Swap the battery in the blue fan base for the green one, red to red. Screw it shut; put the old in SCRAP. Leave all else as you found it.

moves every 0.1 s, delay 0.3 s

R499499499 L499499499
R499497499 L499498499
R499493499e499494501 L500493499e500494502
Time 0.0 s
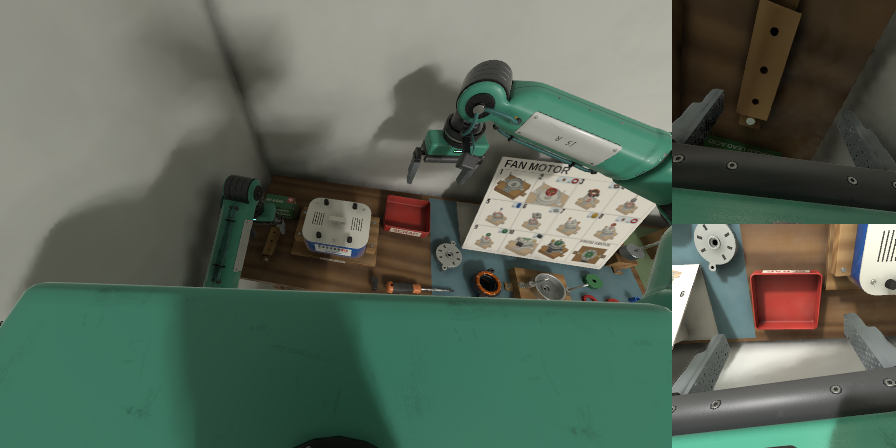C561 R558613341500600501400500503110e638570295 L438675337499600500400499503110e422654253

R500487499e500488500 L500487499e501487501
R500482498e500483500 L499482500e501481501
R499478498e499480501 L499479499e500479502
R499473499e499477502 L500474499e500479503
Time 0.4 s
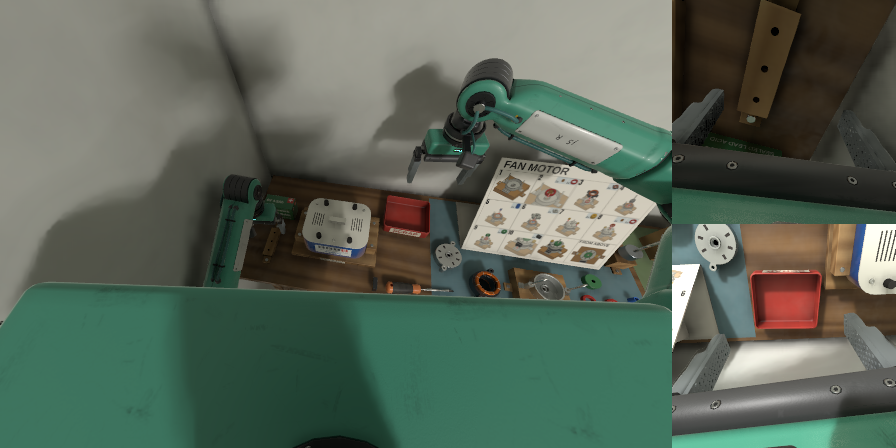C561 R558612341500600500400500503110e638570295 L438674337499600499400499503110e422654253

R499474499e499478502 L500474499e500479503
R500478499e499480501 L499478499e500479502
R500479499e499480501 L499479499e500479501
R499479499e499480501 L500480499e500480502
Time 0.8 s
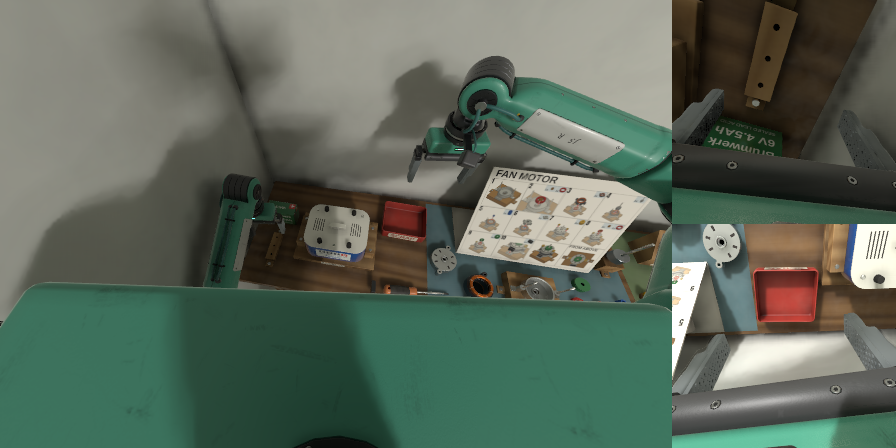C561 R558611341500600500400500504110e638569295 L439673337499600500400499503110e422654253

R499479499e499480501 L500479499e501480502
R499480499e499481501 L499480499e501480501
R499480499e499481501 L499480499e500480501
R499479499e499480501 L499479499e500479502
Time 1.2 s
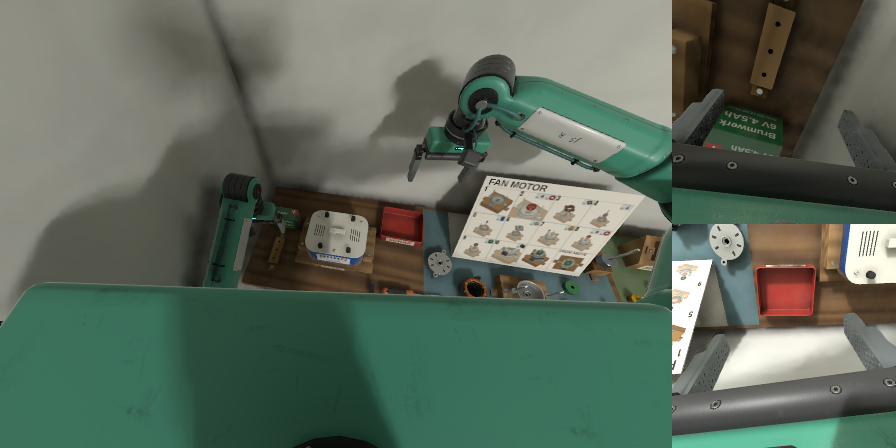C561 R558611341500600500400500503110e638569295 L438673337499600499400499503110e422654253

R500478498e499480501 L499479499e500479502
R500479498e499481500 L500480499e500479502
R499479499e499480501 L500479499e500479502
R499478499e499479501 L499478499e501479502
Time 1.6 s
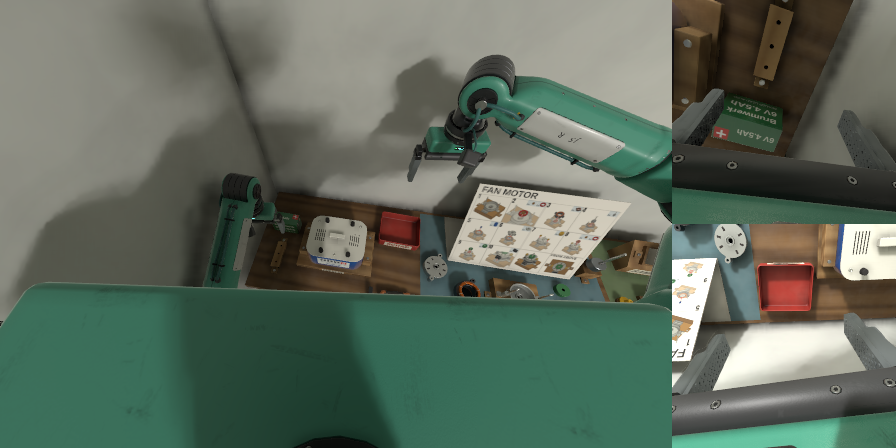C561 R558611341500600500400500503110e638569295 L438673337499600499400499503110e422654253

R499479499e499480501 L499479499e501480502
R499480499e499481501 L500481499e500480501
R499482499e499482500 L500483499e500480500
R500487498e500484500 L499487499e500481499
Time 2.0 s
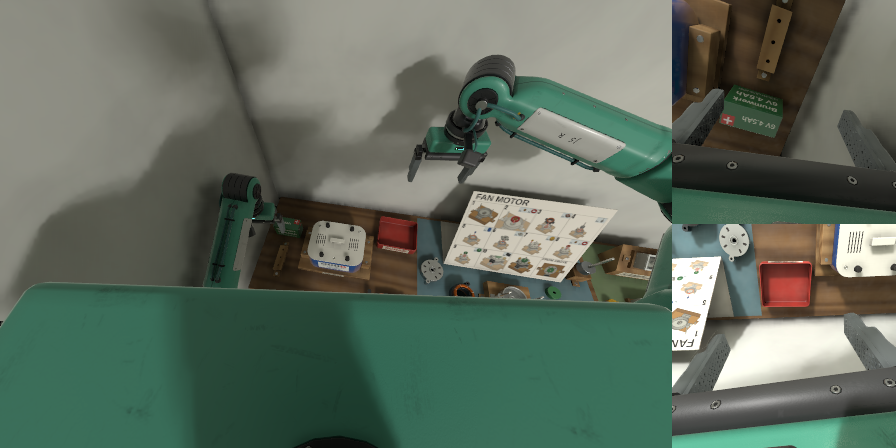C561 R558611341500600500400500504110e638569295 L438673337499600499400499503110e422654253

R500492498e500490500 L499492499e500488500
hold
hold
hold
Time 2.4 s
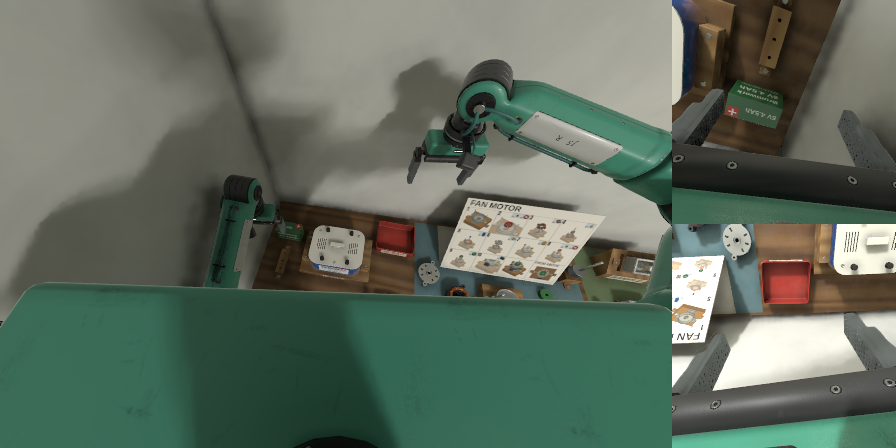C561 R559613341500600500400500504110e638570295 L438675337499600499400499503110e422654252

hold
hold
B500497501
B499489507
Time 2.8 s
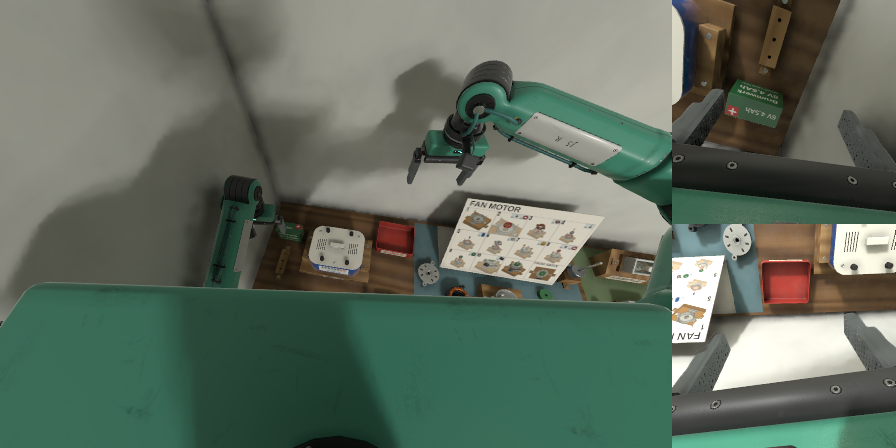C561 R558613341500600500400500504110e638570295 L438675337499600499400499503110e422654252

R500499499 B498476514
B498463521
B498452527
B498445532
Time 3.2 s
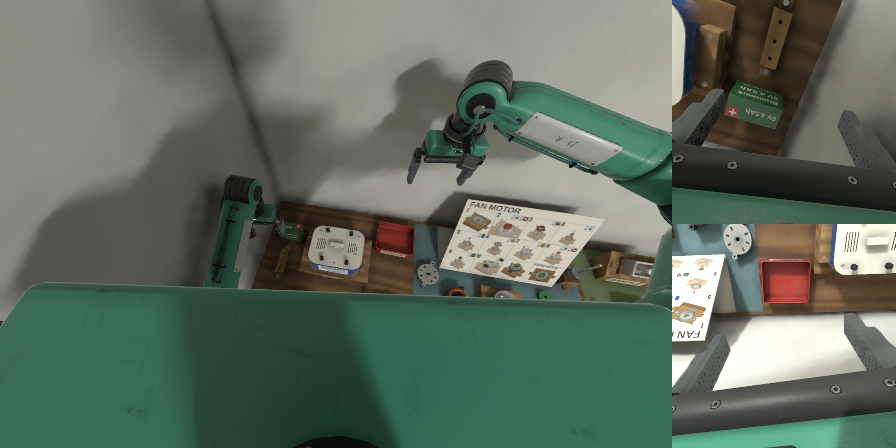C561 R559613340500600500400500503110e640570295 L439675337500600499400500503110e424654252

B498441534
B498440535
B497442534
B497447531
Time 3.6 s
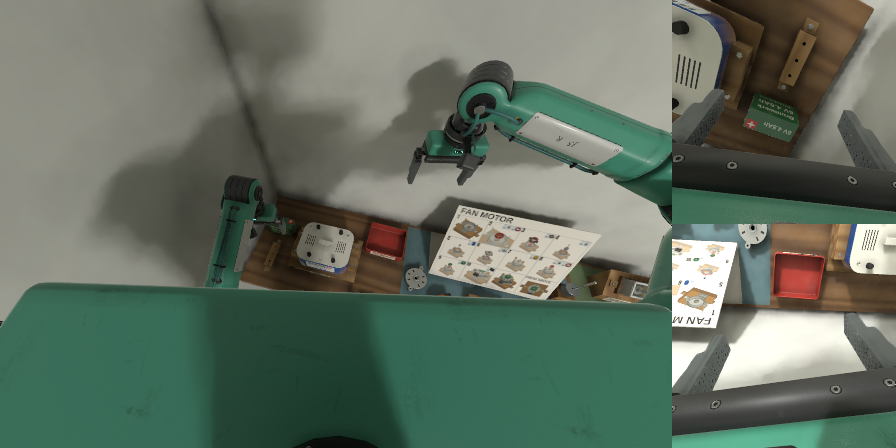C561 R558613341500600500400500504110e637570295 L438675337499600500400499503110e421654253

B498457525
L498499499 B499468519
B499479512
hold
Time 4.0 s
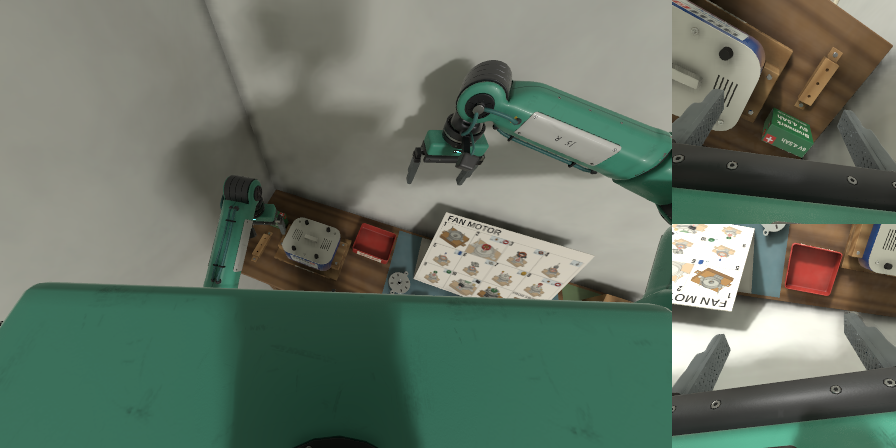C561 R558613341499600500400499504110e636570295 L438674337499600500400499503110e420654253

hold
hold
hold
hold
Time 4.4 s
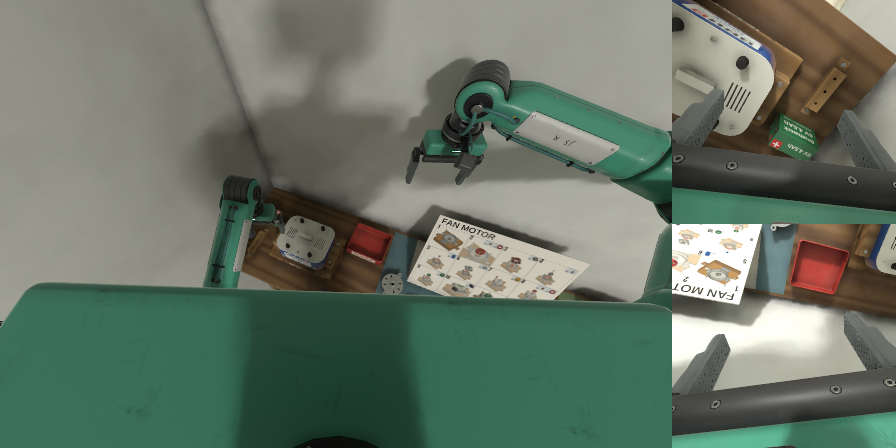C561 R557613341500600500400500503110e637570295 L438675337499600499400499503110e421654252

hold
hold
hold
hold
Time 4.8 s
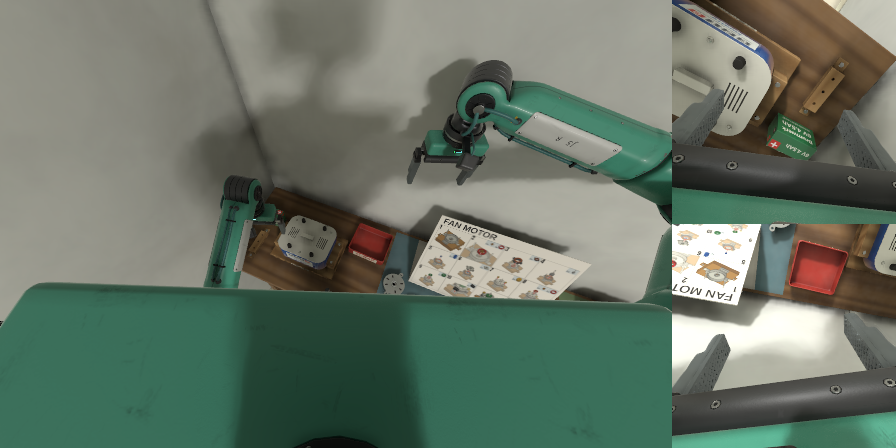C561 R558613341500600500400500503110e638570295 L438675337499600499400499503110e422654253

R492501500500504497460 L505502495500497500460
R484503502499510494460 L513504490500493500460
R473506505498517491465e468495535 L524509483500488500465
R463510507497523487500e456483545 L533512477500484500500
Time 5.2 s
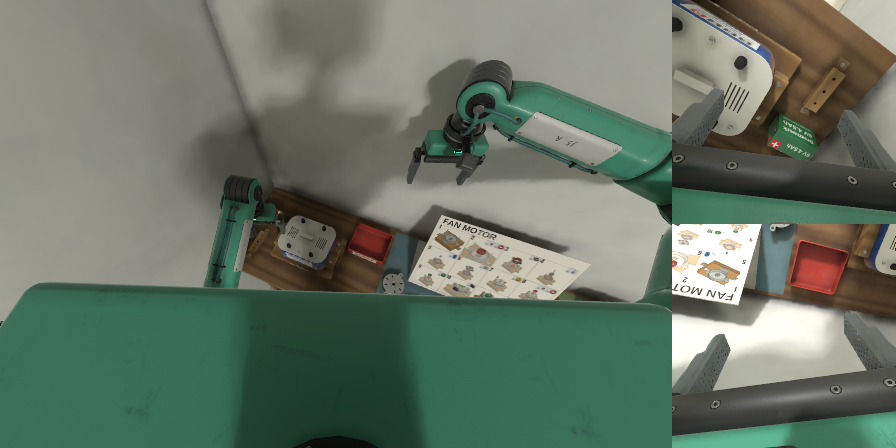C561 R557613341501600500400501506098e637570296 L440675337499600499400499501098e423654252

R457511506496526485500e446473548 L537514474500481500500
R454510505494528485500e440468545 L539515473500480499500
R453510505493529486500e434470540 L540515472500480499500
R452510505491529486500e432480533 L541514471500480500500
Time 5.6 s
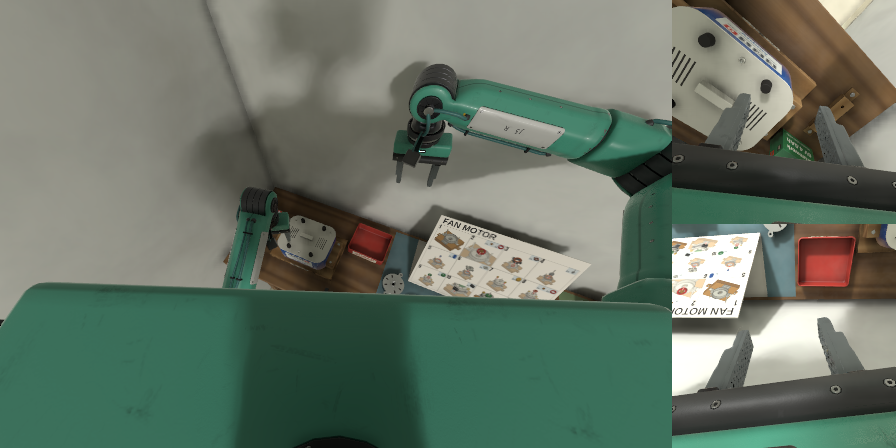C561 R543618344518598492409519536063e618564314 L453680328499600499402499478063e435656242

R452510505490528488500e432487526 L541514472501479500500e534492470
R453511504489527490500e438501518 L541515473501480500500e518497476
R456509504489525492500e446510512 L541515472500480500500e502500483
R462508503491521494500e454507508 L541515472500479499500e497498486
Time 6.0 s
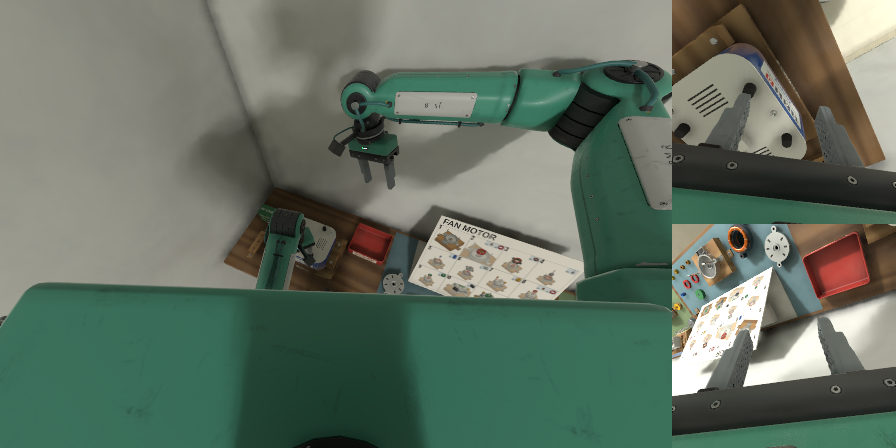C561 R522623346529590468439543566063e589554329 L471687316500600500414500449063e452654228

R476505502494514496500e471502504 L541515472500480499500e501497487
R488502500497507499500 L542515471500480499500e501498491
R497500498499503500500 L542515472500480499500e498500496
R500499498 L541515472500480500500e503499496
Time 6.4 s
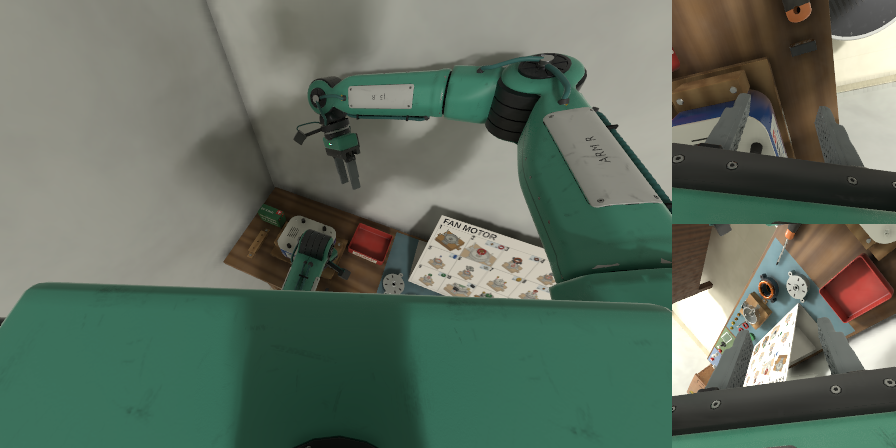C561 R506626348525581447466559574063e570556332 L490694304500600500434500425063e453653220

L539514474500480500500e504499498
L536513476500482499500e501501504
L526510482500486499500e497502508
L516506488500491499500e497502508
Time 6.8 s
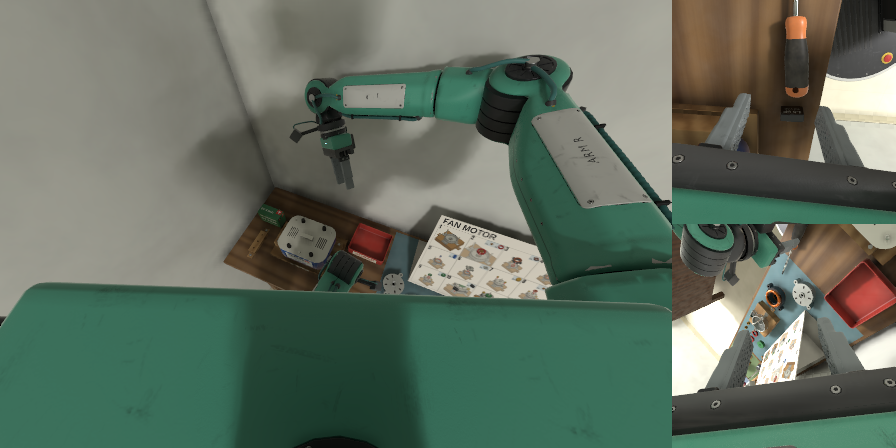C561 R505626349523580445469559574063e568557332 L508701293499600500459500409063e453653218

L508502493e498501506
L502500497500499500500
hold
hold
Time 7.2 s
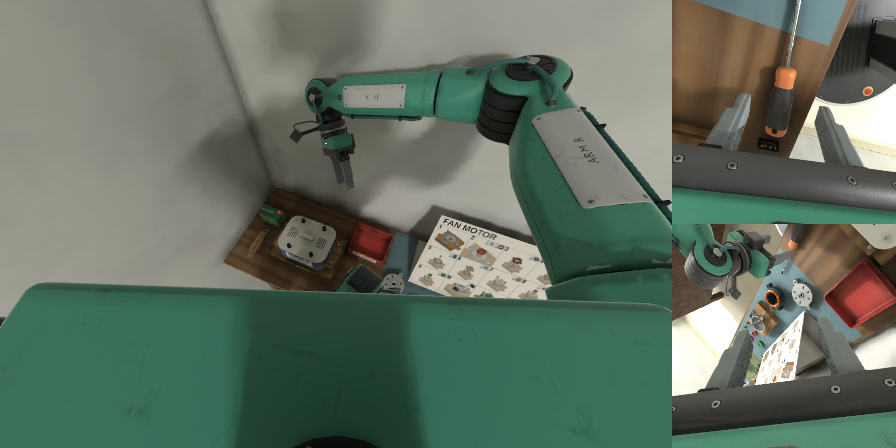C561 R505627349523580445468559574063e568557332 L516704287500600501473500404063e452653220

hold
hold
R500499498
R500498497 L499499499
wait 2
R499499499 L500499499
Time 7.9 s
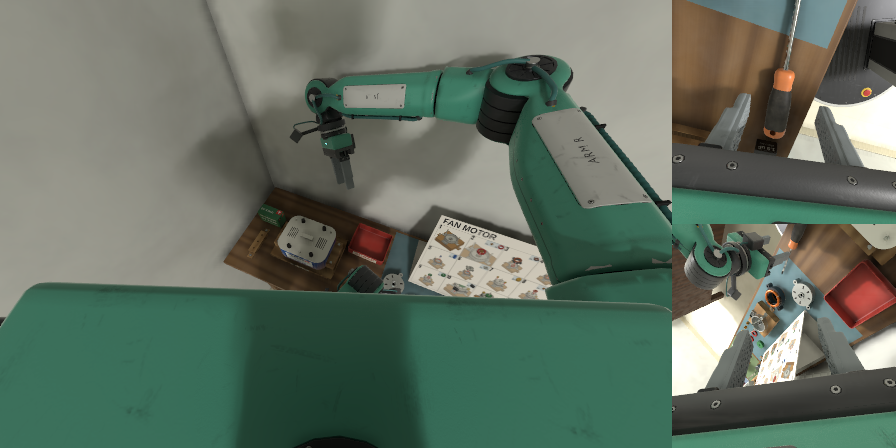C561 R505627348523580445468559574063e569557332 L516704287500600501473500404063e452653220

hold
L500504499
L499512499
L499522500
L499533500
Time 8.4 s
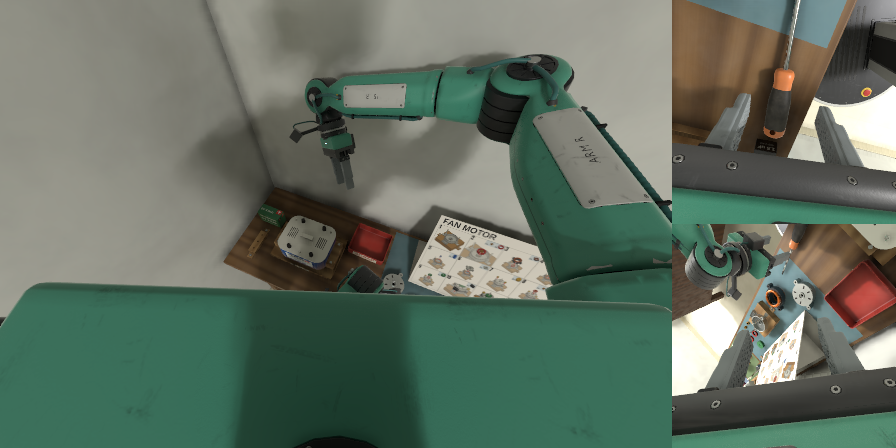C561 R505626348523580445468559574063e569557332 L516704287500600501473500404063e452653220

L499536500e497502508
L499533500500500499500
L499523499
L500513498
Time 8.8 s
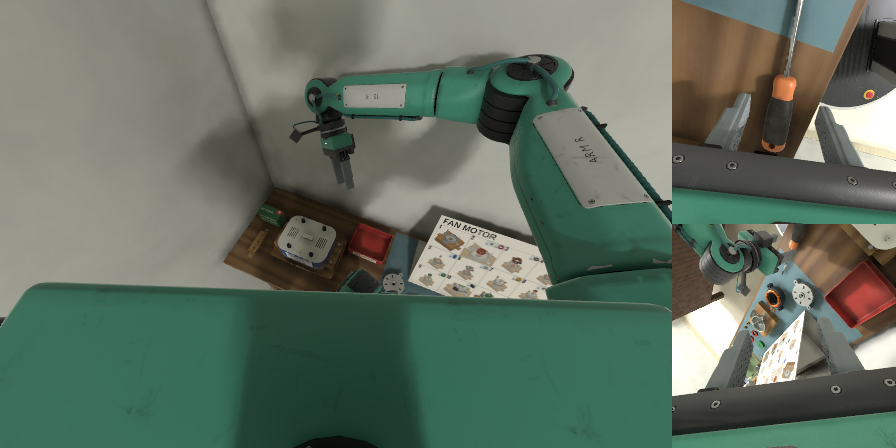C561 R505626348523580445468559574063e569557332 L516716287499600500473500404063e451654221

L500506499500500500500
hold
L500500499500500500460
L500499499500500500460
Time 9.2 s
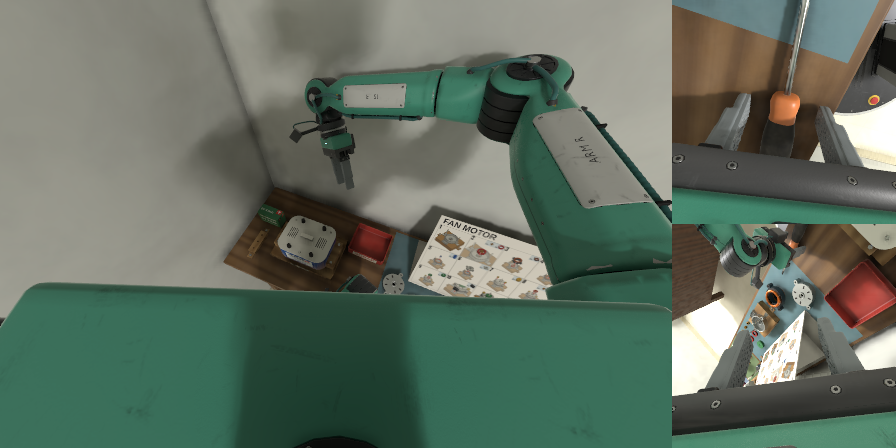C561 R505626348523580445468559574063e569557332 L516725287500600500473500404063e451654222

L500499499500500500460
L500499499500500500463
hold
hold
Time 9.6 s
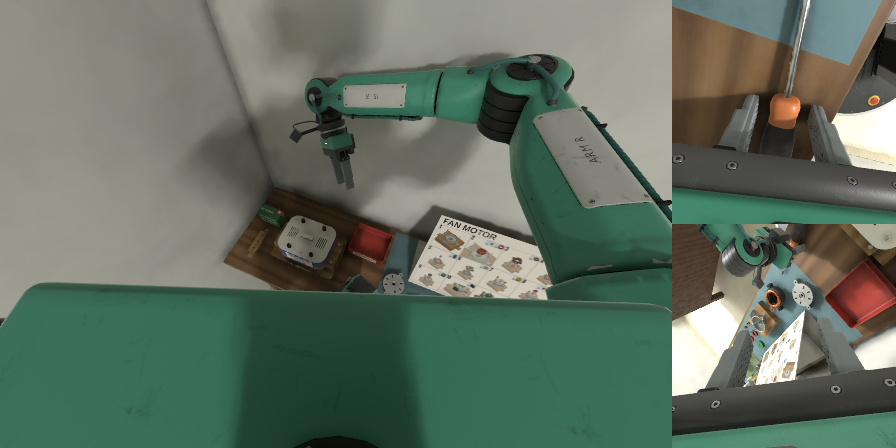C561 R505626348523580445468559574063e569557332 L516725287500600500473500404028e451654222

L499495499
L499486499
L500473499
L500459500e500500498
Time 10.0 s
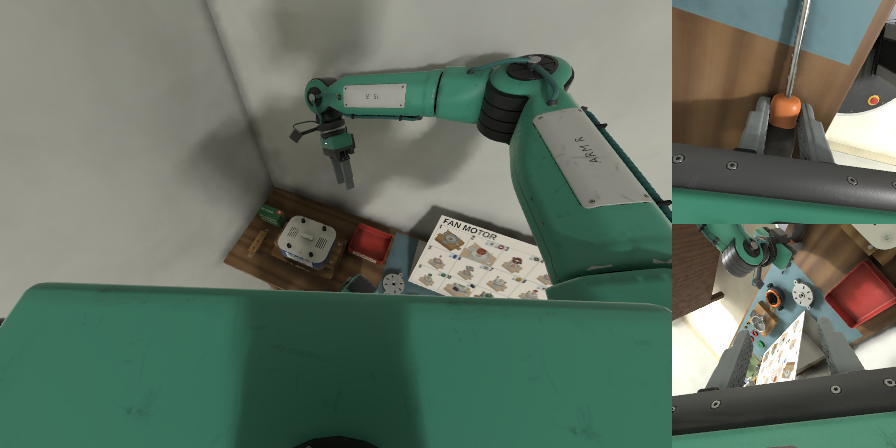C561 R505626348523580445468559574063e569557332 L516725287500600500473500404026e451654222

L499453503501503503500e502500504
L498454508502507506500e505501513
R501502498 L499459515504511511500e507502524
R502506495 L498466522507516515500
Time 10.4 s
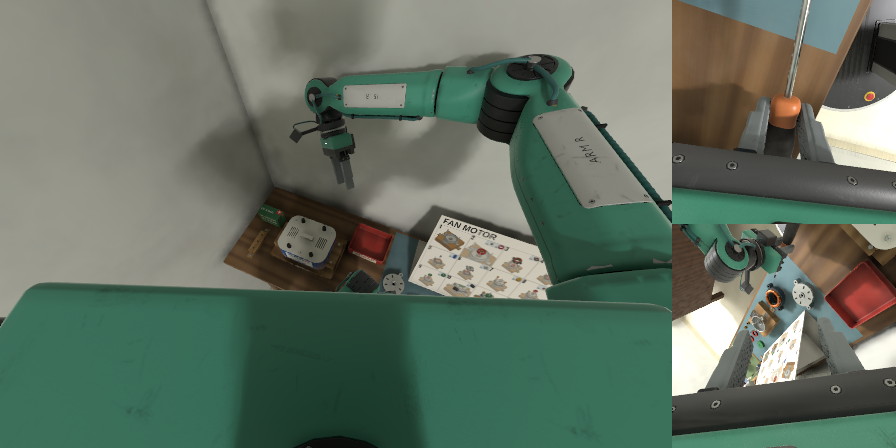C561 R505626348523580445468559574063e569557332 L516709288499600501472500404026e451654221

R503511491 L498468527509519517500
R505517486 L497469528510520518500
R506521484 L498470528511520517500
R507522483 L499470529513520516500
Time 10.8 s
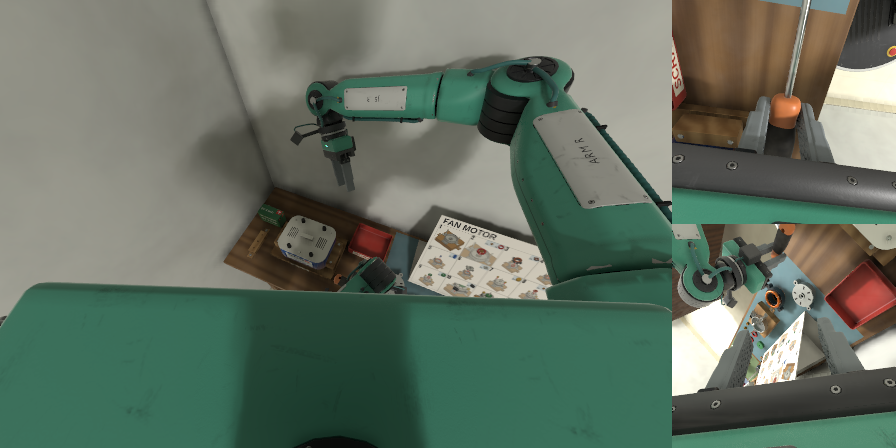C561 R506629346523580445468559574063e570558332 L515693297480597513451501413026e454654234

R505519485 L499468530514520514500e499497527
R504514489 L500468530515520513500e502498510
R502508493 L501468529516519512500e502500501
R500502496 L502469527517519510500e497501500
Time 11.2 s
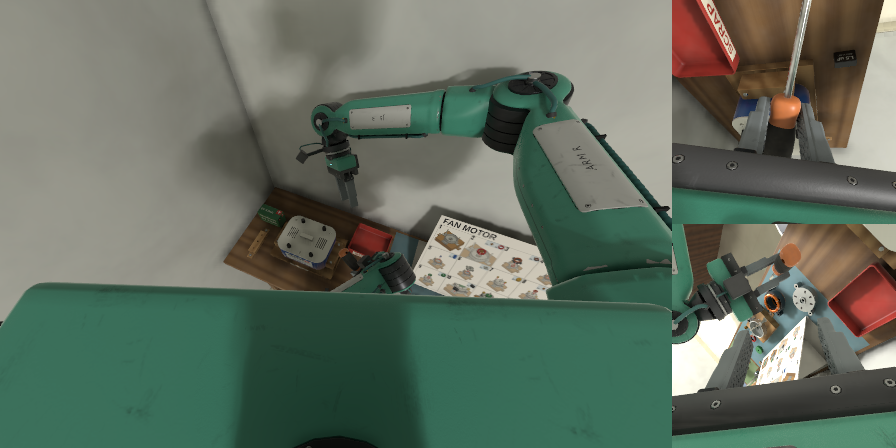C561 R509639340523580445468559574063e574563331 L514680311465585539426500432026e453654249

L502473523515516508500e493501503
L501481516510511505500e491500508
L500489509506507503500
L500495504
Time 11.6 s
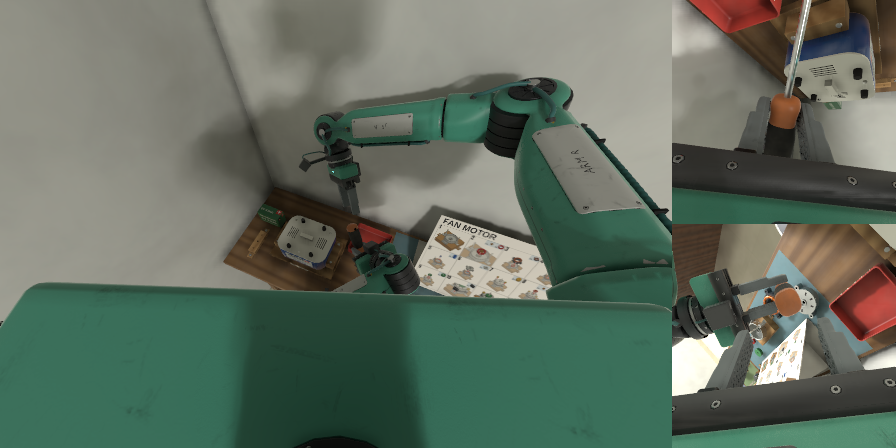C561 R509641338523581445468559574063e574564331 L515666323467567566411500455026e452654249

hold
R500499498 L500499498
hold
hold
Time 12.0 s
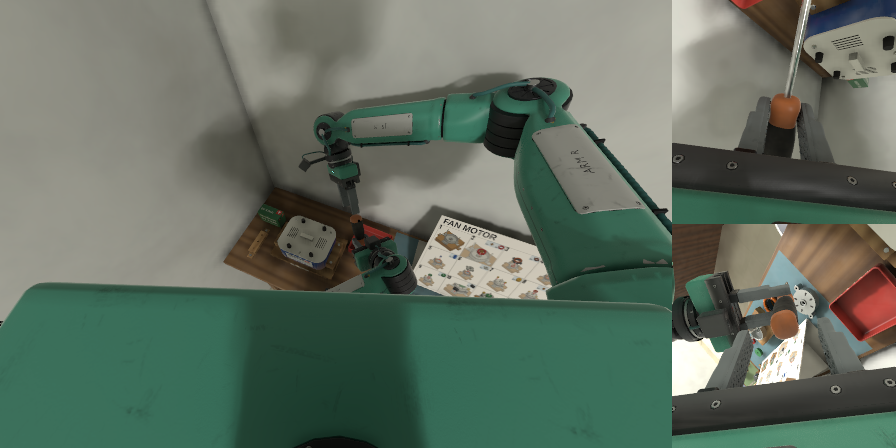C561 R509641338523580445468559574063e575564331 L516664326470563571408500461026e450654251

R502505495
R505513490501500500500
R510524484
R513530480
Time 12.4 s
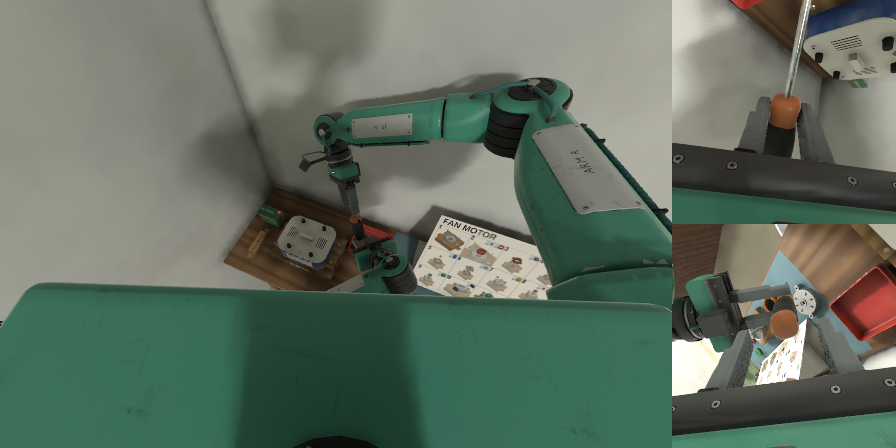C561 R510642338523580445468559574063e575564331 L515664326470563571408500461026e450654251

R512530479
R509525483
R506516489
R502507494
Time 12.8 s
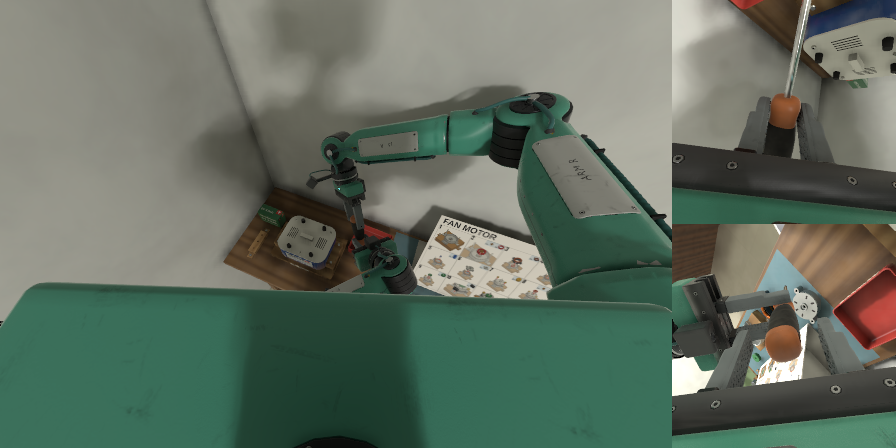C561 R514654330523581446468559574063e580571330 L515664325470563571408500461026e450654251

R500502496
R499500498500500500460
R499499499500500500460
R499499499500500500460
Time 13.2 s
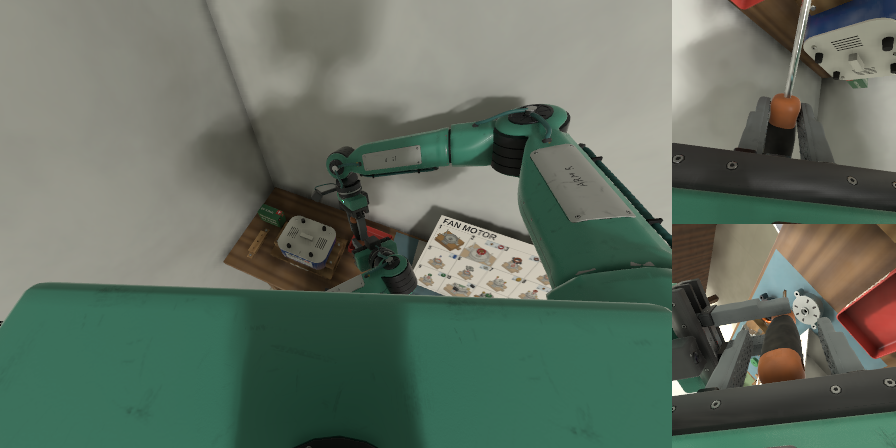C561 R516659327523581446468559574063e581573329 L515664326470563571408500461026e450654251

R499499499501500500471
L499499499500500500536
L500499499500500500500
hold
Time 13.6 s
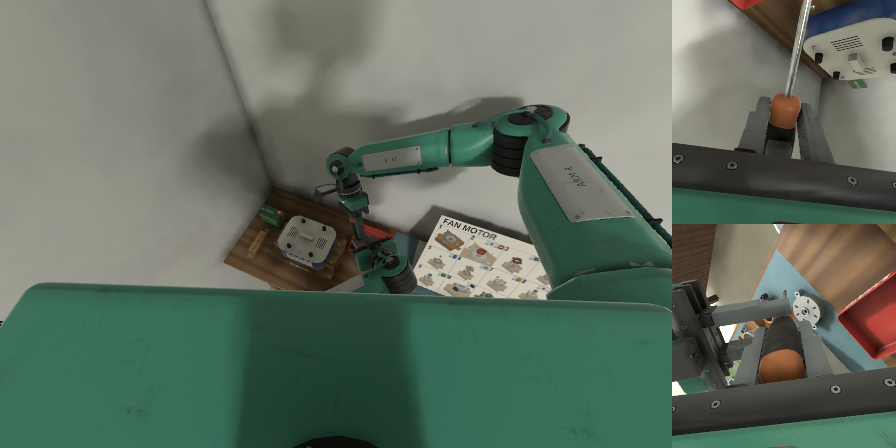C561 R516659327523581446468559575029e581573329 L515664326469563571408500461026e450654251

hold
L499499498
L501494493e506501490
R499499499500501500500 L503488486e512501477
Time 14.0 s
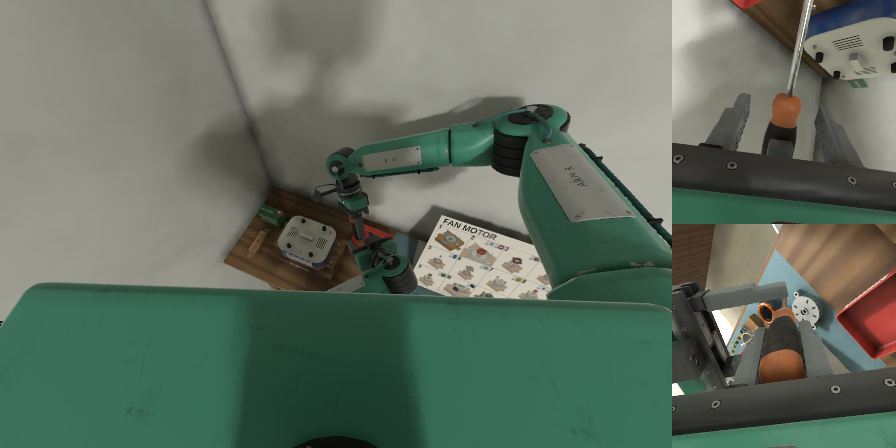C561 R516659327523581447468558575029e581573329 L516664326469563571408500461062e450654252

R495499498501507501500 L499481477501500500500e512501466
R488499497503515501500e505499499 L491475470503500501500e508501457
R479500497506526500500 L479473470504500502500e497501456
R472500499508536500500 L469476473505500502500e489499456
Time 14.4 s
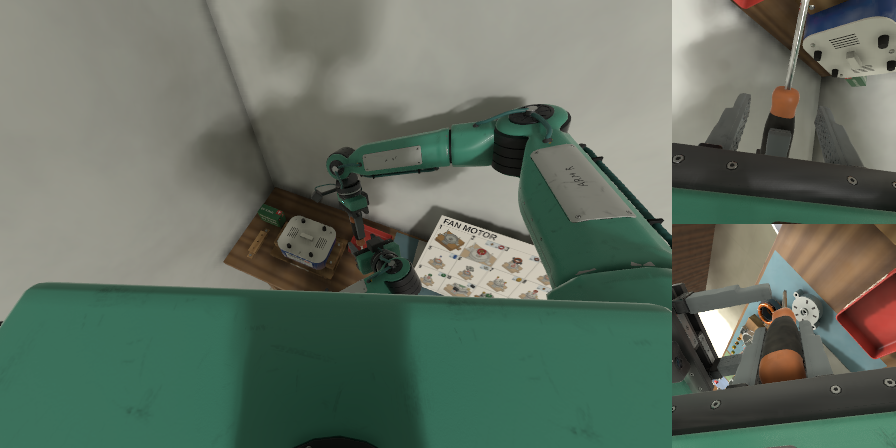C561 R515659327520582446471558577029e582573328 L516659320470563572408500461062e454654242

R468501501509543500500 L470482479505499502500e485499466
R467501501509546498500 L478487485504499502500e490498476
R468501502509547496500 L488493493e497498482
R470500502509546495500 L495497497e503498487
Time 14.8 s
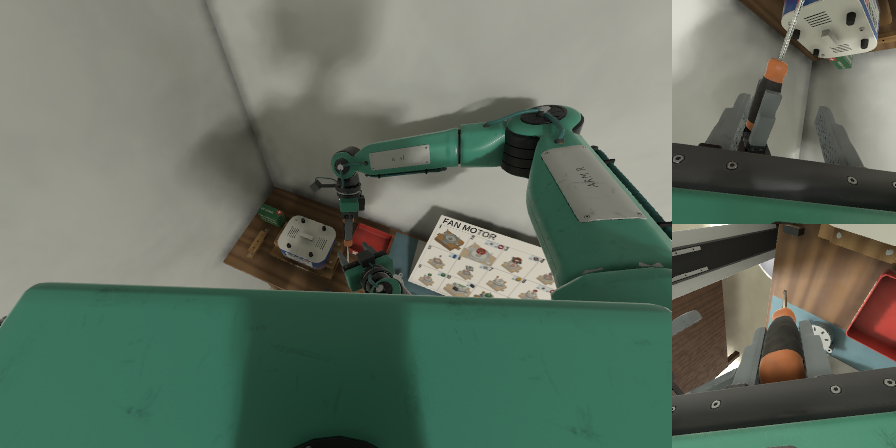C561 R504659328494588452513548586029e588573328 L506649309468558575408500461062e450654224

R472500502508544494500 Le503499494
R473500502507543493500
R474500502505543492500e473485508
R475499501503542491500e473498506
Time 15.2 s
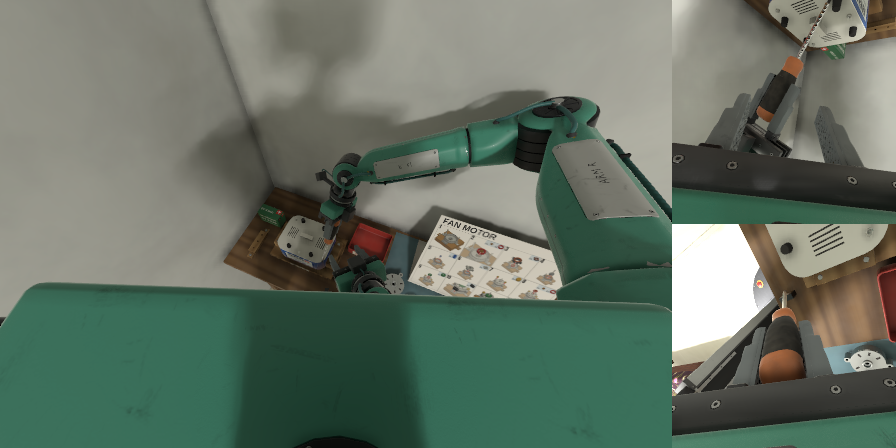C561 R491660329474594476570535562029e586567329 L503647307467556576408500461062e450653218

R476499501502543491500e474512503
R475499501501546490500e468511503
R476500500499546490500e460507503
R475500498498547490500e458506502
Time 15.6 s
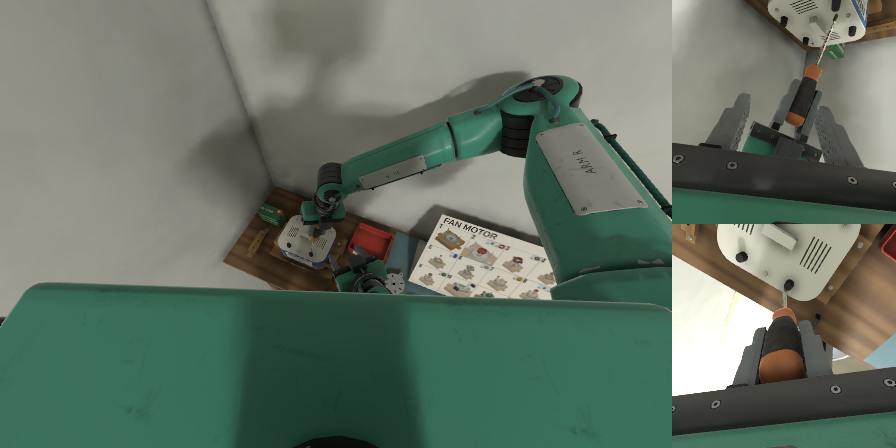C561 R480660330478597497597522508029e575566331 L503647307467556576408500461062e450653218

R475499498497545491500e461506500
R476499497495543493500
R481499497496535495500
R488499497497524496500
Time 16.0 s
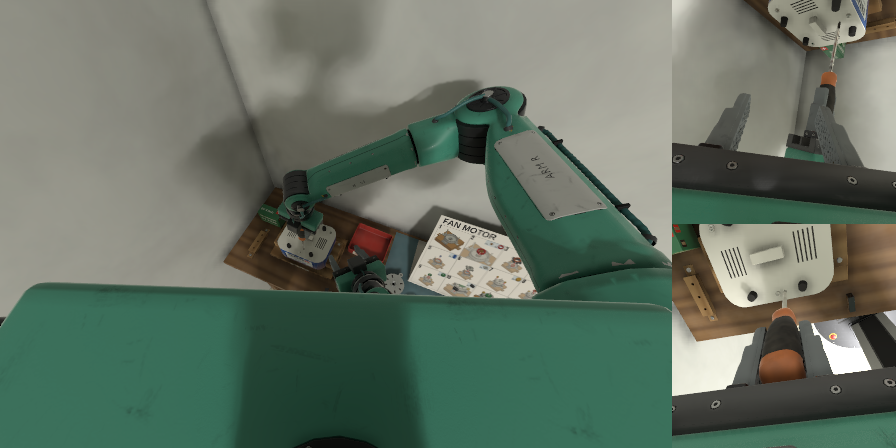C561 R470660330493600504581508442029e558568332 L503647307467556576408500461062e450653218

R494500498498514498500
R498499499
hold
R500499499500500500500
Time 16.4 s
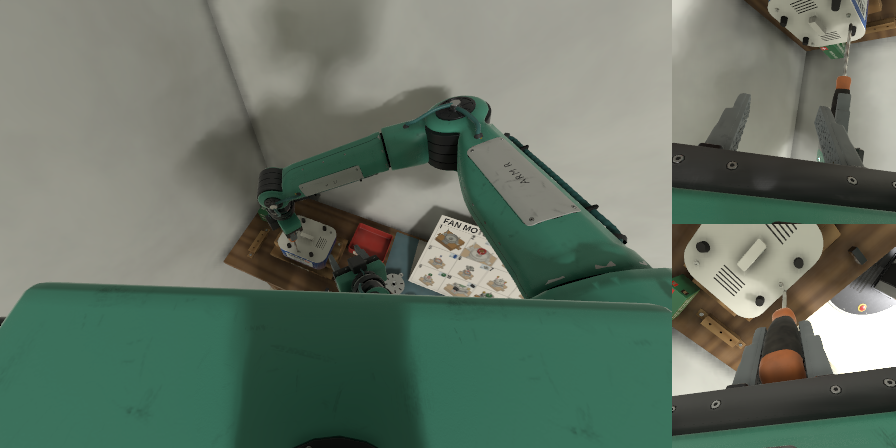C561 R464660329500600500553500415029e549572331 L503647307467556576408500461062e450653218

hold
R500499498
hold
hold
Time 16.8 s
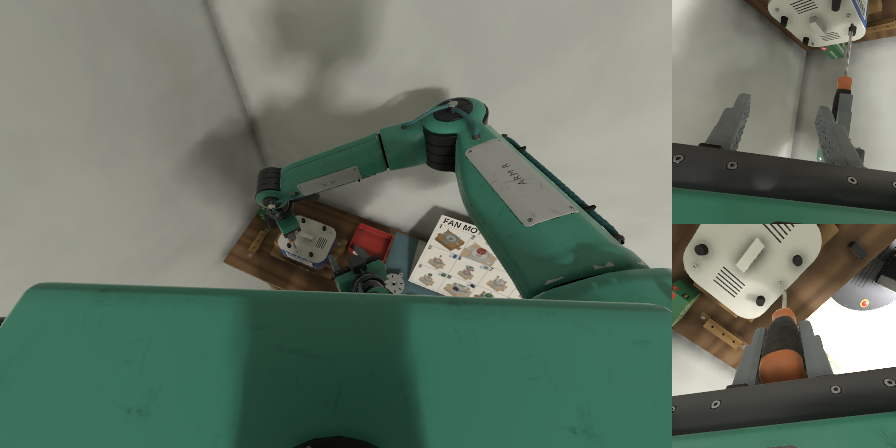C561 R463660329500600499552499415029e549572331 L503647307467556576408500461062e450653218

hold
L501499498
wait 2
R501499500 L500500499
R502501504
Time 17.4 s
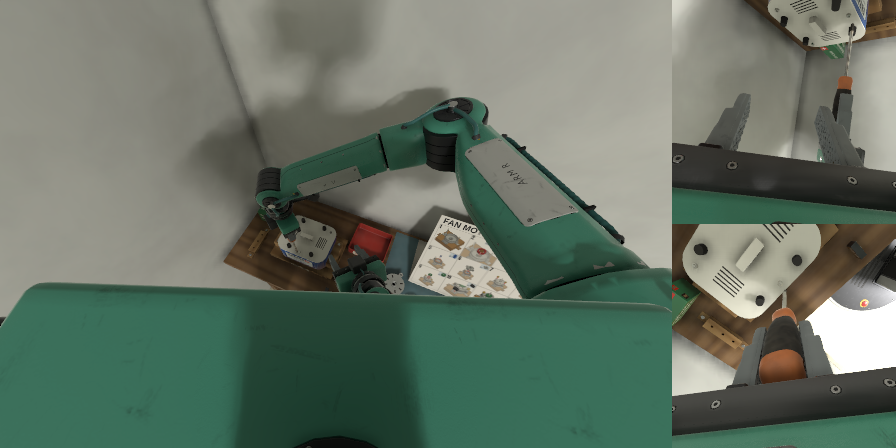C561 R463660329500600499552499415029e549572331 L503647307467556576408500461062e450653218

R503504507
R502506505
R501506501
R500506498
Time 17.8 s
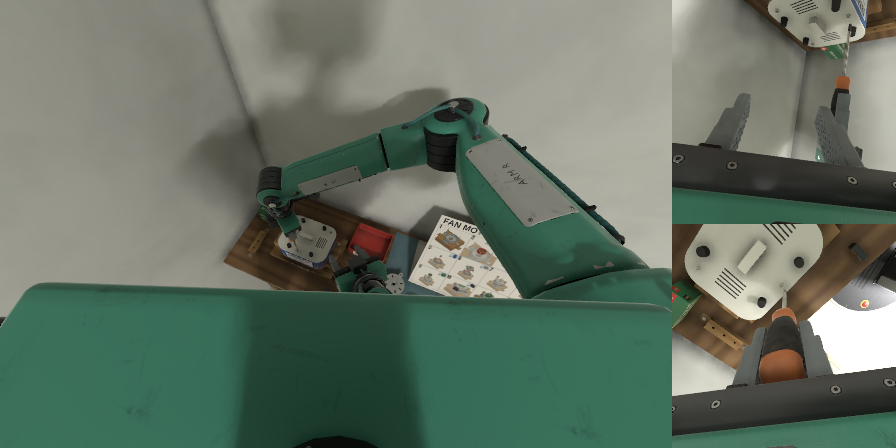C561 R464661331500600499552499415029e550572331 L503647307467556576408500461062e450653218

R499506498
R499505499
R500504499500496500500
R501503499500476501500
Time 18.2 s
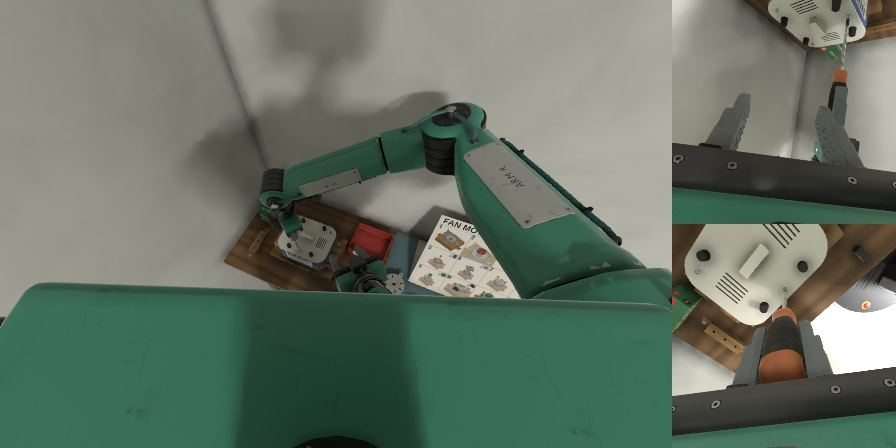C561 R464664331500600499552499415029e549574330 L503647307467556576408500461062e450653218

R501503498500454501500
R501503498499444501500
R501503498500443500500e496495500
R501502498500442500500
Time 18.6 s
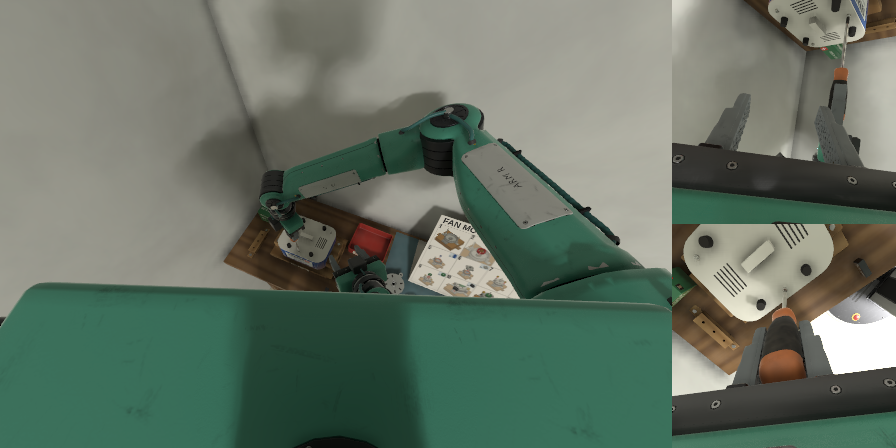C561 R464665331500600500579500438029e549574331 L503647307467556576408500461062e450653218

R502502498500442500500
R502502499500443500500
R502502499500442500500
R503502500500442500500
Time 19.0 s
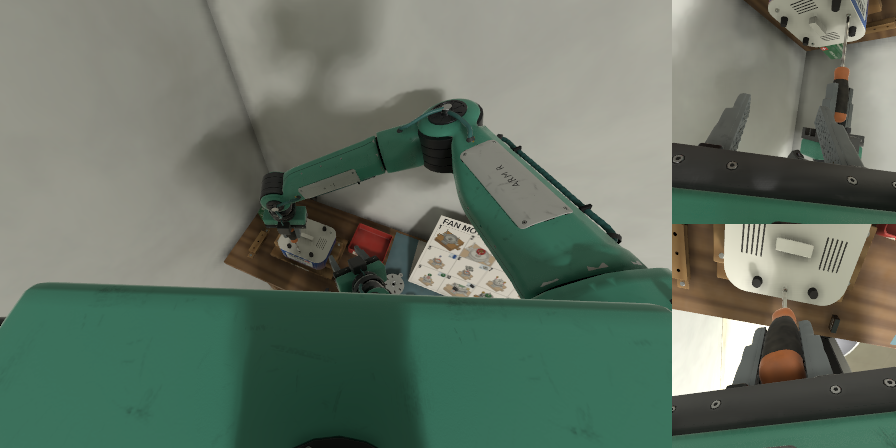C561 R464666331500600500598500520029e548572331 L503648307467556576408500461062e450653218

R503502500500442500500e498494501
R502503500500442500500
R502503500501442500500
R502503501501442500500
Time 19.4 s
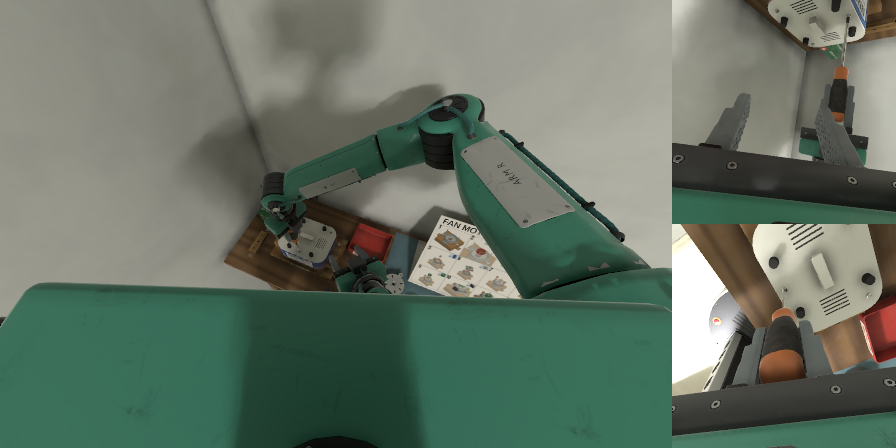C561 R465665331500600499548501588029e547569331 L503648307467556576408500461062e450653218

R501503501500443500500
R501503501500443500500
R501503501501442500500e497495500
R501503501501442501500
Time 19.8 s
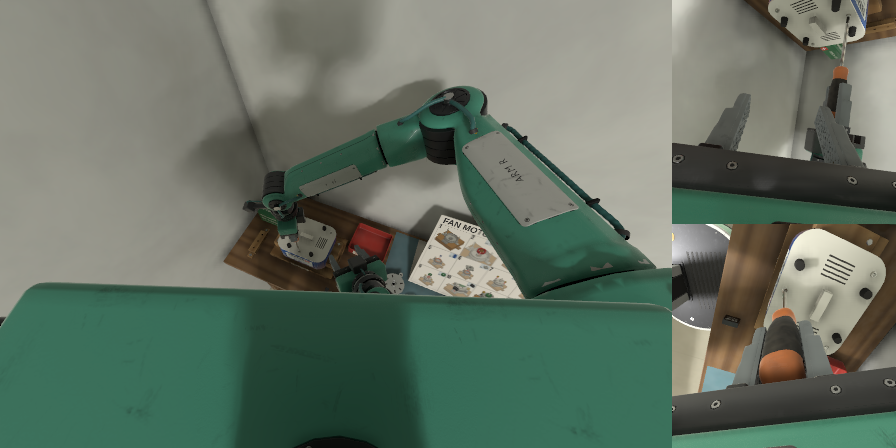C561 R465665331500600500464500593029e547567332 L503647307467556576408500461062e450653218

R500503501501442500500
R500503501501443500500
R500503501500443500500
R500503501500442501500
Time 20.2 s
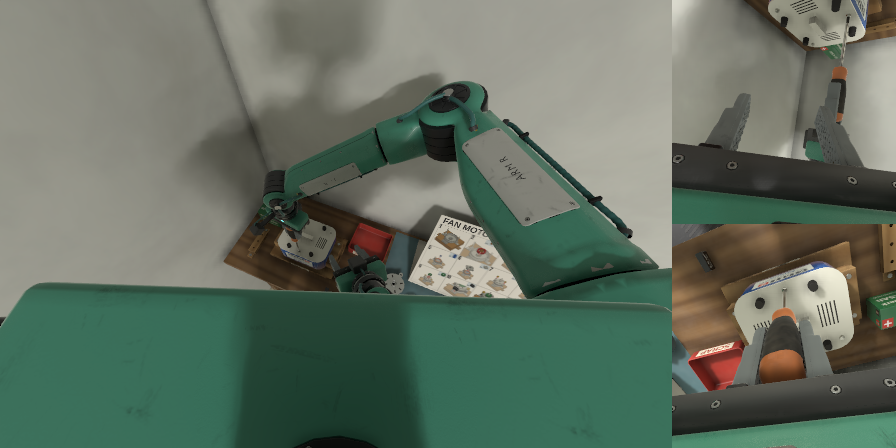C561 R465665332500600500405500531029e546566332 L503647307467556576408500461062e450653218

R499503500501442501500e498498500
R499503499501443501500 Le500499500
R499503499501446500500
R499503500500467500500
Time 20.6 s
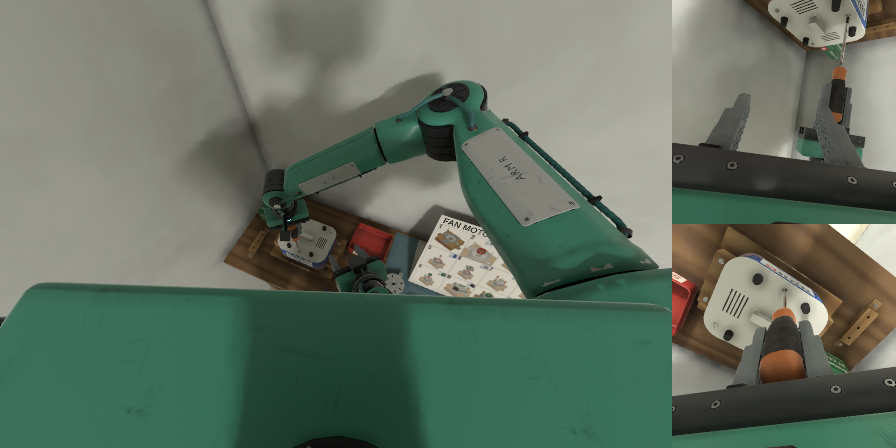C561 R465664332499600499414499448029e546565332 L503647307467556576408500461062e450653218

R500503500500488500500
hold
hold
R501497499
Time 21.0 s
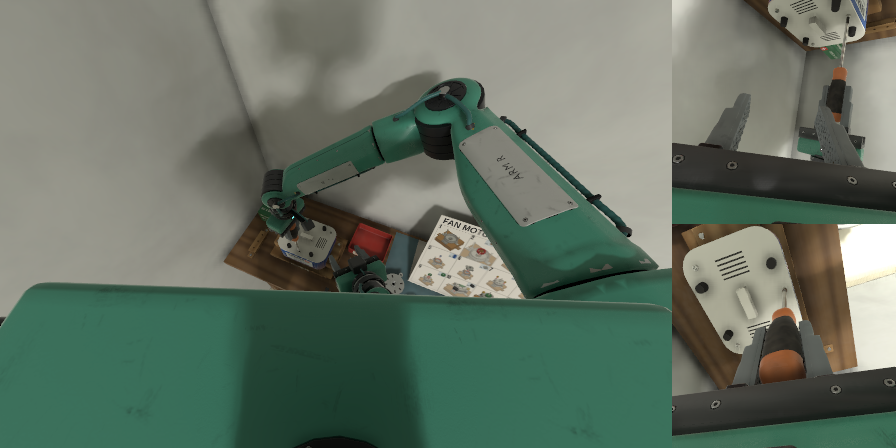C561 R464665332500600499451499413029e545565331 L503648307467556576408500461062e450653218

R501492499501504500500
R501492500501525500500
R501496499500547500500
R501498498500557500500
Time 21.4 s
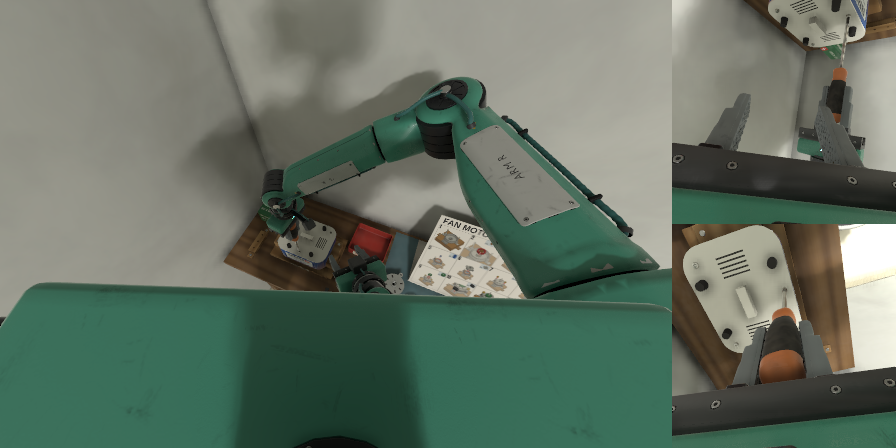C561 R465664332499600500450499414029e545563331 L503647307467556576408500461062e450653217

R502498498500559499500
R502499498500559499500
R501499499501558500500
R500499498501558500500e500499500
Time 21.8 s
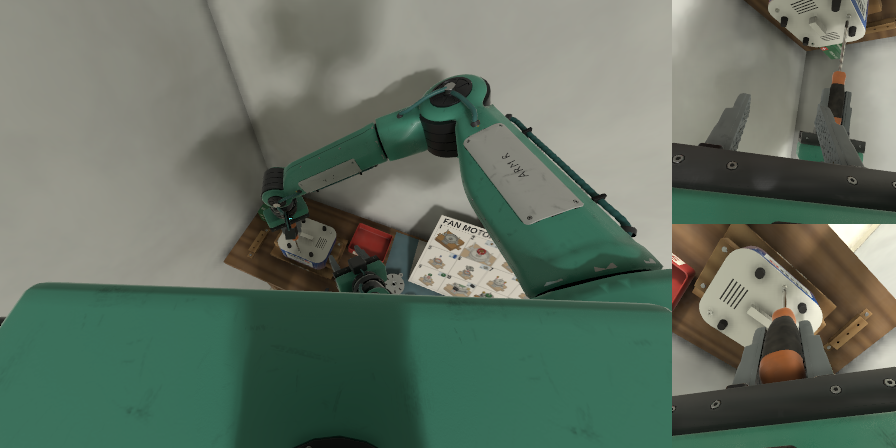C561 R465663332500600500403500476029e546564331 L503647307467556576408500461062e450653218

R500499497501558500500
R500499497501559500500
R501499498500559500500
R501499498500558500500
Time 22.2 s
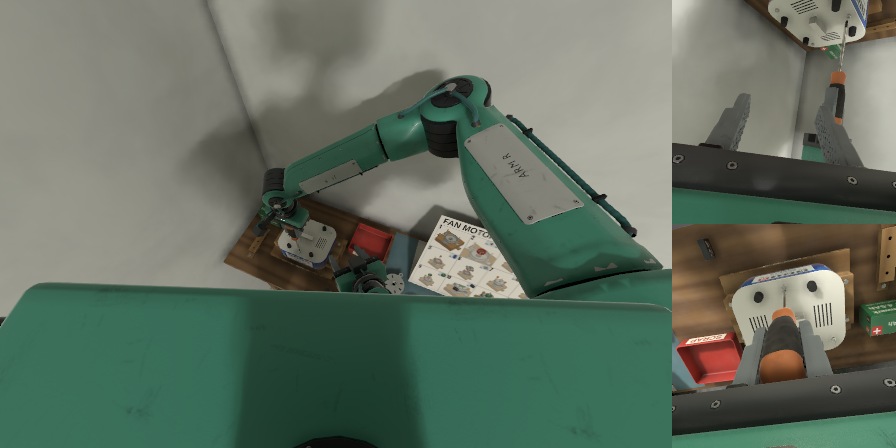C561 R465663331500600501420499560029e546564331 L503648307467556576408500461062e450653217

R500499498500559499500e500500500
R499499498501558499500
R499499498501558499500
R499499497501559500500
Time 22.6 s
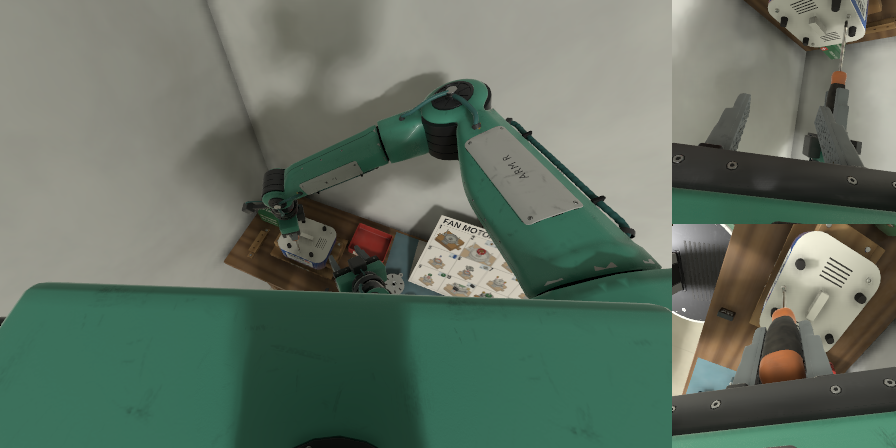C561 R465663331500600500497500600029e547564331 L503647307467556576408500461062e450653217

R499499498501559500500
R499499499500559500500
R499499500500558500500
R499499500501558499500
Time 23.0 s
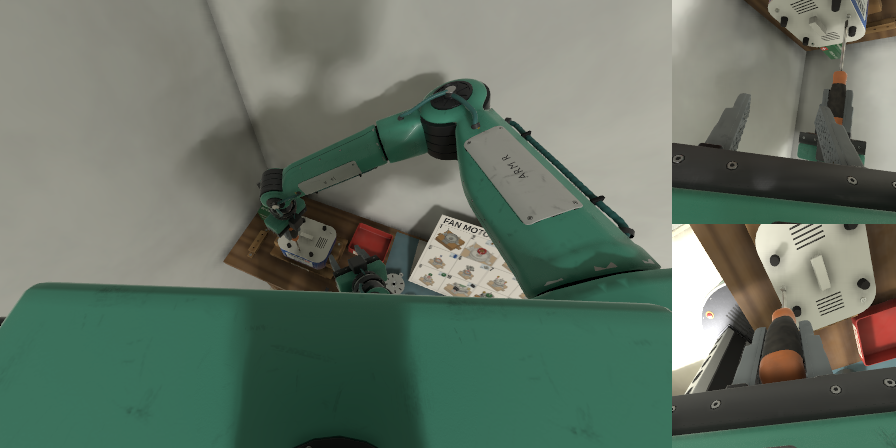C561 R465662331501600500576499565029e547565331 L503647307467556576408500461062e451653218

R499499499501559499500
R499499499500559500500e500501500
R499500500500554500500
R499504500500534500500
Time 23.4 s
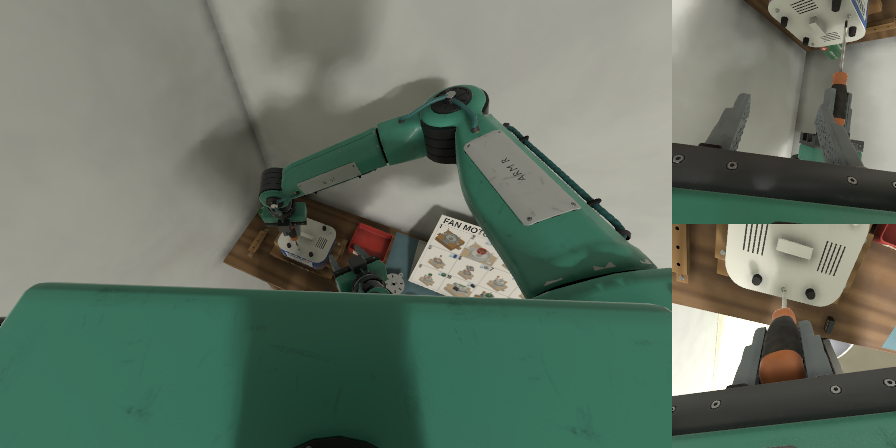C561 R464662331501600500598499482029e547568331 L503647307467556576408500461062e451653218

R500509498500508500500
R501506498500477500500
R501502498500453500500
R501501498500443500500
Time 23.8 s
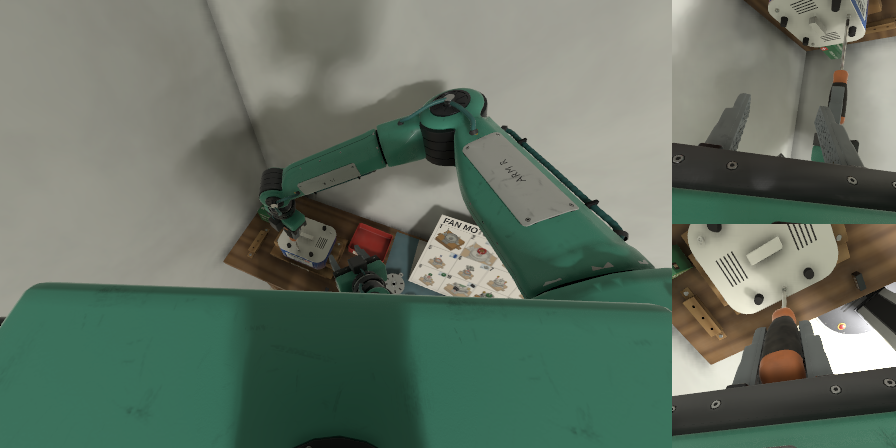C561 R464664331500600499577499437029e547569331 L503647307467556576408500461062e451653218

R502501498500441500500
R502501499500441500500
R502501499500441500500e499495500
R502501500500441500500
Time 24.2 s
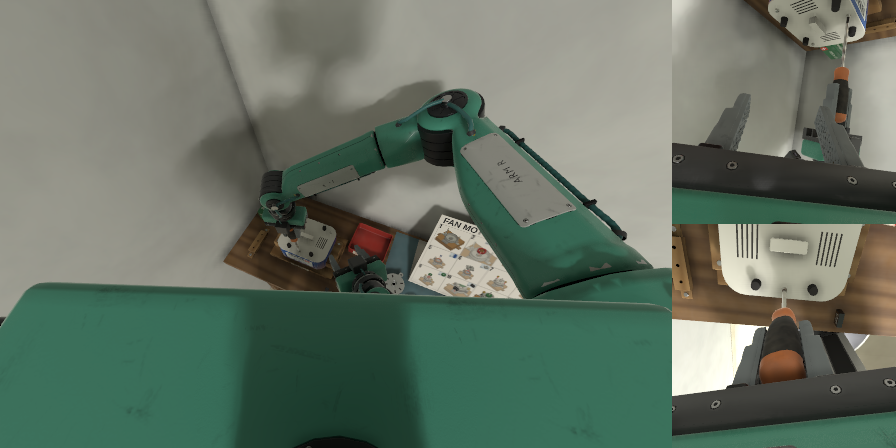C561 R464664331501600500599499510029e546568331 L503647307467556576408500461062e451653218

R502501500500441500500
R502501500500441500500
R502501500500441501500
R502501501500441501500e498497500
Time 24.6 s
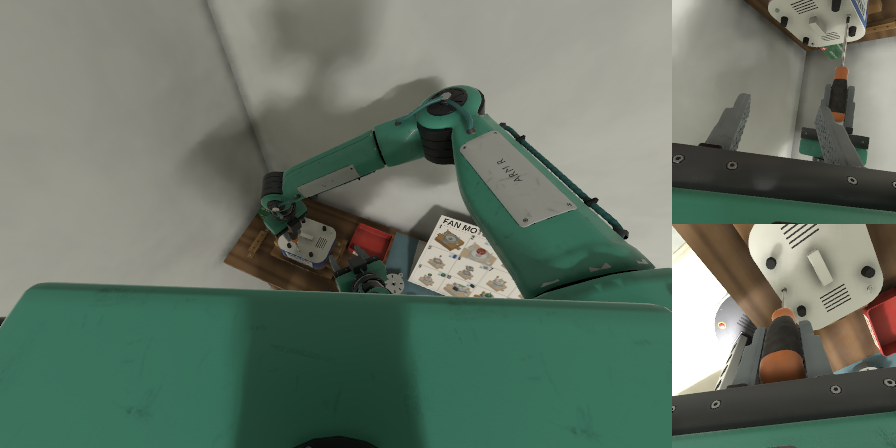C561 R465665331501600500554500584029e546567331 L503648307467556576408500461062e450653218

R502501501500442500500
R501501501500441500500
R501501501501441500500
R500501501501442500500
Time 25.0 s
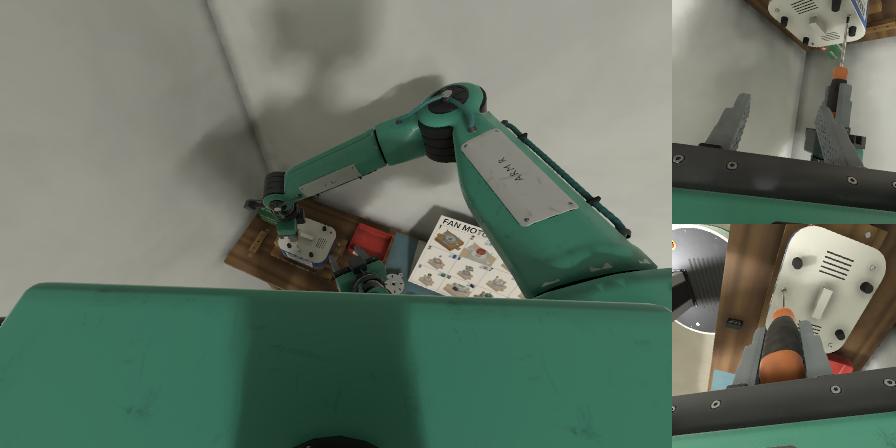C561 R465666331500600500469500595029e546566331 L503648307467556576408500461062e450653218

R500501501500441500500
R500501501500440500500
R500501500500441501500
R500501500500441500500e497498500
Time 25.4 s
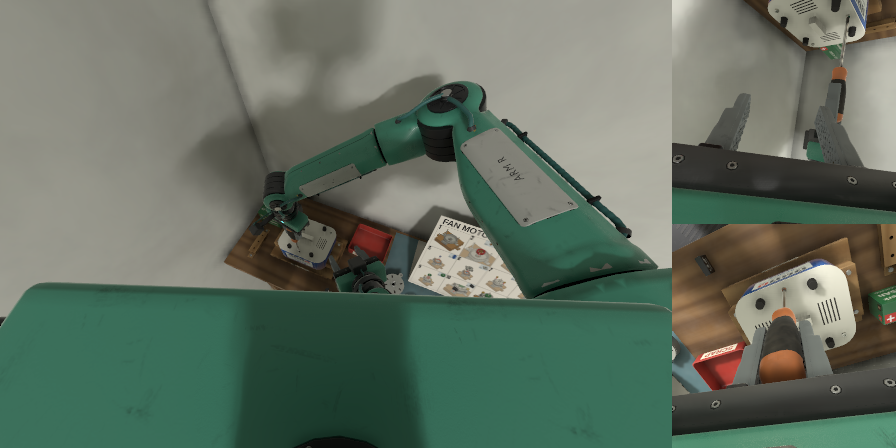C561 R465666332500600500406500535029e546566331 L503648307467556576408500461062e450653218

R499501500500441500500
R499501499500440500500
R500501499501445500500
R500501499501467500500
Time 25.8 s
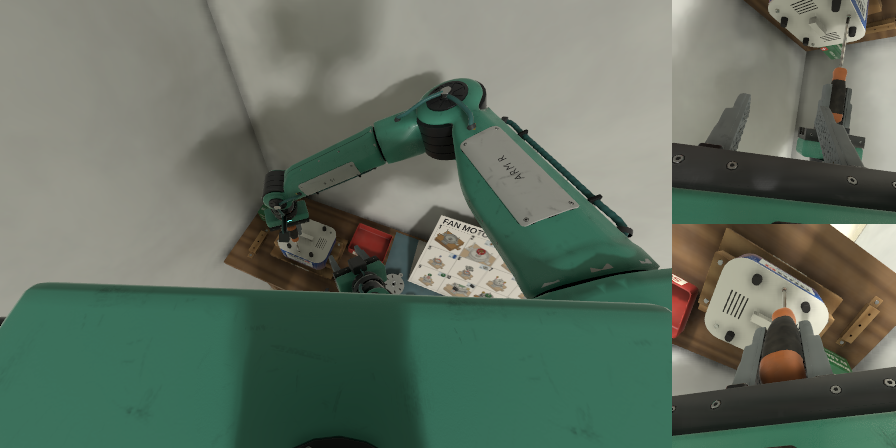C561 R465665332499600499414499449029e545564331 L503647307467556576408500461062e450653218

R501501500500489500500
hold
hold
R500496499
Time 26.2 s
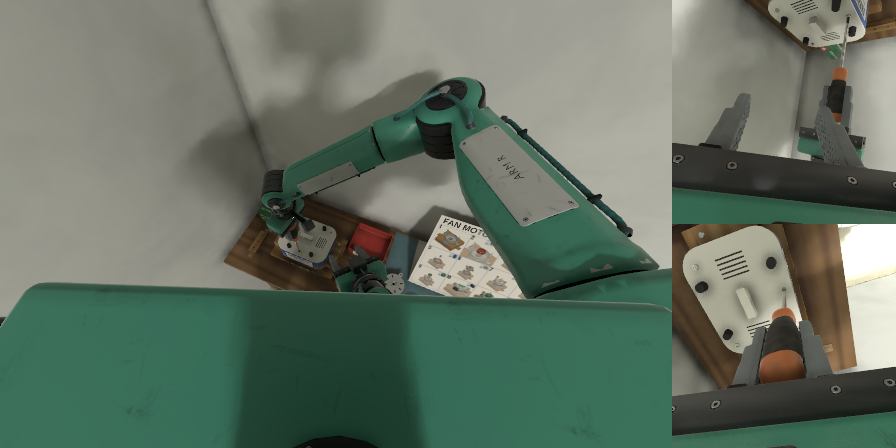C561 R464665332499600499451499413029e545564331 L503647307467556576408500461062e450653218

R500492499501504500500
R501492499501525500500e501492501
R502496499500547499500 Le500500501
R502498499500557499500
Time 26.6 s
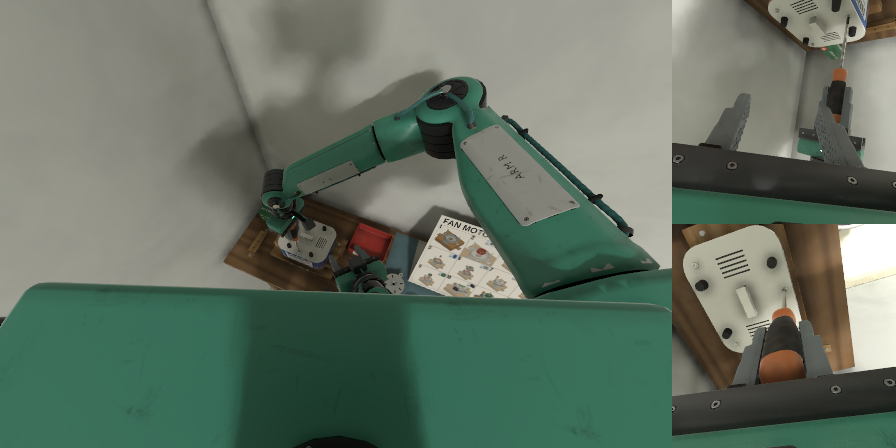C561 R464663332499600500449499414029e545563331 L503647307467556576408500461062e450653217

R501499499501558500500
R501500498501559500500
R501498499500558500500
R501499499500558500500
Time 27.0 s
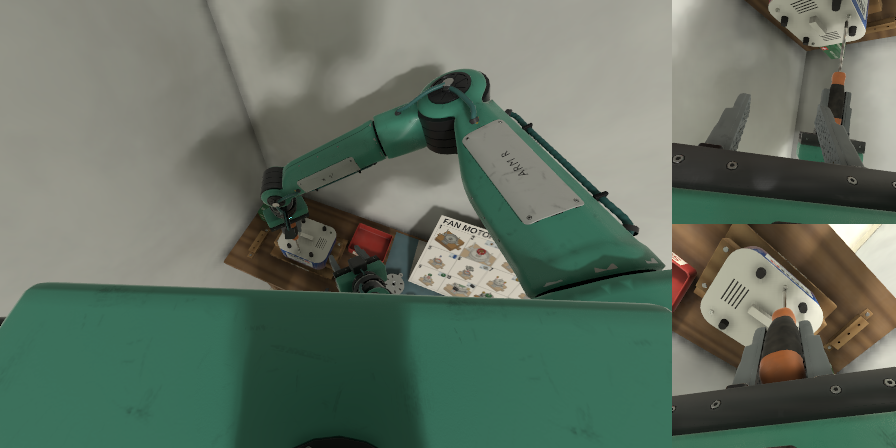C561 R465663332500600500403500476029e545562331 L503648307467556576408500461062e450653218

R502499498501559500500
R501499497501559499500
R500499498500559499500
R500499498500559500500
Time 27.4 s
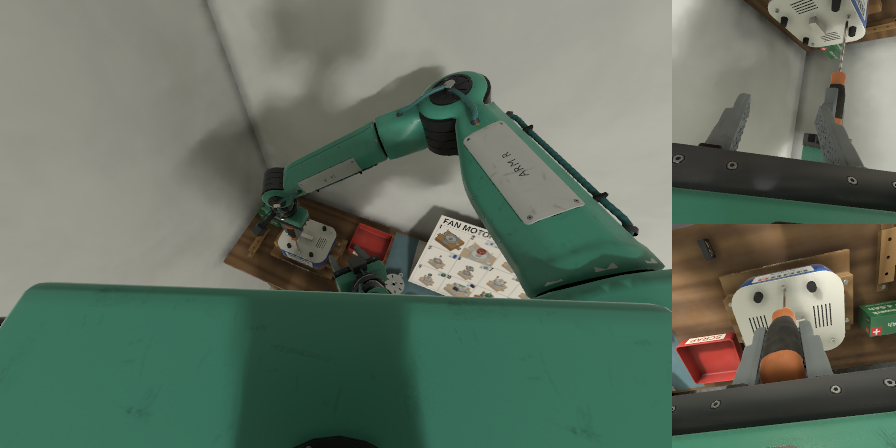C561 R465663332500600500420499560029e546562331 L503647307467556576408500461062e450653218

R500499498501558500500e500499500
R500499497501559500500
R499499497501559499500
R499499498500559499500
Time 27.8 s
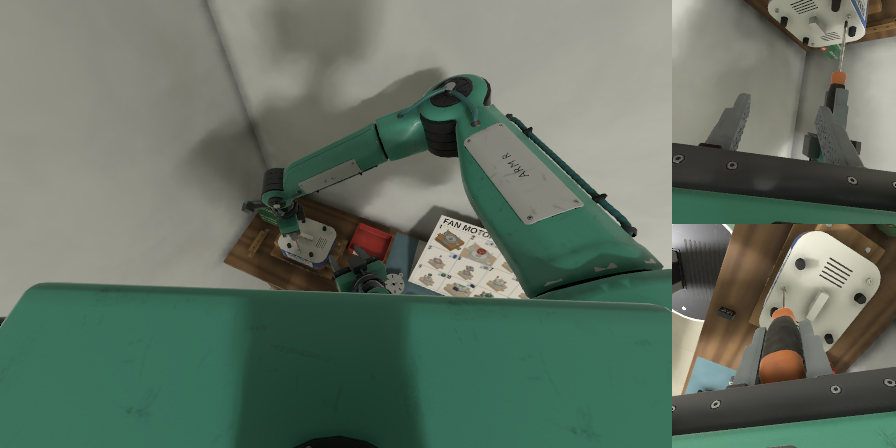C561 R465663331500600500496500600029e546563331 L503648307467556576408500461062e450653218

R499499498501558500500
R499499498501558500500
R499499499500558500500e499501500
R499499500500558499500
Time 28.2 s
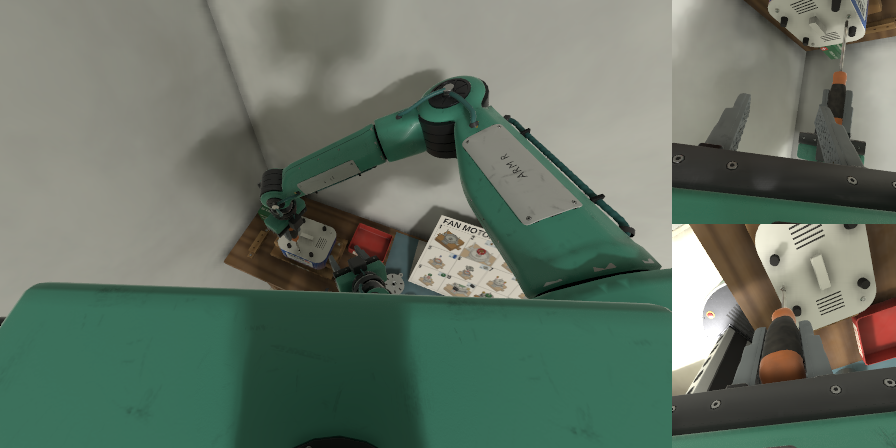C561 R465663331501600500576500565029e546564331 L503648307467556576408500461062e450653218

R499499499501559499500
R499499499501559500500
R499500499500554500500
R500504499500535500500
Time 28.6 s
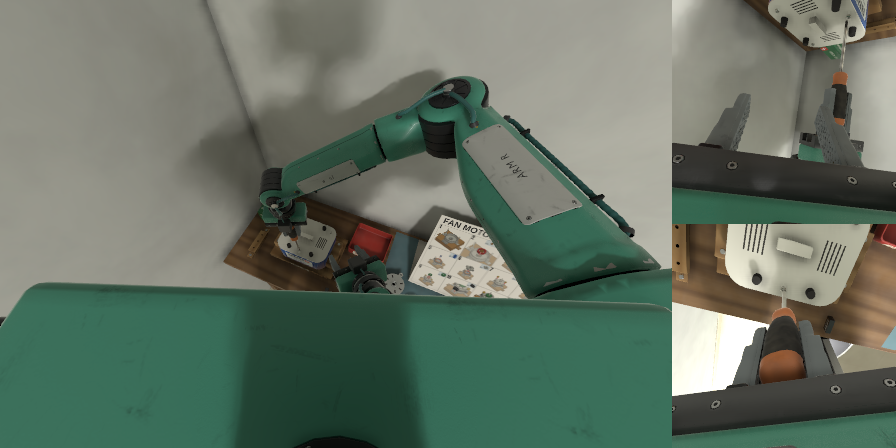C561 R464663331501600500598499481029e546564331 L503647307467556576408500461062e450653218

R500508499500508500500
R500506499500477500500
R501502498500453500500
R502501498500442500500
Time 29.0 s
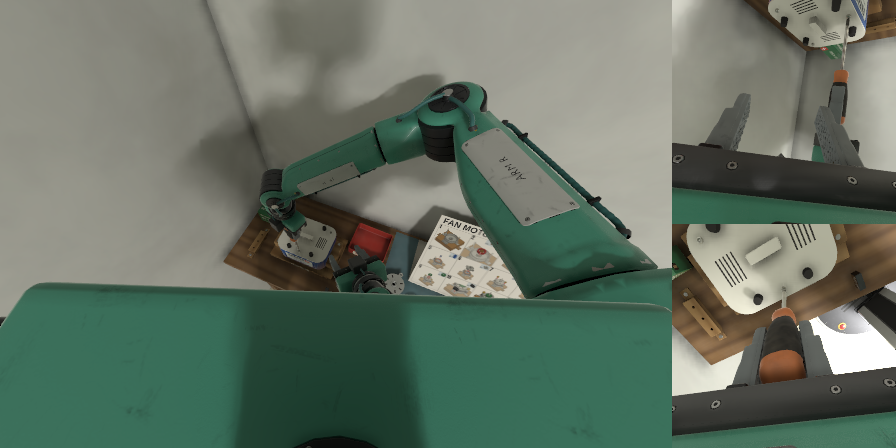C561 R464664331500600499577500437029e546567331 L503647307467556576408500461062e450653218

R502501499500441500500e498496500
R502501499500441500500
R502501499500441500500
R503501499500440500500
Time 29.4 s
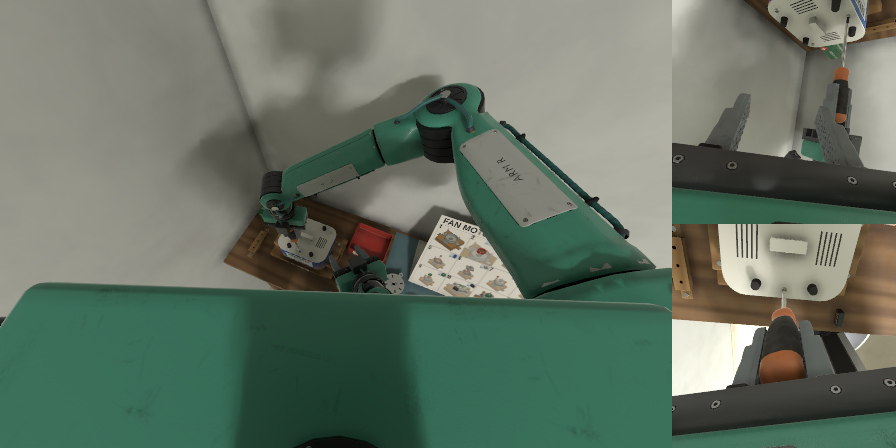C561 R464665331500600499600500510029e545566331 L503647307467556576408500461062e450653218

R503501500500440500500
R502501500500440500500e499497500
R502501501500440500500
R502501501500441500500
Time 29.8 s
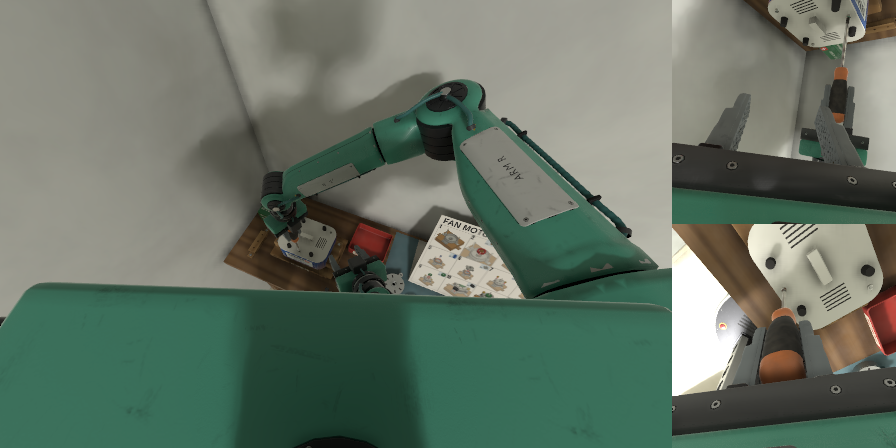C561 R465665331500600500555500583029e546565331 L503647307467556576408500461062e450653218

R501501501500441500500
R501501501500440500500
R501501501500440500500e499497500
R501501501501440500500
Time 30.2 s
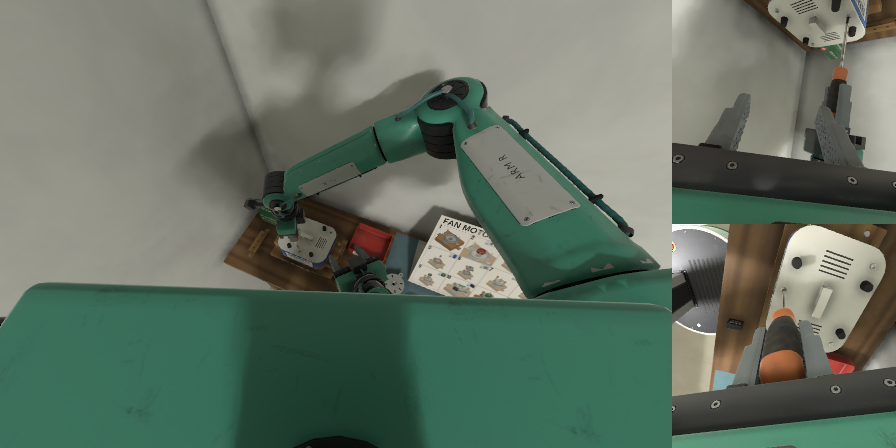C561 R465665331500600500470500595029e546564331 L503648307467556576408500461062e450653218

R500501500501440500500
R500501500500441500500
R499501500500440500500
R499501500500440500500e496499499
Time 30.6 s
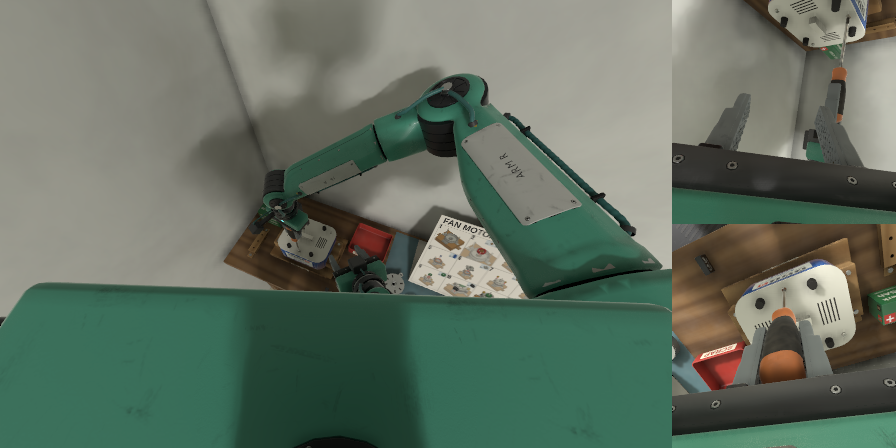C561 R465665332499600500407499536029e545563332 L503647307467556576408500461062e450653218

R499501500500441500500 Le500499500
R499501499500441501500
R500501498501445501500
R500501499500466500500
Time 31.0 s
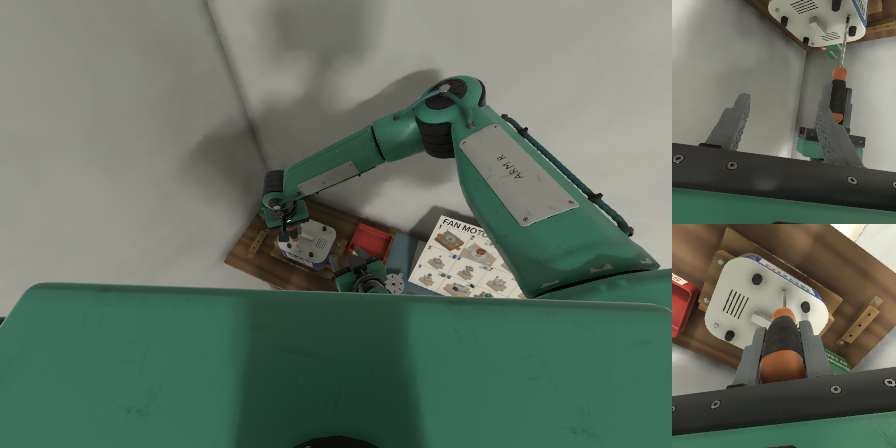C561 R465666332499600499414499449029e545564331 L503648307467556576408500461062e450653218

R500501499500488500500
hold
hold
R500496499
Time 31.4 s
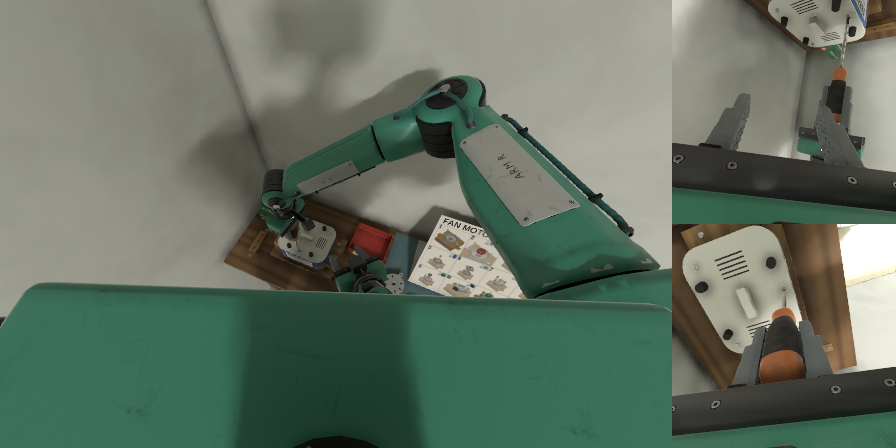C561 R464665332499600499451499413029e545564331 L503647307467556576408500461062e450653218

R500492499500504500500
R500492500500525499500e498492500
R501496499501547499500e498494500
R501498499501557500500
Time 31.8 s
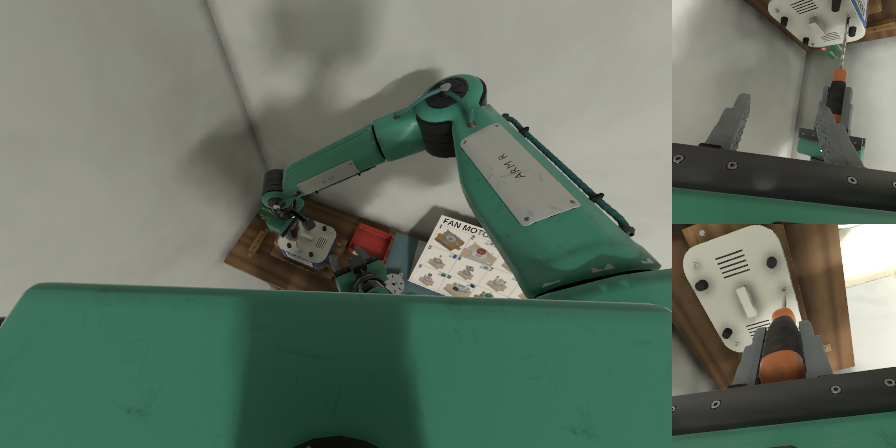C561 R464663332499600499449499414029e545563331 L503647307467556576408500461062e450653217

R502499498500557500500
R502498499500558500500
R502499499501559500500
R502499498501559499500
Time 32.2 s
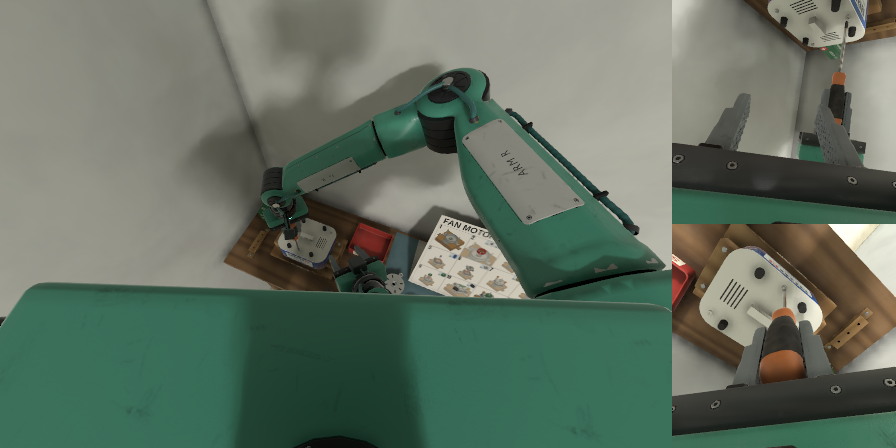C561 R465662332499600500403499475029e545561331 L503647307467556576408500461062e450653217

R501499498500559499500e499500500
R500499498500558500500
R501499498501559500500
R501499497501558500500
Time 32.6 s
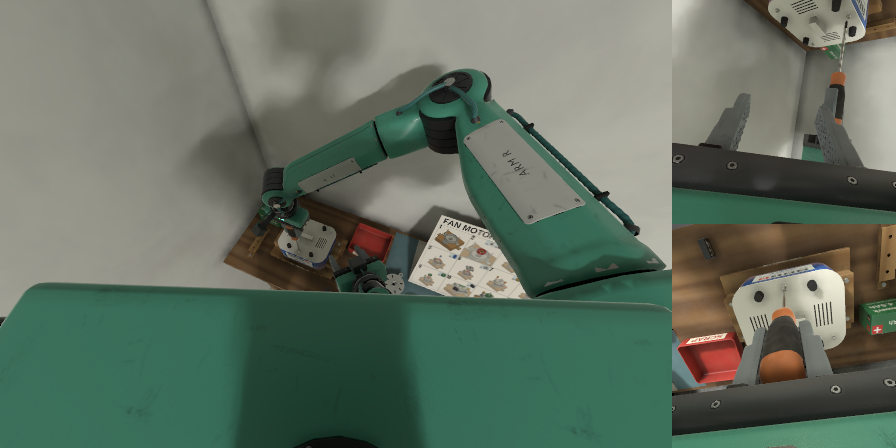C561 R465662332500600500420500560029e545561331 L503647307467556576408500461062e450653217

R500499497501559500500e500499500
R500499497500559499500
R499499497500559499500
R499499498501559500500
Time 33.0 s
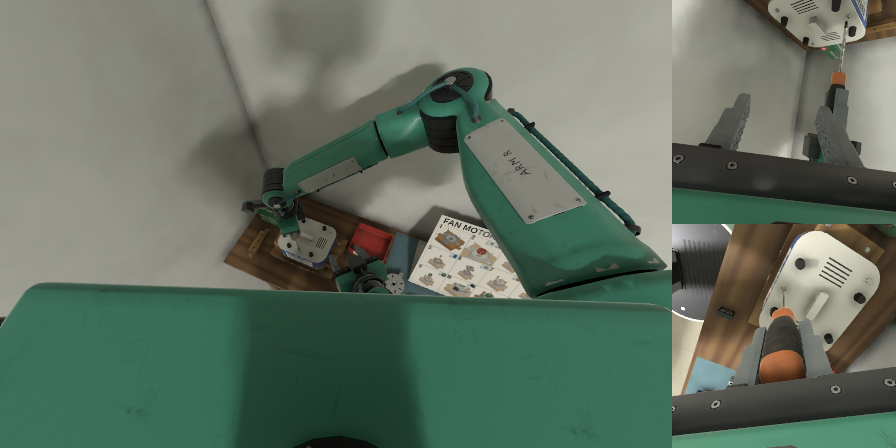C561 R465662331500600501496499600029e545561331 L503647307467556576408500461062e451653217

R499499498501559500500
R499499498500559500500e499500500
R499499499500559499500 Le498497501
R499499499501559499500
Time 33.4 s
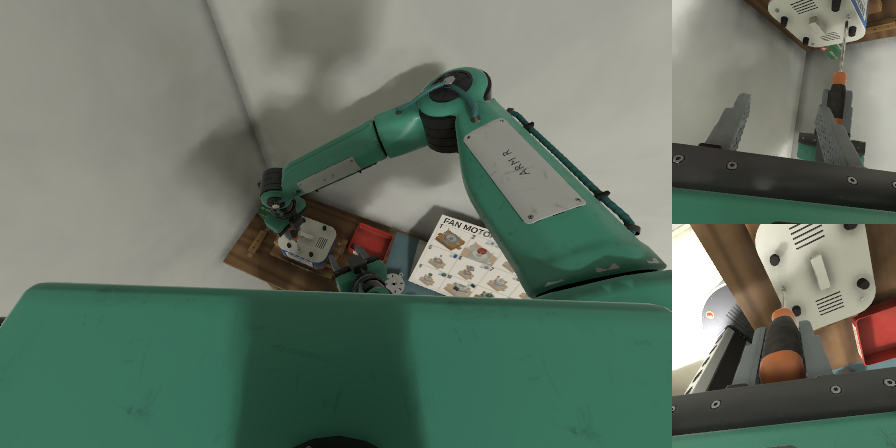C561 R465662331500600500576500565029e545561331 L503647307467556576408500461062e451653218

R498499499501559499500
R499500499500558500500
R499499500501555500500
R500504500501533500500
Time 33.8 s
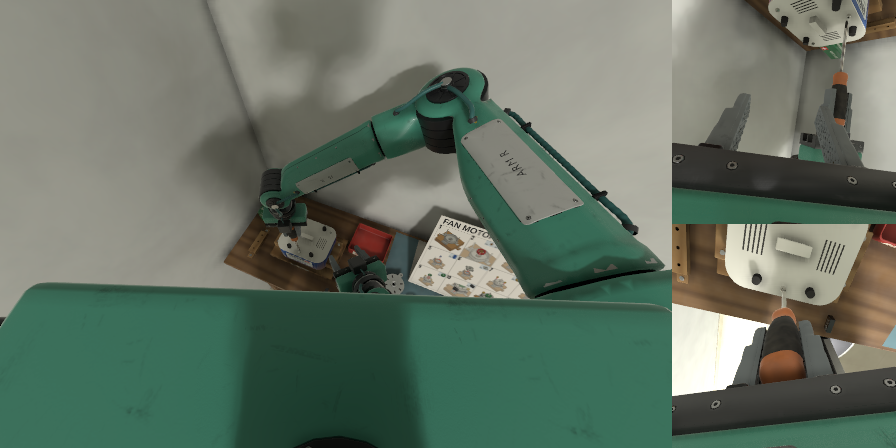C561 R465663331501600500598499482029e544562331 L503648307467556576408500461062e450653218

R500508499500508500500
R500506498499477500500
R501502498500453500500
R502501498500443500500
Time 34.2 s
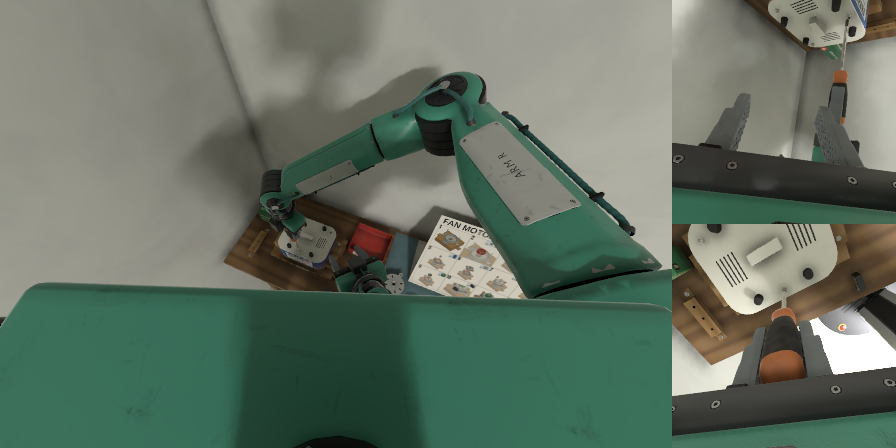C561 R464665331500600499577500437029e544563331 L503648307467556576408500461062e450653218

R502501498500441500500
R503501499500441500500
R503501499499441500500
R503501500499440500500e498498500
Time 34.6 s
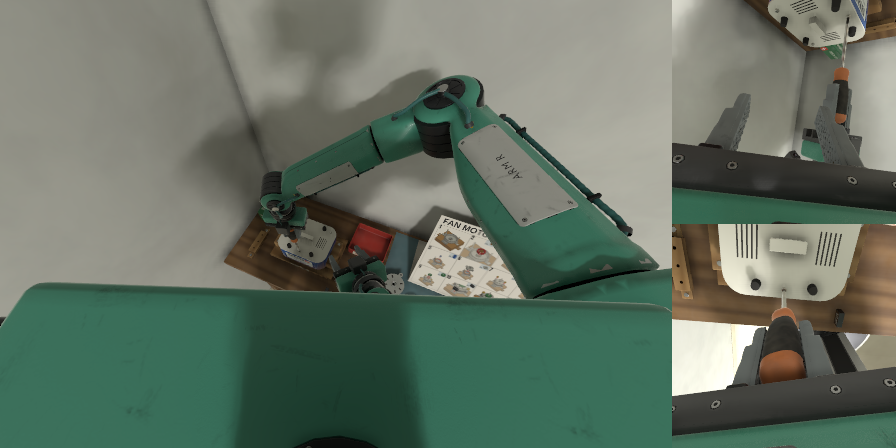C561 R464665331500600500600500510029e544564331 L503648307467556576408500461062e450653218

R502501500500440500500
R502501500500440500500
R502501500500440500500
R502501500500441500500
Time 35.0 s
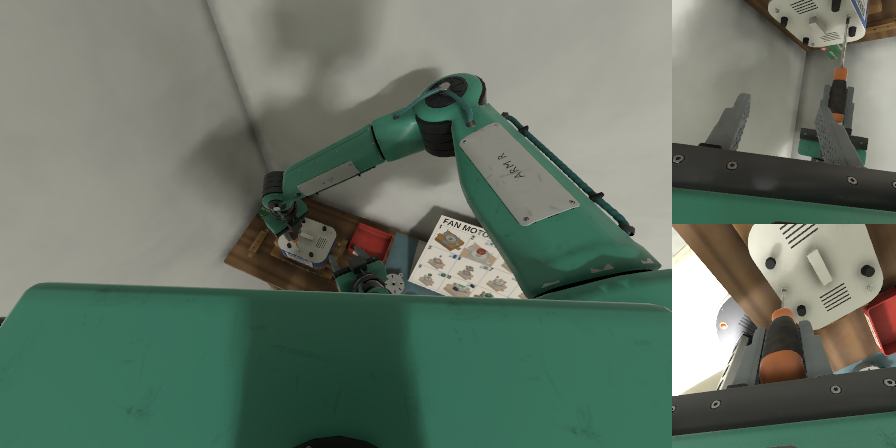C561 R465665331500600500555500583029e544563331 L503648307467556576408500461062e450653218

R502501501500440500500
R501501501500440500500e499500500
R501501501500441500500
R500501501501440500500
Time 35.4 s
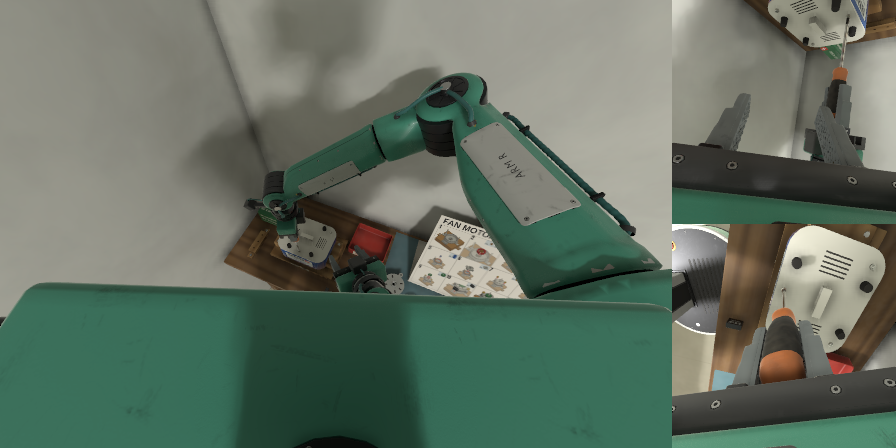C561 R465665331500600500469500595029e545563331 L503648307467556576408500461062e450653218

R500501500501440500500e497498500
R500501500500440500500 Le500499500
R499501500500440500500
R499501500500441500500
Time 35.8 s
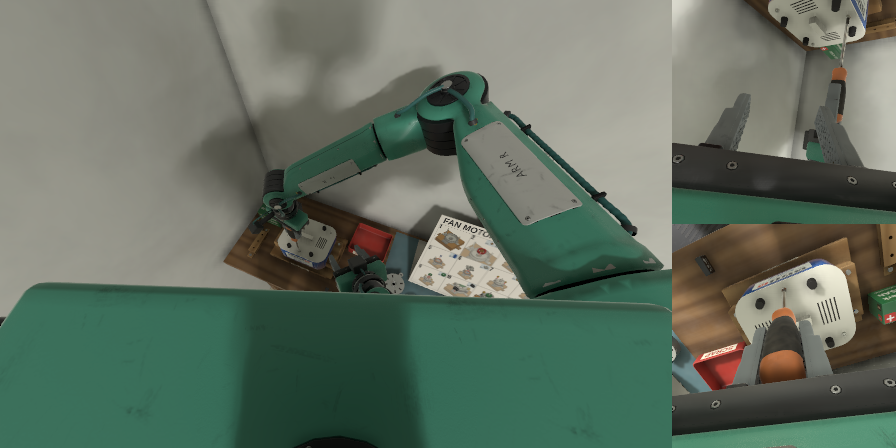C561 R465664332499600500407499536029e545561332 L503646307467556576408500461062e451653218

R499501499501441500500
R499501499500441501500
R500501499500446501500
R500501499500466500500
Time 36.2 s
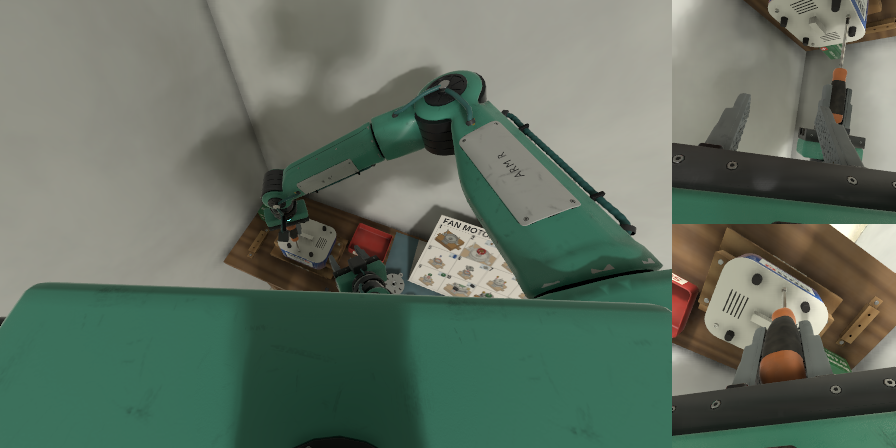C561 R464665332500600500414500449029e544562331 L503647307467556576408500461062e450653218

hold
R500501499501498500500
hold
hold
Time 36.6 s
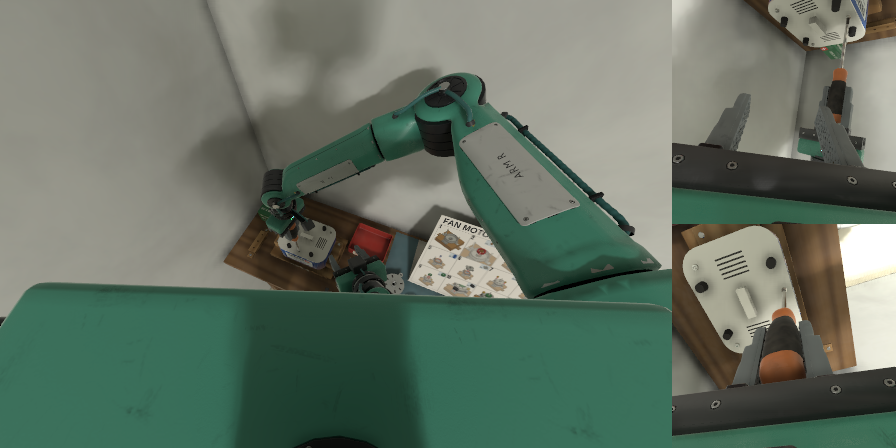C561 R464665332500600499451499413029e544563331 L503647307467556576408500461062e450653218

R500496500
R500492500500504500500
R501492500500525500500
R501496499500547500500e499494500
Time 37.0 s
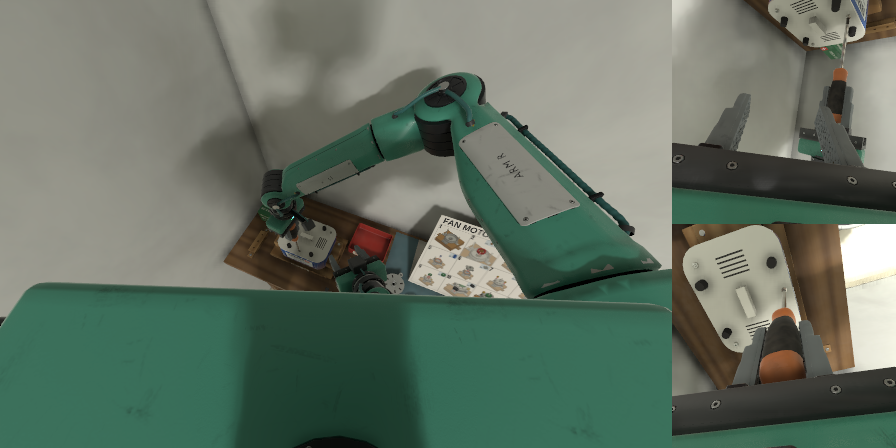C561 R464664332499600500452499413029e544562331 L503647307467556576408500461062e450653218

R501498499501557499500e500497500
R501499499501558499500
R502499498500559500500e501498500
R502498499500559500500 Le499498501
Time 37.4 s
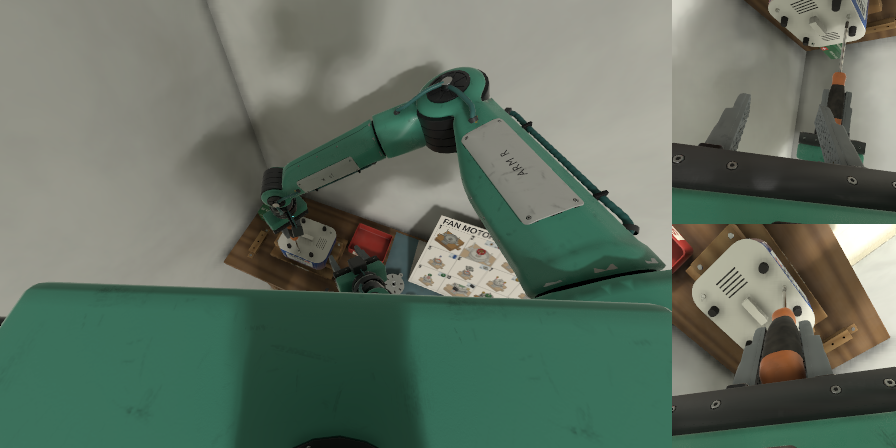C561 R464663332500600500411500454029e544561331 L503648307467556576408500461062e450653217

R502500498501558500500
R502500497501559499500
R501497499501559500500
R501499498501559500500
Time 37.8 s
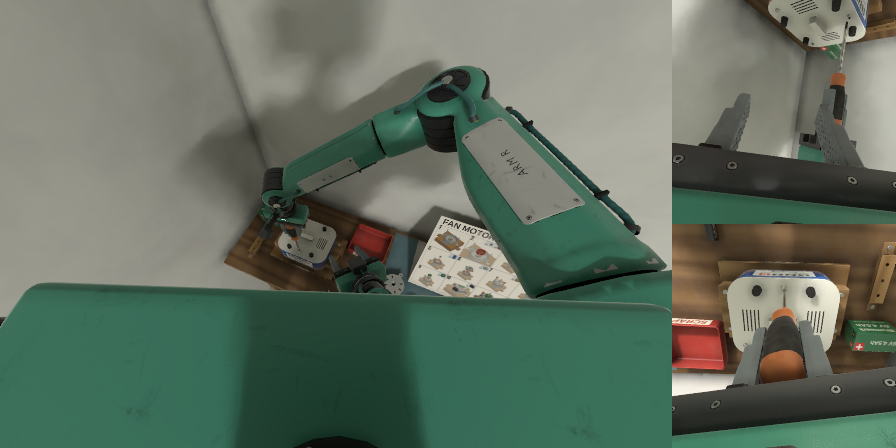C561 R465663332500600500408500540029e545560331 L503648307467556576408500461062e450653217

R500499497500559500500e499499500
R500499497500559500500
R500499498501558499500
R500499498501558499500
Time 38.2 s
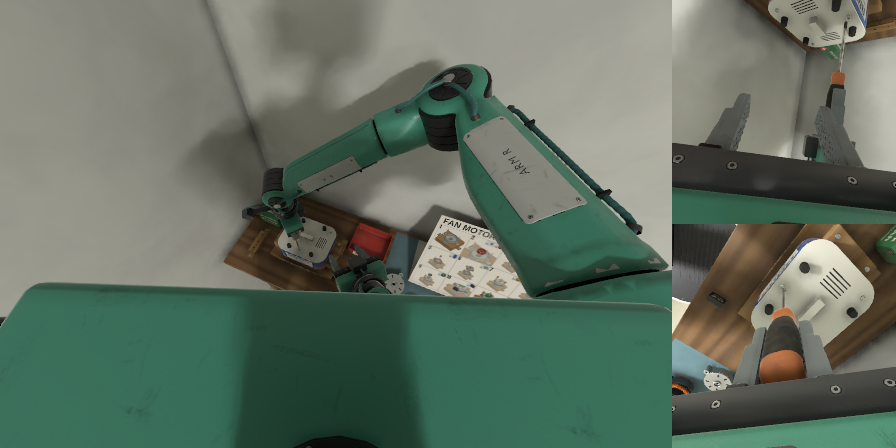C561 R465662331500600500475500597029e545560331 L503647307467556576408500461062e450653218

R499499497501559500500
R499499498501559500500e499500500
R499499498500559500500
R499499499500558500500
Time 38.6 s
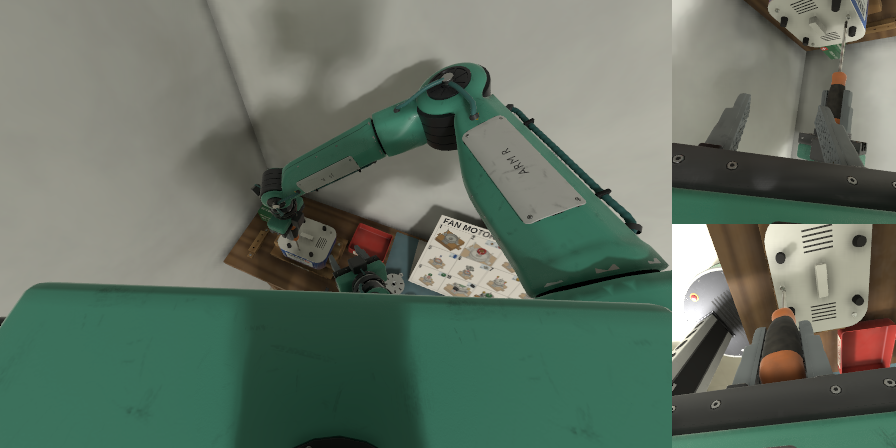C561 R465662331501600500559499581029e544560331 L503647307467556576408500461062e450653218

R499499499501558499500e496497499
R499499499501559499500 Le498496500
R498499499501559500500
R499501499500554500500
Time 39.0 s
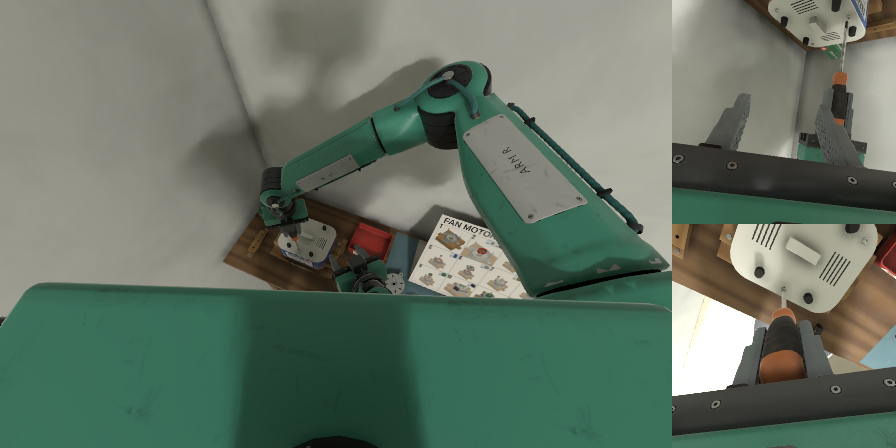C561 R465663330501600500600499505029e543560331 L503648307467556576408500461062e450653217

R500503501500534500500
R501508499500508500500
R501506498500477500500e497502499
R501502498500453500500 Le500501501
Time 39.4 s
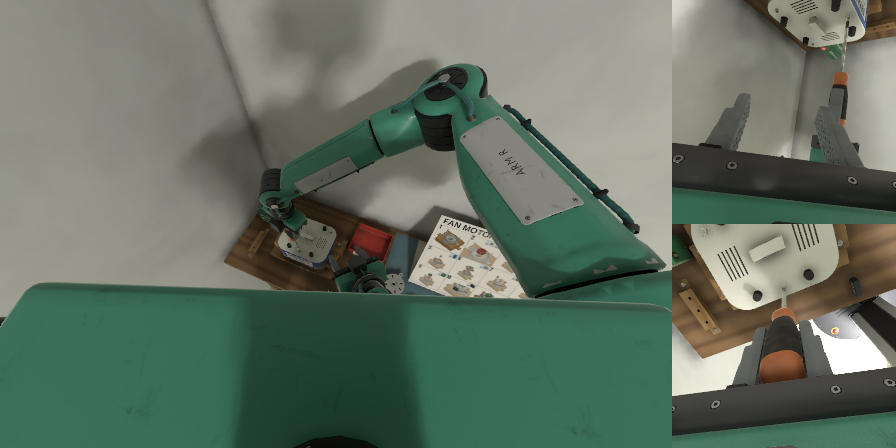C561 R464663331500600499577500436029e543560331 L503648307467556576408500461062e450653217

R501501498500443500500
R502501498500441500500
R503501499499441500500
R503501499499441500500e499500500
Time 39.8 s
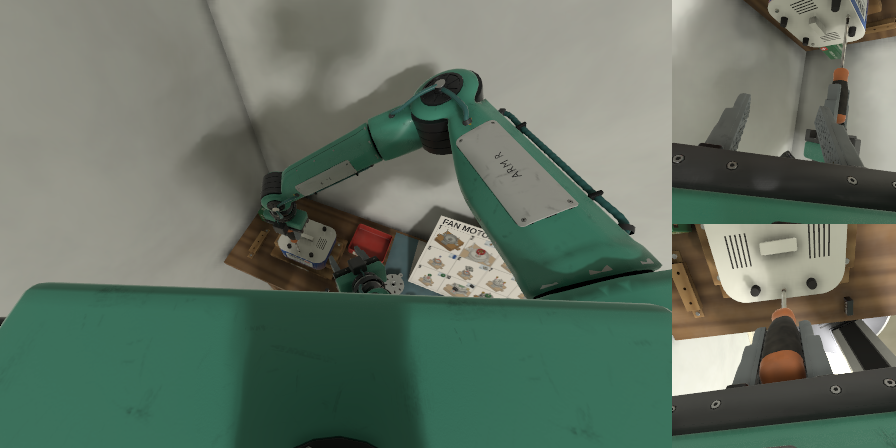C561 R464665331500600500599500488029e543561331 L503648307467556576408500461062e450653218

R502501499500441500500
R502501499500440500500
R502501500500440499500
R502501500500441499500
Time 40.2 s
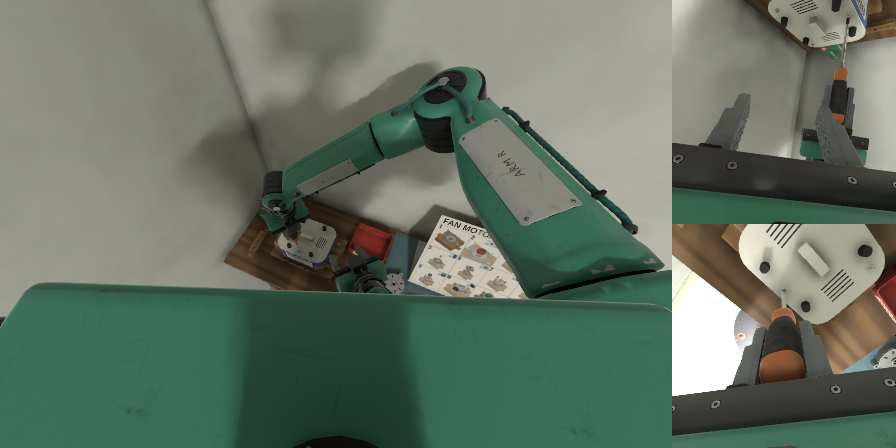C561 R465664331500600500572500569029e543560331 L503647307467556576408500461062e450653218

R502501501500441500500
R502501501500441500500e500500500
R501501501500440500500
R500501501501441499500
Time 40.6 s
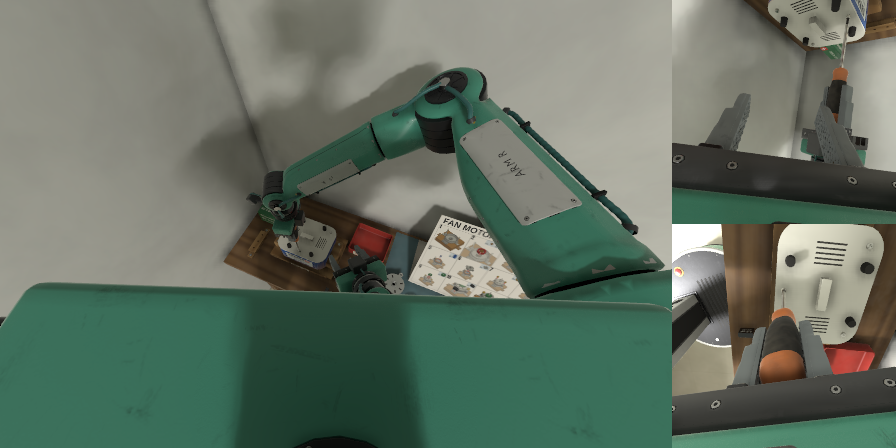C561 R465664331499600500491500600029e545561331 L503647307467556576408500461062e450653218

R500501500501441499500
R500501500501441500500
R500501501500441500500e498500500
R499501501500441500500 Le500500501
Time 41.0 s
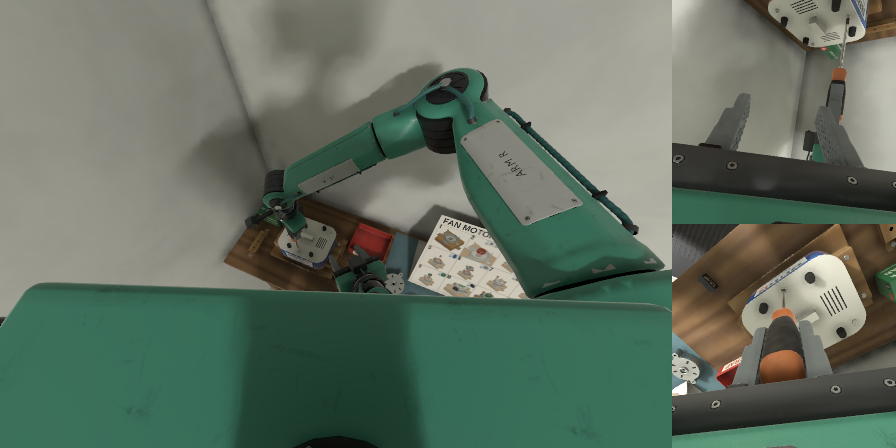C561 R465664332499600500417500555029e544561331 L503647307467556576408500461062e450653218

R499501499501441500500
R499501499501441500500
R499501499501442500500
R499501499500446500500
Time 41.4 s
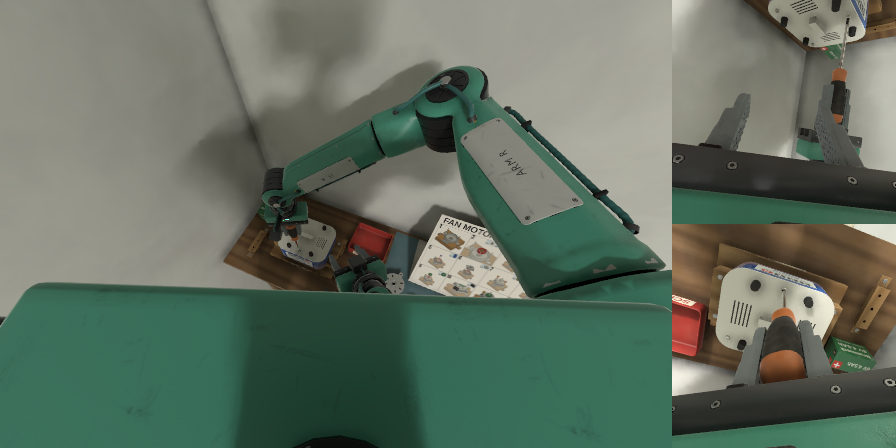C561 R465665332499600499405499469029e544561331 L503647307467556576408500461062e450653218

R500501499500466500500
hold
R501501499501498500500
hold
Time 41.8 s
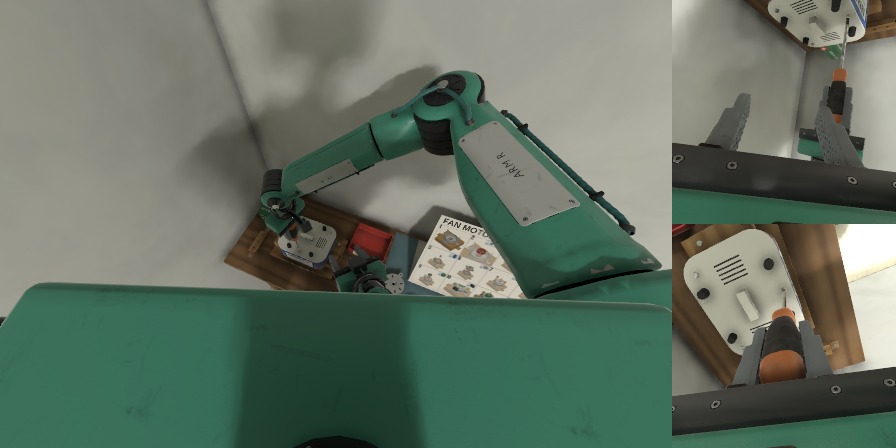C561 R464664332500600499450499414029e544562331 L503648307467556576408500461062e450653218

hold
R500496500
R500492500500505500500
R501492500500525500500
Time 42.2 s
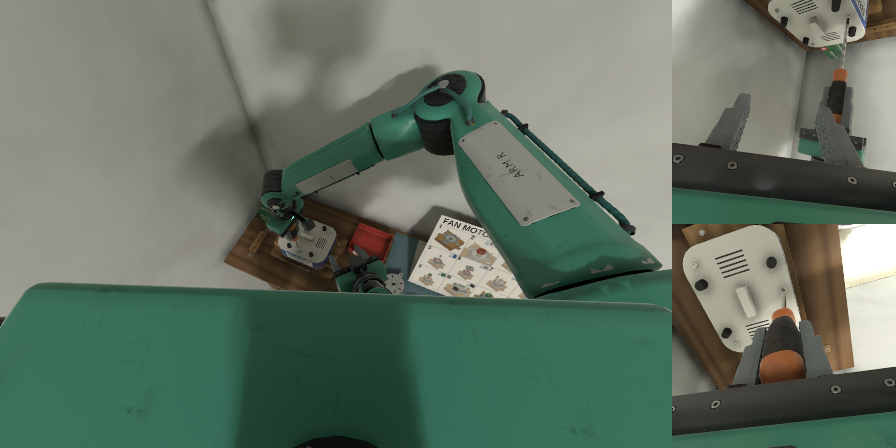C561 R464664332499600500452499412029e544562331 L503647307467556576408500461062e450653218

R501496498500547500500e499494500
R501498498501557500500e499495500
R501499499501558499500
R502499499500559499500
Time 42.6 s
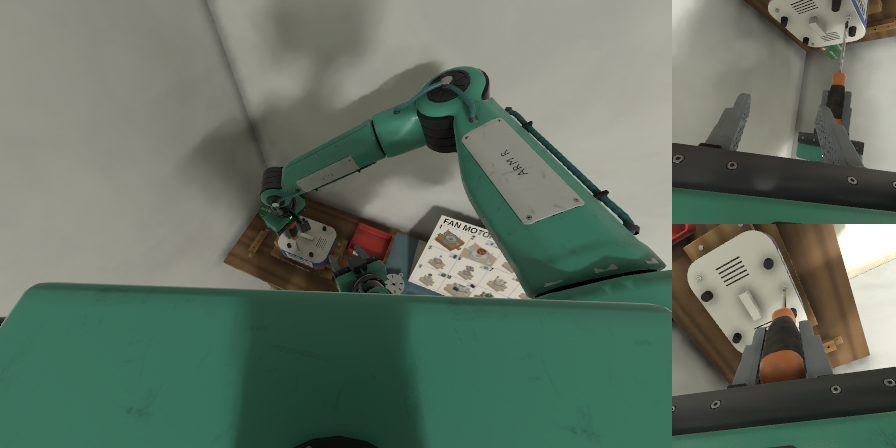C561 R464663332499600500423499436029e544560331 L503648307467556576408500461062e450653217

R502498500500559500500
R502499499501559500500
R501499498501558500500e499498500
R501499498501558500500
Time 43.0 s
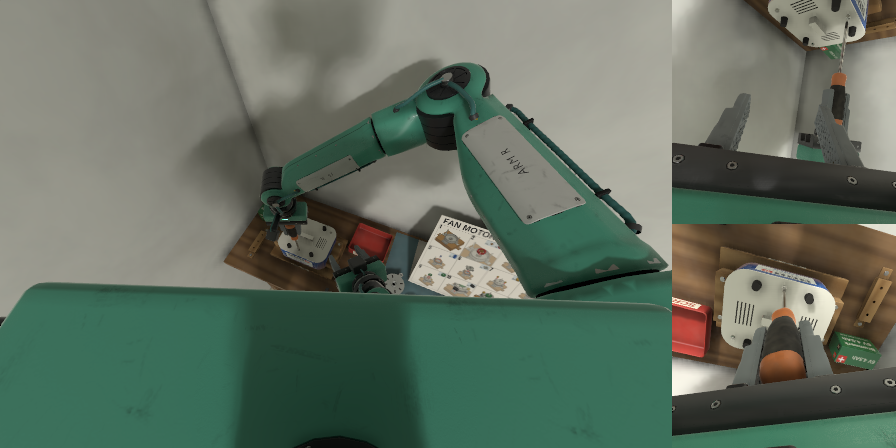C561 R465662332500600500402500520029e544559331 L503647307467556576408500461062e450653218

R501499497500559499500
R501499497500559499500e499499500
R500499497501559500500 Le500499500
R500499498501559500500
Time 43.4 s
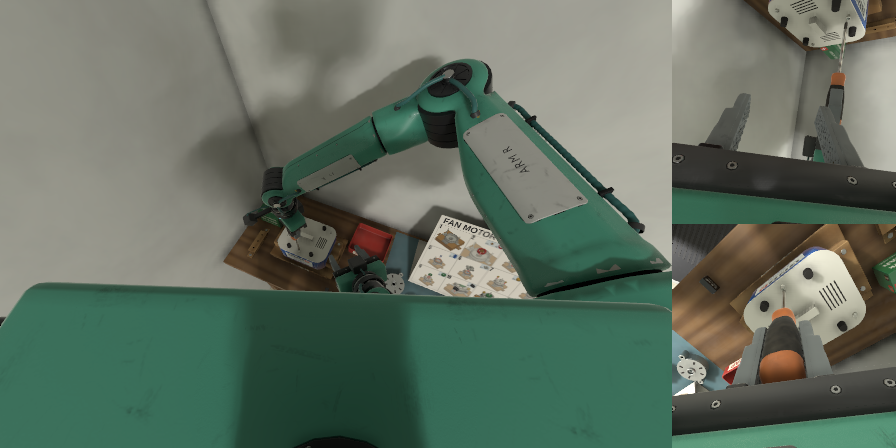C561 R466662331500600500454500589029e544558331 L503647307467556576408500461062e450653218

R499498498501559500500
R500500497500559500500
R499499498500559500500
R499499499501558499500
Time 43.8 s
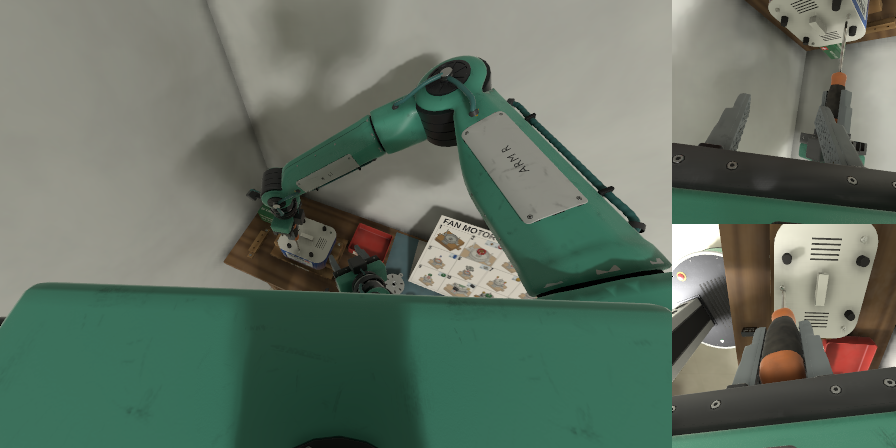C561 R465662331500600500540500592029e543557331 L503647307467556576408500461062e450653217

R499499498501559499500
R499499499501559500500e497496500
R499499499500558500500e504508500
R499498499500559499500e507514501 Le499499501
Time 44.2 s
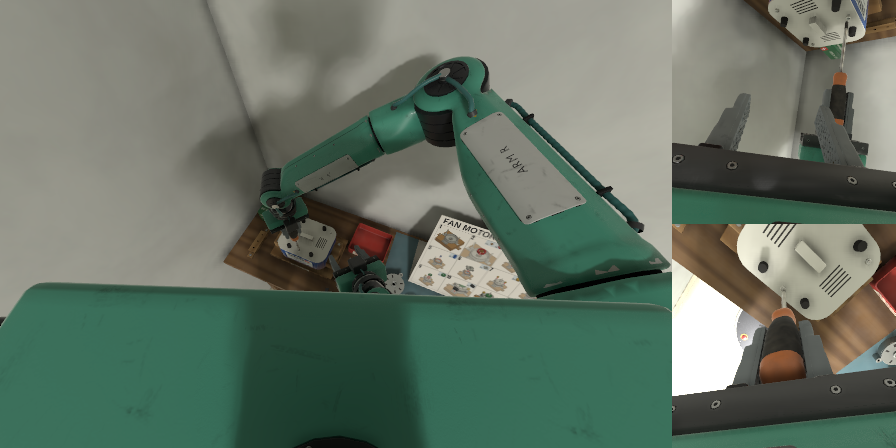C561 R465662330501600500597499526029e542557331 L503647307467556576408500461062e450653217

R500500500501555499500
R500505499501533500500
R499507499500507500500
R500507498499478500500
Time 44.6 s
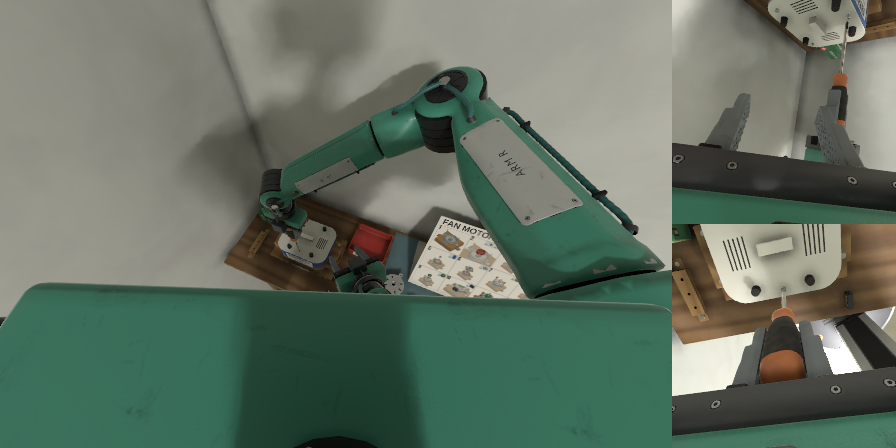C561 R464663331501600499582499443029e543560331 L503648307467556576408500461062e450653217

R502502498500455500500
R502501498500445501500
R502501499499444500500
R502501499499444500500
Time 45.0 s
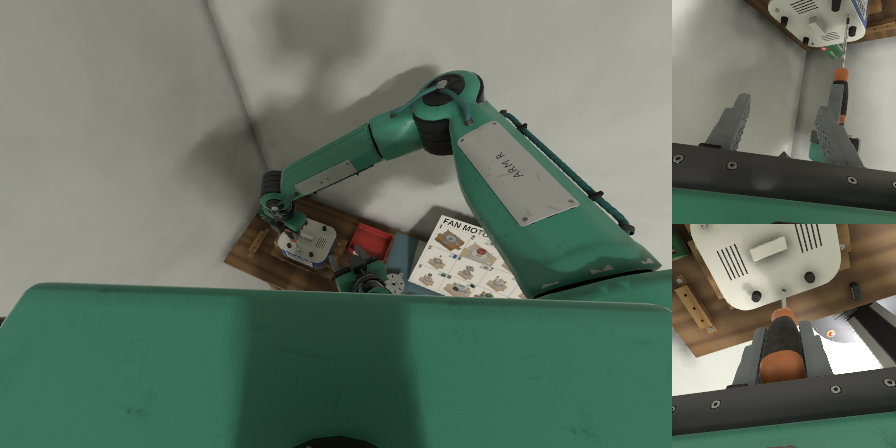C561 R464664331500600500594500465029e543562331 L503647307467556576408500461062e450653218

R502501499500443500500e500498500
R502501499500442500500
R502501499500442500500
R502501500500443500500
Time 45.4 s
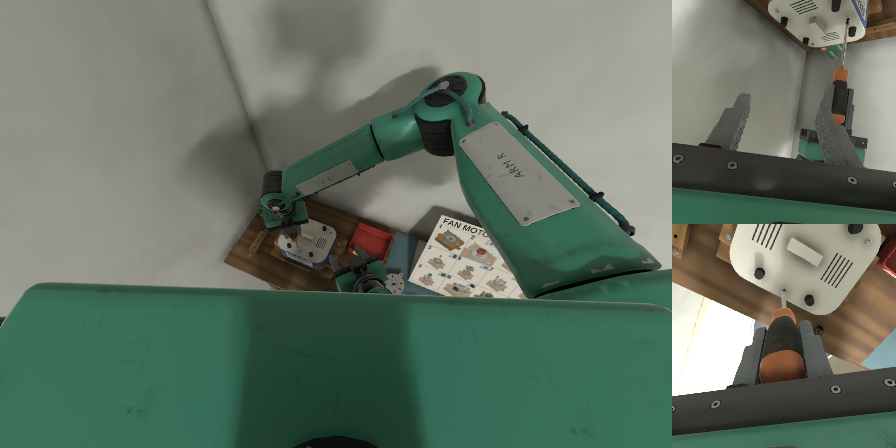C561 R465664331500600500588500547029e544562331 L503647307467556576408500461062e450653218

R502501500500443500500
R502501500500442500500e499499500
R501501501500442500500
R501501501500443500500
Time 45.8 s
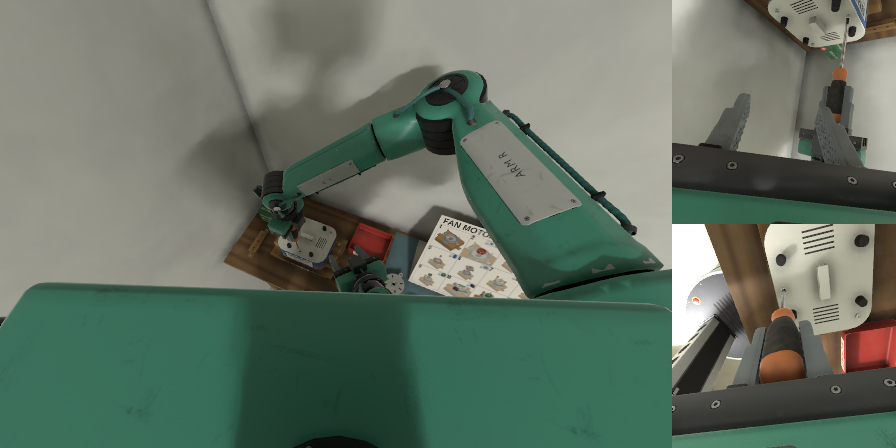C561 R465664331500600500522500598029e545562331 L503647307467556576408500461062e450653218

R500501501500442500500
R500501500500442500500
R500501500501443500500e498499500
R500501500501442500500 Le499499501
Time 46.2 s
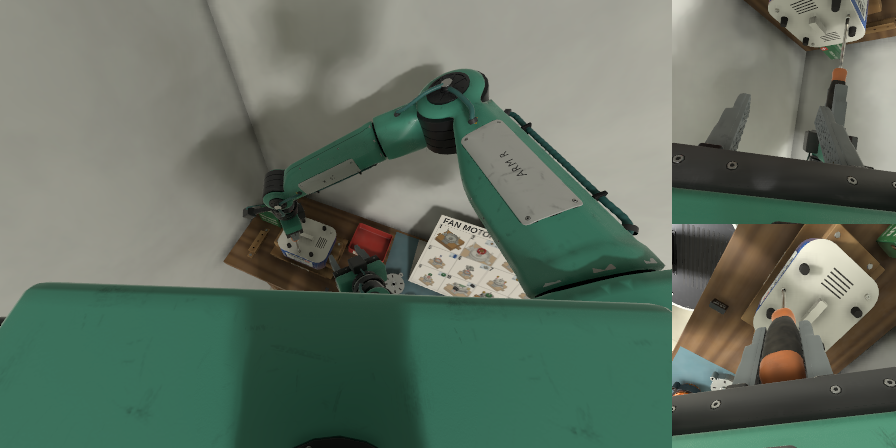C561 R465664332499600500440500580029e545562331 L503647307467556576408500461062e450653218

R500501500500442500500
R499501500500443500500
R499501499501444500500
R499501499500444500500
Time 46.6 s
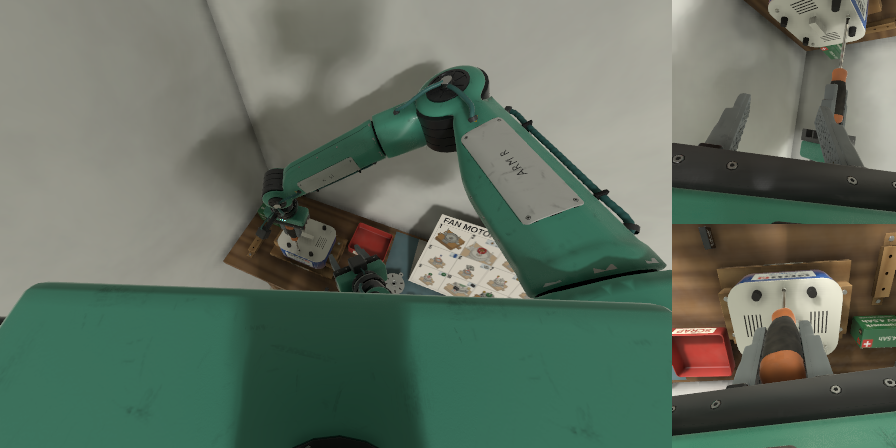C561 R465665332499600500400499506029e544562331 L503647307467556576408500461062e450653218

R499501499500448500500
R500501499500467500500
R500501499500488500500
hold
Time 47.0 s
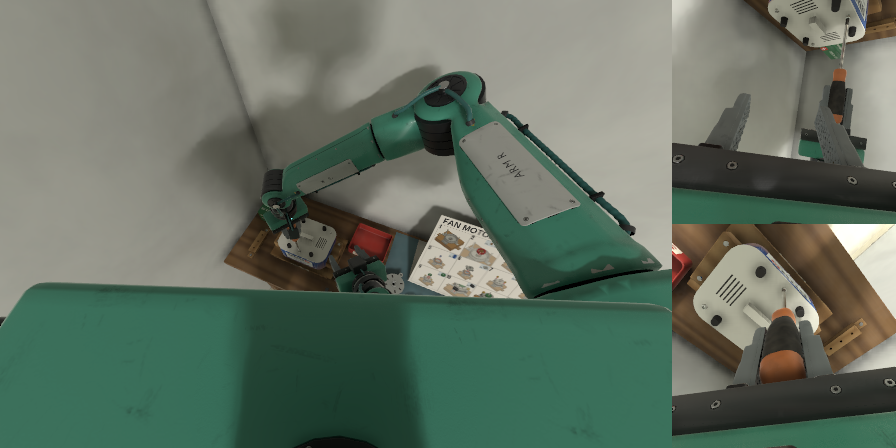C561 R464665332500600499428499430029e544563331 L503648307467556576408500461062e450653218

hold
R500495499501504500500
R501489499501509500500
R500486501500513500500
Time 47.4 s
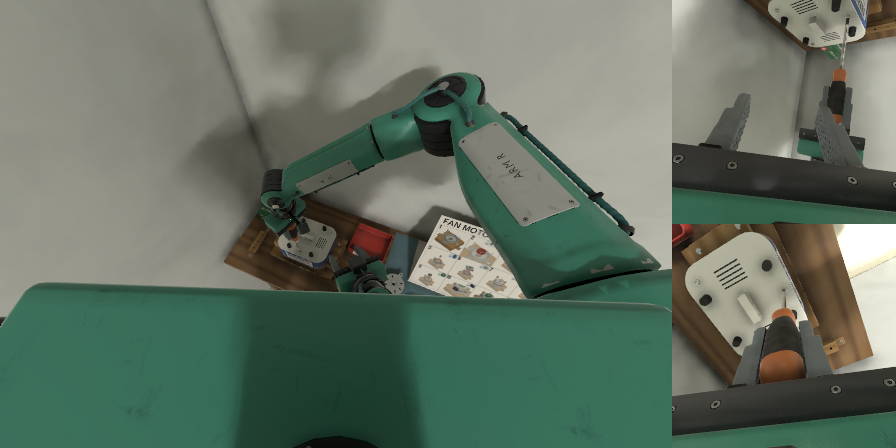C561 R464665332500600499436499423029e544563331 L503648307467556576408500461062e450653218

R499488502500519500500e499490500
R499492506501533500500e499493500 Le500500500
R498495509501547500500e499497500
R498498510500554500500
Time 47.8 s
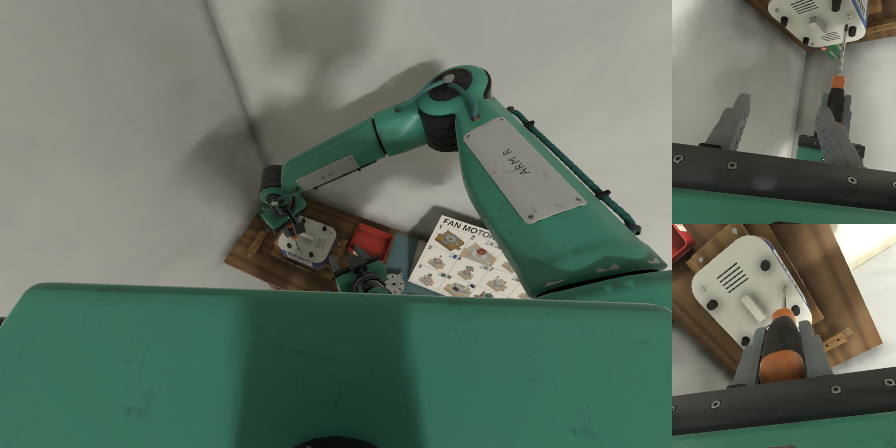C561 R464661333500600500422499437029e544560331 L503648307467556576408500461062e450653217

R498498512500555500500
R498499511500556500500
R498499510501556500500
R498499510501555499500
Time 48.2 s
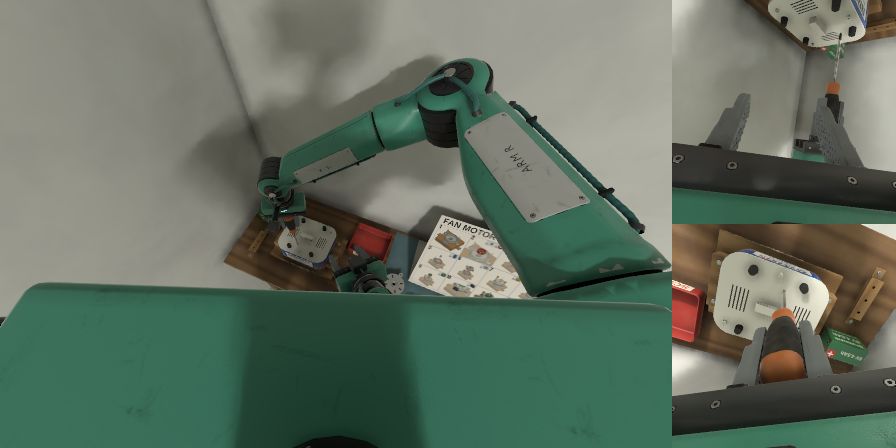C561 R463659338500600500400500509029e544558331 L503647307467556576408500461062e450653217

R498499511501556499500e493499499
R498499511501556500500e494497499 Le500500501
R498499511501557500500e495499499
R499499511500556500500e496499499
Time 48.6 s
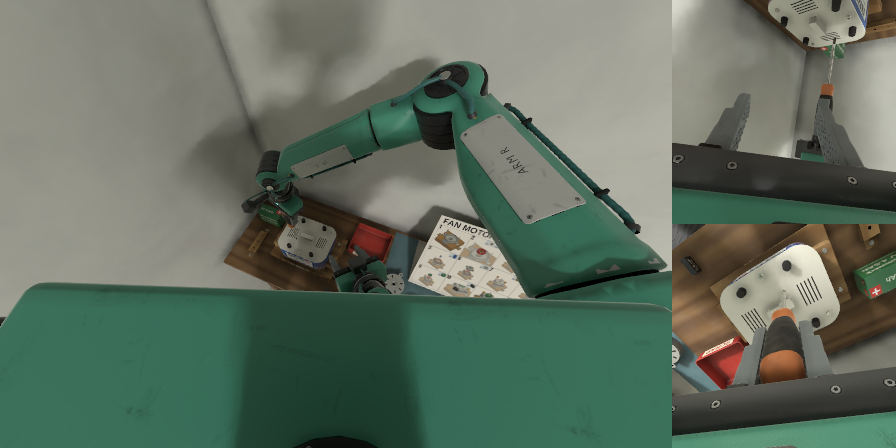C561 R462659343500600500441500581029e542558331 L503647307467556576408500461062e451653218

R499500510500556500500e494500499
R498498511501556500500e500510500
R497498511501555500500e501513500
R499499511501556499500
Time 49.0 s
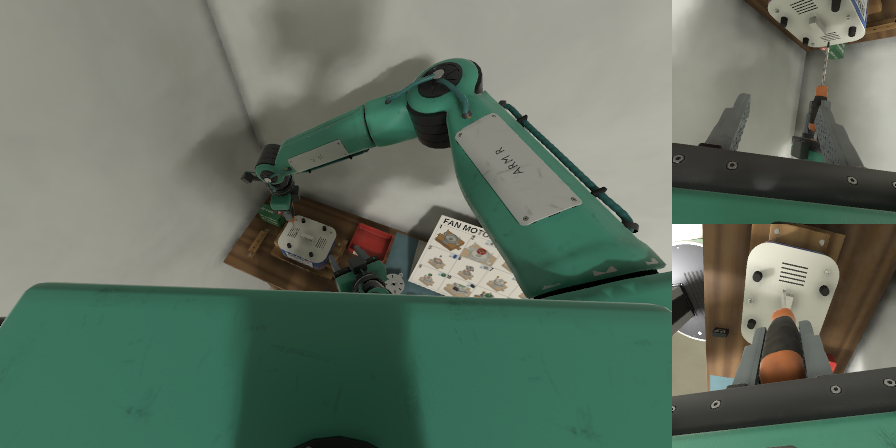C561 R462659348500600500523500597029e540557330 L503647307467556576408500461062e450653217

R498499511501557499500
R498499510501556500500
R498499511501556500500
R498499511500556500500e497509499
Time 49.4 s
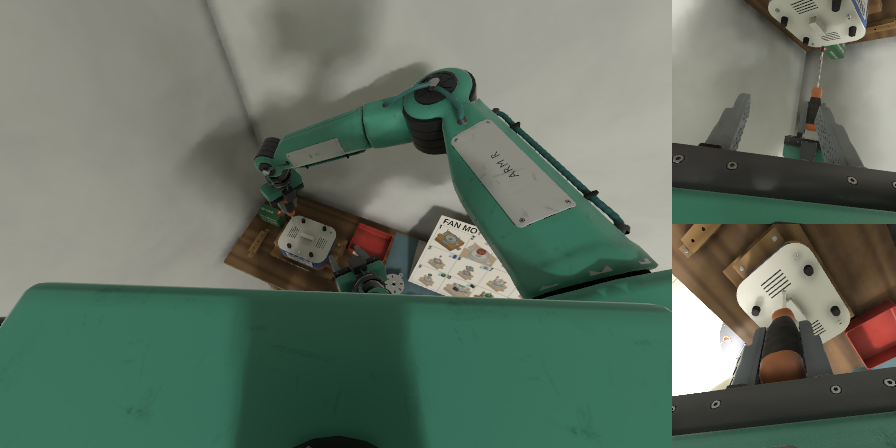C561 R461659353501600500588499547029e538561330 L503648307467556576408500461062e450653217

R498499510500555500500e499512499
R499499511500557500500
R498498511501556499500
R498499510501556499500
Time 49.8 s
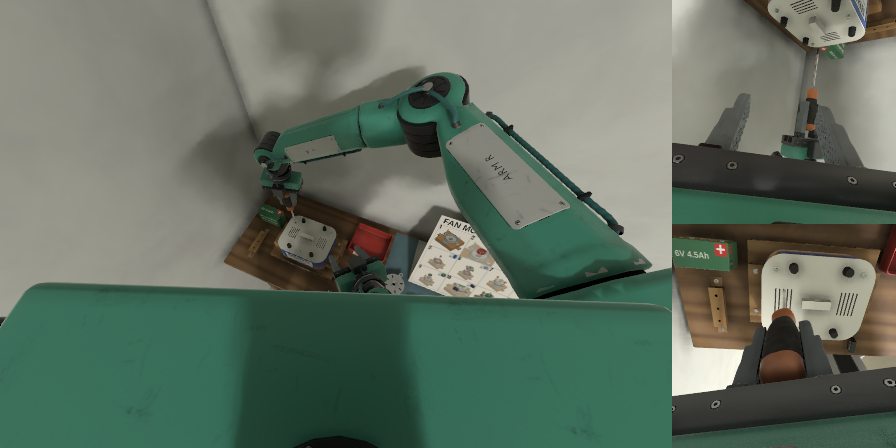C561 R460659359500600499593500464029e538563330 L503648307467556576408500461062e450653217

R498499510501554500500
R498499508500544500500
R499500506500531500500
R500500502500516500500
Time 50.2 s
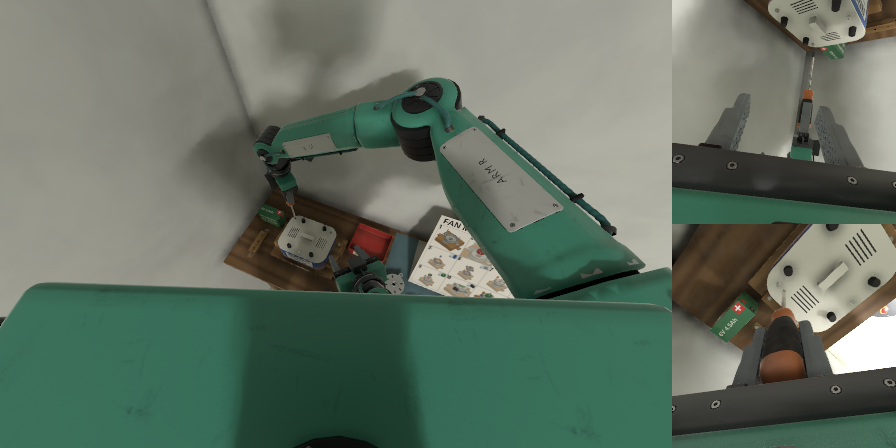C561 R459659364500600500535500407029e535564329 L503648307467556576408500461062e450653217

R500499500500505500500
hold
hold
R501499498
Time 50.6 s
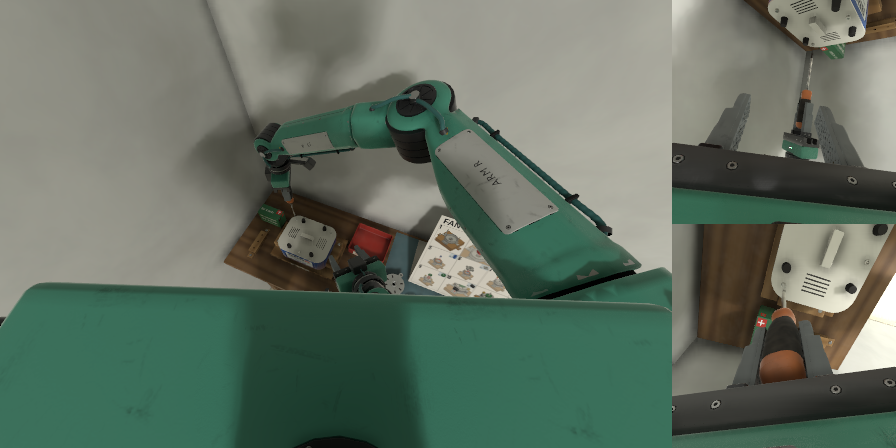C561 R458660366500600499507499400029e533564328 L503648307467556576408500461062e450653217

hold
R502502499
R503509499
R502513498
R501510498
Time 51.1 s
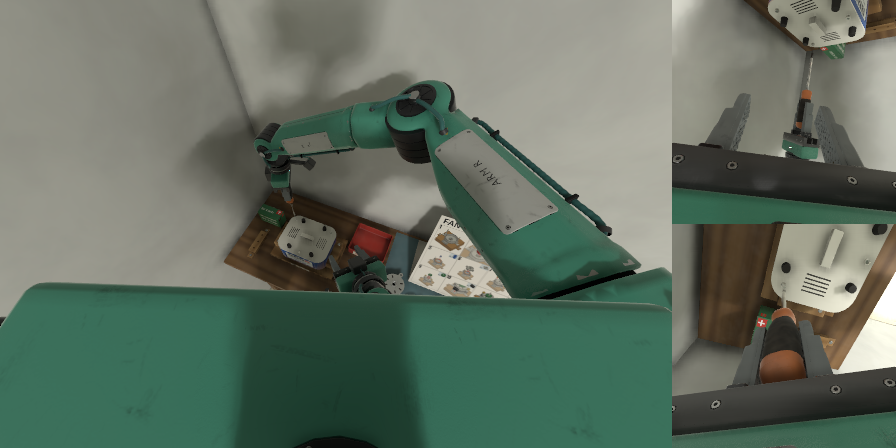C561 R459660366500600499507499400029e533564328 L503648307467556576408500461062e450653217

R501506499
R500504499
R500502498500487500500e503513499
R501503498500464500500
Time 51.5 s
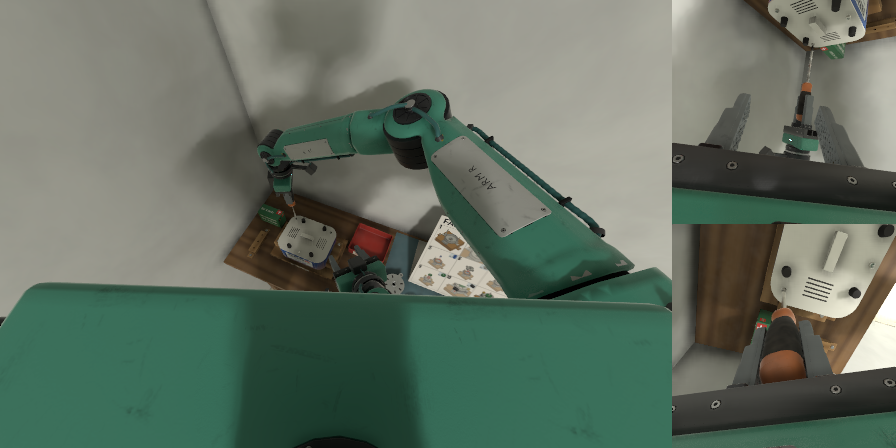C561 R459665366500600499507499400029e533568328 L503648307467556576408500461062e450653217

R502502498499448501500
R502502498499443501500
R502503498500442500500
R502503498500442500500
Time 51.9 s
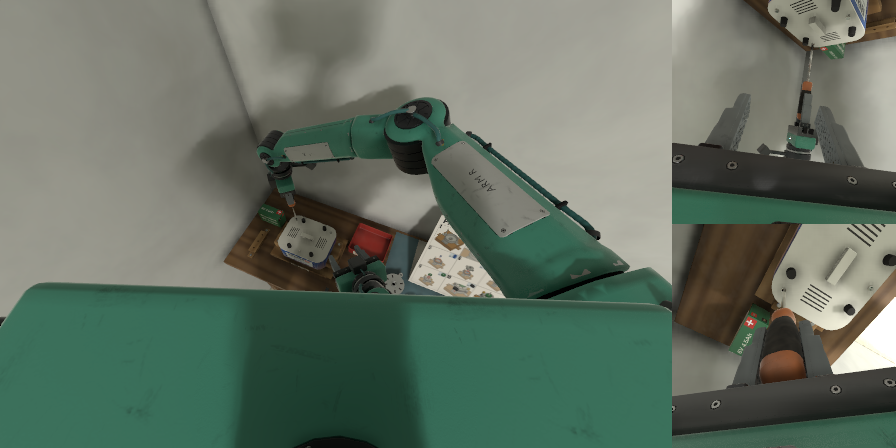C561 R459665366500600499550499413029e534571328 L503647307467556576408500461062e450653218

R502501498500442500500
R502501499500442500500
R502501499500443500500
R503501499500443500500
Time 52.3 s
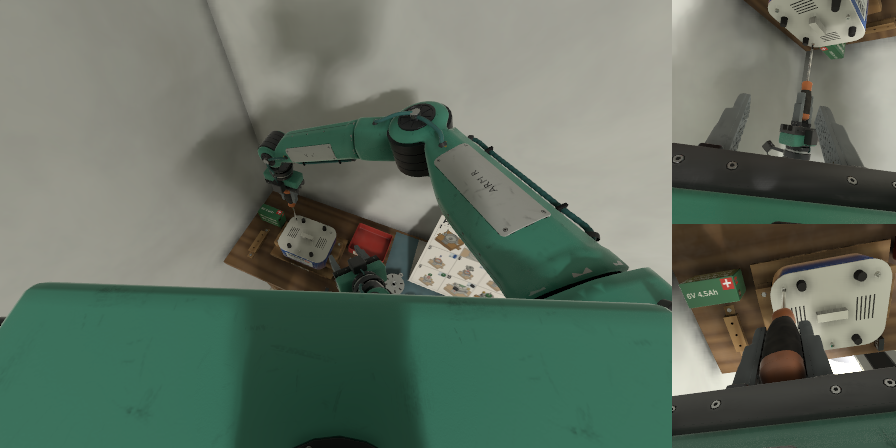C561 R460665365500600500599500484029e535572328 L503647307467556576408500461062e450653218

R503501500500442500500
R502501500500442500500
R502501500500442500500
R502501501500442500500
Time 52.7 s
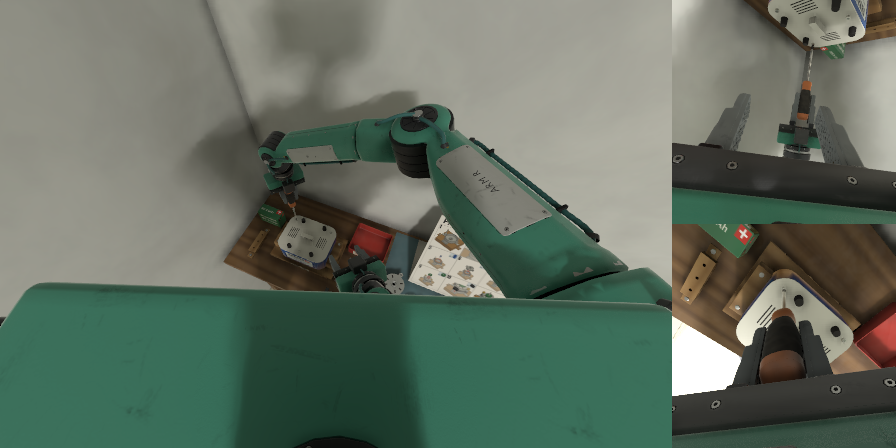C561 R460665365500600500577500564029e536573328 L503647307467556576408500461062e450653218

R502501501500443500500
R501501501501442500500
R501501501501442500500
R500501501501442501500
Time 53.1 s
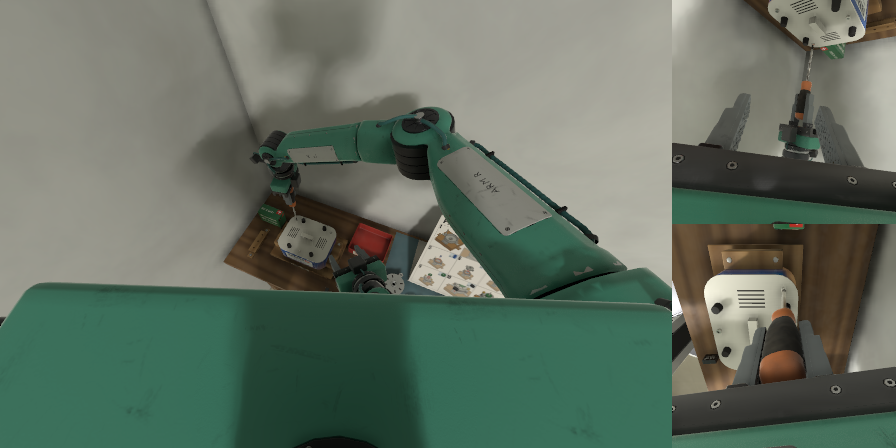C561 R460665366500600500500500600029e537574328 L503647307467556576408500461062e450653218

R500501501501442501500
R499501501501442501500
R499501500501442500500e497500499
R499501500501442501500
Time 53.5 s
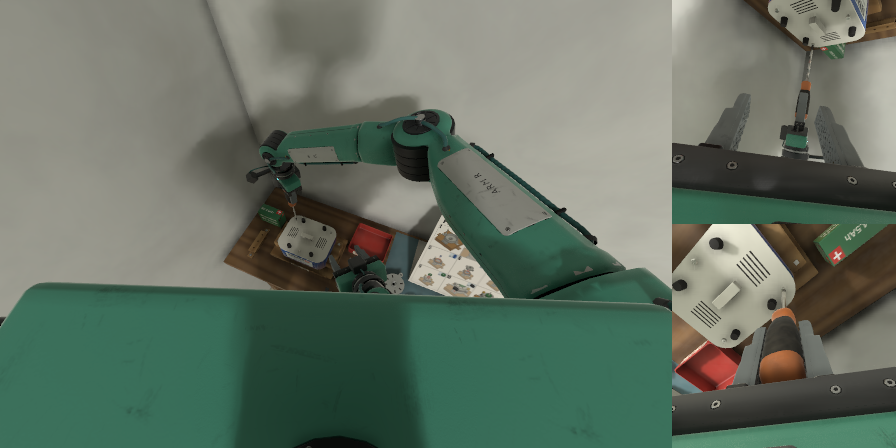C561 R460665366500600500424500565029e537575328 L503647307467556576408500461062e450653218

R499501500501441501500
R499501499501442501500
R499501499501456501500
R500501499501478501500
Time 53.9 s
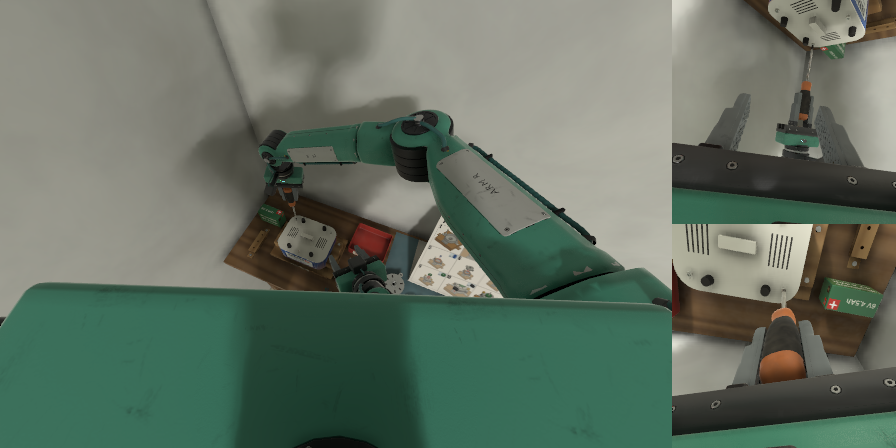C561 R460665366500600499402500482029e536576328 L503647307467556576408500461062e450653218

hold
R500501500
hold
R500498500
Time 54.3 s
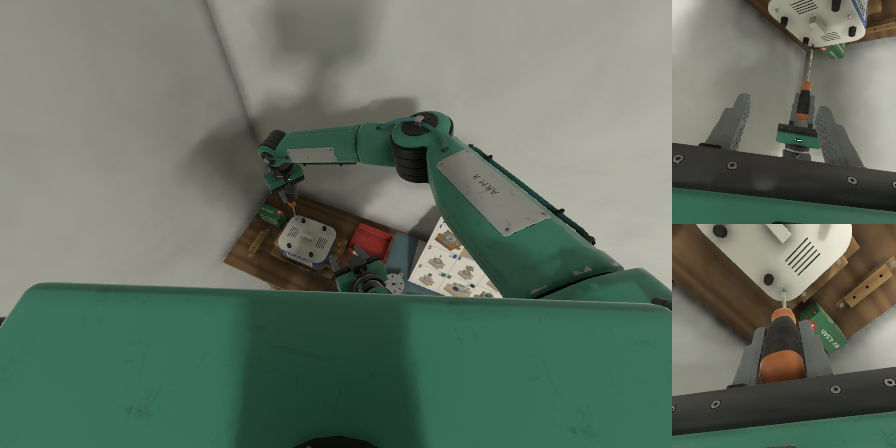C561 R459665366500600500416500445029e537576328 L503647307467556576408500461062e450653218

R500493499
R500491500501513500500
R501494499500537500500
R501497498500553500500
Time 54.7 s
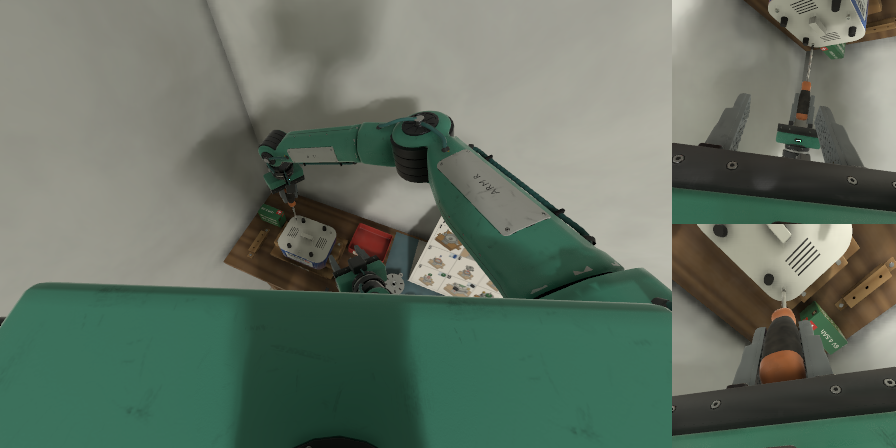C561 R460664366499600500416500445029e537575328 L503647307467556576408500461062e450653217

R501498499500558500500
R502499499500559499500e497497500
R502499499500559499500
R501498498500559500500
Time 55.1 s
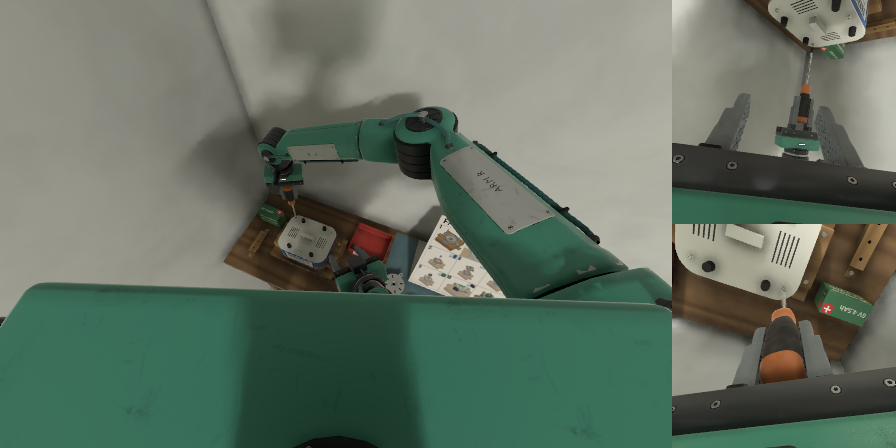C561 R460663366499600500401499511029e538574328 L503647307467556576408500461062e450653217

R501499497500558500500
R502499498501559499500
R501499498501559499500
R500499497500558500500
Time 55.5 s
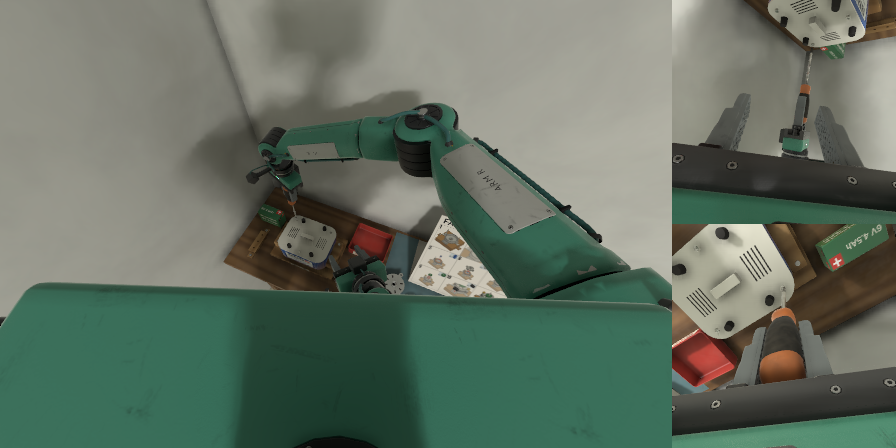C561 R460663366500600500446500584029e538573328 L503647307467556576408500461062e450653217

R500499497500558500500
R501499498500559499500
R500499497501559499500
R500499497501559499500e495496500
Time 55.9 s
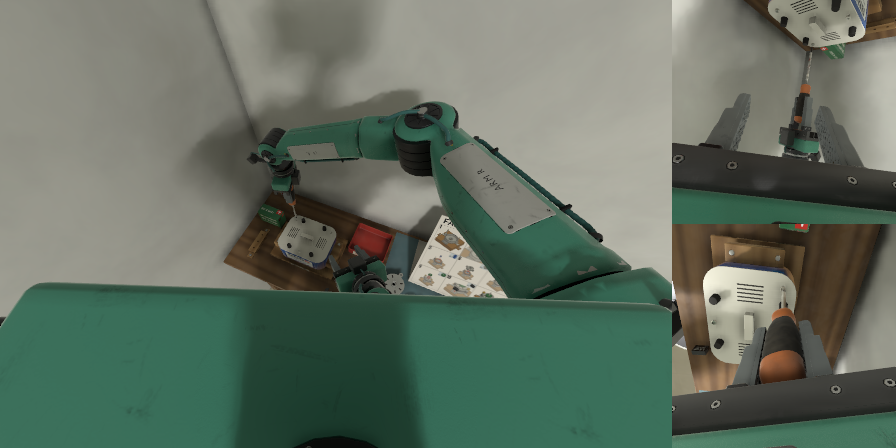C561 R460663366500600500532500595029e537572328 L503647307467556576408500461062e450653217

R499498498500559500500
R499498499500559500500
R500499499500560499500
R499499499501559499500
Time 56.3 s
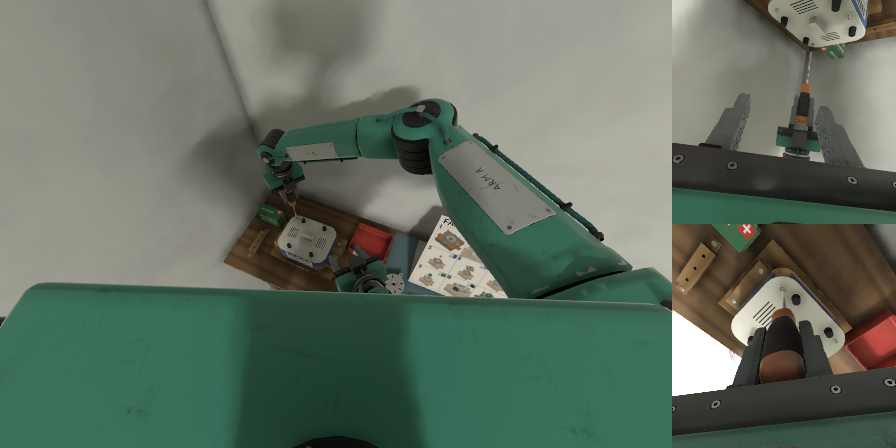C561 R460663365500600500594500535029e536571328 L503647307467556576408500461062e450653217

R499499499501559499500
R499498499500558500500
R499498500500559500500
R500502499500545499500
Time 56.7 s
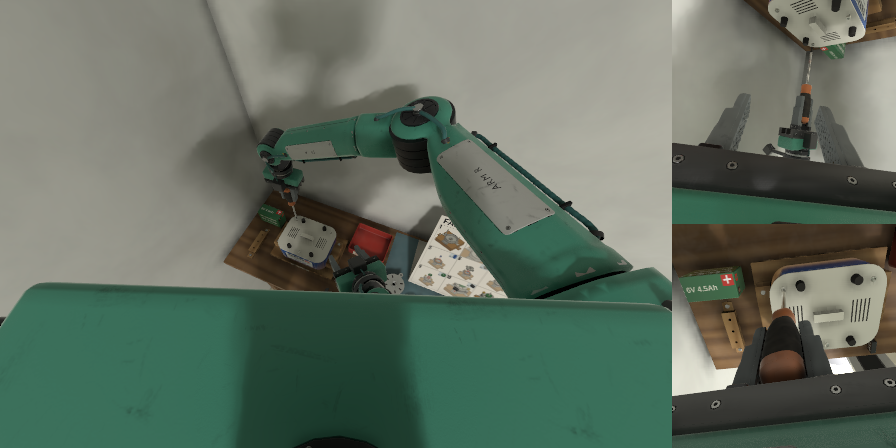C561 R460663365501600500585499448029e535570328 L503647307467556576408500461062e450653217

R500507498500522500500
R500508498500492500500
R501503499500463500500
R502501498500447501500
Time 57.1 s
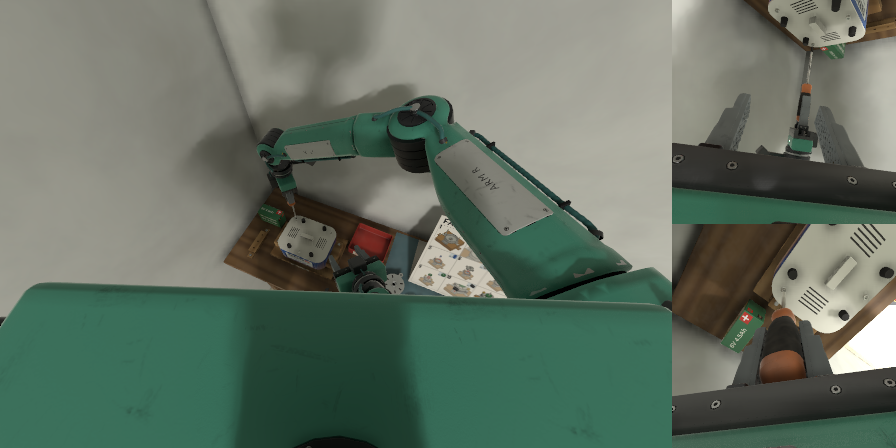C561 R459665365500600499538499407029e535570328 L503647307467556576408500461062e450653217

R502501498500441501500
R502501498500440500500
R502501499500440500500
R502501499500440500500
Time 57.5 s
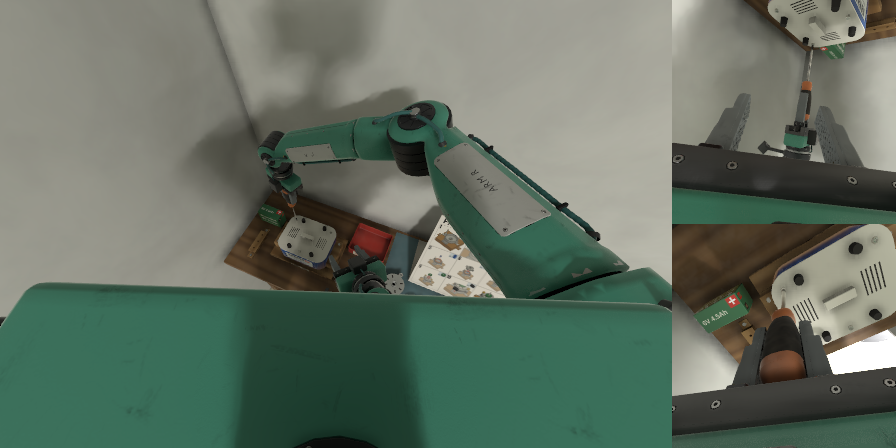C561 R459665365500600500588500452029e535572328 L503647307467556576408500461062e450653218

R503501499500441500500e500501500
R503501500500440500500
R503501500500440500500
R502501500500440500500
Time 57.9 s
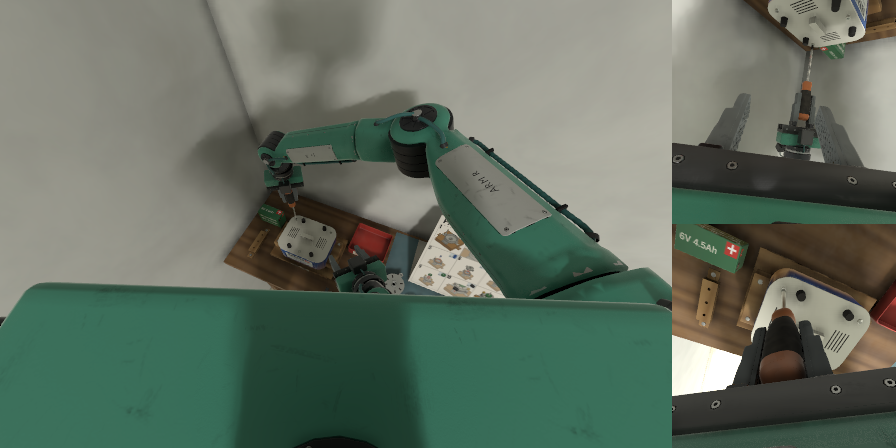C561 R460665365500600500592500539029e536572328 L503647307467556576408500461062e450653218

R502501501500440500500
R502501501500441500500
R501501501500440501500
R501501501500440500500
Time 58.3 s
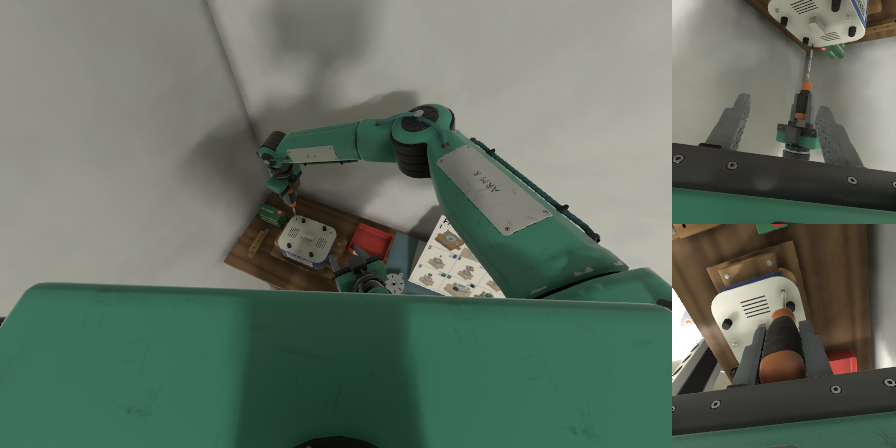C561 R460665366500600500528500596029e536573328 L503647307467556576408500461062e450653218

R500501501501440500500
R500501500501441501500
R500501501500441501500
R499501500500440501500
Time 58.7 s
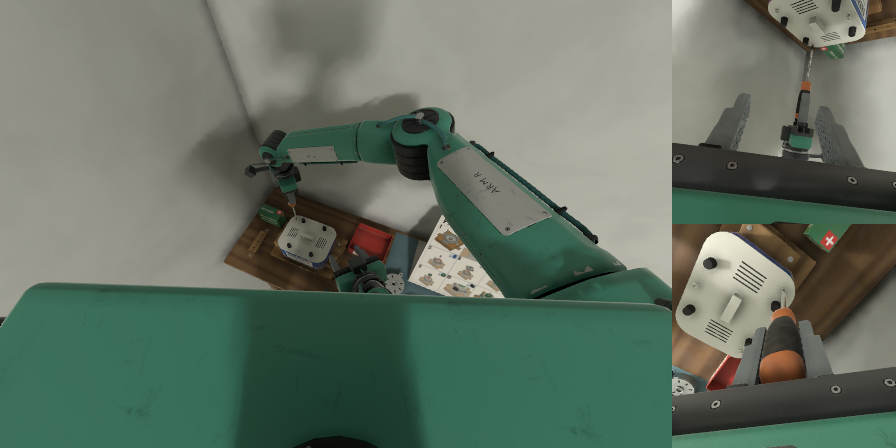C561 R460665366500600500442500581029e537575328 L503647307467556576408500461062e450653218

R499501500501441501500
R499501499501441501500
R499501499500440501500
R499501499500454501500
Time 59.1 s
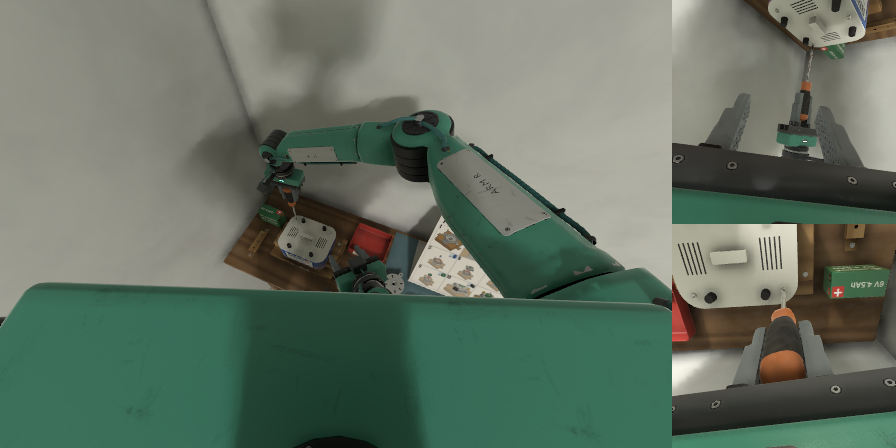C561 R460665366500600500400500507029e537576328 L503647307467556576408500461062e450653218

R500501499501477500500
hold
hold
hold
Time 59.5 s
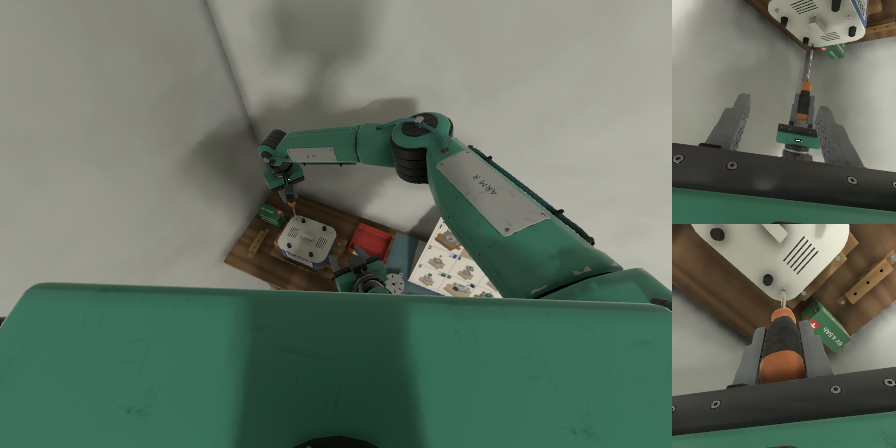C561 R459665366500600500416500446029e536576328 L503647307467556576408500461062e450653218

R501496500e500495501
R501491500500504500500
R501491500500524500500
R501496499500546500500
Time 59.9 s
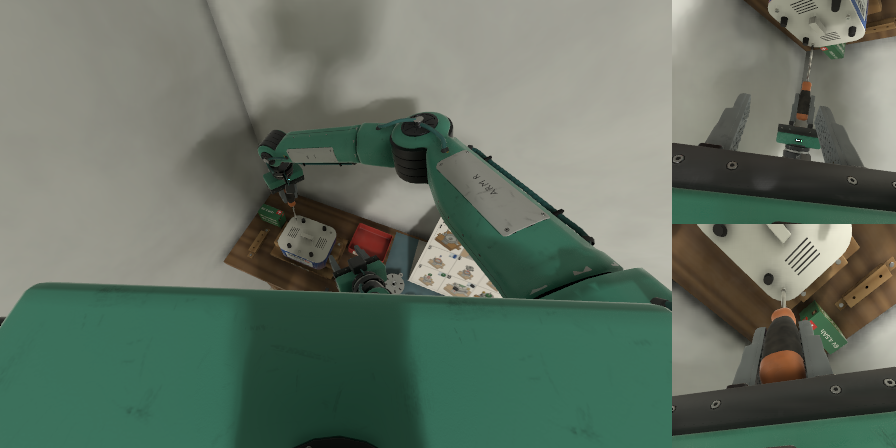C561 R459665366500600500416500445029e537575328 L503647307467556576408500461062e450653218

R502498498501557500500
R502499498501558500500
R502499499500559500500
R502499499500559500500
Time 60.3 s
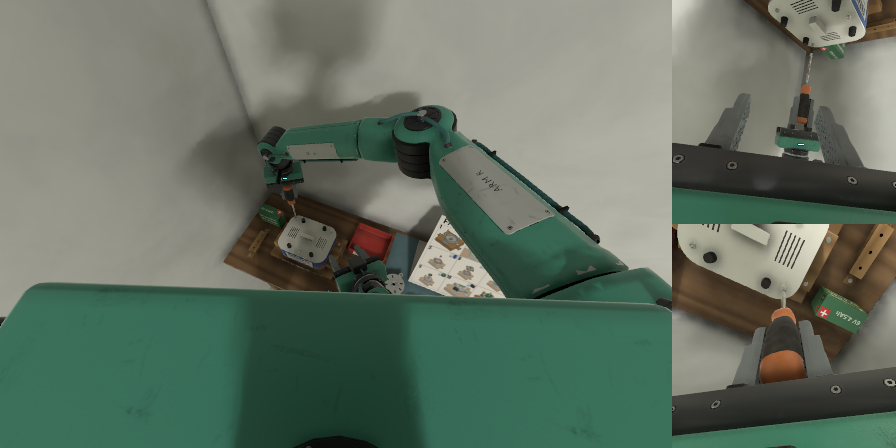C561 R460663366500600500400500500029e537573328 L503647307467556576408500461062e450653217

R501499498500559499500
R501499497500559499500
R501499497500558500500e499495500
R501498497501559500500
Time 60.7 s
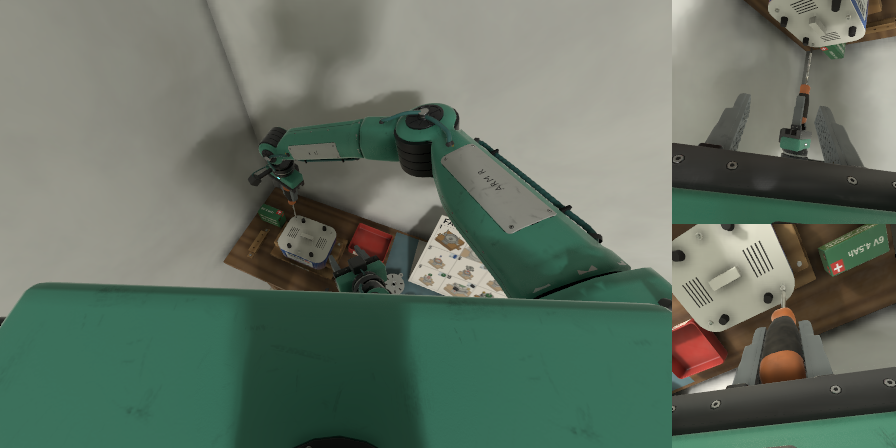C561 R460663366500600500438500578029e538573328 L503647307467556576408500461062e450653217

R500498497501559499500
R500499497500559499500
R500499498500559500500
R500499499501558500500
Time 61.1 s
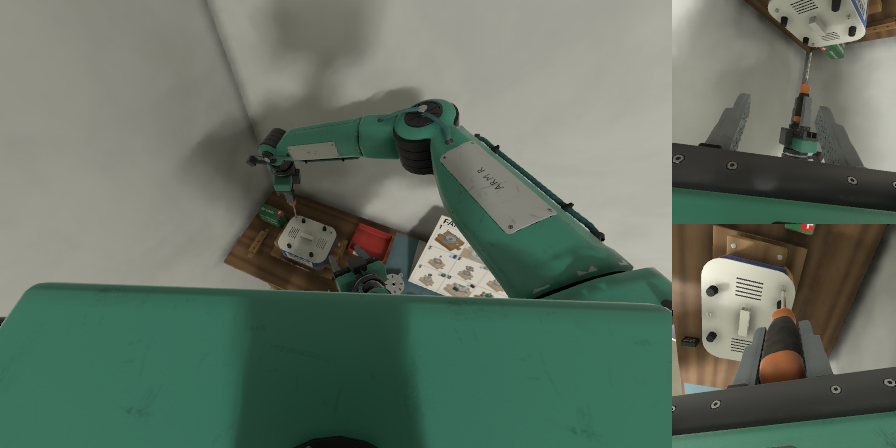C561 R460663365501600500521499598029e537571329 L503648307467556576408500461062e450653217

R500499498501559499500
R499498498500559499500
R499498498500559500500
R499499498500559500500
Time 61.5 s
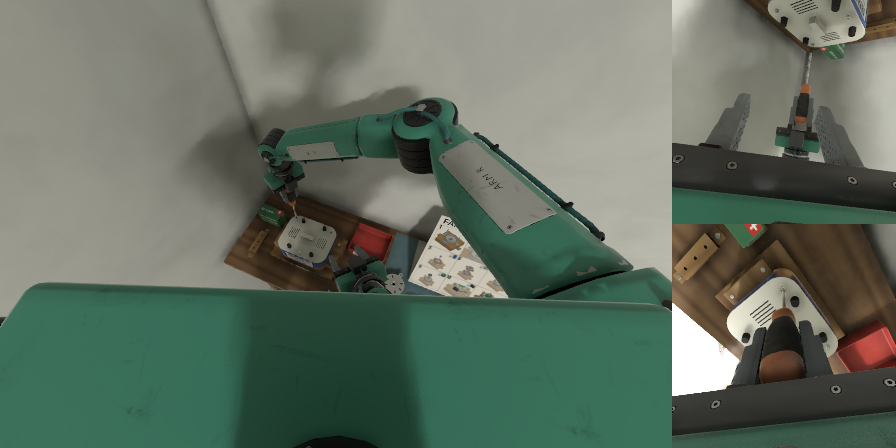C561 R460663365501600500590499544029e536570328 L503648307467556576408500461062e450653217

R500499499500559499500
R499499500500559499500
R499499500501559499500
R499500499501555499500
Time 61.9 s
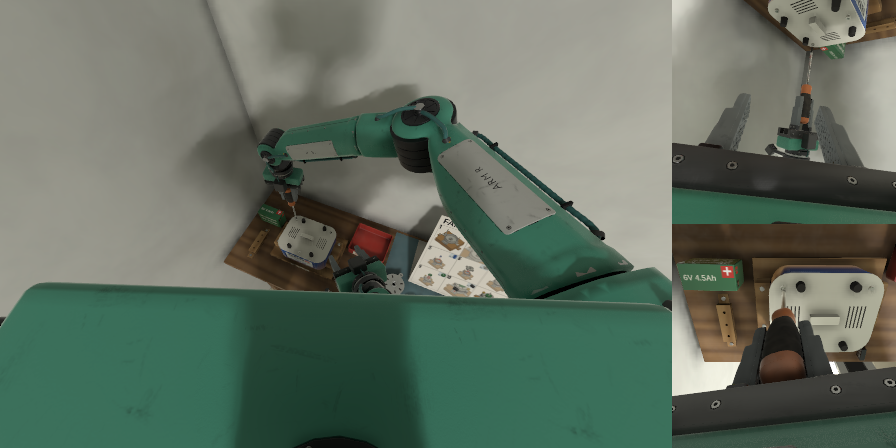C561 R460663365500600499591499458029e536570328 L503648307467556576408500461062e450653217

R500504498500534500500
R500508499500508500500
R501506499500477500500
R501502498500453501500
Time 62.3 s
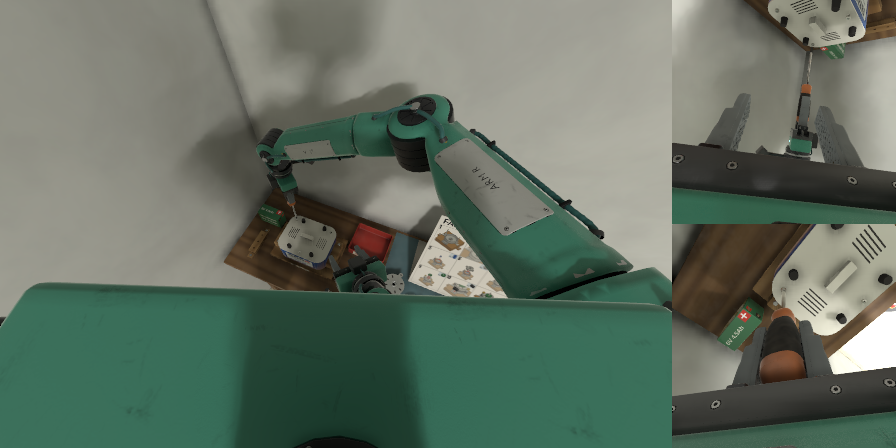C561 R459664365500600499539499408029e535570328 L503648307467556576408500461062e450653217

R502501498499443501500
R502501498499441501500e501502500
R502501498500440500500
R502501498500440500500
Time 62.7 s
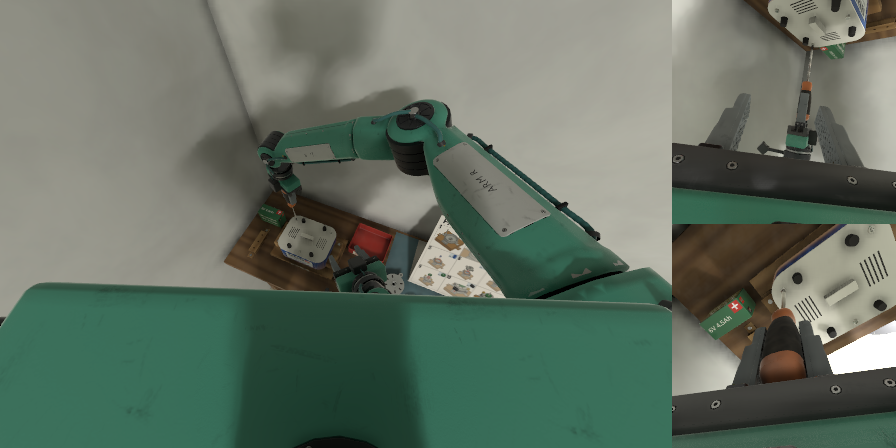C561 R459665365500600499582500443029e535572328 L503648307467556576408500461062e450653218

R503501499500440500500
R503501499500440500500
R503501500500440500500
R503501500499440500500
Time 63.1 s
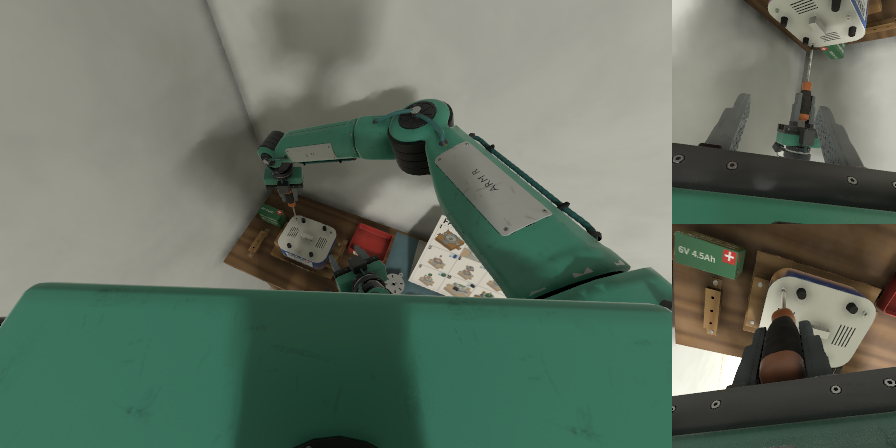C561 R460665365500600500596500528029e536571328 L503647307467556576408500461062e451653218

R502501501500440500500
R502501500500441500500
R501501501500440500500
R501501501500440500500
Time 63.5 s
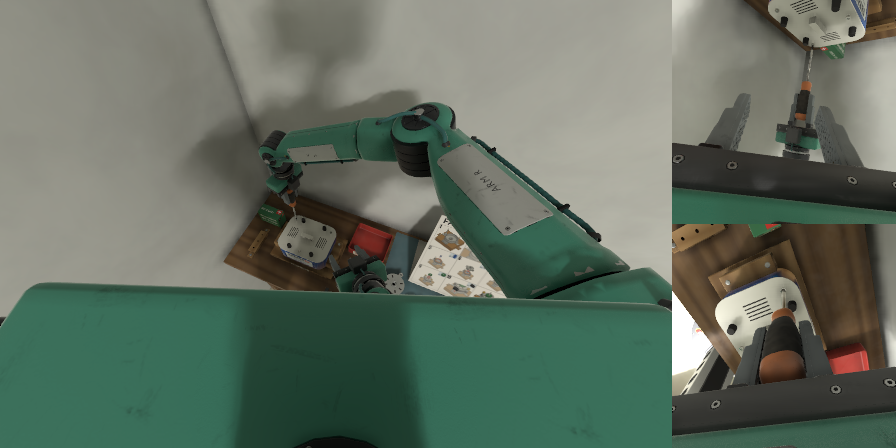C561 R460665365500600500538500592029e537573328 L503647307467556576408500461062e450653218

R501501501500441500500
R501501501500440501500
R500501500501440501500
R500501500501440500500e497500499
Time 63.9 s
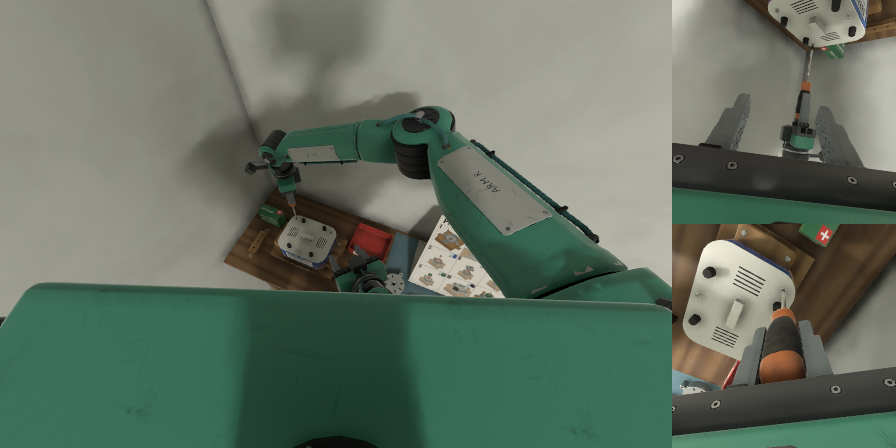C561 R460665366500600500452500588029e537574328 L503647307467556576408500461062e450653218

R499501500501440500500
R499501500500441500500
R499501500500441501500
R500501499500444501500
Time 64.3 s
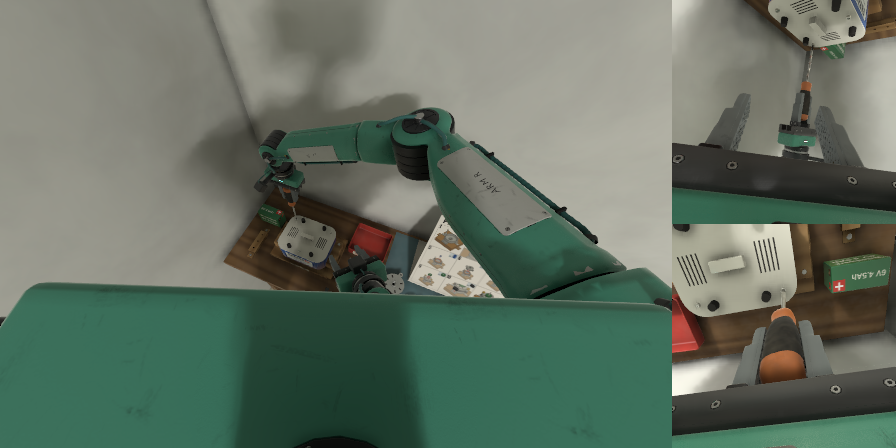C561 R460665366500600500401500517029e536575328 L503647307467556576408500461062e450653218

R500501499501465501500
hold
hold
hold
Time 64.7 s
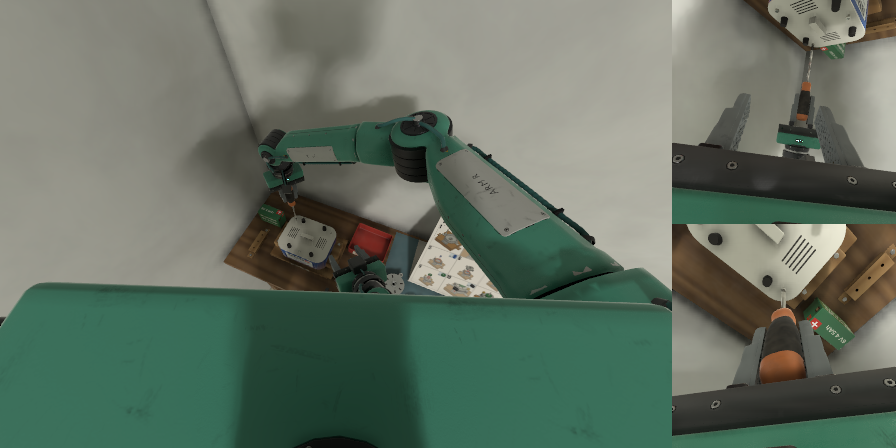C561 R459665366500600499415499447029e536576328 L503648307467556576408500461062e450653218

R499496501
R498492503501503500500
R500492503501524500500
R503496501500547500500
R505498499500556500500
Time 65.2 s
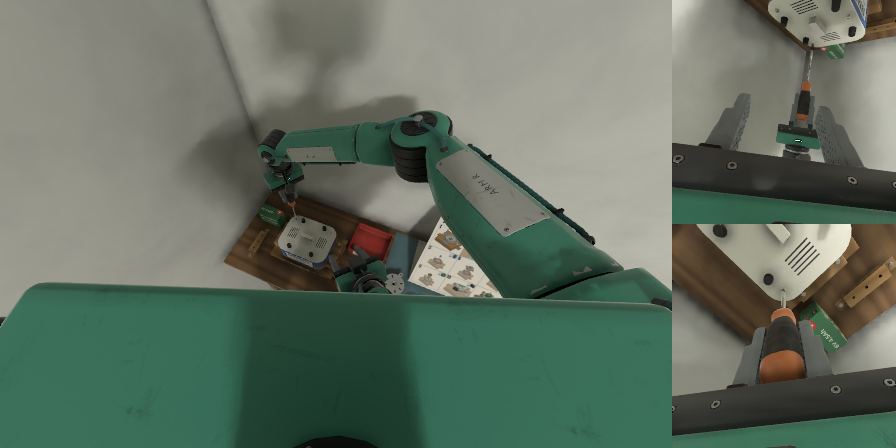C561 R459664367500600499416500446029e536575328 L503648307467556576408500461062e450653217

R505499498501558500500
R504499498501559499500
R503499498500559499500e500495500
R503499496500559500500
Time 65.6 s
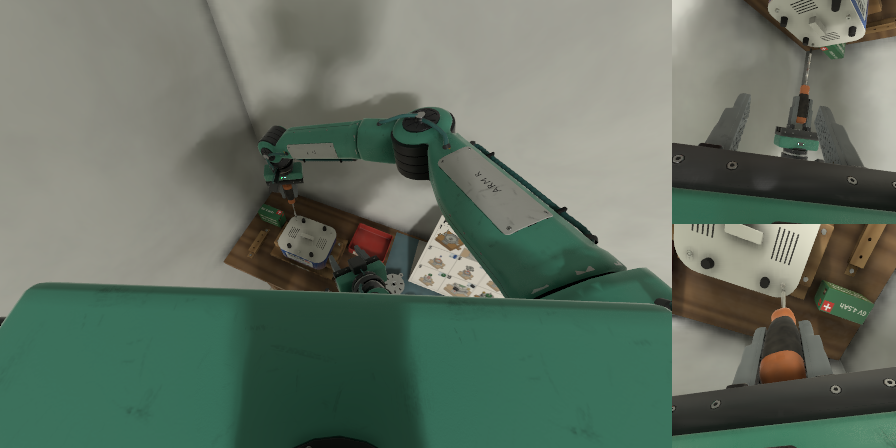C561 R460663367500600500401500511029e538574328 L503647307467556576408500461062e450653217

R503498495500559500500
R502498495500559500500
R501499495500559499500
R500499495500558499500
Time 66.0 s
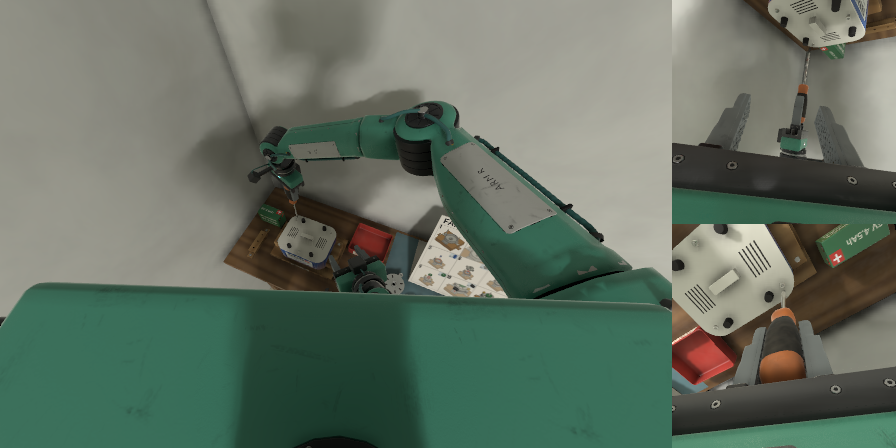C561 R462663366500600500447500585029e539572329 L503647307467556576408500461062e451653217

R499499496501558499500
R499499496501559499500
R498498496501559500500
R498498496501559500500
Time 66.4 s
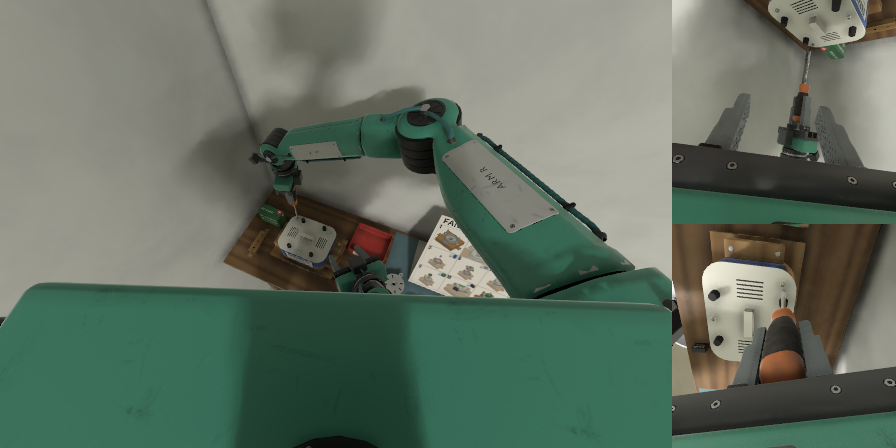C561 R462663365500600500532500595029e538571329 L503647307467556576408500461062e450653217

R497499497500559499500e494497498
R497500498500558499500
R496499499500558499500
R497499499500559500500
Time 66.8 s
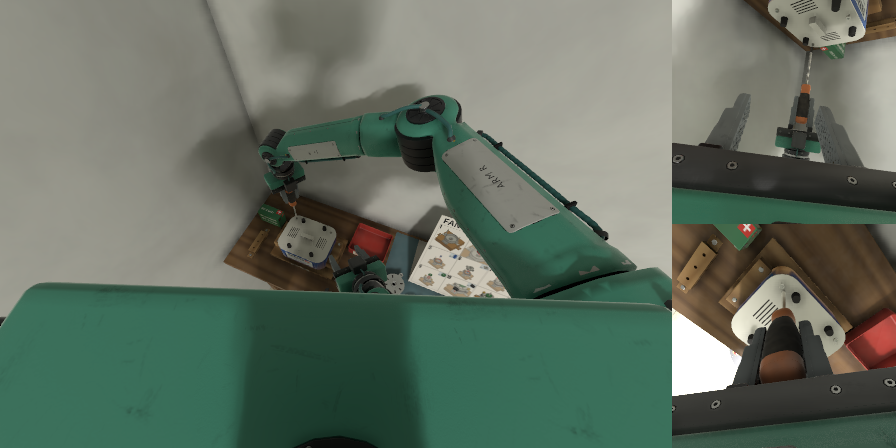C561 R461663364500600500594500534029e537569329 L503647307467556576408500461062e450653217

R497499500501559500500
R498498501501559499500
R498499502500555499500
R499504501500534500500
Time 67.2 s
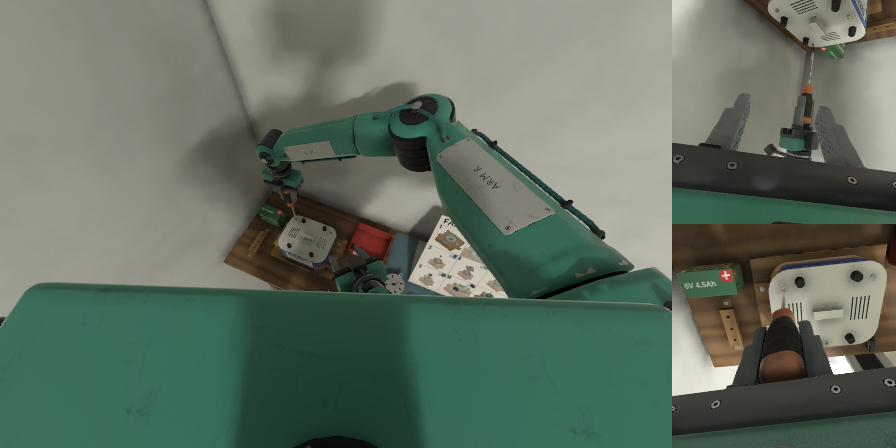C561 R459663364500600499586500448029e535569328 L503647307467556576408500461062e451653217

R500508499500507500500
R502506497500477500500
R503505496500453501500
R504505496500442501500
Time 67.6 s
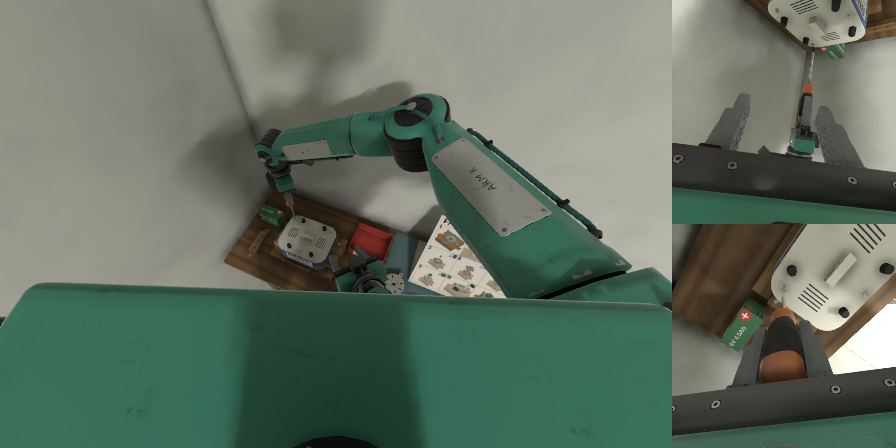C561 R458664365500600499539499408029e533570328 L503647307467556576408500461062e450653217

R505505497499440500500
R505505498499440500500e502503500
R505505498500440500500
R505505498500440500500
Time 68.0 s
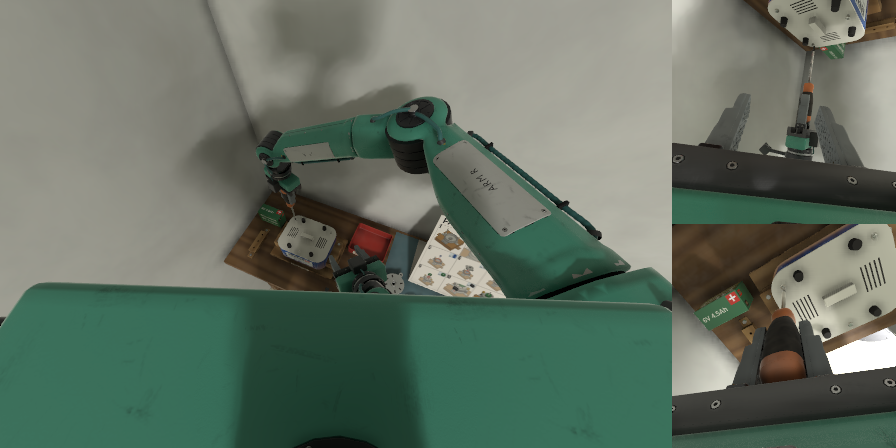C561 R459664365500600500588500452029e535571329 L503648307467556576408500461062e450653218

R505505500500440500500
R505505501500440500500
R504505501500440500500
R504505502501440500500
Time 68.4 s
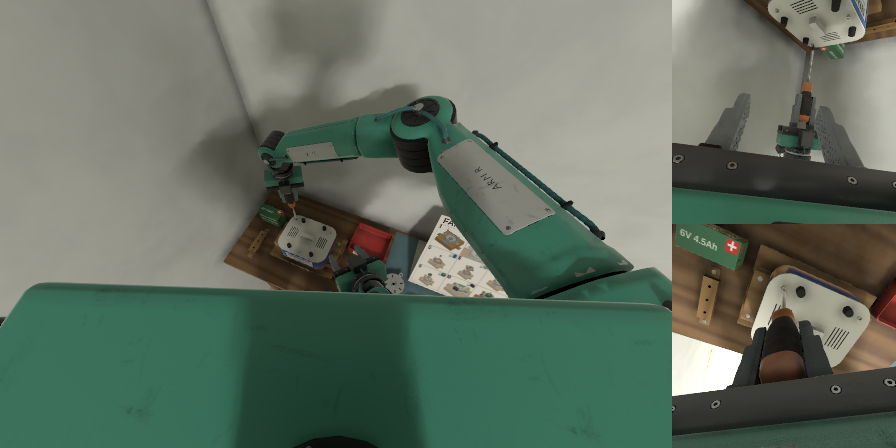C561 R460664364500600500592500539029e537571329 L503647307467556576408500461062e450653218

R503505503501440500500
R502505504501441500500
R501505504502440500500
R500505504502439500500
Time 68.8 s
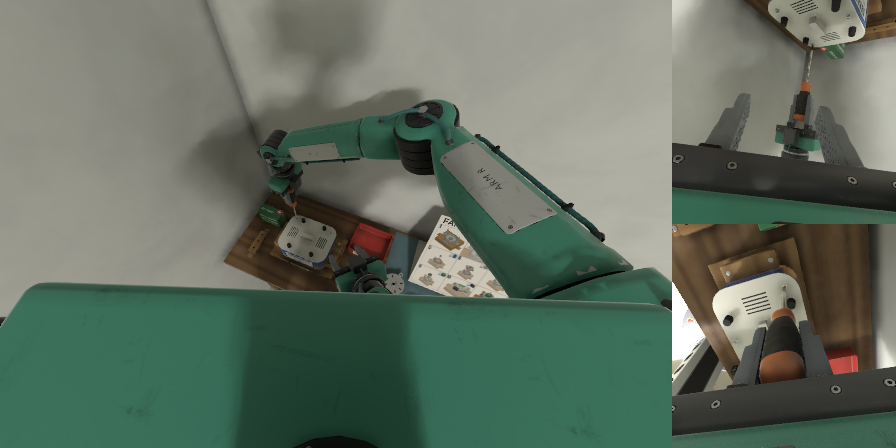C561 R461664365499600499528501596029e538572329 L503647307467556576408500461062e450653218

R499505504502440500500
R498505503502440501500
R497505502501441501500
R497505502501441501500
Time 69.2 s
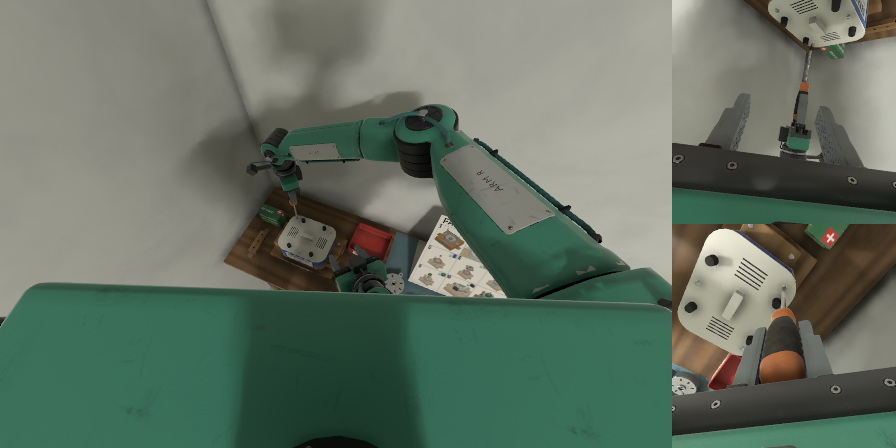C561 R461664367500600499442501582029e537574329 L503647307467556576408500461062e450653218

R496505501501440502500e497502498
R496504500501439502500
R495504498501444502500
R497504498501465502500
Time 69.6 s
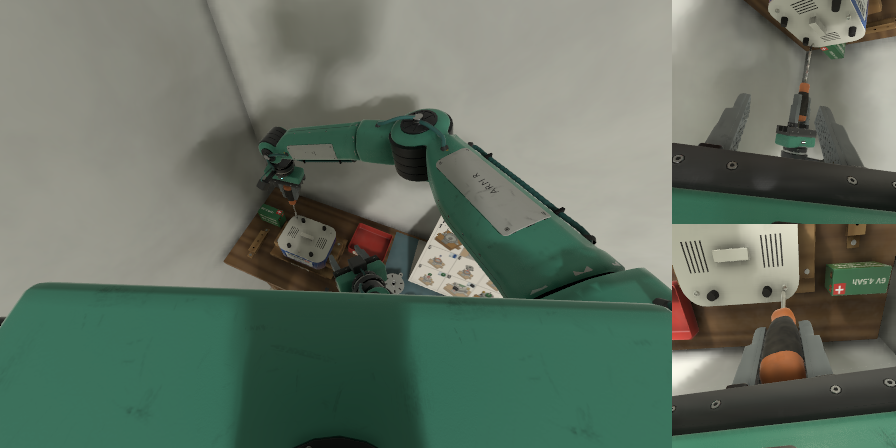C561 R460664368501600499400501507029e535575328 L503647307467556576408500461062e450653218

R498504498501487502500
hold
hold
R499498499500503501500
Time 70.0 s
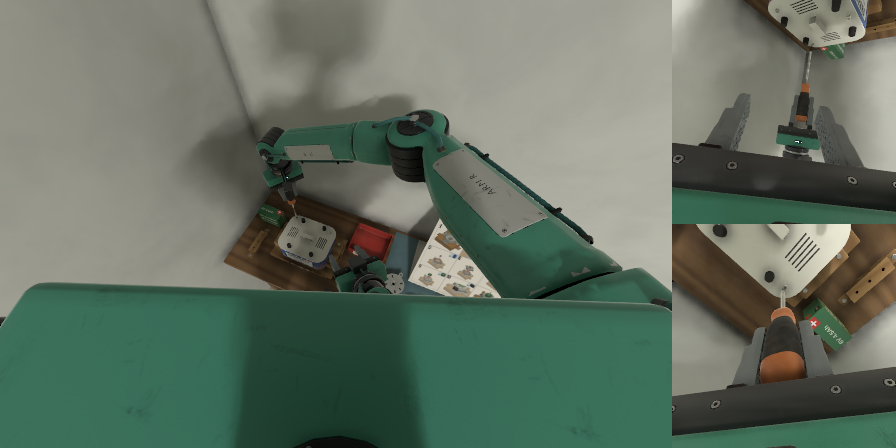C561 R459664368501600499416500446029e535575328 L503647307467556576408500461062e450653218

R499492499500508501500
R500487499501512501500
R501486498501517500500
R501489498500533500500
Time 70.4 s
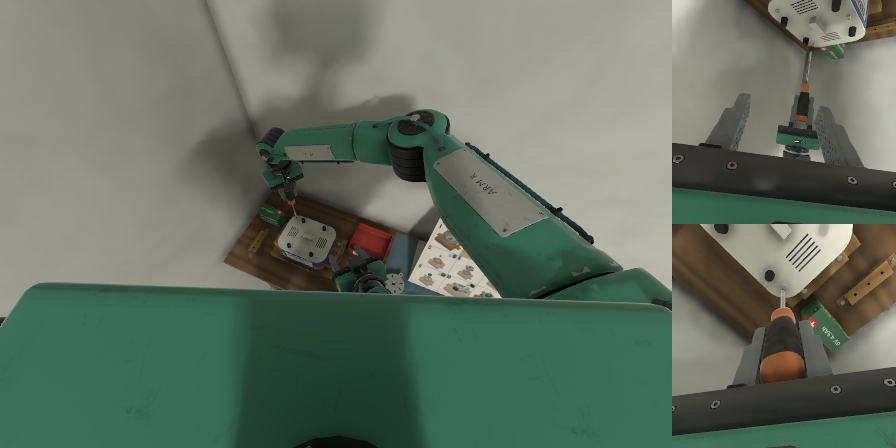C561 R459664367500600500414500449029e536574328 L503647307467556576408500461062e450653218

R501494498500548500500
R500498498500555499500
R499499498500557499500
R499499498500558500500
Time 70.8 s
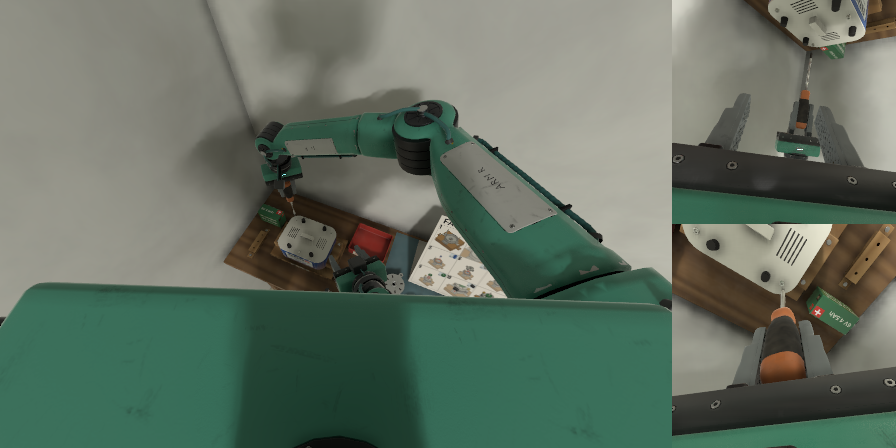C561 R459659367499600500401499487029e537571329 L503647307467556576408500461062e450653217

R500499498501557500500
R501499498501558500500
R501499498500558500500e497496500
R500499498500557500500
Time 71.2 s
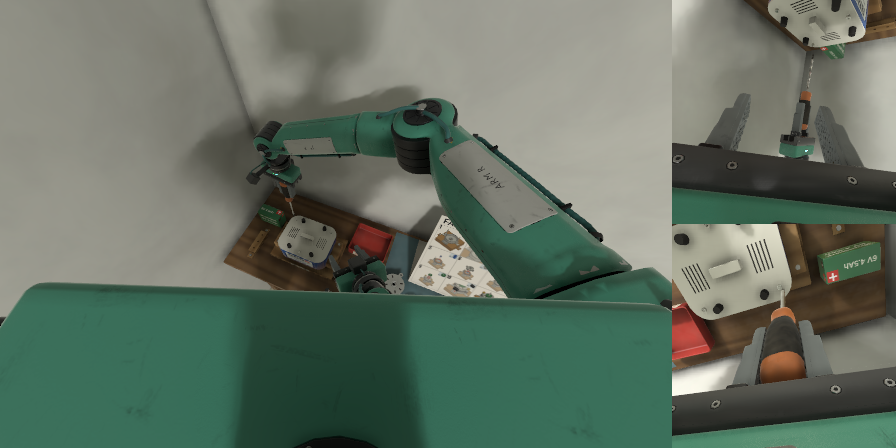C561 R459659367500600500426500567029e536570328 L503647307467556576408500461062e451653217

R500499498500557499500
R500499498500557499500
R500498498500558499500
R500498498501558499500
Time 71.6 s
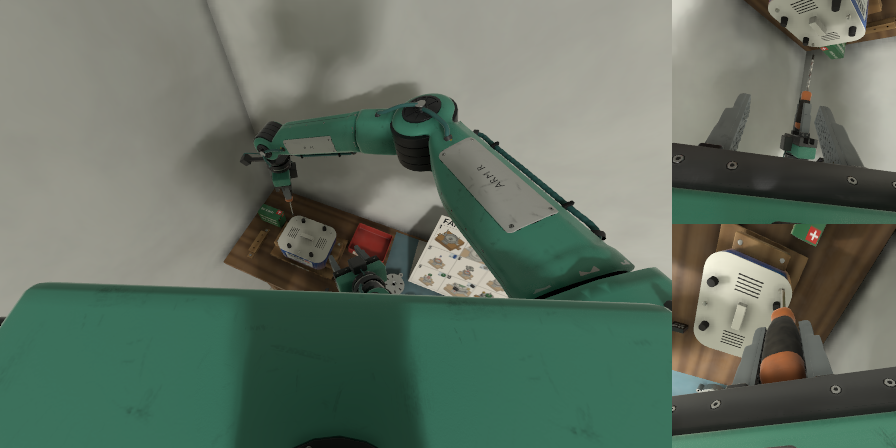C561 R458659367500600500504500600029e535569328 L503647307467556576408500461062e450653217

R500499498501558499500
R499499497501558500500
R500499498500558500500
R500499498500558500500
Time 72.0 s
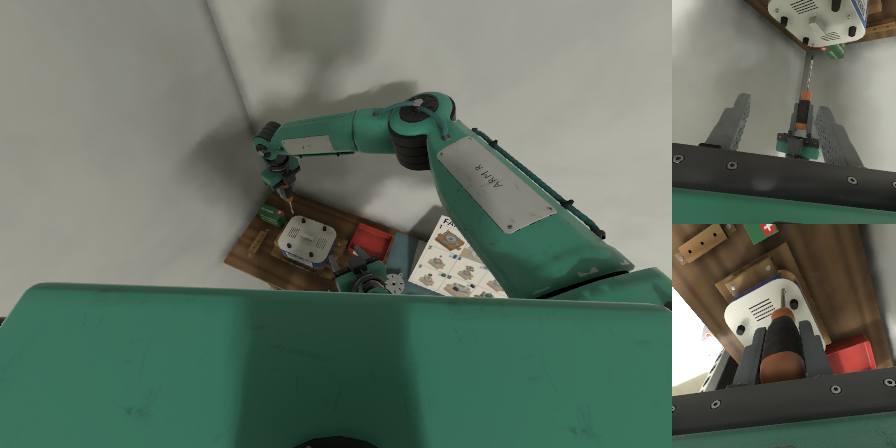C561 R458659366501600500579499561029e534568328 L503647307467556576408500461062e450653217

R500499498500558499500e495495499
R500499498500557499500
R500499498501558499500
R500498498501558499500e500503500
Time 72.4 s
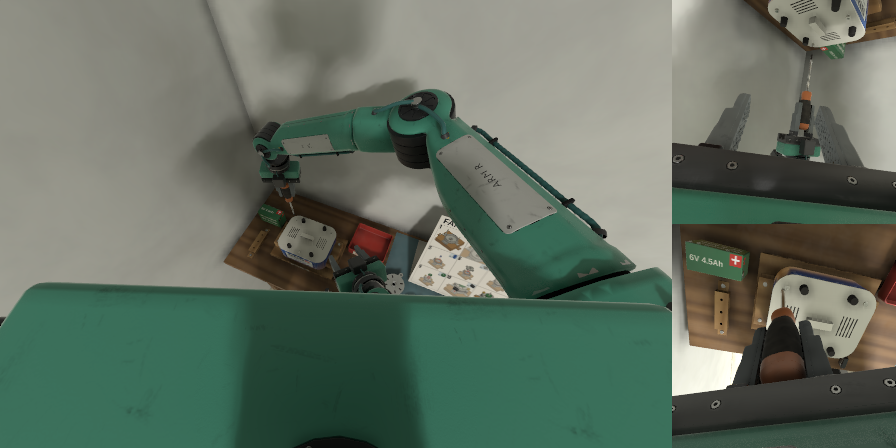C561 R458659366500600499597500477029e533566328 L503647307467556576408500461062e450653217

R500498498500556500500
R500500498500546500500e501506500
R500501499500532500500
R500500499500517500500
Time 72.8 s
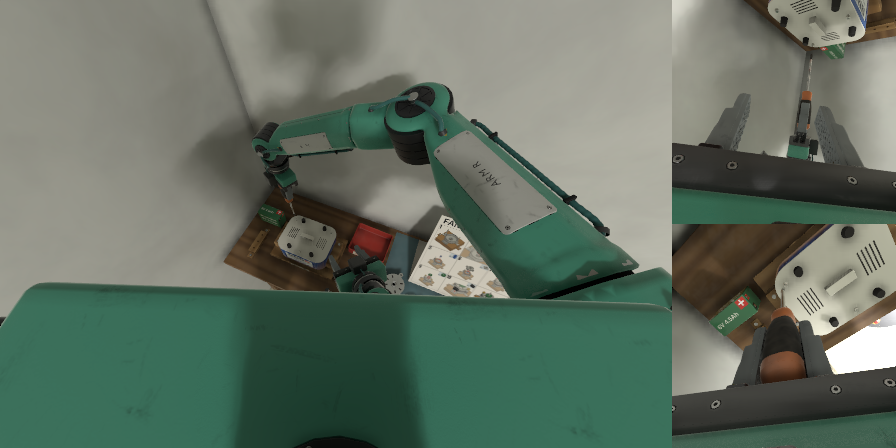C561 R458659366500600499545499411029e534566328 L503647307467556576408500461062e451653217

R501499499500506500500
hold
hold
hold
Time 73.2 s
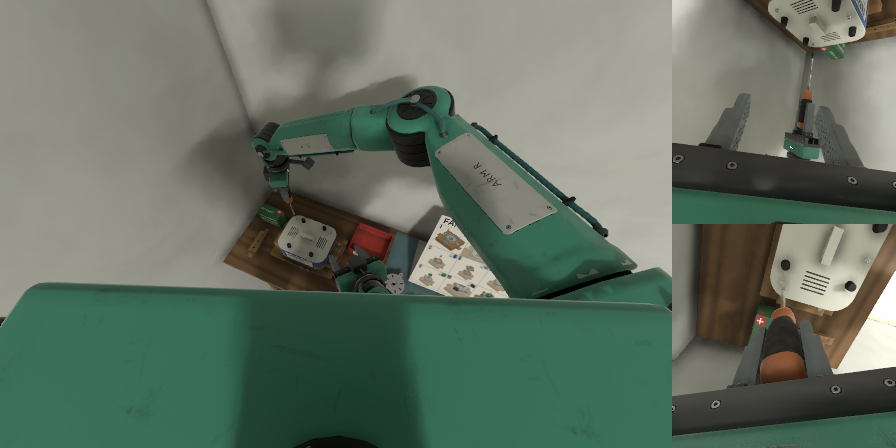C561 R457659365500600499506499400029e534566328 L503647307467556576408500461062e451653217

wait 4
R503505498
R504511498
R503511499
R501508499
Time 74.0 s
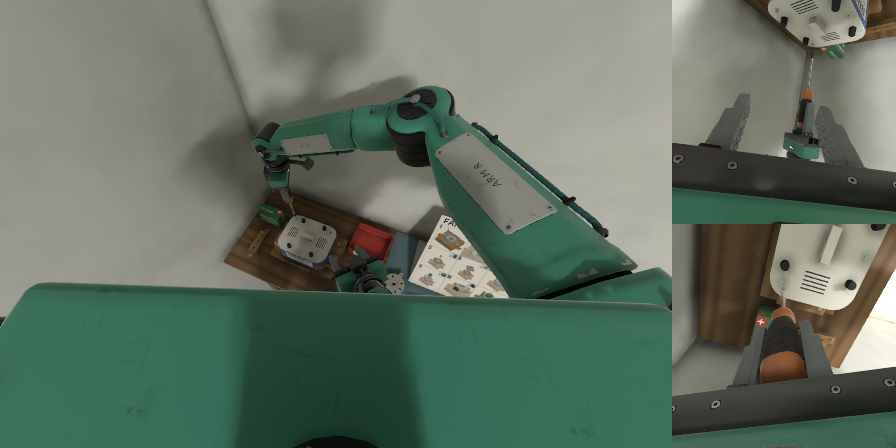C561 R458659365500600499506499400029e534567328 L503647307467556576408500461062e451653217

R500505499
R501503499501496500500
R501503498500476500500
R502503497500454500500
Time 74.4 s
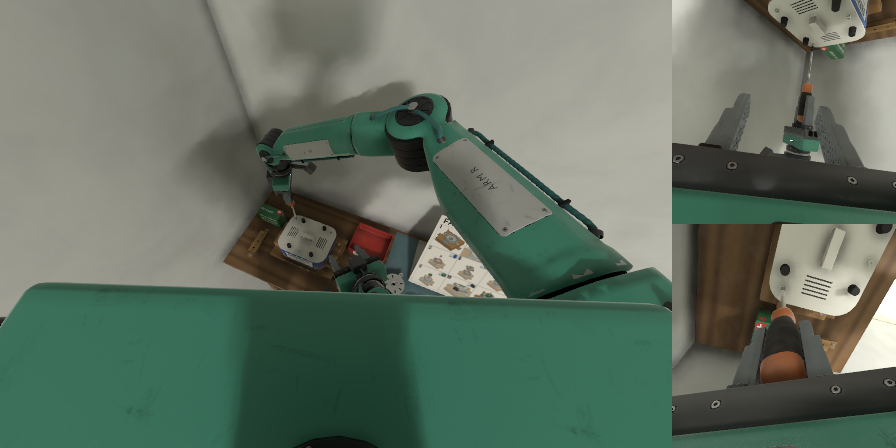C561 R458664365500600499506499400029e533569328 L503647307467556576408500461062e450653217

R503503497500445501500
R504503498500442501500
R504503498500442500500
R503503498500442500500
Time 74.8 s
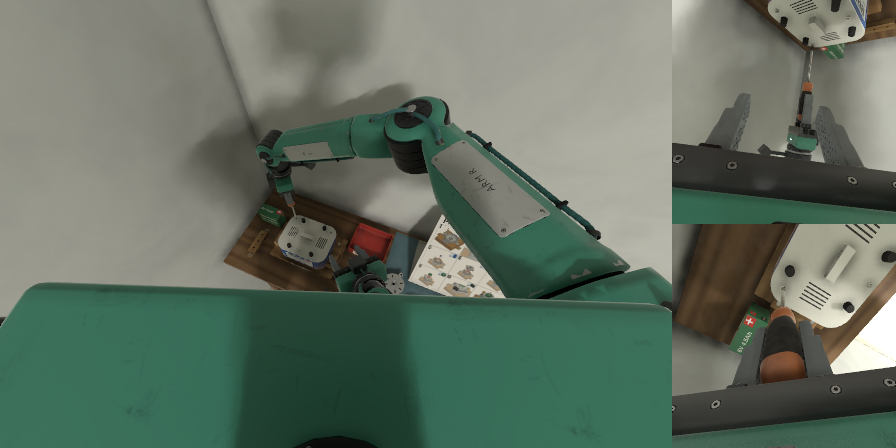C561 R459664365500600500550500413029e535570328 L503647307467556576408500461062e451653218

R504503499500442500500
R504503500500443500500
R504503500500442500500
R504503501501442500500
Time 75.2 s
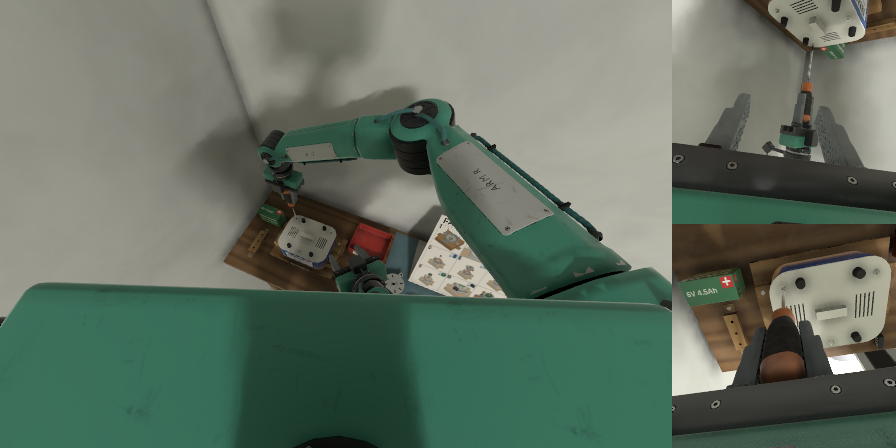C561 R460664365500600499598500482029e536572329 L503647307467556576408500461062e450653218

R503503502501441500500
R503503502501442500500e497502500
R502502502501442500500
R501502503501442500500
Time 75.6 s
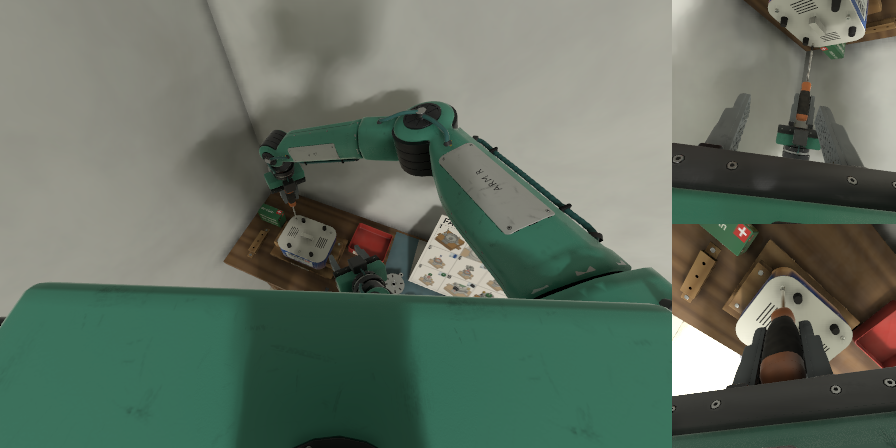C561 R461664365500600499577500564029e538573329 L503647307467556576408500461062e450653218

R500502503501441500500
R500502502501441500500
R499502502501442500500
R499502502501443501500
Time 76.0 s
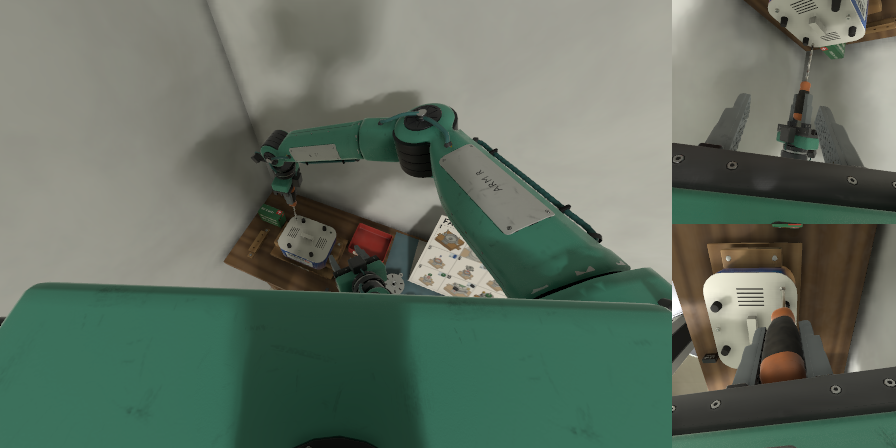C561 R461665366500600499501501600029e537574329 L503647307467556576408500461062e450653218

R498502501501442501500
R498502501501442501500
R498502500501441501500
R498502499501441501500
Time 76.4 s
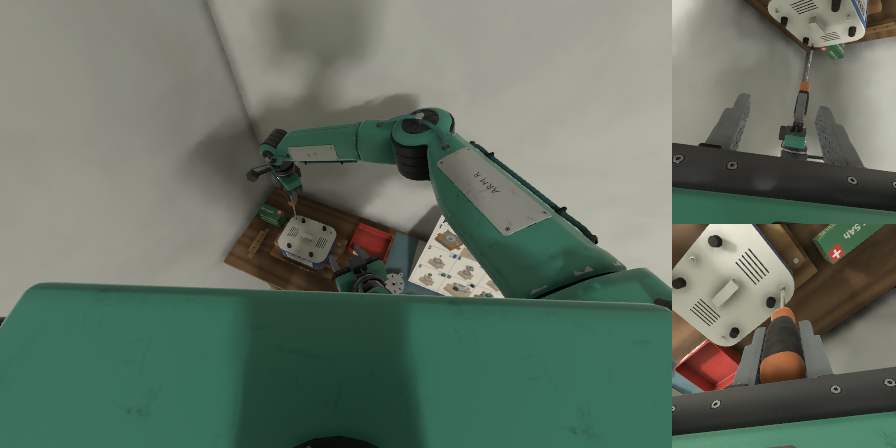C561 R460665367500600499424500565029e537575328 L503647307467556576408500461062e450653218

R498502498501442501500
R498501498501446501500
R499502499501466500500
hold
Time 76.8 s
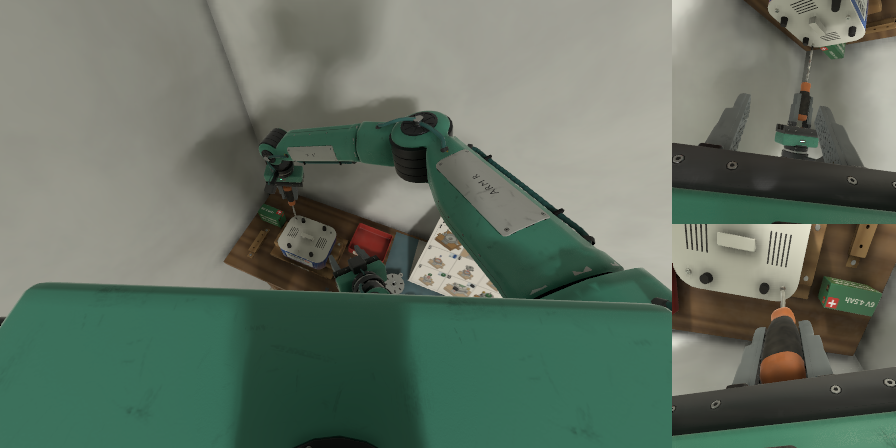C561 R459665367500600499402500482029e536576328 L503647307467556576408500461062e450653218

hold
hold
R500496500
R501492500501504500500
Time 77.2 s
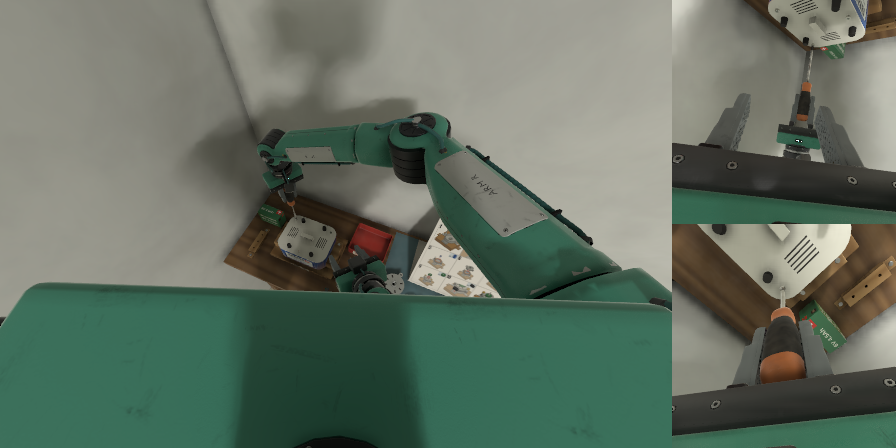C561 R459665367500600500417500445029e536576328 L503647307467556576408500461062e450653218

R501492500501524500500
R502496499500546500500e500495501
R503498499500557500500
R503498499500559500500
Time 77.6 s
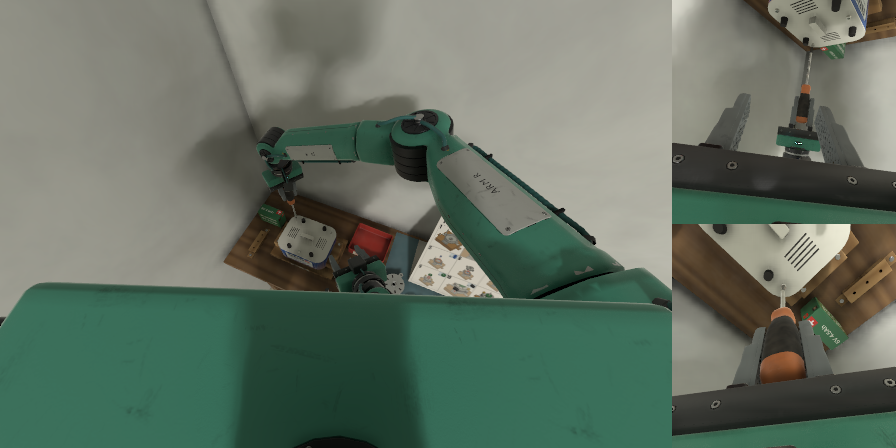C561 R459663367500600500409500459029e537575328 L503647307467556576408500461062e450653217

R504499499500558500500
R504499499500558500500
R503499498500559499500
R502499496500559499500
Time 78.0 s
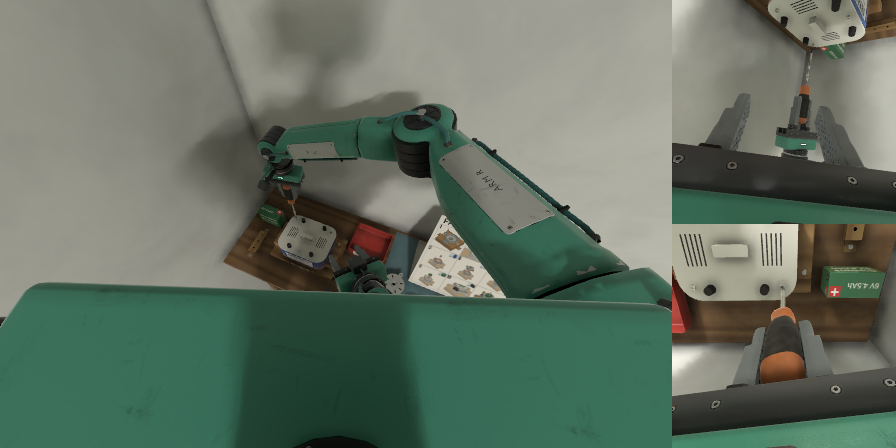C561 R460663367500600500410500543029e537573328 L503647307467556576408500461062e451653217

R501498496501558499500
R502498496501558499500
R501499496501559500500
R501499496500559500500e499495500
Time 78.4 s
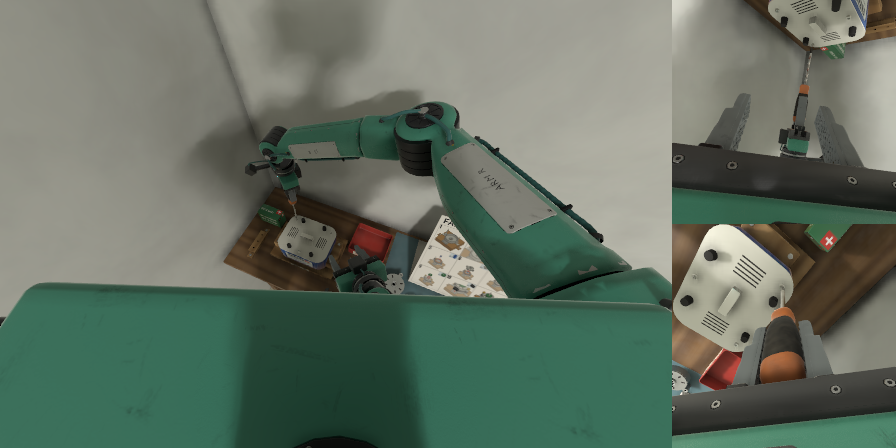C561 R461663366500600500477500597029e538572329 L503647307467556576408500461062e450653217

R500499496500559500500e497496500
R499499497500559499500
R498499496500558499500
R498498497501559499500
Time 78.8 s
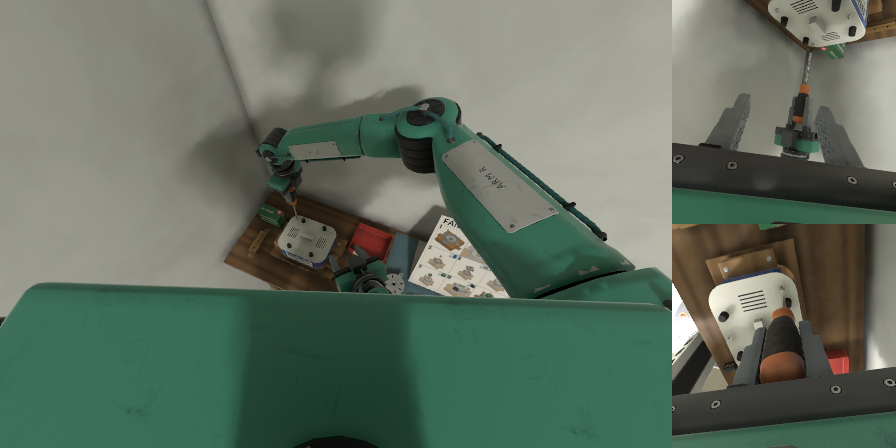C561 R461663365500600500562500579029e538570329 L503648307467556576408500461062e450653217

R498499497501558499500
R498499498500558500500
R498499499500559500500
R498499499500559499500
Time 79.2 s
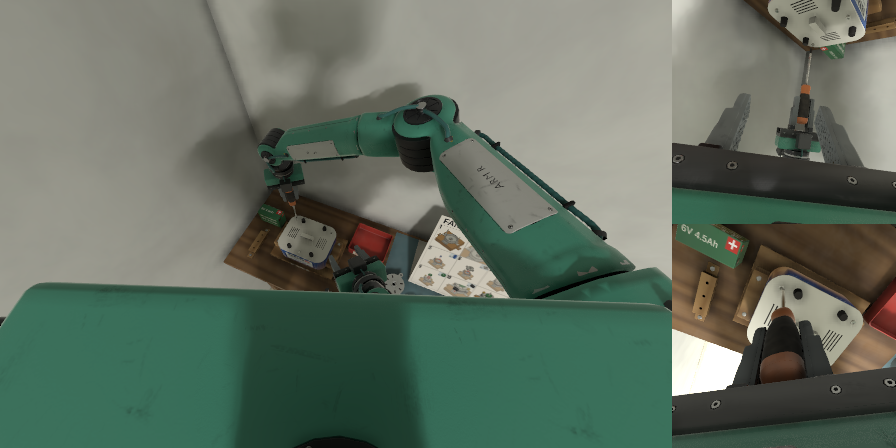C561 R460663364501600500600499502029e536570329 L503647307467556576408500461062e450653217

R498499500500558499500
R498499501501555499500
R499504500501534500500
R500508498500508500500
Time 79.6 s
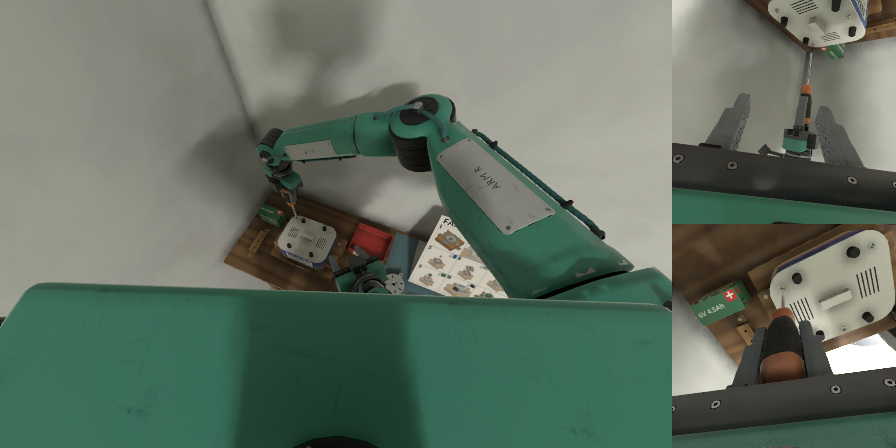C561 R459663365500600499564499423029e535569328 L503647307467556576408500461062e450653217

R501506498500477500500
R503503497500453500500
R504502498499443501500
R504502498499441501500
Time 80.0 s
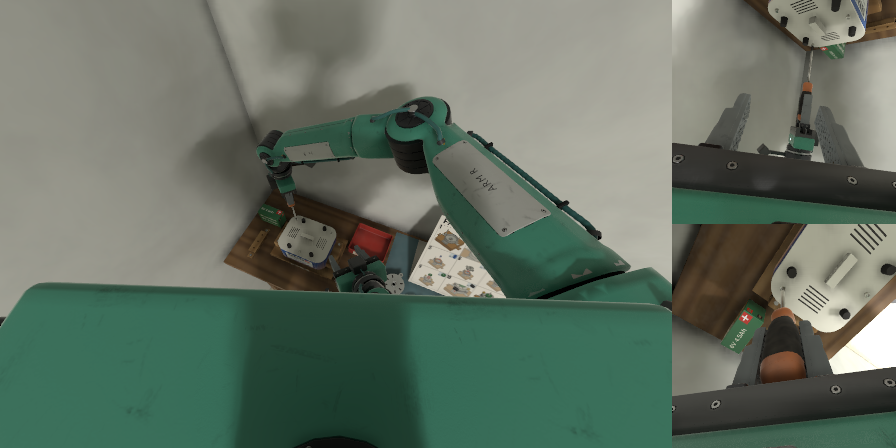C561 R459665365500600500552500415029e534570328 L503647307467556576408500461062e450653218

R504502498500440500500e501501500
R504502499500440500500
R504502500500441500500
R504502500500441500500
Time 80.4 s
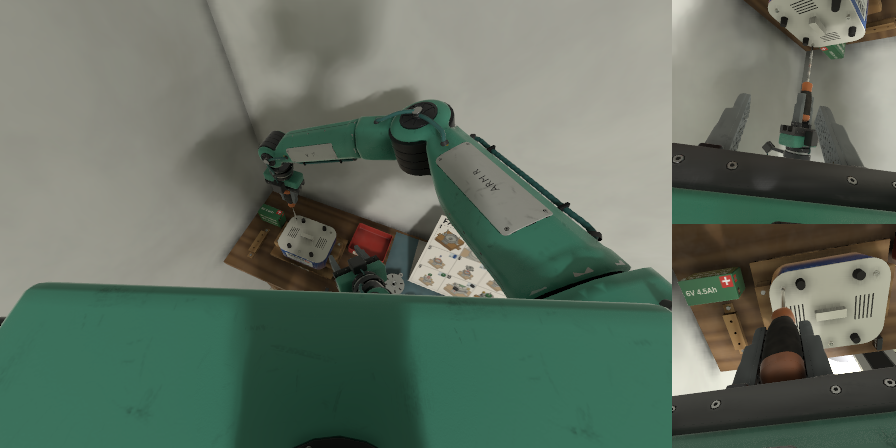C561 R460665365500600500599500485029e536571328 L503648307467556576408500461062e450653218

R504502501500441500500
R503502502500440500500
R502502502500440500500
R502502502501441500500
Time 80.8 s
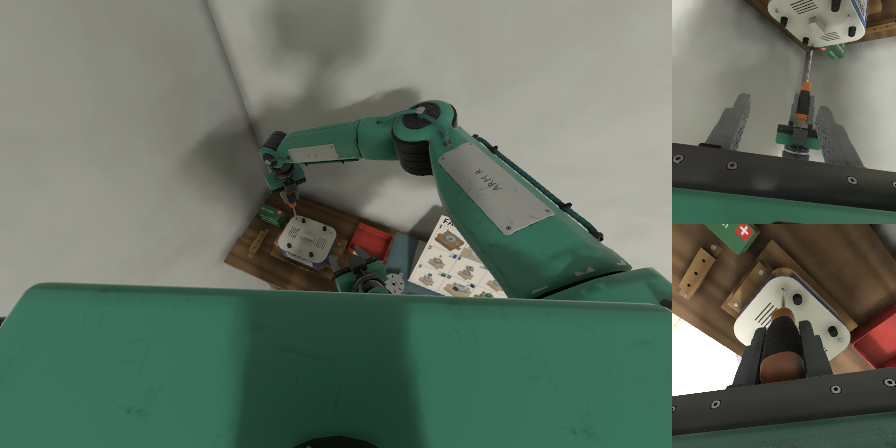C561 R461665365500600500574500567029e537572329 L503648307467556576408500461062e450653218

R501502502501441500500
R500502503501441500500
R500502502501440500500
R499501502501440500500
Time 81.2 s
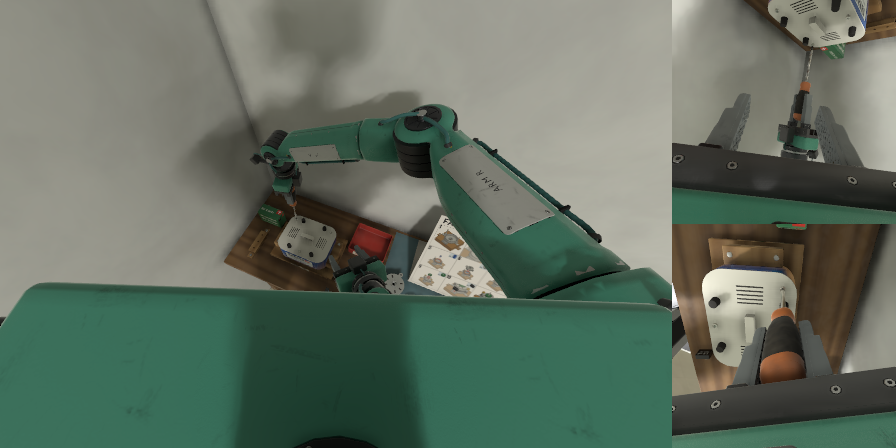C561 R461665366500600500494500600029e538574329 L503648307467556576408500461062e450653218

R499501502501440500500
R498501501501441501500
R498501500501441501500
R498501499501440501500
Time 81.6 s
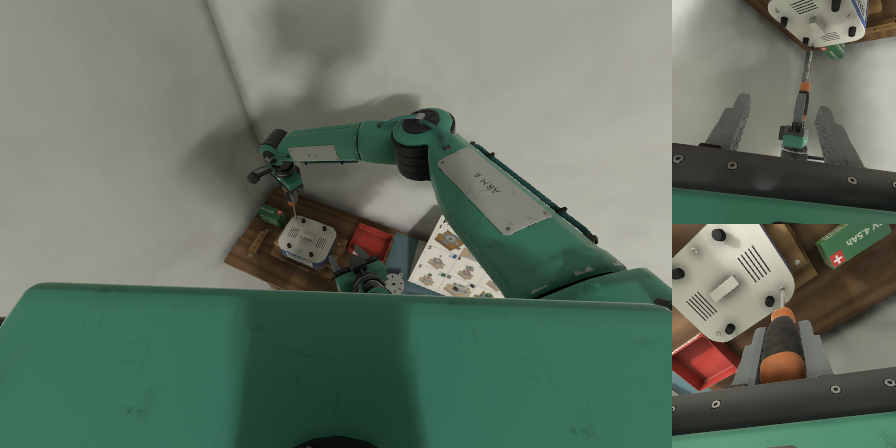C561 R460665367500600499418500557029e537575328 L503648307467556576408500461062e450653218

R498501498501440501500
R498501498501445501500
R499501499501465500500
R500501499500488500500
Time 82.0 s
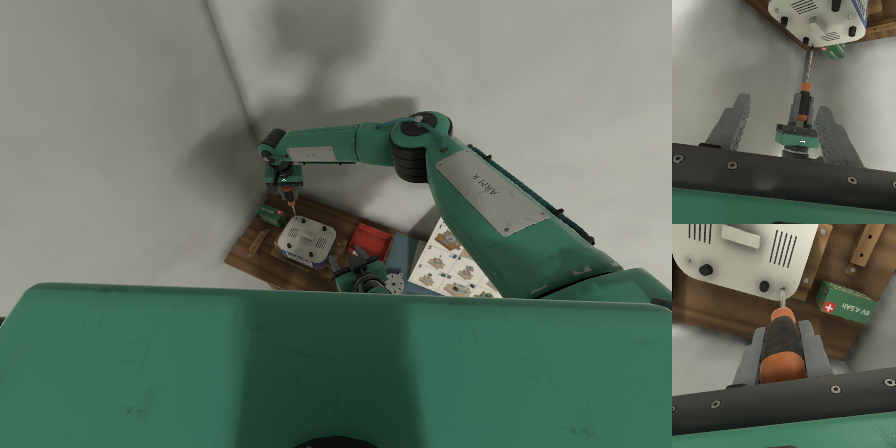C561 R459665367500600500404499473029e536576328 L503648307467556576408500461062e450653218

hold
hold
R499496501
R499492503501503500500e497493501
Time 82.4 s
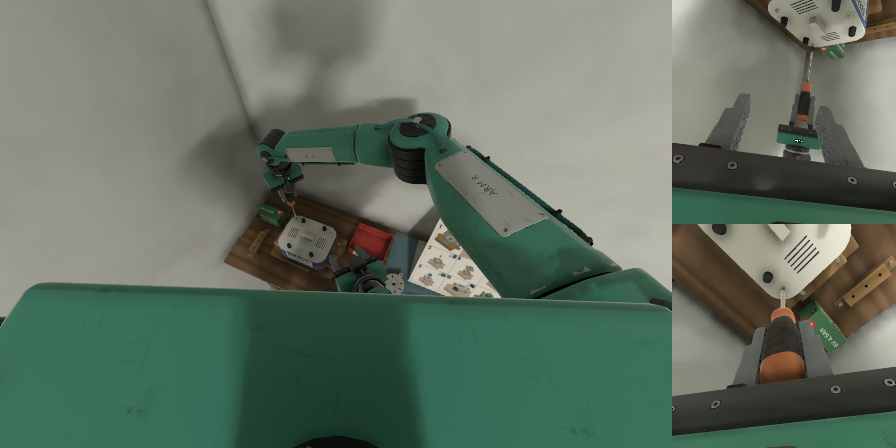C561 R459665367500600499416500445029e536576327 L503648307467556576408500461062e450653218

R501492504501524500500
R503495502501547500500
R505498500500556500500
R506499499500557500500
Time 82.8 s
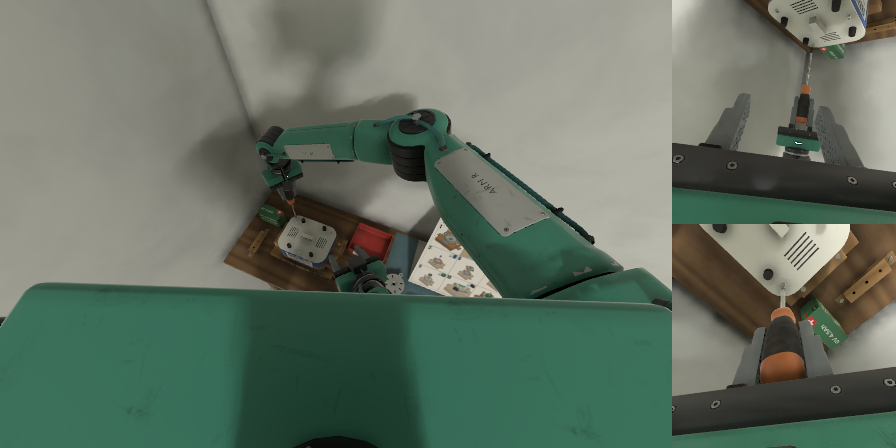C561 R459663368500600500409500459029e535574328 L503647307467556576408500461062e451653217

R506499498500559500500
R506498497501560499500
R505499495500559499500
R503499494500558500500
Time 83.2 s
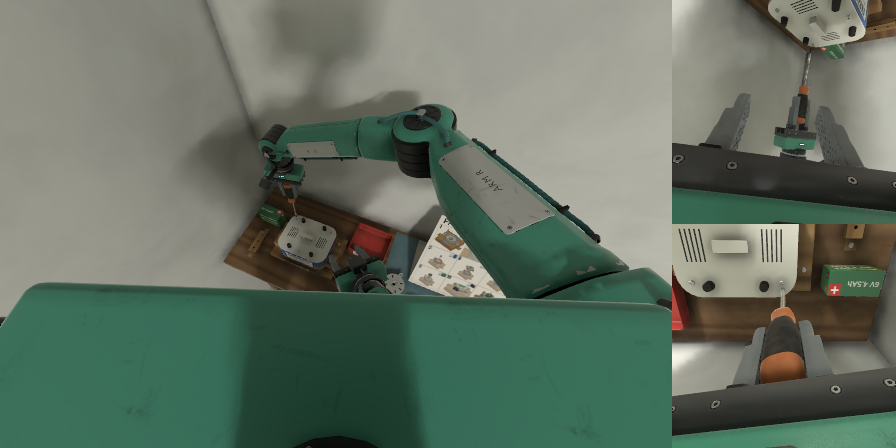C561 R461662368499600500410499543029e538573328 L503647307467556576408500461062e450653217

R503499495500558500500
R502499494500558499500
R501499494500558499500e498495500
R499498494501559499500
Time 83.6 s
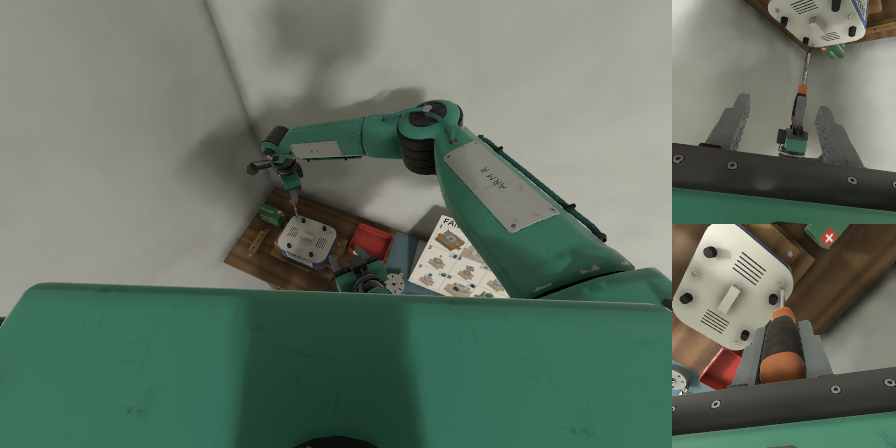C561 R462662366500600500477500597029e539571329 L503647307467556576408500461062e450653217

R498498494501559499500
R497499494500558499500
R497499495500559500500
R496499496501559500500
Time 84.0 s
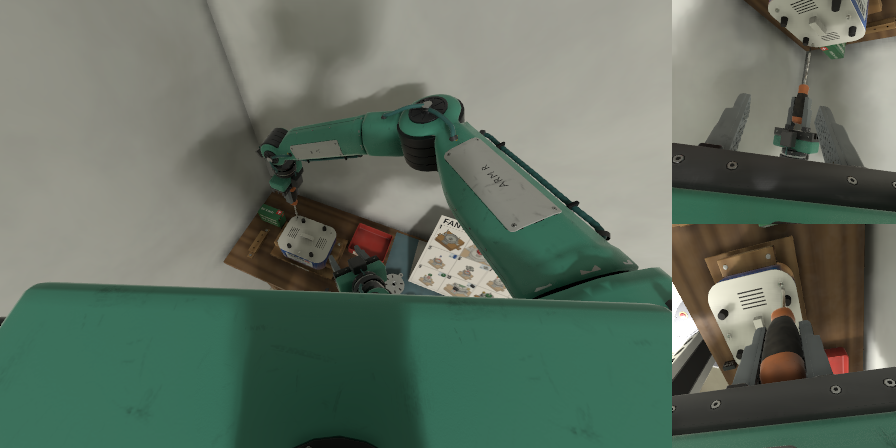C561 R462663364501600500561499579029e539570329 L503647307467556576408500461062e450653217

R495499497501559499500
R495499498500559499500
R495499500500559500500
R496499501501559500500
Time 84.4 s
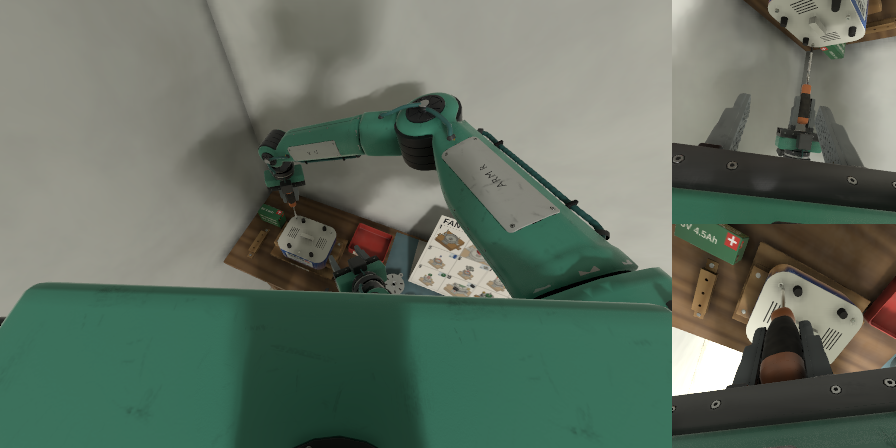C561 R460663363501600500600499502029e537569329 L503647307467556576408500461062e450653217

R497499502500559499500e490498498
R497499502500554499500
R498503501501534500500
R500508499500508500500
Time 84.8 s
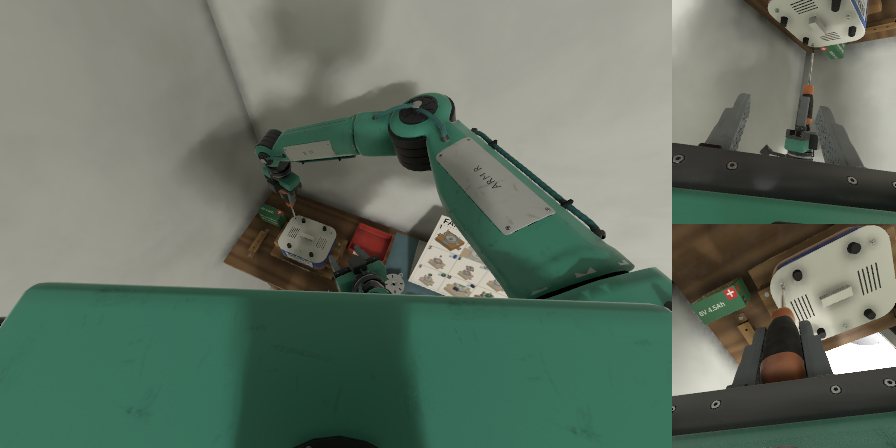C561 R458663364500600499564499423029e534568328 L503647307467556576408500461062e450653217

R502506497500477500500
R504505496500453501500
R506504496499442501500
R506504497499440500500
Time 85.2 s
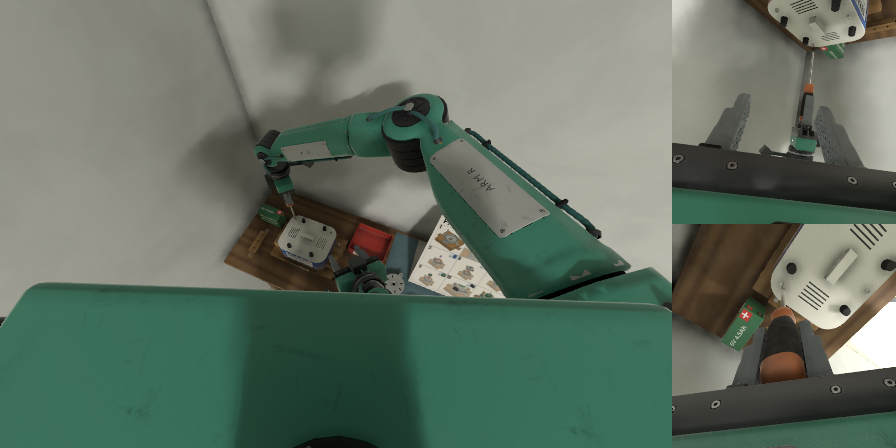C561 R458664365500600500551500414029e533569328 L503647307467556576408500461062e450653218

R506505497500440500500
R507504498500441500500
R507504500500440500500
R507504501500439500500
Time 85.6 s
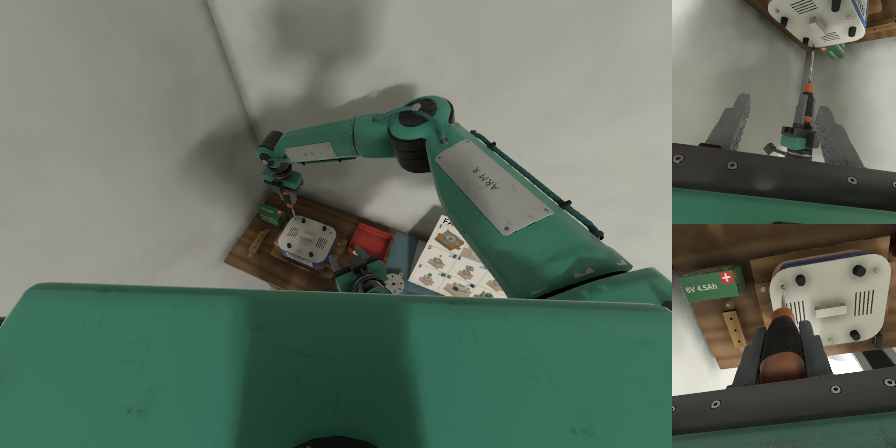C561 R459664364500600499599500484029e536570329 L503648307467556576408500461062e450653218

R506504502501440500500
R505504503501440499500
R504504504501440499500
R504504505501440500500e497503500
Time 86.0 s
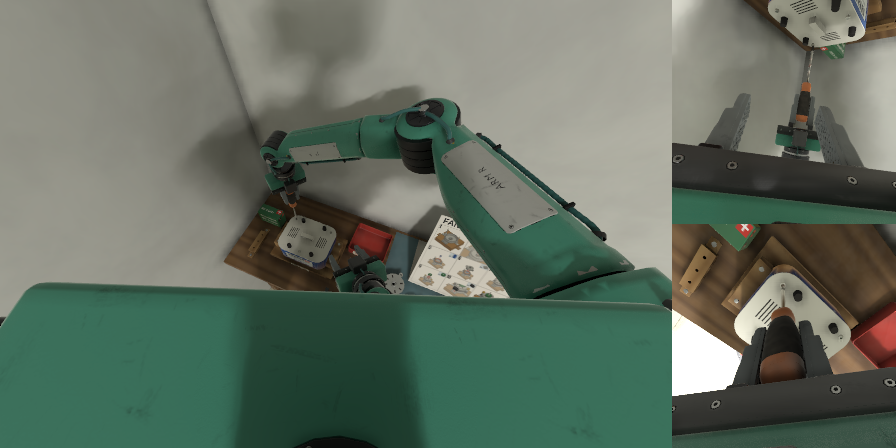C561 R461664364499600499574501567029e539571329 L503647307467556576408500461062e450653218

R503504506501440500500
R501504506502440500500
R499504505502441500500
R498504505502441500500
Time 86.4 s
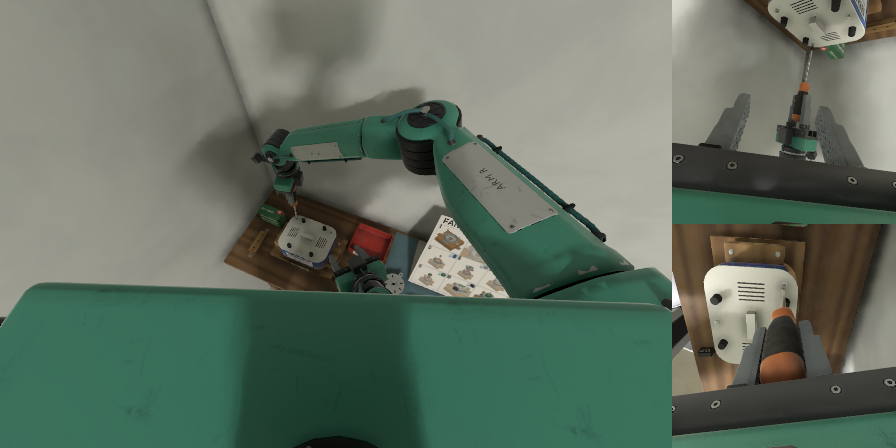C561 R462664366499600499494501600029e539572329 L503647307467556576408500461062e450653218

R497504504502440501500
R496504503502440501500
R495504502502440501500
R494504501501440501500
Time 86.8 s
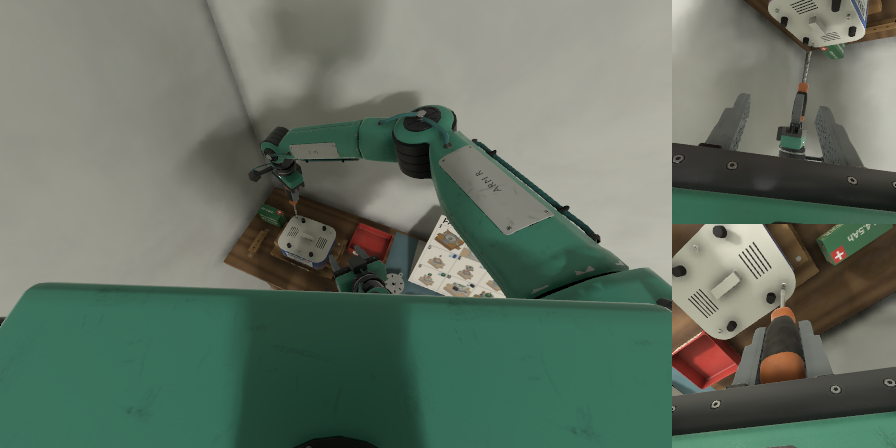C561 R461664368500600499419501558029e537574329 L503647307467556576408500461062e450653218

R494504499501440502500
R495503497501444502500
R497503498501465502500
hold
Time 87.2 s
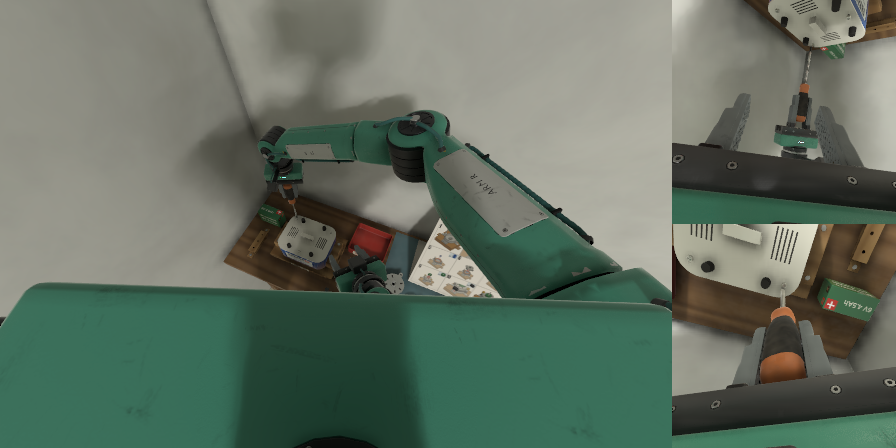C561 R459664369501600499404500473029e534575328 L503647307467556576408500461062e450653218

R499504499500497501500
hold
hold
R500497498501504501500
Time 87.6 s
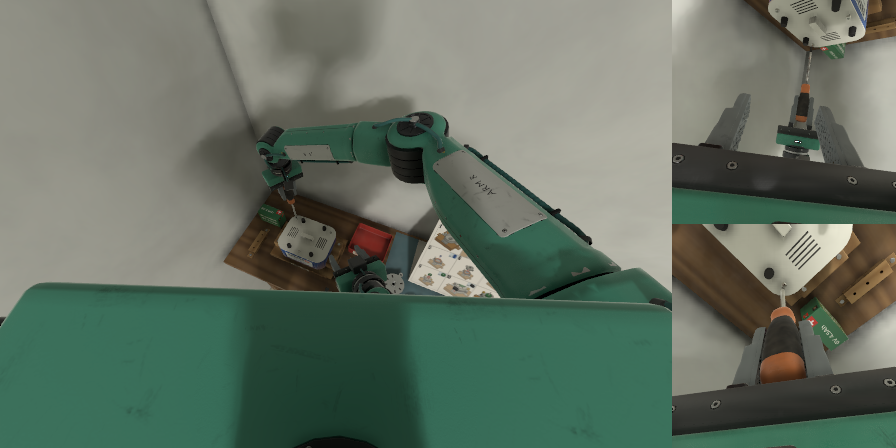C561 R458664368500600499417500445029e534576327 L503647307467556576408500461062e450653218

R500491498501508501500
R501487499500512501500
R501487498500519500500
R500490498500534500500e500492501
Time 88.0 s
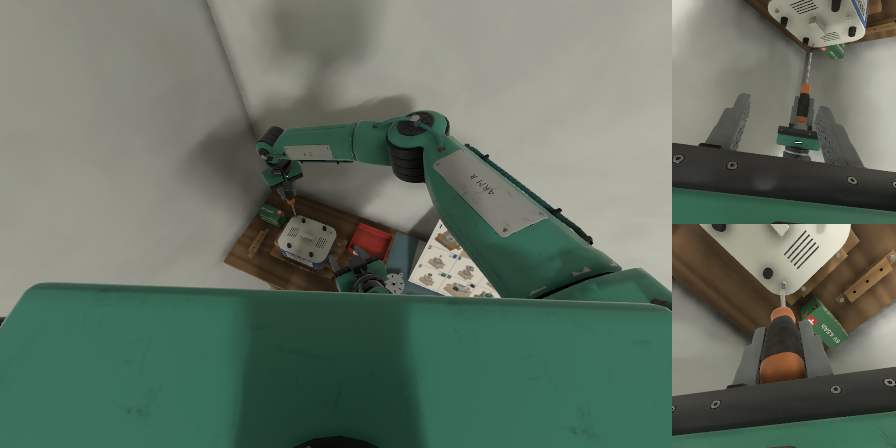C561 R459663368500600500413500450029e536574327 L503647307467556576408500461062e451653217

R500495498500548500500e497495501
R500498498500556499500e498497499
R500499498500557499500
R500499498501558500500
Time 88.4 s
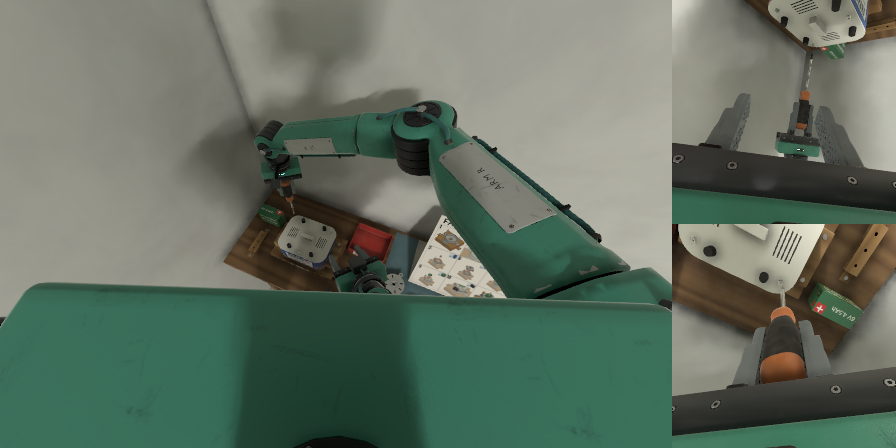C561 R458659368499600500400499497029e536571328 L503647307467556576408500461062e450653217

R500499498501558500500
R500498498500557500500
R500498497500558500500
R500499498500558499500
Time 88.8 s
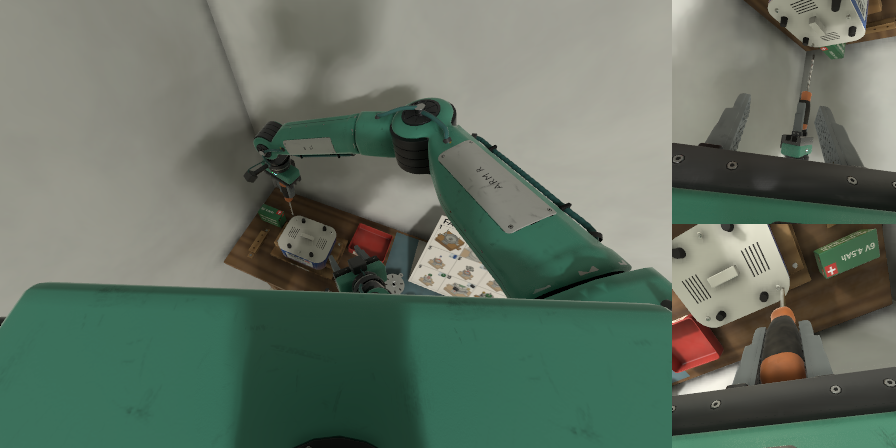C561 R458659367500600501434499575029e536570328 L503648307467556576408500461062e450653217

R500499498500557499500
R499499497501557499500
R500499497501558500500e495495501
R500499497500558500500
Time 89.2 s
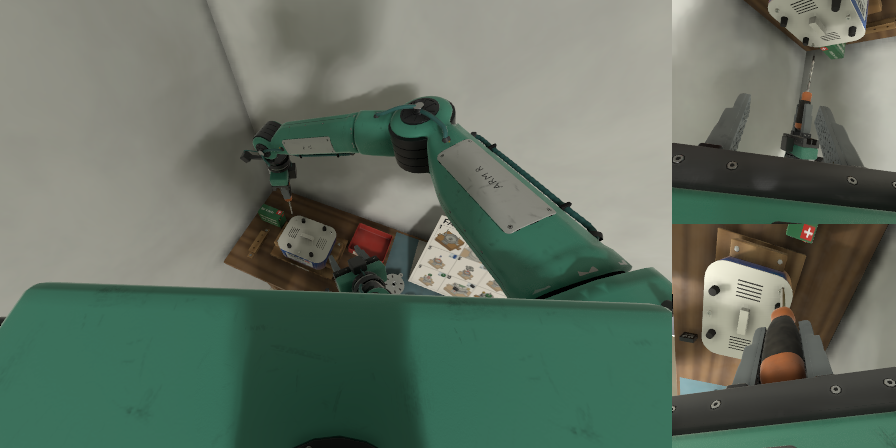C561 R458659367501600500516500599029e535570328 L503648307467556576408500461062e450653217

R500498498500558500500
R500499498500557499500
R500499498500558499500
R500499498501559499500
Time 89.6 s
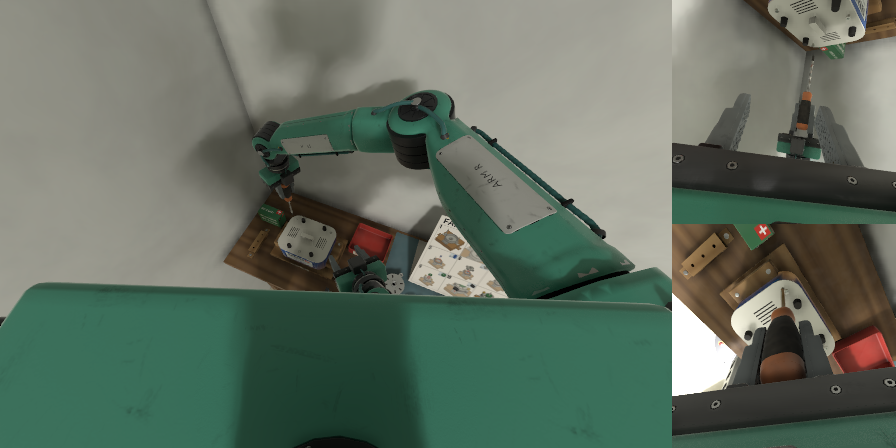C561 R458659366500600500586500551029e534567328 L503647307467556576408500461062e450653217

R500499498501557499500
R500499497500557499500
R500499497500557500500
R500498498501558500500e503503500
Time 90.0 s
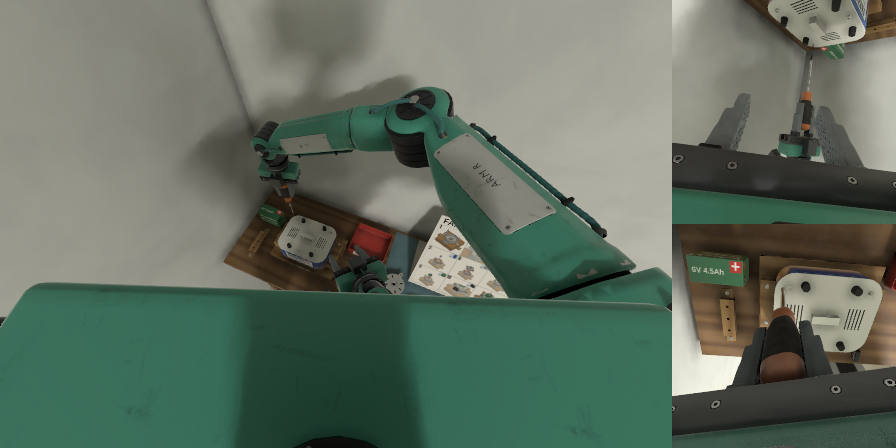C561 R457659366501600500594499466029e533566328 L503647307467556576408500461062e450653217

R500498498500555499500
R500500498500546500500
R500502498500532500500
R500500498500517500500
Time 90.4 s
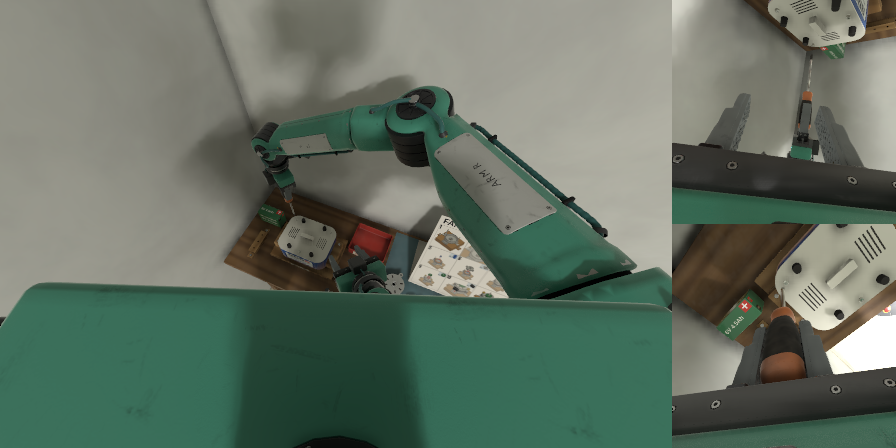C561 R457659365500600499535499406029e533567328 L503648307467556576408500461062e450653217

hold
hold
R501499499
hold
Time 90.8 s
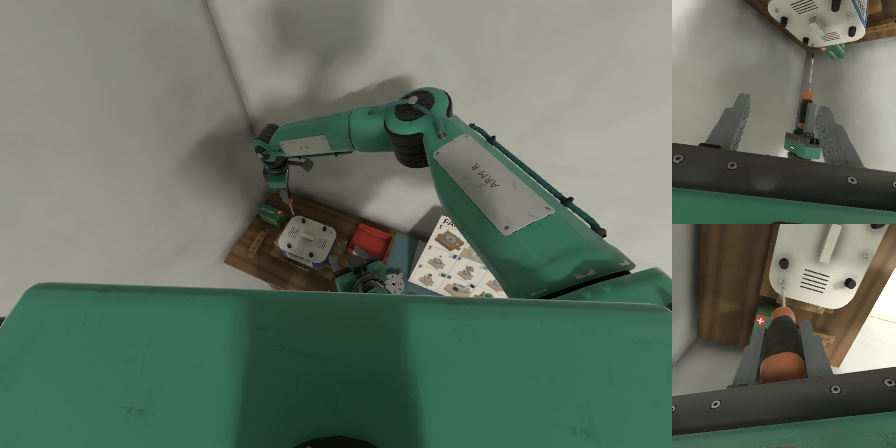C561 R457660365500600499505499400029e533566328 L503648307467556576408500461062e450653217

R502502499
R504505499
R503506499
R502506499
R501506499
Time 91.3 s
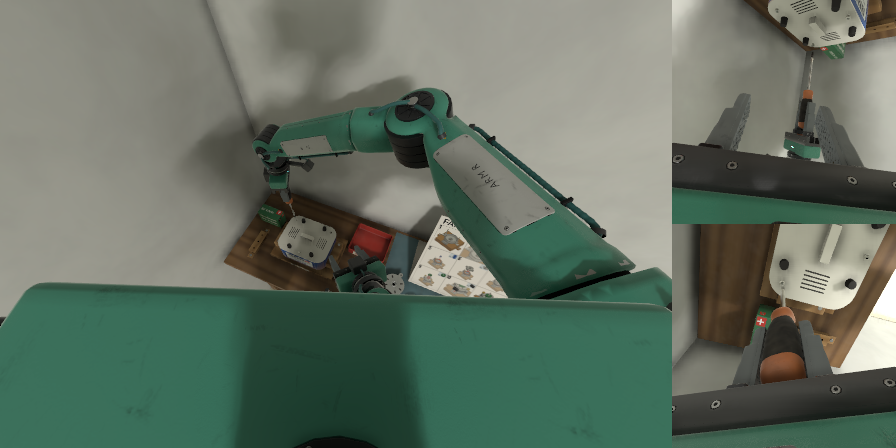C561 R458661365500600499505499400029e533567328 L503648307467556576408500461062e450653217

R500506499
R500505499
R501504498500497500500
R501502497500476500500
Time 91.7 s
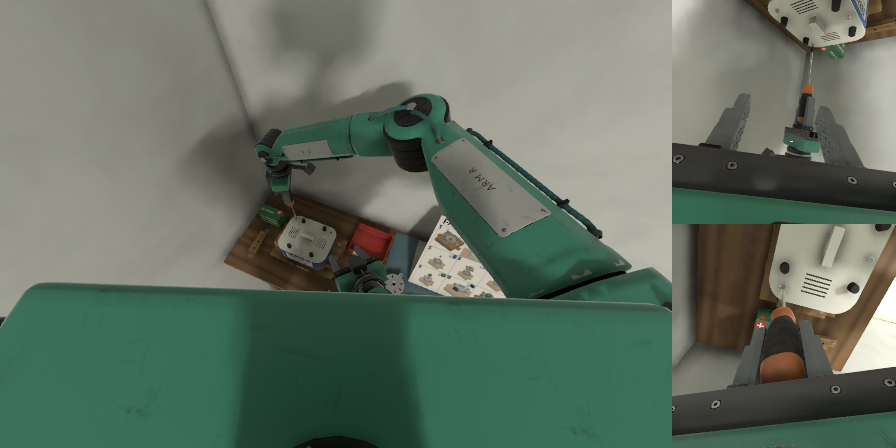C561 R458665365500600499505499400029e533569328 L503648307467556576408500461062e450653217

R502502496500454500500
R503502496500444500500
R504502496500442501500
R505502497499441501500
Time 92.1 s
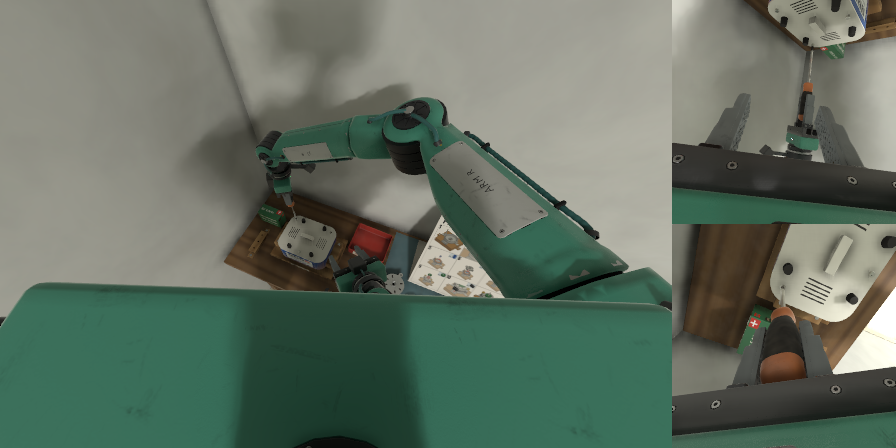C561 R458665365500600500539500408029e533570328 L503648307467556576408500461062e450653218

R505502498500442500500
R504502498500443500500
R504502500500442500500
R504502501500442500500
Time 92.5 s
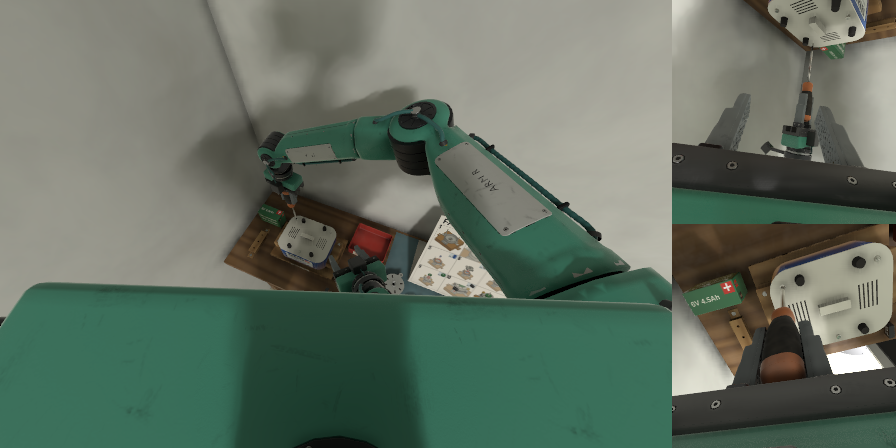C561 R459665364500600500596500471029e536571328 L503648307467556576408500461062e450653218

R505502501500441500500
R504502502500442500500
R503502503501442500500
R502502503501441500500
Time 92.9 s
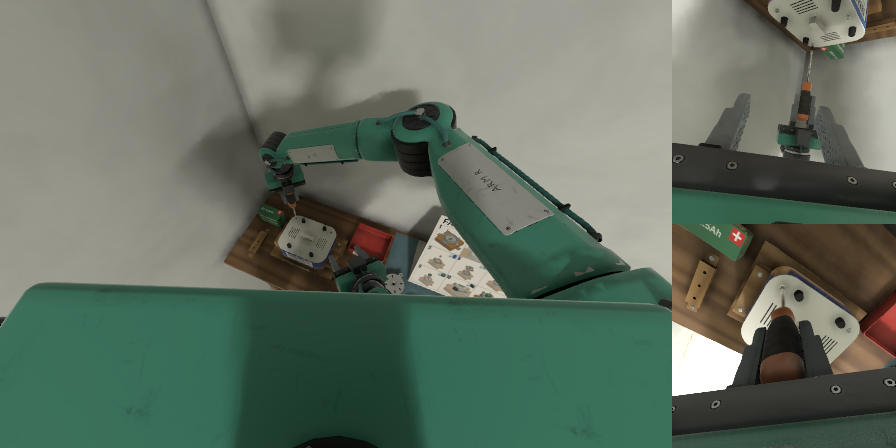C561 R461665365500600499584500555029e537573329 L503648307467556576408500461062e450653218

R501502503501441500500
R500502504501442500500
R500502504501442501500
R499502503501441501500
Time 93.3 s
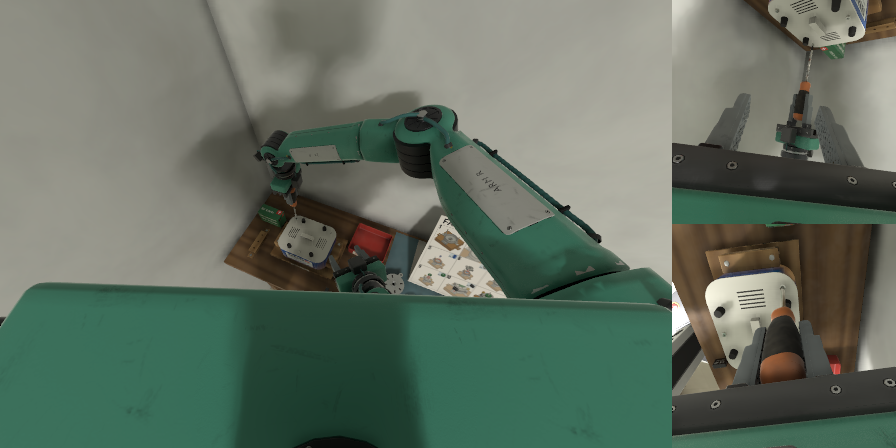C561 R461665366500600500511500599029e538574329 L503648307467556576408500461062e450653218

R498502502501442501500
R497502502501442501500
R496502501501442501500
R496501500501441501500
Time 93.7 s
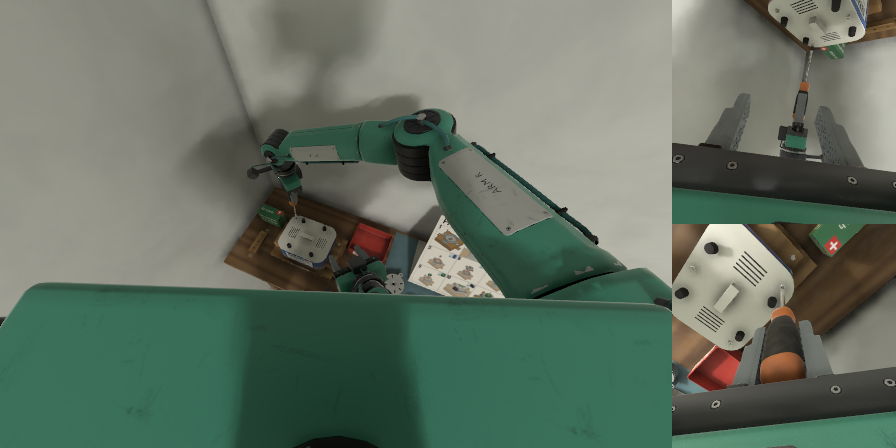C561 R461665367500600499431500572029e537575328 L503648307467556576408500461062e450653218

R496501499501441501500
R496501498501442501500
R497501498501446501500
R498501498500466501500
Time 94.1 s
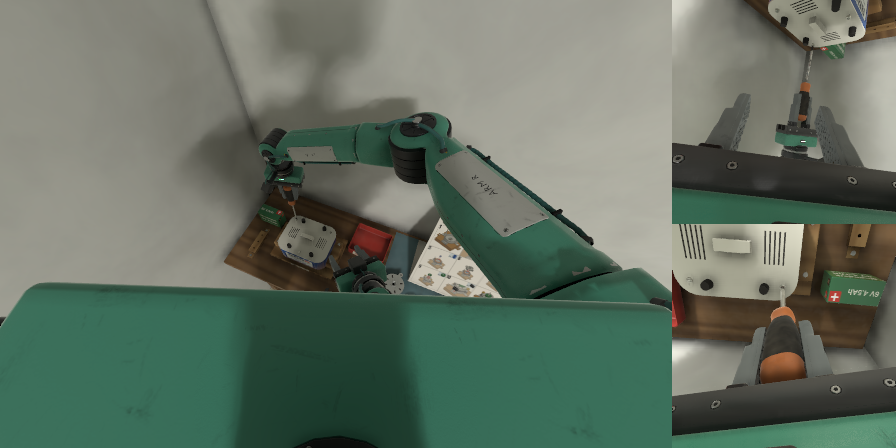C561 R459665368500600499400500493029e536576327 L503648307467556576408500461062e450653218

R499501499500488501500
hold
hold
R500496499
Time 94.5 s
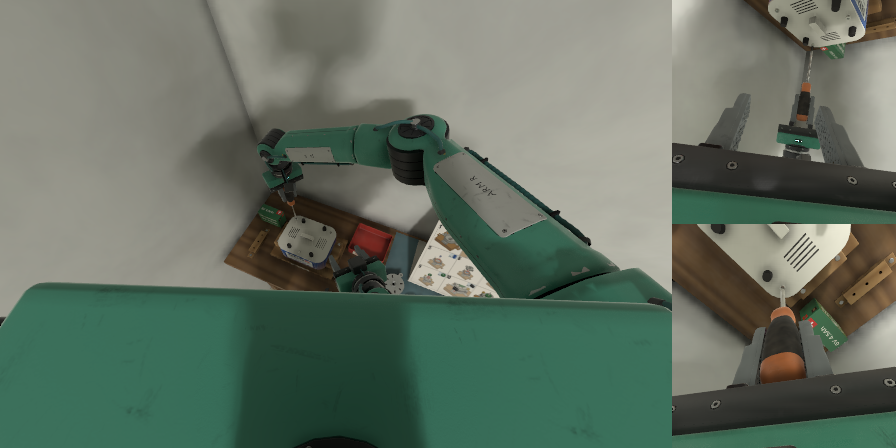C561 R459665367500600499417500445029e535577327 L503648307467556576408500461062e450653218

R500492499501504500500
R501492500501524500500e501492502
R503495500501547500500e502494502
R504498500500556500500e502497501
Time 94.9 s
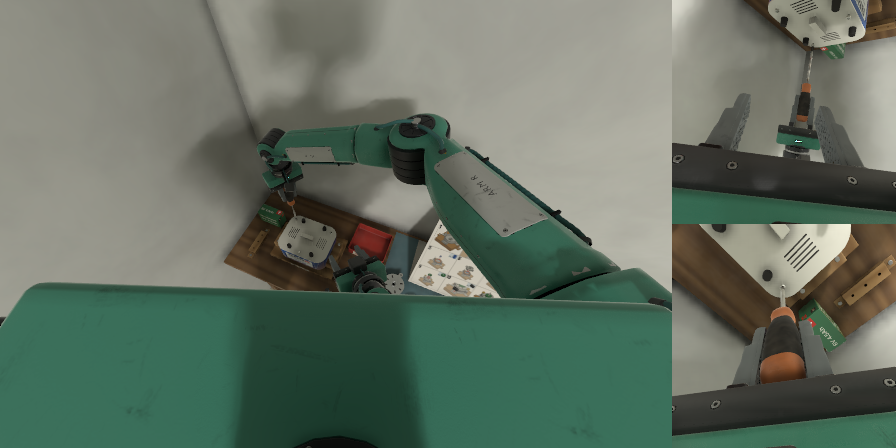C561 R459664367500600500415500447029e536576327 L503648307467556576408500461062e450653217

R505499499500558500500
R505499499500559500500
R504499498500559499500
R503499497500559499500
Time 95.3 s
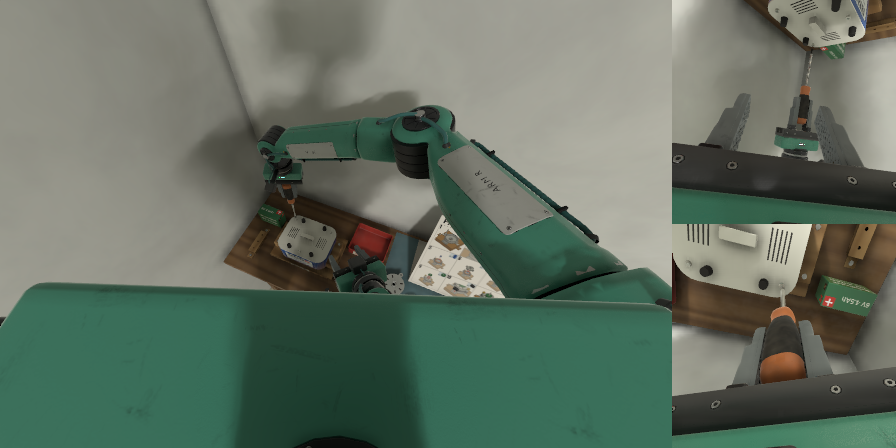C561 R460663368499600500402499522029e537573328 L503647307467556576408500461062e450653217

R502498496500558500500
R503498495501559500500
R502499495501558499500
R501499495500558499500
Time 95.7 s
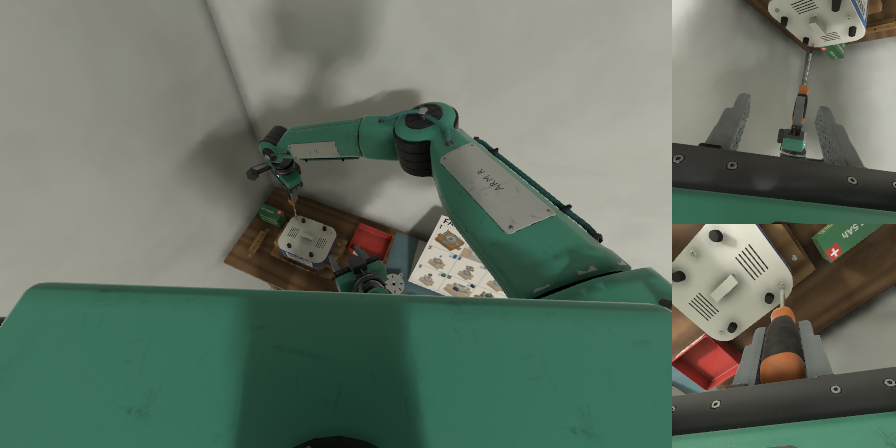C561 R461663367500600500456500590029e538572329 L503647307467556576408500461062e450653217

R500499495500559500500
R500499495500559500500
R499499496500560499500
R498499496500559499500e495497499
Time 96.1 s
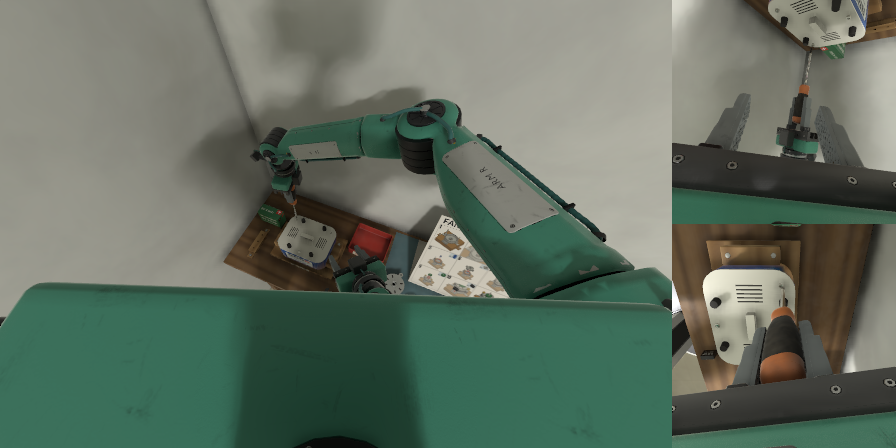C561 R462663365500600500541500591029e539571329 L503647307467556576408500461062e450653217

R497498496501558499500e495494499
R496498497501558499500
R496499498500559499500
R497499499500559500500
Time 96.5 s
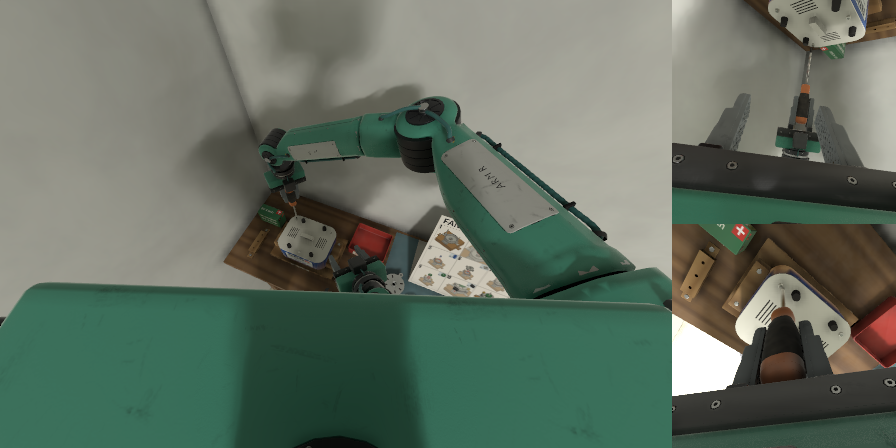C561 R461663364501600500597500524029e537569329 L503647307467556576408500461062e450653217

R497499500501559500500
R498499501501559499500
R498500501500554499500
R498504500500534500500
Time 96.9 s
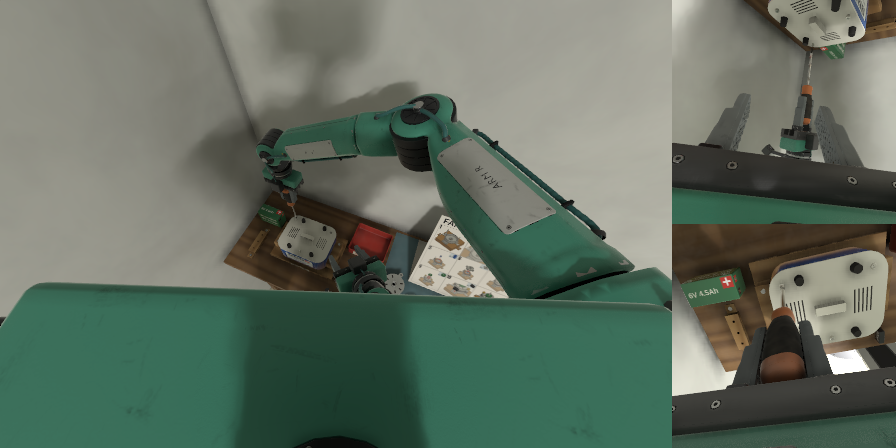C561 R459663364500600499579500439029e535569328 L503647307467556576408500461062e450653217

R500508499500508500500
R502506498500479500500
R503502497500457501500
R504502497500447501500
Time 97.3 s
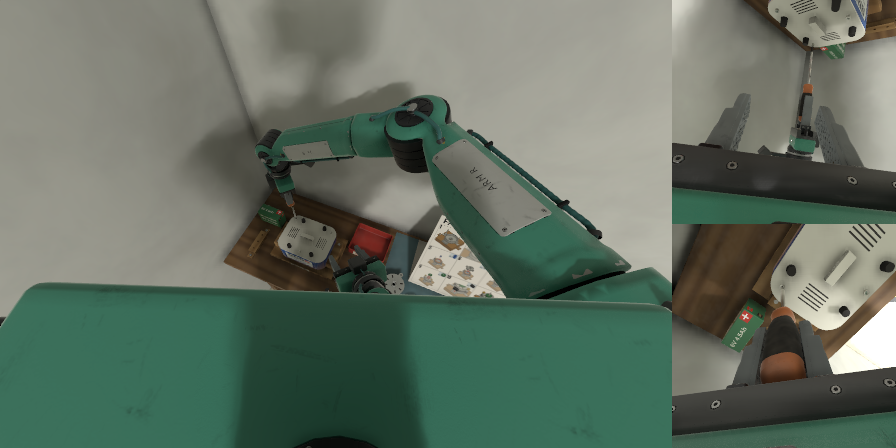C561 R458665365500600499540499409029e533570328 L503647307467556576408500461062e450653217

R504502497500444500500
R505502498500444500500
R505502499500444500500
R505501500500444500500
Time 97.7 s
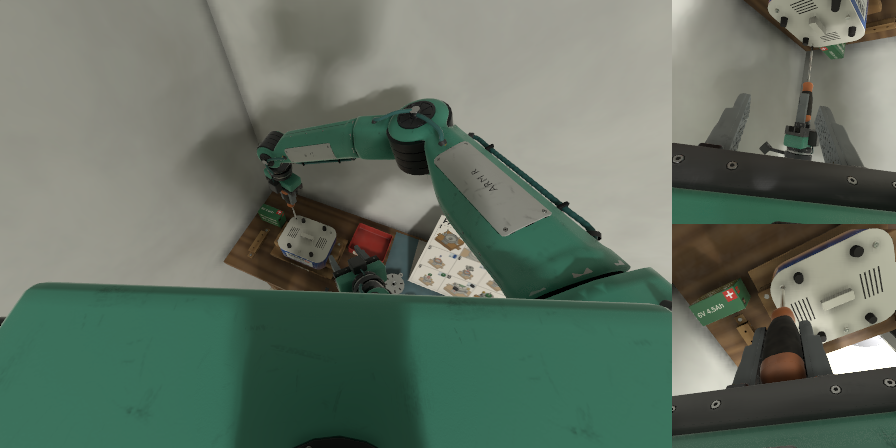C561 R459665364500600500591500458029e535571328 L503647307467556576408500461062e450653218

R505501501500445500500
R504501501500445500500e500501500
R503501501501449500500
R502501501501467500500
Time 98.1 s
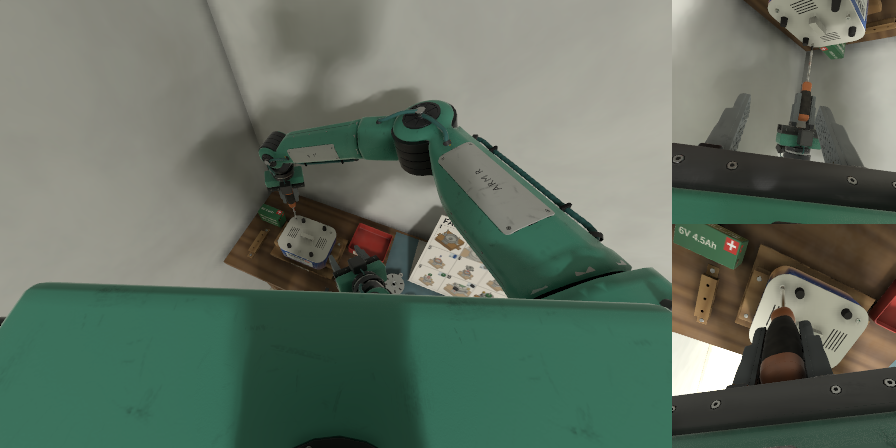C561 R461665364500600499592500540029e537572329 L503647307467556576408500461062e450653218

R502501500500487499500
hold
hold
R502495499501504500500
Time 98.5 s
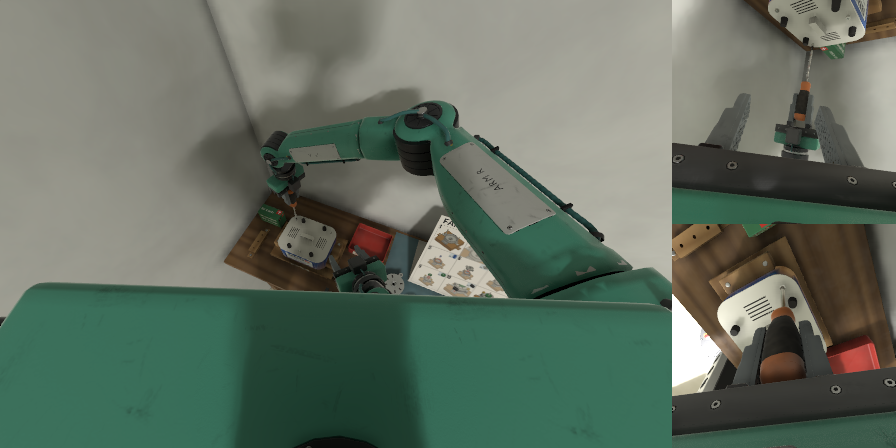C561 R461665365500600499562500578029e538572329 L503648307467556576408500461062e450653218

R502489499501508500500
R505485497501513499500
R510486494500520499500
R519491490500536499500
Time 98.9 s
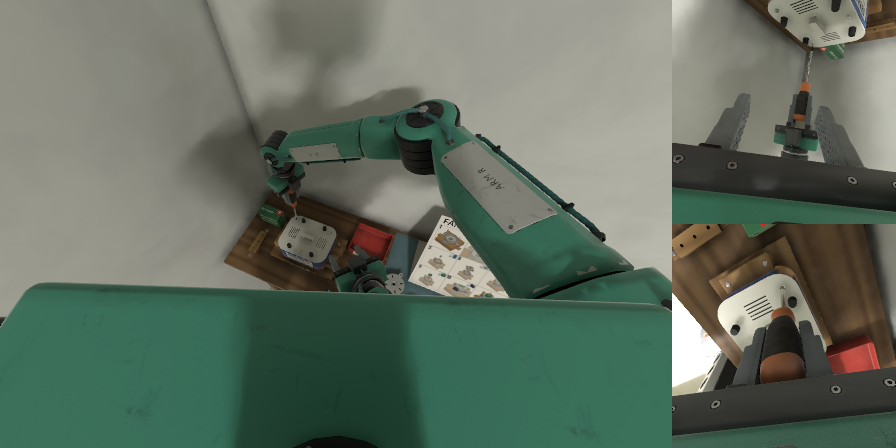C561 R462663365500600500567500574029e539570329 L503648307467556576408500461062e450653217

R525496487500550500500
R529499486500556500500
R530498486500558499500
R529499485500558499500e523487503
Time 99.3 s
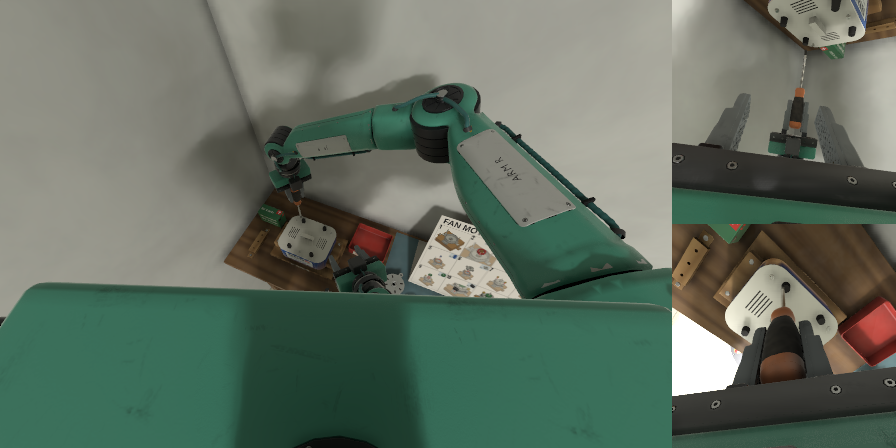C561 R469659361500600500595500532029e547565331 L503648307467556576408500461062e450653217

R528499485500558499500e523487502
R528499485500558499500e523489501
R527499486500556499500e523489500
R523500489500546500500
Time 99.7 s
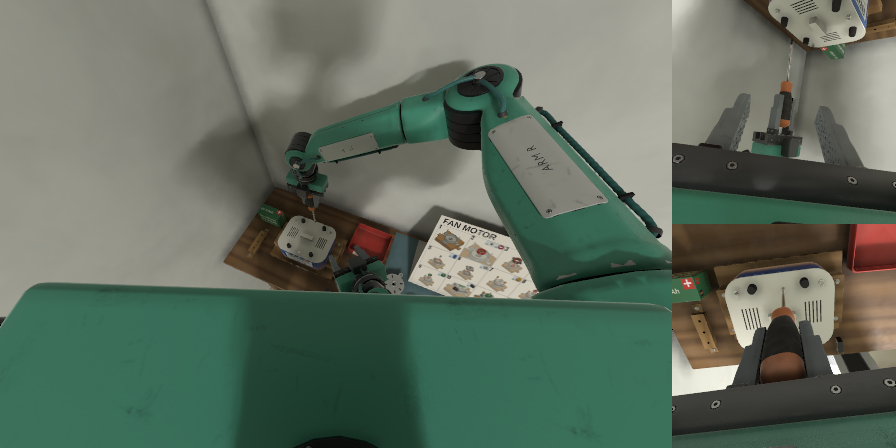C561 R481659355500600500585500447029e558558333 L503647307467556576408500461062e450653217

R516502492500533500500
R508501495500518500500
R502500497500506499500
hold
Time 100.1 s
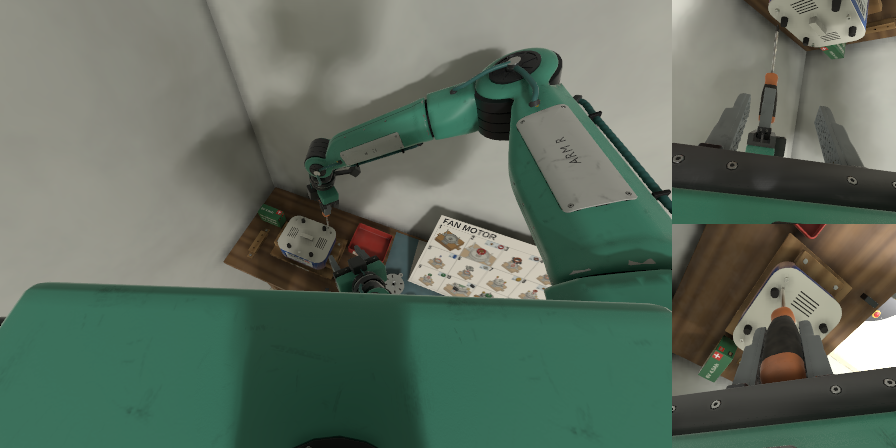C561 R491660351499600500531500405029e567555333 L503647307467556576408500461062e450653218

R499499499500500500500
R499500499
R499506499
R498511499
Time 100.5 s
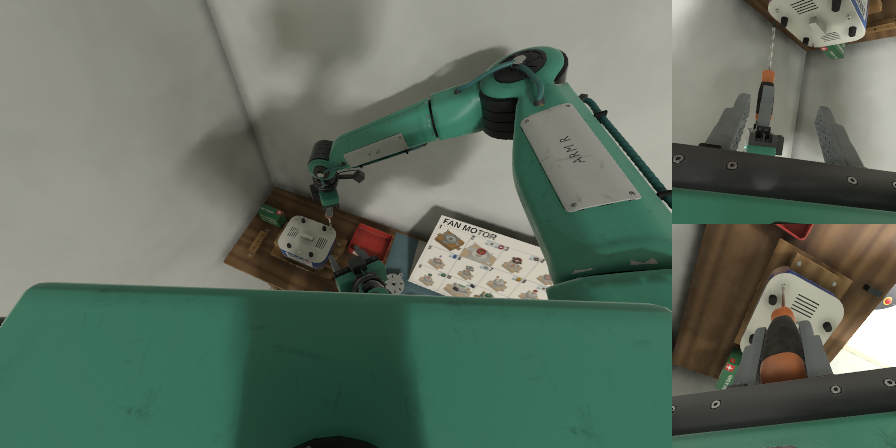C561 R492660351500600499526499403029e568555333 L503647307467556576408500461062e450653217

R498511499
R499508499
R500506499
R500504498500496500500
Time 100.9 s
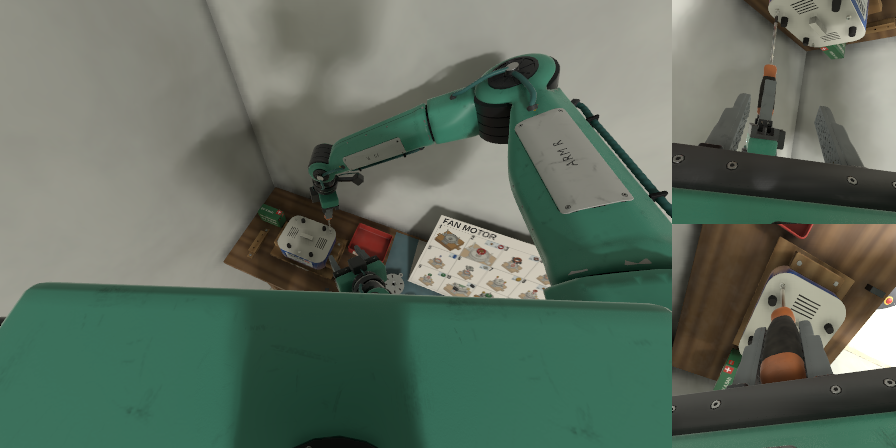C561 R491664351500600499526499403029e566558333 L503647307467556576408500461062e450653217

R500503497500476501500
R501503496500454501500
R502503497500444501500e501501500
R503503497499442501500
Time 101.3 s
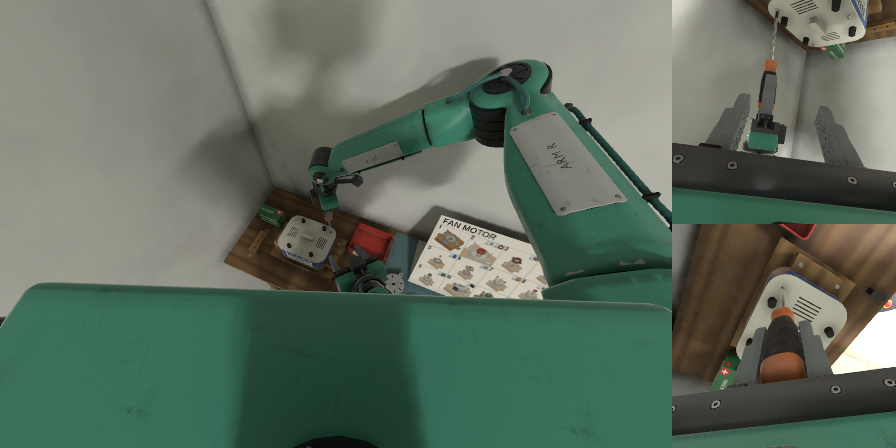C561 R491665351500600499540499409029e566559333 L503647307467556576408500461062e450653218

R504503498500442501500
R504502499500442501500
R504502500500441501500
R503502500500441500500e500501500
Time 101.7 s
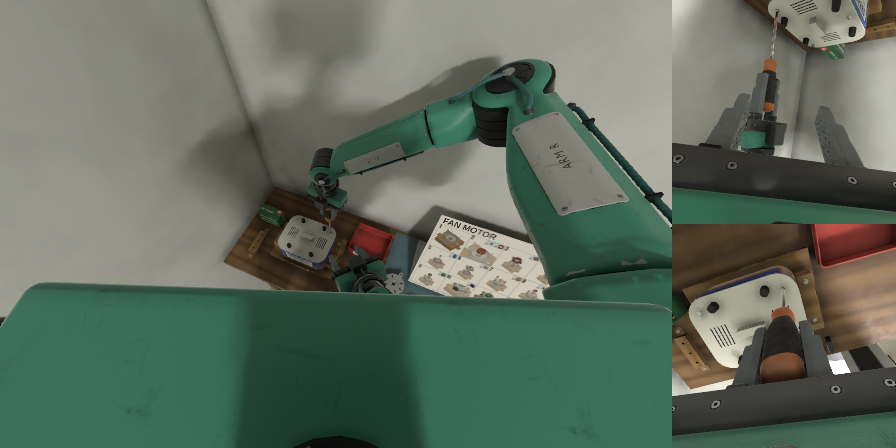C561 R493665350500600499596499470029e567559333 L503647307467556576408500461062e450653218

R503502501500441500500
R503502502500441501500
R502502503500441501500e501501500
R501502503501442501500
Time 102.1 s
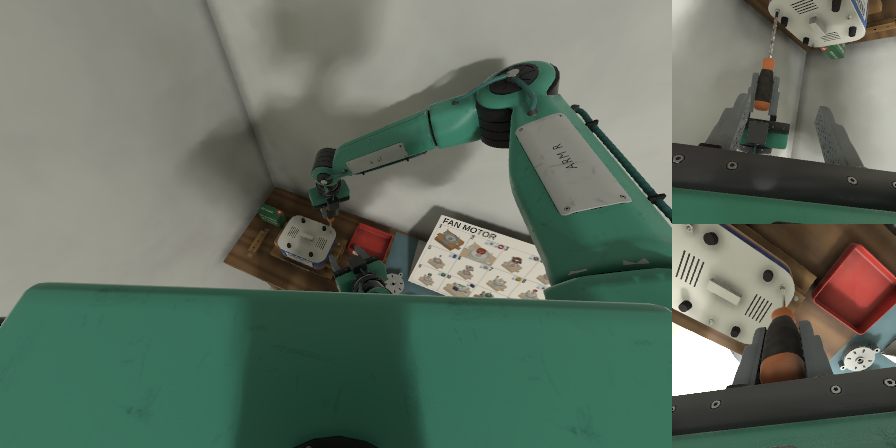C561 R494665350501600499584500555029e568559333 L503647307467556576408500461062e450653218

R500502503501442501500
R500502503501442501500
R499502503501442501500
R498502503501442501500e498501500
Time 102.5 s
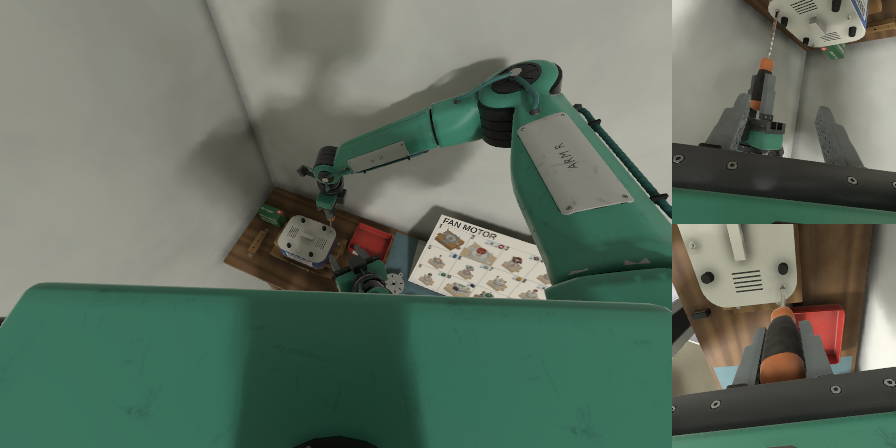C561 R495665352501600499511501599029e569559333 L503647307467556576408500461062e450653218

R497502503501442501500
R496502503501441501500
R495502502501441501500
R495502501501442501500
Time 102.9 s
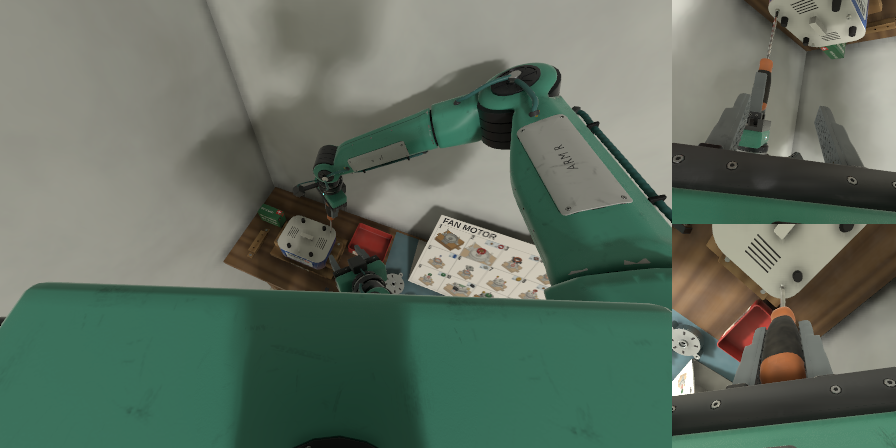C561 R494665353500600500431500572029e569560333 L503647307467556576408500461062e450653218

R495502500501442502500e498502500
R495502499500441502500e498502500
R496502498500442502500e498501500
R496502497501447502500e499502500
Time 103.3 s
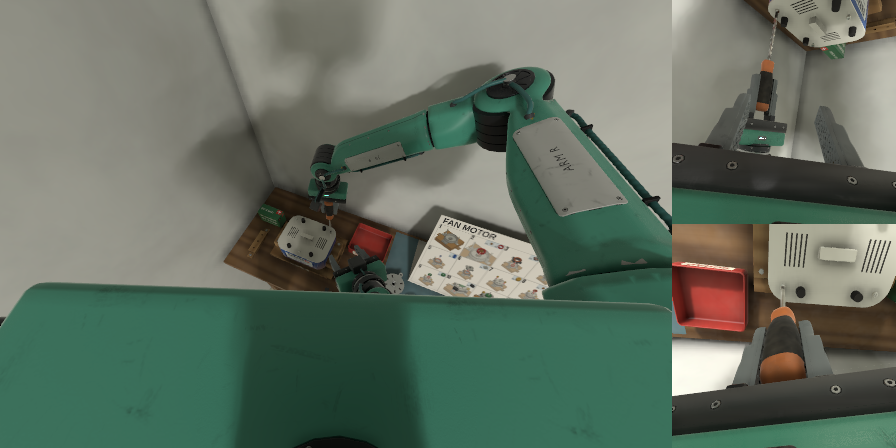C561 R493665353500600499400500492029e568561333 L503647307467556576408500461062e450653218

R497502497501467501500
R498502498501488501500
hold
hold
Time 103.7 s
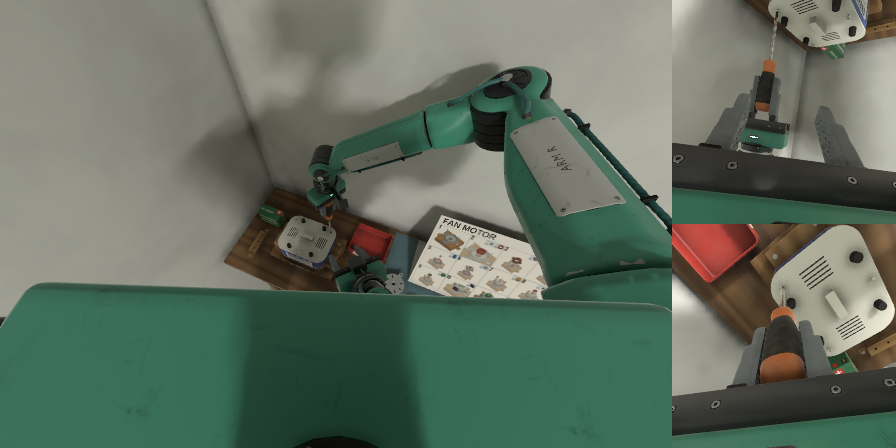C561 R491665353500600500430500429029e567561333 L503647307467556576408500461062e450653218

R499496499
R500492499500504501500
R500492501500524500500
R502496501500546500500
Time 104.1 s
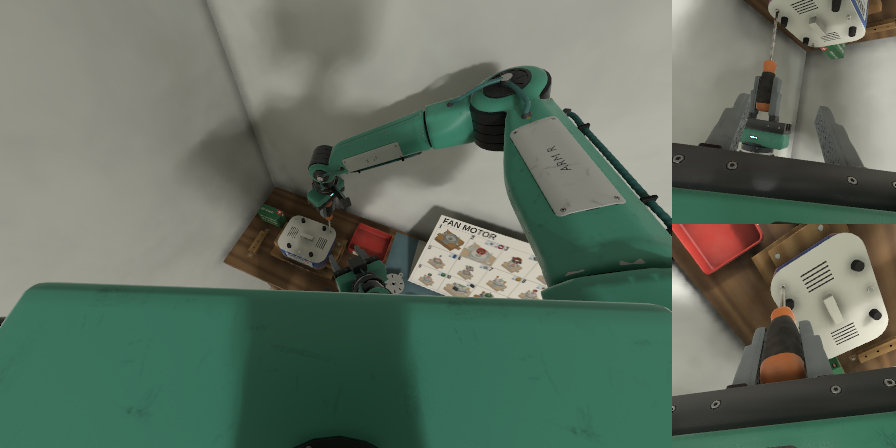C561 R491665352500600500431500427029e567561333 L503647307467556576408500461062e450653218

R503498500501557500500
R504499500501558499500e501498500
R504499500500558499500e500496500
R503499499500559500500
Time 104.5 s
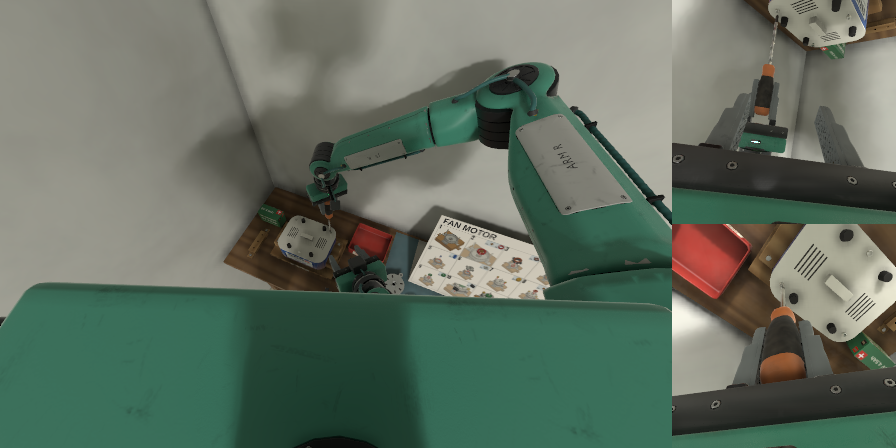C561 R492663353499600500403499478029e569560332 L503647307467556576408500461062e450653217

R503499497500559500500
R503499496500559500500
R503499496501559499500
R502499496501558499500e499495500
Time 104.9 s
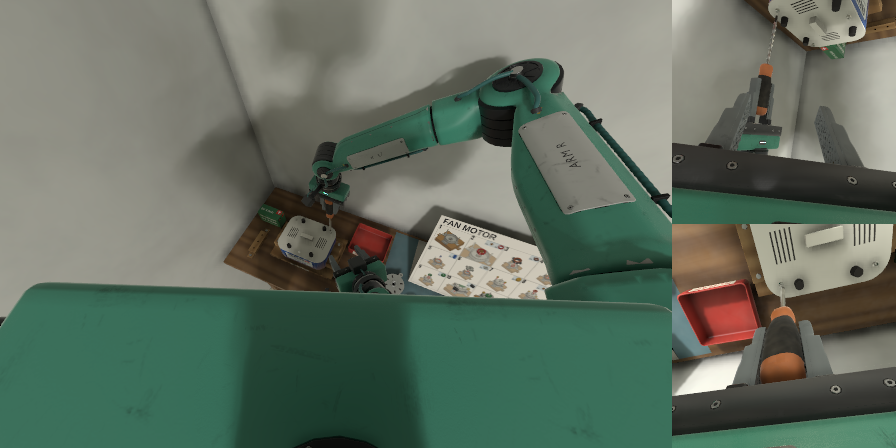C561 R494663353500600500421500562029e569558332 L503647307467556576408500461062e450653217

R501499495500558499500e499495500
R500499495500559499500
R499499495501559499500
R498498495501559500500
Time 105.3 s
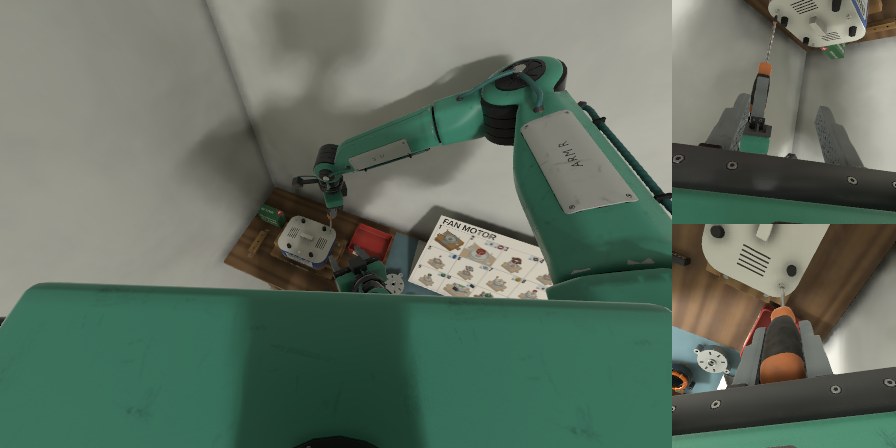C561 R495664352500600500498500600029e569557332 L503648307467556576408500461062e450653217

R498499495501559500500e497498501
R497499496500559499500e496497500
R496499497500559499500e495498501
R496499498501559499500
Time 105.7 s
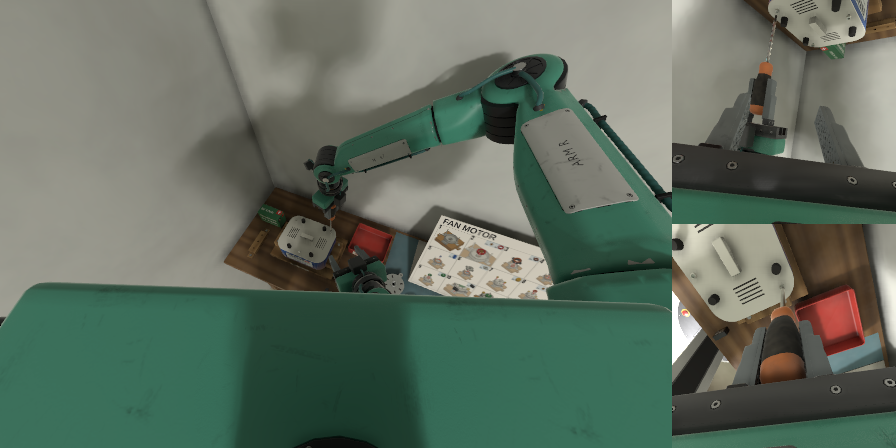C561 R495663350500600500577500564029e569556332 L503647307467556576408500461062e450653217

R496499499501558500500
R496499499501559500500
R497499500500559499500
R497500500500554499500
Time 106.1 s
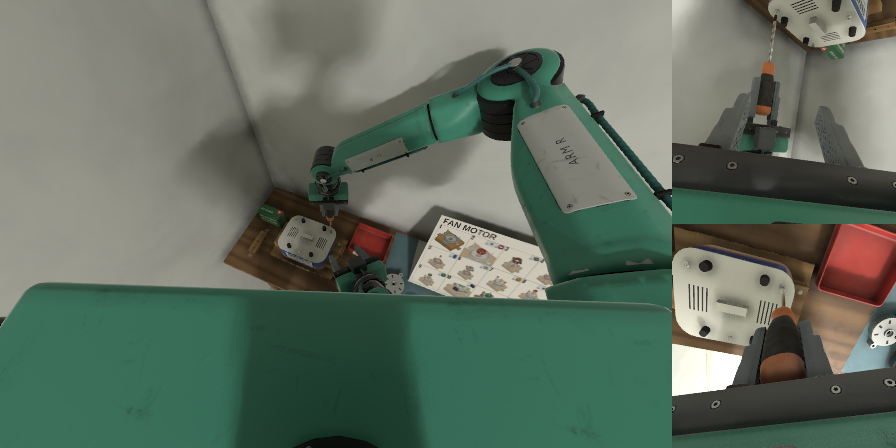C561 R493663349500600500598500480029e567555333 L503647307467556576408500461062e450653217

R497505500500534500500
R499509499500508500500e497506500
R501506498500477500500e498504500
R503502497500453500500e501502500
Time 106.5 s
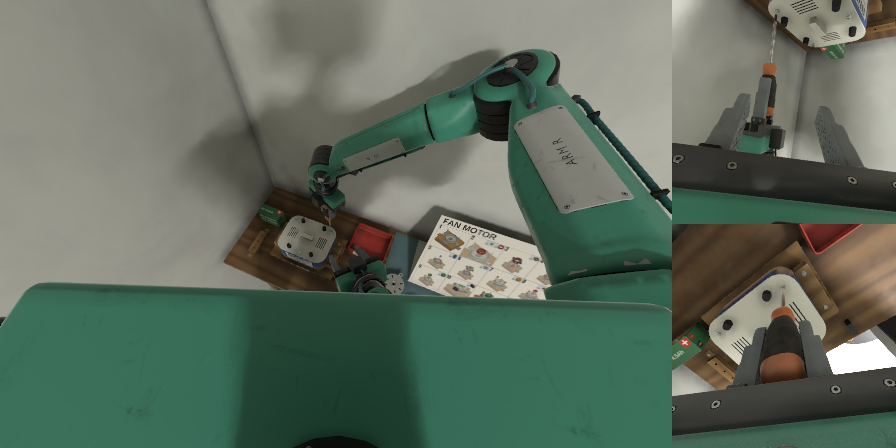C561 R492664350500600499560499420029e565557333 L503647307467556576408500461062e450653217

R504502498500443501500
R505502499499440501500
R505502500500440501500
R504502500500440500500e501501500
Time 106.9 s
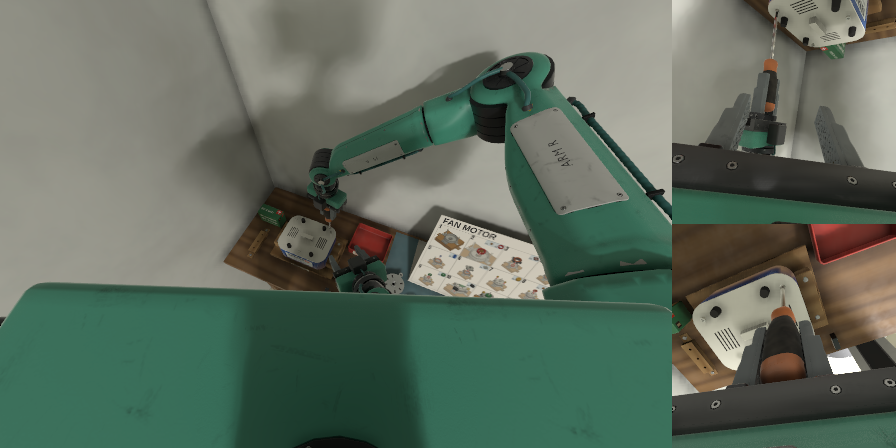C561 R493665350500600499593499464029e566557333 L503647307467556576408500461062e450653218

R503502501501440500500
R503502502501440500500
R503502503500440501500
R502502504500440501500e501503500
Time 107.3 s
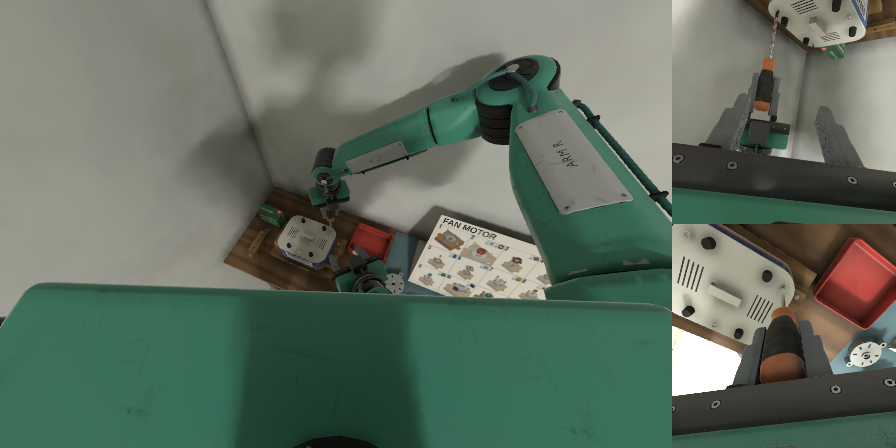C561 R494665350501600499587500550029e567557333 L503647307467556576408500461062e450653218

R501502503501441501500e500502500
R500502503501440501500
R499502504501440501500
R498502503500441501500e498501500
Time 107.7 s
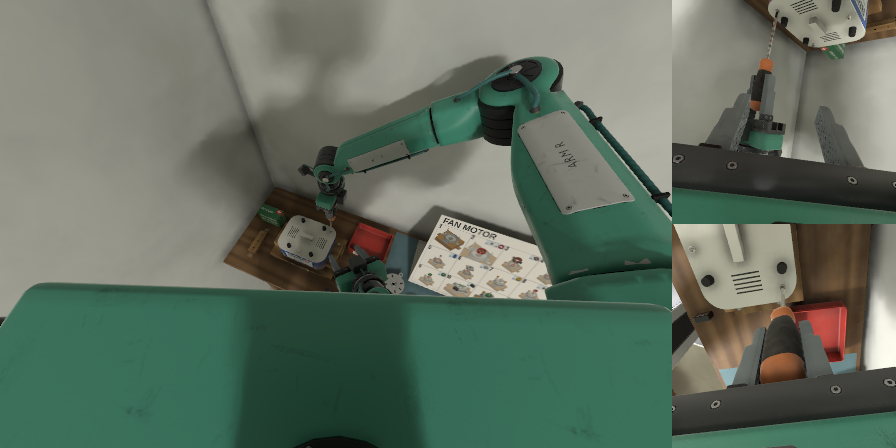C561 R495665351501600499516500599029e568558333 L503647307467556576408500461062e450653218

R497502503500441501500
R496502502501440501500
R495502501501439501500
R495502500500440501500
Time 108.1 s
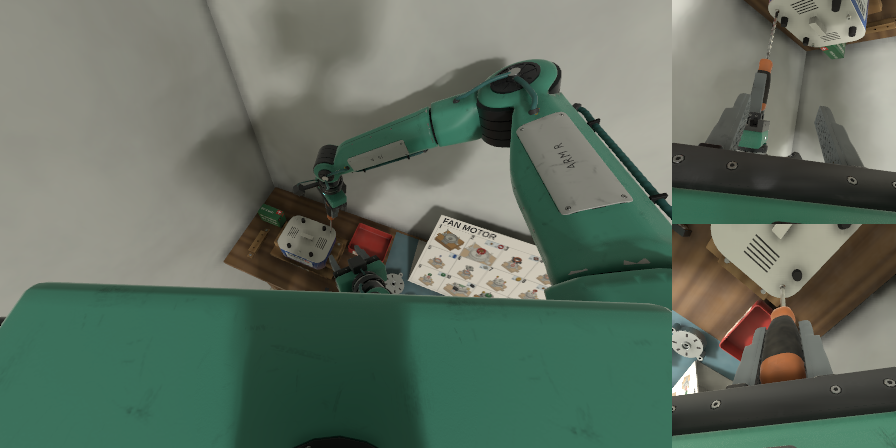C561 R494665353500600499433501574029e568559333 L503648307467556576408500461062e450653218

R495502499500440502500e498503500
R496502498500440502500
R496502497500441502500
R496502497500444501500
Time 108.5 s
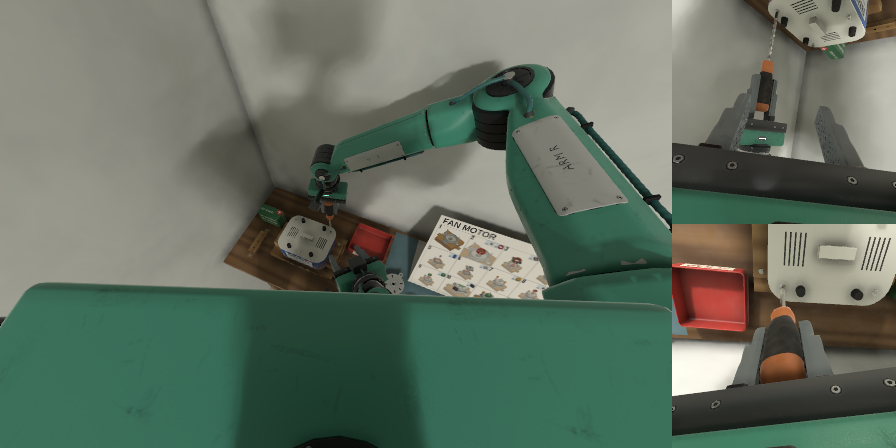C561 R493665353500600500400500494029e567560333 L503648307467556576408500461062e450653218

R498502497500464501500
R499502498
hold
hold
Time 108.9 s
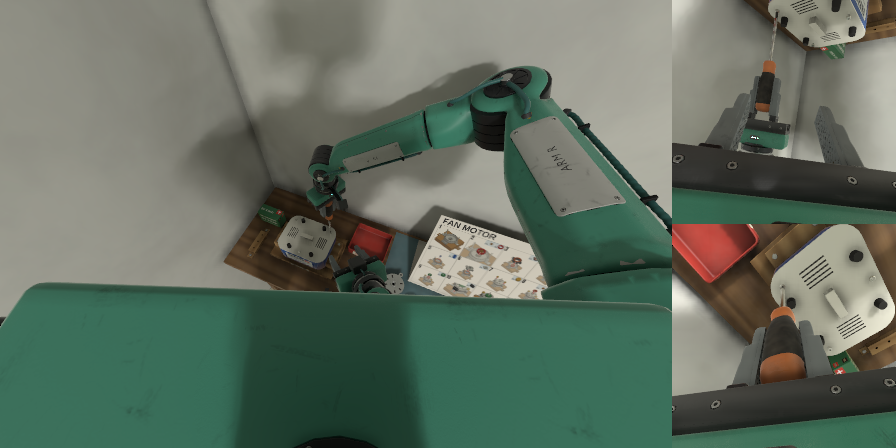C561 R492665353500600500430500429029e567561333 L503648307467556576408500461062e450653218

R499496499
R500492499500503501500
R501492501500524500500e502493500
R502496501500547499500e500495500
R502498501501556500500e501498500
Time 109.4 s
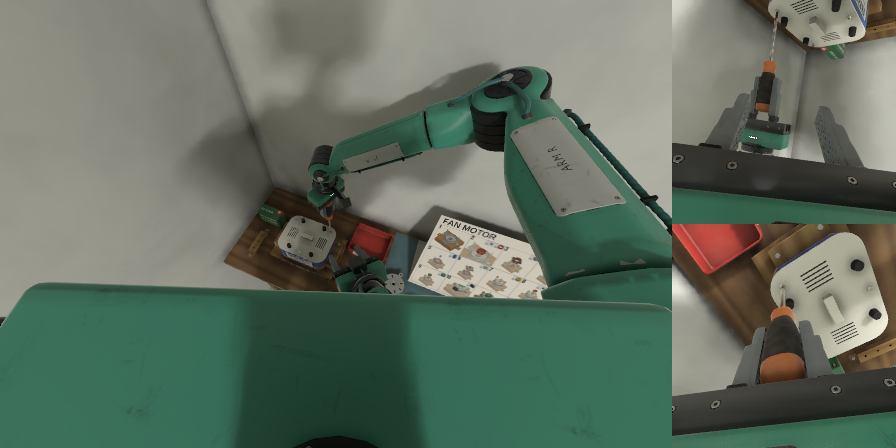C561 R491664352500600500431500428029e568560332 L503648307467556576408500461062e450653217

R504499500501558500500
R505499499500559499500
R504499498500559499500e500496500
R503499498501558500500
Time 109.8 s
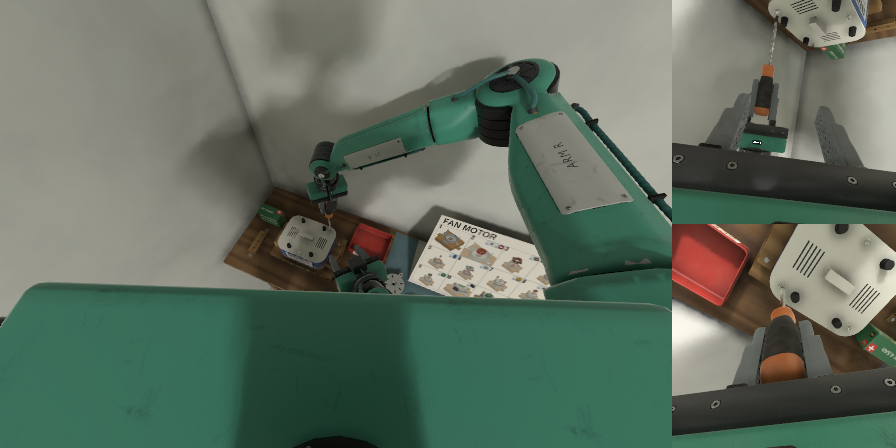C561 R492663353499600501401499488029e568558332 L503647307467556576408500461062e450653217

R503499497501558500500
R503499496500559500500
R502499495500559499500e500498500
R501499495500558499500e496496501
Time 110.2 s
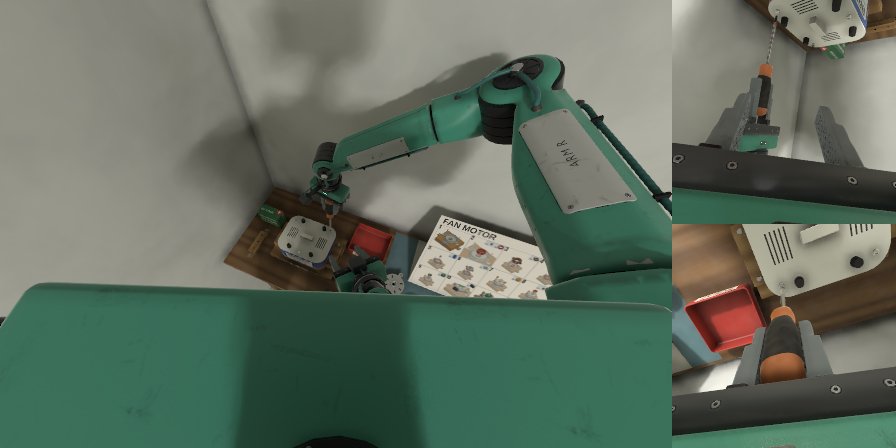C561 R494663353500600501428499570029e569557332 L503648307467556576408500461062e450653217

R499499495501558499500
R499499495501558500500
R499499495501559500500
R498499496500559499500e496497500
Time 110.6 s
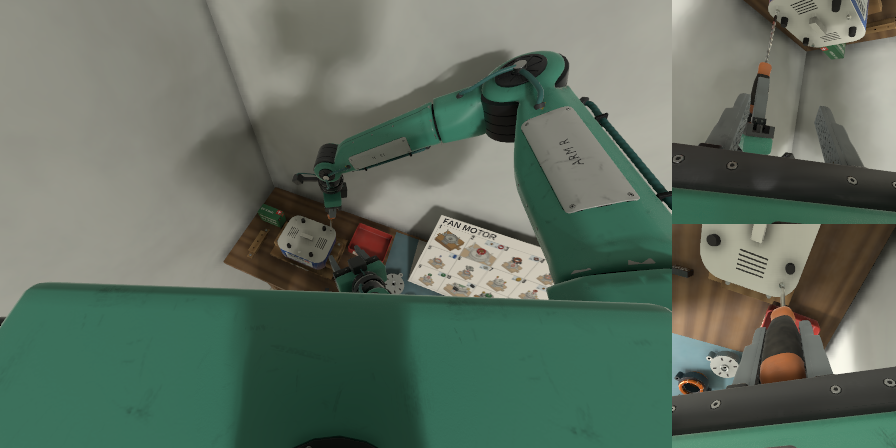C561 R495663351500600500510500600029e568555332 L503647307467556576408500461062e450653217

R497499496500558499500
R496499497501558499500
R496499497501559500500
R496499498500560500500
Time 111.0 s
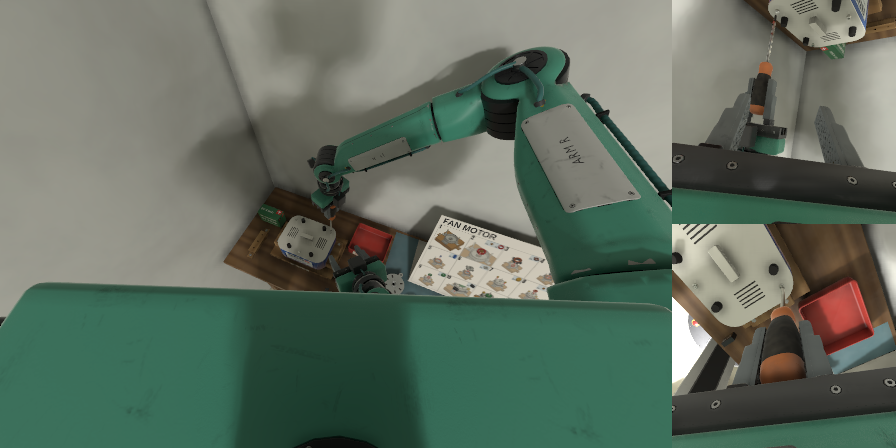C561 R494663350501600500583500555029e567554333 L503647307467556576408500461062e450653217

R496498499500559499500e494497500
R496499500500558499500e492495500
R496500501501554499500e494498500 Le499498501
R497504500501534500500e497502500
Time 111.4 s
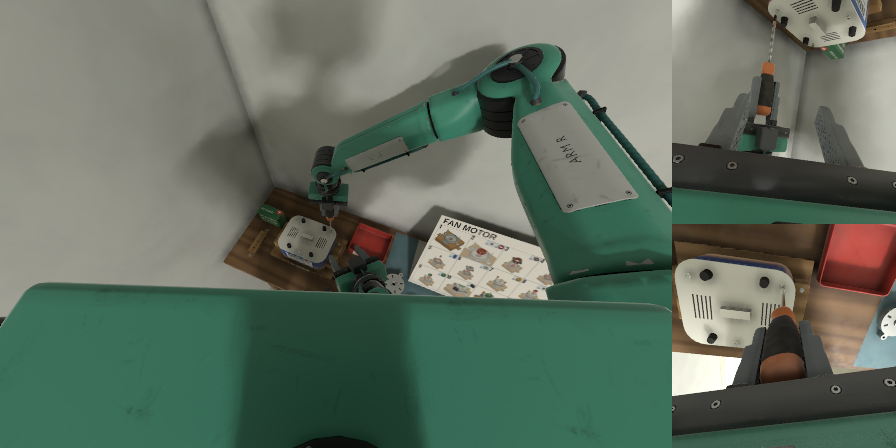C561 R493663349500600499595500469029e565554333 L503647307467556576408500461062e450653217

R499508499500508500500 Le499498500
R501506497500477500500
R503502497500453500500
R504502498499443501500
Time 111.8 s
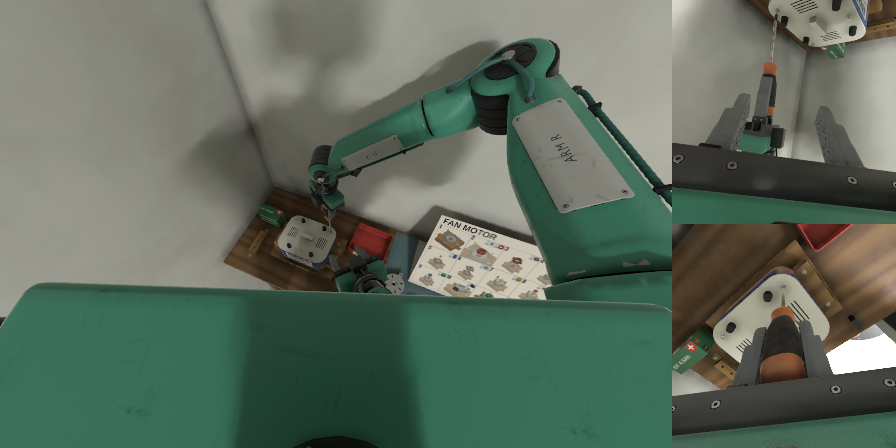C561 R492664350500600500559500419029e563553333 L503647307467556576408500461062e450653218

R505502499499441501500
R505502499500440500500
R505502500500441500500e503502500
R504502501500440500500e501501500
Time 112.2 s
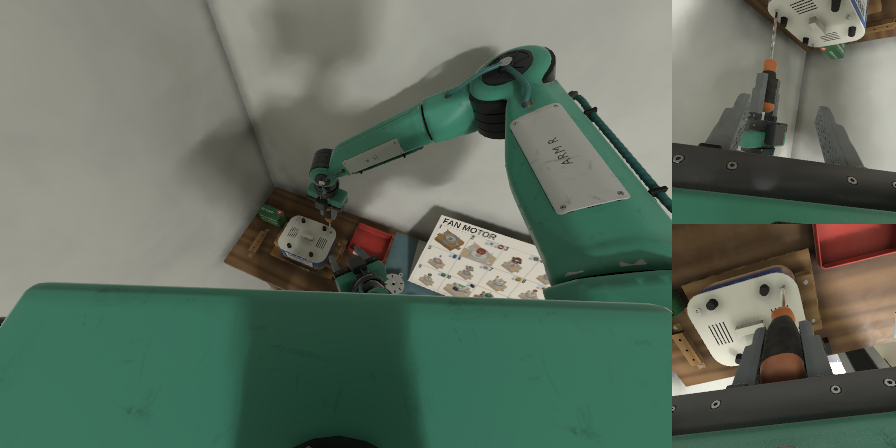C561 R493665350500600499597500475029e565556333 L503648307467556576408500461062e450653218

R504502502500440500500
R503502503501441500500
R502502503501441501500
R501502504501441501500e500502500
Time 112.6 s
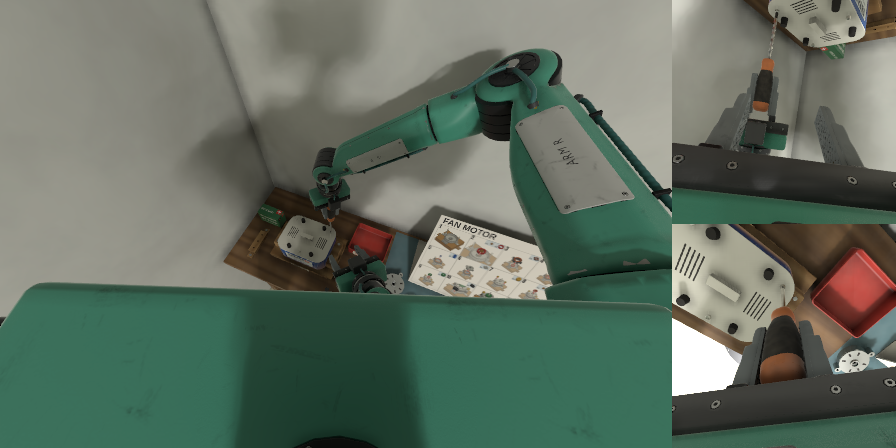C561 R494665350500600499580500560029e567556333 L503647307467556576408500461062e450653218

R500502504500441501500
R499502504501440500500
R498502503501441501500
R497502503500441501500
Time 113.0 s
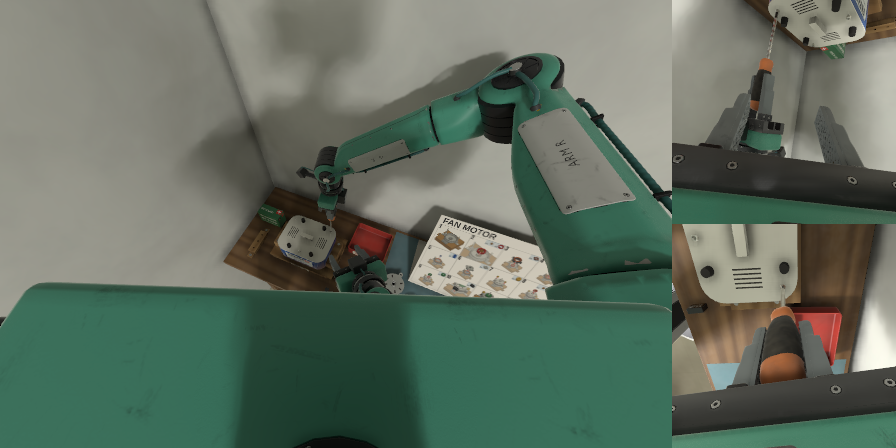C561 R495665352500600500504500600029e568557333 L503648307467556576408500461062e450653218

R497502502500441501500e498504500
R496502501501440501500
R495502500501440501500
R495502500500441501500
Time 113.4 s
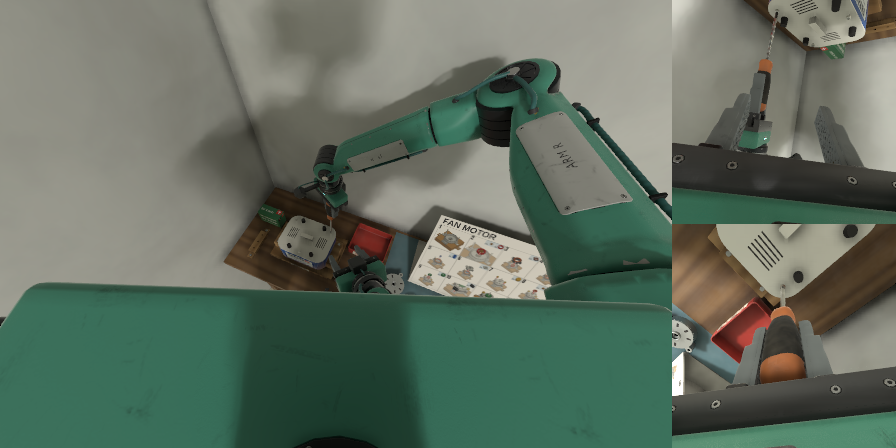C561 R494665353500600499425501566029e568559333 L503648307467556576408500461062e450653218

R496502499500441501500e498504500
R496501498500441502500e499502500
R496501497500444502500e499502500
R497501497500466501500e499503500
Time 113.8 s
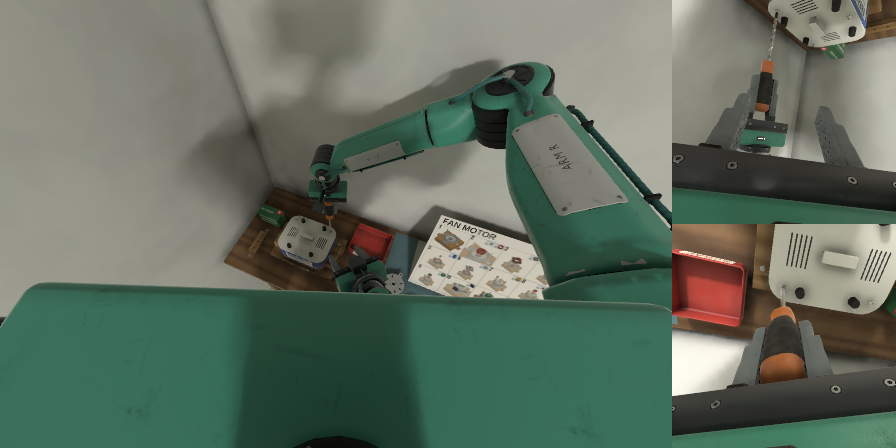C561 R492665353501600500402500483029e567560333 L503648307467556576408500461062e450653218

R499501498501488501500
hold
R499501499500499501500
hold
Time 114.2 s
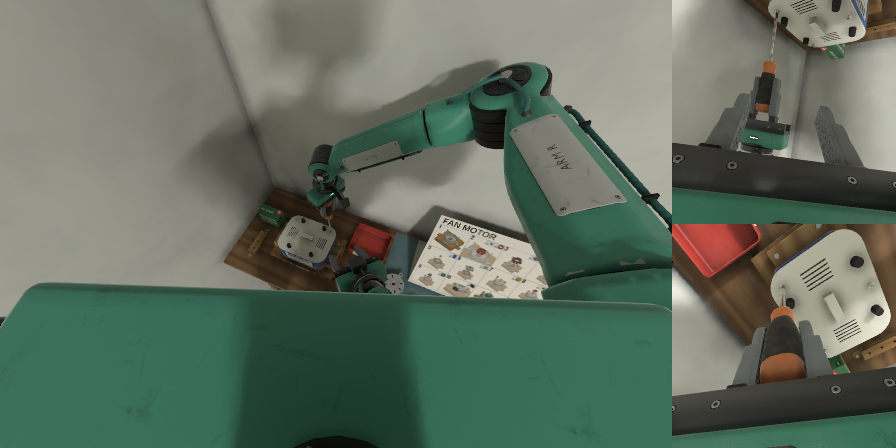C561 R491665353500600500431500428029e566560333 L503647307467556576408500461062e450653218

hold
R499496499
R500492500500504501500
R501492501500525500500
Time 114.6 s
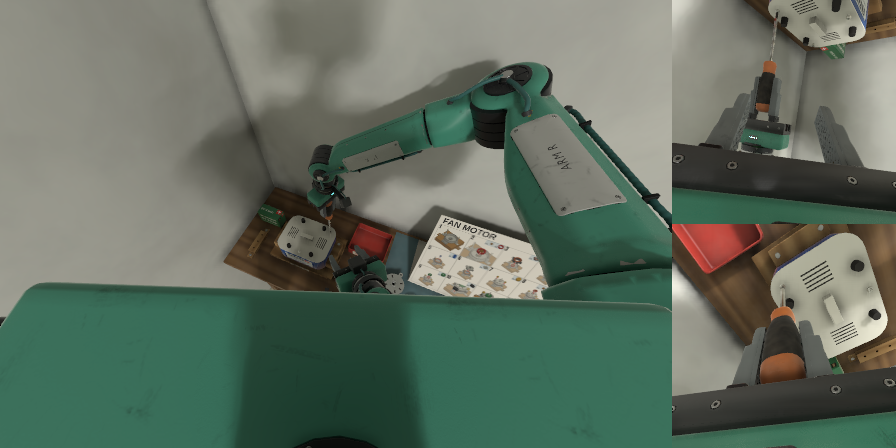C561 R491665353500600500432500427029e566560333 L503647307467556576408500461062e450653218

R503496501500547499500
R503498500501556500500
R504499500501559500500e502497500
R504499499500558500500e501495500
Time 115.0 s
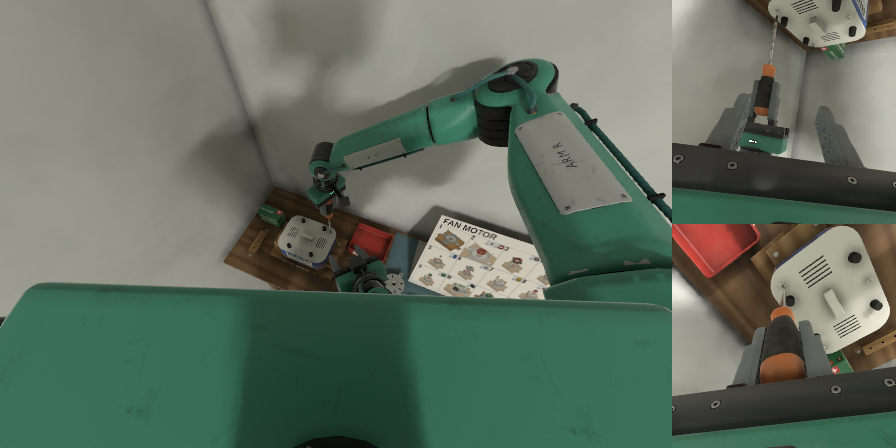C561 R492663353500600500415500447029e567558332 L503647307467556576408500461062e450653217

R504499499500558499500
R503499498500559499500
R503499497501559499500
R503499496501560500500
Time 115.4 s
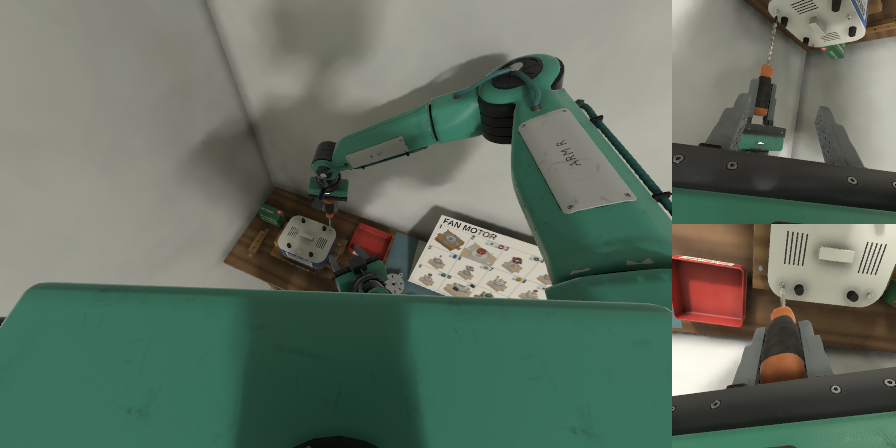C561 R494663353499600500405499531029e568557332 L503647307467556576408500461062e450653217

R502499495501559500500e498496500
R501499494500558499500e497494500
R500499494500559499500
R499499495501558500500
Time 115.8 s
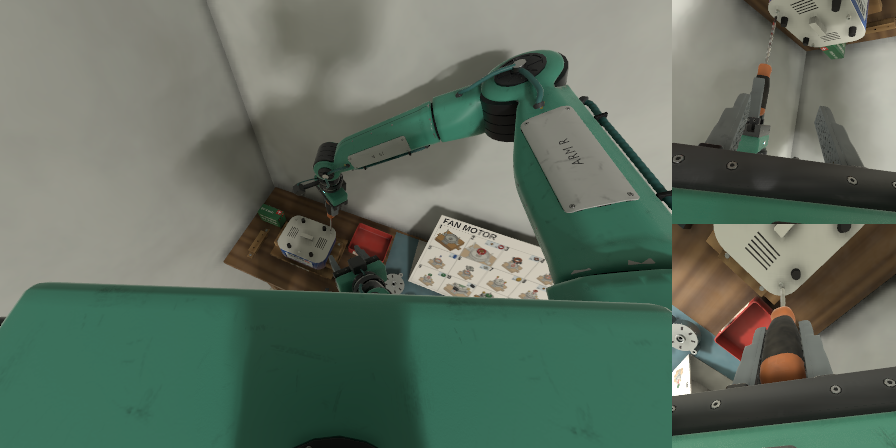C561 R495663352500600501466499594029e569555332 L503647307467556576408500461062e450653217

R499499496501558500500
R498499496500559499500e496496500
R497499495500560499500
R496499497501559499500
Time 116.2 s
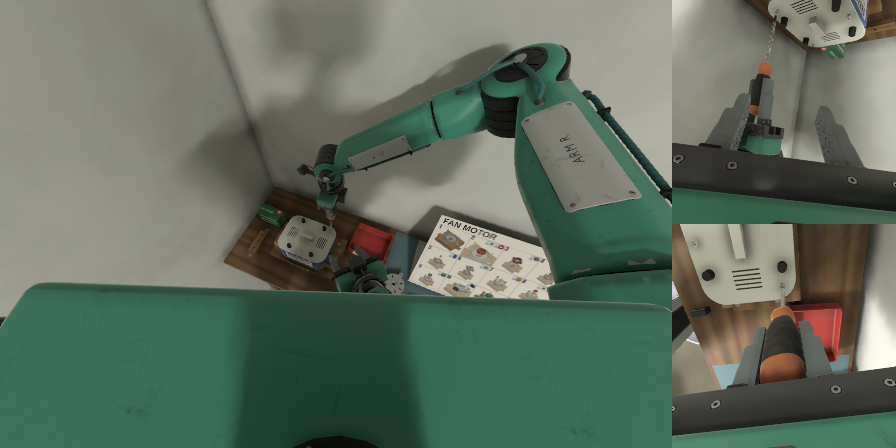C561 R495663350500600501551499586029e568554333 L503647307467556576408500461062e450653217

R495499497501559499500
R495498498500558500500e494497500
R496499499500558500500
R496499501501559499500
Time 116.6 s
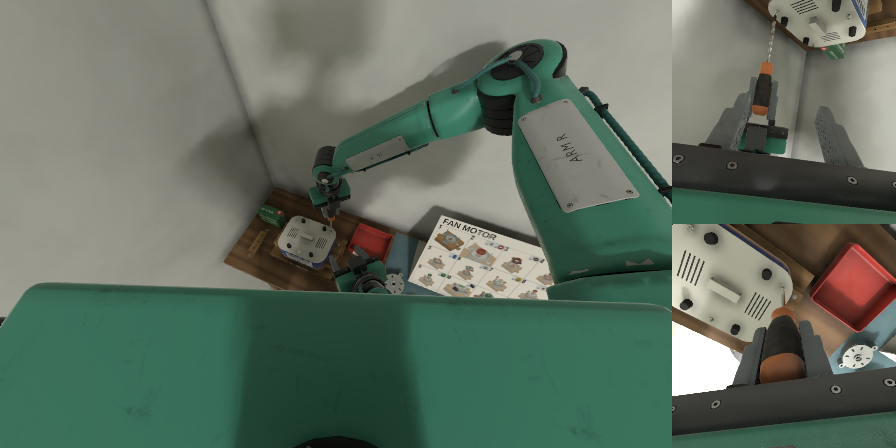C561 R494663349501600500599499513029e565553333 L503648307467556576408500461062e450653217

R496500501501555499500
R498504500500534500500
R500508499500508500500
R502506498500477500500
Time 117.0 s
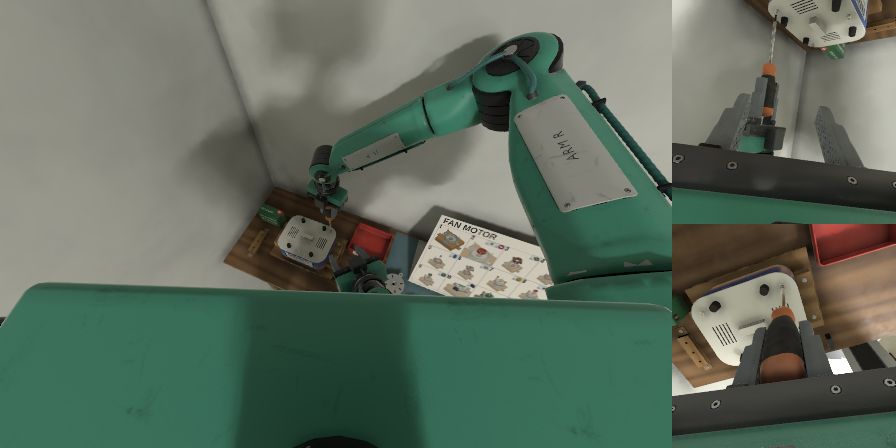C561 R492663350500600500573499432029e562551333 L503647307467556576408500461062e450653217

R503502497500453500500e504505500
R504502497500443500500
R505502498500441500500
R505502499500440500500e505504500
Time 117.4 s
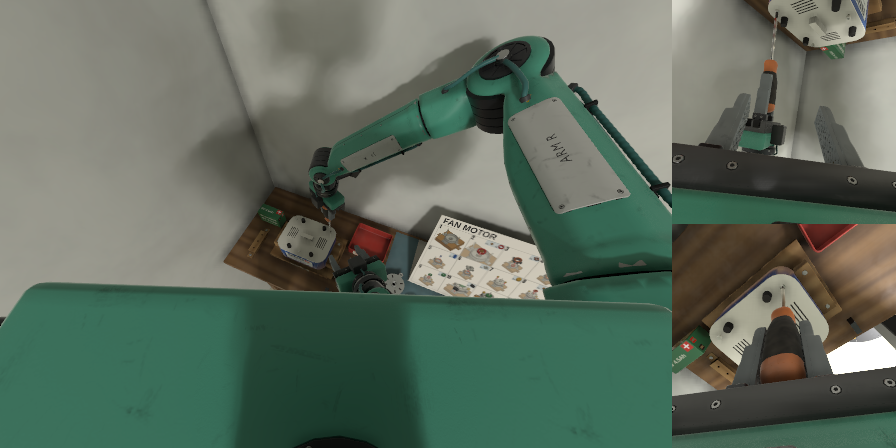C561 R492665350500600499577500436029e563553333 L503647307467556576408500461062e450653218

R505502500500440500500e503503500
R504502501500441500500e503504500
R504502502500441500500e503505500
R503502503500440500500
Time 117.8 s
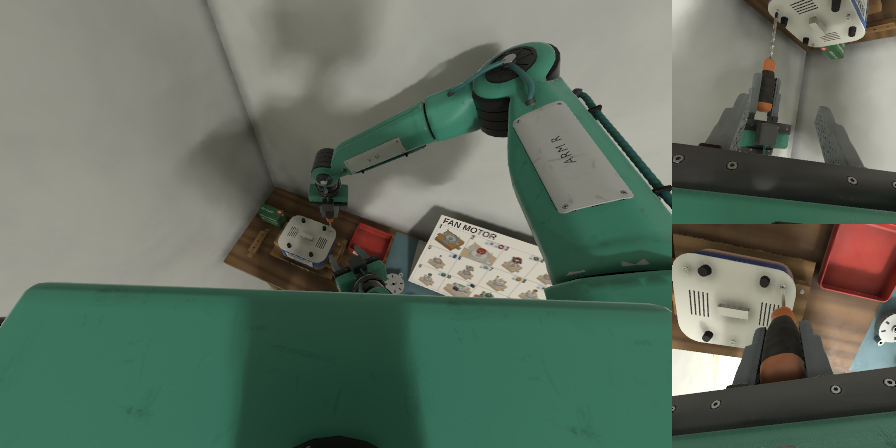C561 R494665349500600500598500519029e565554333 L503648307467556576408500461062e450653218

R502502504500440500500
R501502504501440500500
R501502504501440501500
R500502504501440501500e500502500
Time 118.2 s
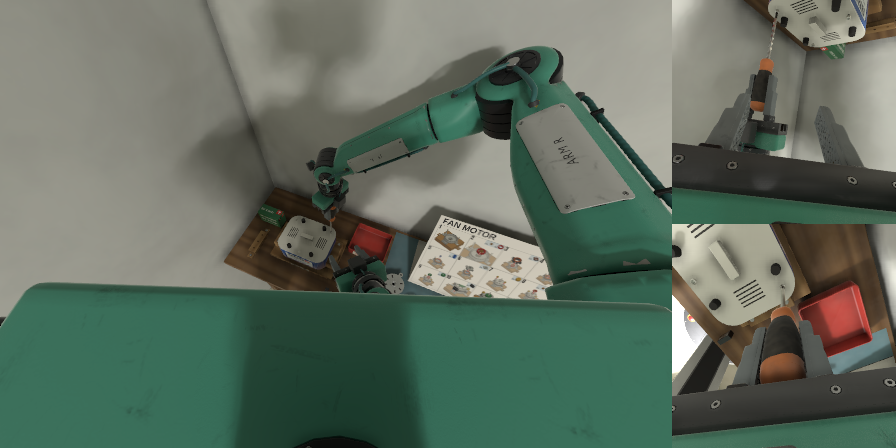C561 R495665351500600499547500588029e567556333 L503648307467556576408500461062e450653218

R498502504501441501500
R497502503501441500500
R496502502501440501500
R496501501501441501500
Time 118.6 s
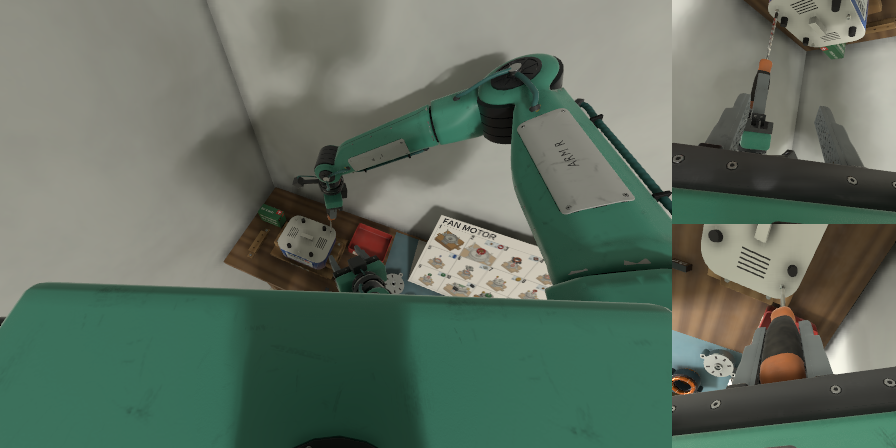C561 R495665352500600500461500592029e567557333 L503648307467556576408500461062e450653218

R496501501501441501500e498502500
R495501500500440501500e497503500
R495501499500440501500e498505500
R495501497501440501500e498504500
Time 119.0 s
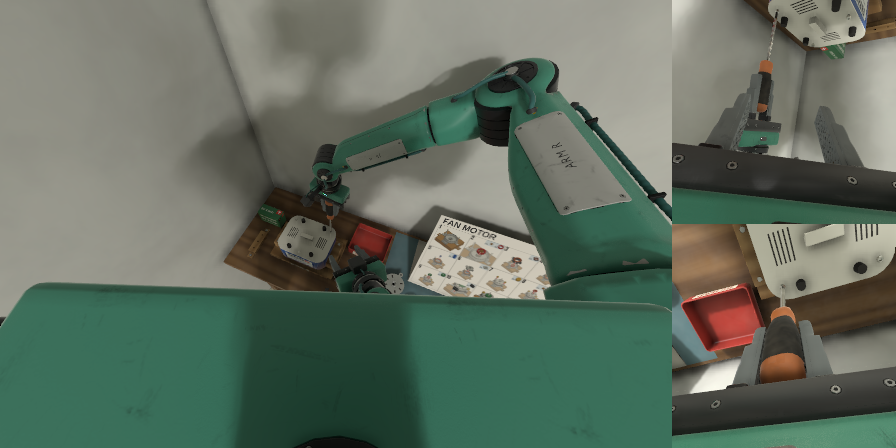C561 R493665353500600500404500527029e567559333 L503648307467556576408500461062e450653218

R496501497500444501500e498504500
R498501498500465501500e499502500
R499501498
R499501499501497501500
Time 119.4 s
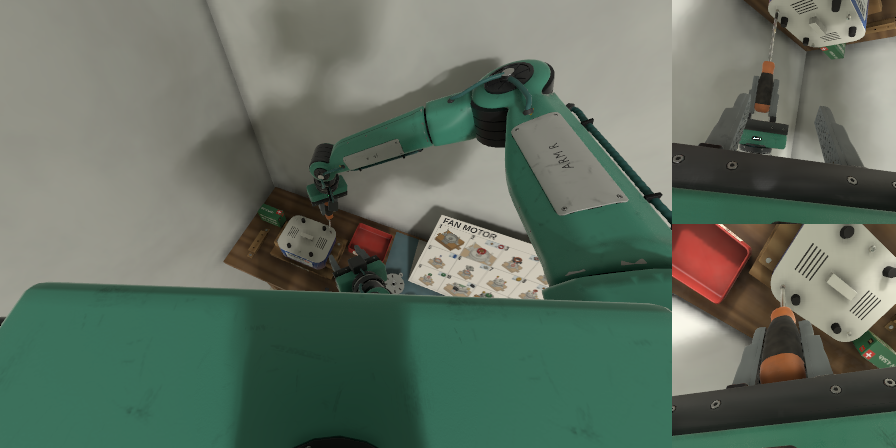C561 R492665353500600500418500442029e566559333 L503647307467556576408500461062e450653218

hold
hold
R499496499
R500492499501504501500
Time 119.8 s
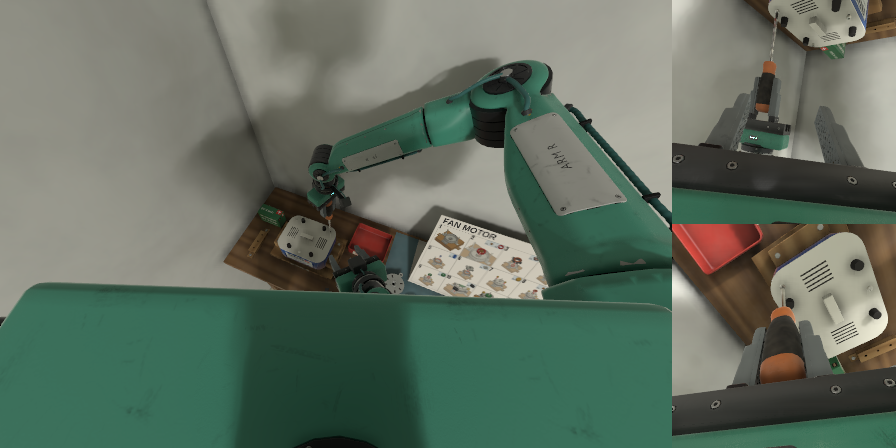C561 R491665353500600499432500427029e566559333 L503647307467556576408500461062e450653218

R501492500500525500500
R502496500500547500500
R503498501501556500500
R504499501500558499500e500496500
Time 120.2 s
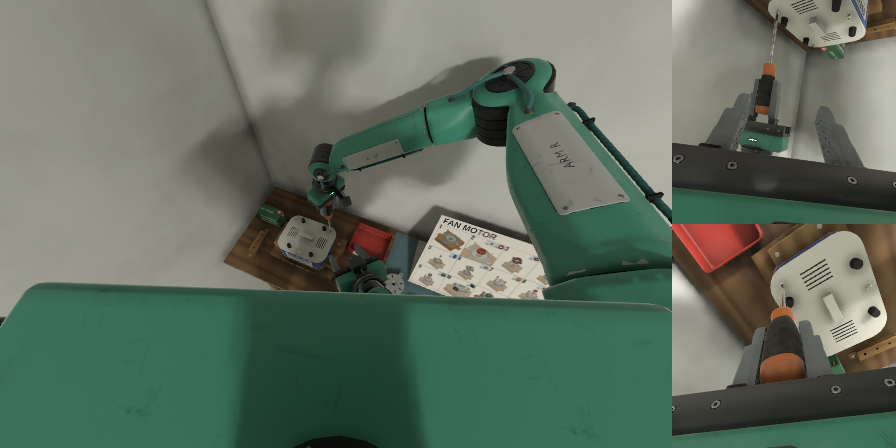C561 R492663353499600500426500433029e567558332 L503647307467556576408500461062e450653217

R504499500500559499500
R504499498500559500500
R504499497501559500500
R504499497501559499500
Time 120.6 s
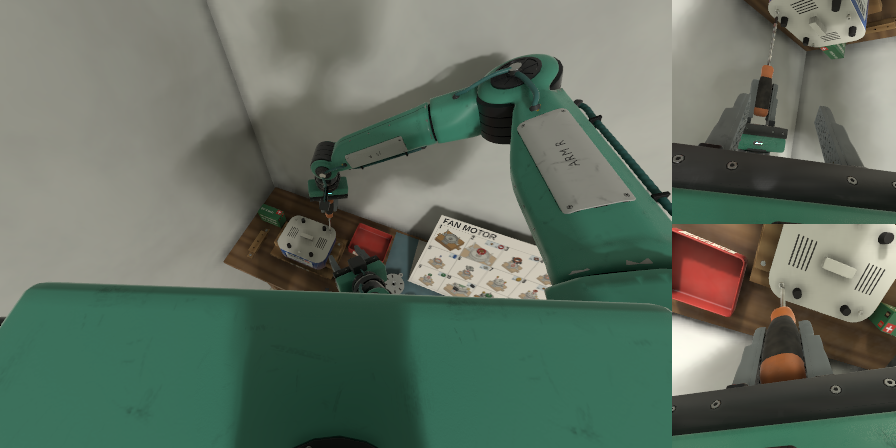C561 R493663354500600500401500510029e567556333 L503647307467556576408500461062e450653217

R503499496500559499500e498496500
R502499495500558500500e498494500
R500499494501558500500
R500499494501558499500
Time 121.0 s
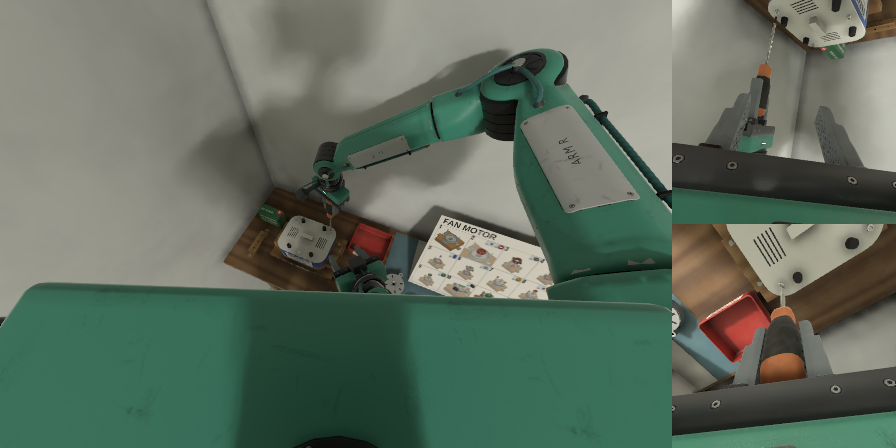C561 R495663353500600501446500584029e568555333 L503647307467556576408500461062e450653217

R500499495500559499500
R499499496500559500500
R497499496501559500500e495495500
R496499496501559499500e492493500
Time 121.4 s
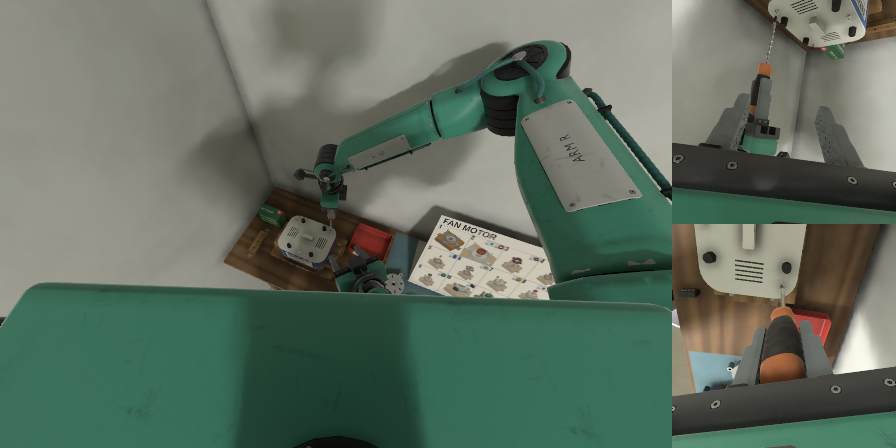C561 R495663351501600500531499595029e567553333 L503647307467556576408500461062e450653217

R496499496500559499500e493495500
R496499497500558499500
R495499498500559499500e501506500
R495498499501559500500e504510500
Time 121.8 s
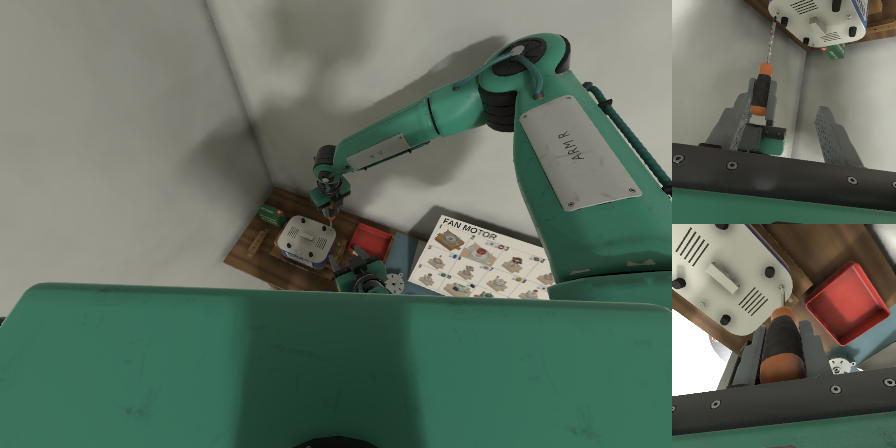C561 R494663349500600500594500535029e564551333 L503647307467556576408500461062e450653217

R496499501501559500500 Le500500501
R497499501500554499500
R498504500500534499500
R499510498500508500500
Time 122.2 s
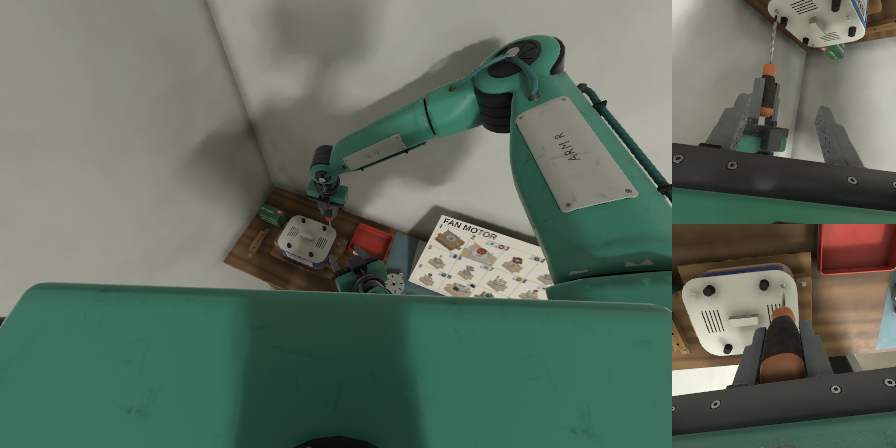C561 R492662349500600500586500449029e564551333 L503646307467556576408500461062e450653217

R501506498500477501500
R503502497500453500500
R504501497500443500500
R505501499500441500500
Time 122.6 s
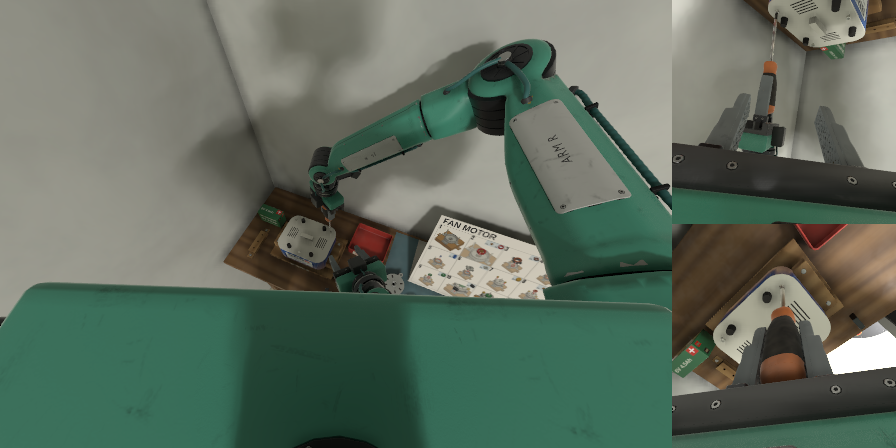C561 R492665350500600499564500423029e563554333 L503647307467556576408500461062e450653217

R505501500500440500500
R505501501500441500500e504503500
R504501501500440500500e502502500
R504501502500440500500e501501500
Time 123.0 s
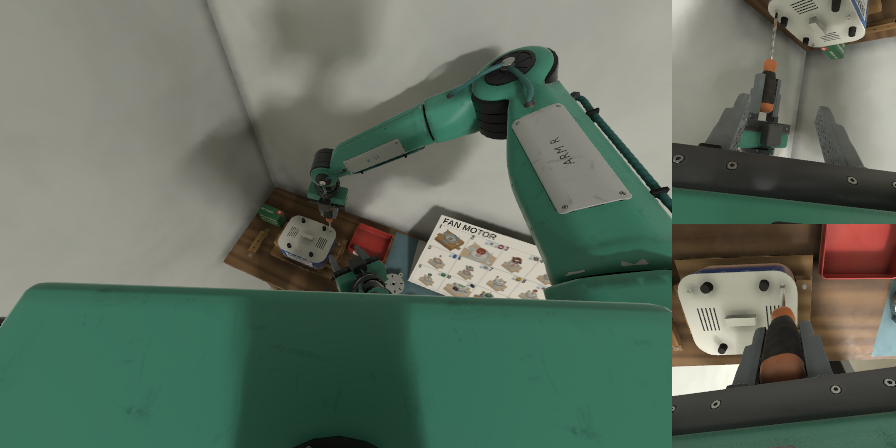C561 R493665349500600499600500496029e566556333 L503647307467556576408500461062e450653218

R503501503501440500500
R502501503501441501500
R501501504500440501500
R500501505500440501500
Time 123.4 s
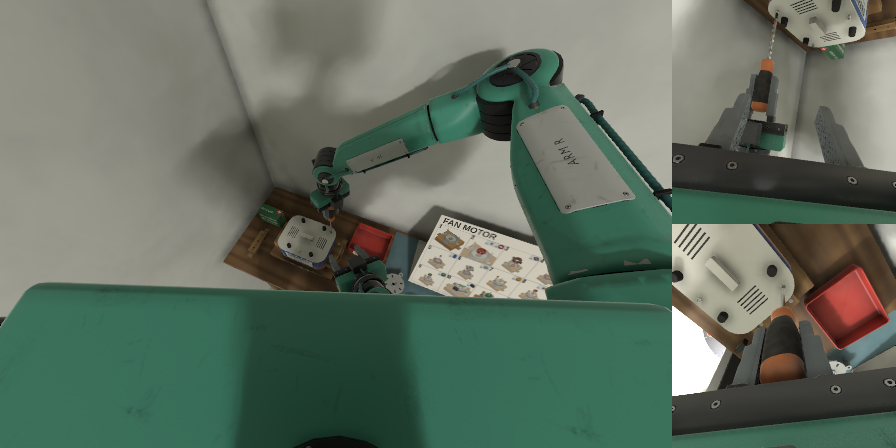C561 R495665350500600499565500576029e567556333 L503647307467556576408500461062e450653218

R499501504501440501500e500503500
R498501503501440501500e499503500
R497501503501441501500
R496501503500441501500e498504500
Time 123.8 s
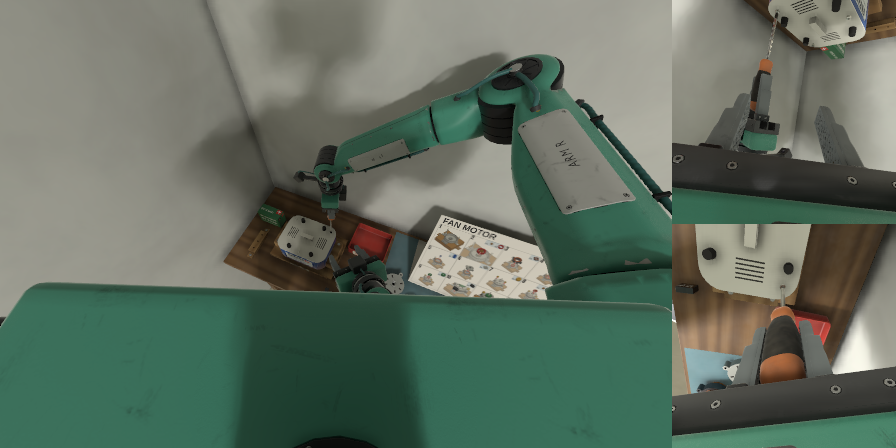C561 R495665352500600499482501598029e568558333 L503647307467556576408500461062e450653218

R495501502500440501500e497503500
R495501500501439501500e498504500
R495501499501441502500e499504500
R495501498500440502500e499505500
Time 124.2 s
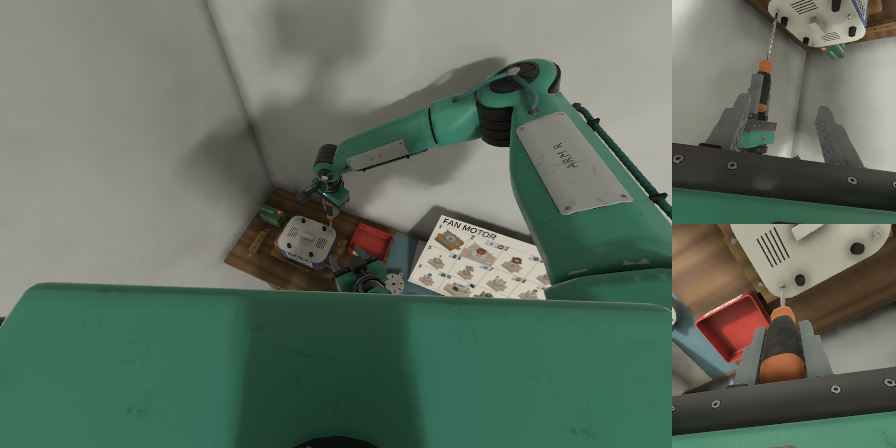C561 R494665353500600499412501548029e567559333 L503647307467556576408500461062e450653218

R495501498500440501500e498506500
R496501497500445501500e499504500
R498501498500465501500
R499501498
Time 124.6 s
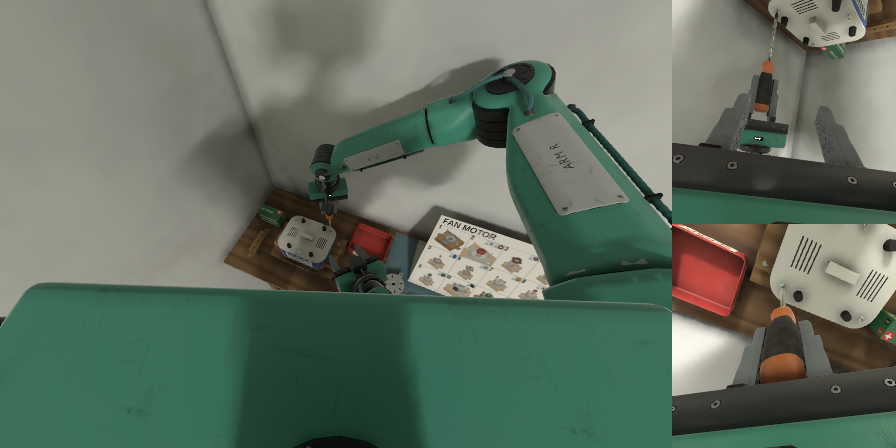C561 R492665353500600500408500461029e566560333 L503647307467556576408500461062e450653218

hold
R499501499500499501500
hold
hold
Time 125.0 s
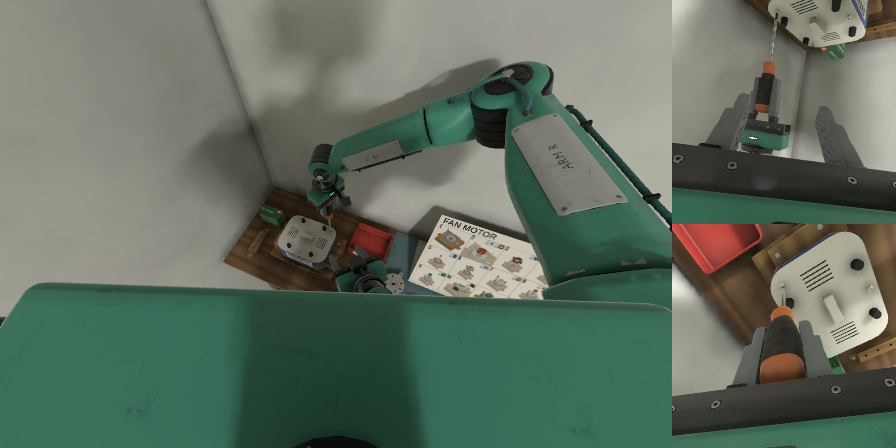C561 R491665353500600500431500427029e566560333 L503647307467556576408500461062e450653218

R499496499
R500491499500504501500
R501492500500524500500
R502496501501546499500
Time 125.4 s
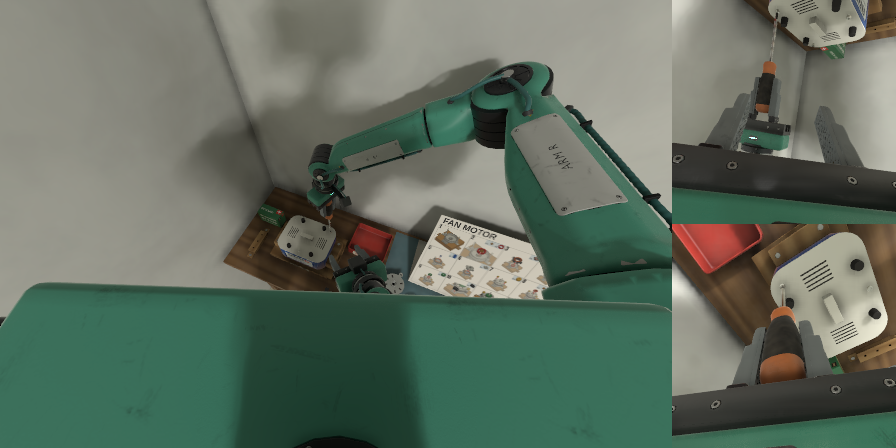C561 R491665353500600500432500427029e567559333 L503647307467556576408500461062e450653218

R503499501501557499500
R504499500500559500500e501495500
R505499499500558500500e501494500
R504499499501558499500
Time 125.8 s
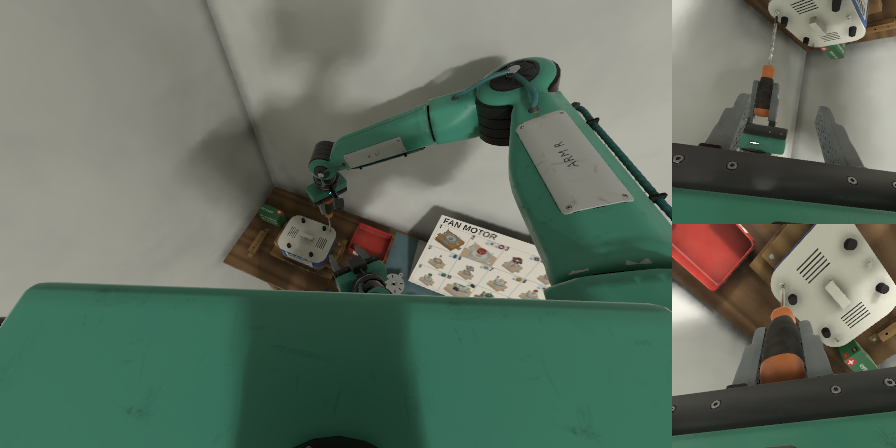C561 R492662353500600500406500467029e568558333 L503647307467556576408500461062e450653217

R503499498501558499500
R503498497501558500500
R503499496500559500500
R503499495500560500500e499498501
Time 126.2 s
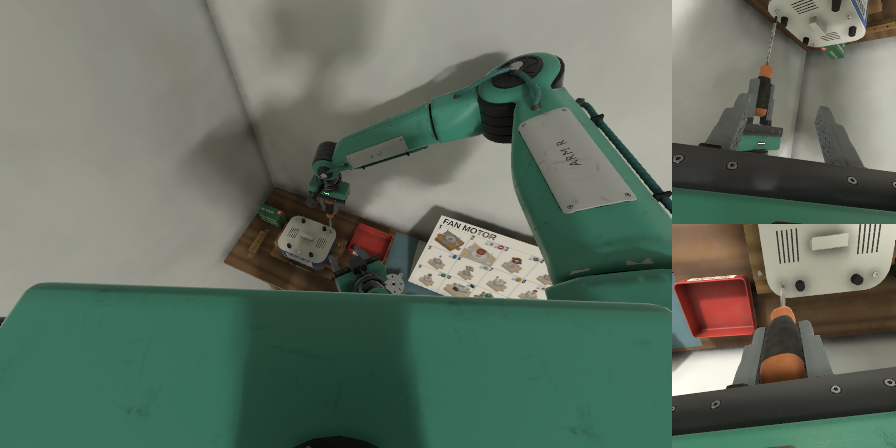C561 R494663353500600500415500552029e568556333 L503648307467556576408500461062e450653217

R501499494501559499500e497495500
R500499494501558499500e497495500
R499499494500558500500e498497500
R498498495500558500500
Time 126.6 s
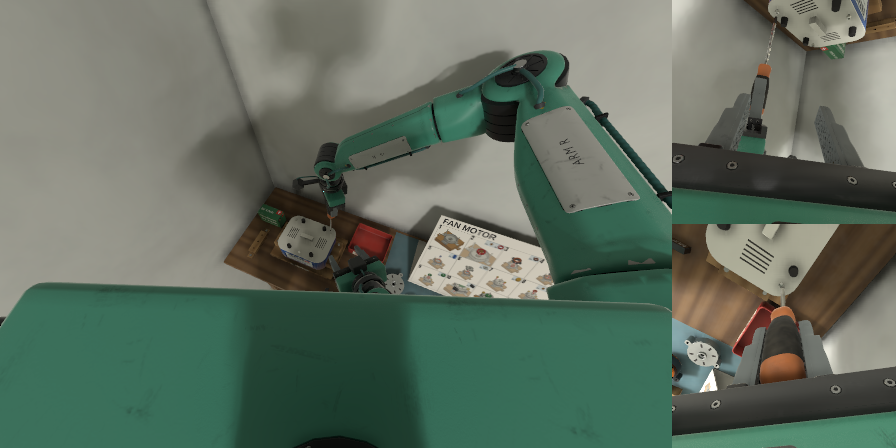C561 R495663352500600500488500599029e568555332 L503648307467556576408500461062e450653217

R498499496500559499500
R497499496501559499500
R496499497501559499500
R495499497500559499500e493495500
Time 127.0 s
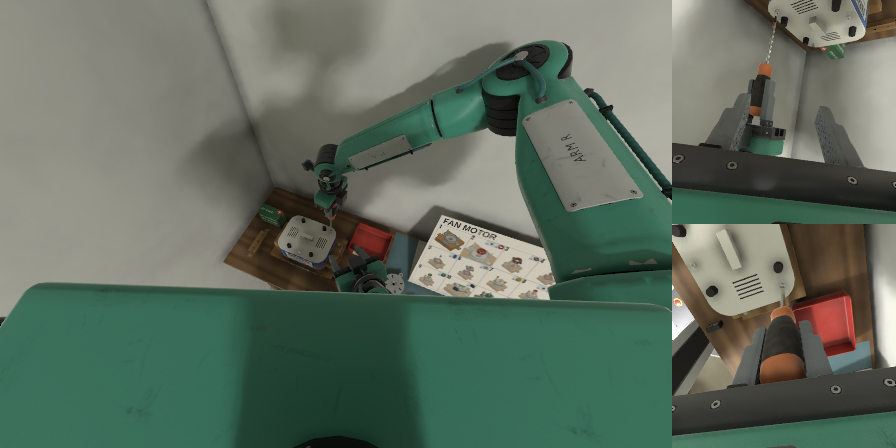C561 R495663350500600500569500573029e567553333 L503647307467556576408500461062e450653217

R495499498500558500500
R495499499501558499500
R496499500501559499500
R497500501501555500500
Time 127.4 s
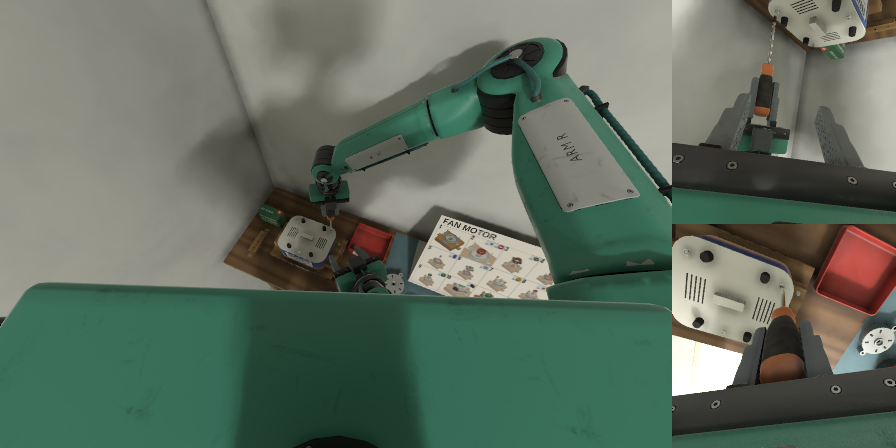C561 R493663349500600499600500491029e564551333 L503648307467556576408500461062e450653217

R498504501500534500500
R499508499500508500500
R501506498500478500500
R503502497500455500500e503504500
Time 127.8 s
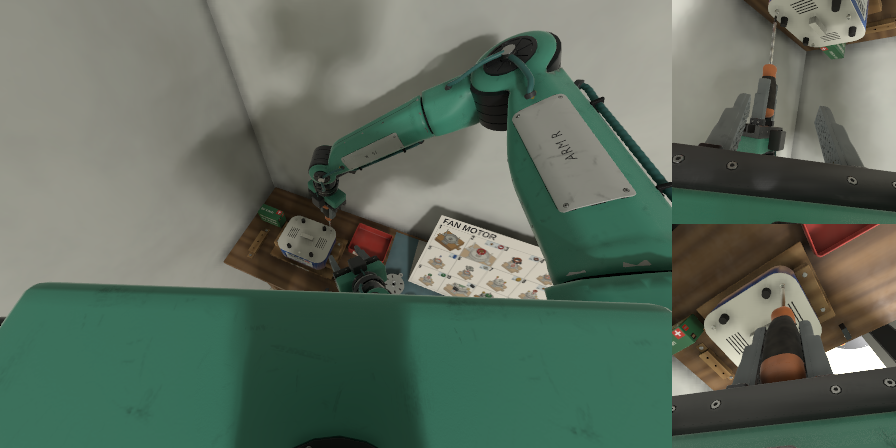C561 R492663350500600500562500421029e562551333 L503648307467556576408500461062e450653217

R505501497500446500500
R505501498500444500500
R505501499499443500500
R505501500500443500500e504504500
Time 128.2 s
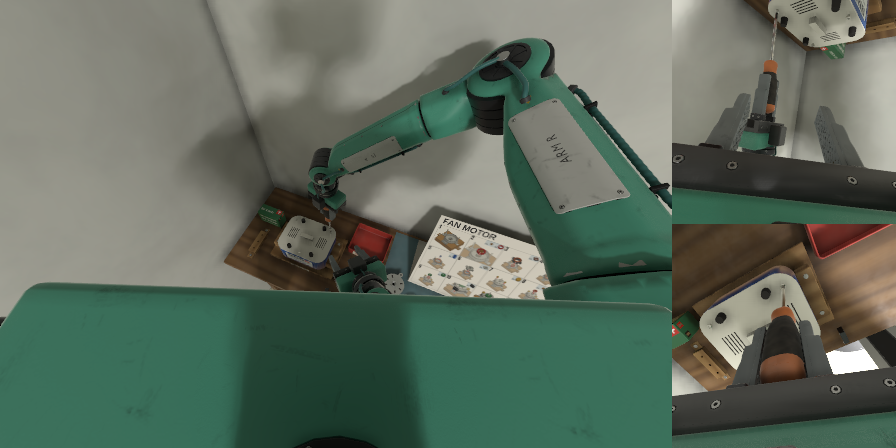C561 R492665350500600500588500452029e563553333 L503647307467556576408500461062e450653218

R505501501500443500500e503502500
R504501502500443500500e502503500
R503501503500443500500
R503501503501442500500
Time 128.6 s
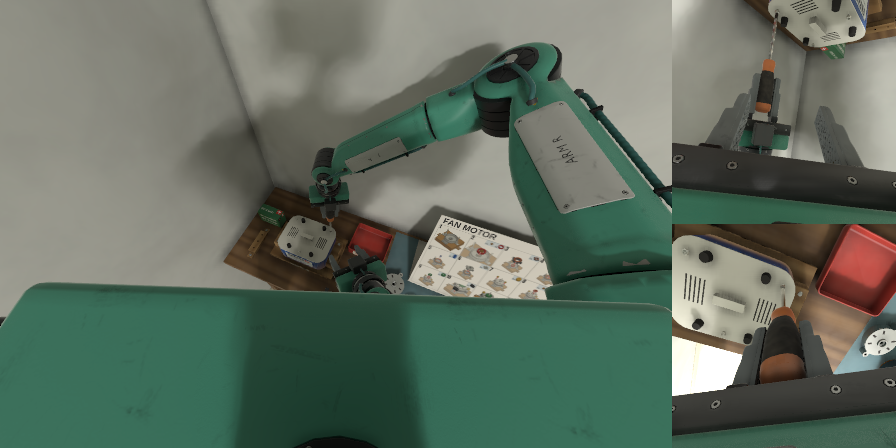C561 R494665349500600499594500534029e566554333 L503647307467556576408500461062e450653218

R502501503501443500500
R501501504501443500500
R500501504501443501500e501504500
R499501504501444501500e499501500
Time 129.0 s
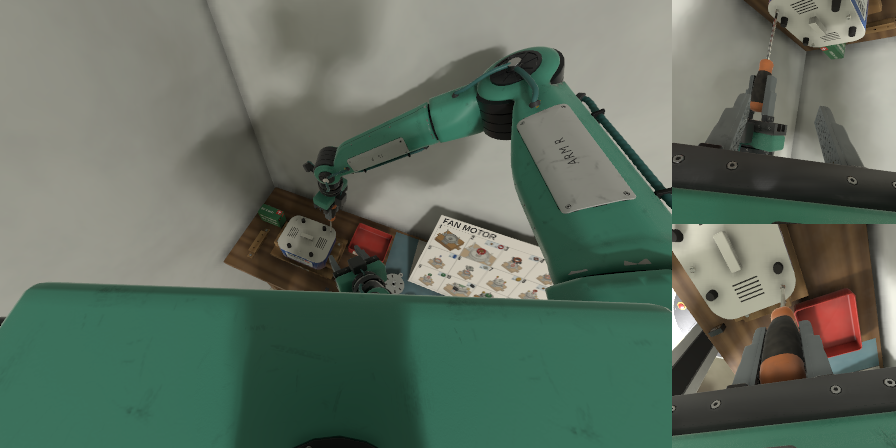C561 R495665351500600499536500593029e568556333 L503648307467556576408500461062e450653218

R498501503501444500500
R496501503501443500500
R496501502500443501500
R496501502500444501500
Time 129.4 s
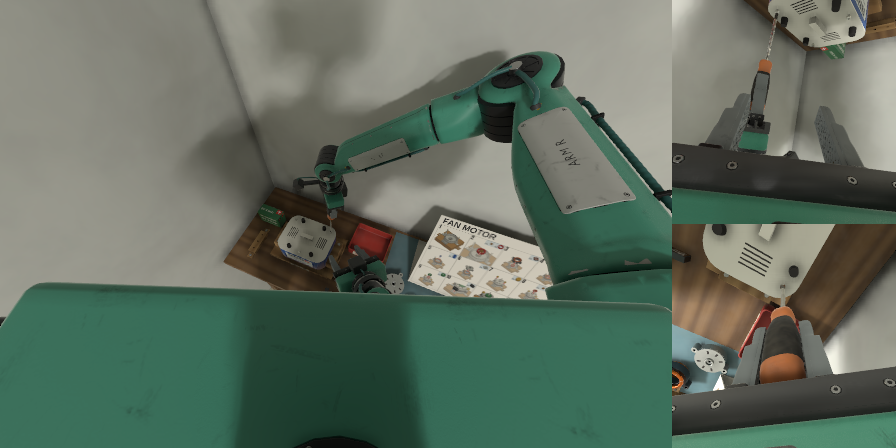C561 R495665353500600500454500589029e567557333 L503648307467556576408500461062e450653218

R496501500501443501500e498503500
R495501499501443501500e497501500
R495501498500443501500e498504500
R495501498500447501500e498504500
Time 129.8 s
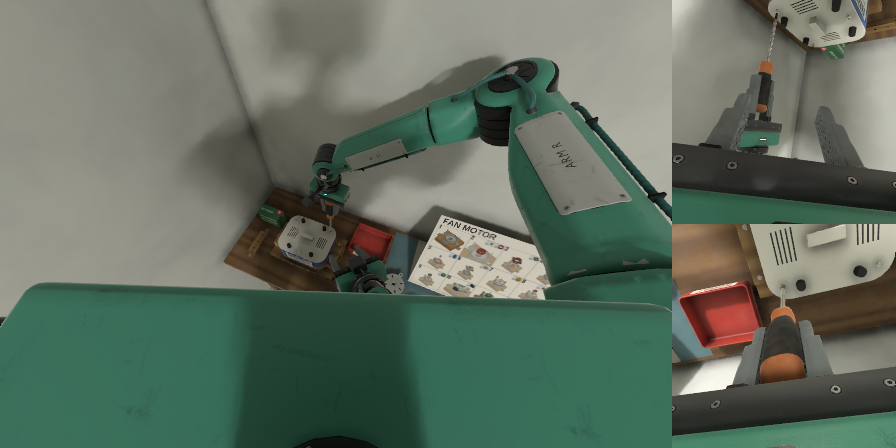C561 R493665354500600500403500524029e567559333 L503648307467556576408500461062e450653218

R497501498500467501500
R499501499500488501500
hold
hold
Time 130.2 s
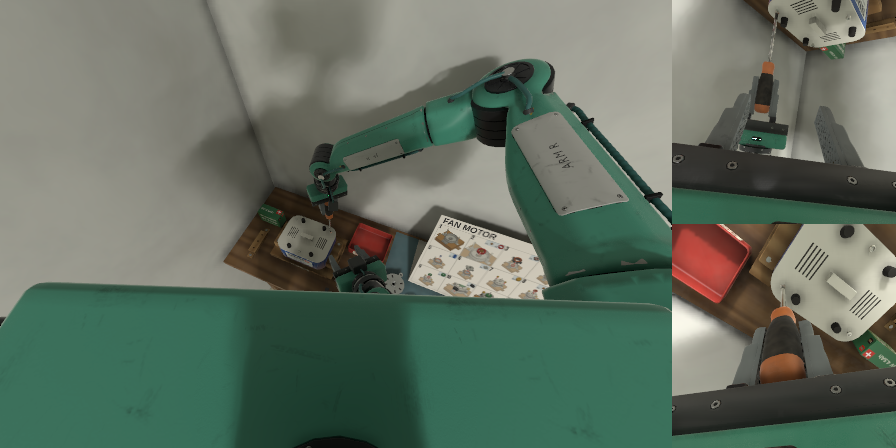C561 R492665353500600500415500448029e566559333 L503647307467556576408500461062e450653218

R499494499501504500500
R499489499501507500500
R500491499 Le495502511
R500496498500501500500 Le490504521
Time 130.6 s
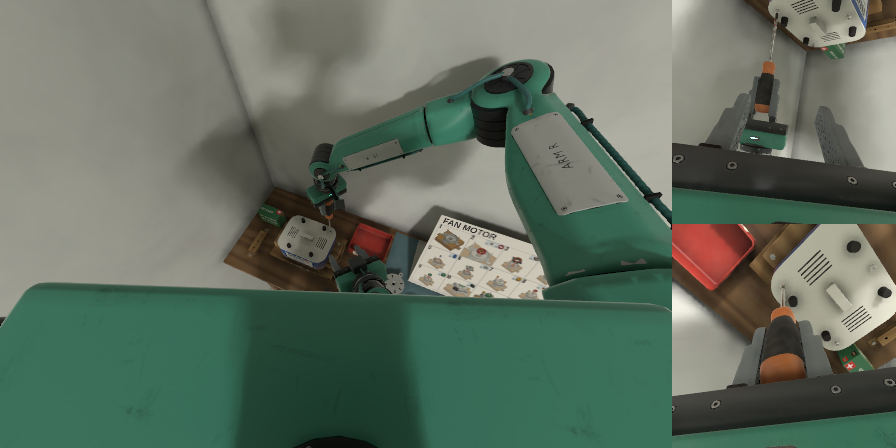C561 R492665353500600500417500445029e566558333 L503647307467556576408500461062e450653218

Le489504524
R501497499500502500500 L501500500
R503493497501505499500 L502501501
R508491493502513495500 L506502502499500499500e510499495
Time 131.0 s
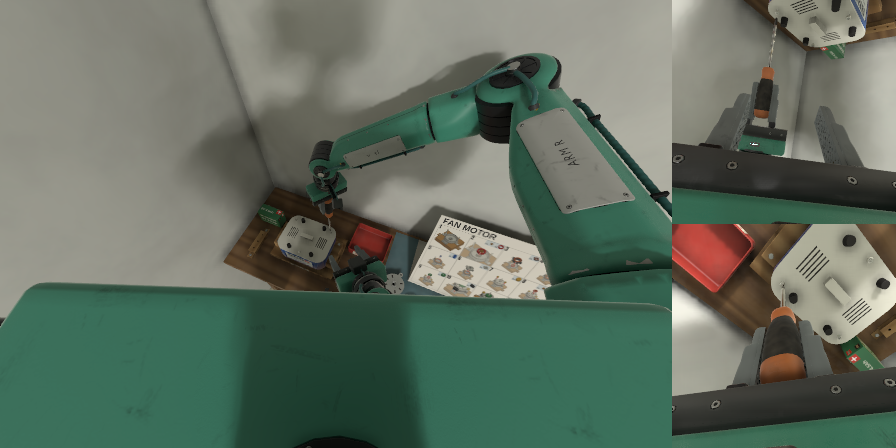C561 R492662353500600500414500450029e567557333 L503647307467556576408500461062e447655224

R514491488503524491500 L510504504e516498492
R518494484503532488500 L512506505498500499500
R521497482502538485500 L513506507
R522499480500541484500 L513507508498500499500e510499513
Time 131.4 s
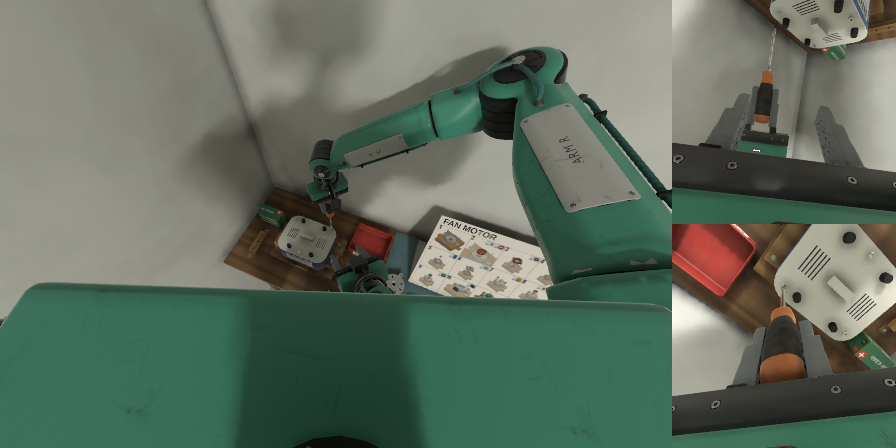C561 R494660351505600502407505464029e566552332 L505648308468557576408500461062e450654223

R522499478498542484500 L513507508498500499500e505501521
R522499476495543484500 L513507507498500499500e502501527
R521499475492543485500 L514507507498501499500e502501528
R519499475491541487500 L513506507498501499500e502500528
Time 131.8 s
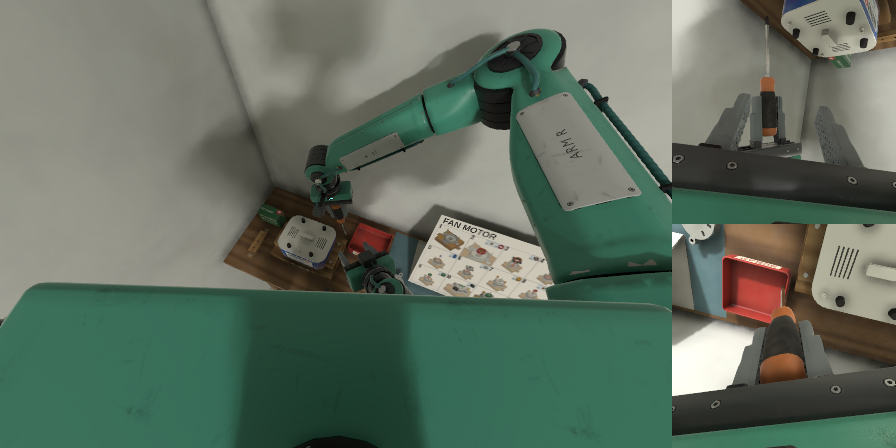C561 R504659343526596494406526520029e562550333 L511652312468559574408500460062e455654228

R517499475490539490500 L513506506498500499500e502500527
R514498480491533492500 L511505505e502499524
R509498485493523495500 L507503503499500500500e501499518
R504499491496513497500 L502504503e500499510
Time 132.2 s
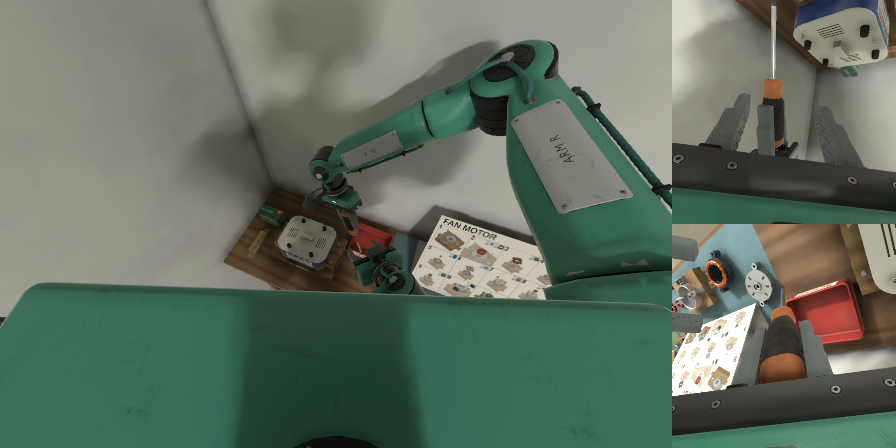C561 R513659333532587463443549566029e567555332 L516655315469562572408500461062e455654240

L497505506e500500501
L494509510e500500494
L492513514500500499500e499501495
R499499499 L493514515e496501501
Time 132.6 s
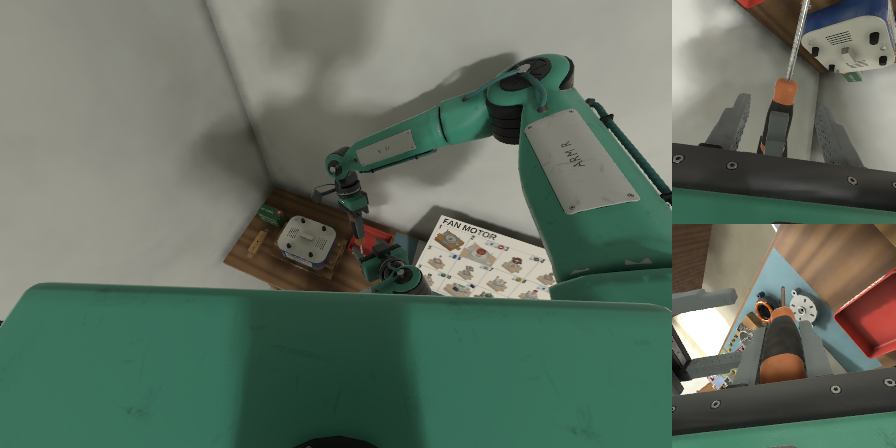C561 R516659327523581447468558575029e572557332 L519657318469563572408500461062e455654244

L494511513
L496506508
L498502502
L499500499500500500460
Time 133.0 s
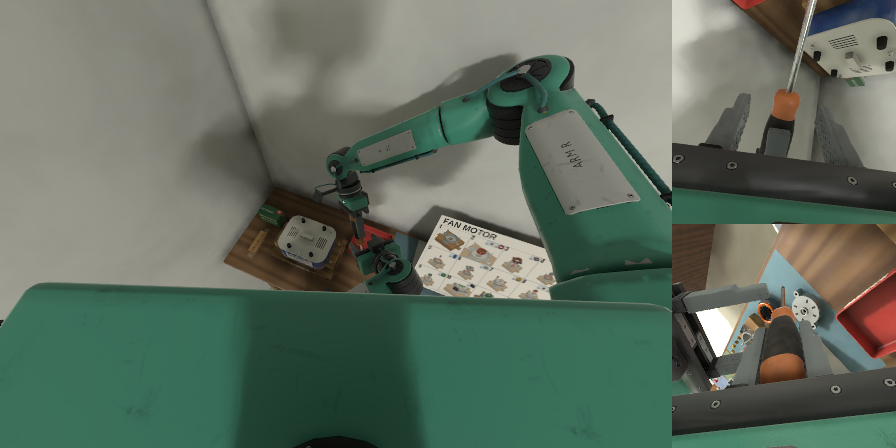C561 R516659328523581447468558575029e572557332 L516663324469563571408500460062e454654243

L499499498500500500460
L499499499500500500460
L500499499500500500473
hold
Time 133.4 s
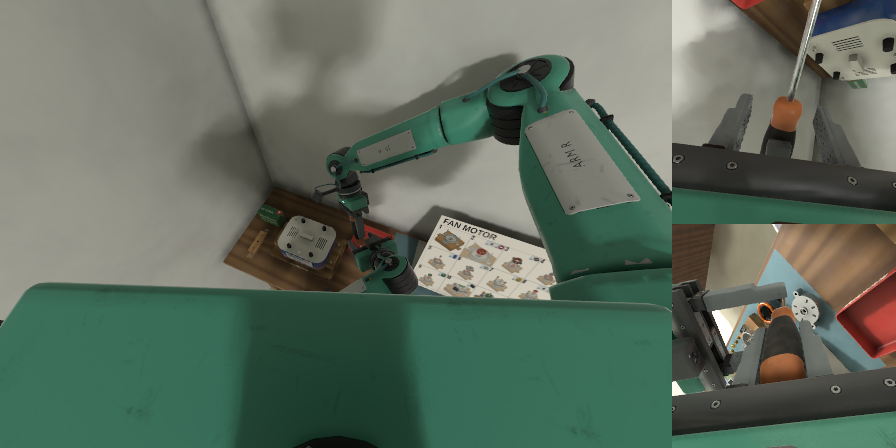C561 R516659328523581447468558575029e572557332 L516664325469563571408500461037e454654244

hold
R499499498500500500533
hold
hold
R499499499
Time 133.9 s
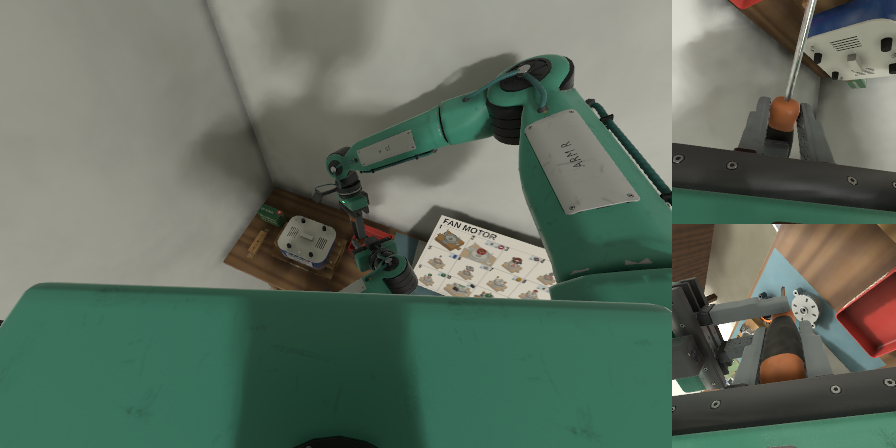C561 R516659328524581447468558575029e572557332 L515664325469563571408500460026e454654243

hold
hold
hold
hold
Le497500506
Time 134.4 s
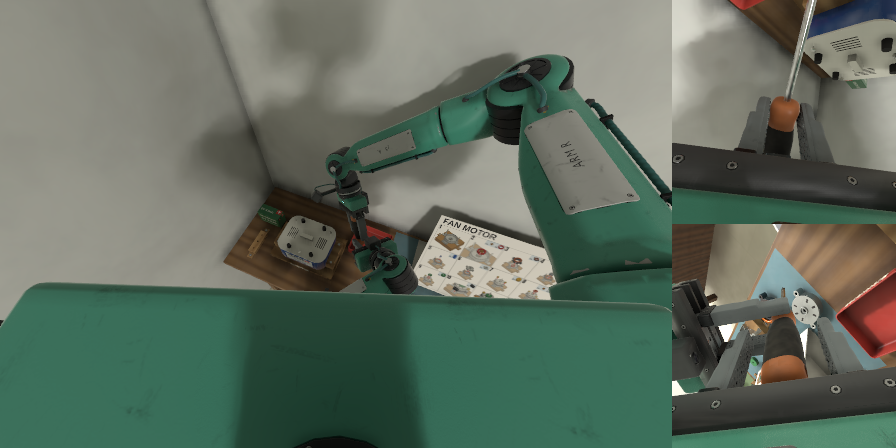C561 R516659327524581447468558575062e572557332 L515664325469563571408500460026e454654244

L500499499e493500515
Le490499522
R499497501 L500500499e492499519
R497492504 L500503497e497500504
R495484509 L501507493e502501492
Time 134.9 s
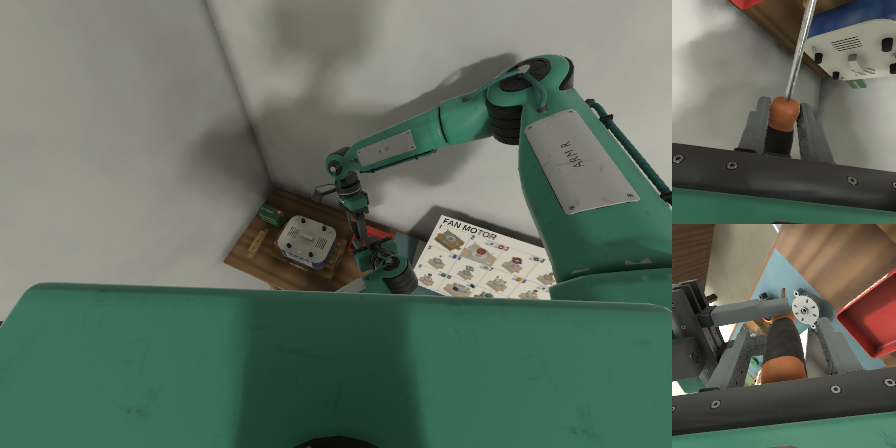C561 R516659328524581447468558575062e572557332 L516664325469563571408500460026e451654249

R492472516 L502513487498498499500
R490466520 L501518482494494497500
R490465521 L499523478490488494500
R491470519499500500478 L498527474486484491500e512498489
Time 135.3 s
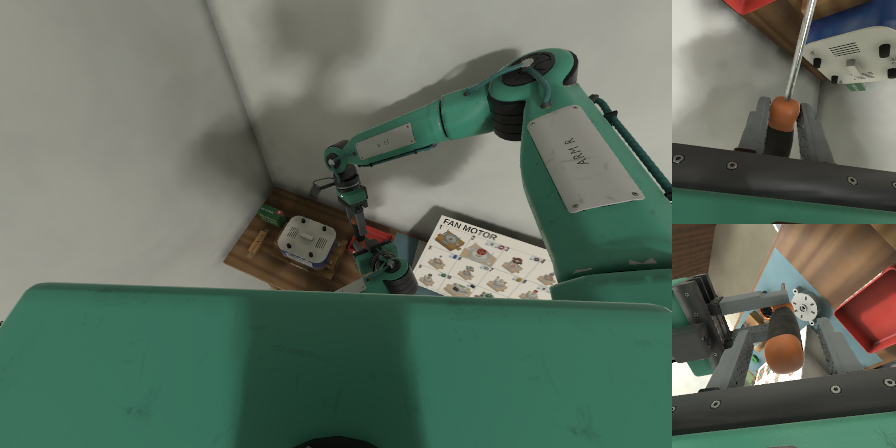C561 R514652332524581447468558575062e571554332 L516668323469564570409500459026e451654247

R494480512 L497528471484481489500e504499501
R496490506 L497528471484480488500e501500502
L497528471484480487500e501500494
R499498499 L498527470485480485500e499501486
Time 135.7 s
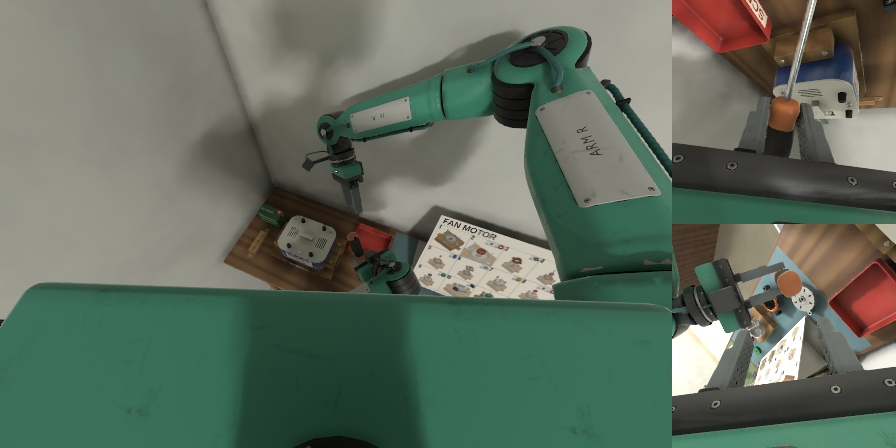C561 R511639341523581446468559574062e568549332 L516679312464580549420501440026e455654242

L500527470487479484500e500500476
L500527471489480483500e501499468
L501526472490480482500e499498464
L501527475492481483500e498498467
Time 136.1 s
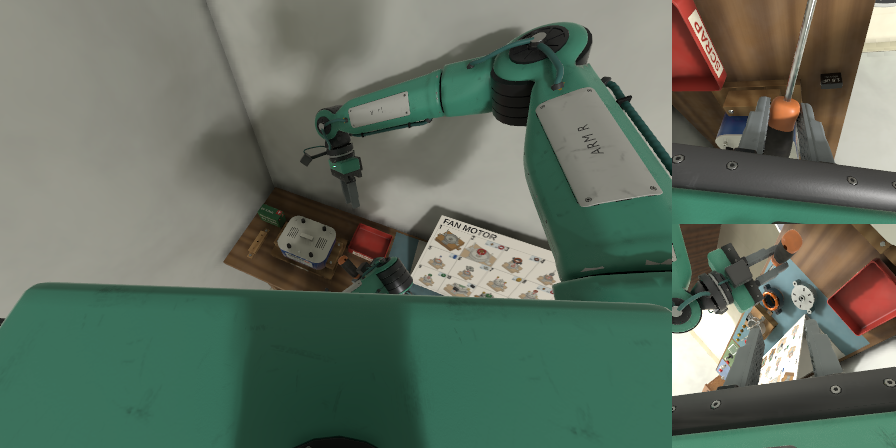C561 R510638341524581446468559574040e568548332 L515692299473595519443500418026e455654235

L501532481494485486500e496498474
L500536486496490490500e495498483
L500538492498494495500e496499494
L500537497500498498500
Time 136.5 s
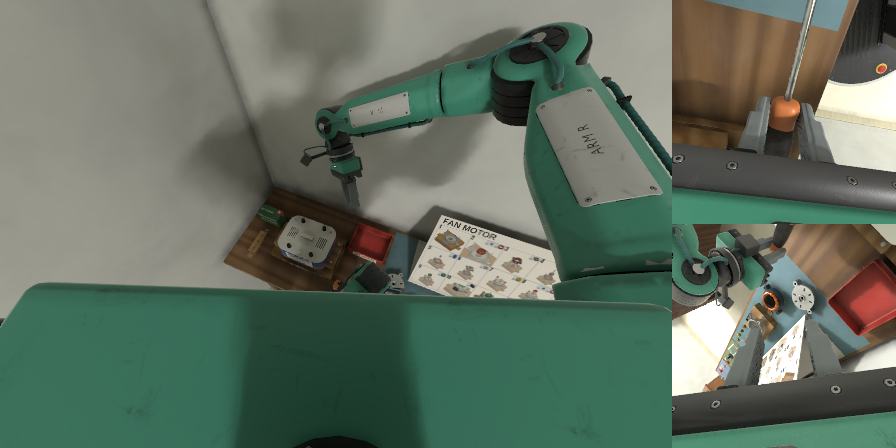C561 R510638341524581446468559574040e568548332 L516705289495600502468500405026e454653221

L500531499
L500521500
L500511500
L499505499
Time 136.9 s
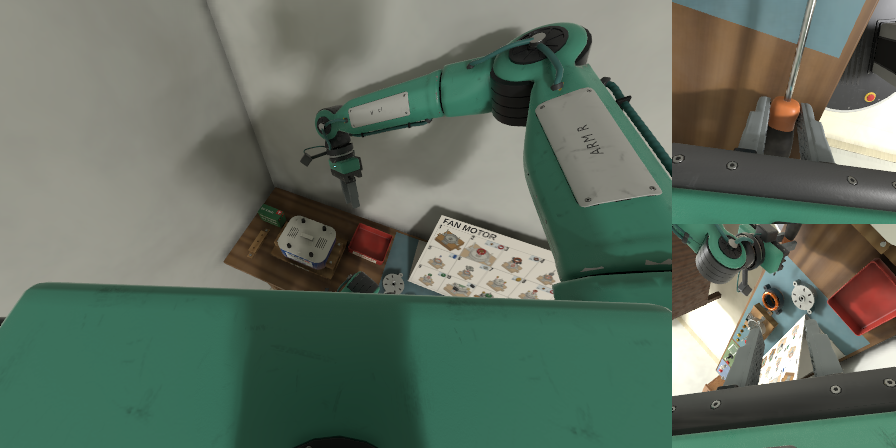C561 R510639341524581446468559574040e568548332 L516722287500600500473500404026e453653220

hold
L499500499
hold
hold
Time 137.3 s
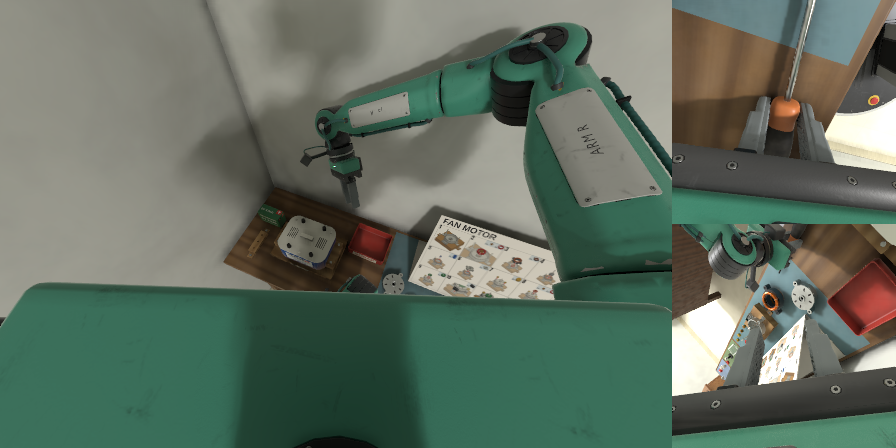C561 R510638341524581446468559574040e568548332 L516725287500600500473500404026e453653221

hold
hold
hold
R499499499
hold
hold
L500500499500500500536
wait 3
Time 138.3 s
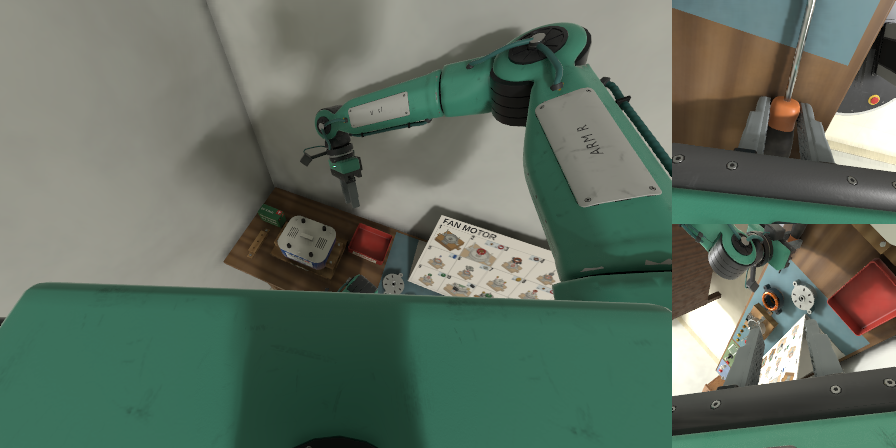C561 R510638341524581446468559574040e568548332 L516725287500600500473500404039e453653221

hold
L500493499
L499485500
L497474503500503500500
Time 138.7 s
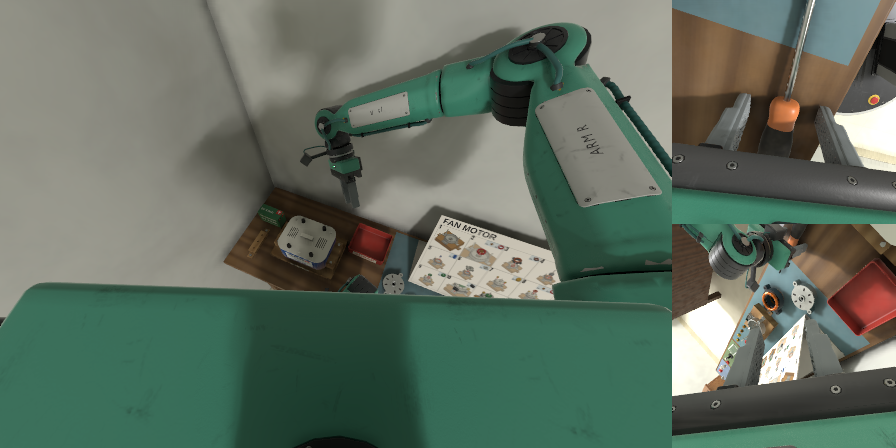C561 R510638341524581446468559574040e568548332 L516725287500600500473500404062e453653221

L493465508500508500500e492503507
L487463518500516500500e484506520
R499500499 L480466528500525500500e478507533
L476470535500531500500e474506543
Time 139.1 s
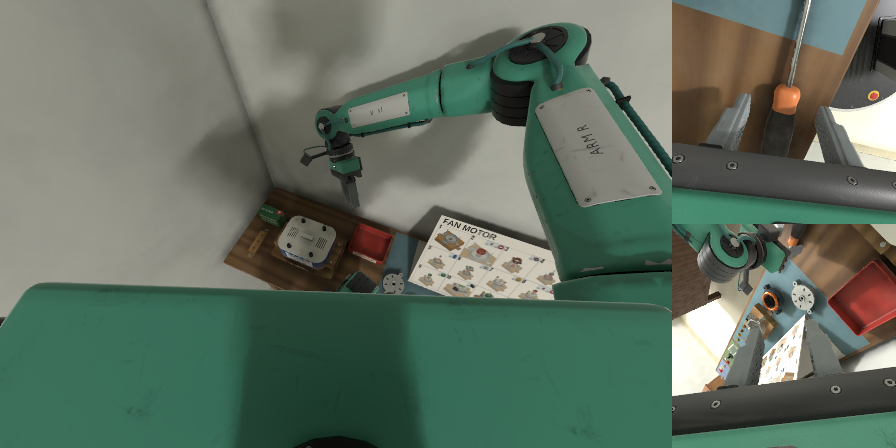C561 R510638341524581446468559574040e568548332 L515715289500600500468500405062e452654221

L474472538500534500500e471503548
L473474539500535500500e470500551
L473475540500535500500e469496552
L473480540500536500500
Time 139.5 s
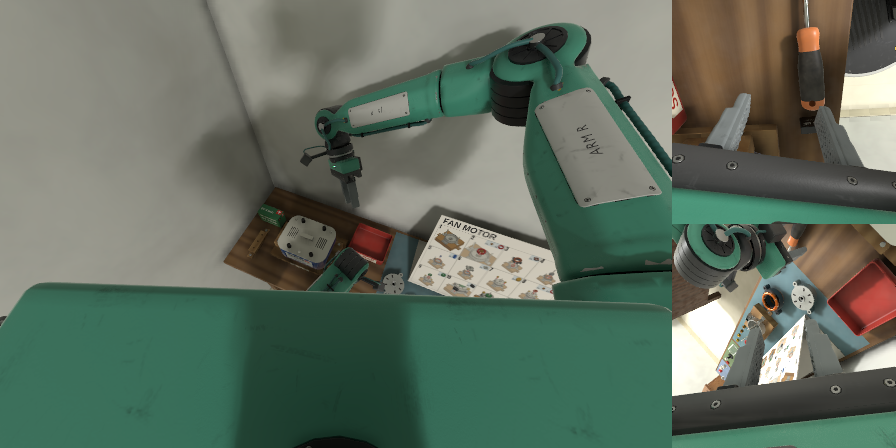C561 R510639341524581446468559574040e568548332 L505701303500600500431500428062e441656237

L471484542500537500500
L470490544500538500500
L470495545500539500500
L470498544500539500500
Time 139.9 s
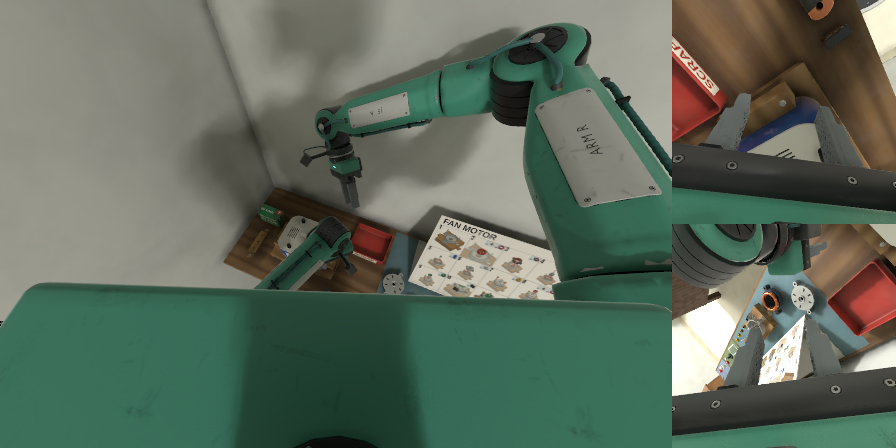C561 R510639341524581446468559574040e568548332 L493692322500600500403500475062e426653259

L470499545501540500500
R497503499502502501500 L471499544501539500500
R492510499504505502500 L470499544500539500500
R483521499507510502500e492508501 L470499545500540500500
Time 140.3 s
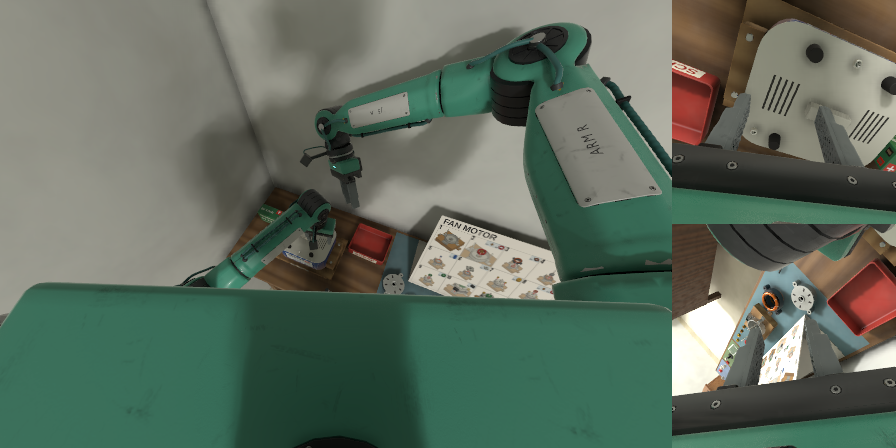C561 R510639341524581446468559574040e568548332 L479691342500600500406500535062e413644277

R474533500511515503500 L470499545501540500500
R467540502514518503500 L470499545501540500500
R465543502516519503500 L470499545501540500500
R465544503517520502500 L470499545501540500500
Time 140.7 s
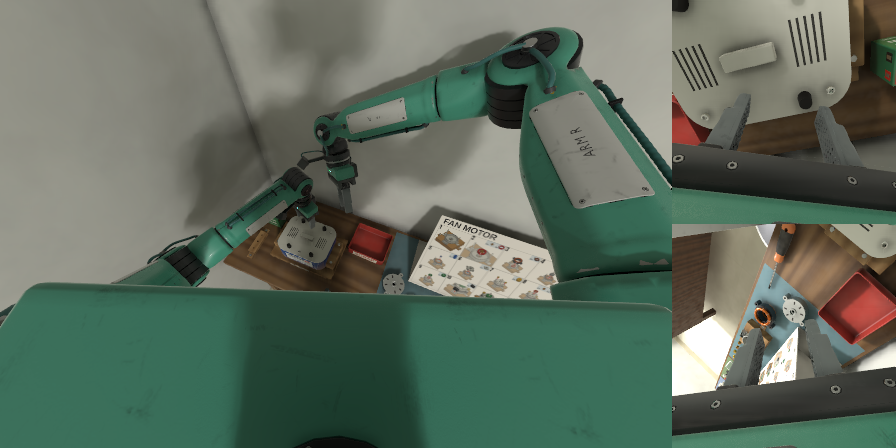C561 R503648341513587452478550584040e566551332 L466691362500600500442500582062e404632292

R466544503517520501500 L471499544500539500500
R466544503517520499500e473530498 L473500541500537500500
R467543504517520498500e478539495 L476501537501533500500
R469543503516519498500e478546492 L482500527501525500500
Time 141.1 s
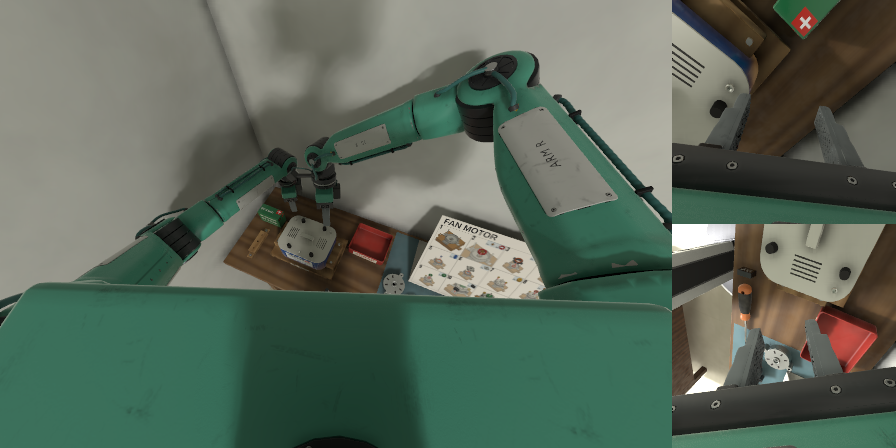C561 R487667343500596472504528596040e557558332 L452691383500600499499501600062e404621304

R473541503514517498500e478549489 L490499515501515500500
R480532501510513498500e483544488 L496500505501507501500
R488522500506508498500e490534489 L500498501501503501500
R496512500504504499500e496521493
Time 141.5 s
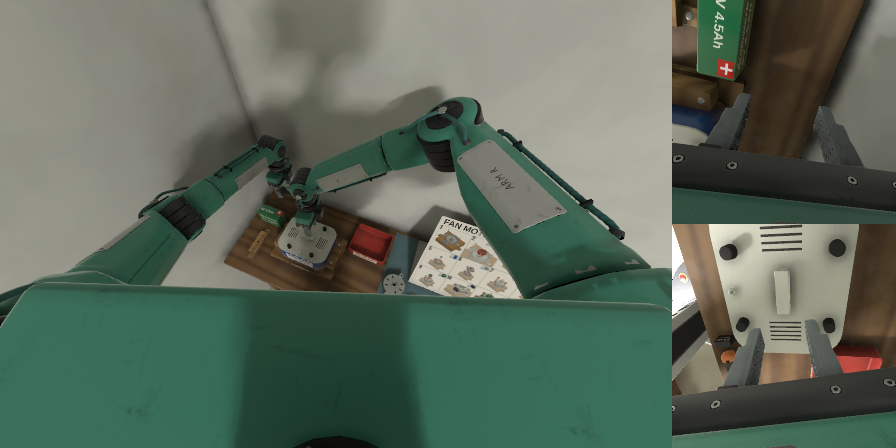C561 R474687345499600494532506595040e547577328 L444692395500600499536501593062e408614311

R500504500
hold
hold
R501499498
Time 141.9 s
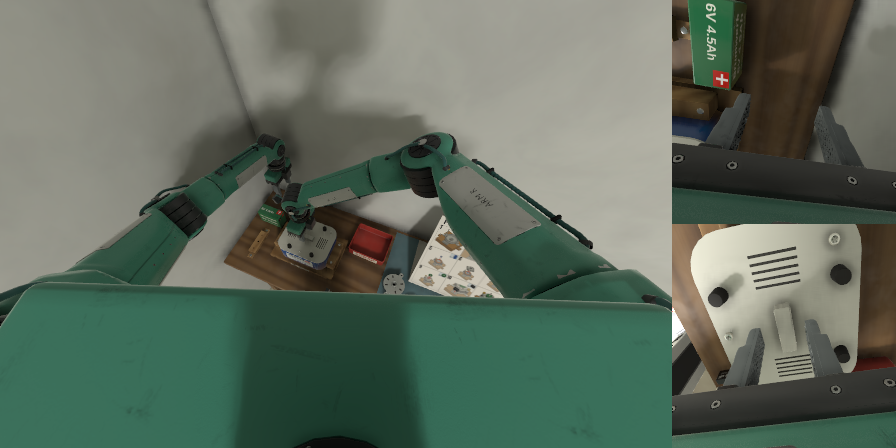C561 R471693345501600500539500592040e545586326 L444692396500600500539500592062e409614312

hold
hold
R503499499
hold
hold
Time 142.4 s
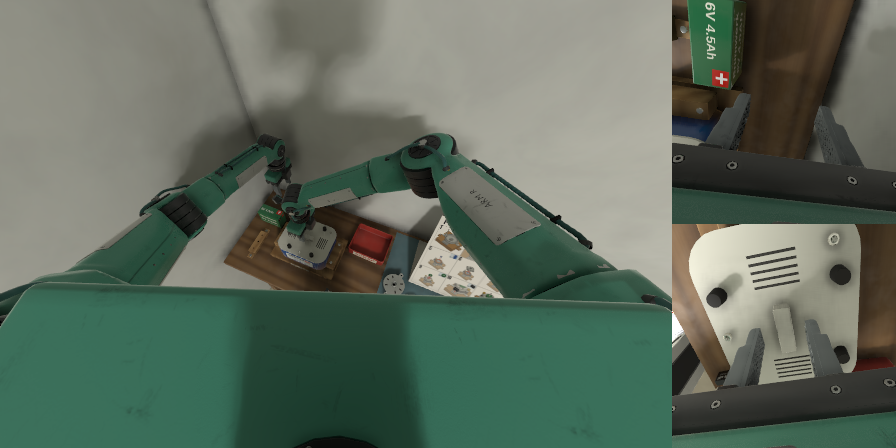C561 R471694345501600500539499592040e545586326 L444692396500600500539500592062e409614312

hold
R501502498
R501505498
R502508498
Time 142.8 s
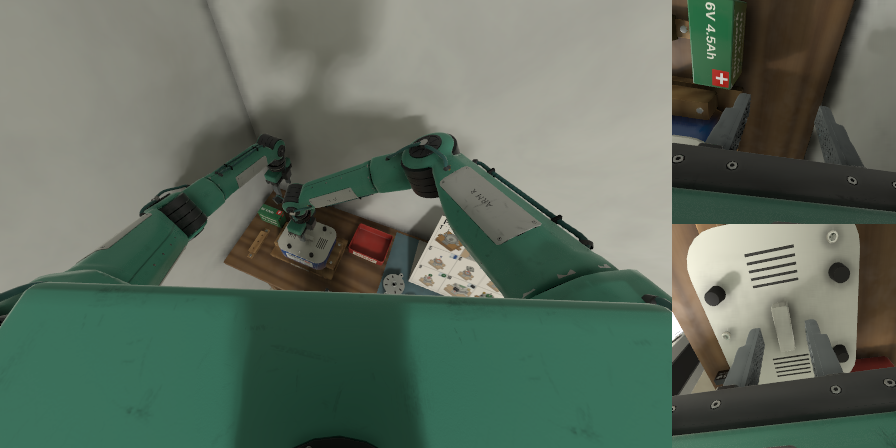C561 R471694345501600500539499592040e545586326 L444692396500600500538500592062e408614312

R503511498
R502510498
R502506498
R502502499500499500500
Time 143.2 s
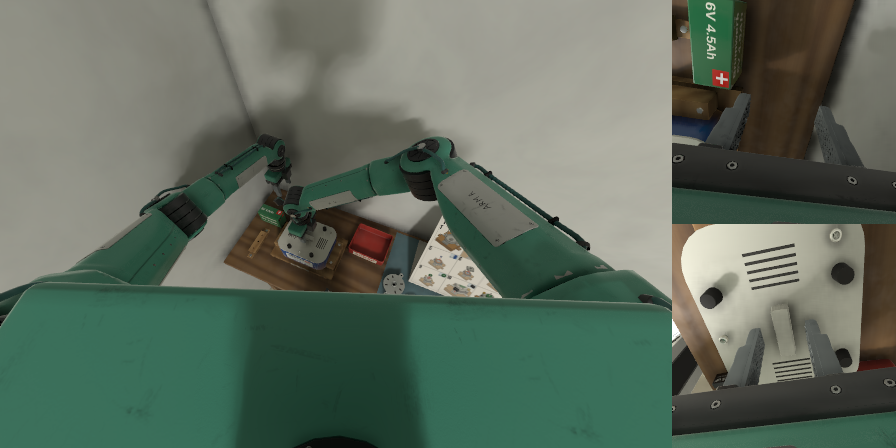C561 R472698345501600500539499592040e545589325 L444692396500600500538500592062e409614312

R501500499
hold
hold
R501499499500500500460
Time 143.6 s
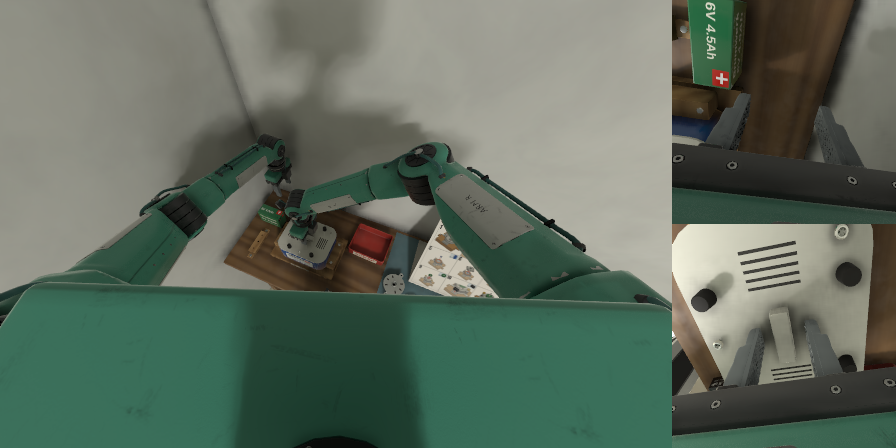C561 R472700345501600500538500592040e544590324 L444692396500600500538500592062e408614312

hold
hold
hold
hold
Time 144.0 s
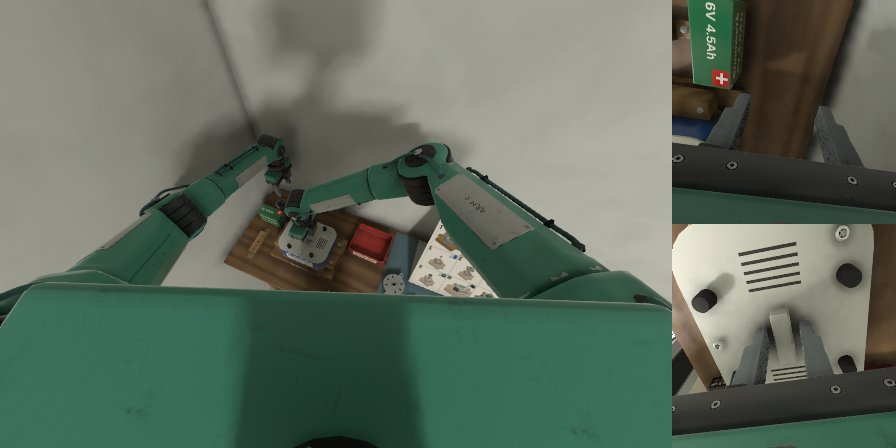C561 R472700345501600500538500593016e544590324 L444692396500600500538500592062e409614312

hold
R501498499
R501497499
R501495499
R501494498
R501494498
R501494499
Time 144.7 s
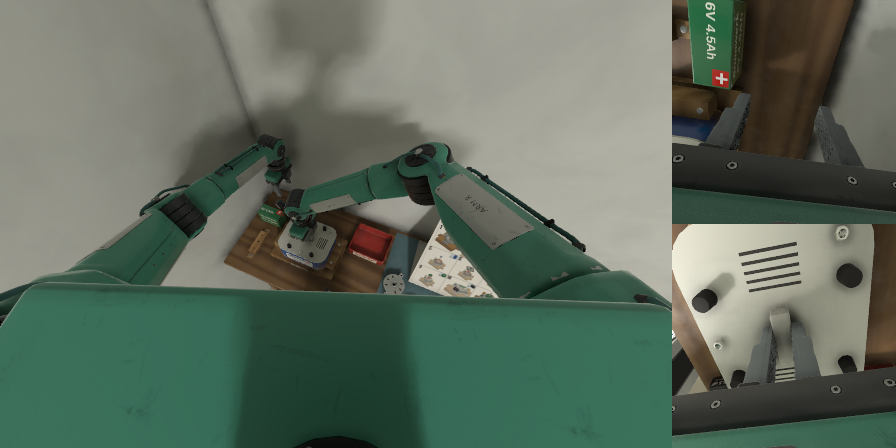C561 R472699345501600500538500592016e544590324 L444692396500600500538500592062e409614312

R501494499
R501495499
R501496499
hold
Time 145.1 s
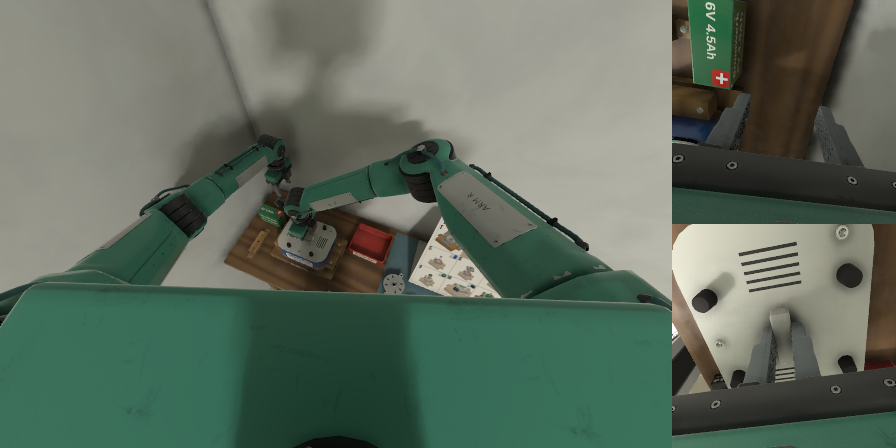C561 R472697345501600500538500592016e545588325 L444692396500600500538500592062e409614312

hold
hold
R502496498
R503494497
R506493495 L502498498
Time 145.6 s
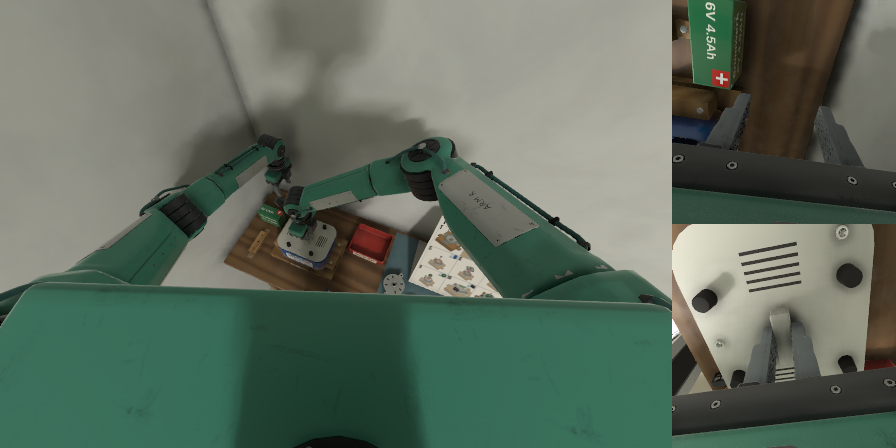C561 R472696345501600500538500592016e545588325 L444692396500600500538500592062e409614312

R511493492
R517493486 L502498497
R522493481 L503498495
R528494476 L506498488
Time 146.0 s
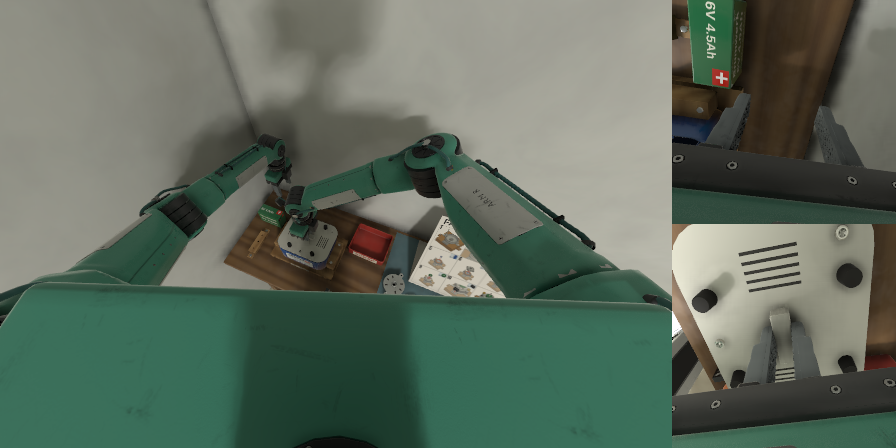C561 R474694343501600500538500592016e548585327 L444692395500600500538500592062e409614312

R533497472 L509497480
R535499470 L513497471
R535498470 L518497463
R535499469e535504497 L522496457
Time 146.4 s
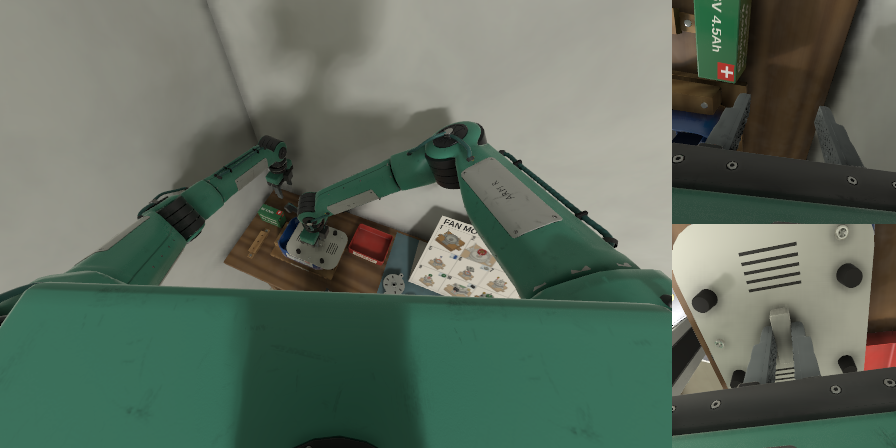C561 R485692333500600500538500592016e559581329 L446692391500600500538500592062e405616309

R535499470e538509494 L525496452
R535499470e536507493 L526496450
R535499470e539512489 L525497450
R534500470e539511488 L523497455
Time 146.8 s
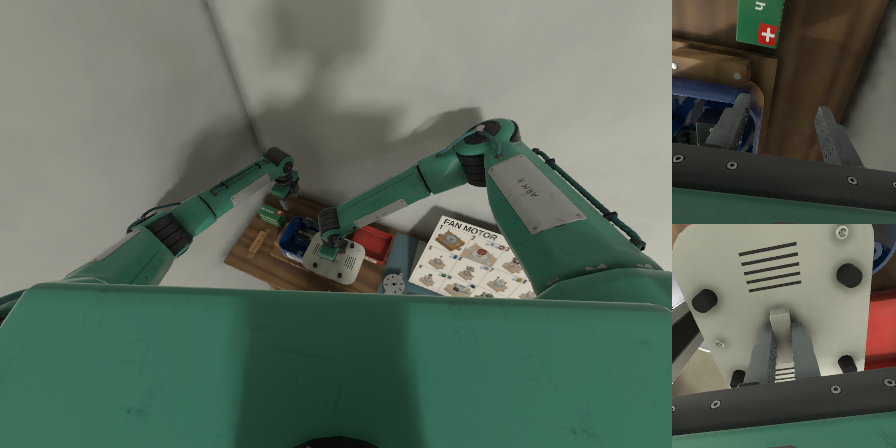C561 R501692320500600500538500592016e574582328 L455690373500600501538500592062e398621301

R535500470e536507488 L521497459
R533499472e538510484 L516498468
R531499473e537513481 L512499475
R527499476e529506485 L508498484
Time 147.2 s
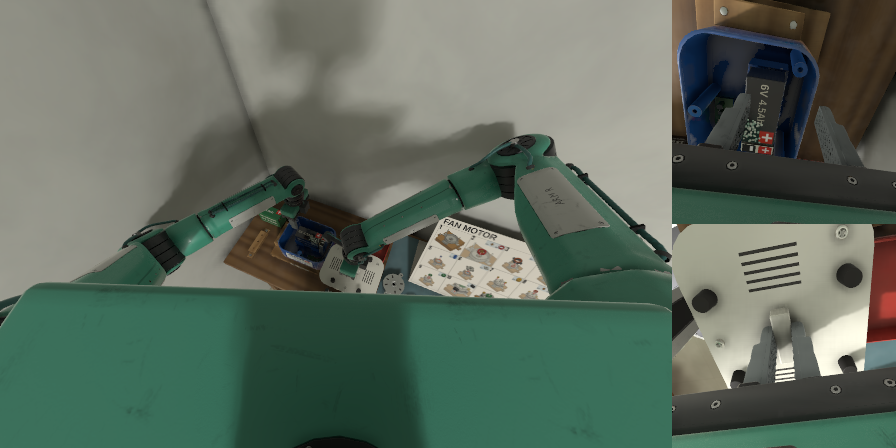C561 R515692308500600500538500592016e590585323 L465689354500600501538500592062e395626294

R522499480e521501490 L504499491
R514499487e516502491
R509500491500500500500e512505491
L500499500
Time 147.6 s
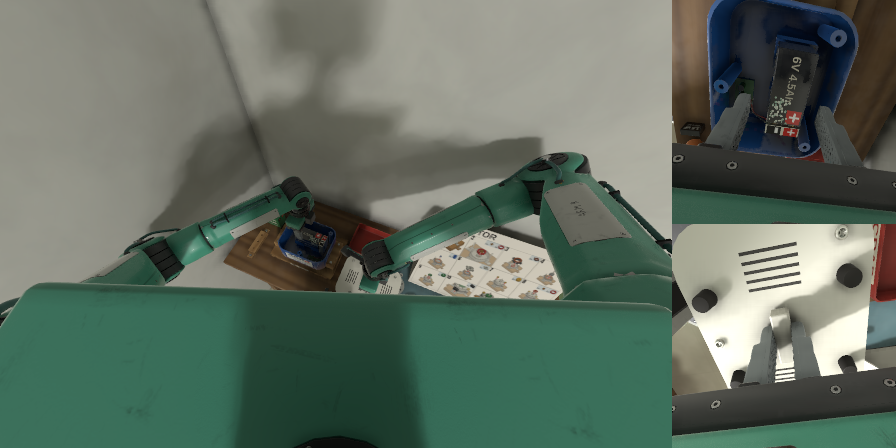C561 R527692298500600500538500592016e604589317 L469689347500600500538500592062e394628292

R501499498
R500498499
hold
hold
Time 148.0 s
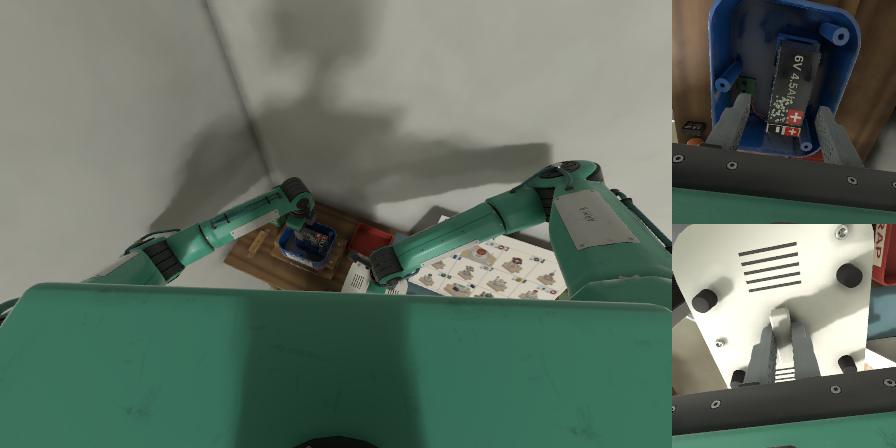C561 R530692296500600500538500593016e607591314 L469689347500600500538500592062e394628292

hold
hold
R499500500 L499499499
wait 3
L501508500
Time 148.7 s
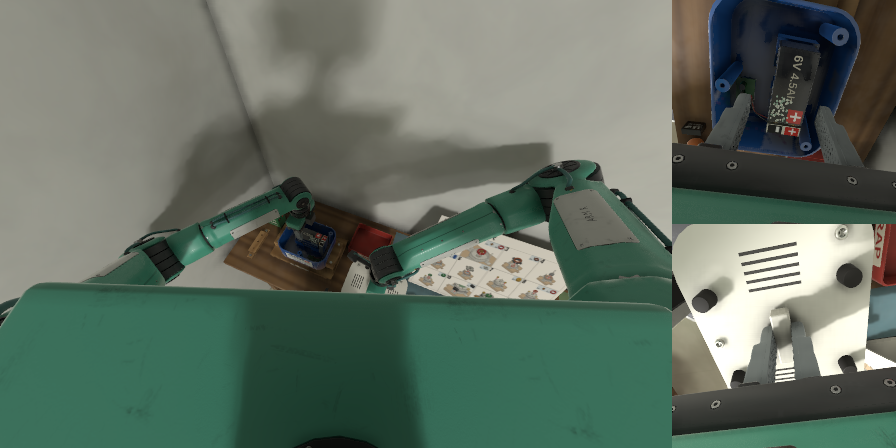C561 R530692296500600500538500593016e607591314 L469689347500600500538500592062e394628292

L503518502
L504530503
L504537503500500499500
L503536501
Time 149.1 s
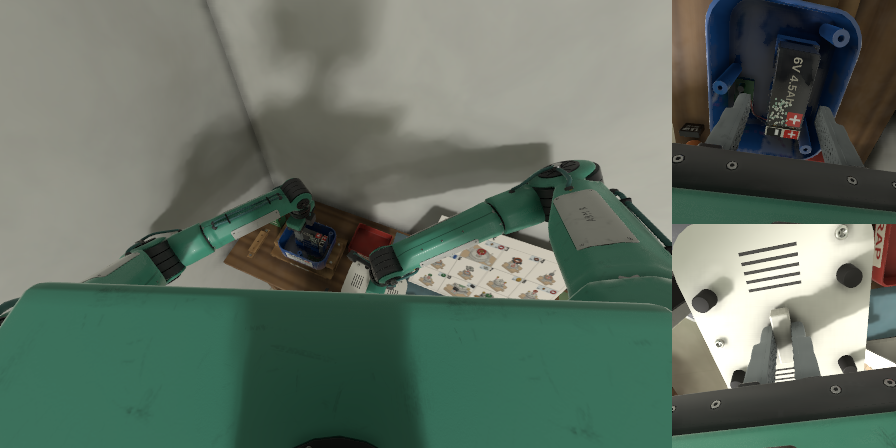C561 R530692296500600500538500593016e607591314 L469693347500600500538500592062e396629291

L502529500
L501518500
L500509499
hold
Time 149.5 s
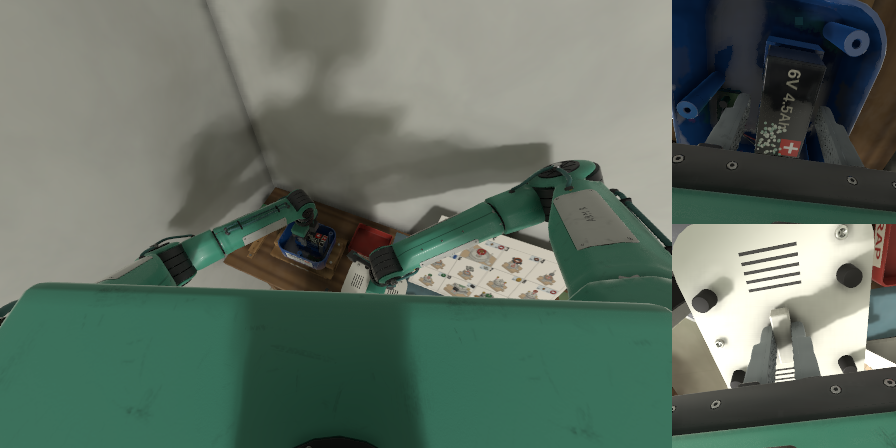C561 R530692296500600500538500592016e607591314 L471709348500600500538500592062e401633290

L500500499
L499499499500500500460
L500499499500500500460
L500499499500500500460
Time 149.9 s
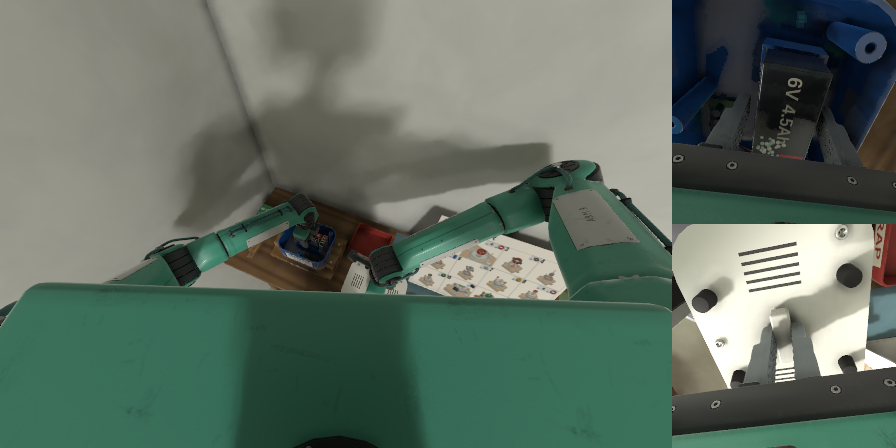C561 R530692296500600500538500592016e607591314 L471711348500600500538500592062e402633290

L500499499500500500490
L500498499500500500490
L500495499500500500490
L500489499
L500477499
L500467499
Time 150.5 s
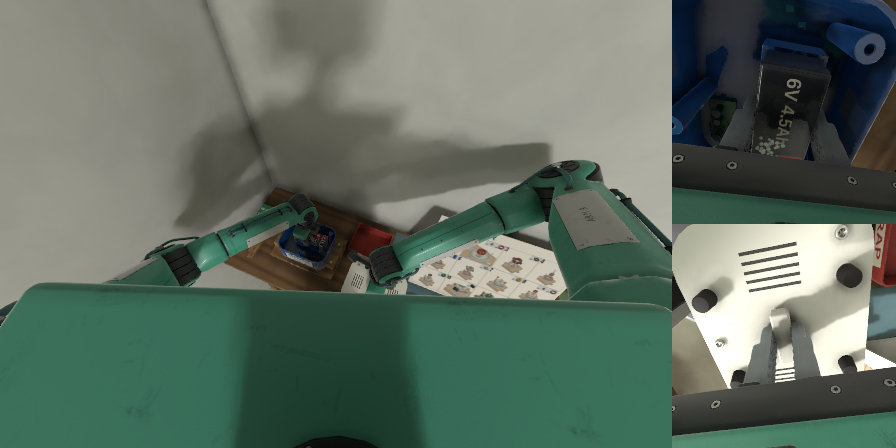C561 R530692296500600500538500592016e607591314 L471711348500600499538500592047e402633290

L500458499
L502454499
L511458499
L522466498
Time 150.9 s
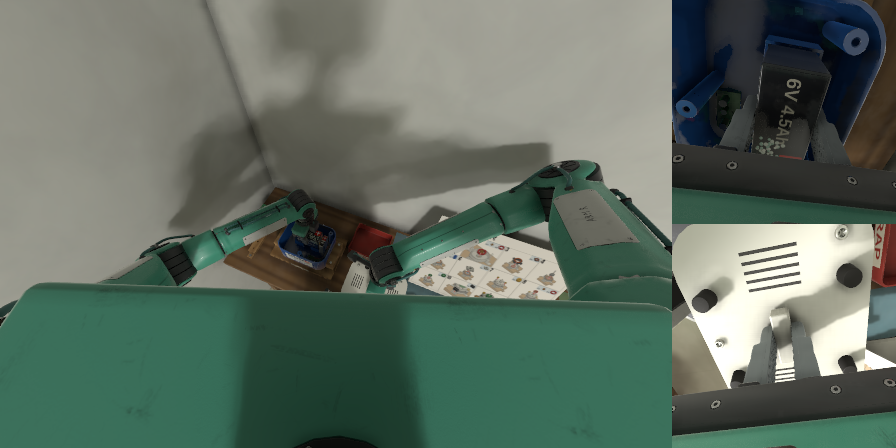C561 R530692296500600500538500592016e607591314 L470702348500600500538500592047e398630291

L537478497
L547489496
L552495496
L554496496
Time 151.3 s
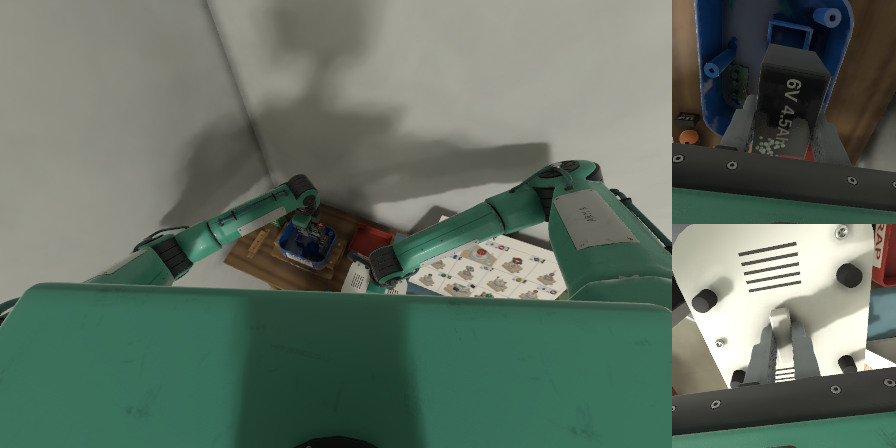C561 R530692296501600500538500592016e607591314 L477686348500600500538500592047e403629296

L553497495
L552499495501501500500
L548507496
L543516496
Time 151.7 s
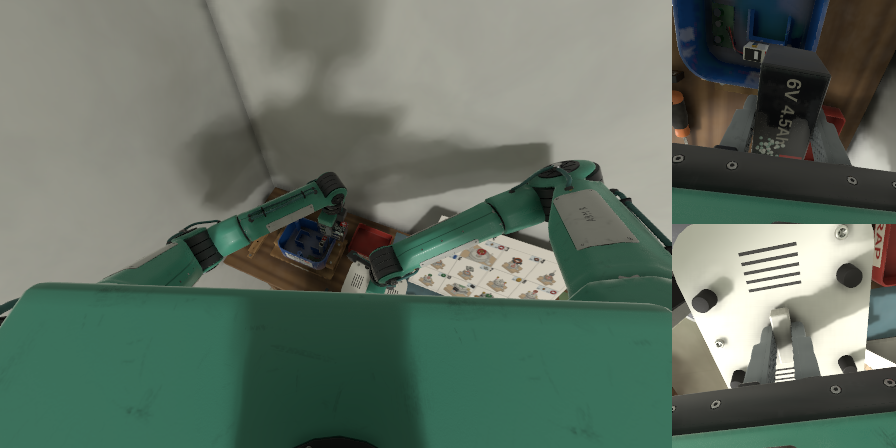C561 R530692296500600500538500592016e607591314 L500685347500600499538501592047e422631301

L538524496
L532528496
L523523497
L514513498
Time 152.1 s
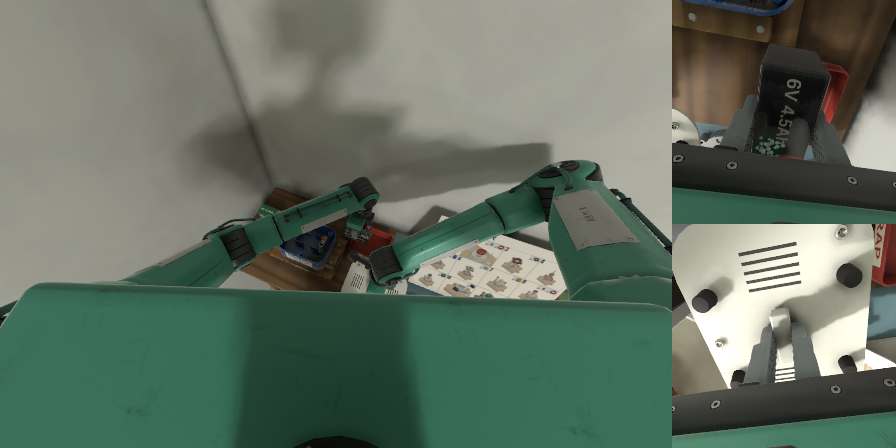C561 R530692296500600500538500592016e606591314 L521691346500600500539500592047e441631301

L505505498
hold
hold
hold
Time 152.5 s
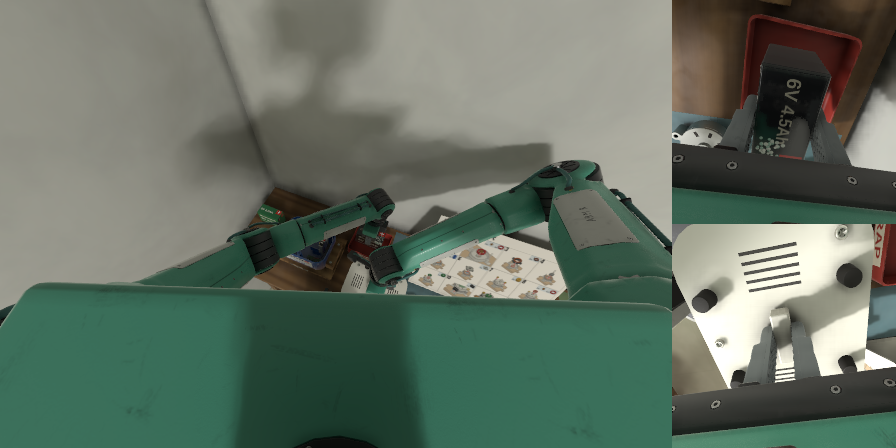C561 R529692296500600500538500592016e606591314 L530701345500600500539500592047e450631300

hold
hold
L500503499
L499510499
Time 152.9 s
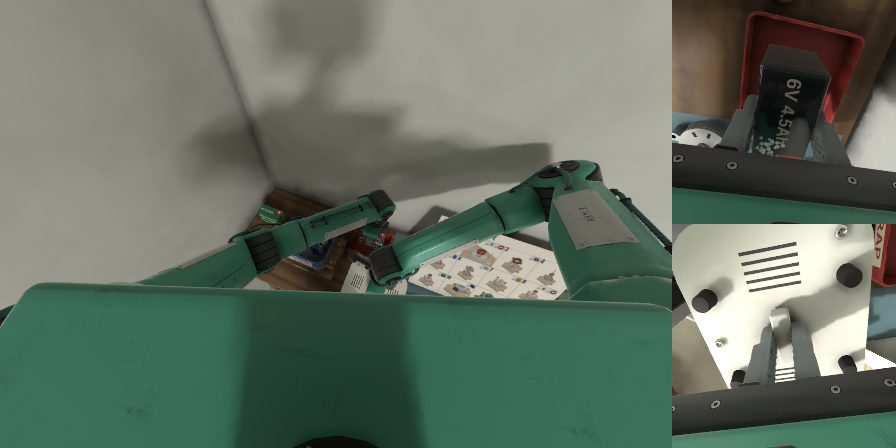C561 R530692296500600500538500592016e606591314 L530701345500600500539500592047e450631300

L499518499
L499523499
L500521499
L499516499
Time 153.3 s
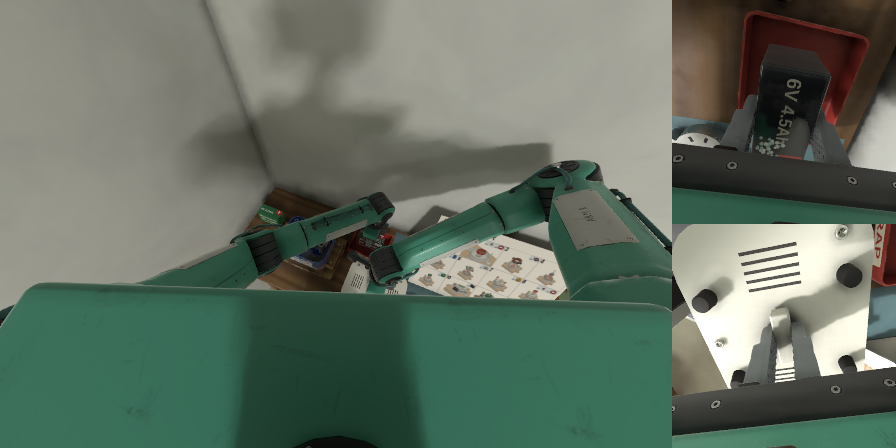C561 R530692296500600500538500592016e606591314 L530707345500600500539500592047e452632299

L499508498
L499503498
hold
hold
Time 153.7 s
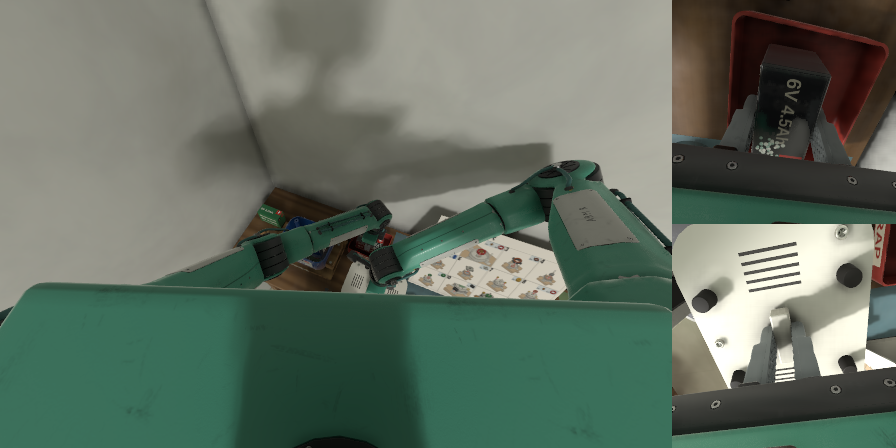C561 R529692296500600500538500592016e606591314 L530716345500600500539500592047e455633297

hold
L499497499500500500500
hold
hold
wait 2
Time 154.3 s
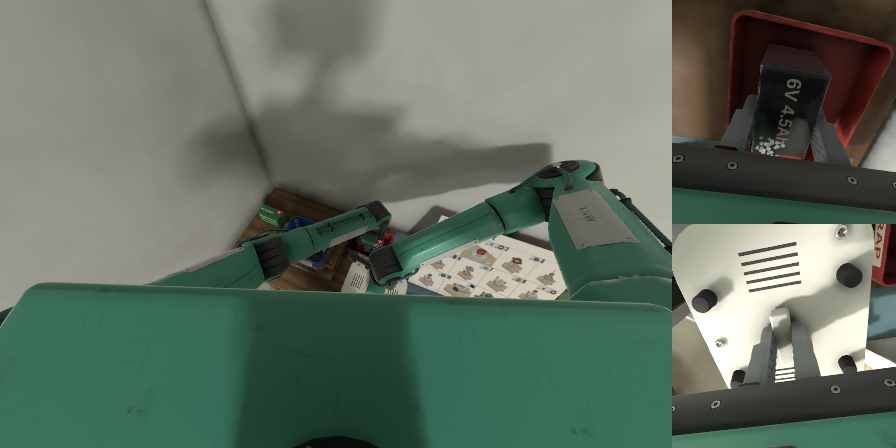C561 R529692296500600500538500592016e606591314 L530716345501600499539500592047e455633297

hold
hold
hold
L499499499500500500515
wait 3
L498497499
L498490499
L498481499501499500500
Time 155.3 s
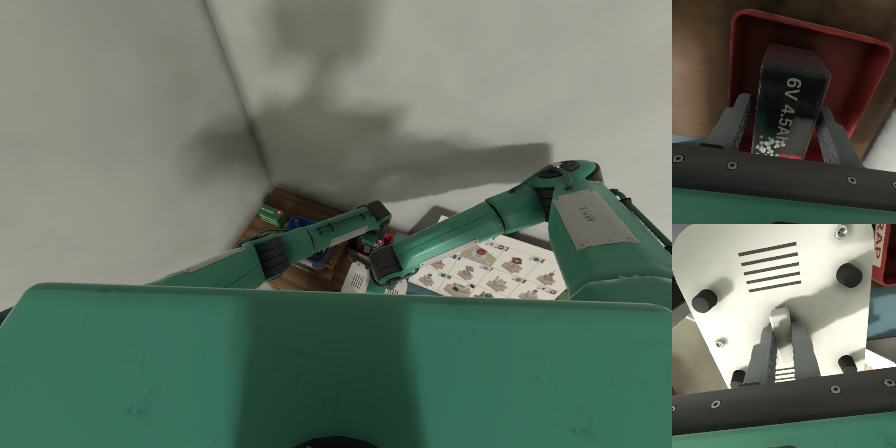C561 R530692296500600500538500593016e606591314 L530716345501600499539500592062e455633297

L493470500500495500500
L486463503500489500500
L474467507500479500500
L464474510499469500500
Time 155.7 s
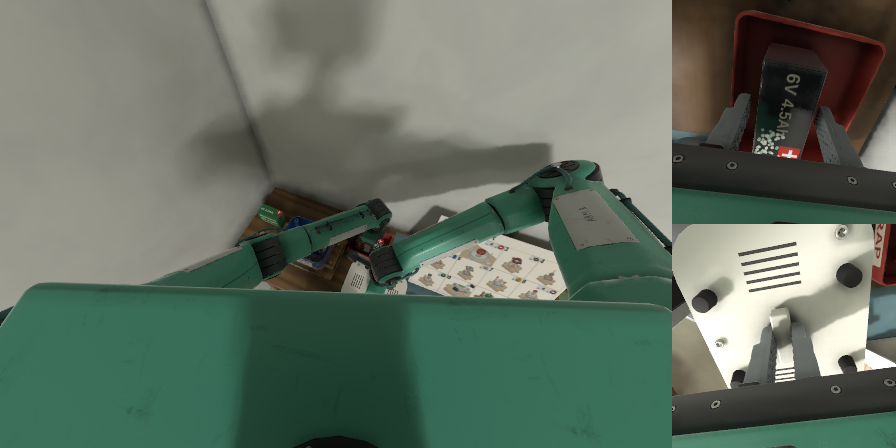C561 R529692296500600500538500592016e606591314 L530710345501600500538500593062e451633298

L458479512499463500500
L456481513500461501500
L455486513500461501500
L455490514500461500500
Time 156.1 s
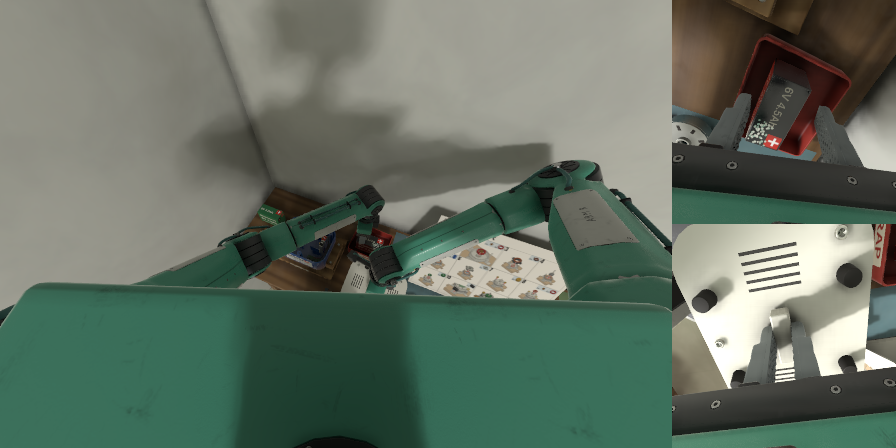C561 R530692296500600500538500592016e606591314 L518696349501600500502500600062e438635297

L456495513500461500500
L455497513500460500500
L456499513499461500500
L455500514500461500500
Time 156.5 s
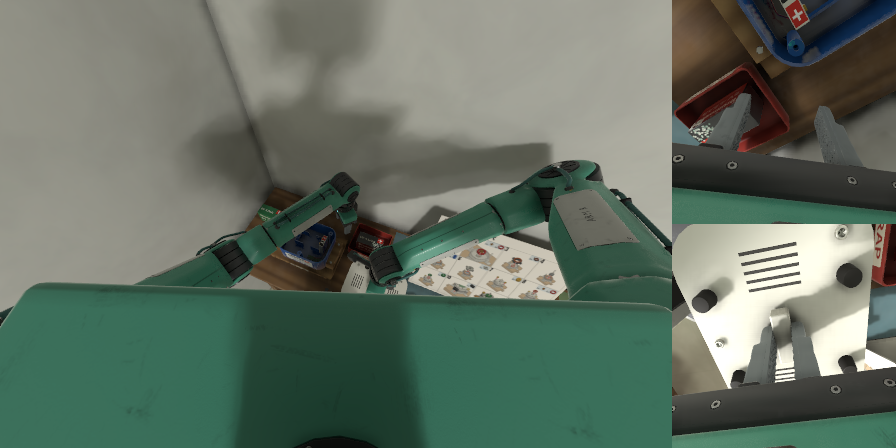C561 R530692296500600500538500592016e607591314 L499691355501600500445500584062e428638292

L456500514500461501500
L457499513500461501500
L457499513500461500500
L456500513500462500500
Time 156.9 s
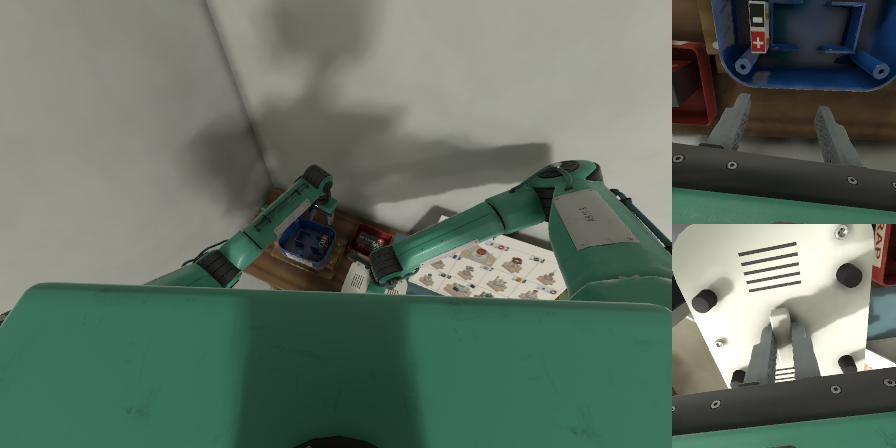C561 R530692296500600500538500592016e607591314 L479691361501600500407500538062e422641287

L456500513500462500500e493500498
L456500513500461500500e494499500
L457502513500461501500
L457505513500461501500
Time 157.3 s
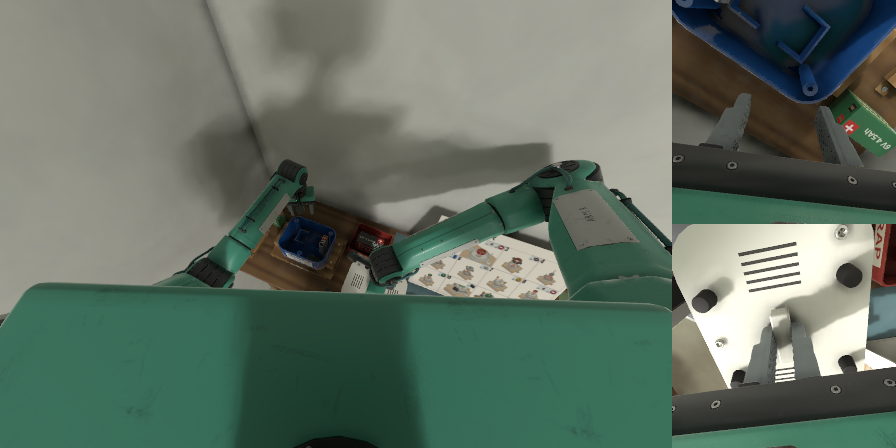C561 R530692296500600500538500592016e607591314 L460691368500600500402500479062e419642284

L458506513500462500500
L462505511500466500500
L471503509501474501500
L481502506501483501500
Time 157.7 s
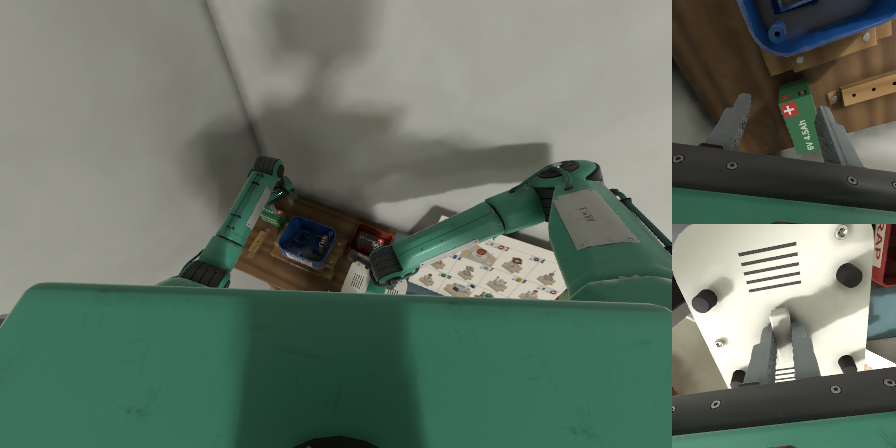C561 R530692296500600500538500592016e607591314 L441693373500600500431500428062e418642283

L492500502500492500500
L498499500
hold
hold
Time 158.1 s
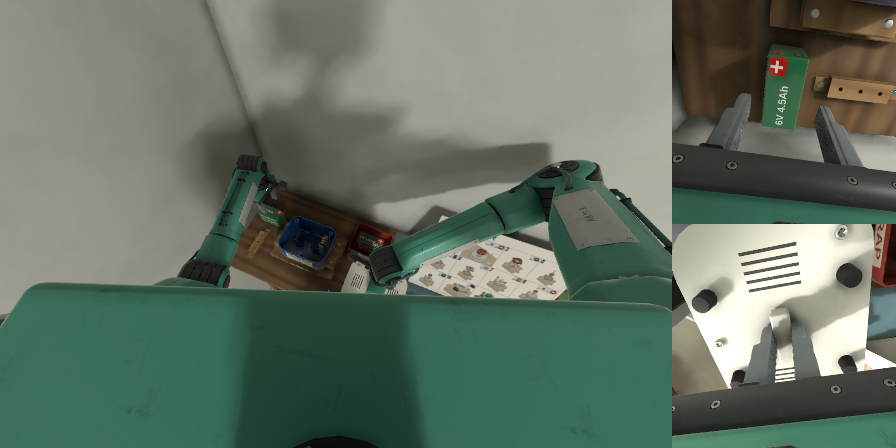C561 R530692296500600500538500592016e607591314 L430695377500600500460500408062e418642284

L499507499
L497517500
L496529501
L496537501501501500500
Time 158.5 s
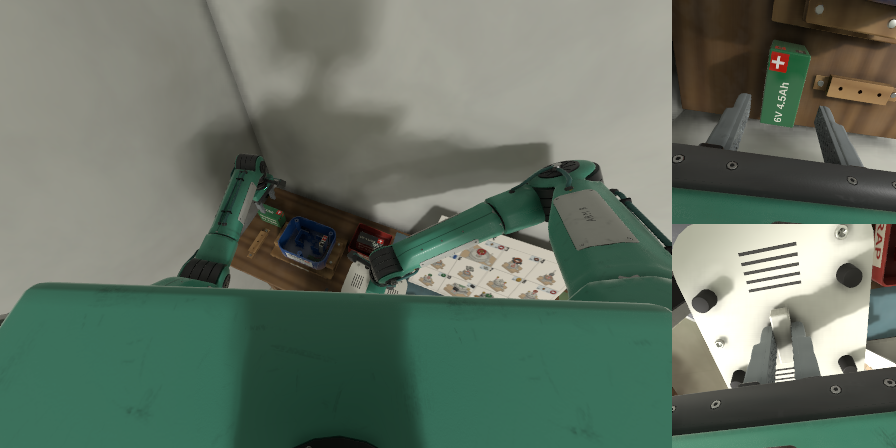C561 R530692296500600500538500592016e607591314 L429696377500600500461500408062e418642285

L498536500
L500528499
L500518499
L500509499
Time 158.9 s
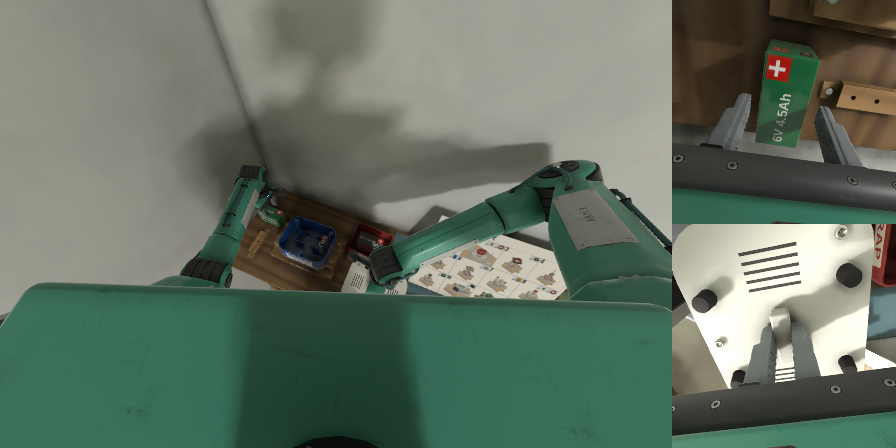C561 R530692296500600500538500592016e607591314 L428711378500600500460500408062e420641286

L500502499
hold
L500499499500500500460
L499499499500500500460
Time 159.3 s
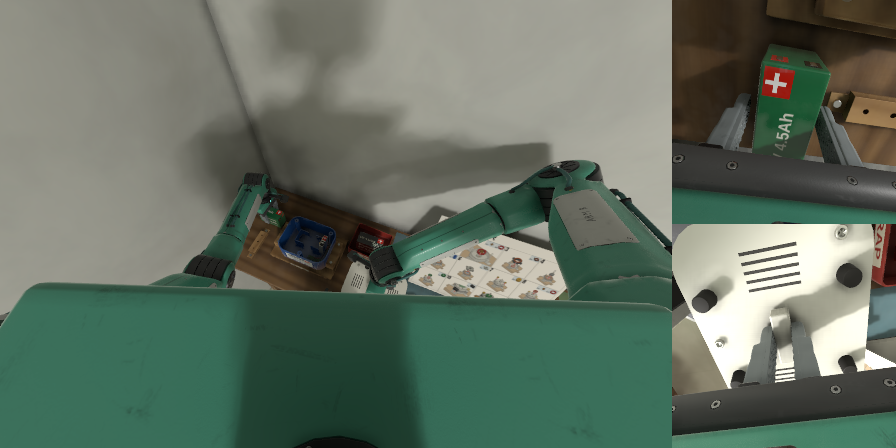C561 R530692296500600500538500592016e607591314 L428717378500600500460500409062e421641287

L500499499500500500460
L500499499500500500490
L500498499500500500490
L500491499500500500490
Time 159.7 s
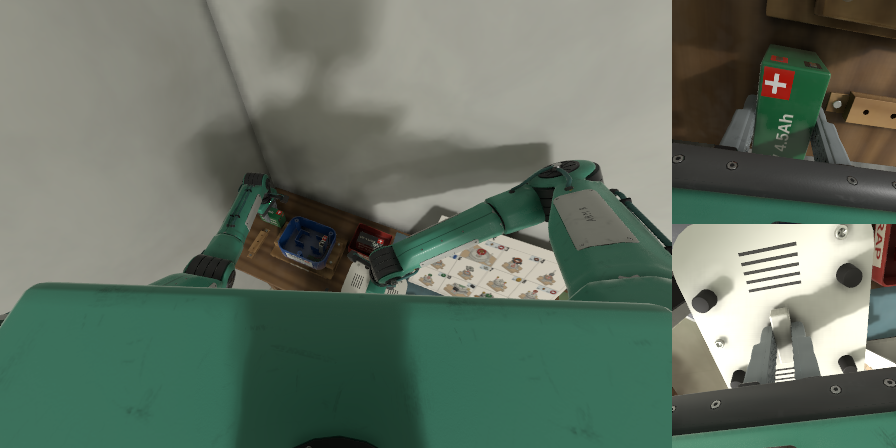C561 R530692296500600500538500592016e607591314 L428717378500600500460500408047e421641287

L500482498
L502467498
L506455494e492502494
L513450491501500499500e494503492
L518453486502500498500
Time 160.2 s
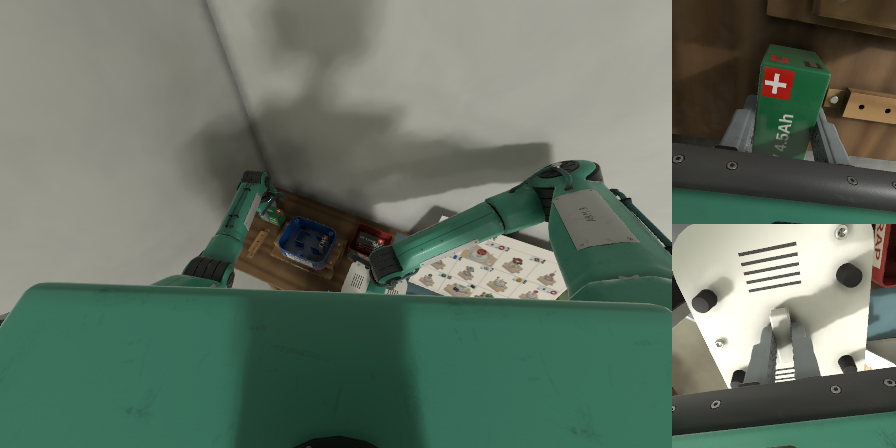C561 R530692295500600500538500592016e607591314 L428710377500600500460500408047e420642284

L524461482502500497500
L530467479502499496500
L535477474502499496500
L540486471502500495500
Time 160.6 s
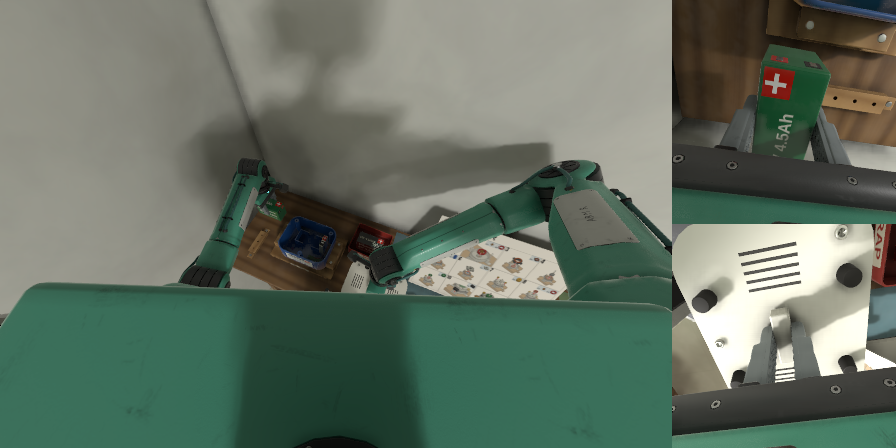C561 R530692296500600500538500592016e607591314 L435691372503600502460503408047e419645279

L542492469502500495500
L541493469502499495500
L539494470503499495500
L537495473503500495500e514507478
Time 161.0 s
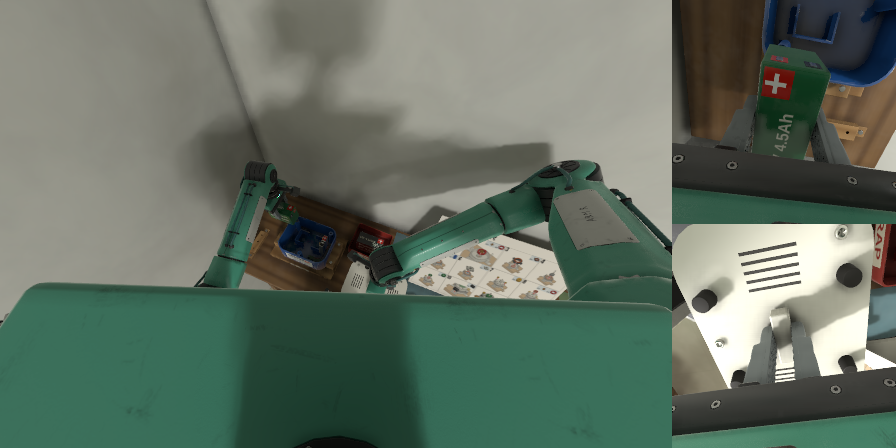C561 R530692296500600500538500592016e607591314 L452685360509599505461509408047e426650268

L528496479e510504485
L517497486501500498500e507502492
L508497494
hold
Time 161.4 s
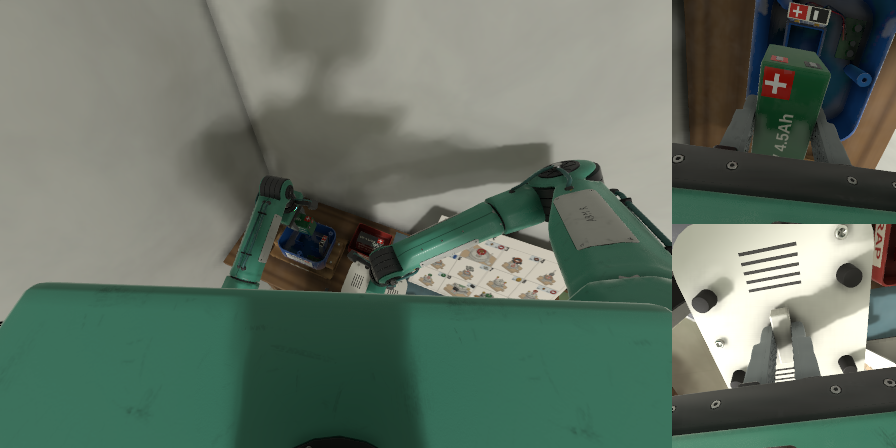C561 R530692296500600500538500592016e607591314 L467684350515598509463514408047e432653258

L499497499
hold
hold
hold
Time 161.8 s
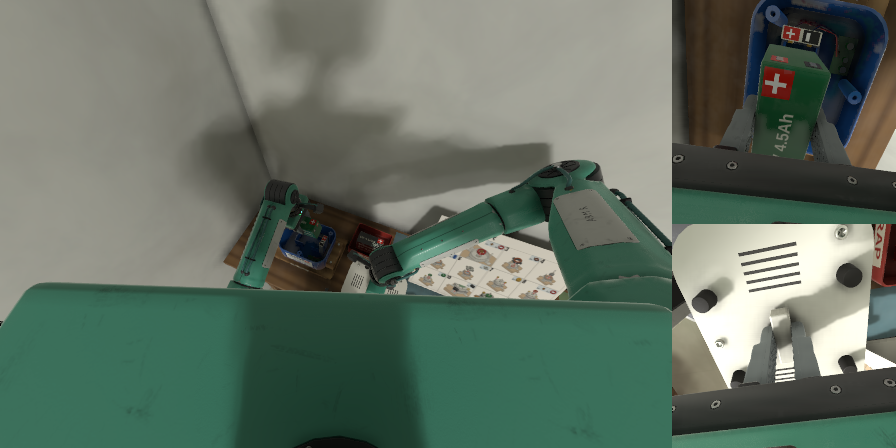C561 R530692296500600500538500592016e607591314 L469684348516598509463515408047e433654257

L499502498
L499509498
L500516499
L500519499
L500517498500500499500
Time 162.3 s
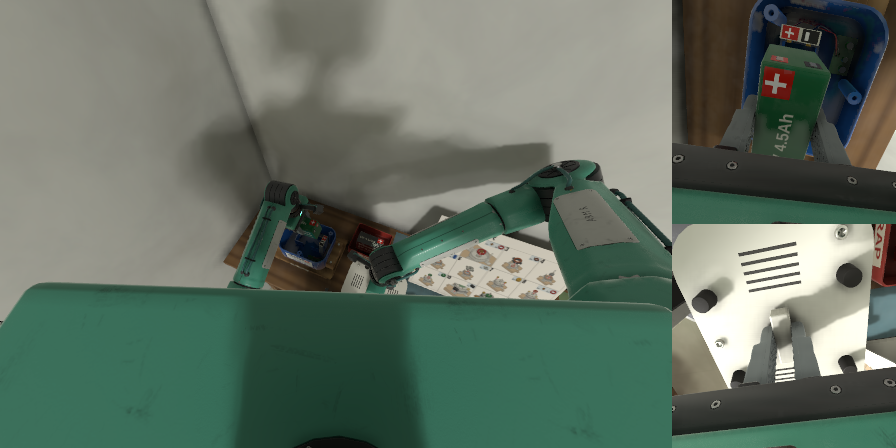C561 R530692296500600500538500593016e607591314 L469687348516598509463515408047e433654256

L500512498
L501510498
L501510498
L501509498
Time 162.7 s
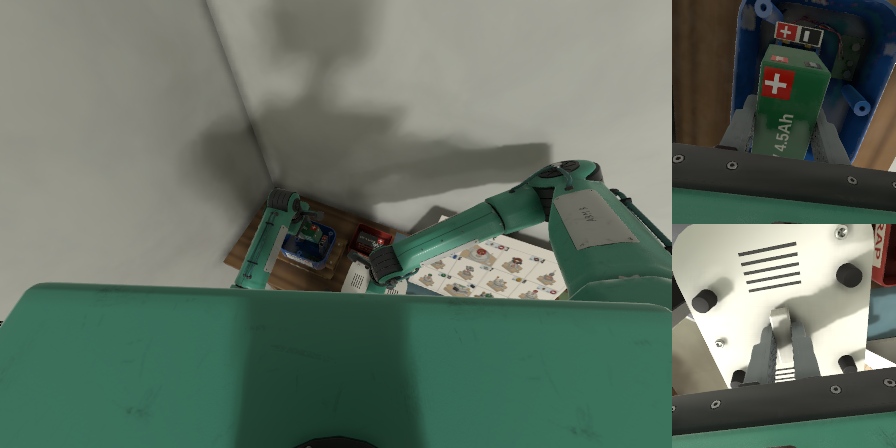C561 R530692296500600500538500592016e607591314 L469695348517598509463515408047e433654254

L500506498
L498503498
L496500498
L496499498499500501500
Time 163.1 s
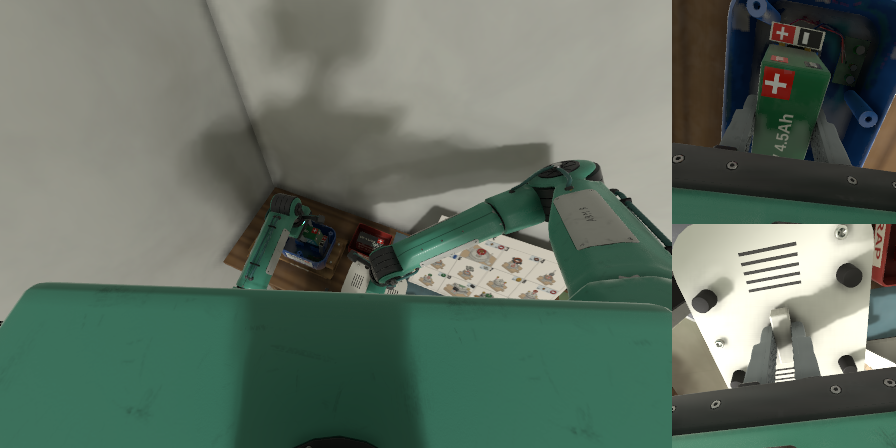C561 R530692296500600500538500592016e607591314 L470701347517598509463515408047e433654253

L497498498498500502500
L499499500497500505500
L500500500496499508500
L501502500496500508500
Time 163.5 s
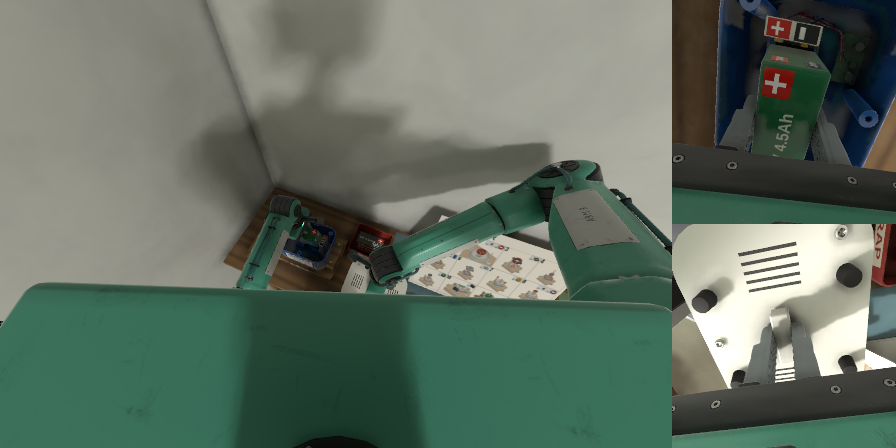C561 R530692296500600500538500592016e607591314 L469702347516598508463513408047e433654254

L501502500496500507500
L501503500497500506500
L501504500499500505500
L501501500500500503500
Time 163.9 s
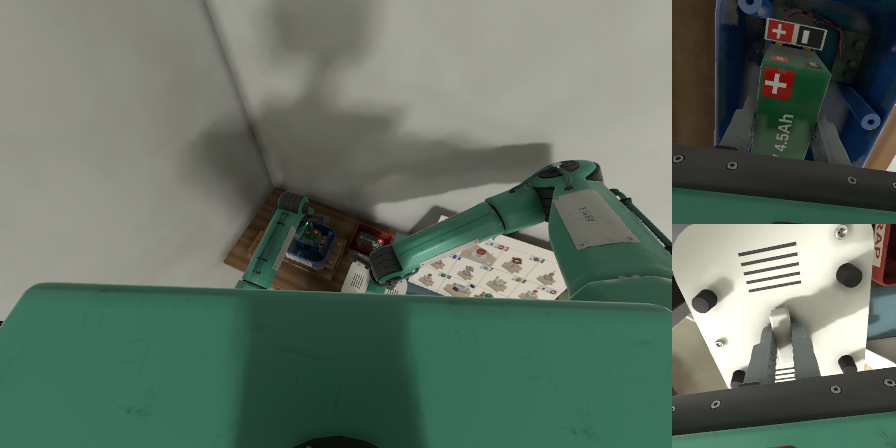C561 R530692296500600500538500592016e606591314 L470704348505600501462503408047e435653259

hold
hold
hold
L500500499
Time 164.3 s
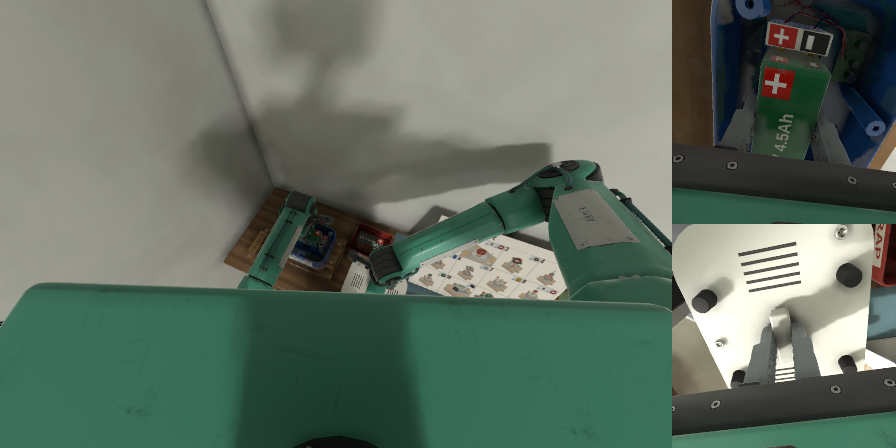C561 R530692296500600500538500593016e607591314 L470705348500600500462500408047e437653261

L500504499
L500507498
L500508499
L500507499
L500504499
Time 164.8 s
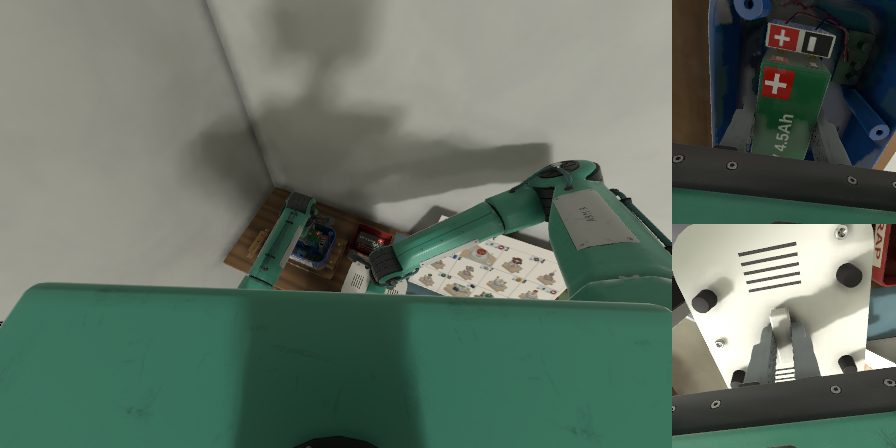C561 R530692296500600500538500592016e607591314 L470708348500600500462500408047e437653261

hold
L500498499
hold
hold
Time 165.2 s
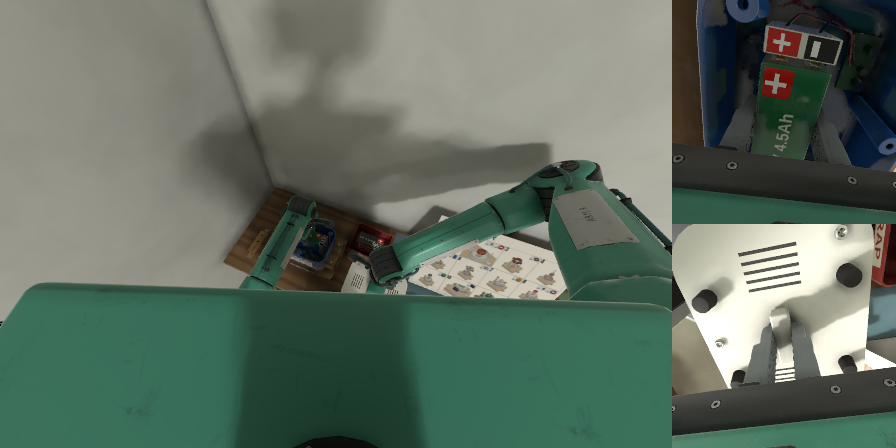C561 R530692296500600500538500592016e607591314 L471711348500600500462500408047e437653261

L500500499500500500515
hold
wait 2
L499496498
L499490498
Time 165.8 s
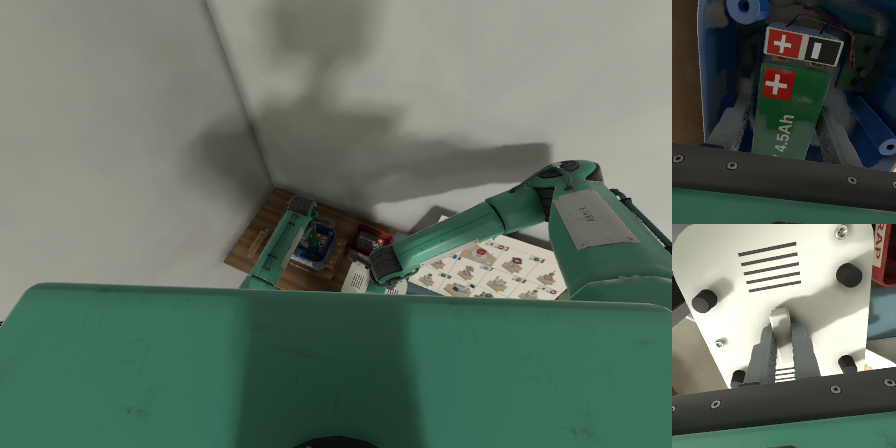C561 R530692296500600500538500592016e607591314 L471711348500600500462500408062e438653261

L499481499e497499503
L500471499e497499504
L502465498e499499505
L503463498
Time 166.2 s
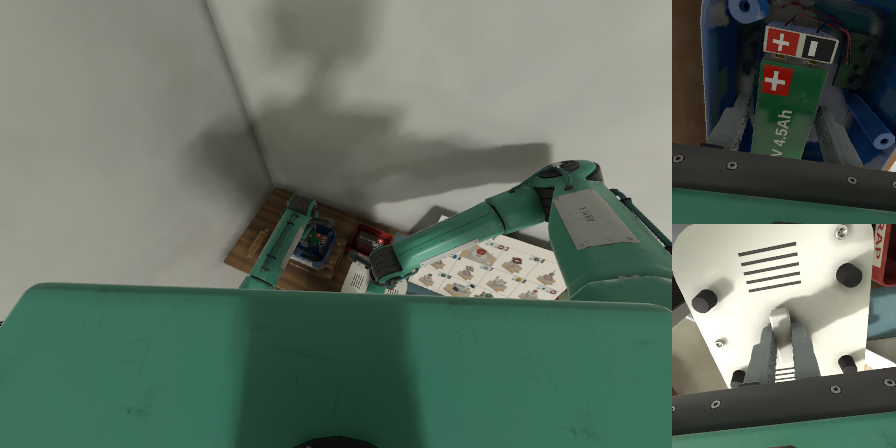C561 R530692296500600500538500592016e607591314 L471707348500600500462500408062e437653261

L503468498
L503477498
L501487498
hold
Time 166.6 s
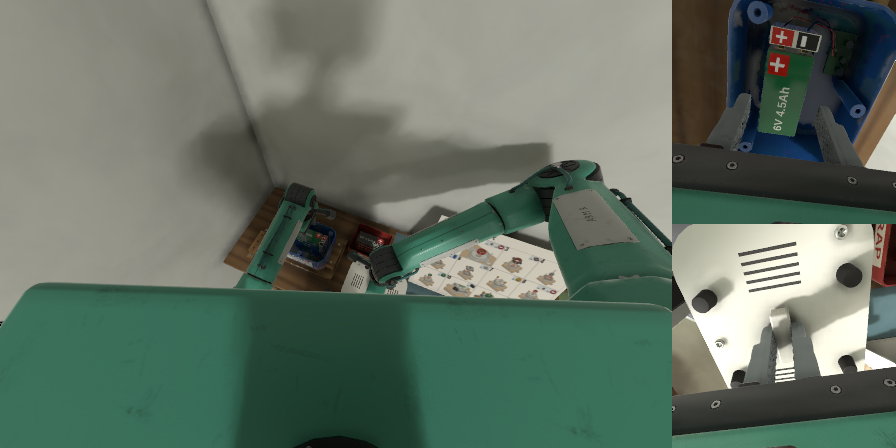C561 R530692296500600500538500593016e607591314 L472692348500600500462500408062e437652263

hold
hold
hold
R496499502 L497499494
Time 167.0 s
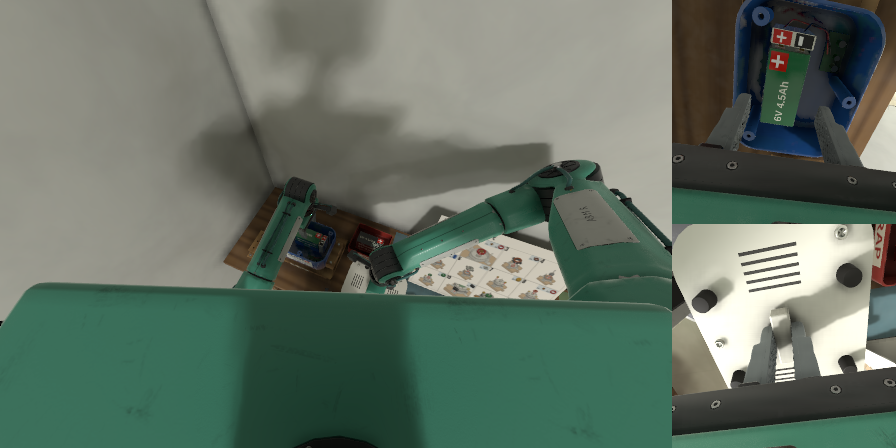C561 R530692296500600500538500592016e607591314 L472689348500600500462500408062e438652263

R492499505 L492498489
R486498510 L486498482
R480498515 L481498475
R474499520 L475498467
R469499525e472498513 L470497461
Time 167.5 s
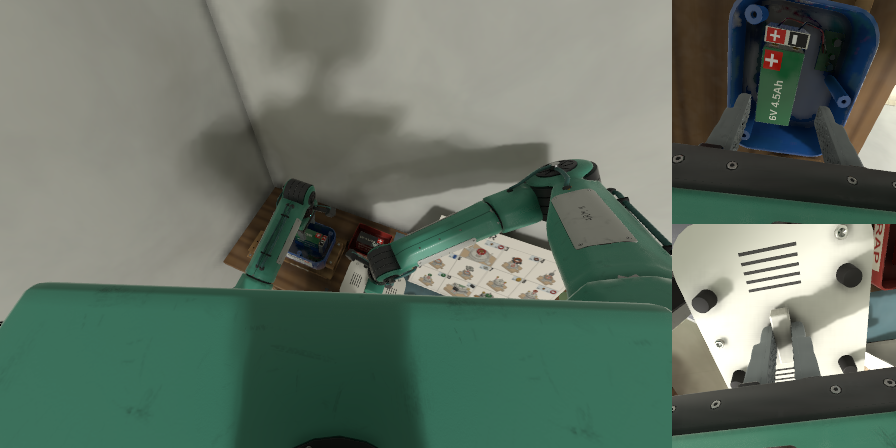C561 R527692298500600500538500592016e604591316 L470689345500600500462500408062e435653259

R467499527e469498513 L467497457
R466499527e469500511 L466497456
R466499528e469501509 L466497456
R465498528e469501508 L467497457
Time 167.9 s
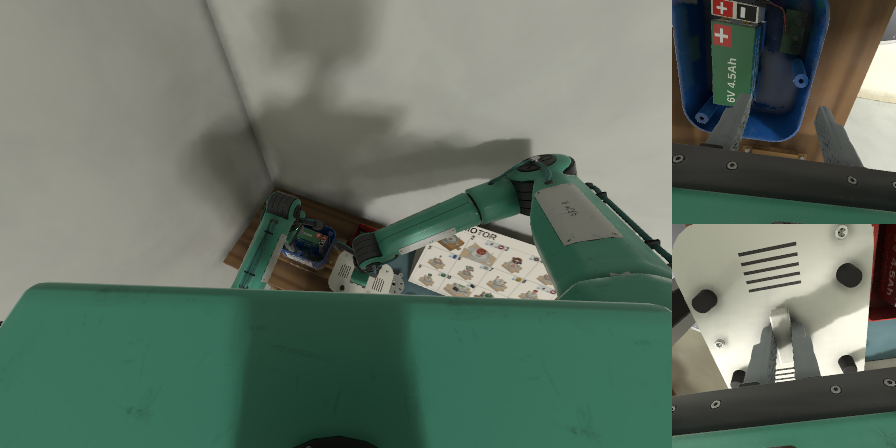C561 R516692308501600500538500592016e592591321 L459688330500600500462500408062e426655242

R466499527e468501507 L471497461
R466499528 L475497465
R467499528 L481498474
R467499528 L486498481e486493482
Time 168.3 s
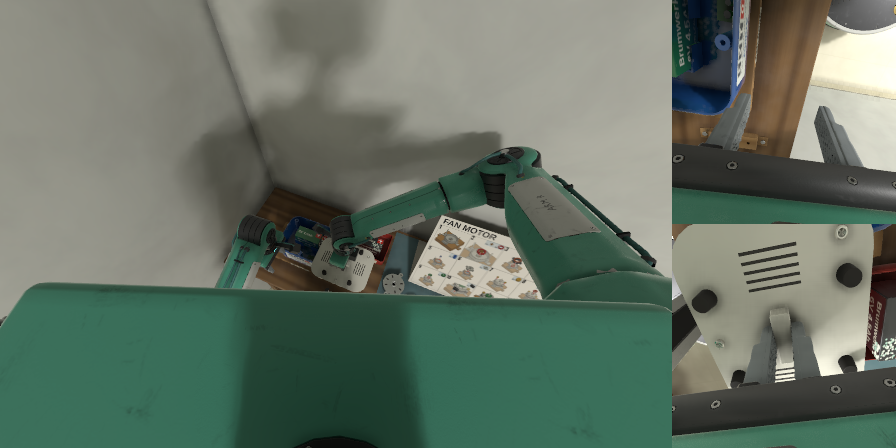C561 R501692321501600500538500592016e578591325 L445687311500600500462500408062e415653223

R467499528 L492499488
R468499527 L497499494
R472501524
R477503519
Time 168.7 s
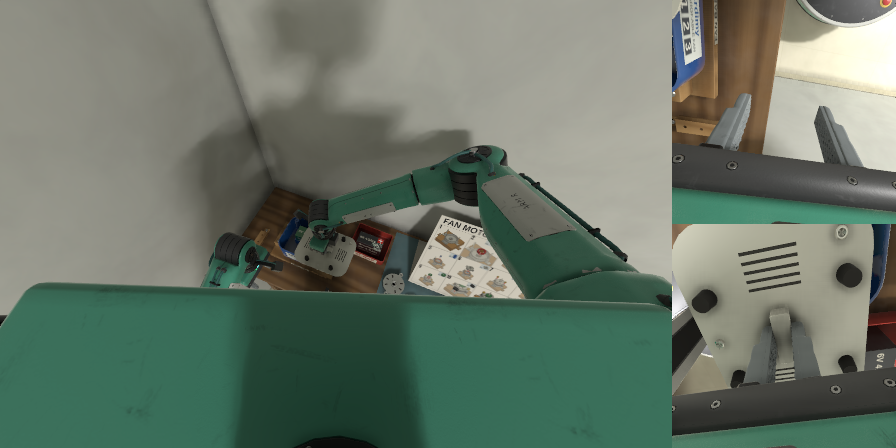C561 R486692334501600500538500592016e564593326 L437686301500600500462500408062e409649213

R484505513
R489505509
R495504504
R499503501
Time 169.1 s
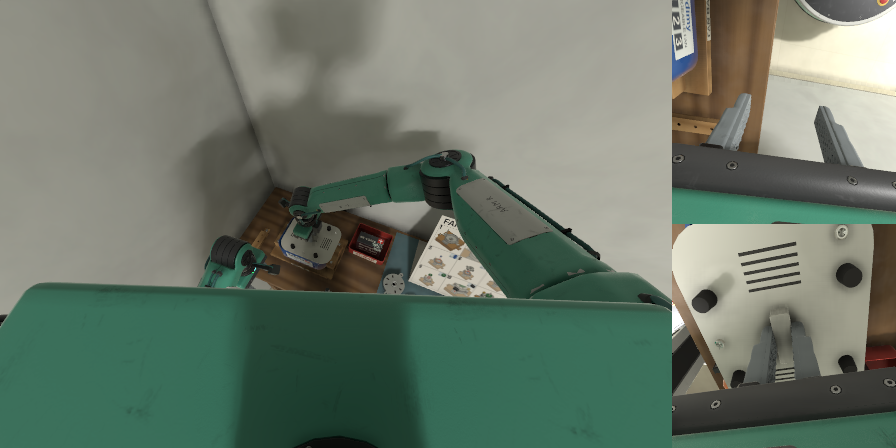C561 R474694344501600500538500592016e552595324 L436686300500600500462500408062e409649213

R500502499
hold
hold
hold
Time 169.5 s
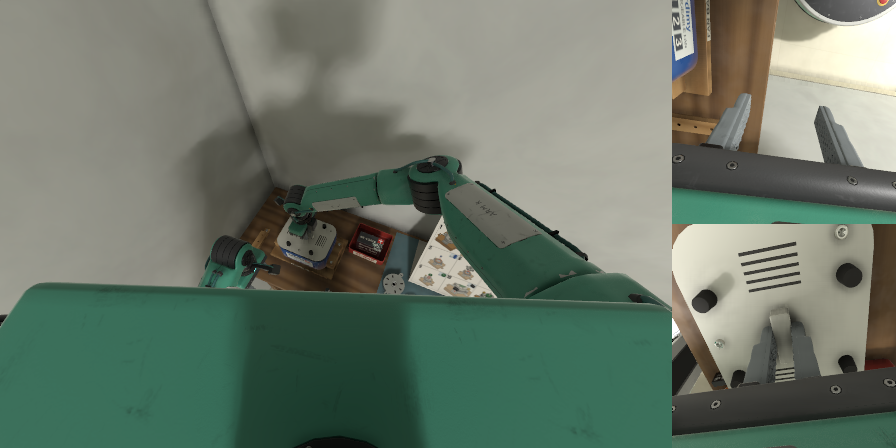C561 R472696346501600500538500592016e550597323 L437686300500600500462500408062e409649213

hold
R502498499
hold
R502498499
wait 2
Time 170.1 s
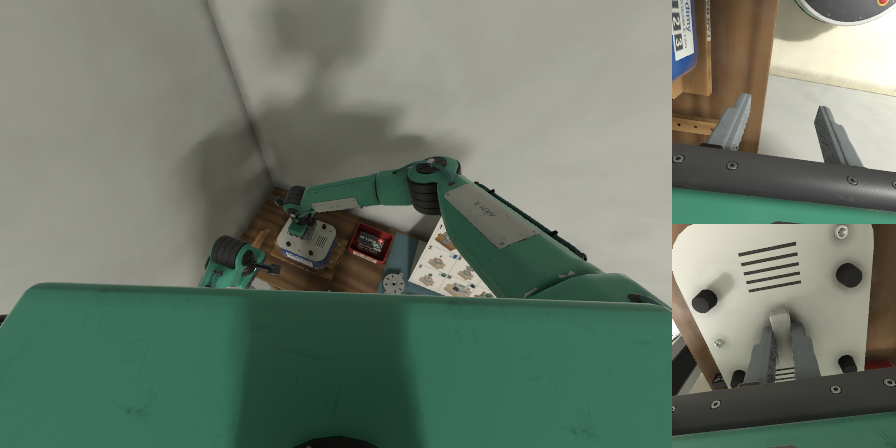C561 R472696346501600500538500592016e550597323 L436686300500600500462500408062e409649213

hold
R500501499
R500503499
R501505498
R501505499
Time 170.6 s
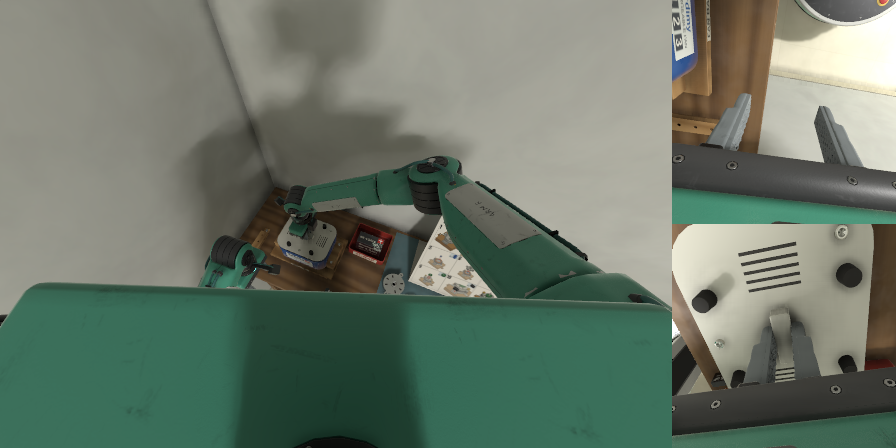C561 R472696346501600500538500592016e550597323 L436686300500600500462500408062e409649213

R501504499
R501503499
R501501499
hold
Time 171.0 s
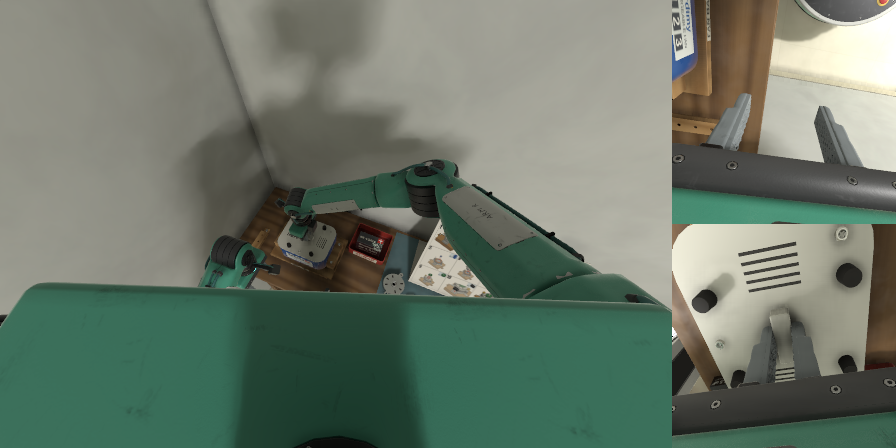C561 R472699345501600500538500592016e549599322 L436686300500600500462500408062e409649213

R501500499500501501500 L501500499
hold
hold
R501500499500500501525
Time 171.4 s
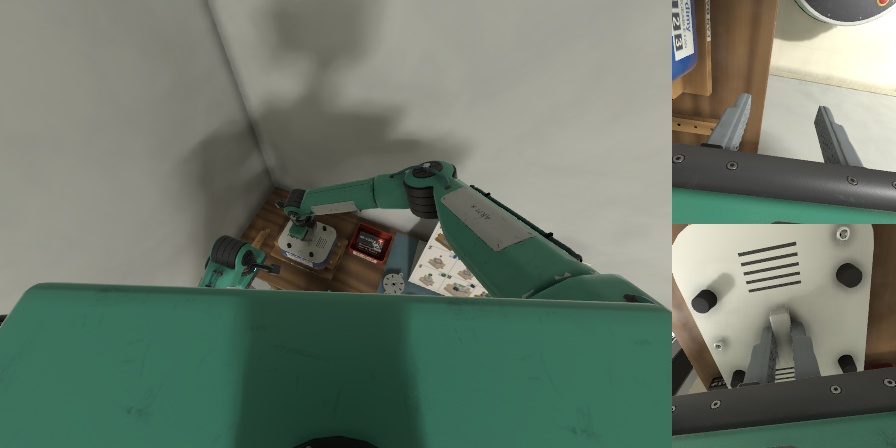C561 R472700346501600500538499592016e548599322 L437686300500600500462500408062e409649213

hold
hold
hold
R501498499 L502499498
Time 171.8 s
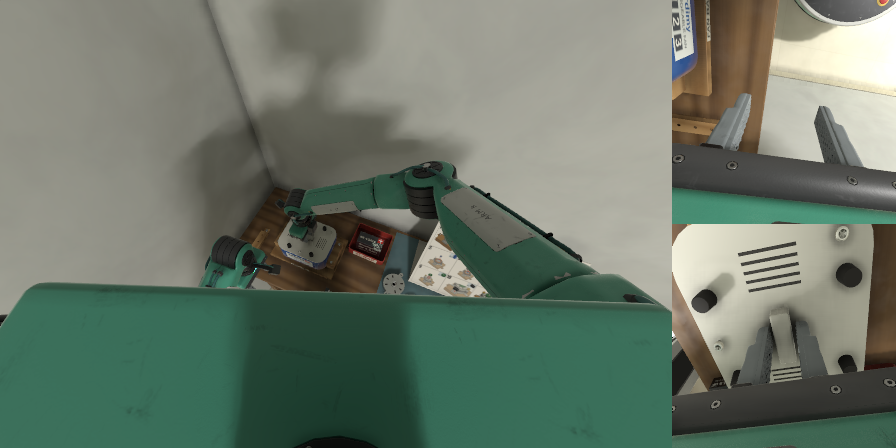C561 R472700346501600500539500592040e549599322 L437686300500600500462500408062e409649213

R501491499 L508500497500499500500
R501482499500499501500 L517502496
R501470499497495501500 L529506495500499500500
R501459500494490501522 L540508493500498500500
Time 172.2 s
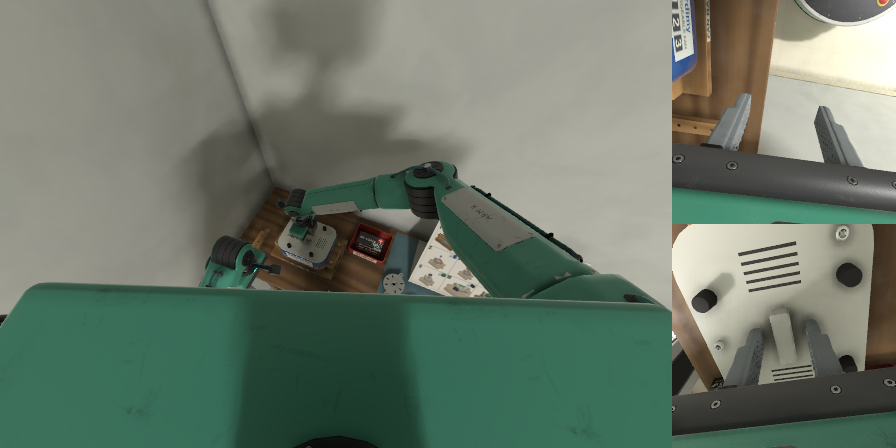C561 R472699346501600500539500592041e549598323 L438686300500600500462500407062e410649213

R501452501491485502500 L546509492
R502450500488480503500 L548509492501498500500e527505501
R502450499487477503500 L548510491500498500500e527504501
R502449500486477501500 L548510491500498500500e530503501
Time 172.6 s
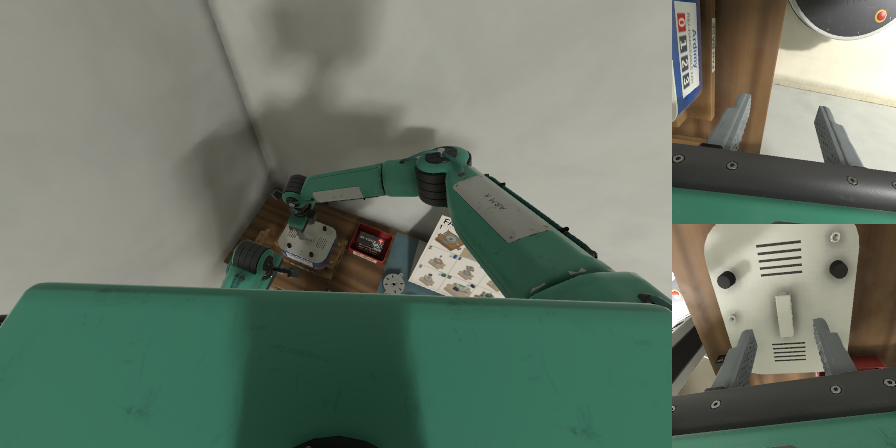C561 R472682346499600492525508596063e554590327 L454690297500600500464500407062e420652212

R502449501486477499500 L549510492500498500500e531502501
R503448501486476498500 L549510491500498499500e531502501
R504448501486476497500 L548510491500498499500e531501501
R504449502486477496500 L548510491501498500500e530500502
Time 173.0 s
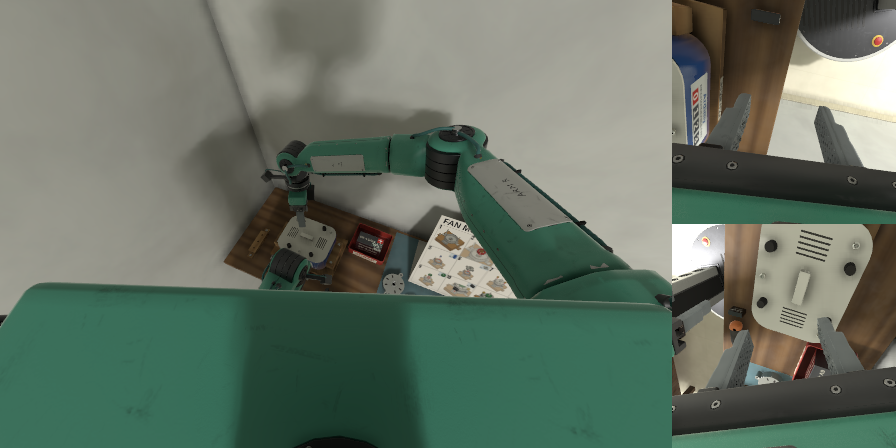C561 R472660347504596472491528596063e553580329 L475695294500600500467500406062e433653212

R504450502488478495500 L549509491501498500500e531498503
R504455502489480495500 L548509492500498500500e531497504
R504466501492485496500e477479498 L546509492500498499500e527498507
R503479500495491497500e483481498 L542509492500498499500e514501514
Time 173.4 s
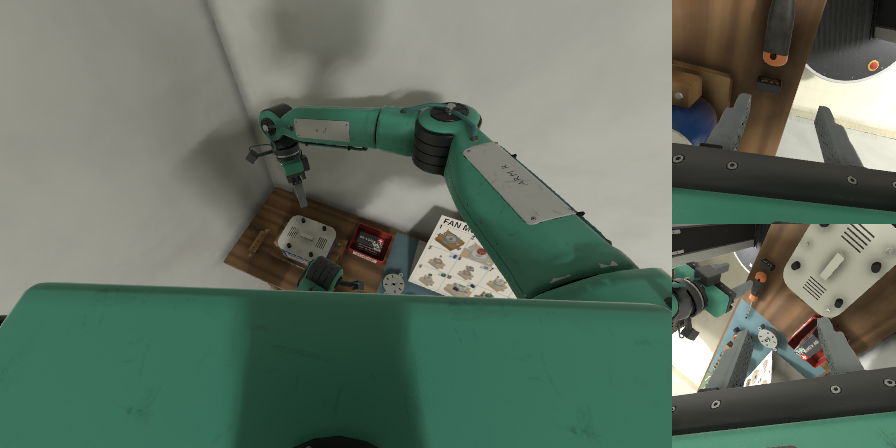C561 R474637348521588457462548579063e543570330 L496699290500600500470500405062e446653212

R502489500498495498500e490489498 L532507493e507502516
Re495497499 L521504496500499500500e503502514
L510501498e500502509
L503500499
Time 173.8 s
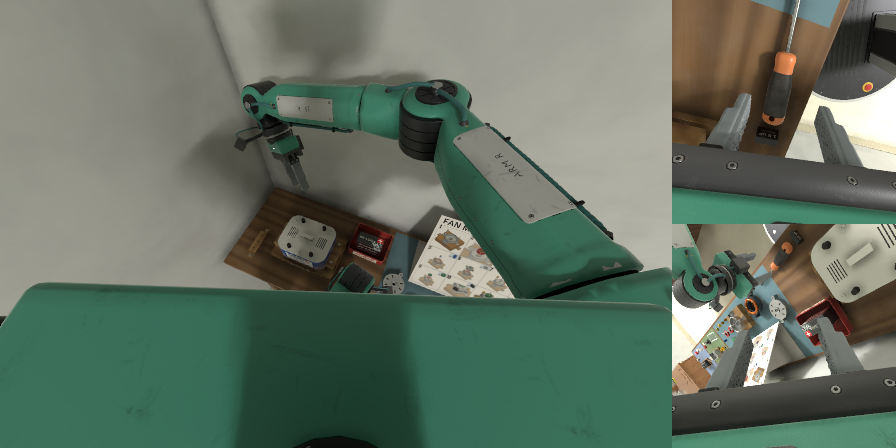C561 R475627349532583454452556567063e536563329 L514704288500600500473500404062e454653217

hold
hold
hold
hold
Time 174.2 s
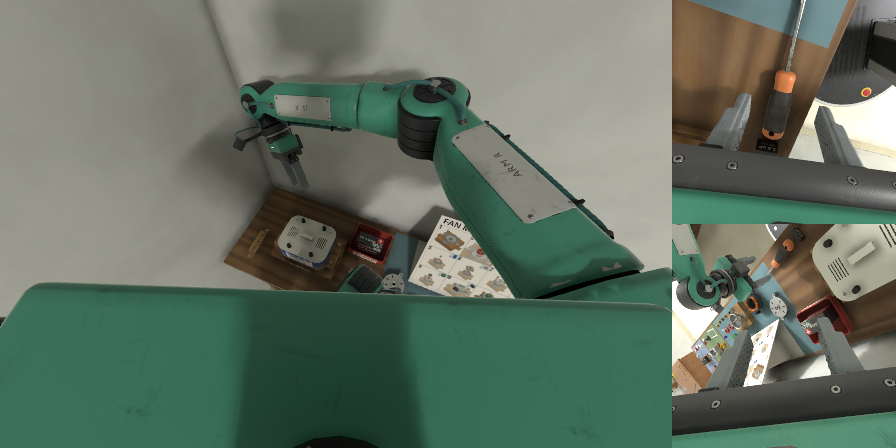C561 R475627349533583454452556567063e536563329 L517704287500600500473500404062e454653219

hold
R500500499 L499500499
hold
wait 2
L500507499500501500500
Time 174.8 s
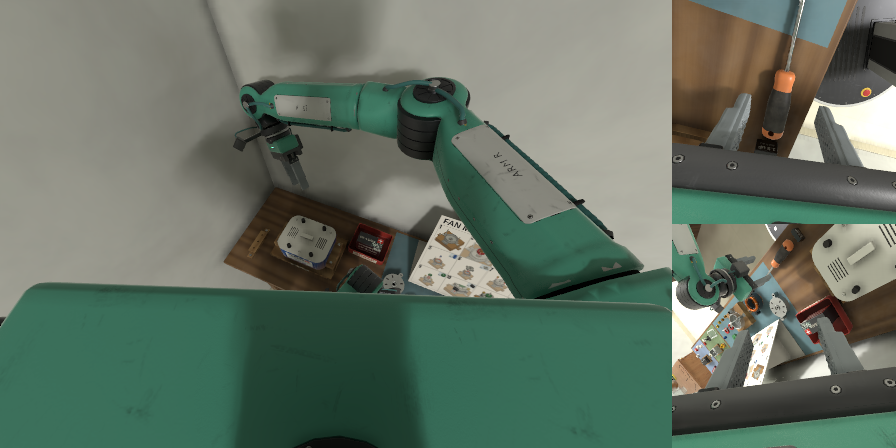C561 R475627349533583454452556567063e536563329 L516704287500600500473500404062e453653219

L500517499
L499529500500502500500
L499536500500503500500
L498535500e495502509
L499528499501501500500
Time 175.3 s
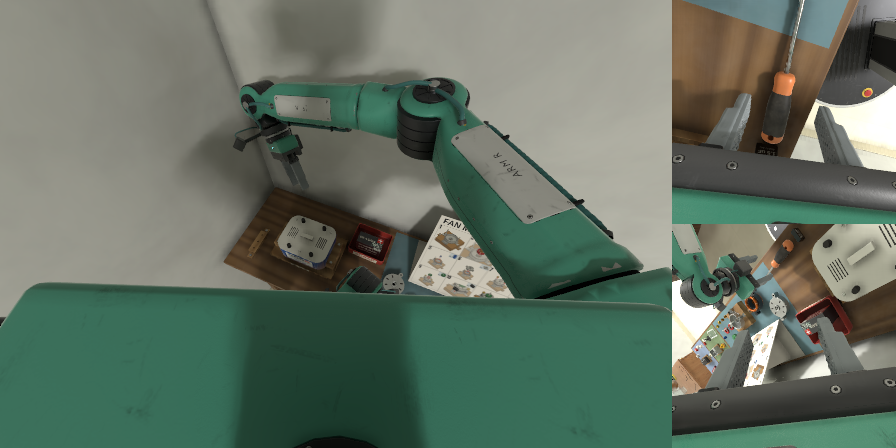C561 R475627349533583454452556567063e536563329 L516710287500600500472500404062e453653220

L500518499
L501509499
L501503499
L501500499500500500460
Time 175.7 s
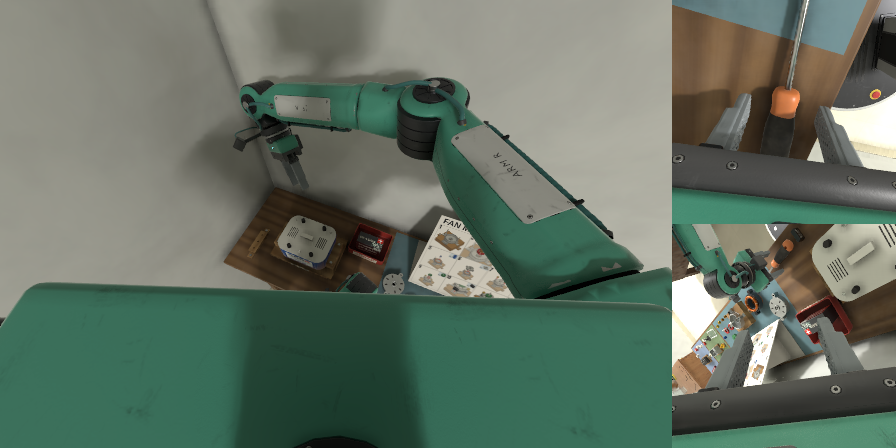C561 R475627349533583454452556567063e536563329 L515724287500600500469500405062e452654222

L500499499500500500460
L500499499500500500460
L500500499500500500466
hold
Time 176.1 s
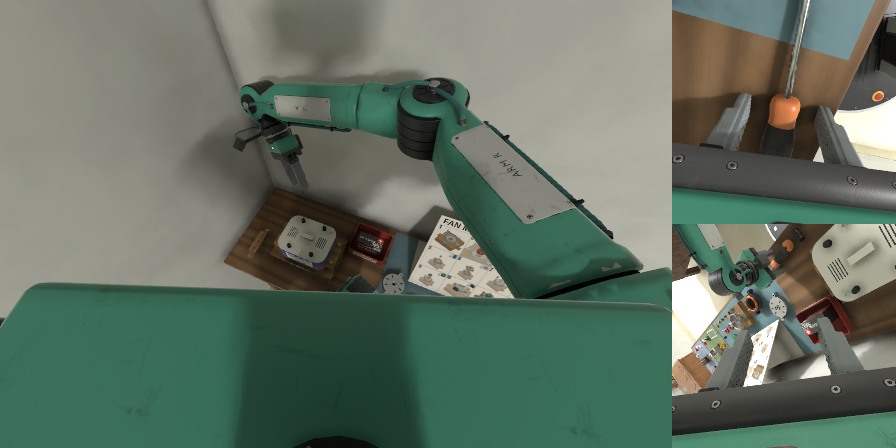C561 R475627349533583454452556567063e536563329 L516725287500600500469500405045e452654222

hold
L500499499
L500492499
L501482499
L501469499
L500459500500501500500e500500499
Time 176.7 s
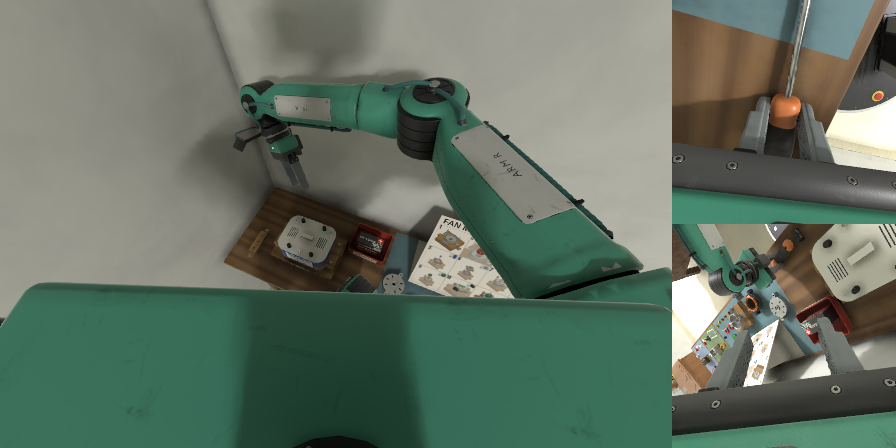C561 R475627349533583454452556567063e536563329 L515725287500600500469500405027e452654222

L496455505501503503500e500501506
L491458511503505507500e501502513
R501501498 L486462519505509512500e500503523
R503504496 L481466526507512517500e497504533
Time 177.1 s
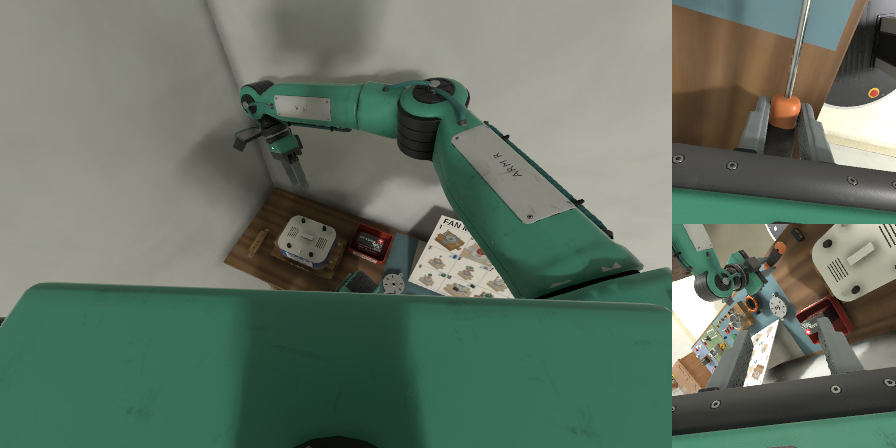C561 R475627349533583454452556567063e536563329 L515710288500600501468500405027e451654221

R505511492 L478469530509514519500e493504538
R507516489 L477470532511514519500e490502536
R509520487 L477469533512514518500e495500525
R509521486 L478468533513515518500e501500511
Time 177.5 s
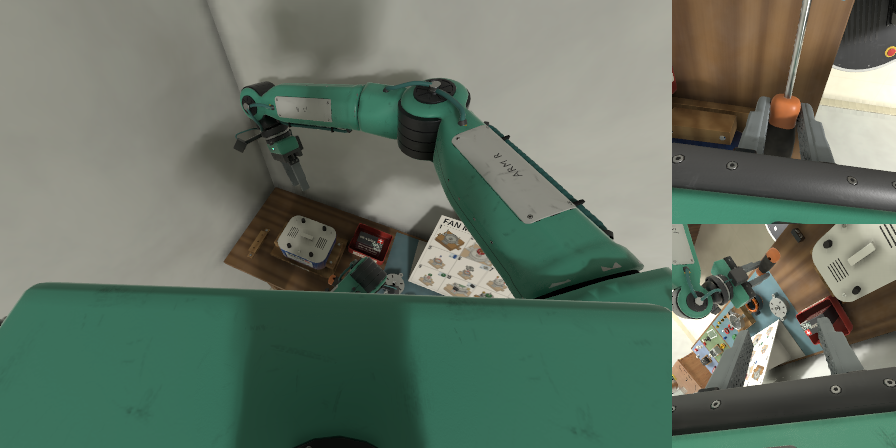C561 R475629348533583454452556568063e538564329 L508694297481597511454501411027e450655233

R509519486 L479468533514515517500e501500502
R507515488 L480467534515515516500e499500499
R505510493 L481469532516514515500e495501497
R502505496 L483472529515513513500e492501497
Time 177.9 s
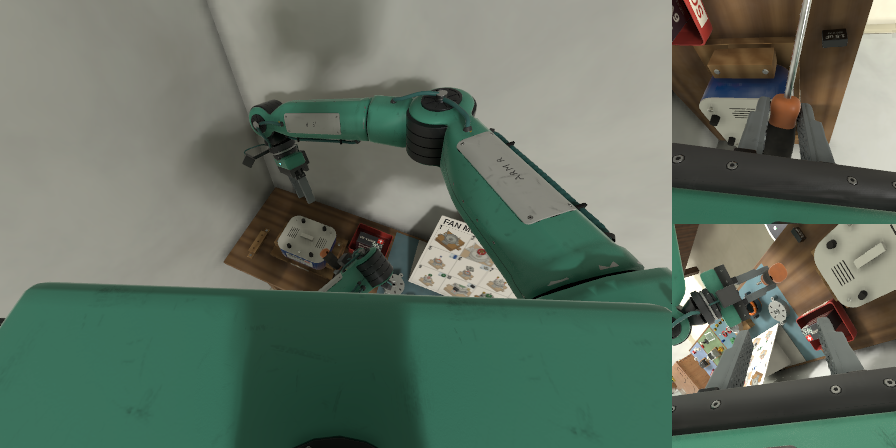C561 R479638342533583454452556567063e543569330 L498681312460585534435500424027e448655239

L487478523512510510500e493500496
L492485514508507506500e494500500
L497492505
L499497501502501501500
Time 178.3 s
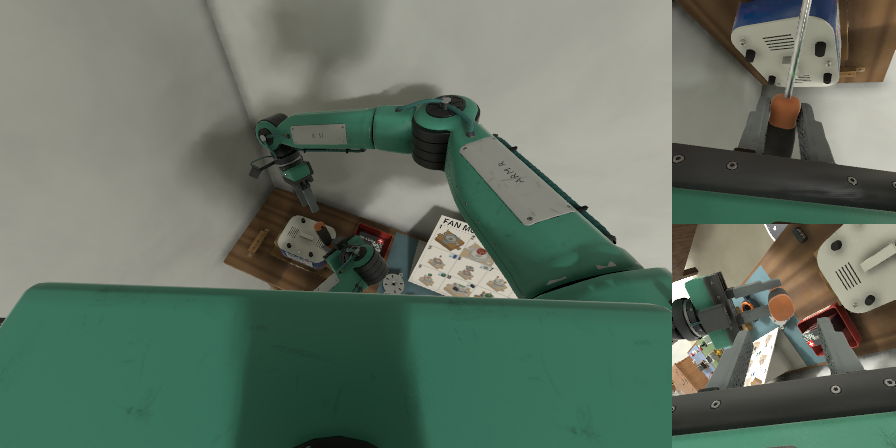C561 R481642340533583454452556567063e544570330 L490668326454566560421500439027e445655237

hold
L501500499500500500500
R501500498
R504506495
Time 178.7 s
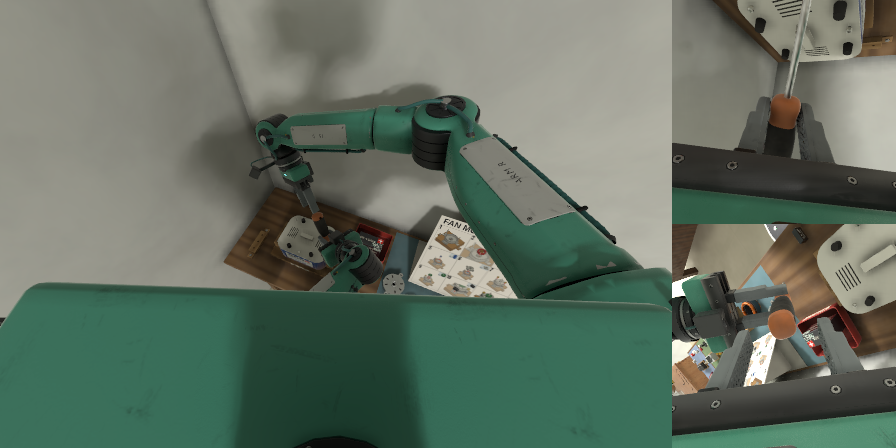C561 R481642340533583454452556567063e544570330 L489665329454560565418500442027e444656237

R507513492
R513522487
R517530483
R516530482
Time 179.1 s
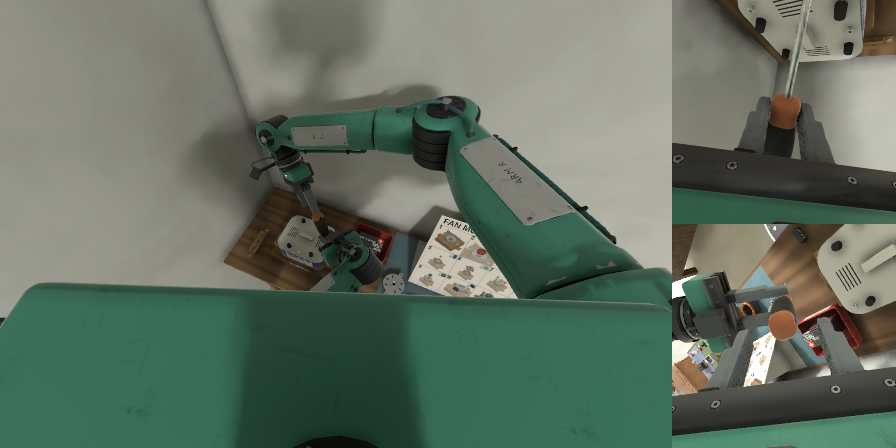C561 R482644339533583454452556567063e546572330 L489665329454561565418500442027e444656237

R513524485
R507515490
R504508494
hold
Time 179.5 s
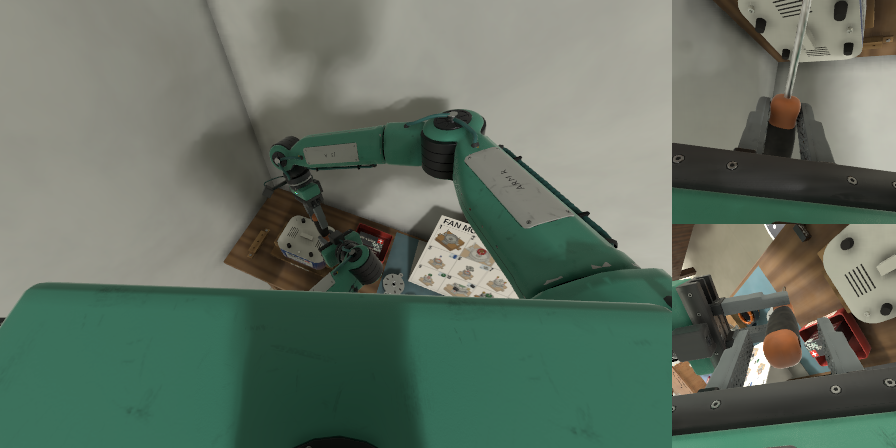C561 R488656333533583454452556567063e552578330 L489665329454561565418500442027e444656237

R500500498500500500460
R500499499500500500460
R500499499500500500460
R500499499500500500471
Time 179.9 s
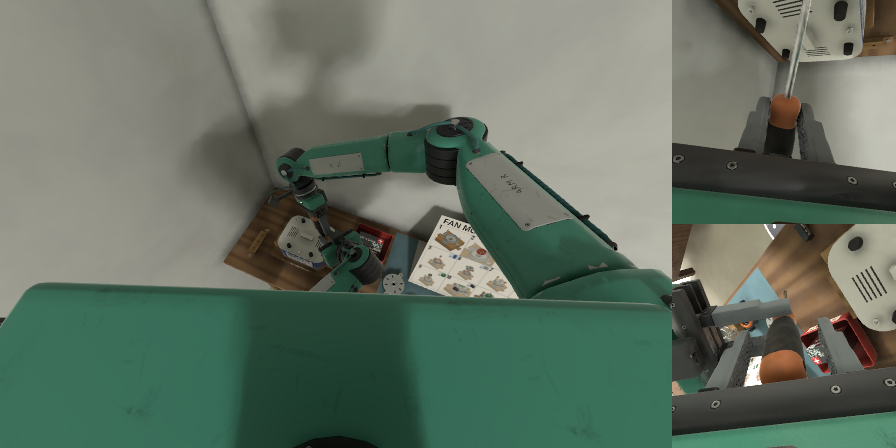C561 R489660331533583454452556567061e553580329 L489665329454561565418500442027e444656237

L500499499500500500536
hold
hold
hold
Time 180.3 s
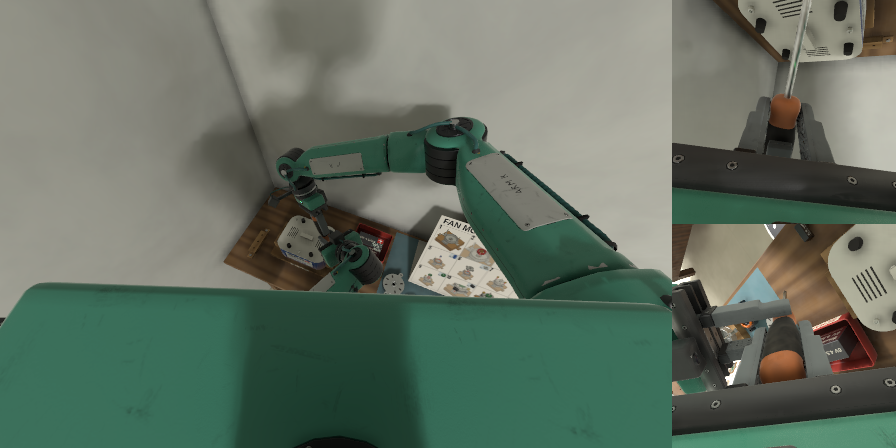C561 R489660331533583454452556567029e553580329 L489665329454561565418500442027e444656238

L501498497
L504494493
R501499500 L507490486e512499487
R502499503503494502500 L505491477501500501500e512498473
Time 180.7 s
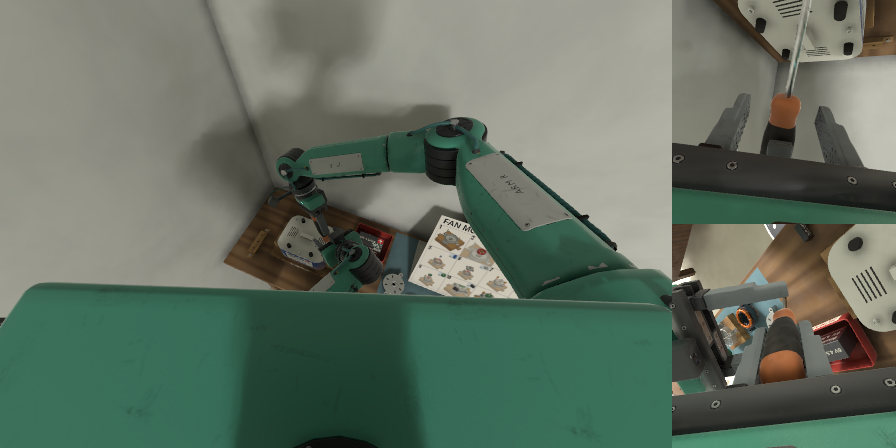C561 R489660331533583454452556567029e553580329 L489665329454561565418500442063e444656237

R504499508506486505500 L500495471503500502500
R506499515509475510500 L491503471504500502500
R506500521510466515500 L484511476503500502500
R506499525510462518500 L487510486502499502500
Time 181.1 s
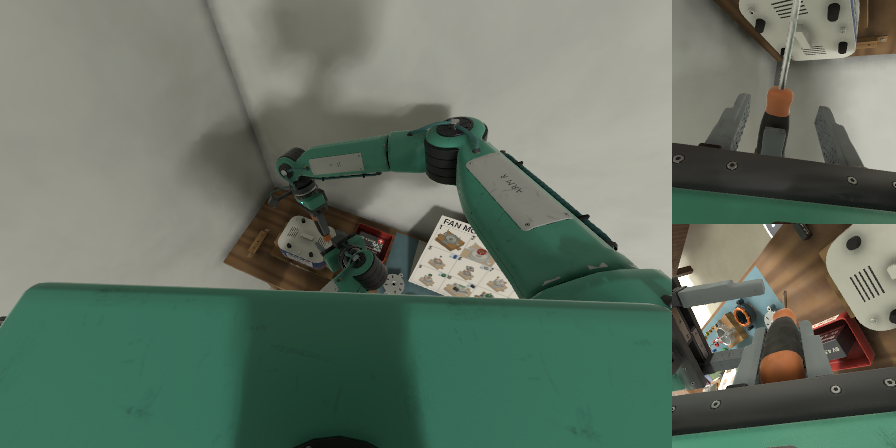C561 R490660332534585459446553566029e553578330 L491662322454560566418500443063e446655228

R506499525509460519500 L494505493
R506498523505460520500
R504498520502463520500
R503497514501471516500e530498497
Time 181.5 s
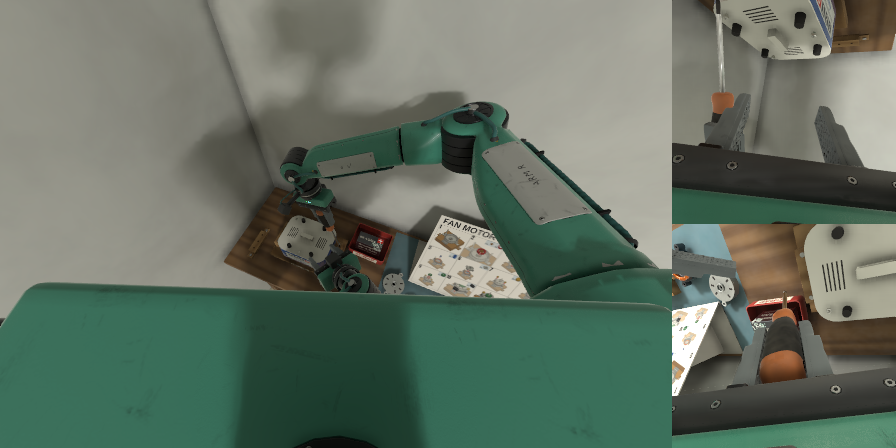C561 R493660342526596489410528533029e564571332 L486666314452556568419500442063e440655222

R501498508500481510500e517498498
R499498504500491505500e507500499
R499499500500497501500
hold
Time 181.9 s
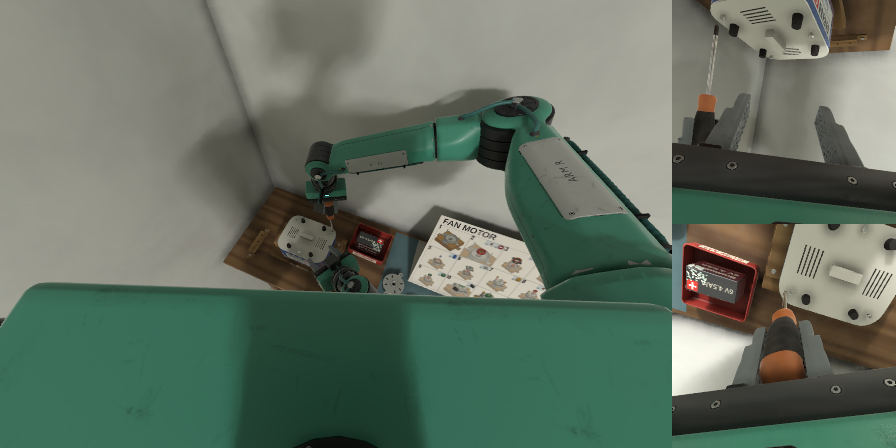C561 R494659350502600500401502486029e576570330 L485666313452556568419500442063e439655222

hold
hold
Re496490502
R500500498e490480504
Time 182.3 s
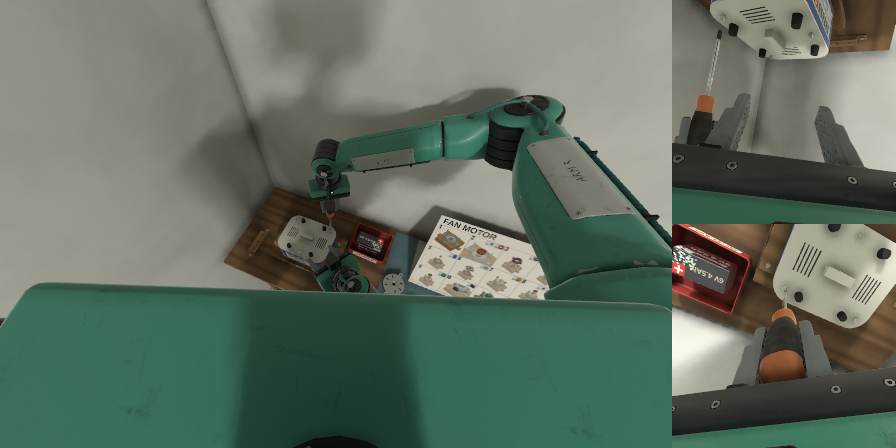C561 R494659351500600500402500480029e577570330 L486666313452556568419500442063e440655222

Re488474504
Re489478503
R500498499
hold
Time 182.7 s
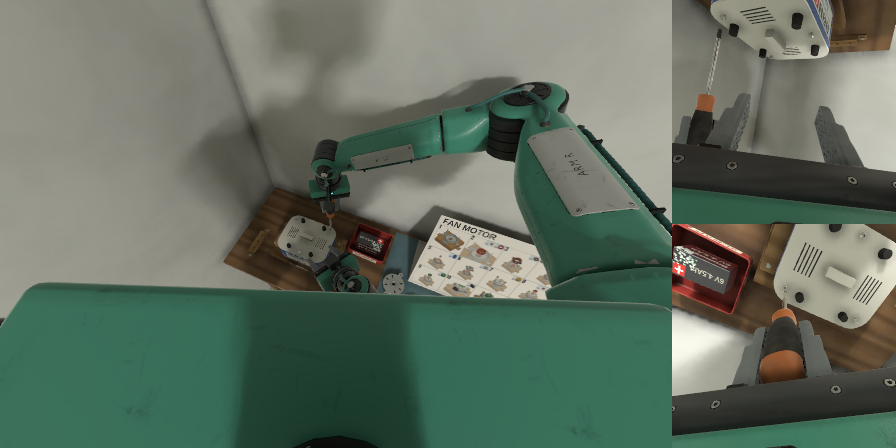C561 R494660351500600500402500480029e574563332 L486666313452556568419500442063e439655222

hold
hold
hold
R499502499500485500500
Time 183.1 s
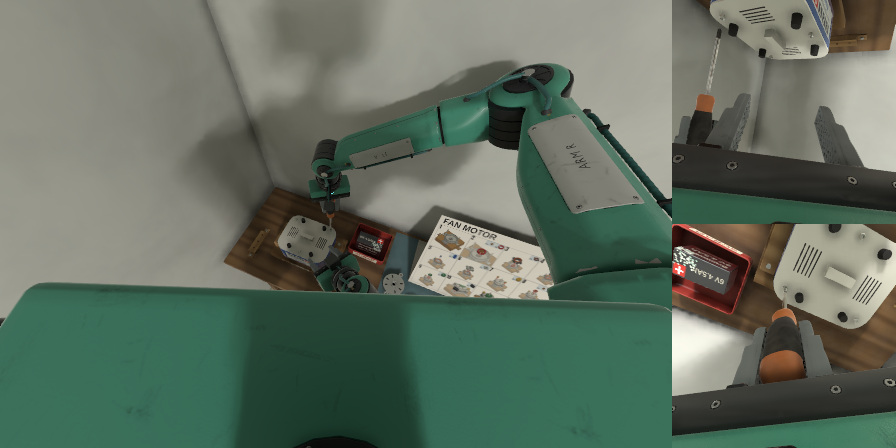C561 R494659351500600500402500480029e573560332 L486666313452556568419500442063e440655222

R499504500500470500500
R499505500500465500500
R499506499500467500500
R499507499500480500500
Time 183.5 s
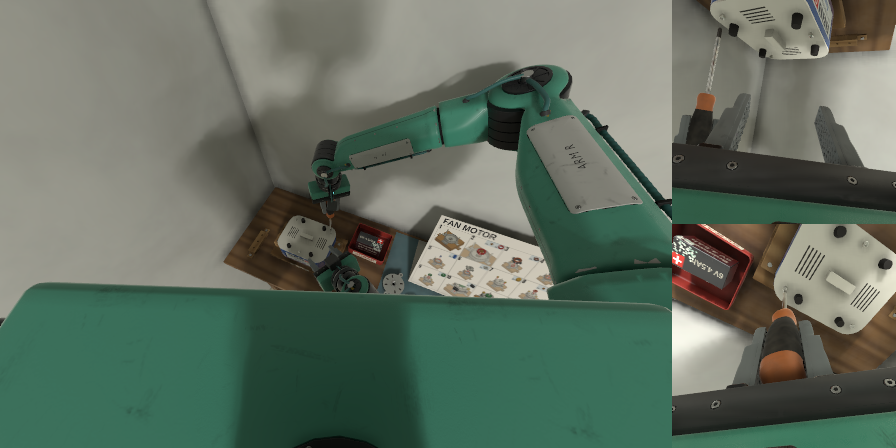C561 R494661351500600500409500459029e572561332 L486666313452556568419500442063e440655222

R500506499500493500500
R500505499
R500504498500504500500
R500503498500524500500e499501500
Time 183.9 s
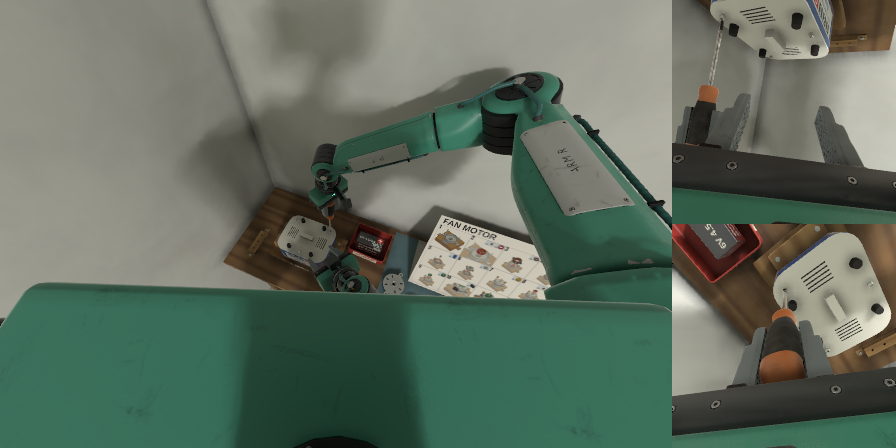C561 R493664351500600500426500433029e571563332 L486666313452556568419500442063e440655222

R501504499500544500500
R501503499500553500500
R501502498501556500500
R501502498501556500500
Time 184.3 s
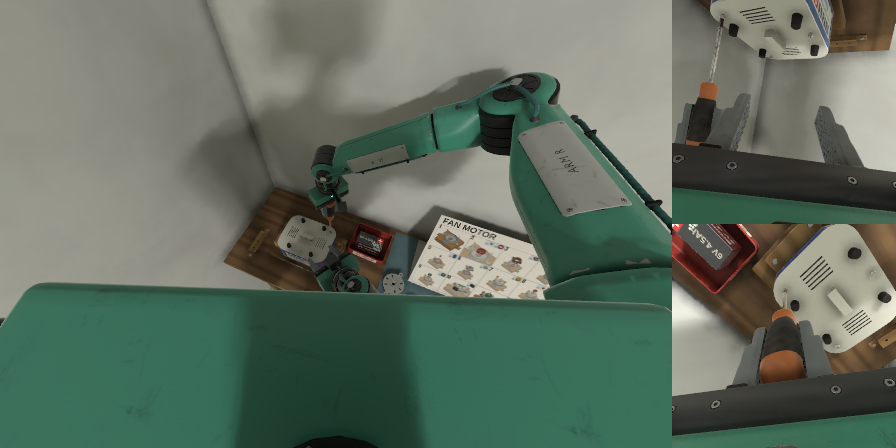C561 R493664352500600500408500460029e571563332 L486666314452556568419500442063e440655222

R501502498500556500500e499504500
R500502498500556500500
R500502498501556500500
R500502498501556500500
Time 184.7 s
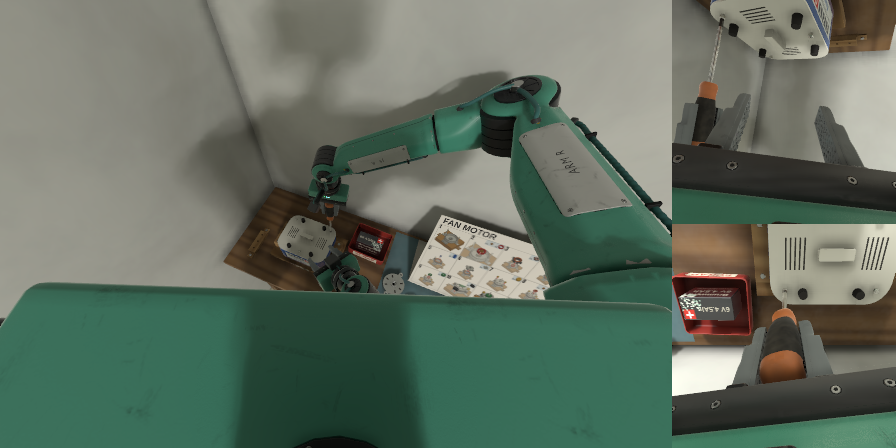C561 R494664351500600500409500542029e572564332 L486666314452556568419500442063e440655222

R500502498500556500500
R499502498500556500500e498504500
R499502498500555499500
R499502498500556499500
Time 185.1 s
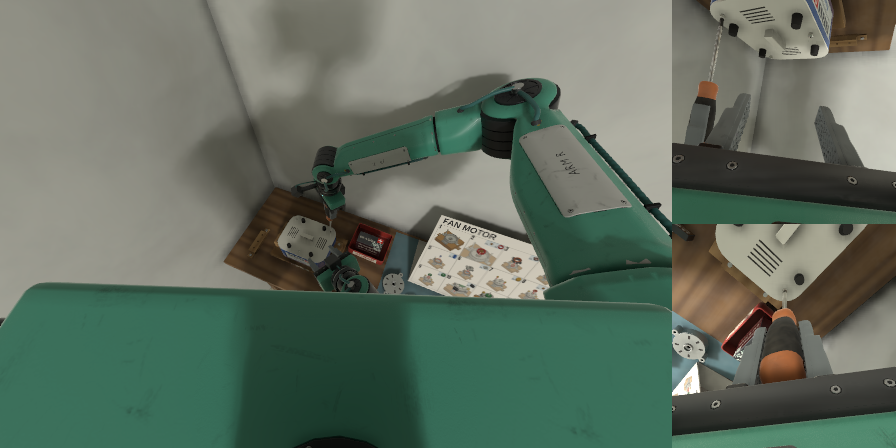C561 R494664351500600500471500596029e572565332 L486666314452556568419500442063e440655222

R500502498500556500500
R500502498500556500500
R499502498500556500500e498504500
R499502498500556500500
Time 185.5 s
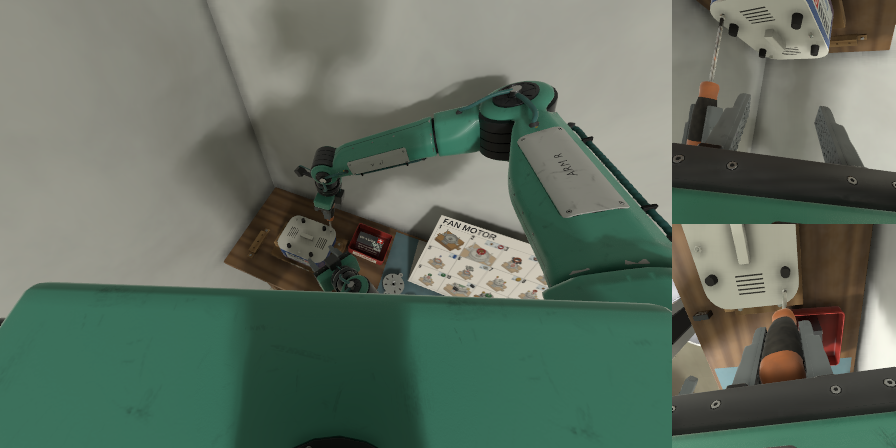C561 R493665351500600500551500586029e573566332 L486666313452556568419500442063e440655222

R499502499500556500500
R499502499500556500500
R499502499500556500500
R499502499500556500500e501506499
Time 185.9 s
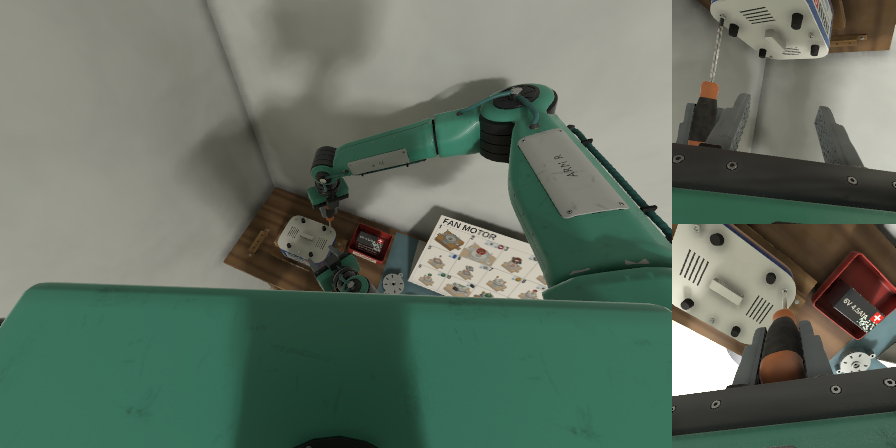C561 R493665351500600500598500520029e573567332 L486666313452556568419500442063e440655222

R500502499500556500500
R500502499500556500500
R500502499500552500500
R500502499500532501500e502505499
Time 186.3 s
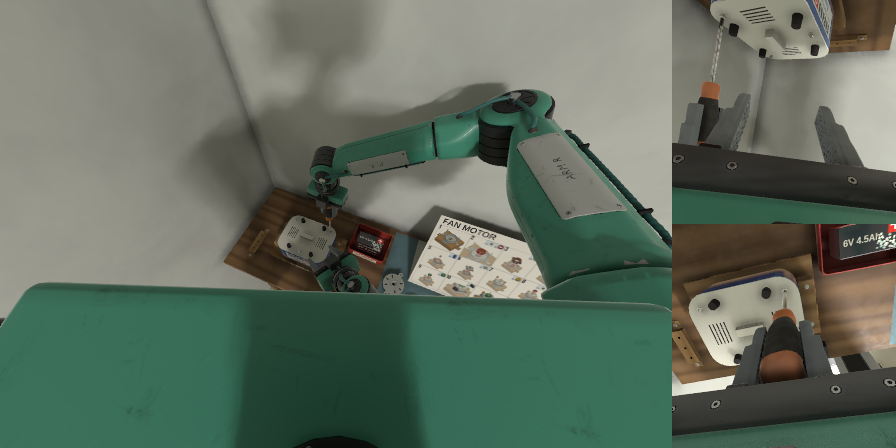C561 R493665351501600500580500440029e573569331 L486666313452556568419500442063e440655222

R500502499500512501500
hold
hold
R500497499
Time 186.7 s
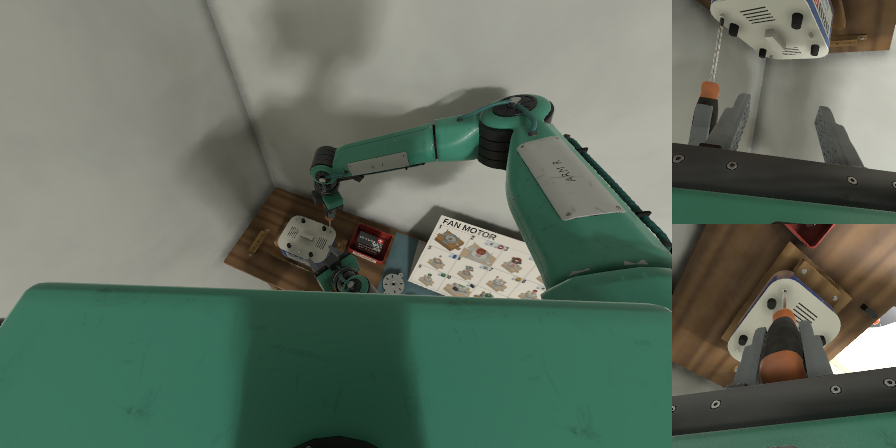C561 R493665351500600500542500409029e573570331 L486666313452556568419500442063e439655222

R500492499500496501500
R500492498499476501500
R500496497500454500500
R499498498500443500500e497495501
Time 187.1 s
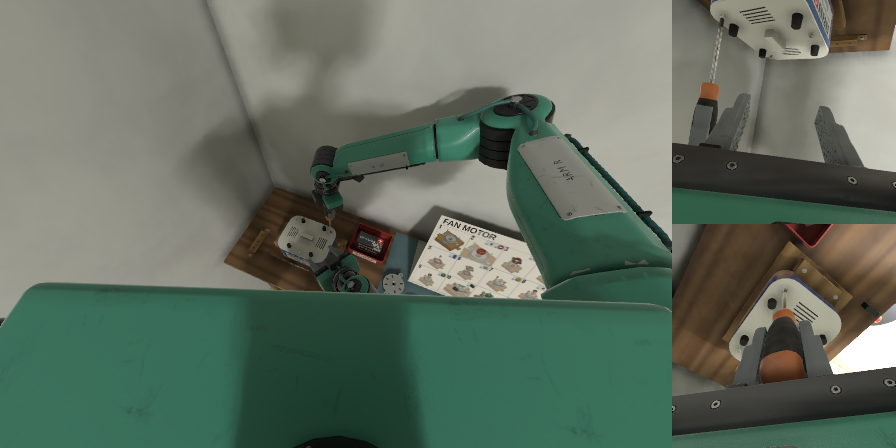C561 R493663351500600500544500410029e574569331 L486666313452556568419500442063e440655222

R499499498500442500500
R500499498500442500500
R501499498500441501500e498495501
R501499498500441501500
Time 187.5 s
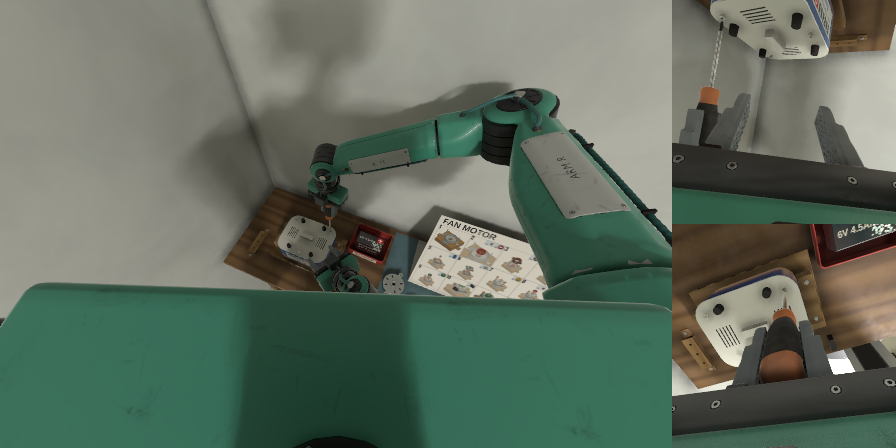C561 R493663351500600500594500467029e574567331 L486666313452556568419500442063e440655222

R501499499500441500500
R501499499500442500500
R501499499499441501500
R501499499499442501500e500497500
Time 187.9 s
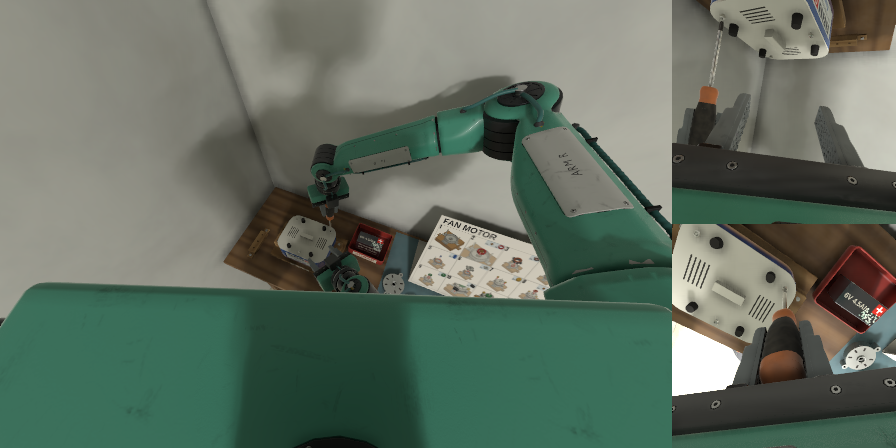C561 R493662350500600500585500553029e573565332 L486666313452556568419500442063e440655222

R501499499500441500500
R500499500500441500500
R500499499500441501500
R500499499500442501500
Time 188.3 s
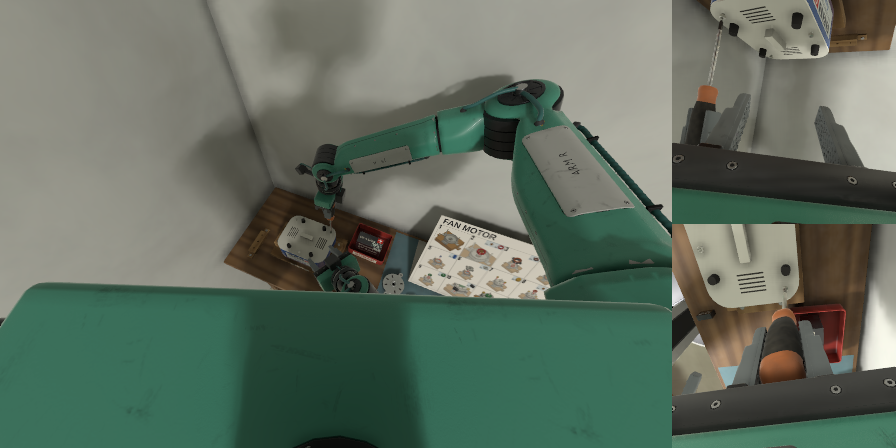C561 R494663350500600500512500599029e573565332 L486666313452556568419500442063e439655222

R501499500500441500500e496497501
R500499500500441500500
R499499500499441500500
R499499499499441500500
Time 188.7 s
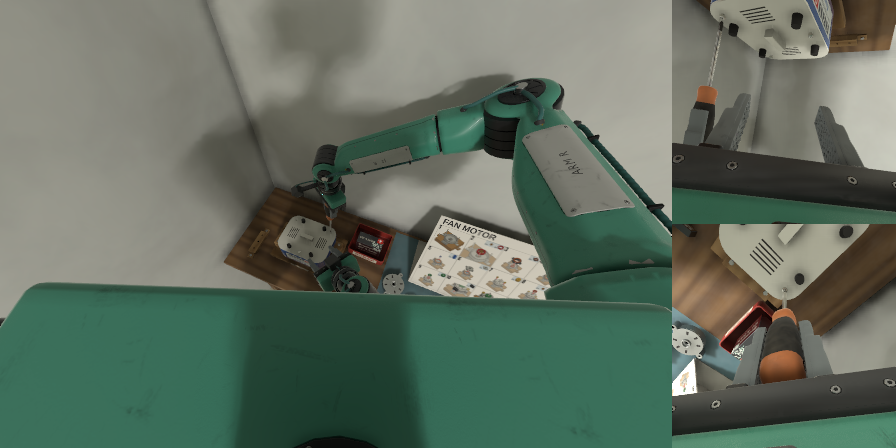C561 R494663351500600500430500571029e573564332 L486666313452556568419500442063e439655222

R500499499500441501500
R500498499500442501500e497497501
R499499499500446500500
R499504499500466500500
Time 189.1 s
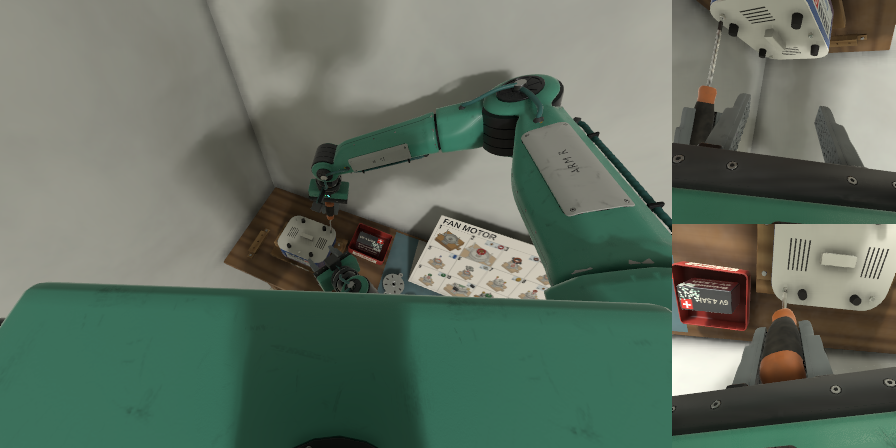C561 R494663351500600500401500490029e573563332 L486666313452556568419500442063e440655222

R500508499500492500500
R500506499500523500500
R501503499500547500500
R501502498501558500500
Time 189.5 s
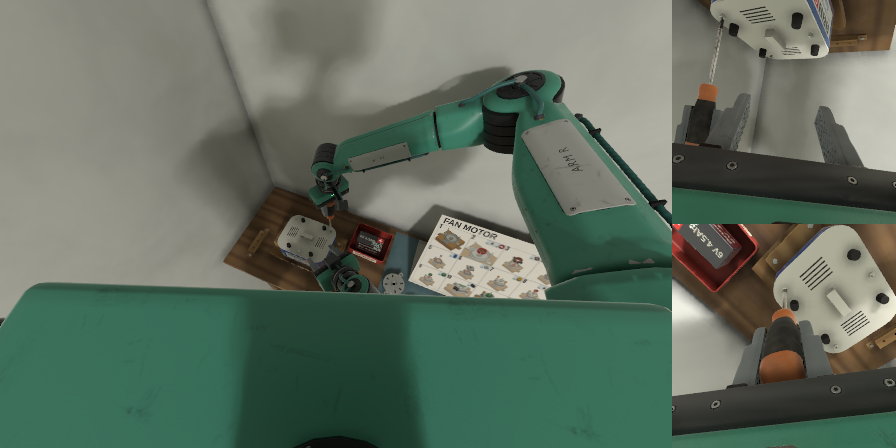C561 R494663351500600500418500443029e572563332 L486665313452556568419500442063e440655222

R501502498501559499500
R500502498500560499500e498502500
R501502498500560499500
R501502498500559499500
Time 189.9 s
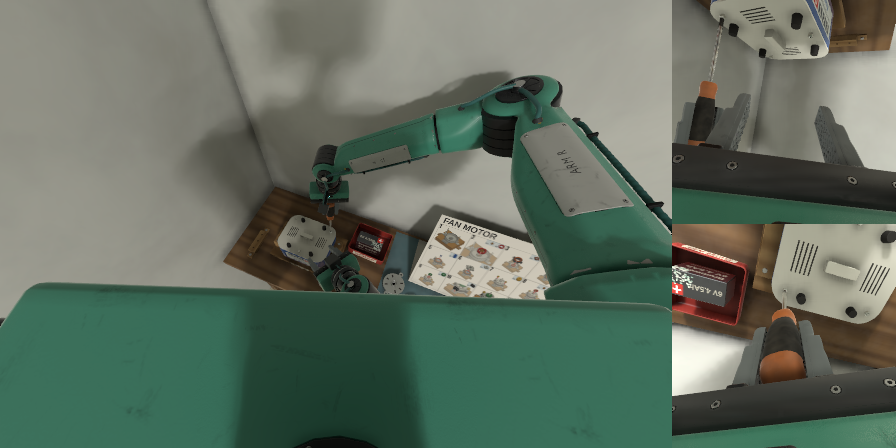C561 R494664351500600500402500518029e572564332 L486665314452556568419500442063e440655222

R501502498500559499500
R500502497500560499500
R500502497500559499500
R500502498500559500500
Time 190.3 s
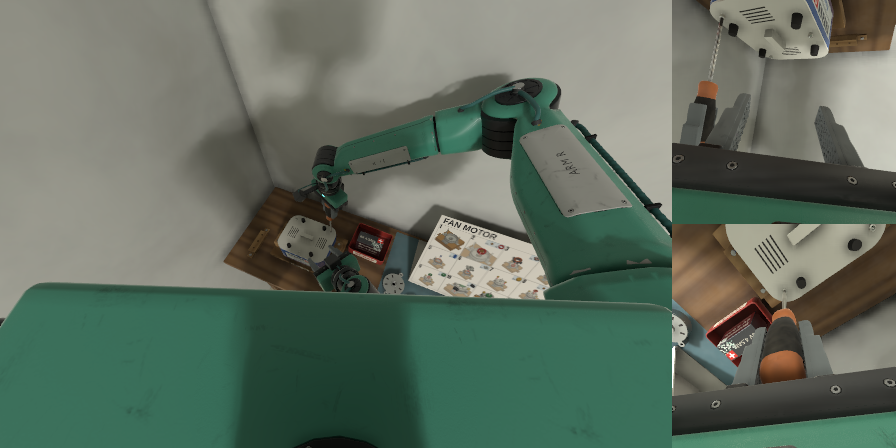C561 R494664351500600500452500588029e573565332 L486665313452556568419500442063e440655222

R500502498500560500500e501505499
R499502498500560499500
R499502498500559499500
R499502498500560500500
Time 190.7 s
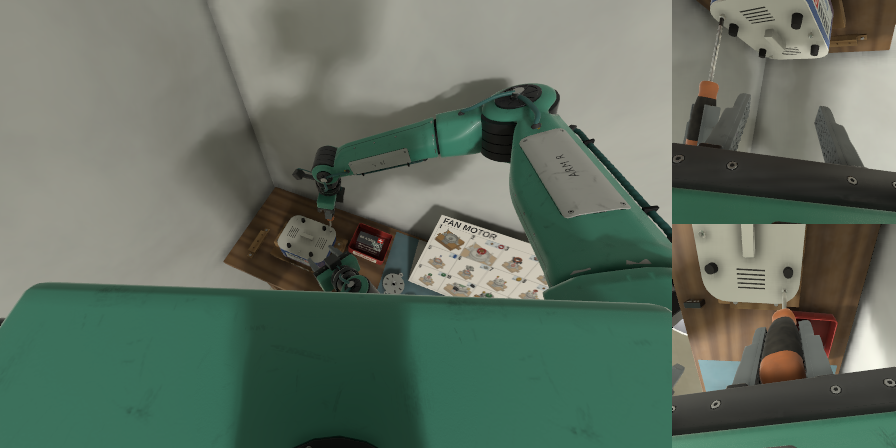C561 R493665351500600500538500592029e573567332 L486666313452556568419500442063e440655222

R500502498500560500500e502506499
R499502499500560500500
R499502499500559500500
R499502499500559500500e501506499
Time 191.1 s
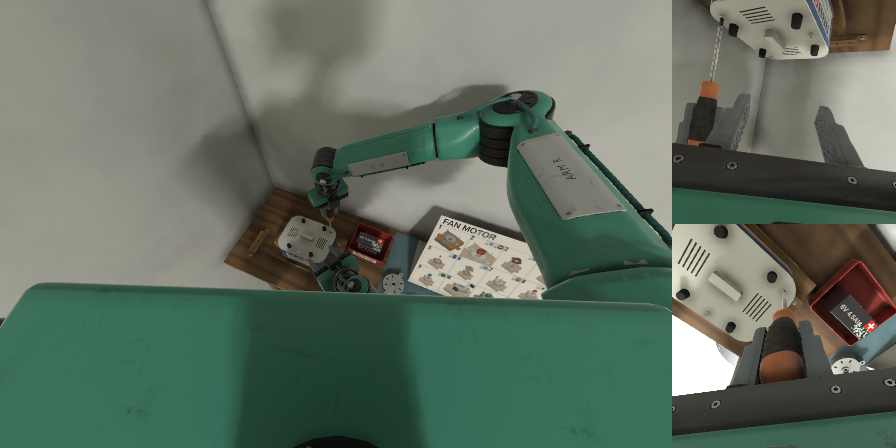C561 R493665351500600500596499528029e573569331 L486666313452556568419500442063e439655222

R500502499500560500500
R500502499500560500500
R500502500500556501500
R500502499500535501500
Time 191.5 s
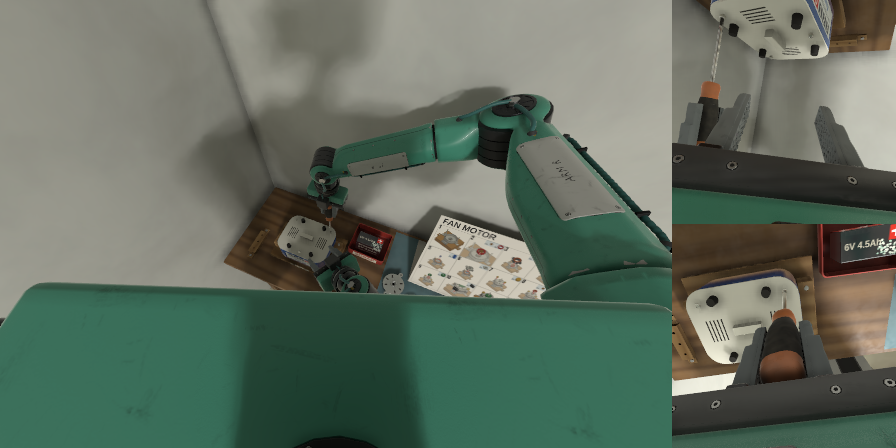C561 R493665351501600500582499443029e573571331 L486666313452556568419500442063e440655222

R500502499
hold
hold
R499497499
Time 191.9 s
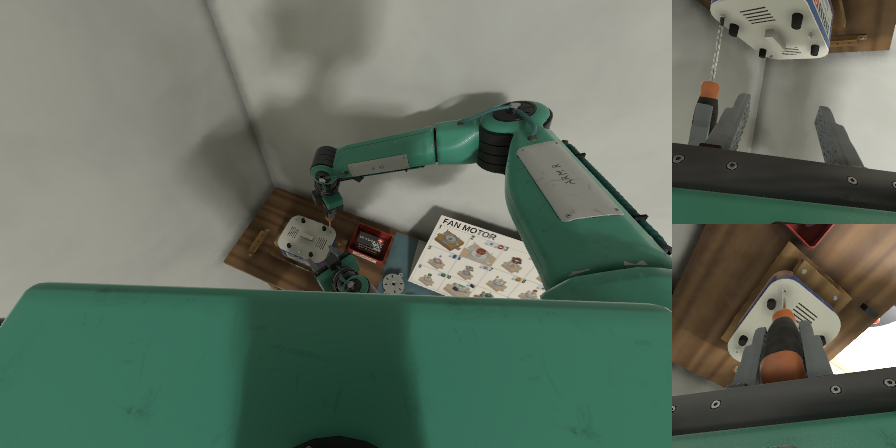C561 R493665351500600500542500409029e574573331 L486666313452556568419500442063e439655222

R500492498500497500500
R500492498500476501500
R500496498500453501500e497491502
R500498498500444500500e495493502
R499498498500442500500
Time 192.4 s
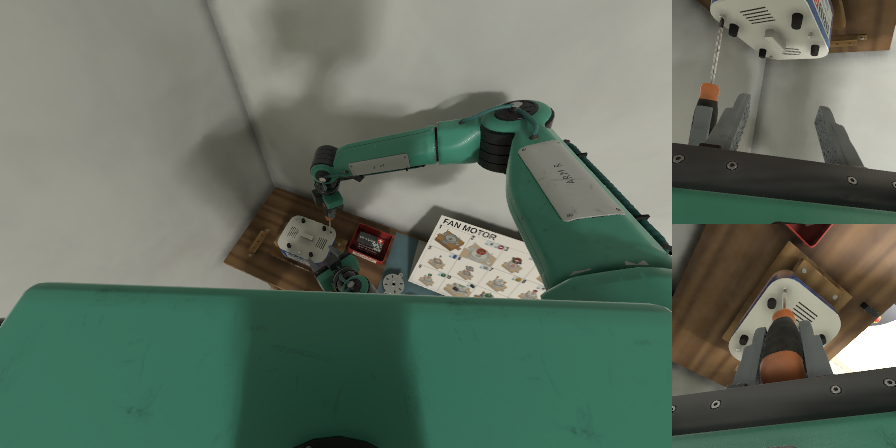C561 R493663351500600500548500412029e576571330 L486666313452556568419500442063e440655222

R500499498500442500500
R501499498500441500500
R501499499499441501500e498495501
R501499499499442501500
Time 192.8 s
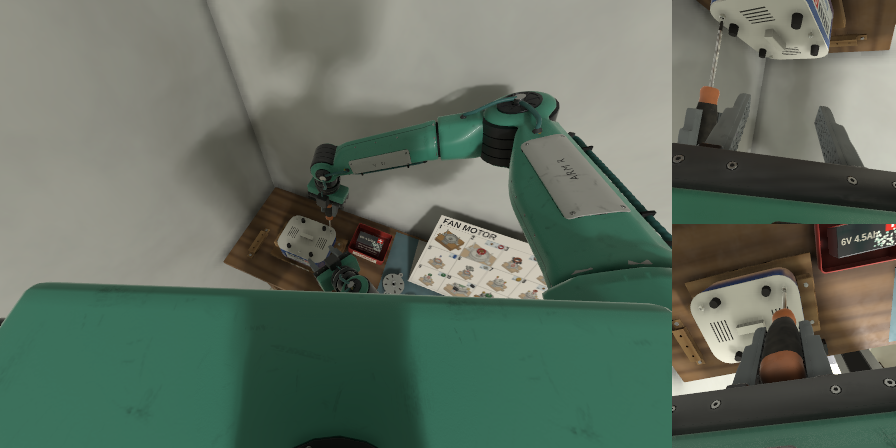C561 R493663351500600500597500478029e574569331 L486666313452556568419500442063e440655222

R501499499500441501500
R501499498500442500500
R501499499500442500500
R500499499500442501500e497495501
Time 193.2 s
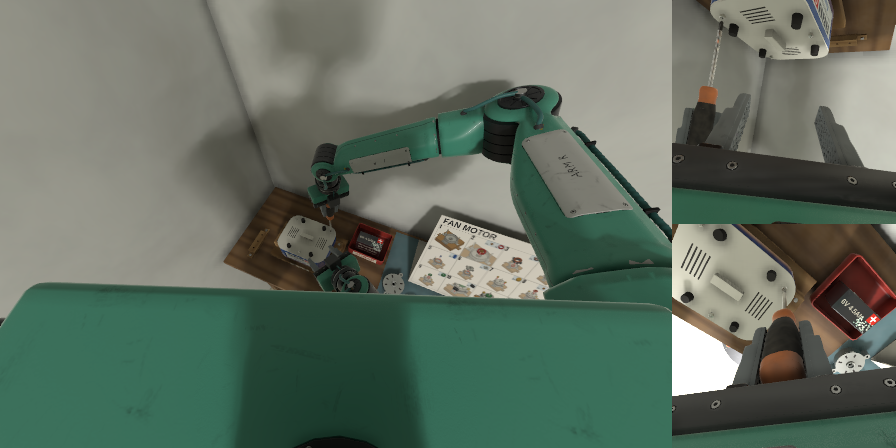C561 R493662350500600500578500563029e574566331 L486666313452556568419500442063e440655222

R500499500500441501500
R500499500500441500500
R501499499500442500500
R501499499499442500500
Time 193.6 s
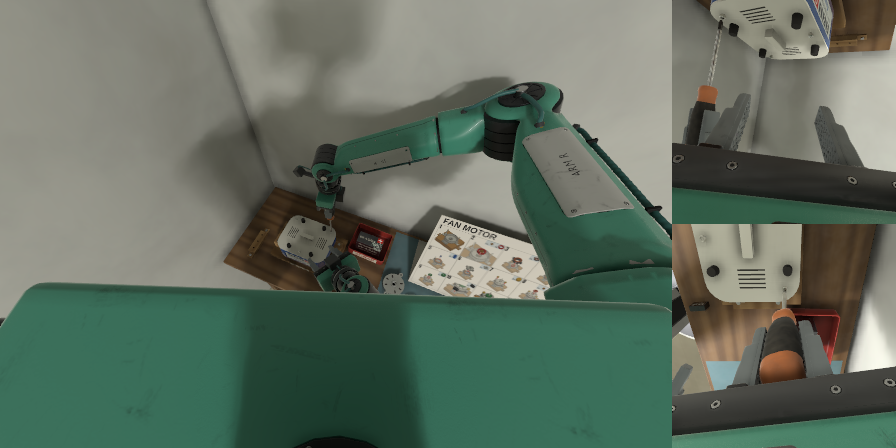C561 R494663350500600500501500600029e573564332 L486666313452556568419500442063e440655222

R500499500499441500500
R499499500500440501500e496496501
R499499499500440501500
R500499499500441500500
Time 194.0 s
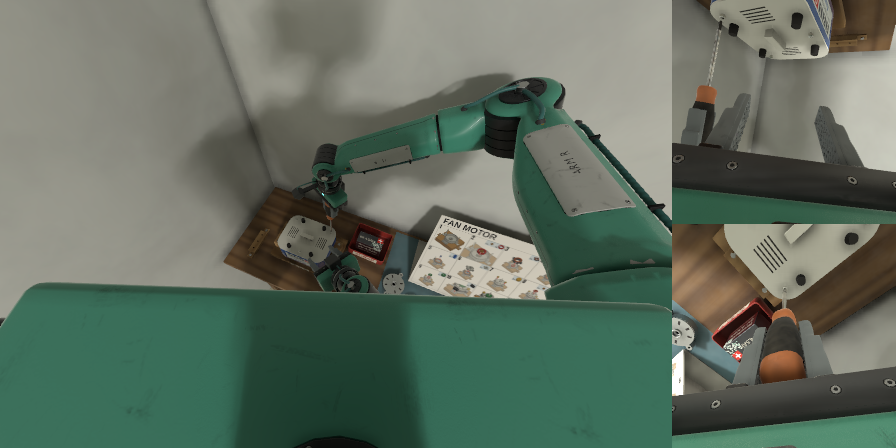C561 R494662351500600500423500564029e573564332 L486665313452556568419500442063e440655222

R499499499500441500500
R499499500500446500500
R499504500500466500500
R499508499500492500500
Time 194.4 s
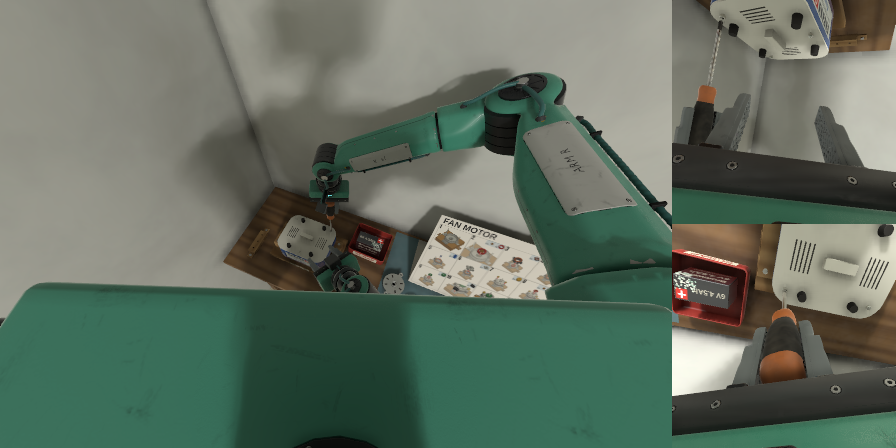C561 R494662351500600500402500479029e572563332 L486665313452556568419500442063e440655222

R500506498500523500500
R501503498500547500500e499502500
R501502498500557500500
R501502498500559499500
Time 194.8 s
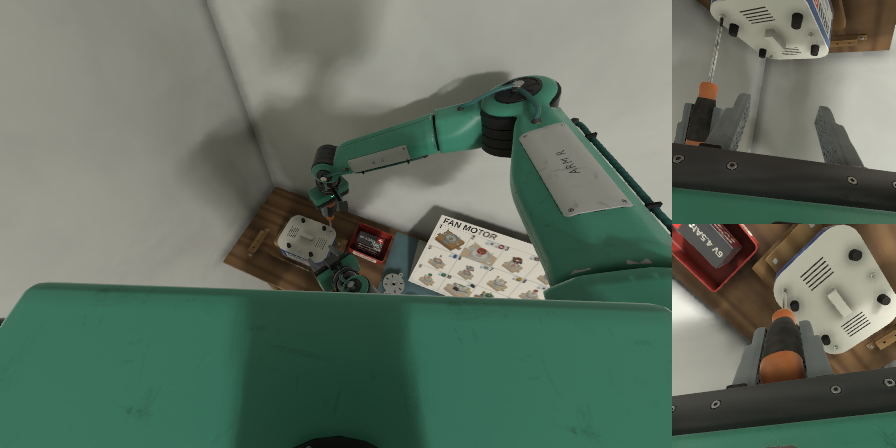C561 R493664351500600500415500447029e572564332 L486665313452556568419500442063e440655222

R501502498500560499500
R501502498500559500500
R501502497501559500500
R500502497500560499500
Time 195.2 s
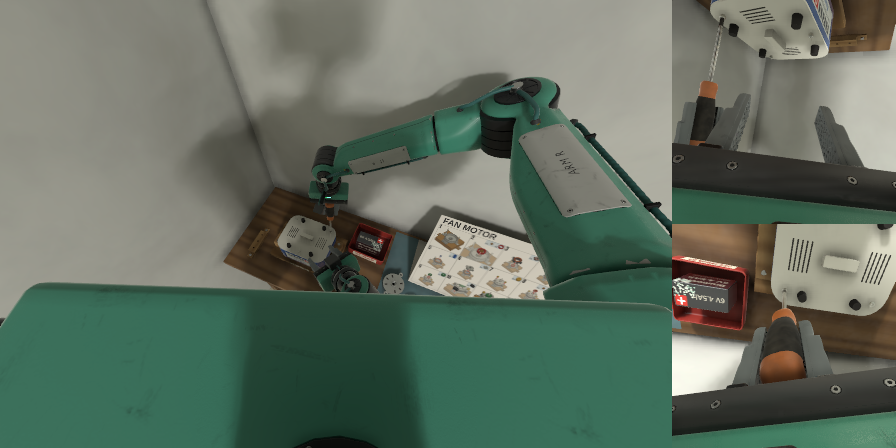C561 R494664351500600500404500529029e572565332 L486666313452556568419500442063e440655222

R500502498500560499500
R500502498500560500500e501505499
R500502498500560500500
R500502498500559500500
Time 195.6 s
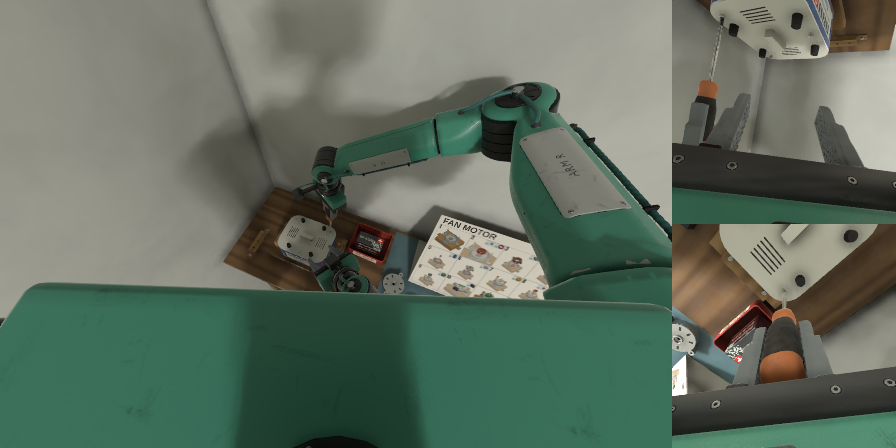C561 R494664351500600500462500592029e573567332 L486665314452556568419500442063e440655222

R499502498500559500500
R499502498500560500500e499504500
R499502498500560500500
R499502499500560500500
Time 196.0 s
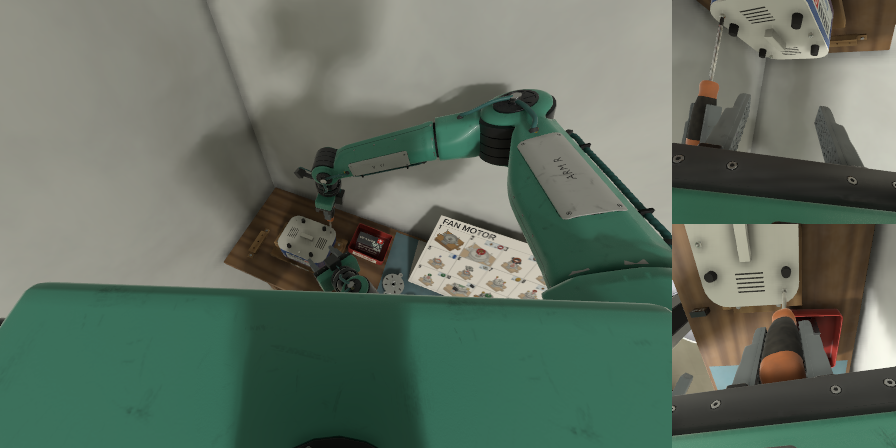C561 R493665351500600500548500588029e574569331 L486666313452556568419500442063e439655222

R499502499500560500500
R500502499500560500500
R500502499500559500500
R500502499500559500500
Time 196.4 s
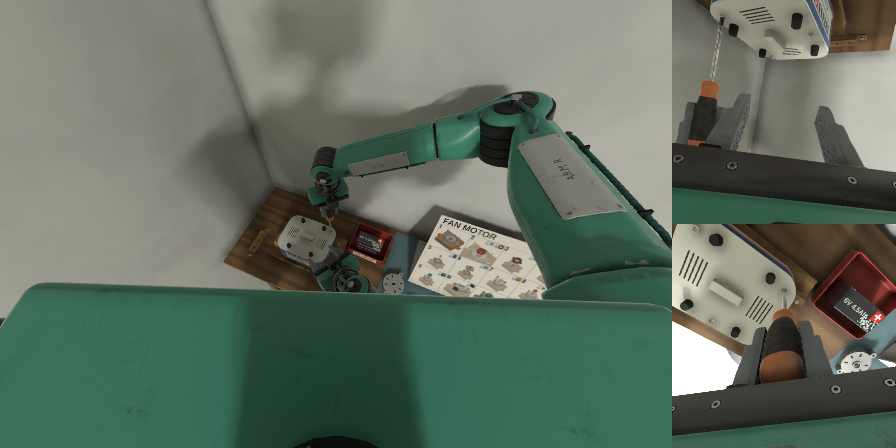C561 R493665351500600500599500517029e574570331 L486666313452556568419500442063e440655222

R500502499500560500500
R500502499500555500500e501505499
R500502499500535500500
R500502499500512500500
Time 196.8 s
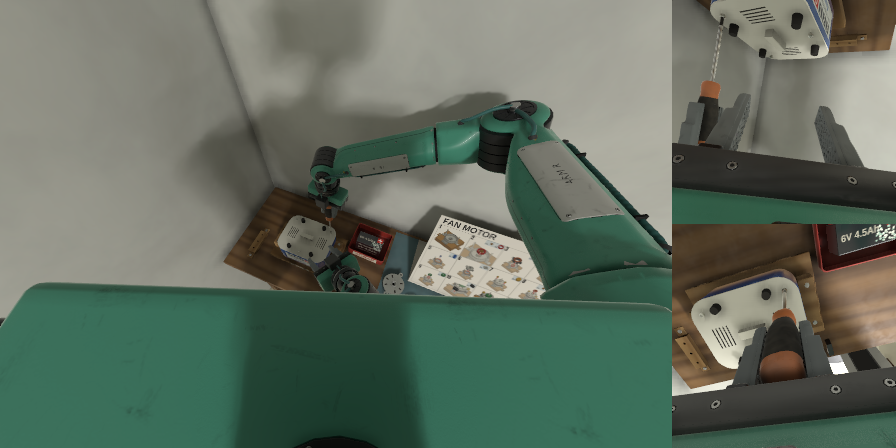C561 R493665351500600500575500434029e575574330 L486666313452556568419500442063e440655222

R500502499500503500500
hold
R500501499
R500496498
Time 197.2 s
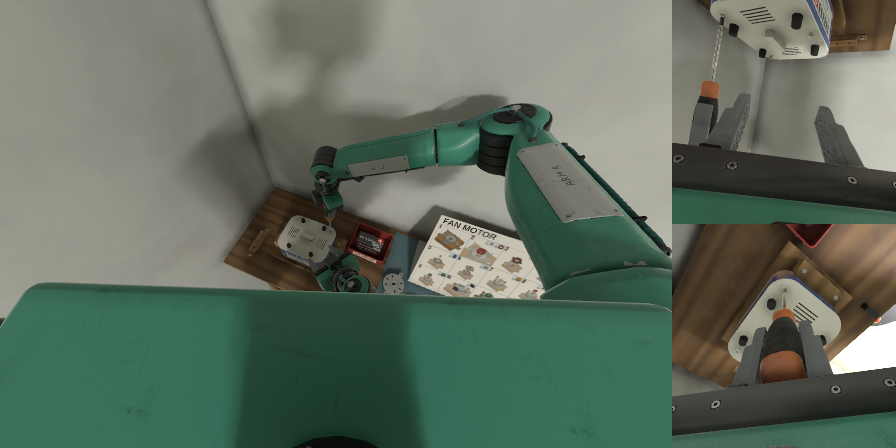C561 R493665351500600500542500409029e575574330 L486666313452556568419500442063e440655222

R500492498500496500500
R500492498500476500500
R500496498500454501500
R500499498500444501500
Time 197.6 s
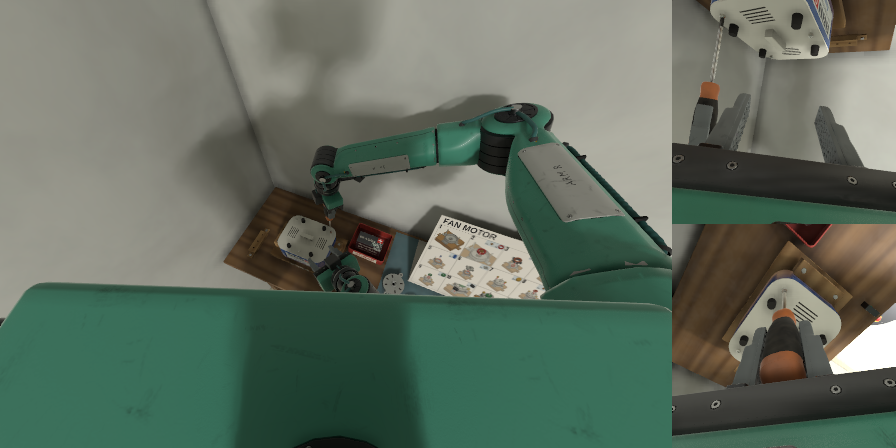C561 R493663351500600500544500410029e576573330 L486666313452556568419500442063e440655222

R500499498500442500500
R500499498500442500500
R500499499500442500500e498494501
R500499498500441500500
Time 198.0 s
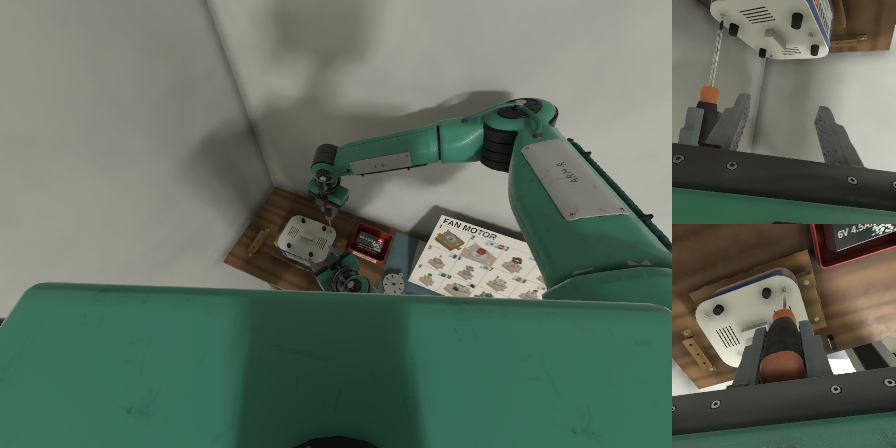C561 R493663351500600500595500468029e575571331 L486666313452556568419500442063e440655222

R501499498499441500500
R501499499499441501500e498495501
R501499500500441501500
R501499499500442501500
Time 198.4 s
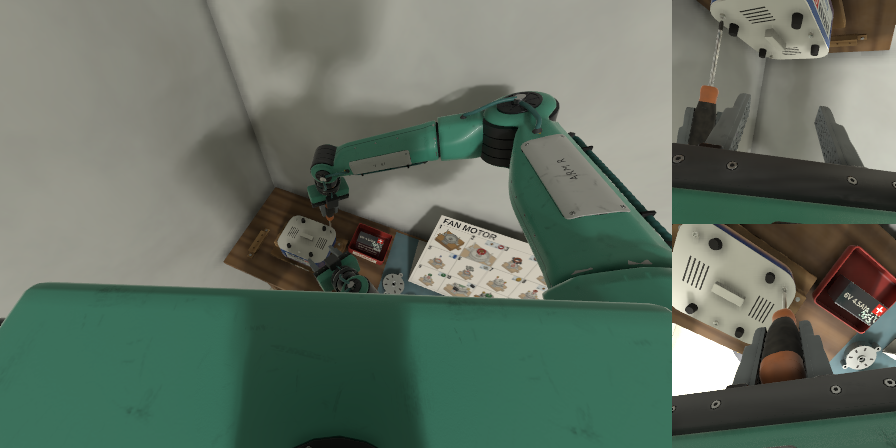C561 R493663350501600500585500553029e574569331 L486666313452556568419500442063e440655222

R501499499500441500500
R501499499500441500500
R500499499500442500500
R500499500499441500500e496495501
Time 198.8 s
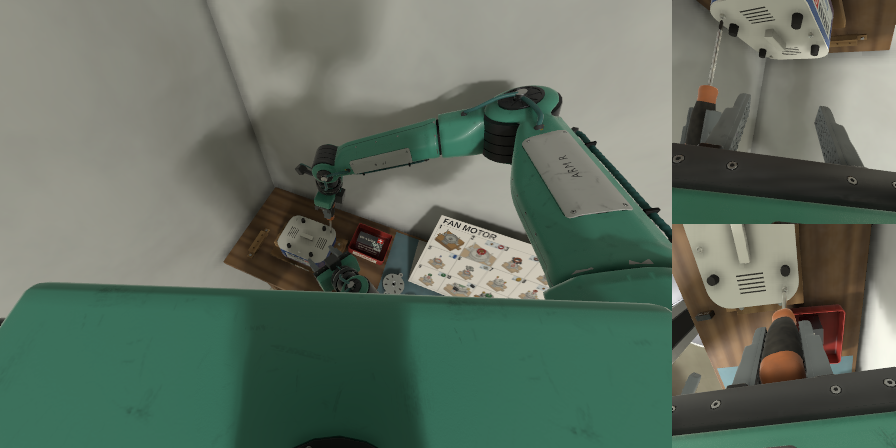C561 R494663350500600500511500599029e574567331 L486666313452556568419500442063e440655222

R500499500499441501500
R500498500500441501500
R500498499500441501500
R500499500500441500500
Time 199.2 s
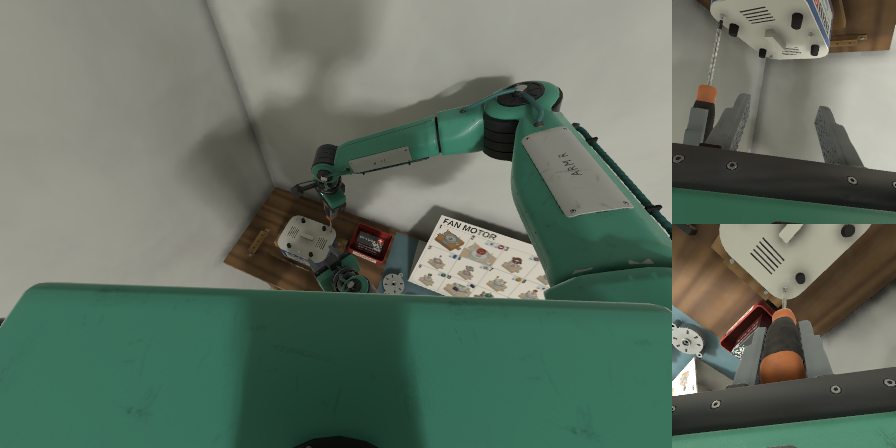C561 R494663351500600500430500571029e573565332 L486666313452556568419500442063e440655222

R499499500500441500500e495496501
R499499499500441500500
R499500499500445500500
R499505499500466500500
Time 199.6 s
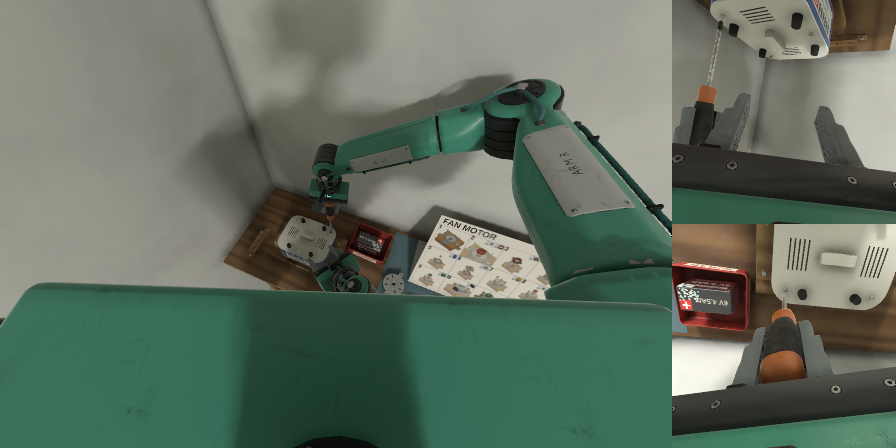C561 R494663351500600500400500490029e573564332 L486666313452556568419500442063e439655222

R500508499500492500500
R500506498500523500500
R501503498500547500500
R501502498500557500500
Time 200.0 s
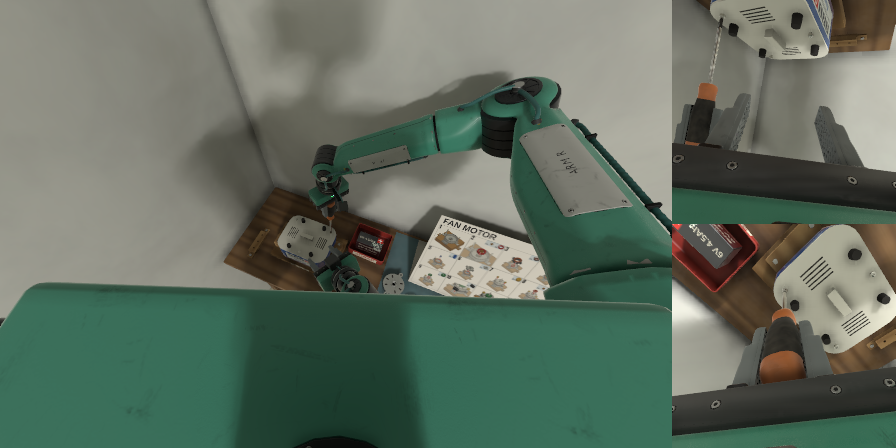C561 R493665351500600500418500443029e572565332 L486666313452556568419500442063e440655222

R501502499500559500500
R501502498500560499500e499502500
R500502498500559499500
R500502498500559499500
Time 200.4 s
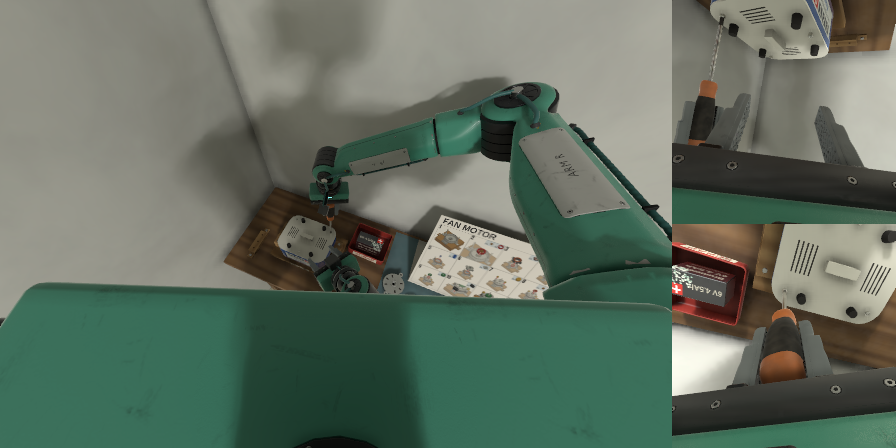C561 R494665351500600500402500518029e573566332 L486666314452556568419500442063e440655222

R501502498500559500500
R501502498501560500500
R500502497500560499500
R500502498500561499500
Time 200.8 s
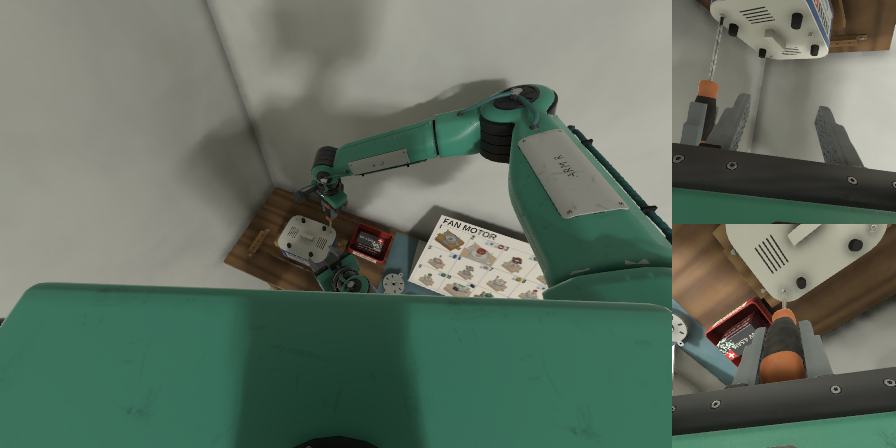C561 R494665351500600500452500588029e574567332 L486666313452556568419500442063e440655222

R500502498500559500500e502505499
R500502498500560500500
R499502498500559499500
R499502498500559500500
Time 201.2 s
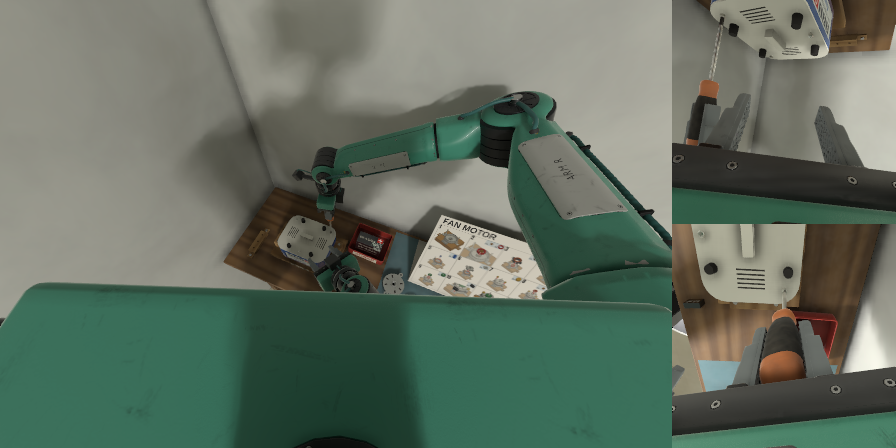C561 R494665351500600500539500592029e574569331 L486666313452556568419500442063e440655222

R499502498500559500500
R499502499500560500500e500506499
R499502499500559500500
R499502499500560500500
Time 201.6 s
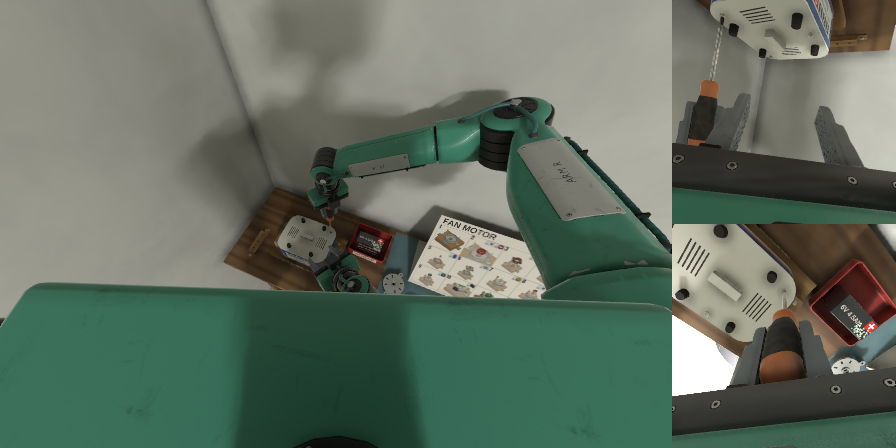C561 R493665351500600500596499528029e575572331 L486666313452556568419500442063e440655222

R500502499500560500500
R500502499500560500500
R500501500500556500500
R500501499500535501500
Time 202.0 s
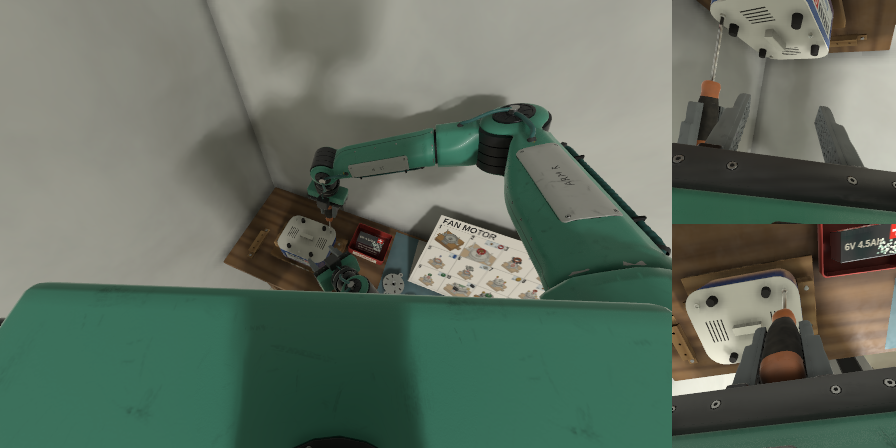C561 R493665351501600500582500443029e575574330 L486666313452556568419500442063e440655222

R500501499500513501500
hold
hold
R500496499
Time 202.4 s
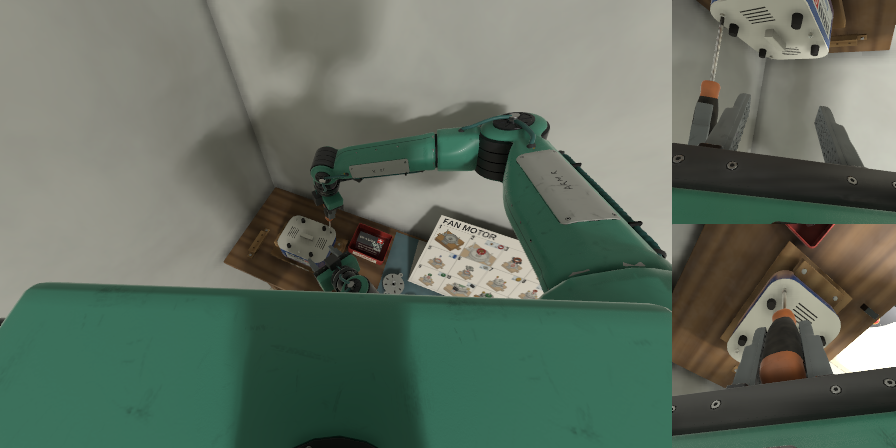C561 R493665351500600500542500409029e576577329 L486666313452556568419500442063e439655222

R500492499500496500500e502493501
R499492498500475500500e499490502
R499496497499453500500e497492502
R500498498499443500500e497492502
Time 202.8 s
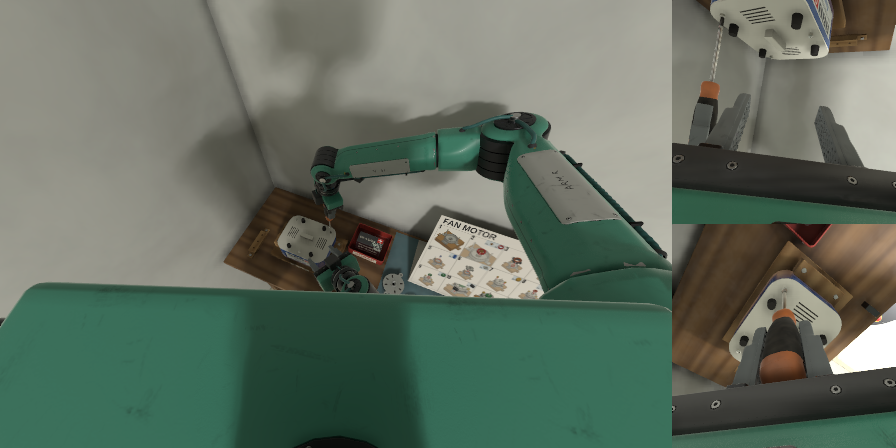C561 R493664351500600500544500410029e577576329 L486666313452556568419500442063e440655222

R500498499500441501500
R500499498500441501500
R501500498500441501500
R501499498500442501500
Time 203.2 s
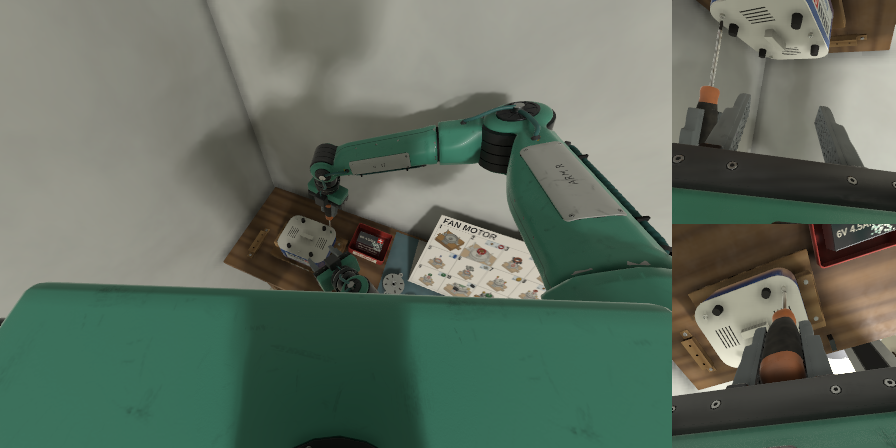C561 R493663351500600500595500467029e576572330 L486666313452556568419500442063e440655222

R501498499500442500500e498494501
R501499499500442500500
R500499499500441501500
R500499499500442501500e498494501
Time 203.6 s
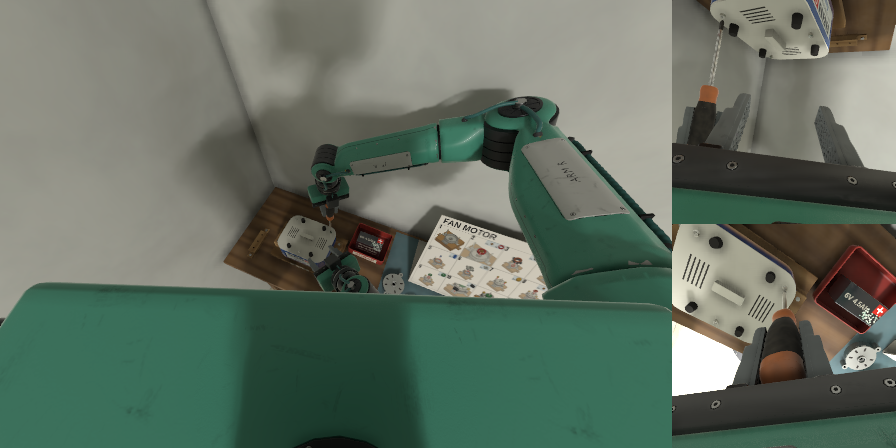C561 R493663350500600500585500553029e575570331 L486666313452556568419500442063e440655222

R501499500500441500500
R501499500500441500500
R500499499500441500500
R500499499500442500500
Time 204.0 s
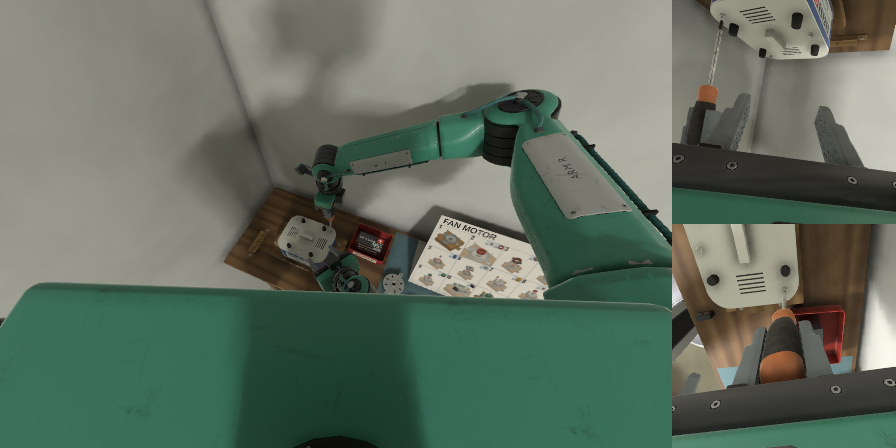C561 R494663351500600500512500599029e574568331 L486666313452556568419500442063e440655222

R500499499499441500500
R500499500499441500500e497495501
R500499500500441501500
R500499500500441501500
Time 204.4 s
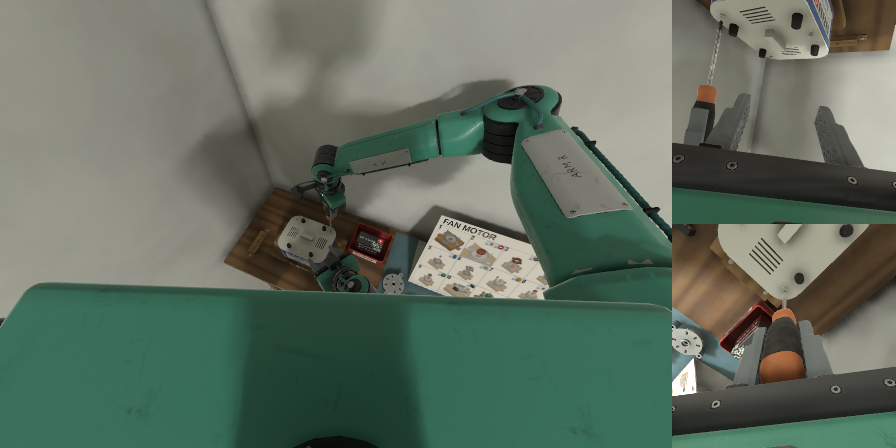C561 R494663351500600500430500571029e574567331 L486666313452556568419500442063e440655222

R500498500500442500500
R499499499500441500500
R499500499499445500500
R499504499500465500500
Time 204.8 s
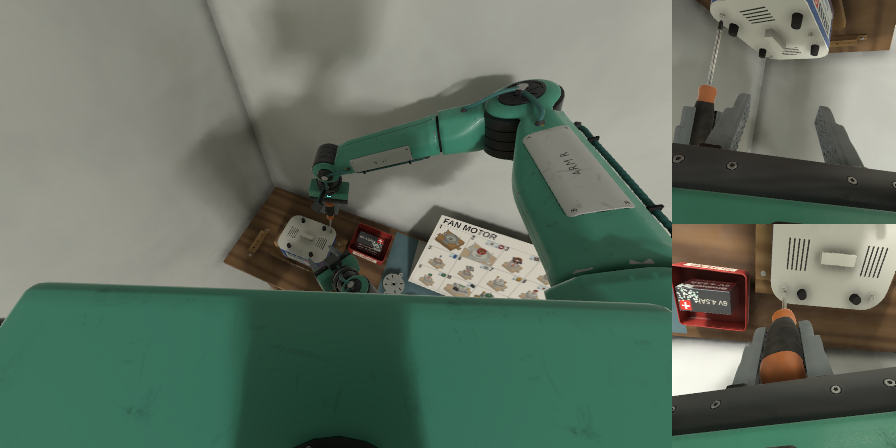C561 R494663351500600500400500491029e573565332 L486665313452556568419500442063e440655222

R499508499500492500500
R500506498500523500500e497503500
R501503498501547500500
R501502498501557499500
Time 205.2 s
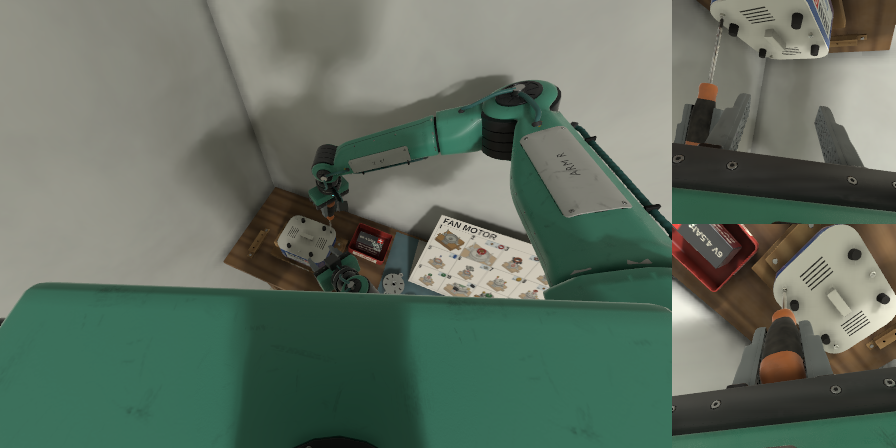C561 R493665351500600500418500443029e572566332 L486666313452556568419500442063e440655222

R501502499500559499500
R501502499500559500500
R501502498500560500500
R501502498500560500500
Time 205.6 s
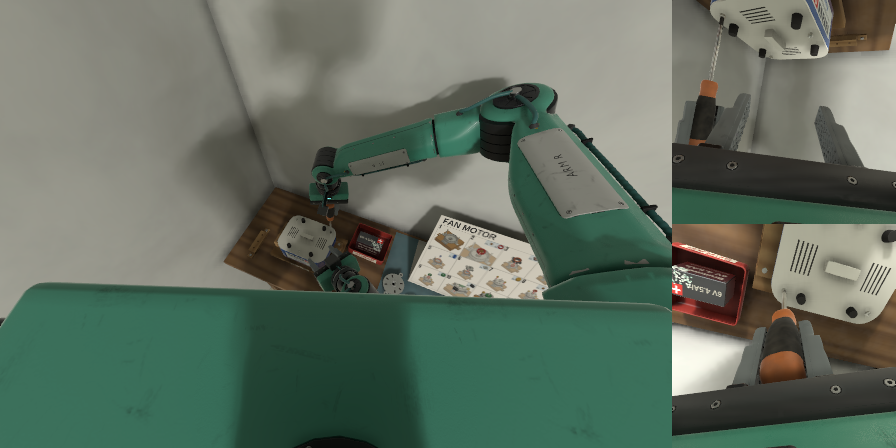C561 R494665351500600500401500517029e573567332 L486666314452556568419500442063e440655222

R501502497500560500500e502505499
R500502497500560499500
R500502498500559499500
R500502498500560499500
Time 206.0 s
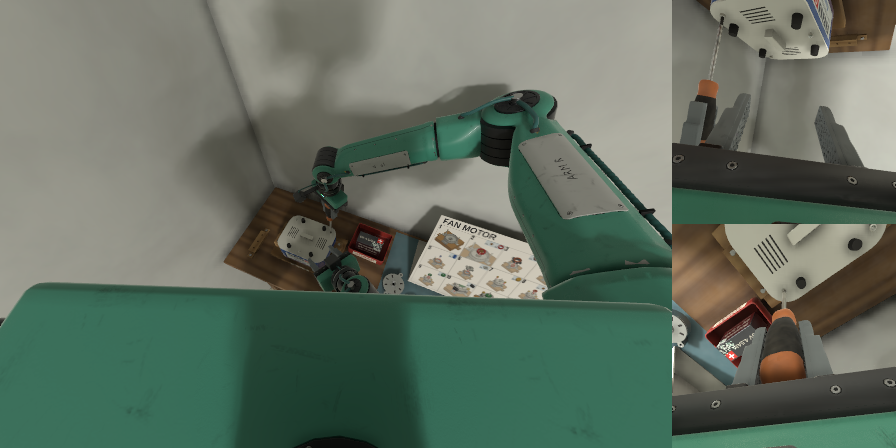C561 R494665351500600500452500588029e574569331 L486666313452556568419500442063e440655222

R500502498500560500500
R500502498500560500500e501506499
R499502498500559500500
R499502498500560499500
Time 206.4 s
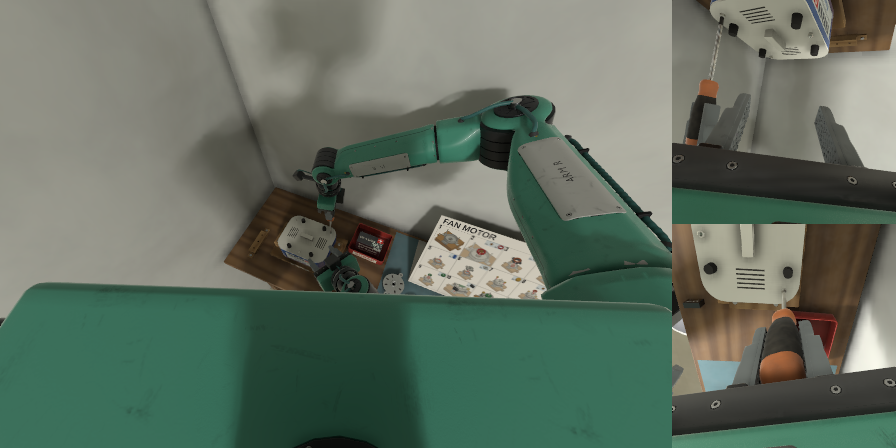C561 R494666351500600500539500592029e575571331 L486666313452556568419500442063e440655222

R499501498500560499500
R499501499500559500500
R499501499500560500500e500507499
R499501499500559500500
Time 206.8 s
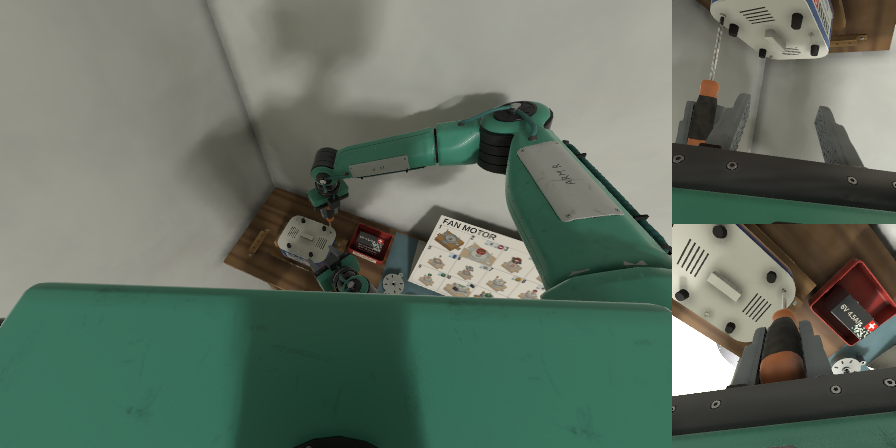C561 R493665351501600500596499528029e575573330 L486666313452556568419500442063e440655222

R499501499500560500500
R499501499500559500500
R500501500500556500500
R500501499500536501500
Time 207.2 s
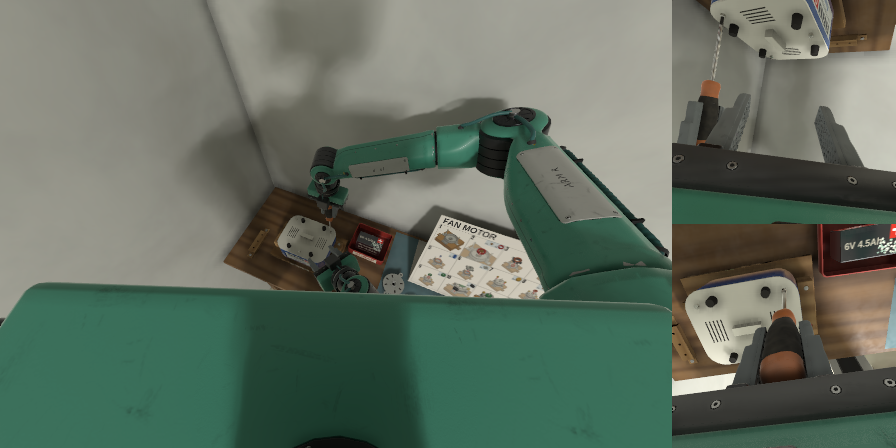C561 R493665351501600500582500443029e576576330 L486666313452556568419500442063e440655222

hold
hold
R499501499500501500500
hold
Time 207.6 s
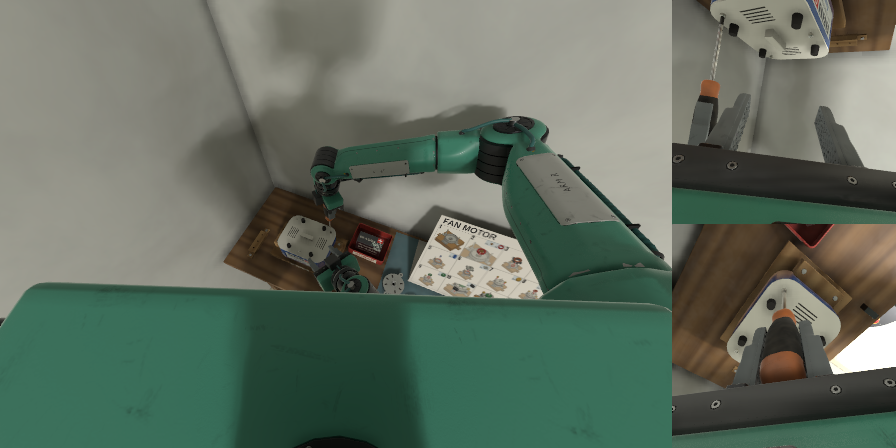C561 R493665351500600500542500409029e577579329 L486666313452556568419500442063e439655222

hold
R500496499
R500492499500496501500
R500493498500475501500
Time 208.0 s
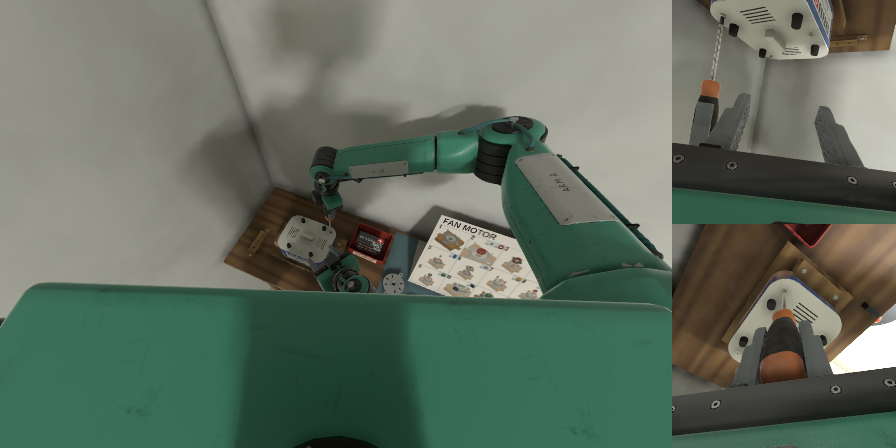C561 R493665351501600500542500409029e576579329 L486666313452556568419500442063e440655222

R500497498500453500500e498491502
R500499498500444500500
R500498498500442501500
R501499498500441500500
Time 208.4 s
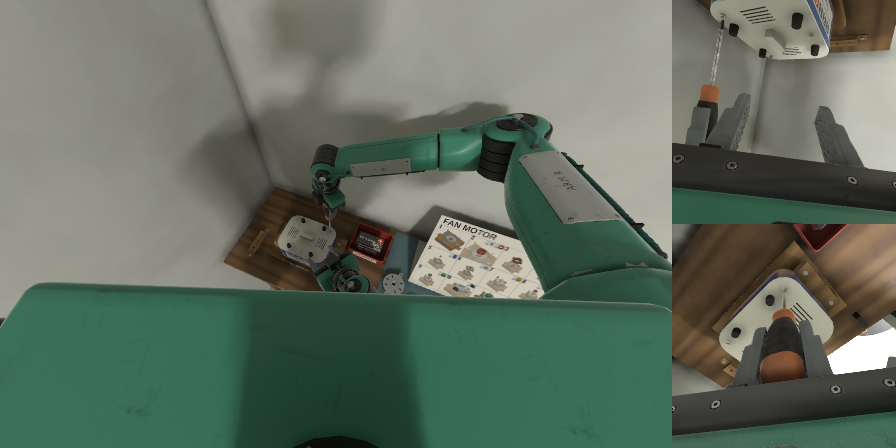C561 R493664351500600500572500430029e577576329 L486666313452556568419500442063e439655222

R501499499500442500500e497491502
R500499499500441500500
R500499498500441501500
R500499498499441501500
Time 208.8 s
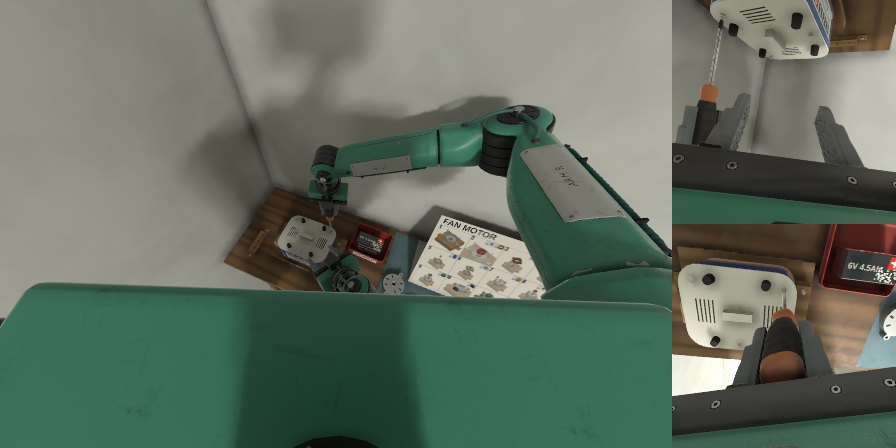C561 R493664350500600500599500511029e576573330 L486666313452556568419500442063e439655222

R501499499500442500500
R501499500500441500500
R501499499500440500500e498494501
R500499499500441501500
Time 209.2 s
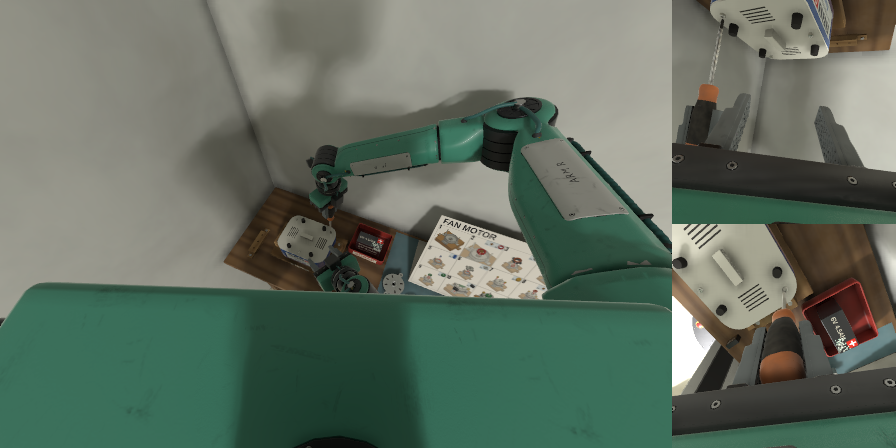C561 R494664350500600500554500584029e575571331 L486666313452556568419500442063e440655222

R500499499499441501500
R500499500499442500500
R500498500500442500500e497495501
R500498500500442501500
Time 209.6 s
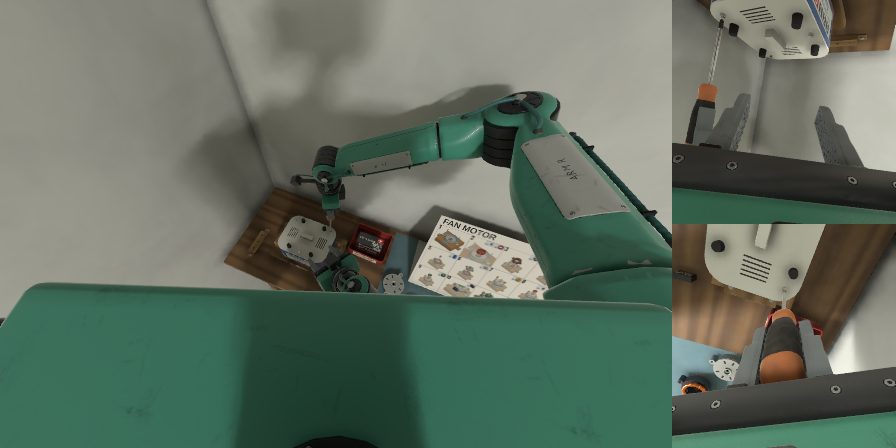C561 R494664351500600500467500594029e575569331 L486666313452556568419500442063e440655222

R500499500500441501500
R500500499500442500500
R499499499500441500500e496496501
R499499499500441500500
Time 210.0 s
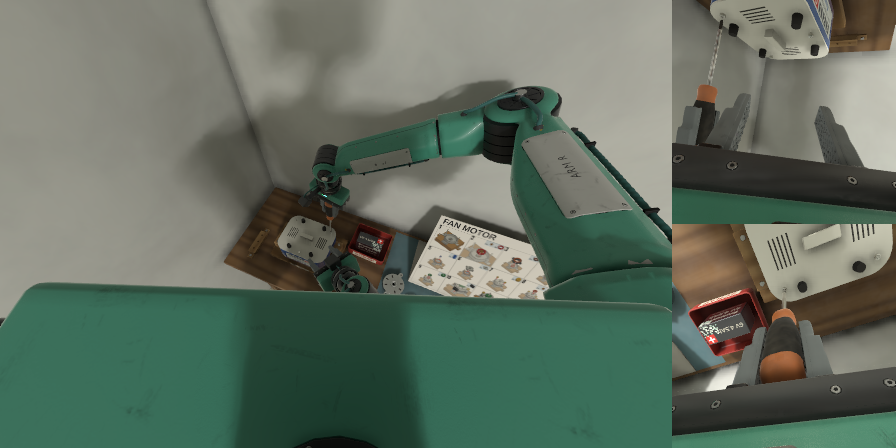C561 R494664351499600500406500534029e574567331 L486666313452556568419500442063e440655222

R499499499500445500500
R499504499500467500500
R500508499500493500500
R500506499500522500500
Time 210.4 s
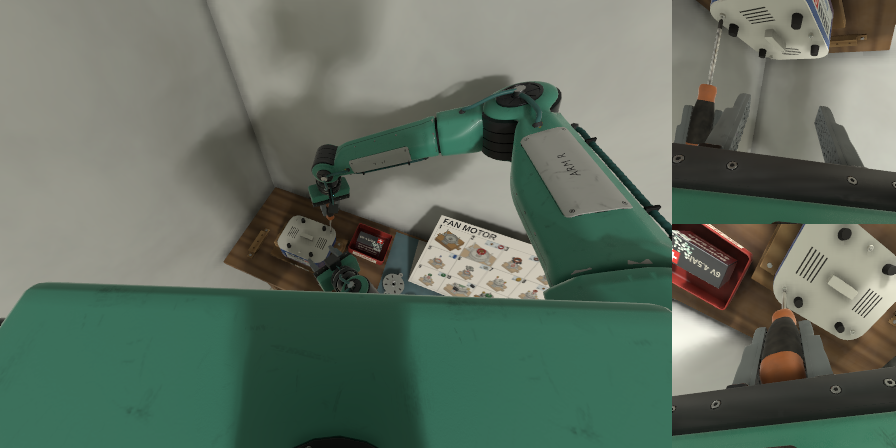C561 R494664351500600500414500450029e573566332 L486666313452556568419500442063e440655222

R501503499500544500500e499502500
R501503499500554500500
R501503499500557499500
R501503498501557499500
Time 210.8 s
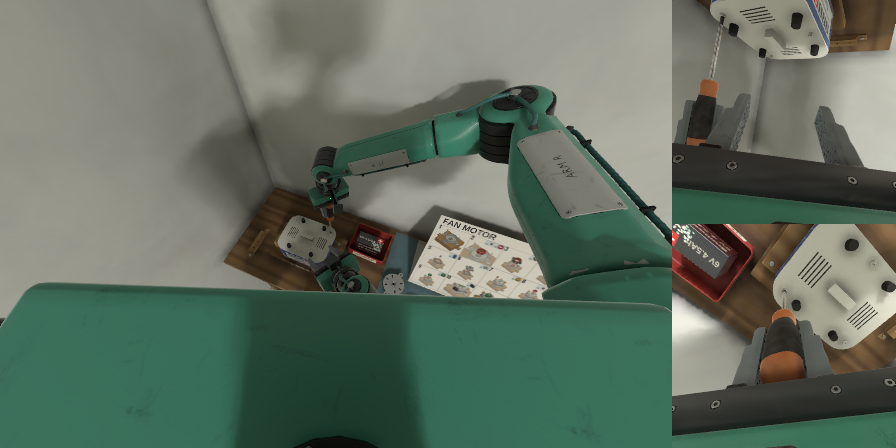C561 R493665352500600500404500471029e572567332 L486666314452556568419500442063e440655222

R501503498501556500500
R501503498501557500500
R501503498500557500500
R501503498500556500500
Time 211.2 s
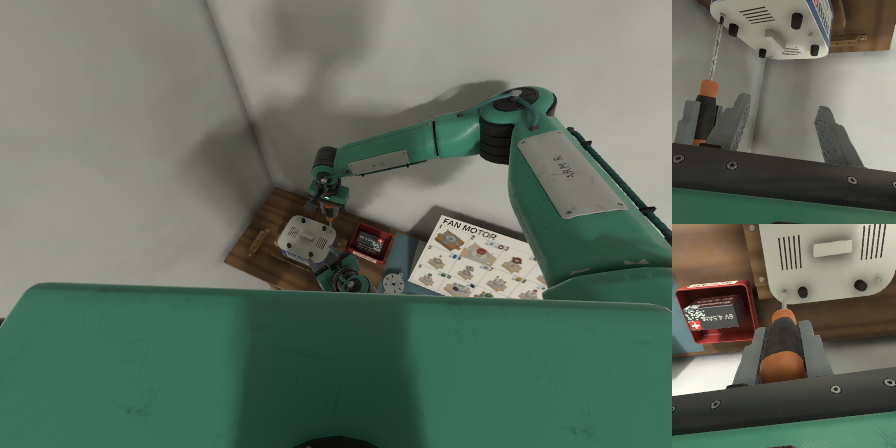C561 R494665351500600500415500552029e573568332 L486666314452556568419500442063e440655222

R500503498500557499500
R500503498500557499500
R500503498500557499500e500506499
R500503498500557500500
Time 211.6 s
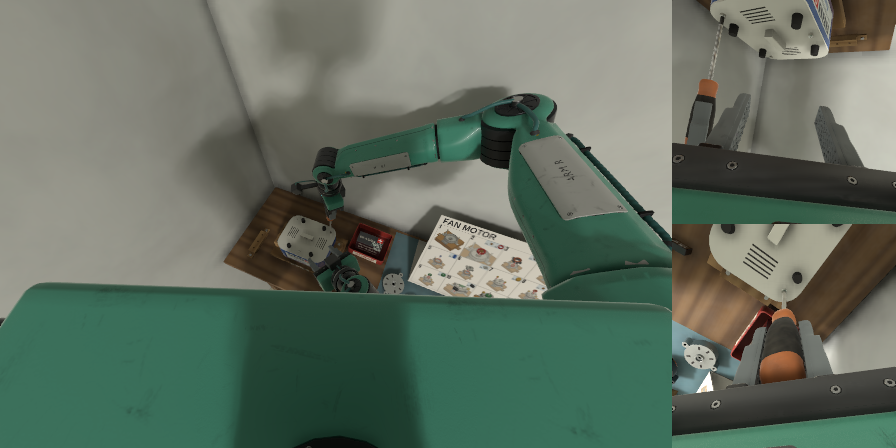C561 R494665351500600500483500598029e574571331 L486666314452556568419500442063e440655222

R500503498500554500500
R500503498500535500500
hold
hold
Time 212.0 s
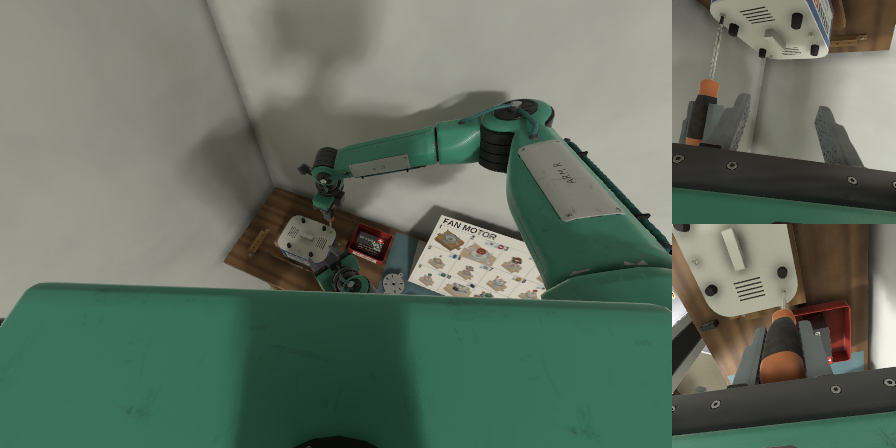C561 R493665351500600500560500580029e575573331 L486666314452556568419500442063e440655222

hold
R500502498500499500500
R500500498500496500500
R500496498499496500500
R500490498499497500500
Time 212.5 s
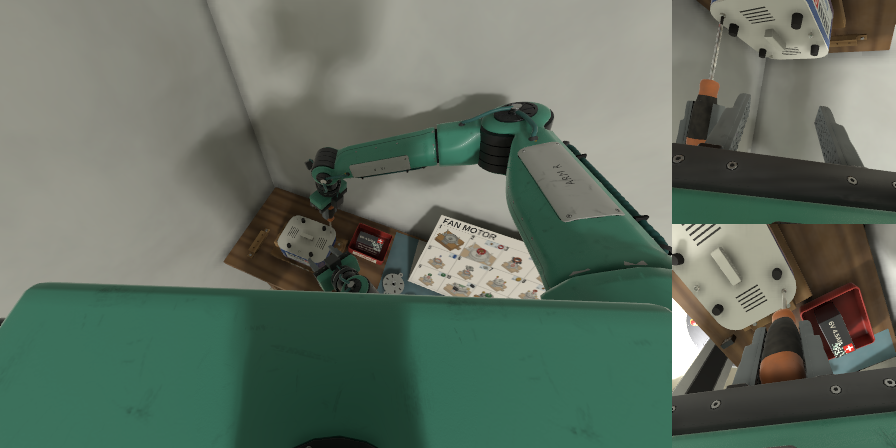C561 R493665351500600500567500574029e575573331 L486666314452556568419500442063e440655222

R498485497500494500500
R496485496500488500500
R490489492500473500500
R484493488500459500500e485493503
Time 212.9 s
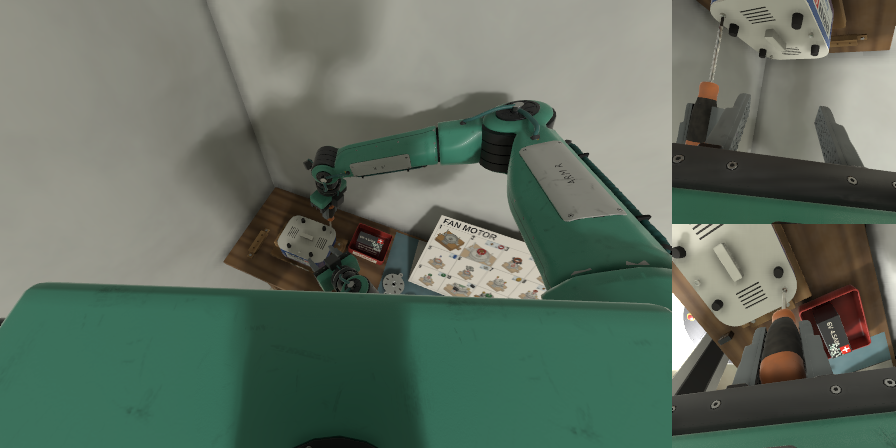C561 R493663350500600500562500578029e576571330 L486666313452556568419500442063e440655222

R481496487500451500500e482494503
R480498487500448501500e483497502
R480499486500447501500e481497502
R481499485500447500500e482499501
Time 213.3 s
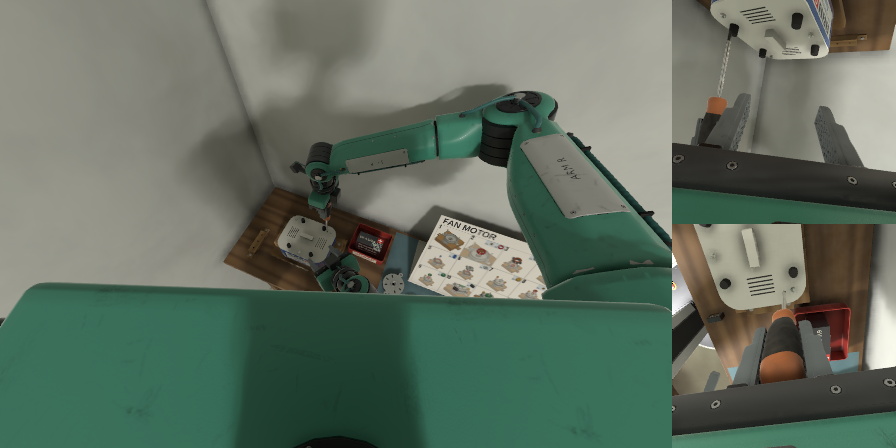C561 R488659347500600500520500598029e570568332 L486666313452556568419500442063e439655222

R481499486500447500500e480499501
R480499486499446501500
R481499486499447500500
R481499486500447500500
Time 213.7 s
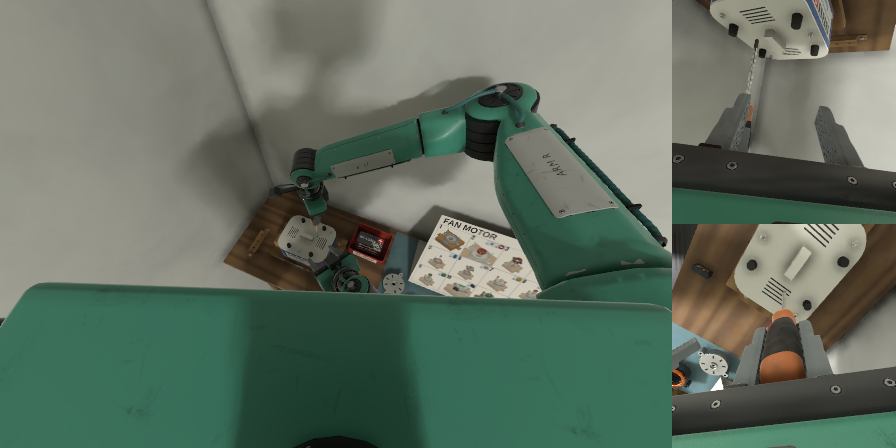C561 R480659341500600500443500582029e562566332 L486666313452556568419500442063e440655222

R481499486500447501500
R481499486500449501500
R485499489500459500500
R490499492500471500500
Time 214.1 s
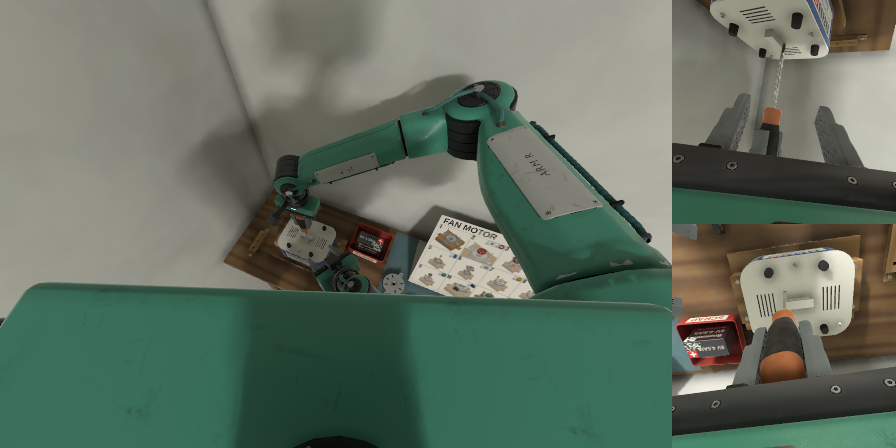C561 R471658335500600500401500514029e554566332 L486665313452556568419500442063e440655222

R495499496500484500500
hold
hold
hold
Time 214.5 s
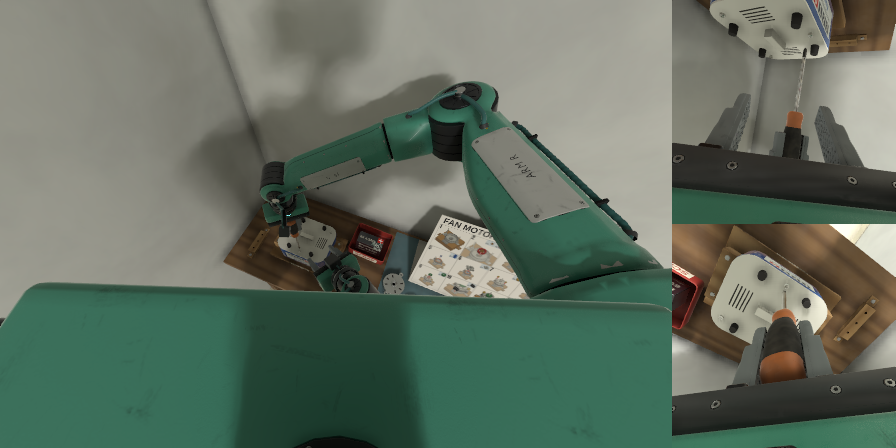C561 R465658332500600500408500460029e549566332 L486665313452556568419500442063e440655222

R501503498500486500500
R500506498500471500500
R500507498500466500500
R500506498500469501500
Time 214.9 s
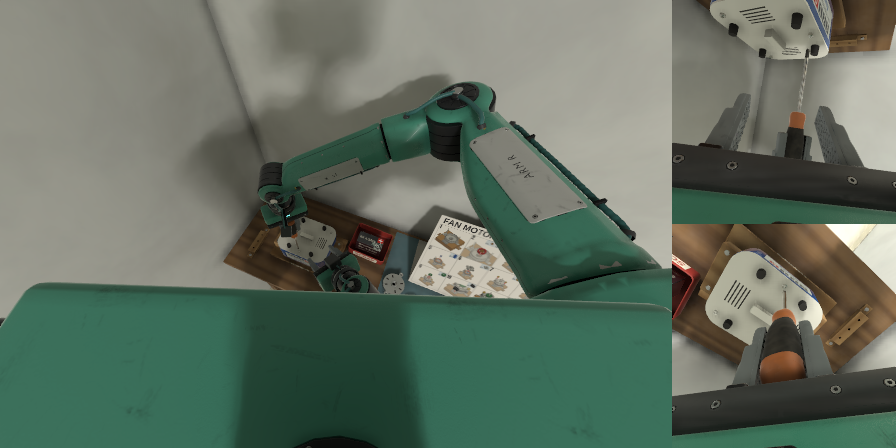C561 R465659331500600500410500456029e549566331 L486665313452556568419500442063e440655222

R500506499500481501500
R501506499500493500500
R500505499
R500504499500504500500e497502499
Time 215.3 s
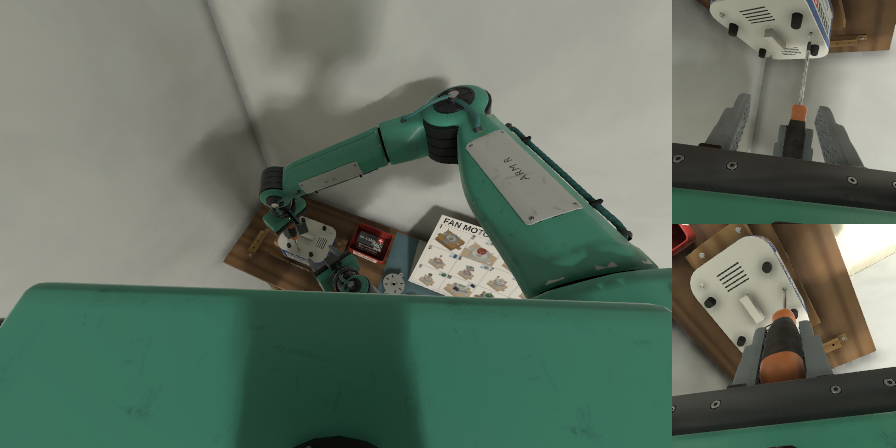C561 R465662331500600500440500420029e549568331 L486665313452556568419500442063e440655222

R501502499500523500500e499500500
R501502499500544500500 L500500499
R501502499500553500500
R501501499500556500500
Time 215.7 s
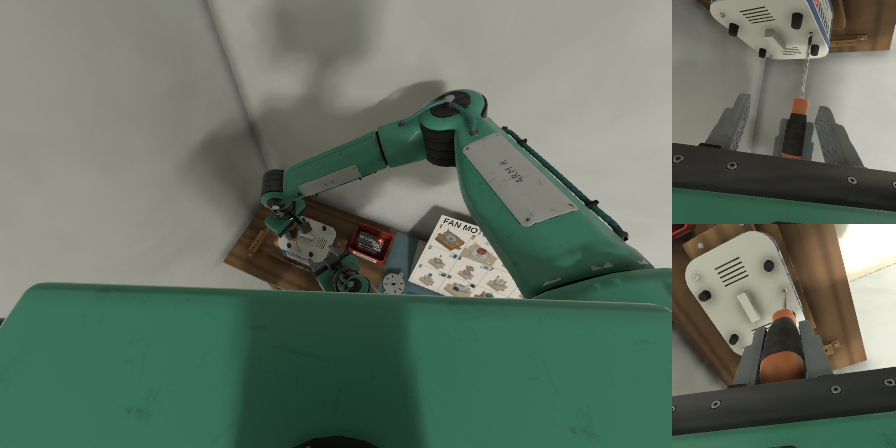C561 R465665331500600500436500423029e548569331 L486666313452556568419500442063e440655222

R501501498501556500500
R501501498501555499500
R501501498500556500500
R501501499500556500500
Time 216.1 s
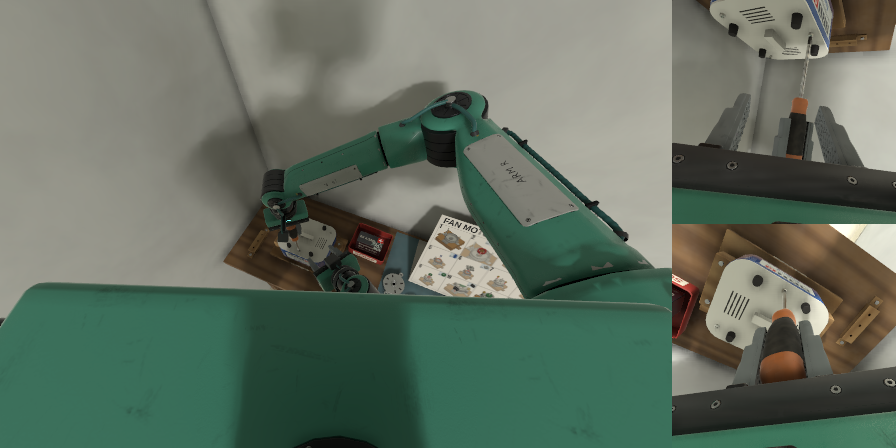C561 R465664331500600500400500491029e549570331 L486665313452556568419500442063e440655222

R501501498500556500500
R501501498500555500500
R501501498500555500500
R500501498500556500500
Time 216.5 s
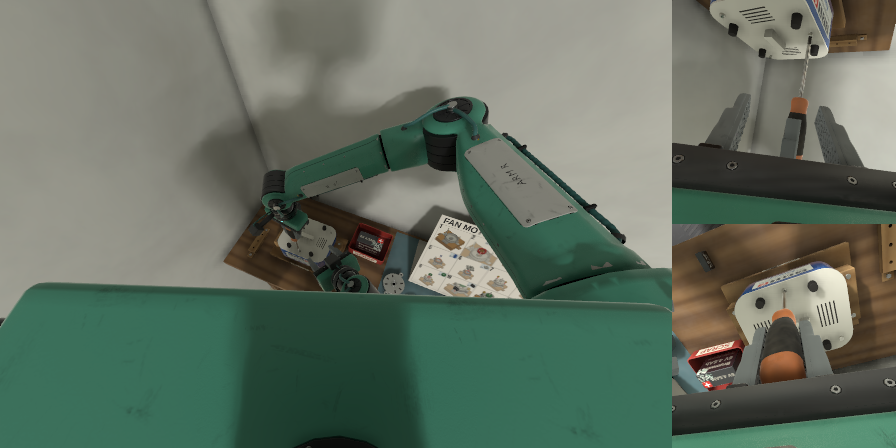C561 R465664331500600500426500568029e550573331 L486665314452556568419500442063e440655222

R500501498500556499500
R500501498500556500500
R500501498500555500500
R500501498500555500500
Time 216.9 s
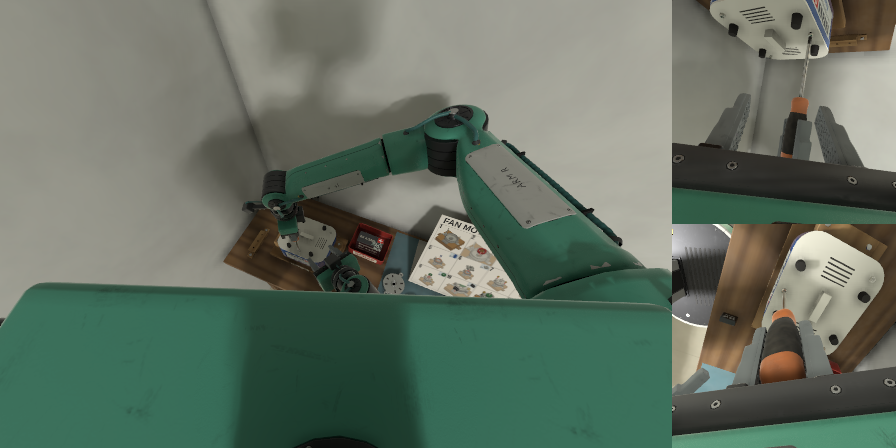C561 R465664331500600500500500600029e551576330 L486665313452556568419500442063e440655222

R500501498500555500500
R500501499500556500500
R500501499500556500500
R500501499500556500500
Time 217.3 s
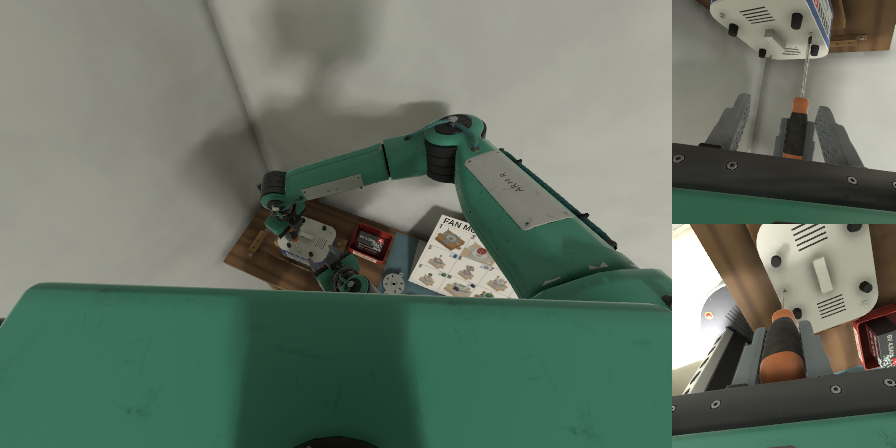C561 R465664331500600500574500568029e552580330 L486665313452556568419500442063e440655222

R499501499500555500500
R499500499500555500500
R500500499500555500500
R500500499500552501500
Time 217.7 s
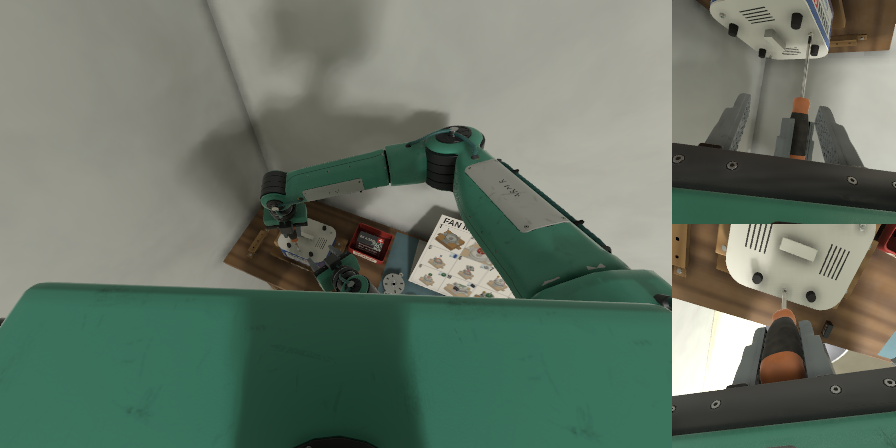C561 R465664331500600500599500490029e553585328 L486665313452556568419500442063e440655222

R500500499500532501500
Re500501499
hold
hold
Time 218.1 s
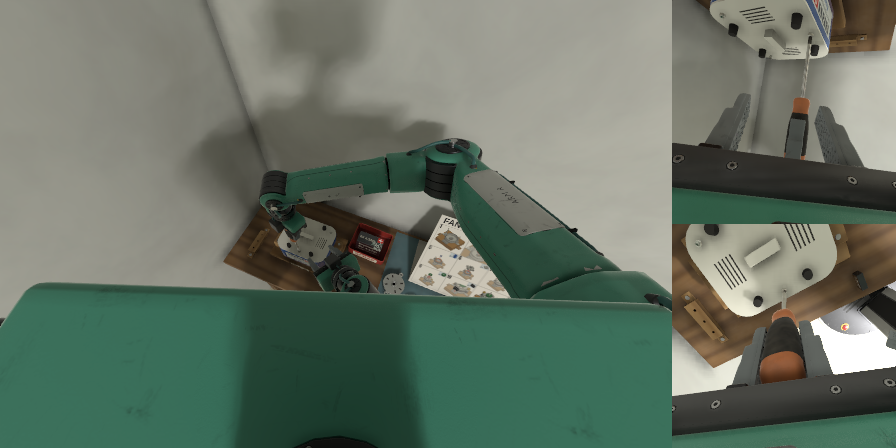C561 R465664331500600500565500424029e555590327 L486665313452556568419500442063e440655222

R499496499500501500500
R500492498500496500500
R500493498500475501500
R501497498500453501500
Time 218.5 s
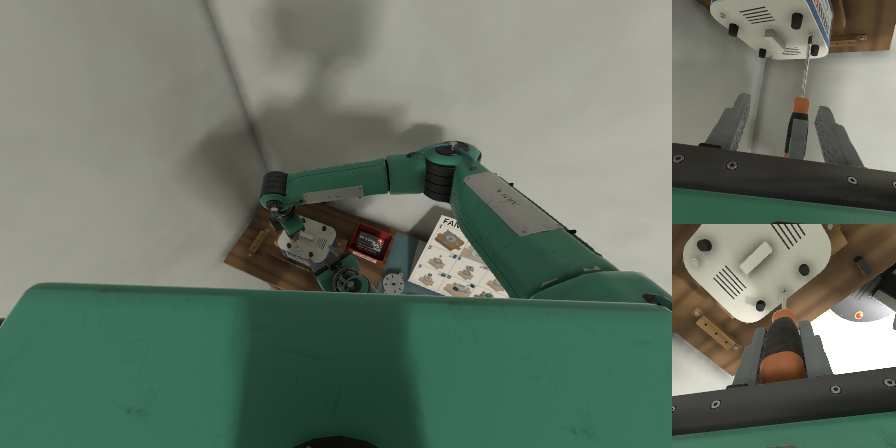C561 R465665331500600500562500421029e554590327 L486666313452556568419500442063e440655222

R502498499500444500500
R501499499500442500500
R501499499500441500500
R501499498500442500500
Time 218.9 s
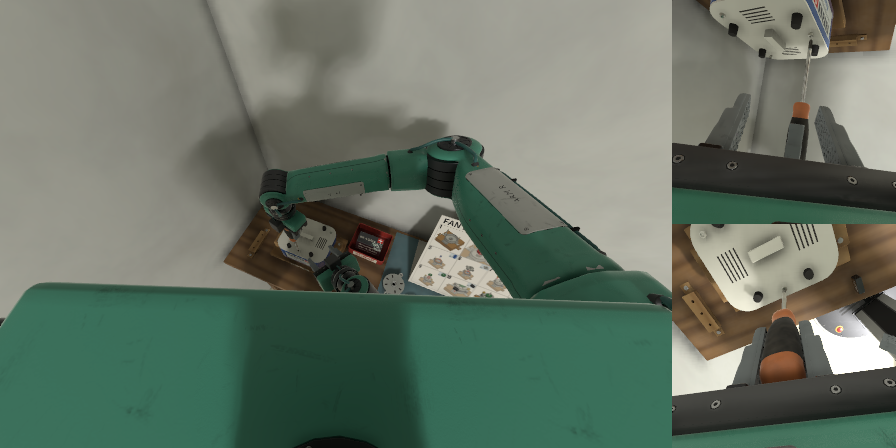C561 R465663330500600500591500458029e554585328 L486666313452556568419500442063e440655222

R501499498500442500500
R501499499499442500500
R501499500499441500500
R501499500500441501500e497486503
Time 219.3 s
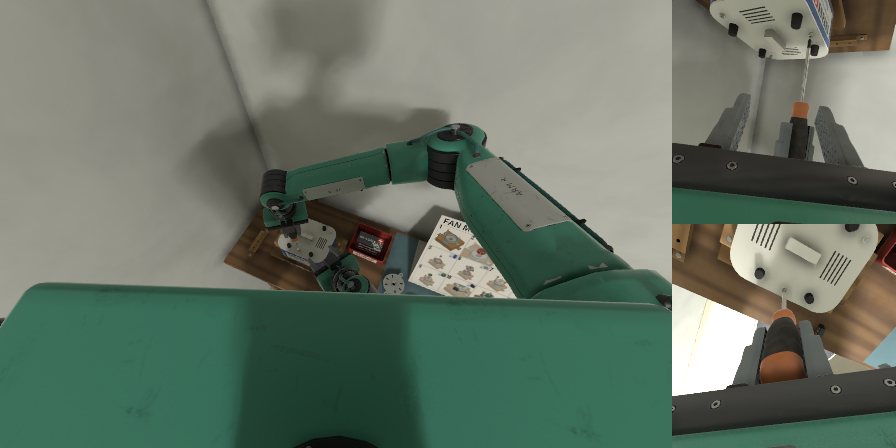C561 R465663330500600500590500544029e553580329 L486666313452556568419500442063e440655222

R501499499500441501500
R501498499500441500500
R501499500500440500500
R501499500499440500500
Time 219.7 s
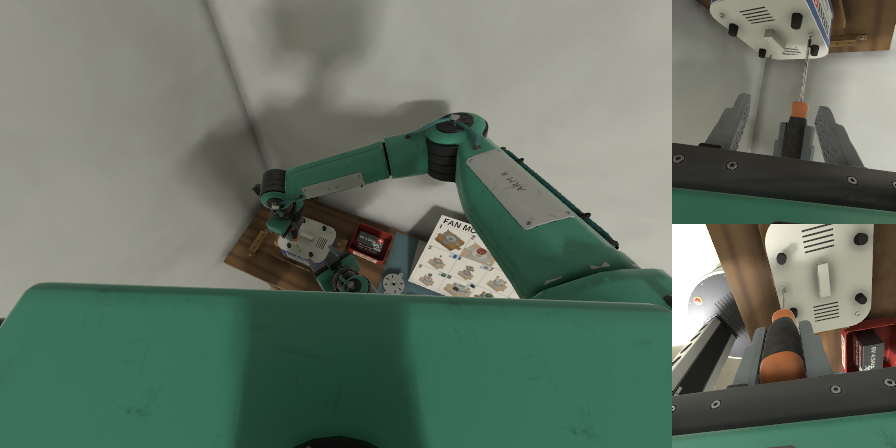C561 R465663331500600500522500597029e552575330 L486666313452556568419500442063e440655222

R500499500499442500500
R500499500500442501500
R500499499500442501500
R500499499500442500500
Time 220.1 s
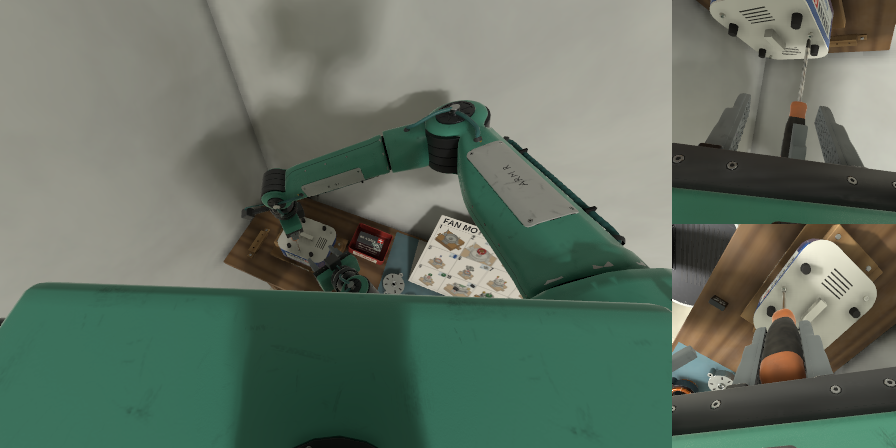C561 R465663331500600500437500578029e550572331 L486666313452556568419500442063e440655222

R499499499500441500500
R499499499499441500500
R500499499499441500500
R500500499500446500500
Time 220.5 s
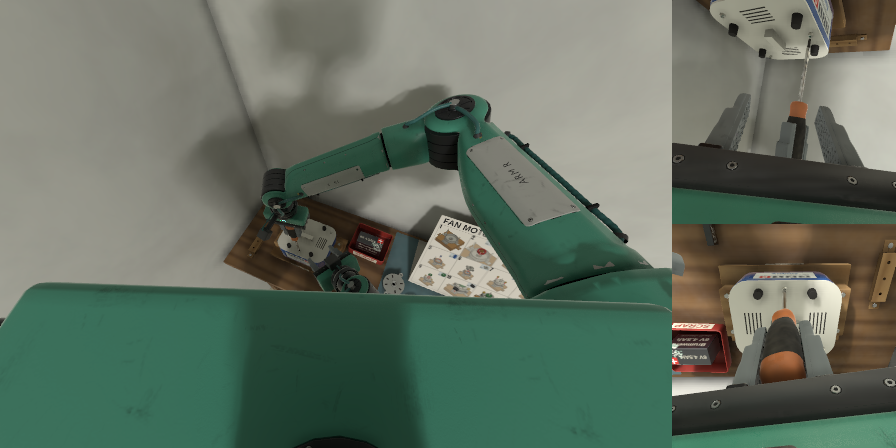C561 R465663331500600500400500500029e549570331 L486666313452556568419500442063e440655222

R500504499500466500500
R500508499500492500500
R501506499501523500500
R501503499501547500500
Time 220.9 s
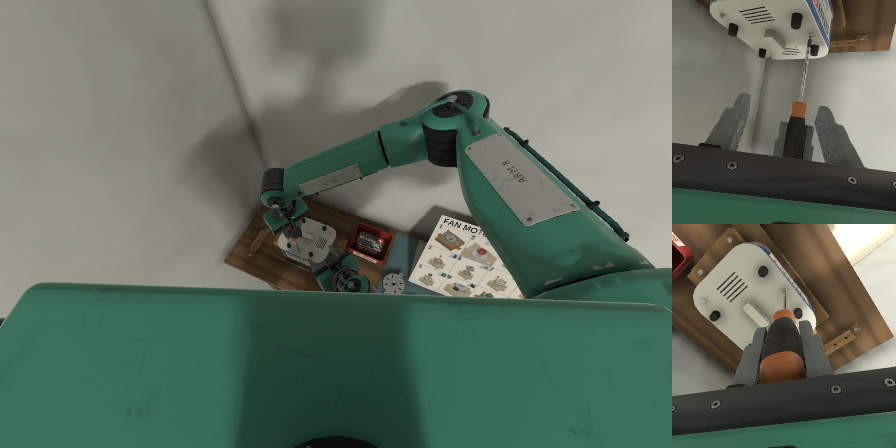C561 R465663331500600500431500427029e548569331 L486666313452556568419500442063e440655222

R502503499500557500500e503506499
R502503499500559500500
R502503499500560500500
R502503499501561499500
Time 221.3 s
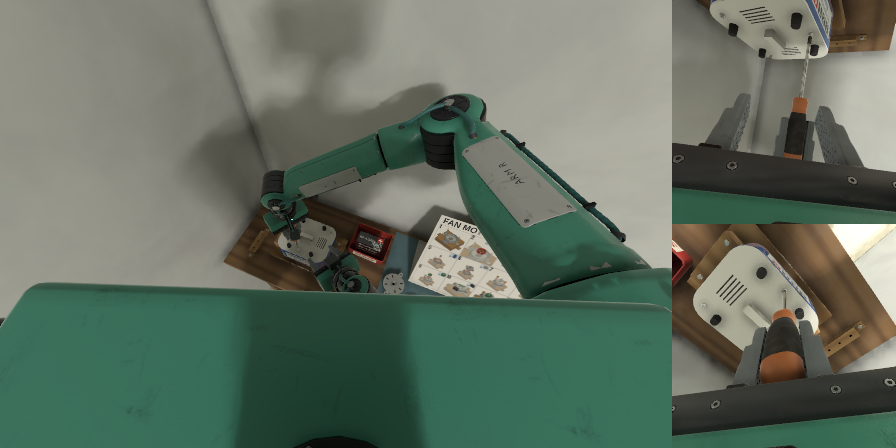C561 R465665332500600500407500462029e548571331 L486666314452556568419500442063e440655222

R501503498501560499500
R502503498501560499500
R502503498500560500500
R502503498500560500500
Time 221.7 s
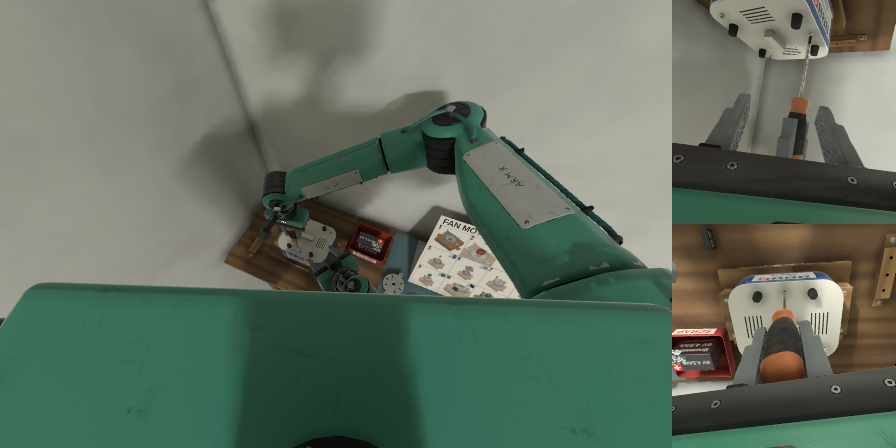C561 R465665331500600500412500548029e550574331 L486666314452556568419500442063e440655222

R501503498500560499500
R501503498500560499500e501508499
R500503498500560499500
R500502497500559499500
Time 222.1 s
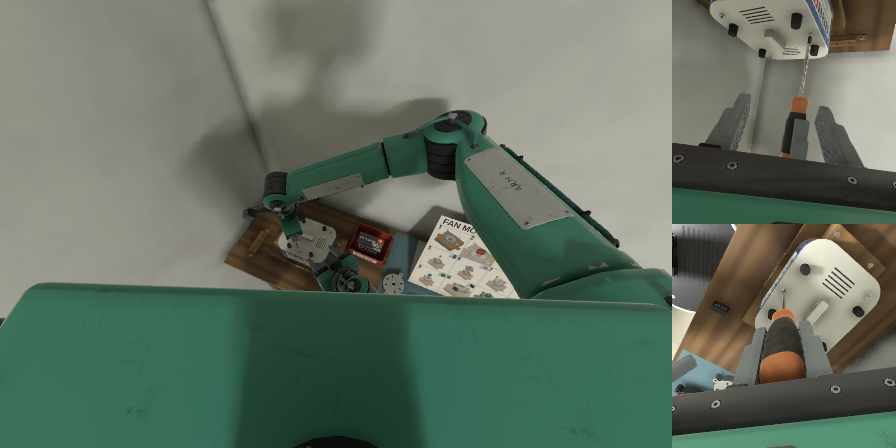C561 R465666331500600500482500598029e552578330 L486666314452556568419500442063e440655222

R500502498500560500500
R500502498500560500500
R500502498500560500500
R500502498500559500500
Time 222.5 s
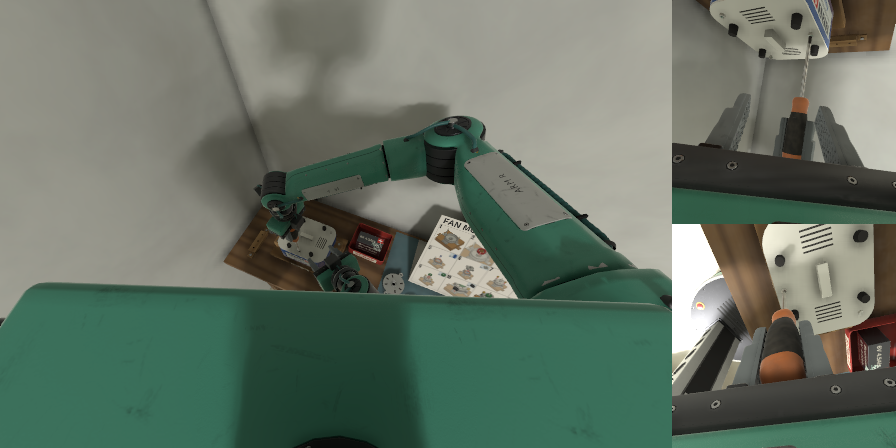C561 R465665331500600500566500575029e553581329 L486666314452556568419500442063e440655222

R499502499500559500500
R499502499499559500500
R499502499500559500500
R500502499500556501500
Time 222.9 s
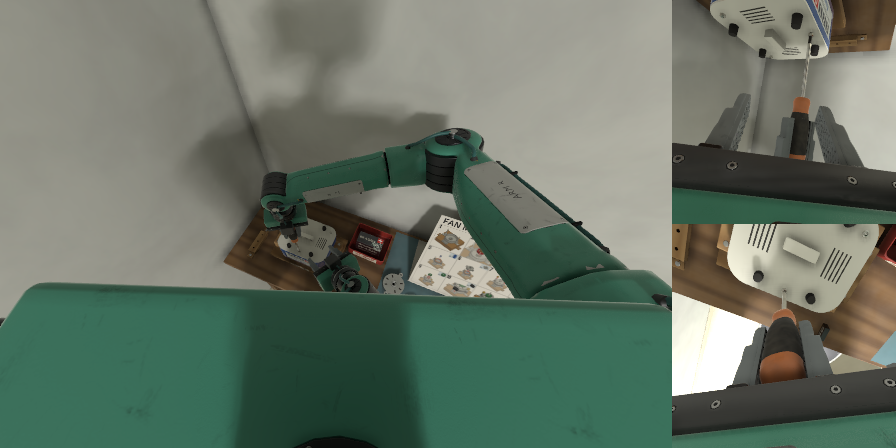C561 R465665331500600501600500496029e553586328 L486666314452556568419500442063e440655222

R500502499500536501500
hold
hold
R500502499499501501500
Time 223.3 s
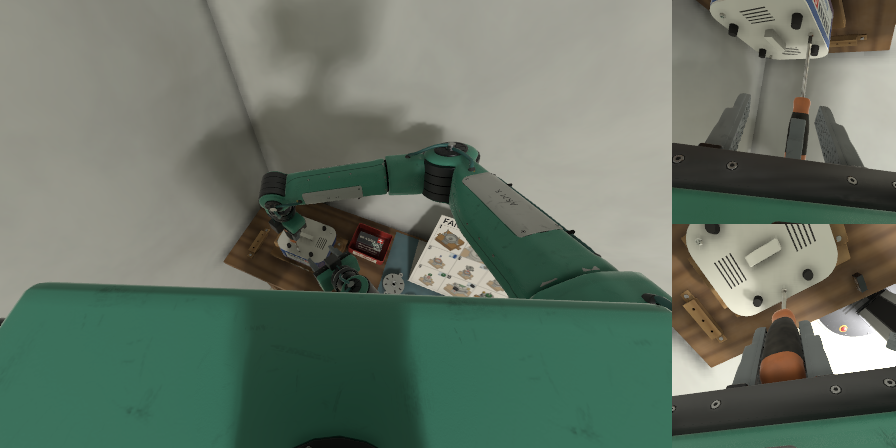C561 R465665331501600500565500424029e554592326 L486666314452556568419500442063e440655222

hold
R500501498
R500497498
R500492498500496500500
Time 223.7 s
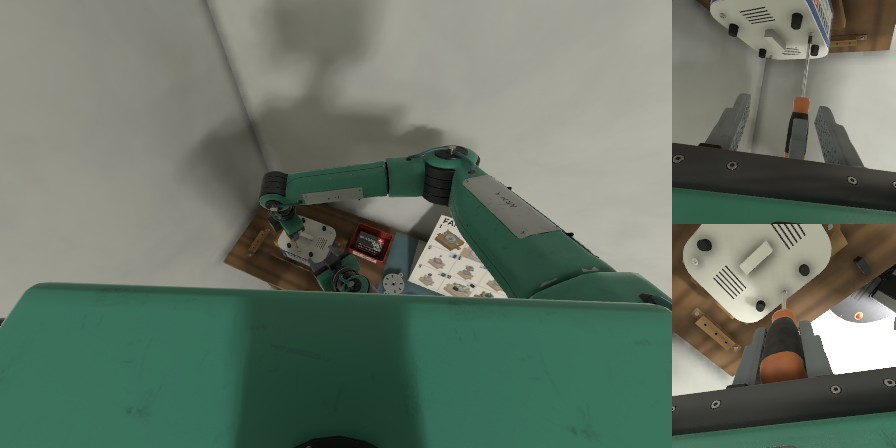C561 R465665331501600500562500421029e555592326 L486666314452556568419500442063e440655222

R500492498500476500500
R501496498500454501500
R501499498500443501500
R501499499500441500500
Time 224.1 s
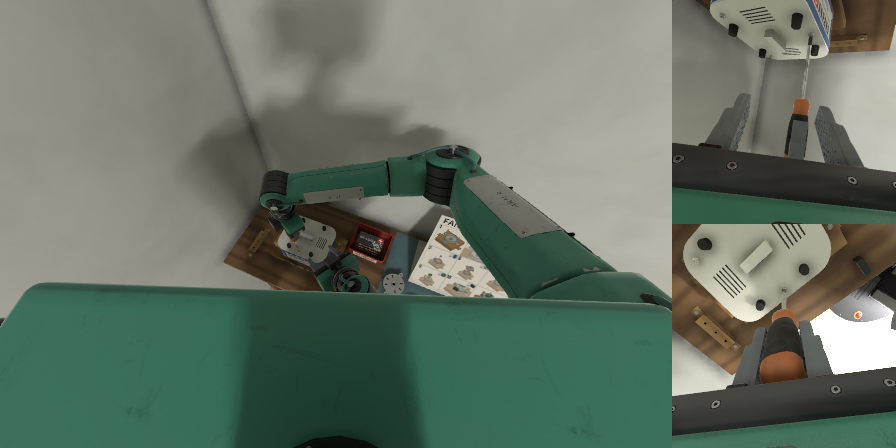C561 R465663331500600500567500426029e555590326 L486666313452556568419500442063e440655222

R501499499500442500500
R501499499500441500500
R501499499500441500500
R501499499500441500500
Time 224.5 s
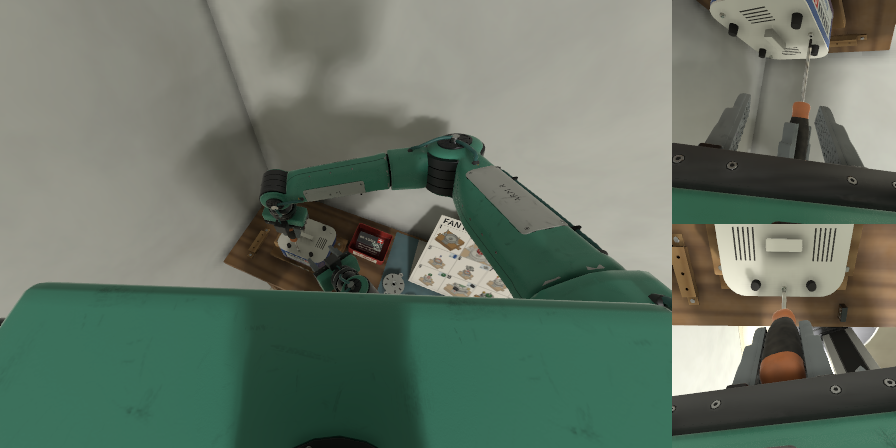C561 R465663330500600500600500501029e554584328 L486666313452556568419500442063e440655222

R502499499499442500500
R501499499499442501500e497487503
R501499500499441501500
R501499500500441500500
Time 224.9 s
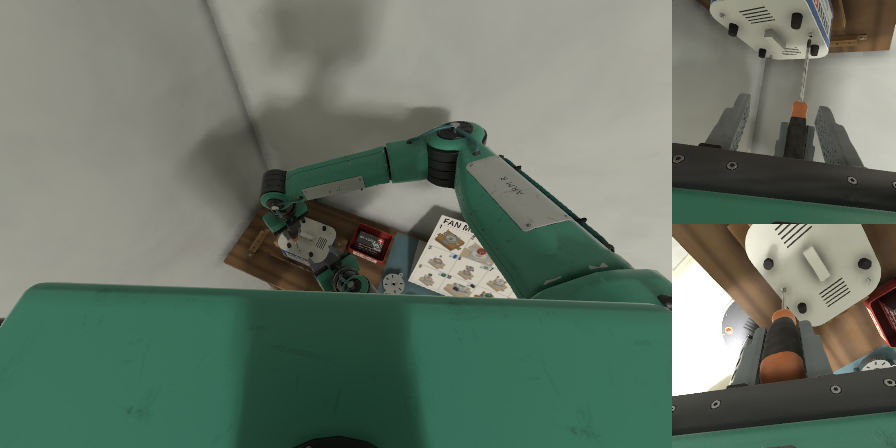C561 R465663330501600500562499579029e553580330 L486666313452556568419500442063e440655222

R501499500500441500500
R500499499500441501500
R500499500500442501500
R500499500500441500500
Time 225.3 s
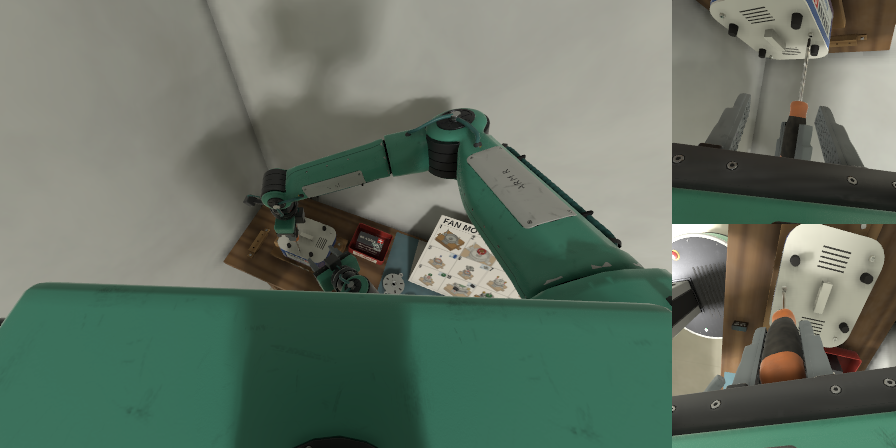C561 R465663331500600500477500597029e551575330 L486666313452556568419500442063e440655222

R500499499499441500500
R500499499499441500500
R500499499500442500500
R499499499500441500500
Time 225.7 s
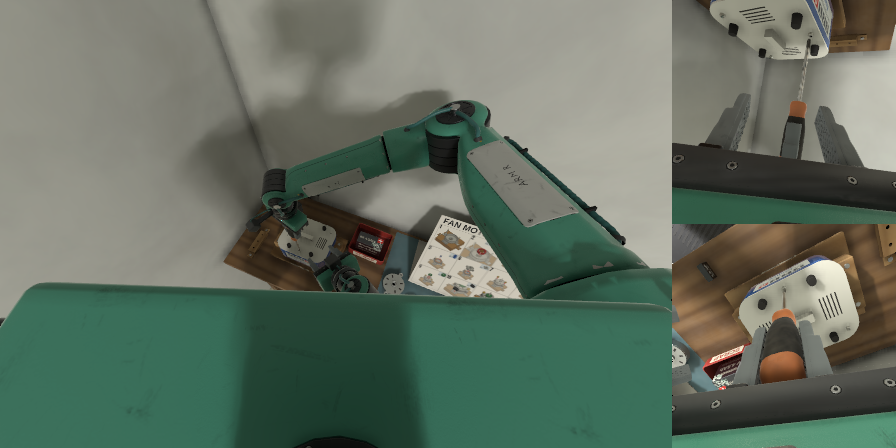C561 R465663331500600500410500543029e550572331 L486666313452556568419500442063e440655222

R499499499500441500500
R500500499500446501500
R500504499500466501500
R501508499500492500500
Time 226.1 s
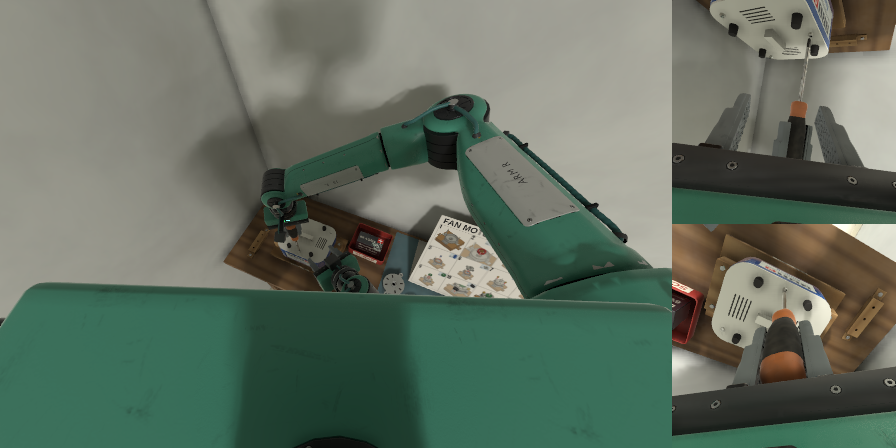C561 R465663331500600500410500457029e549570331 L486666313452556568419500442063e440655222

R501506499500523499500
R501503499500547499500e500505499
R502503499500557500500
R502503499500560500500
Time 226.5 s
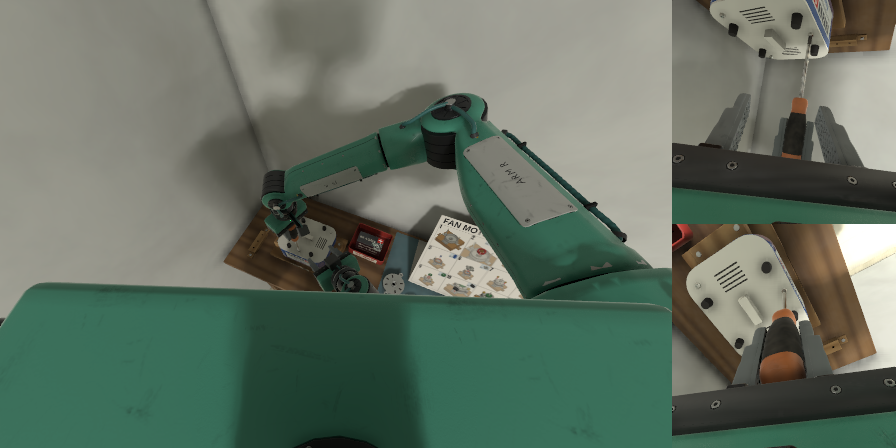C561 R465665331500600500430500429029e548571331 L486666313452556568419500442063e440655222

R502503499500560500500
R502503498500560499500
R501503498501560499500
R501503498501560499500
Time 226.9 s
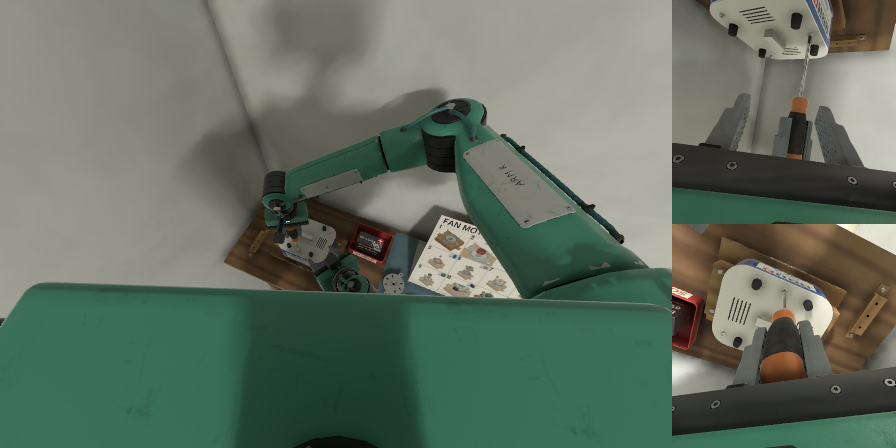C561 R465665332500600500400500505029e550573331 L486666314452556568419500442063e440655222

R502503498500560500500
R502503498500560500500
R501502498500559500500
R500502498500560499500
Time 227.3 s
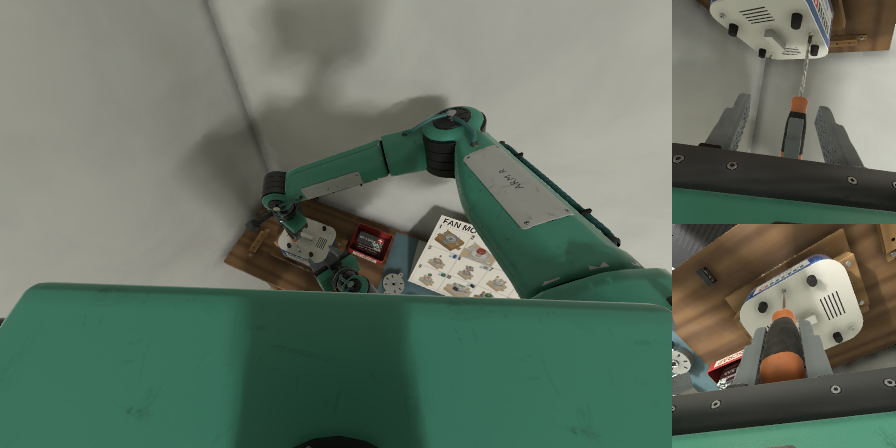C561 R465665331500600500442500581029e551577330 L486666314452556568419500442063e440655222

R500502498500560499500
R500502498501560499500e502509498
R500502498501560500500
R500502498500560500500
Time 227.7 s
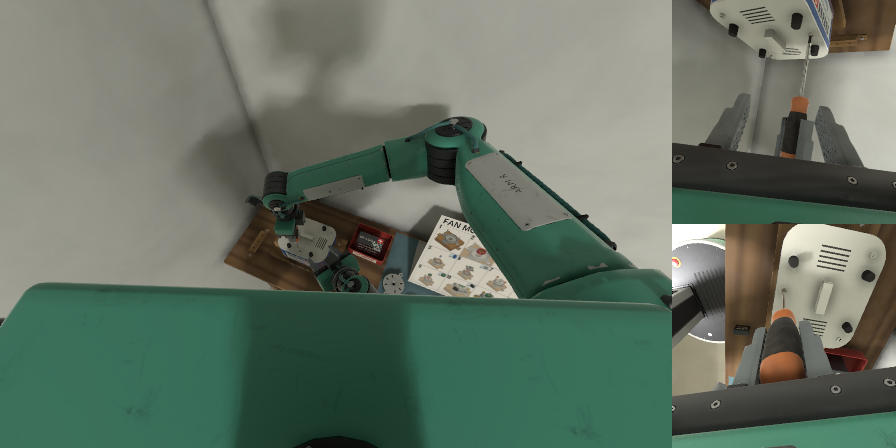C561 R465665331500600500527500596029e553581329 L486666314452556568419500442063e440655222

R500502499500559500500
R499502499500560500500
R499502499500560500500
R499502499500560500500
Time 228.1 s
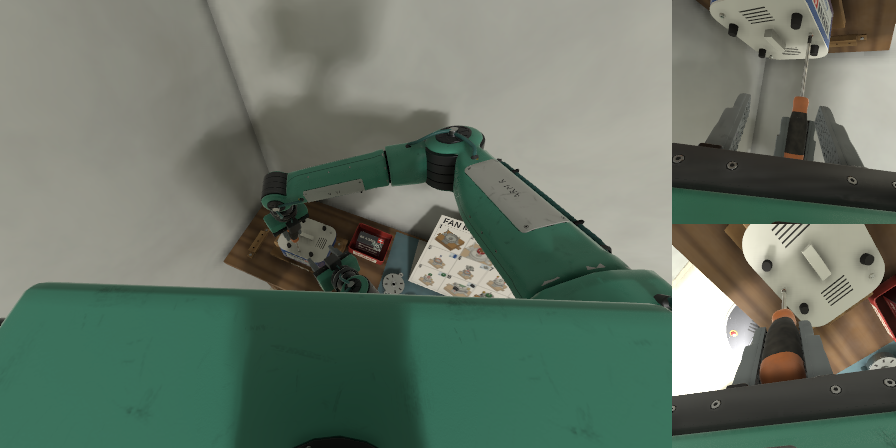C561 R465665331500600500592500540029e554585328 L486666314452556568419500442063e440655222

R500502499500559500500
R500502500500556500500
R500502499500535500500
R500502499500514501500
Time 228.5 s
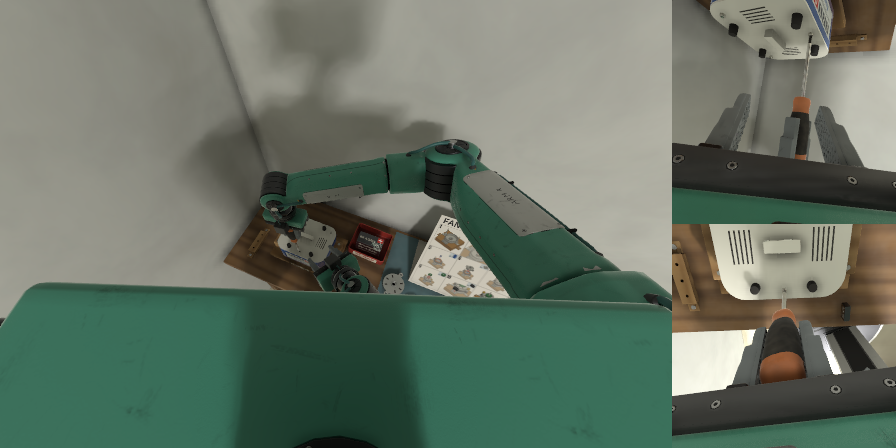C561 R465665331501600500589500454029e554592326 L486666314452556568419500442063e440655222

hold
hold
R500496499
R500492499500496500500
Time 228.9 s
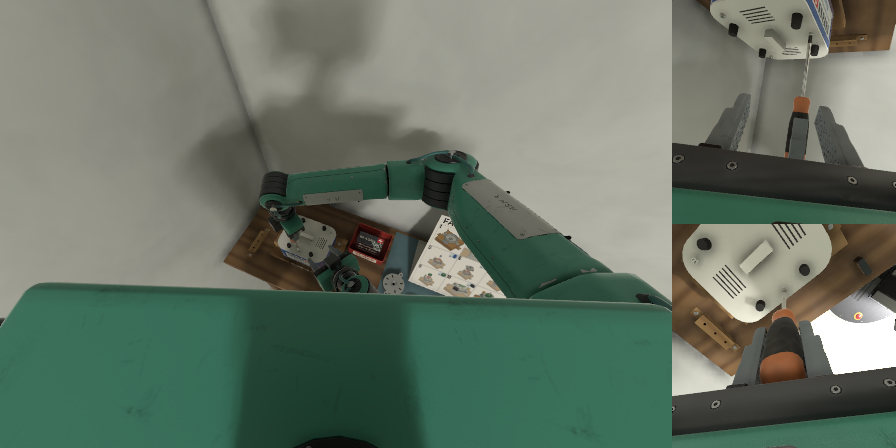C561 R465665331500600500562500421029e555594325 L486666314452556568419500442063e440655222

R500492498500476500500
R501496497500454500500
R501498498500443500500
R501499499500441500500
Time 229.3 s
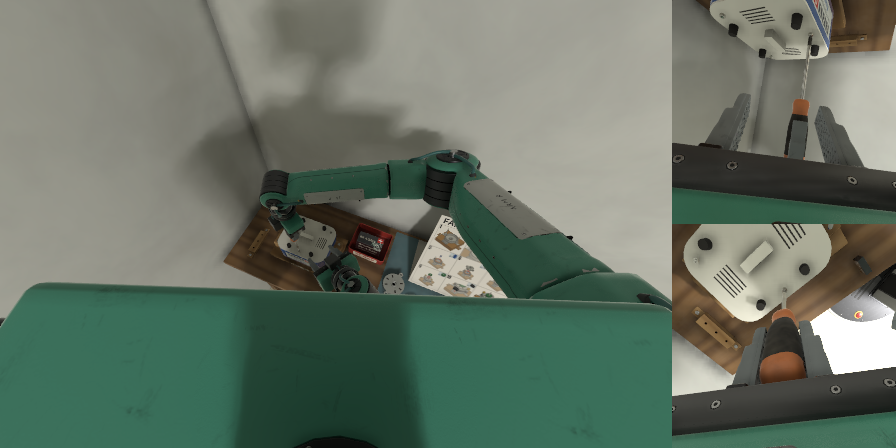C561 R465663331500600500567500426029e555592326 L486666313452556568419500442063e440655222

R501500499500442501500e498484505
R502499499499442501500
R502499499499441500500
R501499499500441500500
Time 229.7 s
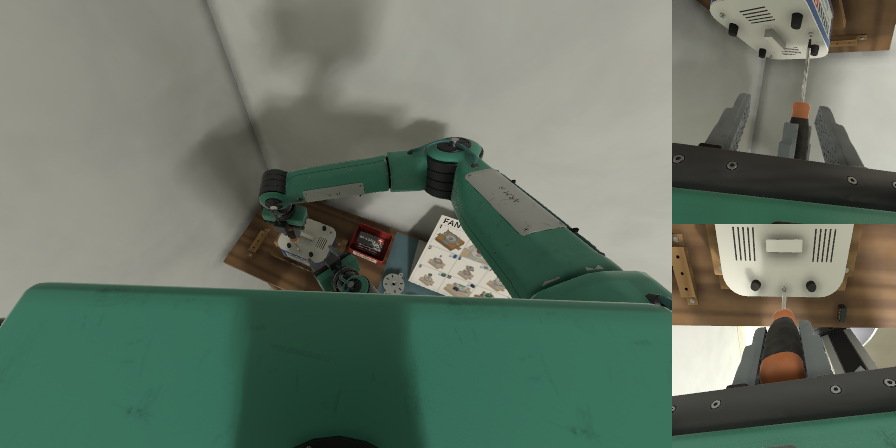C561 R465663330500600500600500501029e554586328 L486666313452556568419500442063e440655222

R501499499500442501500
R501499499500441501500
R501499500500441500500
R501498500500442500500
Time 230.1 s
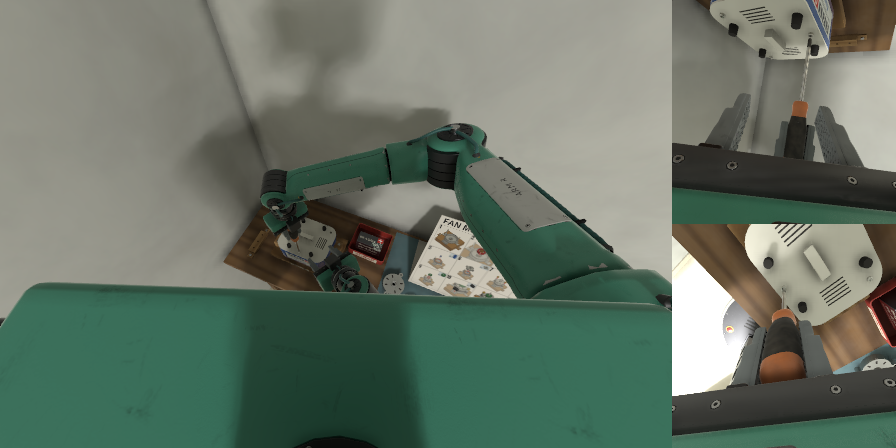C561 R465663331500600500562500579029e553580329 L486666313452556568419500442063e440655222

R501499499500441500500
R500499500500441500500
R500499500499442500500
R500499500499441500500
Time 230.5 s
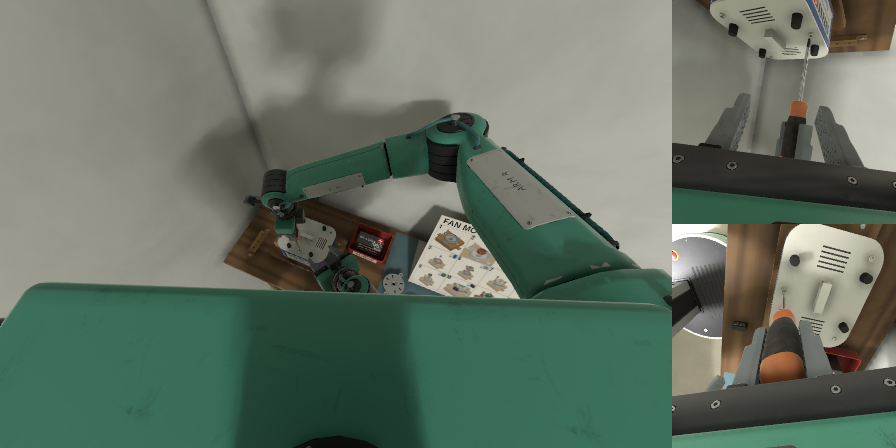C561 R466663331500600500477500597029e552576330 L486666313452556568419500442063e440655222

R500499500500441501500
R500499499500441501500
R500499499499442500500
R499499499500441500500
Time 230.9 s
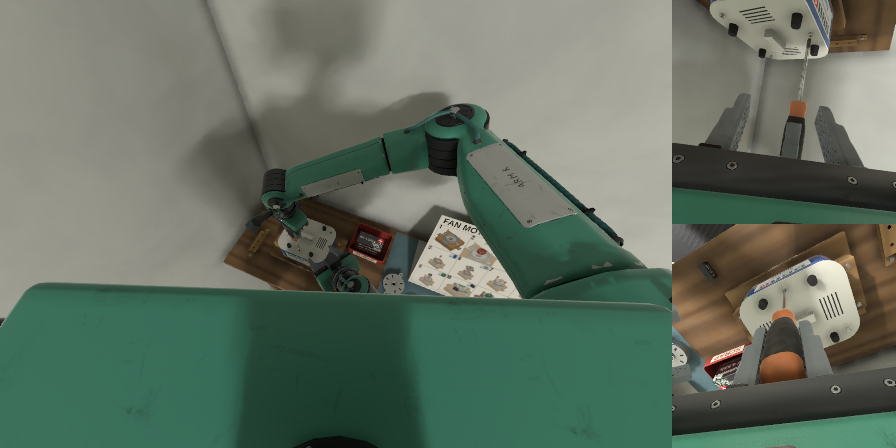C561 R465663331500600500410500543029e551573331 L486666313452556568419500442063e440655222

R499499499500441500500
R499500498500445500500
R500504499500467500500
R501508499500492500500
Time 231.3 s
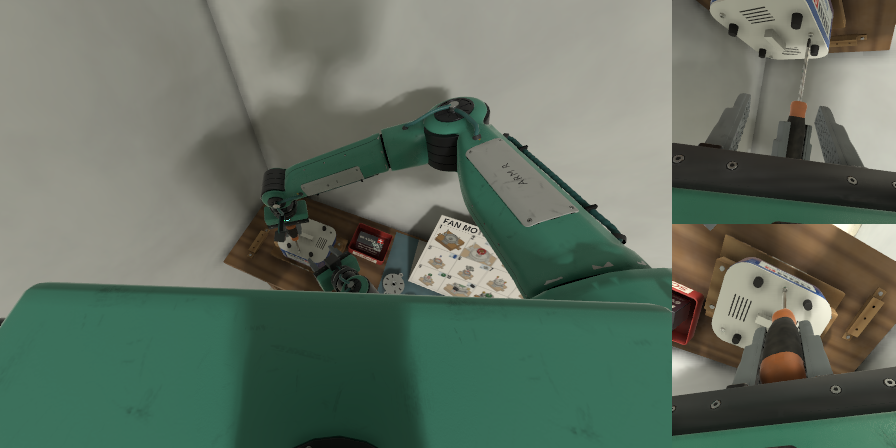C561 R465663331500600500410500457029e549571331 L486666313452556568419500442063e440655222

R501506499500522500500e499505499
R502503499500547500500e501505499
R502503499500557500500
R502503499500559499500
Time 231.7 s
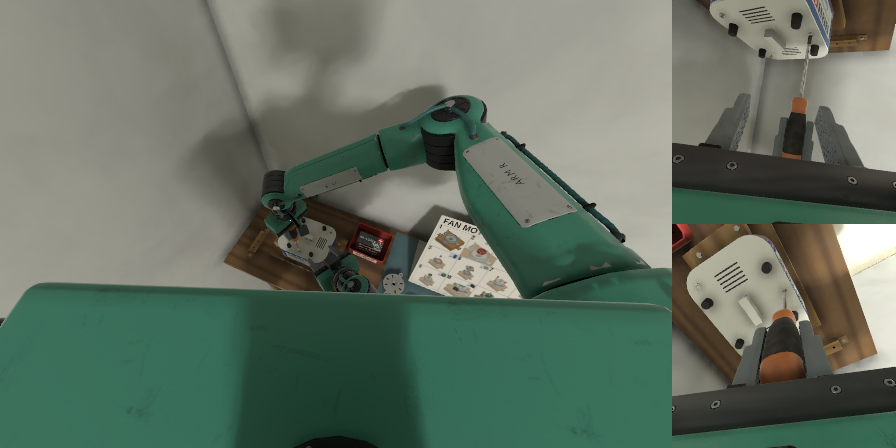C561 R465665331500600500429500429029e549571331 L486666313452556568419500442063e440655222

R502502499500560499500
R502502499501560499500
R502502498501560499500
R502502498501559500500
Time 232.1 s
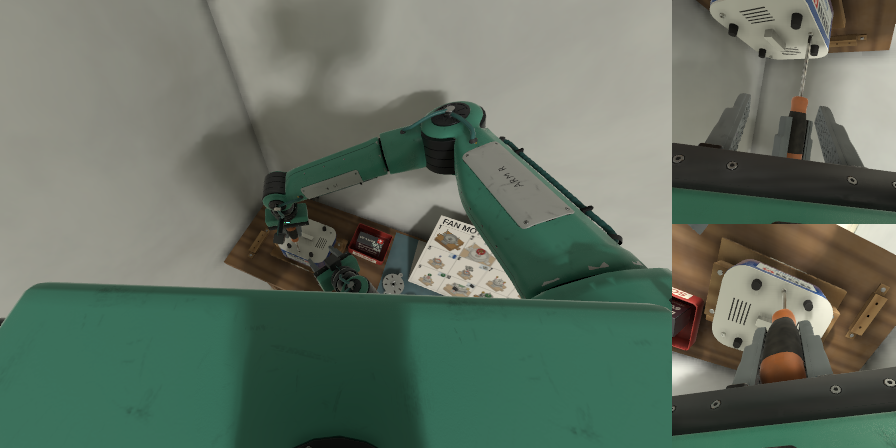C561 R465666332500600500400500505029e550574331 L486667314452556568419500442063e440655222

R502502498501560500500
R501502498500561499500
R501502498500559499500
R501502498500560500500
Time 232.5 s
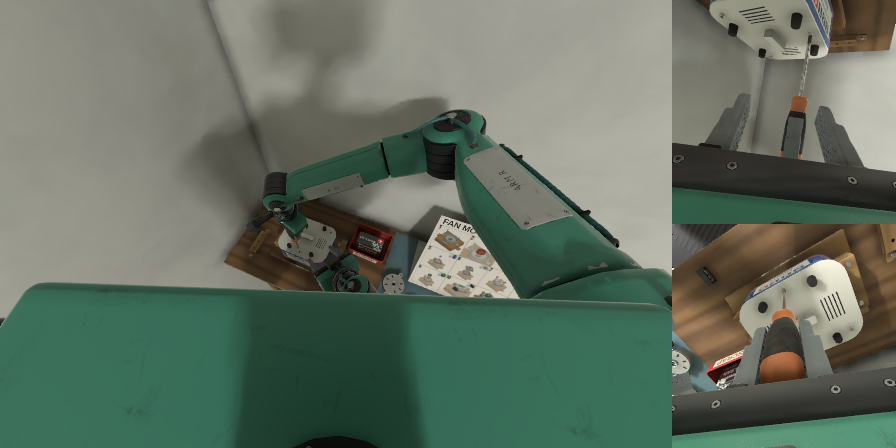C561 R465666331500600500442500581029e552578330 L486666314452556568419500442063e440655222

R501502498500560500500
R500502498500559499500e500510498
R500502498500560499500
R500502498500560499500
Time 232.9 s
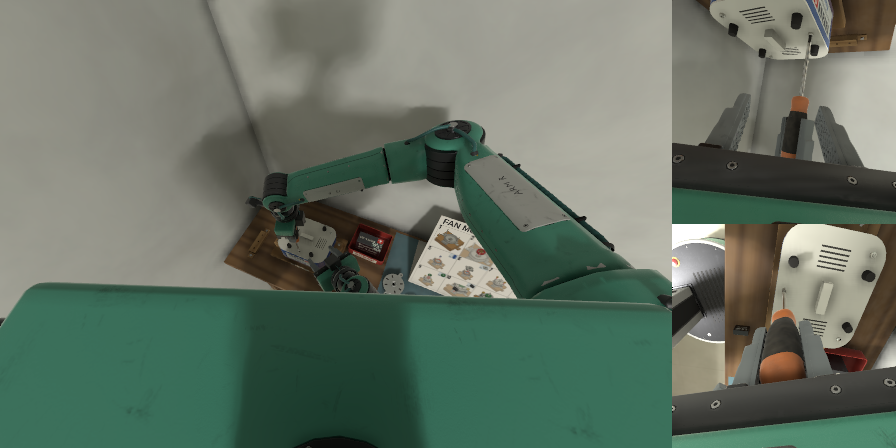C561 R466666331500600500526500596029e553583329 L486666314452556568419500442063e440655222

R500502498500560500500
R500502499500560500500
R499502499500560500500
R499502499500560500500
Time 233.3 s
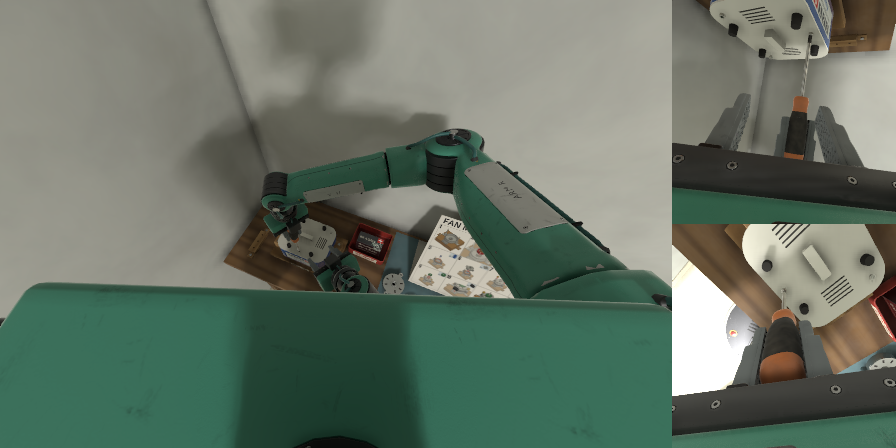C561 R465665331500600500592500540029e554587328 L486666313452556568419500442063e440655222

R500501500500559500500
R500501500500556501500
R500501500500536501500
R500501499500513500500
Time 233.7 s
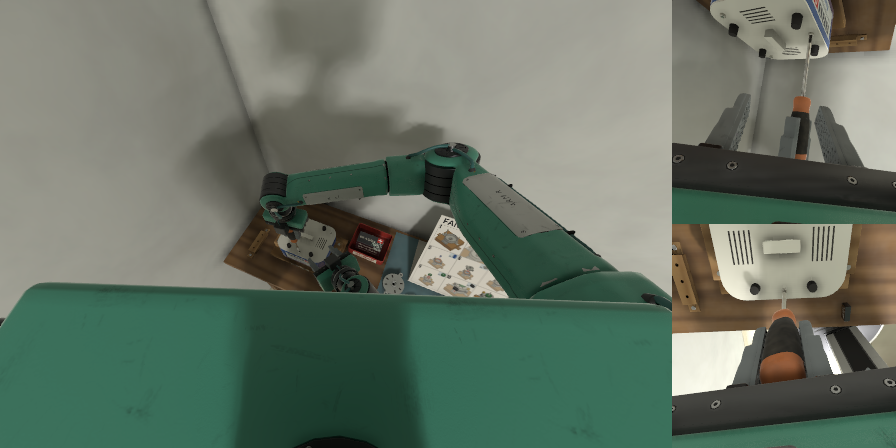C561 R465665331501600500589500454029e555593326 L486666314452556568419500442063e440655222

hold
hold
R500497499
R500493499500497501500
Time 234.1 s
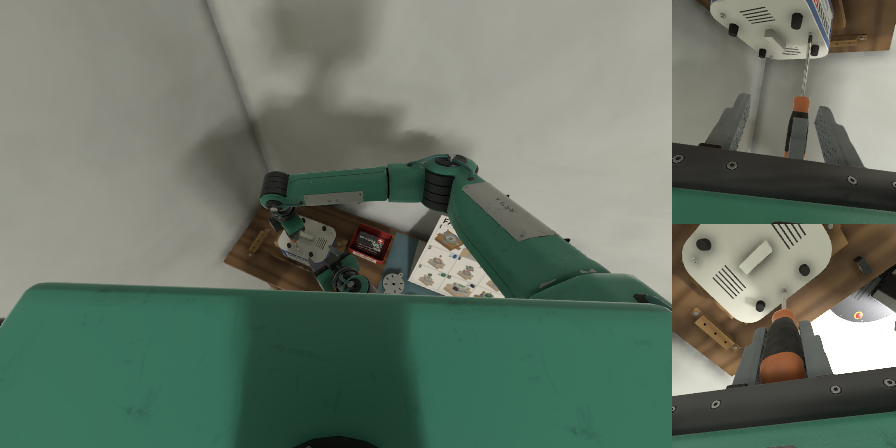C561 R465666331500600500562500421029e555596324 L486666314452556568419500442063e440655222

R500492498500476501500
R501496497500453500500
R501499498500443500500
R501499499500442500500
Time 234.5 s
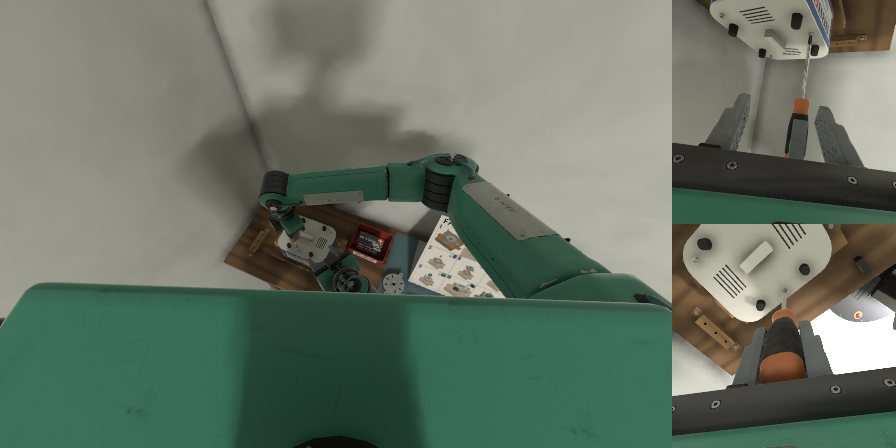C561 R465664331500600500567500426029e556594325 L486666313452556568419500442063e440655222

R502499499500441500500
R502499498500441501500
R502499499499441501500
R502499500500441500500
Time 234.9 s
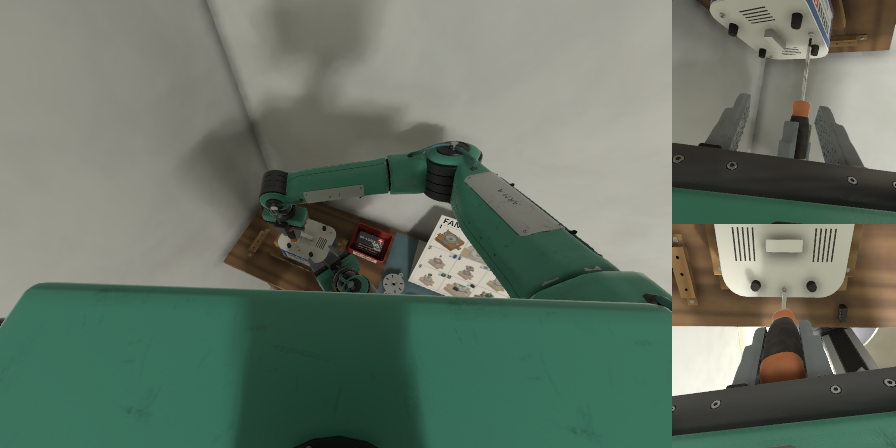C561 R465664330500600500600500501029e555588327 L486666313452556568419500442063e440655222

R501499500500441500500
R501499499500441500500
R501499499500441500500
R500499499499441501500
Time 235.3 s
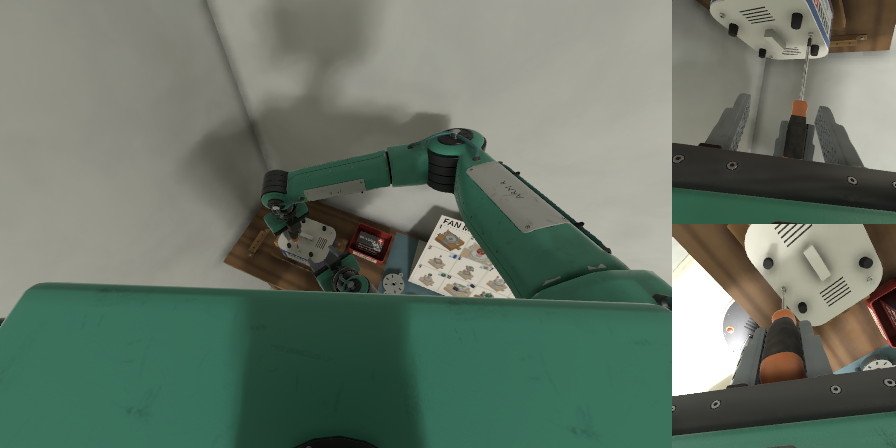C561 R465664331500600500562500579029e554582329 L486666313452556568419500442063e440655222

R500498500499441501500
R500499500500441500500
R500499500500442500500
R500499500500442500500e496488502
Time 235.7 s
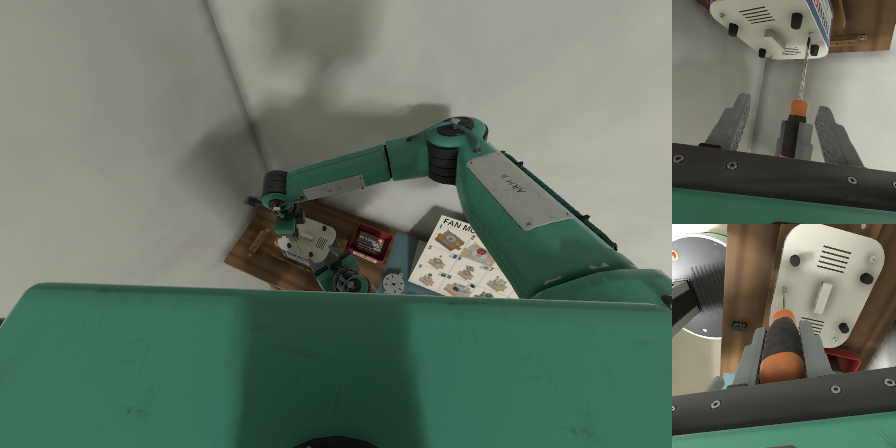C561 R466664331500600500477500597029e553578330 L486666313452556568419500442063e440655222

R500499500500442500500
R500499499499442500500
R500499499499441500500
R499499499500441501500
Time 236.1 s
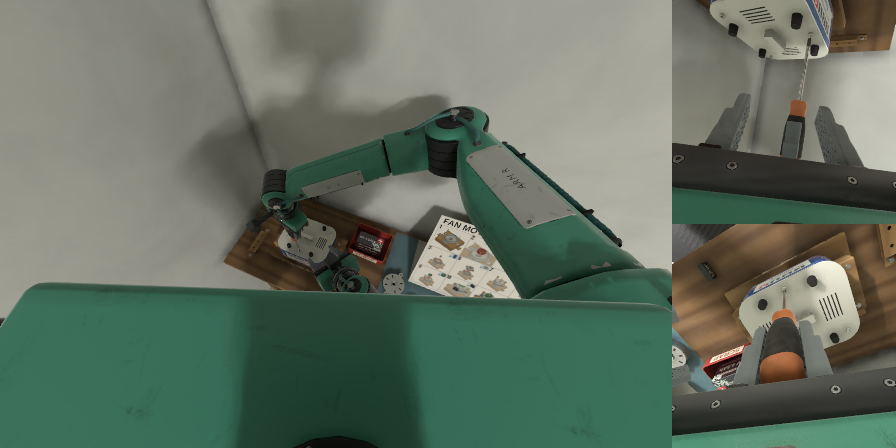C561 R465664331500600500410500543029e551573331 L486666313452556568419500442063e440655222

R499499499500441501500
R500500499500446500500
R500504499500466500500
R500508499500492500500
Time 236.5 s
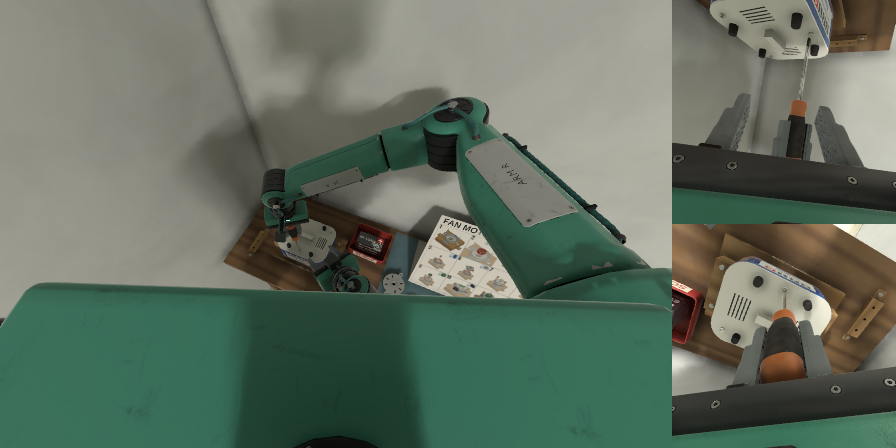C561 R465664331500600500410500457029e549571331 L486666313452556568419500442063e440655222

R501506499500523500500
R502504499501547500500
R502503499500558500500
R502503499500560500500
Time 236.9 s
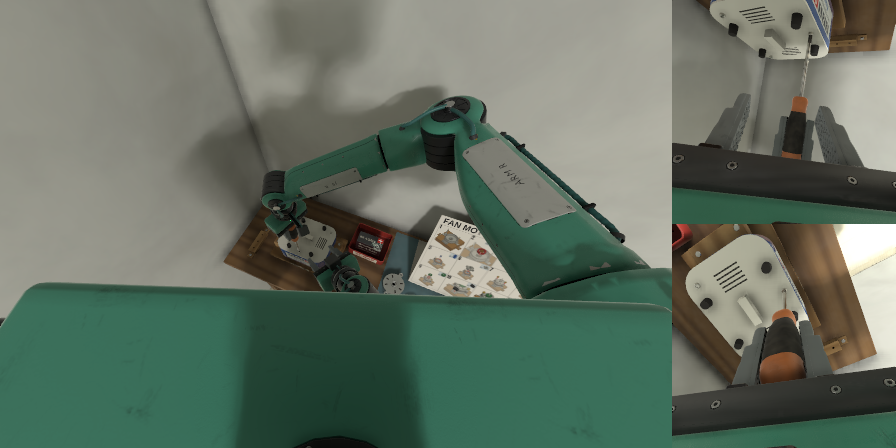C561 R465665332500600500430500429029e549572331 L486666313452556568419500442063e440655222

R502503499500560499500
R502503498500560499500
R502503498501560499500
R502503498501560499500
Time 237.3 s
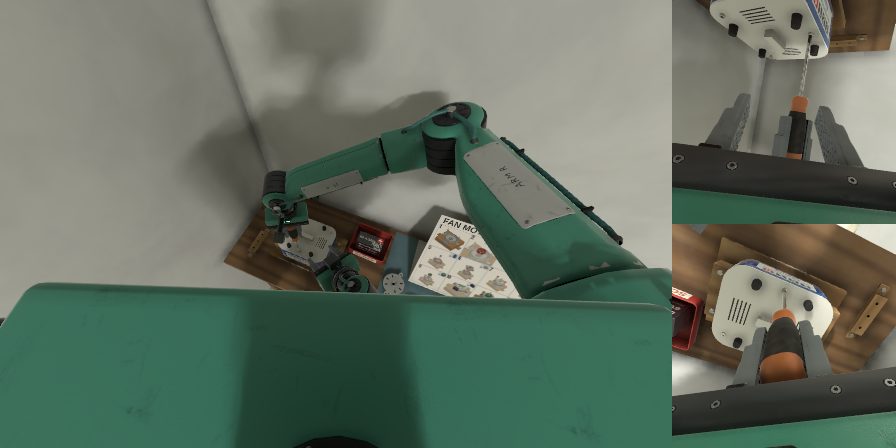C561 R465665332500600500400500505029e550575331 L486666314452556568419500442063e440655222

R501503498500560500500
R501503498500560500500
R501503498500560500500
R501503498500559500500
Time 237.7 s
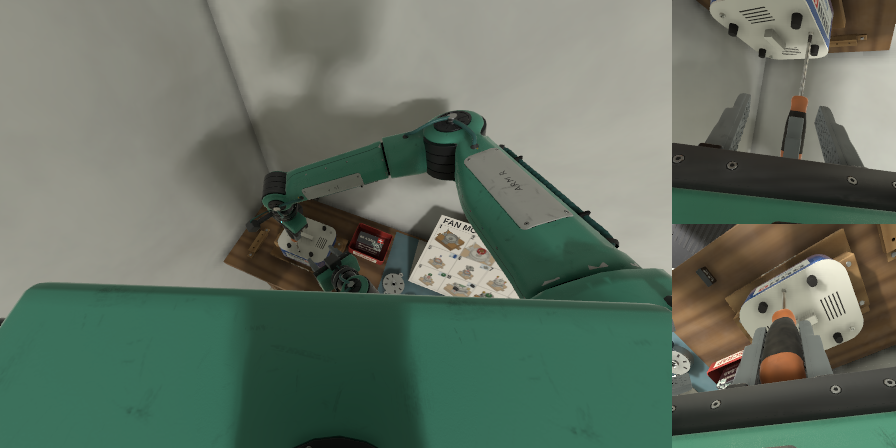C561 R465665331500600500442500581029e552578330 L486666314452556568419500442063e440655222

R500503498500559499500
R500503498500560499500
R500503498500560500500e502510497
R500503498500560500500
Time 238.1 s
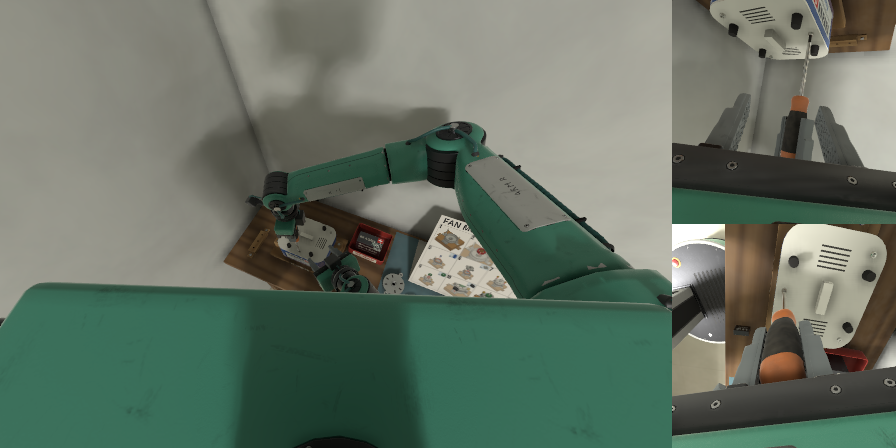C561 R465665331500600500526500596029e553583329 L486666314452556568419500442063e440655222

R499503498500560500500
R499503499500560500500
R499503499500560500500
R500502499500560500500
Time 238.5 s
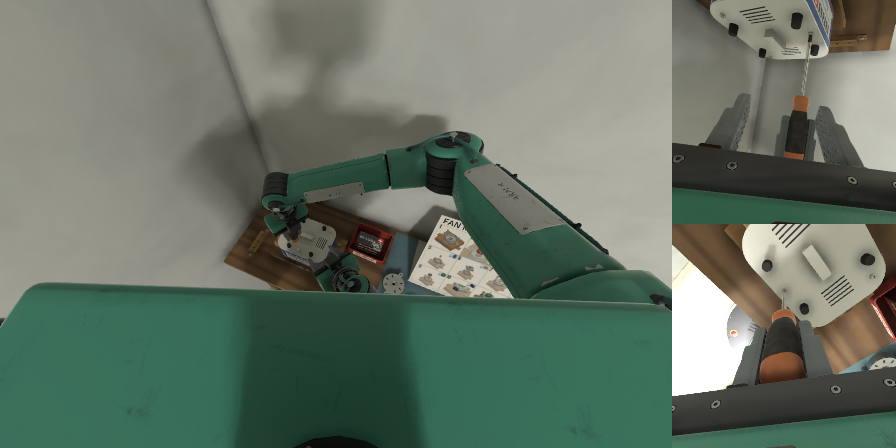C561 R465666331500600500592500540029e554588328 L486666314452556568419500442063e440655222

R500502500500560500500
R500502500500556501500
R500502499500535501500
R500502499500513501500
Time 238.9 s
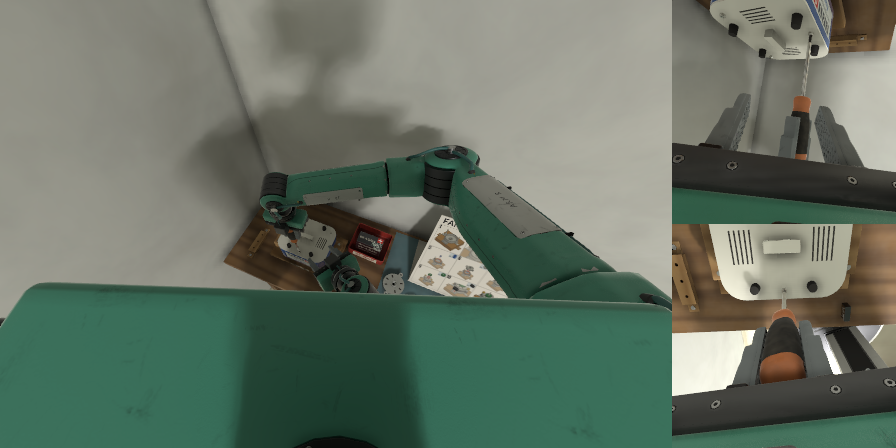C561 R465666331501600500588500453029e555595325 L486666314452556568419500442063e440655222

hold
hold
R500497499
R500493499500496500500
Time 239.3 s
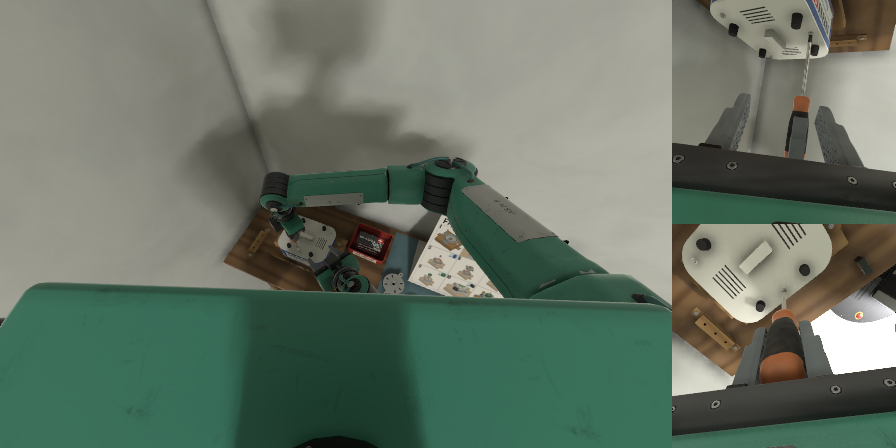C561 R465666331500600500562500421029e555597324 L486666314452556568419500442063e440655222

R500492498500476500500
R500496497500454500500
R501499498500443500500
R502499499500441500500
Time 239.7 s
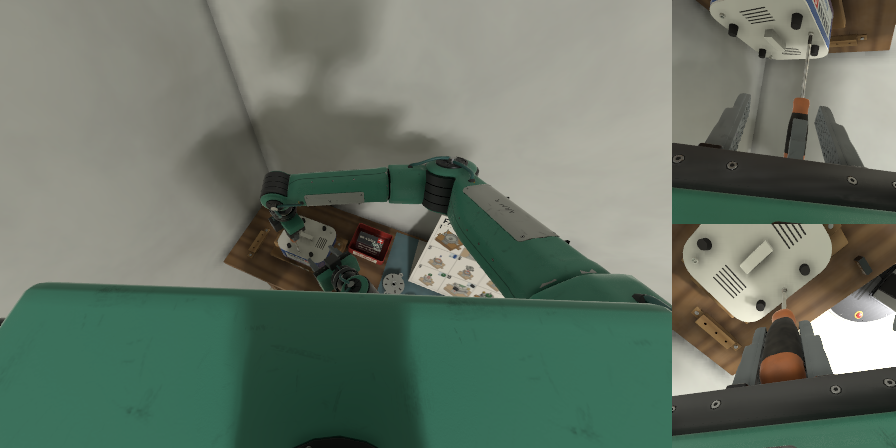C561 R465664331500600500567500426029e556595325 L486666313452556568419500442063e440655222

R501499499499441501500
R501499499499441501500
R502499499500441500500
R502499499500441500500
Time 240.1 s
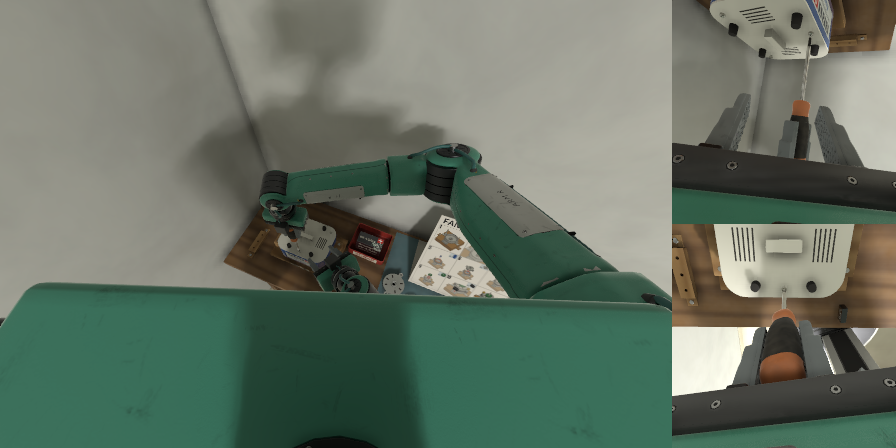C561 R465664330500600500600500501029e555589327 L486666313452556568419500442063e440655222

R501499499500441501500
R501499499500442501500
R501499500500441500500
R501499500500442500500
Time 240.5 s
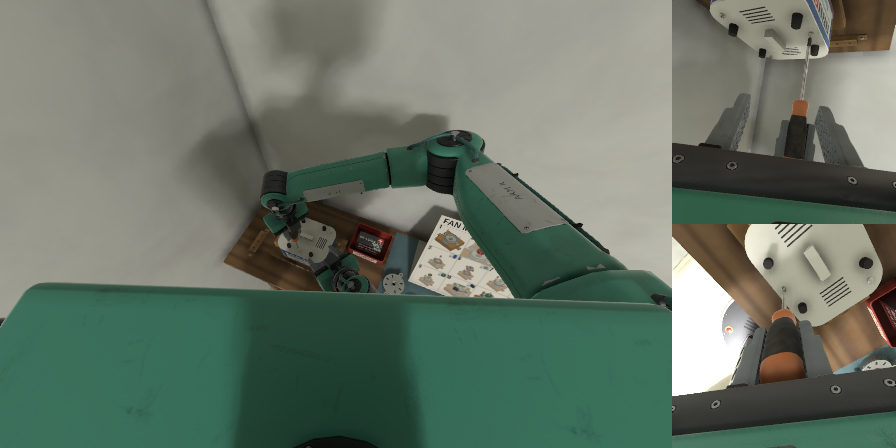C561 R465664330500600500562500579029e554583329 L486666313452556568419500442063e440655222

R501499500500441500500
R500499500499441500500
R500499499499441500500
R500499500500442501500
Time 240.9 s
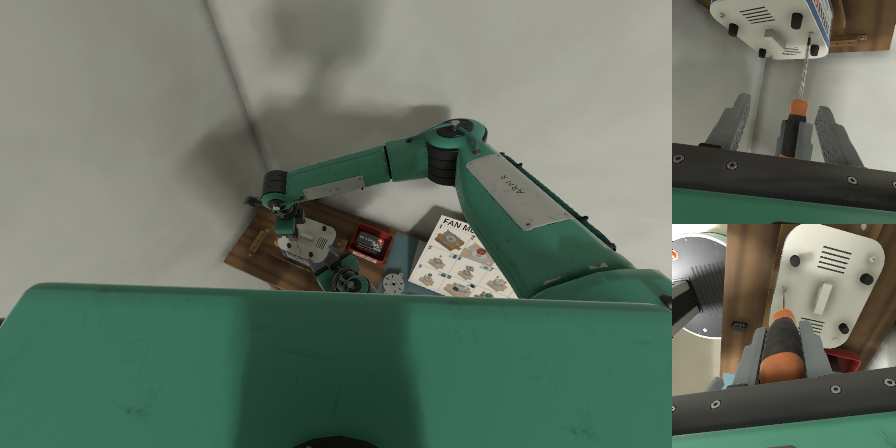C561 R466664331500600500478500598029e553578330 L486666313452556568419500442063e440655222

R500499500500441501500
R500499500500441500500
R500499499500442500500
R499499499499442500500
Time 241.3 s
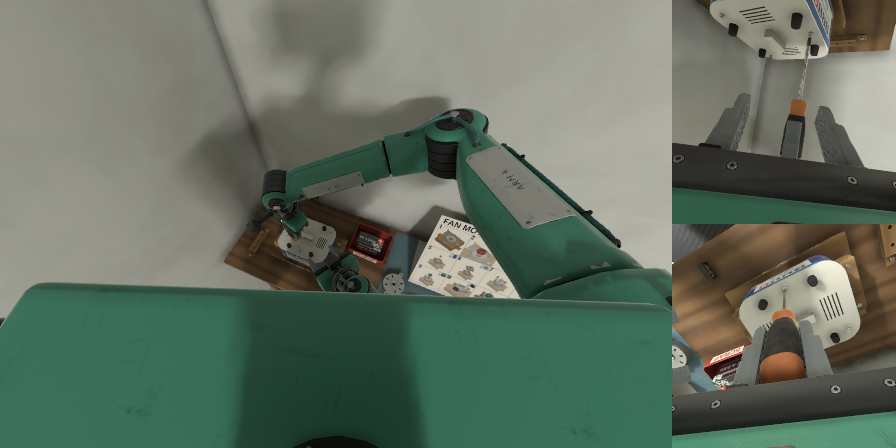C561 R465664331500600500410500543029e551575330 L486666313452556568419500442063e440655222

R499499499499441500500
R499500498500445500500
R500504498500466500500
R500508499500492500500
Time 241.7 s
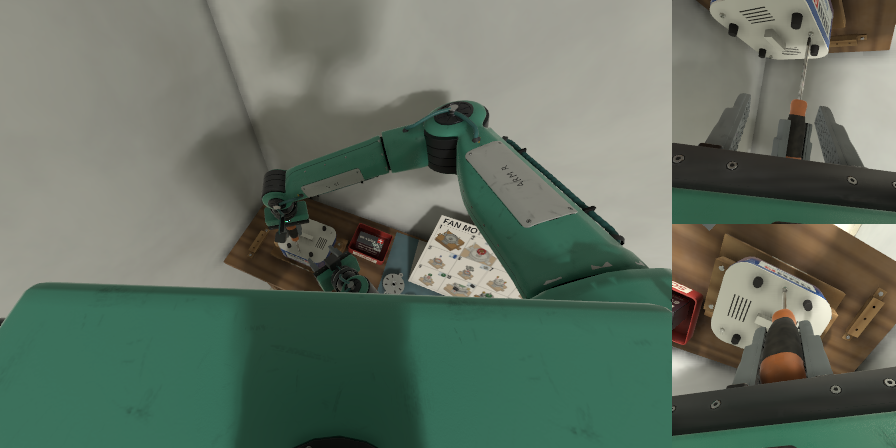C561 R465664332500600500410500457029e550572331 L486666313452556568419500442063e440655222

R501506499500522500500
R502503499501545500500
R502503499500555500500
R502503499500556500500e503507499
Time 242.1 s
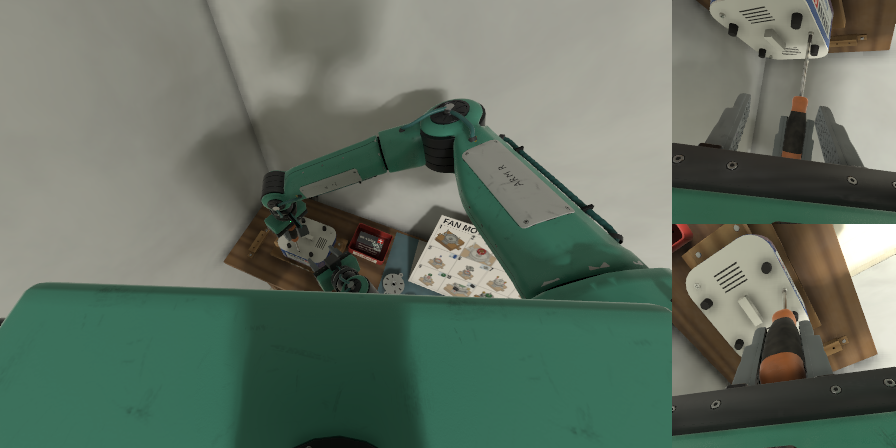C561 R465666332500600500430500429029e549573331 L486666313452556568419500442063e440655222

R502503499500557500500
R502503499500557500500
R501503498501557499500
R501503498501557499500
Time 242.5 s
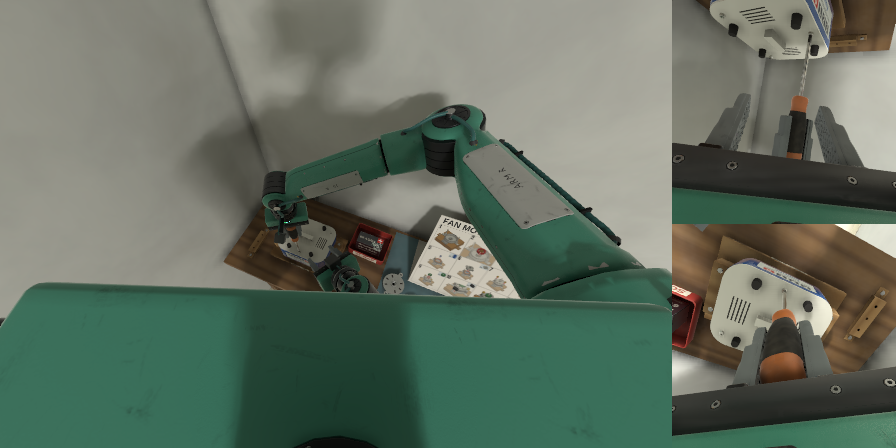C561 R465666332500600500400500501029e550575331 L486666314452556568419500442063e440655222

R502503498500557500500
R502503498500558500500
R501503498500557499500
R501503498500558499500
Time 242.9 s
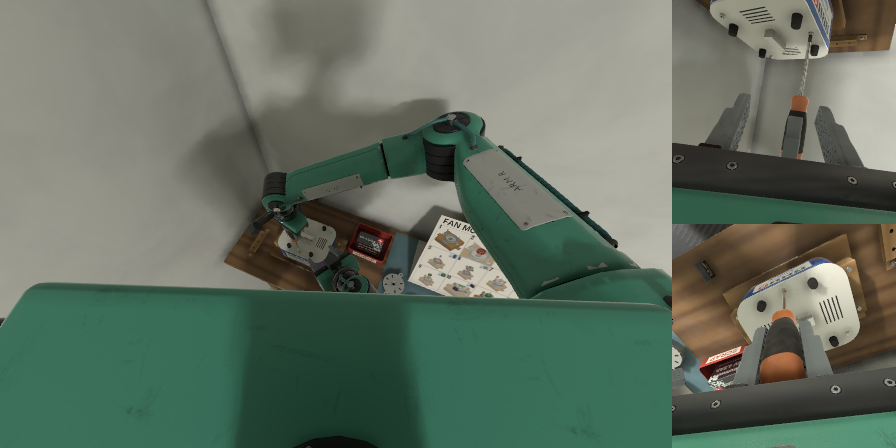C561 R465666331500600500435500576029e552579330 L486666314452556568419500442063e440655222

R501503498500558500500
R501503498500554500500
R500503498500535499500
hold
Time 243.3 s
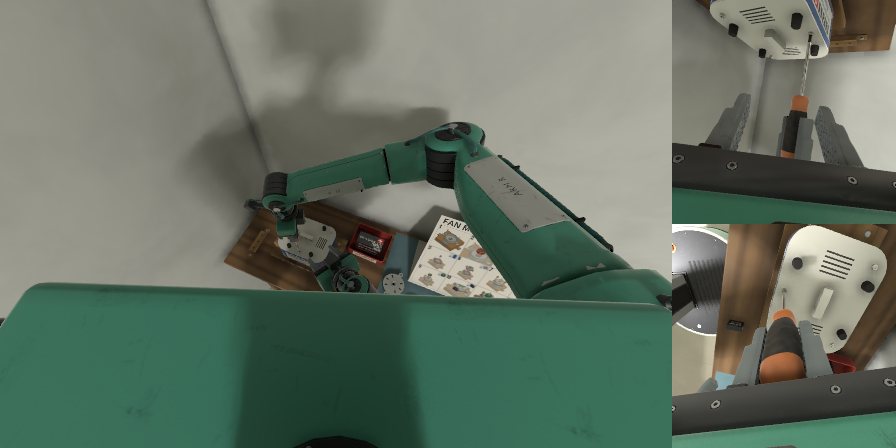C561 R465666331500600500514500599029e554583329 L486666314452556568419500442063e440655222

R501503499
R501503499500503500500
hold
hold
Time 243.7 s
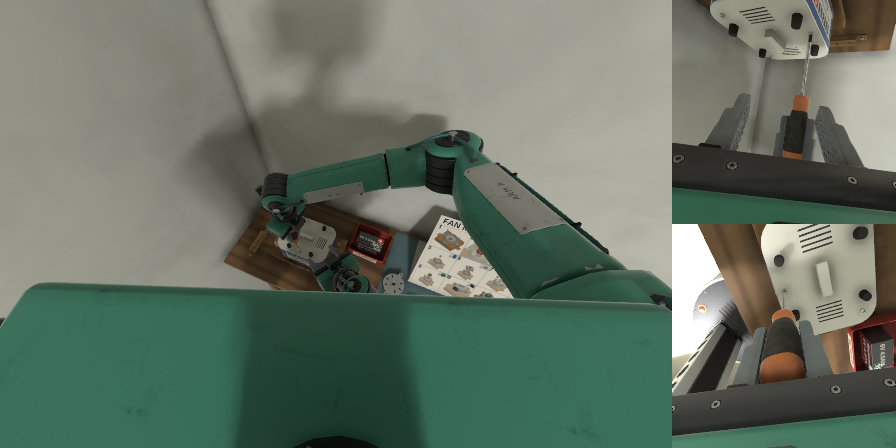C561 R465666331500600500550500586029e553585328 L486666314452556568419500442063e440655222

R501502499500499500500
R501501499500495500500
R501496499
R501490499500498500500
R500485502500494500500
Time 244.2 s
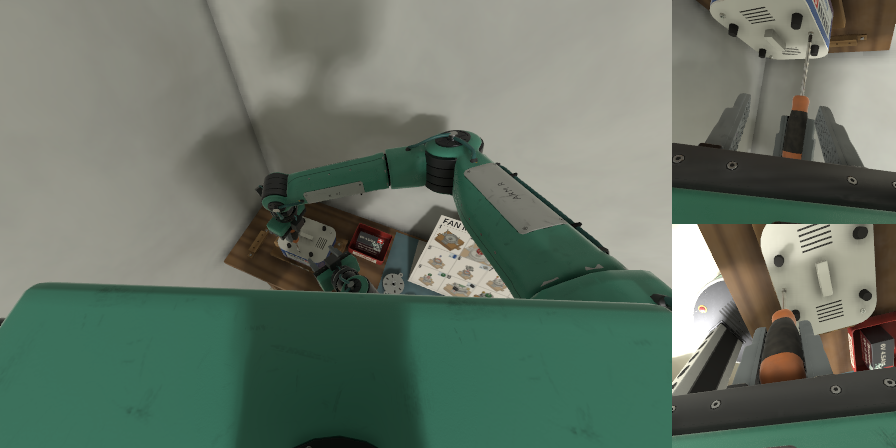C561 R465666331500600500549500587029e554585328 L486666314452556568419500442063e440655222

R499484507500487500500
R498487517500471500500
R496493526500455500500
R494497531500447500500
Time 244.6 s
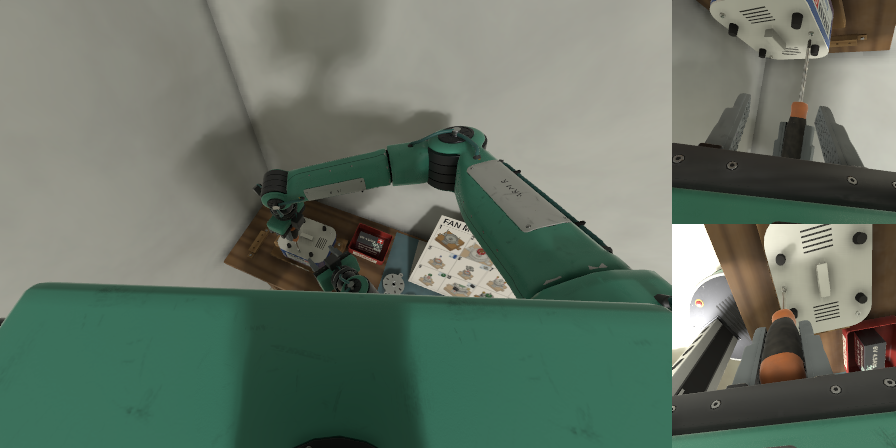C561 R465662331500600500541500591029e554581329 L486666313452556568419500442063e440655222

R494498532500446500500
R495499531500445501500
R495499531500444501500
R495499532500445501500
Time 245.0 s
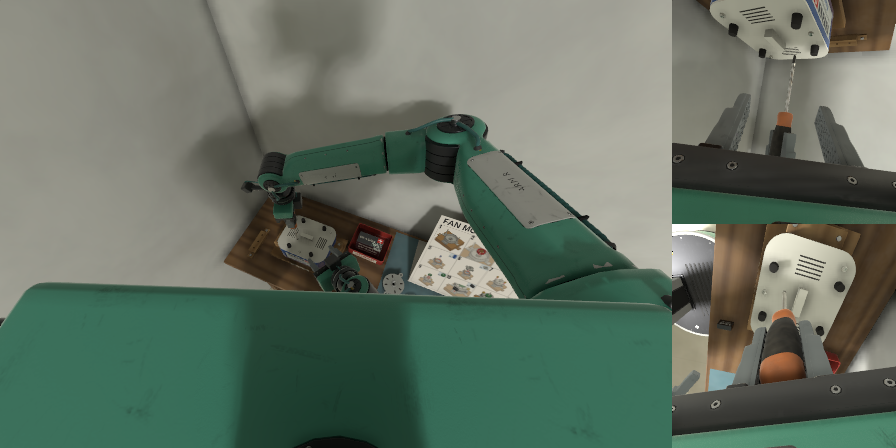C561 R463659343500600500474500597029e550577330 L486666313452556568419500442063e440655222

R494498532500445500500
R495499526500453500500
R497500519501464501500
R499500511501478501500
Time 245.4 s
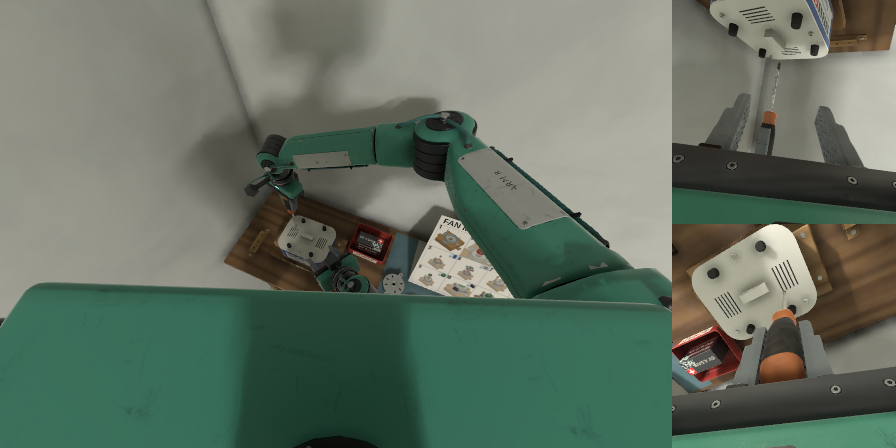C561 R461659358500600499411500546029e543576329 L486666313452556568419500442063e440655222

hold
hold
hold
R501502497500486500500
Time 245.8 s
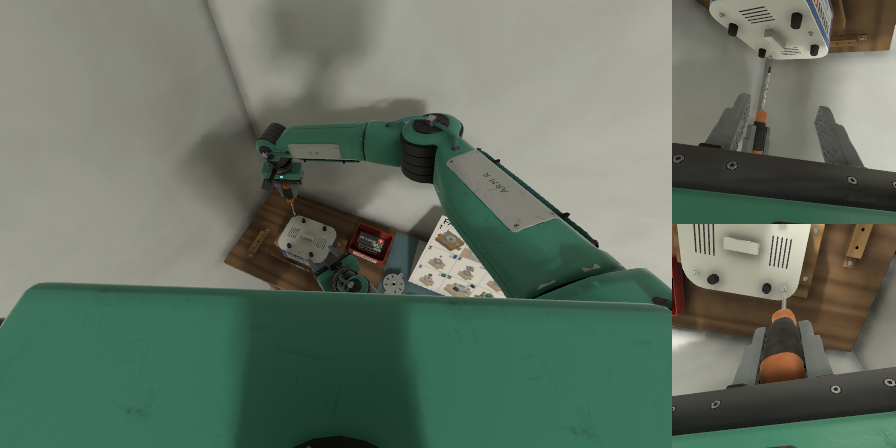C561 R460659366500600500400500502029e540577328 L486666313452556568419500442063e440655222

R501506495500472500500
R502507495500468500500
R502506497500470500500
R501506499500482500500
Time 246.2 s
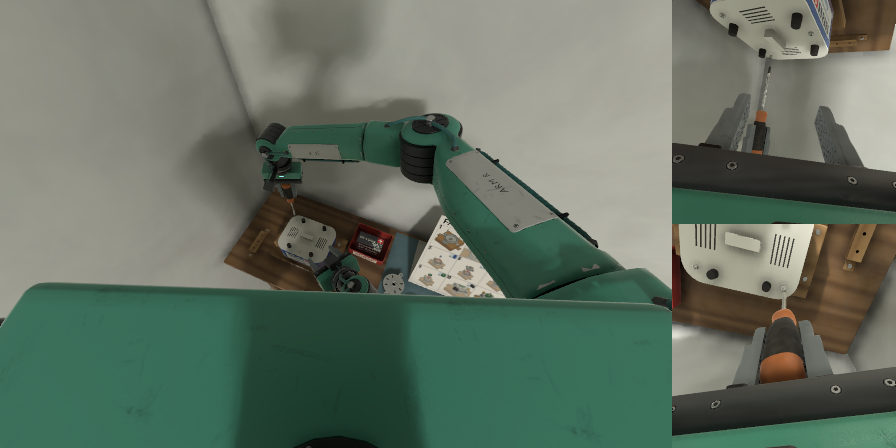C561 R460660365500600500401500487029e540578328 L486666313452556568419500442063e440655222

R500506499
R500505498
R500504498500504500500
R500504499500523500500
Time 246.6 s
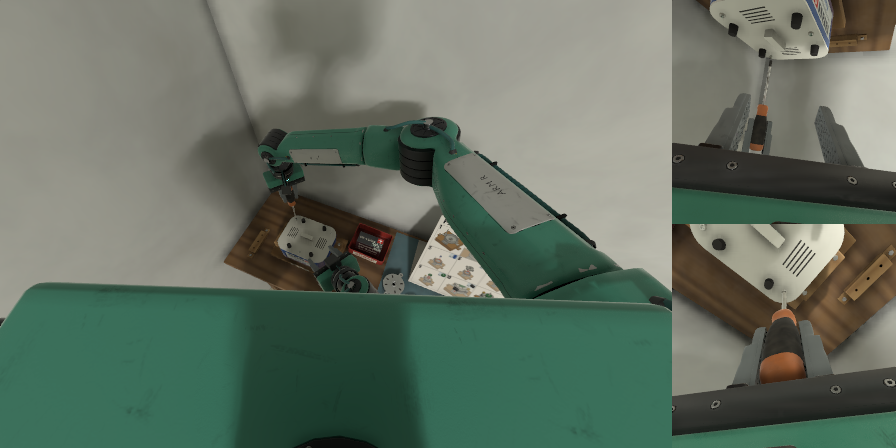C561 R460664365500600500411500454029e540579327 L486666313452556568419500442063e440655222

R500504499500543500500
R499504500500553501500
R499504500500555501500
R499504500501555501500
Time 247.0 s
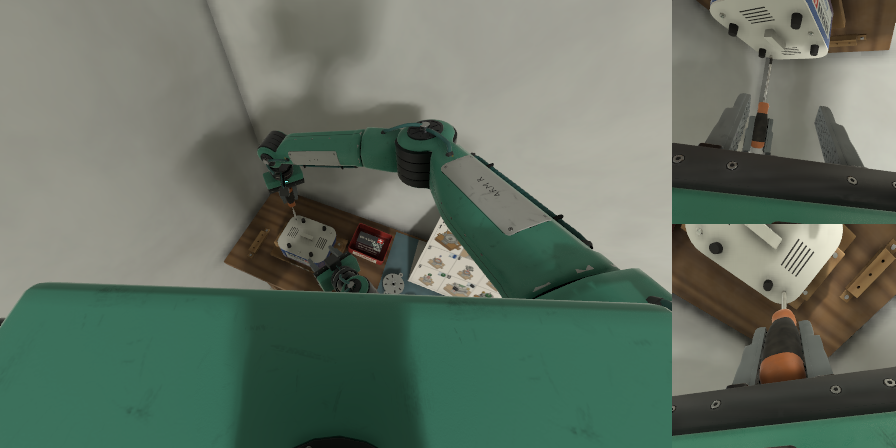C561 R460664365501600500403501476029e539580328 L486666314452556568419500442063e440655222

R499504500501555500500
R499504501501556500500
R499504501501555500500
R500504501502555500500
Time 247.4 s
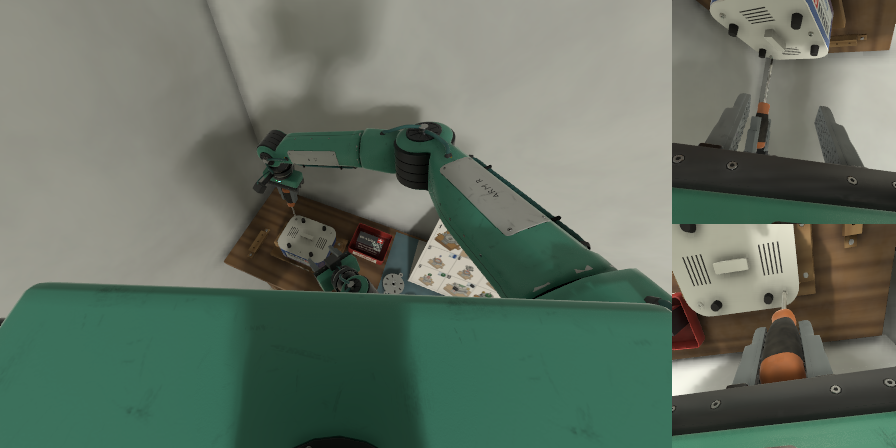C561 R459664365501600500416501554029e538581327 L486666314452556568419500442063e440655222

R501504501502556500500
R502504502502555500500
R502504502501555500500
R502504502501556499500
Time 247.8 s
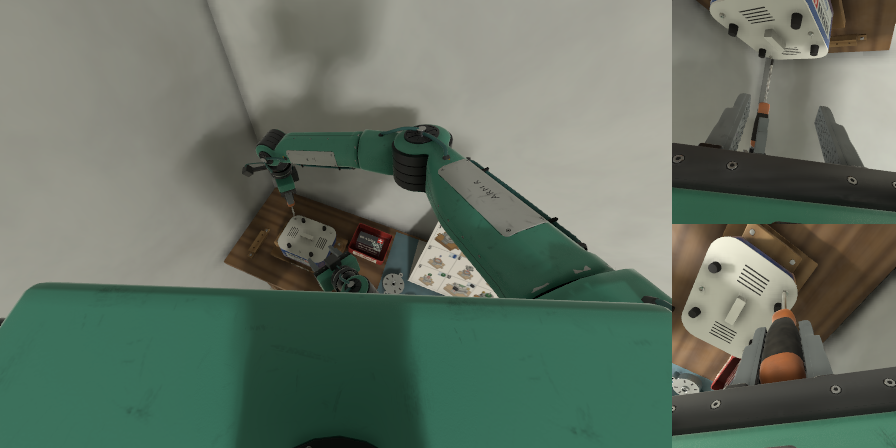C561 R459664365501600499483501599029e538581327 L486666314452556568419500442063e440655222

R502504501501556499500
R503504501502555499500
R504504500501555499500
R504504500501556499500
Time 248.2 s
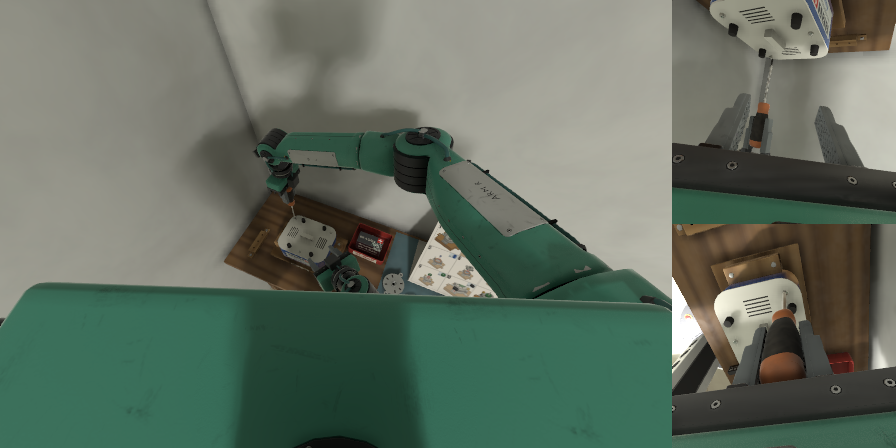C561 R459664366500600499561501579029e538583327 L486666314452556568419500442063e440655222

R504504499500555498500
R504504499500556498500
R504504498500555498500
R504504497499556498500
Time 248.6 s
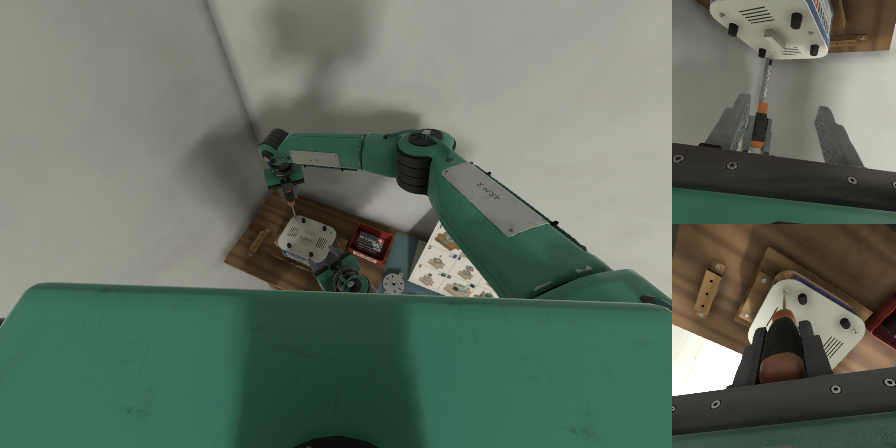C561 R460664366499600500600502509029e540584327 L486666314452556568419500442063e440655222

R503504497499555498500
R503504496499555498500
R503504496498551499500
R503504496498532499500
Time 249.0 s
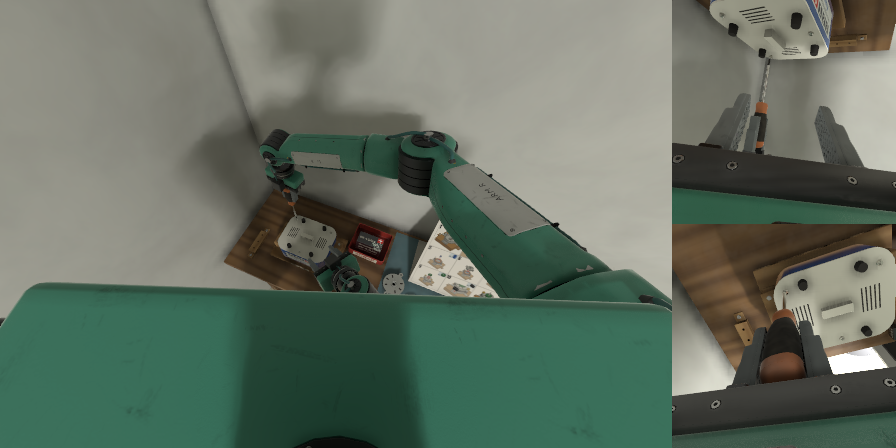C561 R460664366499600501574502432029e541585327 L486666314452556568419500442063e440655222

R502504496498512499500
hold
R502504497
R502504497498500499500
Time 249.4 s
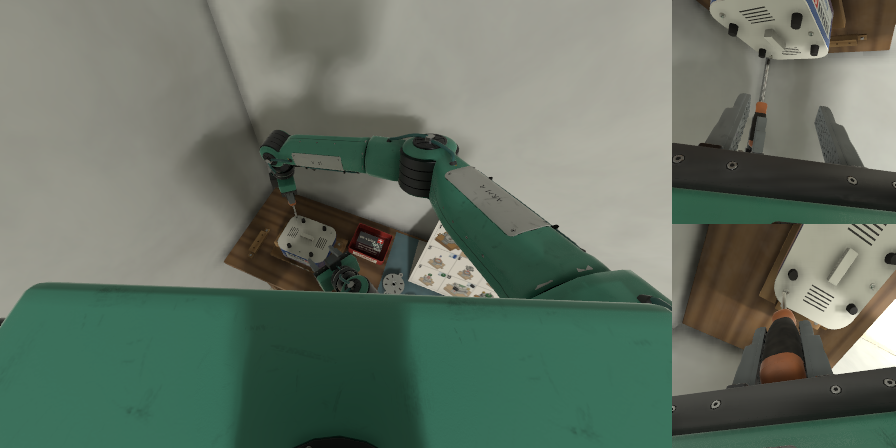C561 R460664366499600502524502403029e542586326 L486666313452556568419500442063e440655222

R502503497498497499500
R502502497498494499500
R502497497498495499500
R502491497499497499500
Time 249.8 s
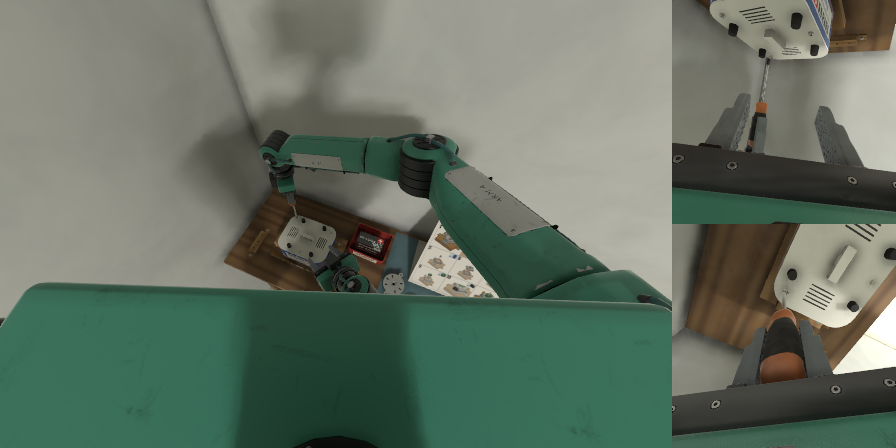C561 R460664366499600502526502403029e542586326 L486666313452556568419500442063e440655222

R501486499500494500500
R500486499500486500500
R500490498500471500500
R500495498500457500500
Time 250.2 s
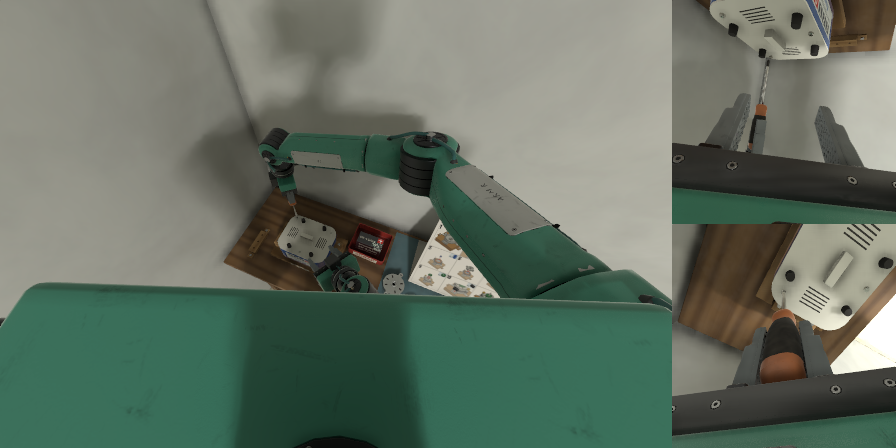C561 R461662365500600500534500406029e542584327 L486666313452556568419500442063e440655222

R501497499500449501500
R500498499500447501500
R500499499500447500500
R500499498500446500500
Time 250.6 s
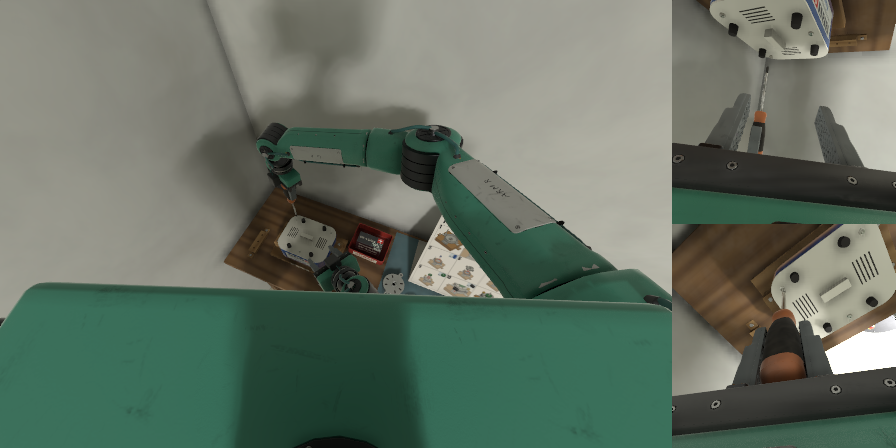C561 R461659365500600500581500441029e542581327 L486666313452556568419500442063e440655222

R500499498500446501500
R500499499500446501500
R500499499500445500500
R500499498500446500500
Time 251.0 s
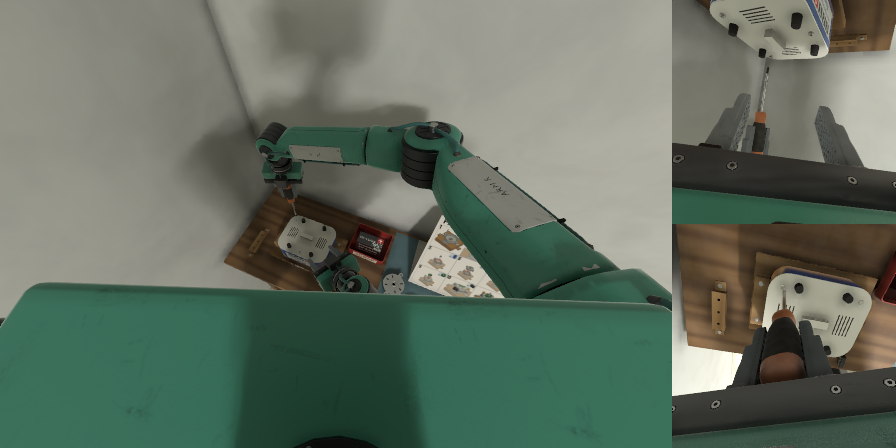C561 R460659365500600500598500518029e542580328 L486666313452556568419500442063e440655222

R500499498500446501500
R500498499500446501500
R500498499500446500500
R499499498500445500500
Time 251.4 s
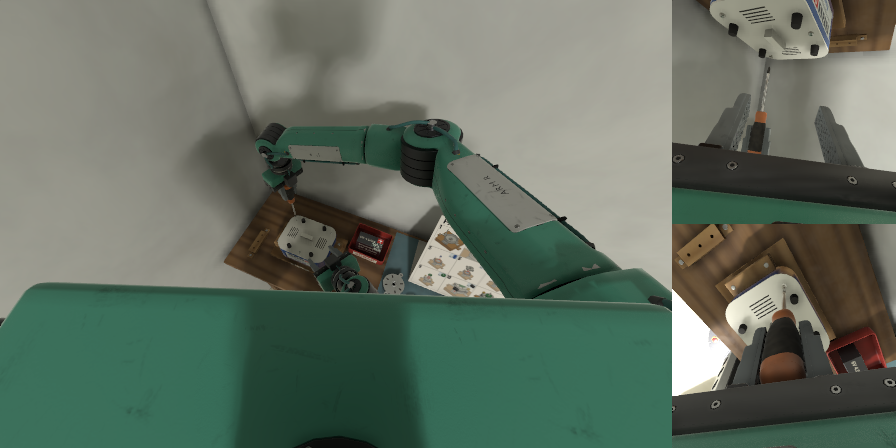C561 R460659365500600500553500585029e541579328 L486666313452556568419500442063e440655222

R499499498500446501500
R500499498500446501500
R500499498500446500500
R500499498500446500500
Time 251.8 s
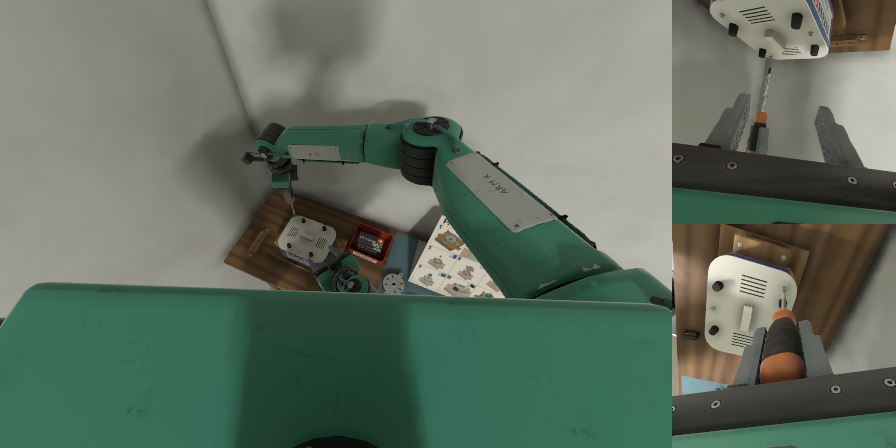C561 R460659365500600500474500597029e541578328 L486666313452556568419500442063e440655222

R500499499500445500500
R500499499500448500500
R500499498499458500500
R500499498499470500500
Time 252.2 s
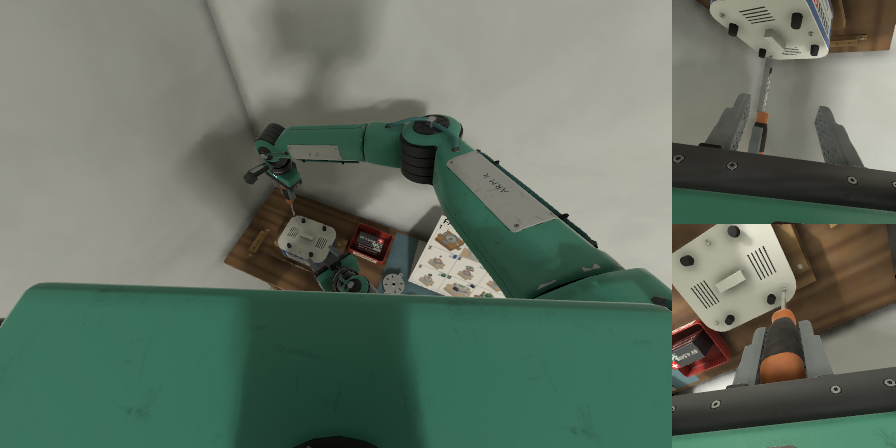C561 R459659365500600500412500547029e540577328 L486666313452556568419500442063e440655222

R500499499500484500500
R501499499
hold
R501499499
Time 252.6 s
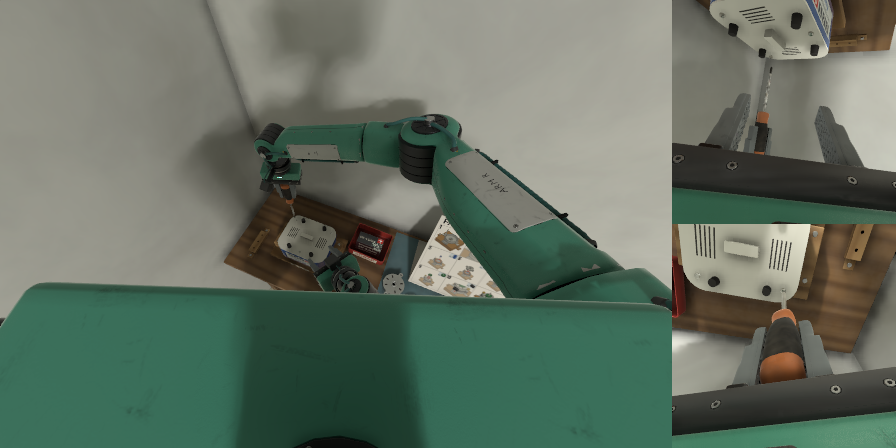C561 R459659364500600500400500501029e540577328 L486666313452556568419500442063e440655222

R501500499500498500500
R501503501500492501500
R502506503500486501500
R502507502500483500500
R501506500500484500500
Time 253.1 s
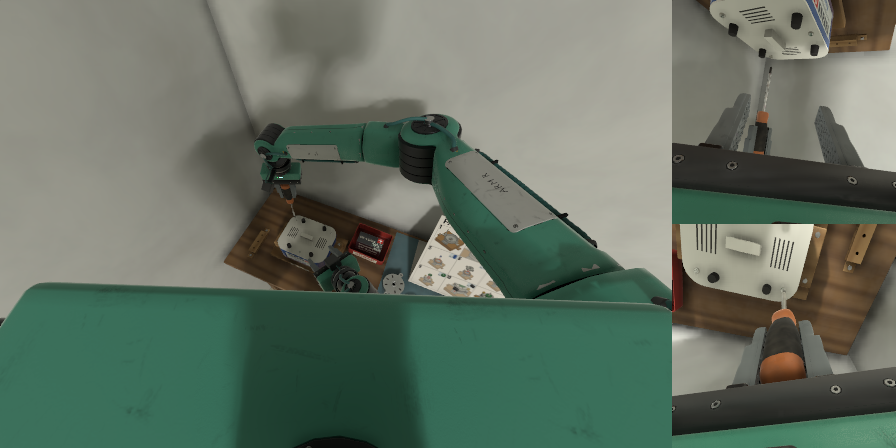C561 R459660365500600500400500498029e540578328 L486666313452556568419500442063e440655222

R500506499501490500500
R500506499
R500505499
R501503499500504500500
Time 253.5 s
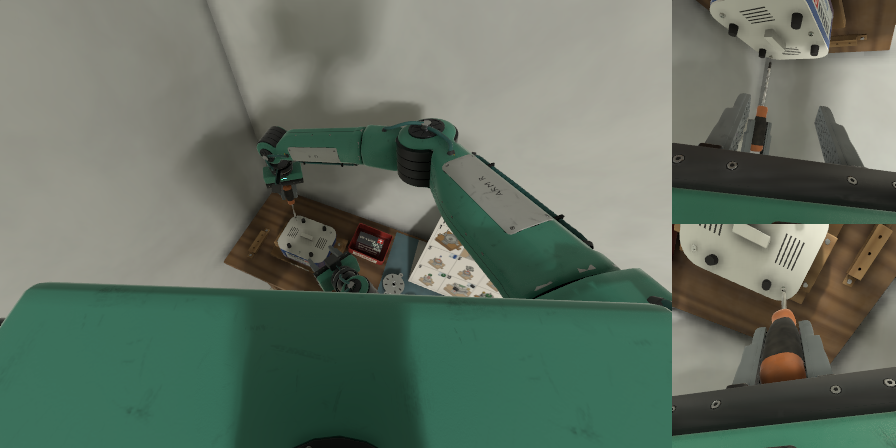C561 R460663366500600500403500475029e539579327 L486666313452556568419500442063e440655222

R501502499500524500500
R501502499500546500500
R501501499500555500500
R502501498501557500500
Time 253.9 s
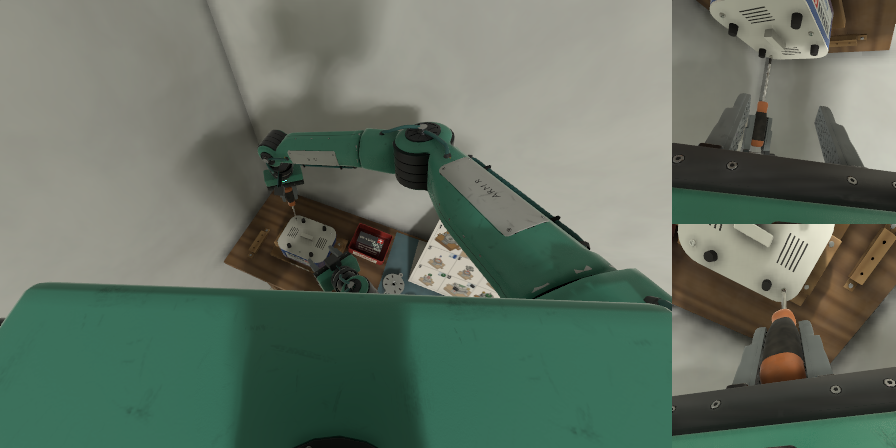C561 R460665366500600500402500480029e538580327 L486666313452556568419500442063e440655222

R502501498501557500500
R501501498501557500500
R501501498500557500500
R501501498500557500500
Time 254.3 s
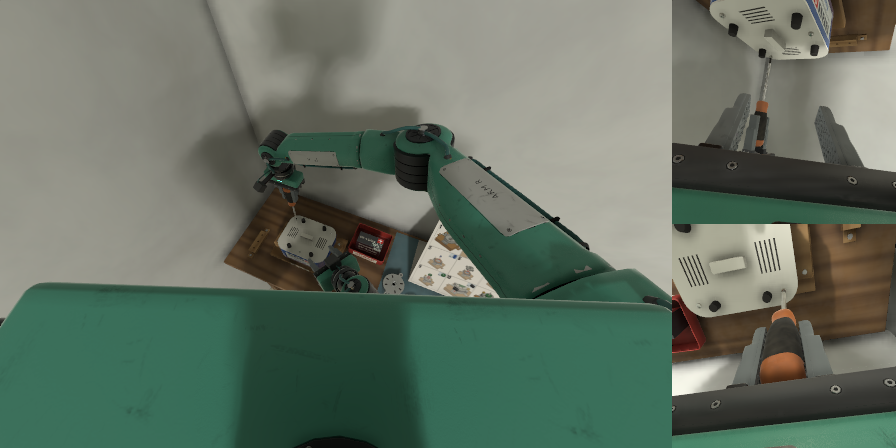C561 R460665366500600500419500558029e539581327 L486666313452556568419500442063e440655222

R501501498500558500500
R501501497500557500500
R500501497500557500500
R500501498500557500500
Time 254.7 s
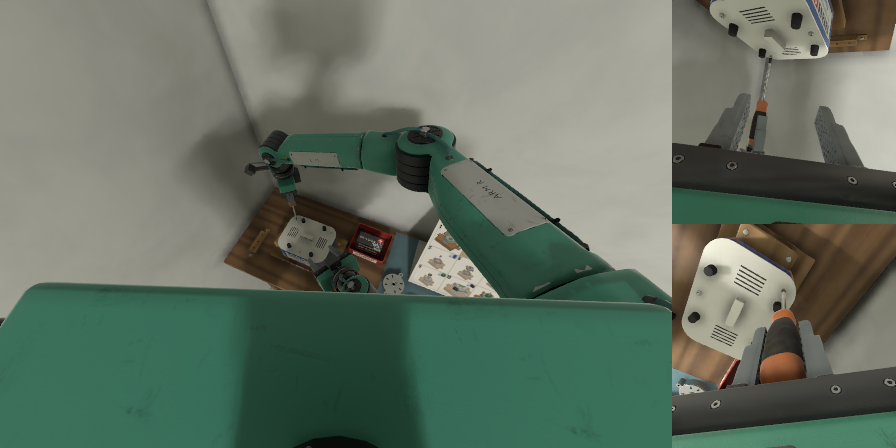C561 R460665366500600500491500600029e540582327 L486666313452556568419500442063e440655222

R499501498500557500500
R499501498500557500500
R499501498500557500500
R499501498500556500500
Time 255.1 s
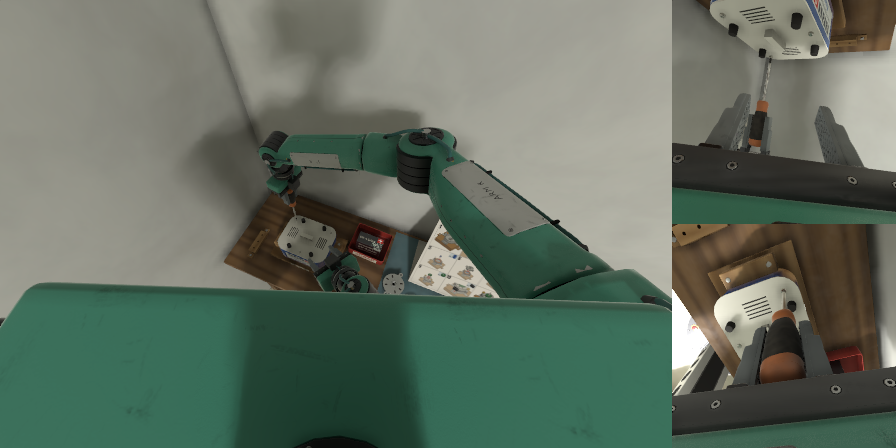C561 R460665365500600500570500572029e540583327 L486666313452556568419500442063e440655222

R499501498500557500500
R499501499500557500500
R499501499500557500500
R499501499500557500500
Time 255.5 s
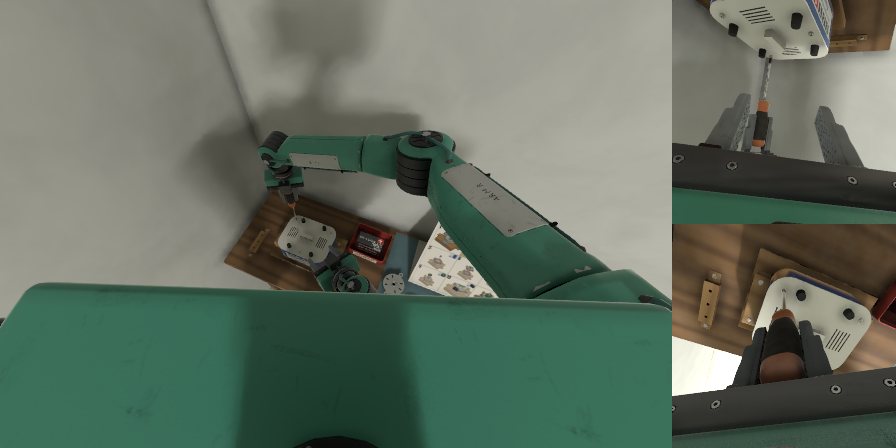C561 R460665365500600500600500494029e540585326 L486666313452556568419500442063e440655222

R499501499500558500500
R499501499500553500500
R500501499500534501500
hold
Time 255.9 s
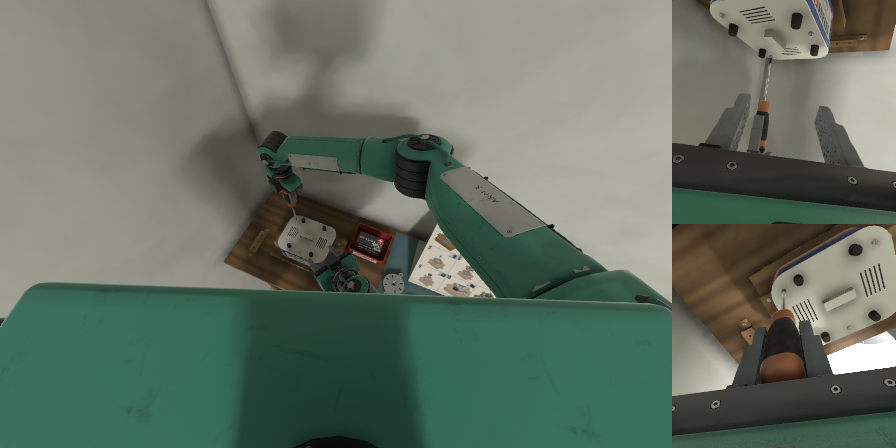C561 R459665365501600500561499420029e539586326 L486666313452556568419500442063e440655222

R500500499500502501500
hold
hold
R500496499
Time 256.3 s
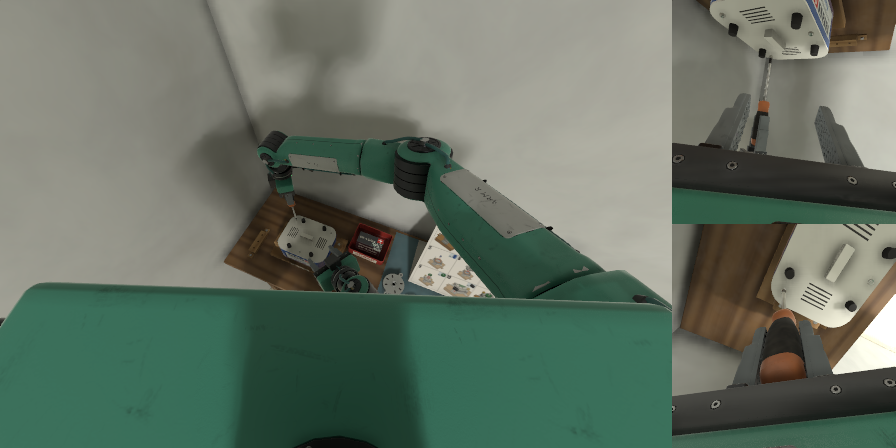C561 R459665365500600500524500403029e539587325 L486666313452556568419500442063e440655222

R500492498500496501500
R500492498500476501500
R501496497500453500500
R501498497500443500500
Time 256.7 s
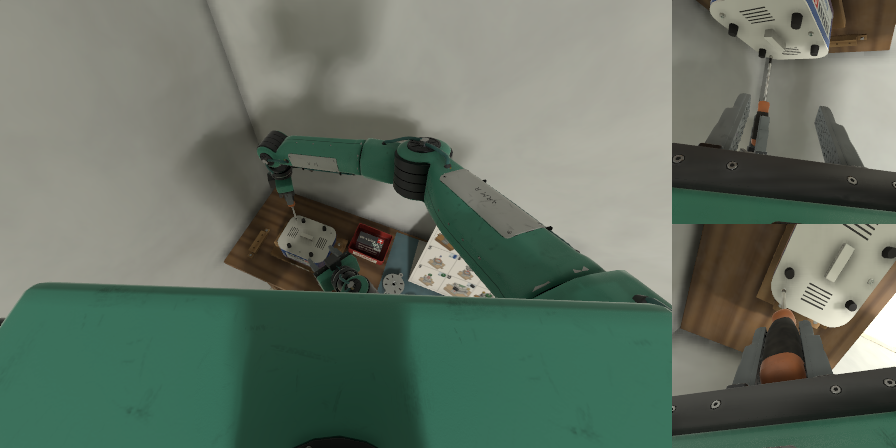C561 R459665365500600500525500403029e540586326 L486666313452556568419500442063e440655222

R501499498500442501500
R502499499500442501500
R503499499500442501500
R502498499500441500500
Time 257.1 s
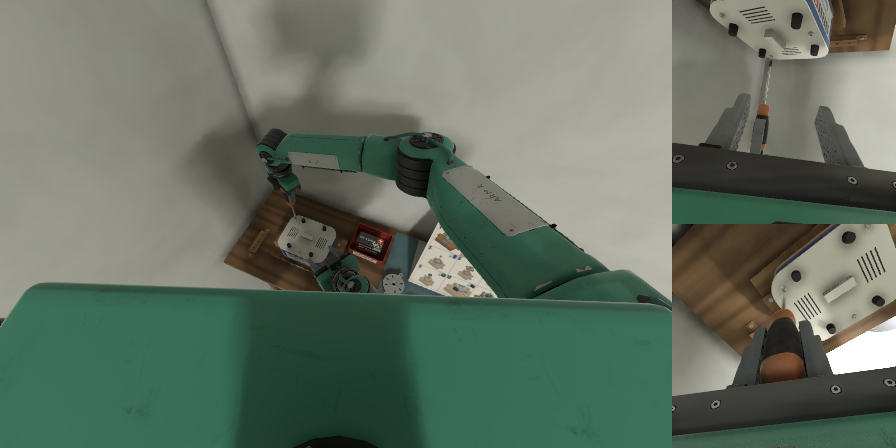C561 R459663365500600500581500441029e540584326 L486666313452556568419500442063e440655222

R502499499500441500500
R501499499500442501500
R502499499500442501500
R502498500500441501500
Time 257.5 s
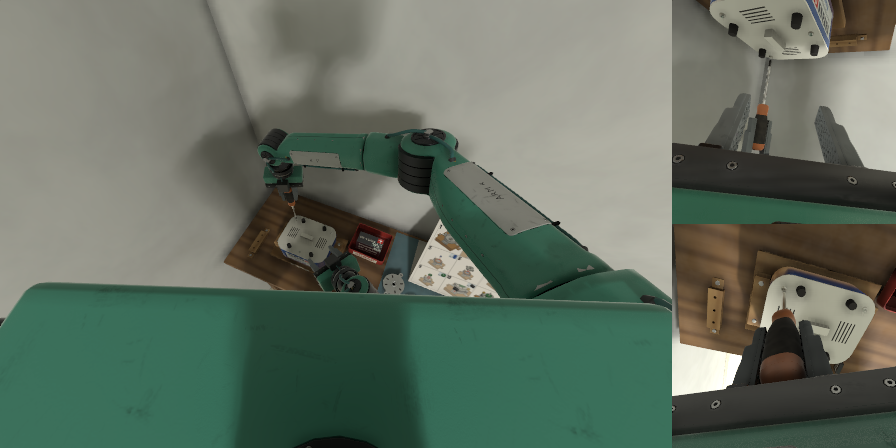C561 R460663365500600500596500526029e540583327 L486666313452556568419500442063e440655222

R501498500500441501500
R501499500500441501500
R500499499500442500500
R500499500500442500500
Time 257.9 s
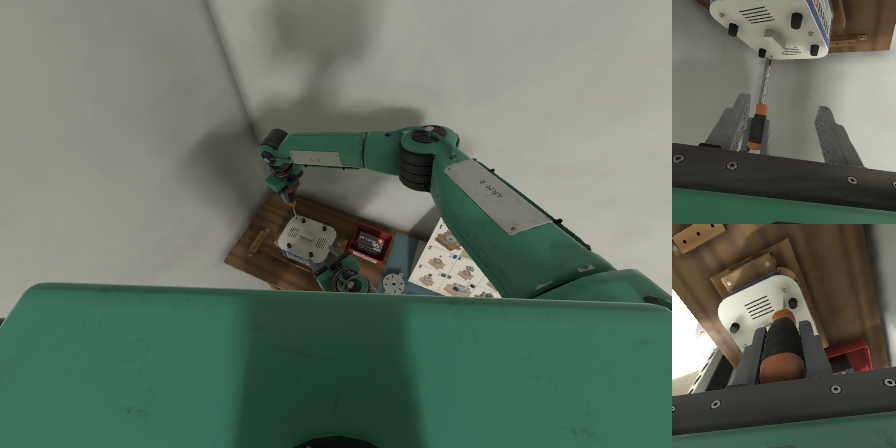C561 R461663365500600500540500592029e541581327 L486666313452556568419500442063e440655222

R500499500500441501500
R500499500500442501500
R500499500500441500500
R500498499500442500500
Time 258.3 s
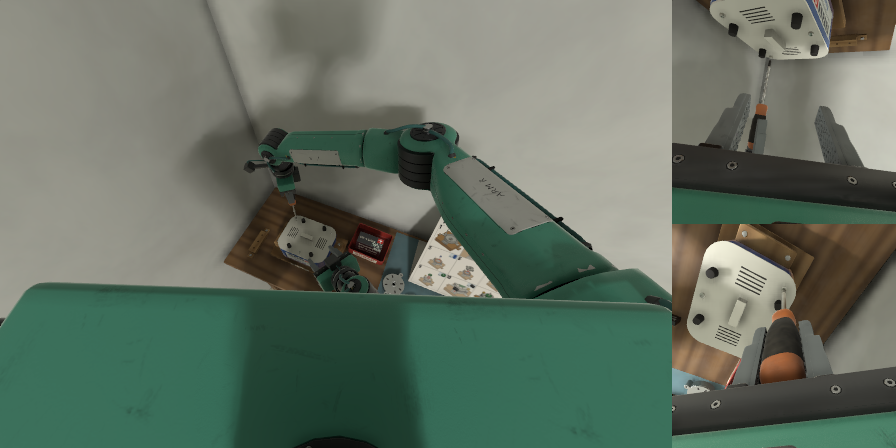C561 R460663366500600500454500589029e540580327 L486666313452556568419500442063e440655222

R500498499500441500500
R499499499500442501500
R499500499500445501500
R500504499500466500500
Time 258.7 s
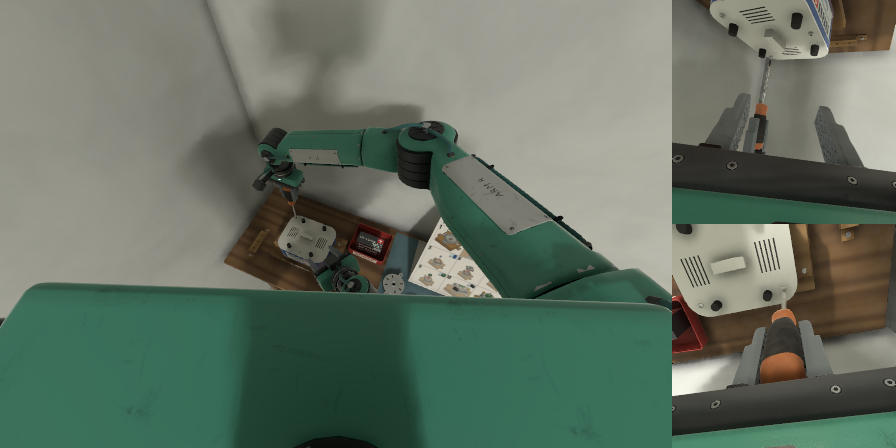C561 R460663366500600500402500520029e539579327 L486666313452556568419500442063e440655222

R500508499500493500500
R501506498500523500500
R502503499501547500500
R502502499500557500500
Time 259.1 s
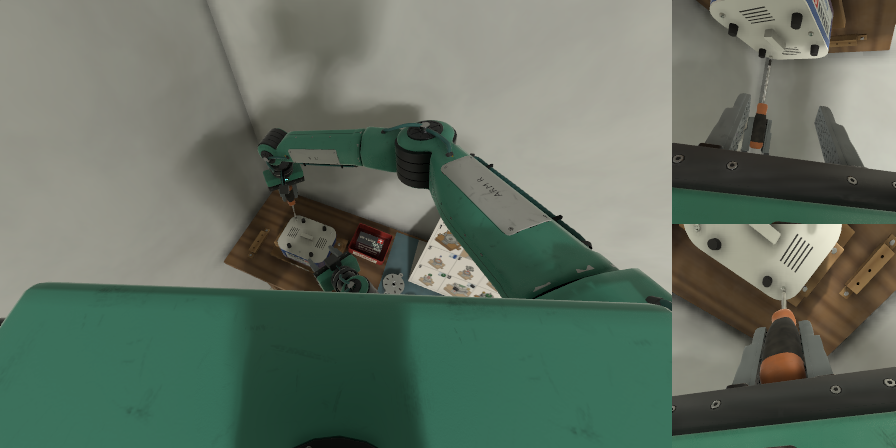C561 R460665366500600500409500458029e538580327 L486666313452556568419500442063e440655222

R502502499500560500500
R502502498500560500500
R502502498500559500500
R501502498500559499500
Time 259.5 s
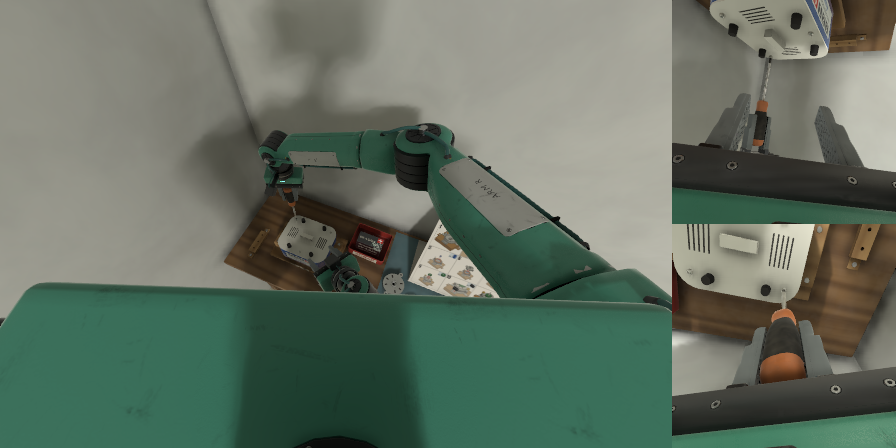C561 R460665366500600500403500525029e539581327 L486666314452556568419500442063e440655222

R501502497500559499500
R501502497501559500500
R501502497500560500500
R501502498500560500500
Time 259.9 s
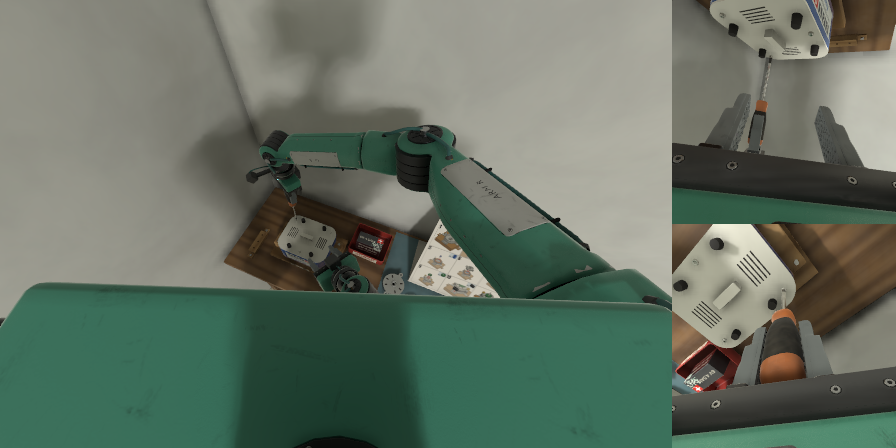C561 R460665366500600500459500591029e539582327 L486666313452556568419500442063e440655222

R500502497500559500500
R500502497500560500500
R499502498500560499500
R499502498500559500500
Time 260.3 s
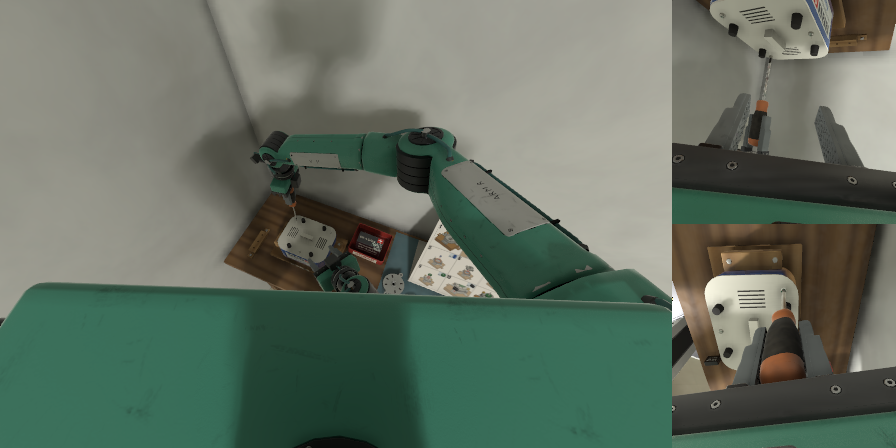C561 R460665365500600500545500589029e540583327 L486666313452556568419500442063e440655222

R499502498500560500500
R499502498500560500500
R499502499500560500500
R499502499500560500500
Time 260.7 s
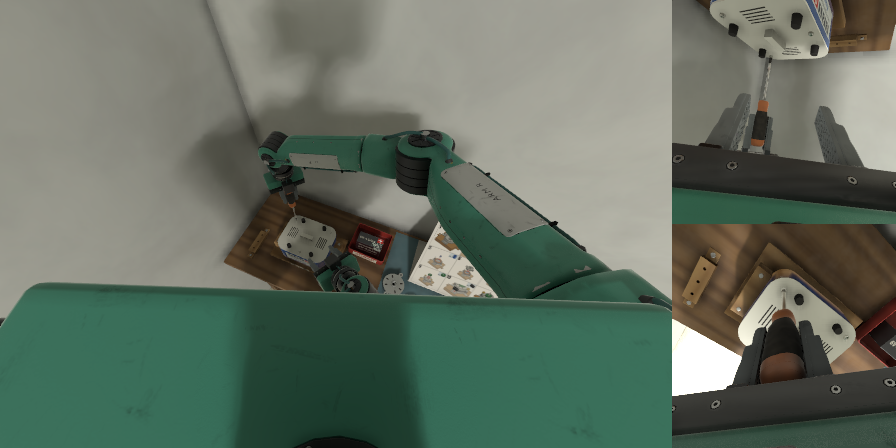C561 R460665365500600500598500521029e540584326 L486666313452556568419500442063e440655222

R499502499500560500500
R499502499500559500500
R500502500500555500500
R500502499500536501500
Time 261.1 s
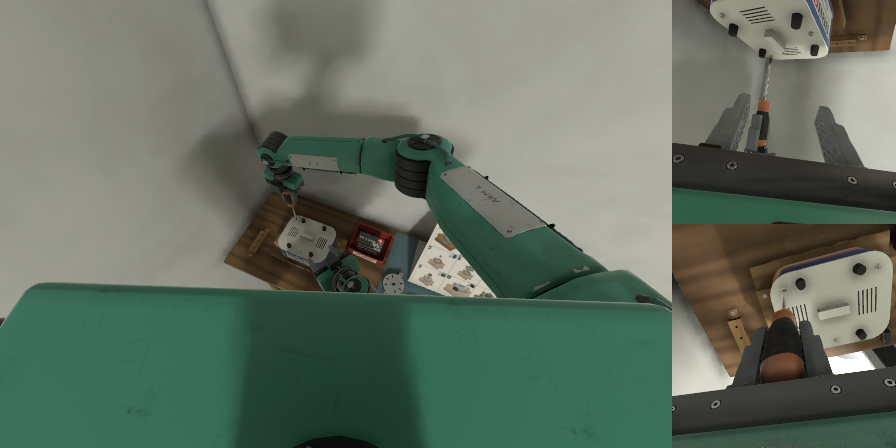C561 R459666365501600500577499437029e539586326 L486666313452556568419500442063e440655222

hold
hold
hold
R500496499
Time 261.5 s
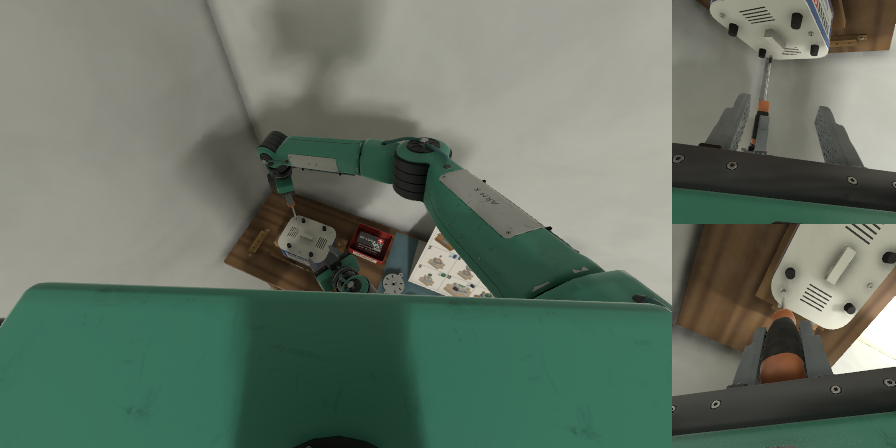C561 R459666365500600500525500403029e539587325 L486666313452556568419500442063e440655222

R500492499500497500500
R500492498500476500500
R501496497500453501500
R502498497500443501500
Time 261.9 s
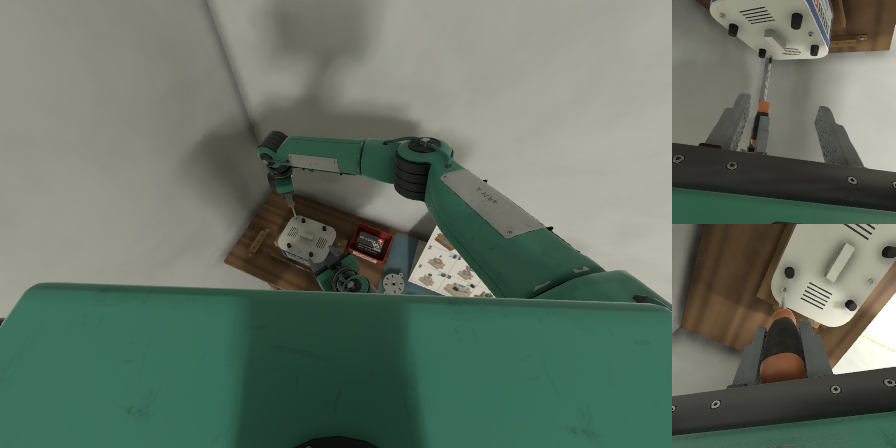C561 R459664365500600500526500403029e540586325 L486666313452556568419500442063e440655222

R502498498500441500500
R502499498500441500500
R501499499500442501500
R502499499500442501500
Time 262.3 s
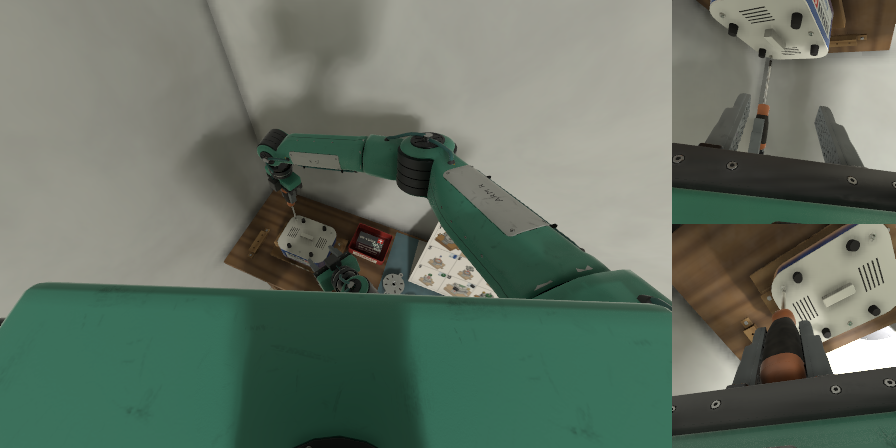C561 R460663365500600500587500451029e540584326 L486666313452556568419500442063e440655222

R502499499500441500500
R502499499500442500500
R502498499500442501500
R502498500500441501500
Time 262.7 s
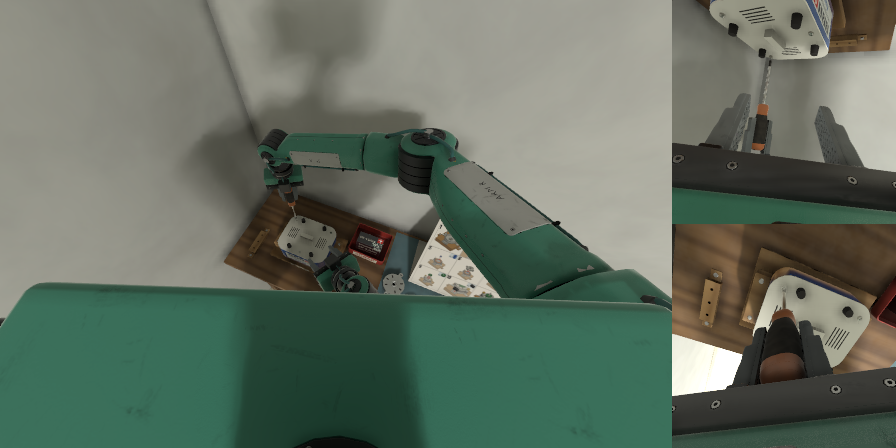C561 R460664365500600500593500537029e541583327 L486666313452556568419500442063e440655222

R501499500500441501500
R500499500500441500500
R501499500500442500500
R500499500500441501500
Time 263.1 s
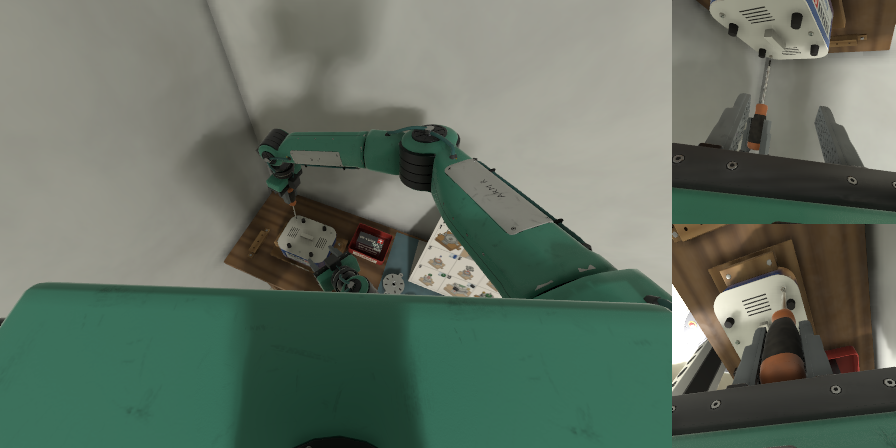C561 R461663365500600500529500596029e541581327 L486666313452556568419500442063e440655222

R500499500500442501500
R500499500500441500500
R500499500500441500500
R499499500500441500500
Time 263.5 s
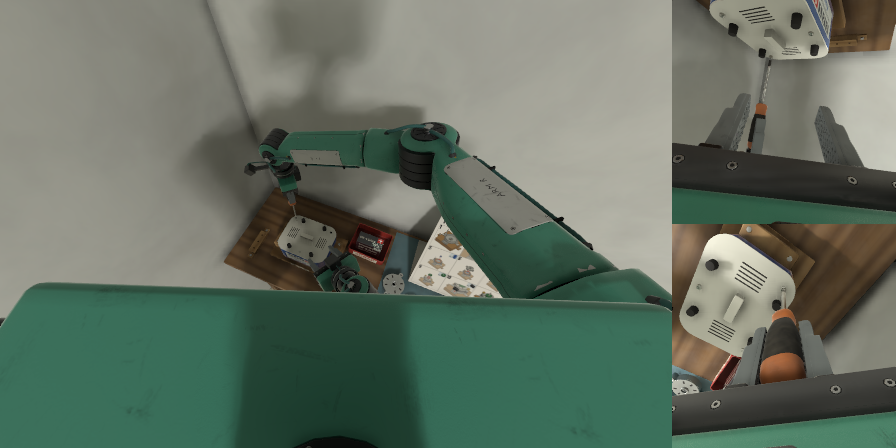C561 R461664366500600500445500583029e540580327 L486666313452556568419500442063e440655222

R499498499500442500500
R499498499500441500500
R500499499500445501500
R500504499500466501500
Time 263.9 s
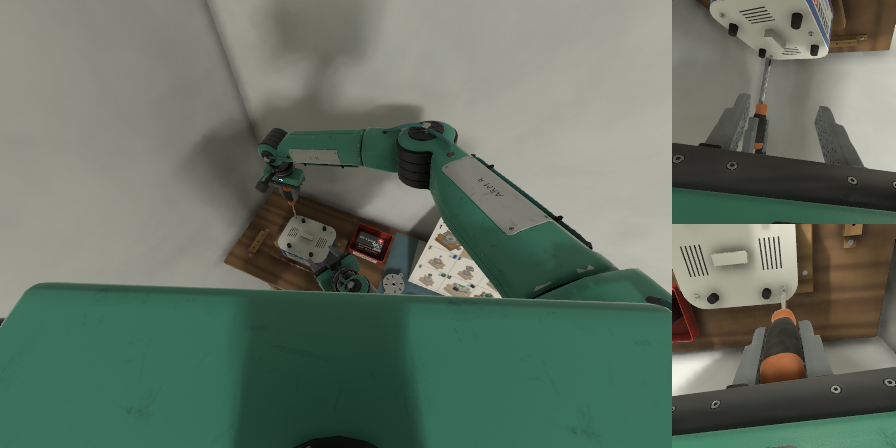C561 R460664366500600500400500509029e539580327 L486666313452556568419500442063e440655222

R501508498500492500500
R501506498500523499500
R502503499500547500500
R502502499500557500500
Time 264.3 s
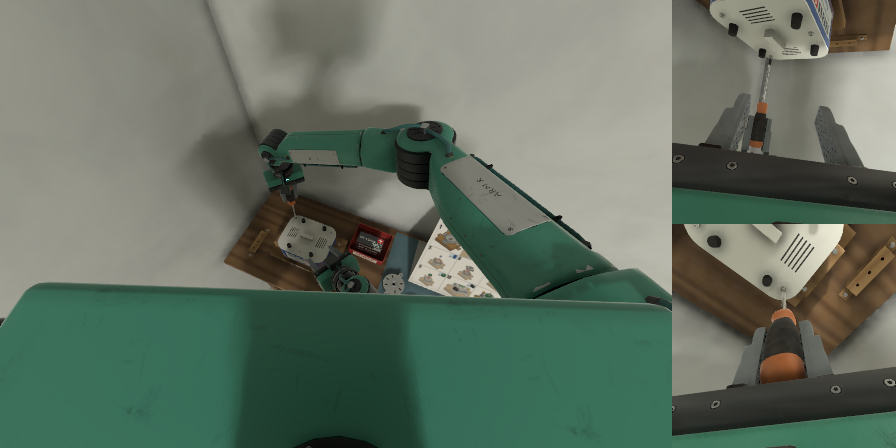C561 R460665366500600500409500459029e538580327 L486666313452556568419500442063e440655222

R502502499500559500500
R502502498500560500500
R502502498500560500500
R501502497500560500500
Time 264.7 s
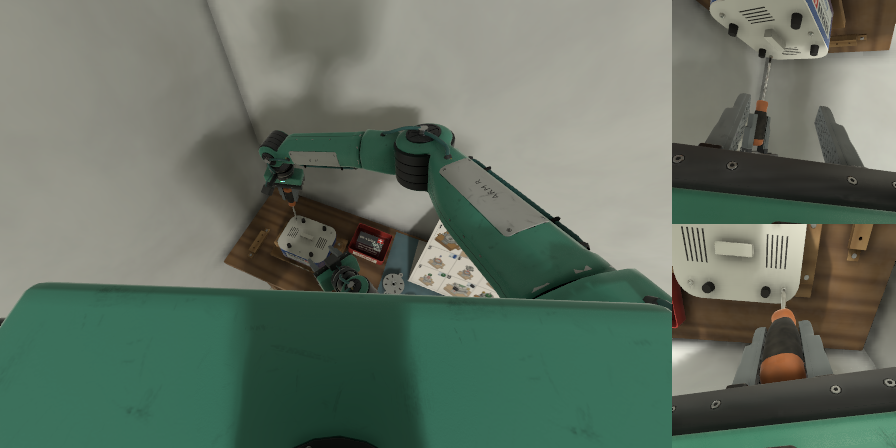C561 R460666366500600500406500535029e539581327 L486666313452556568419500442063e440655222

R501502497500560500500
R501502497500559500500
R501502497500559500500
R500502497500560500500
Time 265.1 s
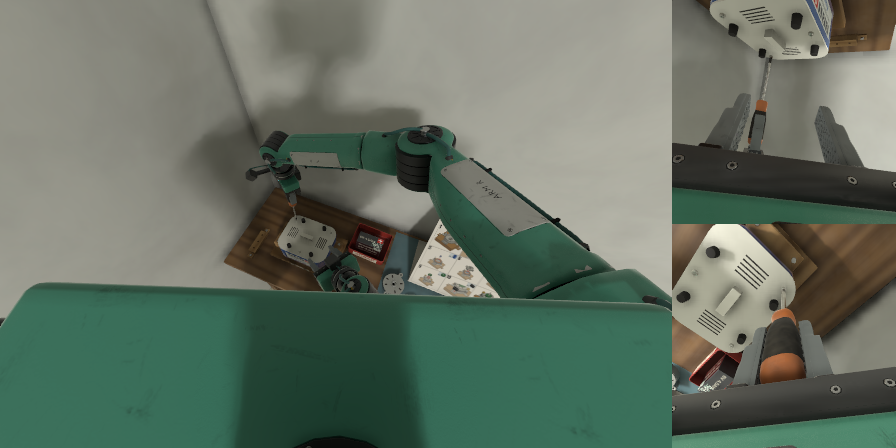C561 R460666366500600500470500595029e540582327 L486666313452556568419500442063e440655222

R500502497500560500500
R499502498500560500500
R499502498500560500500
R499502498500560500500
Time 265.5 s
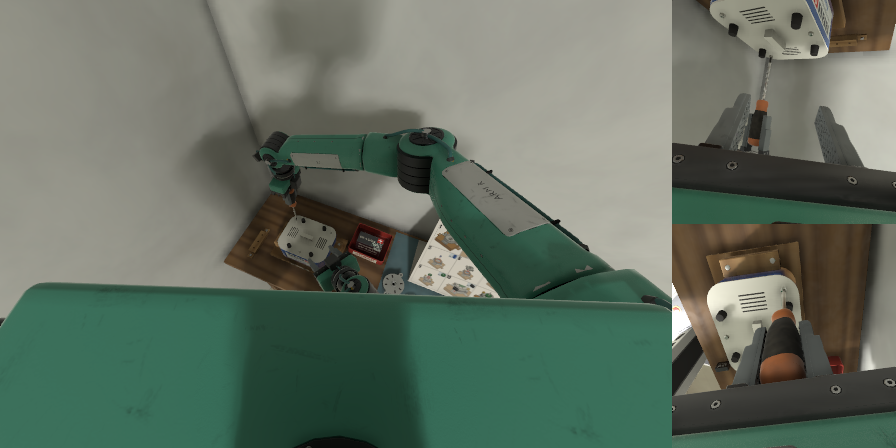C561 R460666365500600500555500584029e540583327 L486666313452556568419500442063e440655222

R499502498500559500500
R499502499500559500500
R499502499500560500500
R499502499500559499500
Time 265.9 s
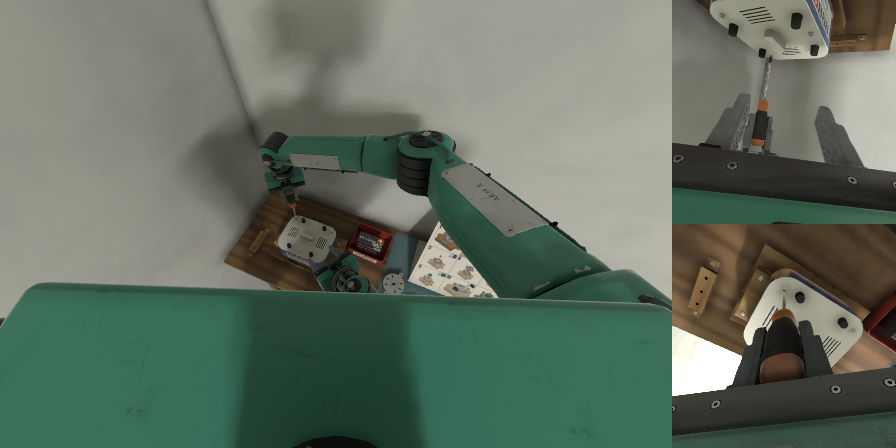C561 R460666365500600500600500510029e540584326 L486666314452556568419500442063e440655222

R499502499500560499500
R499501500500560500500
R500501500500555500500
R500501499500534500500
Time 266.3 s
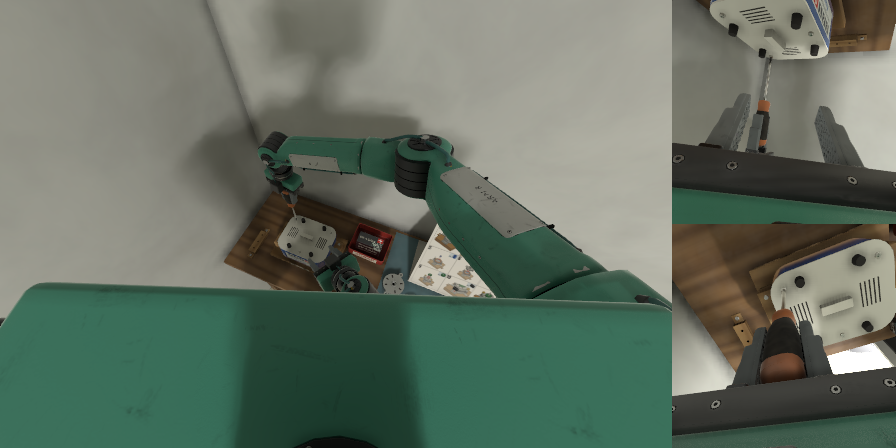C561 R459666365500600500569499428029e539586326 L486666313452556568419500442063e440655222

R500501499501513500500
hold
hold
R501496499500500501500
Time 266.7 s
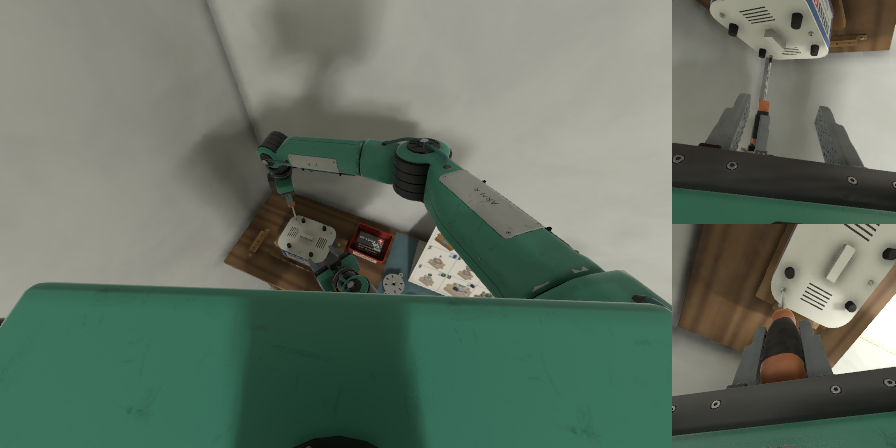C561 R459666365501600500524500403029e539587325 L486666313452556568419500442063e440655222

R501492499500496501500
R501492498500475501500
R501496496500453500500
R501498497500444500500
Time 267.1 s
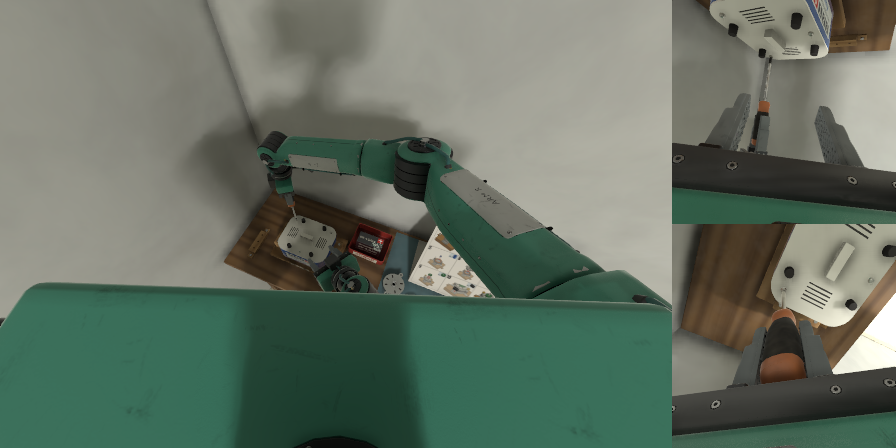C561 R459664365500600500526500403029e540586325 L486666313452556568419500442063e440655222

R501498498500441500500
R502499498500441501500
R502499498500441501500
R503499499500442500500
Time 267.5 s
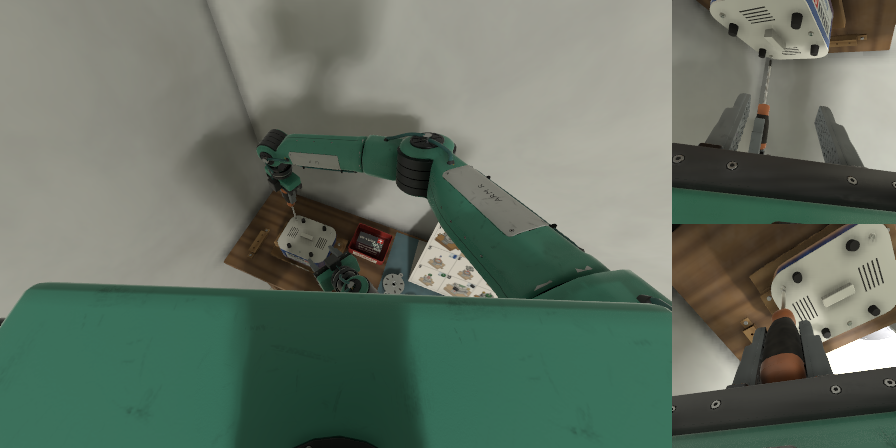C561 R460664365500600500587500450029e540584326 L486666313452556568419500442063e440655222

R502499499500442500500
R502499499500442501500
R502498500500442501500
R502498500500440501500
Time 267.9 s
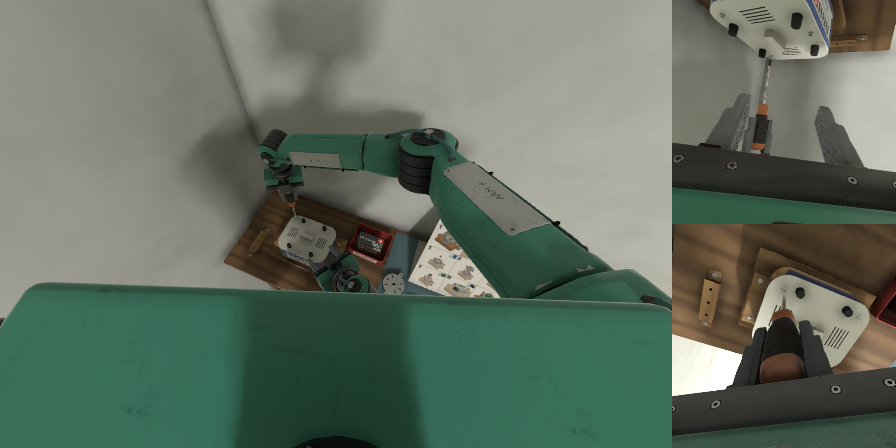C561 R460664364500600500593500537029e541583327 L486666313452556568419500442063e440655222

R501499500500441501500
R501499500500442500500
R501499501500442500500
R500499501500440500500
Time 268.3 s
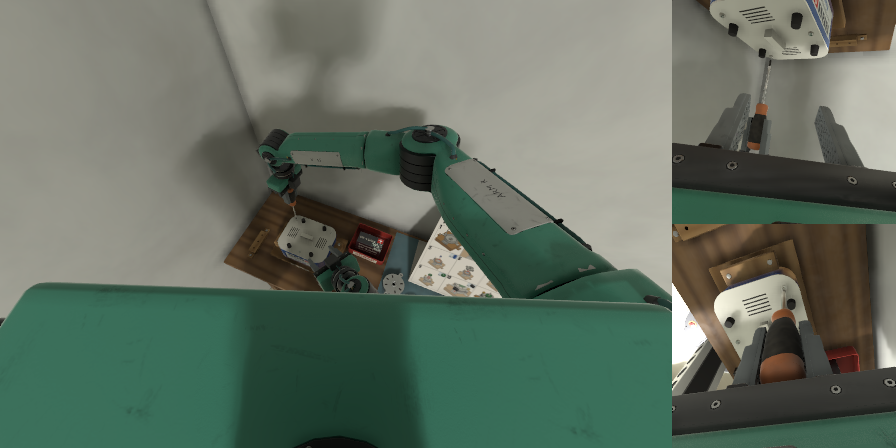C561 R461664365500600500530500595029e541581327 L486666313452556568419500442063e440655222

R500499500500441501500
R499498500500441501500
R500499500500442500500
R499499499500442500500
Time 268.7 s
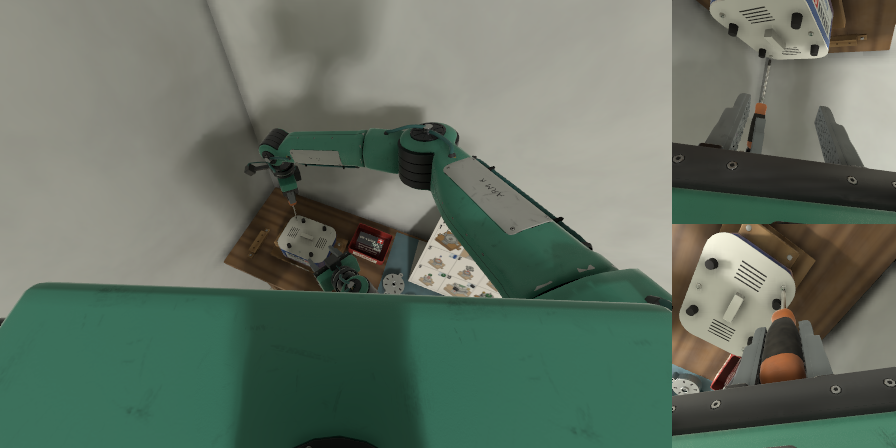C561 R461664366500600500444500583029e540580327 L486666313452556568419500442063e440655222

R499499499500441500500
R499498499500442501500
R499499499500446501500
R500504499500466500500
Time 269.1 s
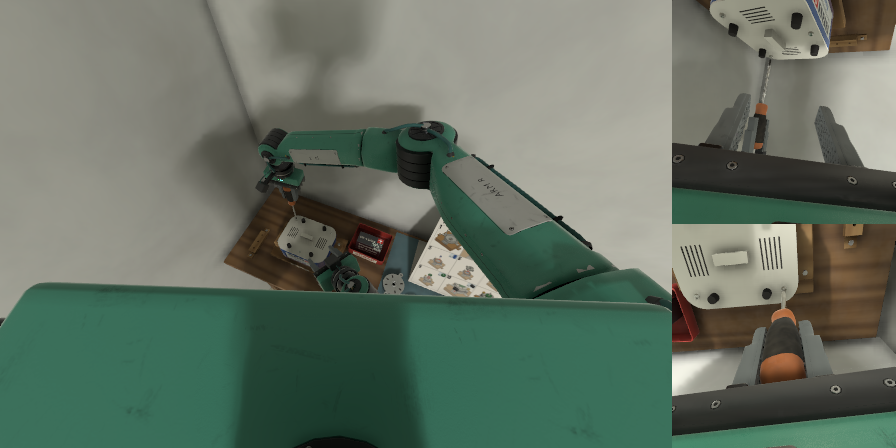C561 R460664366500600500400500509029e539580327 L486666313452556568419500442063e440655222

R500508499500492500500
R501506499500523500500
R502503499500547500500
R502502498500556499500
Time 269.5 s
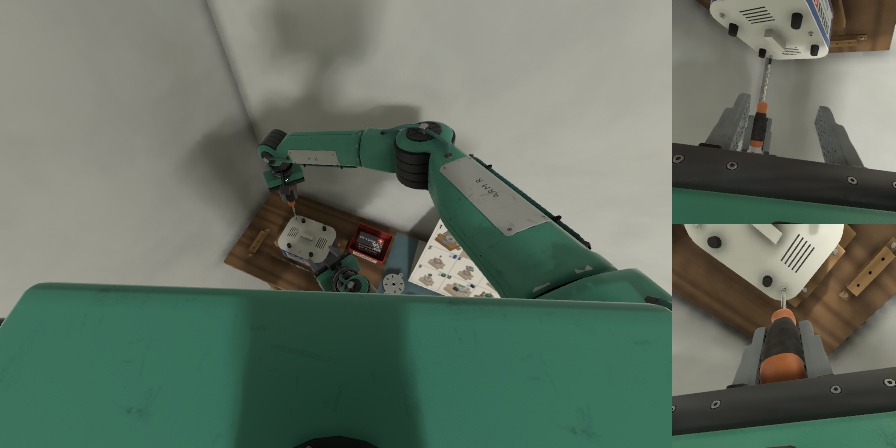C561 R460665366500600500408500460029e538580327 L486666313452556568419500442063e440655222

R502502498500560499500
R502502498500560500500
R503502497500559500500
R502502497500559500500
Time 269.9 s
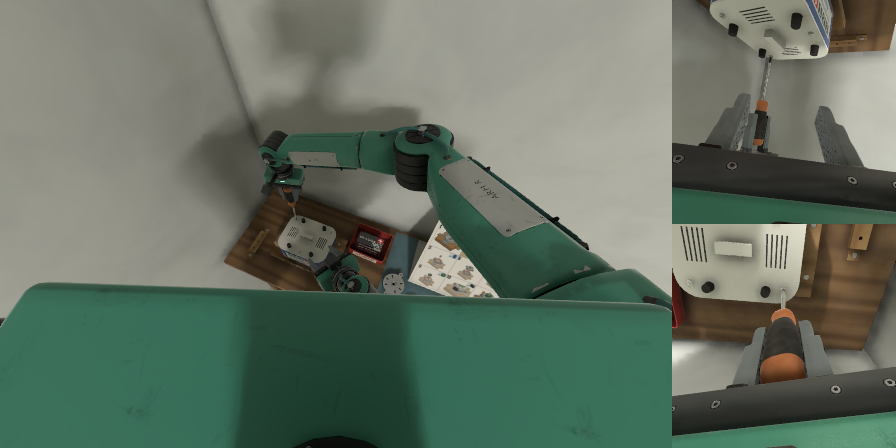C561 R460666366500600500407500536029e538581327 L486666313452556568419500442063e440655222

R502502497500559500500
R501502497500559500500
R501502497500559500500
R500502497500560499500
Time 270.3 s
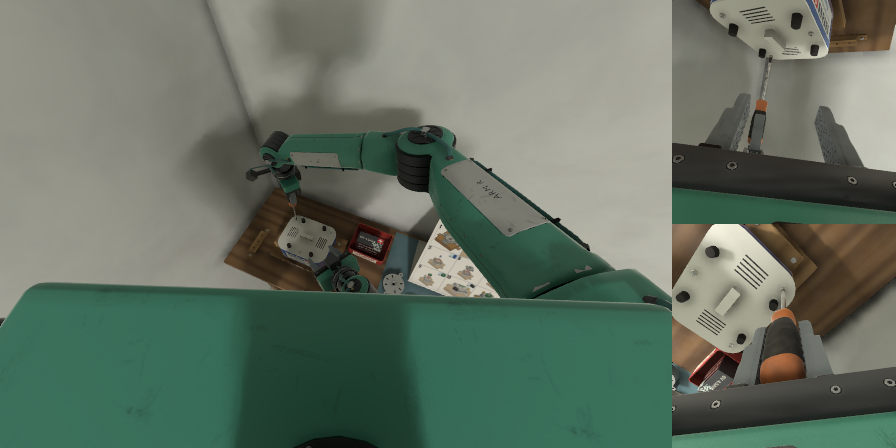C561 R461666366500600500470500595029e540582327 L486666313452556568419500442063e440655222

R500502497500560499500
R499502497500560500500
R499502497500559500500
R499502498500560500500
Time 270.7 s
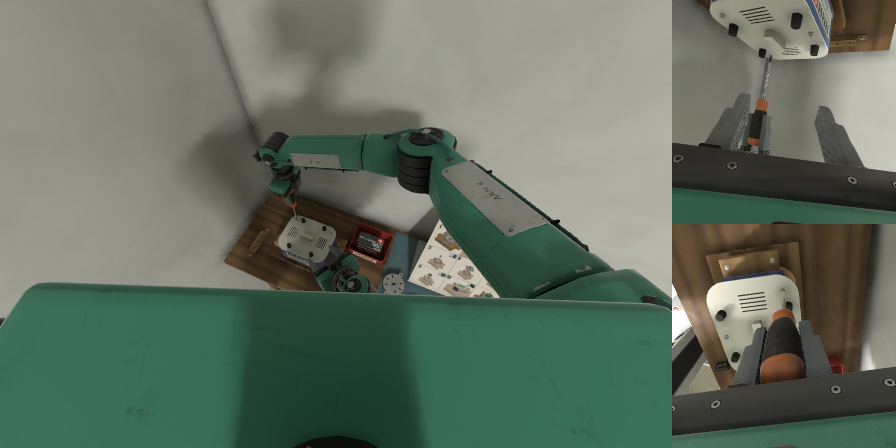C561 R461666365501600500555500583029e540583327 L486666313452556568419500442063e440655222

R499502498500559500500
R499501498500560500500
R498501499500560500500
R499501499500559500500
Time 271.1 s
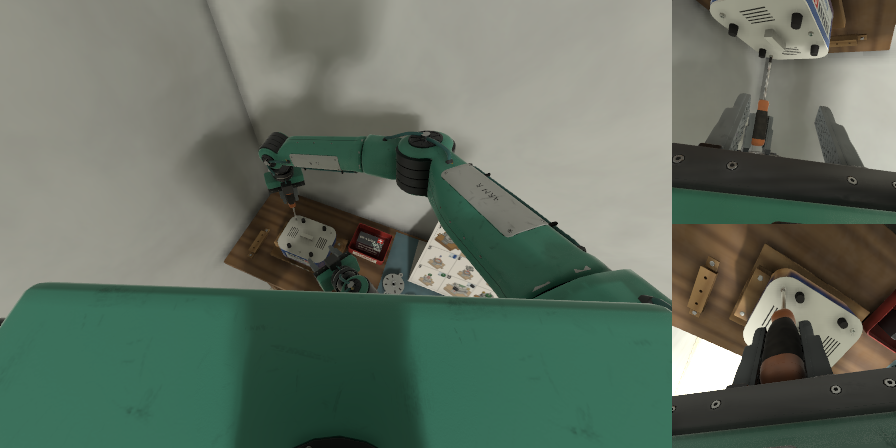C561 R460666365500600500600500510029e540584326 L486666313452556568419500442063e440655222

R499501499501559500500
R499501500500559500500
R499501500500555500500
R500501500500535500500
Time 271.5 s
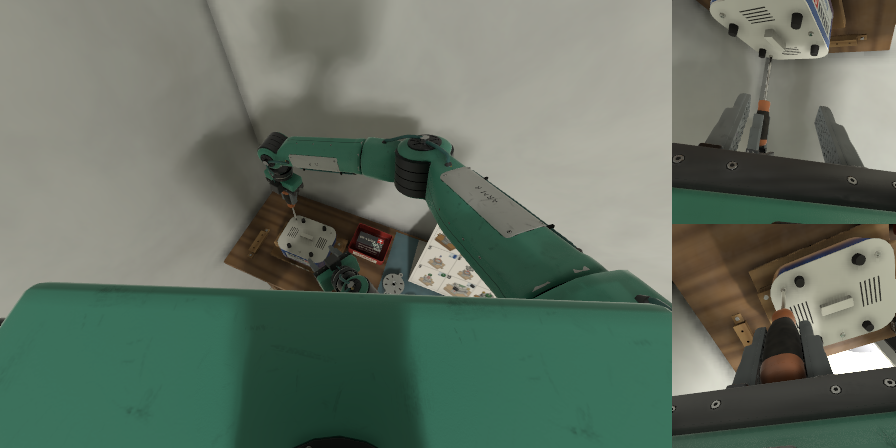C561 R459666365500600500569500428029e540586326 L486666313452556568419500442063e440655222

hold
hold
hold
R500496498
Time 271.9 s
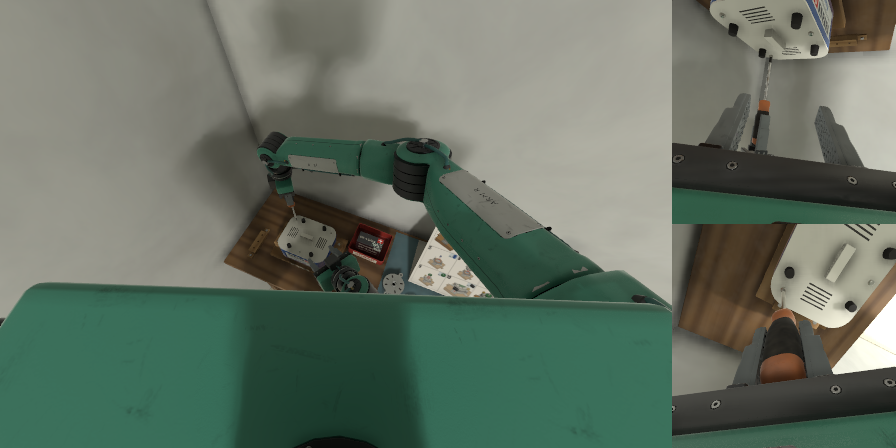C561 R459666365500600500524500403029e539587325 L486666313452556568419500442063e440655222

R500491498500497500500
R501492498500476501500
R502496497500453501500
R502498497500443500500
R501499498500442500500
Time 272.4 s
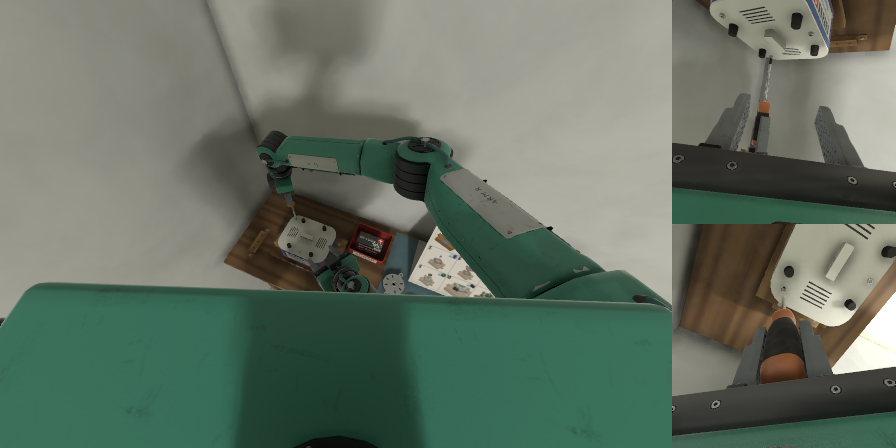C561 R459664365500600500531500405029e540586326 L486666313452556568419500442063e440655222

R502499498500442501500
R502499499500442501500
R503499499500441501500
R502499498500441501500
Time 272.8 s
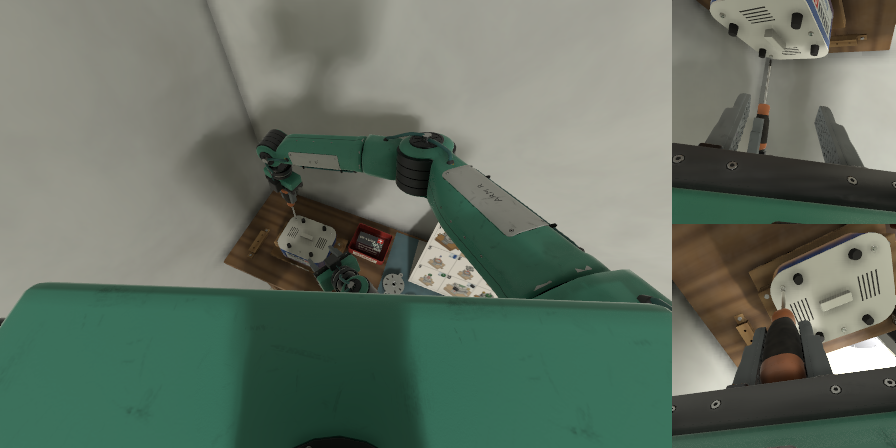C561 R460664364500600499592499460029e540584326 L486666313452556568419500442063e440655222

R502498499500441501500
R502498500500442500500
R502499501501441500500
R501499500500441501500
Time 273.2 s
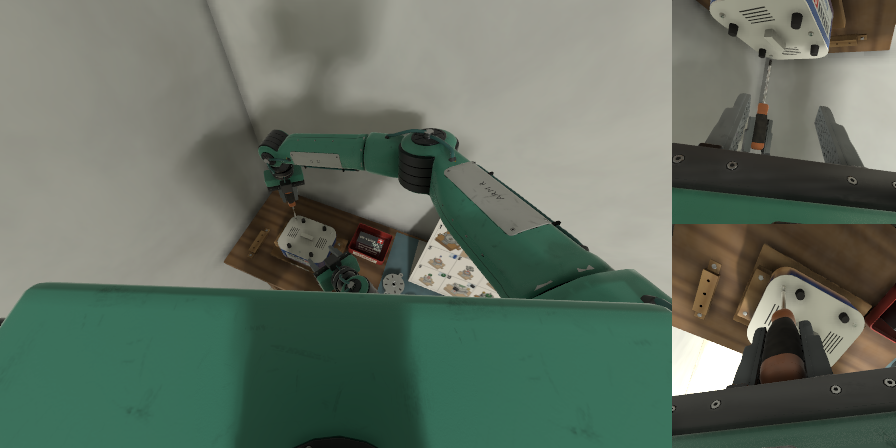C561 R460664364500600499588500547029e541583327 L486666313452556568419500442063e440655222

R501499500500442501500
R501499501500441501500
R501499501500441500500
R500498500500442500500
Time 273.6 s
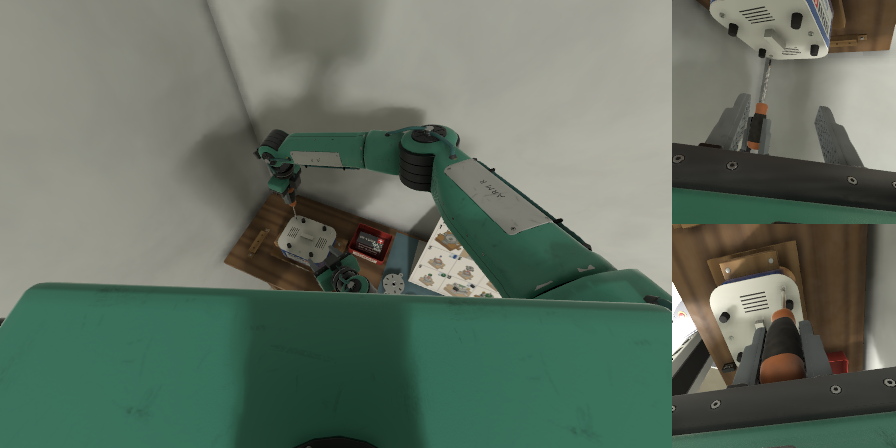C561 R461664365500600500520500598029e541581327 L486666313452556568419500442063e440655222

R499498500500441500500
R499499500500441500500
R499499500500441501500
R499499499500441501500
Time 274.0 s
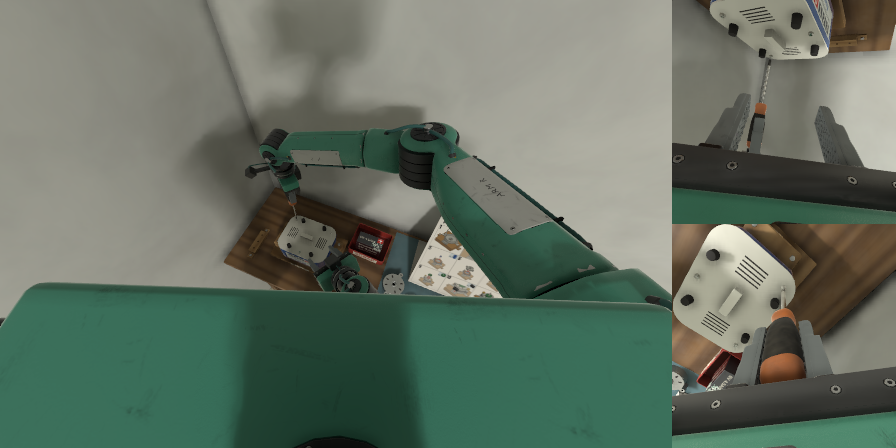C561 R461664366500600500436500577029e540580327 L486666313452556568419500442063e440655222

R499499499500442500500
R499499499500446500500
R499504499500466500500
R500508498500492500500
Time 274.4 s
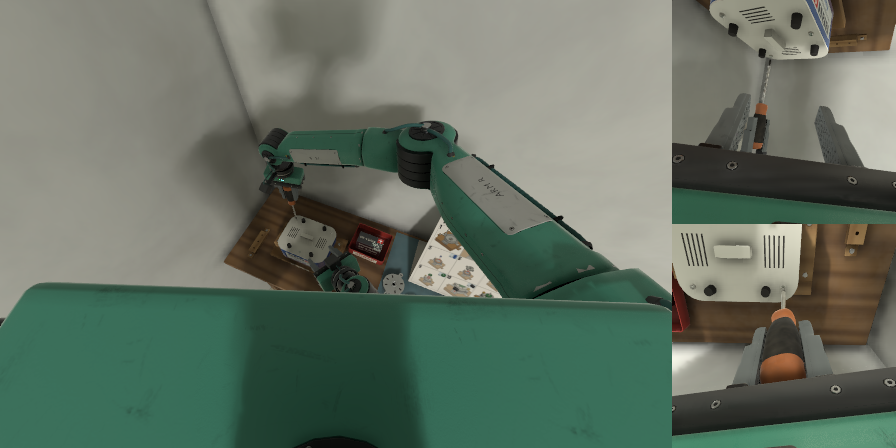C561 R460664366500600500400500498029e539580327 L486666313452556568419500442063e440655222

R501506498500522500500
R502502499500547500500
R503502499500558500500
R503502498500559500500
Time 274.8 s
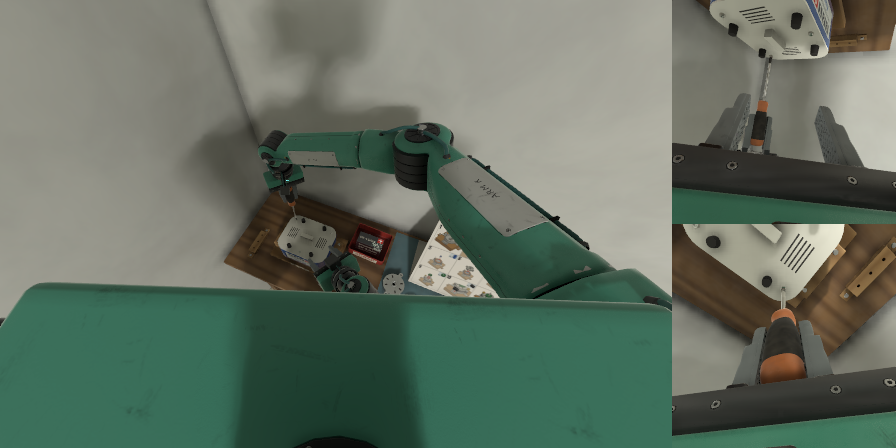C561 R460666366500600500407500464029e538581327 L486666313452556568419500442063e440655222

R502502498500559499500
R502502498500560499500
R502502497500560500500
R502502497500560500500
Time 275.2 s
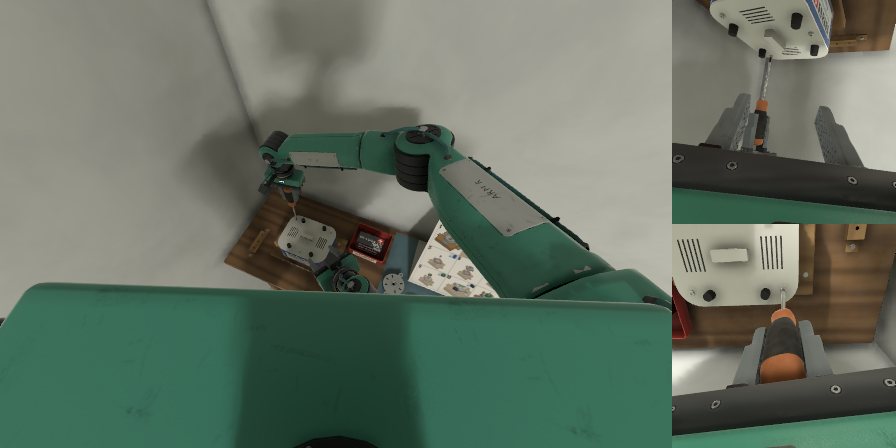C561 R460666366500600500411500546029e539581327 L486666313452556568419500442063e440655222

R502502497500560500500
R501502496500560500500
R500502496500560500500
R500501496500560500500
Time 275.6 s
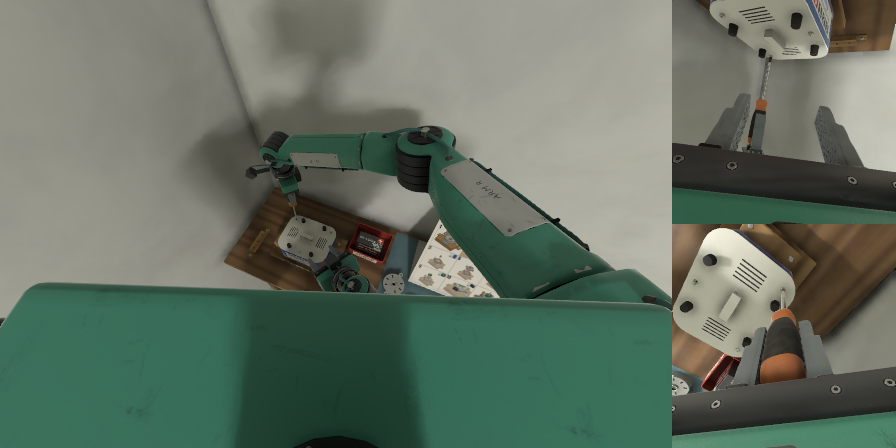C561 R461666366500600500479500598029e540582327 L486666313452556568419500442063e440655222

R499501497500561500500
R499501497500560500500
R499501497500559500500
R499501498500559500500
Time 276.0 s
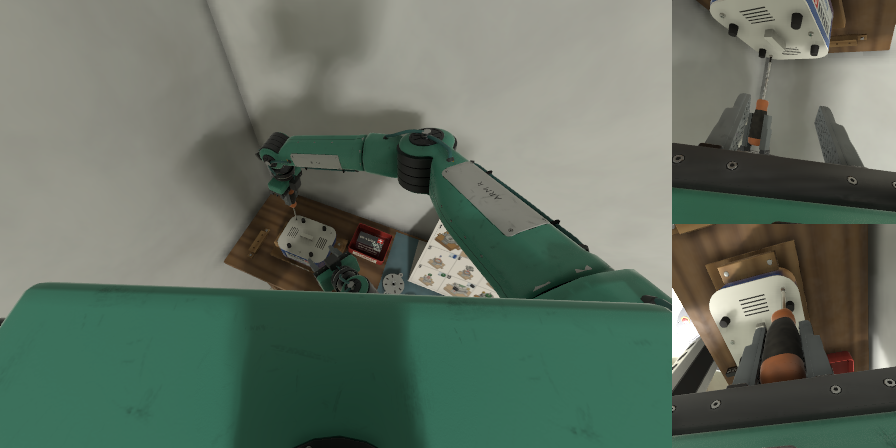C561 R461666365500600500564500577029e540583327 L486666313452556568419500442063e440655222

R498501499500560500500
R498501499500560500500
R498501499500560500500e500510496
R499501500500560500500
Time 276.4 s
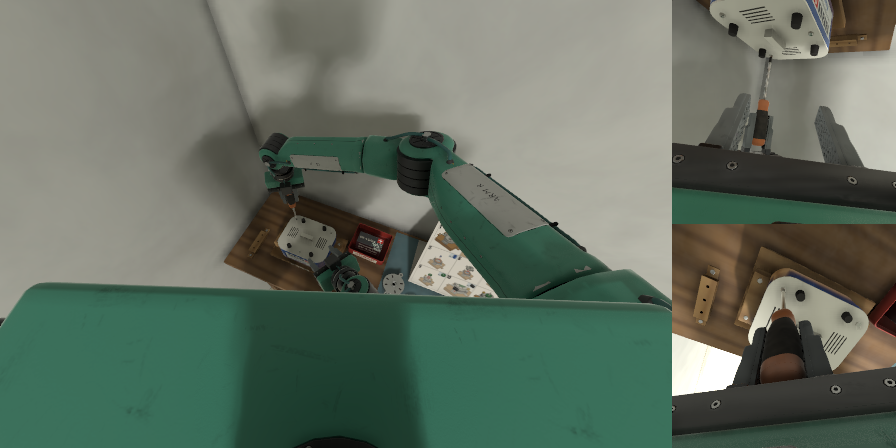C561 R460666365500600500600500499029e540585326 L486666313452556568419500442063e440655222

R499501500500560500500
R499501500500557500500
R500501500501537500500
hold
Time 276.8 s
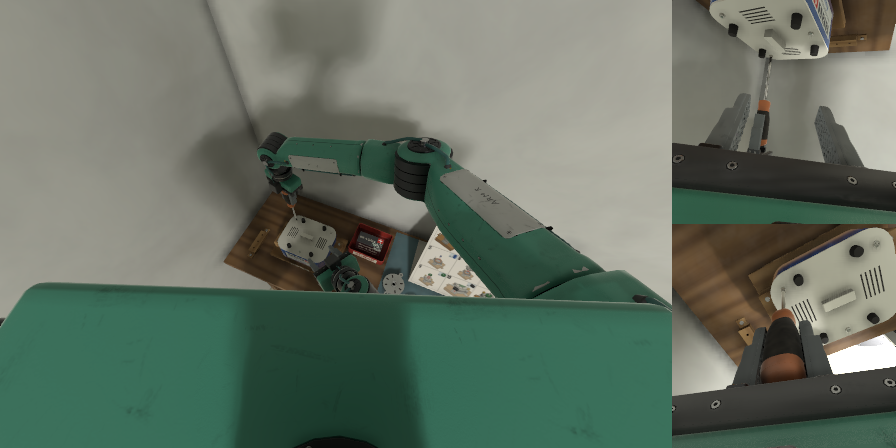C561 R459666365501600500563499422029e539588325 L486666313452556568419500442063e440655222

R501501499500505501500
hold
hold
R501500499500499500500
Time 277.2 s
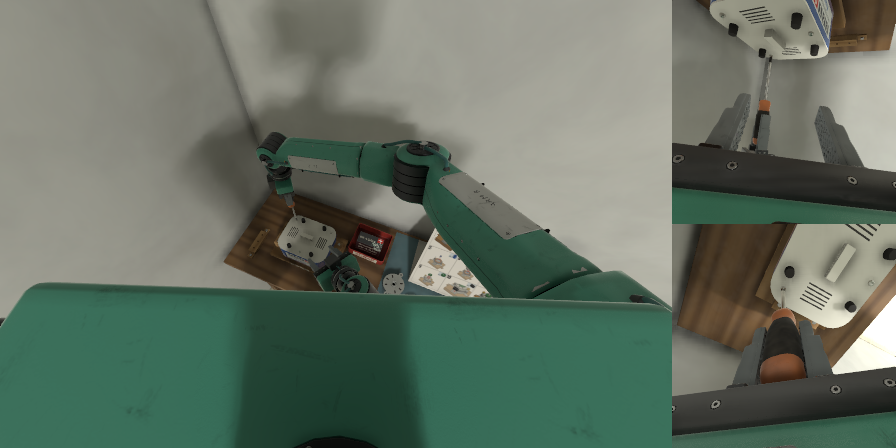C561 R459666365500600500527500404029e539588325 L486666313452556568419500442063e440655222

R501499499500496500500
R501494499500496500500
R501489499
R501486498501497500500 L501499499
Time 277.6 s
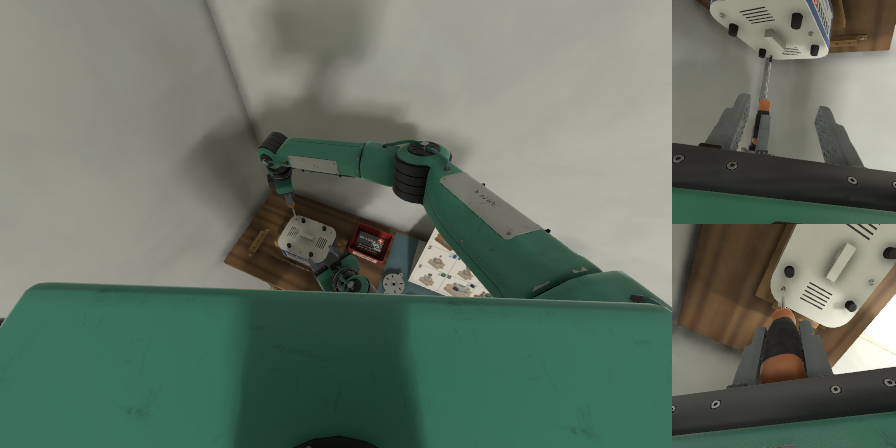C561 R459666365500600500528500404029e539588325 L486666313452556568419500442063e440655222

R502486496501493501500 L502498499
R505488494502483502500 L503497501
R508490492504473503500 L504497502
R511494489505464504500 L504496502
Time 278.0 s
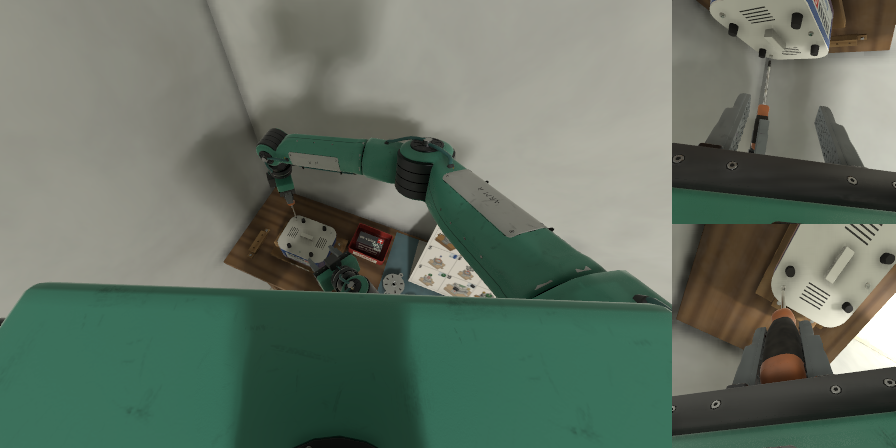C561 R459662365500600501533501406029e542586326 L486666313452556568419500442063e440655222

R512497486505458505500 L504496502499500499500
R511500485504456506500 L504496503
R511500485504456507500 L504496503
R510500484502455508500 L504496502
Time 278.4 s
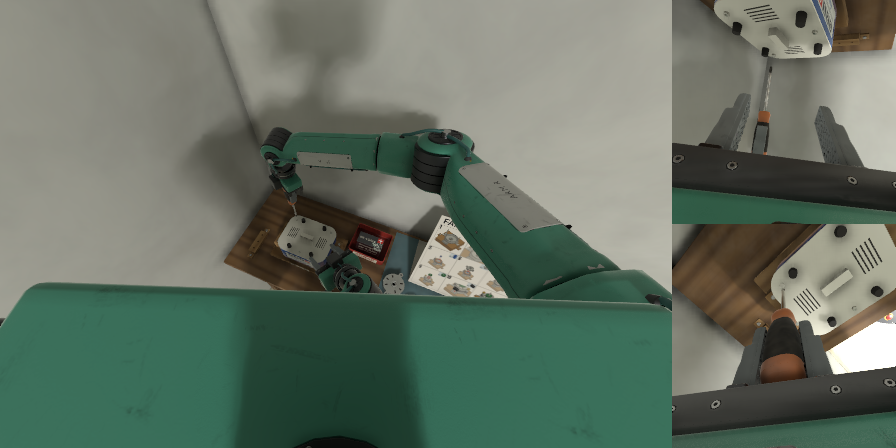C561 R463659361494600505571508430029e553584328 L487664315452556567419500442063e442655223

R510500483501456508500 L504496502499500500500
R511500482500455508500 L504496502
R512500482498455508500 L503496502499500499500
R512499482497455508500 L503496502
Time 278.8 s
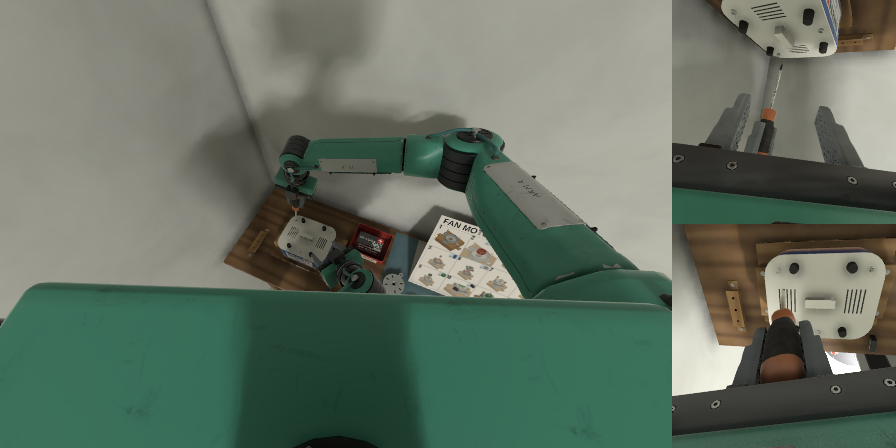C561 R467659355480598501598520491029e566585328 L489663316452557567419500442063e444655225

R512499482496456507500 L503496503
R513500481495456506500 L504496503
R514500481494455505500 L504495502
R515499482493455504500 L503495502499501499500
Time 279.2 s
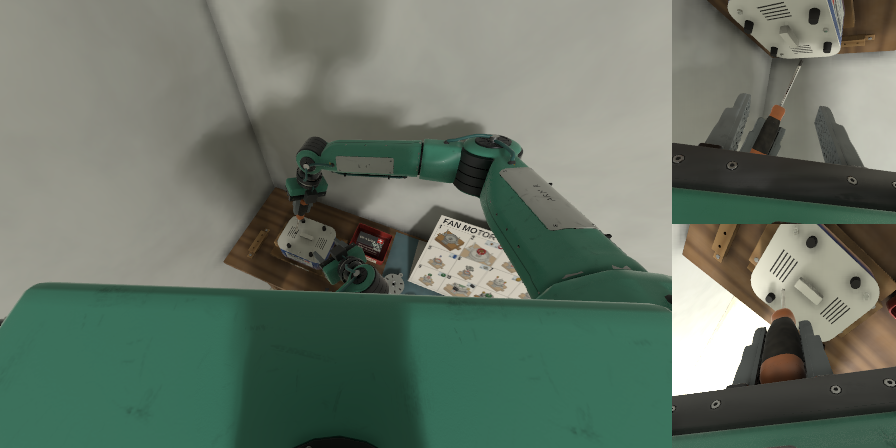C561 R472659347474595482579531553029e572588327 L490662318453558566419500442063e447655226

R516499482492454503500 L503496502
R517500482492455502500 L503496502
R517499483492455501500 L504496502
R517499486493457499500 L504496502499500499500
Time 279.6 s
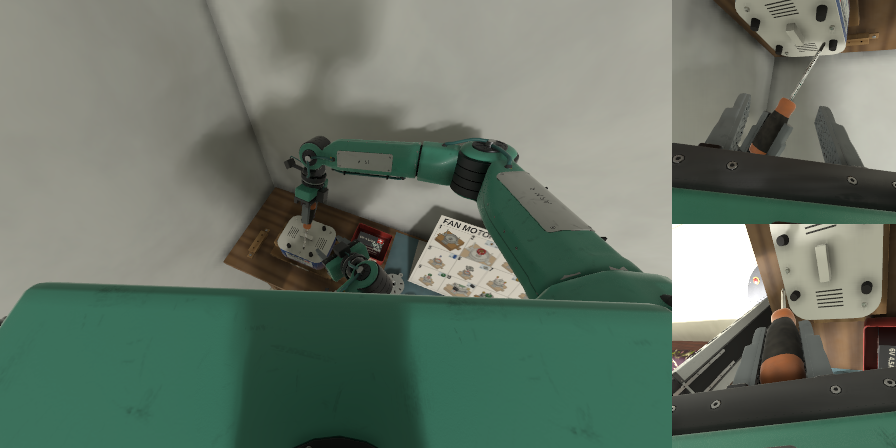C561 R479660339488590459528543586029e567589327 L492660319454559566418500443063e449655227

R516499488494461498500 L503496502
R512499491495470498500 L502497501
R508499494497481499500 L501499501
R505499496499490500500 L498502504e498501507
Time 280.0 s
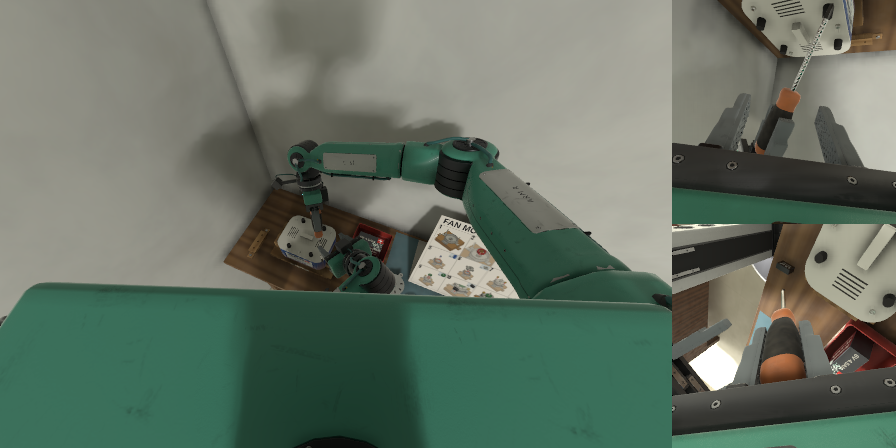C561 R486660333519585451470553579029e558587327 L494658321454561565418500443063e451655229

L495506507e495501508
L491511511e493501508
L489514514
L490512513
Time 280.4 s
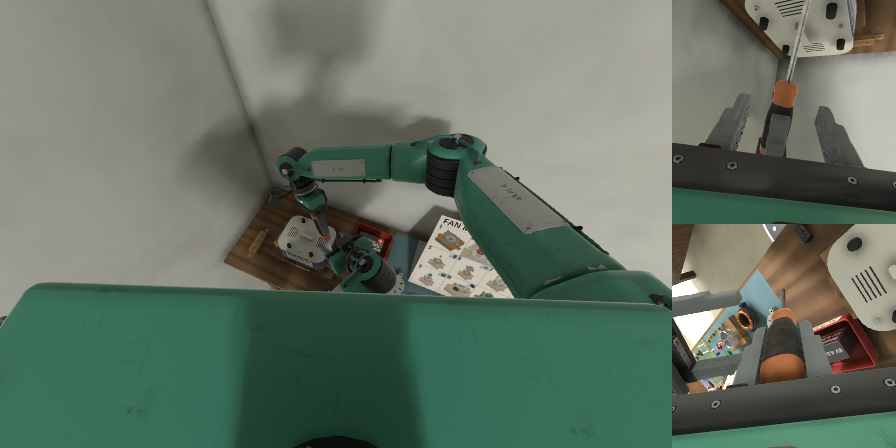C561 R490660331532583454452556567029e555586328 L493659323454561565418500443063e450655231

L493508509
L497504504
L499501500500500500460
R500499499 L500499499500500500460
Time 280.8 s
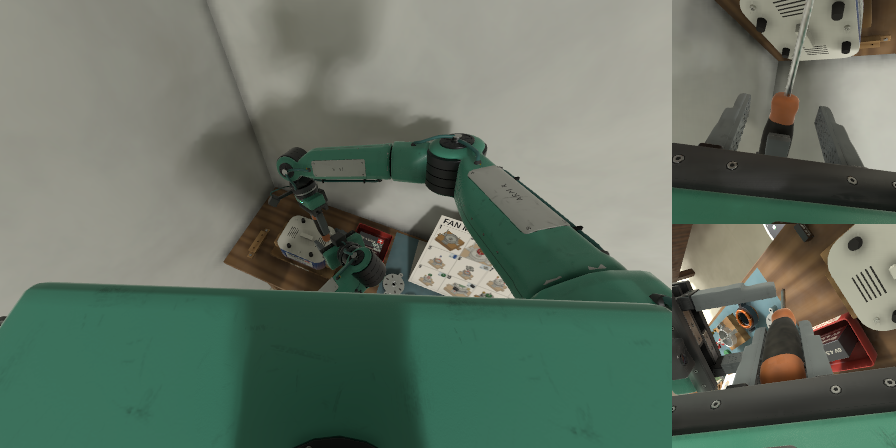C561 R490660331532583454452556568029e556587328 L489664328454561565418500442063e447655233

L500499498500500500460
L500499499500500500469
hold
hold
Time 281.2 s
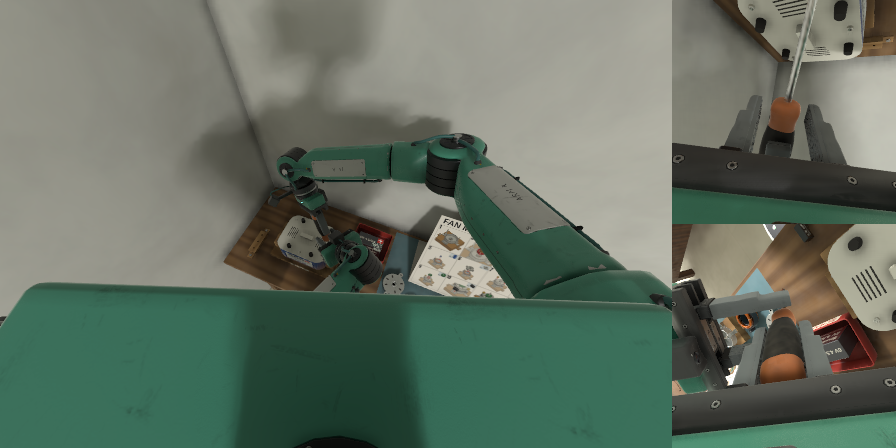C561 R490660331532583454452556568029e555587328 L489665329454561565418500442027e447655233

R500499498500500500533
hold
hold
hold
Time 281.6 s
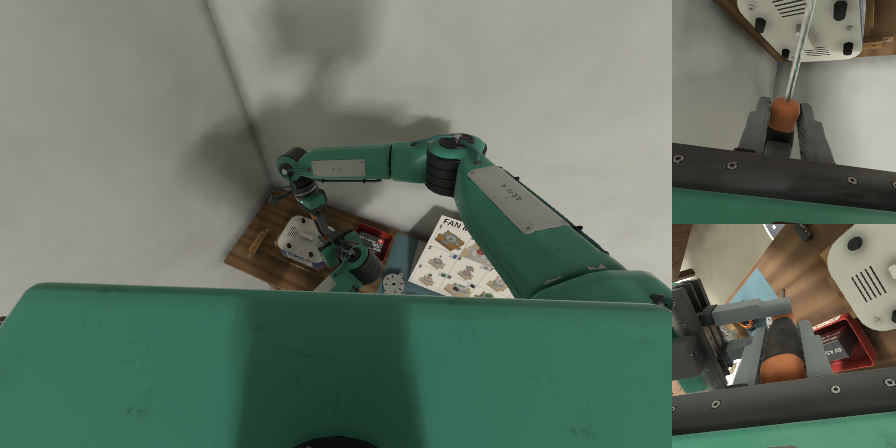C561 R490660331532583454452556568033e555587328 L489665329454561565418500442027e447655233

hold
hold
R498493503 L502502497
R494484508 L504507494500499500500
R489473513e487482504 L506514488498498498500
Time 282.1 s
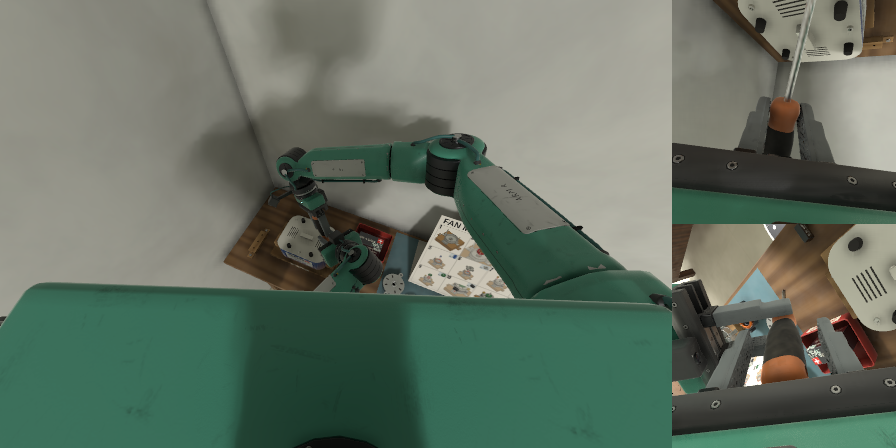C561 R489660331532583454452556568062e555587328 L489665329454561565418500442026e447655233

R486465517e480469507 L510520482495495496500
R486463519e480469505 L514526474490491491500e520497489
R488467517500500500540e483478502 L518530467485487487500e517497496
R493479510500500500540 L521531464483485484500e510498504
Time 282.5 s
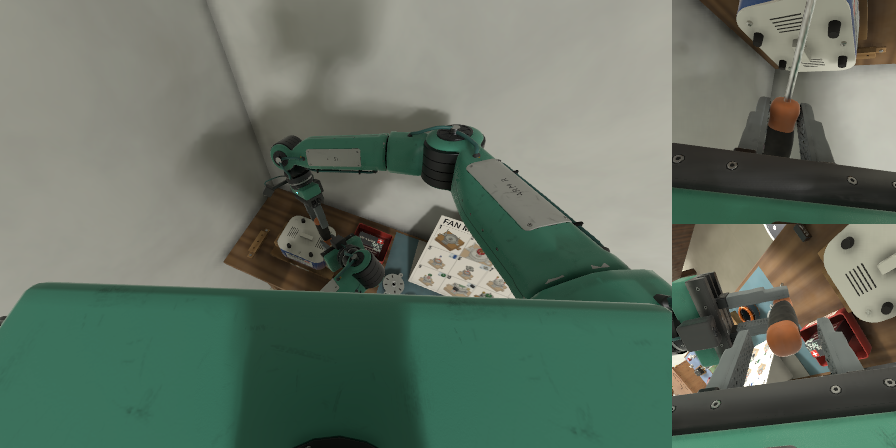C561 R485649336532583454452556567062e550578329 L491672325454564561421500439026e450655230

R497489505500500500540 L522532462483483482500e505500506
R499496501500500500525 L523532462484483481500e500501504
L524530462485483479500e500499496
R500499498 L524530463486483478500e501498486
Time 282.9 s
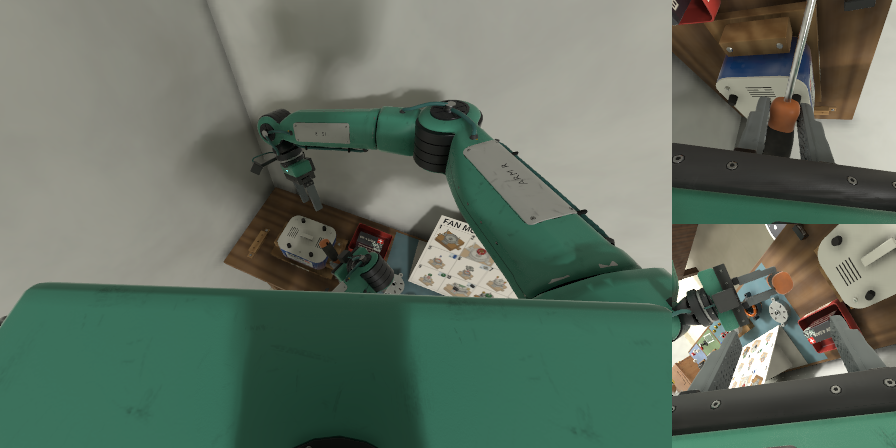C561 R481639342532583454452556567103e545572330 L500685310461585534436501423026e455654229

L524531464488483478500e496499484
L521533469491486481500e495499484
L516536477494490485500e498498483
L509540487496494491500e499499491
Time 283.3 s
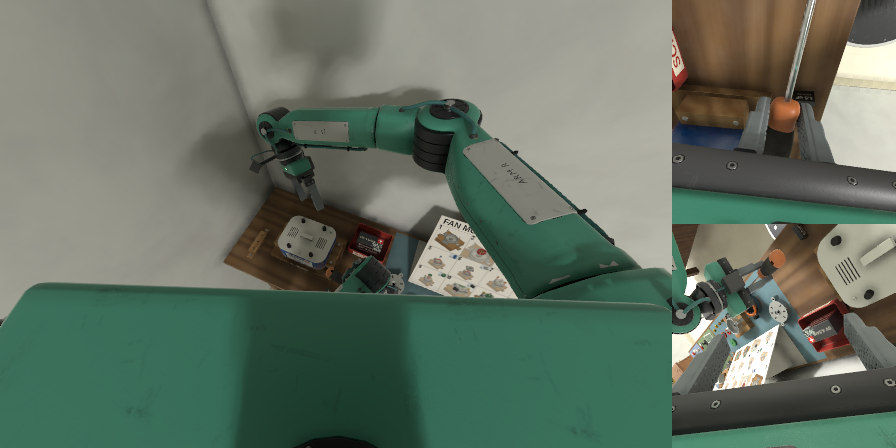C561 R481639342533583454452556567110e545572330 L511700294485599507459501409026e454654224

L504540495499497496500e499500501
L501534498e499501504
L500526499e500501505
L500515499
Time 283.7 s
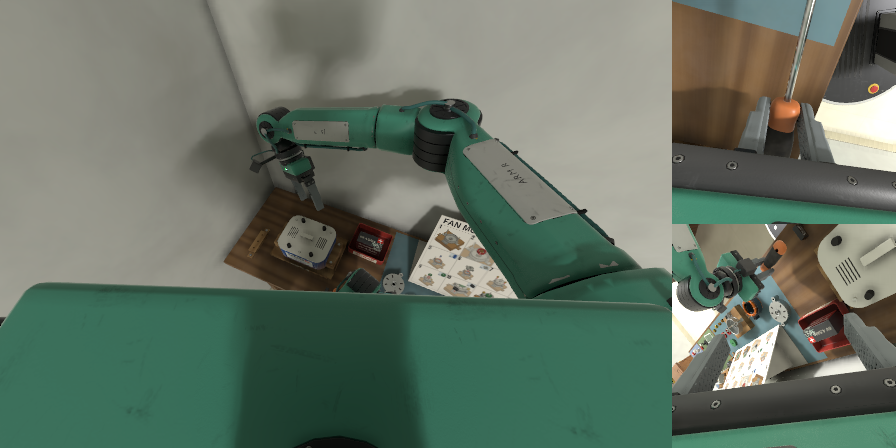C561 R481639342532583454452556568110e545572330 L515717288500600500469500405026e453653220

L500507499
L500502500500500500500
hold
hold
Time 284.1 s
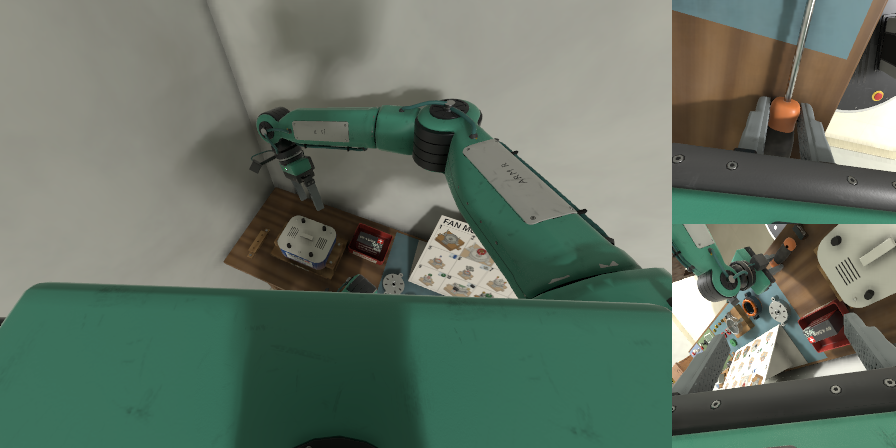C561 R481639342533583454452556568110e545572330 L516725287500600500469500405026e453653220

hold
L500499499500500500536
hold
hold
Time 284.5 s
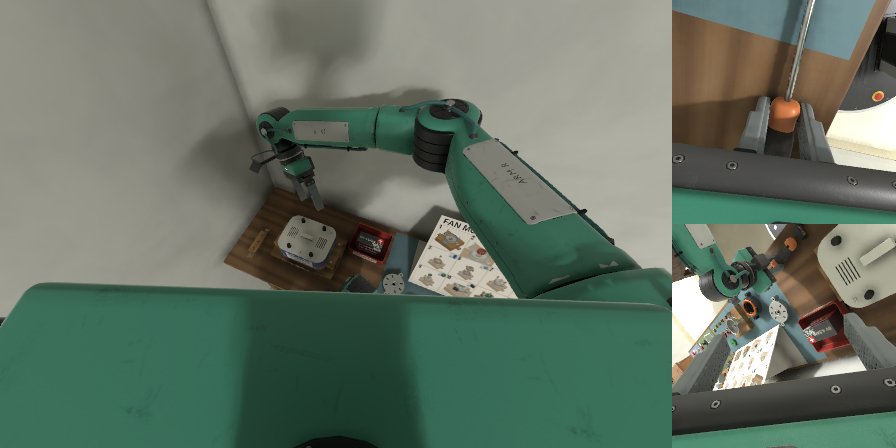C561 R481639342532583454452556568110e545572330 L516725287500600500469500405026e453653221

hold
L500495499
L500488499
L500475499
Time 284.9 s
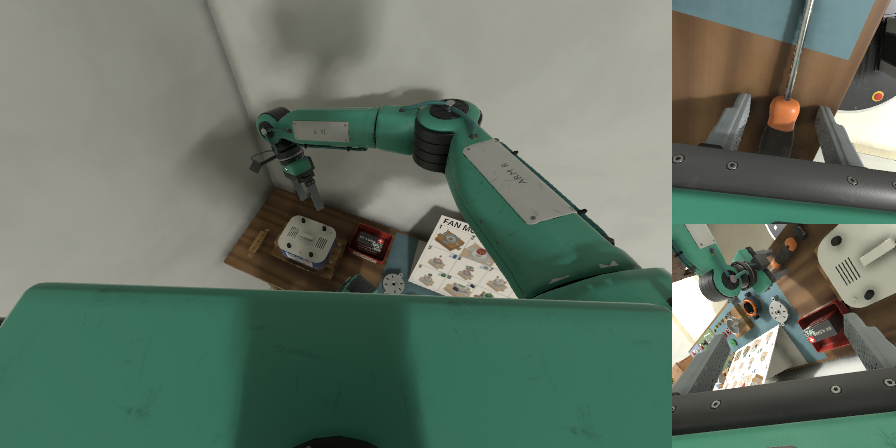C561 R481639342533583454452556568110e545572330 L516725288500600500469500405062e453653221

L500462499
L500453499e502499497
L500448498e501500501
R500499499 L500448499e500501507
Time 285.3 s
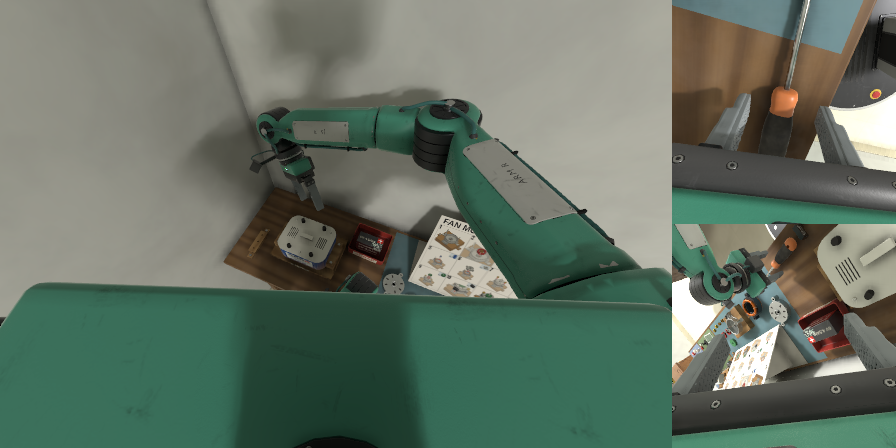C561 R481639342533583454452556567110e545572330 L515715288500600500469500405062e454653218

L500450499e501502510
L500458499500500500540e501502512
L500471499500500500540e502501510
L500483499500500500539
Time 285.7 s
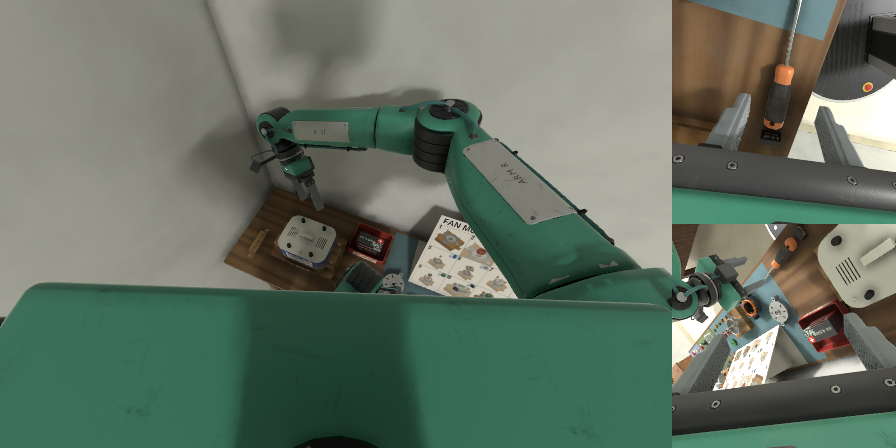C561 R481639342533583454452556568110e545572330 L515692288500600500469500405062e453653220

hold
hold
hold
hold
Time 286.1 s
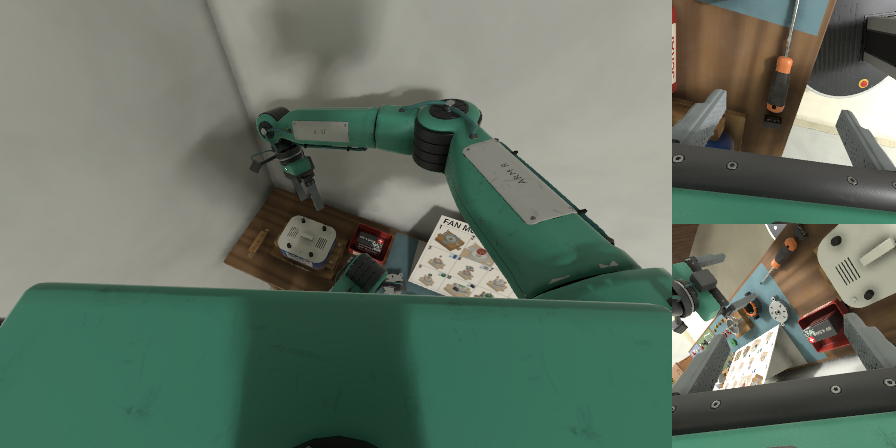C561 R481639342533583454452556568110e545572330 L515684287501600500469501405110e454653222

hold
hold
hold
hold
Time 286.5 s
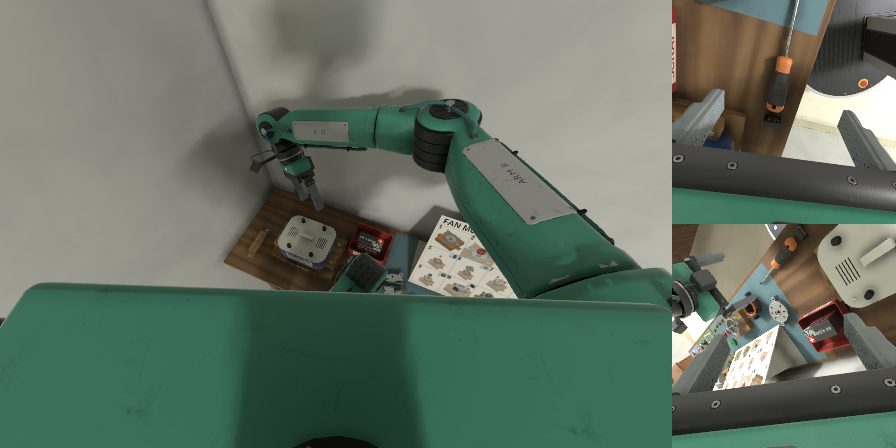C561 R481639342533583454452556568110e545572330 L515684288500600500469501405110e454653222

hold
hold
hold
hold
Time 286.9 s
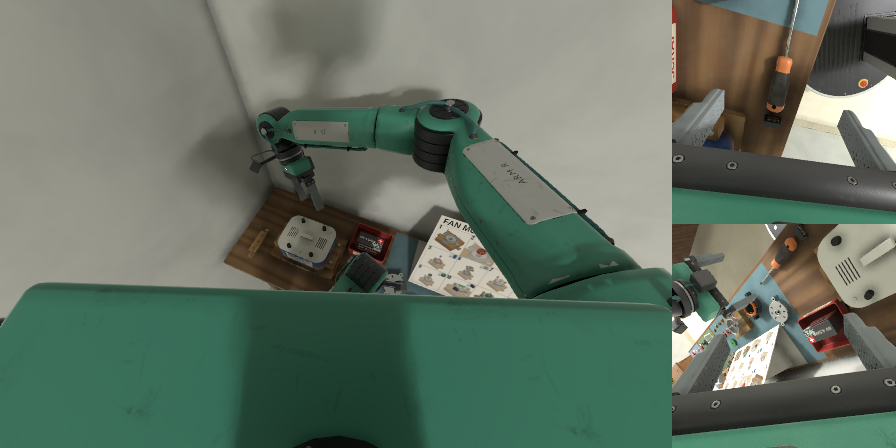C561 R481639342532583454452556568110e545572330 L515684288500600500469501405110e454653222

done
